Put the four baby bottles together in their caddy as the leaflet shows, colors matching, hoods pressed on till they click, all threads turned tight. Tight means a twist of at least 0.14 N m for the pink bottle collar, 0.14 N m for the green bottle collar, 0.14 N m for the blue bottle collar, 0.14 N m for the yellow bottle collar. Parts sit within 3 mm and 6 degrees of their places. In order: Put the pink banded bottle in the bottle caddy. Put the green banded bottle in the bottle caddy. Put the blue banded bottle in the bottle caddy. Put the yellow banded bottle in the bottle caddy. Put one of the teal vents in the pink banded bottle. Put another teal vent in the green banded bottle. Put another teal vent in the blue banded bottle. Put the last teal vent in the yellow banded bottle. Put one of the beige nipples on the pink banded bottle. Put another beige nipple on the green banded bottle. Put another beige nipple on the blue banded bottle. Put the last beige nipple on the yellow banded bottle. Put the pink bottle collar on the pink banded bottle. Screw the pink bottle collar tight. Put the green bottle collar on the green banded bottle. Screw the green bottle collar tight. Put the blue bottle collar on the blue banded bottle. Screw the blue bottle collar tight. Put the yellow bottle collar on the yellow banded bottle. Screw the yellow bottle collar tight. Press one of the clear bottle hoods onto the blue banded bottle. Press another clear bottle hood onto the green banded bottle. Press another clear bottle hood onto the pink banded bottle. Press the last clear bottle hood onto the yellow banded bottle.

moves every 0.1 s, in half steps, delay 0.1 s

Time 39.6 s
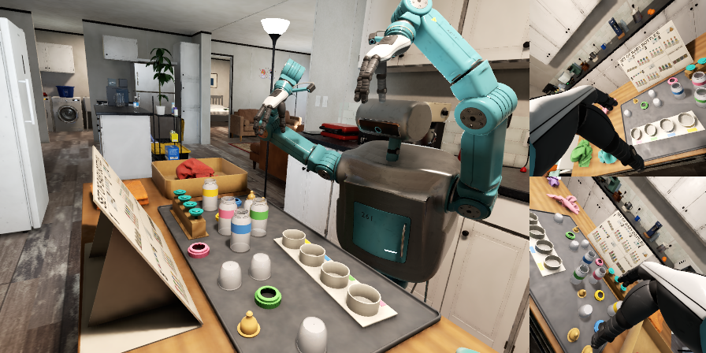C516 R509534503500600500430500428096t515488623i521606624m504606625e507538566 L561503427500600500570500572096t515512623i521394624m504394625e626505425

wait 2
L500502500
R500502500e501498506 Le503496492
Re502494510 Le506492489
Re503492512 L500500500e508488488
Re503492512 L499502498e508488488
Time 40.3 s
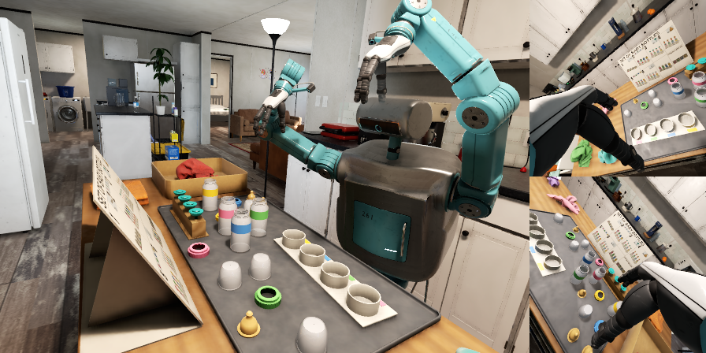C516 R509534503500600500430500428096t515488623i521606624m504606625e507538567 L561503427500600500570500572096t515512623i521394624m504394625e627504424

Re504490514 Le509486485
R499502498e505488517 Le509484485
Re506486519 Le511482484
Re507484521 Le511482484
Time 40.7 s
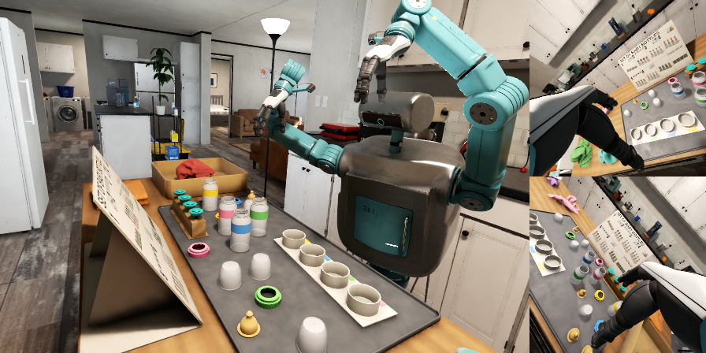C516 R509534503500600500430500428096t515488623i521606624m504606625e508536570 L561503427500600500570500572096t515512623i521394624m504394625e629502422

Re509482520 Le513480484
Re510480522 Le513478484
Re510478524 L500502500e513476486
Re510478524 Le513476486
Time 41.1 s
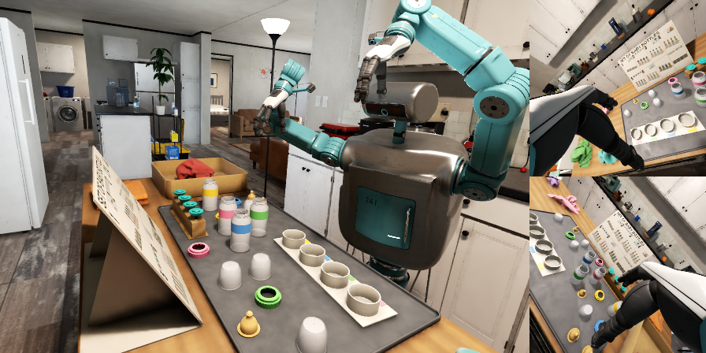C516 R509534503500600500430500428096t515488623i521606624m504606625e510532574 L561503427500600500570500572096t515512623i521394624m504394625e631497418

Re510478522 Le512476486
Re511476521 Le512474488
Re511476521 Le513474490
Re511476521 Le511476491
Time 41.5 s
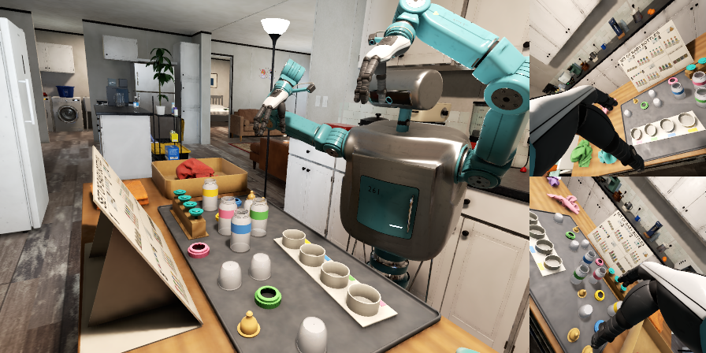C516 R509534503500600500430500428096t515488623i521606624m504606625e512527579 L561503427500600500570500572096t515512623i521394624m504394625e634492416

Re511476519 Le509478492
Re510476518 Le509478492
Re510474518 Le510476493
Re510474518 Le510476493
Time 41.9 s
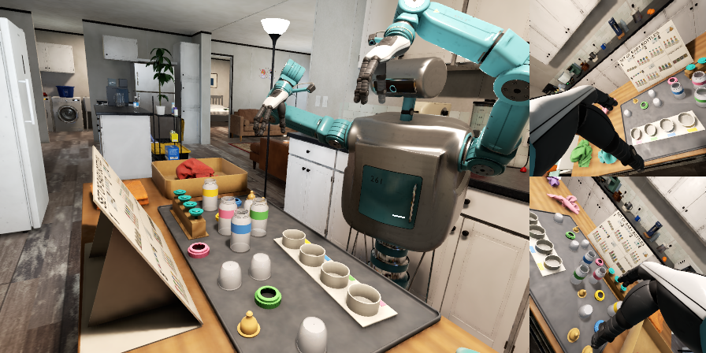C516 R509534503500600500430500428096t515488623i521606624m504606625e514522583 L561503427500600500570500572096t515512623i521394624m504394625e636487414

Re510474518 L500500500e508476494
Re509472516 Le508476494
Re511472515 Le508474494
Re511470515 Le508474494
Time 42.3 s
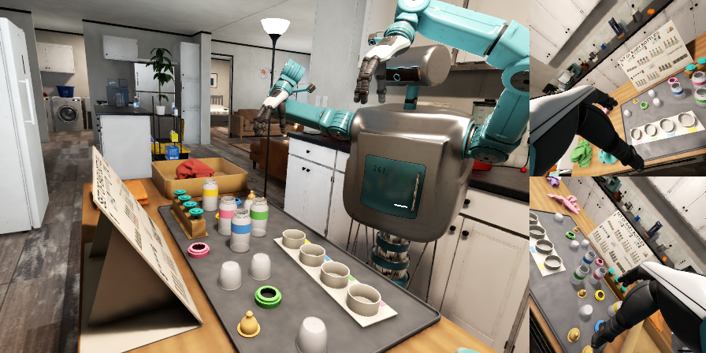C516 R509534503500600500430500428096t515488623i521606624m504606625e516516586 L561503427500600500570500572096t515512623i521394624m504394625e638482413

Re511468515 L500500500e509474496
Re510470513 Le507474497
R500498500e510470513 Le507474497
Re509468511 Le507474497
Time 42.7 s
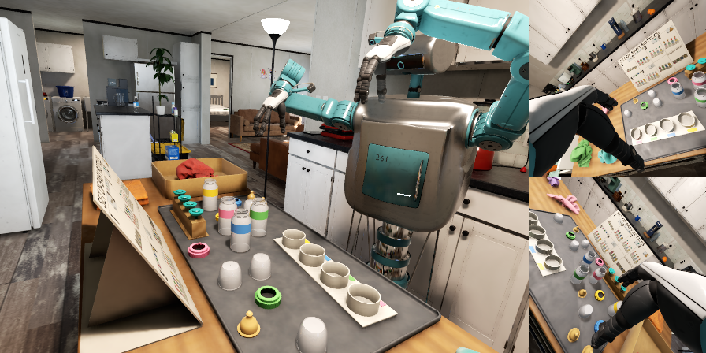C516 R509534503500600500430500428096t515488623i521606624m504606625e518510589 L561503427500600500570500572096t515512623i521394624m504394625e640477412

Re507472510 Le506478498
Re506478508 L500498500e503484497
Re505484507 Le504488498
R498498501e504486505 L500498500e504488498
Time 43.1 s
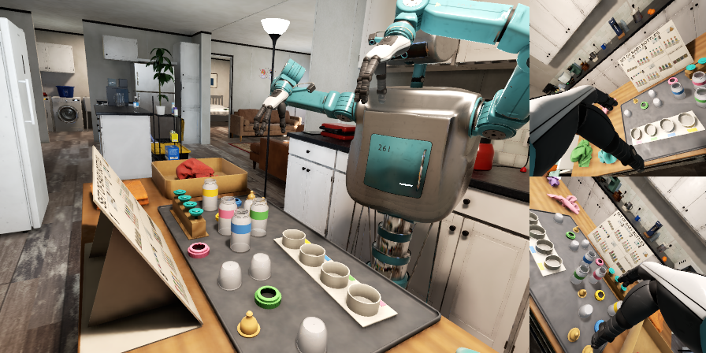C516 R509534503500600500430500428096t515488623i521606624m504606625e520504591 L561503427500600500570500572096t515512623i521394624m504394625e641472411

Re503490503 Le502490499
hold
hold
L500498500
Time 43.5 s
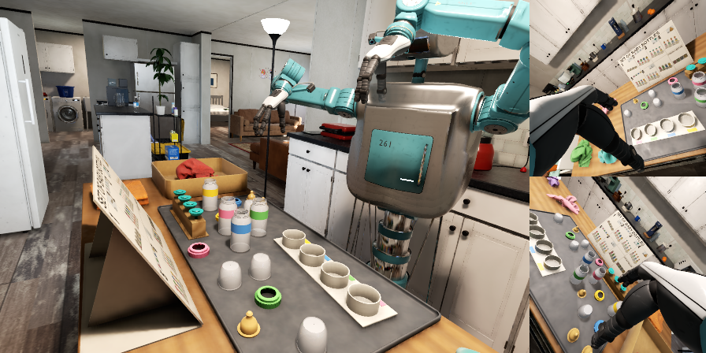C516 R508534503500600500430500428096t515488623i521606624m504606625e520501592 L561503427500600500570500572096t515512623i521394624m504394625e642470411

hold
hold
hold
hold
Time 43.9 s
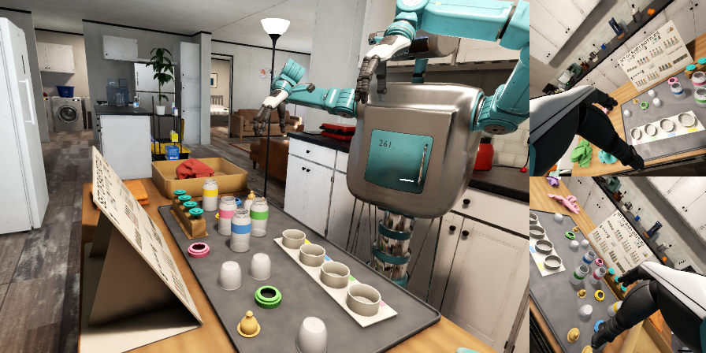C516 R508534503500600500430500428096t515488623i521606624m504606625e520502592 L561503427500600500570500572096t515512623i521394624m504394625e642470411

hold
B504505496
B511514489
B520523482
B527532475
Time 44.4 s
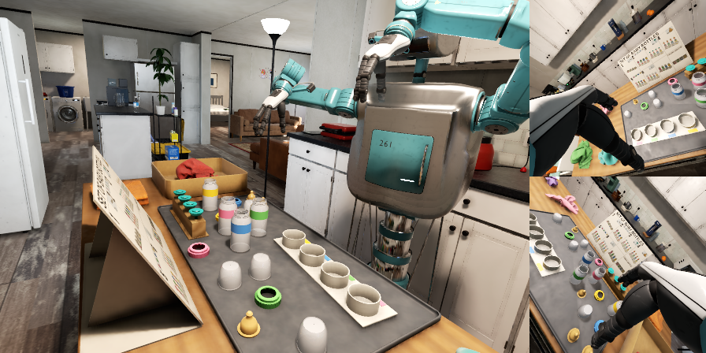C516 R509534502500600500429500429096t515488623i521606624m504606625e522502591 L560503426500600500571500571096t515512623i521394624m504394625e640470408

R500500496 B533539469
B537544465
B541547462
B542548461
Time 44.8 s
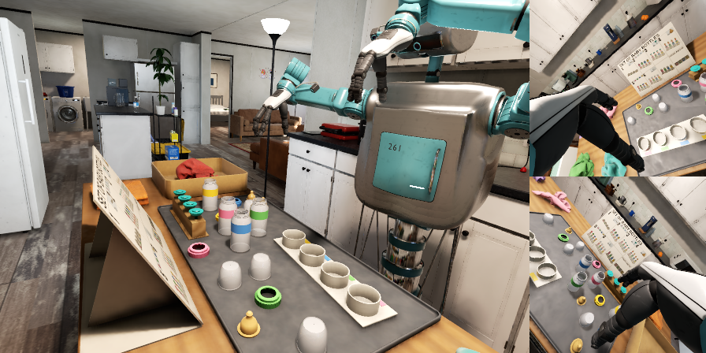C516 R509534492500600500423500436096t515488623i521606624m504606625e530502580 L553503412500600500577500564096t515512623i521394624m504394625e632470387

B542548461
B539545463
B535541467
B530535472
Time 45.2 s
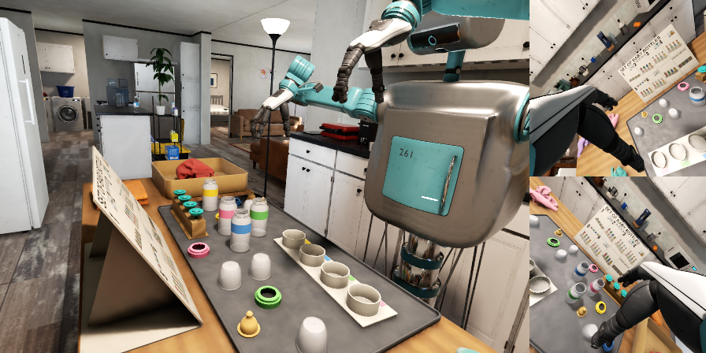C516 R508534479500600500416500445096t515488623i521606624m504606625e539502564 L543503394500600500584500555096t515512623i521394624m504394625e618470361

B524528478
B516519485
B508509492
hold
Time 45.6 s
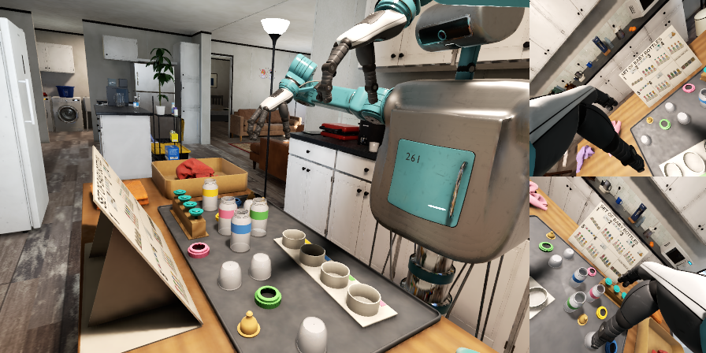C516 R507534471500600500413500451096t515488623i521606624m504606625e544502554 L535503384500600500587500549096t515512623i521394624m504394625e608470346

hold
hold
hold
hold
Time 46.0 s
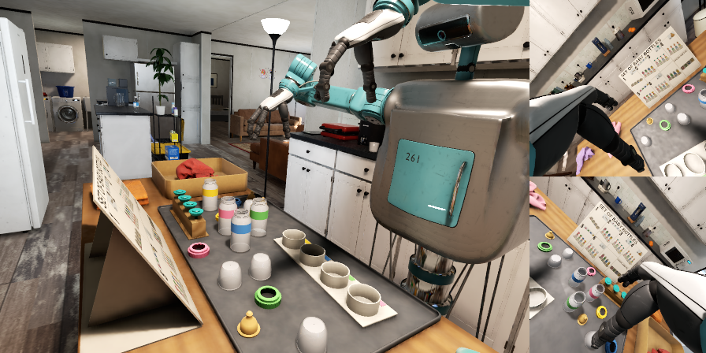C516 R507534472500600500413500452096t515488623i521606624m504606625e544502554 L535503385500600500588500548096t515512623i521394624m504394625e607470345

hold
R497502499
R483512492500498500500t500506501i500494501m500494500
R467524484500496500500t500511501i500489501m500488500
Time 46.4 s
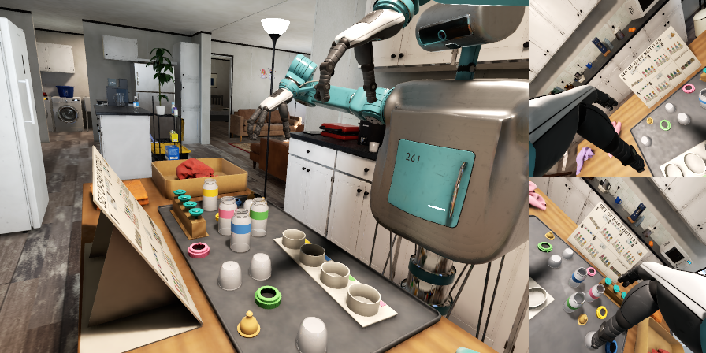C516 R507534472500600500413500452096t515488623i521606624m504606625e544502554 L535503385500600500588500548096t515512623i521394624m504394625e608470345

R448542477500494500500t500508501i500493501m500488500
R437556471500494500500t500506500i500495500m500495500
R434566468500494500500t500504501
R434570468498494501500t500519501i500488501m500495500
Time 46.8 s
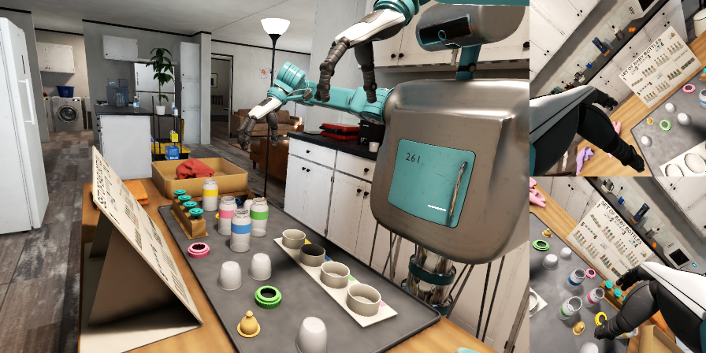C516 R497542467501600500414501448082t515498624i521596626m504594625e540502550 L535503384500600500588500548096t515512623i521394624m504394625e607470345

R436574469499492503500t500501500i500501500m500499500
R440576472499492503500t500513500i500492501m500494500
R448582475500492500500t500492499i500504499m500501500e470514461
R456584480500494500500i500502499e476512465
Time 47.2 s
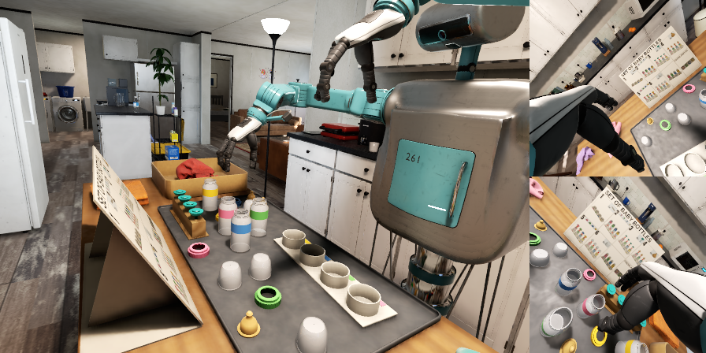C516 R484557461500600500417500444069t515507625i521591626m504592625e533504542 L535503384500600500588500548096t515512623i521394624m504394625e608470345

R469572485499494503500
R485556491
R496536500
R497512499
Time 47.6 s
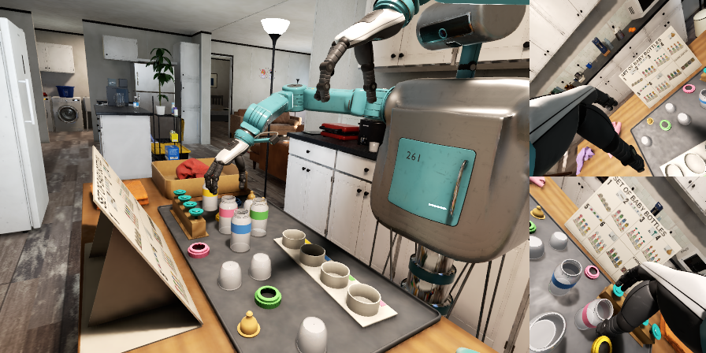C516 R477572458500600500420500441076t515501625i521593625m504593625e529507536 L535503385500600500588500548096t515512623i521394624m504394625e608470345

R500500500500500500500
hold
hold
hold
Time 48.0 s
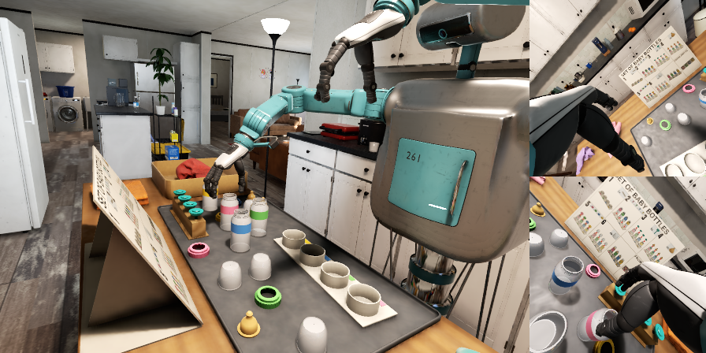C516 R477574458500600500420500440077t515501625i521593625m504593625e529508536 L535503384500600500588500548096t515512623i521394624m504394625e608470345

R502490514
R504482529
R505488537
R505502537
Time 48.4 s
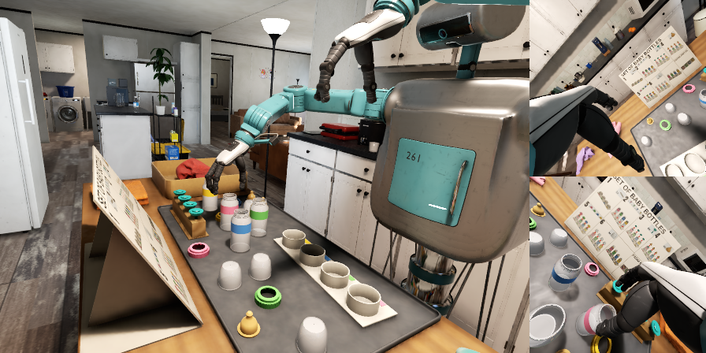C516 R478572461500600500420500441077t515501625i521593625m504593625e530508538 L535503384500600500588500548096t515512623i521394624m504394625e608470345

R505508522
R501504508
R500500500
hold
hold
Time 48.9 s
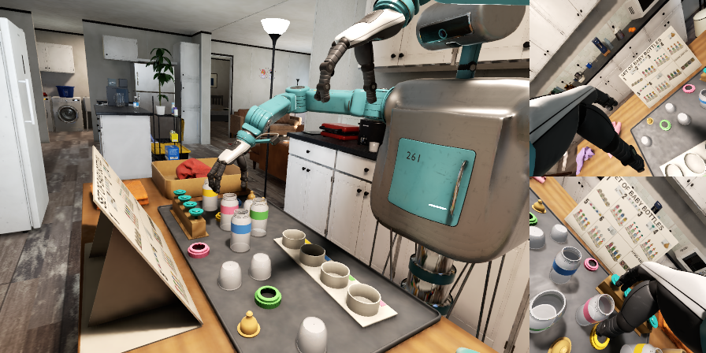C516 R478573465500600500420500440077t515501625i521593625m504593625e533508542 L535503384500600500588500548096t515512623i521394624m504394625e608470345

R499522498t500504500i500495500m500495500
R501546497
R501556497t500504500
R502550499t500505500i500497500
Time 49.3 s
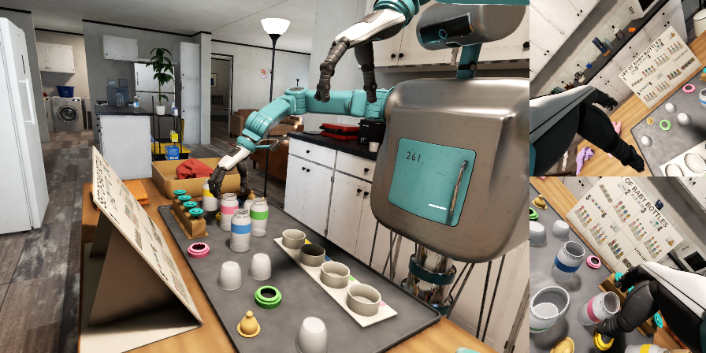C516 R479579465500600500420500440069t515504625i521588625m504589625e532509541 L535503384500600500588500548096t515512623i521394624m504394625e608470345

R500540500t501516500i500489500m500495500
R500528500t500502500i500498500m500499500
R500516500t500497500i500503500
hold
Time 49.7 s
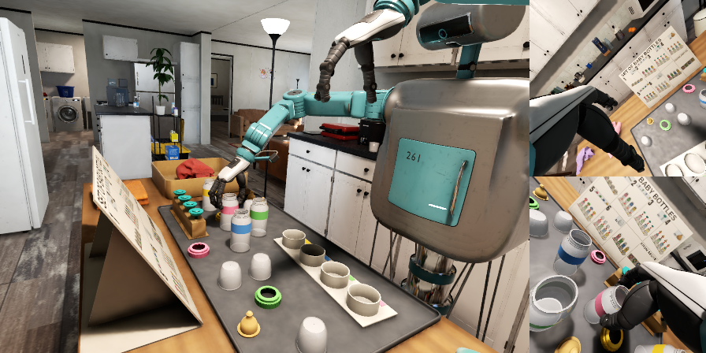C516 R479586465500600500420500440057t516512625i521583625m504586625e531512539 L535503384500600500588500548096t515512623i521394624m504394625e608470345

hold
hold
hold
R500500500t500505500i500494500m500494500 L488514483t500495501i500505501m500506500
Rt500510500i500489500m500489500 L479528466t500489501i500511501m500511500
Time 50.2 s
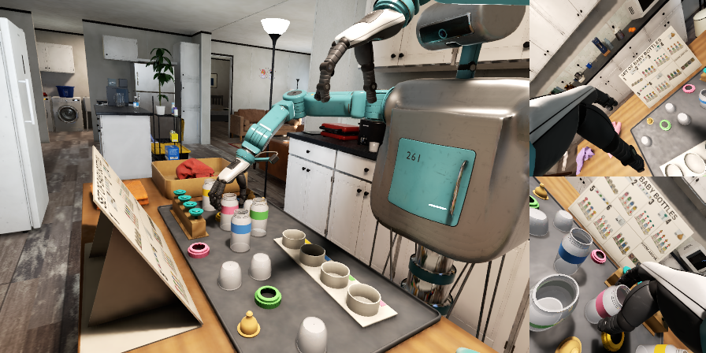C516 R479586465500600500420500440065t515507625i521587625m504587625e531513539 L535503384500600500588500548096t515512623i521394624m504394625e608470345

Rt500511500i500488500m500488500 L467548449t500489501i500512501m500512500
Rt500510500i500488500m500488500 L461562441t500487500i500512500m500512500
Rt500501500i500498500m500500499 L460570437t500488500i500511500m500512500
Rt500510499i500495499m500499499 L460572437t500492500i500505500m500507500
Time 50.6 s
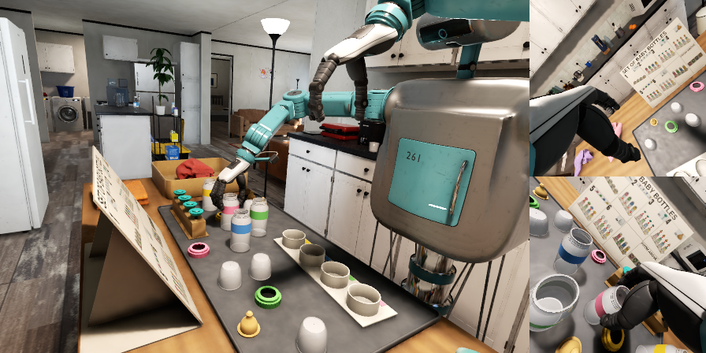C516 R479586465500600500420500440048t515514625i521577626m504576626e531513539 L529512375500600500588500548077t515499624i521408626m504407625e607476341

R500502500t501519497i499492498m500498498 L458572438t500494500i500503500
R500498500t501520496i499489498m500495499 L458574438t500499500m500502500
R500476500t502521496i499486498m500491499 L460576439t500498500m500501500
R500448500i500485497 L465580443t500490500i500506500m500504500e492542491
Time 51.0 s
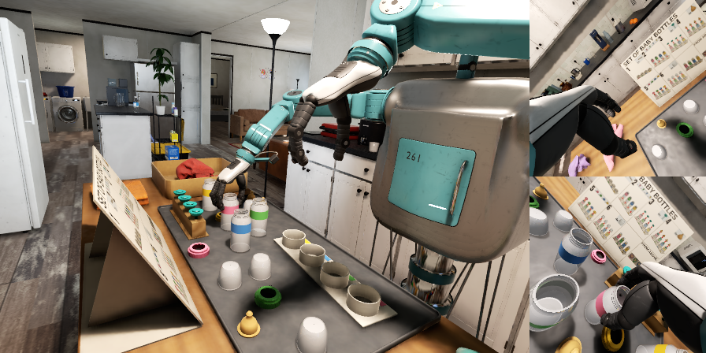C516 R479586465500600500420500440046t515516625i521577625m504577625e531513539 L520527362501600500588499548061t515491624i521414626m504414625e605486337

R505418496e507468512 L467582449t500498500i500504500e491540493
R509400490t501520496 L469586453t500494500i500504500m500503500e490542498
R514392481 L471590458t500503500i500499500m500501500
R525398472 L475594463i500499500
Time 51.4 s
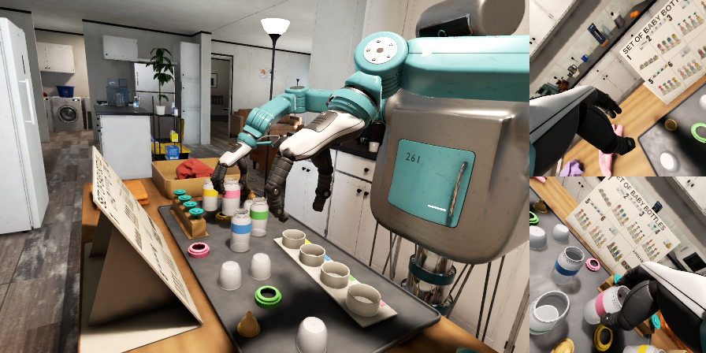C516 R479571464500600500420500441046t516515624i522576625m504576626e532507542 L513544351501600500588499548053t515486625i521419626m504418625e603496336

R543420453 L481598471i500499500
R557444436 L487596480
R567478423 L493582488
R573504416 L498562494
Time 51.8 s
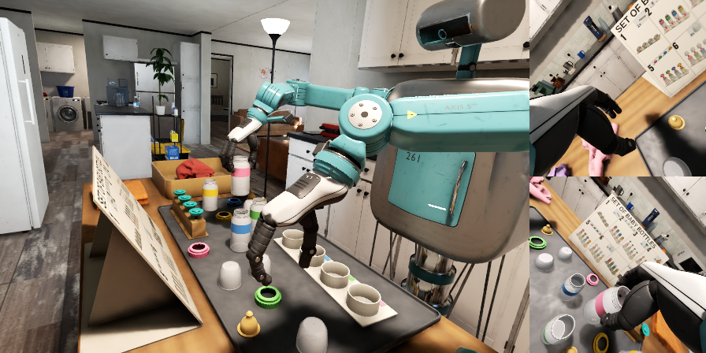C516 R488554455500600500420500440046t516515624i522576625m504576626e531502539 L509564345501600500588499548055t515488625i521418626m504418625e601507337

R575518415e466488432 L499534498
R575520415e468488427 L500514500e500498500
R575520415e470494419 Le500492500
R575520415499498498500e472500410
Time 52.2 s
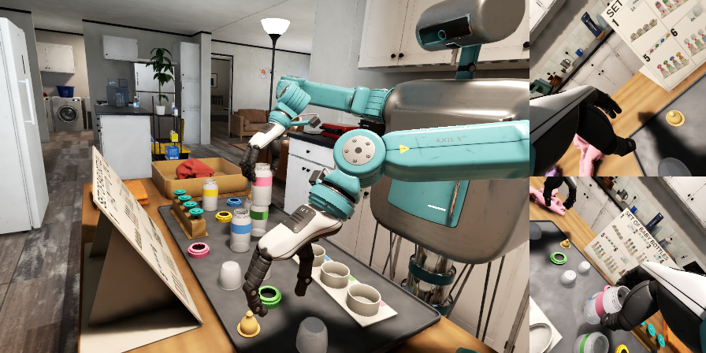C516 R503556437500600500420500441046t516515624i522576625m504576626e524500525 L508573344500600500588500548055t515488625i521418626m504418625e600511338

R575518415e477500406
R575518415e483500396
R575518415e491502388
R575520417e498508390
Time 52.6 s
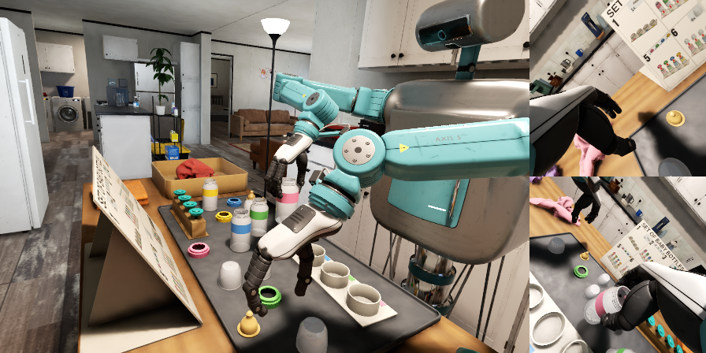C516 R519560420500600500420500440046t516515624i522576625m504576626e519499505 L508573344500600500588500548055t515488625i521418626m504418625e600511338

R573518418e508510388
R573516416498500501500e514512391
R575520417e524516389
R573520416e535518389
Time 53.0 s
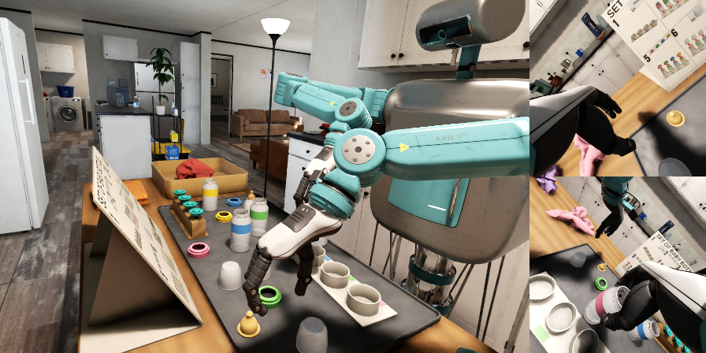C516 R534564402500600500420500440046t516515624i522576625m504576626e521501482 L508573344500600500588500548055t515488625i521418626m504418625e600511338

R572524419e541520397
R570532424e545526407
R552542443 L500500500
R531544465
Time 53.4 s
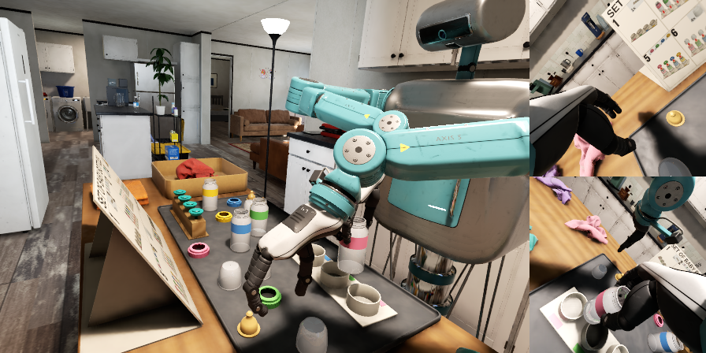C516 R549569385500600500420500440046t516515624i522576625m504576626e529506460 L508573344500600500588500548055t515488625i521418626m504418625e600511338

R513532486
hold
hold
hold
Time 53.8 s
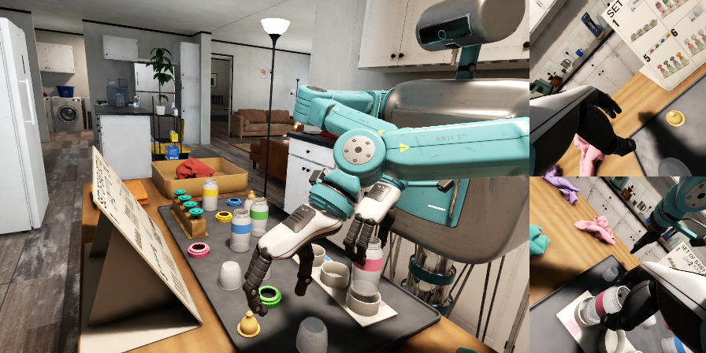C516 R554576381500600500420500440046t516515624i522576625m504576626e532510454 L508573344500600500588500548055t515488625i521418626m504418625e600511338

hold
hold
R502500495503500501500
R504500489503500503500e510510487
hold
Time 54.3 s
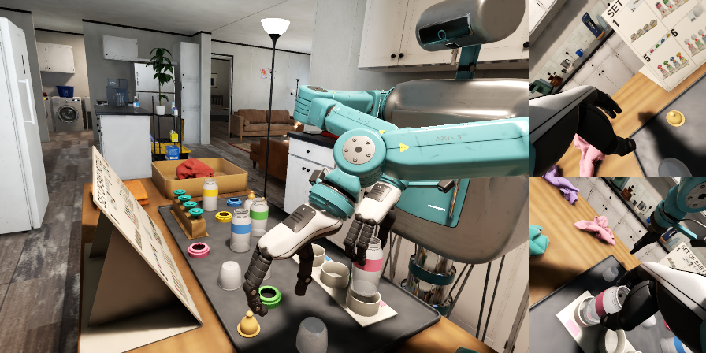C516 R554576380499600501420500440046t516515624i522576625m504576626e532510454 L508573344500600500588500548055t515488625i521418626m504418625e600511338

hold
hold
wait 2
Rt500521496i499487498m501492497
R500502500
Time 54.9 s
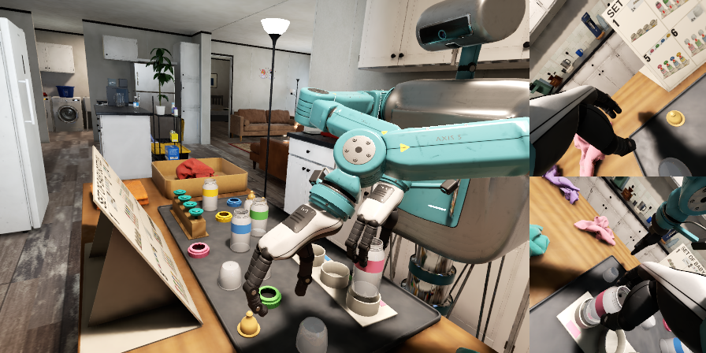C516 R554576379499600501420500440046t516515624i522576625m504576626e533511453 L508573344500600500588500548055t515488625i521418626m504418625e600511338

R499506498e500518500
R499510498e499524503
R498512501e501522502
R500510500e501516502
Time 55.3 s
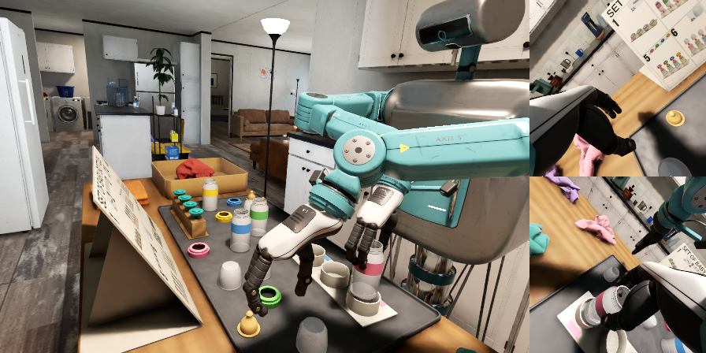C516 R554577379499600501420500440046t515515624i521576625m504576625e533514453 L508573344500600500588500548055t515488625i521418626m504418625e600511338

R500512500e502516499
R500512500e502516499
R501514502e501516502
R499500503e500496500
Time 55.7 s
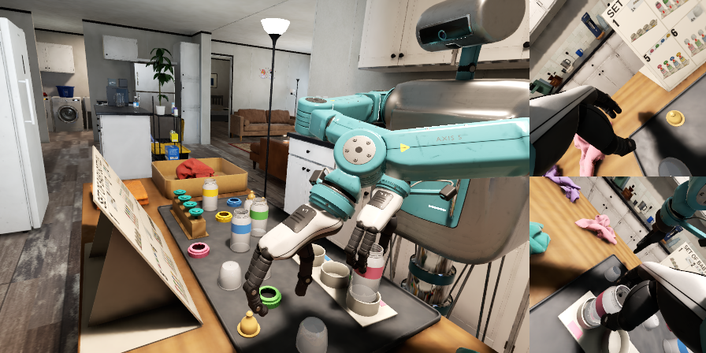C516 R554579379499600501420500440046t515515624i521576625m504576625e533517453 L508573344500600500588500548055t515488625i521418626m504418625e600511338

hold
hold
hold
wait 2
R501490502
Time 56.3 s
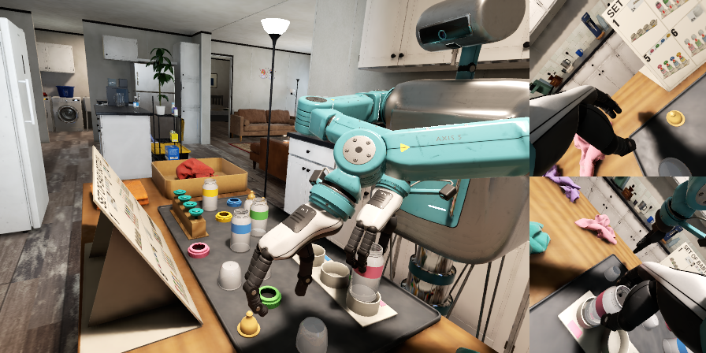C516 R554579379499600501420500440046t515515624i521576625m505576625e533517453 L508573344500600500588500548055t515488625i521418626m504418625e600511338

R501482502
R500484500
Rt502521497
hold
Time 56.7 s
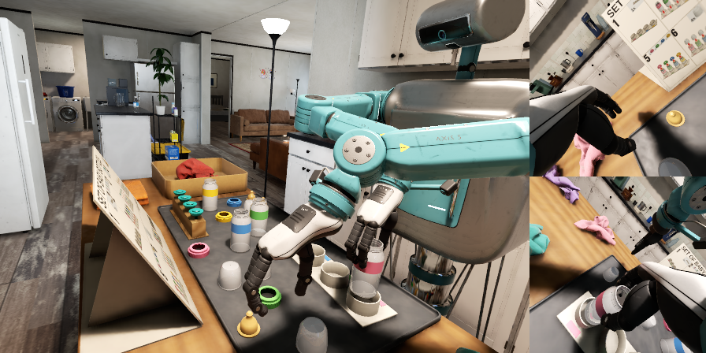C516 R554576379499600501420500440046t515515624i521576625m505576625e533515454 L508573344500600500588500548055t515488625i521418626m504418625e600511338

hold
hold
R500502500499500498500
R499504498496500495500
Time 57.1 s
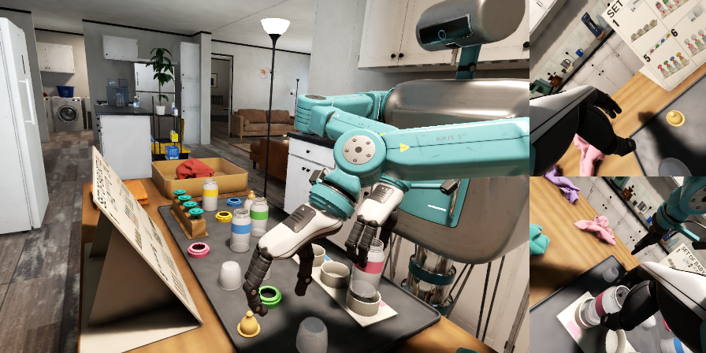C516 R554576379499600501420500440046t515515625i521576625m505576625e533515454 L508573344500600500588500548055t515488625i521418626m504418625e600511338

R499508498496500495500
R500510500
R500512500
R500512500
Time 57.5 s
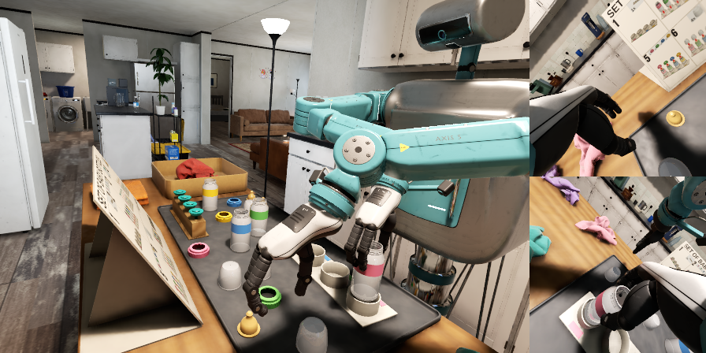C516 R554578379501600499420501440046t515515625i521576625m505576625e532517455 L508573344500600500588500548055t515488625i521418626m504418625e600511338

R500512500
R500512500
R500512500
R500512500
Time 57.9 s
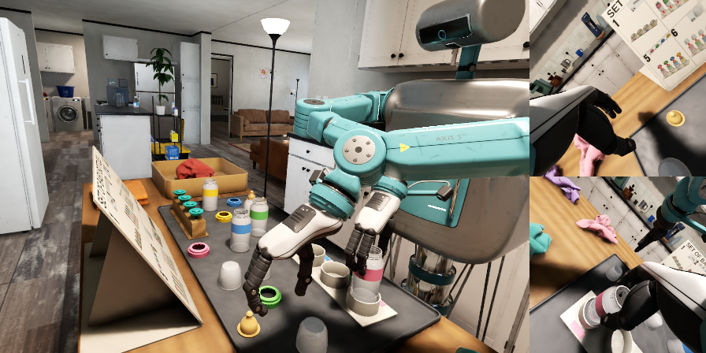C516 R554580379501600499420501440046t515515625i521576625m505576625e533518455 L508573344500600500588500548055t515488625i521418626m504418625e600511338

R500510500
R500510500
R500512500
R500512500
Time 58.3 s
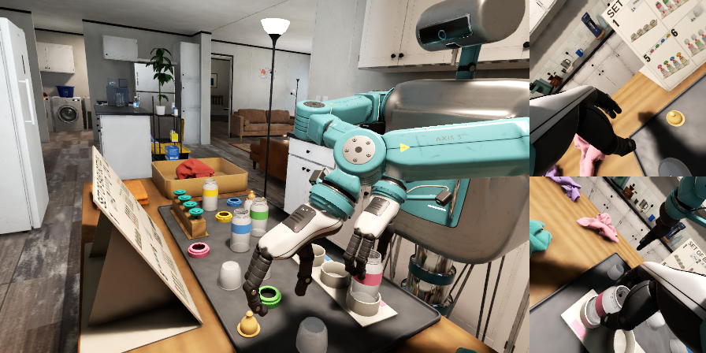C516 R554583379501600499420501440046t515515625i521576625m505576625e533520455 L508573344500600500588500548055t515488625i521418626m504418625e600511338

R500512500
R500512500
R500508500
hold
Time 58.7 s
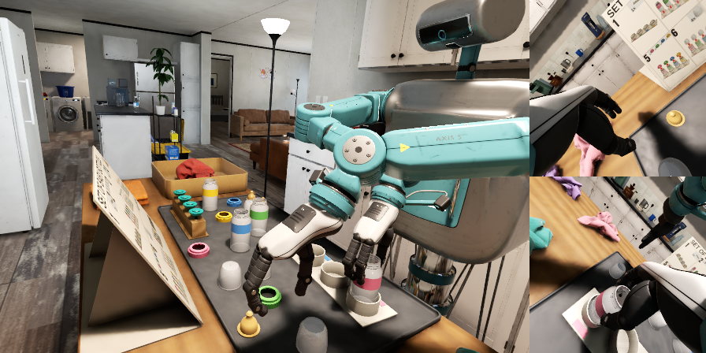C516 R554585379501600499420500440046t515515625i521576625m505576625e533521454 L508573344500600500588500548055t515488625i521418626m504418625e600511338

R500500500
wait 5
Rt501513498i499492499m500496499
R500498500t500502500i500499500m500499500
Rt500499500i500501500m500501500
R498496501t500499500i500501500m500501500
R496486506t500499500i500502500m500502500
R491476515t500498500i500502500m500503500
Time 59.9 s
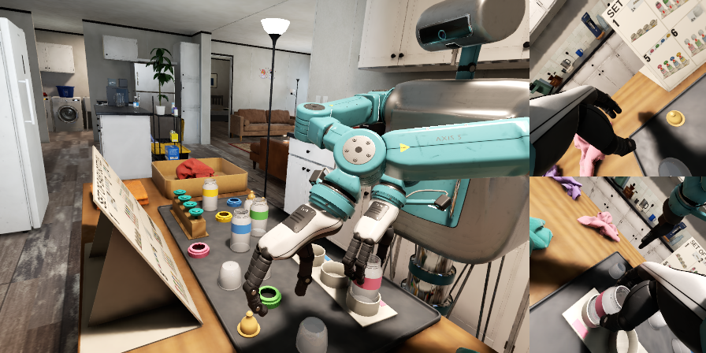C516 R554584379501600499420501440050t515513625i521578625m504577625e533521455 L508573344500600500588500548055t515488625i521418626m504418625e600511338

R476470536t500493500i500508500m500507500
R458472560t500489500i500512500m500512500
R446476578t500490500i500512500m500512500e455476583
R441482586e459478592
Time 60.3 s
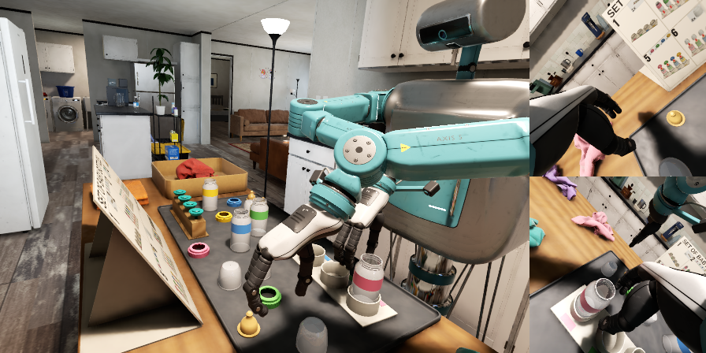C516 R549579386501600499420500440064t515506625i521586626m504585625e528518462 L508573344500600500588500548055t515488625i521418626m504418625e600511338

R440486589e464480598
R440488587e472482601
R440490587e481486606
R442492588e490486607
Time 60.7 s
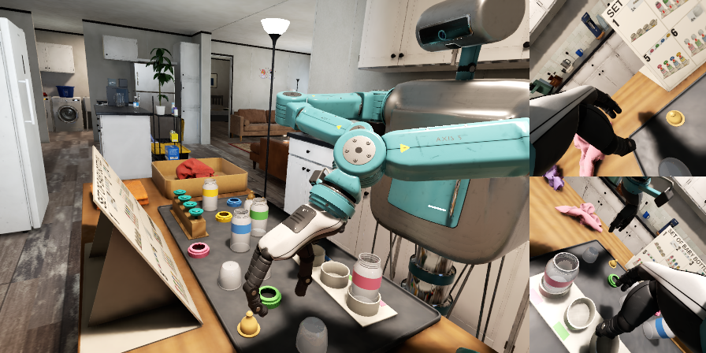C516 R537576404501600499420500440077t515500625i521593626m504592625e520514483 L508573344500600500588500548055t515488625i521418626m504418625e600511338

R442494588t500501500e497484608
R440494587503502501500
R438494588
R440494589
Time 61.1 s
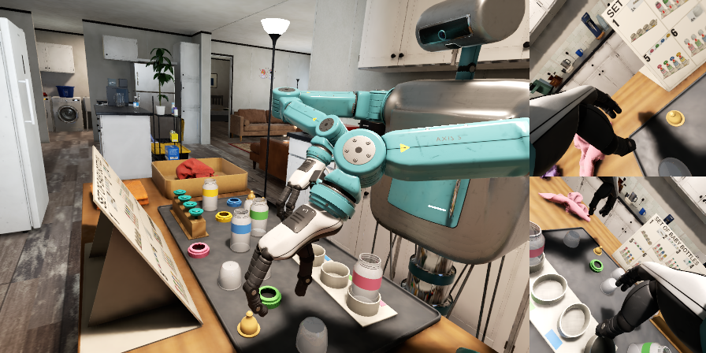C516 R524574423501600499420500440077t515501625i521593626m504592625e519511506 L508573344500600500588500548055t515488625i521418626m504418625e600511338

R440494589
R440496589e537488601
R440498587
R443500584
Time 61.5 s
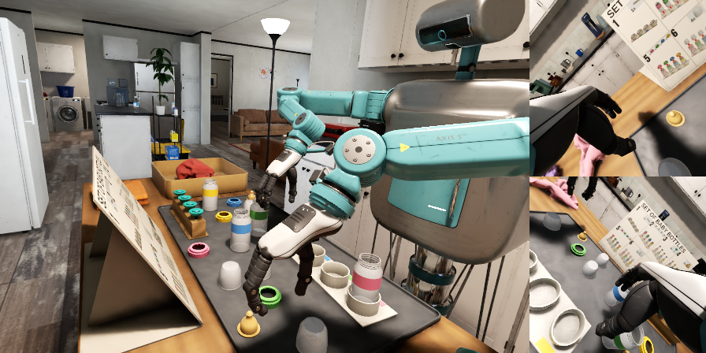C516 R512573441501600500420500440076t515501625i521593626m504592625e525510528 L508573344500600500588500548055t515488625i521418626m504418625e600511338

R452504571
R465506554
R480504530
hold
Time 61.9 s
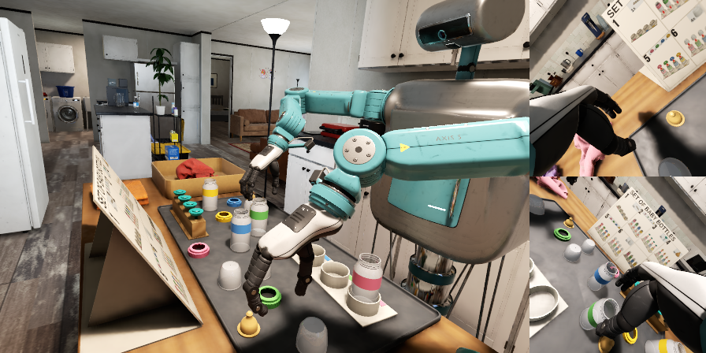C516 R502573456501600500420500440076t515501625i521593626m504592625e533510542 L508573344500600500588500548055t515488625i521418626m504418625e600511338

hold
hold
hold
R500522500t500504500i500496500m500495500
R498546501501500502500
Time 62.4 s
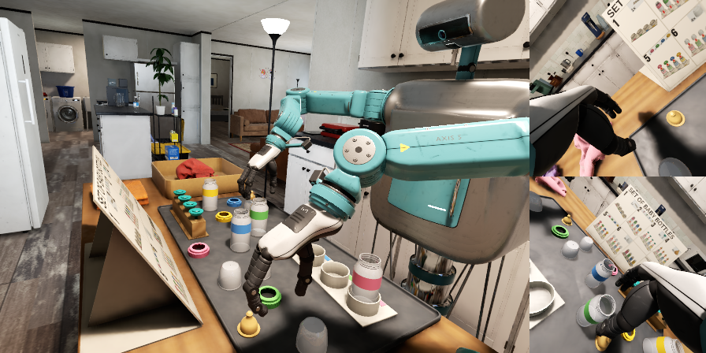C516 R501573458501600500420501441076t515501625i521593626m504592625e534510543 L508573344500600500588500548055t515488625i521418626m504418625e600511338

R498556501i500496500
R500550500t500501500i500499500m500499500
R500538500t500507500i500495500m500497500
R500528500t499500500i500499500m500499500e495502493
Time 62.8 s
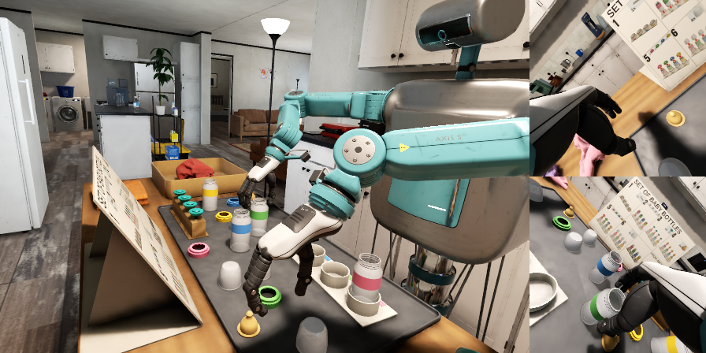C516 R500583458500600500420500441069t515504625i521589626m504588625e532513542 L508573344500600500588500548055t515488625i521418626m504418625e600511338

R501516502t500507500i500495500m500497500
R500504500t500499500i500501500m500501500
hold
hold
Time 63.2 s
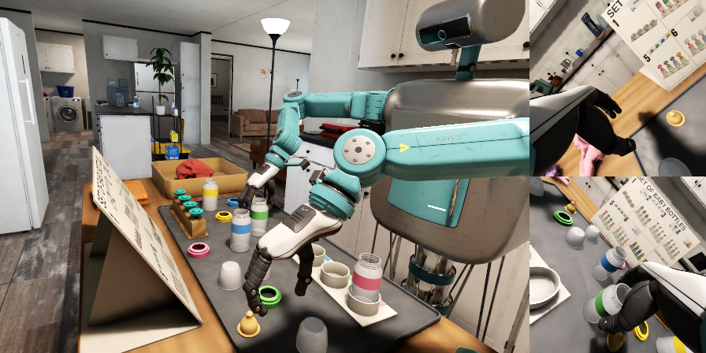C516 R501587458500600500420500441063t515508625i521586626m504587625e532514541 L508573344500600500588500548055t515488625i521418626m504418625e600511338

Rt500505500i500494500m500494500
R500502500t500510500i500488500m500488500
Rt500510500i500488500m500488500
R500500500t500510500i500488500m500488500
Rt500502500i499498500m500501500
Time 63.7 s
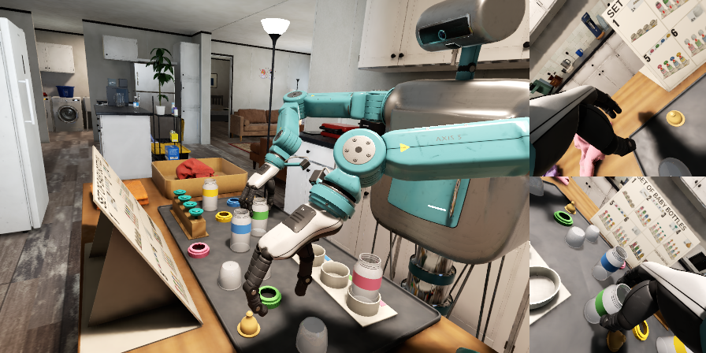C516 R501587458500600500420500441049t515513625i522578626m504577625e532514541 L508573344500600500588500548055t515488625i521418626m504418625e600511338

Rt501511498i499495498m500501499
Rt501519497i499491498m500499499
R499496498t501519497i500488498m500496499
R499476498t501519496i500484497m500492498
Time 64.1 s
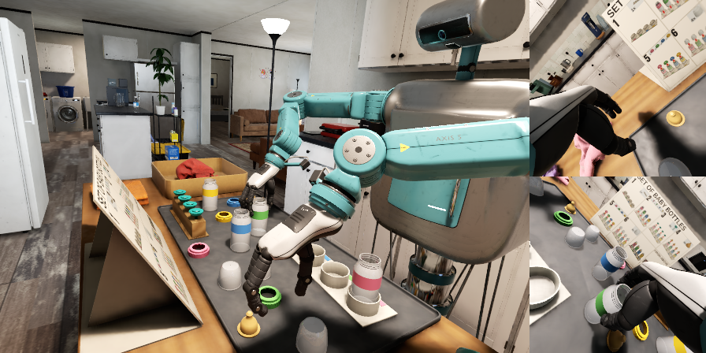C516 R501587458500600500420500441047t515515624i521578625m504577625e532514541 L508573344500600500588500548055t515488625i521418626m504418625e600511338

R504452494t502519496i499483497m500491498
R521440473
R539442448t502520497i499485498m500493499
R555462426
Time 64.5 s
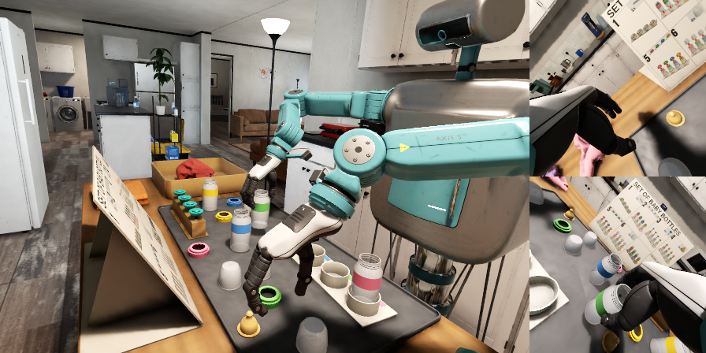C516 R502579456500600500420500441046t515515624i521576625m504575625e532511541 L508573344500600500588500548055t515488625i521418626m504418625e600511338

R563484414e456494423
R568498410e455500402
R566500410e461504395
R568500412e468506392
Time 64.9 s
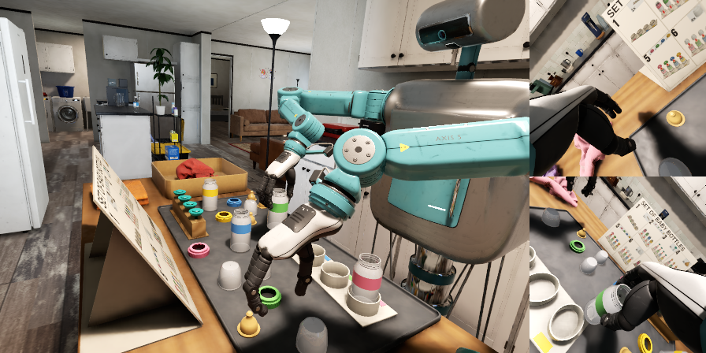C516 R515574439500600500420500441046t515515624i521576626m504575625e523510525 L508573344500600500588500548055t515488625i521418626m504418625e600511338

R568500410e477506386
R568500410e486508382
R568500410e497512382
R568500412e506512384
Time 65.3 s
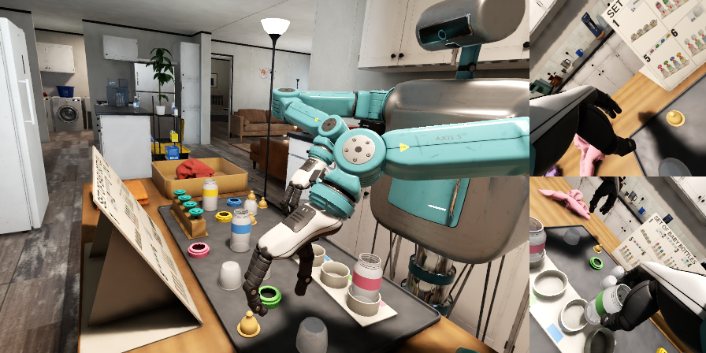C516 R529574420500600500420500441046t515515624i521576626m504575625e518512501 L508573344500600500588500548055t515488625i521418626m504418625e600511338

R564500416e514508391
R553508431e518512411
R538516451e517514438
R519512474497498499500
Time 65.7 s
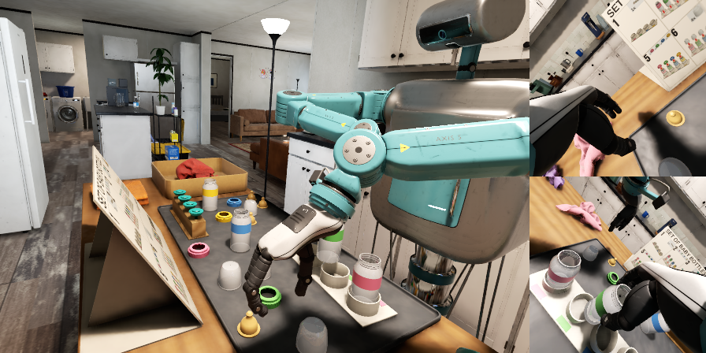C516 R542575403500600501420500441046t515515624i521576626m504575625e521514478 L508573344500600500588500548055t515488625i521418626m504418625e600511338

hold
R500500500
R500500500500500500500
hold
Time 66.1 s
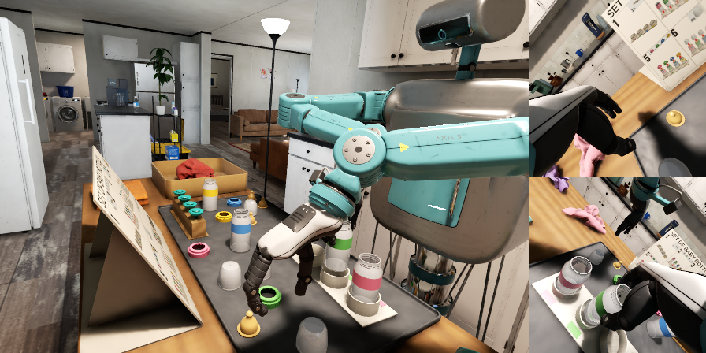C516 R544576400500600500420500440046t515515624i521576626m504575625e522515474 L508573344500600500588500548055t515488625i521418626m504418625e600511338

hold
hold
R500502500
R500504500497500499500
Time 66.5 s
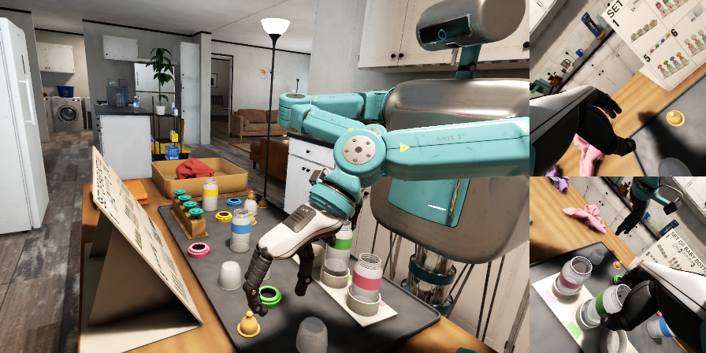C516 R544576400500600500420500440046t515515624i521576626m504575625e522515474 L508573344500600500588500548055t515488625i521418626m504418625e600511338

R500508500
R500510500
R500512500
R500512500
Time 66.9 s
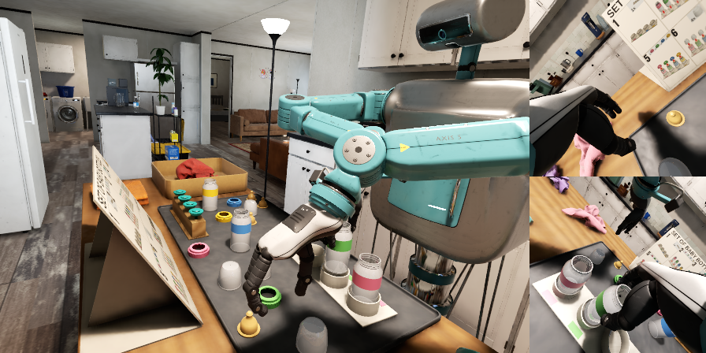C516 R544578400501600499420500440046t515515624i521576626m504575625e522517475 L508573344500600500588500548055t515488625i521418626m504418625e600511338

R500512500
R500512500
R500512500
R500512500t501522496i499486497m501493498
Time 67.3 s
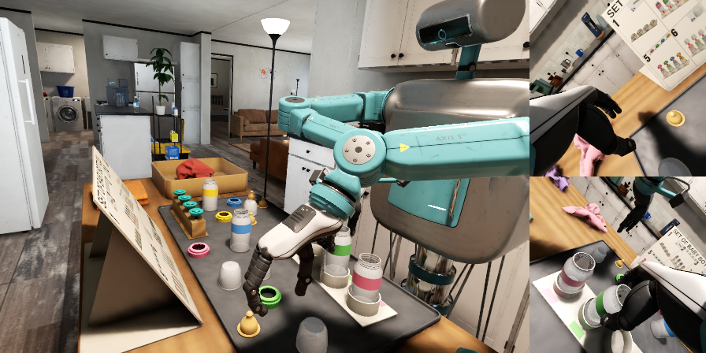C516 R544580400501600499420500440046t515514625i521576626m504575625e523518475 L508573344500600500588500548055t515488625i521418626m504418625e600511338

R500510500
R500510500
R500512500
R500512500
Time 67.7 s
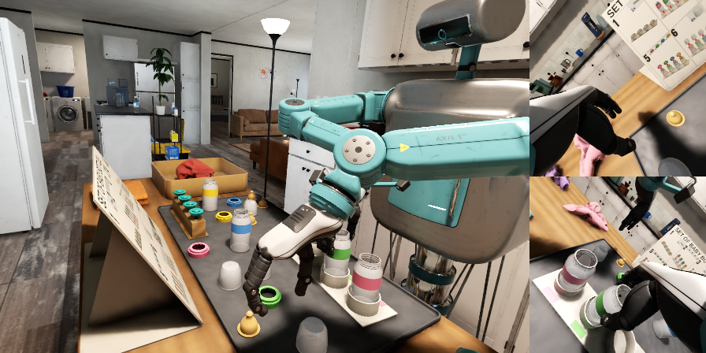C516 R544583400501600499420500440046t515514624i521576626m504575625e523520475 L508573344500600500588500548055t515488625i521418626m504418625e600511338

R500512500
R500512500
R502510499
hold
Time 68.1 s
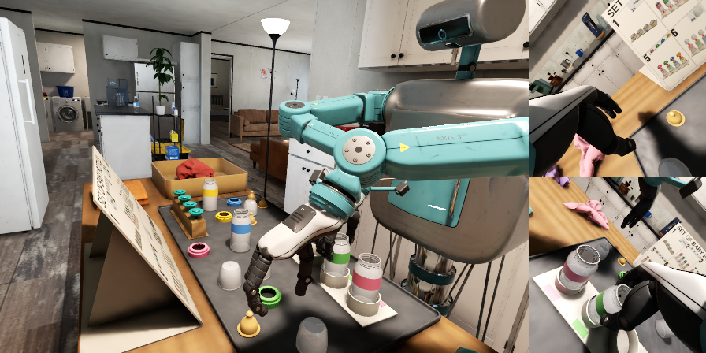C516 R544585400501600499420500440046t515514624i521576626m504575625e523521475 L508573344500600500588500548055t515488625i521418626m504418625e600511338

hold
R500500500t500516498i499489498m500495499
Rt500505500i500496500m500498500
Rt500499500i500501500m500501500
R500498500t500499500
R498484501t500499500i500502500m500502500
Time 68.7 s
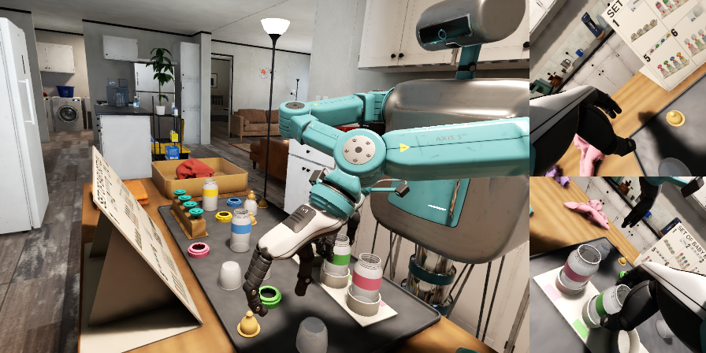C516 R545586399501600499420500440048t515513625i521577626m504576625e523522474 L508573344500600500588500548055t515488625i521418626m504418625e600511338

R498464501t500498500i500502500m500502500e494472502
R492434506t500495500i500506500m500507500e492456508
R481418512t500491500i500511500m500512500e488446523
R455430528t500490500i500512500m500513500
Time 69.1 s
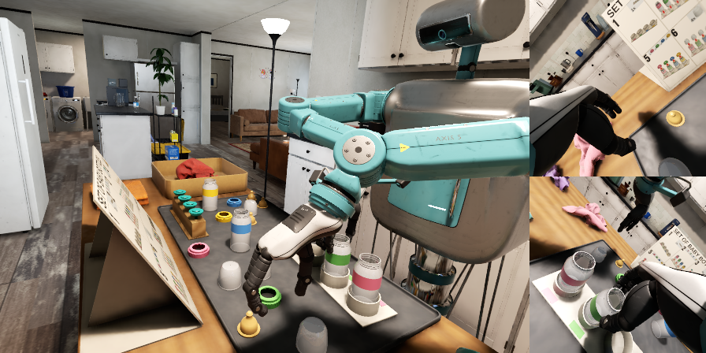C516 R544578400501600498420500440054t515510625i522580626m504579625e522517475 L508573344500600500588500548055t515488625i521418626m504418625e600511338

R430456544m500509500
R413482555503500501500
R408500559
R406508560e498494590
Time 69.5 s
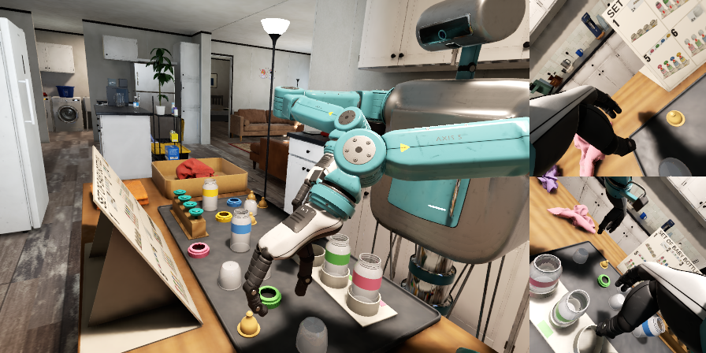C516 R531568408500600499420500440076t515501625i522592626m504592625e519510489 L508573344500600500588500548055t515488625i521418626m504418625e600511338

R404508561
R404506559t500501500
R405508558
R405508558
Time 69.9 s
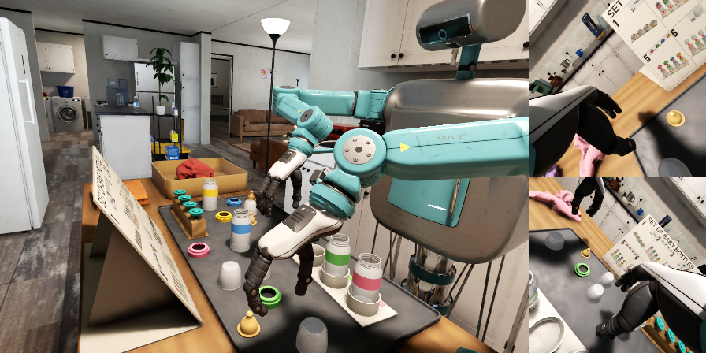C516 R511569421500600500420500440077t515500625i522592626m504592625e519509508 L508573344500600500588500548055t515488625i521418626m504418625e600511338

R410510559e511496552
R425514548
R445516535
R471512519
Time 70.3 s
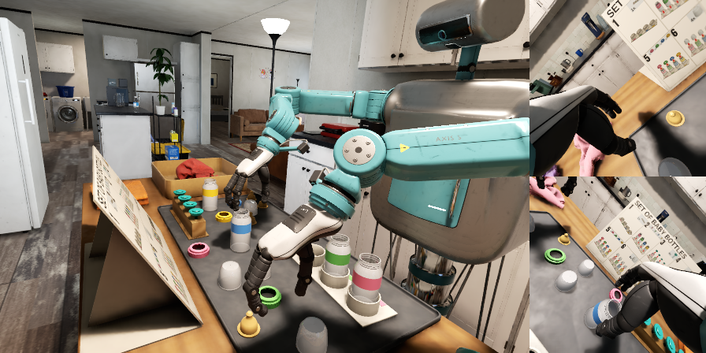C516 R493572432500600499420500440076t515501625i522592626m504592625e521509519 L508573344500600500588500548055t515488625i521418626m504418625e600511338

R490506507
hold
hold
R500500500
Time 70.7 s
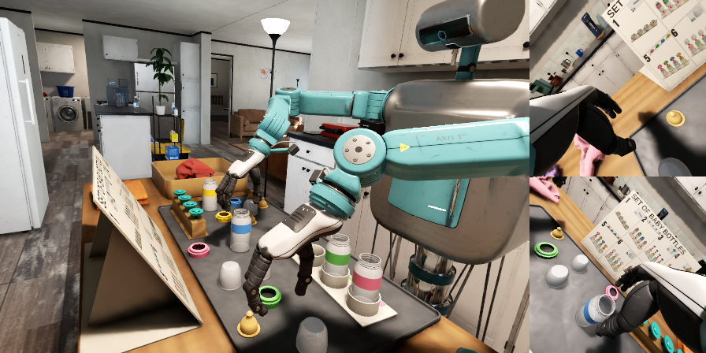C516 R489573434500600499420500440076t515501625i522592626m504592625e522510520 L508573344500600500588500548055t515488625i521418626m504418625e600511338

hold
hold
R500522500t500504500i500496500m500495500
R500546500503500501500
R503556501
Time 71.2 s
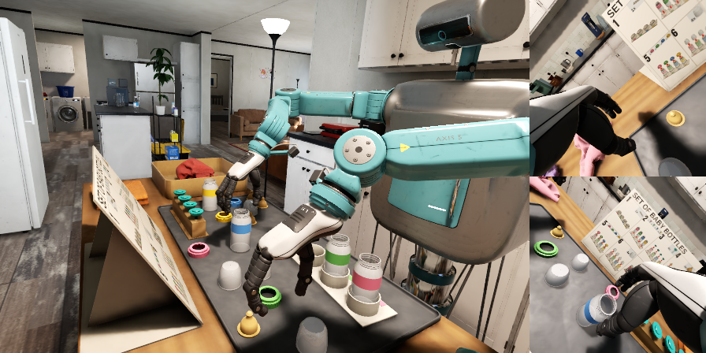C516 R489576434500600500420500440072t515503625i522590626m504590625e522511520 L508573344500600500588500548055t515488625i521418626m504418625e600511338

R500550500t500501500i499500500m500499500
R500540500t500507500i499496500m500498500
R500530500t501500500i500501500m500499500
Rt500507500i500495500m500497500
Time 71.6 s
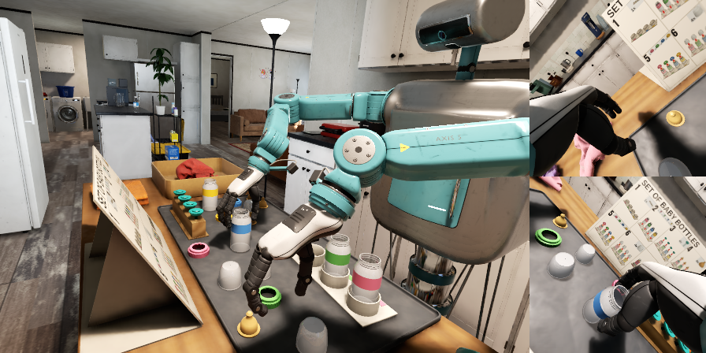C516 R489586435500600501420500440064t515507625i521587626m504587625e522516518 L508573344500600500588500548055t515488625i521418626m504418625e600511338

Rt500499500i500501500m500501500
R500500500
Ri500502500
hold
Rt500505500i500496500m500494500
Rt500510500i500490500m500488500
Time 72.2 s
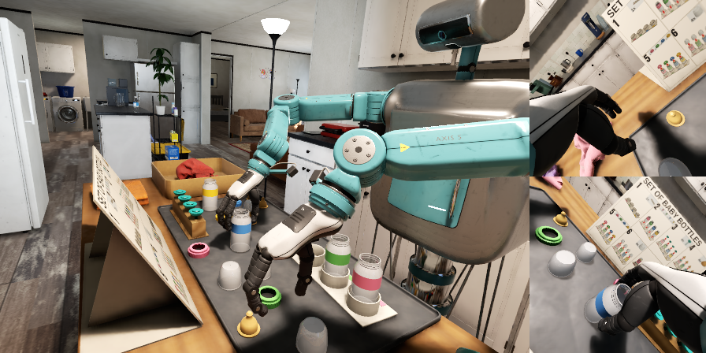C516 R489587435500600501420500440065t515507625i521587626m504587625e522517518 L508573344500600500588500548055t515488625i521418626m504418625e600511338

R500502500t500511500i500490500m500488500
Rt500510500i500489500m500488500
Rt500499500i500498500m500499500
Rt501506499i500496499m500499499
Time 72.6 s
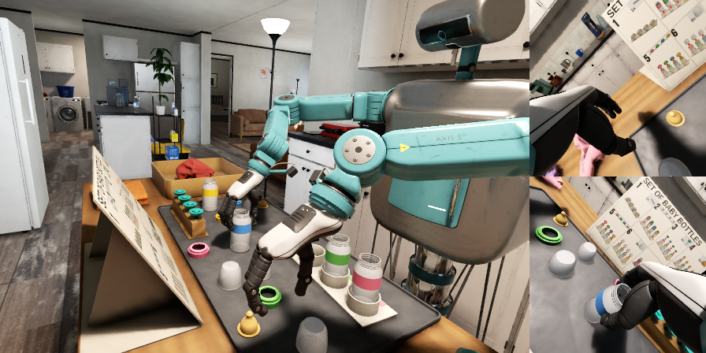C516 R489587434500600501420500440047t515515625i521579626m504576626e522517518 L508573344500600500588500548055t515488625i521418626m504418625e600511338

Rt501515497i500492498m500498498
Rt501521496i500488498m501495498
R507492497t501519497
R519478494t501520497i499485498m500492499
R538466488e499480503
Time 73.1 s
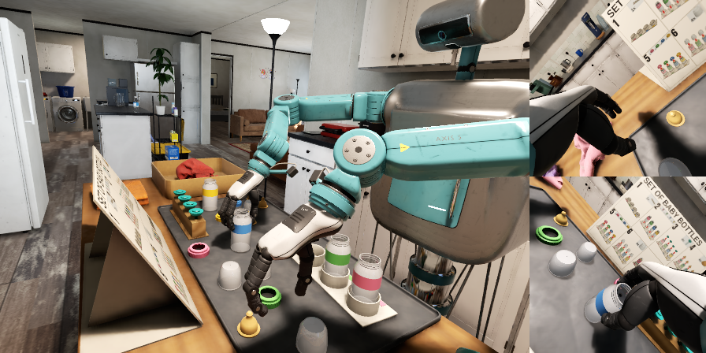C516 R490587434500600501420500440045t515517624i521578625m504576625e522517518 L508573344500600500588500548055t515488625i521418626m504418625e600511338

R566464480t501520496
R586466472499500498500
R593470468
R594472470
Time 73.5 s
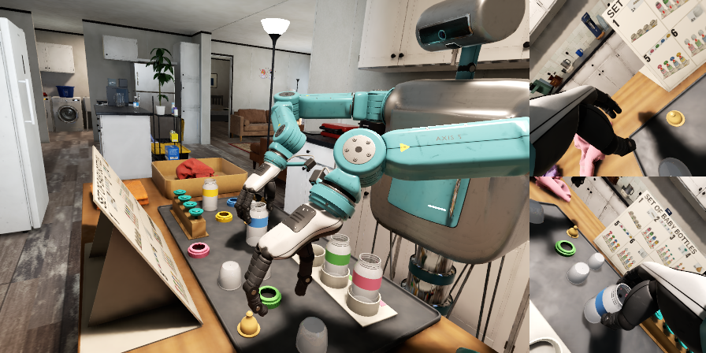C516 R502580430500600500420500440045t515516625i521577626m503575625e521514517 L508573344500600500588500548055t515488625i521418626m504418625e600511338

R594470470500500500500e491492458
R596474469e491490443
R595482468
R582498473
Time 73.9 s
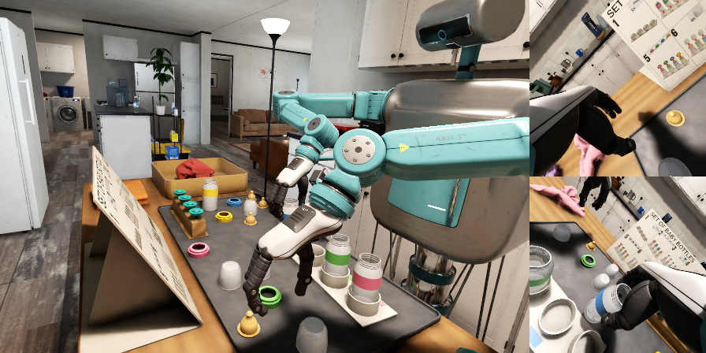C516 R522574424500600500420500440045t515516624i521577626m503575625e519513509 L508573344500600500588500548055t515488625i521418626m504418625e600511338

R557518482
R531524491
R512516497
hold
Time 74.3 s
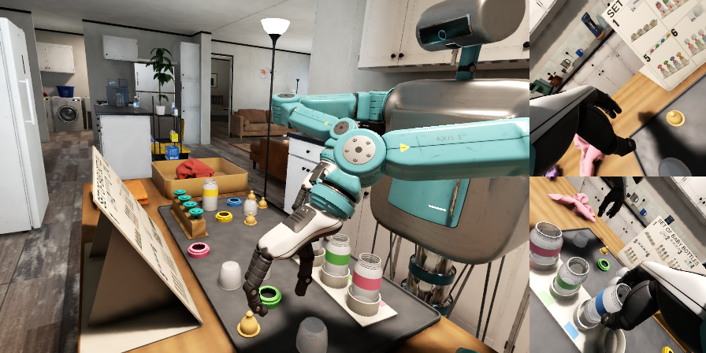C516 R534576420500600500420500440045t515516624i521577626m503575625e519516499 L508573344500600500588500548055t515488625i521418626m504418625e600511338

hold
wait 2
R500500500
R503504501
R503508503
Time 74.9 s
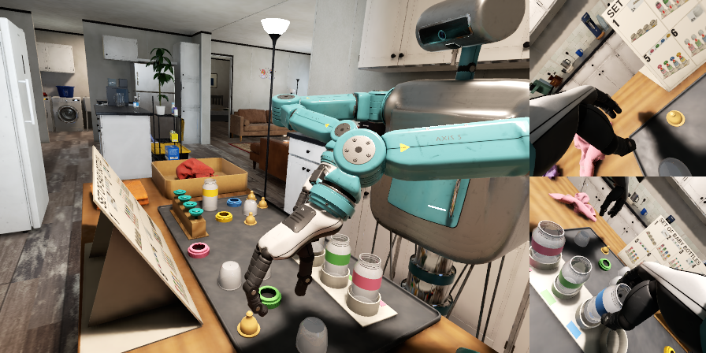C516 R535577420500600500420500440045t515516624i521577626m503575625e519517498 L508573344500600500588500548055t515488625i521418626m504418625e600511338

R503510501
R500512500
R500512500
R500512500
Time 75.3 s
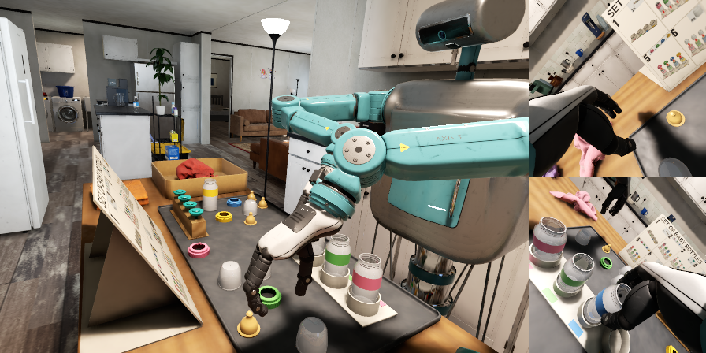C516 R535579420500600500420500440045t515516624i521577626m503575625e519518498 L508573344500600500588500548055t515488625i521418626m504418625e600511338

R500512500
R500512500
R500512500
R500512500
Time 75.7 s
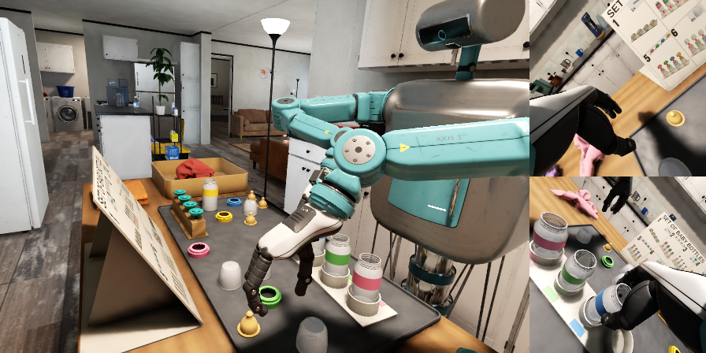C516 R535581420500600500420500440045t515516624i521577626m503575625e519519498 L508573344500600500588500548055t515488625i521418626m504418625e600511338

R501512502
R500510500e501500497
R500510500e500500496
R500512500e501504497
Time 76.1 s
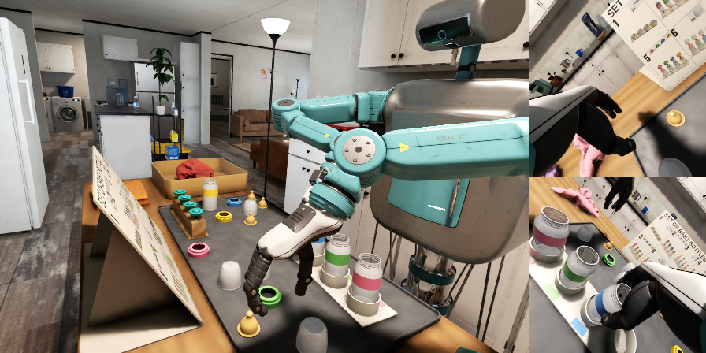C516 R535584420500600500420500440045t515516624i521577626m503575625e519521498 L508573344500600500588500548055t515488625i521418626m504418625e600511338

R500512500
R500508500
hold
hold
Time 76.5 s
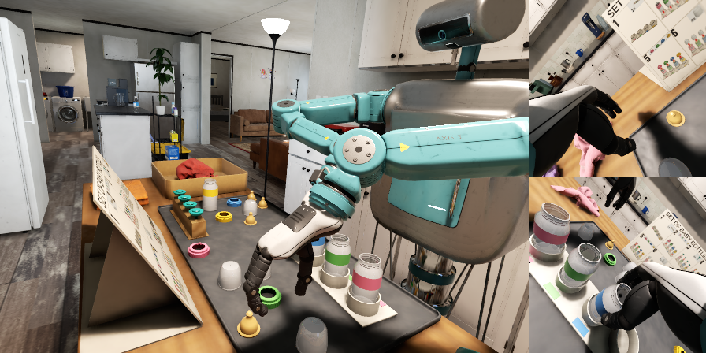C516 R535586420500600500420500440045t515516624i521577626m503575625e519521498 L508573344500600500588500548055t515488625i521418626m504418625e600511338

Rt501518497i500487498
R500500500t500508499i500494499m500497499
Rt500499500i500501500m500501500
R498498501
R496486506t500499500i500502500m500502500
R487474514500498500500t500499500i500502500m500502500
R466468537500494500500t500497500i500504500m500504500
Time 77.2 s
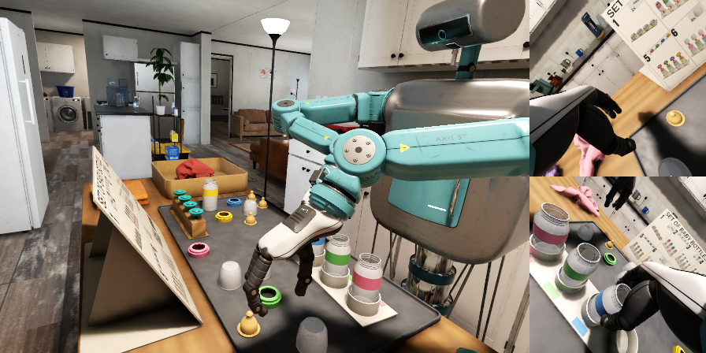C516 R535585421500600500420500440049t515514625i521579626m503577625e519521499 L508573344500600500588500548055t515488625i521418626m504418625e600511338

R444470557500490500500t500492500i500509500m500510500
R431476573500488500500t500487500i500513500m501514500e518464612
R425480578500488500500t500490500i500509500e529466616
R424484581500488500500e538472608
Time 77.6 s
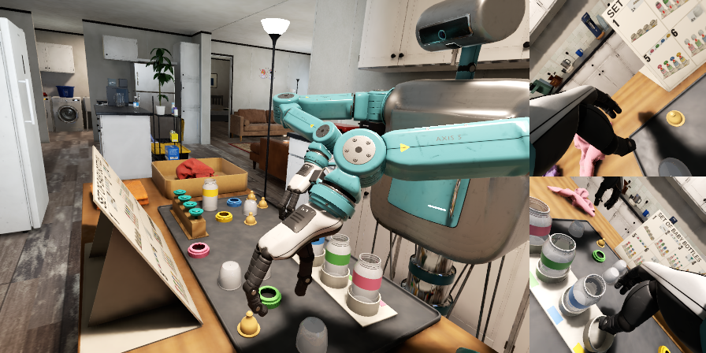C516 R525579431500600500424500435066t515506625i521589626m503587626e521515516 L508573344500600500588500548055t515488625i521418626m504418625e600511338

R422488582500490500500
R422492582500490500500
R422492582500488500500
R422492582500488500500
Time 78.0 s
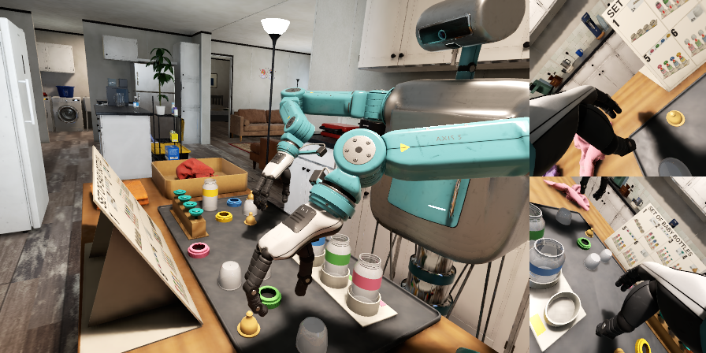C516 R509576448500600500429500429077t515501625i521593626m504592625e530510537 L508573344500600500588500548055t515488625i521418626m504418625e600511338

R422492582500488500500
R424494581501488502500
R424494581501488502500
R422494582501488502500
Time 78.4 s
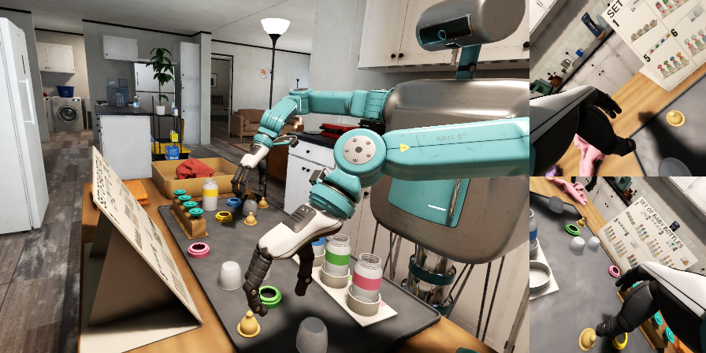C516 R492574465500600499436500424077t515501625i521593626m504592625e538510548 L508573344500600500588500548055t515488625i521418626m504418625e600511338

R422494582500488500500
R424496581502488499500
R423496579503486501500e489496490
R423496579501486502500e480496480
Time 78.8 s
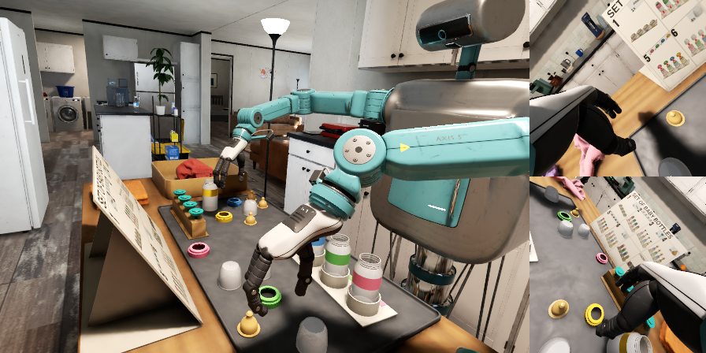C516 R476573482501600499442500419077t515501625i521593626m504592625e540510551 L508573344500600500588500548055t515488625i521418626m504418625e600511338

R425496578501488502500
R437502566500490500500
R454506550500492500500
R473506527
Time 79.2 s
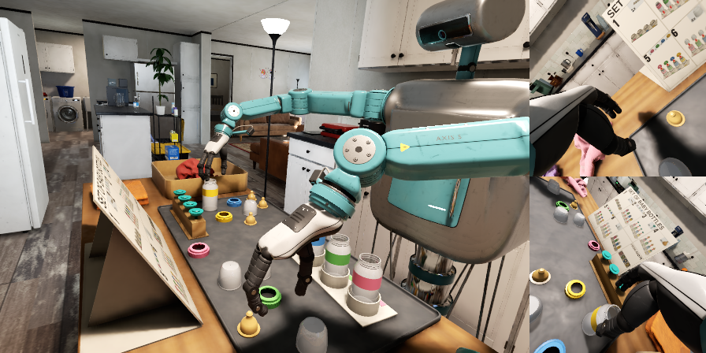C516 R461573498500600499449500414077t515501625i521593626m504592625e535510546 L508573344500600500588500548055t515488625i521418626m504418625e600511338

hold
hold
R501498502
hold
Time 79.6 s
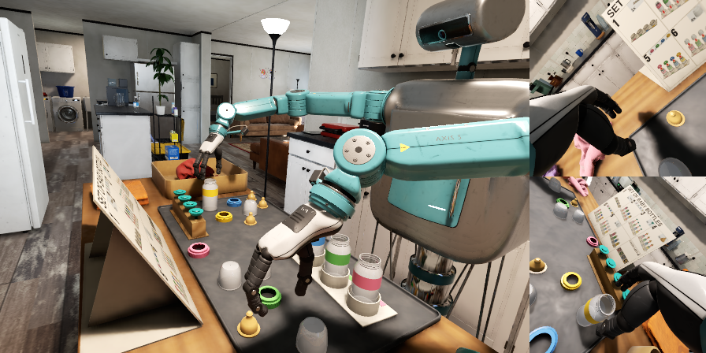C516 R458573501500600499451500413077t515501625i521593626m504592625e534511543 L508573344500600500588500548055t515488625i521418626m504418625e600511338

R500500500
hold
hold
R499524498t500504500i500496500m500495500
R497546499
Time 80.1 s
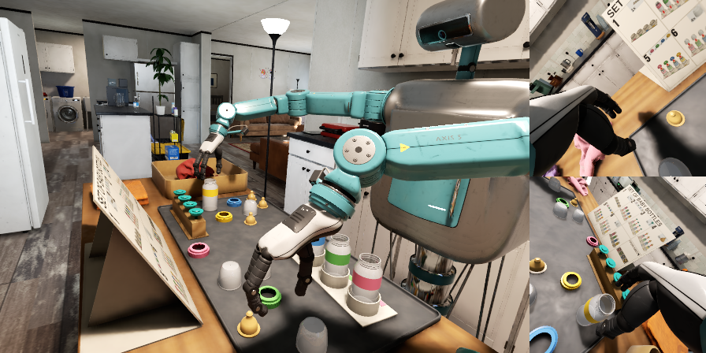C516 R458574501500600500451500413076t515501625i521592626m504592625e534511543 L508573344500600500588500548055t515488625i521418626m504418625e600511338

R497556499502500499500t500504500
R497550499t500501500i500501500m500499500
R500540500t500507500i500496500m500498500
R500528500t500501500i500501500m500499500
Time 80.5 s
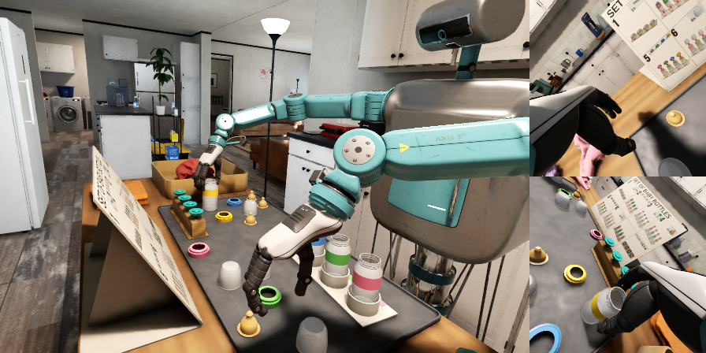C516 R457584501501600500451501413069t515505625i521589626m504588626e532515541 L508573344500600500588500548055t515488625i521418626m504418625e600511338

R500514500t500508500i500495500m500497500
Rt500499500i500500499m500501500
Rt500498500
Ri500501500
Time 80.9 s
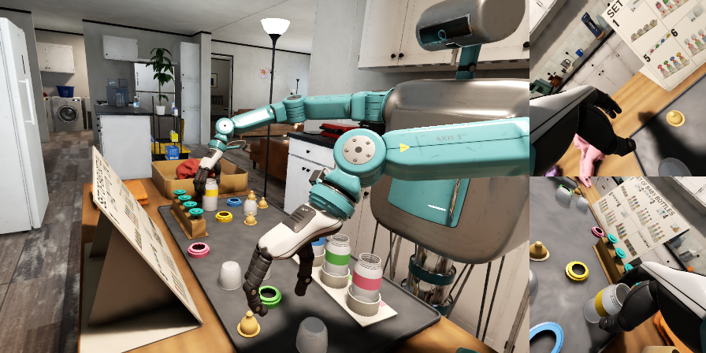C516 R457587501500600500451500413062t515509625i521586625m504586626e532517540 L508573344500600500588500548055t515488625i521418626m504418625e600511338

hold
R500502500t500505500i500493501m500494500
Rt500511500i500488500m500488500
Rt500511500i500489500m500488500
Rt500510500i500489500m500488500
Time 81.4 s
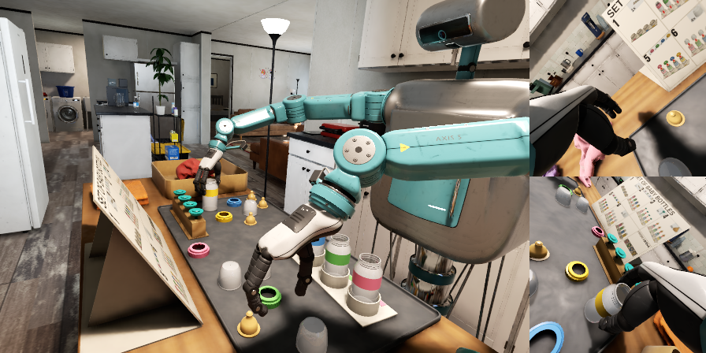C516 R457587501500600500451500413055t515511625i521581626m504582626e532517540 L508573344500600500588500548055t515488625i521418626m504418625e600511338

Rt501501499i500497499m500500499
Rt501510499i500493499m500500499
Rt502519497i499490498m500499498
Rt501520497i499488498m500496499
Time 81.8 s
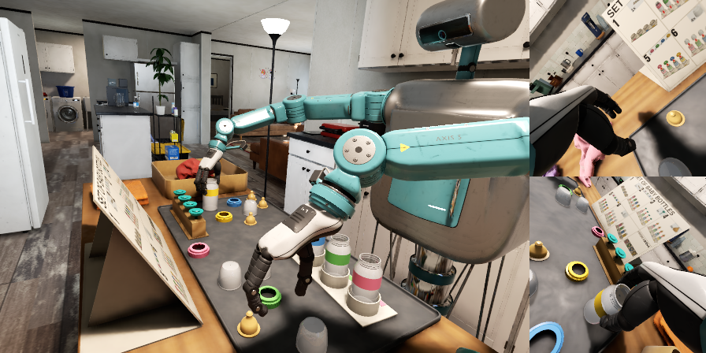C516 R457587501500600500451500413049t515513624i521578625m504576625e532517540 L508573344500600500588500548055t515488625i521418626m504418625e600511338

R502488499498498501500t501521496i499485497m500493498
R505468496498496501500
R518450486500494500500i500484497m500493499
R538442466500490500500
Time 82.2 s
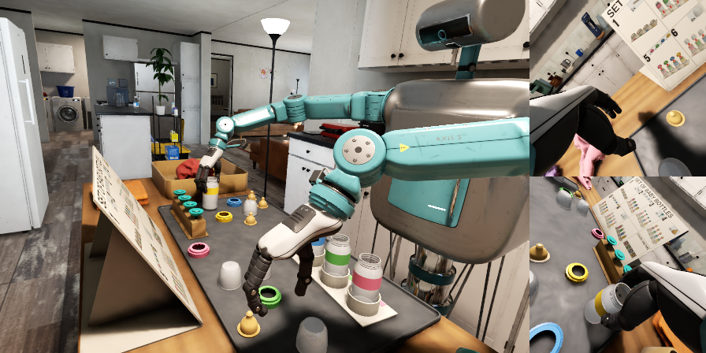C516 R458585501500600500452500412046t515516624i521577625m504575624e532516541 L508573344500600500588500548055t515488625i521418626m504418625e600511338

R557450449500488500500e522468532
R571470437500488500500
R577488432500488500500
R579498431500486500500
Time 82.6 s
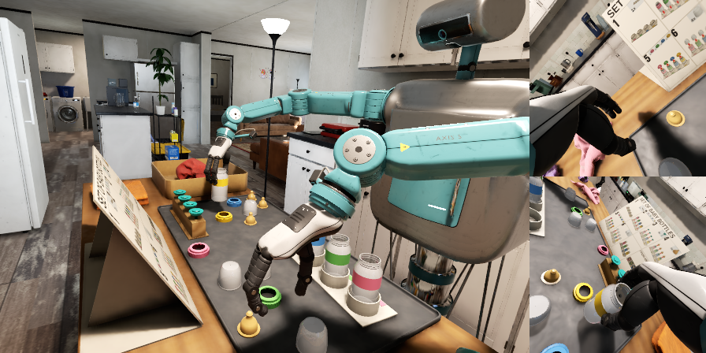C516 R468575491500600500459500409045t515516624i522577625m504574625e537510547 L508573344500600500588500548055t515488625i521418626m504418625e600511338

R580500428499486498500
R580498428499486498500
R580498428499486498500
R578500429500486500500
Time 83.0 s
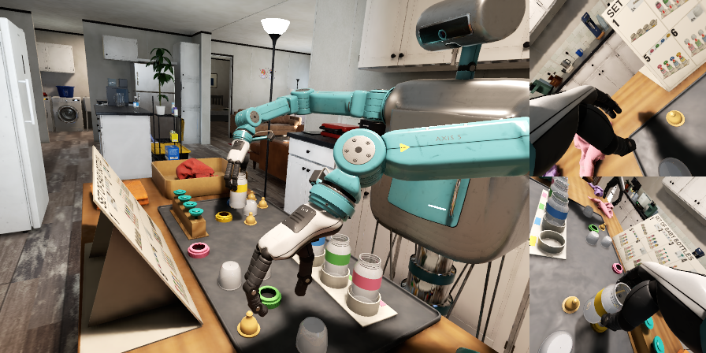C516 R485575477500600500468500405045t515515624i522577625m504574625e539510550 L508573344500600500588500548055t515488625i521418626m504418625e600511338

R578500429500488500500
R580500428499488498500e484492483
R580500428499486498500
R578500429500486500500
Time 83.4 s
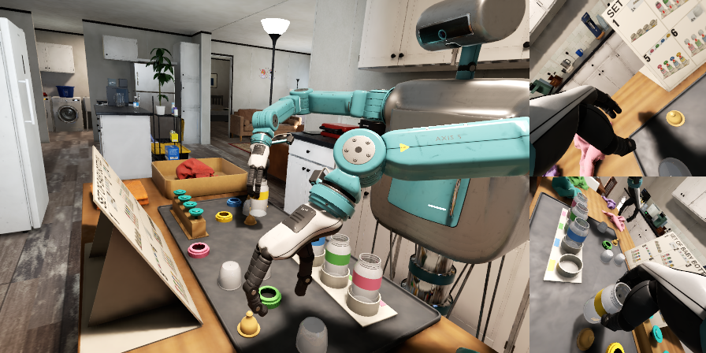C516 R502575462500600501476500403045t515515624i522577625m504574625e537509548 L508573344500600500588500548055t515488625i521418626m504418625e600511338

R579500431500488500500
R577502432497488499500
R568506440497488499500e471496458
R554514453499490498500e474498461
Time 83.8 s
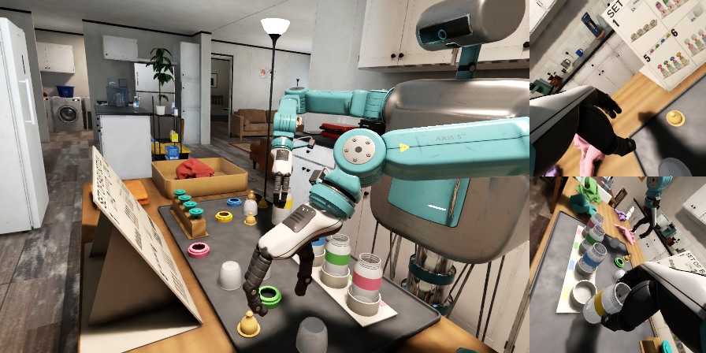C516 R518575447499600500486500401045t515515624i522577625m504574625e532509540 L508573344500600500588500548055t515488625i521418626m504418625e600511338

R533512470500494500500
R516508487
hold
hold
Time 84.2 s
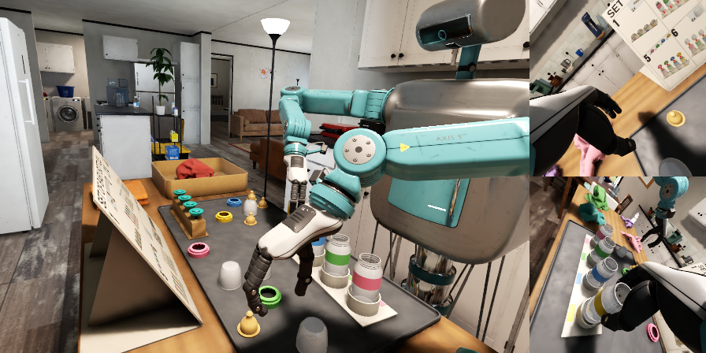C516 R526577440499600500491500400045t515515624i522577625m504574625e528509534 L508573344500600500588500548055t515488625i521418626m504418625e600511338

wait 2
R498500501
R496504502
R494508501
R496510502
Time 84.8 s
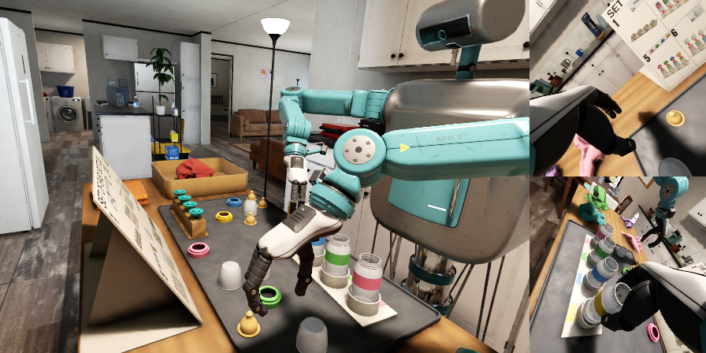C516 R526577440499600500491500400045t515515624i522577625m504574625e528509534 L508573344500600500588500548055t515488625i521418626m504418625e600511338

R500510500
R500512500
R500512500
R500512500
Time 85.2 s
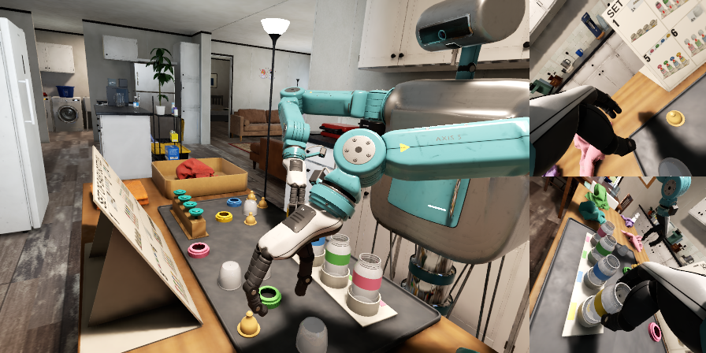C516 R525579441499600500491500400045t515515624i522577625m504574625e528510534 L508573344500600500588500548055t515488625i521418626m504418625e600511338

R501516502
R501498502t504520497i498485497m501494498
hold
hold
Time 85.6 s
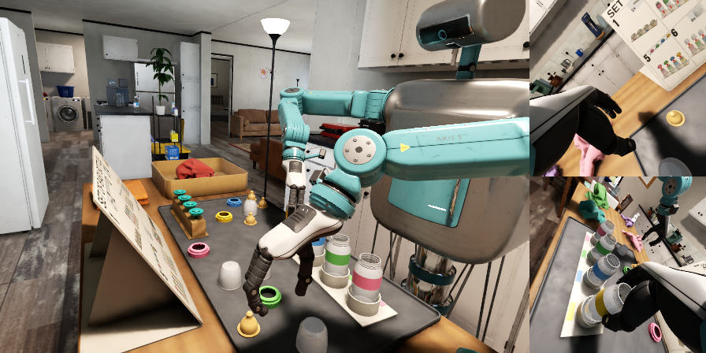C516 R525580440499600500491500400045t514515624i521577625m504575625e527511533 L508573344500600500588500548055t515488625i521418626m504418625e600511338

hold
R500500500
hold
R500496500
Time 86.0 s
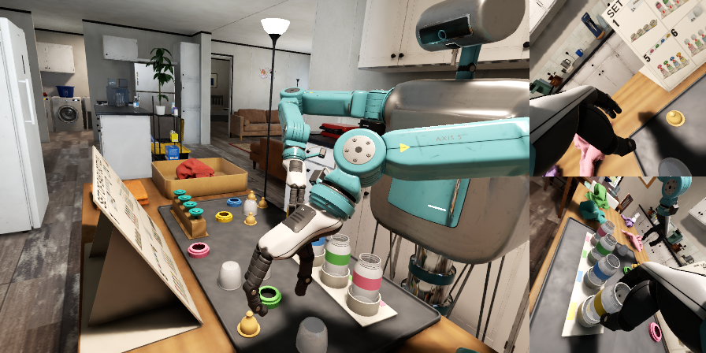C516 R525580441500600500491500400046t516515624i520577625m504574625e528511534 L508573344500600500588500548055t515488625i521418626m504418625e600511338

R500490500
R500486500t500520497
R500486500
R500488500
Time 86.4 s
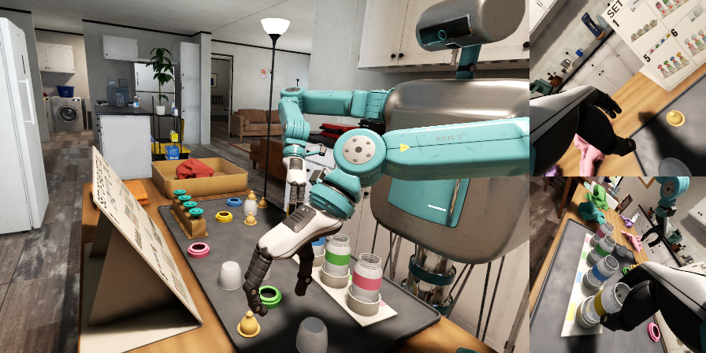C516 R525578441500600500490500400046t516515624i520577625m504574625e528510534 L508573344500600500588500548055t515488625i521418626m504418625e600511338

hold
hold
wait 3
R500502500
R499504498501500497500
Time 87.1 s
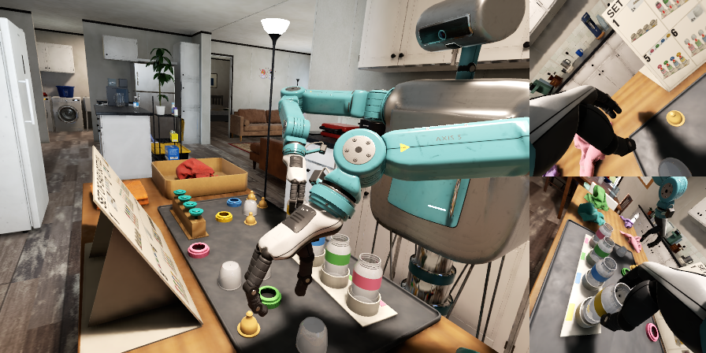C516 R525577441500600500491500400046t515515624i520577625m504574625e528509534 L508573344500600500588500548055t515488625i521418626m504418625e600511338

R498508496
R499510498501500497500
R500512500
R500512500t500521497i500485498
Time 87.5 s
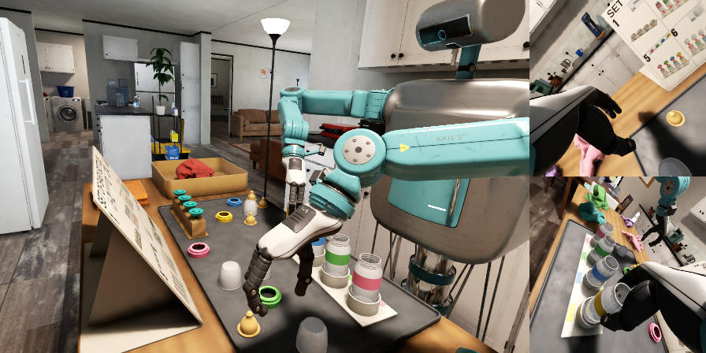C516 R525578440501600501491501400046t515515624i520577625m504574625e527510533 L508573344500600500588500548055t515488625i521418626m504418625e600511338

R500512500
R500512500
R500512500
R500510500
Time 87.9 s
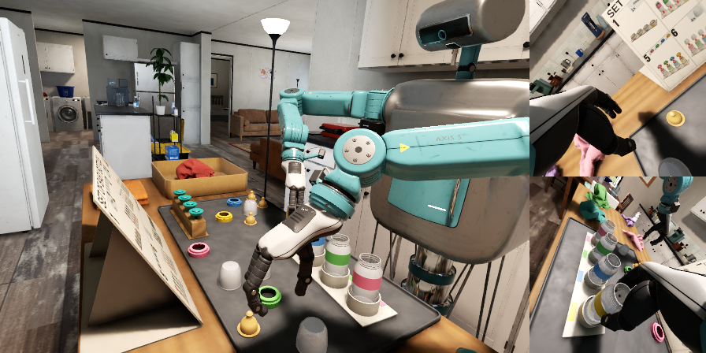C516 R525581440501600501491501400046t514515625i521577626m504574625e527511533 L508573344500600500588500548055t515488625i521418626m504418625e600511338

R500510500
R500512500
R501512502
R500512500
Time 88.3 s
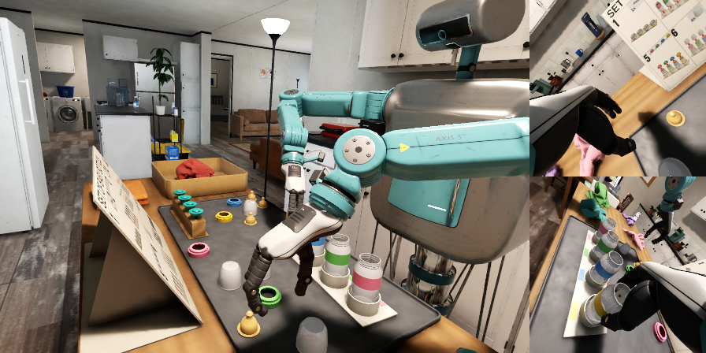C516 R525583440501600501491501400046t514515625i521577626m504574625e527512533 L508573344500600500588500548055t515488625i521418626m504418625e600511338

R500512500
R500512500
R500508500
hold
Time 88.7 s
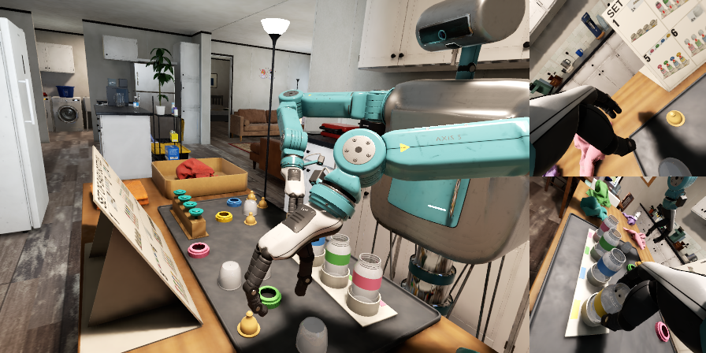C516 R525586440501600501491501400046t514515625i521577626m504574625e527513532 L508573344500600500588500548055t515488625i521418626m504418625e600511338

hold
Rt501514498i500490498m500497499
R500500500t500503500i500498500m500499500
Rt500499500i500501500m500501500
R498498501t500499500i500501500m500501500
R494488501500502500500t500498500i500502500m500502500
R482480503500504500500t500498500i500502500m500503500
R456478508500508500500t500494500i500507500m500508500
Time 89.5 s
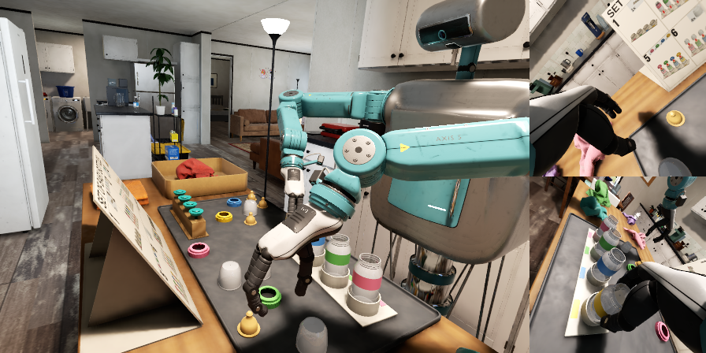C516 R524585440501600501490501401050t514512625i521579626m504576625e527513532 L508573344500600500588500548055t515488625i521418626m504418625e600511338

R427484512500512500500t501494500i500508500m500510500
R408488514500516500500e498488496
R402490514501518502500t501498500i500502500e497488493
R398490516499518503500e495496489
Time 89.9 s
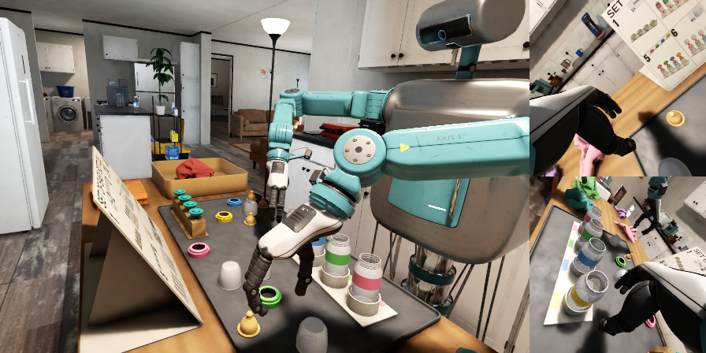C516 R511581442502600501482501402064t515507625i521587626m504585625e527511533 L508573344500600500588500548055t515488625i521418626m504418625e600511338

R398492516501516502500e491500484
R398492516500516500500t500501500e489500481
R398490516500518500500
R398488516499518503500
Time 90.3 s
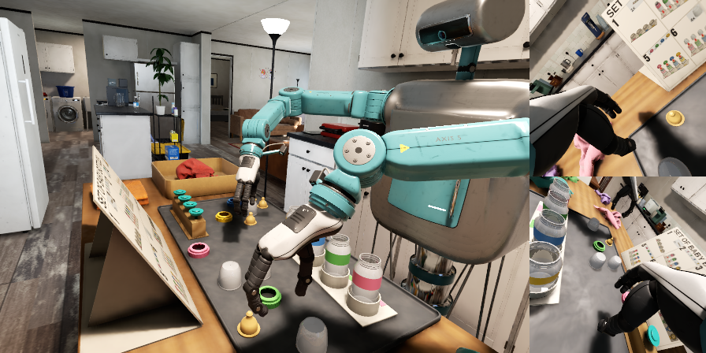C516 R490580446502600501470501405066t515506625i521587626m504587625e526510530 L508573344500600500588500548055t515488625i521418626m504418625e600511338

R401492517501518502500
R400492515501518502500
R403494513501516502500
R420502513499514503500
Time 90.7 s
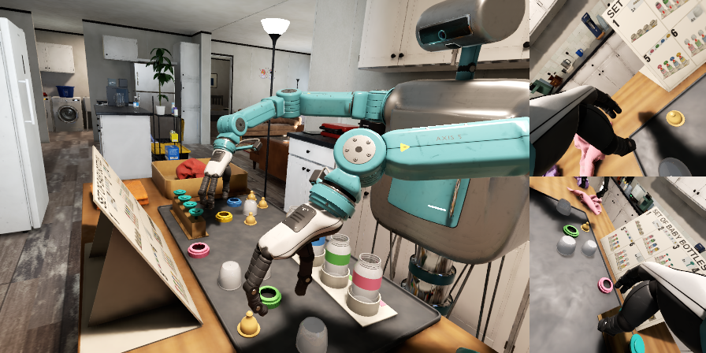C516 R469577449501600500458501409065t515507625i521587626m504587625e523512523 L508573344500600500588500548055t515488625i521418626m504418625e600511338

R441510510499512503500
R468508507
R488502503
hold
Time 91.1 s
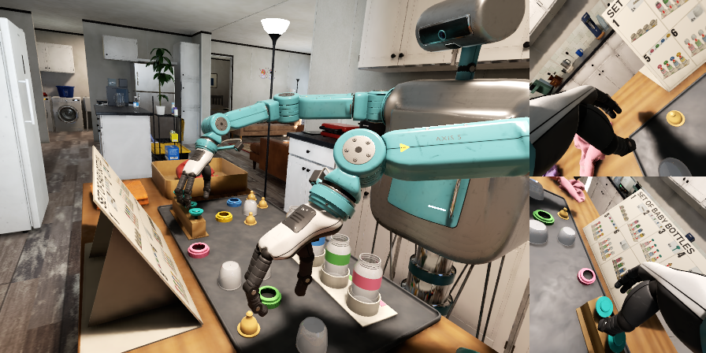C516 R456578451501600500451500413065t515507625i521587626m504587625e521515516 L508573344500600500588500548055t515488625i521418626m504418625e600511338

hold
hold
hold
Rt500498500i499503500m500495499
Rt500492500i497509500m500479491
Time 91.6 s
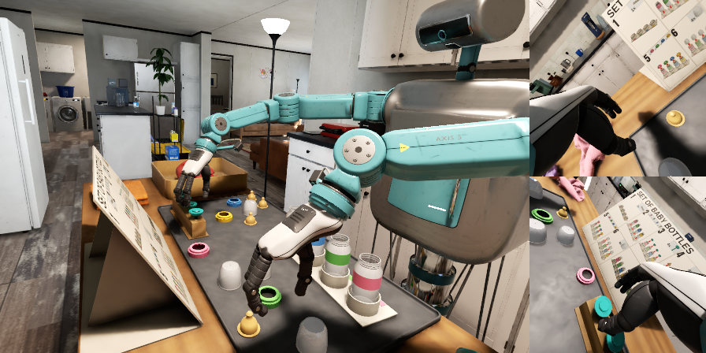C516 R456578451500600500451500413065t515507625i521587626m504587625e521515516 L508573344500600500588500548055t515488625i521418626m504418625e600511338

Rt500486499i495515499m501464473
Rt500484498i495515498m502465460
Rt500488498m502479461
hold
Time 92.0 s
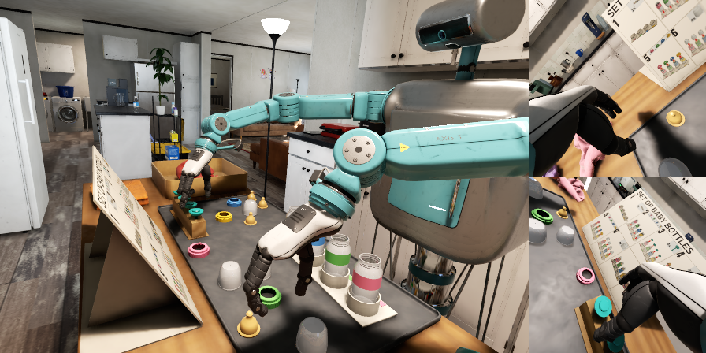C516 R456578451500600500451500413069t515492624i516604624m505547591e521515516 L508573344500600500588500548055t515488625i521418626m504418625e600511338

Rm500499491
Rm500500497
hold
Rt500509502i500497501
R500502500t500514502i500492502
Rt500515500i500489502
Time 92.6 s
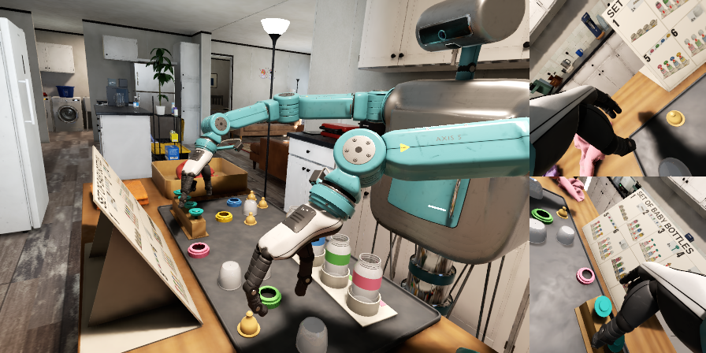C516 R456578451500600500451500413070t515489623i515605624m506544575e521515516 L508573344500600500588500548055t515488625i521418626m504418625e600511338

Rt500512495i500487500
R500504500t500511488i500489494
R498518501t500505492i500490489
R497534499t500502495i500496492
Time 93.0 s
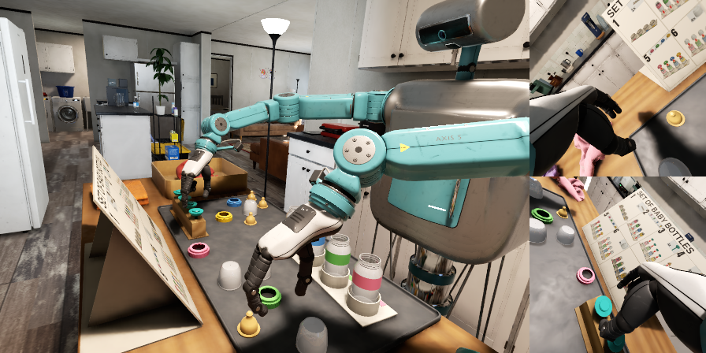C516 R456579451500600500451500413043t515508619i515589624m506544575e521515516 L508573344500600500588500548055t515488625i521418626m504418625e600511338

R497544499502500499500t500502495i500496492e500516485
R498542501t500505496i500499501m500500499e501514487
R500534500t500509496i500494501m500500497
R500524500t500500499i500499497m500499500
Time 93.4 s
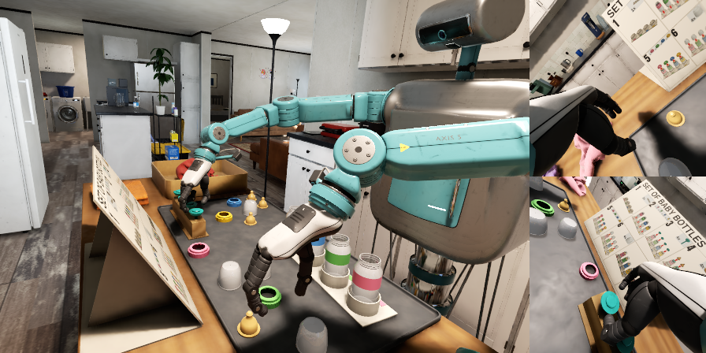C516 R455586451500600500451500413035t515512612i515582614m506544574e521519513 L508573344500600500588500548055t515488625i521418626m504418625e600511338

R500512500m500500501
Ri500502497
hold
hold
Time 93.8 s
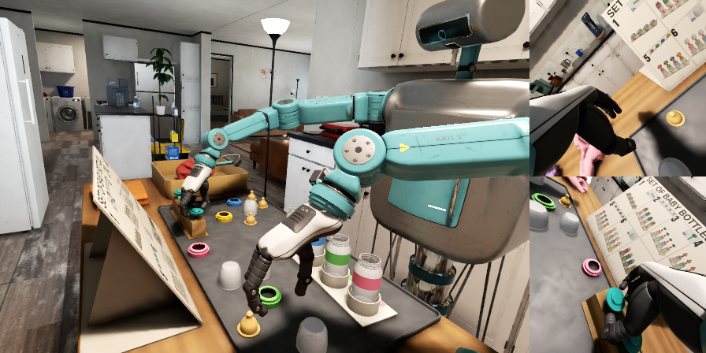C516 R455590451500600500451501413034t515513611i515581612m506544574e521521512 L508573344500600500588500548055t515488625i521418626m504418625e600511338

Rt501505496i501495496
R499502498
hold
R500500500t500503499i500497499
Rt501505499i501494499
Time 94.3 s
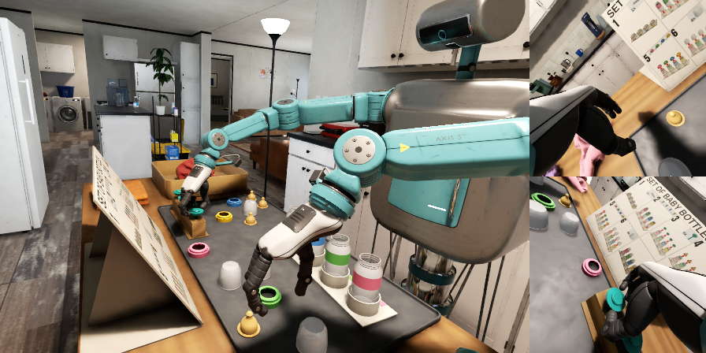C516 R455590451500600500451501413027t516517607i516576608m506544574e521521512 L508573344500600500588500548055t515488625i521418626m504418625e600511338

hold
Ri501495500
Rt500499500i500499500
Rt499502499i500497498m500500498
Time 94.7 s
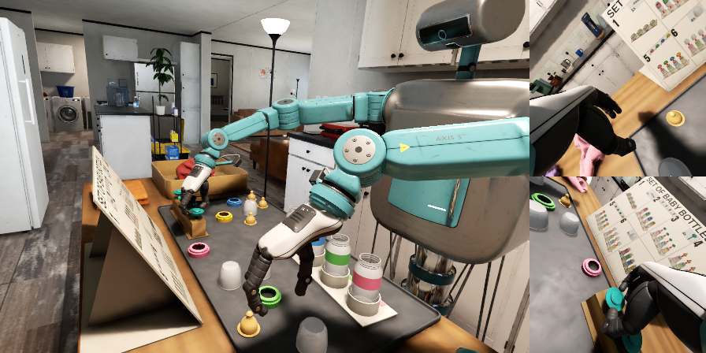C516 R455590451500600500451501413022t517521606i517572608m506544574e521521512 L508573344500600500588500548055t515488625i521418626m504418625e600511338

Ri500498498m500500497
Rt500504499i500497499m500500497
R500500500i500496500m500500497
R500498500498500501500m500500497
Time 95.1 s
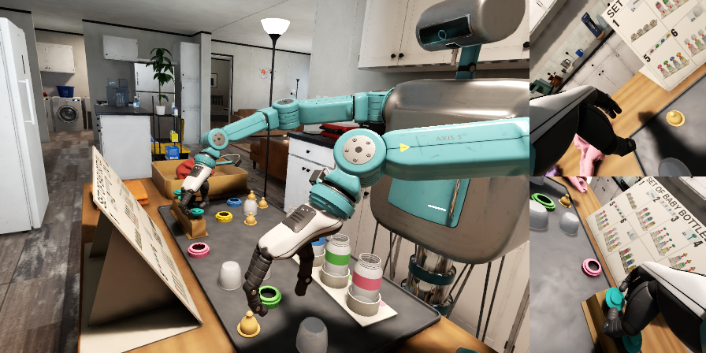C516 R455590451500600500451501413021t516521606i517571607m506544572e521521512 L508573344500600500588500548055t515488625i521418626m504418625e600511338

R500496500m500500497
R500496500t500503499
R500492500t500505499i501494498m500500498
R500488500m500500497
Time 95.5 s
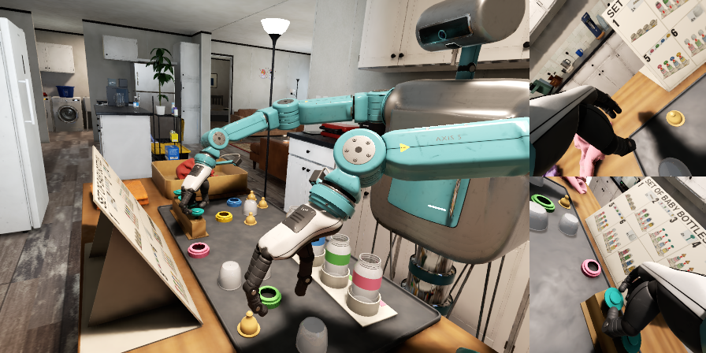C516 R455589451500600500451500413020t516522606i517571608m506544568e521520513 L508573344500600500588500548055t515488625i521418626m504418625e600511338

R500478500
R500460500t500507498i501492497m500500497
R502434499
R507410495
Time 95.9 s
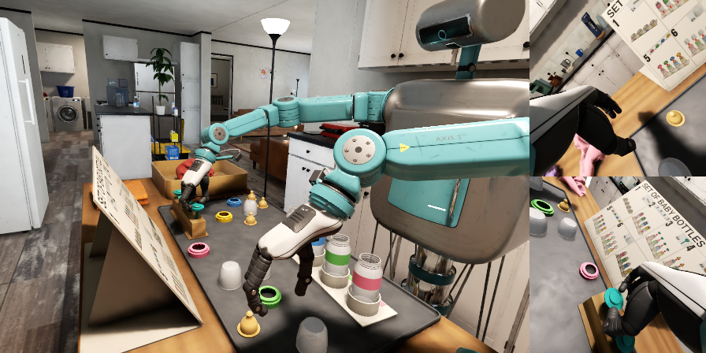C516 R455584451500600500451500413020t516522607i517570608m506544565e521518514 L508573344500600500588500548055t515488625i521418626m504418625e600511338

R521402484t501507498m500501499e502442521
R541408469
R560420457
R572434449
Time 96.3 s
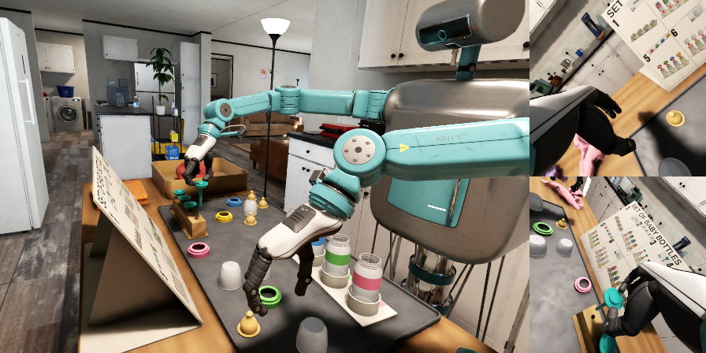C516 R460565448500600500451499413020t517522607i517570608m506545564e521507518 L508573344500600500588500548055t515488625i521418626m504418625e600511338

R578444444
R581452441
R582458438e502460490
R584464437
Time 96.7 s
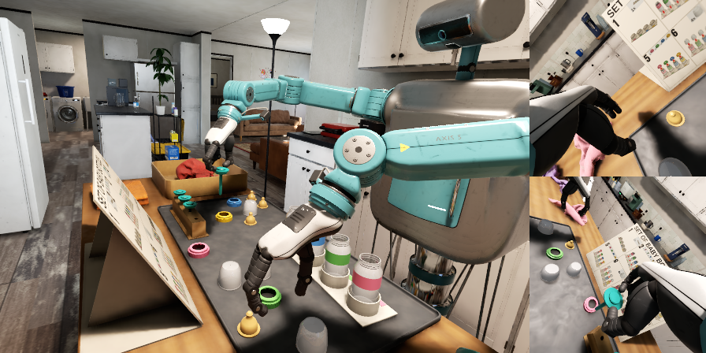C516 R475553436499600500451500413020t517522607i517570608m506545563e522499520 L508573344500600500588500548055t515488625i521418626m504418625e600511338

R588466436
R589470438
R588470436
R586470437e500466454
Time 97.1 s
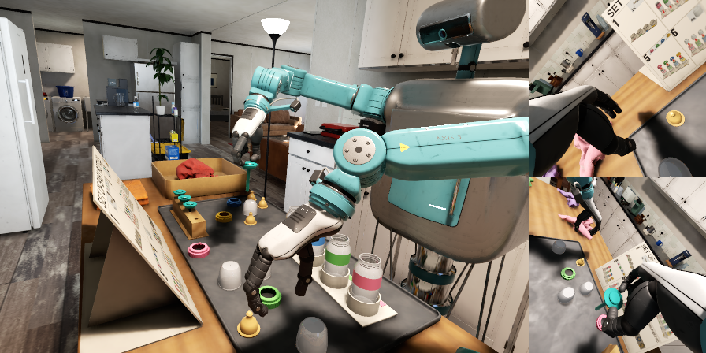C516 R494546423500600500451500413020t517522607i517570608m506545563e522492515 L508573344500600500588500548055t515488625i521418626m504418625e600511338

R588470436e503458446
R588472436
R588472436
R589476438
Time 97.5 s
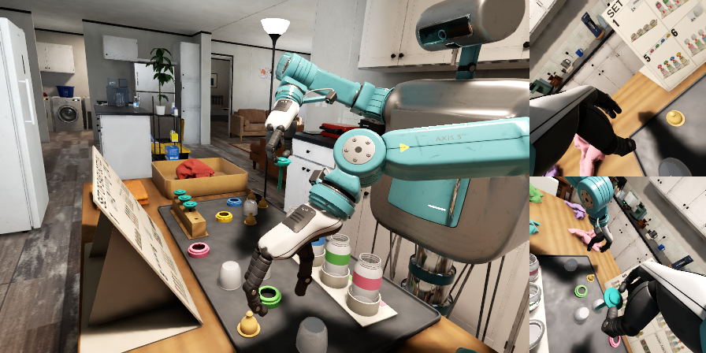C516 R512539410500600500451500413020t517522607i517570608m506545563e523485504 L508573344500600500588500548055t515488625i521418626m504418625e600511338

R588482436
R590490435e518472420
R590500435e523472418
R588514436
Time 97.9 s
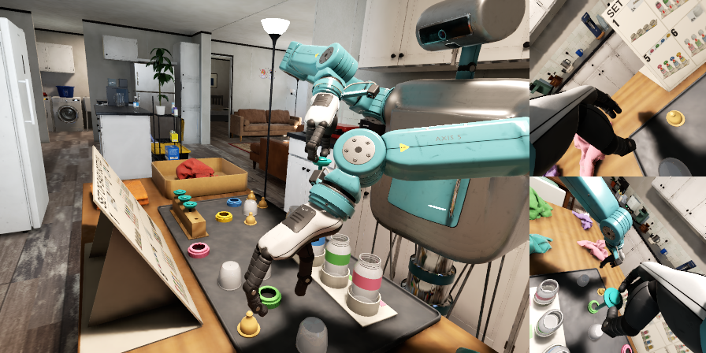C516 R531536397500600500451500413020t517522607i517570608m506545563e525479489 L508573344500600500588500548055t515488625i521418626m504418625e600511338

R581534441
R573558447
R556580458
R538596473e508544442
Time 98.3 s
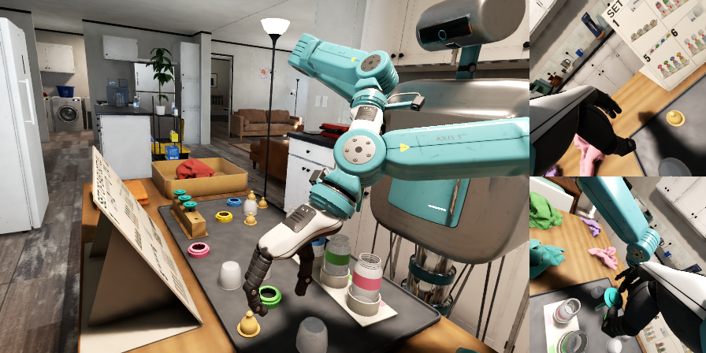C516 R548542384500600500451500413020t517522607i517570608m506545563e530479471 L508573344500600500588500548055t515488625i521418626m504418625e600511338

R521606484e502552455
R508608494
R502600499
R498582501
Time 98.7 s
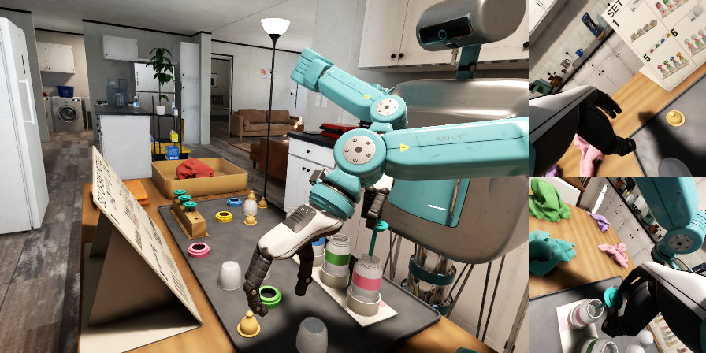C516 R553564380500600500451500413020t517522607i517570608m506545563e530490461 L508573344500600500588500548055t515488625i521418626m504418625e600511338

R500554500
R500524500
R500506500
hold
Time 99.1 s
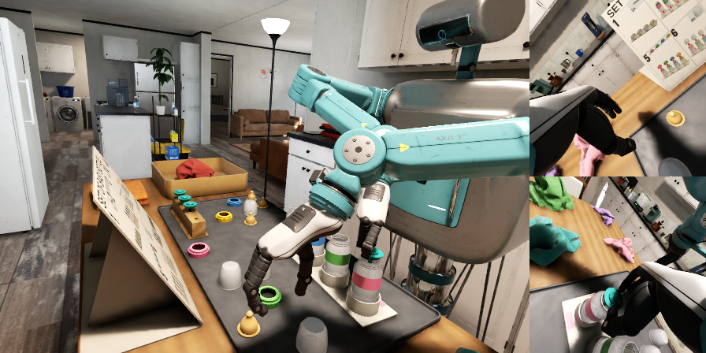C516 R553576380500600500451500413020t517522607i517570608m506545563e530498459 L508573344500600500588500548055t515488625i521418626m504418625e600511338

hold
Rt499507498m500500499
hold
hold
R498500501
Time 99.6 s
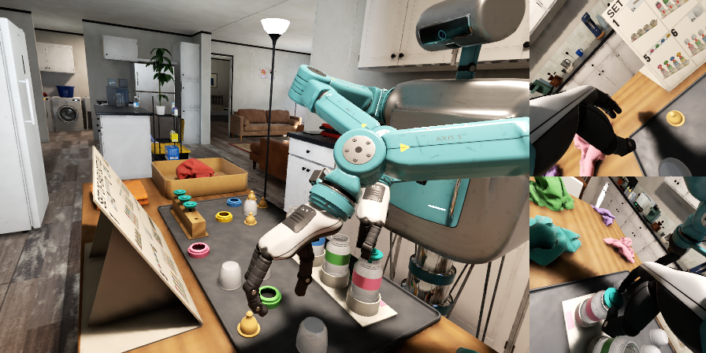C516 R553576380500600500451500413020t516522607i517570608m506545563e530498459 L508573344500600500588500548055t515488625i521418626m504418625e600511338

R498504501497500503500e503496497
R498508501
R500510500
R498512501
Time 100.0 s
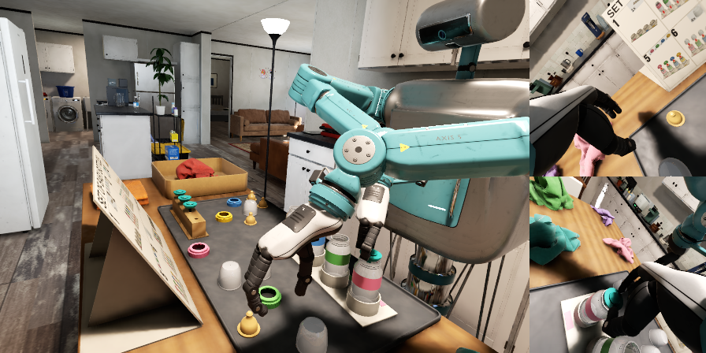C516 R553577380498600498451498413020t516522607i517570608m506545562e530498459 L508573344500600500588500548055t515488625i521418626m504418625e600511338

hold
hold
hold
R500500500
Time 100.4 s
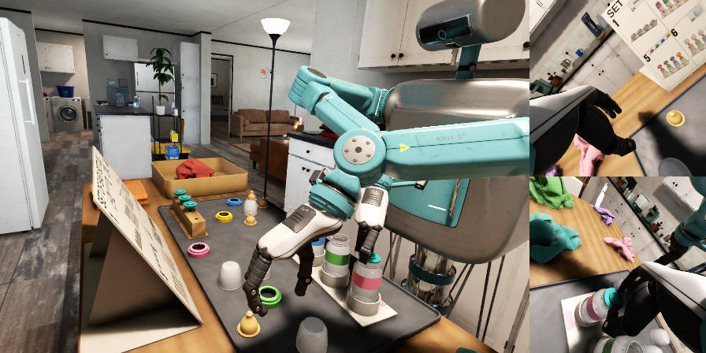C516 R553578380499600498451498413020t516522607i517570608m506545562e530499459 L508573344500600500588500548055t515488625i521418626m504418625e600511338

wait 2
Rt500504499i501496499
R500498500t500501500i500499500
Rt500499500i500501500
Rt500498500i500502500
Rt500497500i500503500
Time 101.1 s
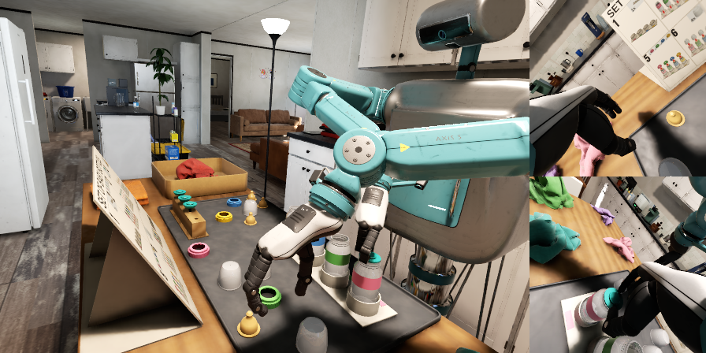C516 R553578380498600498451498413020t516522607i517570608m506545562e530499459 L508573344500600500588500548055t515488625i521418626m504418625e600511338

R500498500t499494500i499507499m500499504
R498484501t498489508i498511507m500499506
R492468506500502500500t499488512i498512512m500500506
R468464527500504500500m500500506
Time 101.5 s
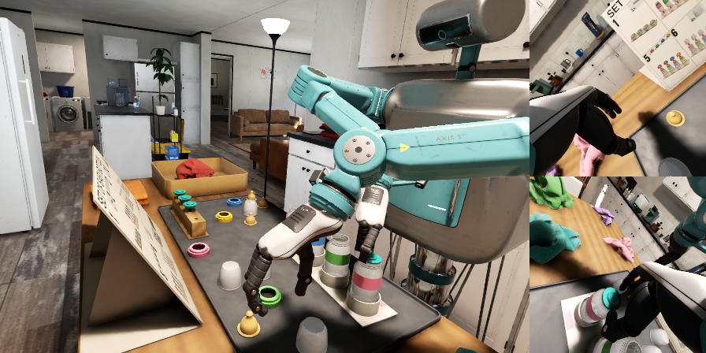C516 R553577380498600498451498413030t515515609i516578610m506544566e530498459 L508573344500600500588500548055t515488625i521418626m504418625e600511338

R442472547500506500500i500504505m500500506
R422486562500506500500t499499501e470482576
R415498570502506499500t500500501e471488584
R413504570502506499500m500500501e476490586
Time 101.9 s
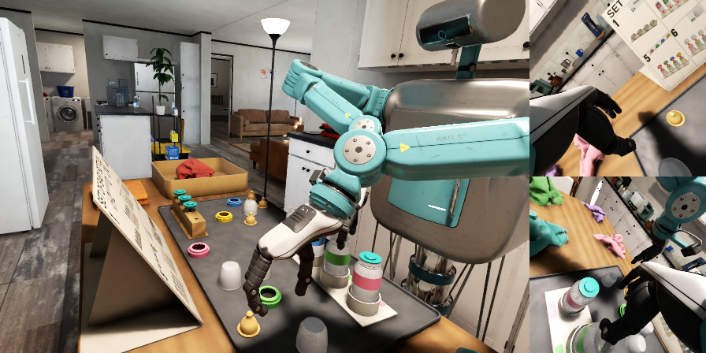C516 R542571389498600498448497415043t515507619i515587620m506544573e525494471 L508573344500600500588500548055t515488625i521418626m504418625e600511338

R413504570500508500500e482492584
R414506572500508500500
R413508570502506499500
R410502569502506499500t500500499
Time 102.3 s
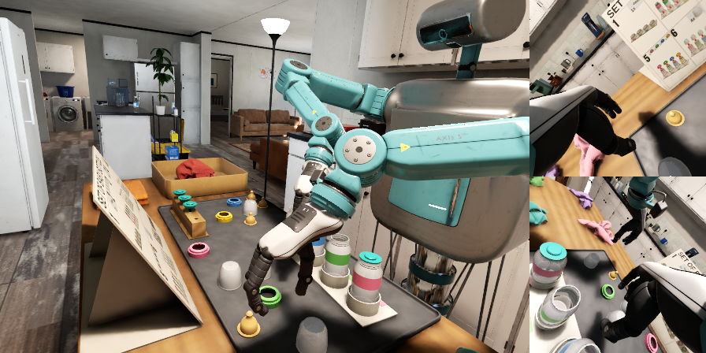C516 R524572404499600498444498417043t515507620i515587620m506544574e521493489 L509573344500600500588500548055t515488625i521418626m504418625e600511338

R413502570500506500500
R414504572500508500500e502512575
R413506570500508500500e504514566
R413506570502506499500e506522565
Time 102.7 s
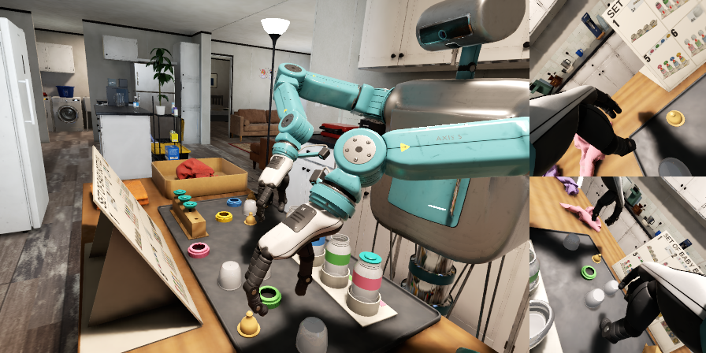C516 R506573418499600499440498420043t515507619i515587620m506544574e520494505 L508573344500600500588500548055t515488625i521418626m504418625e600511338

R413504570502506499500e508524558
R413504570500506500500e508514544
R411502571501508502500e509518540
R413504570501508502500e505528533
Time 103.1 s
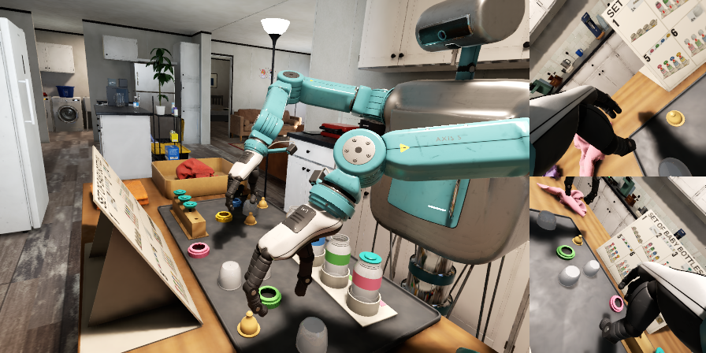C516 R487574433500600499437499423043t515507619i515587620m506544574e522498517 L508573344500600500588500548055t515488625i521418626m504418625e600511338

R413508570502506499500e504526524
R411504571500506500500e505514517
R413502570501506502500
R415504571501506502500
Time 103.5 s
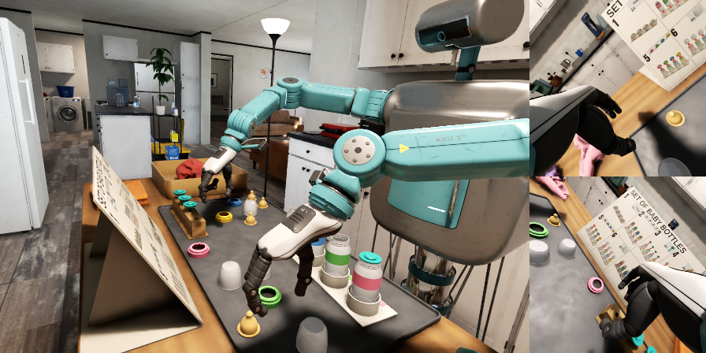C516 R469575448500600499433500426043t515507619i515587620m506544574e523503523 L508573344500600500588500548055t515488625i521418626m504418625e600511338

R418510566502506499500
R428512555
R448516540501504502500
R473510523
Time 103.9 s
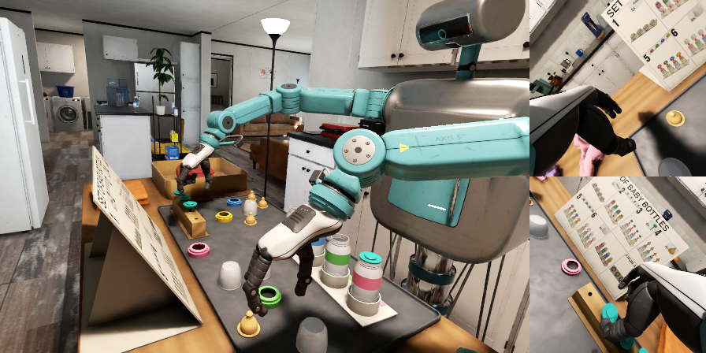C516 R452576461501600500430500429043t515507619i515587620m506544574e522508522 L508573344500600500588500548055t515488625i521418626m504418625e600511338

R491504508
hold
hold
hold
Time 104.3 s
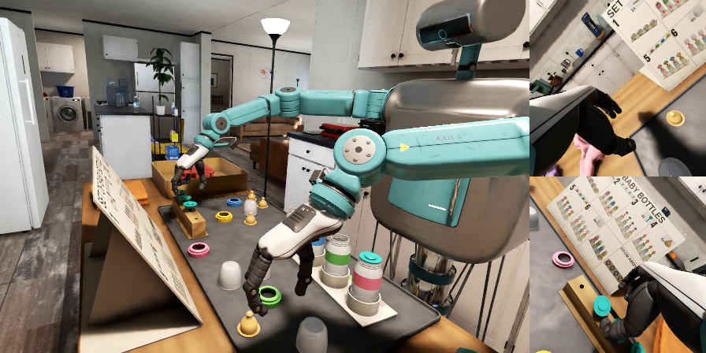C516 R448578465500600500429500430043t515507619i515587620m506544574e522510521 L508573344500600500588500548055t515488625i521418626m504418625e600511338

R500518500t500504494i500495493
R500538500t500505492
R499548498t500505492i500496492
R498544501t501504493i501496493
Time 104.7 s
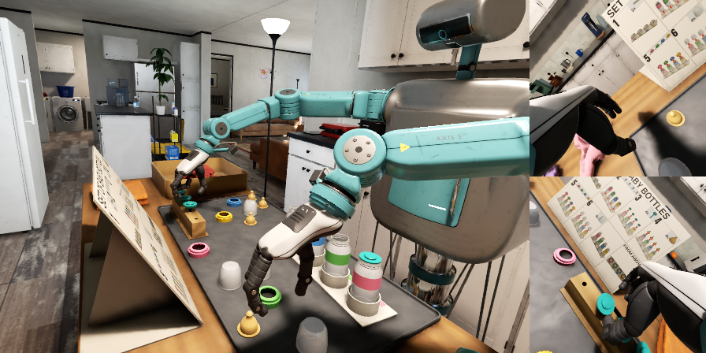C516 R448583465500600500429500430036t515512613i515582614m506544574e522512520 L508573344500600500588500548055t515488625i521418626m504418625e600511338

R500534500t501504495i501496495
R500526500t501504497i501495497
Rt501505498i501496499
R500504500t501505500i501495500
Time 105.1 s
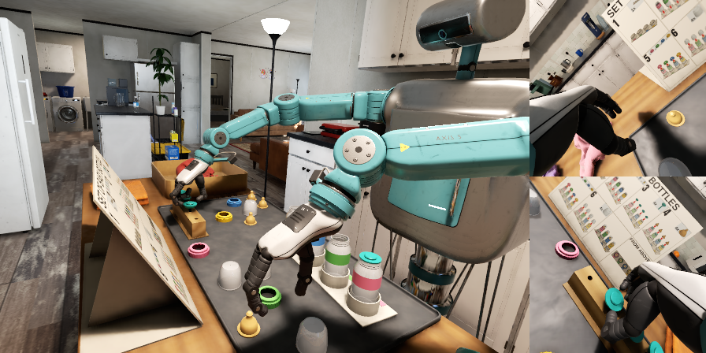C516 R448590464500600500429500430028t516517607i516576608m506544574e522517518 L508573344500600500588500548055t515488625i521418626m504418625e600511338

R500500500500500500500t501505500i501495500
Ri500495500
Rt500499500i500498500
Rt499500499i500498499
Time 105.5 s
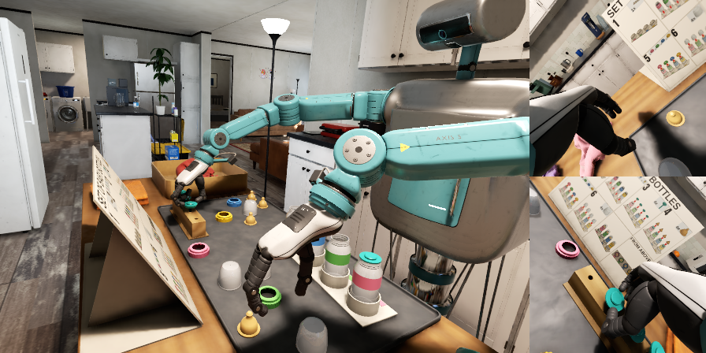C516 R448590464500600500429500430022t517521607i517572608m506544574e522517518 L508573344500600500588500548055t515488625i521418626m504418625e600511338

Rt500502499i501497499m500500497
Rt500502499
Rt501504499i501496499m500500497
R500500500t500504499i500495499m500500497
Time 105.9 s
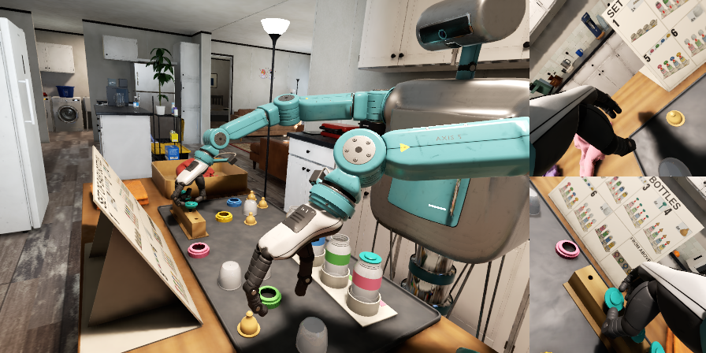C516 R448590464500600500429500430021t517521606i517571607m506544571e522517518 L508573344500600500588500548055t515488625i521418626m504418625e600511338

R500498500t500505499i500494499m500500497
Rm500500497
R500496500t500506499i501493498m500500497
R500492500
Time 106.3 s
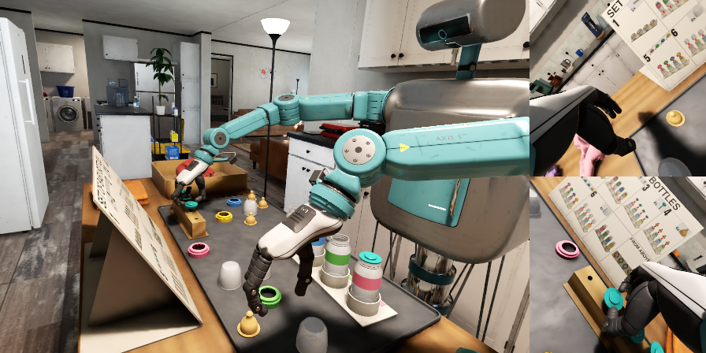C516 R448589464500600500429500430020t517522607i517570608m506544568e522517518 L508573344500600500588500548055t515488625i521418626m504418625e600511338

R500488500t500507498i501492497m500500497e498486501
R500478500
R500460500
R502438499m500501498
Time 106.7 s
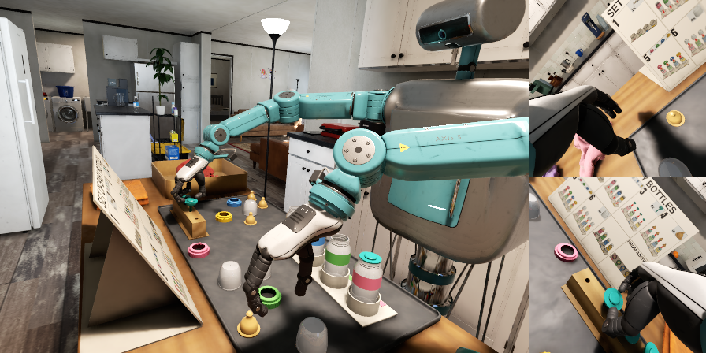C516 R448586464500600500429500430020t516522607i517570608m506544565e521515518 L508573344500600500588500548055t515488625i521418626m504418625e600511338

R504414498
R515408489
R537416475e510446524
R561440460
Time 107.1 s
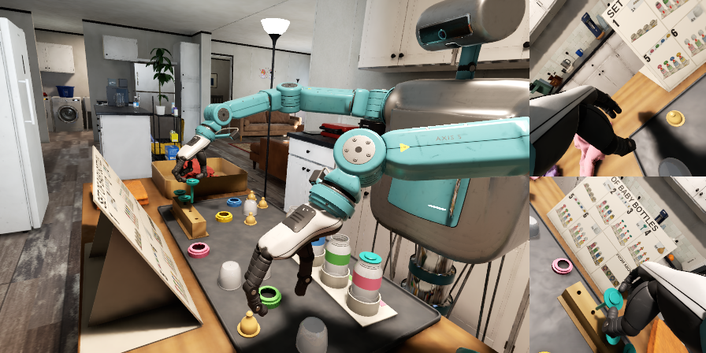C516 R450569463499600500429500430020t517522607i517570608m506545563e523507522 L508573344500600500588500548055t515488625i521418626m504418625e600511338

R577464447
R586482441
R589486440
R590488441e503476497
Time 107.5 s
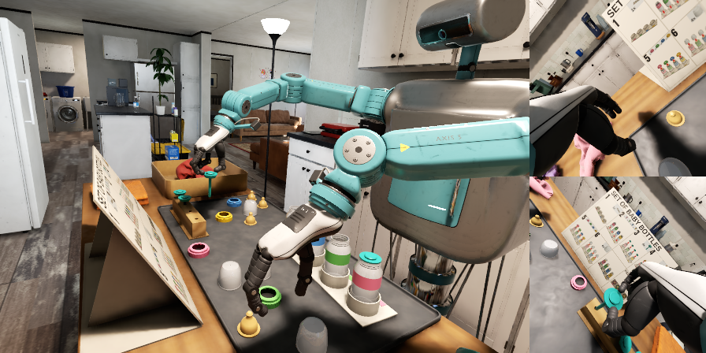C516 R467561452499600500429500430020t517522607i517570608m506545563e525498527 L508573344500600500588500548055t515488625i521418626m504418625e600511338

R589486440e500476489
R589486440e497480484
R587486440e495478474
R587488440
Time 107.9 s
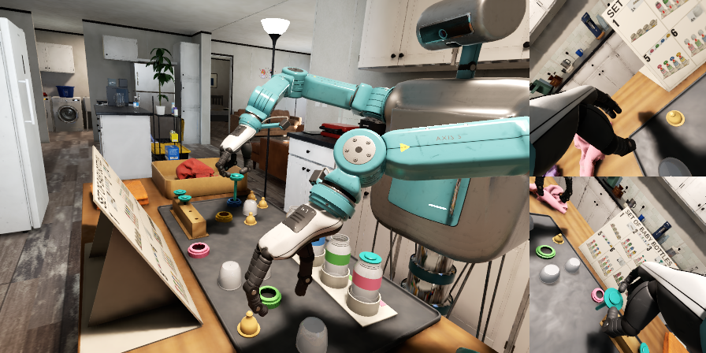C516 R485558440499600500429499430020t517522607i517570608m506545563e525494525 L508573344500600500588500548055t515488625i521418626m504418625e600510338

R587486440
R589486440
R589486440
R589486440e494474435
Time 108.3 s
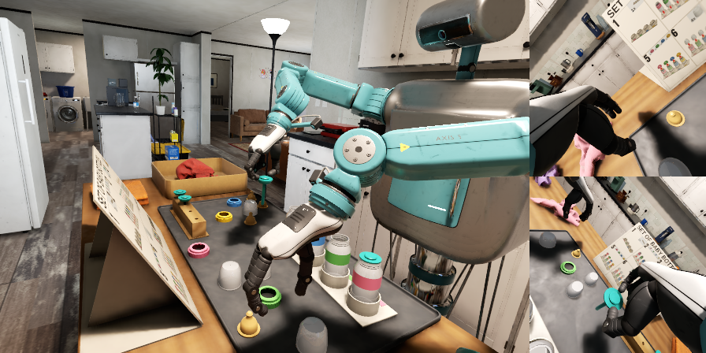C516 R504555427499600500429500430020t517522607i517570608m506545563e524490517 L508573344500600500588500548055t515488625i521418626m504418625e600511338

R587486440e497470432
R587486440499500498500e499476426
R587488440e503478420
R590488441
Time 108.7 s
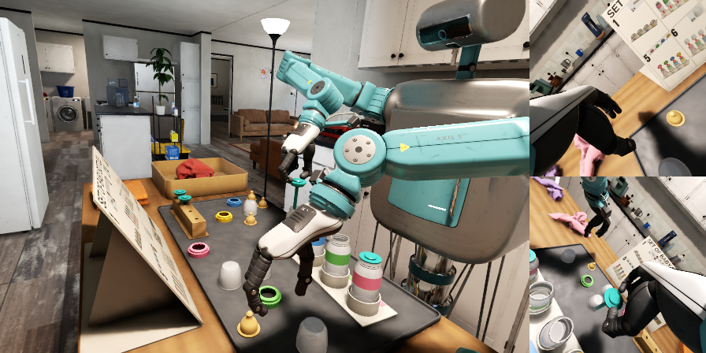C516 R522553415500600500429500430020t517522607i517570608m506545563e523485503 L508573344500600500588500548055t515488625i521418626m504418625e600511338

R589486440
R581508445
R566542456
R542572471e506532432
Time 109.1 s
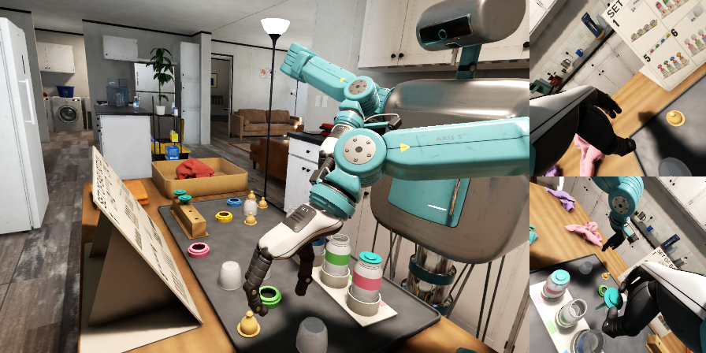C516 R540553403500600500429500430020t517522607i517570608m506545563e525482485 L508573344500600500588500548055t515488625i521418626m504418625e600511338

R519592488
R506594498
R501580502
R498552501
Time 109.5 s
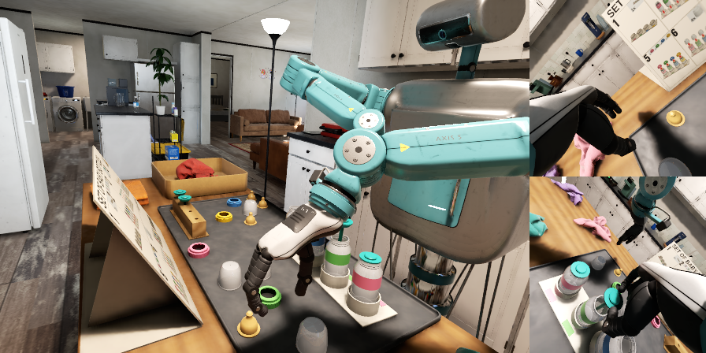C516 R544571400500600500429500430020t517522607i517570608m506545563e524491474 L508573344500600500588500548055t515488625i521418626m504418625e600511338

R500524500
hold
hold
hold
hold
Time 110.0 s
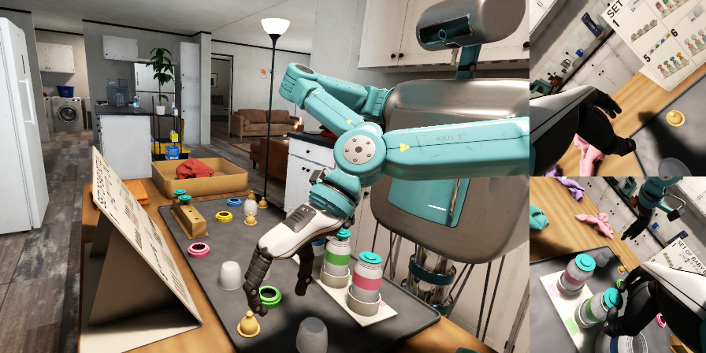C516 R544576400500600500429500430020t517522607i517570608m506545563e524496473 L508573344500600500588500548055t515488625i521418626m504418625e600511338

R498500501
R498504501
R499508503
R501510502
R500510500
R500508500
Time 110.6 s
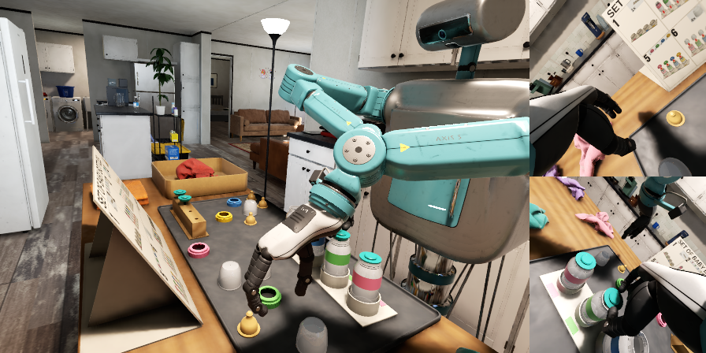C516 R544577401500600500429500430020t517522607i517570608m506545563e523497473 L508573344500600500588500548055t515488625i521418626m504418625e600511338

hold
R500502500
hold
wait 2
Rt500503499i500496499 L491508515t500495500i500505500m500505500
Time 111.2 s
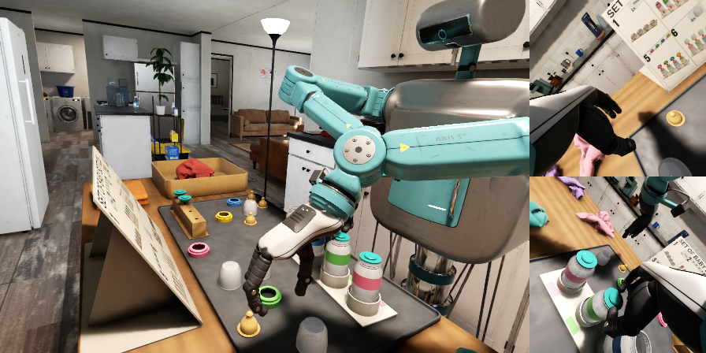C516 R544578401500600500429500430020t517522607i517570608m506545563e523498473 L508573344500600500588500548055t515488625i521418626m504418625e600511338

R500498500t499500500i500499500e503490497 L483516531
Rt500499500i500501500e503490497 L473534549t500495500i500505500m500505500
Rt500498500i500502500 L469546555t499500500i500501500m500501500
Rt500497500i500503500 L466556558t500495499i500504499m500502499
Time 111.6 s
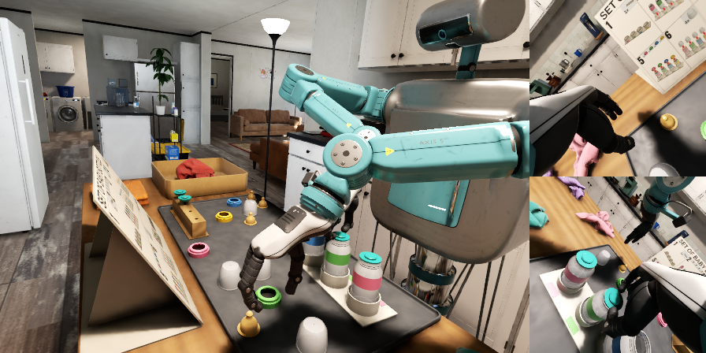C516 R544578401500600500429500430021t516522607i517570608m506545563e524497472 L505576349500600500588500548046t515484625i521423626m504423625e596513342

R500496500t499494500i499507499m500499504 L467556556t500499500i500502500m500502500
R497484503t498490507i498511506m500500506 L474552546t500496500i500504500m500502500
R491472508500502500500t499489512i499511511m500500506 L483542531t501489498i500508499m500504499
R466468523m500500506 L491524515t500497500i500502500m500501500
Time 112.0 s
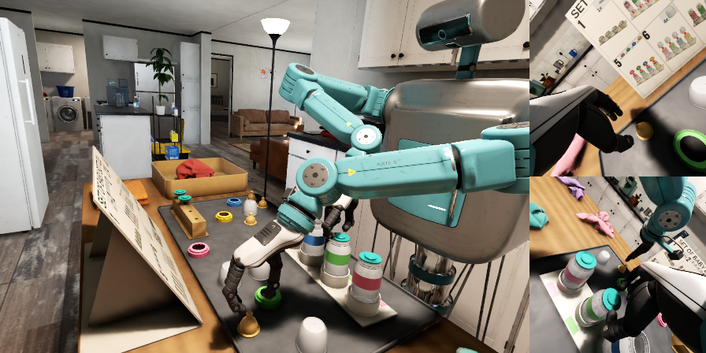C516 R544577401500600500429500430030t515515609i516577609m506544566e524496473 L499588361500600500588499548041t515481624i521426625m504425625e589521353

R442472542500504500500i500505506m500499505 Lt500503500i500497500
R424484557500506500500t499499502m500499504e486484583 Lt499506501
R416496563500508500500t500499500e490490587
R414502563500508500500e493498586
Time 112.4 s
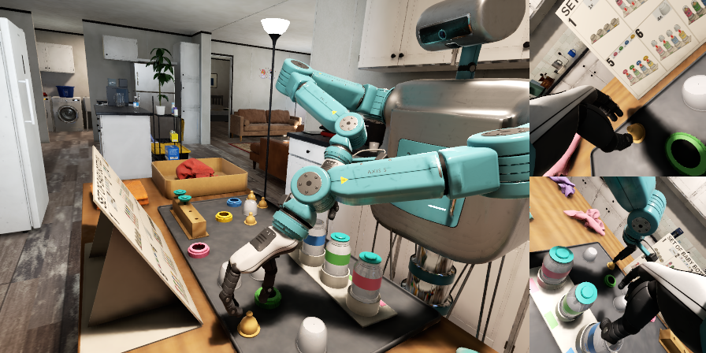C516 R533571409500600500427500432043t515507619i515587620m506543573e521492486 L498591363500600500588500548038t515479624i521426625m504426625e587523356

R414504563500506500500e497504584
R413504566503506501500e502502580
R413504566501506502500
R414504563500506500500e506522578
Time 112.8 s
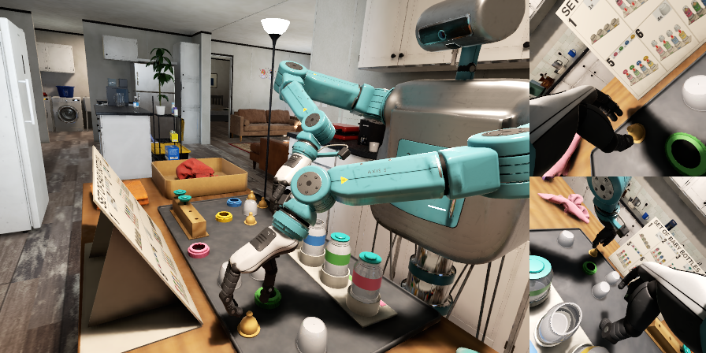C516 R515572422500600500423500436043t515507619i515587620m506543574e520492503 L497591362500600500588500548040t515481624i521425625m504426625e588523356

R414506563500508500500e510524570
R414504563500508500500e512520562
R415504565500506500500e513522555
R415506565500506500500e513526549
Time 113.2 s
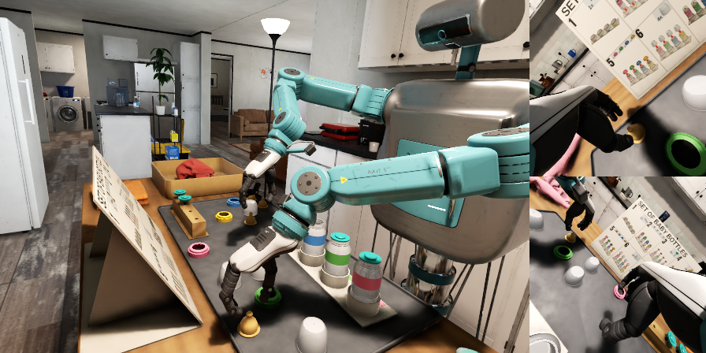C516 R497573435500600500420500440043t515507619i515587620m506543574e522496518 L497591362500600500588500548040t515481624i521425625m504426625e588523356

R412506564501506502500e511514535
R412504564501508502500
R414502563501508502500e507516521
R415504565500506500500e507522521
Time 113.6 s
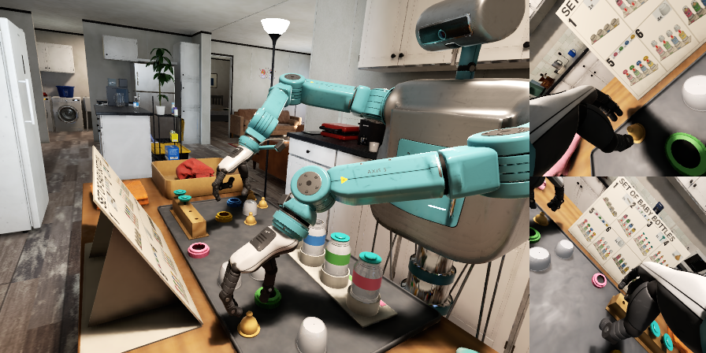C516 R479574449500600500418500443043t515507619i515587620m506543574e525500526 L497591362500600500588500548040t515481624i521425625m504426625e588523356

R415504565500506500500
R414504563500506500500
R414504563501506502500
R416506563501506502500
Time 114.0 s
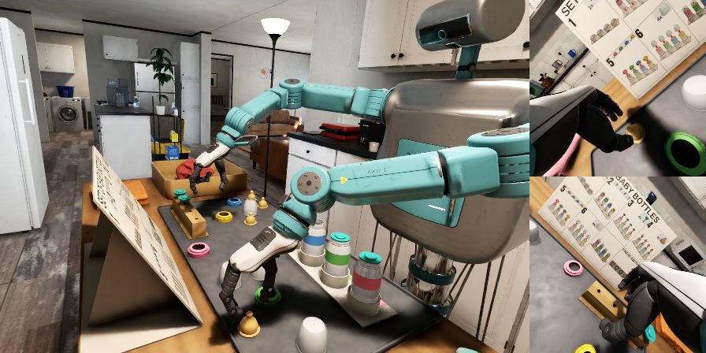C516 R461575462501600500415501447043t515507619i515587620m506543574e525503529 L498591363500600500588500548040t515481624i521425625m504426625e587523356

R420508561501506502500
R430512550501506502500
R449514537
R472510521501502502500
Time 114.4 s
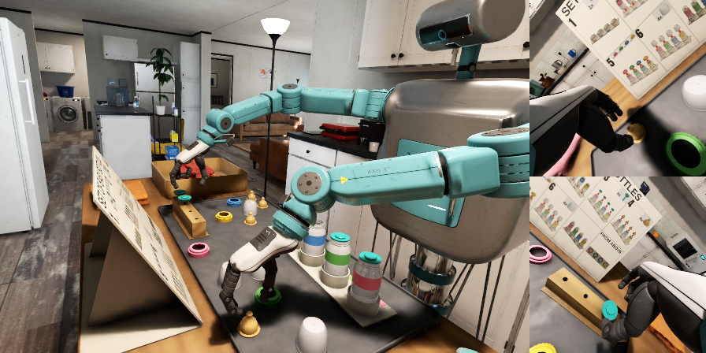C516 R444576475500600500413500451043t515507619i515587620m506543574e523508525 L498591363500600500588500548040t515481624i521425625m504426625e587523356

hold
hold
hold
hold
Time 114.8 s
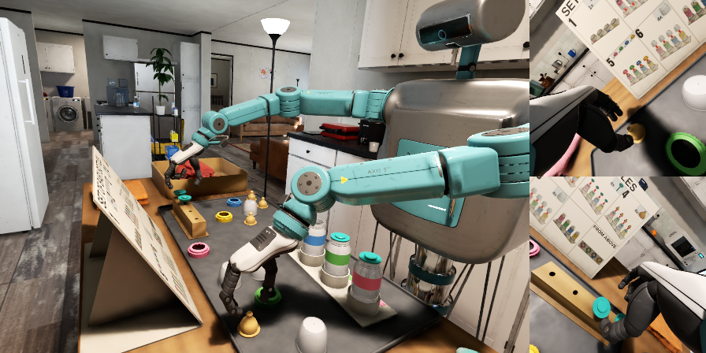C516 R441578477500600500412500452043t515507619i515587620m506543574e523510523 L498591362500600500588500548040t515481624i521425625m504426625e588523356

R501520502t500502498i500497496
R503538501t500506492i500495492
R503548501i500495493e494516487
R500544500t500504493i500496493
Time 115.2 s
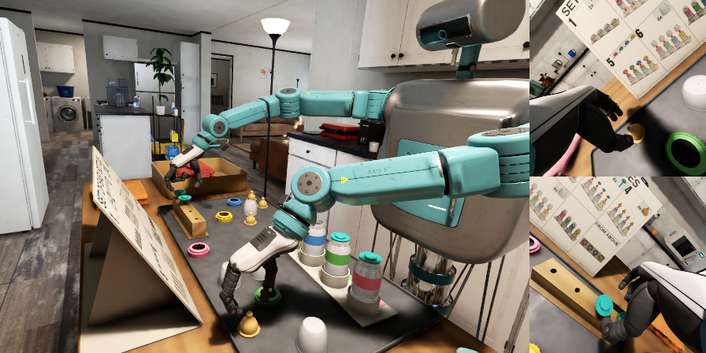C516 R441581477500600500412500452039t515510616i515584616m506543574e523512522 L498591362500600500588500548040t515481624i521425625m504426625e587523356

R500534500t501504494i501495494
R500526500t501504496i501496496
R500514500t501504497i501496498
Rt501504499i501495500
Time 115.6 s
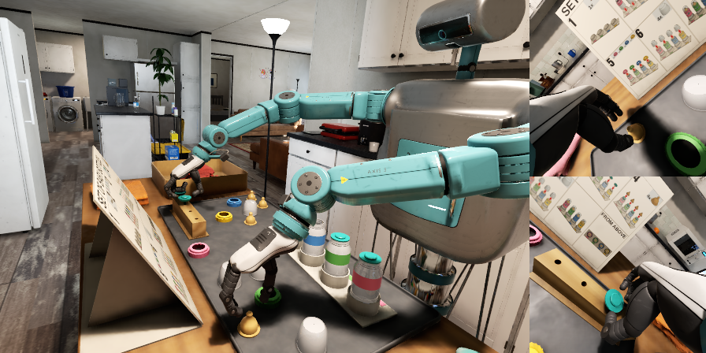C516 R441589477500600500412500452030t516516607i516577608m506543574e522515520 L498591362500600500588500548040t515481624i521425625m504426625e587523356

Rt501505500i501495500
Ri500495500
Rt500503500i500495500
Rt500499500i500499500
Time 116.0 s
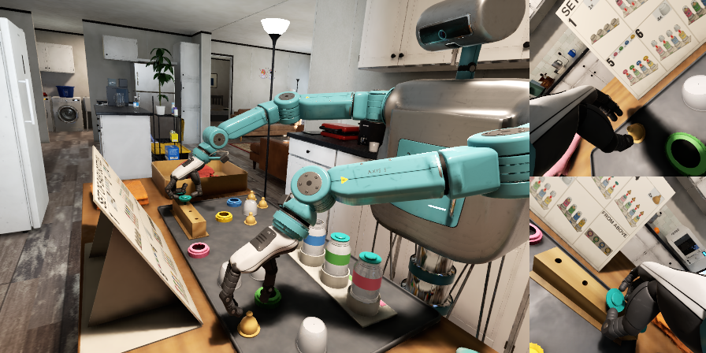C516 R441590477499600500412500452022t517520607i517572608m506543574e522515520 L498591362500600500588500548040t515481624i521425625m504426625e587523356

Rt500501499i501497499m500500499
Rt500502499m500500497
Rt500505499i500496499
Ri500496499m500500497
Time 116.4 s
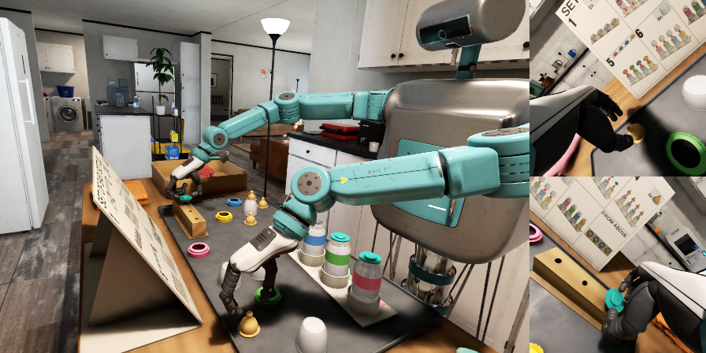C516 R441589477499600500412500452022t517520607i517571607m506543573e522515520 L498591362500600500588500548040t515481624i521425625m504426625e587523356

R500500500m500500497
R500498500499500498500m500500497
R500496500i501495499
R500492500t501505498i501494498m500501498
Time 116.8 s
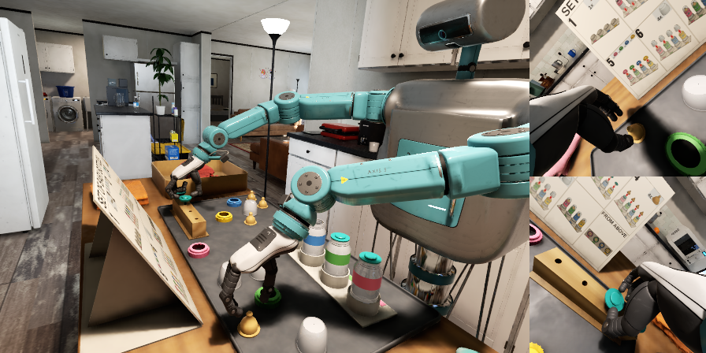C516 R441589477500600500412500452020t516521607i517571608m506543569e522515520 L498591362500600500588500548040t515481624i521425625m504426625e587523356

R500488500
R500476500t500506498i501493498m500500497
R498458501
R500434500t500507498i501492498m500500497
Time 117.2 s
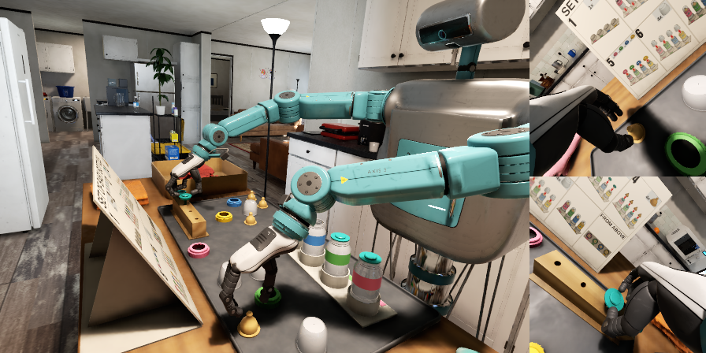C516 R441587477500600500412500452020t517522607i517570608m506544566e522514521 L498591362500600500588500548040t515481624i521425625m504426625e587523356

R503410497
R519406488
R545418472e517446534
R569442459
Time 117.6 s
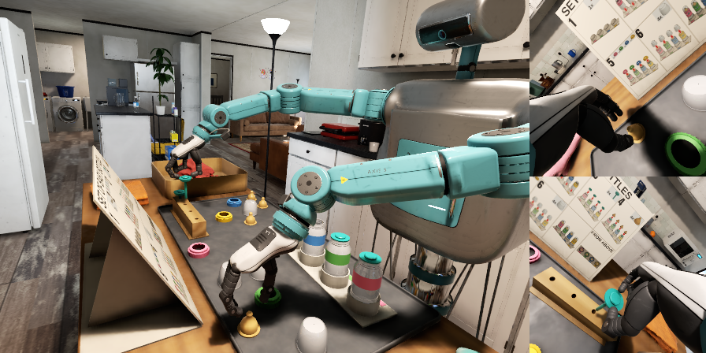C516 R443570476500600500412500452020t517522607i517570608m506544564e524506525 L498591362500600500588500548040t515481624i521425625m504426625e587523356

R584464448
R594482444
R595486442i501492497m500501499
R595486442e508482508
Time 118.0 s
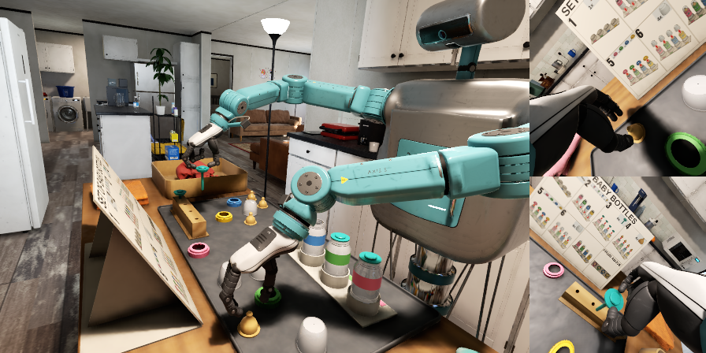C516 R459561466500600500412500452020t517522607i517570608m506544564e528499532 L498591362500600500588500548040t515481624i521425625m504426625e588523356

R595484442e504478500
R595486442
R595486442
R595484442
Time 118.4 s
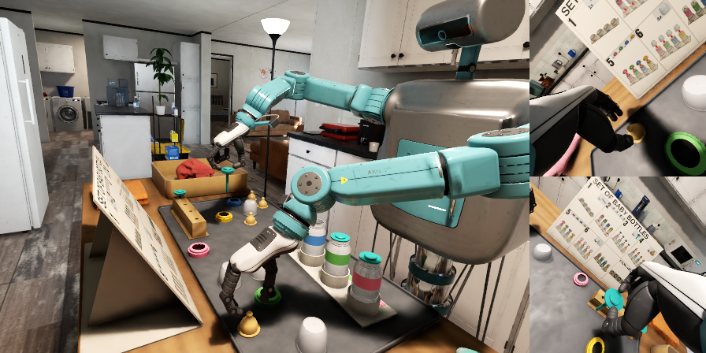C516 R479558455500600500412500452020t517522607i517570608m506545563e528495533 L498591363500600500588500548040t515481624i521425625m504426625e587523356

R595486442
R595486442e486474454
R593486442
R593484442
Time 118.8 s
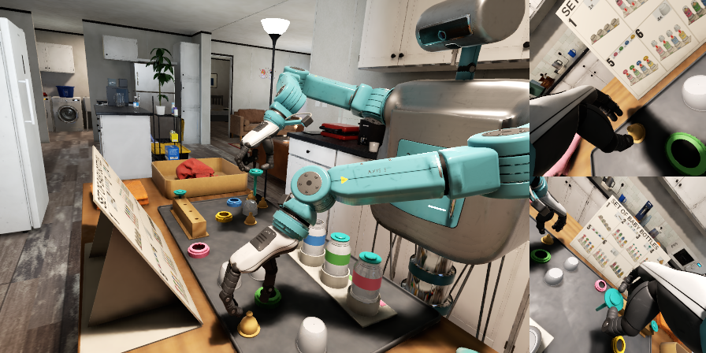C516 R499555442500600500412500452020t517522607i517570608m506545563e526492526 L498591362500600500587500548040t515481624i521425625m504426625e587523356

R595486443
R595486442e490466422
R593486442
R586502447
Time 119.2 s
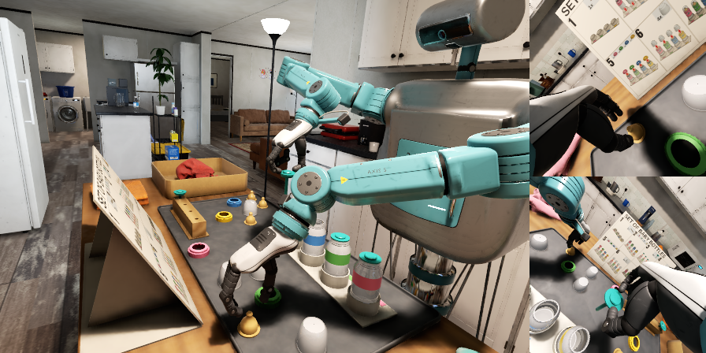C516 R518552431500600500412500452020t517522607i517570608m506545563e524486512 L498591363500600500588500548040t515481624i521425625m504426625e587523356

R574534455
R552568469
R526594484e486548447
R507596497e489554464 Le500500500
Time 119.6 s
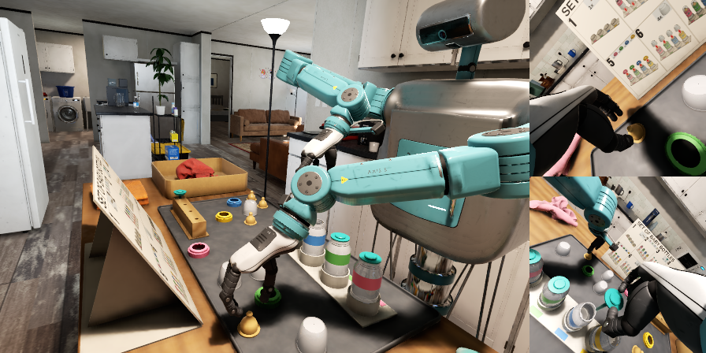C516 R534558421500600500412500452020t517522607i517570608m506545563e522486494 L498591362500600500588500548040t515481624i521425625m504426625e587523356

R500582500500500500500e492550475
R498556501
R498526501
hold
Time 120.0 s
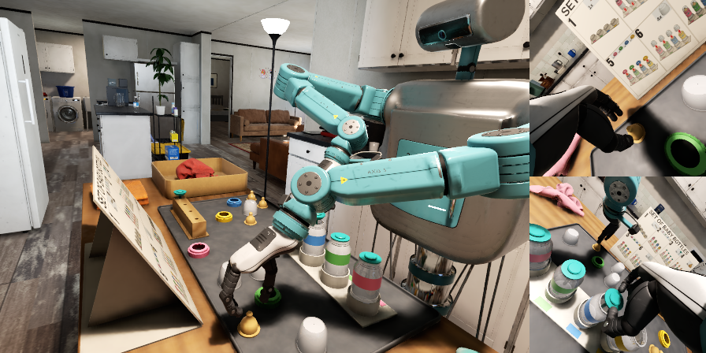C516 R535575421500600500412500452020t517522607i517570608m506545563e520496489 L498591363500600500588500548040t515481624i521425625m504426625e587523356

hold
hold
hold
R503500501498500501500
R503504501496500502500
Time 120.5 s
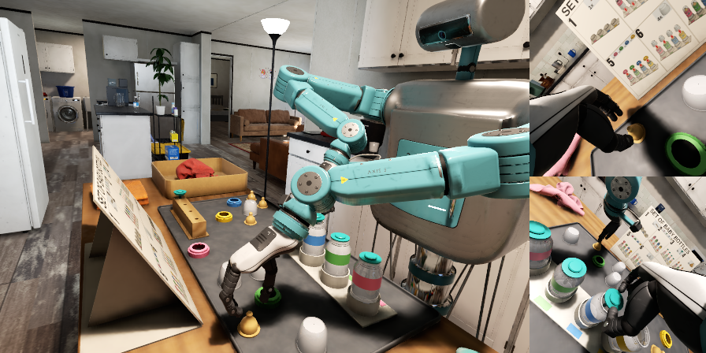C516 R535576421500600500412500452020t517522607i517570608m506545563e520497489 L498591362500600500588500548040t515481624i521425625m504426625e587523356

R503508503496500502500
R501510502
R500512500
hold
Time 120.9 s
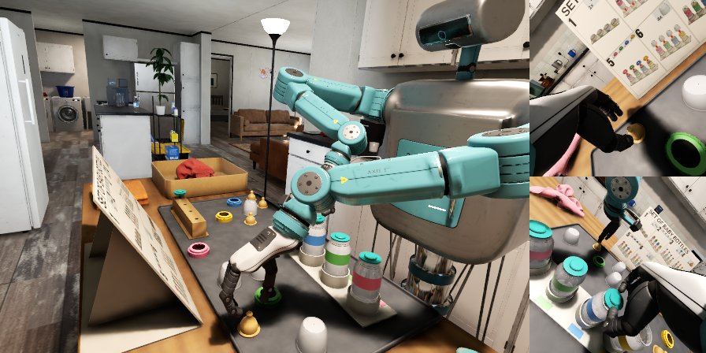C516 R535577421499600498412498452020t517522607i517570608m506545563e520498489 L498591362500600500588500548040t515481624i521425625m504426625e587523356

R500504500
hold
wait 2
Rt500504499i501494498
R500498500t500501500i500498500
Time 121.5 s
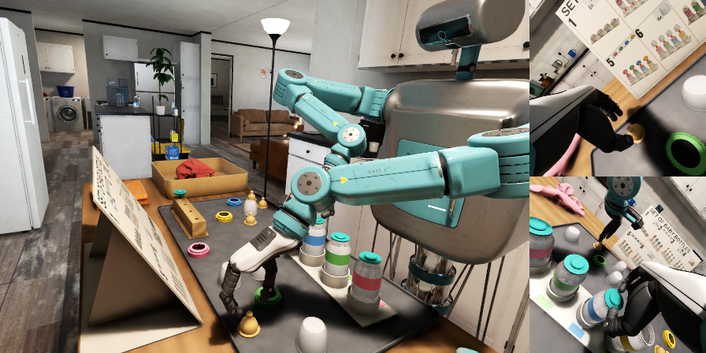C516 R535578421499600498412498452020t517522607i517570608m506545563e520499489 L498591362500600500588500548040t515481624i521425625m504426625e587523356

Rt500499500i500501500
Rt500498500i500502500
Rt500497500i500503500
R500496500t499496500i499505500m500499502
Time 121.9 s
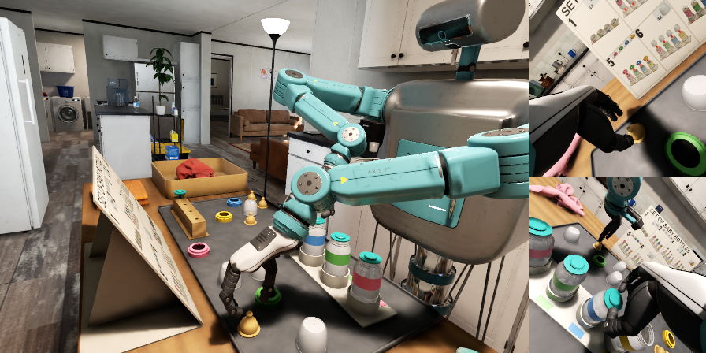C516 R535578421499600498412498452022t517521607i517571609m506545563e520499489 L498591362500600500588500548040t515481624i521425625m504426625e587523356

R496484502500502500500t498492504i498509502m500499505
R488470507500504500500t499489511i499513510m500500506
R465462524500506500500t499490511i499508510m500500506e501468548
R440462543500508500500t499494507i500506507m500500506e503468573
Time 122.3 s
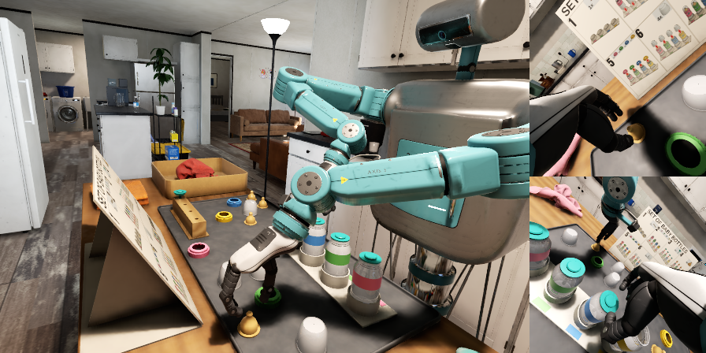C516 R534575422499600498412498453035t515513612i515581613m506544567e520497490 L498591362500600500588500548040t515481624i521425625m504426625e587523356

R420472556500510500500t498498503i500502503m500499505e507482591
R411484562500510500500t499500501e510494598
R408494564502510499500t501500500e513504590
R406500565502510499500m500500501e516508578 L500500500
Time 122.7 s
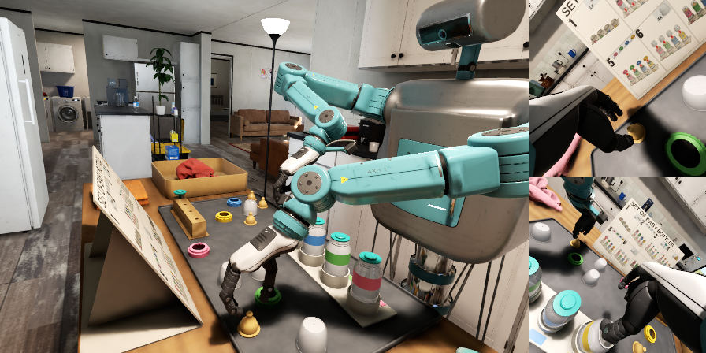C516 R519569432499600498409498459043t514507619i515587620m506543573e521493508 L498591363500600500588500548040t515481624i521425625m504426625e587523356

R408504564500512500500
R408506564500512500500e516526567
R408508564500510500500
R406510565501510502500
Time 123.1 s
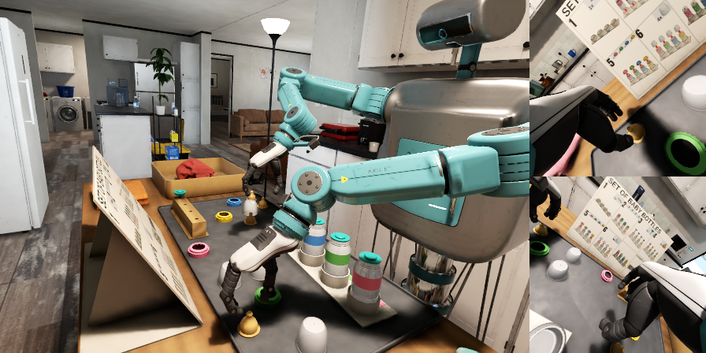C516 R500569445500600498406499466043t515507619i515587620m506543574e524496524 L498591363500600500588500548040t515481624i521425625m504426625e588523356

R408510564501512502500
R408510564502512499500
R408508564502510499500
R408510564501510502500
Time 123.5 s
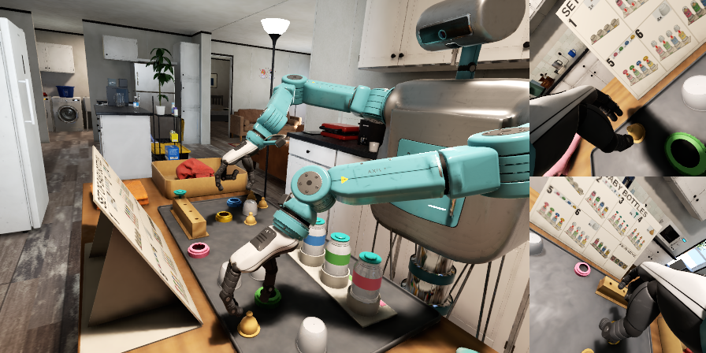C516 R480571459500600499404500474043t515507619i515587620m506543574e527500532 L498591363500600500588500548040t515481624i521425625m504426625e588523356

R408510564501512502500
R408510564500512500500
R409510561500510500500
R409512561501510502500
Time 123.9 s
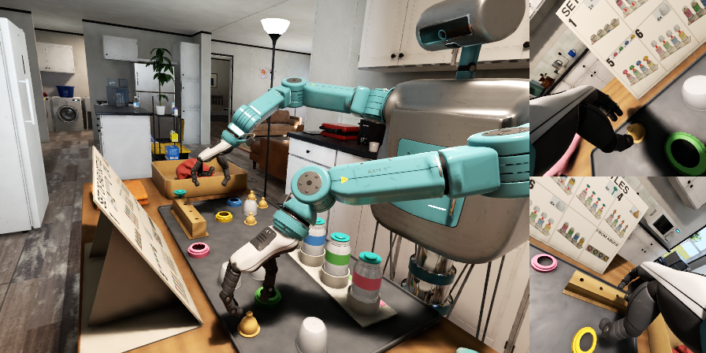C516 R461573472500600499402500481043t515507619i515587620m506543574e527502533 L498591363500600500588500548040t515481624i521425625m504426625e588523356

R408512564501510502500
R411514562501510502500
R425514552501510502500
R444514537501508502500
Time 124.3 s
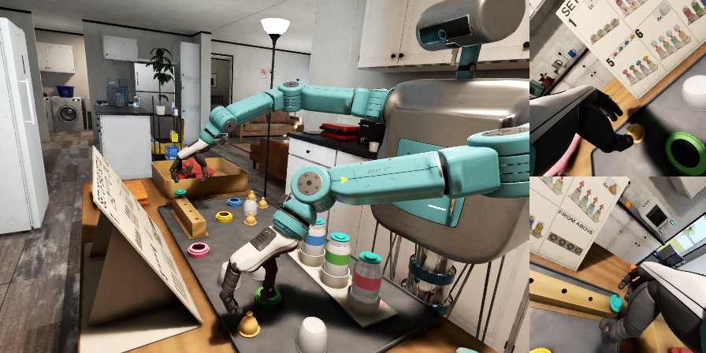C516 R442576485501600500401500488043t515507619i515587620m506543574e524506527 L498591363500600500588500548040t515481624i521425625m504426625e588523356

R469510520
R488504507
hold
hold
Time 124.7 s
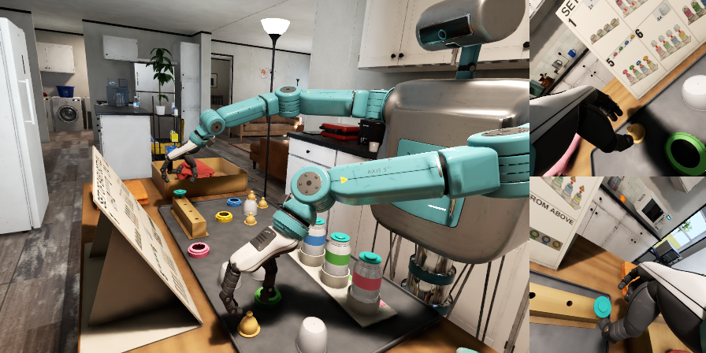C516 R434578491500600500400500492043t515507619i515587620m506543574e522510521 L498591363500600500588500548040t515481624i521425625m504426625e587523356

hold
R502518499t500504494i500495493
R503538501t500505492
R503546501t500505492i500496492
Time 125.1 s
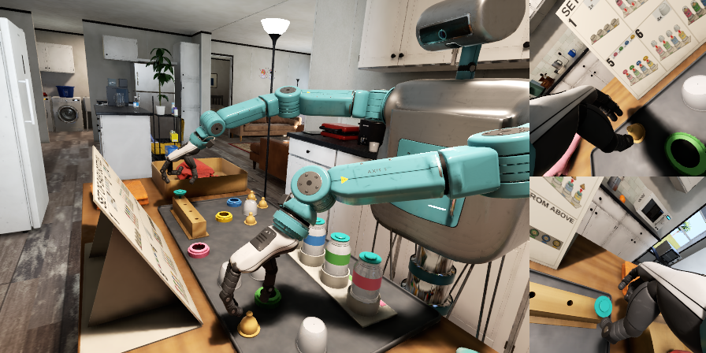C516 R434580490500600500400500492039t515509616i515583617m506543574e522511521 L498591363500600500588500548040t515481624i521425625m504426625e587523356

R502542499t501505493i501496493
R502534499t501505495i501496495
R500526500i501496497e494510487
R500514500t500504498i500496499
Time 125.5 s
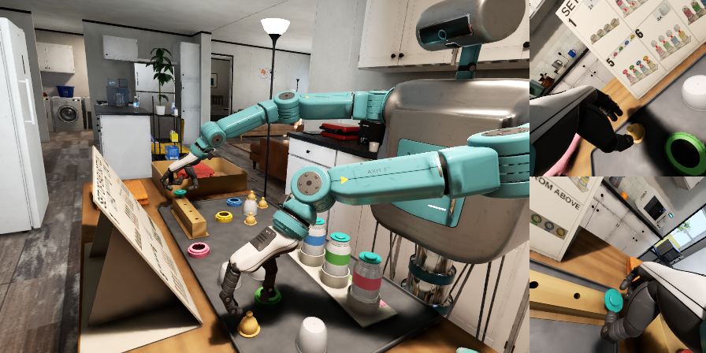C516 R434589491500600500400500492029t516516607i516578608m506543574e522515519 L498591363500600500588500548040t515481624i521425625m504426625e588523356

Rt500505499
Rt501505500i501495500
Rt501504500i501495500
Ri501495500
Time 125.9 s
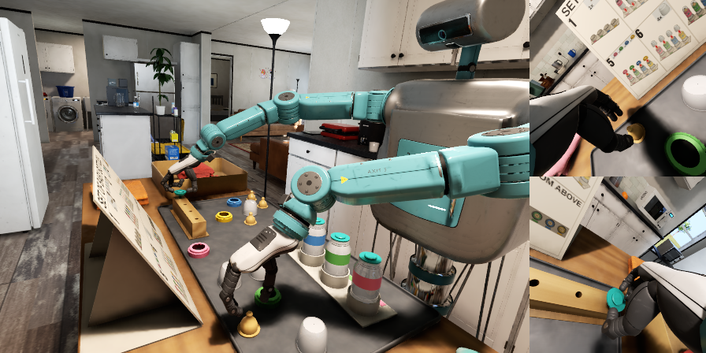C516 R435590491500600500400500492022t517521606i517573608m506543574e522515518 L498591363500600500588500548040t515481624i521425625m504426625e587523356

Rt500499499i500499499
Rt499501499i500498498m500500498
Rm500500497
Rt500504499i500497499m500500497
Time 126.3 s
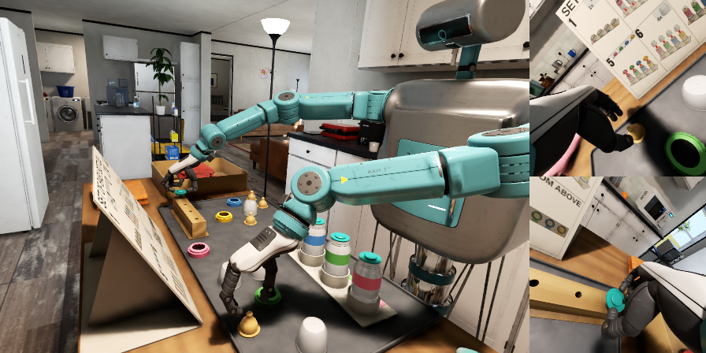C516 R434590491500600500400500492022t516521606i517571607m506544573e522515518 L498591363500600500588500548040t515481624i521425625m504426625e588523356

Rt501504499i501495499m500500497
R499498498t501505499m500500497
R499496498i501494499m500500497
R500494500t500506499i501494499m500500497
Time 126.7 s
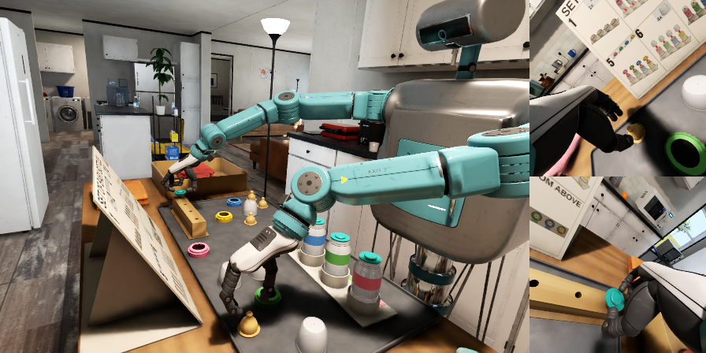C516 R434589490500600500400500492021t517522606i517571607m506544569e522515518 L498591363500600500588500548040t515481624i521425625m504426625e588523356

R500492500t500507498i500493498m500500497
R500490500
R500478500i501493498m500500497
R500462500
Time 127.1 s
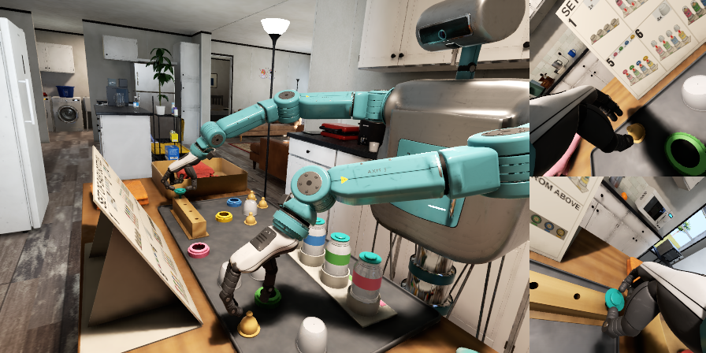C516 R434587491500600500400500492020t517522607i517571607m506544566e522514519 L498591363500600500588500548040t515481624i521425625m504426625e588523356

R502438499499494498500
R502416499501484497500m500501498
R516408491500474500500
R540416476500468500500e521456548
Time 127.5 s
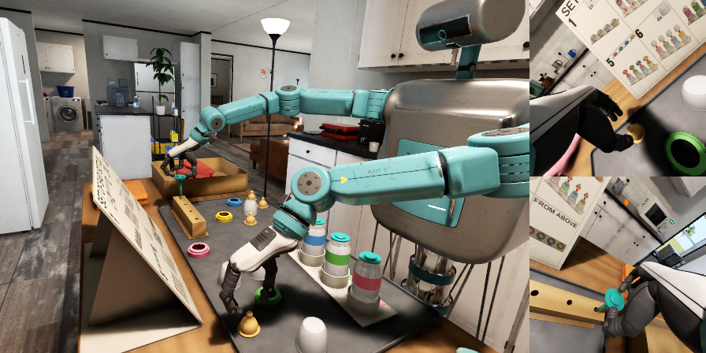C516 R435573490500600500401500484020t516522607i517571608m506544563e523509523 L498591363500600500588500548040t515481624i521425625m504426625e587523356

R564436466500466500500
R581462456499468498500
R590480450499468498500
R593486449499466498500
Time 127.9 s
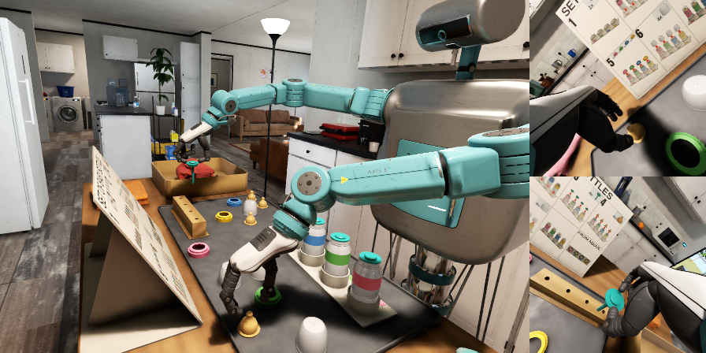C516 R449562483500600500408500462020t516522606i517571608m506545563e528502534 L498591363500600500588500548040t515481624i521425625m504426625e587523355

R594486446500466500500
R594486446499466498500
R593486447499468498500e514496522
R593486449499468498500e512494517
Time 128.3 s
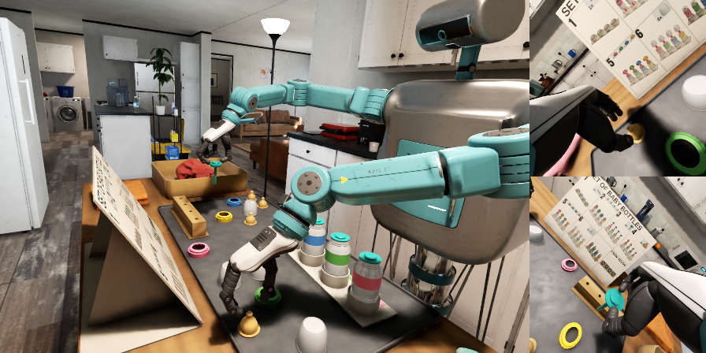C516 R468558472499600500420500440020t516522606i517571608m506545563e533502542 L498591363500600500588500548040t515481624i521425625m504426625e587523355

R595486448499466498500e511494510
R593486449499466498500e507496506
R593486449499466498500e502496499
R593486447501466497500e498492496
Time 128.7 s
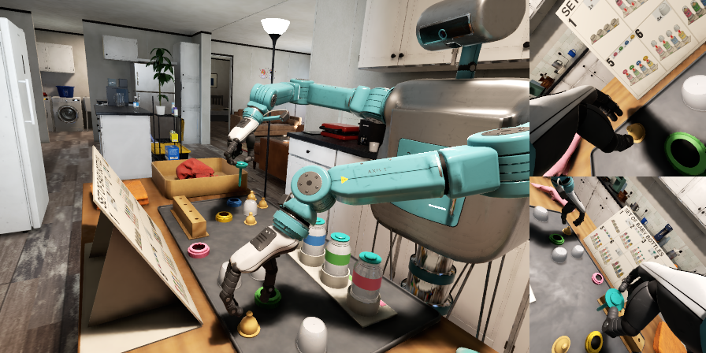C516 R488555461499600500436500423020t516522606i517571608m506545563e535501545 L498591363500600500588500548040t515481624i521425625m504426625e588522356

R593486447501468497500e494488492
R593484449499468498500
R593484449499466498500
R593486449499466498500
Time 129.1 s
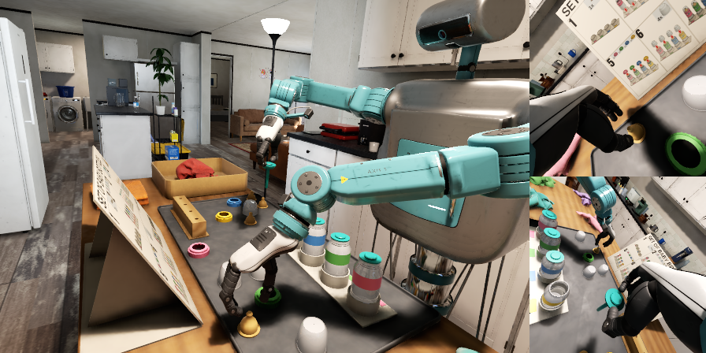C516 R507552450500600500456500410020t516522606i517571608m506545563e534499543 L498591363500600500588500548040t515481624i521425625m504426625e587523356

R584508453499468498500
R568542462500468500500
R545574474500468500500e482516473
R521592489499472498500e484524479
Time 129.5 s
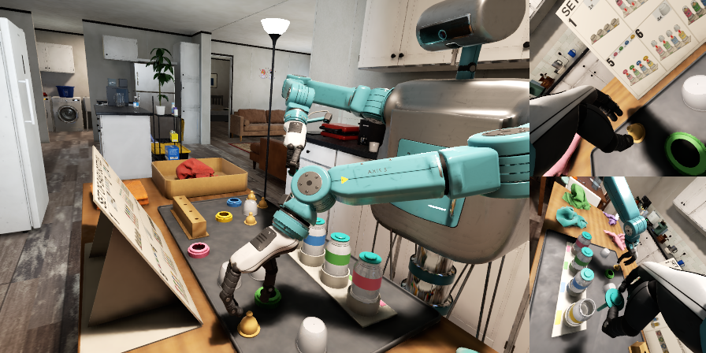C516 R523557441500600501479501402020t516522606i517571608m506545563e531498537 L498591363500600500588500548040t515481624i521425625m504426625e587523356

R504592498499480498500
R499578503
R500552500
R500522500498500501500
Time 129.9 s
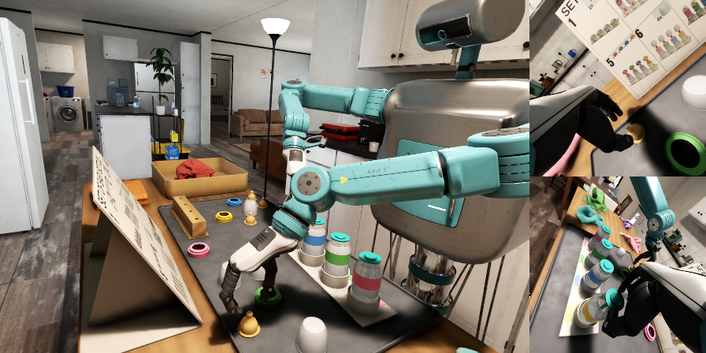C516 R525574441501600501491501400020t516522606i517571608m506545563e528504534 L498591363500600500588500548040t515481624i521425625m504426625e587523356

hold
hold
R500500500
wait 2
R500502500
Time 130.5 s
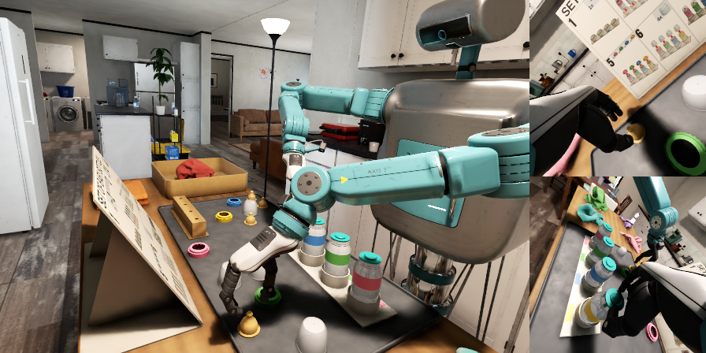C516 R525575441500600500491500400020t516522606i517571608m506545563e528505534 L498591363500600500588500548040t515481624i521425625m504426625e587523356

R502504499496500502500
R502508499
R500510500
R500512500
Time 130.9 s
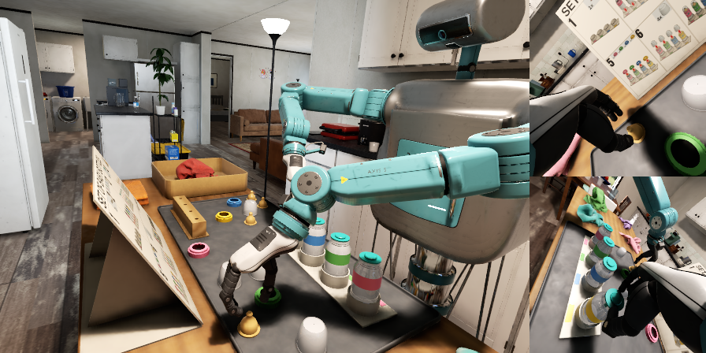C516 R525577440500600498491498400020t516522606i517571608m506545563e528506534 L498591363500600500588500548040t515481624i521425625m504426625e587523356

R500510500
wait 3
R500500500
hold
hold
L500518500
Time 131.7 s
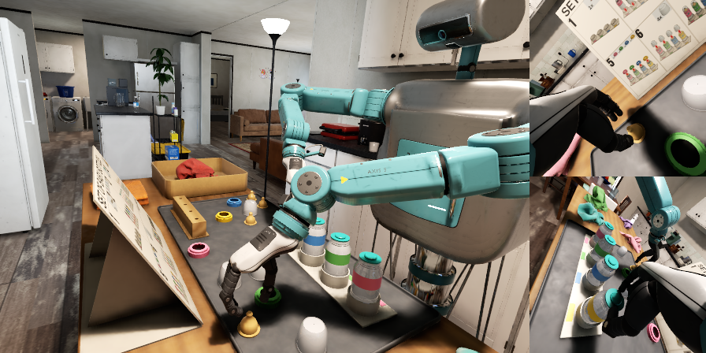C516 R525578440500600498491498400020t516522606i517571608m506545563e528507534 L498591363500600500588500548040t515481624i521425625m504426625e587523356

L500536500
L500544500
L498538501
L500530500
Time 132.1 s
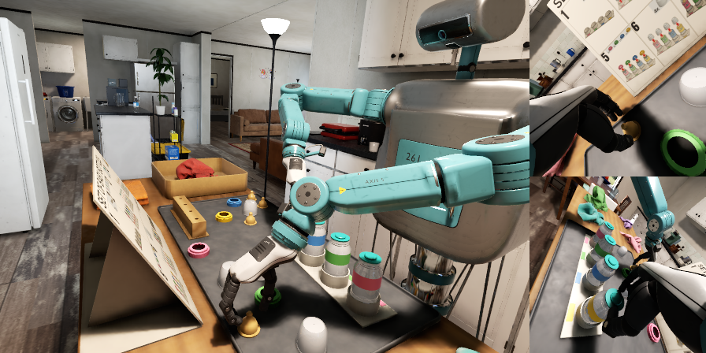C516 R525578440500600498491498400020t516522606i517571608m506545563e528507534 L498597363500600500588500548040t515481624i521425625m504426625e587526358

L501522502
L500512500
hold
hold
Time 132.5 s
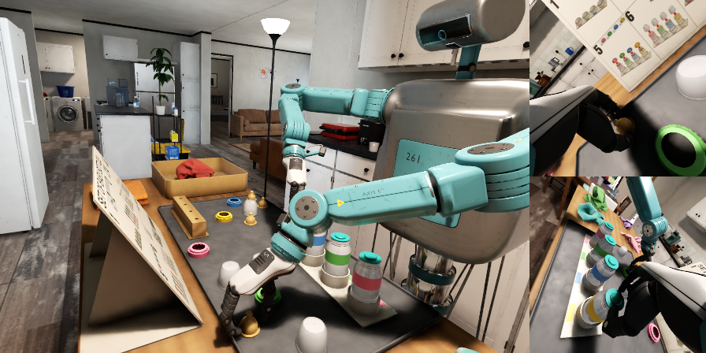C516 R525578440500600498491498400020t516522606i517571608m506545563e528507534 L498602363500600500588500548040t515481624i521425625m504426625e587529360

hold
Rt501503499i501496499 Lt500493500i500505500m500505500
R500498500t499500500i500499500 L500502500t500488500i500511500m500511500
Rt500499500i500501500 Lt500488500i500511500m500512500
Rt500498500i500502500 Lt500499500i500501500m500501500
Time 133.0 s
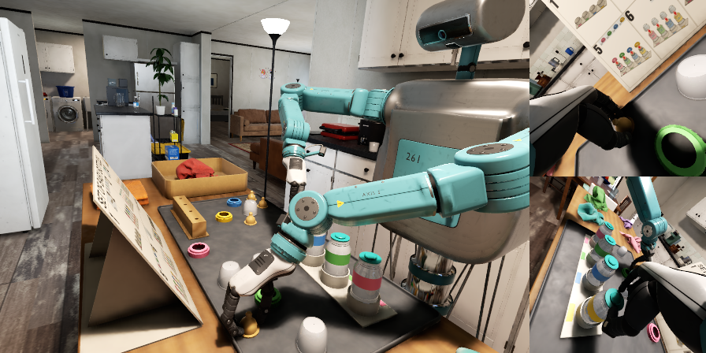C516 R525578440500600498491498400021t516522607i517571608m506545563e528507534 L498602363500600500588500548027t515474625i521432626m504433625e587529360

Rt500497500i500503500 Lt501493498i500502499m500499499
R500498500t499494501i499507500m500499504 L502498499t502486496i500506498m500501498e499492498
R499484503t498492505i498509505m500498507 L504480498t502483495i500509497m500504498e501480487
R497468508500502500500t499493505m500498507 L510458502t501486495i499510497e507468471
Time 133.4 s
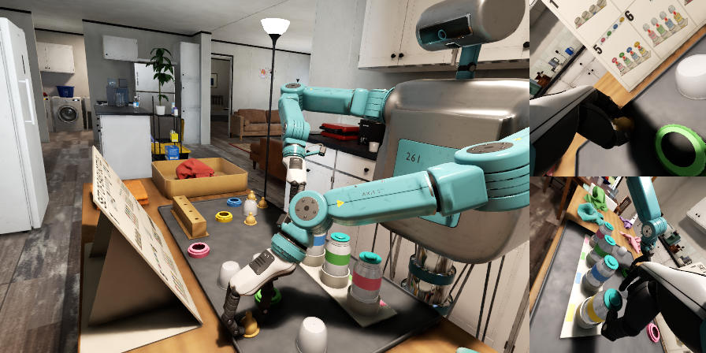C516 R525578441500600498491498400028t516517607i516576608m506544565e528507534 L498601363500600500588500548025t515472624i521432625m504433625e587529360

R489456531500506500500m500500506 L533444510t501485496i499512497m500506499e520458446
R480454559500508500500m500501505 L555438517m500506498e532452432
R473476584500508500500 L575442522e541454430
R469500599502508499500 L583448525e545458437
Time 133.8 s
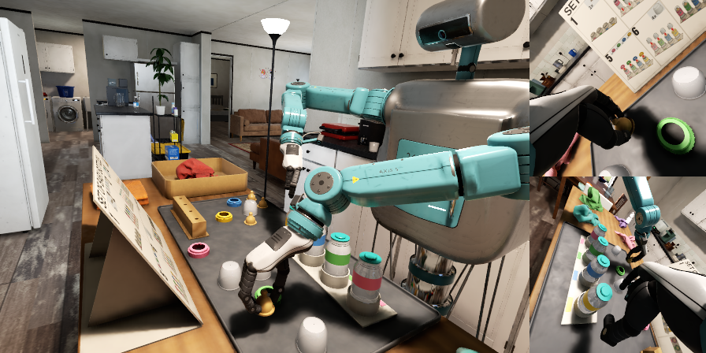C516 R522569449499600498486498401036t515512612i515582613m506543573e532505541 L506590365500600500588500548023t515471624i521433625m504434625e591521350

R465518605502508499500m500500501 L587452525e543462444
R464524603502508499500 L587452525e542466451
R464526603502508499500 L589452525e541468458
R464524603502508499500 L587452525e538468466
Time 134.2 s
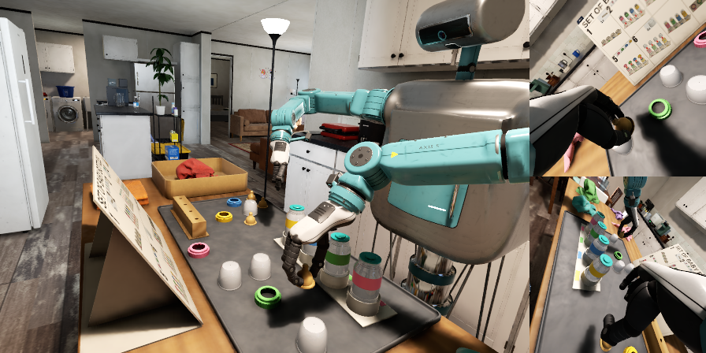C516 R515573470500600499481499402036t515512612i515582613m506543574e547509557 L524580370499600500588501548023t515472624i521433625m504434624e600513338

R464526603503510501500 L588452527e534468472
R464526603503510501500 L588452527
R464526603502508499500 L587456525
R464524603500508500500 L583464525
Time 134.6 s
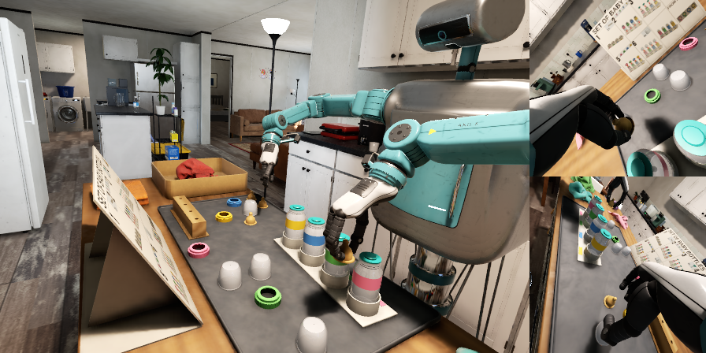C516 R507578492500600499474499403036t515512612i515582613m506543574e559513565 L542570376499600500588501548023t515472624i521433625m504434624e608507331

R464524603501508502500 L563492519
R464524603503508501500e520510506 L538520512
R463526601502508499500e512512503 L518524505
R465526596502508499500 L505510502
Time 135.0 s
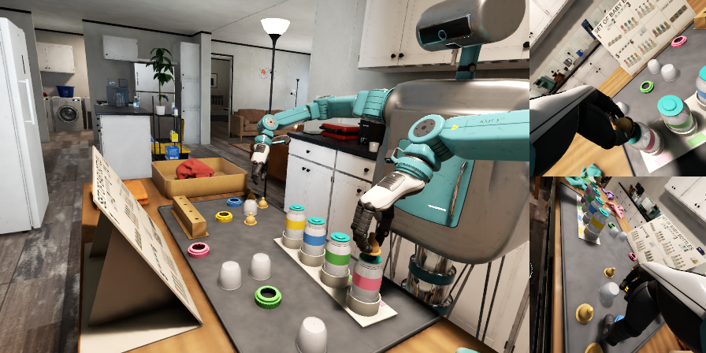C516 R500583514500600499468499405036t515512612i515582613m506543574e566515568 L554569379500600500587500548023t515472624i521433625m504434624e612506328

R472528582502508499500
R480526559503506501500
R488518532
hold
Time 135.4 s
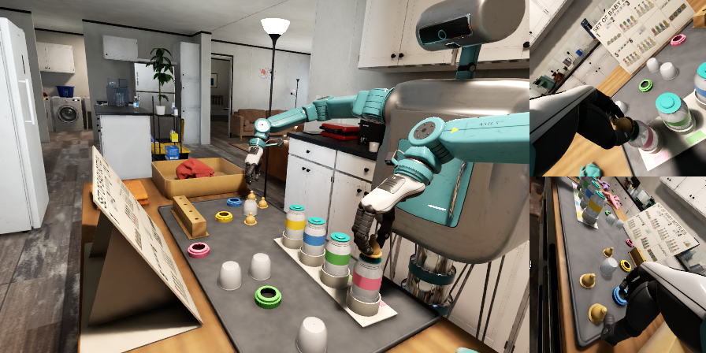C516 R494588529500600500464500407036t515512612i515582613m506543574e565516567 L554570379500600500588500548023t515472624i521433625m504434624e612507328

hold
hold
hold
L501502502
L503506503t502484495m500504499
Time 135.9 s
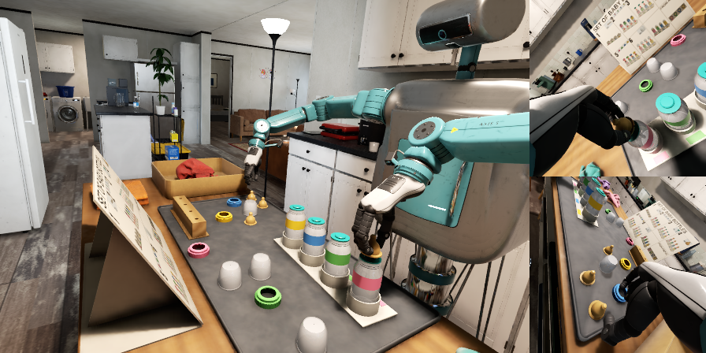C516 R494589529500600500464500407036t515512612i515582613m506543574e565516567 L554570379500600500588500548023t515472624i521433625m504434624e612507328

L503508503
L501510502
L500512500
L500512500
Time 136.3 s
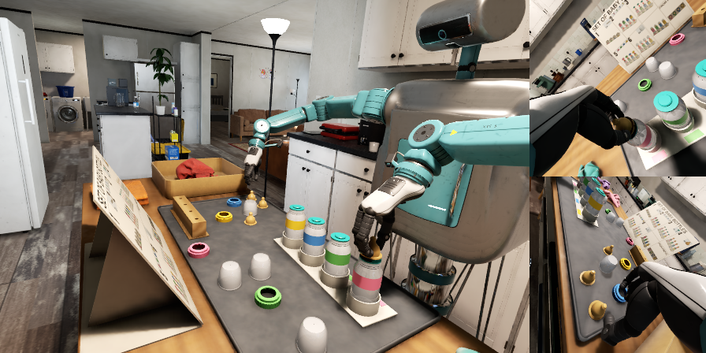C516 R494589529500600500464500407036t515512612i515582613m506543574e565516567 L554571380500600500588500548023t515471624i521433625m504434625e611508329

L500508500
hold
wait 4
Rt501497505i501505506m500500508
Rt501489510i502514511m499509529
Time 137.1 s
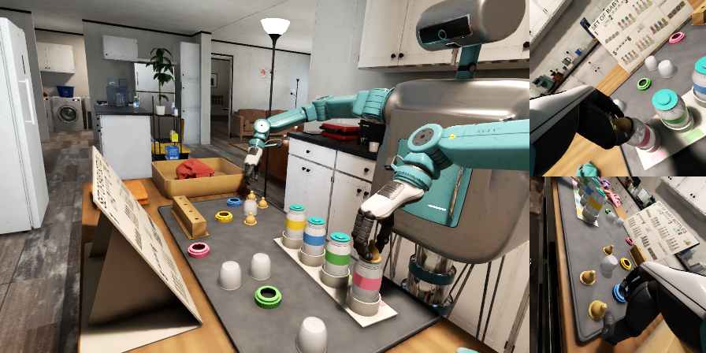C516 R494589529500600500464500407036t515512612i515582613m506543574e565516567 L554573380500600500588500548023t515471624i521433625m504434625e611509329

Rt500482511i504518510m498537546
Rt499482506i505517504m498560540
Rt500488502i502509501m499553521
Rt500494500i503504500m500527503
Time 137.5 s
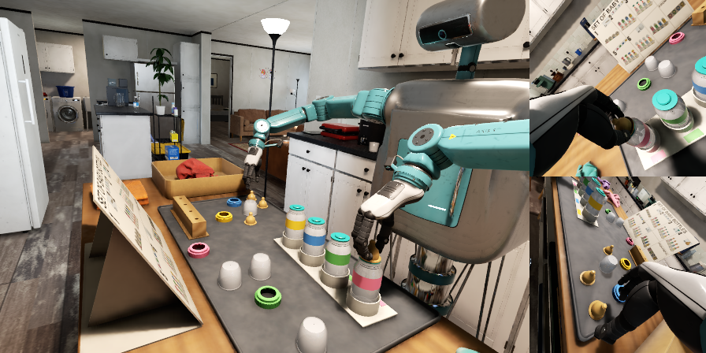C516 R494589529500600500464500407079t516494624i519602624m504576622e565516567 L554573380500600500588500548023t515471624i521433625m504434625e611509329

Rt500497499m500510499
hold
hold
hold
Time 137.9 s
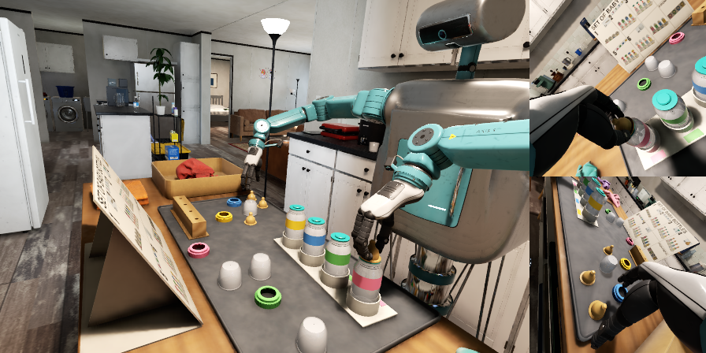C516 R494589529500600500464500407096t515487623i521606624m504605625e565516567 L554573380500600500588500548023t515471624i521433625m504434625e611509329

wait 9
R500502500t500507502i500492501m500495500
Rt500513502i500487501m500490500
Rt500514501i500486500m500487500
Ri500488500m500487500
Ri500487500m500488500
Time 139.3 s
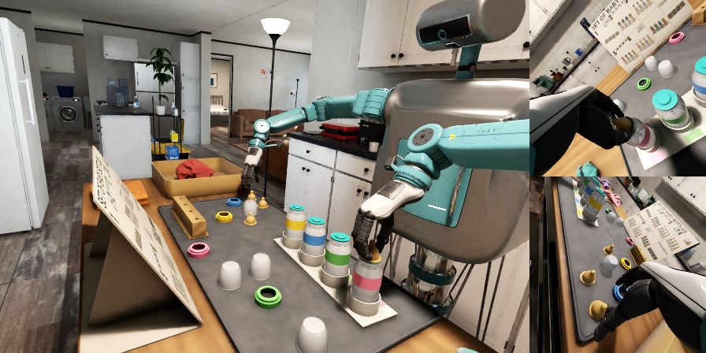C516 R494589529500600500464500407082t516498624i521593625m504596625e565516567 L554573380500600500588500548023t515471624i521433625m504434625e611509329

R500504500i500487500m500488500
R500520500t499502498i500495500m500488500
R500538500t499508499i500495500m500495500
R498546501t500512500m500495500e472490490
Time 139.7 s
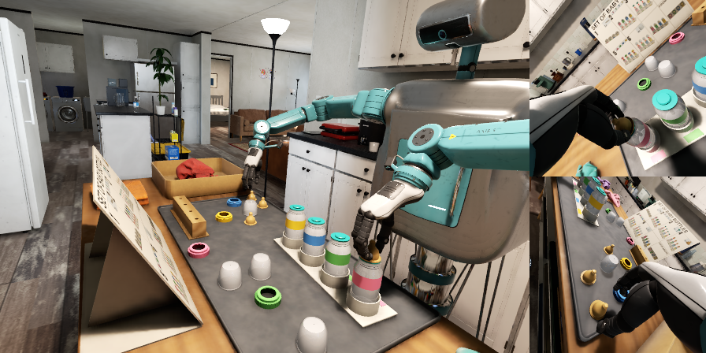C516 R494590529500600500464500407061t516504624i521579625m504581625e564516567 L554573380500600500588500548023t515471624i521433625m504434625e611509329

R497546499t500502500i500498500m500499500e470488487 Le498494501
R499538498t500505500i500495500m500495500e476492489
R499526498t500504500i500499500m500499500 L500502500500502500500
hold
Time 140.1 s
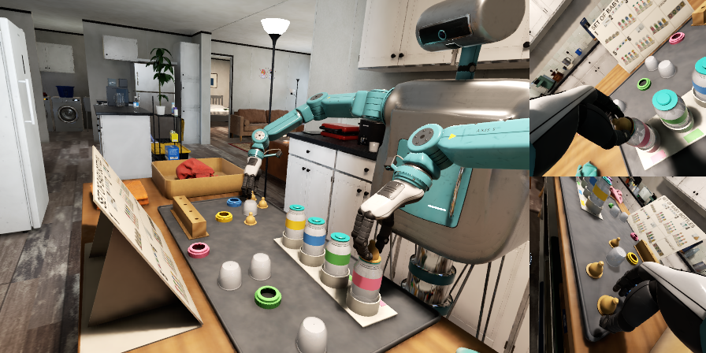C516 R494599529500600500464500407050t515512624i521576625m504577625e559514564 L554573380500600500588500548023t515471624i521433625m504434625e611508329

R500504500t500503500i500499500m500499500
Rt500502500i500501500m500501500
hold
Rm500501500
Rt500505500i500494500m500494500 Lt501492498i500506498m500502499
R500502500t500510500i500488500m500488500 L502500499t500501500i500501500m500501500
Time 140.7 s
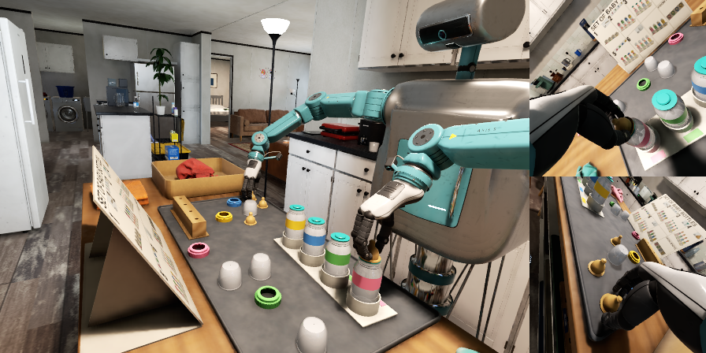C516 R494601529500600500464500407044t515517624i521576625m504576625e558514564 L554573380500600500588500548023t515471624i521433625m504434625e611508329

Rt500512500i500488500m500488500 Li500499500m500499500
Rt500511500i500495500m500490500 Lt500501500i500498500m500498500
R500500500499500498500t500498500i499500500m500495500 Lt500501500i500498500m500497500
Rt500503499i499496499m500499499 Lt500502500i500497500m500497500
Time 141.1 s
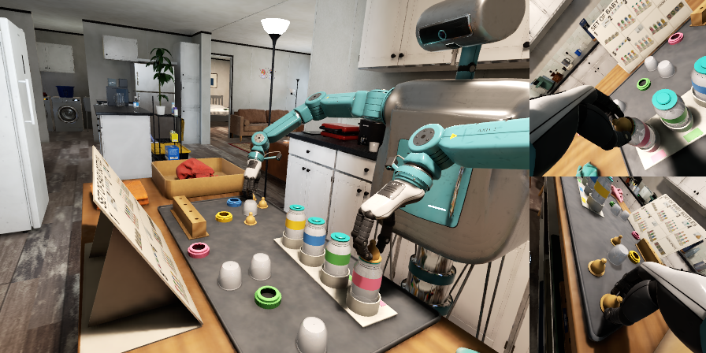C516 R494601529500600500464500407025t515526625i522566626m504565626e558514564 L555573380500600500588500548027t515474624i521431625m504432625e611508329

R500488500t501510497i499491498m500498498 L498492501t500510500i500491500m500492500
R502464495t501514497i500491498 L500476500t501515500i500487500m500487500
R508442479m500497499 L501464497503500501500t501518500i500484500m500483500
R518428455t501513497i500491497m500496499 L501462493511504504500t500518500i500483500m500482500
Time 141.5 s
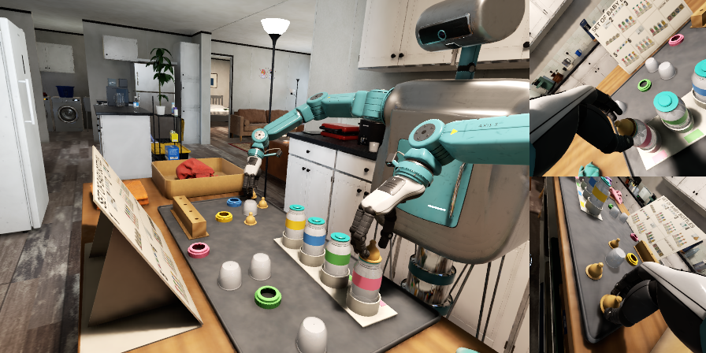C516 R494597528500600500464500407023t515526624i521565626m504564625e559514565 L555570380500600500588500548049t515485624i521420625m504421625e612507329

R527428432i499490497 L502476484520506506500i500489500
R533436414t502514497i499489497m500495499 L505496476530510509500t500507500i500495500m501494500
R537448405t502516496i499489497 L506514473533512512500
R538458401t502518495i500488496 L504520474534512514500
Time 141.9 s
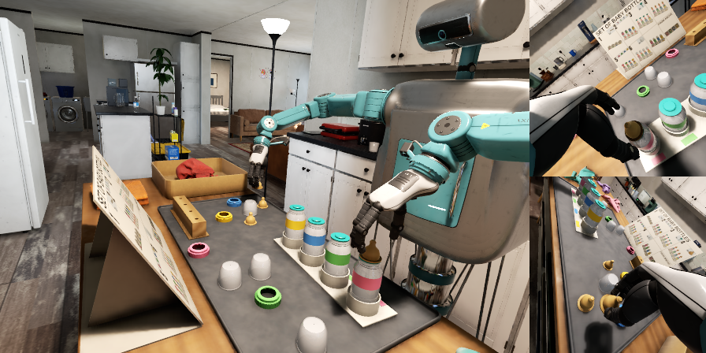C516 R500583514500600500464500407022t515526624i521564625m504563625e566513568 L555566377495599517590497543078t515499624i521407626m504407625e622506323

R539466398 L505522476536510513500e586522476
R539472398m501495498 L503524477536510513500
R541476397 L503526477535512511500
R540478396 L504526479535512511500
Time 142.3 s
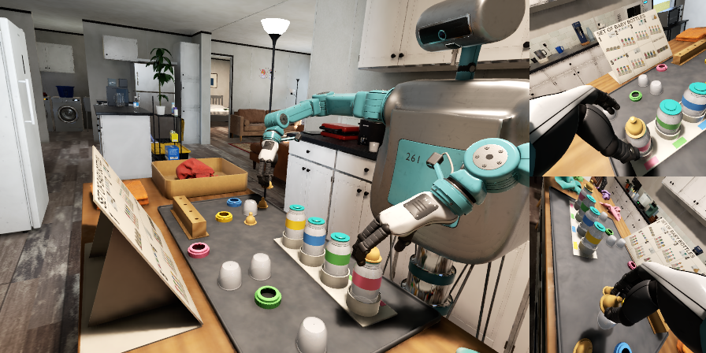C516 R508576493500600501464500407021t515527624i522564625m504563625e563511567 L556571373489590541594496534078t515500624i521407626m504407625e640512318

R540478396 L505526481536512513500
R540480396 L505526482536512513500
R537482405 L504524483532510512500
R531486421 L499518483526508510500
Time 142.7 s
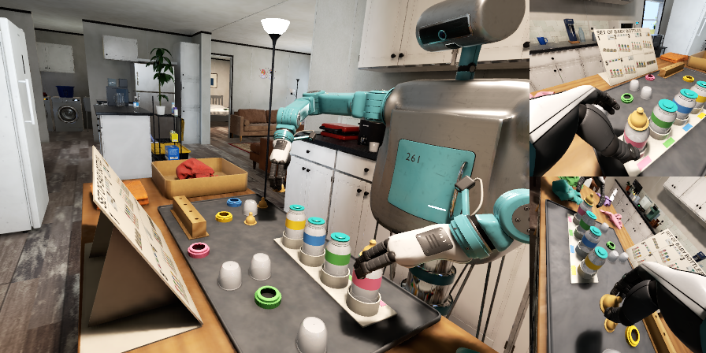C516 R517571471500600500464500407021t515527624i522564625m505563625e552511561 L557576370487576564597496525078t515500624i521407626m504407625e649515317

R526488434 L496518486521506508500
R526488434 L498518490518506507500
R531484421e441492439 L501522493521508508500
R537482405e430488419 L501522493521508508500
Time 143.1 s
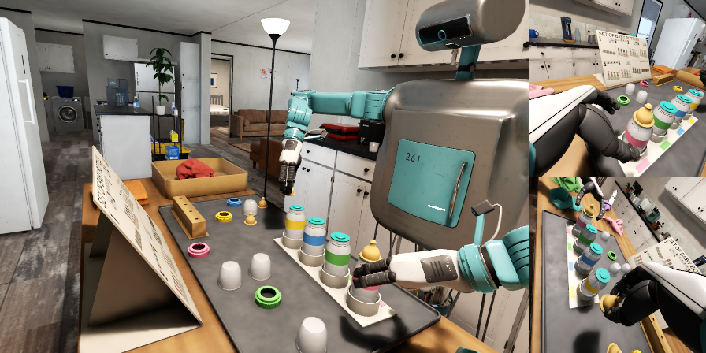C516 R523568456500600500464500407021t515527624i522564625m505563625e541511552 L556579367486565575598498520078t515500624i521407626m504407625e651521318

R540482396t503517495 L501516497516504506500
R540484396
R540482396
R541484397
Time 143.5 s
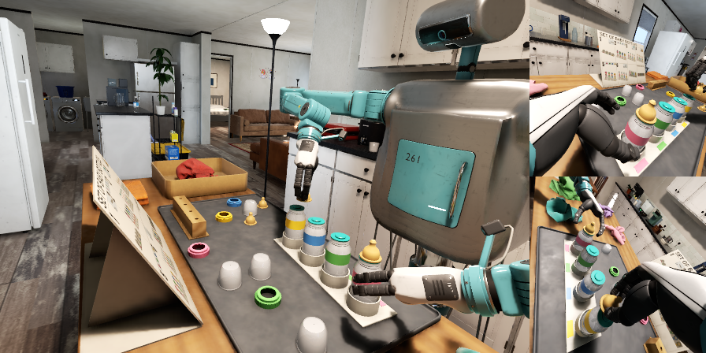C516 R531565435500600500464501407021t515527624i522564625m505563625e527509532 L556581367486557581599500517078t515500624i521407626m504407625e653531320

R540488396498500501500e467492373
R542496395e476492375
R540504396
R539514405
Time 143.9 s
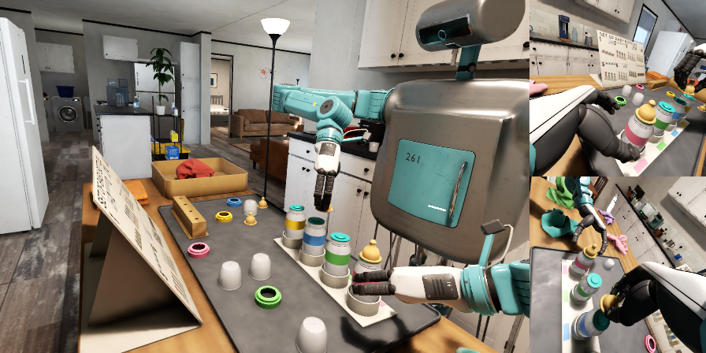C516 R539563413500600500464500407021t515527624i522564625m505563625e519507506 L556581367486557581599500517078t515500624i521407626m504407625e653530320

R528530429
R518538457
R507526482
R502510495
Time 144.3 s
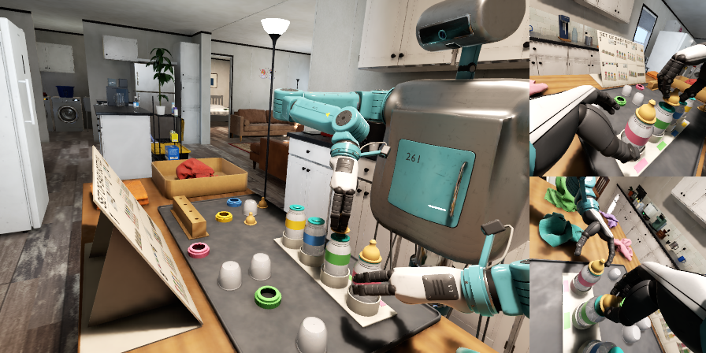C516 R545569399500600500464500407021t515527624i522564625m505563625e519512488 L556582367486557581599500517078t515500624i521407626m504407625e653530320

hold
hold
Rt504517495i498488496
hold
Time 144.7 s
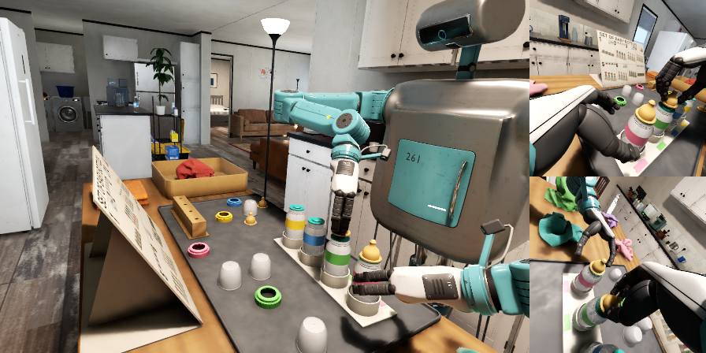C516 R545569399500600500464500407021t515527624i522564625m505563625e519513487 L556581367486557581599500517078t515500624i521407626m504407625e653530320

hold
hold
R501502502
R499506503
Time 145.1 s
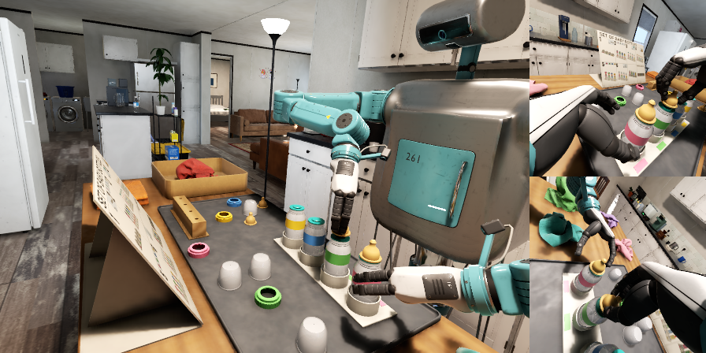C516 R545569399500600500464500407021t517527624i521564625m505562625e519513487 L556581367486557581599500517078t515500624i521407626m504407625e653530320

R499510503t501517495
R500512500
R502512499
hold
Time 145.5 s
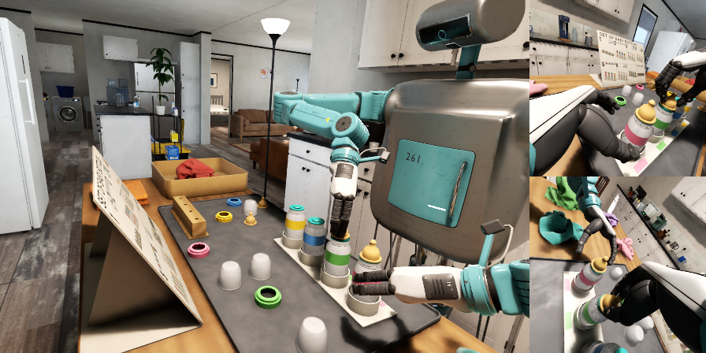C516 R545572400500600500464500407021t517527624i521564625m505562625e519514488 L556581367486557581599500517078t515500624i521407626m504407625e653530320

R500502500
hold
Rt500517495
hold
hold
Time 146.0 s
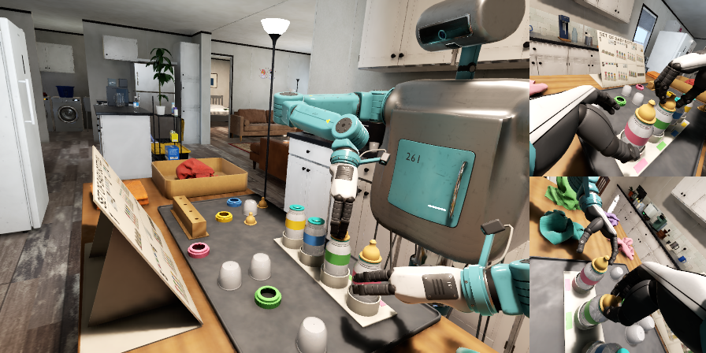C516 R545572400500600500464500407021t517527624i521564625m505562625e519514487 L556581367486557581599500517078t515500624i521407626m504407625e653530320

Rt500510498i500493498m500498499
R500498500t501501500i500499500m500499500
Rt501499500i500501500m500501500
Rt501499500i500502500m500502500
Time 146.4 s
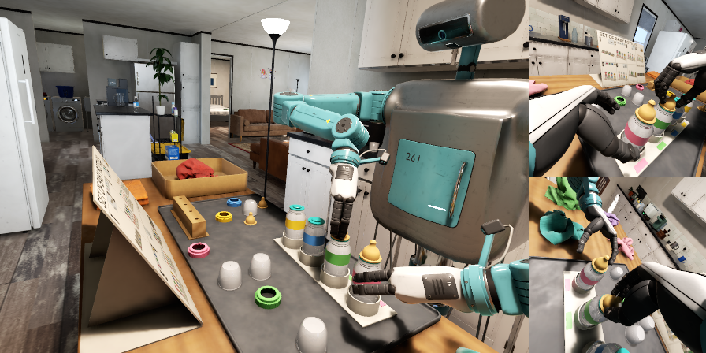C516 R545572400500600500464500407022t516526625i521565625m504563625e519514487 L556581367486557581599500517078t515500624i521407626m504407625e653530320

Rt500499500i500502500m500502500
R500498500t500498500i500502500m500503500
R500484500t499493500i500508500m500509500
R498468501t499488500i500513500m500514500
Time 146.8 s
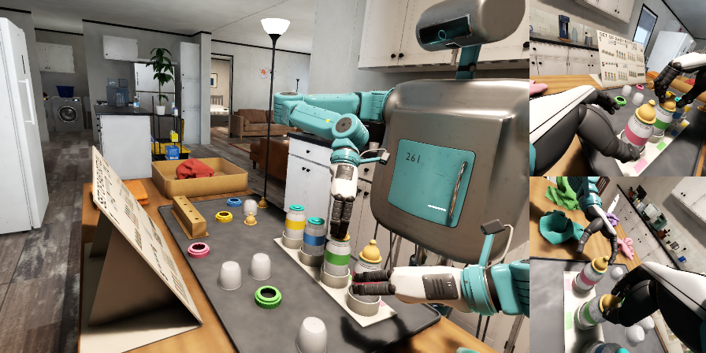C516 R545572400500600500464500407027t516524625i521567626m504565625e519514487 L556581367486557581599500517078t515500624i521407626m504407625e653530320

R492446512500498500500t499489500i500513500m500514500e496458517
R481436528500494500500
R465456554500492500500
R452488575502492499500
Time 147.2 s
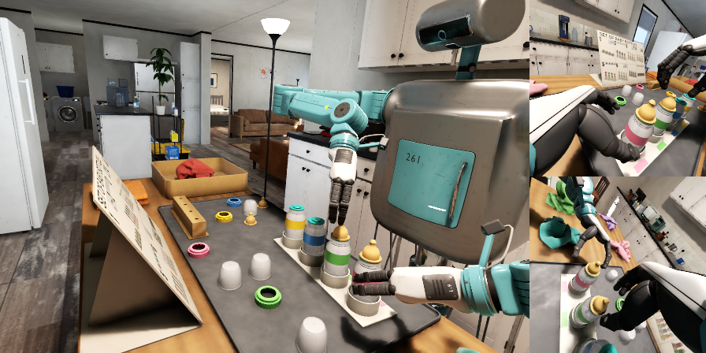C516 R543562402500600499465499406053t515513625i521581626m504580625e519507491 L556582367486557581599500517078t515500624i521407626m504407625e653531320

R445514585502492499500
R443526586500492500500 L500500500
R443532586500492500500e523510603
R445534585502492499500e528506595
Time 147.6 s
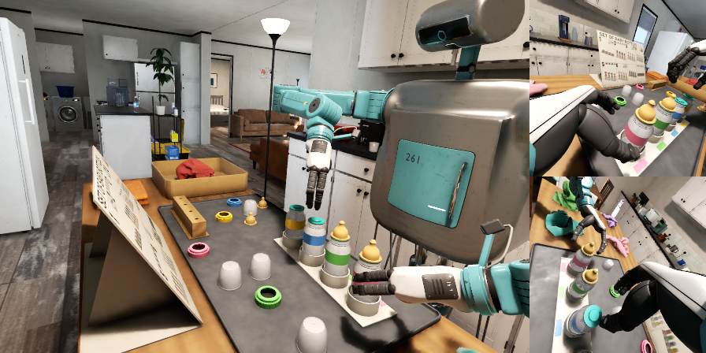C516 R532563419500600499471500404055t515512625i521582626m504581625e520508513 L556581367486557581599500517078t515500624i521407626m504407625e653531320

R445532585502492499500e533508586
R445534585500492500500e537508580
R443534586501492502500
R443532586501492502500
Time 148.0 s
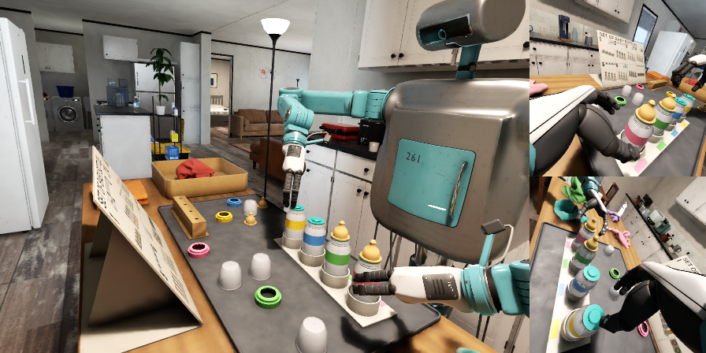C516 R521570436501600500477500403055t515512625i521582626m504582625e527510532 L556581367486557581599500517078t515500624i521407626m504407625e653530320

R445532585502492499500
R444532583502492499500
R443532584501492502500
R445534585501490502500
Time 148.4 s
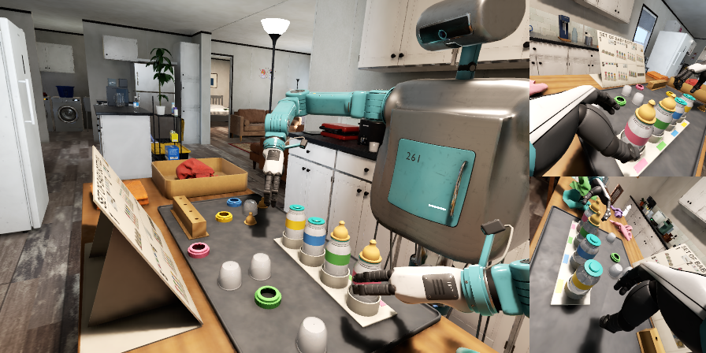C516 R509576454501600500482500402055t515512625i521582626m504582625e534512544 L556581367486557581599500517078t515500624i521407626m504407625e653530320

R446540582500490500500
R452544575500492500500
R463548555501494502500
R478546534501494502500
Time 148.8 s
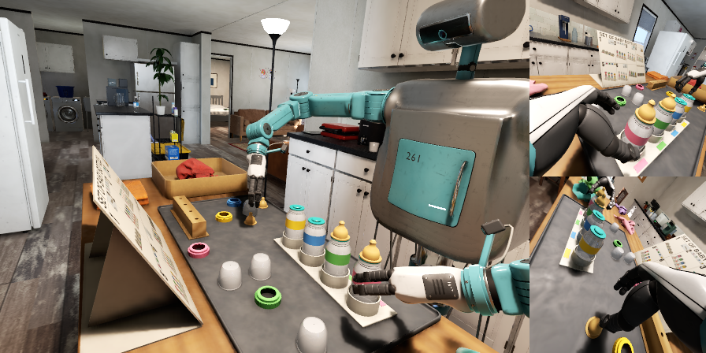C516 R498584471501600500488500401055t515512625i521582626m504582625e539514549 L556581367486557581599500517078t515500624i521407626m504407625e653530320

R489530516
hold
hold
hold
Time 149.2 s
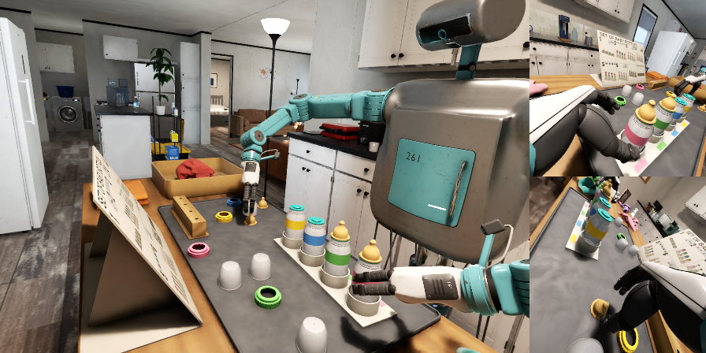C516 R495591476500600500491500400055t515512625i521582626m504582625e539516549 L556581367486557581599500517078t515500624i521407626m504407625e653530320

hold
R499518498t500504500i500497500m500497500
R501536497t500506500i500495500m500495500
R501542497
R499538498i500498500m500499500
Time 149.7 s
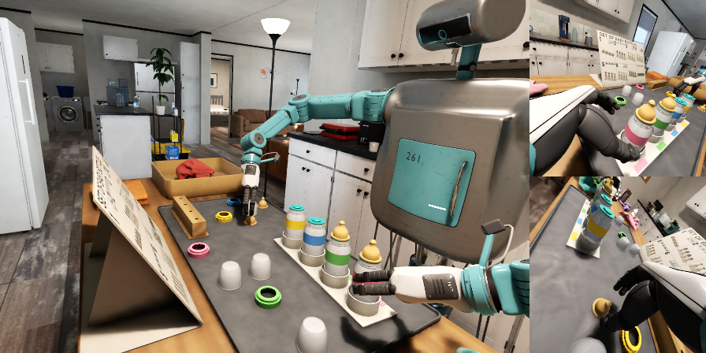C516 R495594476500600500491500400050t515514625i521579626m504579625e538517548 L557581367486557581599500517078t515500624i521407626m504407625e653530320

R500530500t500509498i500495499m500497499e492502491
R500522500t500501500i500499500m500499500e492502491
Rt500499500
hold
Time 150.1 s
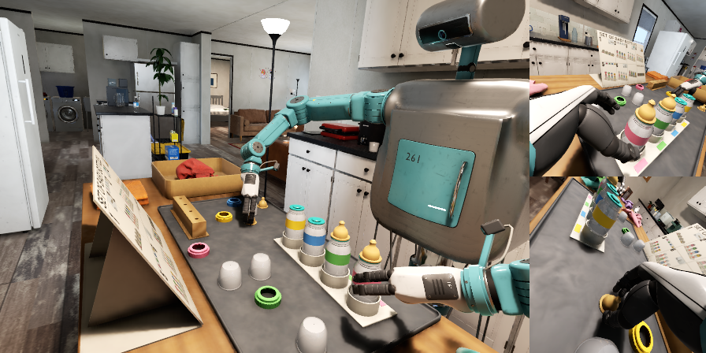C516 R495601475500600500491500400039t515521624i521575625m504576625e536518546 L556582367486557581599500517078t515500624i521407626m504407625e653530320

R500500500t500498500
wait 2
Rt500506500i500494500m500495500
R500502500t500511500i500488500m500489500
Rt500512500i500487500m500488500
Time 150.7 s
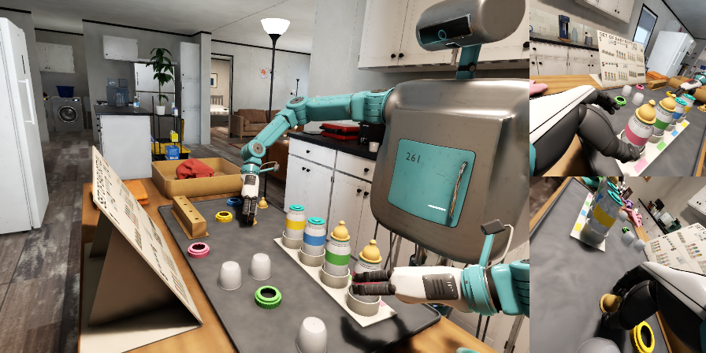C516 R495601475500600500491500400041t515519624i521575626m504575625e536519545 L556581367486557581599500517078t515500624i521407626m504407625e653530320

Rt500510500i500493500m500489500
Rt500498500i500499499m500495500
R500498500t501506498i500493498m500499499
R500478500t501513496i500490497m500498498
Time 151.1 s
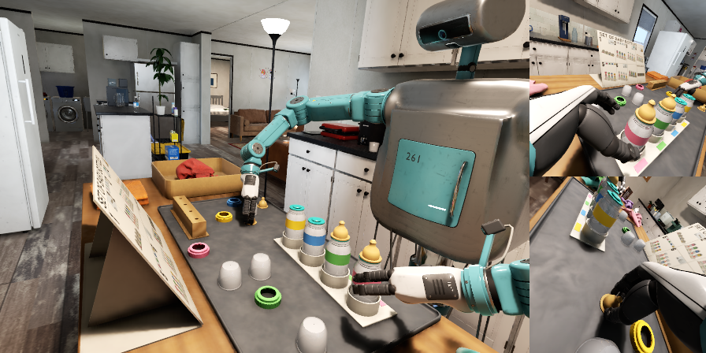C516 R495601475500600500491500400025t515525625i521567626m504564626e536519545 L557581367486557581599500517078t515500624i521407626m504407625e653530320

R501452497t501515496
R505424491i499491498m500497499
R513406484i499490498
R522404471m500497499
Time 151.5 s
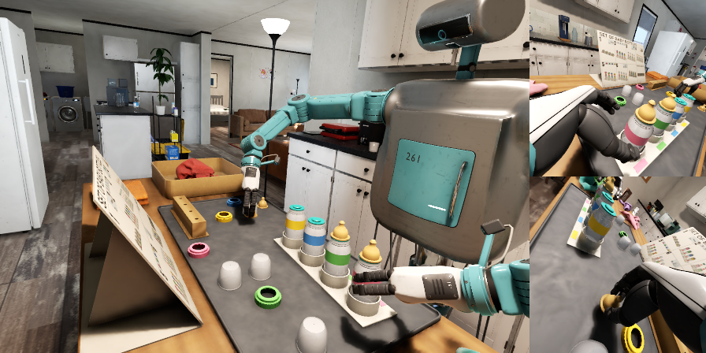C516 R495592475500600500491500400023t515527624i521565626m504564625e538516548 L556581367486557581599500517078t515500624i521407626m504407625e653530320

R533412455i500489497
R547434436t502515496i499488496m500496498
R555454422t502516496
R561470415t502517496i499487496e470486465
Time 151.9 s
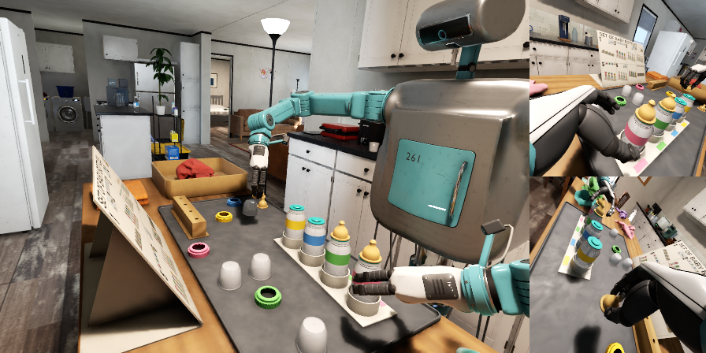C516 R502574466500600500490500400022t515527624i522565626m504564625e539512549 L557581367486557581599500517078t515500624i521407626m504407625e653530320

R563478414t502517495
R565482413
R567482412
R564482411
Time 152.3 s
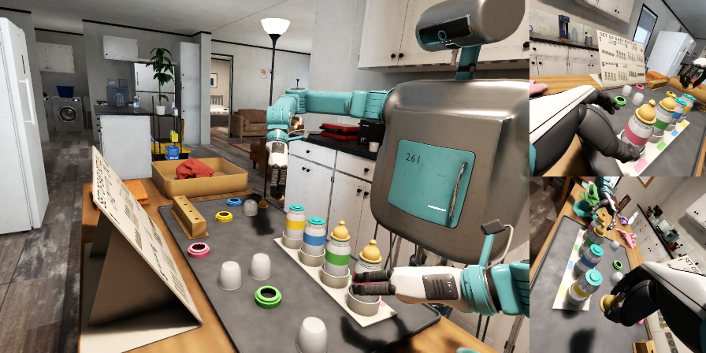C516 R515569448500600500491500400022t515527624i521565626m504564625e532509541 L556581367486557581599500517078t515500624i521407626m504407625e653530320

R564482411
R563488414e463490414
R561496419e468492411
R547514436
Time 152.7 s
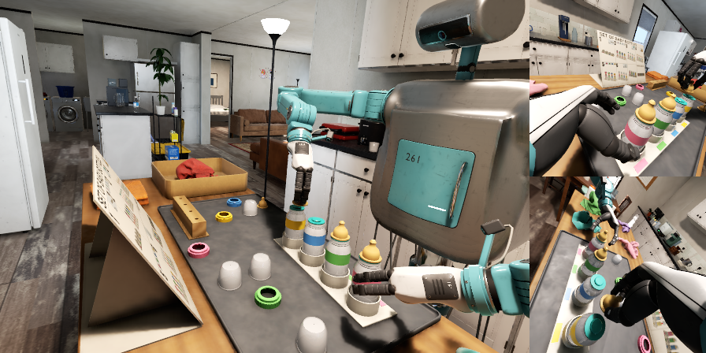C516 R528566429500600500491500400022t515527624i521565626m504564625e523508525 L556581367486557581599500517078t515500624i521407626m504407625e653530320

R532530458
R514526483
R505510496
hold
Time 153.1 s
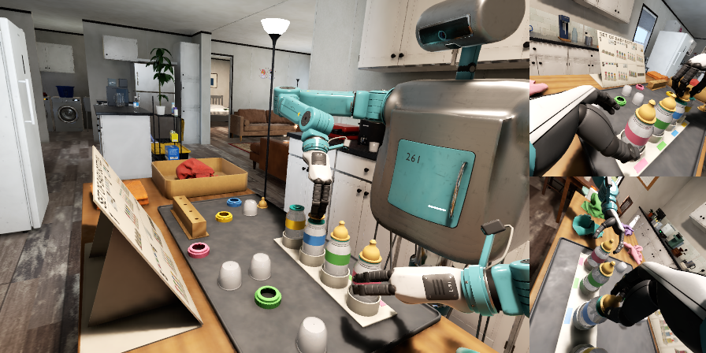C516 R536570420500600500491500400022t515527624i521565626m504564625e520510514 L556582367486557581599500517078t515500624i521407626m504407625e653530320

hold
hold
R498502501499500498500
R498504501496500495500
R498508501496500495500
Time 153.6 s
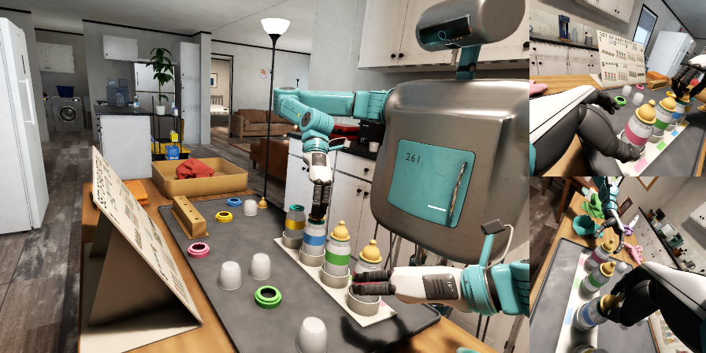C516 R536570420500600500491500400022t515527624i521565626m504564625e520510514 L556581367486557581599500517078t515500624i521407626m504407625e653530320

R500510500497500497500
R500512500
R500512500
hold
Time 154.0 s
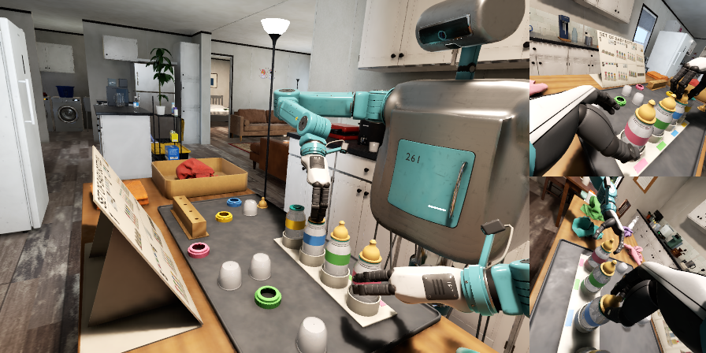C516 R536572420503600497490498400022t515527624i521565626m504564625e520512515 L556581367486557581599500517078t515500624i521407626m504407625e653530320

R500500500
hold
hold
hold
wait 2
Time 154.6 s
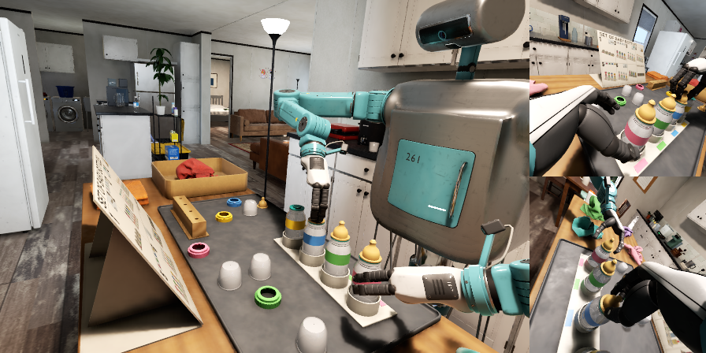C516 R536572420503600497490498400022t515527624i521565626m504563624e520512515 L556581367486557581599500517078t515500624i521407626m504407625e653530320

R500500500t502514496i499489496m500497499
R500498500t501506499i500495499m500499500
Rt500499500i500501500m500501500
Rt500499500i500501500m500501500
Rt500499500i500502500m500502500
R500498500t500498500i500502500m500502500
R500484500t500496500i500505500m500505500
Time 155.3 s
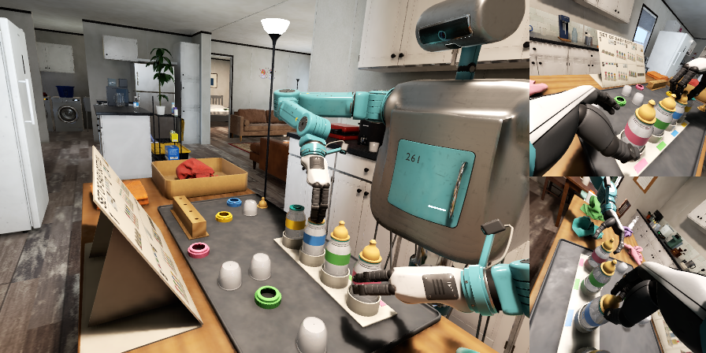C516 R536572420503600497490498400026t515525624i521567626m504565625e520512515 L556581367486557581599500517078t515500624i521407626m504407625e653530320

R499466503t500491500i500510499m500510500
R495444518500498500500t500487500i500514499m500514500
R488436538t500491500i500510499
R478460566501496502500m500507500
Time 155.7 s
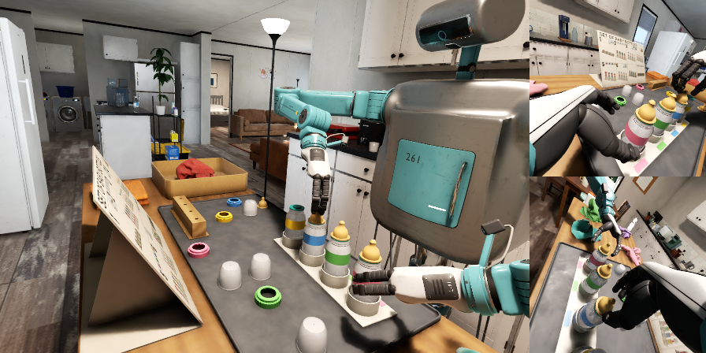C516 R535565421503600497491498400044t515517624i522577625m504575625e521509517 L556581367486557581599500517078t515500624i521407626m504407625e653530320

R471494589501496502500
R467520599502496499500
R468532601502496499500
R467538599503496501500
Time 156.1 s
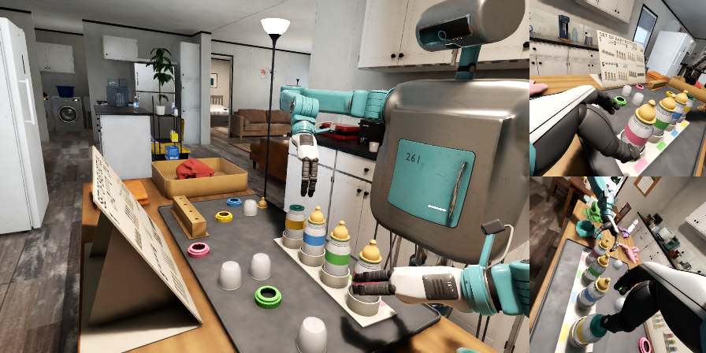C516 R530562438502600498493498400054t514512624i522582625m504582625e528508535 L556581367486557581599500517078t515500624i521407626m504407625e653530320

R469538599501496502500
R467536599501494502500
R467536599
R467536599503496501500
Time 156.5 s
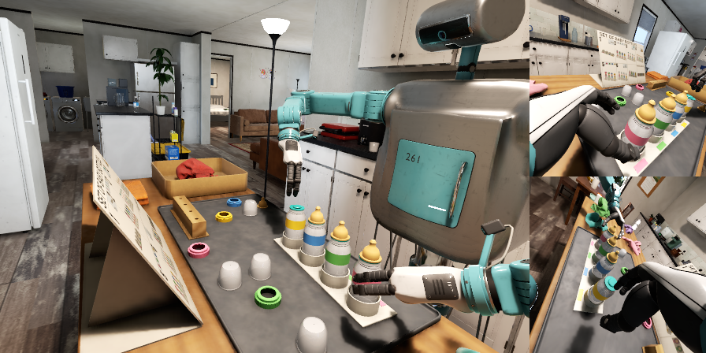C516 R523570458501600498497498400054t514512624i522582625m504582625e541511552 L556581367486557581599500517078t515500624i521407626m504407625e653530320

R467536599503496501500
R467536599503494501500
R467536599
R469536599503496501500
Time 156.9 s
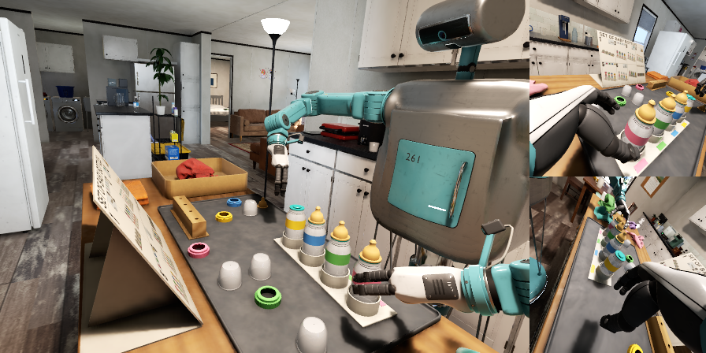C516 R516577479501600499499499400054t514512624i522582625m504582625e552511561 L556581367486557581599500517078t515500624i521407626m504407625e653530320

R469536599503494501500
R468536597
R469538594501496502500
R474538577501496502500
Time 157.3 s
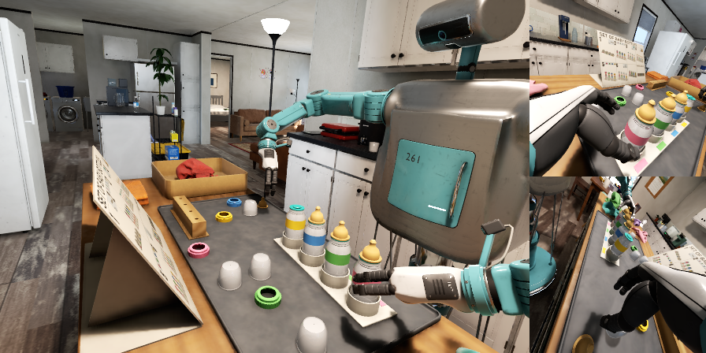C516 R509584500501600499502499400054t514512624i522582625m504582625e558511564 L556581367486557581599500517078t515500624i521407626m504407625e653530320

R481534556503496501500
R489520529
hold
hold
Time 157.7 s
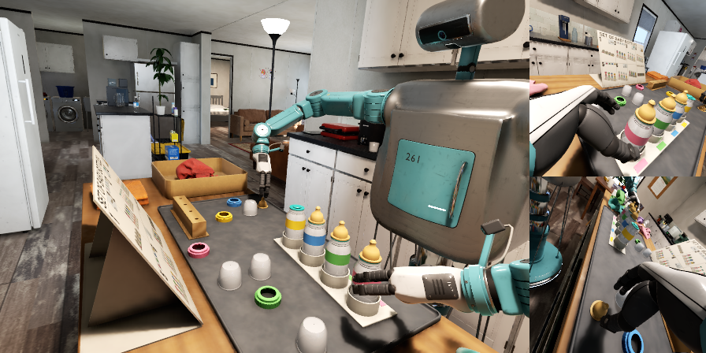C516 R505591512500600500505500400054t514512624i522582625m504582625e557511564 L556581367486557581599500517078t515500624i521407626m504407625e653530320

hold
hold
R500516500t501504500i500497500m500498500
R502534499t501505500i500495500m500496500
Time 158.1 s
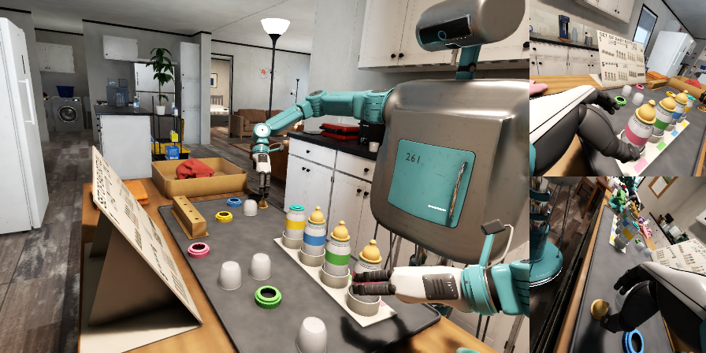C516 R505591512500600500505500400054t514512624i522582625m504582625e557511564 L556581367486557581599500517078t515500624i521407626m504407625e653530320

R501542497m500496500
R499538498t500501500i500499500m500500501
R500530500t500507499i499496500m500499500
R500522500t500501500i500499500
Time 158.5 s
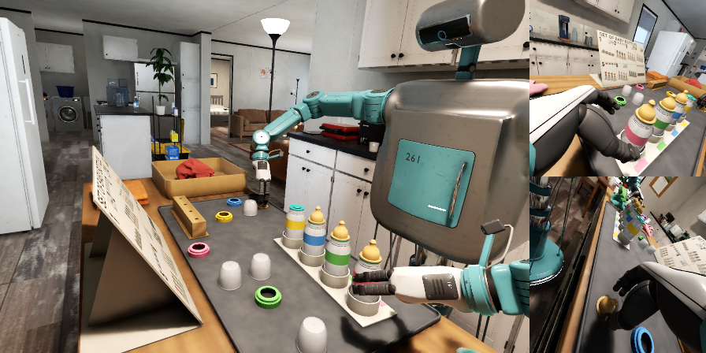C516 R505599512500600500505500400046t515517624i522578625m504579625e554512562 L556581367486557581599500517078t515500624i521407626m504407625e653530320

Rt500507499i500495500m500497499
Rt500497500i500501500m500498500
hold
Rt500496501
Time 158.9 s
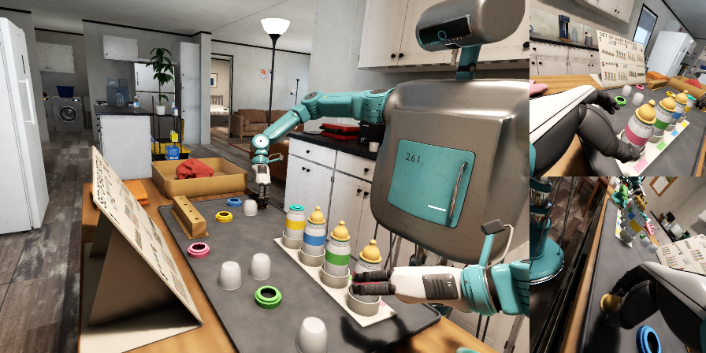C516 R505601512500600500505500400039t515521624i521574625m504577625e553513561 L556581367486557581599500517078t515500624i521407626m504407625e653530320

hold
Rt500505500i500495500m500495500
R500502500t500511500i500489500m500490500
Rt500512500i500489500m500489500
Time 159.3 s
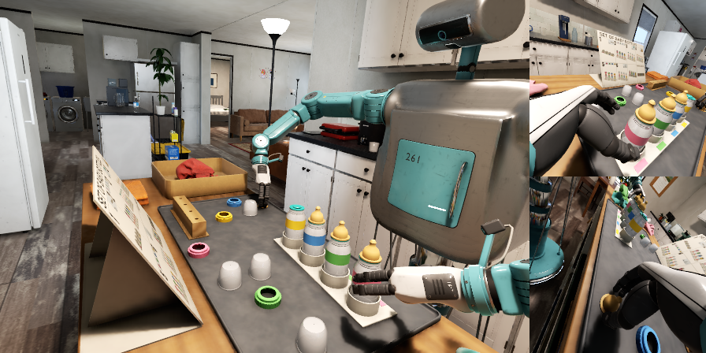C516 R505601512500600500505500400039t515520624i521574625m504574625e553513561 L556581367486557581599500517078t515500624i521407626m504407625e653530320

Rt500511500i500489500m500489500
Rt500502499i500499500m500501500
Rt501508497i500496498m500501499
R502492495t502515495i499493497m501499498
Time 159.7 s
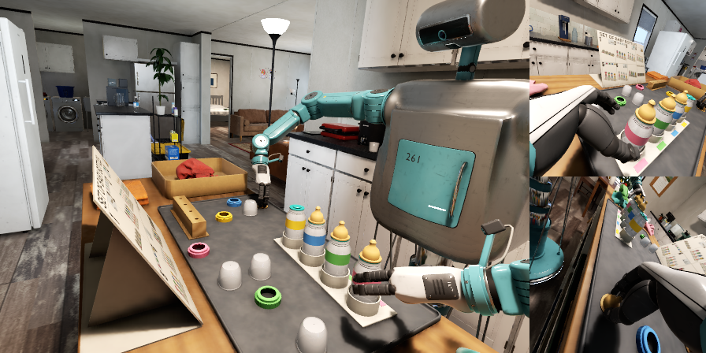C516 R505601512500600500505500400026t515526625i521567626m504566625e553513561 L557581367486557581599500517078t515500624i521407626m504407625e653530320

R504476483i499491497m501497498
R510460463t501514496i499489497m500495498
R519456437m500495499
R523454418
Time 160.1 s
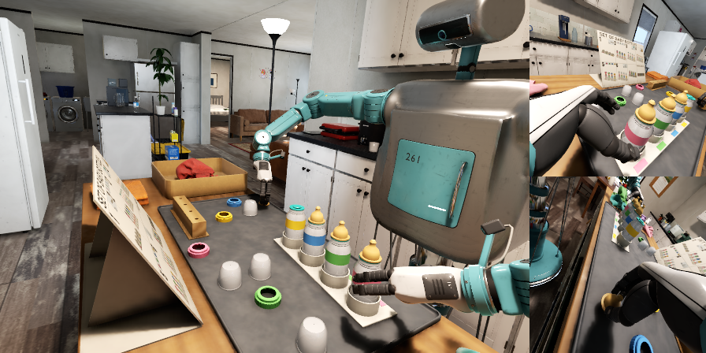C516 R507596507500600500505500400023t515529623i521567625m504566624e554512562 L556581367486557581599500517078t515500624i521407626m504407625e653530320

R526454410
R528456409
R528456409497500499500
R526456408
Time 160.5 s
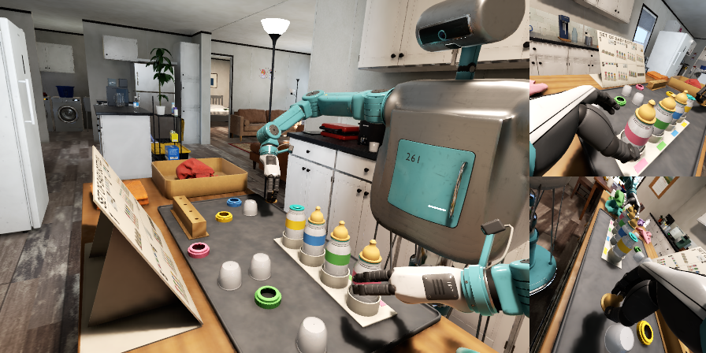C516 R512587488500600501505501400022t515529624i521567625m504566625e553512561 L556581367486557581599500517078t515500624i521407626m504407625e653530320

R526456408
R527454407
R528456409
R526456410e450492454
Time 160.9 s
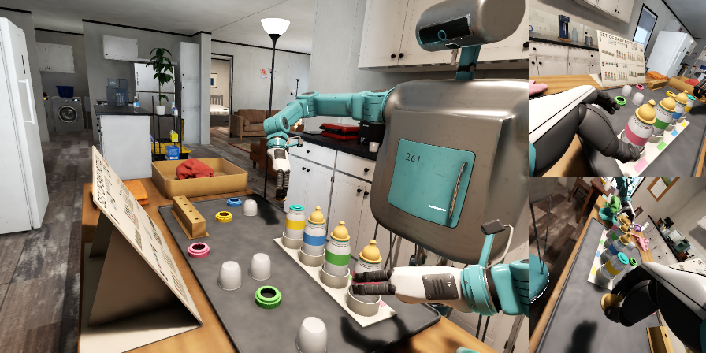C516 R518577469500600500505500400022t515529624i521567625m504566625e546513556 L556581367486557581599500517078t515500624i521407626m504407625e653530320

R526456410e449492448
R526456410e449494442
R528462409e447496433
R523480422e455496437
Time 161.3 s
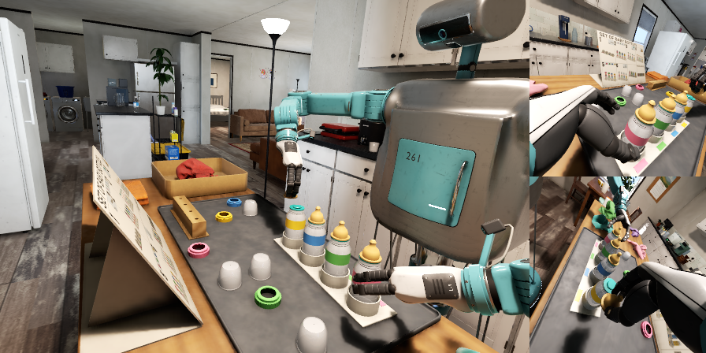C516 R523568450500600500505500400022t515529624i521567625m504566625e536512546 L557581367486557581599500517078t515500624i521407626m504407625e653530320

R516512447
R509526474
R503518492
hold
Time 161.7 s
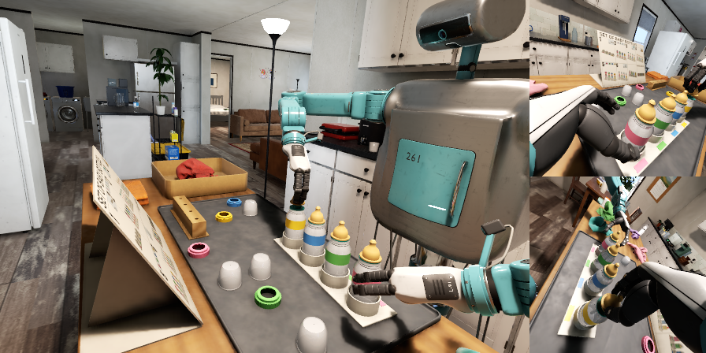C516 R526570440500600500505500400022t515529624i521567625m504566625e529512536 L556581367486557581599500517078t515500624i521407626m504407625e653530320

hold
R500500500
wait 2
R501502502
R500504504499500498500
R500508504497500497500
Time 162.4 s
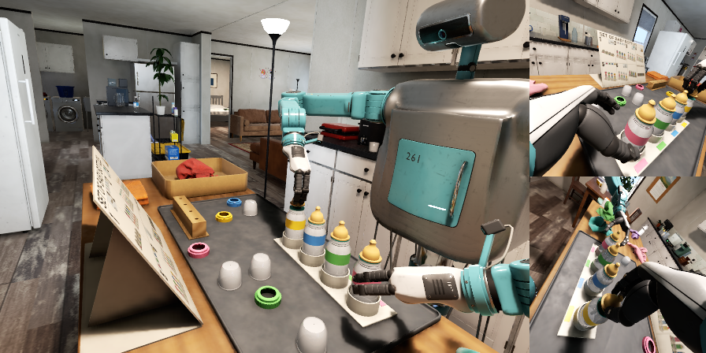C516 R526570440500600499505499400022t515529624i521567625m504566625e529512536 L556581367486557581599500517078t515500624i521407626m504407625e653530320

R498510501
R500512500
R502510499
R502506499
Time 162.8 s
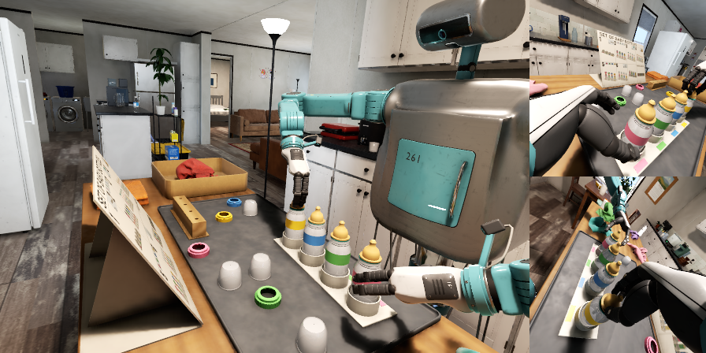C516 R526572441501600498505498400022t515529624i521567625m504566625e529513536 L556581367486557581599500517078t515500624i521407626m504407625e653530320

R500502500
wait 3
Rt501507499i500494499m500498500
R500500500t500499500i500499500m500499500
Ri500501500m500501500
R500500500t500499500i500502500m500502500
Rt500499500i500502500m500503500
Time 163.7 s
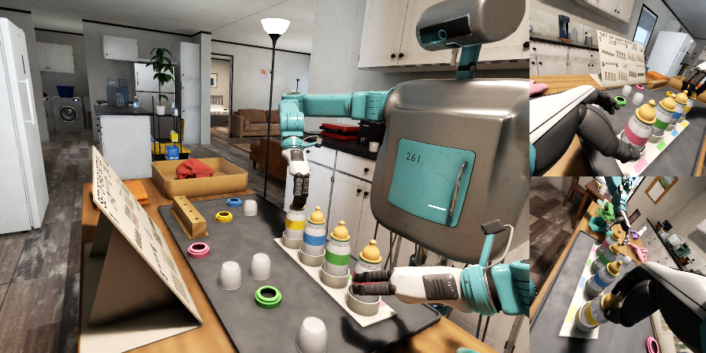C516 R526572441501600498505498400026t515526624i521568625m504566625e529514536 L556581367486557581599500517078t515500624i521407626m504407625e653530320

R500498500t500498500i500503500m500503500
R500486500t500490500i500509500m500509500
R497472499500504500500t500485500i500514500m500514500
R495462498500518500500t500484500i500514500m500515500
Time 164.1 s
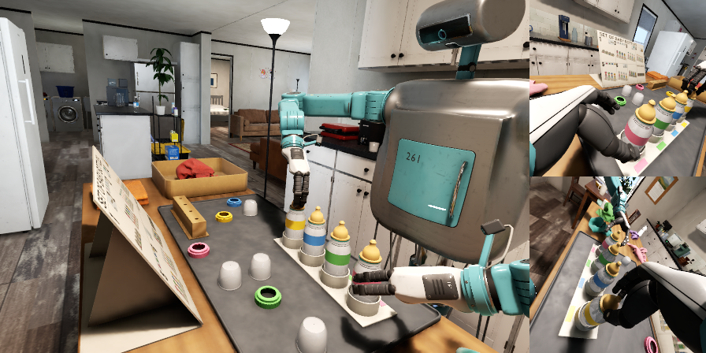C516 R526571441501600498504498400038t515521624i521575625m504573625e529513536 L556581367486557581599500517078t515500624i521407626m504407625e653530320

R488462497500530500500
R473476494502536499500m500505500
R464492492502538499500
R458504490500538500500
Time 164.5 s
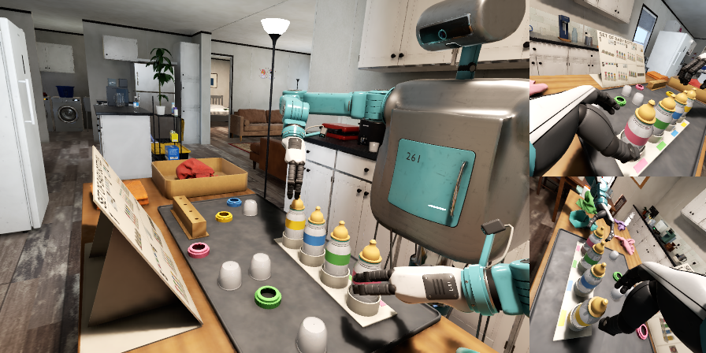C516 R523565440502600499483499401063t515508624i521586625m504586625e529511537 L557581367486557581599500517078t515500624i521407626m504407625e653530320

R458512490500538500500e491500484
R458514490500538500500e489502481
R458516490500538500500e489504481
R458518490500536500500
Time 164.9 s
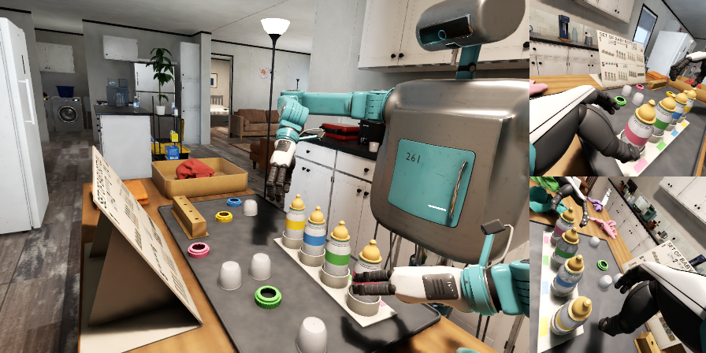C516 R514567438501600498457499410063t515508624i521586625m504586625e527511534 L556581367486557581599500517078t515500624i521407626m504407625e653530320

R459518491501538502500
R461518491501538502500
R461518491500538500500
R461518491500536500500
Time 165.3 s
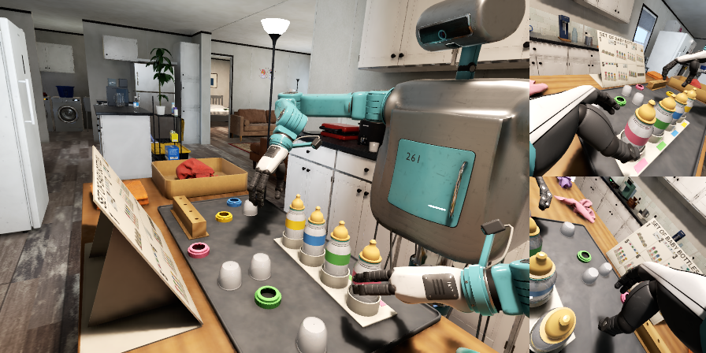C516 R505571436501600499434499425063t515508624i521586625m504586625e525513529 L556581367486557581599500517078t515500624i521407626m504407625e653530320

R461518491500536500500
R461518491501538502500
R460518489501538502500
R460518489500536500500e488506462
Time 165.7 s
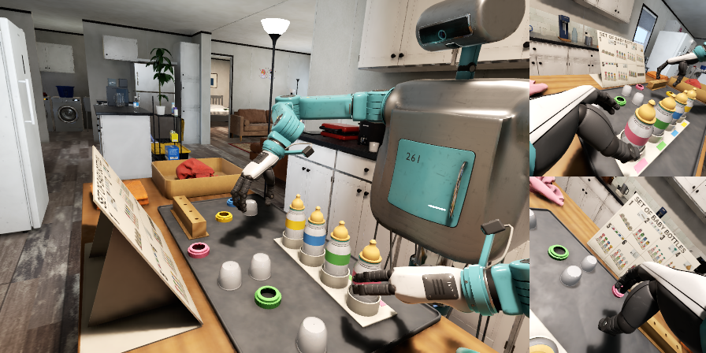C516 R497574434500600499416500445063t515508624i521586625m504586625e523516522 L556581367486557581599500517078t515500624i521407626m504407625e653530320

R459518491500536500500
R459518491501538502500
R461518491501538502500
R461518491500536500500
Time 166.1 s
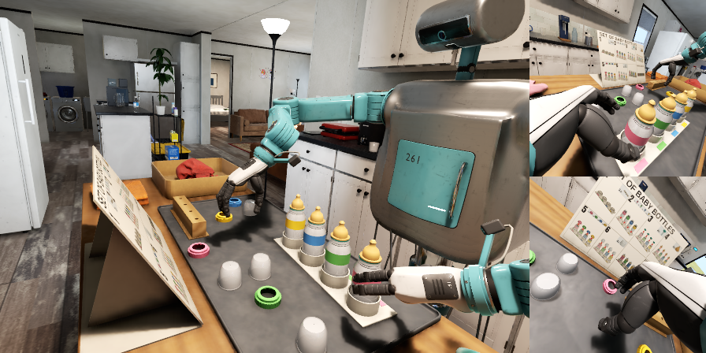C516 R488578432500600499405500470063t515508624i521586625m504586625e521518514 L556581367486557581599500517078t515500624i521407626m504407625e653531320

R461518491500536500500
R461520491500538500500
R460518489500538500500
R460518489501536502500
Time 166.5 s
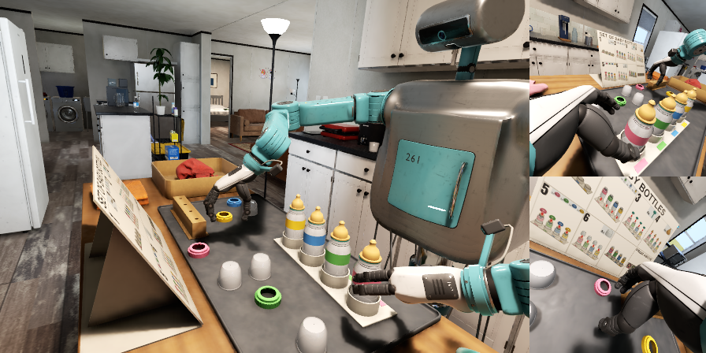C516 R480582430500600499400500497063t515508624i521586625m504586625e520521504 L556581367486557581599500517078t515500624i521407626m504407625e653530320

R461518491503536501500e501506443
R461520491502536499500
R458518490500538500500
R461520491501538502500
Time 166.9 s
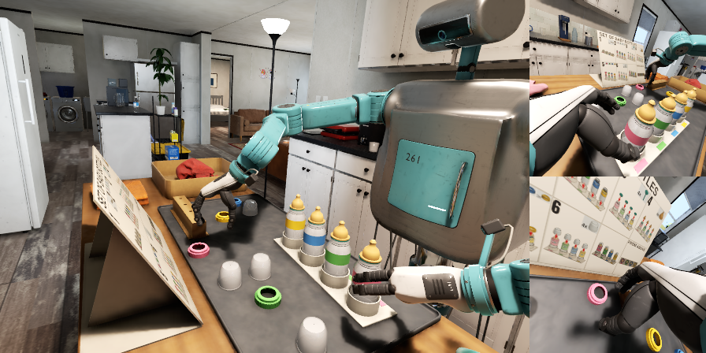C516 R472586428501600500403501523063t515508624i521586625m504586625e520523492 L556581367486557581599500517078t515500624i521407626m504407625e653530320

R461520491501536502500
R466524491501536502500
R470526491500534500500
R482516495500522500500
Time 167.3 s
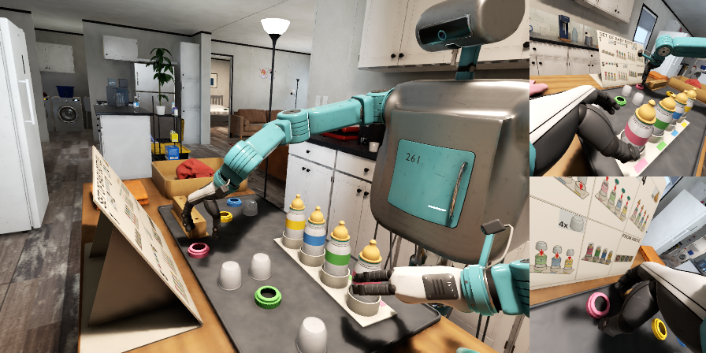C516 R464591426500600500412500548063t515508624i521586625m504586625e523527477 L556581367486557581599500517078t515500624i521407626m504407625e653530320

hold
R497500503
hold
hold
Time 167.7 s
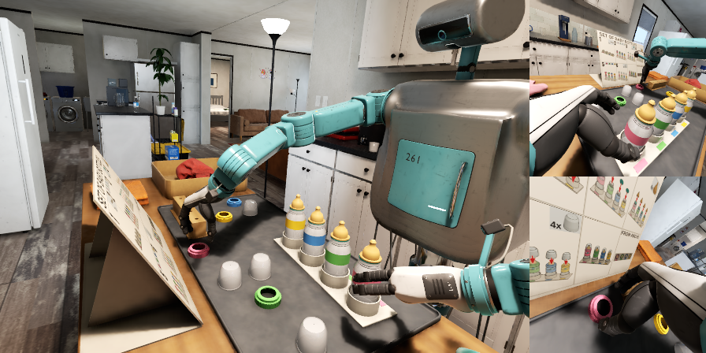C516 R463592425500600500416500554063t515508624i521586625m504586625e526528470 L556581367486557581599500517078t515500624i521407626m504407625e653530320

hold
R501516502
R502532504
R501540502
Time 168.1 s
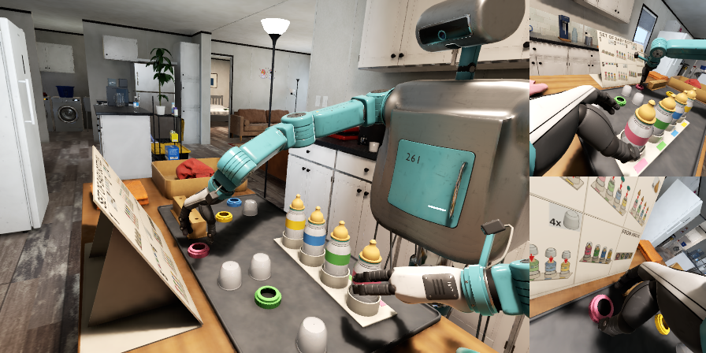C516 R463594426500600500416500554063t515508624i521586625m504586625e526528470 L557581367486557581599500517078t515500624i521407626m504407625e653530320

R500536500
R500528500501500502500
R501518502
R500508500
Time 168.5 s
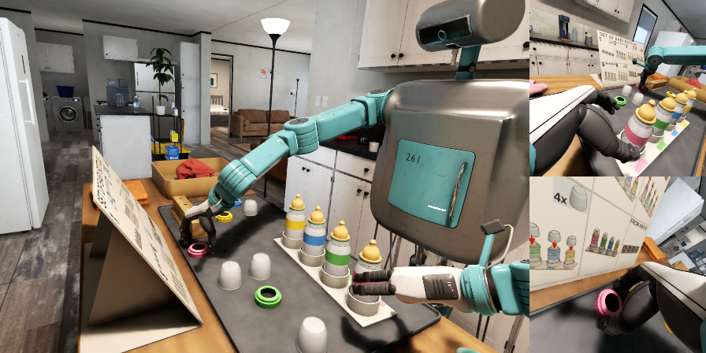C516 R463601426500600500416500554063t515508624i521586625m504586625e528532467 L556581367486557581599500517078t515500624i521407626m504407625e653530320

R500504500
hold
hold
hold
Rt500508500i500494500m500494500 L496514517t500495500i500504500m500505500
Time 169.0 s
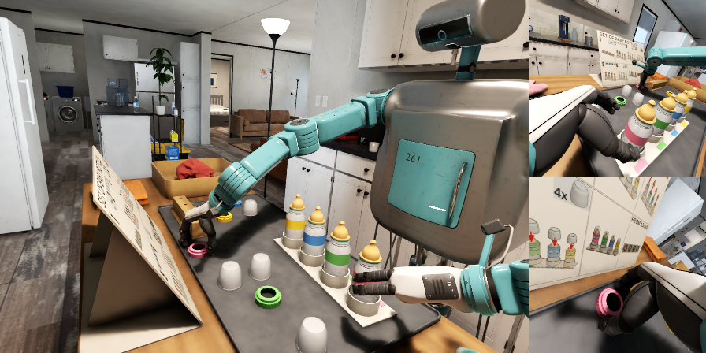C516 R463602426500600500416500554063t515508624i521586625m504586625e529533467 L556581367486557581599500517078t515500624i521407626m504407625e653530320

R500502500t500513500i500488500m500489500 L494528535
Rt500513500i500488500m500488500 L493532544t500495500i500504500m500505500
Rt500507500i500492500m500488500 L493530540t500495500i500504500m500505500
Rt501505500i500497500m500501500 L495524533t500495500i500504500m500505500
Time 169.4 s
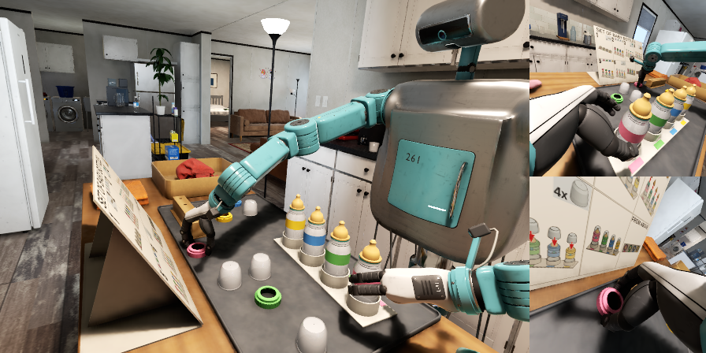C516 R463602426500600500416499554048t515515624i521579625m504577625e529533467 L555586373486557581599500517070t515495624i521410626m505411625e651533320

R500498500t501519497i500490498m500498498 L495518524t500495500i500504500m500505500
R502478499499494498500t502531493i499483496m501495497 L497508512t500496500i500504500m500505500
R505456496500486500500t503532492i499480496m501491498 Lt500496500i500504500m500505500
R519434489498476501500t503532491i499477495m501489497e465458561 L501500502t500496500i500504500m500505500
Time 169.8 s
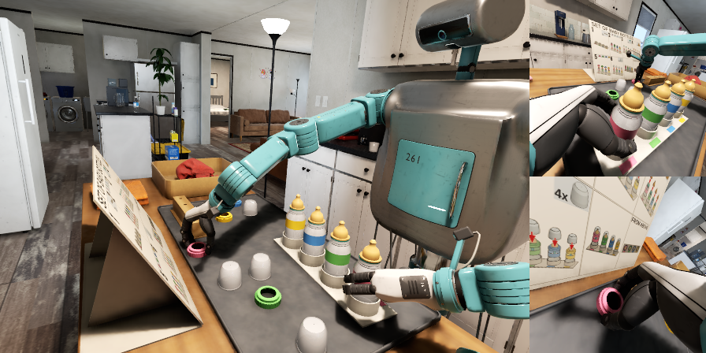C516 R463600426500600500415500553046t515516624i521579625m504577625e528532469 L554590378486557581598500517059t515490624i521415626m505417625e648535321

R540424481500470500500m500489498e468454562 Lt500496500i500505500m500505500
R562434471500466500500 Lt500496500i500505500m499505500
R578452460499466498500 Lt500501500i500505500m499500500
R588460456499464498500 Li500505500m500499500
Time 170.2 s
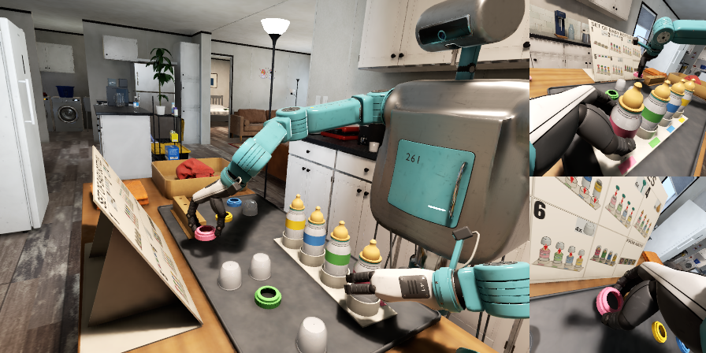C516 R470587422499600500406499534045t515517624i522578625m504576625e522525480 L554590378486557581599500517051t515487624i521421626m504422626e648535321

R589462455502464499500 Lt500493499m500503499
R589464455502464499500e497480499 Lt501480497i500510498m500507498
R589464453499464498500e499480492 Lt502469493i499517496m500511497
R589464453499466498500e500480489 Lt502468492i499519495m500511497
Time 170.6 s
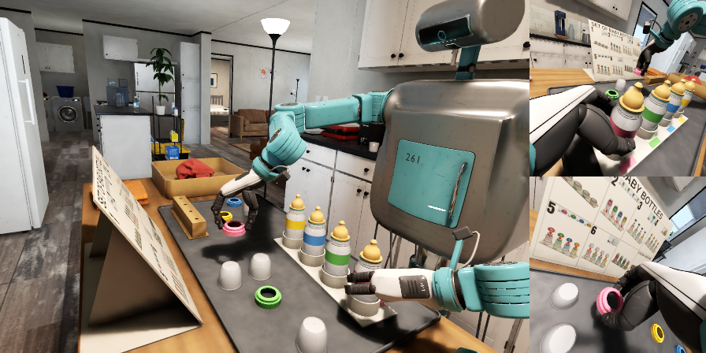C516 R489578413499600500400499509045t515517624i522578625m503576625e521521483 L554590378486557581599500517049t515486624i521423626m504423625e648535321

R589464453499466498500 Lt502467492i499521495m501512497
R589464453502464499500
R589464455502464499500
R588464456500464500500
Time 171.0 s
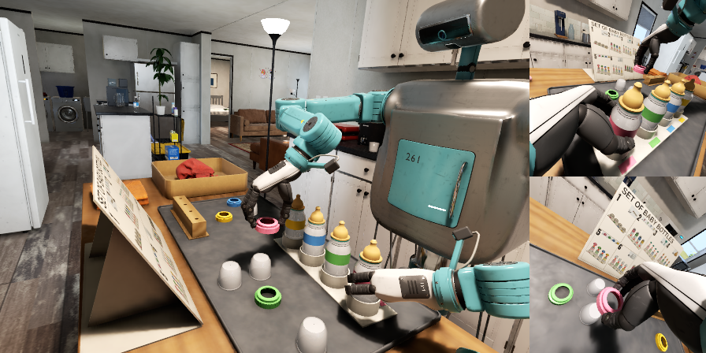C516 R507571403500600500401500484045t515517624i522578625m503576625e521518480 L554590378486557581599500517047t515485624i521424625m504423625e648535321

R587464454499464498500e508482468
R589464453499466498500e511478460
R589464453500466500500e514478457
R589466455500464500500e516480456
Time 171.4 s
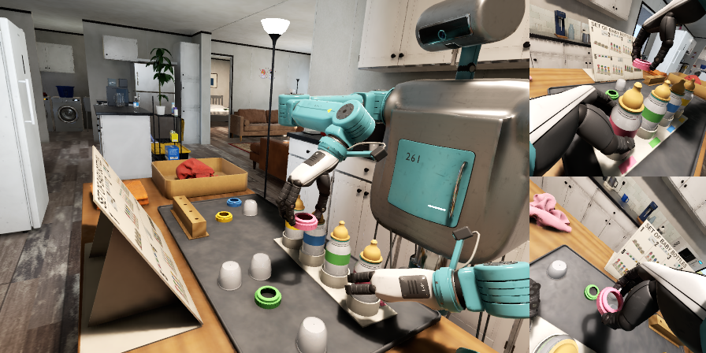C516 R526563394500600500409500459045t515517624i522578625m503576625e523514473 L554590378486557581599500517047t515485624i521424625m504423625e648535321

R588464456500464500500
R588470456499464498500
R584482457499466498500
R564526466500466500500
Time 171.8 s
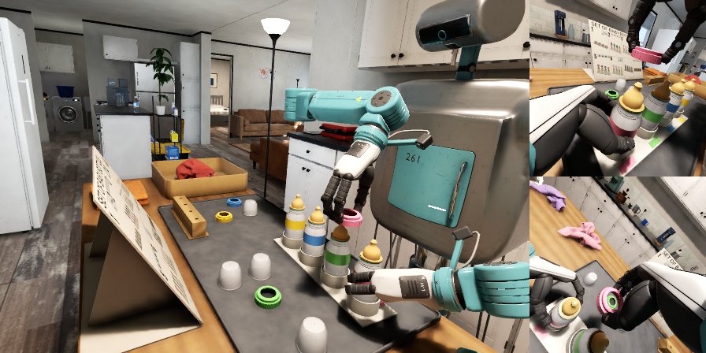C516 R545556384499600500422499437045t515517624i522578625m503576625e526510463 L554590378486557581599500517047t515485624i521424625m504423625e648535321

R539566479500468500500
R516578491499476498500e500538504
R504564498499488498500
R500536500500496500500
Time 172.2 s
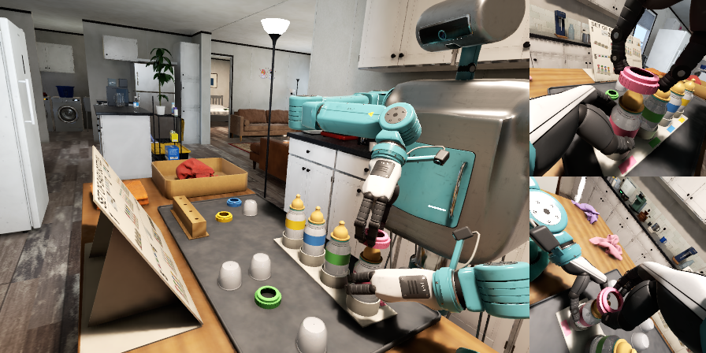C516 R554566379500600500438500421045t515517624i522578625m503576625e529516460 L554590378486557581599500517047t515485624i521424625m504423625e648535321

hold
hold
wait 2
R501502502
R500504504
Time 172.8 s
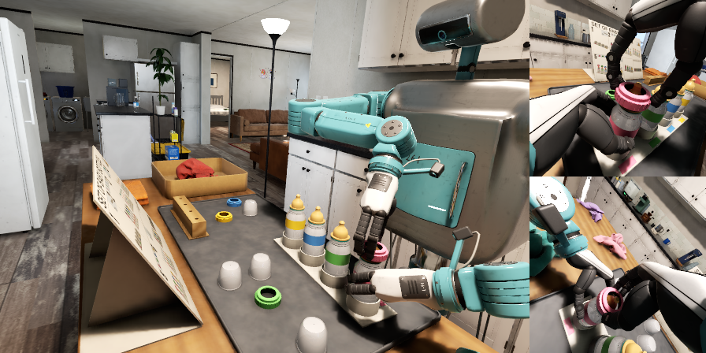C516 R554571379500600500440500420045t515517624i522578625m503576625e529518460 L554590378486557581599500517047t515485624i521424625m504423625e648535321

R501508506
R499510503
R500512500
R500512500
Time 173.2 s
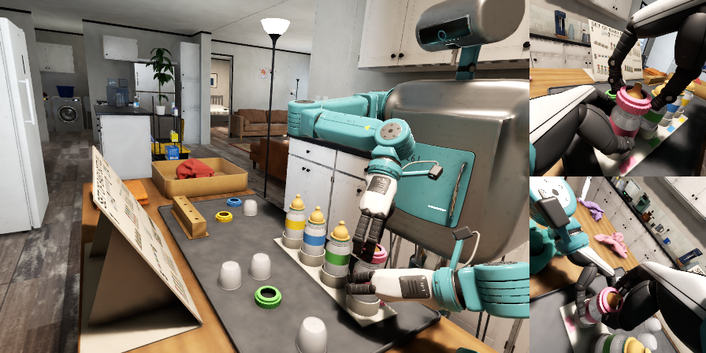C516 R554572380500600500439500420045t515517624i522578625m503576625e528519461 L554590378486557581599500517047t515485624i521424625m504423625e648535321

R502512499
R500508500
Rt504531491i498477495m501490497
R500500500
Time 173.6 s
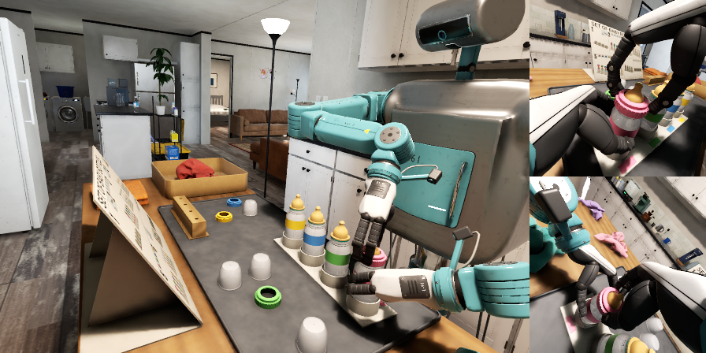C516 R554574380500600500439500420045t515517624i522578625m503576625e529520461 L554590378486557581599500517047t515485624i521424625m504423625e648535321

hold
hold
hold
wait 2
R500500500500512500500t502527493i500480496m501492498
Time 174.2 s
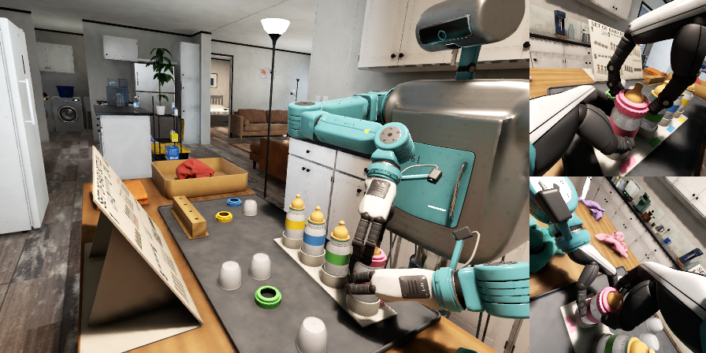C516 R554574380500600500440500420045t516517624i520579625m503576625e529520461 L554590378486557581599500517047t515485624i521424625m504423625e648535321

R500502500500544500500t502523495i500483497m501493498
R502502499500572500500t501520496i499485498m501494499
R502502499500582500500t501519497i499486498m501495499
R503504501500584500500t501517497i499487498
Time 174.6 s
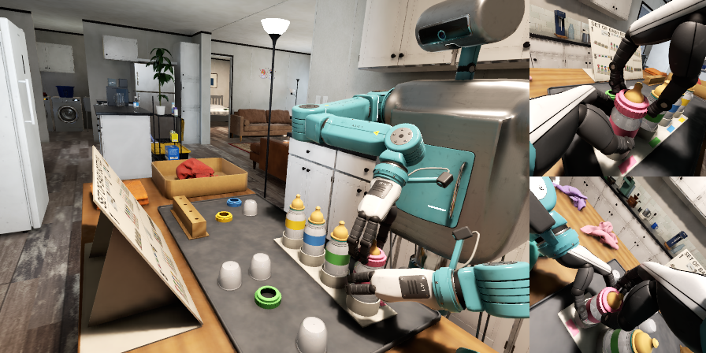C516 R554574380500600500420500440046t516516624i521579625m504576625e532522456 L554590378486557581599500517047t515485624i521424625m504423625e648535321

R501502502500584500500t501517497i499488498m501495499 Lt503468492m500512498
R503502501500572500500t502516497m501496499
R502502499501542502500t502516498
Rt502515498
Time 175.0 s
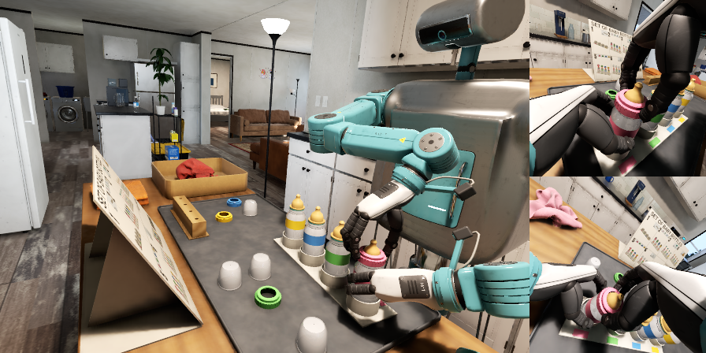C516 R555574380500600499400500493046t515516624i521579625m504577625e543527445 L554590378486557581599500517047t515485624i521424625m504424625e648535321

hold
Rt502515498i499489499
Rt501513498i499491499m500497499
R499500498t501505500i500496500m500499500e499490498
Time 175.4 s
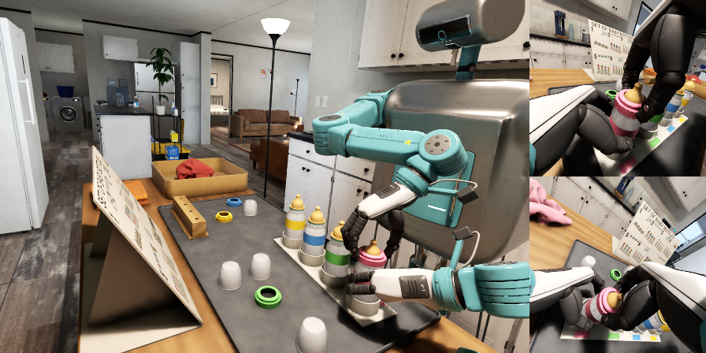C516 R555574380499600500400499499047t515516624i521579625m504577625e544527443 L554590378486557581599500517047t515485624i521424625m504424625e648535321

R499500494t500499500i500500499m500501500e498482496
R499500494500494500500t500499500i500501500
R501500497500484500500t500499500i500502500m500502500
R499500498500454500500t500498500i500502500m500502500
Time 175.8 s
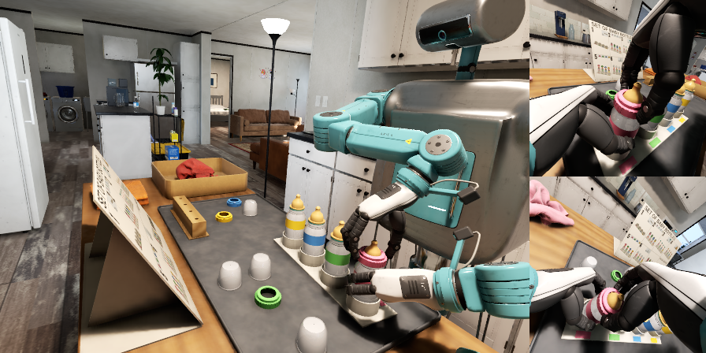C516 R555574379499600500400499496050t515514624i521580625m504578625e544525443 L554590378486557581598500517047t515485624i521424625m504424625e648535321

R500500500500420500500t500495500i500504500m500505500
R501500502500400500500m500505500e436476569
R501500502502394499500i500502500
R501500502502392499500t500499500
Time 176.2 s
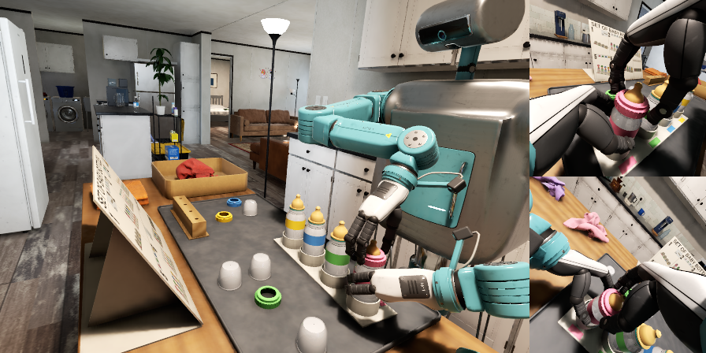C516 R555574379499600500419499442059t515510624i521584625m504583625e535522452 L554590378486557581599500517047t515485624i521424625m504424625e648535321

R501500502499392498500e456480574
R501500502499396498500
R501500502502398499500
R498500501500404500500
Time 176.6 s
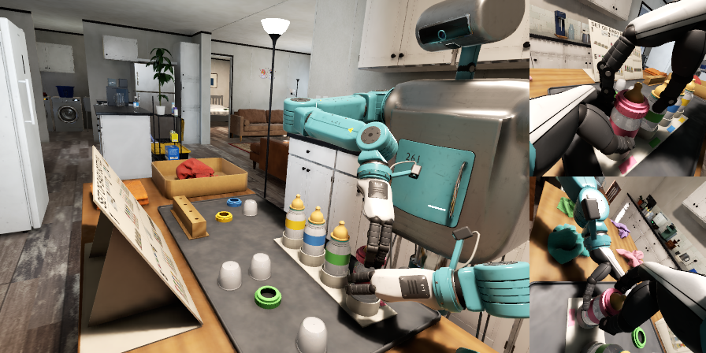C516 R555574380499600501482500402060t515509624i521584625m504584625e526518466 L554590378486557581599500517047t515485624i521424625m504424625e648535321

R497498499499414498500
R497498499499420498500
R499498498499420498500
R500500500500416500500
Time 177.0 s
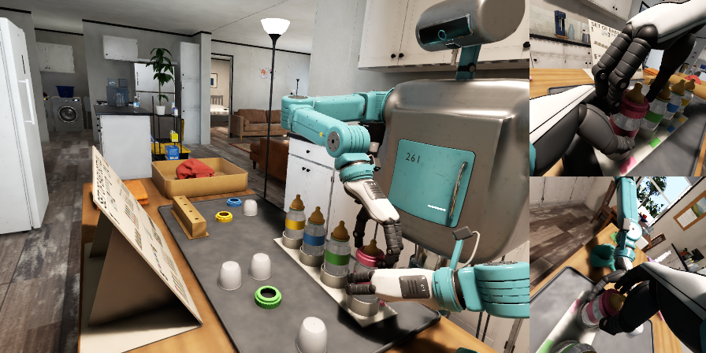C516 R555574380499600500542501409060t515509624i521584625m504584625e524516469 L554590378486557581599500517047t515485624i521424625m504424625e648535321

R499502503500410500500
R501500502500400500500
R501500502500394500500e552504410
R500500500500392500500
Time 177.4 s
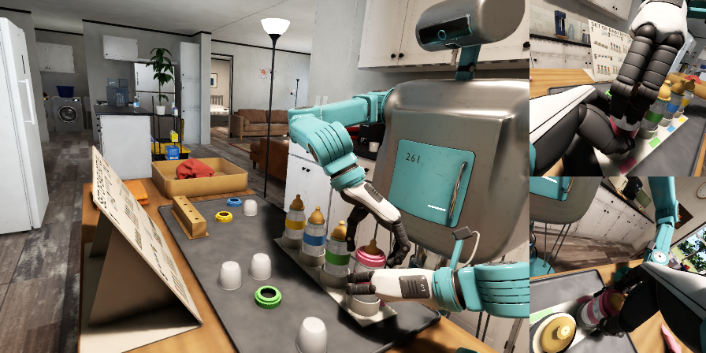C516 R555574380500600500589500455060t515509624i521584625m504584625e529523460 L554590378486557581599500517047t516485624i521424625m504424625e648535321

R500500500500416500500
R502498499501456502500
hold
R496500502
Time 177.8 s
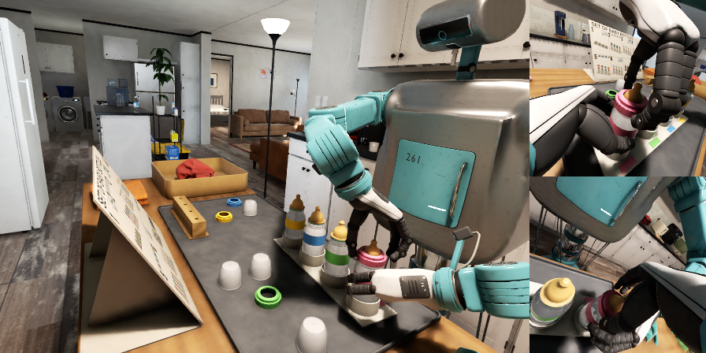C516 R555574380500600500600500502060t515509624i521584625m504584625e541521445 L554590378486557581599500517047t516485624i521424625m504424625e648535321

hold
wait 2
R500502500t501506500i500494500m500494500
Rt501512500i500488500m500489500
R500502500t500503500i500496500m500495500
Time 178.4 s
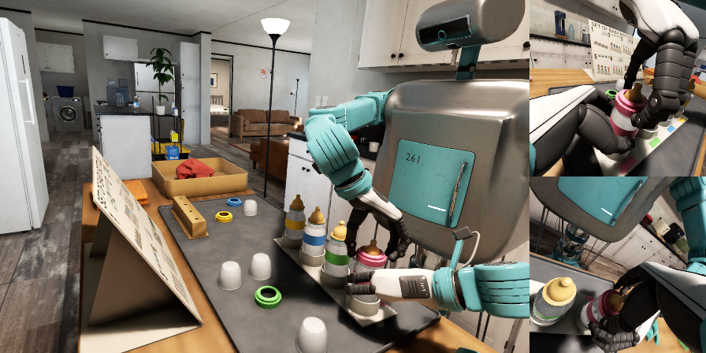C516 R555574380500600500600500502058t515510624i521583625m504583625e541521444 L554590378486557581599500517047t516485624i521424625m504424625e648535321

R500502500500506500500t500504500i500499500m500501500
R499502498500544500500t500509499i500497499m500501499e460498548
R499502498498584501500t501514498i500494499m500498499
R501502502500604500500t501512498
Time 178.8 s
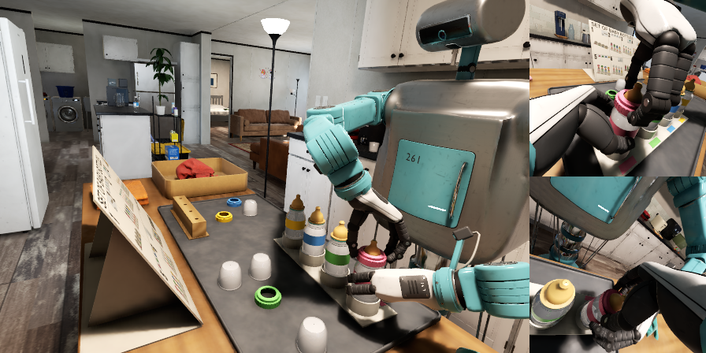C516 R555574379499600500599501490049t515515624i521578625m504579625e538521448 L554590378486557581599500517047t516485624i521424625m504424625e648535321

R503500501499608498500t502513498i499490499m500494499
R504500498497598499500e459470570
R502500499497586499500
R502500499499580498500
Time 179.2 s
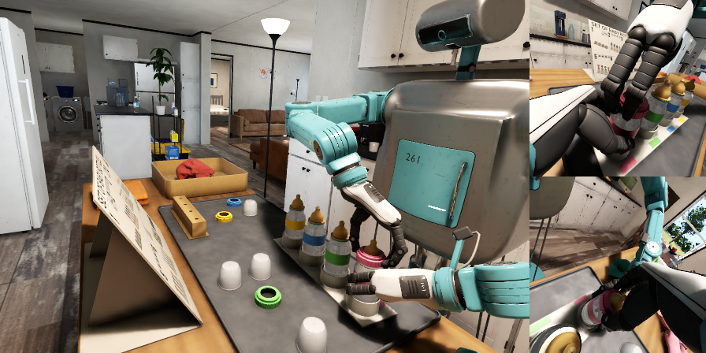C516 R555575380498600500567502426047t515516624i521578625m504579625e526518465 L554590378486557581599500517047t516485624i521424625m504424625e648535321

R502500499498578496500e491492519
R502500499499580498500e497536514
R499500498499586498500e506556499
R498500496500596500500
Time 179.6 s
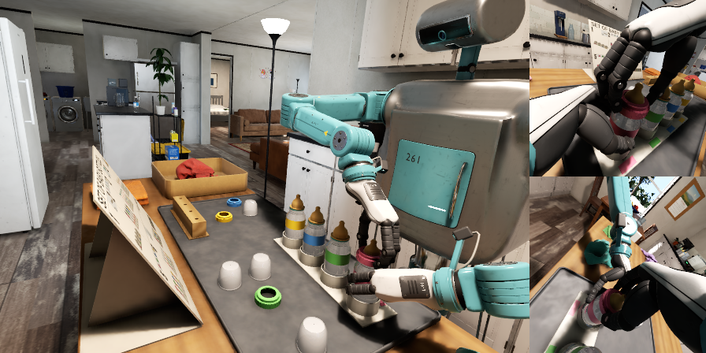C516 R555575380499600501517501401047t515516624i521578625m504579625e524516470 L554590378486557581599500517047t515485624i521424625m504424625e648535321

R498500496498604501500
R498500496498610501500 Lt502467491
R497500499500612500500
R497500499500612500500e555514420
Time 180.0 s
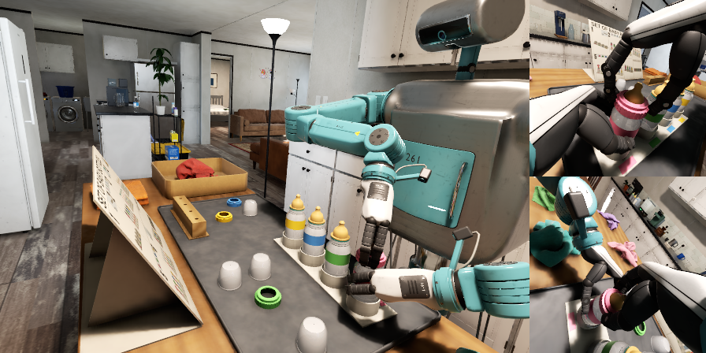C516 R555575379500600500448500415047t515516624i521578625m504579625e528524463 L554590378486557581599500517047t515485624i521424625m504424625e648535321

R497500499501610502500e561504419
R498500501501610502500e566500421
R501500502501590502500e555490437
R501498502501550502500
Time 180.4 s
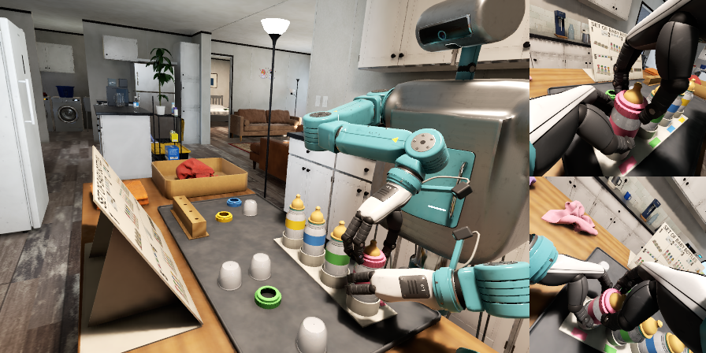C516 R555575379500600499403500477047t515516624i521578625m504578625e540526447 L554590378486557581599500517046t515485624i521424625m504423625e648535321

hold
hold
hold
R499498498t500511499i500493499m500497500
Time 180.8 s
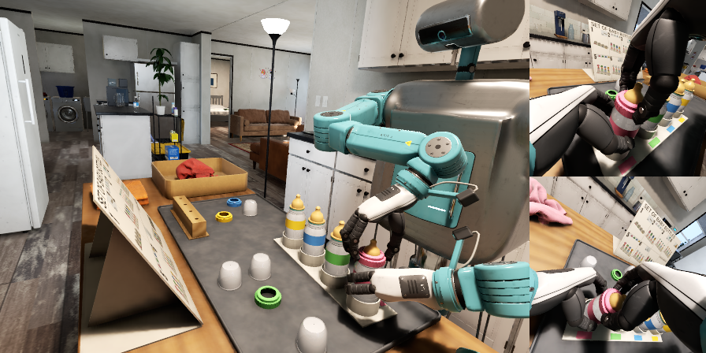C516 R555575379499600500400499499047t516516624i521578625m504578625e544525443 L554590378486557581599500517046t515485624i521424625m504424625e648535321

R499498498500498500500t500504500i500497500m500499500
R500498500500492500500t500499500i500501500m500501500
R500498500500480500500t500499500i500501500
R500498500500446500500t500499500i500502500m500502500
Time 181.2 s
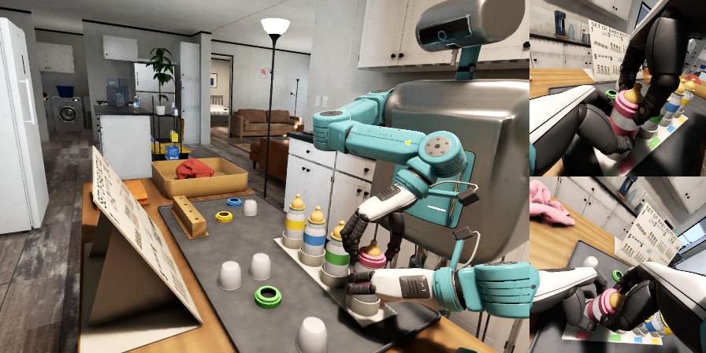C516 R555575379499600500400499495050t516514624i521579625m504579625e544525443 L554590378486557581599500517046t515485624i521424625m504424625e648535321

R500500500502414499500t499498500i500502500m500503500
R501500502502398499500t499496500i500504500m500504500e440496572
R501500502500394500500
R503500501499392498500
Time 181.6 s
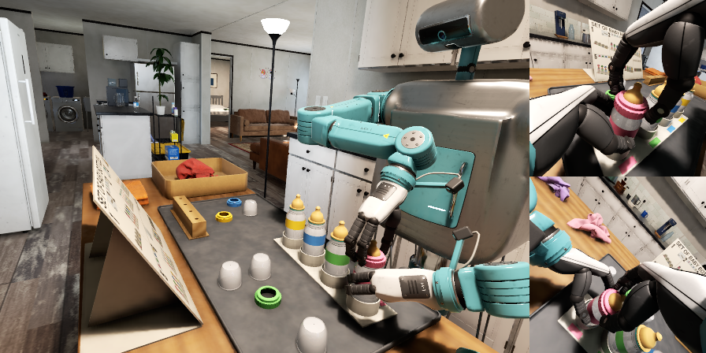C516 R555575379499600500421500439056t515511624i521582625m504583625e535523453 L554590378486557581598500517046t515485624i521424625m504424625e648535321

R501500502499392498500
R501500502500396500500e467480560
R501500502500402500500
R500498500499408498500
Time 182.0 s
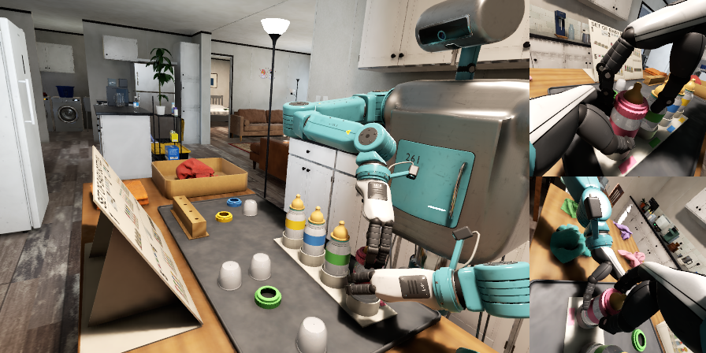C516 R555575379499600500485500401058t515510624i521583625m504584625e526520467 L554590378486557581598500517046t515485624i521424625m504424625e648535321

R498498501499414498500
R498498501499418498500
R500500500500416500500 Lt501468492m501512497
R500500500500414500500
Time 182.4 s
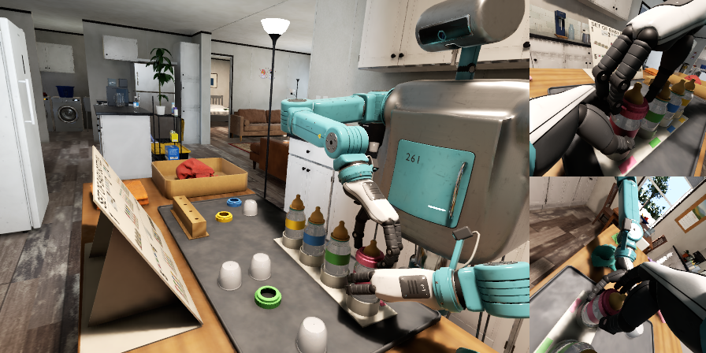C516 R555574380499600500544500410059t515510624i521583625m504584625e524518470 L554590378486557581598500517046t515485624i521424625m504424625e648535321

R500500500500408500500
R500500500500400500500
R500500500500394500500e556496408
R500500500500394500500
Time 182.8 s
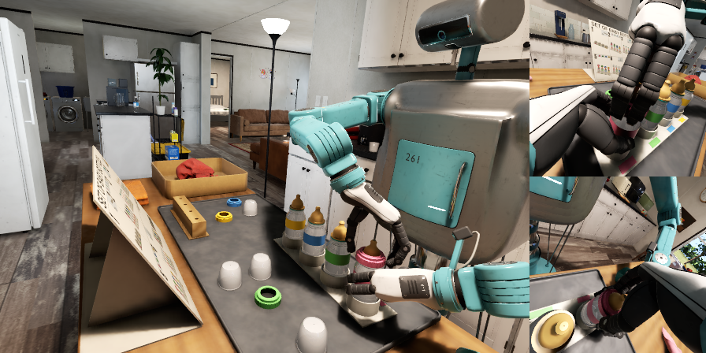C516 R555575380500600500591500458059t515510624i521583625m504584625e530524460 L554590378486557581598500517046t515485624i521424625m504424625e648535321

R500498500501422502500
R501498502501464502500
hold
hold
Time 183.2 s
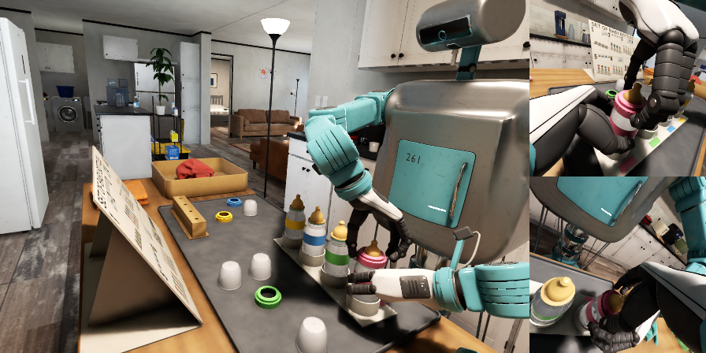C516 R555574380500600500600500502059t515510624i521583625m504584625e541522445 L555590378486557581599500517046t515485624i521424625m504424625e648535321

hold
hold
R500502500t500502500i500499500m500499500
Rt500508500i500493500m500493500
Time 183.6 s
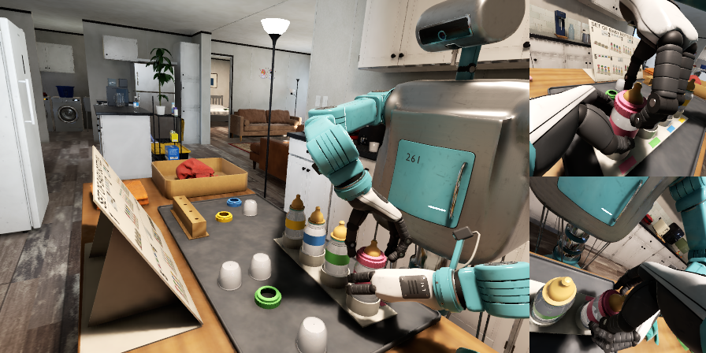C516 R555574380500600500600500501059t515510624i521583625m504584625e541521445 L554590378486557581599500517046t515485624i521424625m504424625e648535321

R499502498t500512500i500488500m500488500
R499502498500506500500t500504500i500498500m500499500
R500502500500542500500t500507499i500498499m500500499e461502545
R500502500500584500500t501513498i499495499m500499499
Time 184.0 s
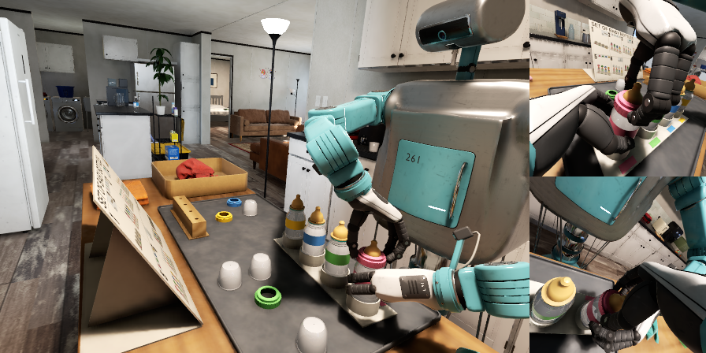C516 R555575380499600500600501497049t515514625i521578626m504579626e541522445 L555590378486557581599500517046t515485624i521424625m504424625e648535321

R500502500500606500500
R502502499497608499500t501513498i499491499m500494499e443490590
R502500499497598499500
R502500499499590498500
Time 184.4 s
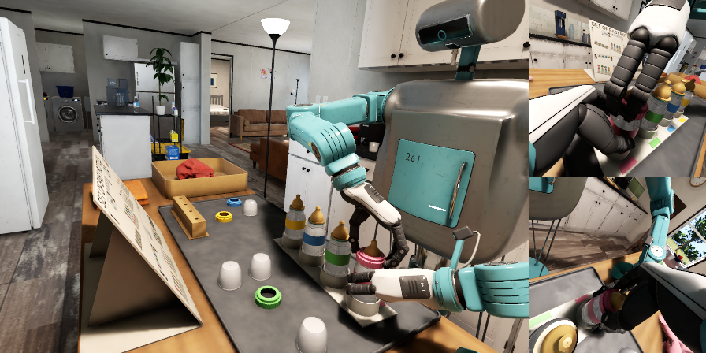C516 R555575380498600500573501431047t515517624i521579625m504579625e528521462 L554590378486557581599500517046t515485624i521424625m504423625e648535321

R502500499499584498500e483482531
R502502499499582498500e492518523
R501502497499582498500e503554512
R498500496497590499500e512556497
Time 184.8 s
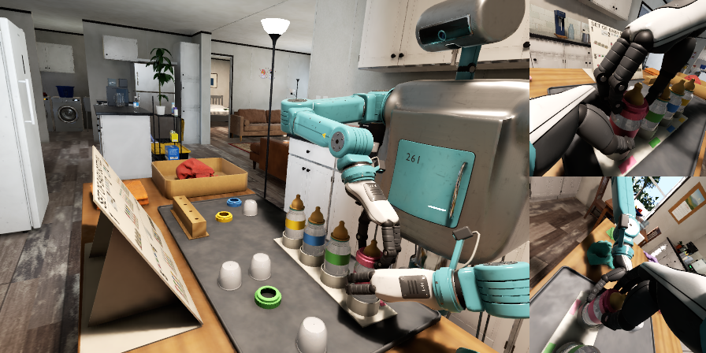C516 R555575380499600501521501402047t515517624i521578625m504579625e524518470 L554590378486557581599500517046t515485624i521424625m504423625e648535321

R498500496498598501500
R498500496500606500500
R497500497500608500500
R497500497498610501500
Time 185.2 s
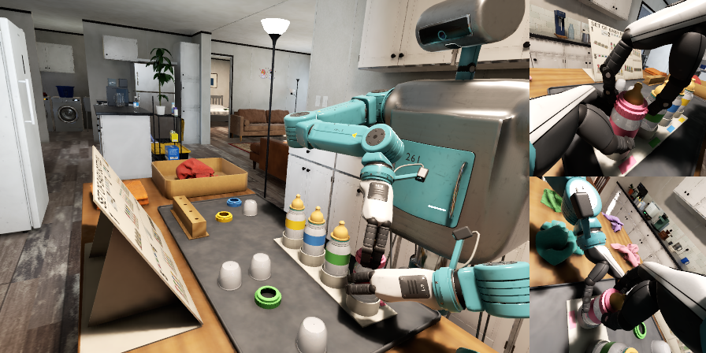C516 R555575379500600501452501412047t515517624i521578625m504579625e528527466 L554590378486557581599500517046t515485624i521424625m504423625e648535321

R497502499498610501500e553504420
R497502499500610500500e556486419
R497502499501608502500e559466420
R498500501501582502500e544466442
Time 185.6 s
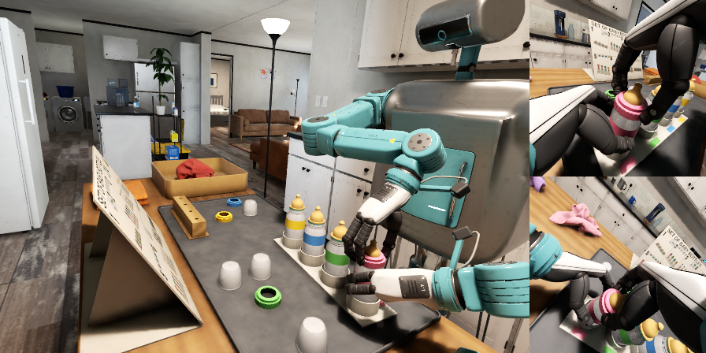C516 R555575379501600500404500472047t515516624i521578625m504579625e538529450 L554590378486557581599500517046t515485624i521424625m504423625e647535321

R499500503501540502500
hold
hold
hold
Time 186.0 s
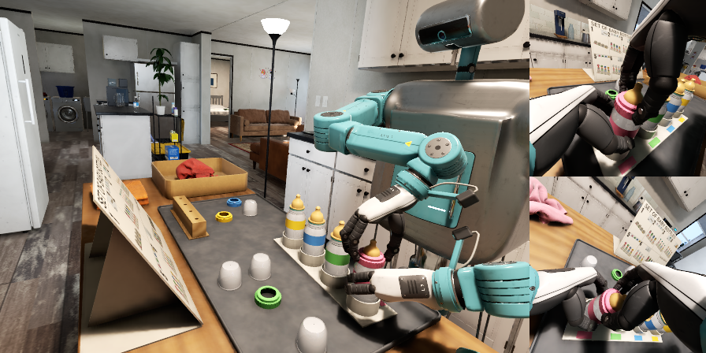C516 R555575379500600500400500499047t515516624i521578625m504579625e544525443 L554590378486557581599500517046t515485624i521424625m504423625e647535321

R497500499500500500500t500509499i500494500m501497500
R497498499t500503500i500498500m500499500
R500498500500492500500t500499500i500501500m500501500
R500498500500478500500t500499500i500502500m500502500
R500498500500446500500t500499500i500502500m500502500
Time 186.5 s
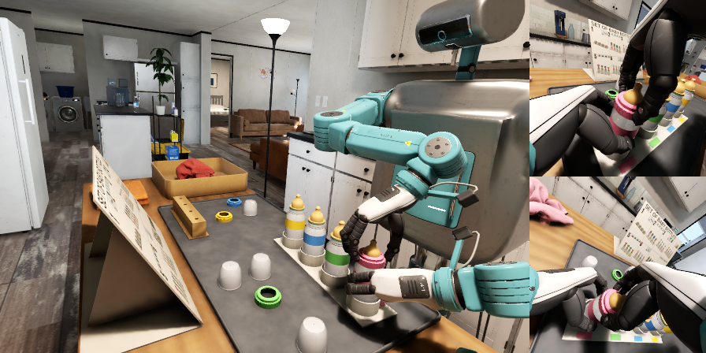C516 R555575379500600500400500497049t516515624i521578625m504579625e544525443 L554590378486557581599500517046t515485624i521424625m504424625e647535321

R500500500500414500500t499498500i500503500m500503500
R501500502500398500500t499496500i500504500m500504500e440494572
R501500502500394500500m500502500
R503500501499392498500
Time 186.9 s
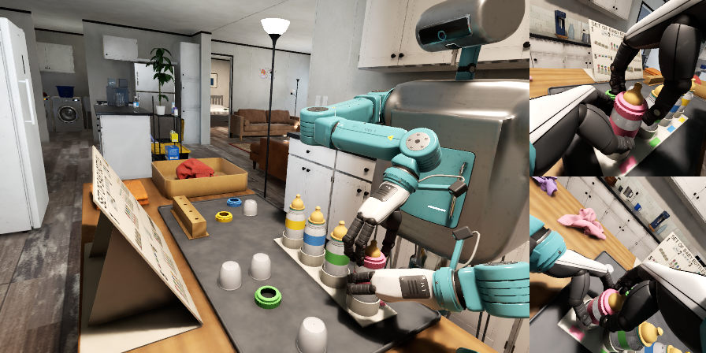C516 R555575379499600500415499447055t516512624i521582625m504582625e534523453 L554590378486557581598500517046t515485624i521424625m504424625e648535321

R503500501499392498500
R501500502500396500500m500501500
R501500502500400500500
R500500500499406498500
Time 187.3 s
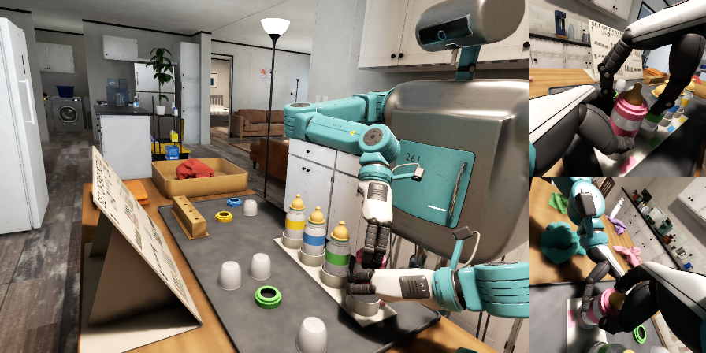C516 R555575379499600501475500403059t515510624i521583625m504583625e526521467 L554590378486557581598500517046t515485624i521424625m504424625e648535321

R500498500499414498500
R499498498499418498500
R499498498500416500500
R500500500500414500500
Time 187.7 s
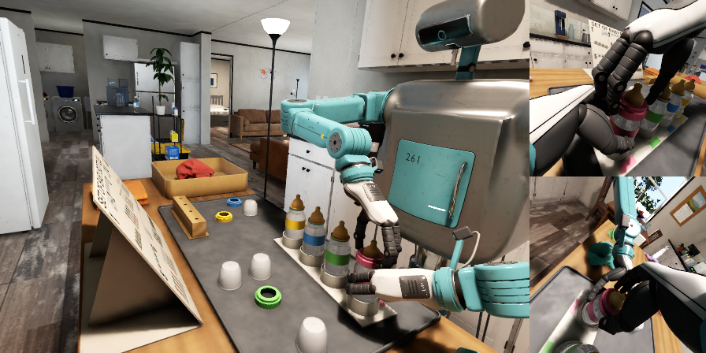C516 R555575380499600500538501407059t515509624i521583625m504584625e524519469 L554590378486557581599500517046t515485624i521424625m504424625e648535321

R501500502500408500500 Lt503468492
R501500502500400500500
R500500500500394500500e556492408
R500500500500394500500
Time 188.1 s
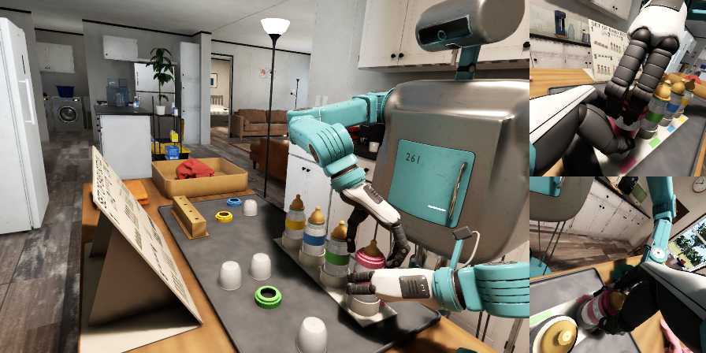C516 R555575380499600500586501450059t515509624i521583625m504584625e530524459 L554590378486557581599500517046t515485624i521424625m504424625e648535321

R500498500500422500500
R501498502500464500500
R498500501
hold
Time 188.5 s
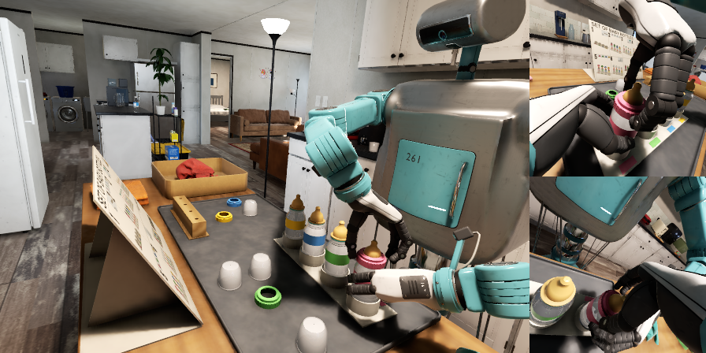C516 R555575380501600500600499501059t515509624i521583625m504584625e541522445 L555590378486557581599500517046t516485624i521424625m504424625e648535321

R500500500501500502500
R500500500t500504500i500496500m500496500
R500502500t500510500i500490500m500491500
Rt500503500i500496500m500495500
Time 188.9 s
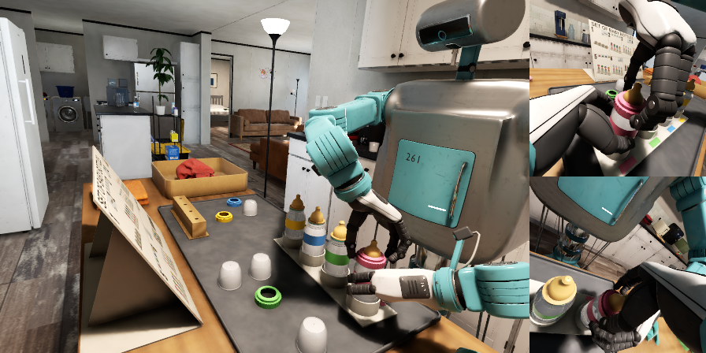C516 R555575380500600500600500502058t515510624i521583625m504583625e541522444 L554590378486557581599500517046t516485624i521424625m504424625e648535321

R500502500t500504500i500498500m501500500
R500502500500512500500t500509499i500497500m501500500
R499502498501552502500t501513498i500493499m500498499e454504555
R499502498500590500500
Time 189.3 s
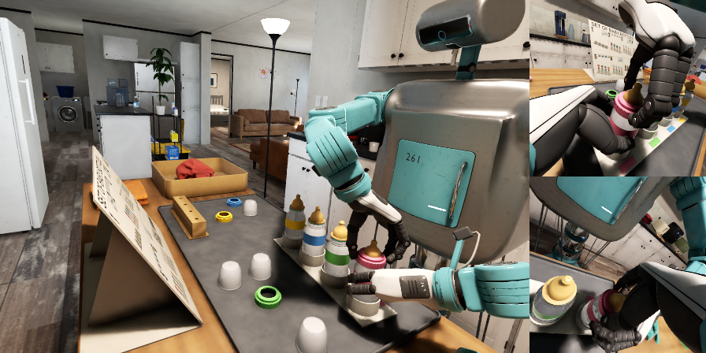C516 R555575380500600500600500499049t515514624i521578626m504580625e541522445 L555590378486557581599500517047t516485624i521424625m504424625e648535321

R500502500499606498500t501513498i499490498m500494499
R500500500497606499500i499490499e444484587
R502500499498598501500
R502500499499590498500
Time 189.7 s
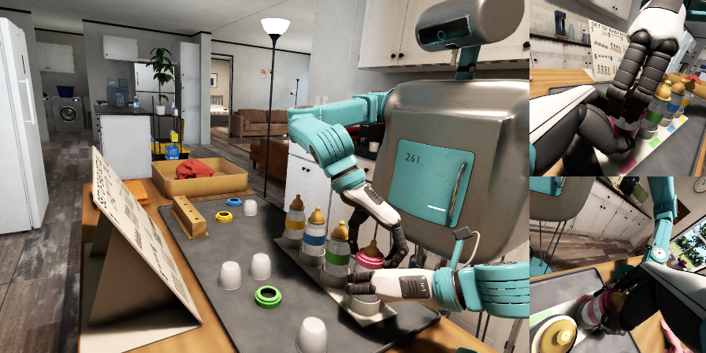C516 R555575379499600500576501435047t515516624i521578625m504579625e528521463 L554590378486557581598500517046t516485624i521424625m504424625e648535321

R502500499499584498500e487486530
R500502500499580498500e495524519
R500502500499582498500e501536508
R499502498500590500500
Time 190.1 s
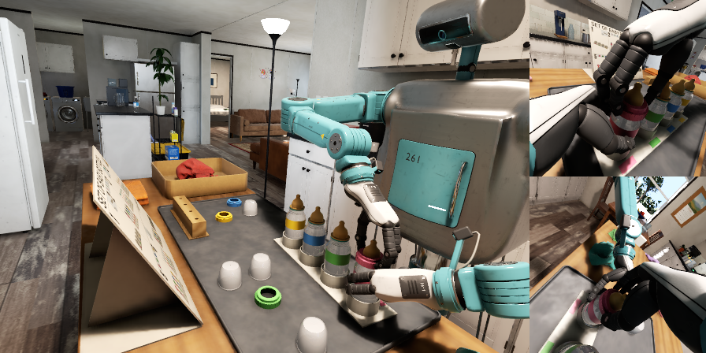C516 R555575379499600500525501403047t515516624i521577626m504579625e524519470 L554590378486557581599500517047t516485624i521424625m504424625e648535321

R498500496500600500500
R498500496498606501500
R497500497498610501500
R497500499500610500500
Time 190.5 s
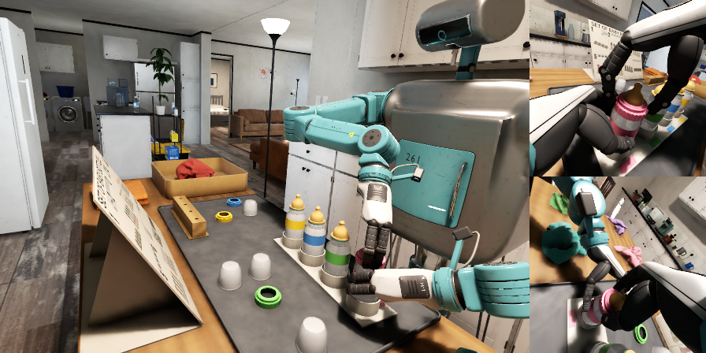C516 R555576379500600500458500409047t515516624i521577626m504578625e527524465 L554590378486557581599500517046t516485624i521424625m504424625e648535321

R497500499500610500500e557516421
R499500498501610502500e564506420 Lt501468492
R500500500501606502500e563488425
R501500502501574502500
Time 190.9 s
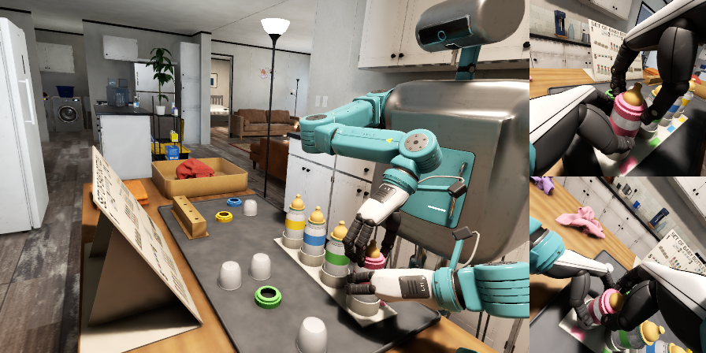C516 R555576379500600500406500466047t515515624i521577626m504578625e539528449 L554590378486557581599500517046t516485624i521424625m504424625e648535321

R499500503501532502500
R498500501e503494497
hold
hold
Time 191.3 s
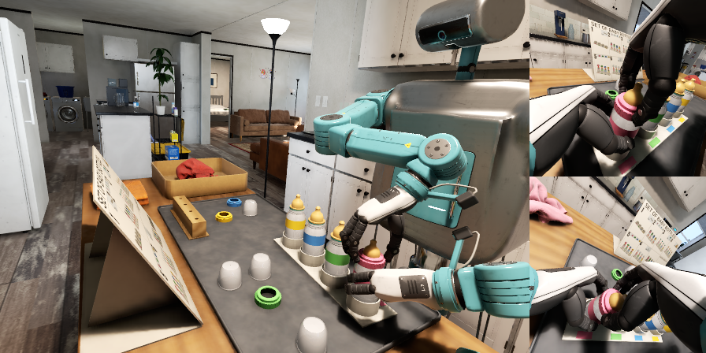C516 R554576379499600500400499499047t515515624i521577626m504578625e545526443 L554590378486557581599500517046t515485624i521424625m504424625e648535321

R500498500t501508499i500495499m500498499
Rt500501500i500499500m500499500
R500498500500492500500t500499500i500501500m500501500
R500498500500480500500t500499500i500502500m500502500
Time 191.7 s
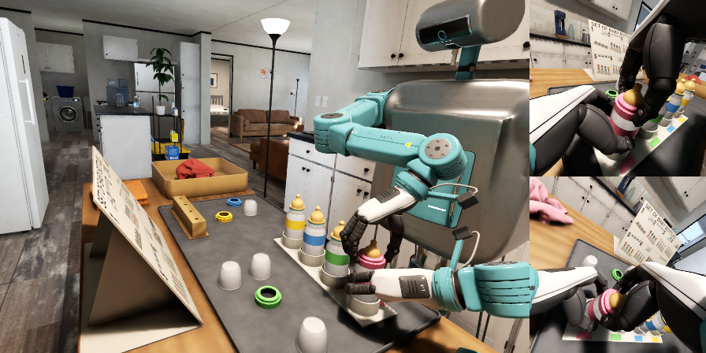C516 R555576379499600500400499498049t515514624i522578626m504579625e545526443 L554590378486557581599500517046t515485624i521424625m504424625e648535321

R500498500500446500500t500498500i500502500m500502500
R500500500499414498500t499498500i500503500m500503500e441478556
R501500502500396500500t499496500i500505500m500504500
R502500504500392500500
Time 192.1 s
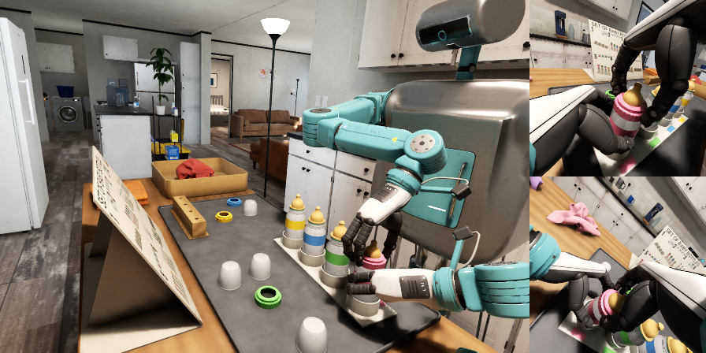C516 R555576379500600500411500455054t515512624i522581626m504581625e538524449 L554590378486557581598500517046t515485624i521424625m504424625e648535321

R503500501500392500500t500498500e448480577
R503500501502394499500
R501500502502396499500
R501500502501398497500e477474543
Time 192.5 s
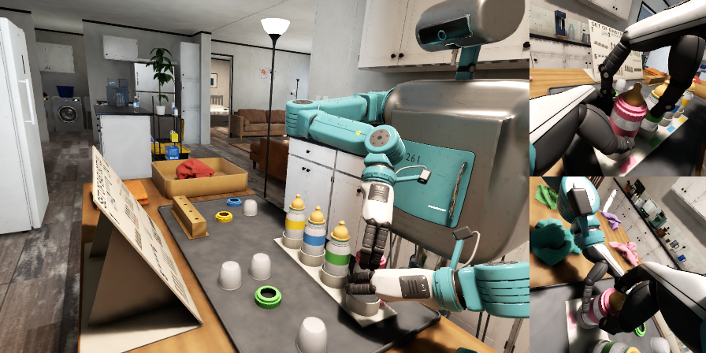C516 R555576379499600501467501406060t515509624i522584626m504584625e527519464 L554590378486557581598500517046t515485624i521424625m504424625e648535321

R498498501499406498500e486466523
R497496499497416499500
R497498499499422498500
R500500500499422498500
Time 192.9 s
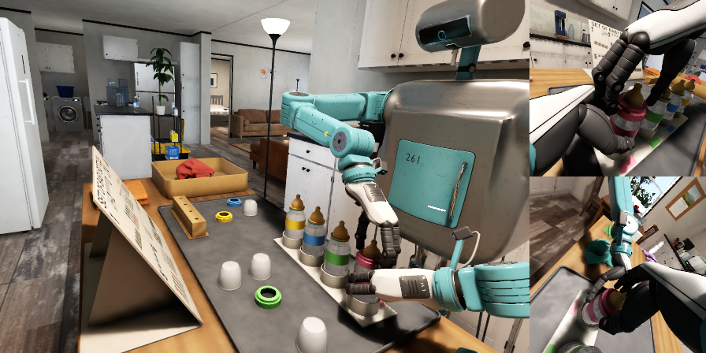C516 R555575379499600500531501405060t515509624i522584626m504584625e524514469 L554590378486557581599500517046t515485624i521424625m504424625e648535321

R500500500499418498500e516530471
R500500500500412500500
R500500500500402500500
R501502502500396500500
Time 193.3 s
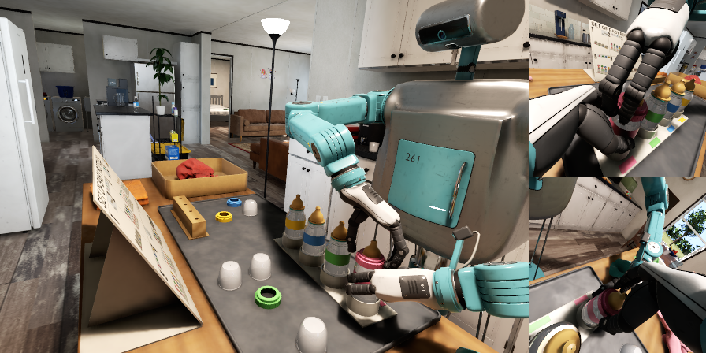C516 R555575380500600500579500439060t515509624i522584626m504584625e527520464 L554590378486557581599500517046t515485624i521424625m504424625e648535321

R500500500500394500500
R500498500501416502500
R500498500501456502500
R498500501
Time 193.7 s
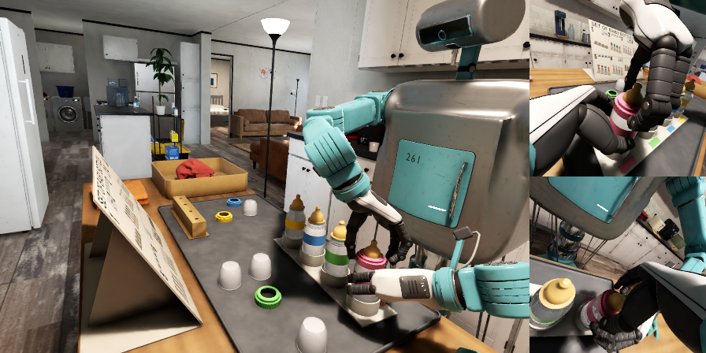C516 R555575380501600500600499499060t515509624i522584626m504584625e540522446 L555590378486557581599500517046t515485624i521424625m504424625e648535321

hold
hold
hold
hold
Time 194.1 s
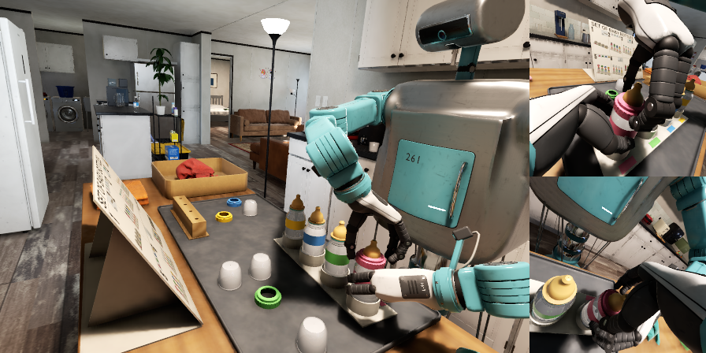C516 R555575380500600500600500501060t515509624i522584626m504584625e542521444 L554590378486557581599500517046t515485624i521424625m504424625e648535321

R499502498t500507500i500495500m500495500
R498502494t500512500i500489500m500489500
Rt500507500i500492500m500492500
R499500498500506500500t500507500i499497500m500499500
R497502499498542501500t501519497i499490498m500498499e456500545
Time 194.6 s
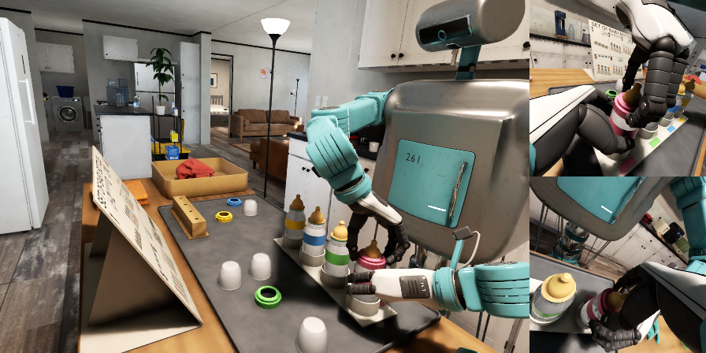C516 R555576379500600500600500501048t515514625i522578626m504577625e543521443 L554590378486557581598500517046t515485624i521424625m504424625e648535321

R497502499498582501500t502530493i499483497m500493498
R496502502500604500500t502530492i499481496m500492498
R499502503499606498500t503531491i499477495m500488497e439486592
R500500500497598499500
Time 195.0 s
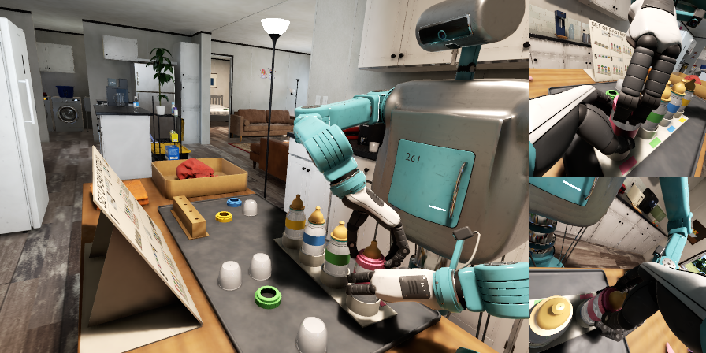C516 R554576379499600501589502455046t515518624i522579626m504579625e531522457 L554590378486557581598500517046t515485624i521424625m504424625e648535321

R498500501497588499500
R498502501499580498500
R499500503499576498500e489470520
R501500502499576498500e495498513
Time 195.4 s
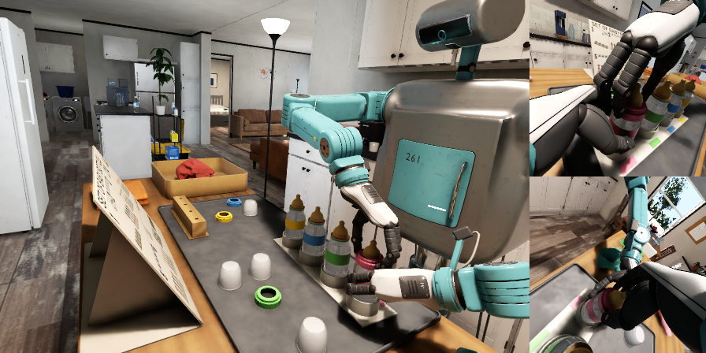C516 R554576379499600500544501410045t516518624i522579625m503578625e525514468 L554590378486557581598500517046t515485624i521424625m504424625e648535321

R498502501499580498500
R498500501500588500500
R500500500498590501500
R499500498498576501500
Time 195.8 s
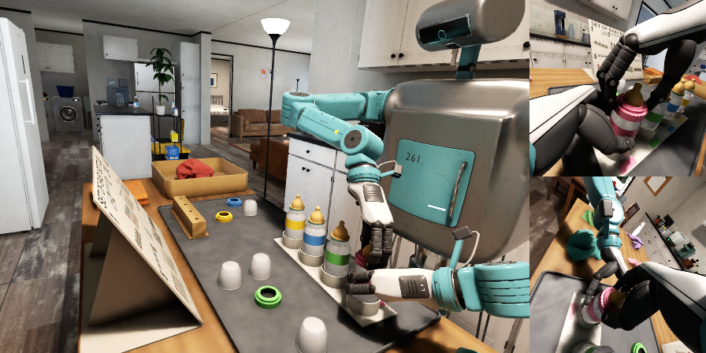C516 R554576380500600501488501401045t516518624i522579625m503578625e525514468 L554590378486557581599500517046t515485624i521424625m504424625e647535321

R497500499498558501500
R498500501500550500500
R498500501500548500500
R500500500500548500500e520504465
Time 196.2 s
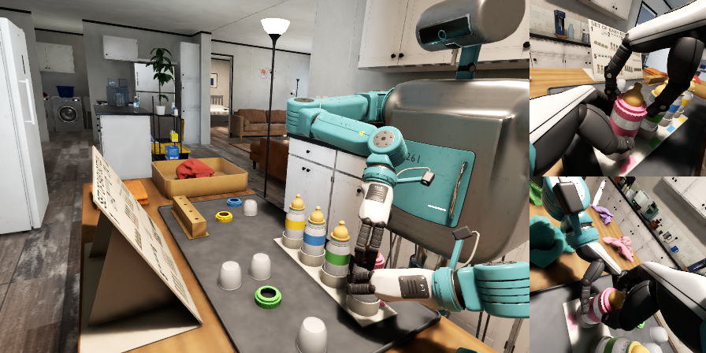C516 R554576380500600500445500417045t515517624i522578625m504578625e528518462 L554590378486557581599500517047t515485624i521423625m504423625e647535321

R500500500500544500500
R498500501501534502500
R498500501501524502500 Lt502468492m501513496
R498500501500518500500
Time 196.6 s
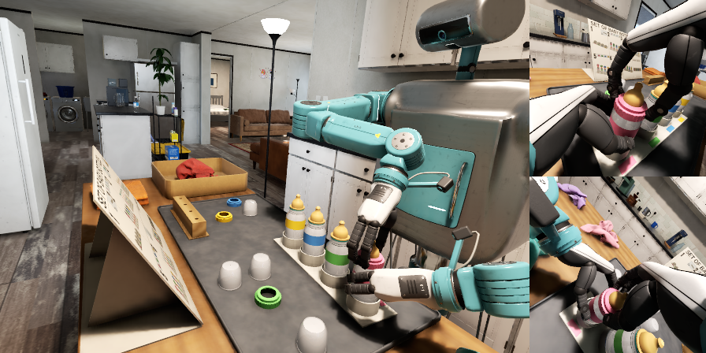C516 R555576380500600500423500436045t512517624i523578625m504578625e532519456 L554590378487557581599500517047t515485624i521423625m504423625e647535321

R498500501500516500500
R500500500500498500500t509532491 L500500500500500500500
hold
hold
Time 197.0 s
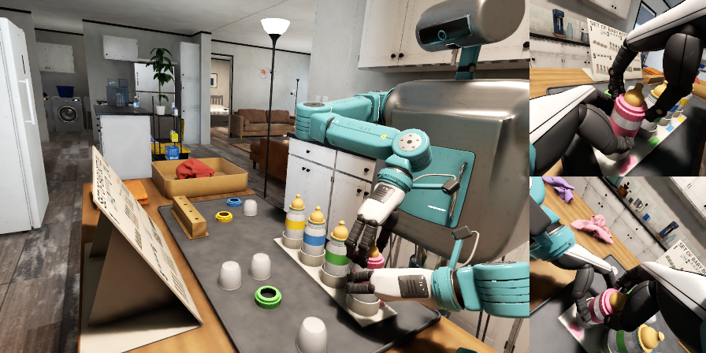C516 R555576380499600499418499442045t511517624i523577625m504578625e533520454 L554590378487557581599499516047t515485624i522423625m505423625e647535321

hold
hold
Rt507527494i498483497m500491498 Lt503474494i499517497m500511497
R498498501t503510499i499494499m500497499 L499498498t501490499i499506499m500504499
Rt500499500i500501500m500501500 Lt500501500i500499500m500499500
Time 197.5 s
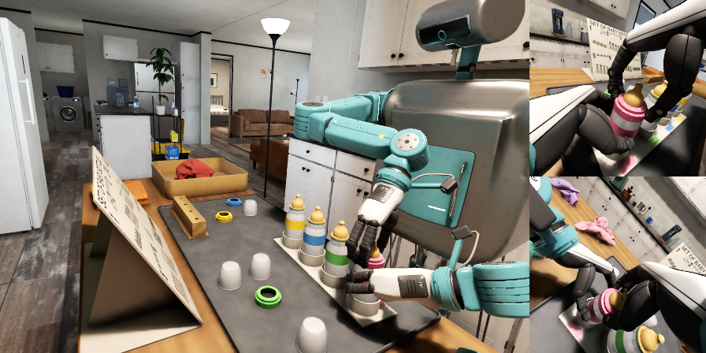C516 R555576380499600499420499440046t512517624i523577625m504577625e533520455 L554590378488557581599499516047t515485624i522423626m504423625e647535321

R500496500t500499500i500501500 L500498496i500499500
R502482499500498500500t500499500i500502500m500502500 L503488481t500502500i500499500m500499500
R497464499500492500500t500499500i500502500m500502500 L505476467t500502500i500498500m500498500
R477452501500480500500t501495500i500505500m500505500 L507468466496502502500t500505500i500496500m500495500
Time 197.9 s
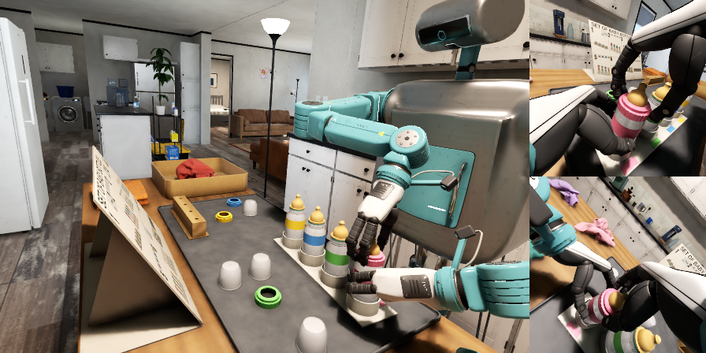C516 R554573380499600499421499439051t512514624i523580625m504580625e532519455 L555588376487557581599499516051t515487624i522421626m504421625e648535321

R456454504500468500500t502490500i499510500m500510500 L507466475492504506500t500509500i500491500m500490500
R431488506500462500500t502487500i499513500m500514500 L503466492482508510500t500512500i500487500m500486500
R418528507502460499500t502491500i499508500m500509500e468504566 L502468506473512514500m500490500
R412550508502462499500e474514561 L502470514470516515500
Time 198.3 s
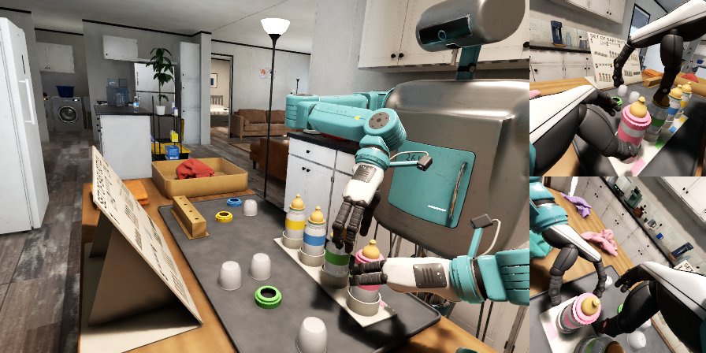C516 R544568380499600500436499423073t514503624i522591626m504592625e527515463 L556581372487564576599506512073t514497624i522409626m504409626e651530319

R411552506500462500500i499500500 L503472516469516518500t501501500
R411552506500460500500 L503474518469516518500
R412552508500460500500 L502472519469518518500e484454494
R412554508500460500500 L502472519470518515500e485458496
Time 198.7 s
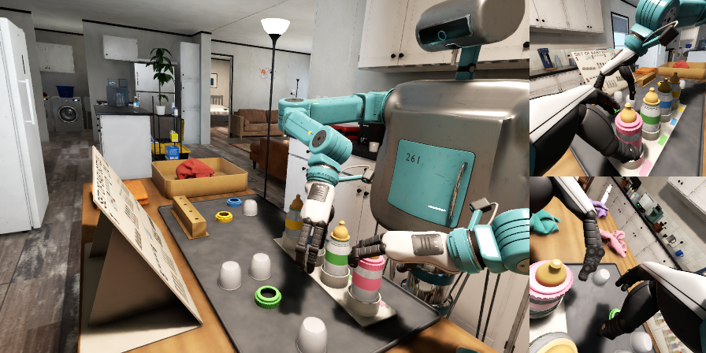C516 R525579382500600501461501408077t515501624i521593626m504593625e522518474 L556576375486578561598520498079t515500624i522406626m504406625e650522318

R414552507498462501500 L502474519470518515500e486466497
R428550505498466501500 L503476518470516517500
R449544503498472501500 L504476520469518518500
R472528501500482500500 L504474520469518520500
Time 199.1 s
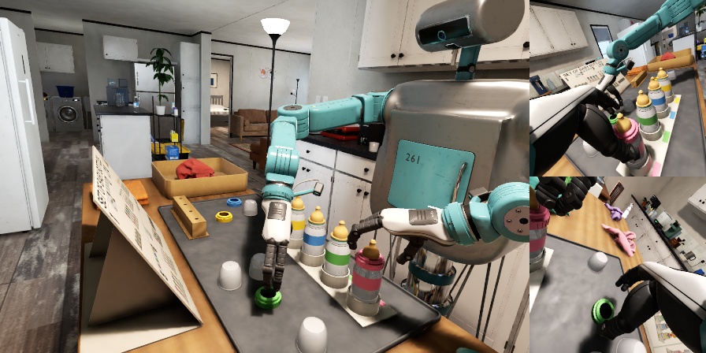C516 R509590383501600500485500401077t515500624i521593626m504593625e523524476 L557571378483588545594529480078t515500624i522406626m504406625e647515317

L503476523471518519500
L503478523471518519500
L504482524471518519500
L505486526471518519500
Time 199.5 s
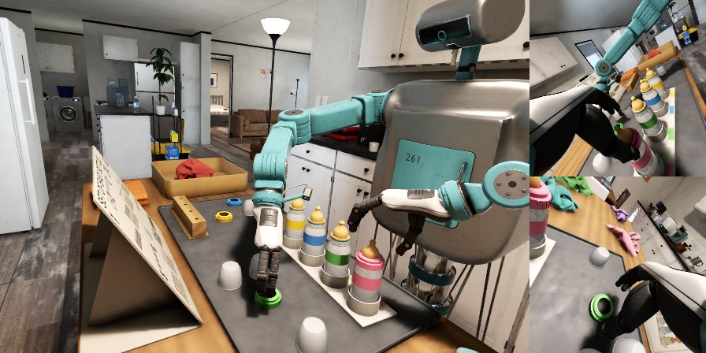C516 R507592383501600500490500400077t515500624i521593626m504593625e524527475 L557566382475593527585535461078t515500624i522406626m504406625e647514317

L506488528471518519500
L506494530472518521500
L507502532472518521500
L506510530472518521500
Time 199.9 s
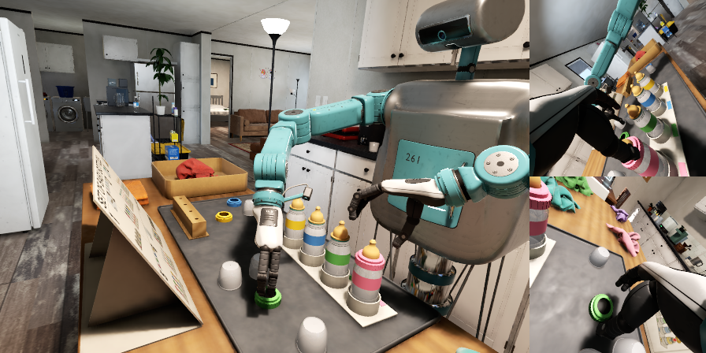C516 R507592383500600500490500400077t515500624i521593626m504593625e524527475 L558564387464592512574536443078t515500624i522406626m504406625e645516317

L506516528472518521500
L506520524474518520500
L505522522475518522500
L504524520473516523500
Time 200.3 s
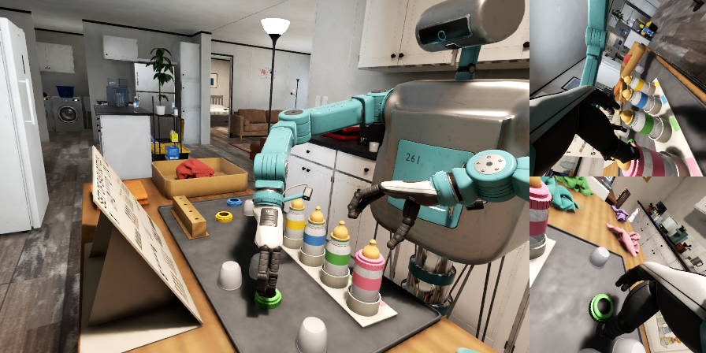C516 R507592383500600500490500400077t515500624i521593626m504593625e524527475 L559567392451587500560534428078t515500624i522406626m504406625e641521318

L506524519473516523500
L506526519473518523500
L505526517473518523500
L505528515473516523500e492524508
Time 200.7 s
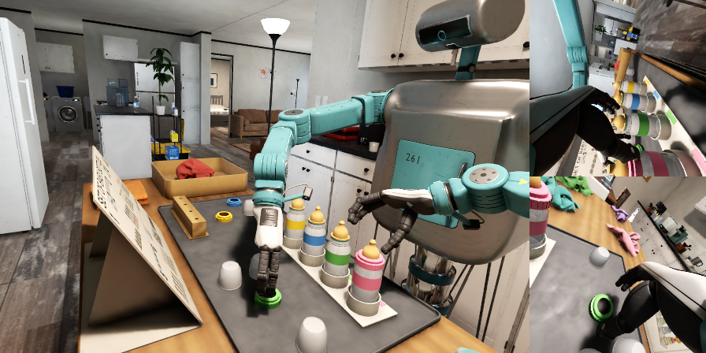C516 R507592383500600500490500400077t515500624i521593626m504593625e524527475 L559572396436576490545527415078t515500624i522406626m504406625e640527320

L505526515473516523500
L505528515473516523500
L503528516474516525500
L503528516474516525500
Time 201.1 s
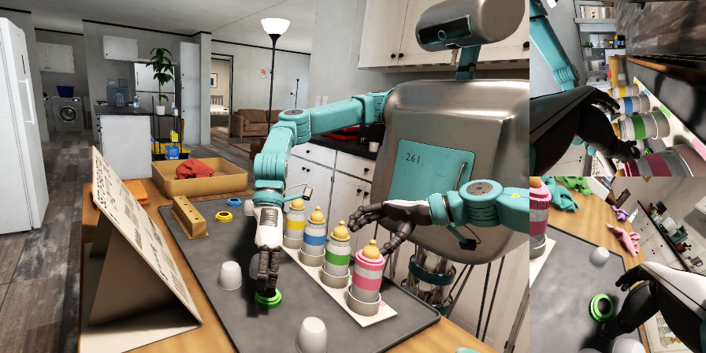C516 R507592383500600500490500400077t515500624i521593626m504593625e524527475 L560577399423562485531515406078t515500624i522406626m504406625e638533322

L502528514475514524500
L498528512476512521500
L496526511481510517500
L496516506489506509500
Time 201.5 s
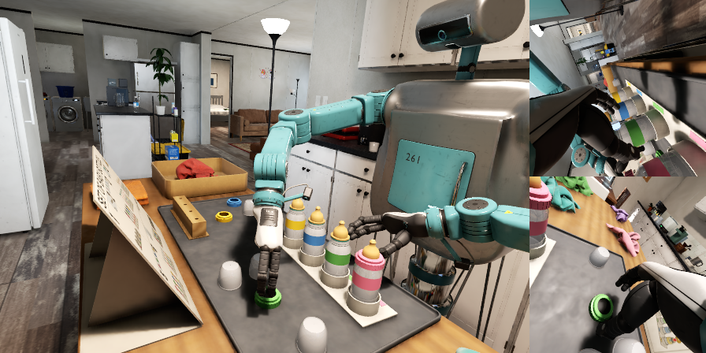C516 R507592383500600500490500400077t515500624i521593626m504593625e524527475 L559582402413545483520503402078t515500624i522406626m504406625e639540324

L497506503
hold
L500500500500500500500
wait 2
R500516500t500506500i500496500m500495500
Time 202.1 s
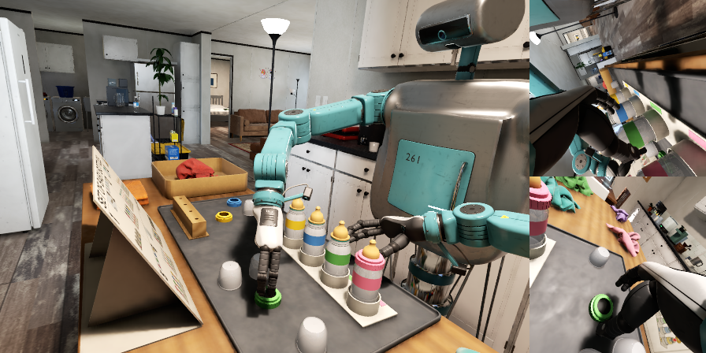C516 R507592383500600500490500400077t515500624i521593626m504593625e524527475 L559584402411543483518500402078t515500624i522406626m504406625e638542325

R499532498
R501538497i500496500m500495500
R500534500t500504500m500498500
R500528500501500502500t501513500i500492500m500496500
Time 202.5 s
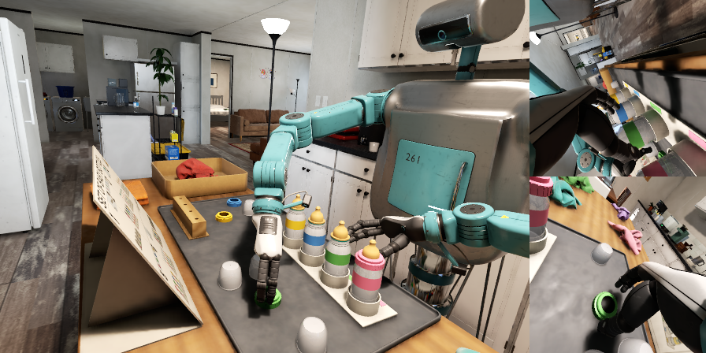C516 R507597383501600500490500400068t515506624i521589626m504588625e525530473 L559584402411543483518500402078t515500624i522406626m504406625e638542325

R500520500t500499500i500499500m500499500
Rt500497500
R498504501m500501500
hold
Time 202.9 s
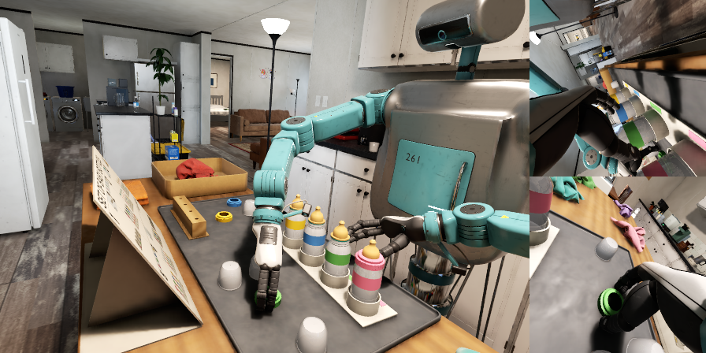C516 R507602383500600500490500400062t515509624i521586626m504586625e526532473 L559584402411543483518500402078t515500624i522406626m504406625e638542325

hold
hold
R500500500t500506500i500495500m500494500 L479508496t500495500i499504500m500505500
R500502500t500511500i500489500m500489500 L460518493
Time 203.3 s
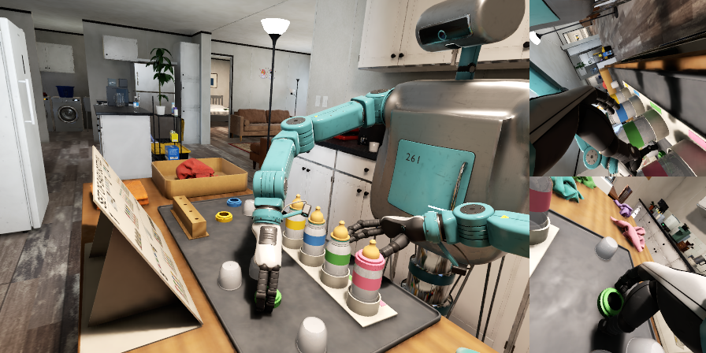C516 R507602383500600500490500400065t515507624i521587626m504587625e526532472 L558584402411543484518500402078t515500624i522407626m504407625e638542325

Rt500512500i500489500m500488500 L451522493t500495500m500505500
Rt500511500i500488500m500488500 L456522493t500495500i500504500m500505500
Rt500504500i500497500m500499500 L465516494t500495500m500505500
R500496500t501517497i500491498m500497498 L474512496t500495500i500503500m500505500
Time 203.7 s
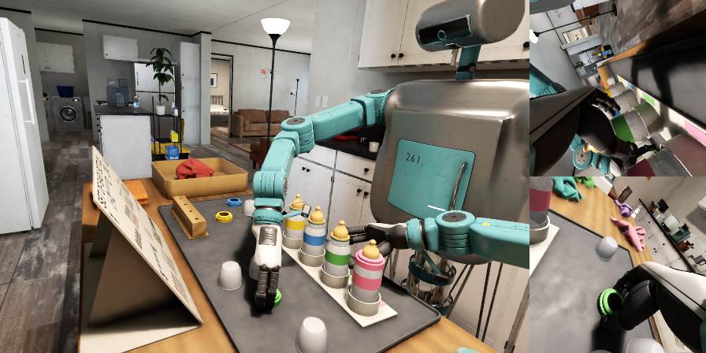C516 R507602383500600500490500400048t515513625i521577626m504576626e526533472 L549588401411542483518500402066t516493624i521412626m504413626e634543327

R500480500500496500500t502529493i499484496m501494497 L486506497t499495500i500504500m500505500
R502456499500490500500t503532492i499481495m501491497 Lt499496500m500505500
R503430501500484500500t503532492i499477495m501488498e486464508 Lt500496500i500504500m500505500
R508412503499478498500e483456512 Lt500496500i500504500m500505500
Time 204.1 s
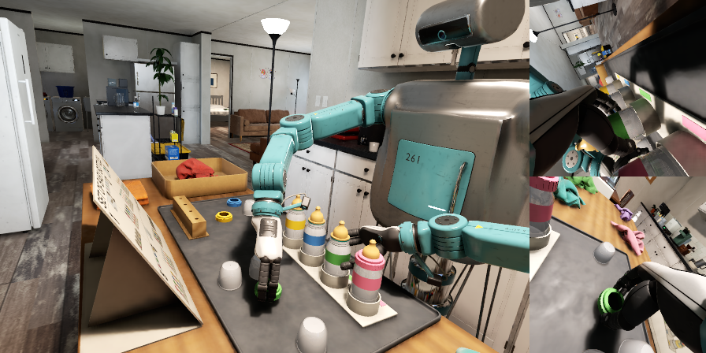C516 R507596383500600500495500400046t515517624i521578625m504577625e526531473 L546589400411543483518500402055t515488624i521416626m505420626e632544328

R513402505499476498500m500488497e485454515 Lt500496500i500504500m500505500
R524404509500474500500t503532491e486456517 Lt500501500i500504500m499500500
R543416518500474500500e486462523 Li500505500
R559430527500474500500e486466534 Li500505500
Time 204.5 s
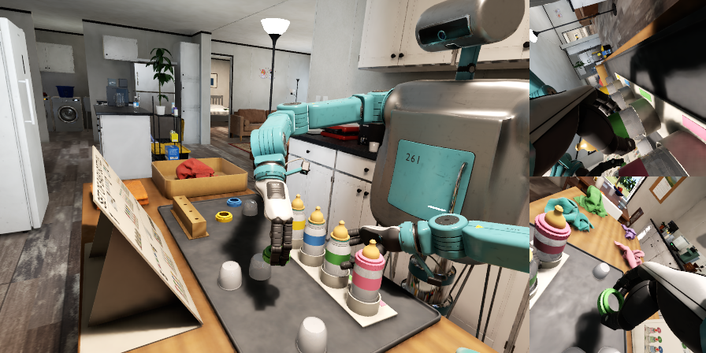C516 R511576384499600500513500401045t515516625i522577625m503576625e522521476 L546589400411543484518500402052t515487624i521421626m504421626e632544328

R571440533500474500500e488470538 Lt500498500i500501500m500502500
R579446536502474499500e491474534 Lt501486499i500506499m501505499
R581450537501474497500e493476534 Lt502474495i500514497m501509497
R583452536501474497500e494476527 Lt502467492i500520495m500511496
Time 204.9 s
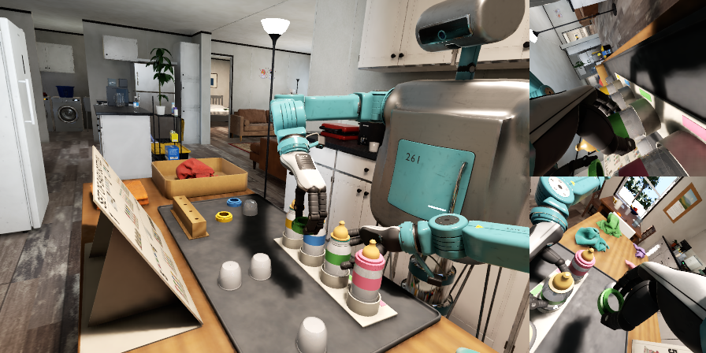C516 R526563391499600500531500405045t515516624i522577625m503576625e520515484 L546589400411543483518500402049t515486624i521423626m504423626e632544328

R583460536501474497500e496480521 Lm500511497
R580472535502474499500 Lt503468492i499521495m500513497
R561516526500476500500
R536560517501476497500
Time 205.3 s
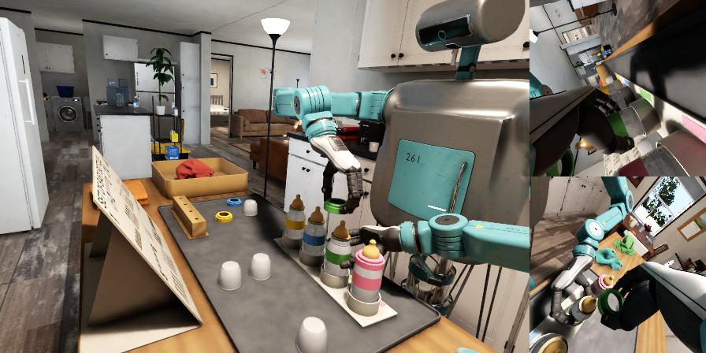C516 R542556398499600500548500412045t515516624i522577625m503576625e519510489 L546589400411543483518500402046t515484624i521423625m504423625e632544328

R514576507501484497500
R504562500499492498500
R502536499500498500500
hold
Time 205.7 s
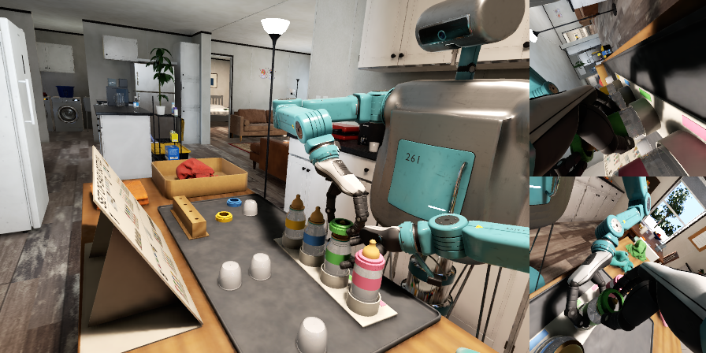C516 R546570400500600500557500418045t515516624i522577625m503576625e519518489 L546589400411543483518500402046t515485624i521423625m504424625e632544328

hold
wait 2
R500500500
R499504498
R499508498
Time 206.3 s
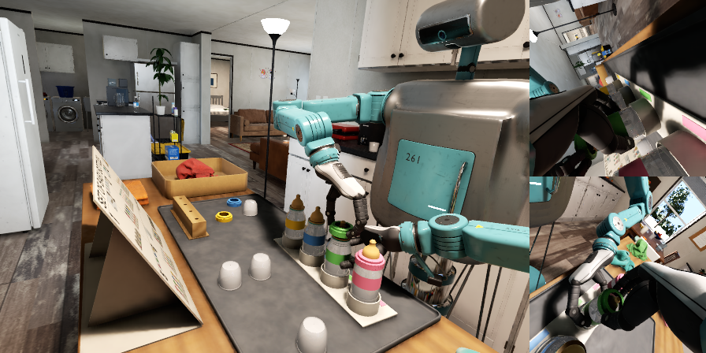C516 R546571400500600500557500418045t515516624i522577625m503576625e519519489 L546589400411543483518500402046t515485624i521423625m504424625e632544328

R500510500
R500512500
R500512500
R500512500
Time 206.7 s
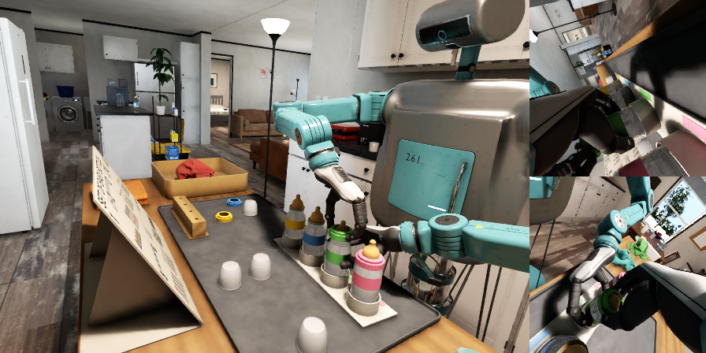C516 R546573400500600500557500418045t515516624i522577625m503576625e520520489 L546589400411543483518500402046t515485624i521423625m504424625e632544328

R500510500
hold
hold
R500500500 L500500500
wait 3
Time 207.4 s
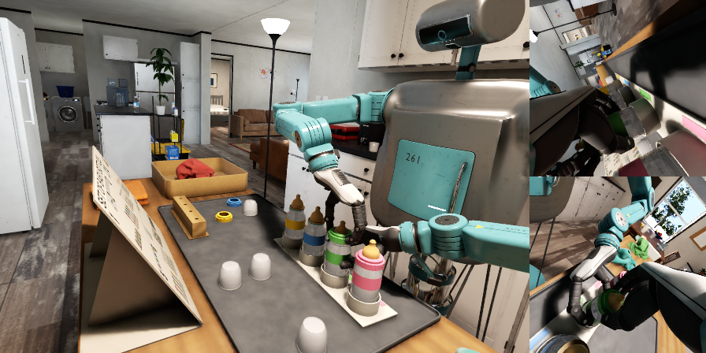C516 R545574400500600500557500418045t515516624i522577625m503576625e520521488 L546589400411543483518500402046t515485624i521423625m504423625e632544328

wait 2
R500502500500516500500t502528494i498481496m502490498
R500502500500556500500t501524495i499484497m502492498
R500502500500588500500t501521496i499486497m501493498
R501502502500602500500t502519497i499487498
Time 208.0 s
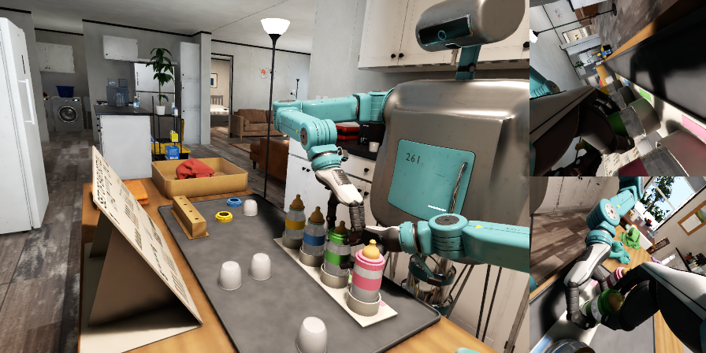C516 R545574400500600501534501406046t514516624i521577625m504577625e519520490 L546589400411543484518500402046t515485624i521423625m504423625e632544328

R500502500500606500500t502517497i499488498m500493499
R499502498498608501500t502516497i499489498m501494499
R499504498498608501500t502516498
R498504501500608500500t502515498
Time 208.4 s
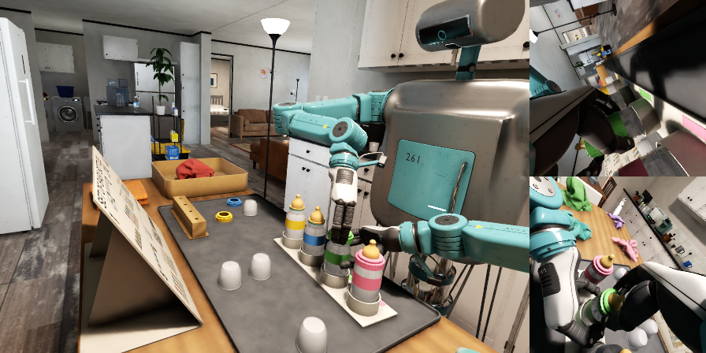C516 R545574399500600500460500408047t514515624i521577625m504577625e520522489 L546589400411543484518500402046t515485624i521423625m504423625e632544328

R498502501500606500500i499490499
R498502501500606500500m500495499
R500504500501606502500
R500504500503592501500t502515498
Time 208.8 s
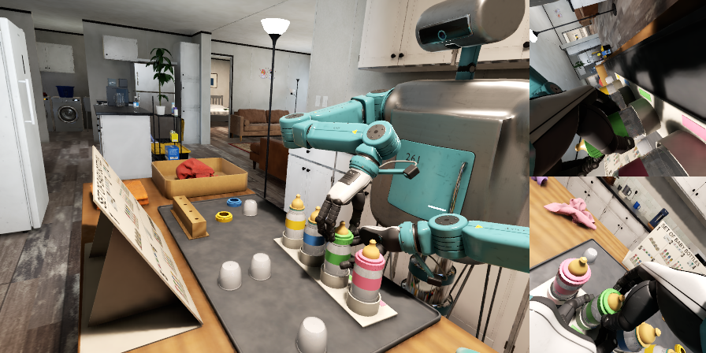C516 R545574399501600499408500461047t515515624i521577626m504576625e525529473 L546589400411543483518500402046t515485624i521423625m504423625e632544328

R501502502503552501500
R501502502503518501500
hold
R500502500
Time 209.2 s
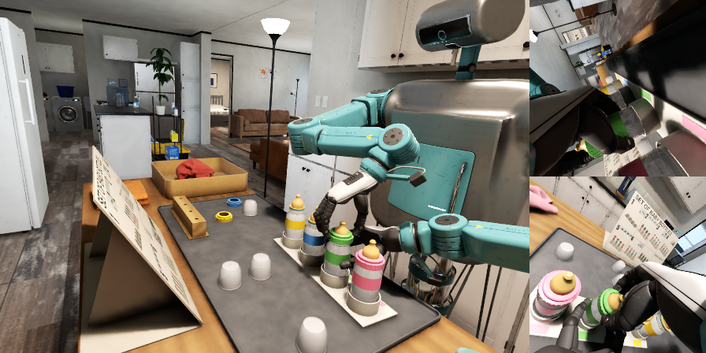C516 R545574399500600500400500492047t515515624i521577626m504576625e531532463 L546589400411543483518500402046t515485624i521423625m504424625e632544328

Rt502513499i499492499e496488500
Rt501505500i500497500m500498500
R502500499t500499500i500501500m500501500e497484497
R502500499500494500500i500501500e494486502
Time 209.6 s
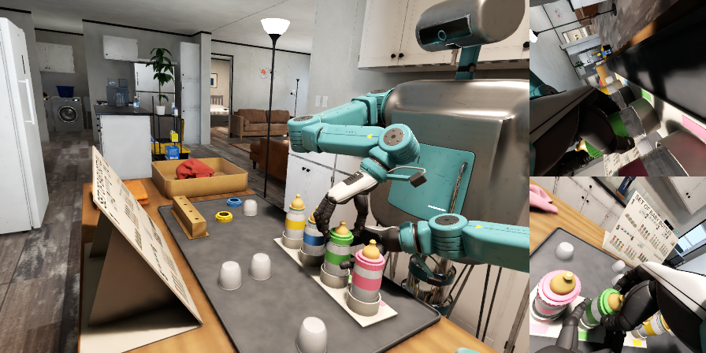C516 R545574399500600500400500492048t515514624i521577626m504577625e530530462 L546589400411543484518500402046t515485624i521423625m504424625e632544328

R502502499500484500500t500499500i500502500m500502500
R500502500499450498500t500498500i500502500m500503500
R500500500501414497500t500496500i500505500m500505500
R501498502500392500500t500495500i500505500m500505500e458466590
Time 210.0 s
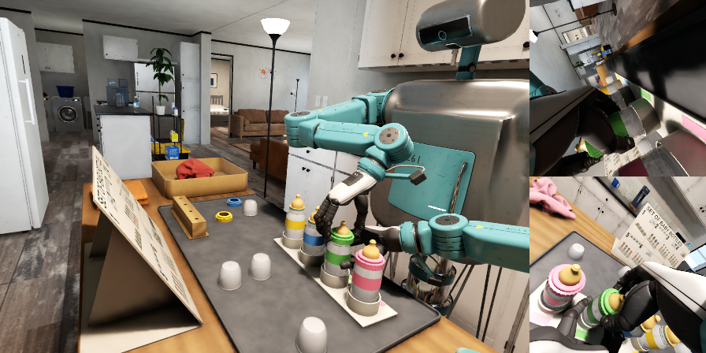C516 R545575399500600500405500468053t515512624i521580626m504580625e528527465 L546589400411543484518500402046t515485624i521423625m504424625e632544328

R503500501500386500500t500498500
R503500501500384500500
R501500502499384498500e480468580
R499500503499394498500
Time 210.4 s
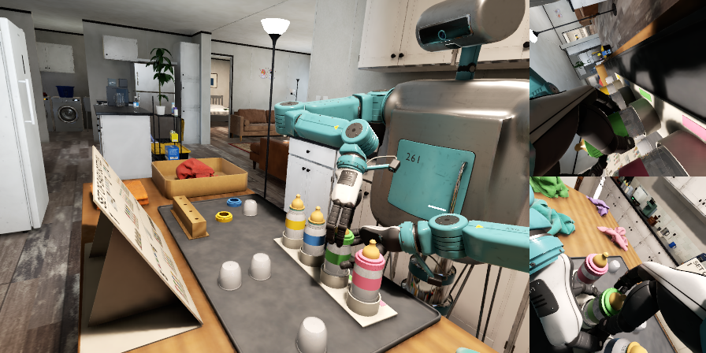C516 R546575400500600501458501409060t515509624i521584626m504584625e521521483 L546589400411543484518500402046t515485624i521423625m504424625e632544328

R498498501497406499500
R498498501497414499500
R498498501499418498500
R497498499500420500500
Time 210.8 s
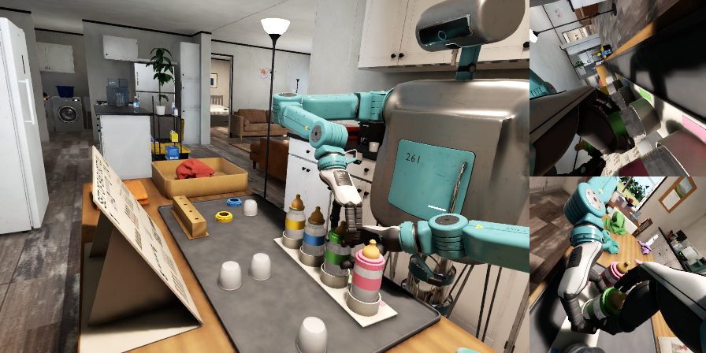C516 R546575400500600501524501403060t515509624i521584626m504584625e519515491 L546589400411543483518500402046t515485624i521423625m504424625e632544328

R499498498500414500500e505514467
R501500502500406500500
R501500502499398498500
R503502501499390498500
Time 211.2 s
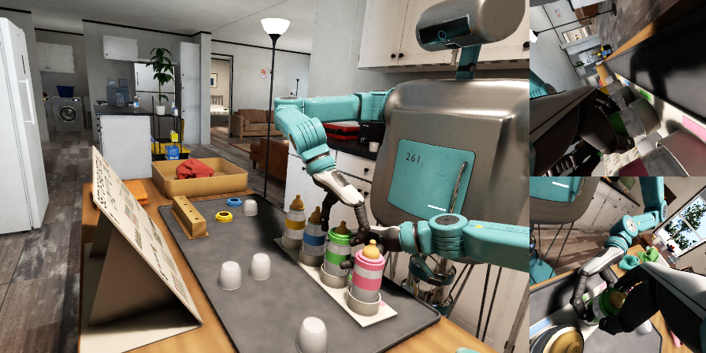C516 R545575400500600501577501436060t515509624i521584626m504584625e520517485 L546589400411543483518500402046t515485624i521423625m504424625e632544328

R500500500500386500500e532504399
R500500500499386503500
R497500499499386503500
R497500499501384502500e558486398
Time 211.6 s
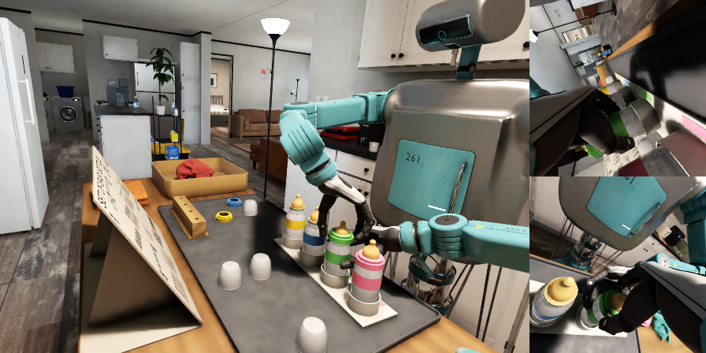C516 R545575400501600499599500511060t515509624i521584626m504584625e526520466 L546589400411543483518500402046t515485624i521423625m504424625e632544328

R497500499501394502500
R500498500502436504500
R498500501502476504500
hold
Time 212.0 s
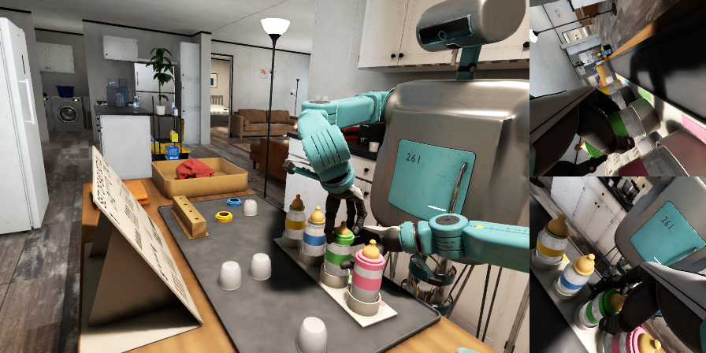C516 R545575400501600500576500565060t515509624i521584626m504584625e536518450 L546589400411543483518500402046t515485624i521423625m504424625e632544328

hold
Rt500501500m500499500
Rt500507500i500495500m500494500
R500502500t500512500i500489500m500488500 Lt502468491m501512497
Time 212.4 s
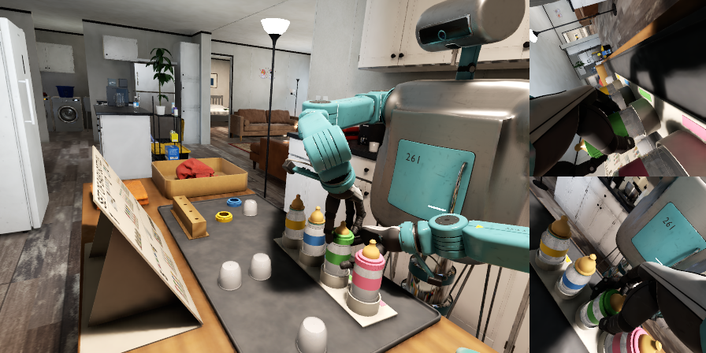C516 R545575400500600500576500565059t515509624i521584626m504583625e536518449 L546589400411543483518500402046t515485624i521423625m504424625e632544328

Rt500511500i500489500
R500502500500506500500t500499500i500499500m500501500
R500502500500542500500t501505499i500499499m500500499
R500502500500580500500t501510499i499496499m500498499e458506560
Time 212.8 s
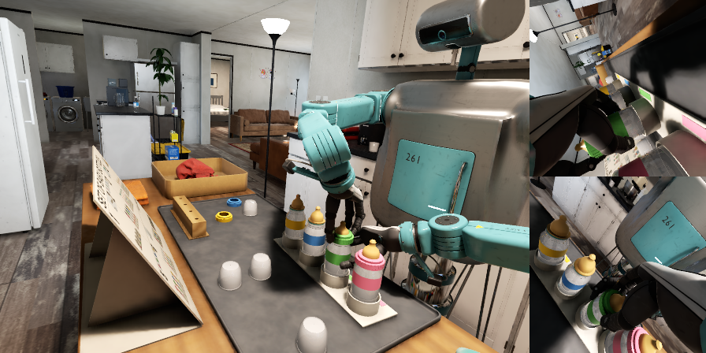C516 R545575400500600500579500562050t515513625i522578626m504578626e536518449 L546589400411543484518500402046t515484624i521423625m504423625e632544328

R501502502500600500500t501514498i499492499m500495499
R501500502500604500500
R502500499499606498500t501513498i500490499m500493499e454506600
R502500499497606499500
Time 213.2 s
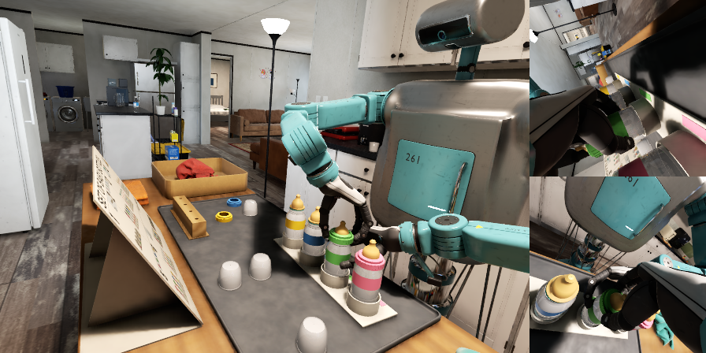C516 R545575400499600501600501496048t515516624i521578626m504578625e527520464 L546589400411543484518500402046t515484624i521423625m504423625e632544328

R502500499497606499500
R500500500499604498500m501494499e477480584
R499500498499594498500
R499500498500584500500
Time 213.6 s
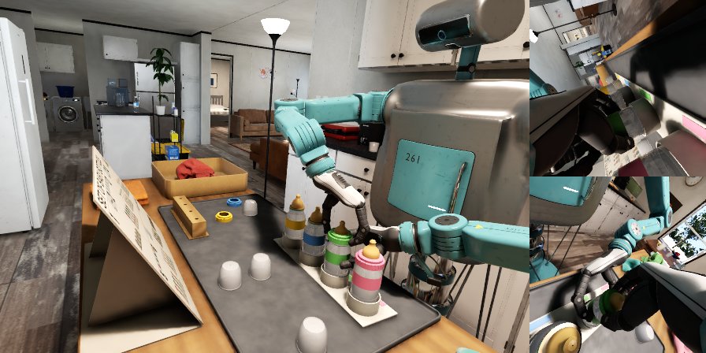C516 R545575400500600501570500429047t515515624i522577626m504577625e520519483 L546589400411543484518500402046t515484624i521423625m504423625e632544328

R500500500500578500500
R502500499500576500500e496488521
R502500499500578500500e499520513
R500502500500584500500
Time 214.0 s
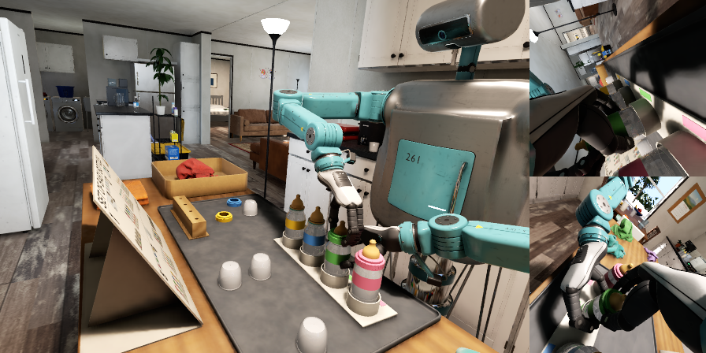C516 R546575400500600501522501402047t515515624i522577626m504577625e519513490 L546589400411543484518500402046t515484624i521423625m504423625e632544328

R497500499500594500500
R498500496500600500500
R498502496500604500500
R499500498500606500500
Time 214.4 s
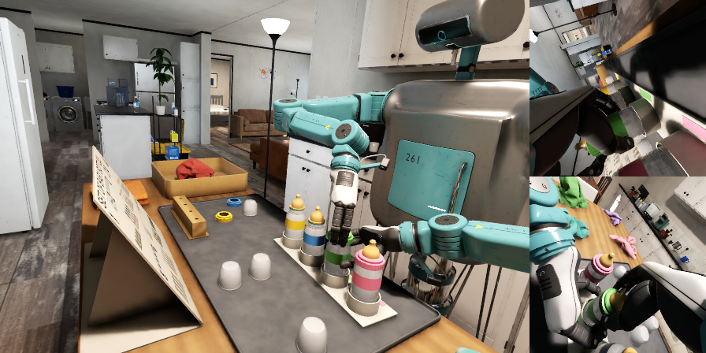C516 R546575399500600500456500410047t515515624i522577626m504577625e520519487 L546589400411543484518500402046t515484624i521423625m504423626e632544328

R497500499501606502500e529524411
R497500499501606502500
R500500500503606501500e537494405
R500500500502584499500e528470425
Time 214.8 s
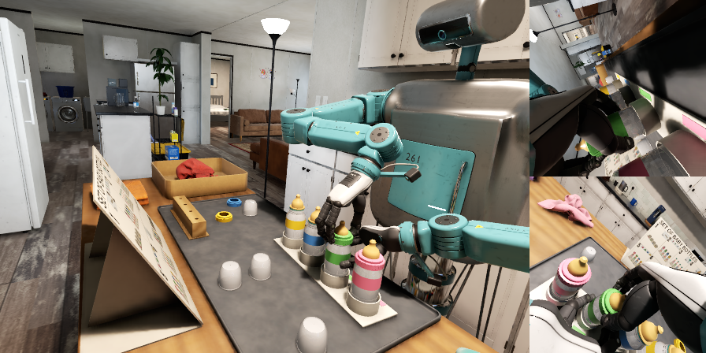C516 R545575399501600499406500465047t515515624i522577626m504577625e525526471 L546589400411543484518500402046t515484624i521423625m504423626e632544328

R500500500501542502500
hold
hold
R500500500502500499500
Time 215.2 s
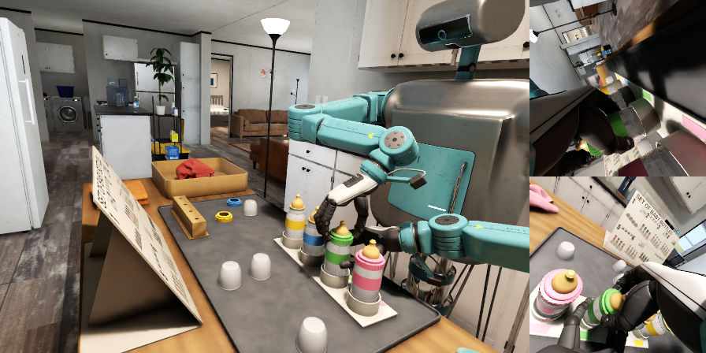C516 R545576399500600499400500492047t515515624i522577626m504577625e529522461 L546589400411543484518500402046t515484624i521423625m504423626e632544328

hold
hold
R500498500t501511499i499494499m500496499e499490498
Rt500504500i500498500m500499500e497482499
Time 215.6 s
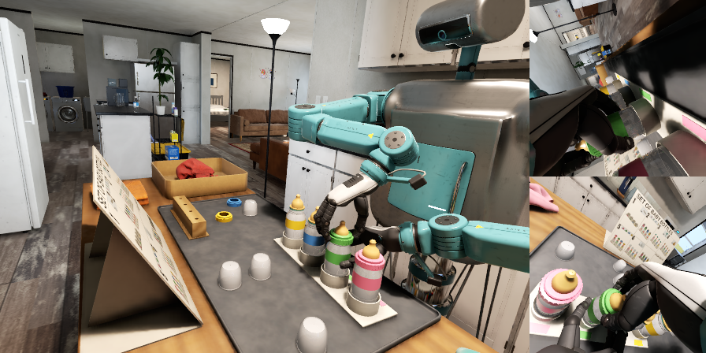C516 R545576399500600500400500492047t515515624i522577626m504577625e529522461 L546589400411543484518500402046t515484624i521423625m504423626e632544328

R500498500500492500500t500499500i500501500m500501500
R500498500500478500500t500499500i500501500e488476514
R500498500500444500500t500498500i500502500m500502500
R500500500500410500500t500498500i500502500m500503500
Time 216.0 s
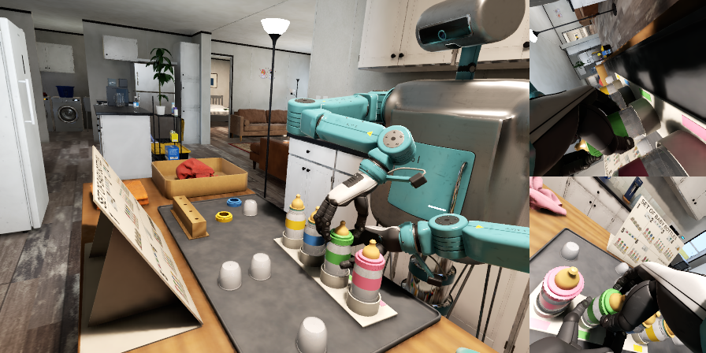C516 R545575399500600500402500481051t515513624i522579626m504578626e528518462 L546589400411543483518500402046t515484624i521423625m504423626e632544328

R501500502499390498500t500495500i500506500m500506500
R501500502499386498500
R501498502500384500500t500499500m500503500
R503500501500388500500i499501500e485470572
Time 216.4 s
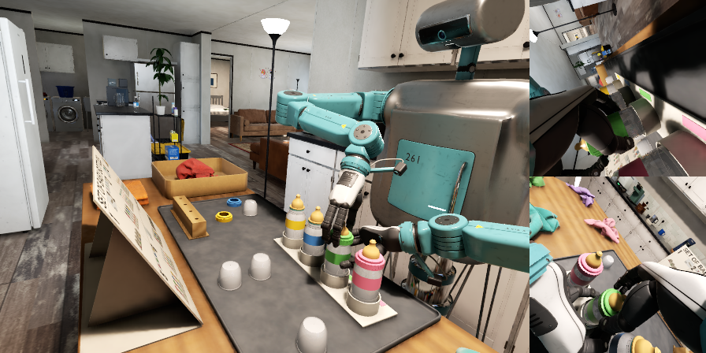C516 R545575399500600501443500418061t515508624i522584626m504584626e521514478 L546589400411543483518500402046t515484624i521423625m504423626e632544328

R501500502499402498500
R501498502499416498500
R498498501499424498500
R497498499499428498500
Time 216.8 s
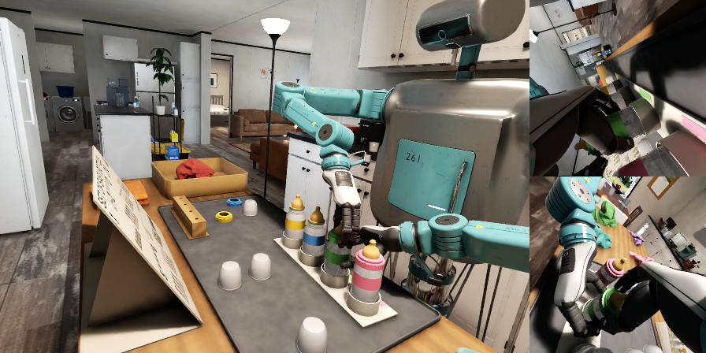C516 R546575400500600501508501400060t515509624i521584626m504584626e519507489 L546589400411543484518500402046t515484624i521423625m504423626e632544328

R497500499498432501500
R499500498498432501500e500556491 Lt504468492
R500500500500420500500e506588478
R501500502502404499500
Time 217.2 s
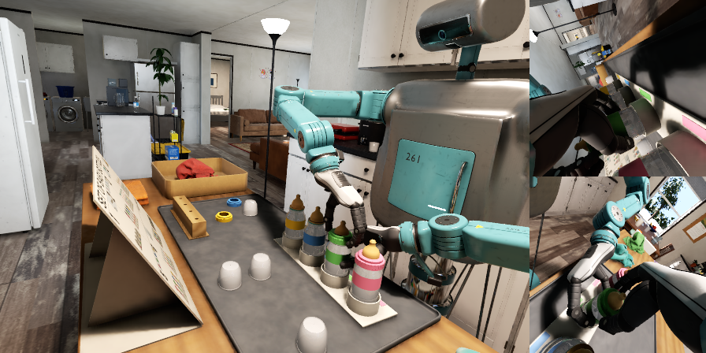C516 R545575400499600500555500416060t515509624i521584626m504584626e519510488 L546589400411543483518500402046t515484624i521423625m504423626e632544328

R501500502500392500500
R501500502500386500500
R501500502500386500500
R498500501500386500500e545488391
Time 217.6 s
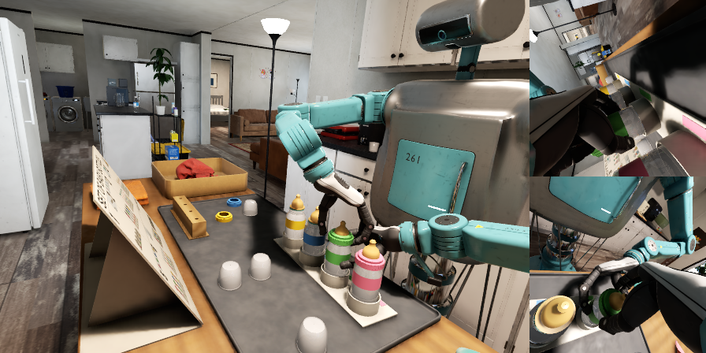C516 R545575400501600500598499478060t515509624i521584626m504584626e523521474 L546589400411543483518500402046t515484624i521423625m504423626e632544328

R497500499499384503500
R497500499500384504500e557476401
R497500499502410504500
R497500499502454504500
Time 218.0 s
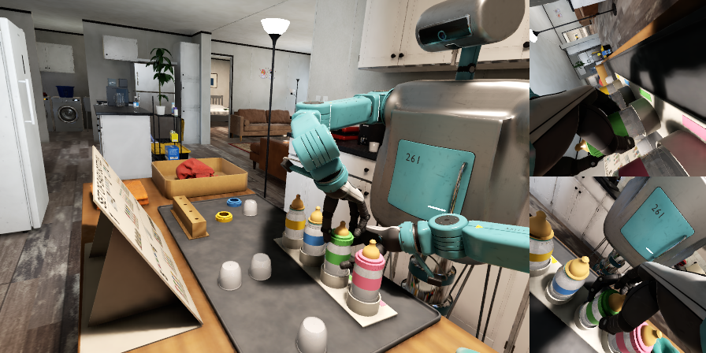C516 R545575400502600499583499556060t515509624i521584626m504584626e533519454 L546589400411543483518500402046t515484624i521423625m504423626e632544328

R496500502
hold
hold
Rt500503500i500498500m500497500
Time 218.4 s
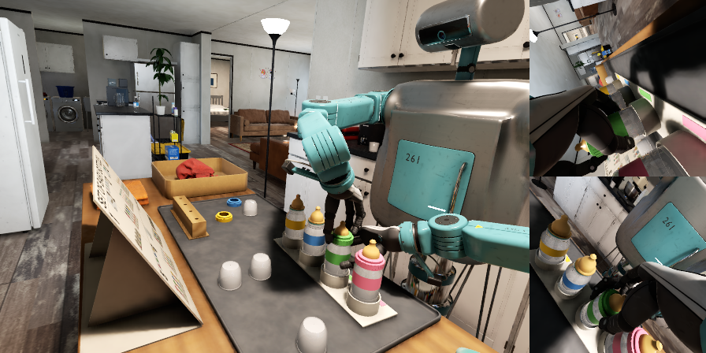C516 R545575400500600500576500565060t515509624i521584626m504584626e536518449 L546589400411543483518500402046t515484624i521423625m504423626e632544328

R500502500t500509500i500492500m500491500
Rt500512500i500489500m500488500
R500502500500508500500t500501500i500499500m500499500
R502502499500546500500t500505499i500499499m500500499
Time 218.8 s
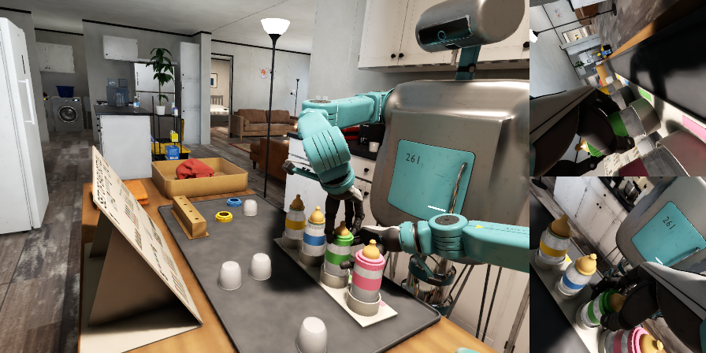C516 R545575400500600500577500564048t515514625i521578626m504578626e536518449 L546589400411543483518500402046t515484624i521423625m504423626e632544328

R502502499500588500500t501511498i500497499m500498498e455508567
R500500500500612500500t501513498i500494499m500496499
R501500502500616500500
R502500499499616498500t501513498i499491499m500493499e454504609
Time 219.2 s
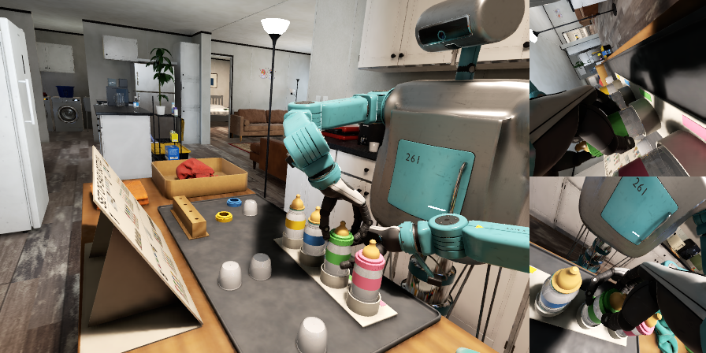C516 R545575400499600500600501508048t515516624i521579625m504579625e529519461 L546589400411543484518500402046t515484624i521423625m504424625e632544328

R502500499499616498500
R500500500497614499500e471478595
R499500498498608501500e479446572
R501498497498590501500e488416542
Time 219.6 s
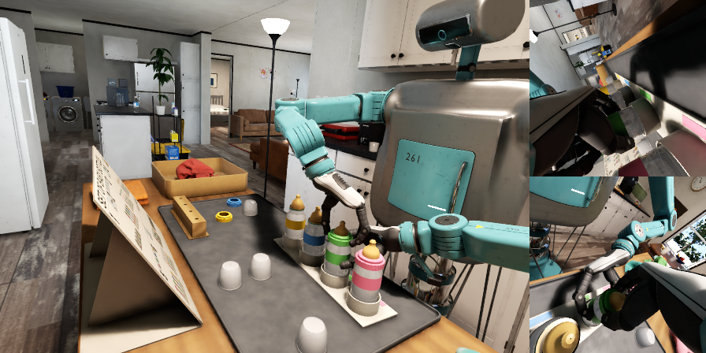C516 R545576400499600501573501432047t515516624i521578625m504578625e521518482 L546589400411543484518500402046t516484624i521423625m504424626e632544328

R501498497497572499500e497412514
R500498500499564498500
R500500500499560498500
R502500499499562498500
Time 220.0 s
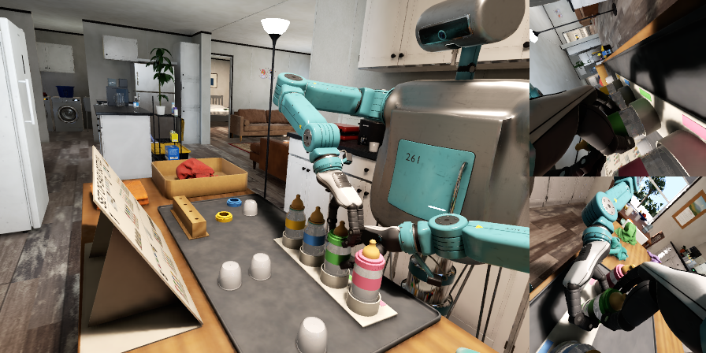C516 R545576400499600500529501404047t515516624i521578625m504578625e519502487 L546589400411543484518500402046t515484624i521423625m504423626e632544328

R502500499500564500500
R499498498500568500500
R497500497500578500500
R498500496500596500500e505532456
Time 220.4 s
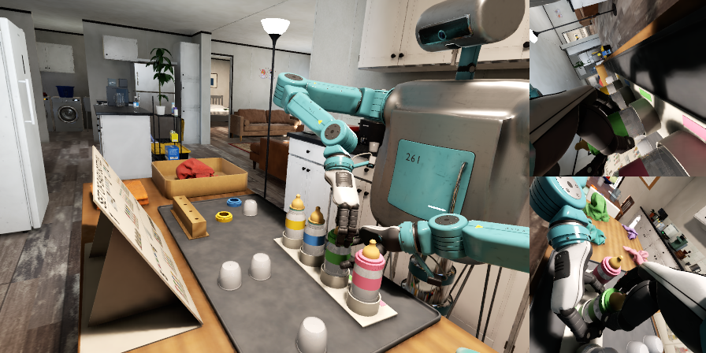C516 R546576400500600501483501401047t515516624i521578625m504578625e520502486 L546589400411543484518500402046t515484624i521423625m504423626e632544328

R498498496500610500500
R498498496498616501500e524524414
R497500499498618501500
R498500501500618500500e540528406
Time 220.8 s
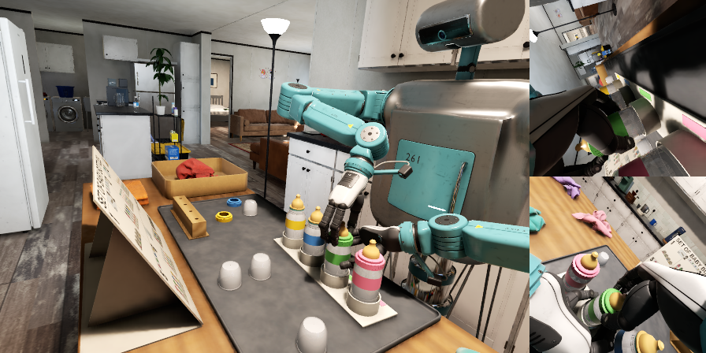C516 R545576399500600500419500441047t515516624i521578625m504578625e522508474 L546589400411543483518500402046t515484624i521423625m504424626e632544328

R498500501503596501500
R500498500503552501500
hold
hold
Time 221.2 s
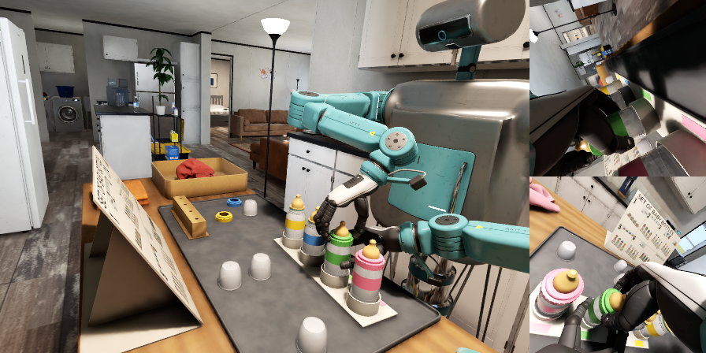C516 R545576399500600500400500492047t515516624i521578625m504578625e529513459 L546589400411543484518500402046t515484624i521423625m504423626e632544328

R500498500500500500500
Rt500511499i500494499m501496499
Rt500504500i500498500m500498500
R498498501t500499500i500501500m500501500
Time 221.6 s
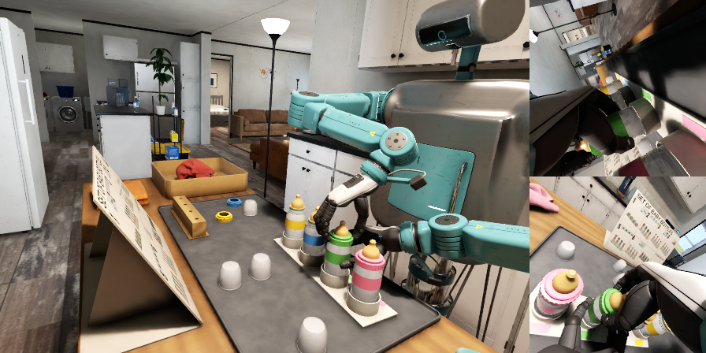C516 R545576399500600500400500492047t515515624i521578625m504578625e529513459 L546589400411543484518500402046t515484624i521423625m504423626e632544328

R498498501500492500500t500499500
R500498500500480500500t500499500i500502500m500502500
R500498500500448500500t500499500i500503500m500503500
R500500500500412500500t500496500i500505500m500505500e468472566
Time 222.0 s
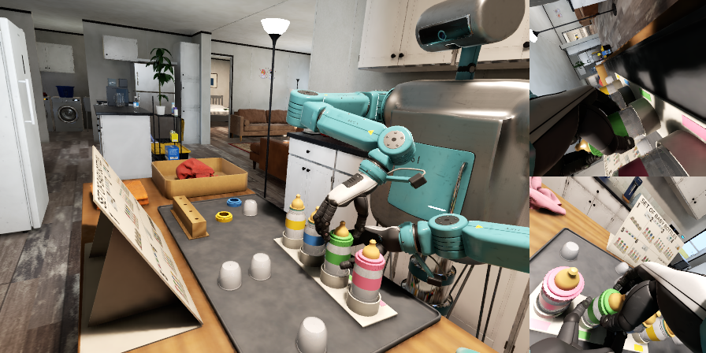C516 R545575399500600500402500482052t515513624i521579625m504580625e528513461 L546589400411543483518500402046t515484624i521423625m504423626e632544328

R501500502500390500500t500496500
R503500503500386500500e467472595
R503500503500384500500t500499500
R502500504501386497500e484468574
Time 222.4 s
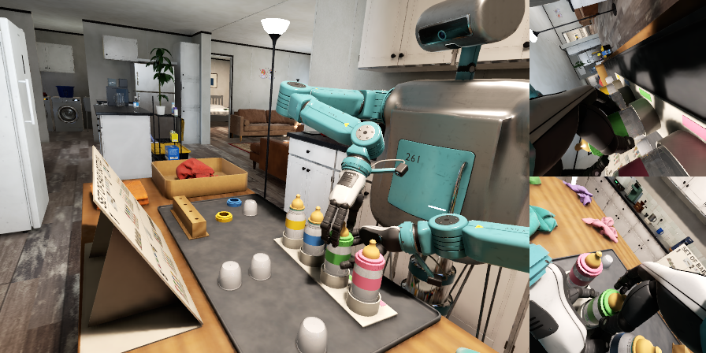C516 R545576399499600500441500419060t515509624i521584625m504584625e521507476 L546589400411543483518500402046t515484624i521423625m504423626e632544328

R499500503499404498500
R500498500497426499500e502454519
R500500500499438498500
R500500500500440500500
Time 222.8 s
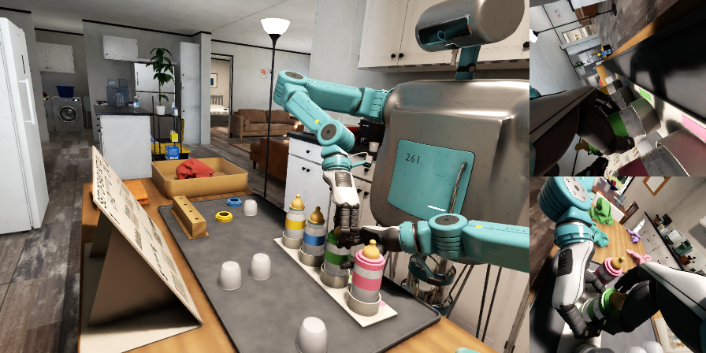C516 R546575400500600500502500400060t515509624i521584625m504584625e520500486 L546589400411543483518500402046t515484624i521423625m504424626e632544328

R497500499500444500500
R497498499500446500500e492544508
R501500502500444500500e488582514
R502502504500442500500e492592508
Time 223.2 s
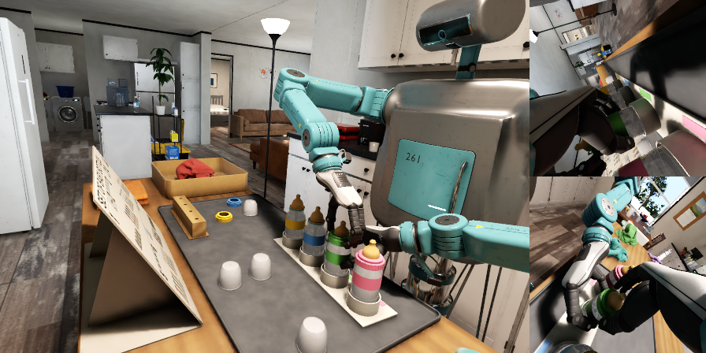C516 R545575399500600500541500409060t515509624i521584625m504584625e520499485 L546589400411543484518500402046t515484624i521423625m504424626e632544328

R499500503500424500500e503592481
R498502501500400500500
R500500500500388500500
R500500500500384500500
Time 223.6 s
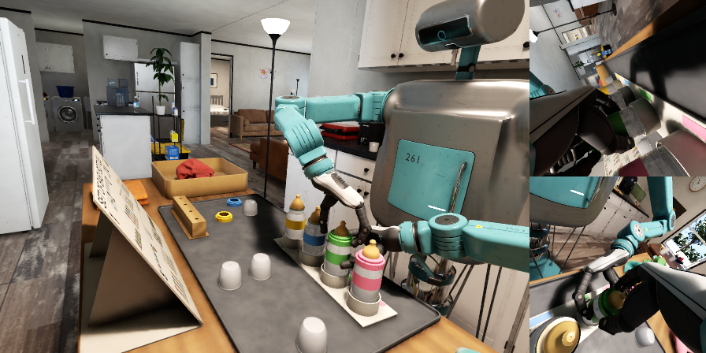C516 R545576400500600500585500448060t515509624i521584625m504584625e520517482 L546589400411543483518500402046t515484624i521423625m504424626e632544328

R500500500500384500500e542500390
R498502501501384502500
R497500499500386504500
R498500501500390504500 Lt502468492i500521496
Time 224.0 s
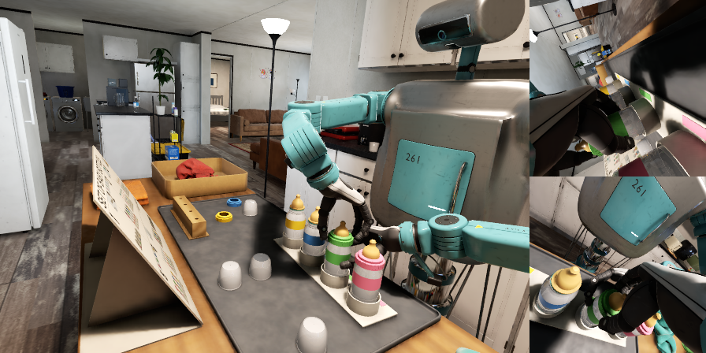C516 R545575400501600499596499527060t515509624i521584625m504584625e528519461 L546589400411543483518500402046t515484624i521423625m504423626e632544328

R498500501502426504500e539486444
hold
R496500500502494504500
hold
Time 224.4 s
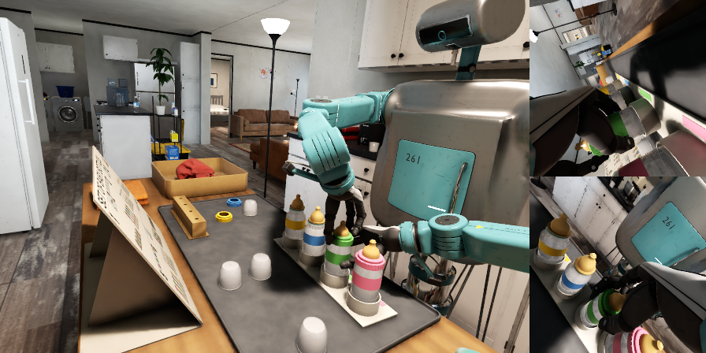C516 R545575400501600500576499565060t515509624i521584625m504584625e536518449 L546589400411543483518500402046t515484624i521423626m504423626e632544328

hold
Rt500506500i500495500m500495500
R502502499t500511500i500489500m500489500
Rt500501500i500499500m500498500
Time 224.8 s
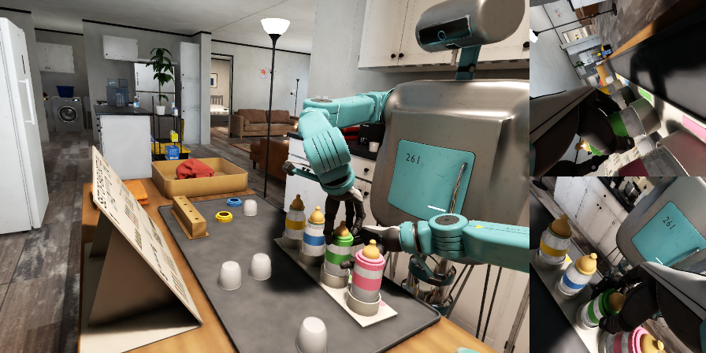C516 R545575400500600500576500565055t515512624i521581625m504582625e537517449 L546589400411543483518500402046t515484624i521423626m504423626e632544328

R502502499500506500500t500508499i500496499m500499499
R499502498498542501500t501520497i500489499m500497499
R500502500498580501500t502531493i499481497m500491498
R500500500500598500500i499480496e449508579
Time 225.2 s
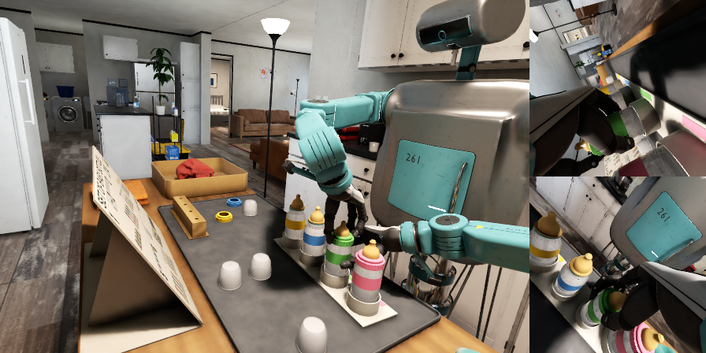C516 R545576400499600500587501549047t515516624i522579625m504579625e535518451 L546589400411543484518500402046t515484624i521423626m504423626e632544328

R500500500499602498500t503531492i499477495m501488497
R499500498499602498500e454500596
R500500500499602498500
R500500500500604500500
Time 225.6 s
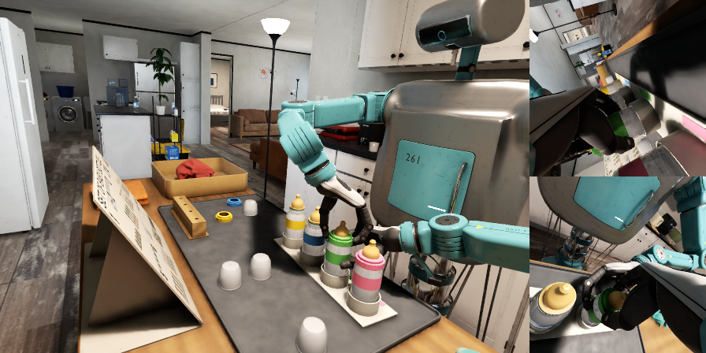C516 R545576400500600500598501478046t515516624i522578625m504577625e525519469 L546589400411543484518500402046t515485624i521423626m504423626e632544328

R499500498500602500500e477476582
R499500498499594498500
R499500498498584501500e491444539
R499500498498578501500
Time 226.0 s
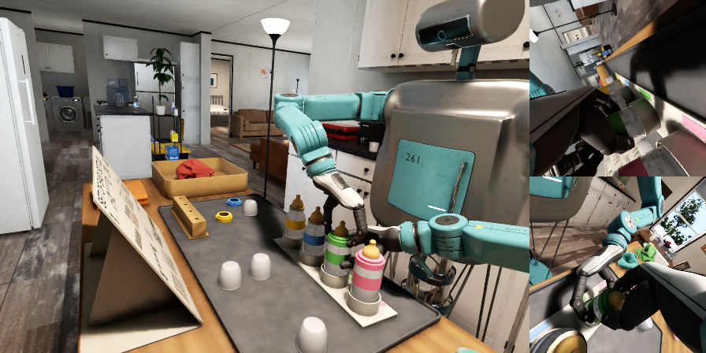C516 R545576400500600500561500420046t515516624i522578625m504577625e520515485 L546589400411543484518500402046t515485624i521423626m504423626e632544328

R499500498500572500500e501432506
R499500498499566498500
R500500500499566498500
R500500500502576499500
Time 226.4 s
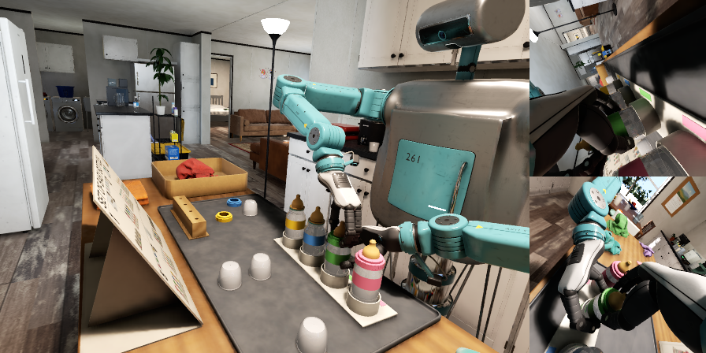C516 R545576400500600500515500401046t515516624i522577625m504577625e519503488 L546589400411543484518500402046t515485624i521423626m504423626e632544328

R498500496500582500500
R498500496498574501500t504532491m500490498
R498500496498560501500e503516472
R499500498500550500500
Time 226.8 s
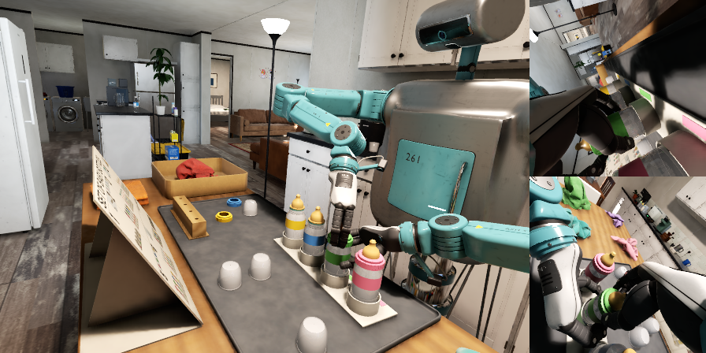C516 R545576400500600500463500407046t515516624i522577625m504577625e519508485 L546589400411543484518500402046t515485624i522423626m504424626e632544328

R499500498500548500500
R497500499500548500500
R497500499500546500500 Lt504467491m500512496
R497500499500546500500e511504460
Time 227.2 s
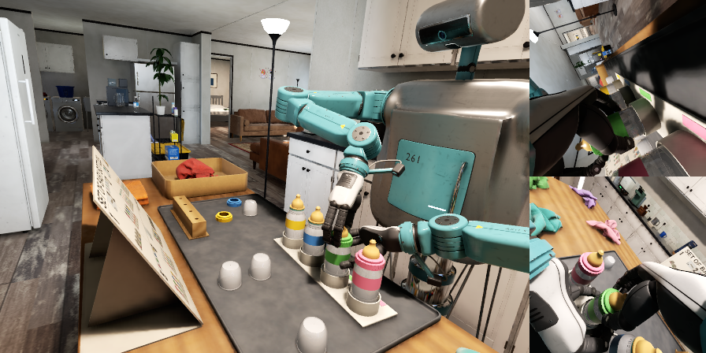C516 R545576399500600500434500425046t513516624i522577625m504577625e521511479 L546589400411543484518500402046t515485624i522423626m504424626e632544328

R500500500500546500500
R500500500502538499500t508533491i498480495
R498500501502526499500
R498500501501520502500
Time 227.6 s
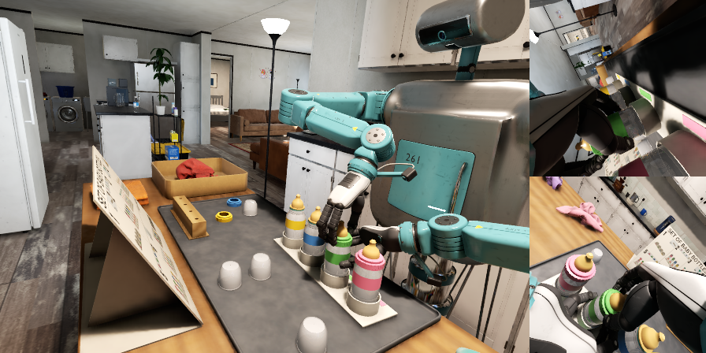C516 R545576399500600500416500446046t511516624i522576625m505578625e523512471 L546589400411543484517500402047t514485624i522423626m504423625e631544328

R500500500500494500500t512533491i498481496 L500500500500500500500
hold
hold
hold
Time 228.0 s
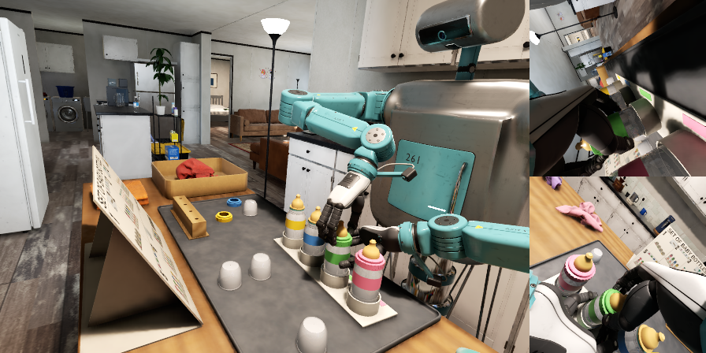C516 R545576399500600500417500444046t513516624i522576625m504578625e523513471 L546589400411543485516500401047t514485624i522424626m504424625e631543328

hold
R500498500t505517497i499490498m500494499 Lt503483498i499510499m500506499
Rt499500500i500499500m500499500 L503500501t499500500i500501500m500501500
Rt500499500i500501500m500501500 Lt500501500i500499500m500499500
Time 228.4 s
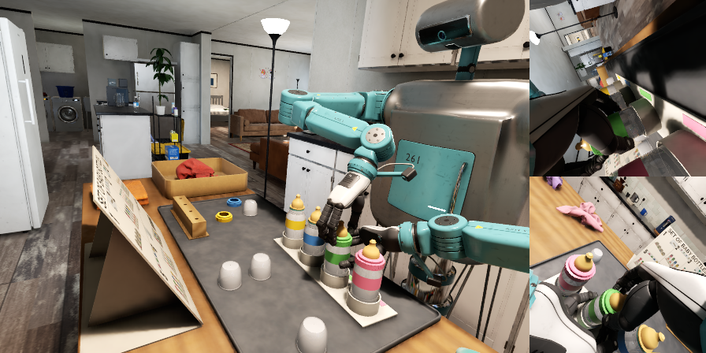C516 R545576399500600500417500444047t513515624i522577625m504578625e523513472 L546589400411543486516500401048t514486624i522423626m504423625e631543328

R500496500t501499500i500502500m500502500 L504498500t500501500i500498500m500498500
R500482500500498500500t501500500i500503500m500503500 L516492502t501501500i500498500m500498500
R500466504500496500500t501499500i500503500m500503500 L533484505t501502500i500497500m500498500
R490448522500490500500t501492500i499508500m500508500 L554472514501498497500t501507500i500492500m500492500
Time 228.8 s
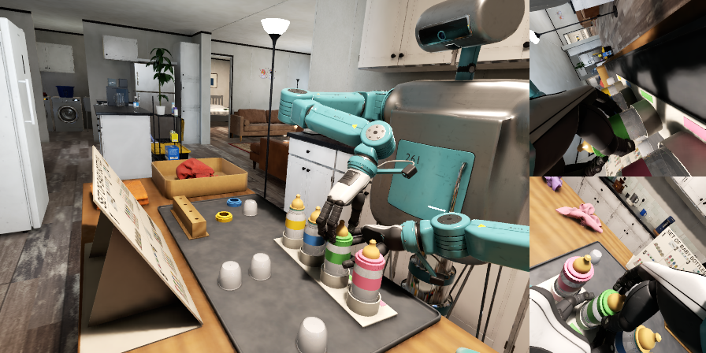C516 R545573399500600500417500444052t513513624i522579625m504580625e523512472 L548588401411543485517500401052t514488624i522421626m504421626e632543328

R475438543500484500500t502488500i499512500m500512500e482454569 L564464522500498496500t501510500i500488500m500487500
R460448569500480500500t501489500i499511500m500511500e478458605 L543460549502500490500t501510500i500488500m500488500
R452470586500478500500t501494500m500506500e484474629 L514464572503500486500
R445490596502478499500 L479476583502500484500t500503500
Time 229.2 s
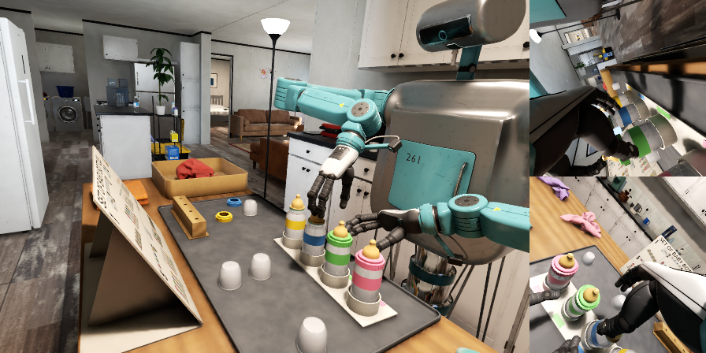C516 R539563410500600499424499434075t514502624i521591625m504592626e519504485 L559581408413547485518501402075t515498625i522408626m504408626e634541326

R444498596502478499500 L455490578502500484500
R445508596500478500500 L449504553503500486500
R445512596500478500500 L453512527502500490500i499500500e447492529
R447516595500478500500 L472510510e473494514
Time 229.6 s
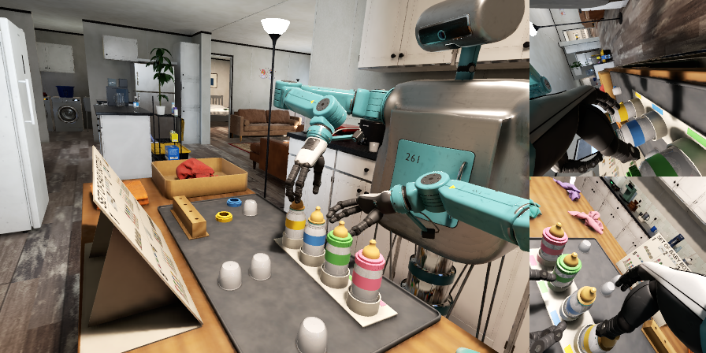C516 R528563430500600499436500423077t515500624i521592625m504593626e521504515 L550580422419557485518500402079t515500625i522406626m504407626e614542336

R445518594500478500500 Le490498507
R445520596502478499500 L500500500
R445520596502478499500
R445522596501476502500
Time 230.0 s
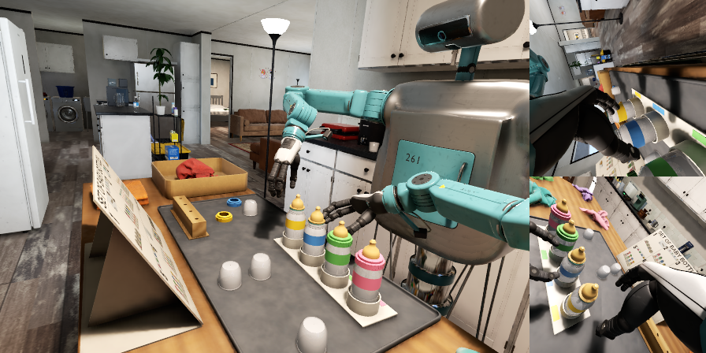C516 R516567450501600500449500414077t515500624i521592625m504593626e532507541 L548581422419557486518500402079t515500625i521406626m504407626e611541337

R445522594501476502500
R445522594501478502500
R447522593500478500500
R447522595500476500500
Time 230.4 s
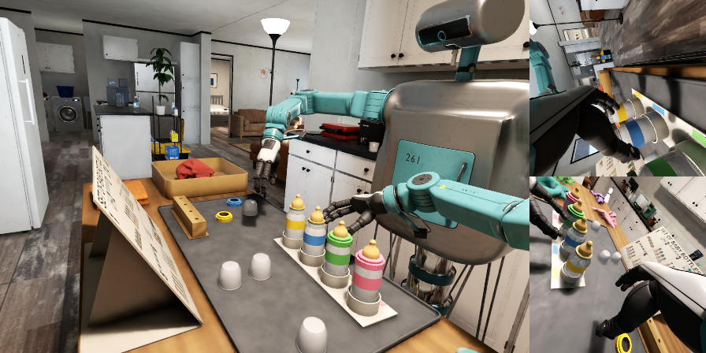C516 R505571469500600499463499407077t515500624i521592625m504593626e544510554 L548581422419557486518500402079t515500625i521406626m504407626e611541337

R447522595503476501500
R447524593503476501500
R448528592500476500500
R448532590500476500500
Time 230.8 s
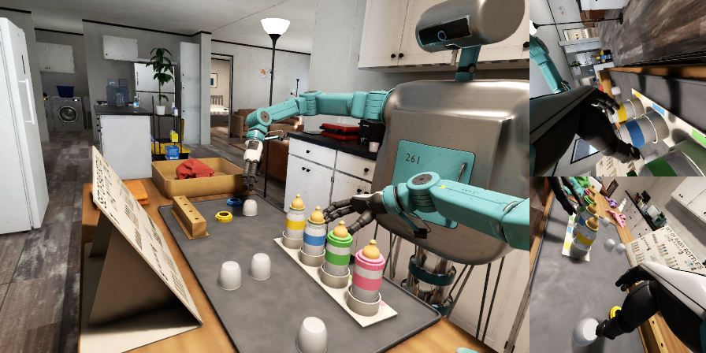C516 R494576489501600500479500402077t515500624i521592625m504593626e548511558 L548581422419557486518500402079t515500625i521406626m504407626e611541337

R448534590501476502500
R448542586501478502500e467502473
R452548580501478502500
R465552559503482501500
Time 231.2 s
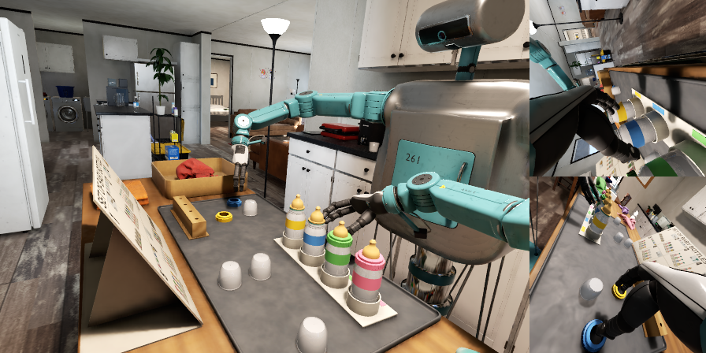C516 R483584508501600499496499400077t515500624i521592625m504593626e544512555 L548581422419557486518500402079t515500625i521406626m504407626e611541337

R479552537503486501500
R490532517
R496512506 L500500500
hold
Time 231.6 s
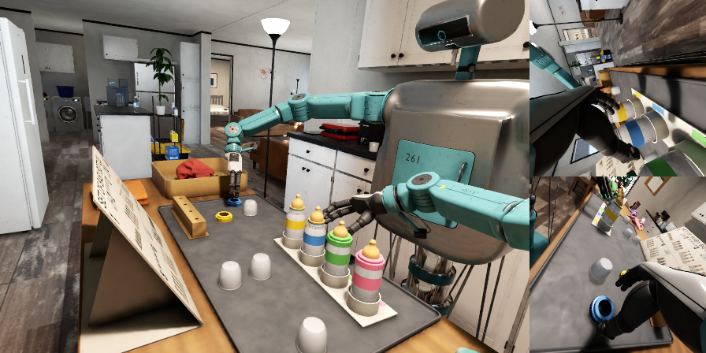C516 R479592514500600499504499400077t515500624i521592625m504593626e538515548 L548581422419557486518500402079t515500625i521406626m504407626e611541337

hold
hold
R498516501t500505500i500495500m500495500
R498532501
R498538501m500495500
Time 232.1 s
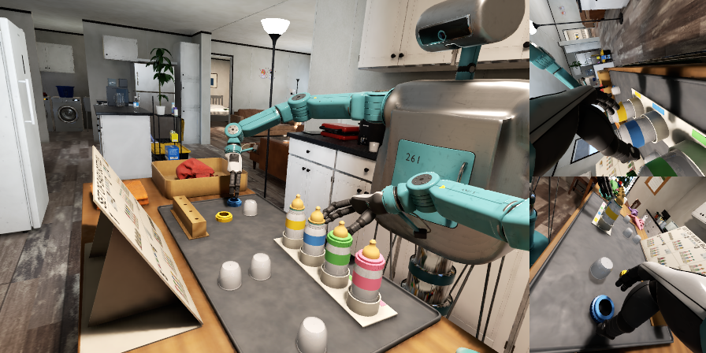C516 R479593515500600500504500400075t515501624i521591625m504592626e537516547 L548581422419557486518500402079t515500625i521406626m504407626e611541337

R500534500t500504500i500498500m500499500
R500528500t501513500i500491500m500496499
R500520500t500503500i500498500m500498500
Rt500498500i500502500m499500500
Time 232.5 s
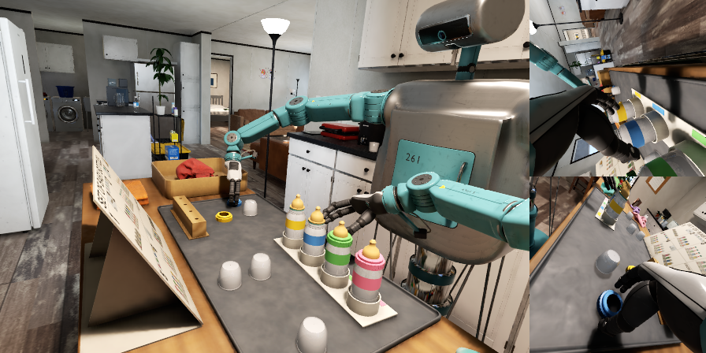C516 R479601515500600500504500400063t515509625i521585625m504587625e536519545 L548581422419557486518500402079t515500625i521406626m504407626e611541337

Rm500502500
R500500500t500496500
hold
hold
Rt500505500i500495500m500494500 L481514497t500496500i500503500m500505500
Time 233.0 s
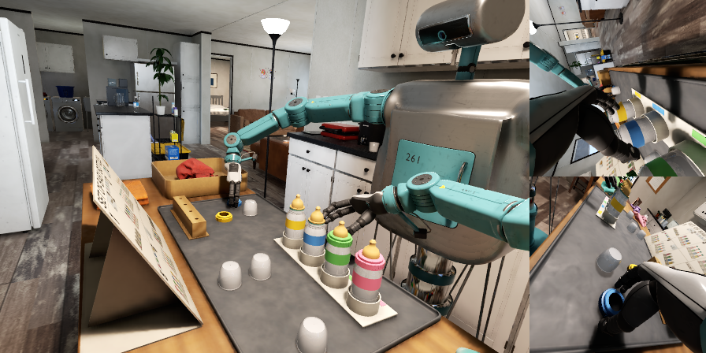C516 R479602514500600500504500400066t515507625i521587625m504588625e535520544 L548581422419557486518500402079t515500625i521406626m504407626e611541337

R500502500500498500500t500511500i500489500m500489500 L465526494
Rt500511500i500488500m500488500 L458530494t500496500i500503500
Rt500511500i500488500m500488500e503508503 L460528493t500496500i500503500m500505500
Rt500499500i500499500m500501500 L467524495t500496500i500503500m500505500
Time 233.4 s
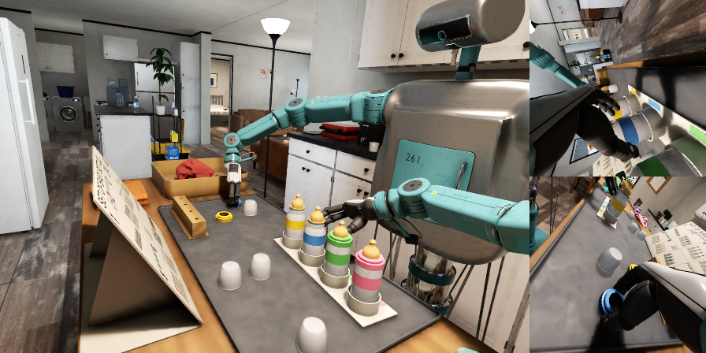C516 R479602514500600500505500400049t515514625i521579626m504579625e535520544 L542585421419557485518500402072t515497625i521409626m504411626e610542339

R500496500t501512498i500494499m500499499 L477516497t500496500i500503500m500505500
R501476497500496500500t502525495i499487497m500495498 L486508497t500496500i500503500m500505500
R505452491500490500500t502532492i499481495m500490497 Lt500496500i500503500m500505500
R518430471500484500500i499480495 Lt500496500i500503500m500505500
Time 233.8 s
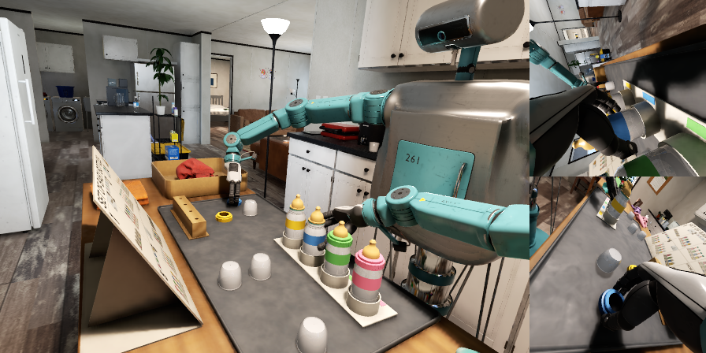C516 R479600514500600500506500400047t516515624i521577626m504578625e536520545 L537589421419557486518500402062t515492625i521413626m504417626e608543340

R531422450500480500500t502532492i499477495m500487497 Lt500496500i500504500m500506500
R542430432500478500500i499478495 Lt500496500m500506500
R550444419500478500500 Lt500496500i500504500m500506500
R553454412499478498500 Lt500501500i500504500m500500499
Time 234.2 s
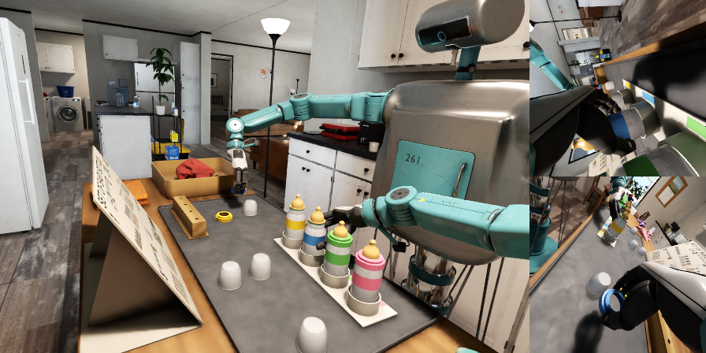C516 R484586505500600500519500402046t515516625i521576625m503577625e539514550 L537589420419557486518500402053t515488625i521417626m504423626e608543340

R554458409499476498500 Li501504500
R554458409499476498500e488486488 Li501505500
R555458411499476498500e484484483 Li500505500
R555458411500476500500 Lt500499500i500501500
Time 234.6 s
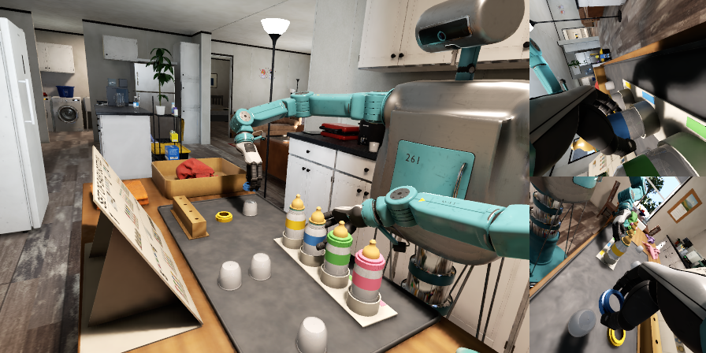C516 R496576486500600500535500406046t515516625i521576625m503577625e539512549 L537589420419557486518500402052t515489625i521422626m504423625e608543340

R557460410500478500500 Lt501487499i499508499m500504500
R554458409499478498500 Lt501475496i500515497m500508499
R554458409497476499500 Lt502468493i499521495m500510498
R554458409497476499500e464482446 Lm500510497
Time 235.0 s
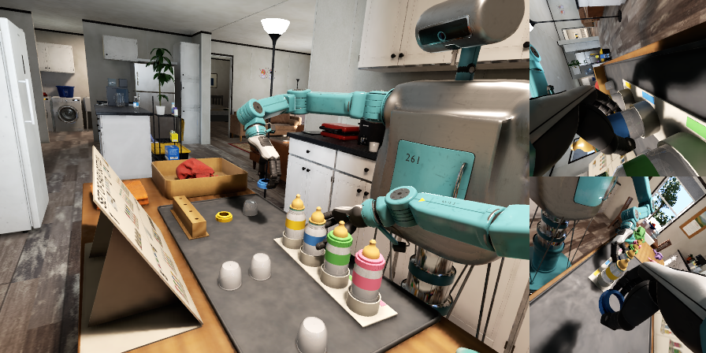C516 R507568468500600501550501413046t515516625i521576625m503577625e534510543 L537589420419557486518500402048t515486624i521423626m504424625e608543340

R555458411500478500500 Lt502468492i499523494m501512497
R555458411500478500500
R555458411499476498500
R555460411499476498500e469476418
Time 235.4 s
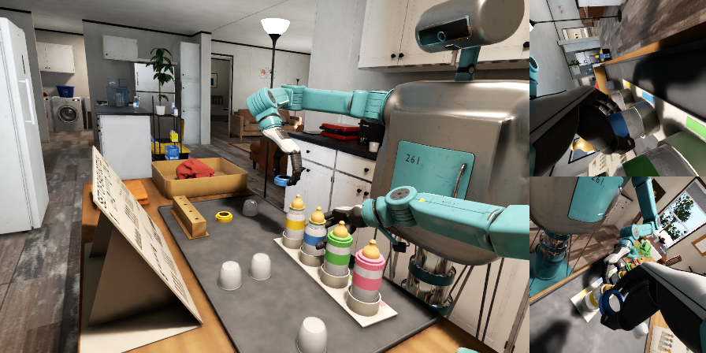C516 R519559449499600501564501423046t515516625i521576625m503577625e526506531 L537589420419557486518500402046t515485624i521424625m504425625e608543340

R554464409500478500500
R556480408498478501500
R554508413497478499500
R538550438499478498500e487522425
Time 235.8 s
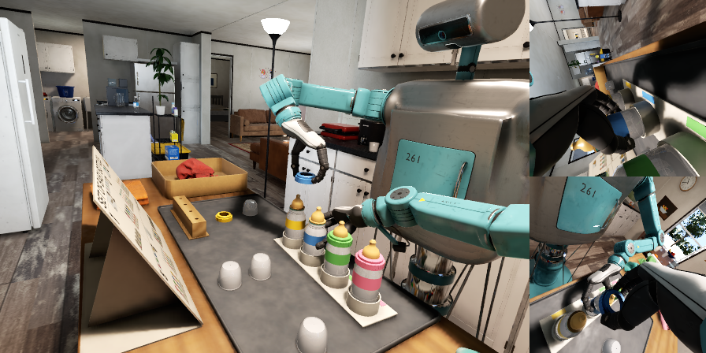C516 R531552430499600500576501435046t515516625i521576625m503577625e520502513 L537589420419557486518500402046t515485625i521424625m504425625e609543340

R522582464500478500500e492536447
R509588485498484501500e496540471
R503572497498492501500t501532491m502489497
R500540500
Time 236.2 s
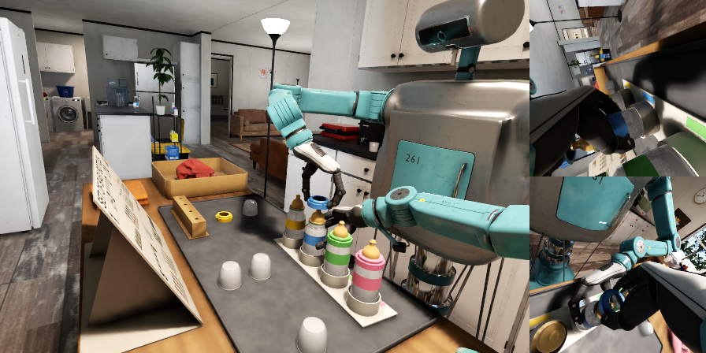C516 R536566420500600500585500447046t515516625i521576625m503577625e518508500 L537589420419557486518500402046t515485624i521424625m504425625e608543340

hold
hold
hold
hold
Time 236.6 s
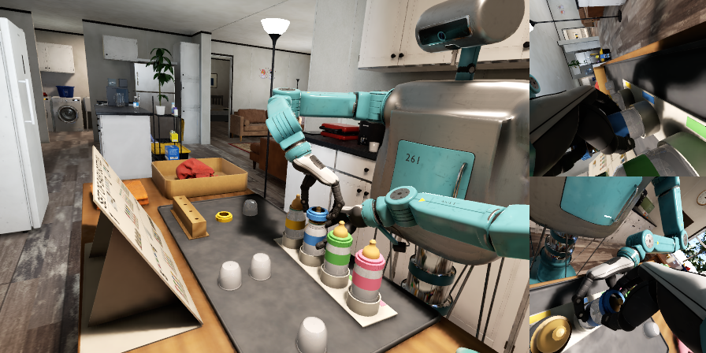C516 R536571420500600500585500448046t514516624i522576625m504577625e518511500 L537589420419557486518500402046t515485624i521424625m504425625e608543340

R500502500
R499504498
R499508498
R499510498
R502512499
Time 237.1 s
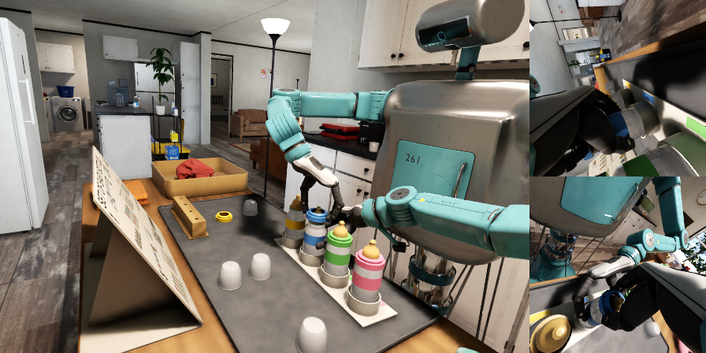C516 R536572420500600500585500448046t514516624i522576625m505577625e518512500 L537589420419557486518500402046t515485624i521424625m504425625e608543340

R502512499t504532491m500488497
R501512502
R500508500
hold
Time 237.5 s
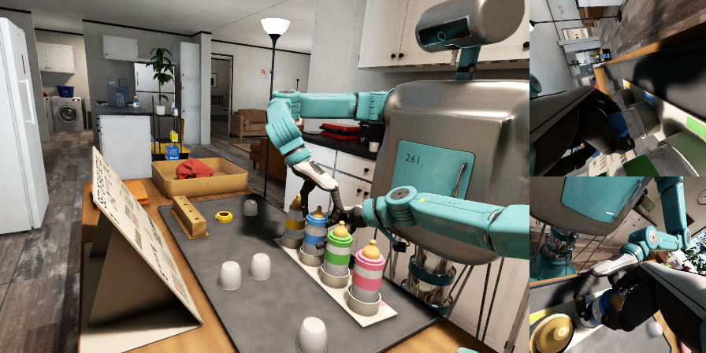C516 R536574420500600500585500448045t515516624i522576625m504577625e518513499 L537589420419557486518500402046t515485624i521424625m505424625e608543340

R500502500
hold
hold
R500502500500514500500t502528494i498482496m501489498
R502502499500552500500t502523495i498484497m501491498
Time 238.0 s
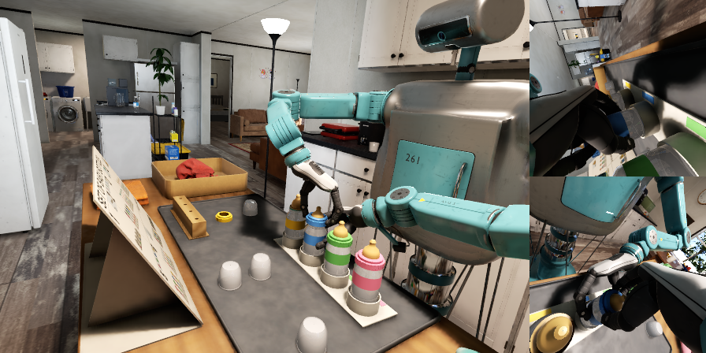C516 R536574420500600500585500447045t515516624i522576625m504577625e518513499 L537589420419557486518500402046t515485624i521424625m505425625e608543340

R502504499500586500500t502521496i499486497m501492498
R502504499500602500500t502519497i499487498
R500502500498600501500t502518497i499488498m501493498
R500502500498592505500t502517498i499489499m501494499 Lt504468492i500522495m499513496
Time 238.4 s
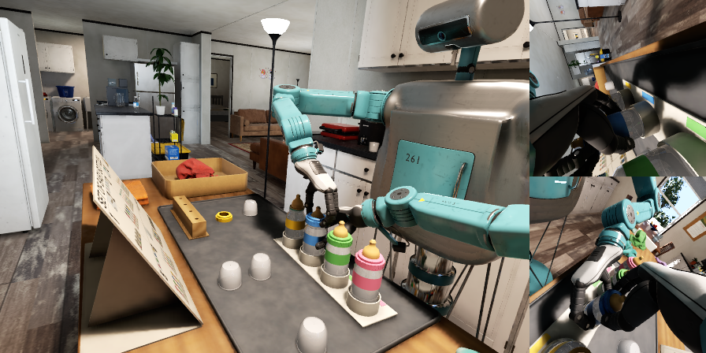C516 R536574420499600501541501409046t515515624i521576625m504577625e519509508 L537589421419557486518500402046t515485624i521424625m505424625e608543340

R502502499499598503500t501516498
R501502497498610496500i499490498
R498502496496616495500t501515498
R497504497497610499500t502515498
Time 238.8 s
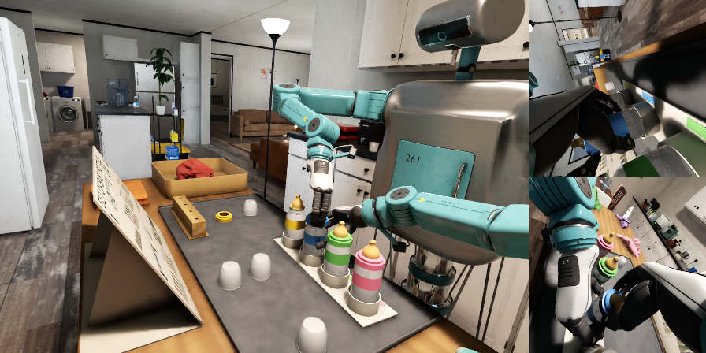C516 R537574419500600501470501405047t514515624i521577625m504577625e519508510 L537589421419557486518500402046t515485624i522424625m504425625e608543340

R498502496500606500500i499490499
R499502498500604500500
R497502499500604500500t502514498
R497502499501604502500
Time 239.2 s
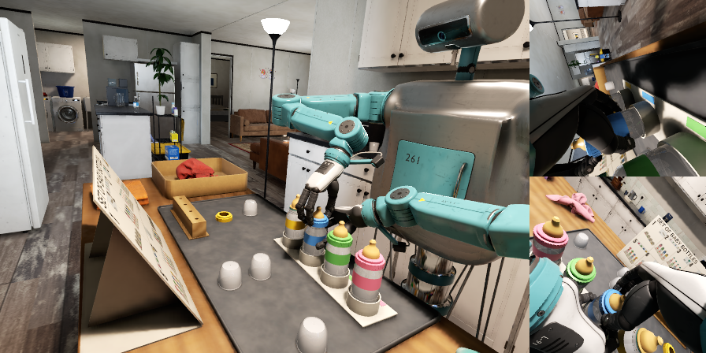C516 R536574419501600500413500450047t515515624i521577625m504577625e518516496 L537589420419557486518500402046t515485625i522424625m503425625e608543340

R500502500501588502500
R500502500501550502500 L502500499
R501502502502518499500
hold
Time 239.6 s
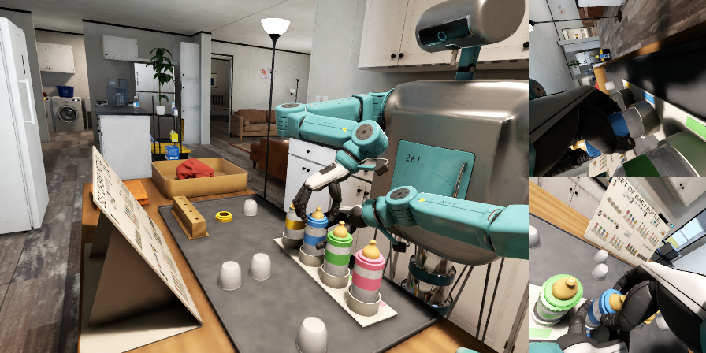C516 R536575419499600500400499498047t516515624i521577626m504577625e521523480 L537589420419557486518500402046t516485625i522424625m503425625e608543340

hold
R501502502500500500500t500512498i499492498m501495499e497482499
R501500502t500505500i499497500m500498500e496476500
R501500502500492500500t500499500i500501500m500501500e497478503
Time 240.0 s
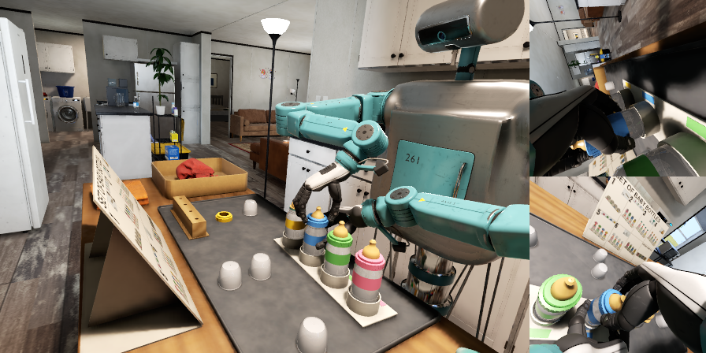C516 R536575419500600500400500498047t516515624i521577625m504577625e521522480 L537589421419557486518500402046t515485624i522424625m503425625e608543340

R501500502500478500500t500499500i500501500e494476516
R501500502499444498500t500499500i500502500m500502500
R502500499501410497500t499498500i500502500m500503500
R501500502500392500500t499496500i500505500m500505500
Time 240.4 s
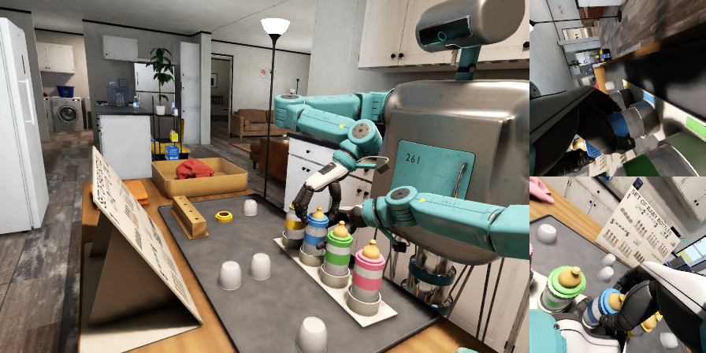C516 R536575419500600500404500471051t516513625i521579625m504579625e520516484 L537589420419557486518500402046t516485625i522424626m503425625e608543340

R501500502500386500500t499496500i500506500
R503498501500386500500t499498500i500504500m500503500
R501498502499388498500i500501500e508468579
R500498500497402499500
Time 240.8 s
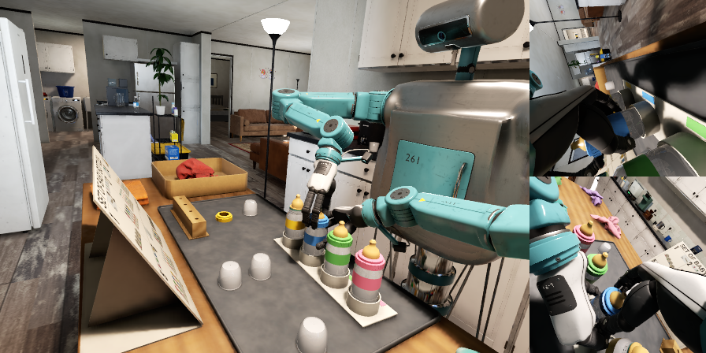C516 R537575420500600502455501411060t515509625i521585625m504583625e519512505 L537589420419557486518500402046t516485625i522424626m503425625e609543340

R497498499497416499500
R497500499499426498500
R497498499500430500500
R497498499498430501500
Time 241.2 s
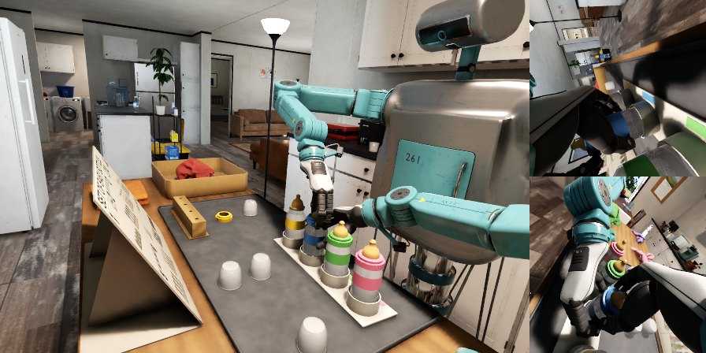C516 R536575420500600501513501401060t515509625i521584625m504584625e520506511 L537589420419557486518500402046t516485625i522424626m503425625e609543340

R500500500500430500500e496540486
R500500500500420500500e496570476
R501500502500402500500
R501500502499390498500 Lt502467492m501512497
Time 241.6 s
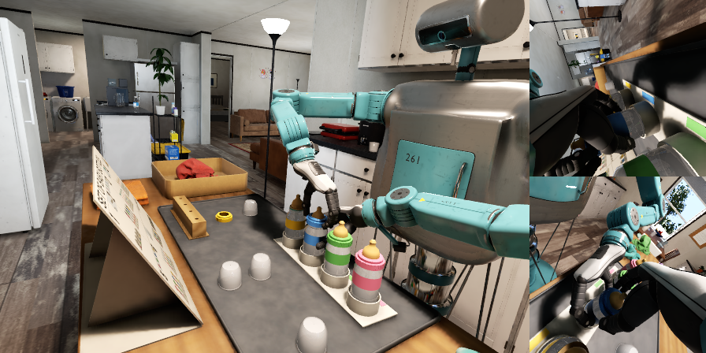C516 R536575420499600501563501422060t515509625i521584625m504584625e519512508 L537589420419557486518500402046t516486625i522424626m503425625e609543340

R500500500499386498500
R500500500500414500500
R500500500501458502500
hold
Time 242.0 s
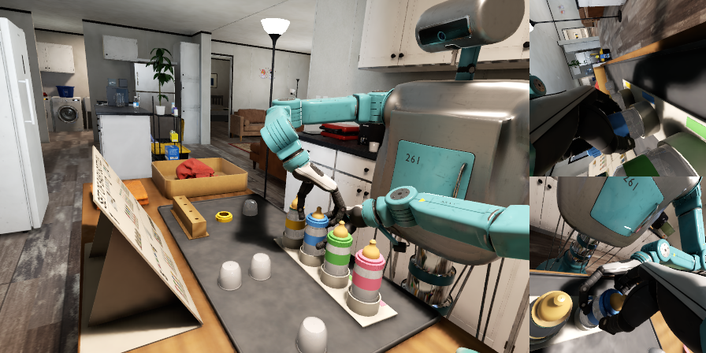C516 R536575420501600500598499478060t515509625i521584625m504584625e519519492 L537589420419557486518500402046t515485625i522424626m504425625e608543340

R500500500
R499500498500500500500
hold
R500500500
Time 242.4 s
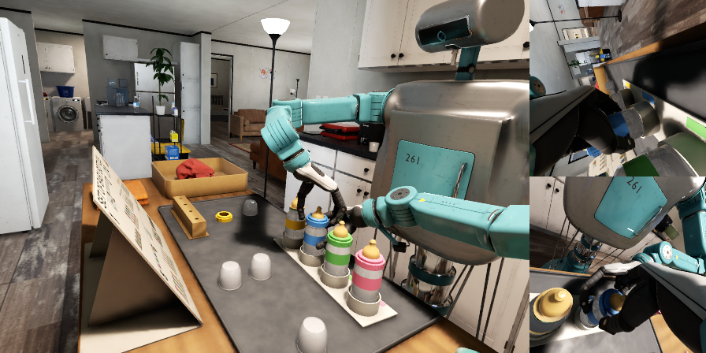C516 R536575420500600500598500480060t515509625i521584625m504584625e519519491 L537589420419557486518500402046t515485625i522424626m504425625e609543340

Rt500503500i500497500m500497500
R500502500t500509500i500491500m500491500
Rt500512500i500488500m500489500
Rt500503500i500498500m500499500
R500502500500510500500t500507499i500498499m500500499
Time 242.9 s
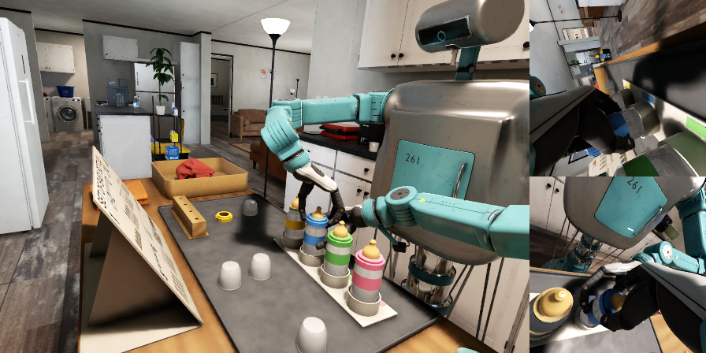C516 R536575420500600500598500480048t515514625i521577626m504577626e519519491 L537589420419557486518500402046t515485625i522424626m504425625e609543340

R500502500501552502500t501512498i499495499m500498499e497492549
R500502500501592502500t501513498i499493499m500496499
R503500501500610500500t501513498i499491499m500494499e501480589
R502500499500610500500e504466575
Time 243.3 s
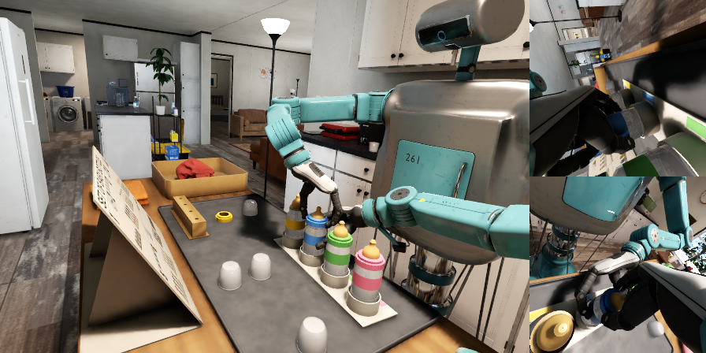C516 R536575420499600501580501440047t515516624i521578625m504579625e519518499 L537589420419557486518500402046t515485625i522424626m504425625e609543340

R499500498497596499500e505458552
R499500498497582499500
R500500500500574500500e503464516
R502500499500572500500
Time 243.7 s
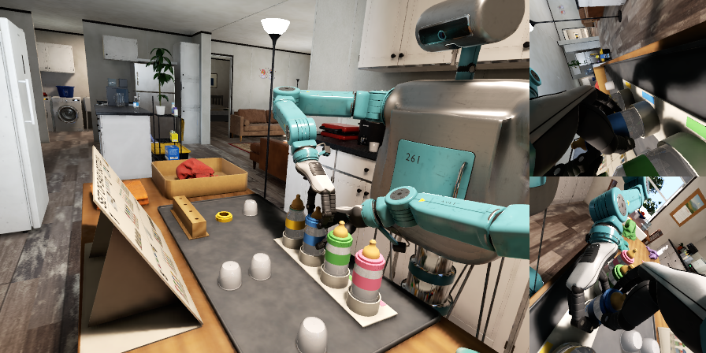C516 R536575420500600500526500404047t515516624i521578625m504578625e519510511 L537589420419557486518500402046t515485625i522424626m504424625e609543340

R502500499500574500500
R499500498500576500500
R499500498500588500500
R498500496500604500500e492530442
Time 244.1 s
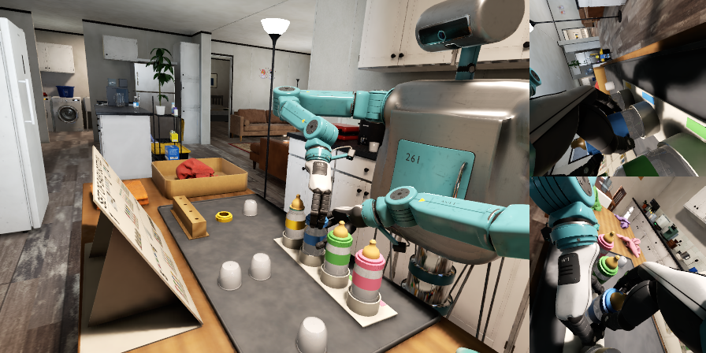C516 R536575420500600501474501404047t515516624i521578625m504578625e520510511 L537589421419557486518500402046t515485625i522424626m504424625e609543340

R497500497500616500500
R497500499500618500500 Lt504468492i498522495m500513496
R497500499500618500500e509532385
R500500500503616501500e513504383
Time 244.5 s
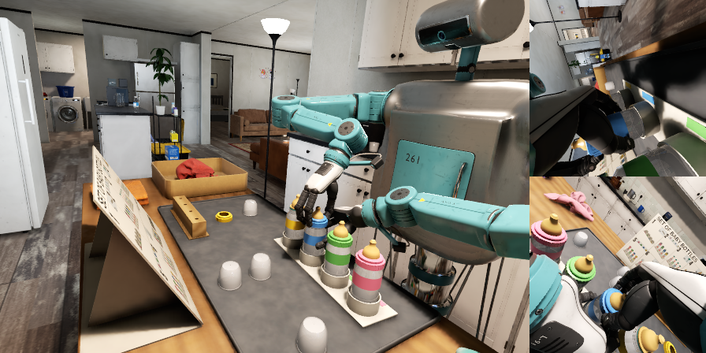C516 R536575419501600499412500453047t515516624i521578625m504578625e519517496 L537589421419557486518500402046t515485624i521424626m504424625e609543340

R500500500503584501500e513484414
R500498500501538502500
hold
hold
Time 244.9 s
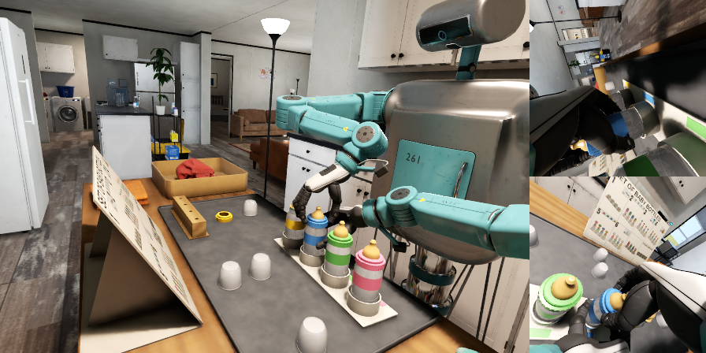C516 R536575419500600500400500499047t516516624i521578625m504578625e521517479 L537589421419557486518500402046t515485624i520424626m504425625e609543340

hold
Rt500509499i500494500m500496500e499492498
R501498502t500502500i500499500m500499500
R501498502500494500500t500499500i500501500m500501500e497478503
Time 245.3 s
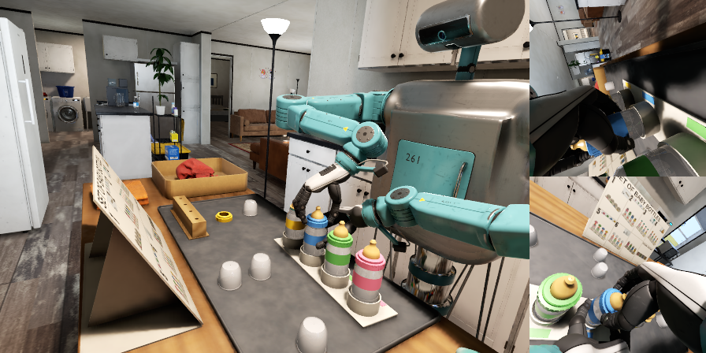C516 R536575419500600500400500499047t516515624i521578626m504578625e521516479 L537589421419557486518500402046t514485624i520424626m504425625e608543340

R500498500500480500500t500499500i500501500m500502500e495472513
R500500500502444499500t499498500i500502500m500502500
R501500502502408499500t499498500i500503500m500503500
R501498502499390498500t499496500i500505500m500504500
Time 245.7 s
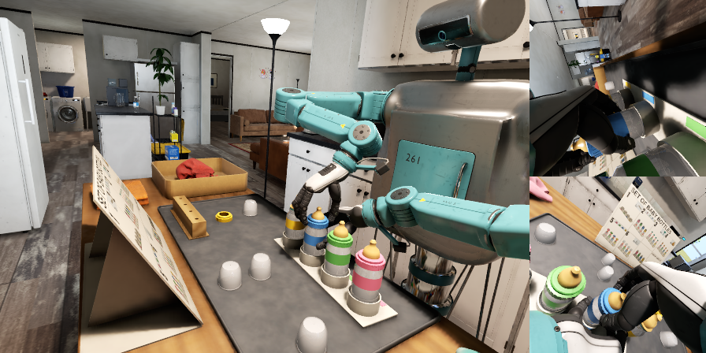C516 R536575419500600501404500472052t516513625i521580626m504580625e520512483 L537589420419557485518500402046t516485625i520424626m504425625e608543340

R503498501499386498500i500503500
R503500501500386500500e502476601
R501500502500388500500
R501498502497404499500e508462549
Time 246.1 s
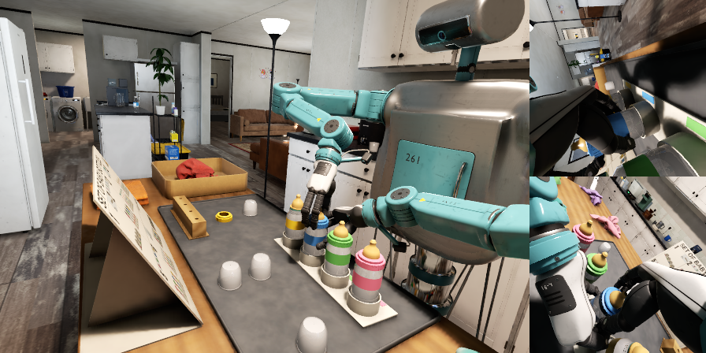C516 R536575420500600502454501411059t515510625i521584626m504584625e519508504 L537589420419557485518500402046t516486625i520424626m504425625e609543340

R500498500497422497500
R497498499499434498500
R497498499500438500500
R497498499498440501500e498506496
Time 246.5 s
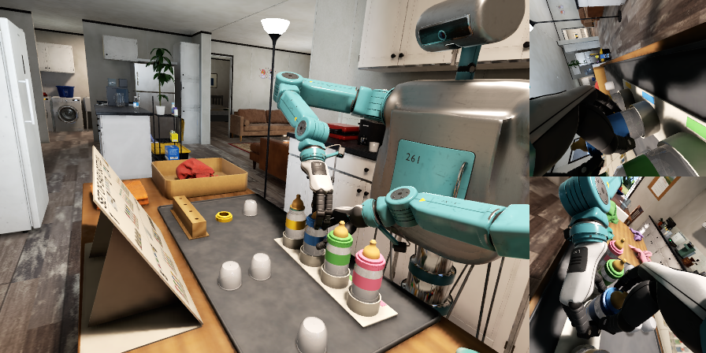C516 R536575420500600501509501400059t515509625i521584626m504584625e520500509 L537589420419557485518500402046t516486625i520424626m504425625e609543340

R500500500500440500500e494548502
R501502502500438500500e494570496
R501500502500424500500e495578485
R499500503500404500500
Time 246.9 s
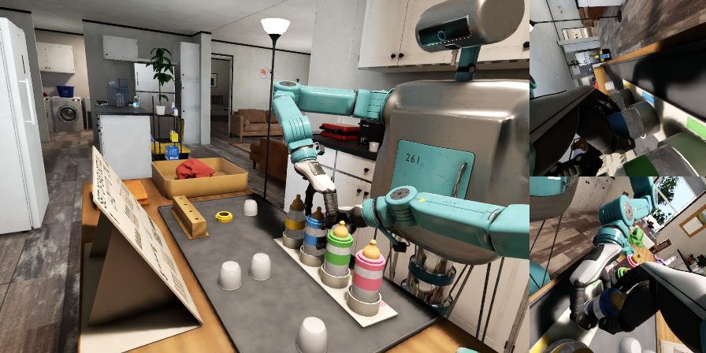C516 R536575420499600500550501414059t515509625i521584626m504584625e519506508 L537589420419557486518500402046t516486625i520424626m504425625e609543340

R499500503500390500500
R500500500500386500500
R502500499500416500500 Lt502467492
R499500498500462500500
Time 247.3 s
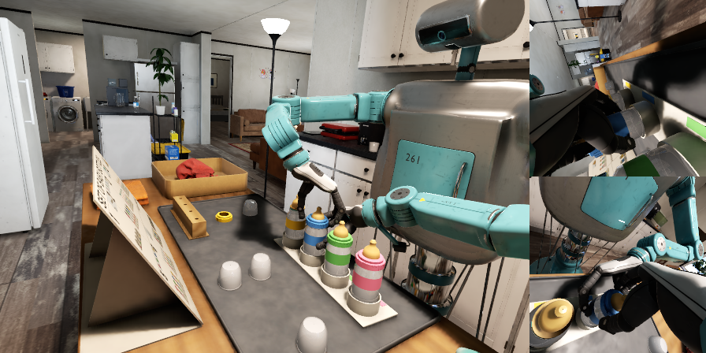C516 R536575420500600500596500472059t515509625i521584626m504584625e519517495 L537589420419557485518500402046t516486625i520424626m504425625e609543340

hold
hold
R500500500
Rt500504500i500496500m501496500
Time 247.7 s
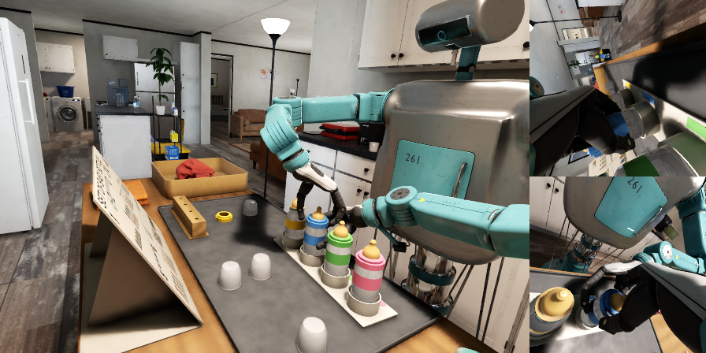C516 R536575420500600500598500480059t515509625i521584626m504584625e519517491 L537589420419557486518500402046t515486625i520424626m504425625e609543340

R500502500t500510500i500491500m501491500
Rt500502500i500499500m501500500
Rt500505500i500498500m500499500
R500502500500512500500t500510498i499496499m500498499e498492512
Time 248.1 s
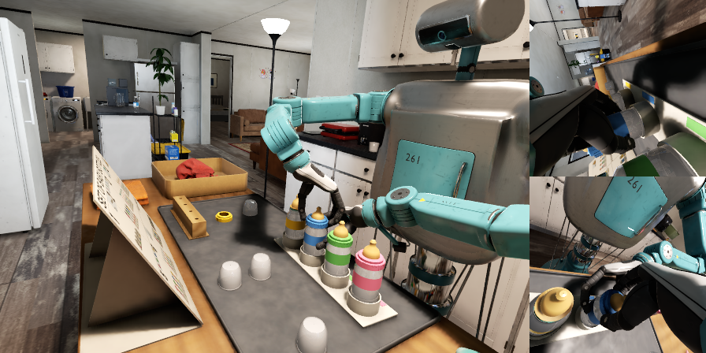C516 R536575420500600500598500480051t515514625i521580626m504580625e519517491 L537589420419557486518500402046t515486625i520424626m504425625e609543340

R500502500500554500500t501513498i499492499m500496499
R500502500500594500500
R500502500500612500500t501513498i500491499m500494499e501478589 Lt501467492i500522495
R502500499500608500500e504454570
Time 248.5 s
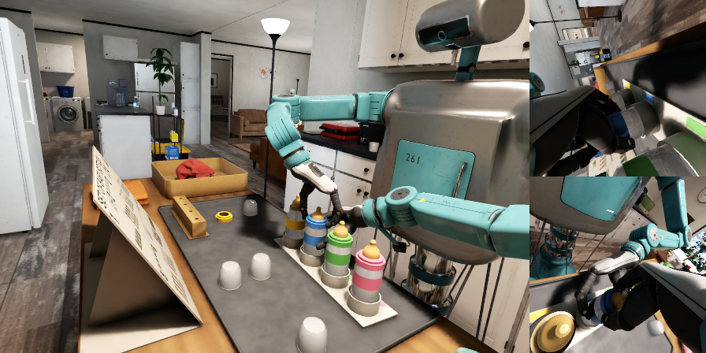C516 R536575420500600500579501439048t515516624i521579625m504580625e519516499 L537589420419557486518500402046t515486625i520424626m504425625e609543340

R501500497500592500500
R499500498498578501500
R500502500500570500500e503460512
R502500499499568498500
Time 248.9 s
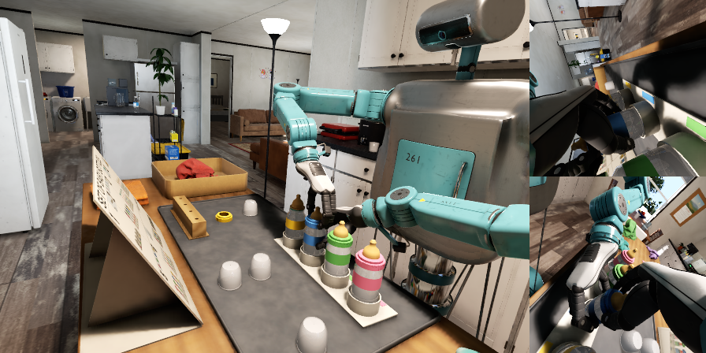C516 R536576420499600500527501404047t515516624i522578625m504580625e519507510 L537589420419557486518500402046t514486625i521424626m504425625e609543340

R502500499499570498500
R497500499500572500500
R497502499500580500500
R497502497500598500500e493532453
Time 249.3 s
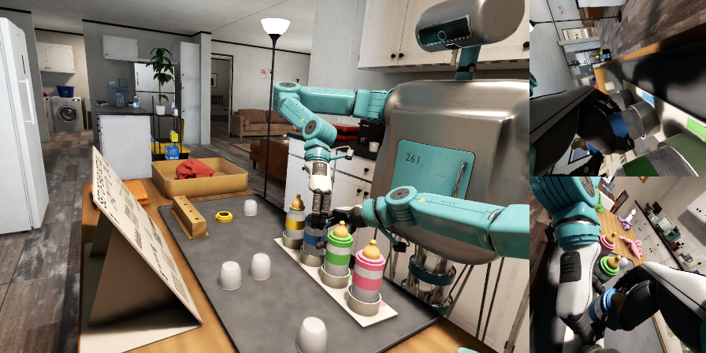C516 R536576420500600501477501403047t515517624i522578625m504580625e519507511 L537589421419558486518500402046t514485625i521424626m504425625e609543340

R497500497500612500500
R497500497500616500500
R497500499501618502500e505530387
R498502501501618502500e513522385
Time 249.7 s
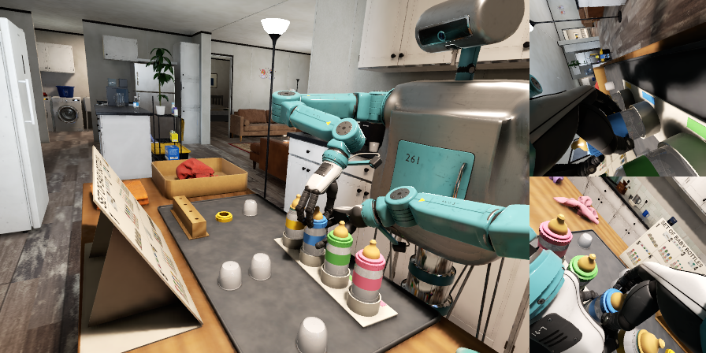C516 R536576419501600500415501447047t516516624i522578625m504579625e518514497 L537589421419558486518500402046t514485624i521424626m504425625e608543340

R498500501501596502500e516502406
R499500503501552502500
R499500503 Lt504468492
hold
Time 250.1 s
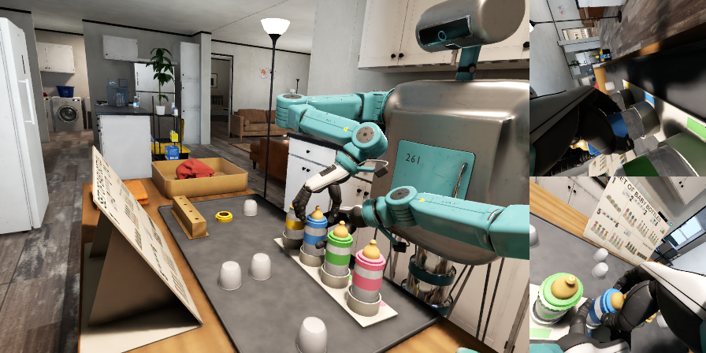C516 R536576419499600499400499499047t516516624i522578625m504579625e521516479 L537589421419557486518500402046t513485624i521424626m504424625e608543340

hold
R500500500t500510499i499493499m500496500e498486501
Rt500504500i500497500m500498500e499482498
R500498500502492499500t500499500i500501500m500501500 L499500498500498500500
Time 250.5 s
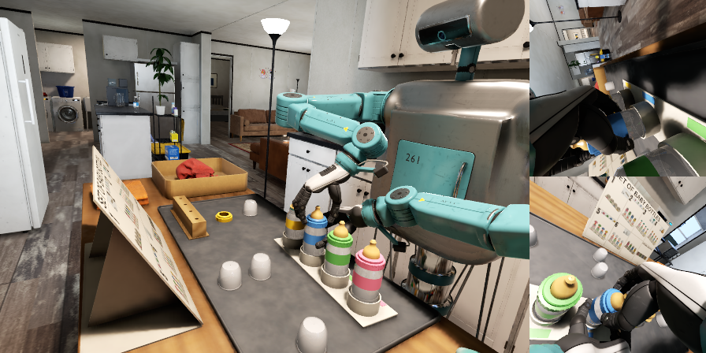C516 R536576419500600500400500499048t516516624i522578625m504579625e521515479 L537589421419557486518500402046t513485624i521424626m504424625e608543340

R500500500502478499500t500499500e494476516 Lt505468492
R501500502499444498500t500499500i500502500m500502500
R501500502499410498500t499498500i500502500m500503500
R501498502500392500500t499496500i500504500m500504500
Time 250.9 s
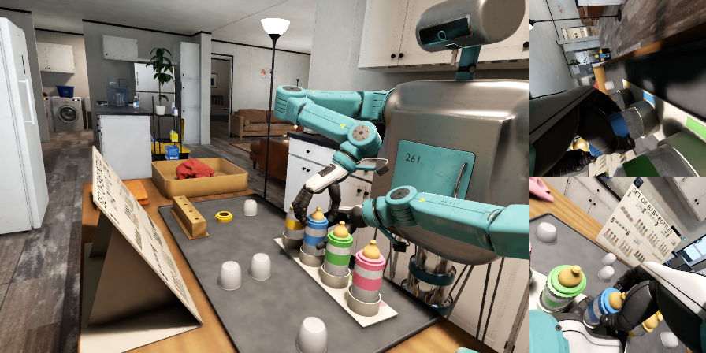C516 R536576419500600500404500471052t516514624i522580625m504581625e520510482 L537589420420557485518500402046t515486625i521424626m504425625e608543340

R501498502500386500500m500502500
R503498501499384498500t500497500e503476603
R503500501499388498500
R500498500497406499500t500499500e508462543
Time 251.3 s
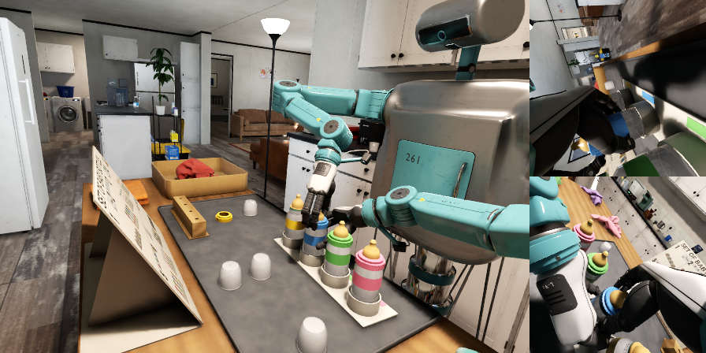C516 R536576420500600502455502411058t516510624i522584625m504583625e519506503 L537589420420557485518500402046t515486625i521424626m504425625e608543340

R499498498497426499500i499500500m500501500
R497498499497436499500
R498498501500438500500
R497498499498442501500e500496489
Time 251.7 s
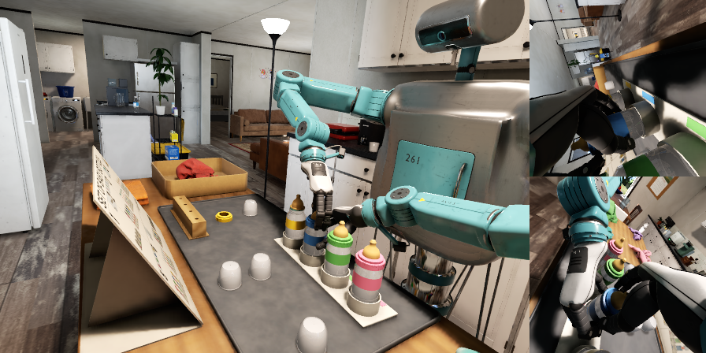C516 R536576420500600501507501400059t516510624i521584625m504584625e520498508 L537589420420557485518500402046t515486625i521424626m504425625e608543340

R499500498500444500500e494538502
R500502500500444500500e493566503
R501500502500432500500e494580492
R499500503500410500500
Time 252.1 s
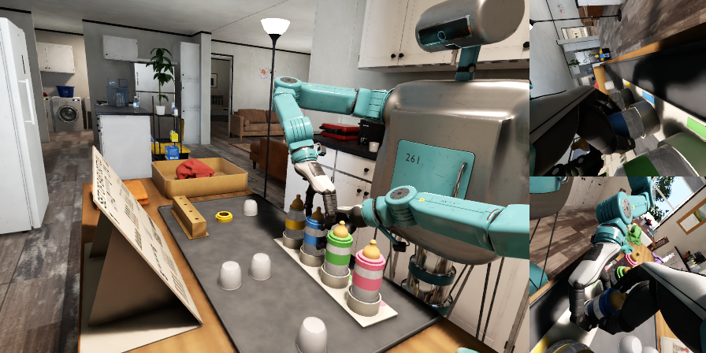C516 R536576420499600500547501412059t516510624i521584625m504584625e519503508 L537589420420557485518500402046t515486625i521424626m504425625e608543340

R501500502499414498500
R502500499499450498500
R503500501500484500500
hold
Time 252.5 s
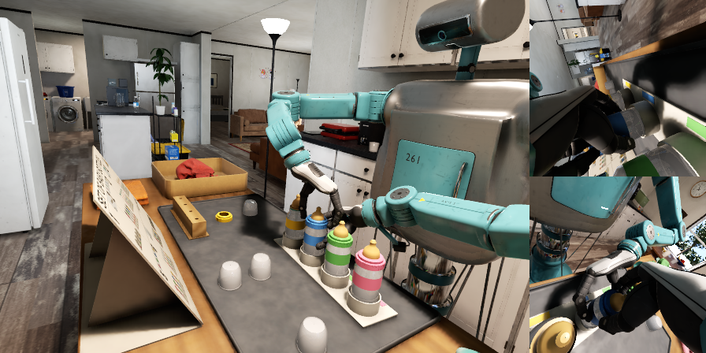C516 R536575420501600500582499442059t516509624i521584625m504584625e518514501 L537589420420557485518500402046t515486625i521424626m504425625e608543340

R498500501
hold
Rt500502500i500498500m500498500
R500502500t500508500i500492500m500492500
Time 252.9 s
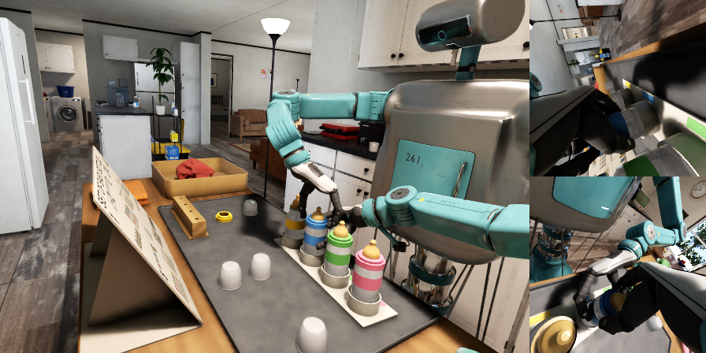C516 R536575420500600500582500442059t516510624i521584625m504584625e518514501 L537589420420557485518500402046t515486625i521424626m504425625e608543340

Rt500512500i500488500m500488500
Rt500503500i500499500m500499500
R500502500500504500500t500505500i500499500m500501500
R500502500501536502500t500511498i500496499m500500499
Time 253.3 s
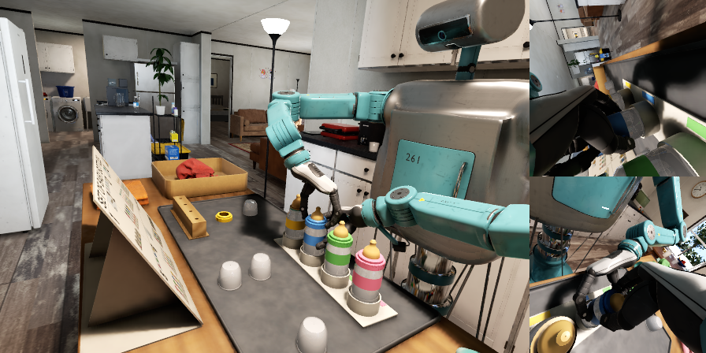C516 R536575420500600500581500442050t516514625i521578626m504579625e518514500 L537589420420558485518500402046t515486625i521424626m504425625e608543340

R500502500501572502500t500512498i500493499m500497499
R500500500498584501500t501513498i500490499m500493499e505466546
R499500498497576499500e505454531
R499500498499570498500i499490499
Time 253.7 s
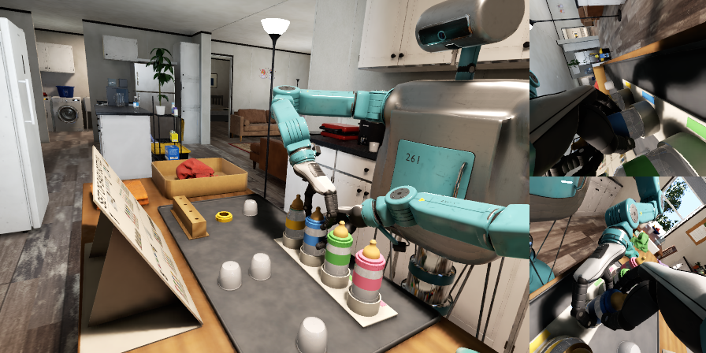C516 R536576420499600500546500411047t515517624i522578625m504580625e519510508 L537589420420557485518500402046t515486625i521424626m504425625e608543340

R500500500502568499500e503460503
R503502501502566499500
R500502500500566500500
R497502499500576500500
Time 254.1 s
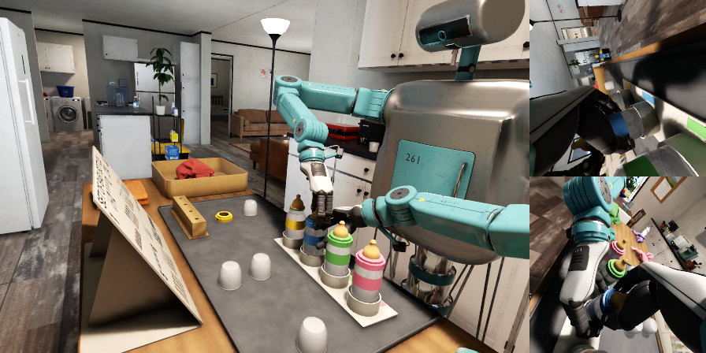C516 R537576420500600501501501400047t515516624i521578625m504579625e520502510 L537589421420558485518500402046t515486625i521424626m504425625e608543340

R497500499500588500500
R497500497500598500500e493536453
R497500497500602500500
R497500499501602502500e497524412
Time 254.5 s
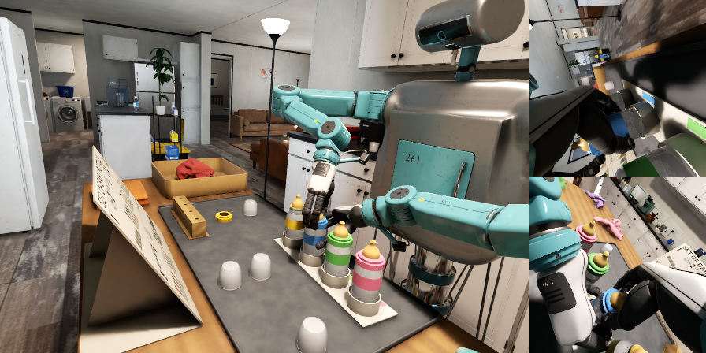C516 R536576419501600500441501419047t516516624i521578625m504579625e519509506 L537589421420558485518500402046t515486625i521424626m504425625e608543340

R498500501501600502500
R498502501500600500500e511526404
R498502501500598500500e516514406
R498500501501568502500e513494434
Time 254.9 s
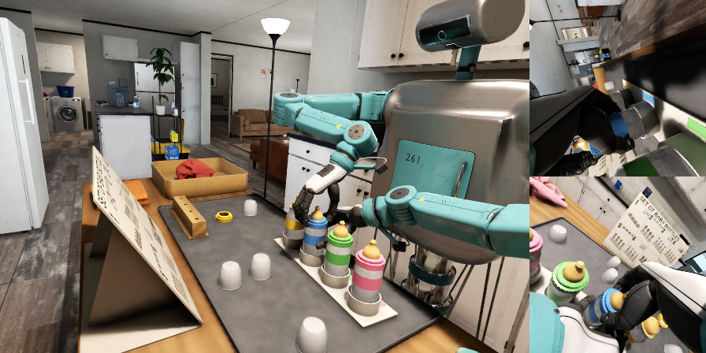C516 R536576419501600499403501478047t516516624i521578625m504579625e519515487 L537589421420558485518500402046t515485625i521424626m504425625e608543340

R501500502501530502500
hold
R499500503
hold
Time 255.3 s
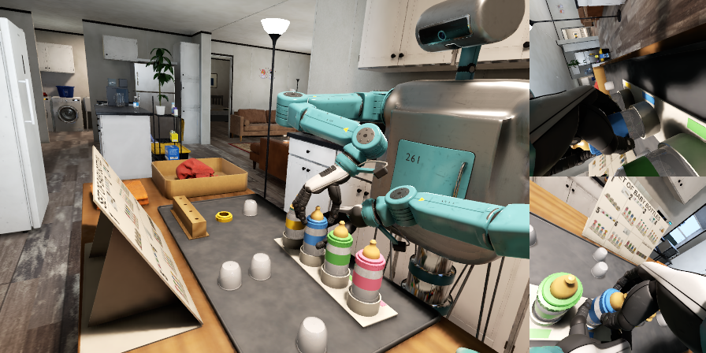C516 R536576419500600500400500500047t516516624i521577625m504579625e521515478 L537589421420558485518500402046t514485625i521424626m504425625e608543340

Rt500508499i500495499m500497499
Rt500501500i500499500m500499500e498486501
R498498501500496500500t500499500i500501500m500501500
R500498500500488500500t500499500i500502500m500502500e498478505
R500498500502472499500t499499500i500502500m500503500
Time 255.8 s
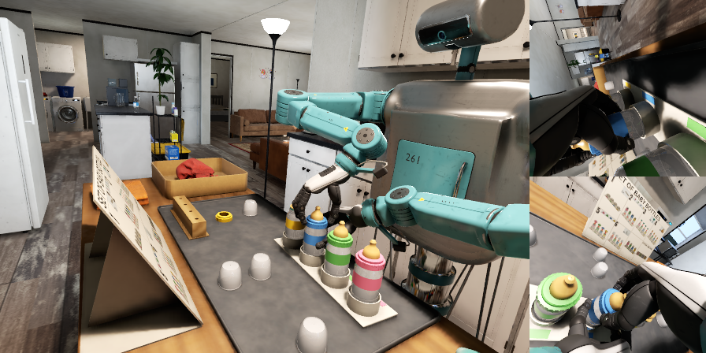C516 R536576419499600500400499499049t517514624i522578625m504579625e521513478 L537589421420558485518500402046t514486625i521424626m504425625e608543340

R501500502501440497500t499498500i500503500m500503500
R500500500499412498500t499495500i500505500m500504500
R501500502500400500500t499495500i500504500
R503498501498398501500t499497500e496480597
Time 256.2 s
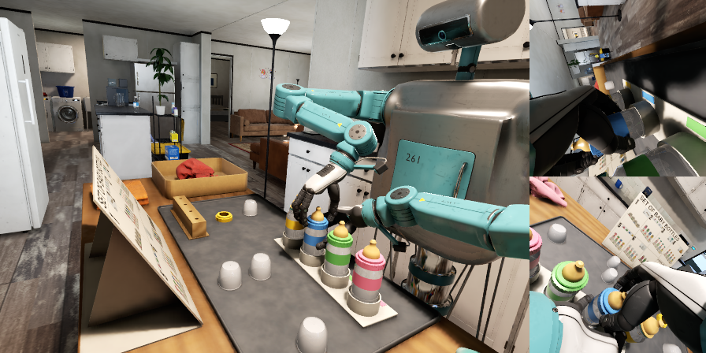C516 R536576419500600501408501461055t516512625i522582625m504583625e519509488 L537589420420557485518500402046t515486625i521424626m504425625e608543340

R503500501499398498500t499500500
R501498502499400498500e507472576
R501500502499406498500
R500500500497412499500e508450518
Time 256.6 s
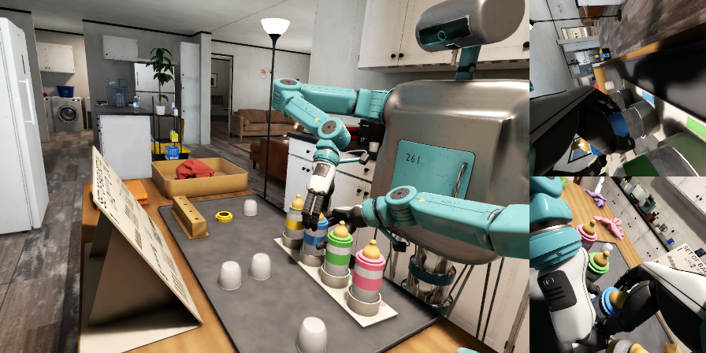C516 R536576420500600501457501410060t515509625i522584625m504584625e519504505 L537589420420557485518500402046t515486625i521424626m504425625e608543340

R500498500497428499500
R497496499498442501500
R497498499500448500500e500490491
R497500499500446500500e493544505
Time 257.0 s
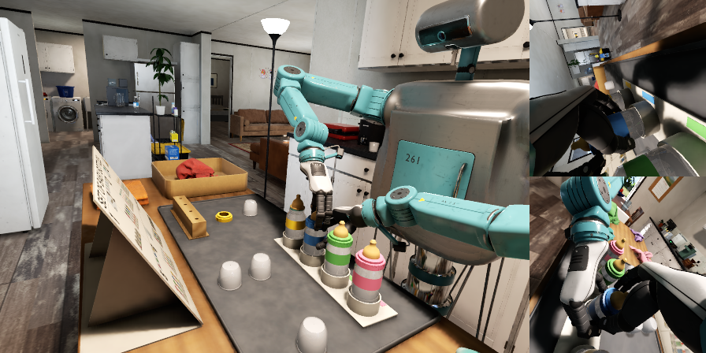C516 R536576420500600500509500400060t515510625i522584625m504584625e520494506 L537589420420557485518500402046t515486625i521424626m504425625e608543340

R500502500500438500500e490582513
R501502502500430500500e492588501
R501500502500420500500
R501500502500410500500
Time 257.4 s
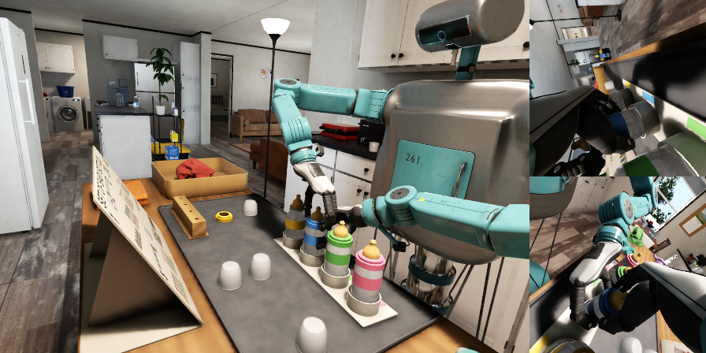C516 R536576420500600500550501413059t515510625i522584625m504584625e519507507 L537589420420558485518500402046t515486625i521424626m504425625e608543340

R500498500500420500500
R502500499499454498500
Lt502467491i500521495
hold
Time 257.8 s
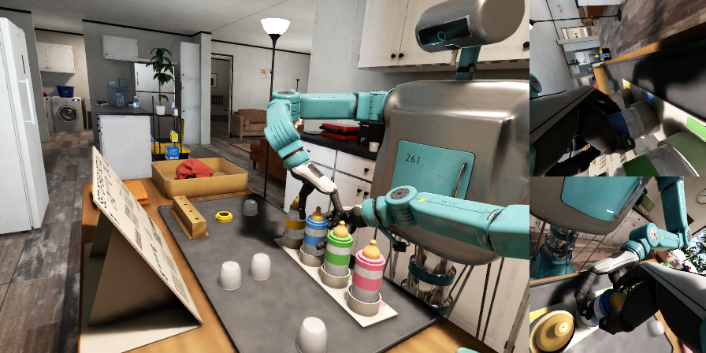C516 R536576420501600500586500449059t515510625i522584625m504584625e518514498 L537589420420558485518500402046t515486625i521424626m504425625e608543340

hold
R501502502t500502500i499498500m500498500
R502502504t500508500i499492500m500492500
Rt500512500i500488500m500488500
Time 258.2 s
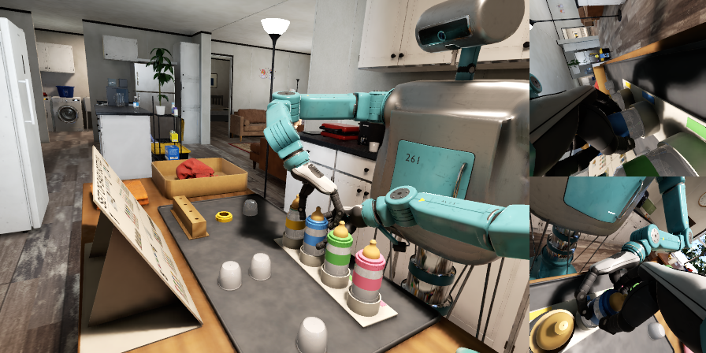C516 R536576420501600500586499450059t515510625i521584625m504584625e518514498 L537589420420558485518500402046t515486624i521424626m504425625e608543340

R500500500501506502500t500504500i500498500m500499500
R500500500501538502500t501513498i500494499m500498499e501484528
R500502500500570500500t502526494i499487497m501494498
R500500500498584501500t502531492i499481496m501490497
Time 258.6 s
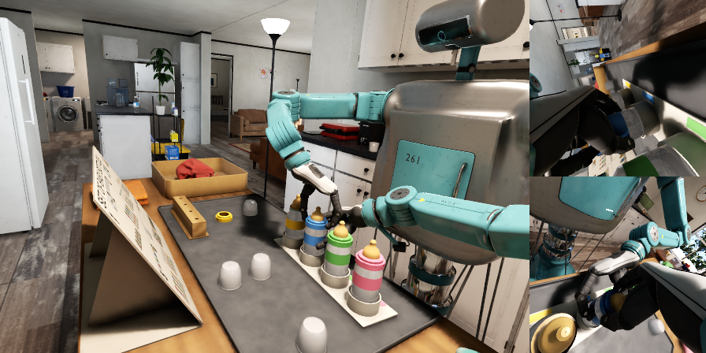C516 R536576420500600501581501441049t515515625i521578626m504580625e518513501 L537589420420558485518500402046t515486624i521424626m504425625e608543340

R499500498500584500500t502528493e504454535
R500500496500580500500t502530492i499478495m500486497
R501500497500572500500e503476518
R502500499499570498500e502520521
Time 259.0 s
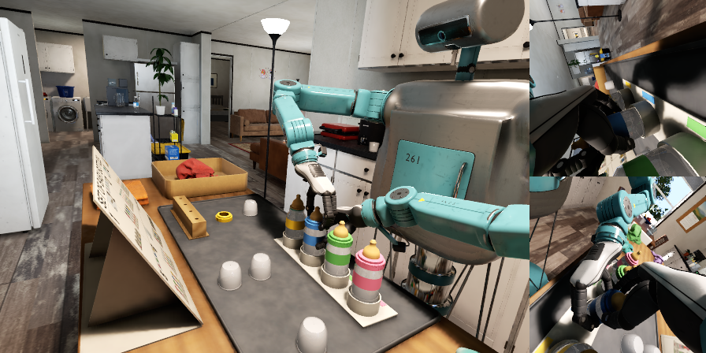C516 R536576420499600501534501406045t515518624i521577625m504579625e519504509 L537589420420557485518500402046t515486624i521424626m504425625e608543340

R499500498500574500500
R497500497500578500500
R496498495498572501500
R497498497498562501500
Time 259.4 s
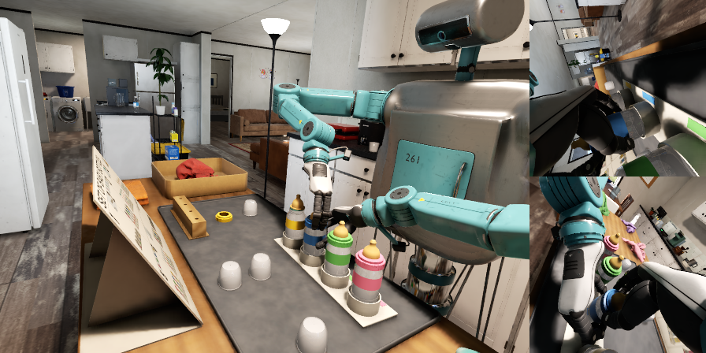C516 R537576420500600501483501401045t515517624i521577625m503578625e519509511 L537589421420558485518500402046t514485624i522424626m504425625e608543340

R497500499498554501500
R499500498500552500500
R499500498500552500500t505531491i499480496
R497500499500552500500e498510455 Lt506468492m500514495
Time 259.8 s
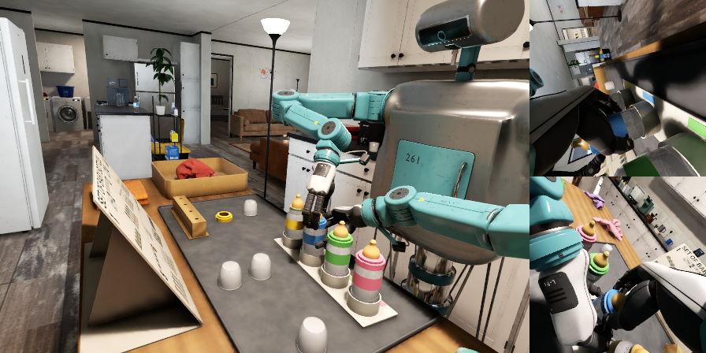C516 R536576419500600500445500417045t513517624i522576625m504579625e519514506 L536589421420558485518500402046t513485624i522424626m504424625e608543340

R497500499500552500500
R497500499501550502500t508532491
R498502501503540501500
R500500500500492500500t512532492i497482496 L500500500500500500500
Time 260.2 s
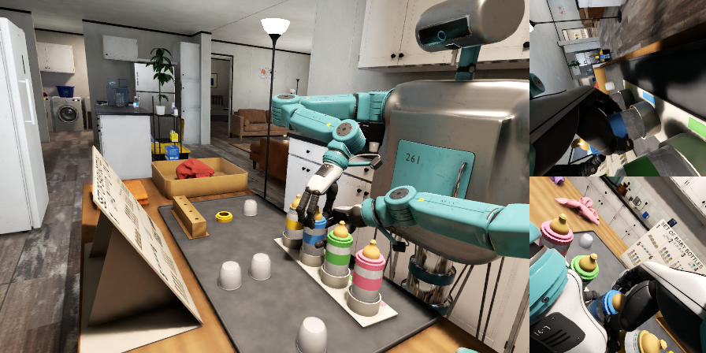C516 R536576419500600499419499441045t509517624i523575625m504579625e519517496 L537589421419558486517500401046t512485624i522425625m504424625e608542340

Rt514532492 Lt508467492
hold
hold
hold
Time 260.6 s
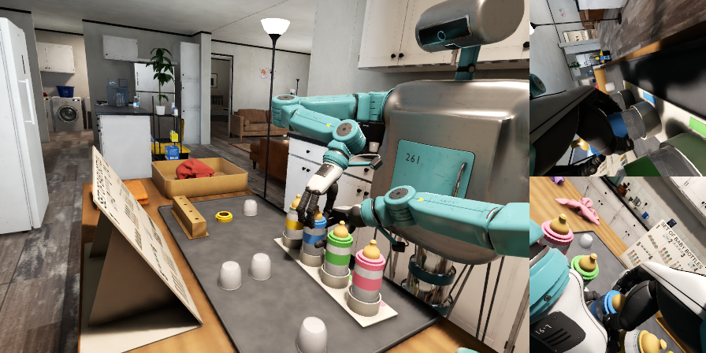C516 R536576419500600499422499438045t512516624i521575625m504578625e519517498 L536589421419558487516500401046t513486624i522425625m504425624e608542340

Rt508525494i499486497m500491498 Lt506474495i499515497m500510497
R501498502t503509499i500495499m500497499 L502498499t502491499i499505499m500503499
R500498500t500499500i500501500m500501500 L502498499t500501500i500499500m500499500
R500496500t500499500i500501500m500501500 L504498500t500501500i500499500m500499500
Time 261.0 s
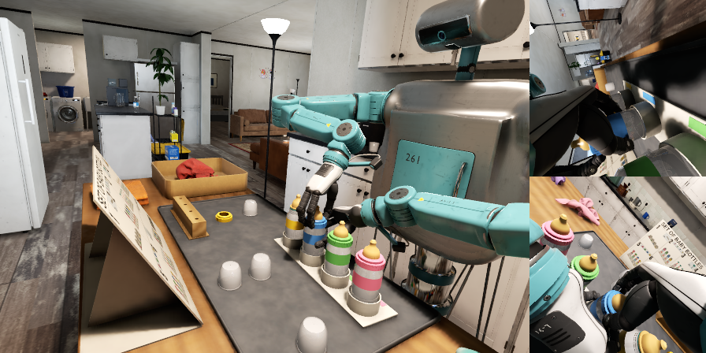C516 R536576419500600499422499437046t512516624i522575625m504578625e519517498 L537589421419558487516500401047t513487624i522425625m504424624e608542340

R500484500500500500500t500499500i499502500m500502500 L517488504t500502500i500499500m500499500
R498464501500496500500t501498500i500502500m500502500 L533476505t501502500i500498500m500498500
R491438508500488500500t501494500i500505500m500505500e499452527 L552460519500502500500t501505500i500495500m500495500
R481422521500480500500t502490500i500510500m500510500 L561448535500504500500t502508500i500490500m500489501
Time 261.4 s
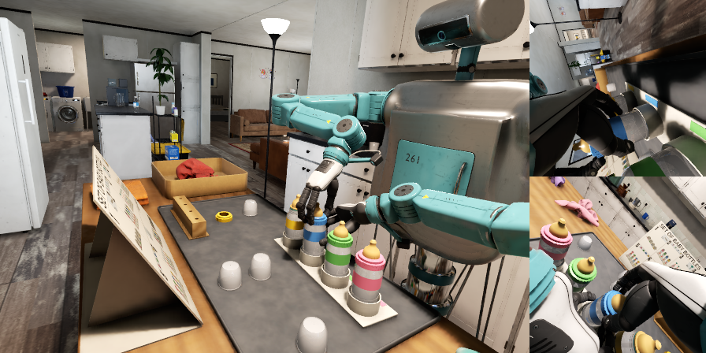C516 R536572419500600499422499437051t512514624i521578625m504581625e518515498 L540587421419558486517500401052t512489624i522423625m504422624e609542339

R458434544500476500500t502488500i500514500m500514500 L550446561500506500500t502511500i500486500m500485501
R438460564502474499500m500509500 L530454579500508500500i499489500m500489500
R425490574500472500500t501496500m500503500 L488482579500510500500t501504500m500495500
R422512577500472500500 L455512563500510500500e451496552
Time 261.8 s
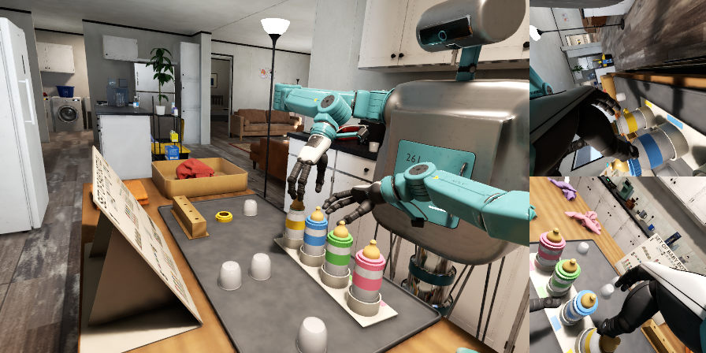C516 R528560427500600500434500425076t514502624i522591626m504594625e520506515 L550576433419558490513500401076t514499625i522409626m504408625e604541343

R422524577500474500500 L442528536500508500500
R422524577500474500500 L448532511500506500500
R422524577500472500500 L470520500500504500500
R422524577501472502500 L488508498
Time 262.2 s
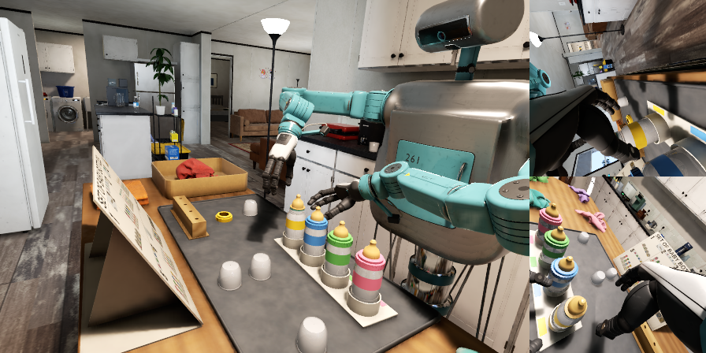C516 R512563443501600499449500414077t515501624i522593625m504593625e529509537 L540580442418558494507500400079t515500624i521407625m504406625e597541351

R422524577501474502500
R422524577503472501500e515500520
R424524576503472501500
R424524576500472500500
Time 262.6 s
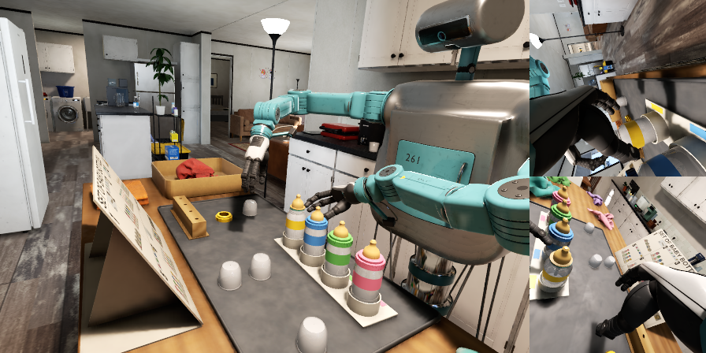C516 R496568459501600500467500406077t515501624i522593625m504593625e535510545 L539581442418558495506500400079t515500624i521407626m504407625e597541351

R428532575500472500500
R430544570501472502500
R441566556501472502500
R456580543501474502500
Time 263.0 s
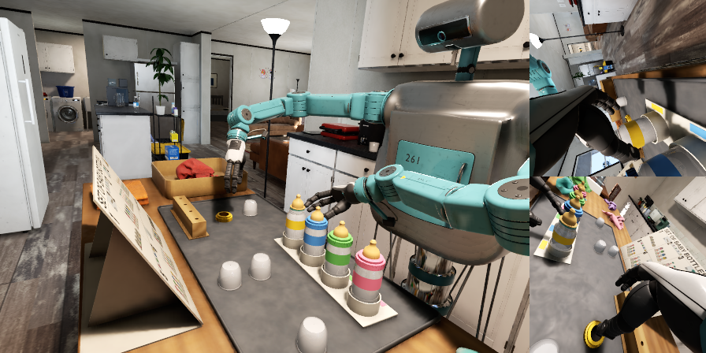C516 R480575475501600500486500401077t515501624i522593625m504593625e534513544 L539581442418558495506500400079t515500624i521407625m504407625e597541351

R474580526501478502500
R488566512501482502500
R497540503
R498514501
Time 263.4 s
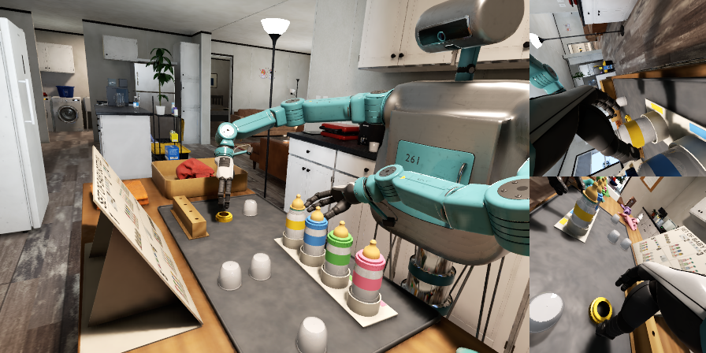C516 R474590481501600499502499400077t515501624i522593625m504593625e530521536 L538581441418558495506500400079t515500624i521407626m504407625e597541351

hold
hold
hold
R497516499t500503500i499497500m500497500
R497532499t500505500i499495500m500495500e494508485
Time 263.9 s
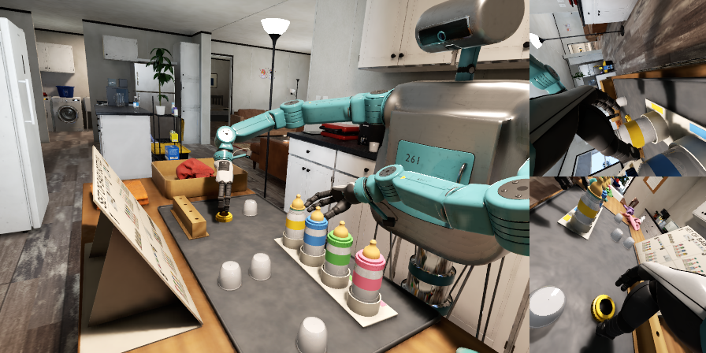C516 R474592481500600500503500400077t515501624i522593625m504593625e529522535 L539581441418558495506500400079t515500624i521407625m504407625e597541351

R499540498t500505500m500495500
R497534499t500504500m500499500
R499528498t501514500i500491500m500496500
R499520498t500504500i500498500m500498500
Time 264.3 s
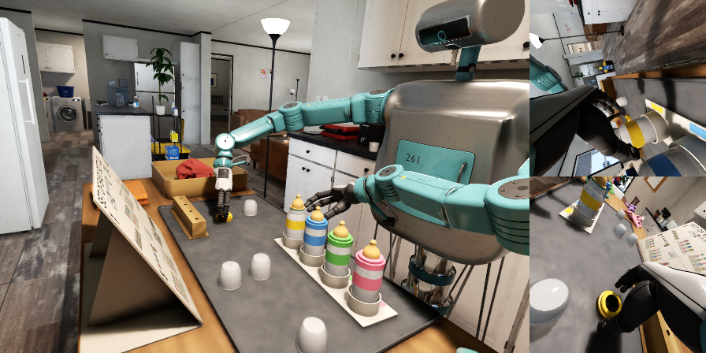C516 R473599481500600500503500400068t515506624i521588625m504589625e528524532 L539581441418558495506500400079t515500624i521407626m504407625e597541351

R500510500t500498500i500501500m500499500
hold
hold
hold
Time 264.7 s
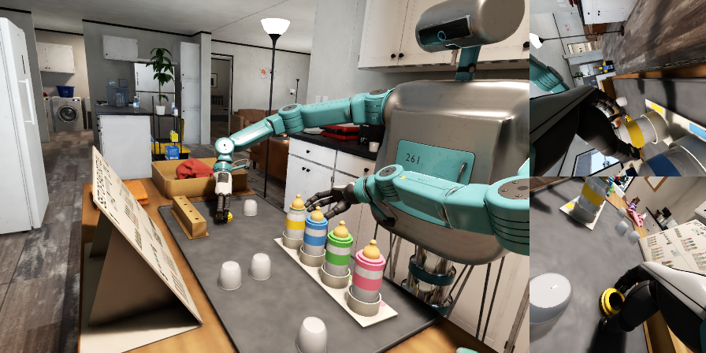C516 R473602481500600500503500400063t515508625i521587626m504587625e528526531 L539581441418558495506500400079t515500624i521407625m504407625e597541351

hold
Rt500505500i500495500m500494500 L482512499t500495500i500504500m500505500
R500502500t500511500i500489500m500489500 L462526499
Rt500511500i500489500m500488500 L456532499i500504500m500505500
R499500498t500511500i500488500m500488500 L460528498t500496500i500504500m500505500
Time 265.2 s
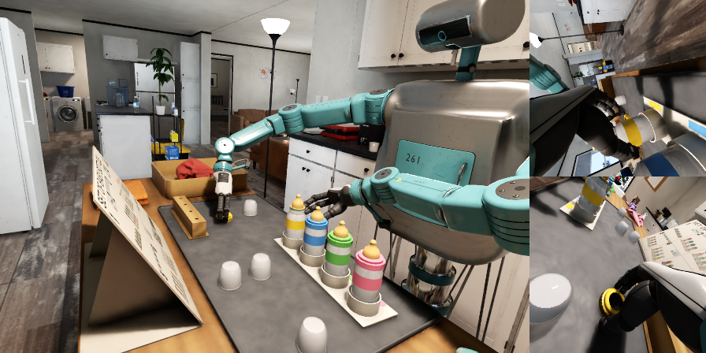C516 R473602481500600500503500400056t515511625i521582626m504582626e528526531 L535584441418558495507500400072t515497624i521410625m504410625e596541352

R499500498500498500500t500504499i500497499m500499499 L469522498t500496500i500505500m500505500
R501496497t501517497i500491498m500497498 L476516500t500496500m500505500
R508482494500494500500t502529493i500485496m500494497 L487510499t500496500i500505500m500505500
R517462488500488500500t502531492i500481496m500490497 Lt500496500i500505500m500505500
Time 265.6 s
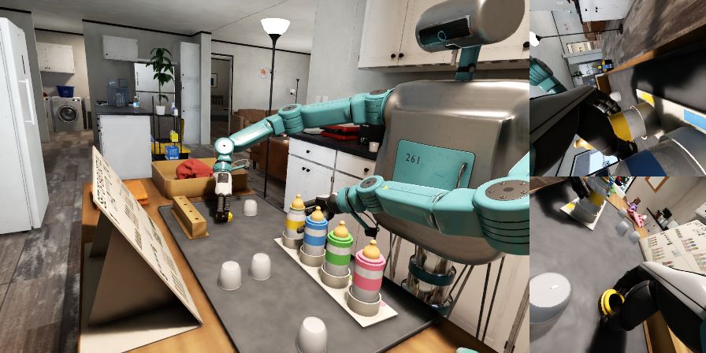C516 R473602480500600500504500400048t515514624i521577625m504578625e528526531 L528589441418558495506500400062t515493624i521415625m504416625e595542355

R536446473500480500500t502532492i499478495m500488497 Lt500496500i500505500m500505500
R552436460500474500500m501487497 Lt500496500i500505500m500505500
R562432451500470500500 Lt500496500i500505500m500505500
R565432450500468500500e499468507 Lt500496500i500505500m500505500
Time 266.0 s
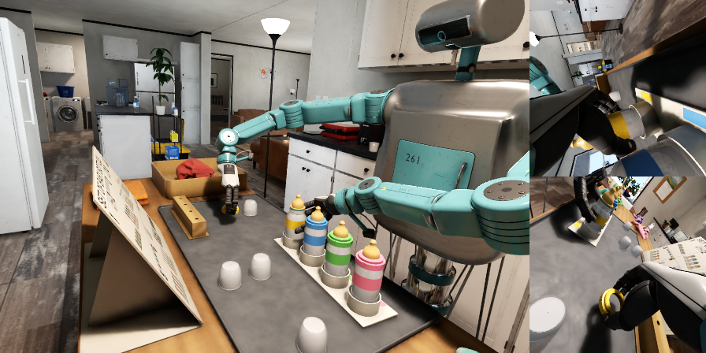C516 R480592475500600500517500401046t515516624i521577625m504577625e529521535 L527589441418558495506500400052t515488624i521421625m504422626e595543355

R567434449500468500500 Lt500501500i500502500m500500499
R568434451501468497500 Lt501488499i500507499m500504499
R568434451501468497500 Lt501476496i500514497m500507498
R565434450499468498500 Lt502467492i500520495m500511497
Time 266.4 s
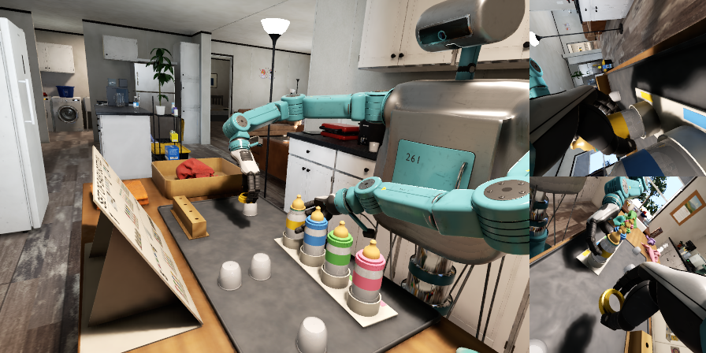C516 R494578465500600500539501408046t515516624i521577625m504577625e529515536 L527589441418558495506500400049t515488625i521424626m504423625e595542355

R567434449499468498500
R567432449499468498500e484474474 Lt503468492i499521495m501513497
R567434449499468498500
R565438450500470500500
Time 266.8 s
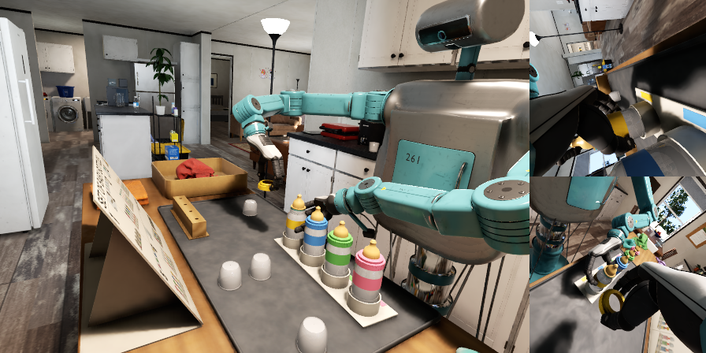C516 R508564454500600500560500420046t515516624i521577625m504577625e527511532 L527589441418558495506500400046t515485624i521424625m504424625e595543355

R571456447500470500500
R571482447499468498500
R551532461499468498500
R528574479499470498500e489526464
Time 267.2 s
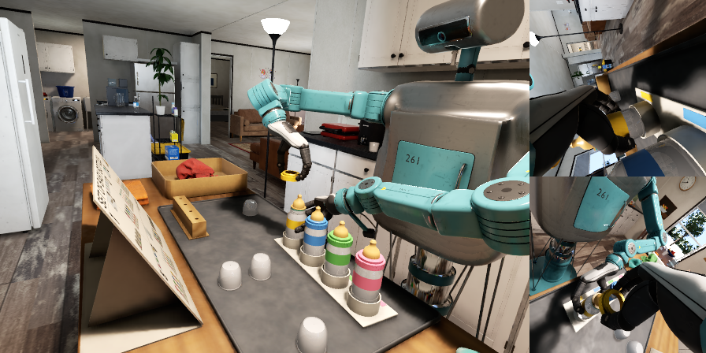C516 R523555444500600500576501435046t515516624i521577625m504577625e523507524 L527589441418558495506500400046t515485624i521424625m504424625e595543355

R510582493500480500500e494528476
R504564498500490500500e498524490
R500538500e499514498
Re500506500
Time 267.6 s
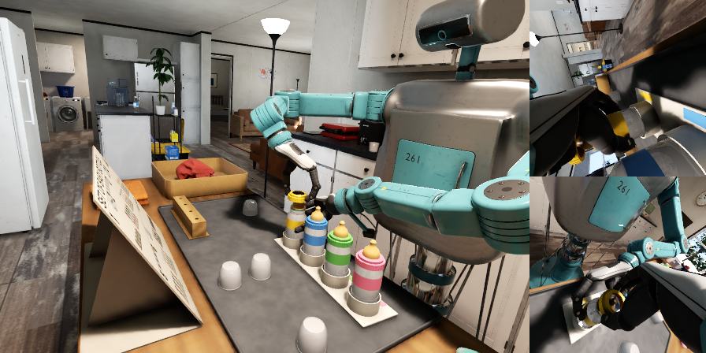C516 R527569441500600501585500448046t515516624i521577625m504577625e521513518 L527589441418558495506500400046t515485624i521424625m504424625e595542355

hold
hold
hold
hold
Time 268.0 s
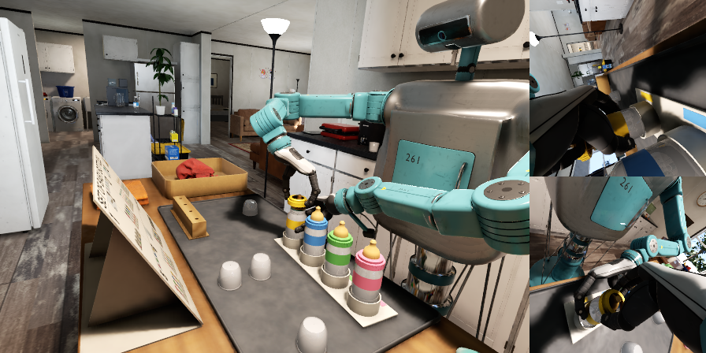C516 R527571441500600500585500448046t515516624i521577625m504577625e521514518 L527589441418558495506500400046t515485624i521424625m504424625e595542355

R501502502
R503504501
R504508500
R503510501
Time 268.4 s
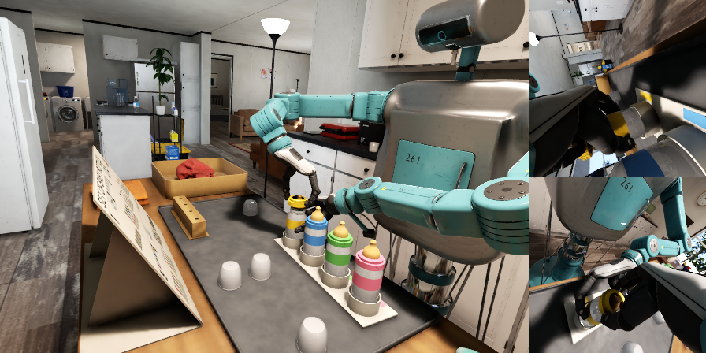C516 R527571441500600500585500448046t515516624i521577625m504577625e521514518 L527589441418558495506500400046t515485624i521424625m504424625e595542355

R501512502
R500512500
R500512500
R500500500
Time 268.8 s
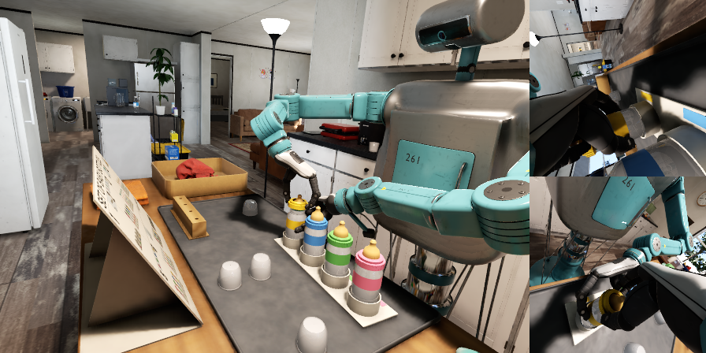C516 R527573441500600500585500448046t515516624i521577625m504577625e521515518 L527589441418558495506500400046t515485624i521425625m504425625e595542355

R500492500
hold
hold
hold
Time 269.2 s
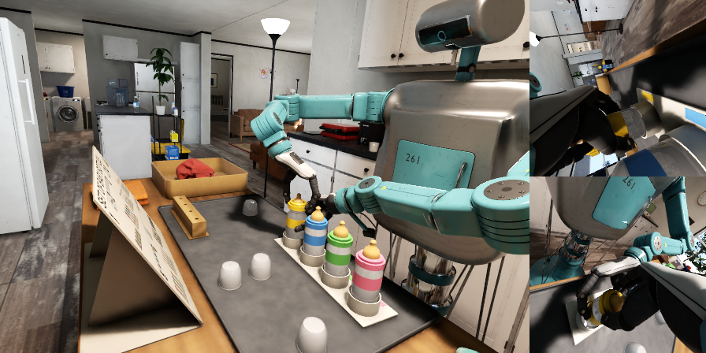C516 R527573441500600501585500448046t515516624i521576625m504577625e521515518 L527589441418557495506500400046t515485624i521424625m504424626e595542355

hold
R500492500
R500484500
hold
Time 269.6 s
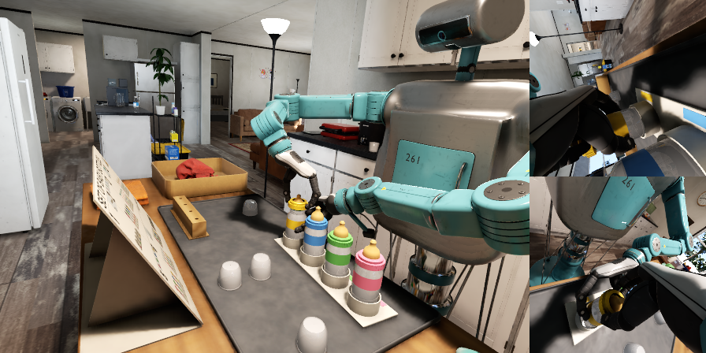C516 R527572441500600500585500448046t515516624i522576625m504577625e521515518 L527589441418558495506500400046t515485624i521424625m504424626e595542355

R500496500t503532491
hold
hold
hold
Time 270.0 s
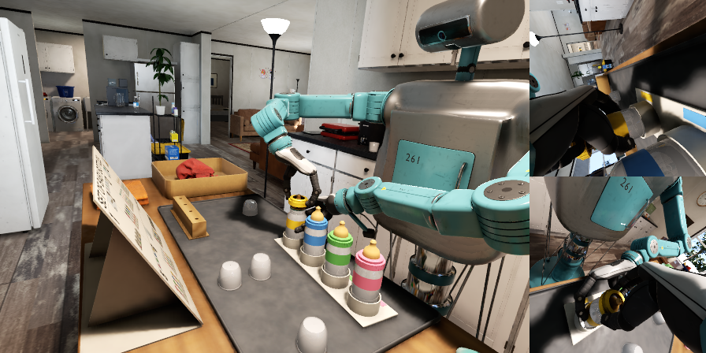C516 R527571441500600500585500448046t515516624i522576625m504577625e521514518 L527589441418558495506500400046t515485624i521424625m504424626e595542355

R500502500
R500504500
R499508498
R499510498
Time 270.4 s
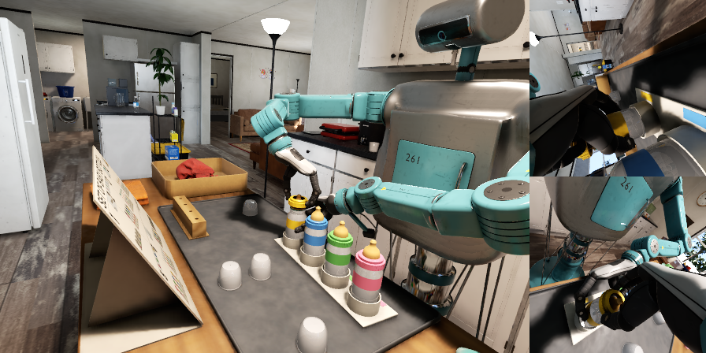C516 R527571441500600500585500448046t516516624i522576625m504577625e521514518 L527589441418558495506500400046t515485624i521424625m504424626e595542355

R500512500
R500512500
R500512500
R500510500
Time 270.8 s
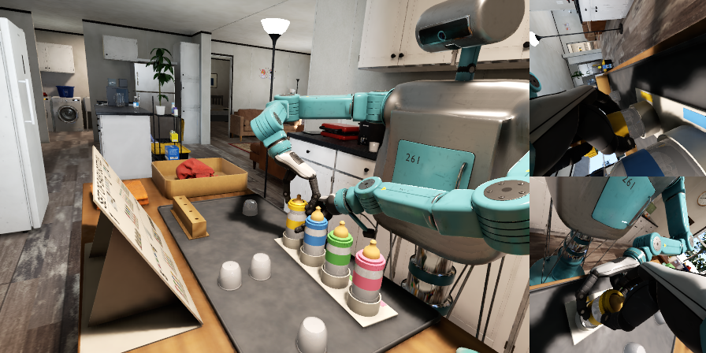C516 R527574441500600500585500448046t516516624i522576625m504577625e521515518 L527589441418558495506500400046t515485624i521424625m504424626e595542355

hold
hold
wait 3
R501502502500520500500t502527494i498483497m501490498
R502502499500560500500t502523495i498485497m501491498
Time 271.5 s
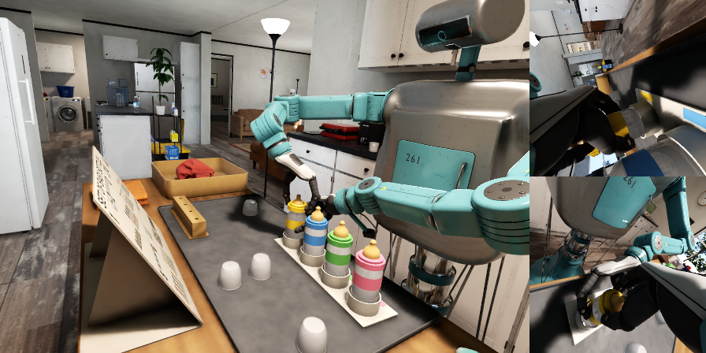C516 R527574441500600500585500447046t515516624i522576625m504577625e521516518 L527589441418558495506500400046t515485624i521425625m504425626e595542355

R502502499500592500500t502519497i498487498m501493499
R502504499500604500500t502518497i499488498
R500502500500606500500t501516498i499489499m501494499
R502502499500606500500i499490499
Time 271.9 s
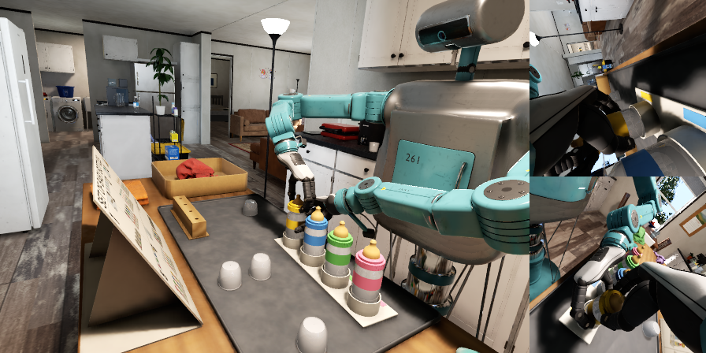C516 R527574440500600501537501407047t516515624i521577625m504577625e525515529 L527589441418558495506500400046t515485624i521424625m504424626e595542355

R501502497500606500500t501515498
R501504497500606500500
R499504498500608500500
R497502499498608501500i499490499
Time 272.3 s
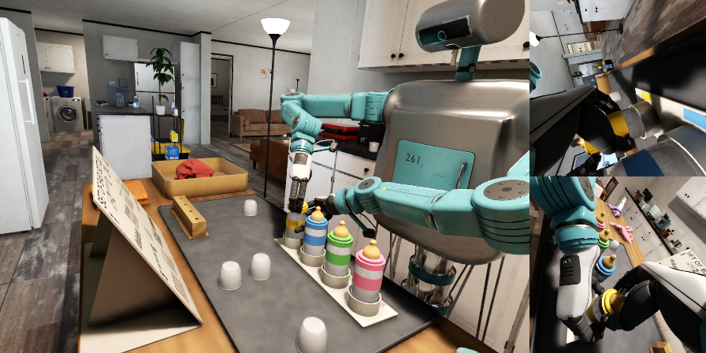C516 R527574440501600501463502407047t516515624i521577625m504577625e528514534 L527589441418558495506500400046t515485624i521424625m504424626e595542355

R497502497499608503500t501514498
R497504497501608502500
R497502499500608500500
R498502501500608500500
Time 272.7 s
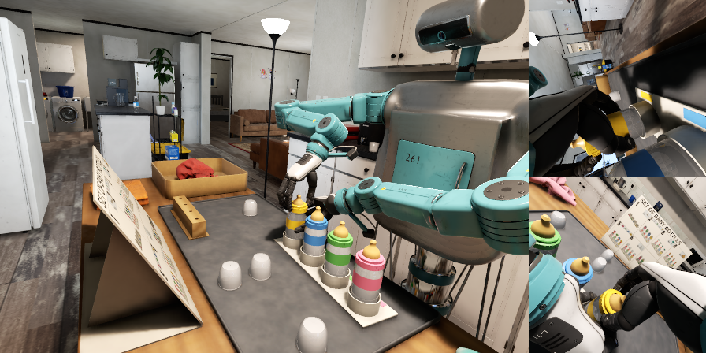C516 R527575439501600500409501458047t516515624i521577626m504577625e523521521 L527589441418558495506500400046t516485624i521424625m504424626e595542355

R498504501503606501500
R498502501503576501500
R500502500503536501500
hold
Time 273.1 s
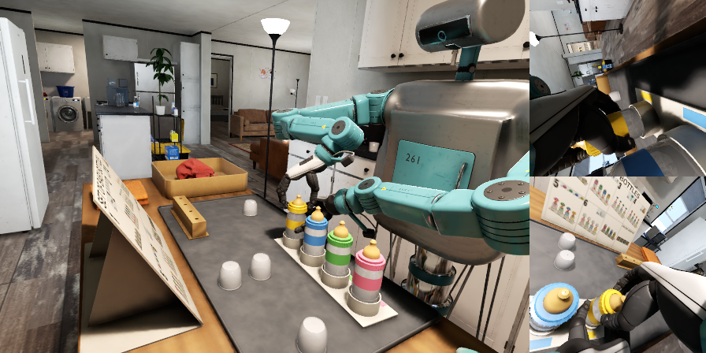C516 R526575439500600500402500518047t516515624i521577626m504577625e520527501 L527589441418558495506500400046t516485624i521424625m504424626e595542355

hold
hold
R501500502t500509499i499494499m501497499e496482500
R502500504500498500500t500502500i500499500m500499500e494474502
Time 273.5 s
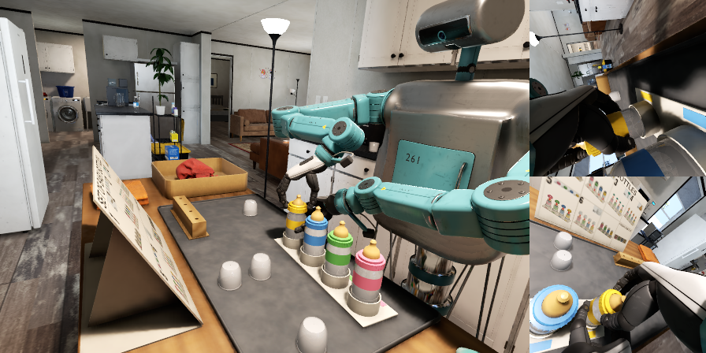C516 R526575439500600501402500520047t516515624i521577626m504577625e520526500 L527589441418558495506500400046t516485624i521424625m504424626e595542355

R502500504500492500500t500499500i500501500m500501500
R501500502500480500500t500499500i500501500m500502500
R500502500499444498500t499498500i500502500m500502500
R502502499499408498500t499498500i500503500m500503500
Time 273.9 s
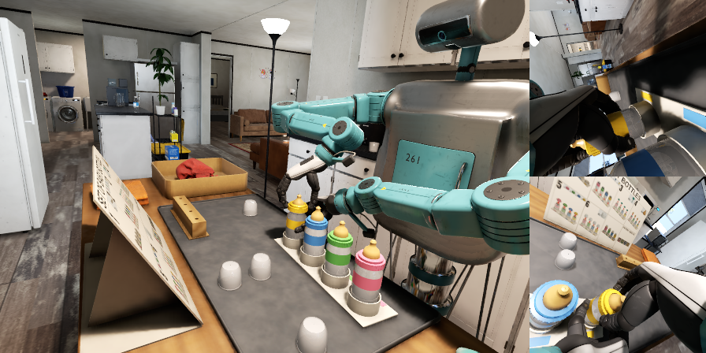C516 R526575440500600501400500509051t516513625i521579626m504579625e519522501 L527589441418558495506500400046t516485624i521424625m504425626e595542355

R503498501499390498500t499495500i500506500m500505500e519466614
R503498501500386500500t499497500
R501498502498388501500t500499500i500503500
R501500502497390499500
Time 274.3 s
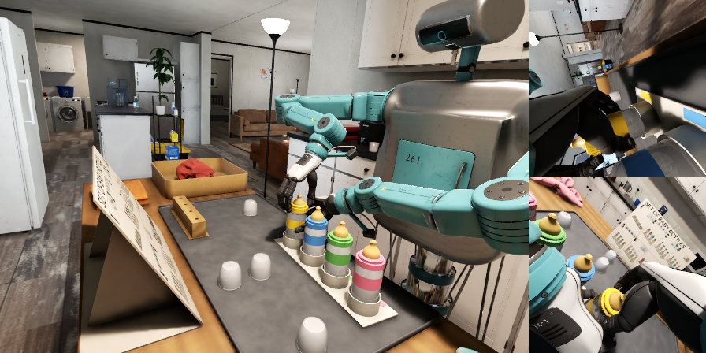C516 R527575440500600502422501437060t515509625i521584626m504583625e523516522 L527589441418558495506500400046t516485624i521424625m504425626e595542355

R501498502499400498500e525474552
R500498500497412499500
R497498499497418499500
R497498499497420499500
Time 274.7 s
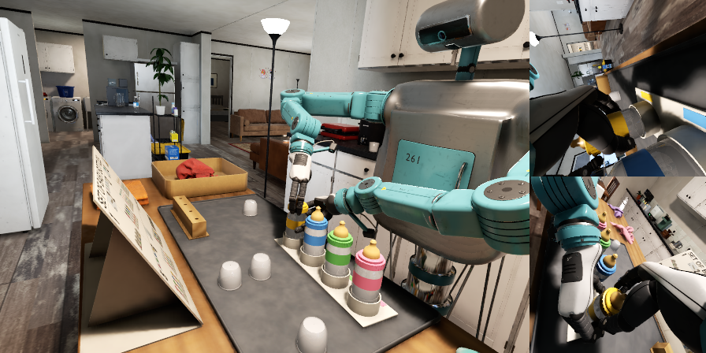C516 R527575440500600501480501402060t515509625i521584626m504584625e528512534 L527589441418558495506500400046t516485624i521424625m504425626e595542355

R497498499498422501500
R498500501500418500500
R501500502500406500500e480530454
R503500501499396498500
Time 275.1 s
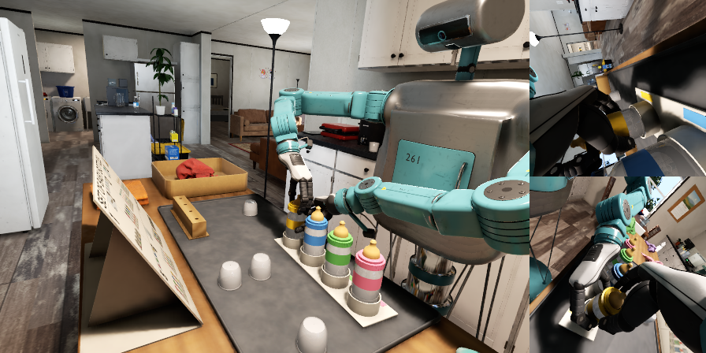C516 R527575441500600501538501407060t515509625i521584626m504584625e526511531 L527589441418558495506500400046t516485624i521424625m504425626e595542355

R503500501499390498500
R500500500499396498500
R499500498500434500500
hold
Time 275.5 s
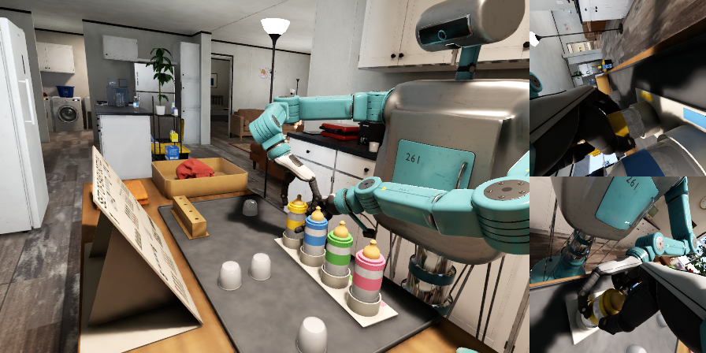C516 R527575441501600500590499456060t515509625i521584626m504584625e521517517 L527589441418558495506500400046t516485624i521424625m504425626e595542355

hold
R501500502
R500500500500500500500t500501500m500499500
Rt500506500i500495500m500494500
R500502500t500512500i500489500m500488500
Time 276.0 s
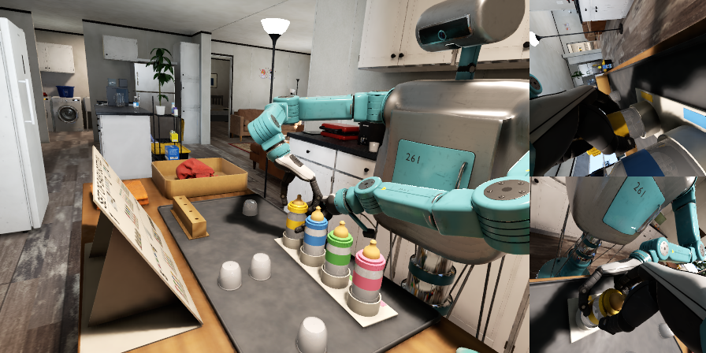C516 R527575441500600500592500460059t515509625i521584626m504584625e521517514 L527589441418558495506500400046t516485624i521424625m504425626e595542355

Ri500489500
R500502500t500499500i500495500m500501500
R500502500500526500500t500504499i500499499m500499499e504490524
R500502500501566502500t500510499i500496499m500497499
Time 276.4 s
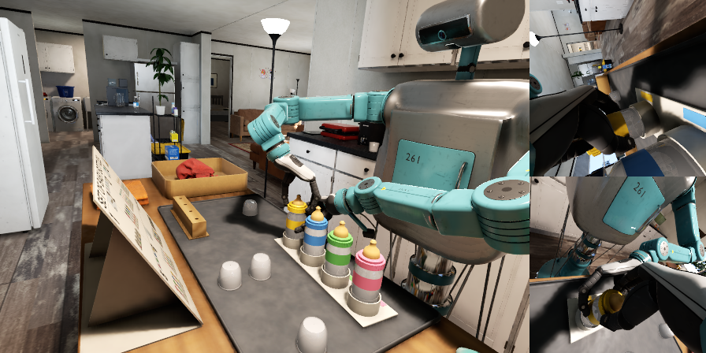C516 R527575440500600500592500460048t515514625i521577626m504577626e520517514 L527589441418558495506500400046t516485624i521424625m504424626e595542355

R500502500501592502500t501515498i500493499m500495499
R500502500500600500500
R500500500500598500500t501514498i499491499m501493499
R500500500498590501500e523482549
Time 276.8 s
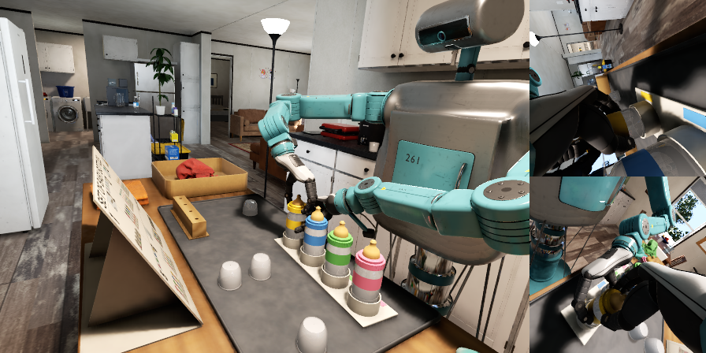C516 R527575440500600501556501417047t515515624i521577625m504578625e524515527 L527589441418558495506500400046t516485624i521424625m504424626e595542355

R500502500498584501500
R500502500500580500500
R500502500500580500500
R499502498500586500500
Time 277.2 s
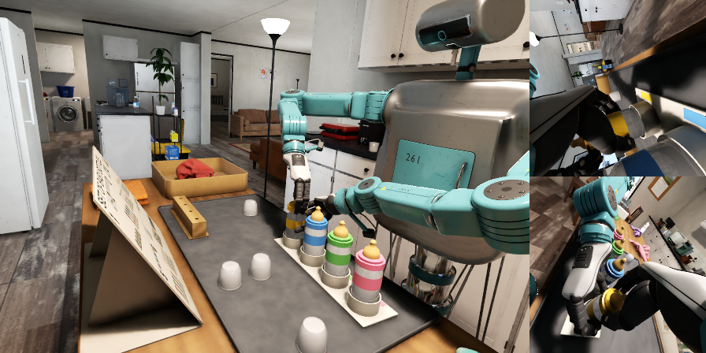C516 R527575440500600501497501400047t515516624i521577625m504578626e528512535 L527589441418558495506500400046t515485624i521424625m504424626e595542355

R499502498500594500500
R499502498500598500500
R497502499500600500500
R497502499500602500500 Lt501468492m500513496
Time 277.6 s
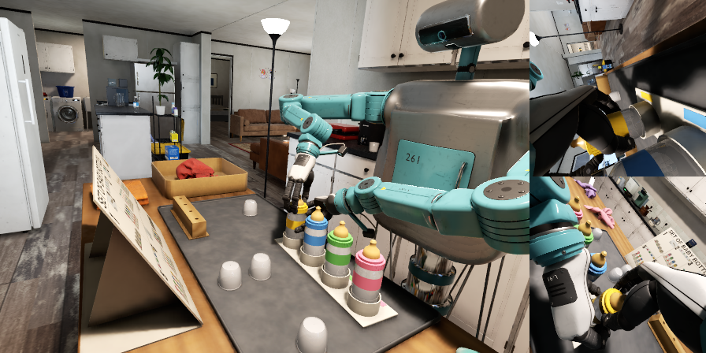C516 R527575440501600500438501422047t515515624i521577625m504578626e526517530 L527589441418558495506500400046t516485624i521424625m504424626e595542355

R497502499503604501500e469530393
R500500500503604501500
R500502500503602501500e480500389
R500502500500580500500t502514498e487480414
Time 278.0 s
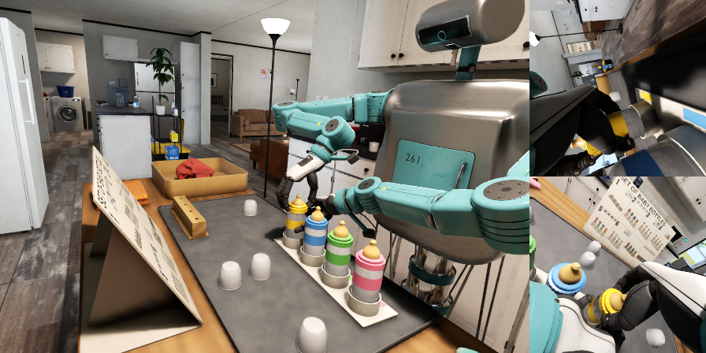C516 R526575440500600500401500484047t515515624i521577625m504578626e521523511 L527589441418558495506500400046t515485624i521424625m504424626e595542355

R500500500503542501500
hold
hold
R500500500t501510499i500494499m500495499e498488501
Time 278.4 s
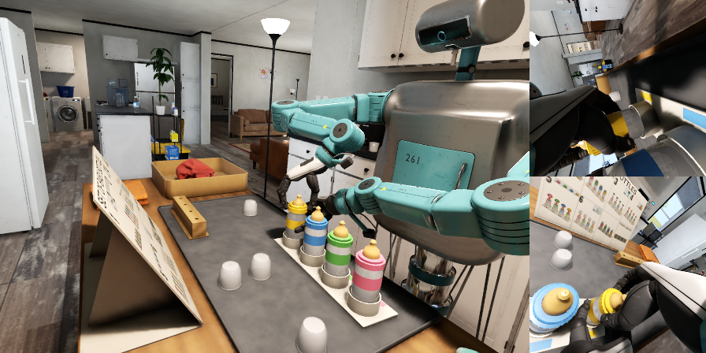C516 R526575440500600501402500520047t516515624i521577625m504577626e519521499 L527589441418558495506500400046t515485624i521424625m504425626e595543355

R500498500499498498500t500504500i500498500m500498500e499484503
R500498500500492500500t500499500i500501500m500501500e498488510
R500500500500478500500t500499500i500501500m500502500e498488520
R500500500500444500500t500498500i500502500m500502500
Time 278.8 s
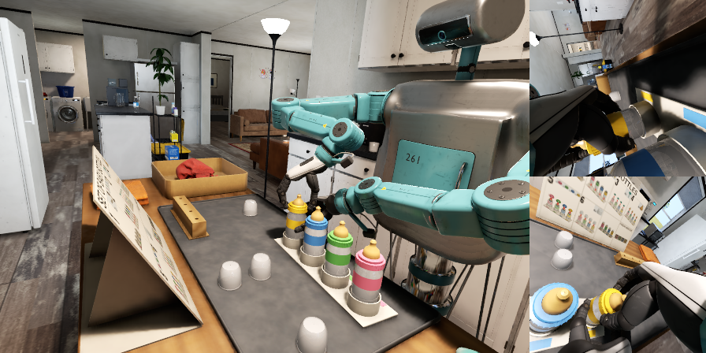C516 R526575440500600501402500518049t516514625i521578626m504578626e519519499 L527589441418558495506500400046t515485624i521424625m504425626e595542355

R500500500499410498500t499498500i500502500m500503500
R501500502499392498500t499495500i500505500m500505500e519470614
R503498501499386498500t499496500
R503498501499386498500t499498500
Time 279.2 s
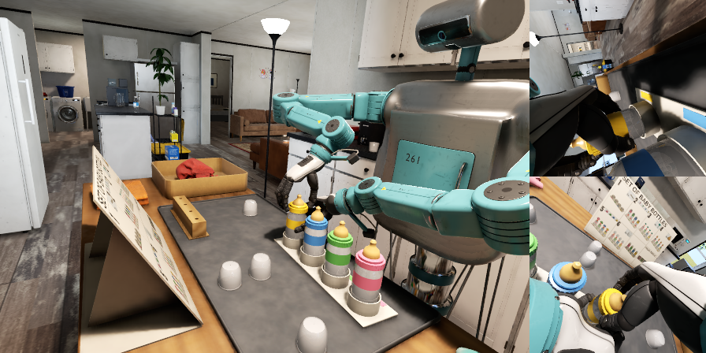C516 R526575440501600501407501464055t516511625i521581626m504582626e520514515 L527589441418558495506500400046t515485624i521424625m504425626e595542355

R503500501497390499500
R501498502497402499500e526476554
R499498503497414499500t500501500
R498498501497422499500
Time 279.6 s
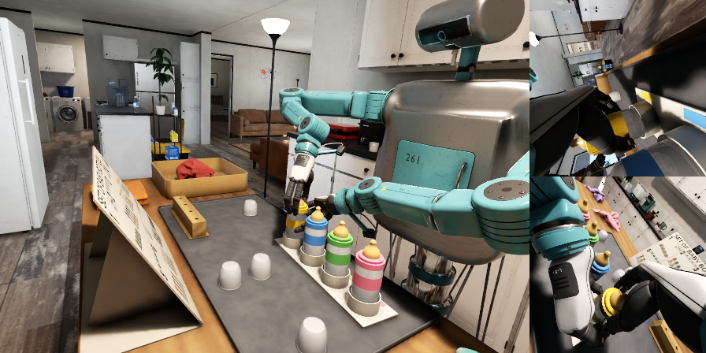C516 R527576440501600502459502409060t515509625i521584626m504584626e527510532 L527589441418558495506500400046t515485624i521425625m504425625e595543355

R498500501498424501500
R497500499498426501500
R497498499500426500500e489516479
R500500500502414499500
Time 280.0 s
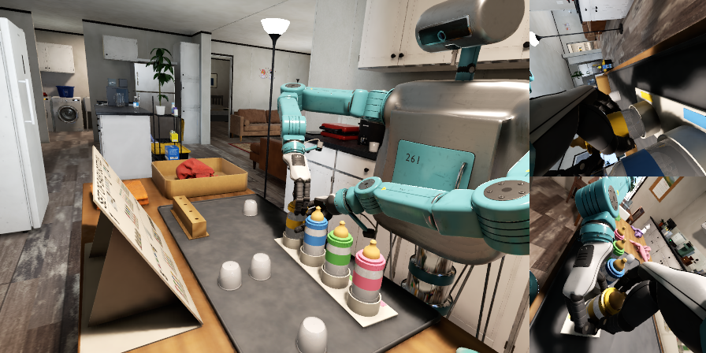C516 R527575440500600501512501401059t515510625i521584626m504584626e527507532 L527589441418558495506500400046t515485624i521424625m504425625e595543355

R503500501499402498500
R504498498497426497500 Lt503468492
hold
hold
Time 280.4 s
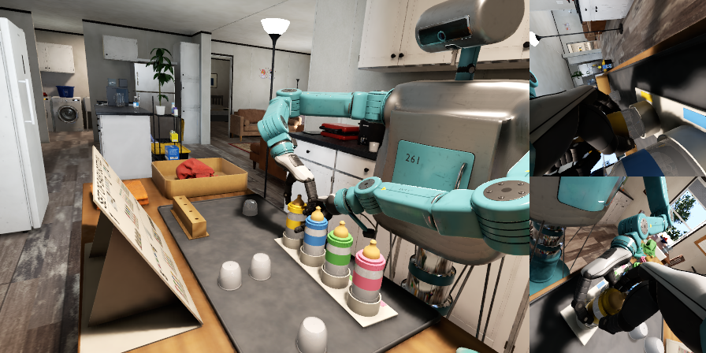C516 R527575440501600500565500424059t515510625i521584626m504584626e523512524 L527589441418558495506500400046t515485624i521424625m504425625e595543355

R501500502501500502500
hold
hold
Rt500504500i500496500m500495500
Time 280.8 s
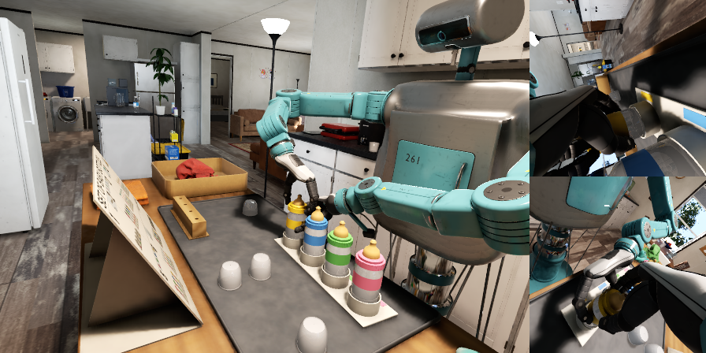C516 R527575440500600500568500426059t515510625i521584626m504584626e523512524 L527589441418558495506500400046t515485624i521424625m504425625e595543355

R498502501t500509500i500490500m500489500
Rt500511500i500489500m500489500
R500502500500506500500t500502499i500499499m500500499
R500502500500540500500t500506499i500498499m500500498
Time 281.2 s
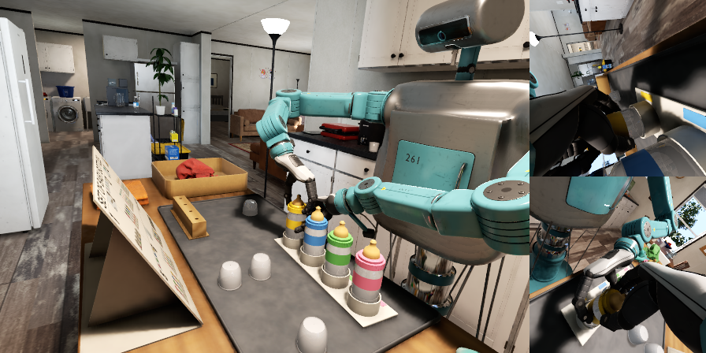C516 R527575440500600500567500426048t515514625i521578626m504577626e523512524 L527589441418558495506500400046t515485624i521424625m504425625e595543355

R500502500500574500500t501512498i499495499m500498498
R500500500500584500500i499493499
R502498499500580500500t501513498i499491499m500494499
R501500497500576500500i500490499
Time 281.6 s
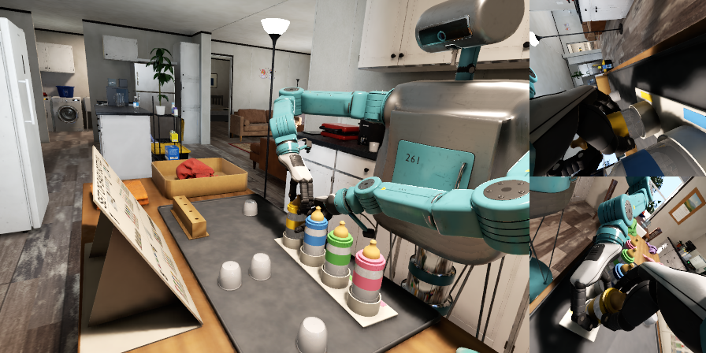C516 R527576441500600501525501403048t515516624i521579625m504579625e526510531 L527589441418558495506500400046t515485624i521424625m504425625e595542355

R499500498500576500500
R499500498500576500500i500491499
R499500498500582500500
R497500499500590500500
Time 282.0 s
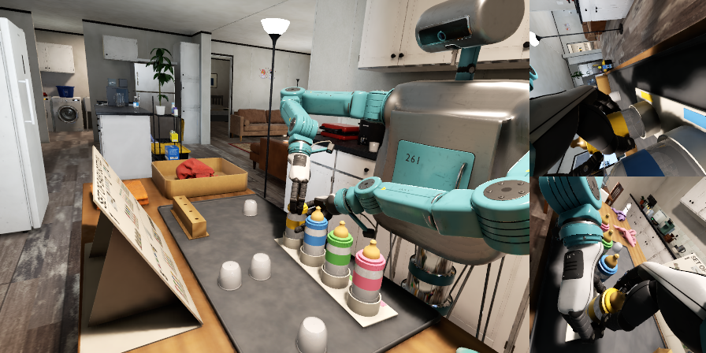C516 R527576440500600501472501404047t515516624i521578625m504578625e528510534 L527589441418558495506500400046t515485624i521424625m504425625e595542355

R497500497500598500500
R497500497501600502500
R497500499501600502500e468522407
R497500499501600502500
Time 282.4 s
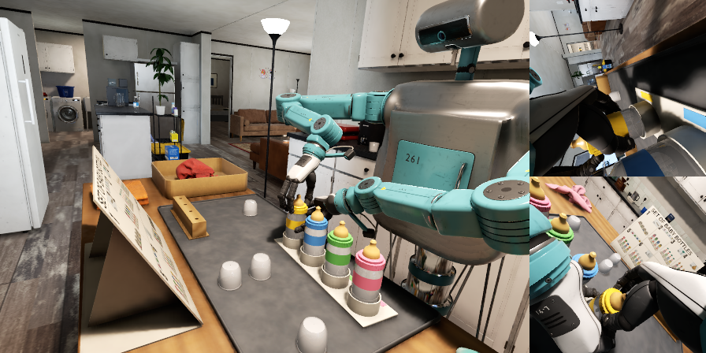C516 R527576440501600501417501444047t515515624i522578625m504578625e523515525 L527589441418558495506500400046t515485624i521424625m504425625e595542355

R498500501500600500500e482522392
R498502501500600500500e485492391
R498500501503576501500e488472418
R498498501503538501500
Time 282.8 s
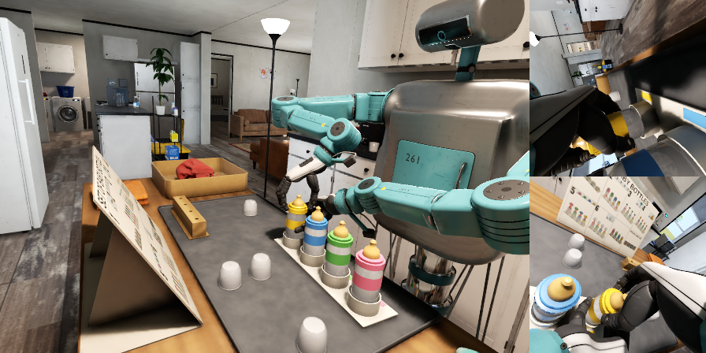C516 R526576440501600500401501511047t515515624i522578625m504578625e519518504 L527589441418558495506500400046t515485624i521424625m504425625e595542355

hold
hold
hold
Rt501509499i499494500m500497500
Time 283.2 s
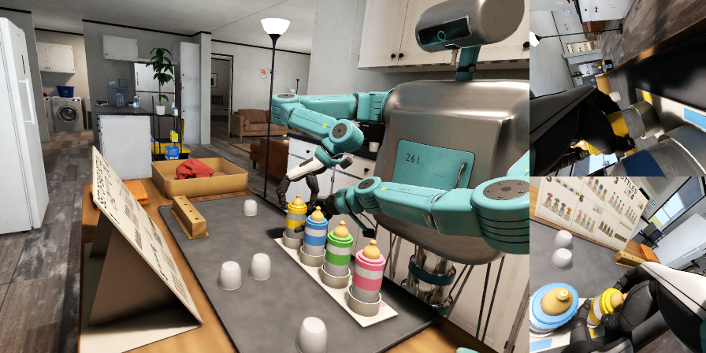C516 R526576440500600500402500520047t515515624i521578625m504578625e519516498 L527589441418558495506500400046t515485624i521424625m504425625e595542355

R500498500500498500500t500503500i500498500m500499500e499484498
R500498500500492500500t500499500i500501500m500501500e498476501
R500498500500480500500t500499500i500501500m500501500e499476513
R500500500500444500500t500499500i500502500m500502500
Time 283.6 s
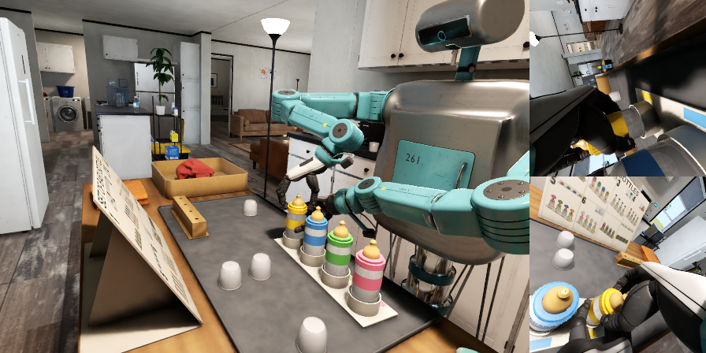C516 R526576440500600501401500516050t515513624i521579625m504579625e518513498 L527589441418558495506500400046t515485624i521424625m504425625e595542355

R501500502500408500500t500498500i500503500m500503500
R503500503499390498500t499496500i500504500m500504500
R503498501499386498500
R502498499498388501500i500502500m500502500
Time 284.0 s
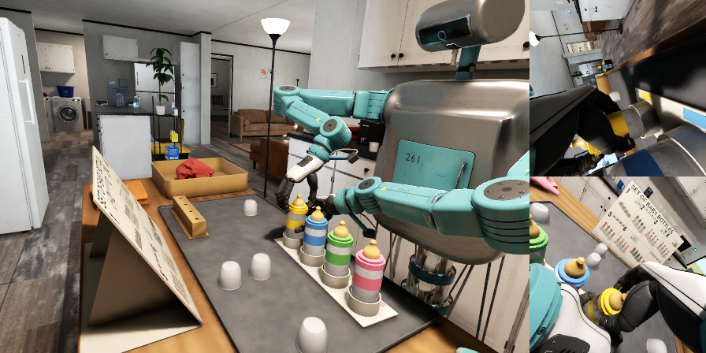C516 R527576440501600501411501454057t515510624i521582625m504582625e520510514 L527589441418558495506500400046t515485624i521424625m504425625e595542355

R503500501498392501500t500499500e533478582
R501500502499404498500t500501500i500501500m500501500
R500498500499416498500t500501500
R500498500497424499500
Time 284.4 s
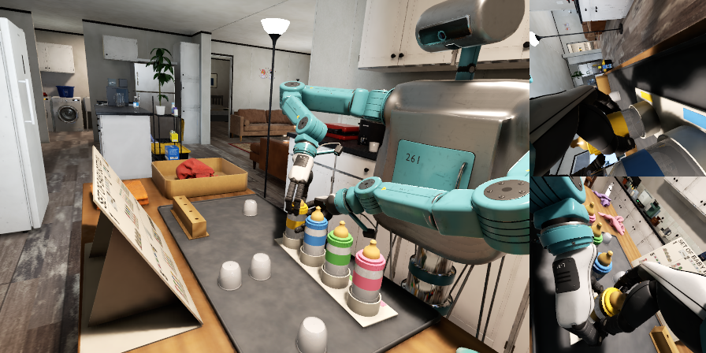C516 R527576440500600502465502406059t515509624i521583625m504584625e526505531 L527589441418558495506500400046t515485624i521424625m504425625e595542355

R498498501497430499500
R496498500500432500500e494494487
R497500499500434500500e492526486
R501502502500426500500e490548487
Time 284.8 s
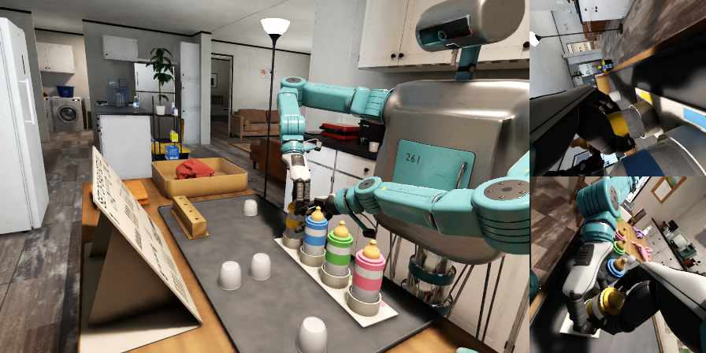C516 R527575440500600501514501401059t515510624i521584625m504584625e526502531 L527589441418558495506500400046t515485624i521424625m504425625e595542355

R502500504499412498500e485556470
R503498501499412498500
R504498498497446499500
R502500499
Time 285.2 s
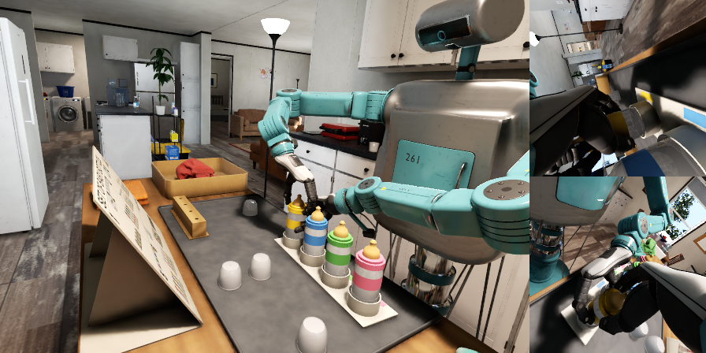C516 R527575440500600500565500424059t515510624i521584625m504584625e523511525 L527589441418558495506500400046t515485624i521424625m504425625e595542355

R500500500500498500500
hold
Rt500501500i500499500m500499500
R500502500t500507500i500493500m500493500
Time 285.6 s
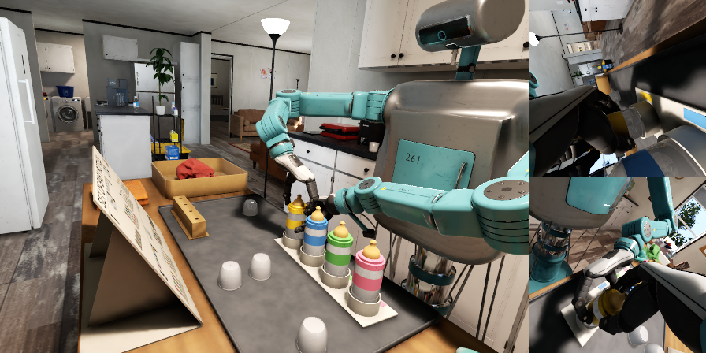C516 R527575440501600500568500426059t515510624i521584625m504584625e523512523 L527589441418558495506500400046t515485624i521424625m504425625e595542355

Rt500512500i500488500m500488500
R498502501t500504500i500498500m500499500
Rt501507499i499497499m500501499
R500502500501528502500t501512498i499494499m500499499
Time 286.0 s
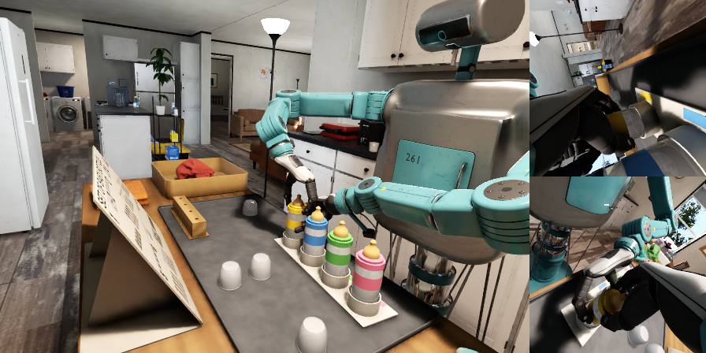C516 R527576440501600500567500426050t515514625i522579626m504579625e523512523 L527589441418558495506500400046t515485624i521424625m504425625e595542355

R500502500501566502500i499492499
R500500500501586502500t501513499i500490499m500495500e519472544
R500500500500582500500
R502500499499574498500
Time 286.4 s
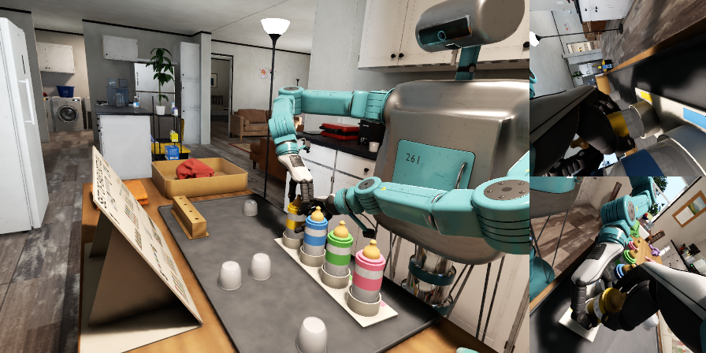C516 R527576440499600501529501404047t515516624i521579625m504578625e525509530 L527589441418558495506500400046t515485624i521424625m504425625e595542355

R502502499499572498500t501513498e507486512
R500502500500572500500
R499502498500574500500
R497502499500578500500
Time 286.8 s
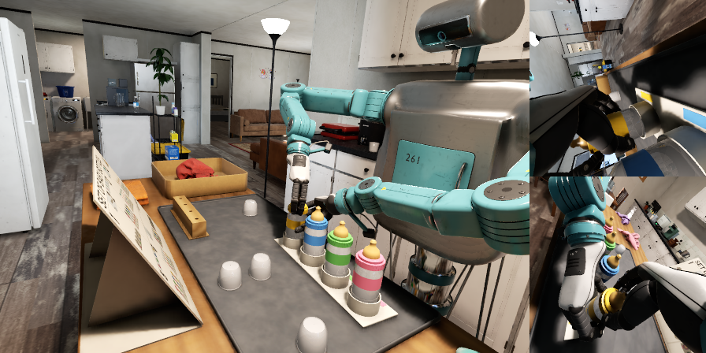C516 R527576440500600501478501402047t514516624i522579625m504578625e527506533 L527589441418558495506500400046t515485624i521424625m504425625e595542355

R497502499500590500500
R497502499501602502500
R497502497501612502500e464524402
R497502497500616500500
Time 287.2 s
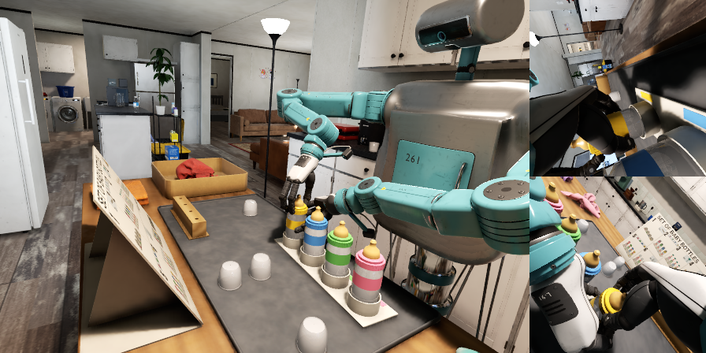C516 R527576440500600500422501437047t514516624i522579625m504578625e524512527 L527589441418558495506500400046t515485624i521424625m504425625e595542355

R497500499500618500500e475522376
R498502501503614501500e483500375
R500500500503580501500e492484410
R500500500503536501500
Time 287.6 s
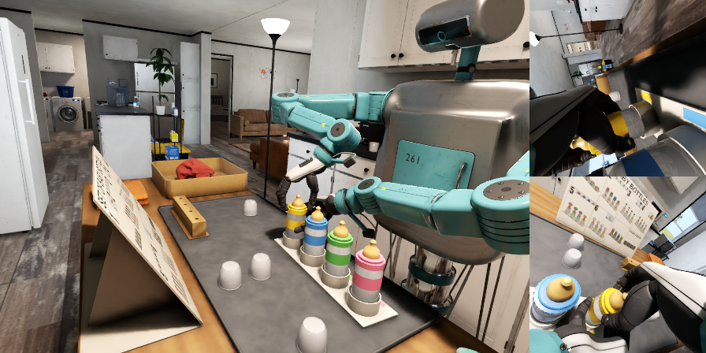C516 R526576440500600500401500512047t514516624i522578625m504578625e519515503 L527589441418558495506500400046t515485624i521425625m504425625e595542355

hold
Rt503513498i499491499
hold
Rt502508499i499495499m500498499
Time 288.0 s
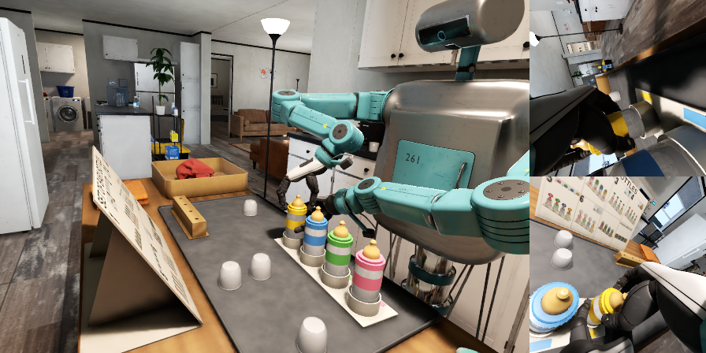C516 R526576440500600500402500520047t515516624i521578625m504578625e518514498 L527589441418558495506500400046t515485624i521424625m504425625e595542355

R500498500t499502500i500499500m500499500e500490496
R500498500500498500500t499500500i500501500m500501500e499482498
R499498498500490500500t499499500i501502500m500502500e499478503
R500500500500470500500t499499500i500502500m500503500e501480522
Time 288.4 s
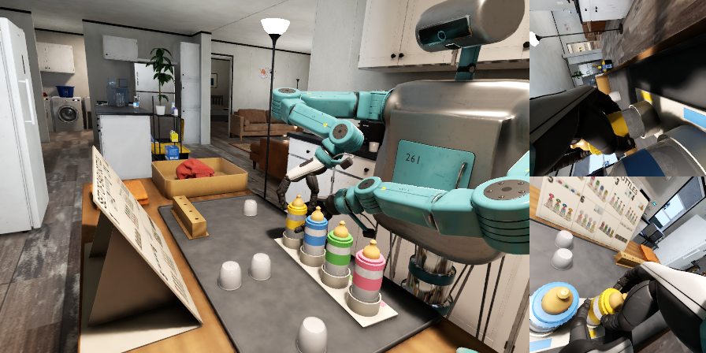C516 R526576440500600500402500518050t515514625i521579625m504578625e518512497 L527589441418558495506500400046t515485624i521424625m504425625e595542355

R500500500499436498500t499498500i500503500m500503500
R503500501499406498500t500495500i500504500m500504500
R503500501500394500500i500503500
R503500501500390500500
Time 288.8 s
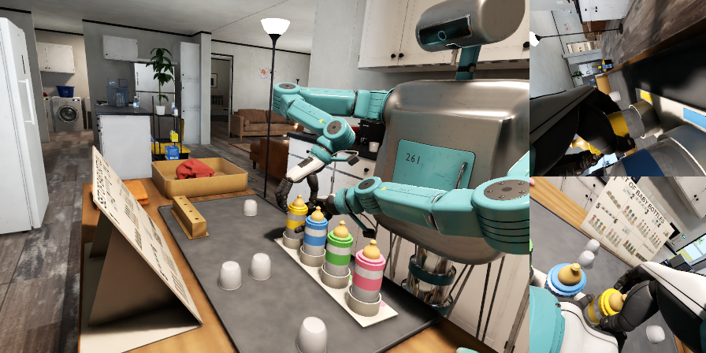C516 R527576440501600501405501469057t514510625i521583625m504582625e519508508 L527589441418558495506500400046t515485624i521425625m504425625e595542355

R501500502500390500500t501500500e534484603 Lt501468491m501513496
R501498502499396498500
R501498502497408499500
R500498500497416499500e513470520
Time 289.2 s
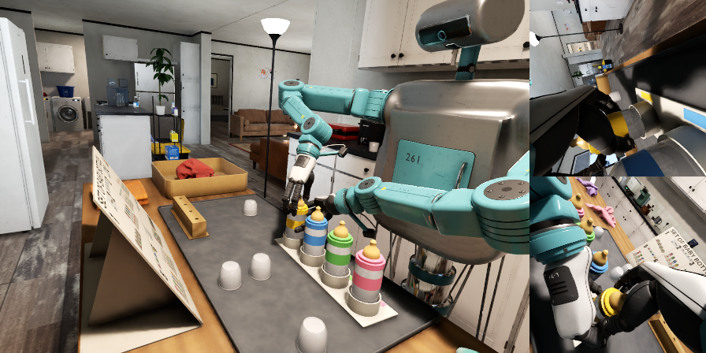C516 R527576440500600502452502412059t515509625i521584625m504583625e525505528 L527589441418558495506500400046t515485624i521425625m504425625e595542355

R498500501499426498500
R497498499499434498500
R497500499498438501500e497504493
R498500501498438501500e495538498
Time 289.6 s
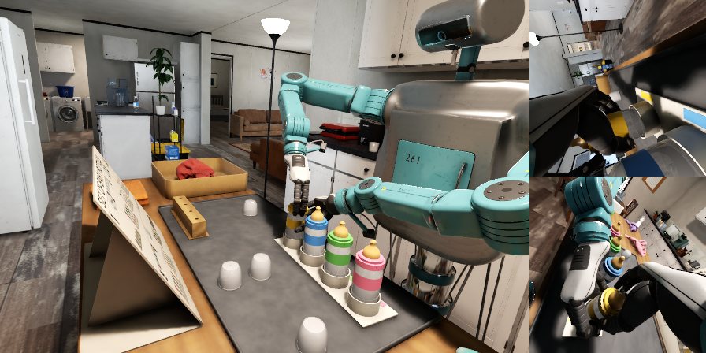C516 R527576440500600501502501400059t515509625i521584625m504583625e526498530 L527589441418558495506500400046t515485624i521425625m504425625e595543355

R501502502500428500500e491560495
R501500502500416500500
R501498502499406498500
R503498501499398498500
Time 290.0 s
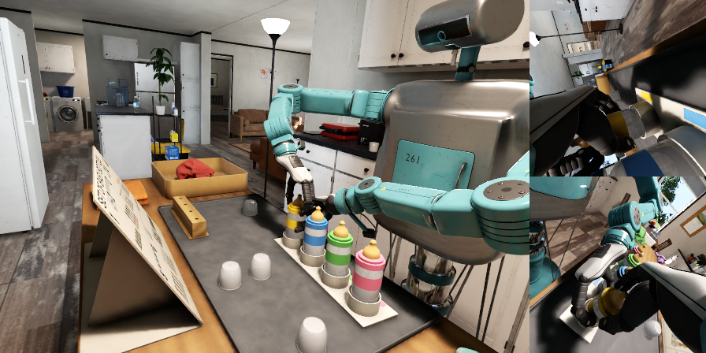C516 R526576441500600501553501415059t515509625i521584625m504583625e524508527 L527589441418558495506500400046t514485624i521425625m504425625e595543355

R502500499499416498500
R499500498500456500500
R500500500
Lt503468492
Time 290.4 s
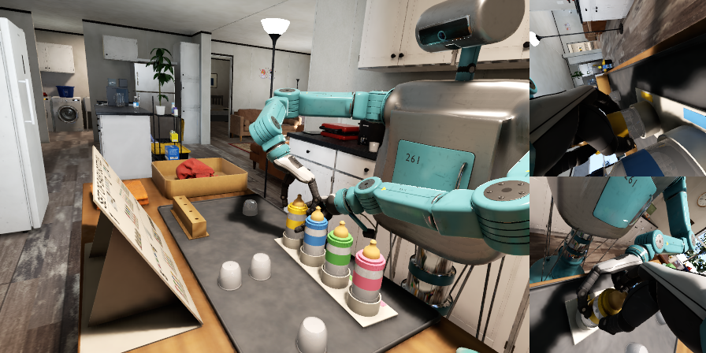C516 R527576440501600500586500449059t515509625i521584625m504583625e521511516 L527589441418558495506500400046t514485624i521425625m504425625e595543355

hold
Rt500502500i500497500m500497500
R501502502t500508500i500491500m500492500
Rt500512500i500488500m500489500
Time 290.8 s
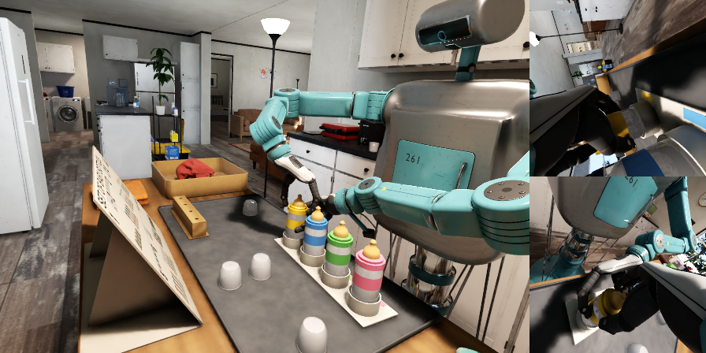C516 R527576440500600500586500449057t515510625i521582625m504582625e521511516 L527589441418558495506500400046t515485624i521425625m504425625e595542355

R501502502t500502500i500498500m500499500
R500502500500508500500t500510498i499495499m501499499
R500502500500542500500t501523496i499487498m501495498
R502502499501580502500t503530493i499481497m501491498e519484559
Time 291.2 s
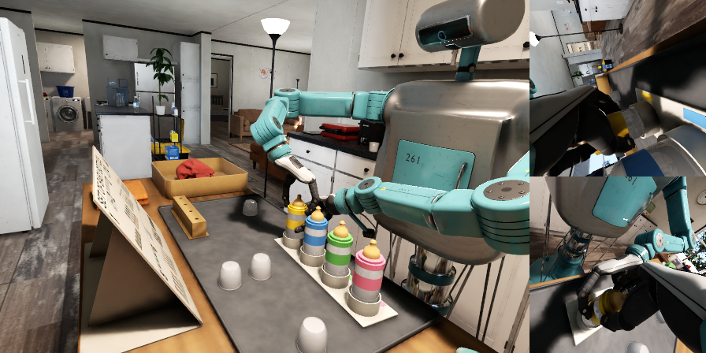C516 R527576441500600501583500444048t515515624i521578625m504578625e521511517 L527589441418558495506500400046t515485624i521425625m504425625e595542355

R502500499500594500500i499481496m500491498
R501502497500592500500t503531492i499478495m500487497
R499502498500586500500
R499502498500578500500t503531492
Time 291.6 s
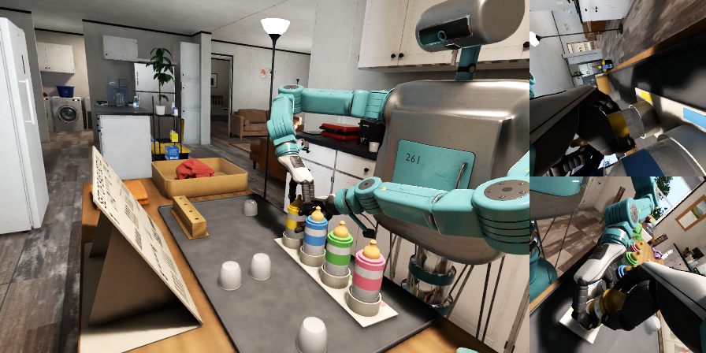C516 R527576440500600501532501405046t515516624i522577625m504577625e525508529 L527589441418558495506500400046t515485624i521425625m504425625e595542355

R502502499500574500500
R499502498500576500500
R499502498500578500500
R497500497500578500500
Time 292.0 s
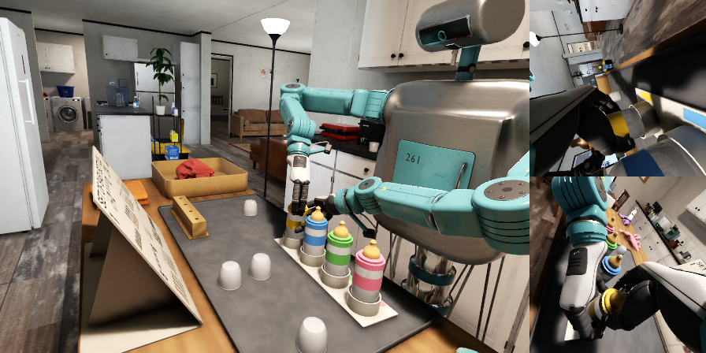C516 R527576440500600501479501402046t515516624i522577625m503577625e527507533 L527589441418558495506500400046t515485624i521425625m504425625e595542355

R497500497500568500500
R497500497501558502500
R497500499501554502500
R497500499500552500500e483508461
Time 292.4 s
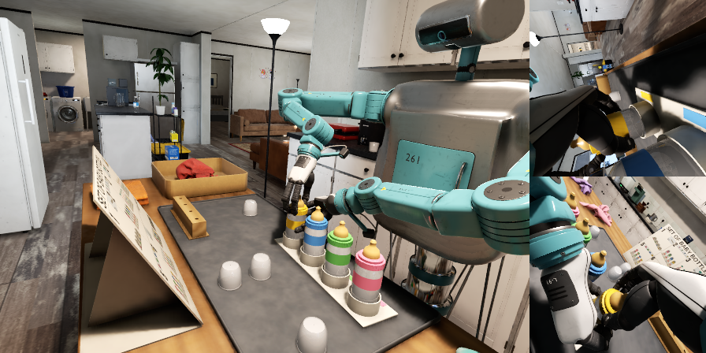C516 R527576440500600500437500422046t514516624i522576625m504577625e525511529 L527589441418558495506500400046t515485624i521425625m504425625e595542355

R497500499500552500500t506532491
R497500499500550500500
R499500498500538500500
R500500500500526500500
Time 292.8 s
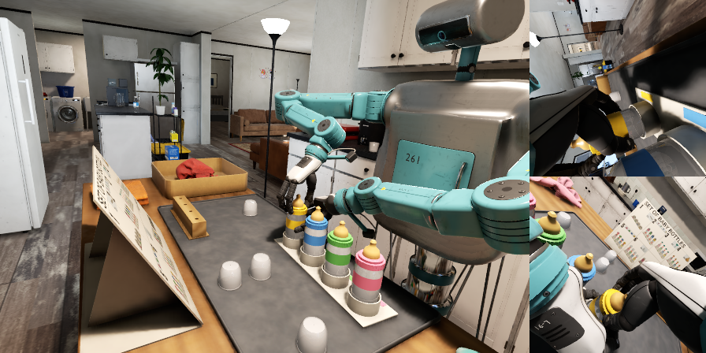C516 R527576439500600500414500448046t512516624i522576625m504577625e522514521 L527589441418558495506500400046t514486624i521425625m504425625e595542355

R498500501502520499500
R500500500500492500500t510533491 L500500500500500500500
hold
Rt512533491
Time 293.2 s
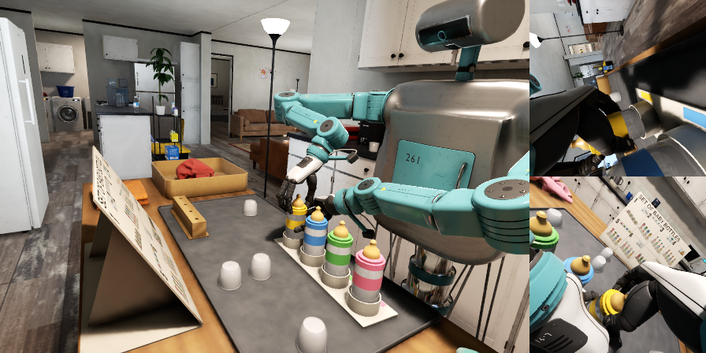C516 R527576439500600500413500451046t512516624i522576625m504577625e521515518 L527589441418558497505501400046t514486624i521425625m504425625e595542355

hold
Lt505467492m501512497
Rt504517497i499490498m500494499 Lt502483498i499510499m500506499
R500498500t499500500i500499500m500500501 Lt499500500i500501500m499500500
Rt500499500i500501500m500501500 L502498499t500501500i500499500m500499500
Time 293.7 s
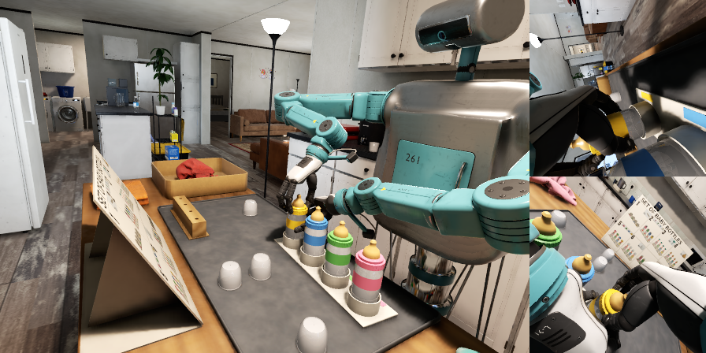C516 R527576439500600499414500450047t513515624i522576625m504577625e522514520 L527589441418558497505501400047t514487624i521425625m504425625e595542355

Rt500499500i500502500m500502500 Lt500501500i500498500m500498500
R500490500t501499500i500502500m500502499 L509494500t500501500i500498500m500498500
R500474500500498500500t501498500i500502500m500503500 L524482500t500502500i500498500m500498500
R497450499500494500500t501492500i499508500m500508500 L543464503501496497500t501506500i500492500m500492500
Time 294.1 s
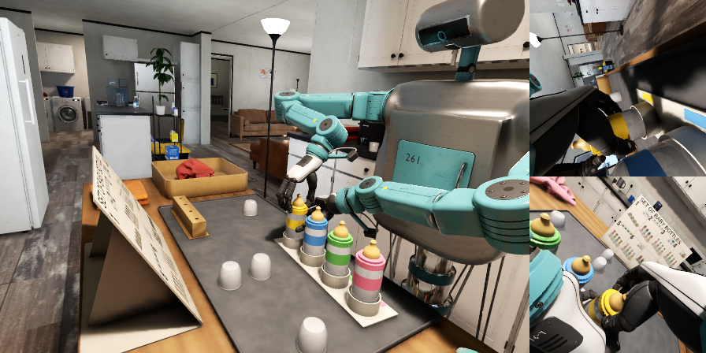C516 R527575439500600500413500450051t513512624i523578625m504579625e522514520 L529588441418558496505500400052t514489624i521423625m504422625e595542355

R492426497500486500500t501489500i499513500m500513500 L557446506505490491500t501510500i500487500m500487500
R469426489500482500500t501491500e508454523 L559432510508486483500i500488500m500488500
R439450481500480500500t501495500m500505500e507466517 L550420511510480478500t501505500
R415486474502478499500e503488507 L535416500513476475500
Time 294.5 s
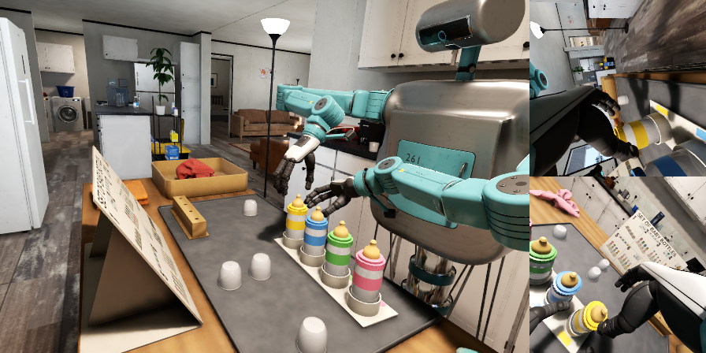C516 R522561438500600500419500442074t514502624i522591625m504592625e523507523 L540576442424564492513504401074t515498624i521410625m504410626e595539352

R402514470500478500500t501500500e499506498 L520418480515476474500
R400532469500478500500 L502436455515476474500t500499500
R400538469500478500500 L483464431515476474500
R399538468500478500500 L465488415515474474500
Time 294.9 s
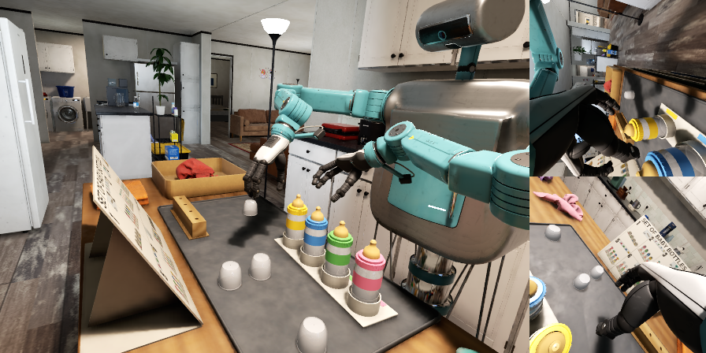C516 R502564432501600500429501429075t515502624i522591625m504592625e523506523 L544562436439578488532510406076t515499624i521408625m504408625e594531349

R399538468499478503500 L454502413513474475500
R401540469499478503500 L448514420513476475500
R403544472500478500500e486522438 L442524427515476474500
R420550476500480500500e491526439 L434534437515476474500e502496495
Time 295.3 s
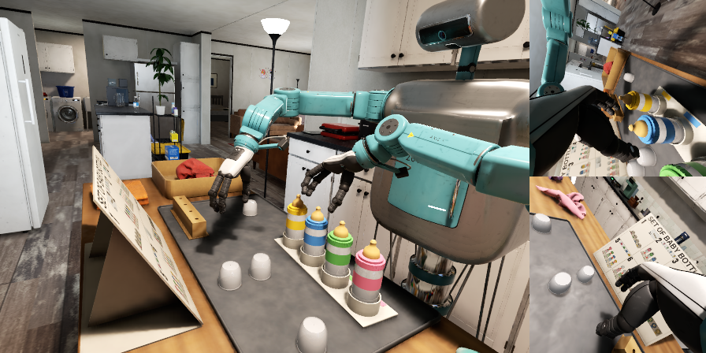C516 R482572425501600500441501419075t515502624i522591625m504592625e520511514 L535564419457590487550511414075t515498624i521408625m504408625e600527341

R447556484499484503500 L428544449514476472500
R475544493499488503500 L425548463513476475500
R491524500 L423556474513476475500
R497506499 L422558481513474475500
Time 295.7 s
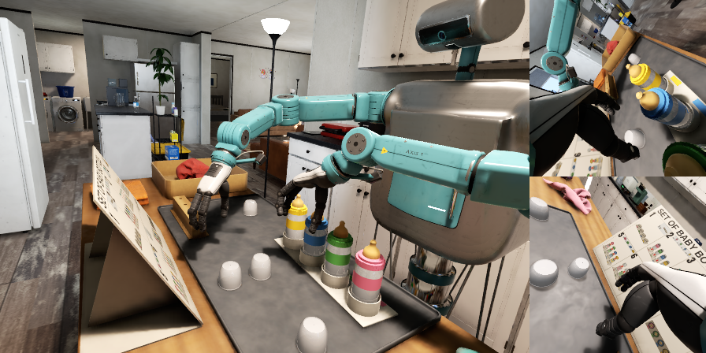C516 R472581422501600500450500413075t515502624i522591625m504592625e519517504 L521573409478597491566508425075t515498624i521408625m504408625e598527343

L424560485513474475500
L430558489512478477500
L440552491510482483500
L460538493506488489500
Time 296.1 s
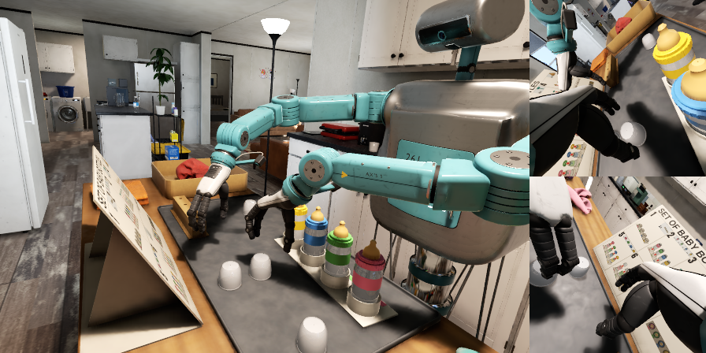C516 R472581422500600500450500413075t515502624i522591625m504592625e519517503 L506585406497600499579502438075t515498624i521408625m504408625e590531356

L481520497
L496506500500498500500
hold
hold
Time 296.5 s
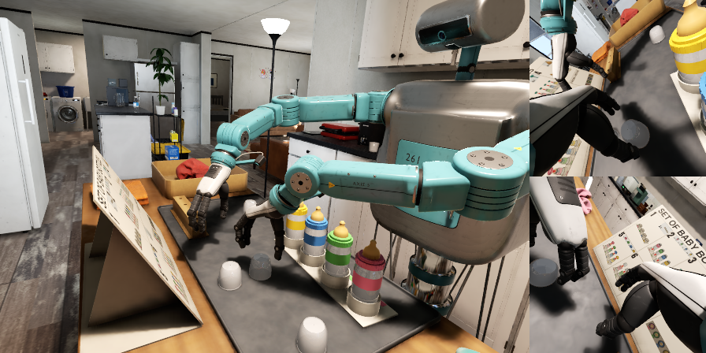C516 R472581422500600500450500413075t515502624i522591625m504592625e519517504 L502589406501600501581500441075t515498624i521408625m504408625e586533363

hold
L500516500t500495500i500505500m500505500
L502534499
L502544499t500495500
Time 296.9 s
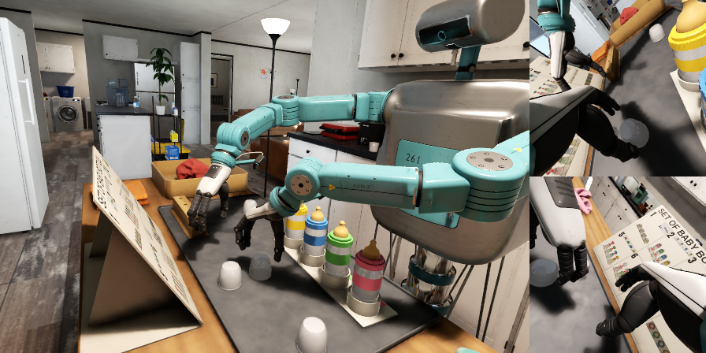C516 R472581422500600500450500413075t515502624i522591625m504592625e519517504 L502591406500600500581500441070t515496624i521411625m504411626e586534363

L500542500t500493500i500505500m500502499
L498532501t500499500i500501500m500501500
L500522500
L500510500
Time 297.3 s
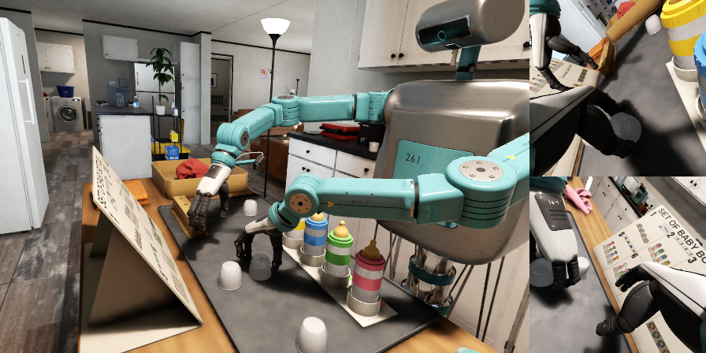C516 R472581422500600500450500413075t515502624i522591625m504592625e519517504 L502599406500600500581500441062t515491624i521415625m504414625e587538366

hold
hold
L500502500t500498500i500503500m500503500
Lt500492500i500509500m500508500
Lt500489500i500512500m500512500
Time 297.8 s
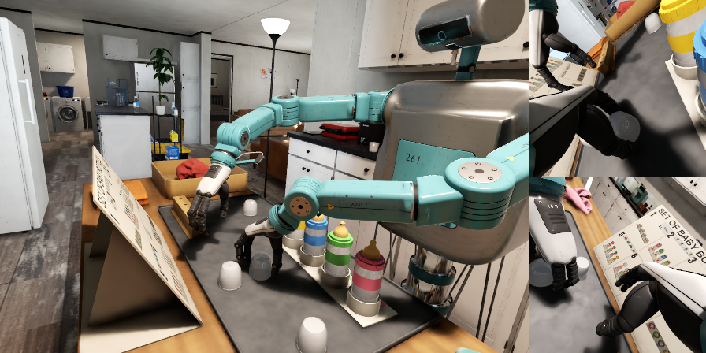C516 R472581422500600500450500413075t515502624i522591625m504592625e519517504 L502600406500600500581500441061t515492624i521416625m504415625e587538367

Lt500489500i500512500m500512500
Lt500490500i500511500m500512500
L502496499498500501500t500495499i500504499m500500499
L502478499t501485497i500507498m500500498
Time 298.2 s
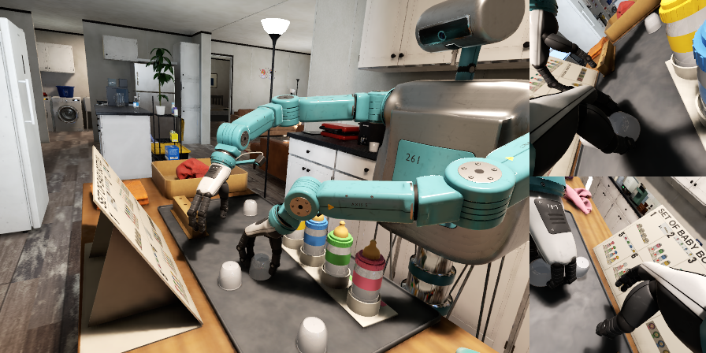C516 R472581422500600500450500413075t515502624i522591625m504592625e519517504 L502600406500600500581500441045t515486625i521426626m504427626e587538367

L503452501t502478495i499510497m500502497e499472477
L506424504t502480496
L513406505t502480496i499516497m500508499
L524398509t501481496
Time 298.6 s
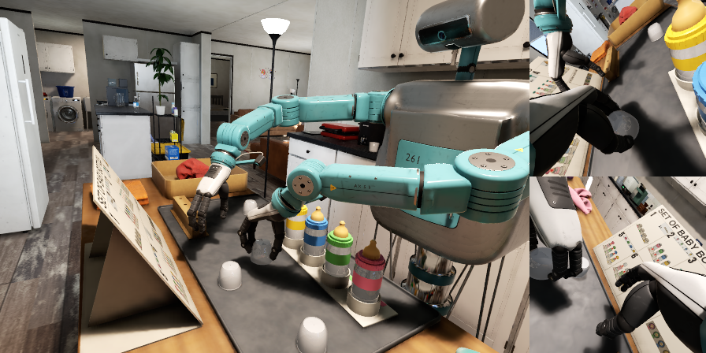C516 R472581422500600500450500413075t515502624i522591625m504592625e519517504 L504589406500600500581500441042t515482624i521424625m504425624e587534362

L535400515
L546404521t501480496e512450458
L556410524
L567418528
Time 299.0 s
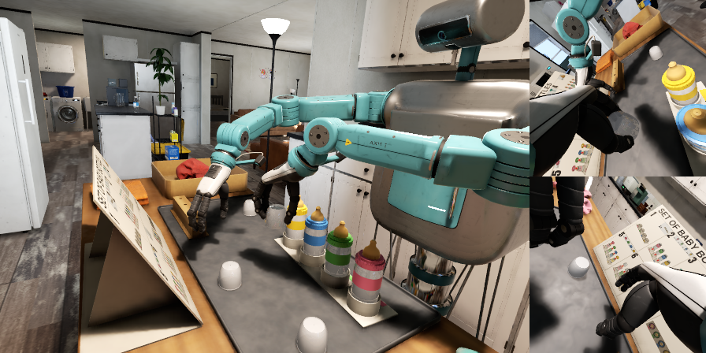C516 R472581422500600500450500413075t515502624i522591625m504592625e519517504 L511568410499600499581500442041t515482624i521426625m504426625e589524354

L573428532
L580442535
L583464536
L567514530
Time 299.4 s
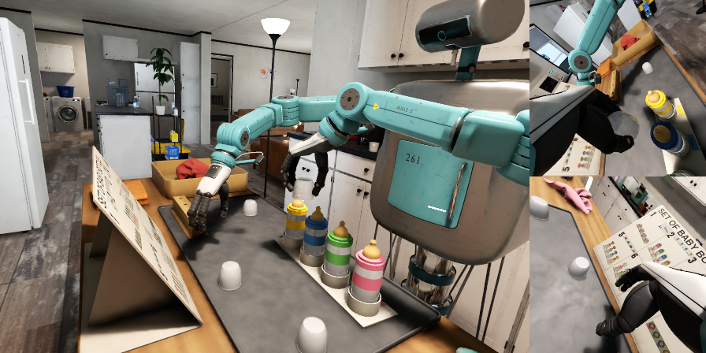C516 R472581422500600500450500413075t515502624i522591625m504592625e519517504 L527554416499600499581500442041t515482624i521426625m504426625e592516347

L546562521e511530491
L523578512e509538496
L506566504
L500538500
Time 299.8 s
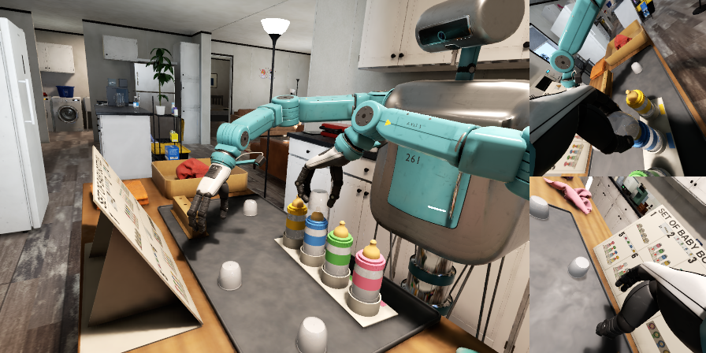C516 R472581422500600500450500413075t515502624i522591625m504592625e519517504 L536565420500600500581500442041t515482624i521426625m504426625e594521345

hold
hold
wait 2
L500502500t502467491i500523494m501510497
L500504500t504457484i499530490m501514495
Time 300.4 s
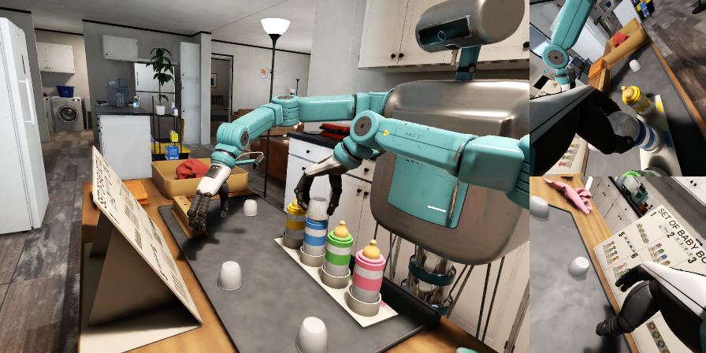C516 R472581422500600500450500413075t515502624i522591625m504592625e519517504 L536568420500600500581500441043t515483624i521425625m503426625e595524345

L500508500t504456484m501515495
L500510500t505455483i499531490m501516495
L500512500
L500512500
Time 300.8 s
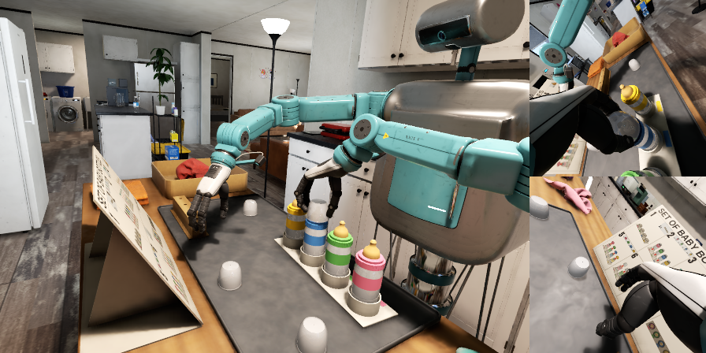C516 R472581422500600500450500413075t515502624i522591625m504592625e519517504 L536570420500600500581500441042t515483624i522425625m504426625e595524345

L500512500
L500512500
L500516500
L499520498
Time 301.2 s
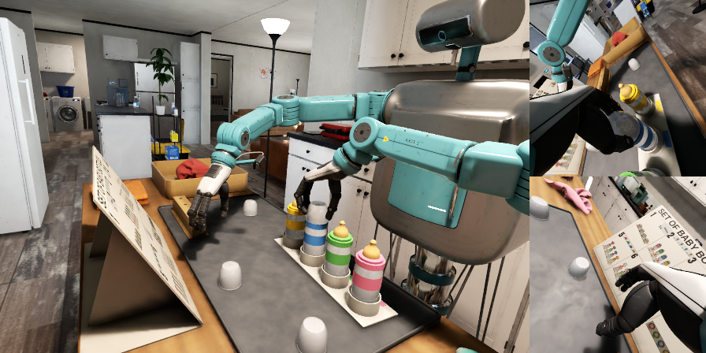C516 R472581422500600500450500413075t515502624i522591625m504592625e519517504 L536571420499600500581501441042t514483624i524426625m505426625e595525345

L501524497
L501528497t507454483
L502532499t506454483
L501536497
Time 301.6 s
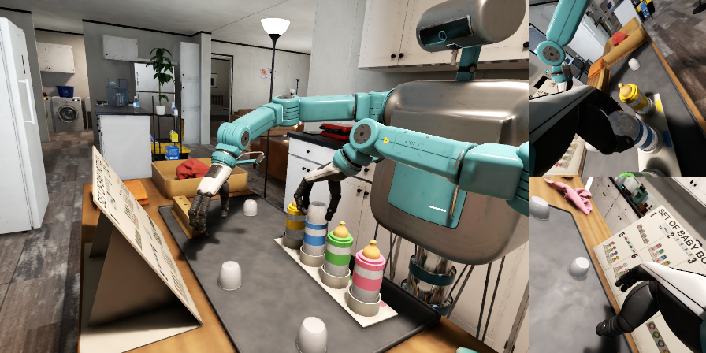C516 R472581422500600500450500413075t515502624i522591625m504592625e519517504 L535571420499600500581501441042t514483624i524426625m505426625e595526345

L501540497
L497502499500500500500
L499500498499500498500
hold
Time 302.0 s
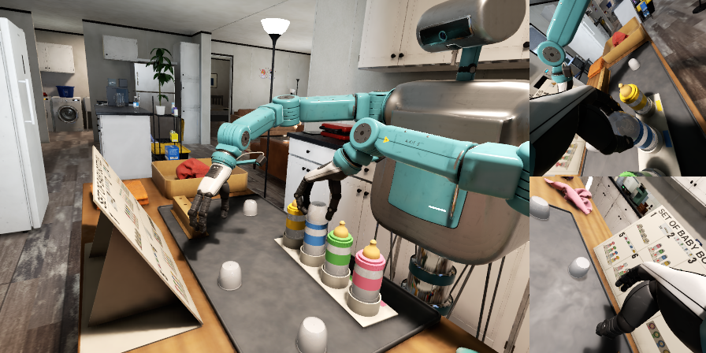C516 R472582422500600500450500413075t515502624i522591625m504592625e519517504 L535571420499600500581501441042t514483624i524426625m505426625e595526345

hold
hold
hold
L502504499499498498500t505462489i497525493m500513496
R500500500 Lt501485498i498510499m500505499
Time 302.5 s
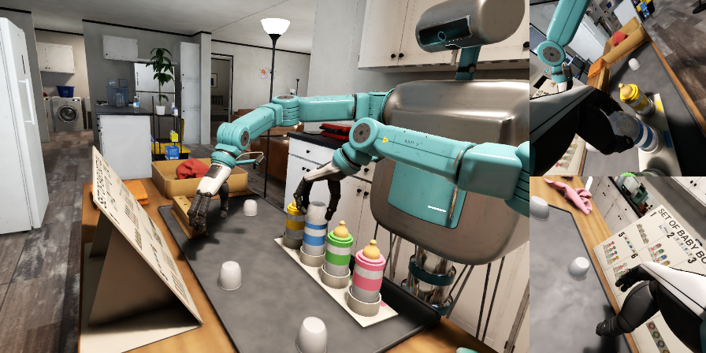C516 R472581422500600500450500413075t515502624i522591625m504592625e519517504 L535571420499600500581501441042t514483624i524426625m505426625e595526345

Lt500501500i500499500m500499500
Lt500501500
Lt500501500i501498500m500498500
L502500499t500501500i501498500m500498500
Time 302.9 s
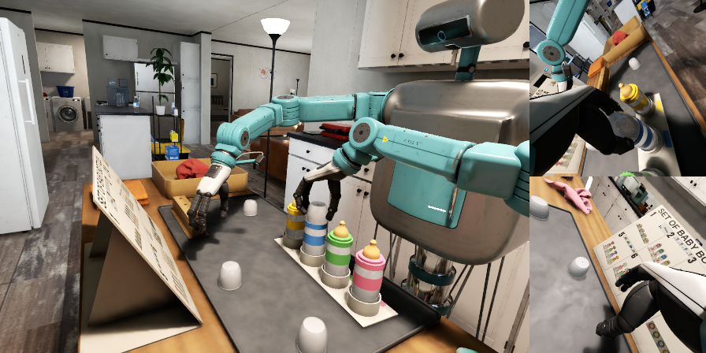C516 R472581422500600500450500413075t515502624i522591625m504592625e519517504 L535571420500600500582500442047t513486624i524424626m505424625e595526345

L502486499t501504500i500495500m500495500
R501500497 L500468496t501509500i498489500m500489500
R510498483 L497446484500498500500t501511500i498486500m500486500
R520500461 L495434467500496500500t501509500i498489500m499489500
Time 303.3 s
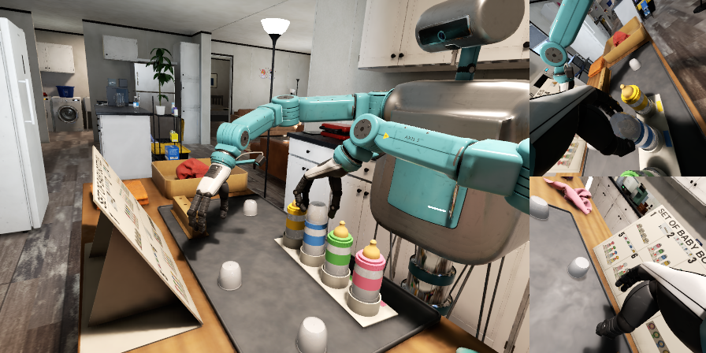C516 R472581422500600500450500413075t515502624i522591625m504592625e519517504 L536568420500600500582500442057t514490625i524418626m505419626e595524345

R534508437 L490452441502496499500i499495500m499495500
R541518423 L487486414500494500500
R545524417 L484520402500494500500i499500500
R543526418e506508432 L484536402500494500500e545512463
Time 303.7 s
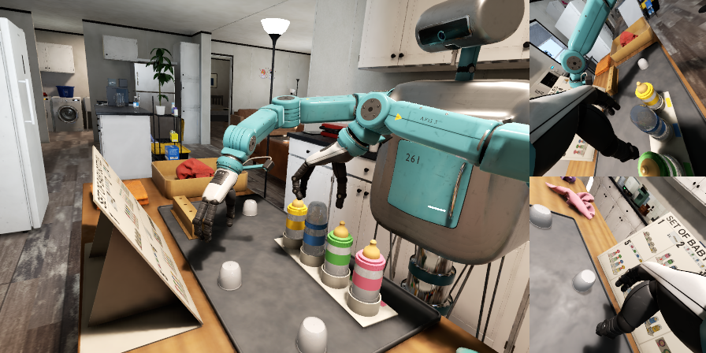C516 R478583411500600500450500413075t515502624i522591625m504592625e519518496 L534559408500600500583500445076t515498625i522408626m504408626e599520339

R537526434 L485544404e543514468
R525524452 L485544404500494500500e539518474
R514516477 L487546405499494498500e536518478
R503506492 L485546406499494498500e531516482
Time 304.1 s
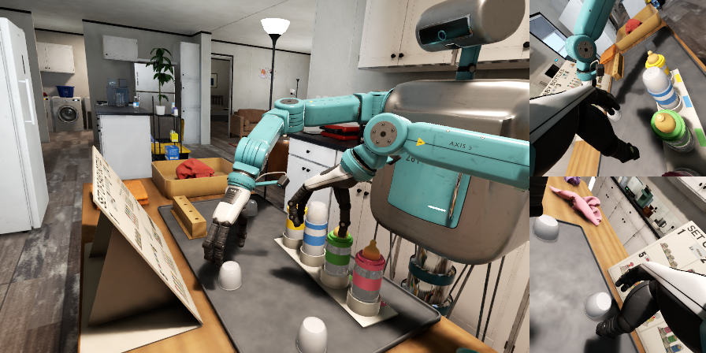C516 R486588397500600500450500413075t515502624i522591625m504592625e520520483 L531567388500600500585500448076t515499625i521408626m504408626e609523332

R500500500 L485546406500494500500
R500500500 L486546408500494500500
L487550410500494500500
L487554419498496501500
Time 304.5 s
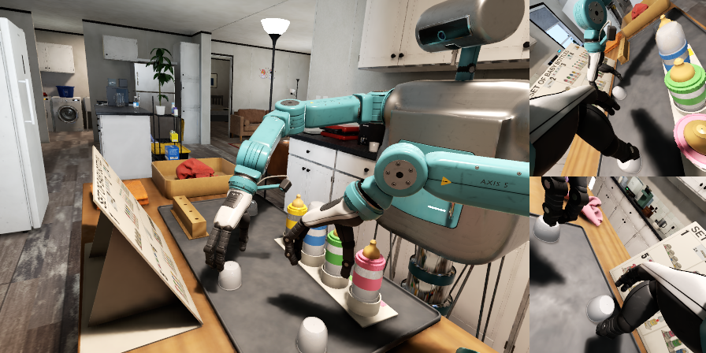C516 R486589396500600500450500413075t515502624i522591625m504592625e521520482 L528577368501600500588499452076t515499625i521408626m504408626e614527329

L491556439498496501500
L495550463
L497530484500498500500
hold
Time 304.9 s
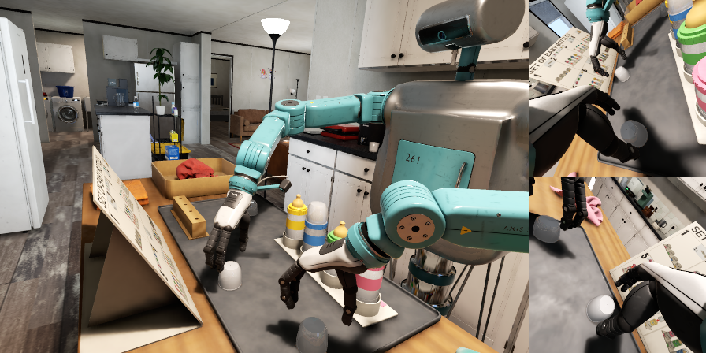C516 R486589395500600500450500413075t515502624i522591625m504592625e521521482 L526588355501600500589499454076t515499625i521408626m504408626e616532330

hold
hold
hold
R500518500t500505500i500495500m500495500
R500536500
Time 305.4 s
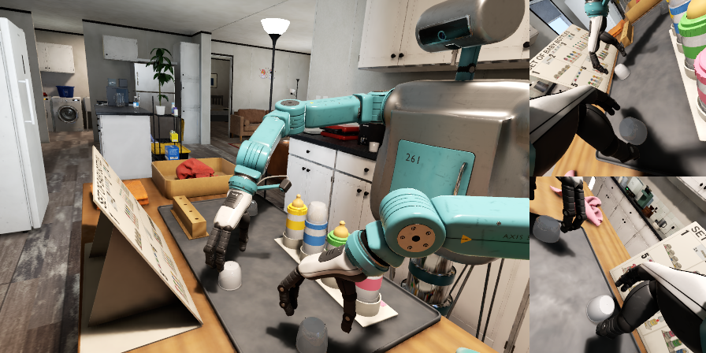C516 R486589396500600500450500413075t515502624i522591625m504592625e521521482 L526590354501600500589499454076t515499625i521408626m504408626e616532330

R500544500t500502500i500499500m501500500
R500540500t500508500i499494500m500497500
R500532500t500502500i500499500m500498500
R500522500t500508500i500494500m500496500
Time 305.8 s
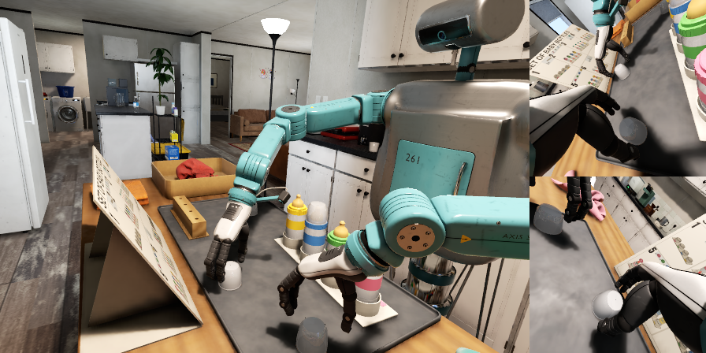C516 R486597396500600500450500413066t515506624i521587625m504588625e522525481 L526589355501600500589499454076t515499625i521408626m504408626e616532330

R500512500t500498500i500502500m500499500
R500504500
Rm500501500
Ri500501500
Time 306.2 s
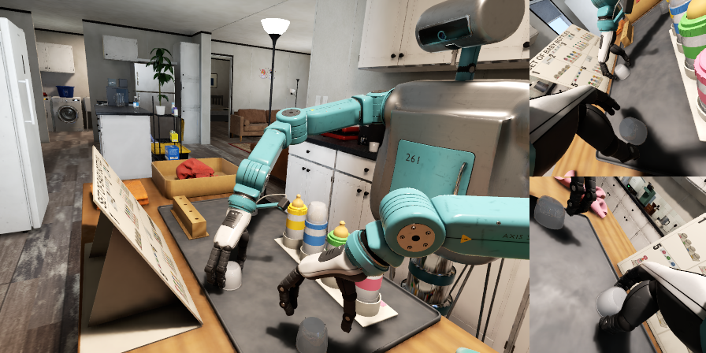C516 R486600396500600500450500413061t515509625i521586625m504585625e522527480 L526589355501600500589499454076t515499625i521408626m504408626e616532330

hold
Rt500506500i500494500m500494500
R500502500t500511500i500488500m500488500
Rt500512500i500488500m500488500
Rt500511500i500488500m500488500
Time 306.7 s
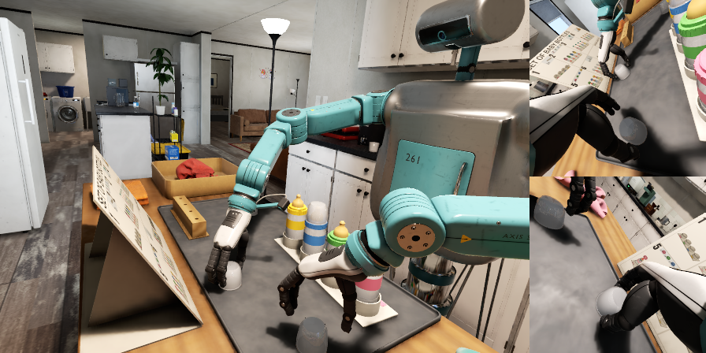C516 R486600396500600500450500413048t515515625i521578625m504578625e522527480 L526589355501600500589499454076t515499625i521408626m504408626e616532330

Rt500502500i500498500m500500499
Rt501510498i500495499m500499499
R507490501t501519496i499491498m500497498
R516470502t501521496i499488498m500495499
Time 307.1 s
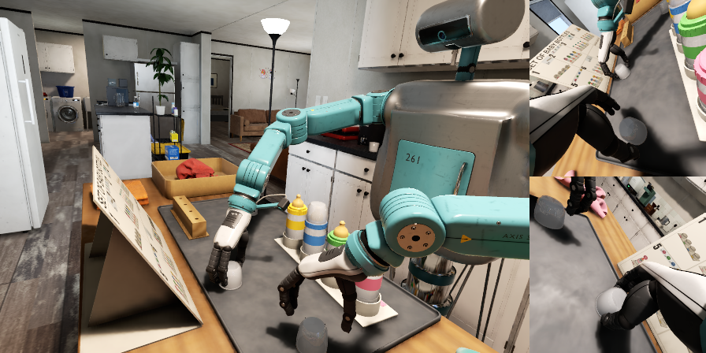C516 R486600396500600500450500413044t515516624i521576626m504576625e522527480 L526589355501600500589499454076t515499625i521408626m504408626e616532330

R532446504t501521496i499484497m500491498
R556432504e486452532
R573426503500498500500t502520496i500484497e487448536
R580426504e490454528
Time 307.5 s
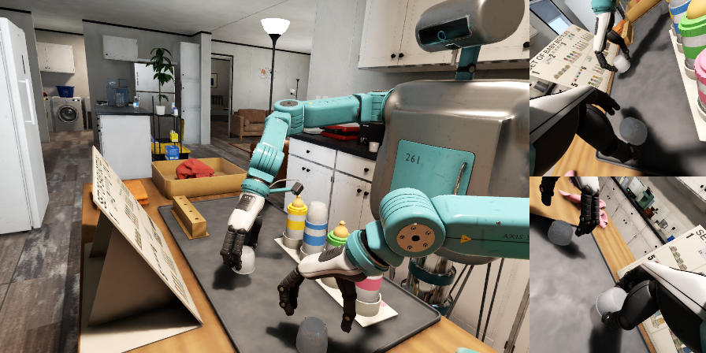C516 R495588396500600500450500413041t515518624i521575625m504574625e520521485 L526589355501600500589499454076t515499625i521408626m504408626e616532330

R583428505e494458522
R583426505 L500500500
R583426505
R582426504
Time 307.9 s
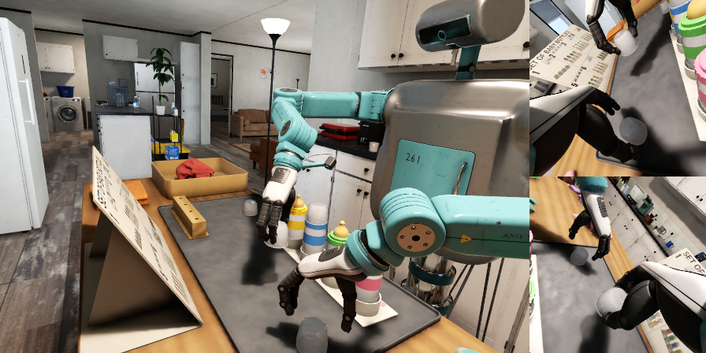C516 R512573397499600500451499413041t515518624i521575626m504574625e519512490 L526589355501600500589499454076t515499625i521408626m504408626e616532330

R582426504
R584426503e503452492
R587432504e505454482
R591442504e508456477
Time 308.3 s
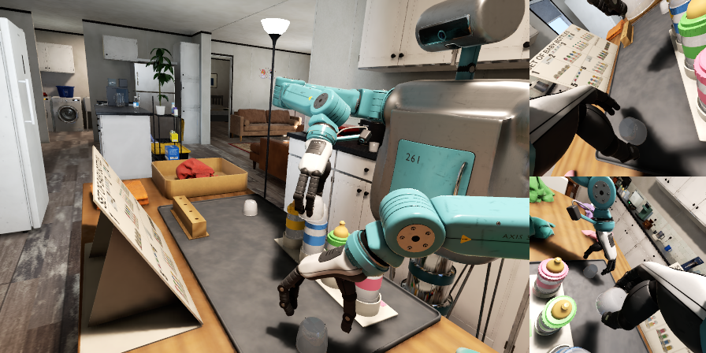C516 R530557398500600500451499413041t515518624i521575626m504574625e519503490 L526590355501600500589499454076t515499625i521408626m504408626e616532330

R580484504
R558542503
R532580504
R512578502
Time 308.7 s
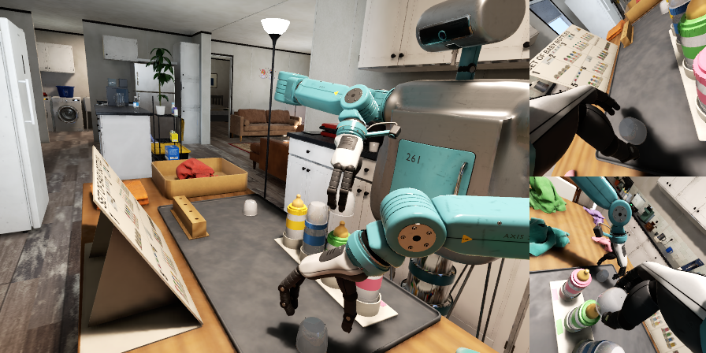C516 R544559399500600500451500413041t515518624i521575626m504574625e520500485 L526590355501600500589499454076t515499625i521408626m504408626e616532330

R502554499
R500526500
hold
hold
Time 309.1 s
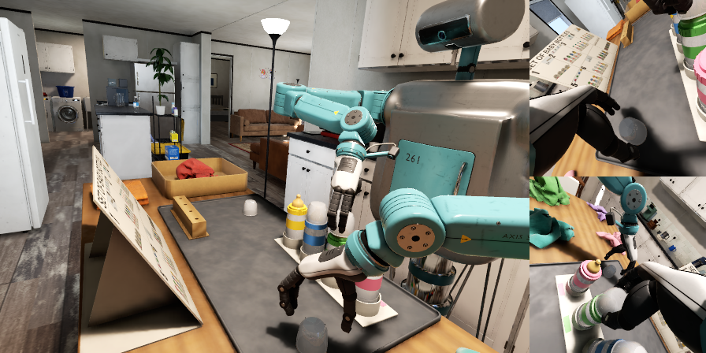C516 R545568399500600500451500413042t515517624i522575626m504574625e520508484 L526590355501600500589499454076t515499625i521408626m504408626e616532330

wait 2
R500500500t504534490i499478494m501490497
R498504501t505545484i498471491m501486496
R498508501t505545483i498470490
R500510500t505546482i499469489m501484495
R501512502
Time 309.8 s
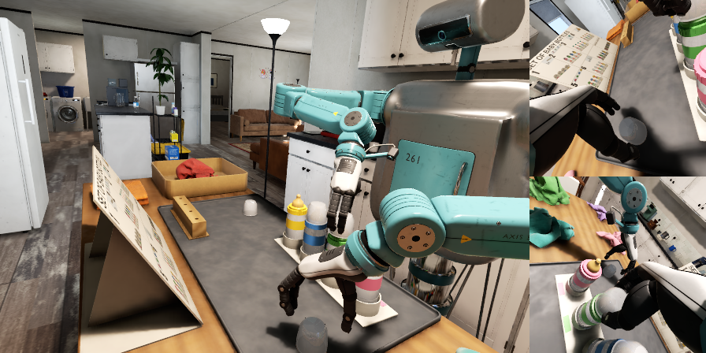C516 R545569399500600500451500413042t515517624i520575626m504573625e520508484 L526590355501600500589499454076t515499625i521408626m504408626e616532330

R501512502t505543484i499470491m501486496
R500512500t504536489i497475493m501488497
R500512500t504534490i497477494m500489497e501502497
R500516500t504536489i498475493m501488497e499500498
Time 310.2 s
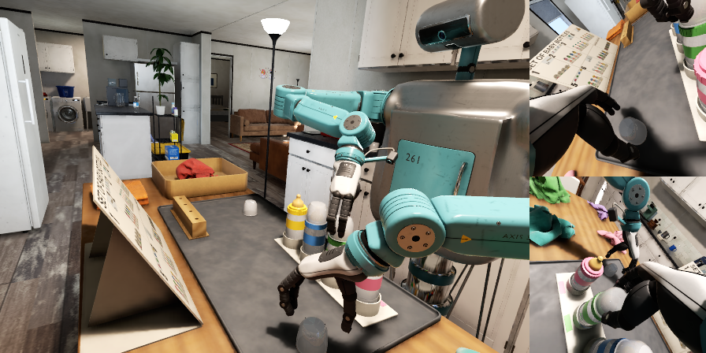C516 R545571400500600500451500413042t515517625i522575626m504574625e520510484 L526590355501600500589499454076t515499625i521408626m504408626e616532330

R500520500t505540486i499472492m501486496e499506498
R501524502t505546482i499469489m501484495
R501528502
R501532502i498469490
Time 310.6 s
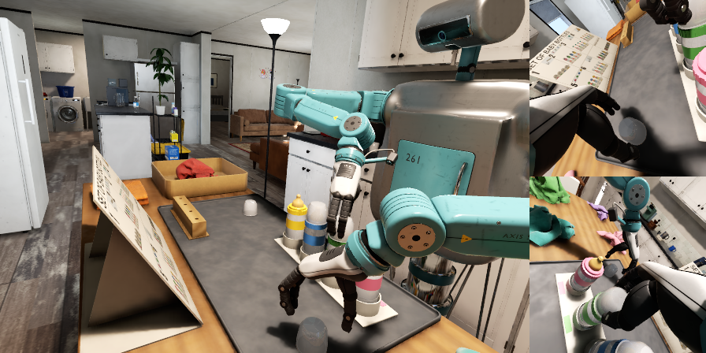C516 R545571399500600499451499413042t515517624i522575626m504573625e520509483 L526589355501600500589499454076t515499625i521408626m504408626e616532330

R501536502
R499538503
R497502499500500500500
R498500501502500499500
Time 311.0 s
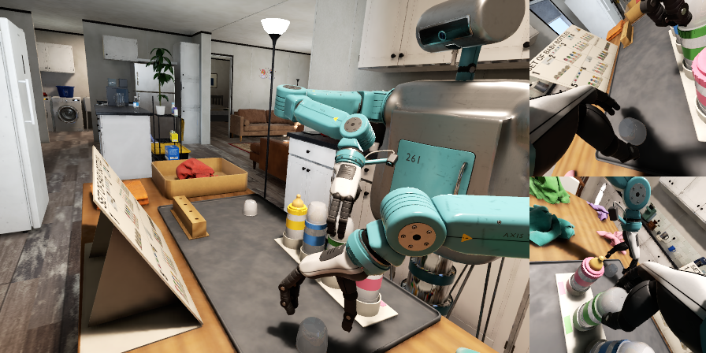C516 R545572399499600499451499413042t514516624i522574625m504573625e520510483 L526589355501600500589499454076t515499625i521408626m504408626e616532330

hold
hold
hold
hold
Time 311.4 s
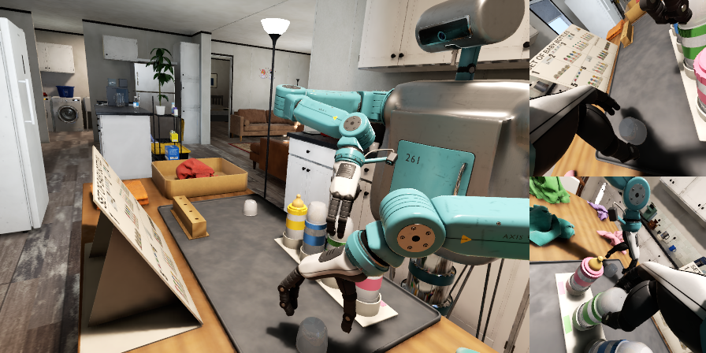C516 R545571399500600499451499413042t514517624i522574625m504573625e520509483 L526589355501600500589499454076t515499625i521408626m504408626e616533330

R501506502 L498518501t500498500i500501500m500503500
L498536501t500496500i500503500m500505500
L498544501t500496500
L498538501t500496500i500503500
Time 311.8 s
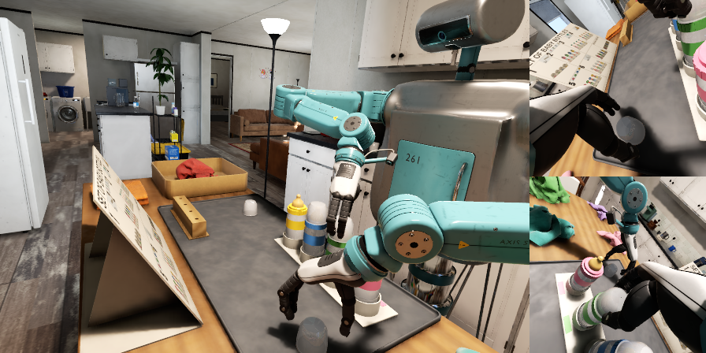C516 R545571399500600499451499413042t514517624i522574625m504573625e520509484 L526593355501600500589499454073t515497624i521409626m504411626e615534331

L500530500t500497500i500503500
L500522500t500496500i500502500m500502500
Lt501484499i500509500m500506499
L500504500t500498500i500500499m500501500
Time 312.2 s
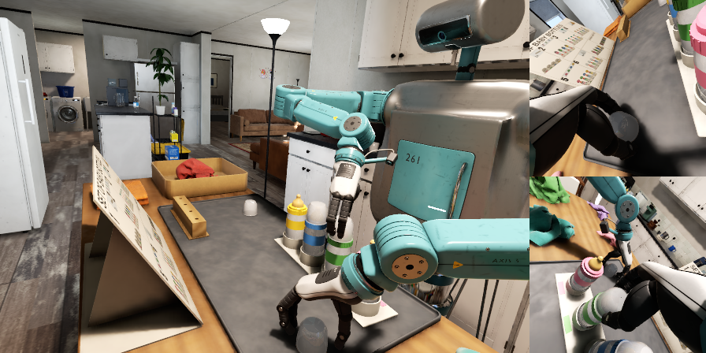C516 R545571399500600499451499413042t514517624i522574625m504573625e520509484 L525599355501600500589499454065t515493624i521413626m504413626e615537332

Lt500503500i500499500m500498500
L500502500
hold
R501504502502500499500t502525495i499484497m500492498 Lt500493500i500507500m500507500
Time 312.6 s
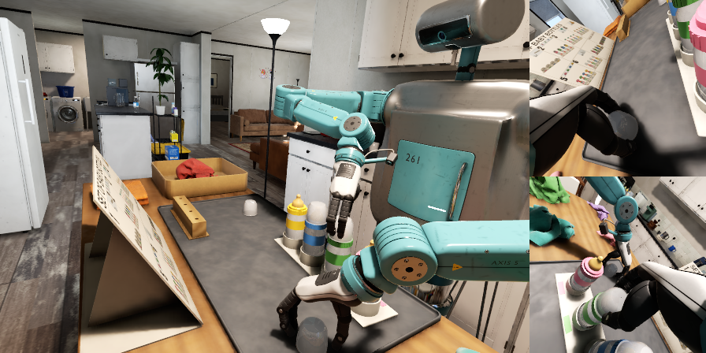C516 R545571399500600499451499413042t514517624i522574625m504573625e520509484 L525600355501600500589499454062t515491624i521413626m504414625e615538333

Rt500501500i500499500m500499500 Lt500488500i500511500m500512500
Rt500499500i500501500m500501500 L498502501i500510500m500512500
Rt500499500i500502500m500502500 Lt500490500i500511500m500512500
Rt500499500i500502500m500502500 L497500499t500498499i500502499m500501499
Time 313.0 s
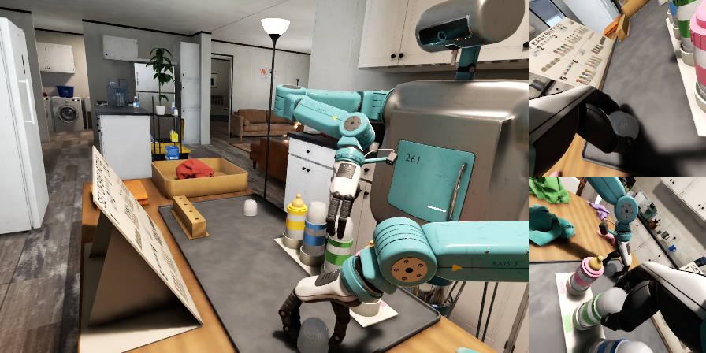C516 R545571399500600500451500413045t514514624i522576626m504574625e520509484 L525600355501600500589499454046t515484625i521422626m504423626e615538333

Rt500498500i500502500m500502500 Lt501489498i500506499m500502499
R502492499t500493500i500508500m501508500 L500488500t501480496i500509498m500503498
R500474500500498500500t501490500i499513500m501513500 L501464502499500503500t501479496i500512498m500506498
R495448509500496500500t501489500i499514500m500514500 L503436503t501479496i499515497m501509498
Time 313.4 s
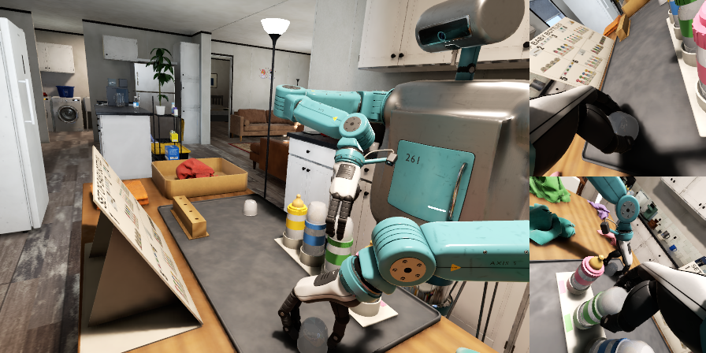C516 R545571400500600500451500413052t514512624i522580626m504578626e520509483 L525599355501600500589499454044t515482624i521424625m504424625e615537333

R487428525500494500500i499507500 L509412507500500500500
R473432549500492500500t500497500e495454570 L517398514t502480496e515448474
R461458576500490500500e498470601 L526396524m500508498e518446475
R453488592502488499500e503492623 L538402532
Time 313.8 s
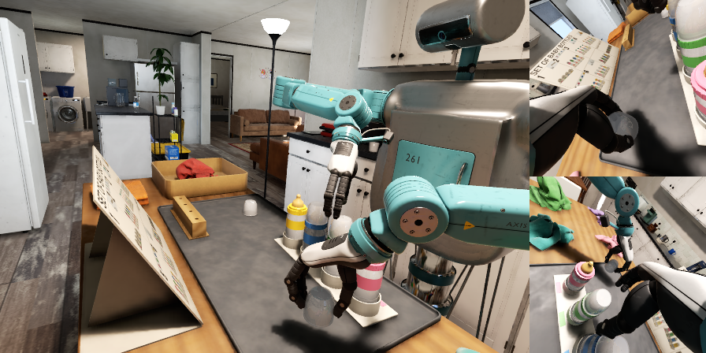C516 R542558405500600500455500411075t515501624i521592626m504591626e519502492 L527583356500600500589500455041t515481624i521425625m504425625e617530328

R449512598502488499500e512512628 L547408538
R449524598502490499500e522518626 L554416544
R449528598500490500500 L561426550
R449526598500490500500 L568436558
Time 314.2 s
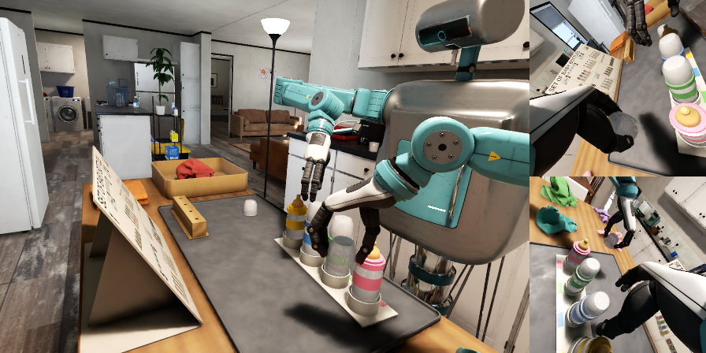C516 R532559425500600500462500407075t515501624i521592626m504592626e521502517 L536563364500600500589500455041t515481624i521426625m504425625e623521323

R450526600502490499500 L575450563
R449524598502490499500 L568488556
R449526598502488499500 L551542541
R446526597500488500500 L531574526
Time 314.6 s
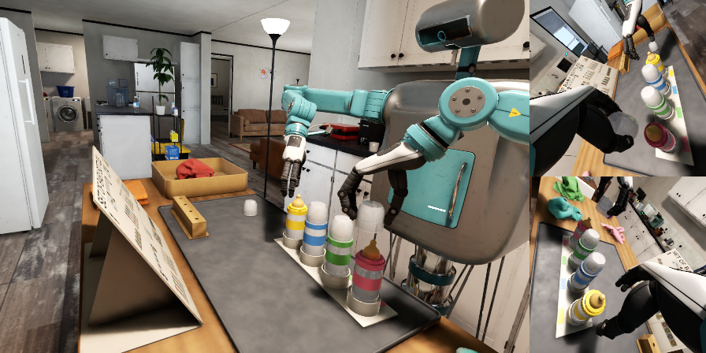C516 R521564445500600500469500405075t515501624i521592626m504592626e531507540 L551553376500600499589500455041t515481624i521426625m504425625e628517321

R446526597500490500500 L514576512
R447526599501490502500 L502554504e505520502
R449526598503488501500 L500526500
R449526598503488501500
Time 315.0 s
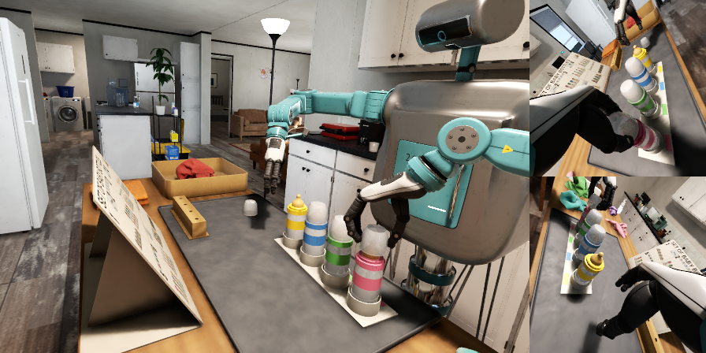C516 R510570466501600500476500403075t515501624i521592626m504592626e543510554 L555567379500600500589500455042t515482624i521425625m504425625e631523321

R449528598502488499500 L500500500
R452536595500488500500
R455552587501490502500
R466562567503490501500
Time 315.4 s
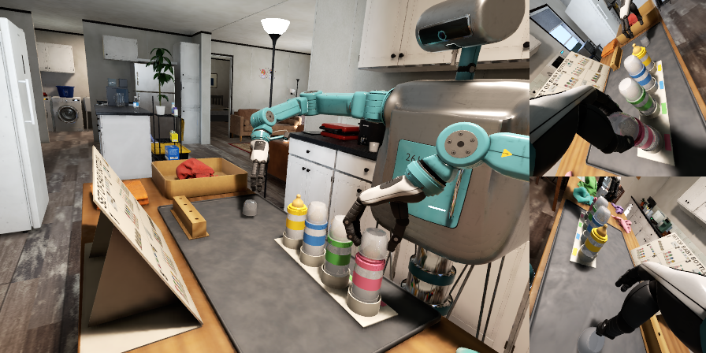C516 R500576486501600500484500401075t515501624i521592626m504592626e549511559 L555568379500600500589500454043t515483625i521425625m504425625e631523321

R480564539503492501500
R490548517501494502500
R496524506
hold
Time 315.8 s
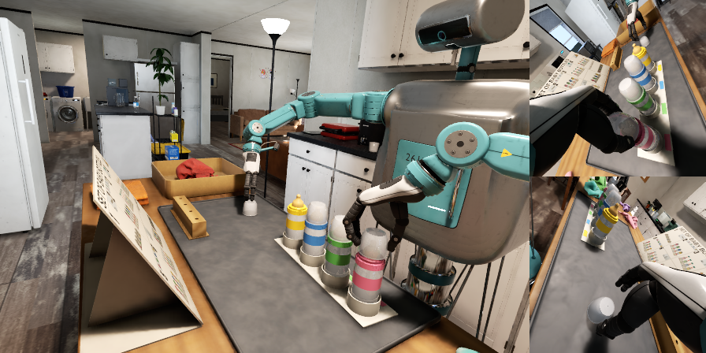C516 R494588496501600501490501401075t515501624i521592626m504592626e548513557 L555568379500600500589500454043t515483625i521425625m504425625e631523321

hold
hold
R500500500
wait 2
L500502500t502465490i500521495m501511497
L500506500t504455483i499528491m501515495
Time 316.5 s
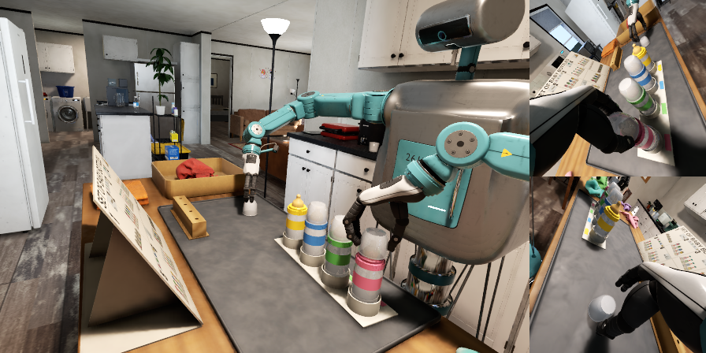C516 R494589496500600501490501400075t515501624i521592626m504592626e547513557 L555568379500600500589500454043t515483625i521425625m504425625e631523321

L500508500t504454482i499528491m501516495
L500510500i499529491m500517495
L500512500
L500512500
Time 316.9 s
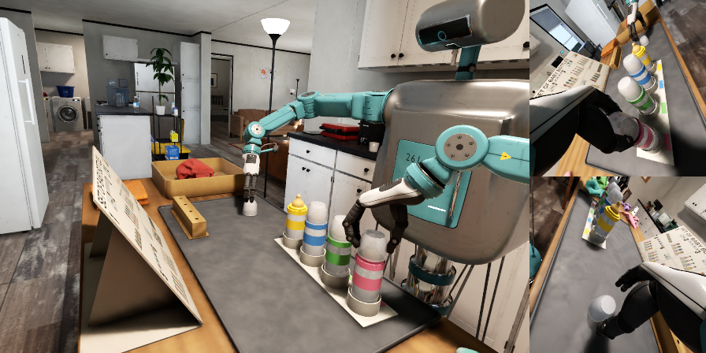C516 R494589496500600501490501400075t515501624i521592626m504592626e547513557 L555569379500600500589500454042t515482624i521425625m504425625e631524321

L500512500
L500512500
L500518500
L500522500
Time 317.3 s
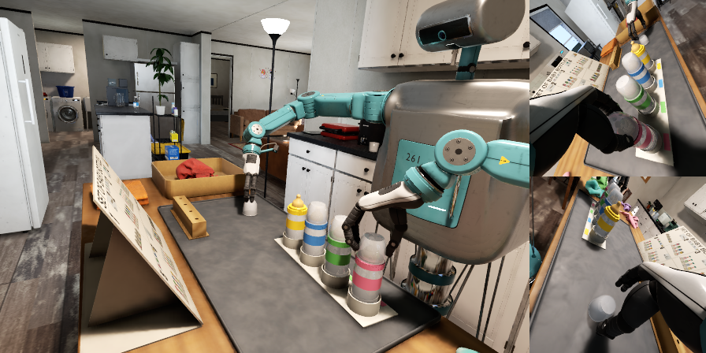C516 R494589496500600501490501400075t515501624i521592626m504592626e547513557 L555571380500600500589500454042t515482624i522425625m504424625e631525321

L502526499
L502530499t505455482i498530490
L501534497
L501538497
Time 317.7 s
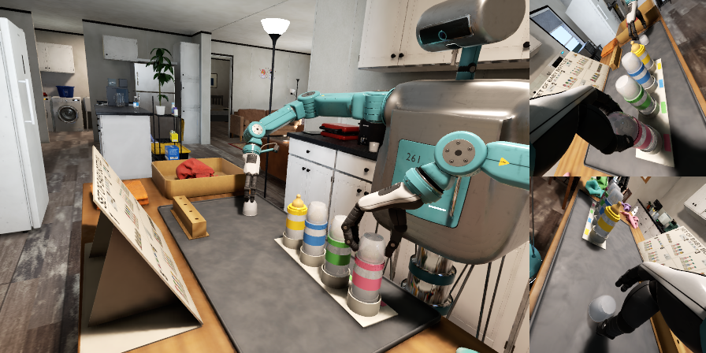C516 R495589496500600501490501400075t515501624i521592626m504592626e547513557 L554571380499600500589501454042t514482624i522426625m504425625e631525321

L503542497
L499502498499500498500
L501500497501500497500
hold
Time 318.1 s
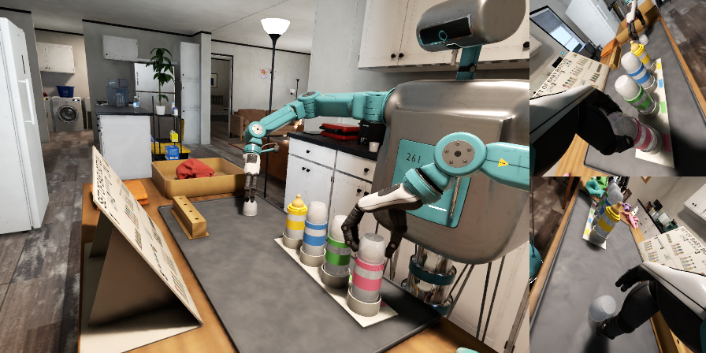C516 R495589496500600501490501400075t515501624i521592626m504592626e547513557 L555571380500600499589500454042t514483624i521426625m503425625e631525321

hold
hold
hold
R499520498t500505500i500497500m500496500 L501504497
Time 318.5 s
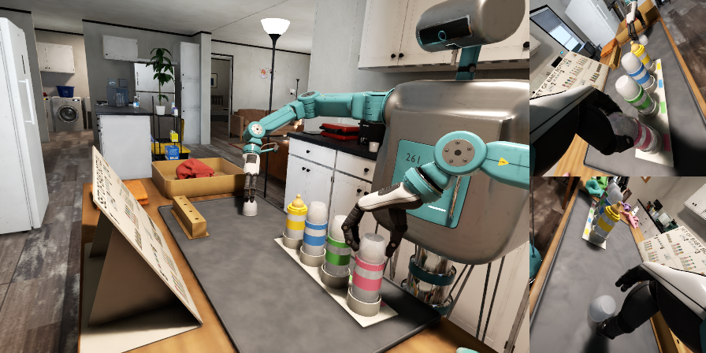C516 R494589496500600501490501400075t515501624i521592626m504592626e548513557 L554571380500600500589500454042t514483624i521426625m503425625e631525321

R499538498m500495500
R499544498t500505500i500497500
R499540498i500497500
R500532500t500501500i500501500
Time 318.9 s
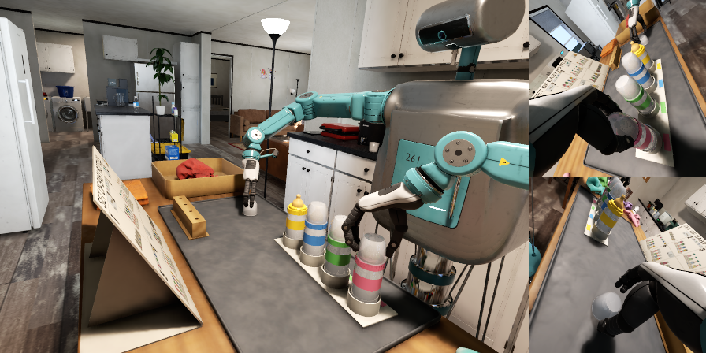C516 R494595496500600501490501400067t515506624i521589626m504587626e546514556 L554571380500600500589500454042t515483624i521426625m503425625e631525321

R500524500t500506500i500498500m500497500
Rt500501500i500499500m500499500
R500504500t500505500i500498500m500498500
Rt500498500m500501500 L502504499499500498500
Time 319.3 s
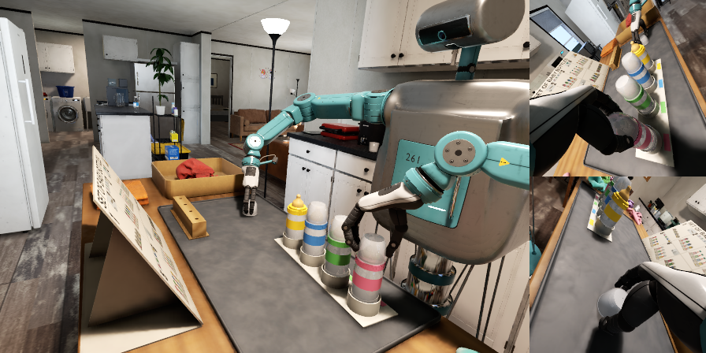C516 R494600496500600501490501400062t515510624i521588626m504585626e544515554 L554571380500600500589500454042t515483624i521426625m503425625e631525321

hold
Rt500497500
Rt500506500i500496500m500494500 Lt502475495i500515497m501509498
R499502498t500512500i500491500m500488500 L500504500t500499500i500501500m500501500
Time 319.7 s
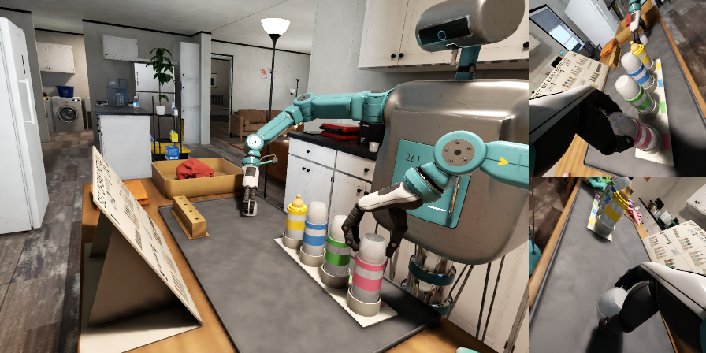C516 R494600496500600501490501400063t515508624i521587626m504586626e544515554 L555571380500600500589500454042t514483624i521426625m503425625e631525321

Ri500490500m500488500 Lt500501500i500499500m500499500
Rt500510500i500489500m500487500 Lt500501500i500498500m500498500
Rt500497500i500488500m500500499 Lt500501500i500498500m500498500
Rt500506499i500497499m500498499 Lt500502500i500498500m500497500
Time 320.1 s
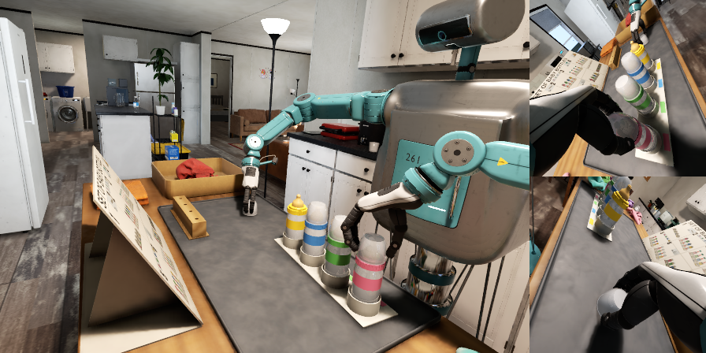C516 R494600496500600501490501400044t515516625i521576626m504575626e544516554 L554571380500600500589500454048t514486624i521424625m503423625e631525321

R502492495t501516497i500495498m501497498 L500494500t501507500i500491500m500491500
R506474489t502525495i500492497m501493498 L500478500500498500500t501511500i500486500m500487500
R516454471t502522496i500489498 L502456495500496500500t501513500i500483500m500484500
R528440453t501521496i499486498m500490498 L506434489500496500500i500490500m501490500
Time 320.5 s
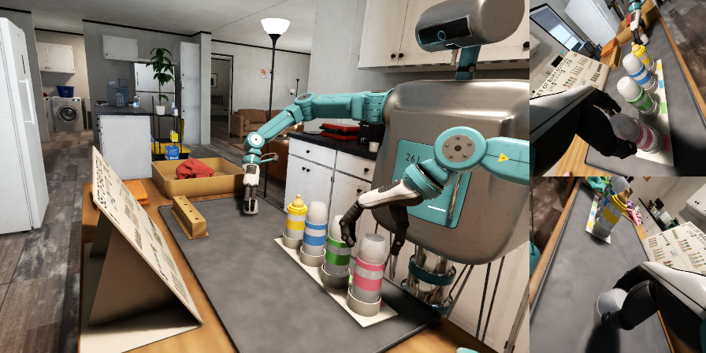C516 R495596494500600501490501401042t515519624i521575625m504576625e545515555 L555569380500600500589499455067t515494624i521412625m503412625e631524321

R535434439 L515424474500494500500t500505500i500496500m501496500
R539432433 L525428452500492500500
R541434430 L536448432500492500500
R541434430t501514497i500492498m500494498 L542474421500492500500
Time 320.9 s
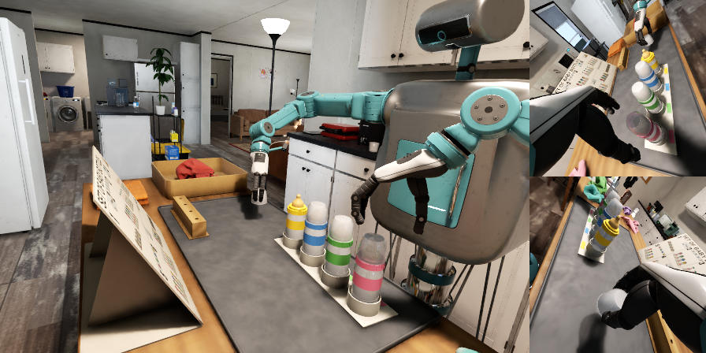C516 R502583482500600501490501400040t515519624i521574626m504574625e547513557 L558554372500600500591500459081t515501624i521405625m504406625e635518319

R541434428497500499500t501516497i500491498m500493498 L541494423502494499500
R540434431t501519496i500489498m500492498 L535508439502494499500
R540434431t501517496i500491498m501493498 L522510460t500499500
R540434431t501519496i500489498m501492498e468478472
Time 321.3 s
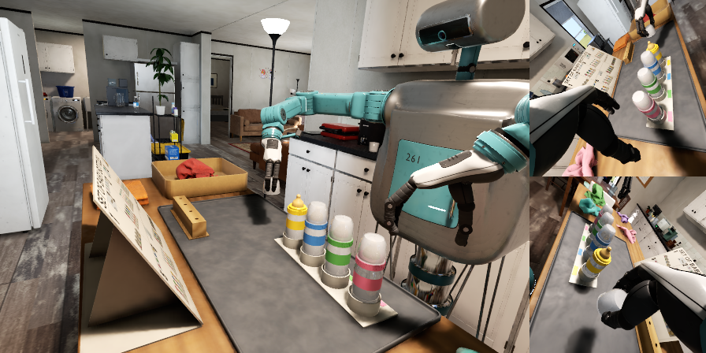C516 R511569467500600500490500400041t516518624i521574625m504574625e544511554 L566553358500600501593500464081t515501624i521405625m504406626e651515317

R540436431t501520496 L500502496e500492500
R540436431t501521496i499488498
R543446427
R545462424
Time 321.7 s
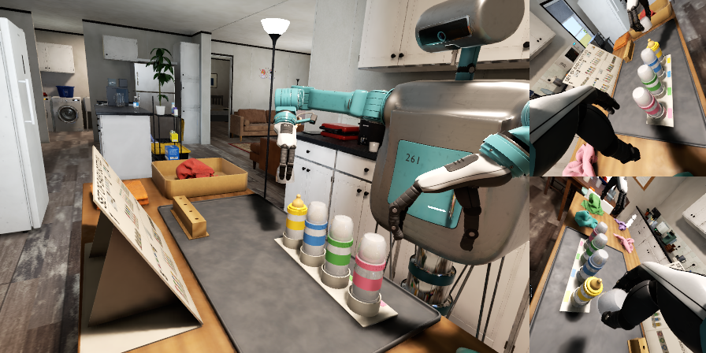C516 R519555452500600500490500400041t516519624i521574625m504574625e537507547 L567553357500600501593500464080t515500624i521405625m504406626e653514317

R539502433
R525552457
R512578482
R505574496
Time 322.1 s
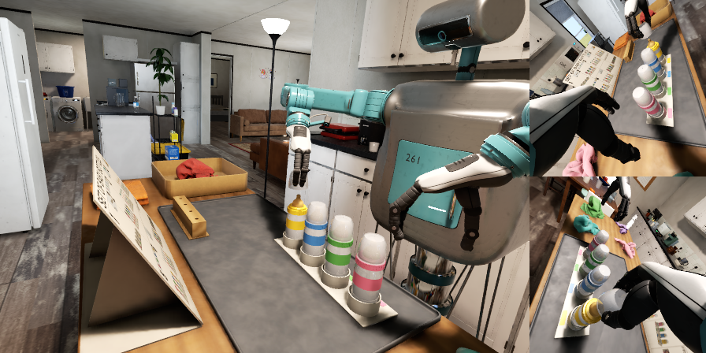C516 R526559440500600500490500400040t516519624i521574625m504574625e529505537 L567553357500600501593500464080t515500624i521405625m504406626e653514317

R502550499
R500524500
hold
hold
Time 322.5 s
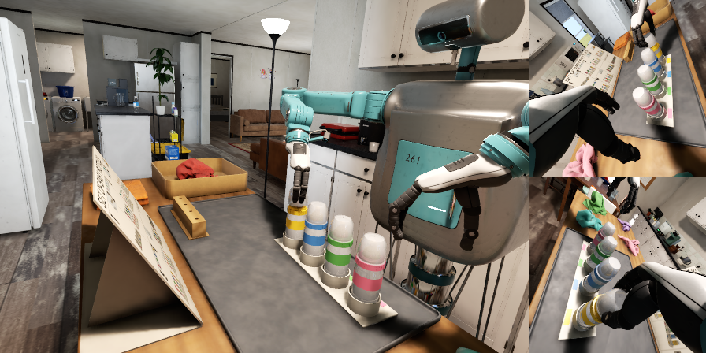C516 R527568440500600500490500400042t515518625i521575626m504575626e529509536 L567553357500600501593500464080t515500624i521405625m504406626e653514317

Rt501518496i500490498
Rt501515497i500492498m500493498
Rt501516497
Rt501519497i500491499m500492498
Rt501521496i500489498
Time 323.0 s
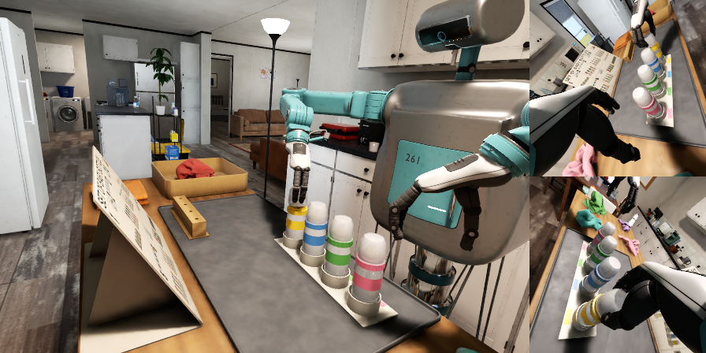C516 R527568440500600500490500400043t515517624i521575625m504575626e529510536 L567553357500600501593500464080t515500624i521405625m504406626e653514317

Rt502527493i499485497m500489497
R500502500t504541486i499475493m500484495
R500506500t504545483i499472492m501482494
R500510500t504545483i499471491m501481494
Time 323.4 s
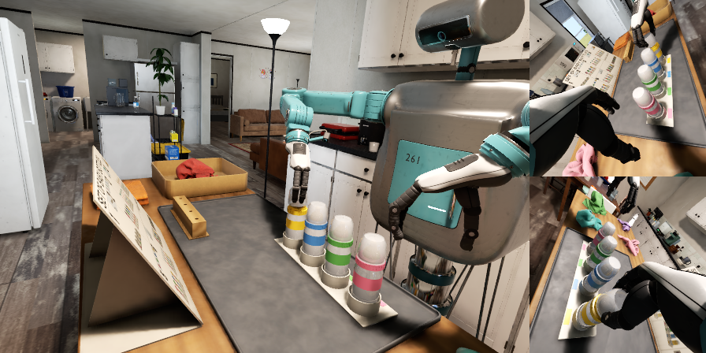C516 R527568440500600500490500400042t516518624i521575625m503575626e529510536 L567553357500600501593500464080t515500624i521405625m504406626e653514317

R500512500t504543484i498473492m501482494
R500512500t503536488i498478494m501484495
R500512500t503534490i499480495m501485496
R500512500
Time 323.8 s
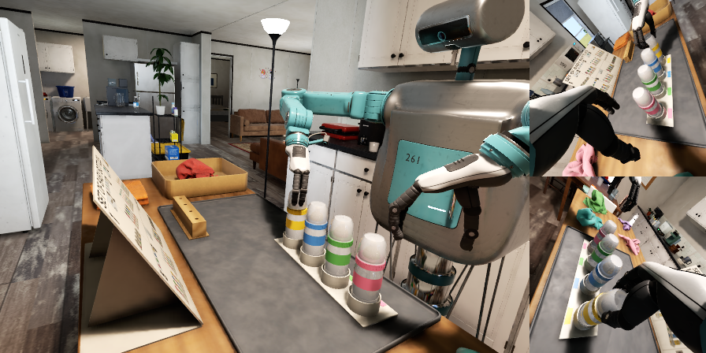C516 R527570440500600500490500400042t516518624i521575625m504575626e529510536 L567553357500600501593500464080t515500624i521405625m504406626e653514317

R500514500t503536488i499478494m500485495
R500518500t503540486i499475493m501483495
R501522502t504544483i499473492m501482494
R501526502t504546482i499470490
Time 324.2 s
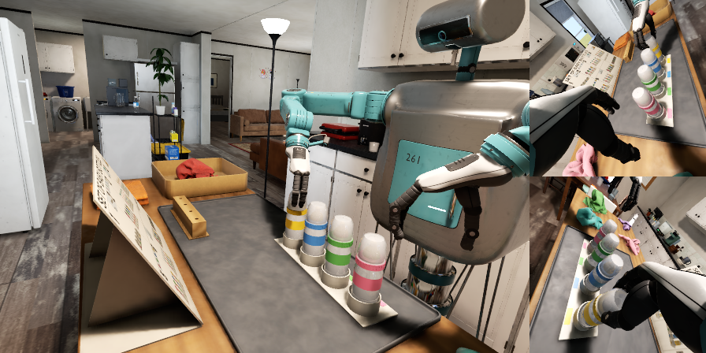C516 R527571440500600499490499400042t516517624i522574625m504575625e528511535 L567553357500600500593500464080t515500624i521405625m504406626e653514317

R501532502e498506496
R500536504i497471490e498502496
R500538504e498508496
R497502499500500500500
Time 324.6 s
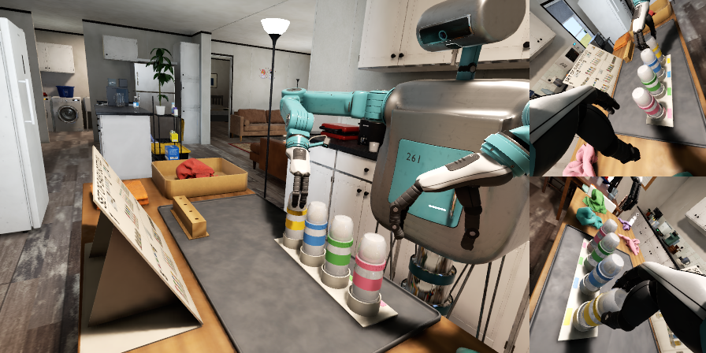C516 R527571440499600499490499401042t516517624i523573625m504574625e528510535 L567553357500600500593500464080t515500624i521405625m504406626e653514317

hold
hold
hold
hold
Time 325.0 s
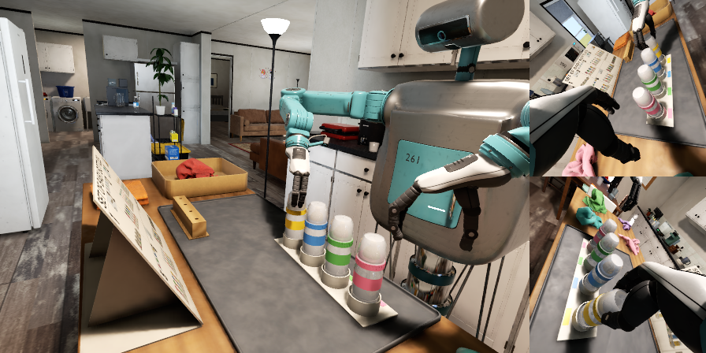C516 R526571440499600499490499400042t515517624i520573625m504574625e528510535 L567553357500600501593500464080t515500624i521405625m504406626e653514317

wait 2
R498504501t504540487i500476493m501485496
Rt501518497i500490498m500494499
Rt500499500i499500500m500501500
Ri499501500
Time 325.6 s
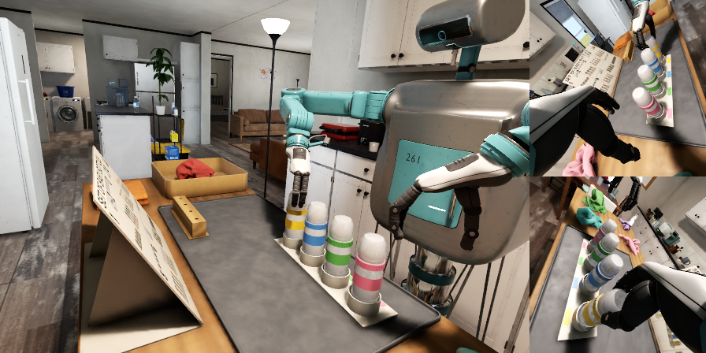C516 R526571440499600499490499400042t515516624i521573625m504574625e528510535 L567553357500600500593500464080t515500624i521405625m504406626e653514317

Rt500499500i499502500m500502500
R498500501t500499500i500502500m500502500
R498488501t500496500i500504500m500504500
R497472503500502500500t500492500i500511500m500510500
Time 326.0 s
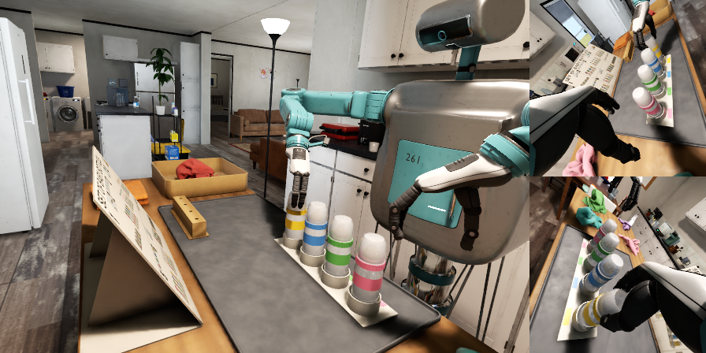C516 R526571440499600499490499400048t515513624i520576625m504576625e528510535 L567553357500600501593500464080t515500624i521405625m504406626e653514317

R494450511500504500500t500489500i500515500m500514500
R484434524499506498500t500488500i500515500m500515500
R469444548501506497500t500492500i501508500m500509500
R455462567502508499500t500496500
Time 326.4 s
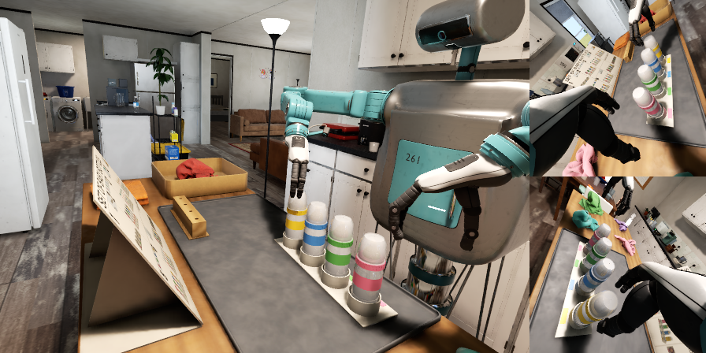C516 R525562442499600499488499401073t515503624i520591625m504590625e530507539 L567553357500600501593500464080t515500624i521405625m504406626e653514317

R449480579502508499500
R450494576499506498500t500501500
R462516558499506498500t500501500
R478532534
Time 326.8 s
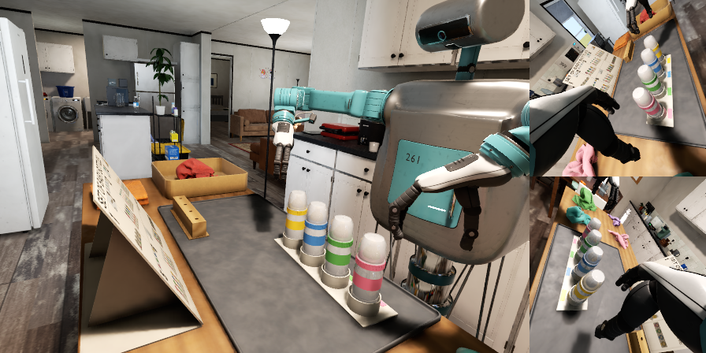C516 R515557457500600499483499402080t515499624i521594625m504594625e539508550 L567553357500600501593500464080t515500624i521405625m504406626e653514317

R490526513503502501500
R497510503
R500502500
hold
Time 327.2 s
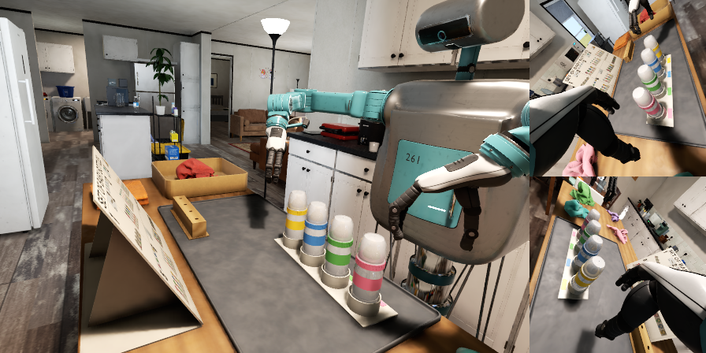C516 R512561461500600500481500402079t515499624i521594625m504594625e541509552 L567553357500600501593500464080t515500624i521405625m504406626e653514317

hold
hold
hold
hold
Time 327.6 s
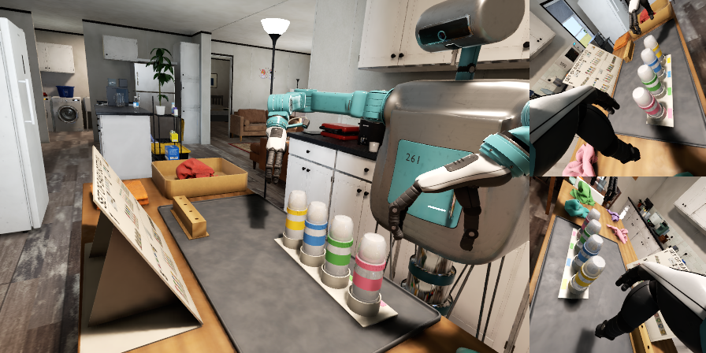C516 R512561462500600500481500402079t515499624i521594625m504594625e541509552 L567553357500600501593500464080t515500624i521405625m504406626e653514317

hold
hold
hold
hold
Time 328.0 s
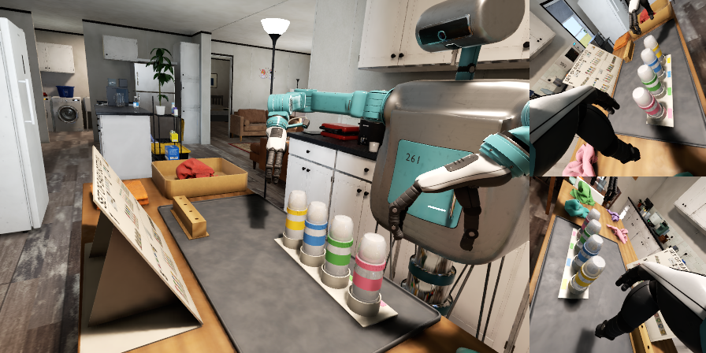C516 R512561462500600500481500402079t515499624i521594625m504594625e541509552 L567553357500600501593500464080t515500624i521405625m504406626e653514317

done
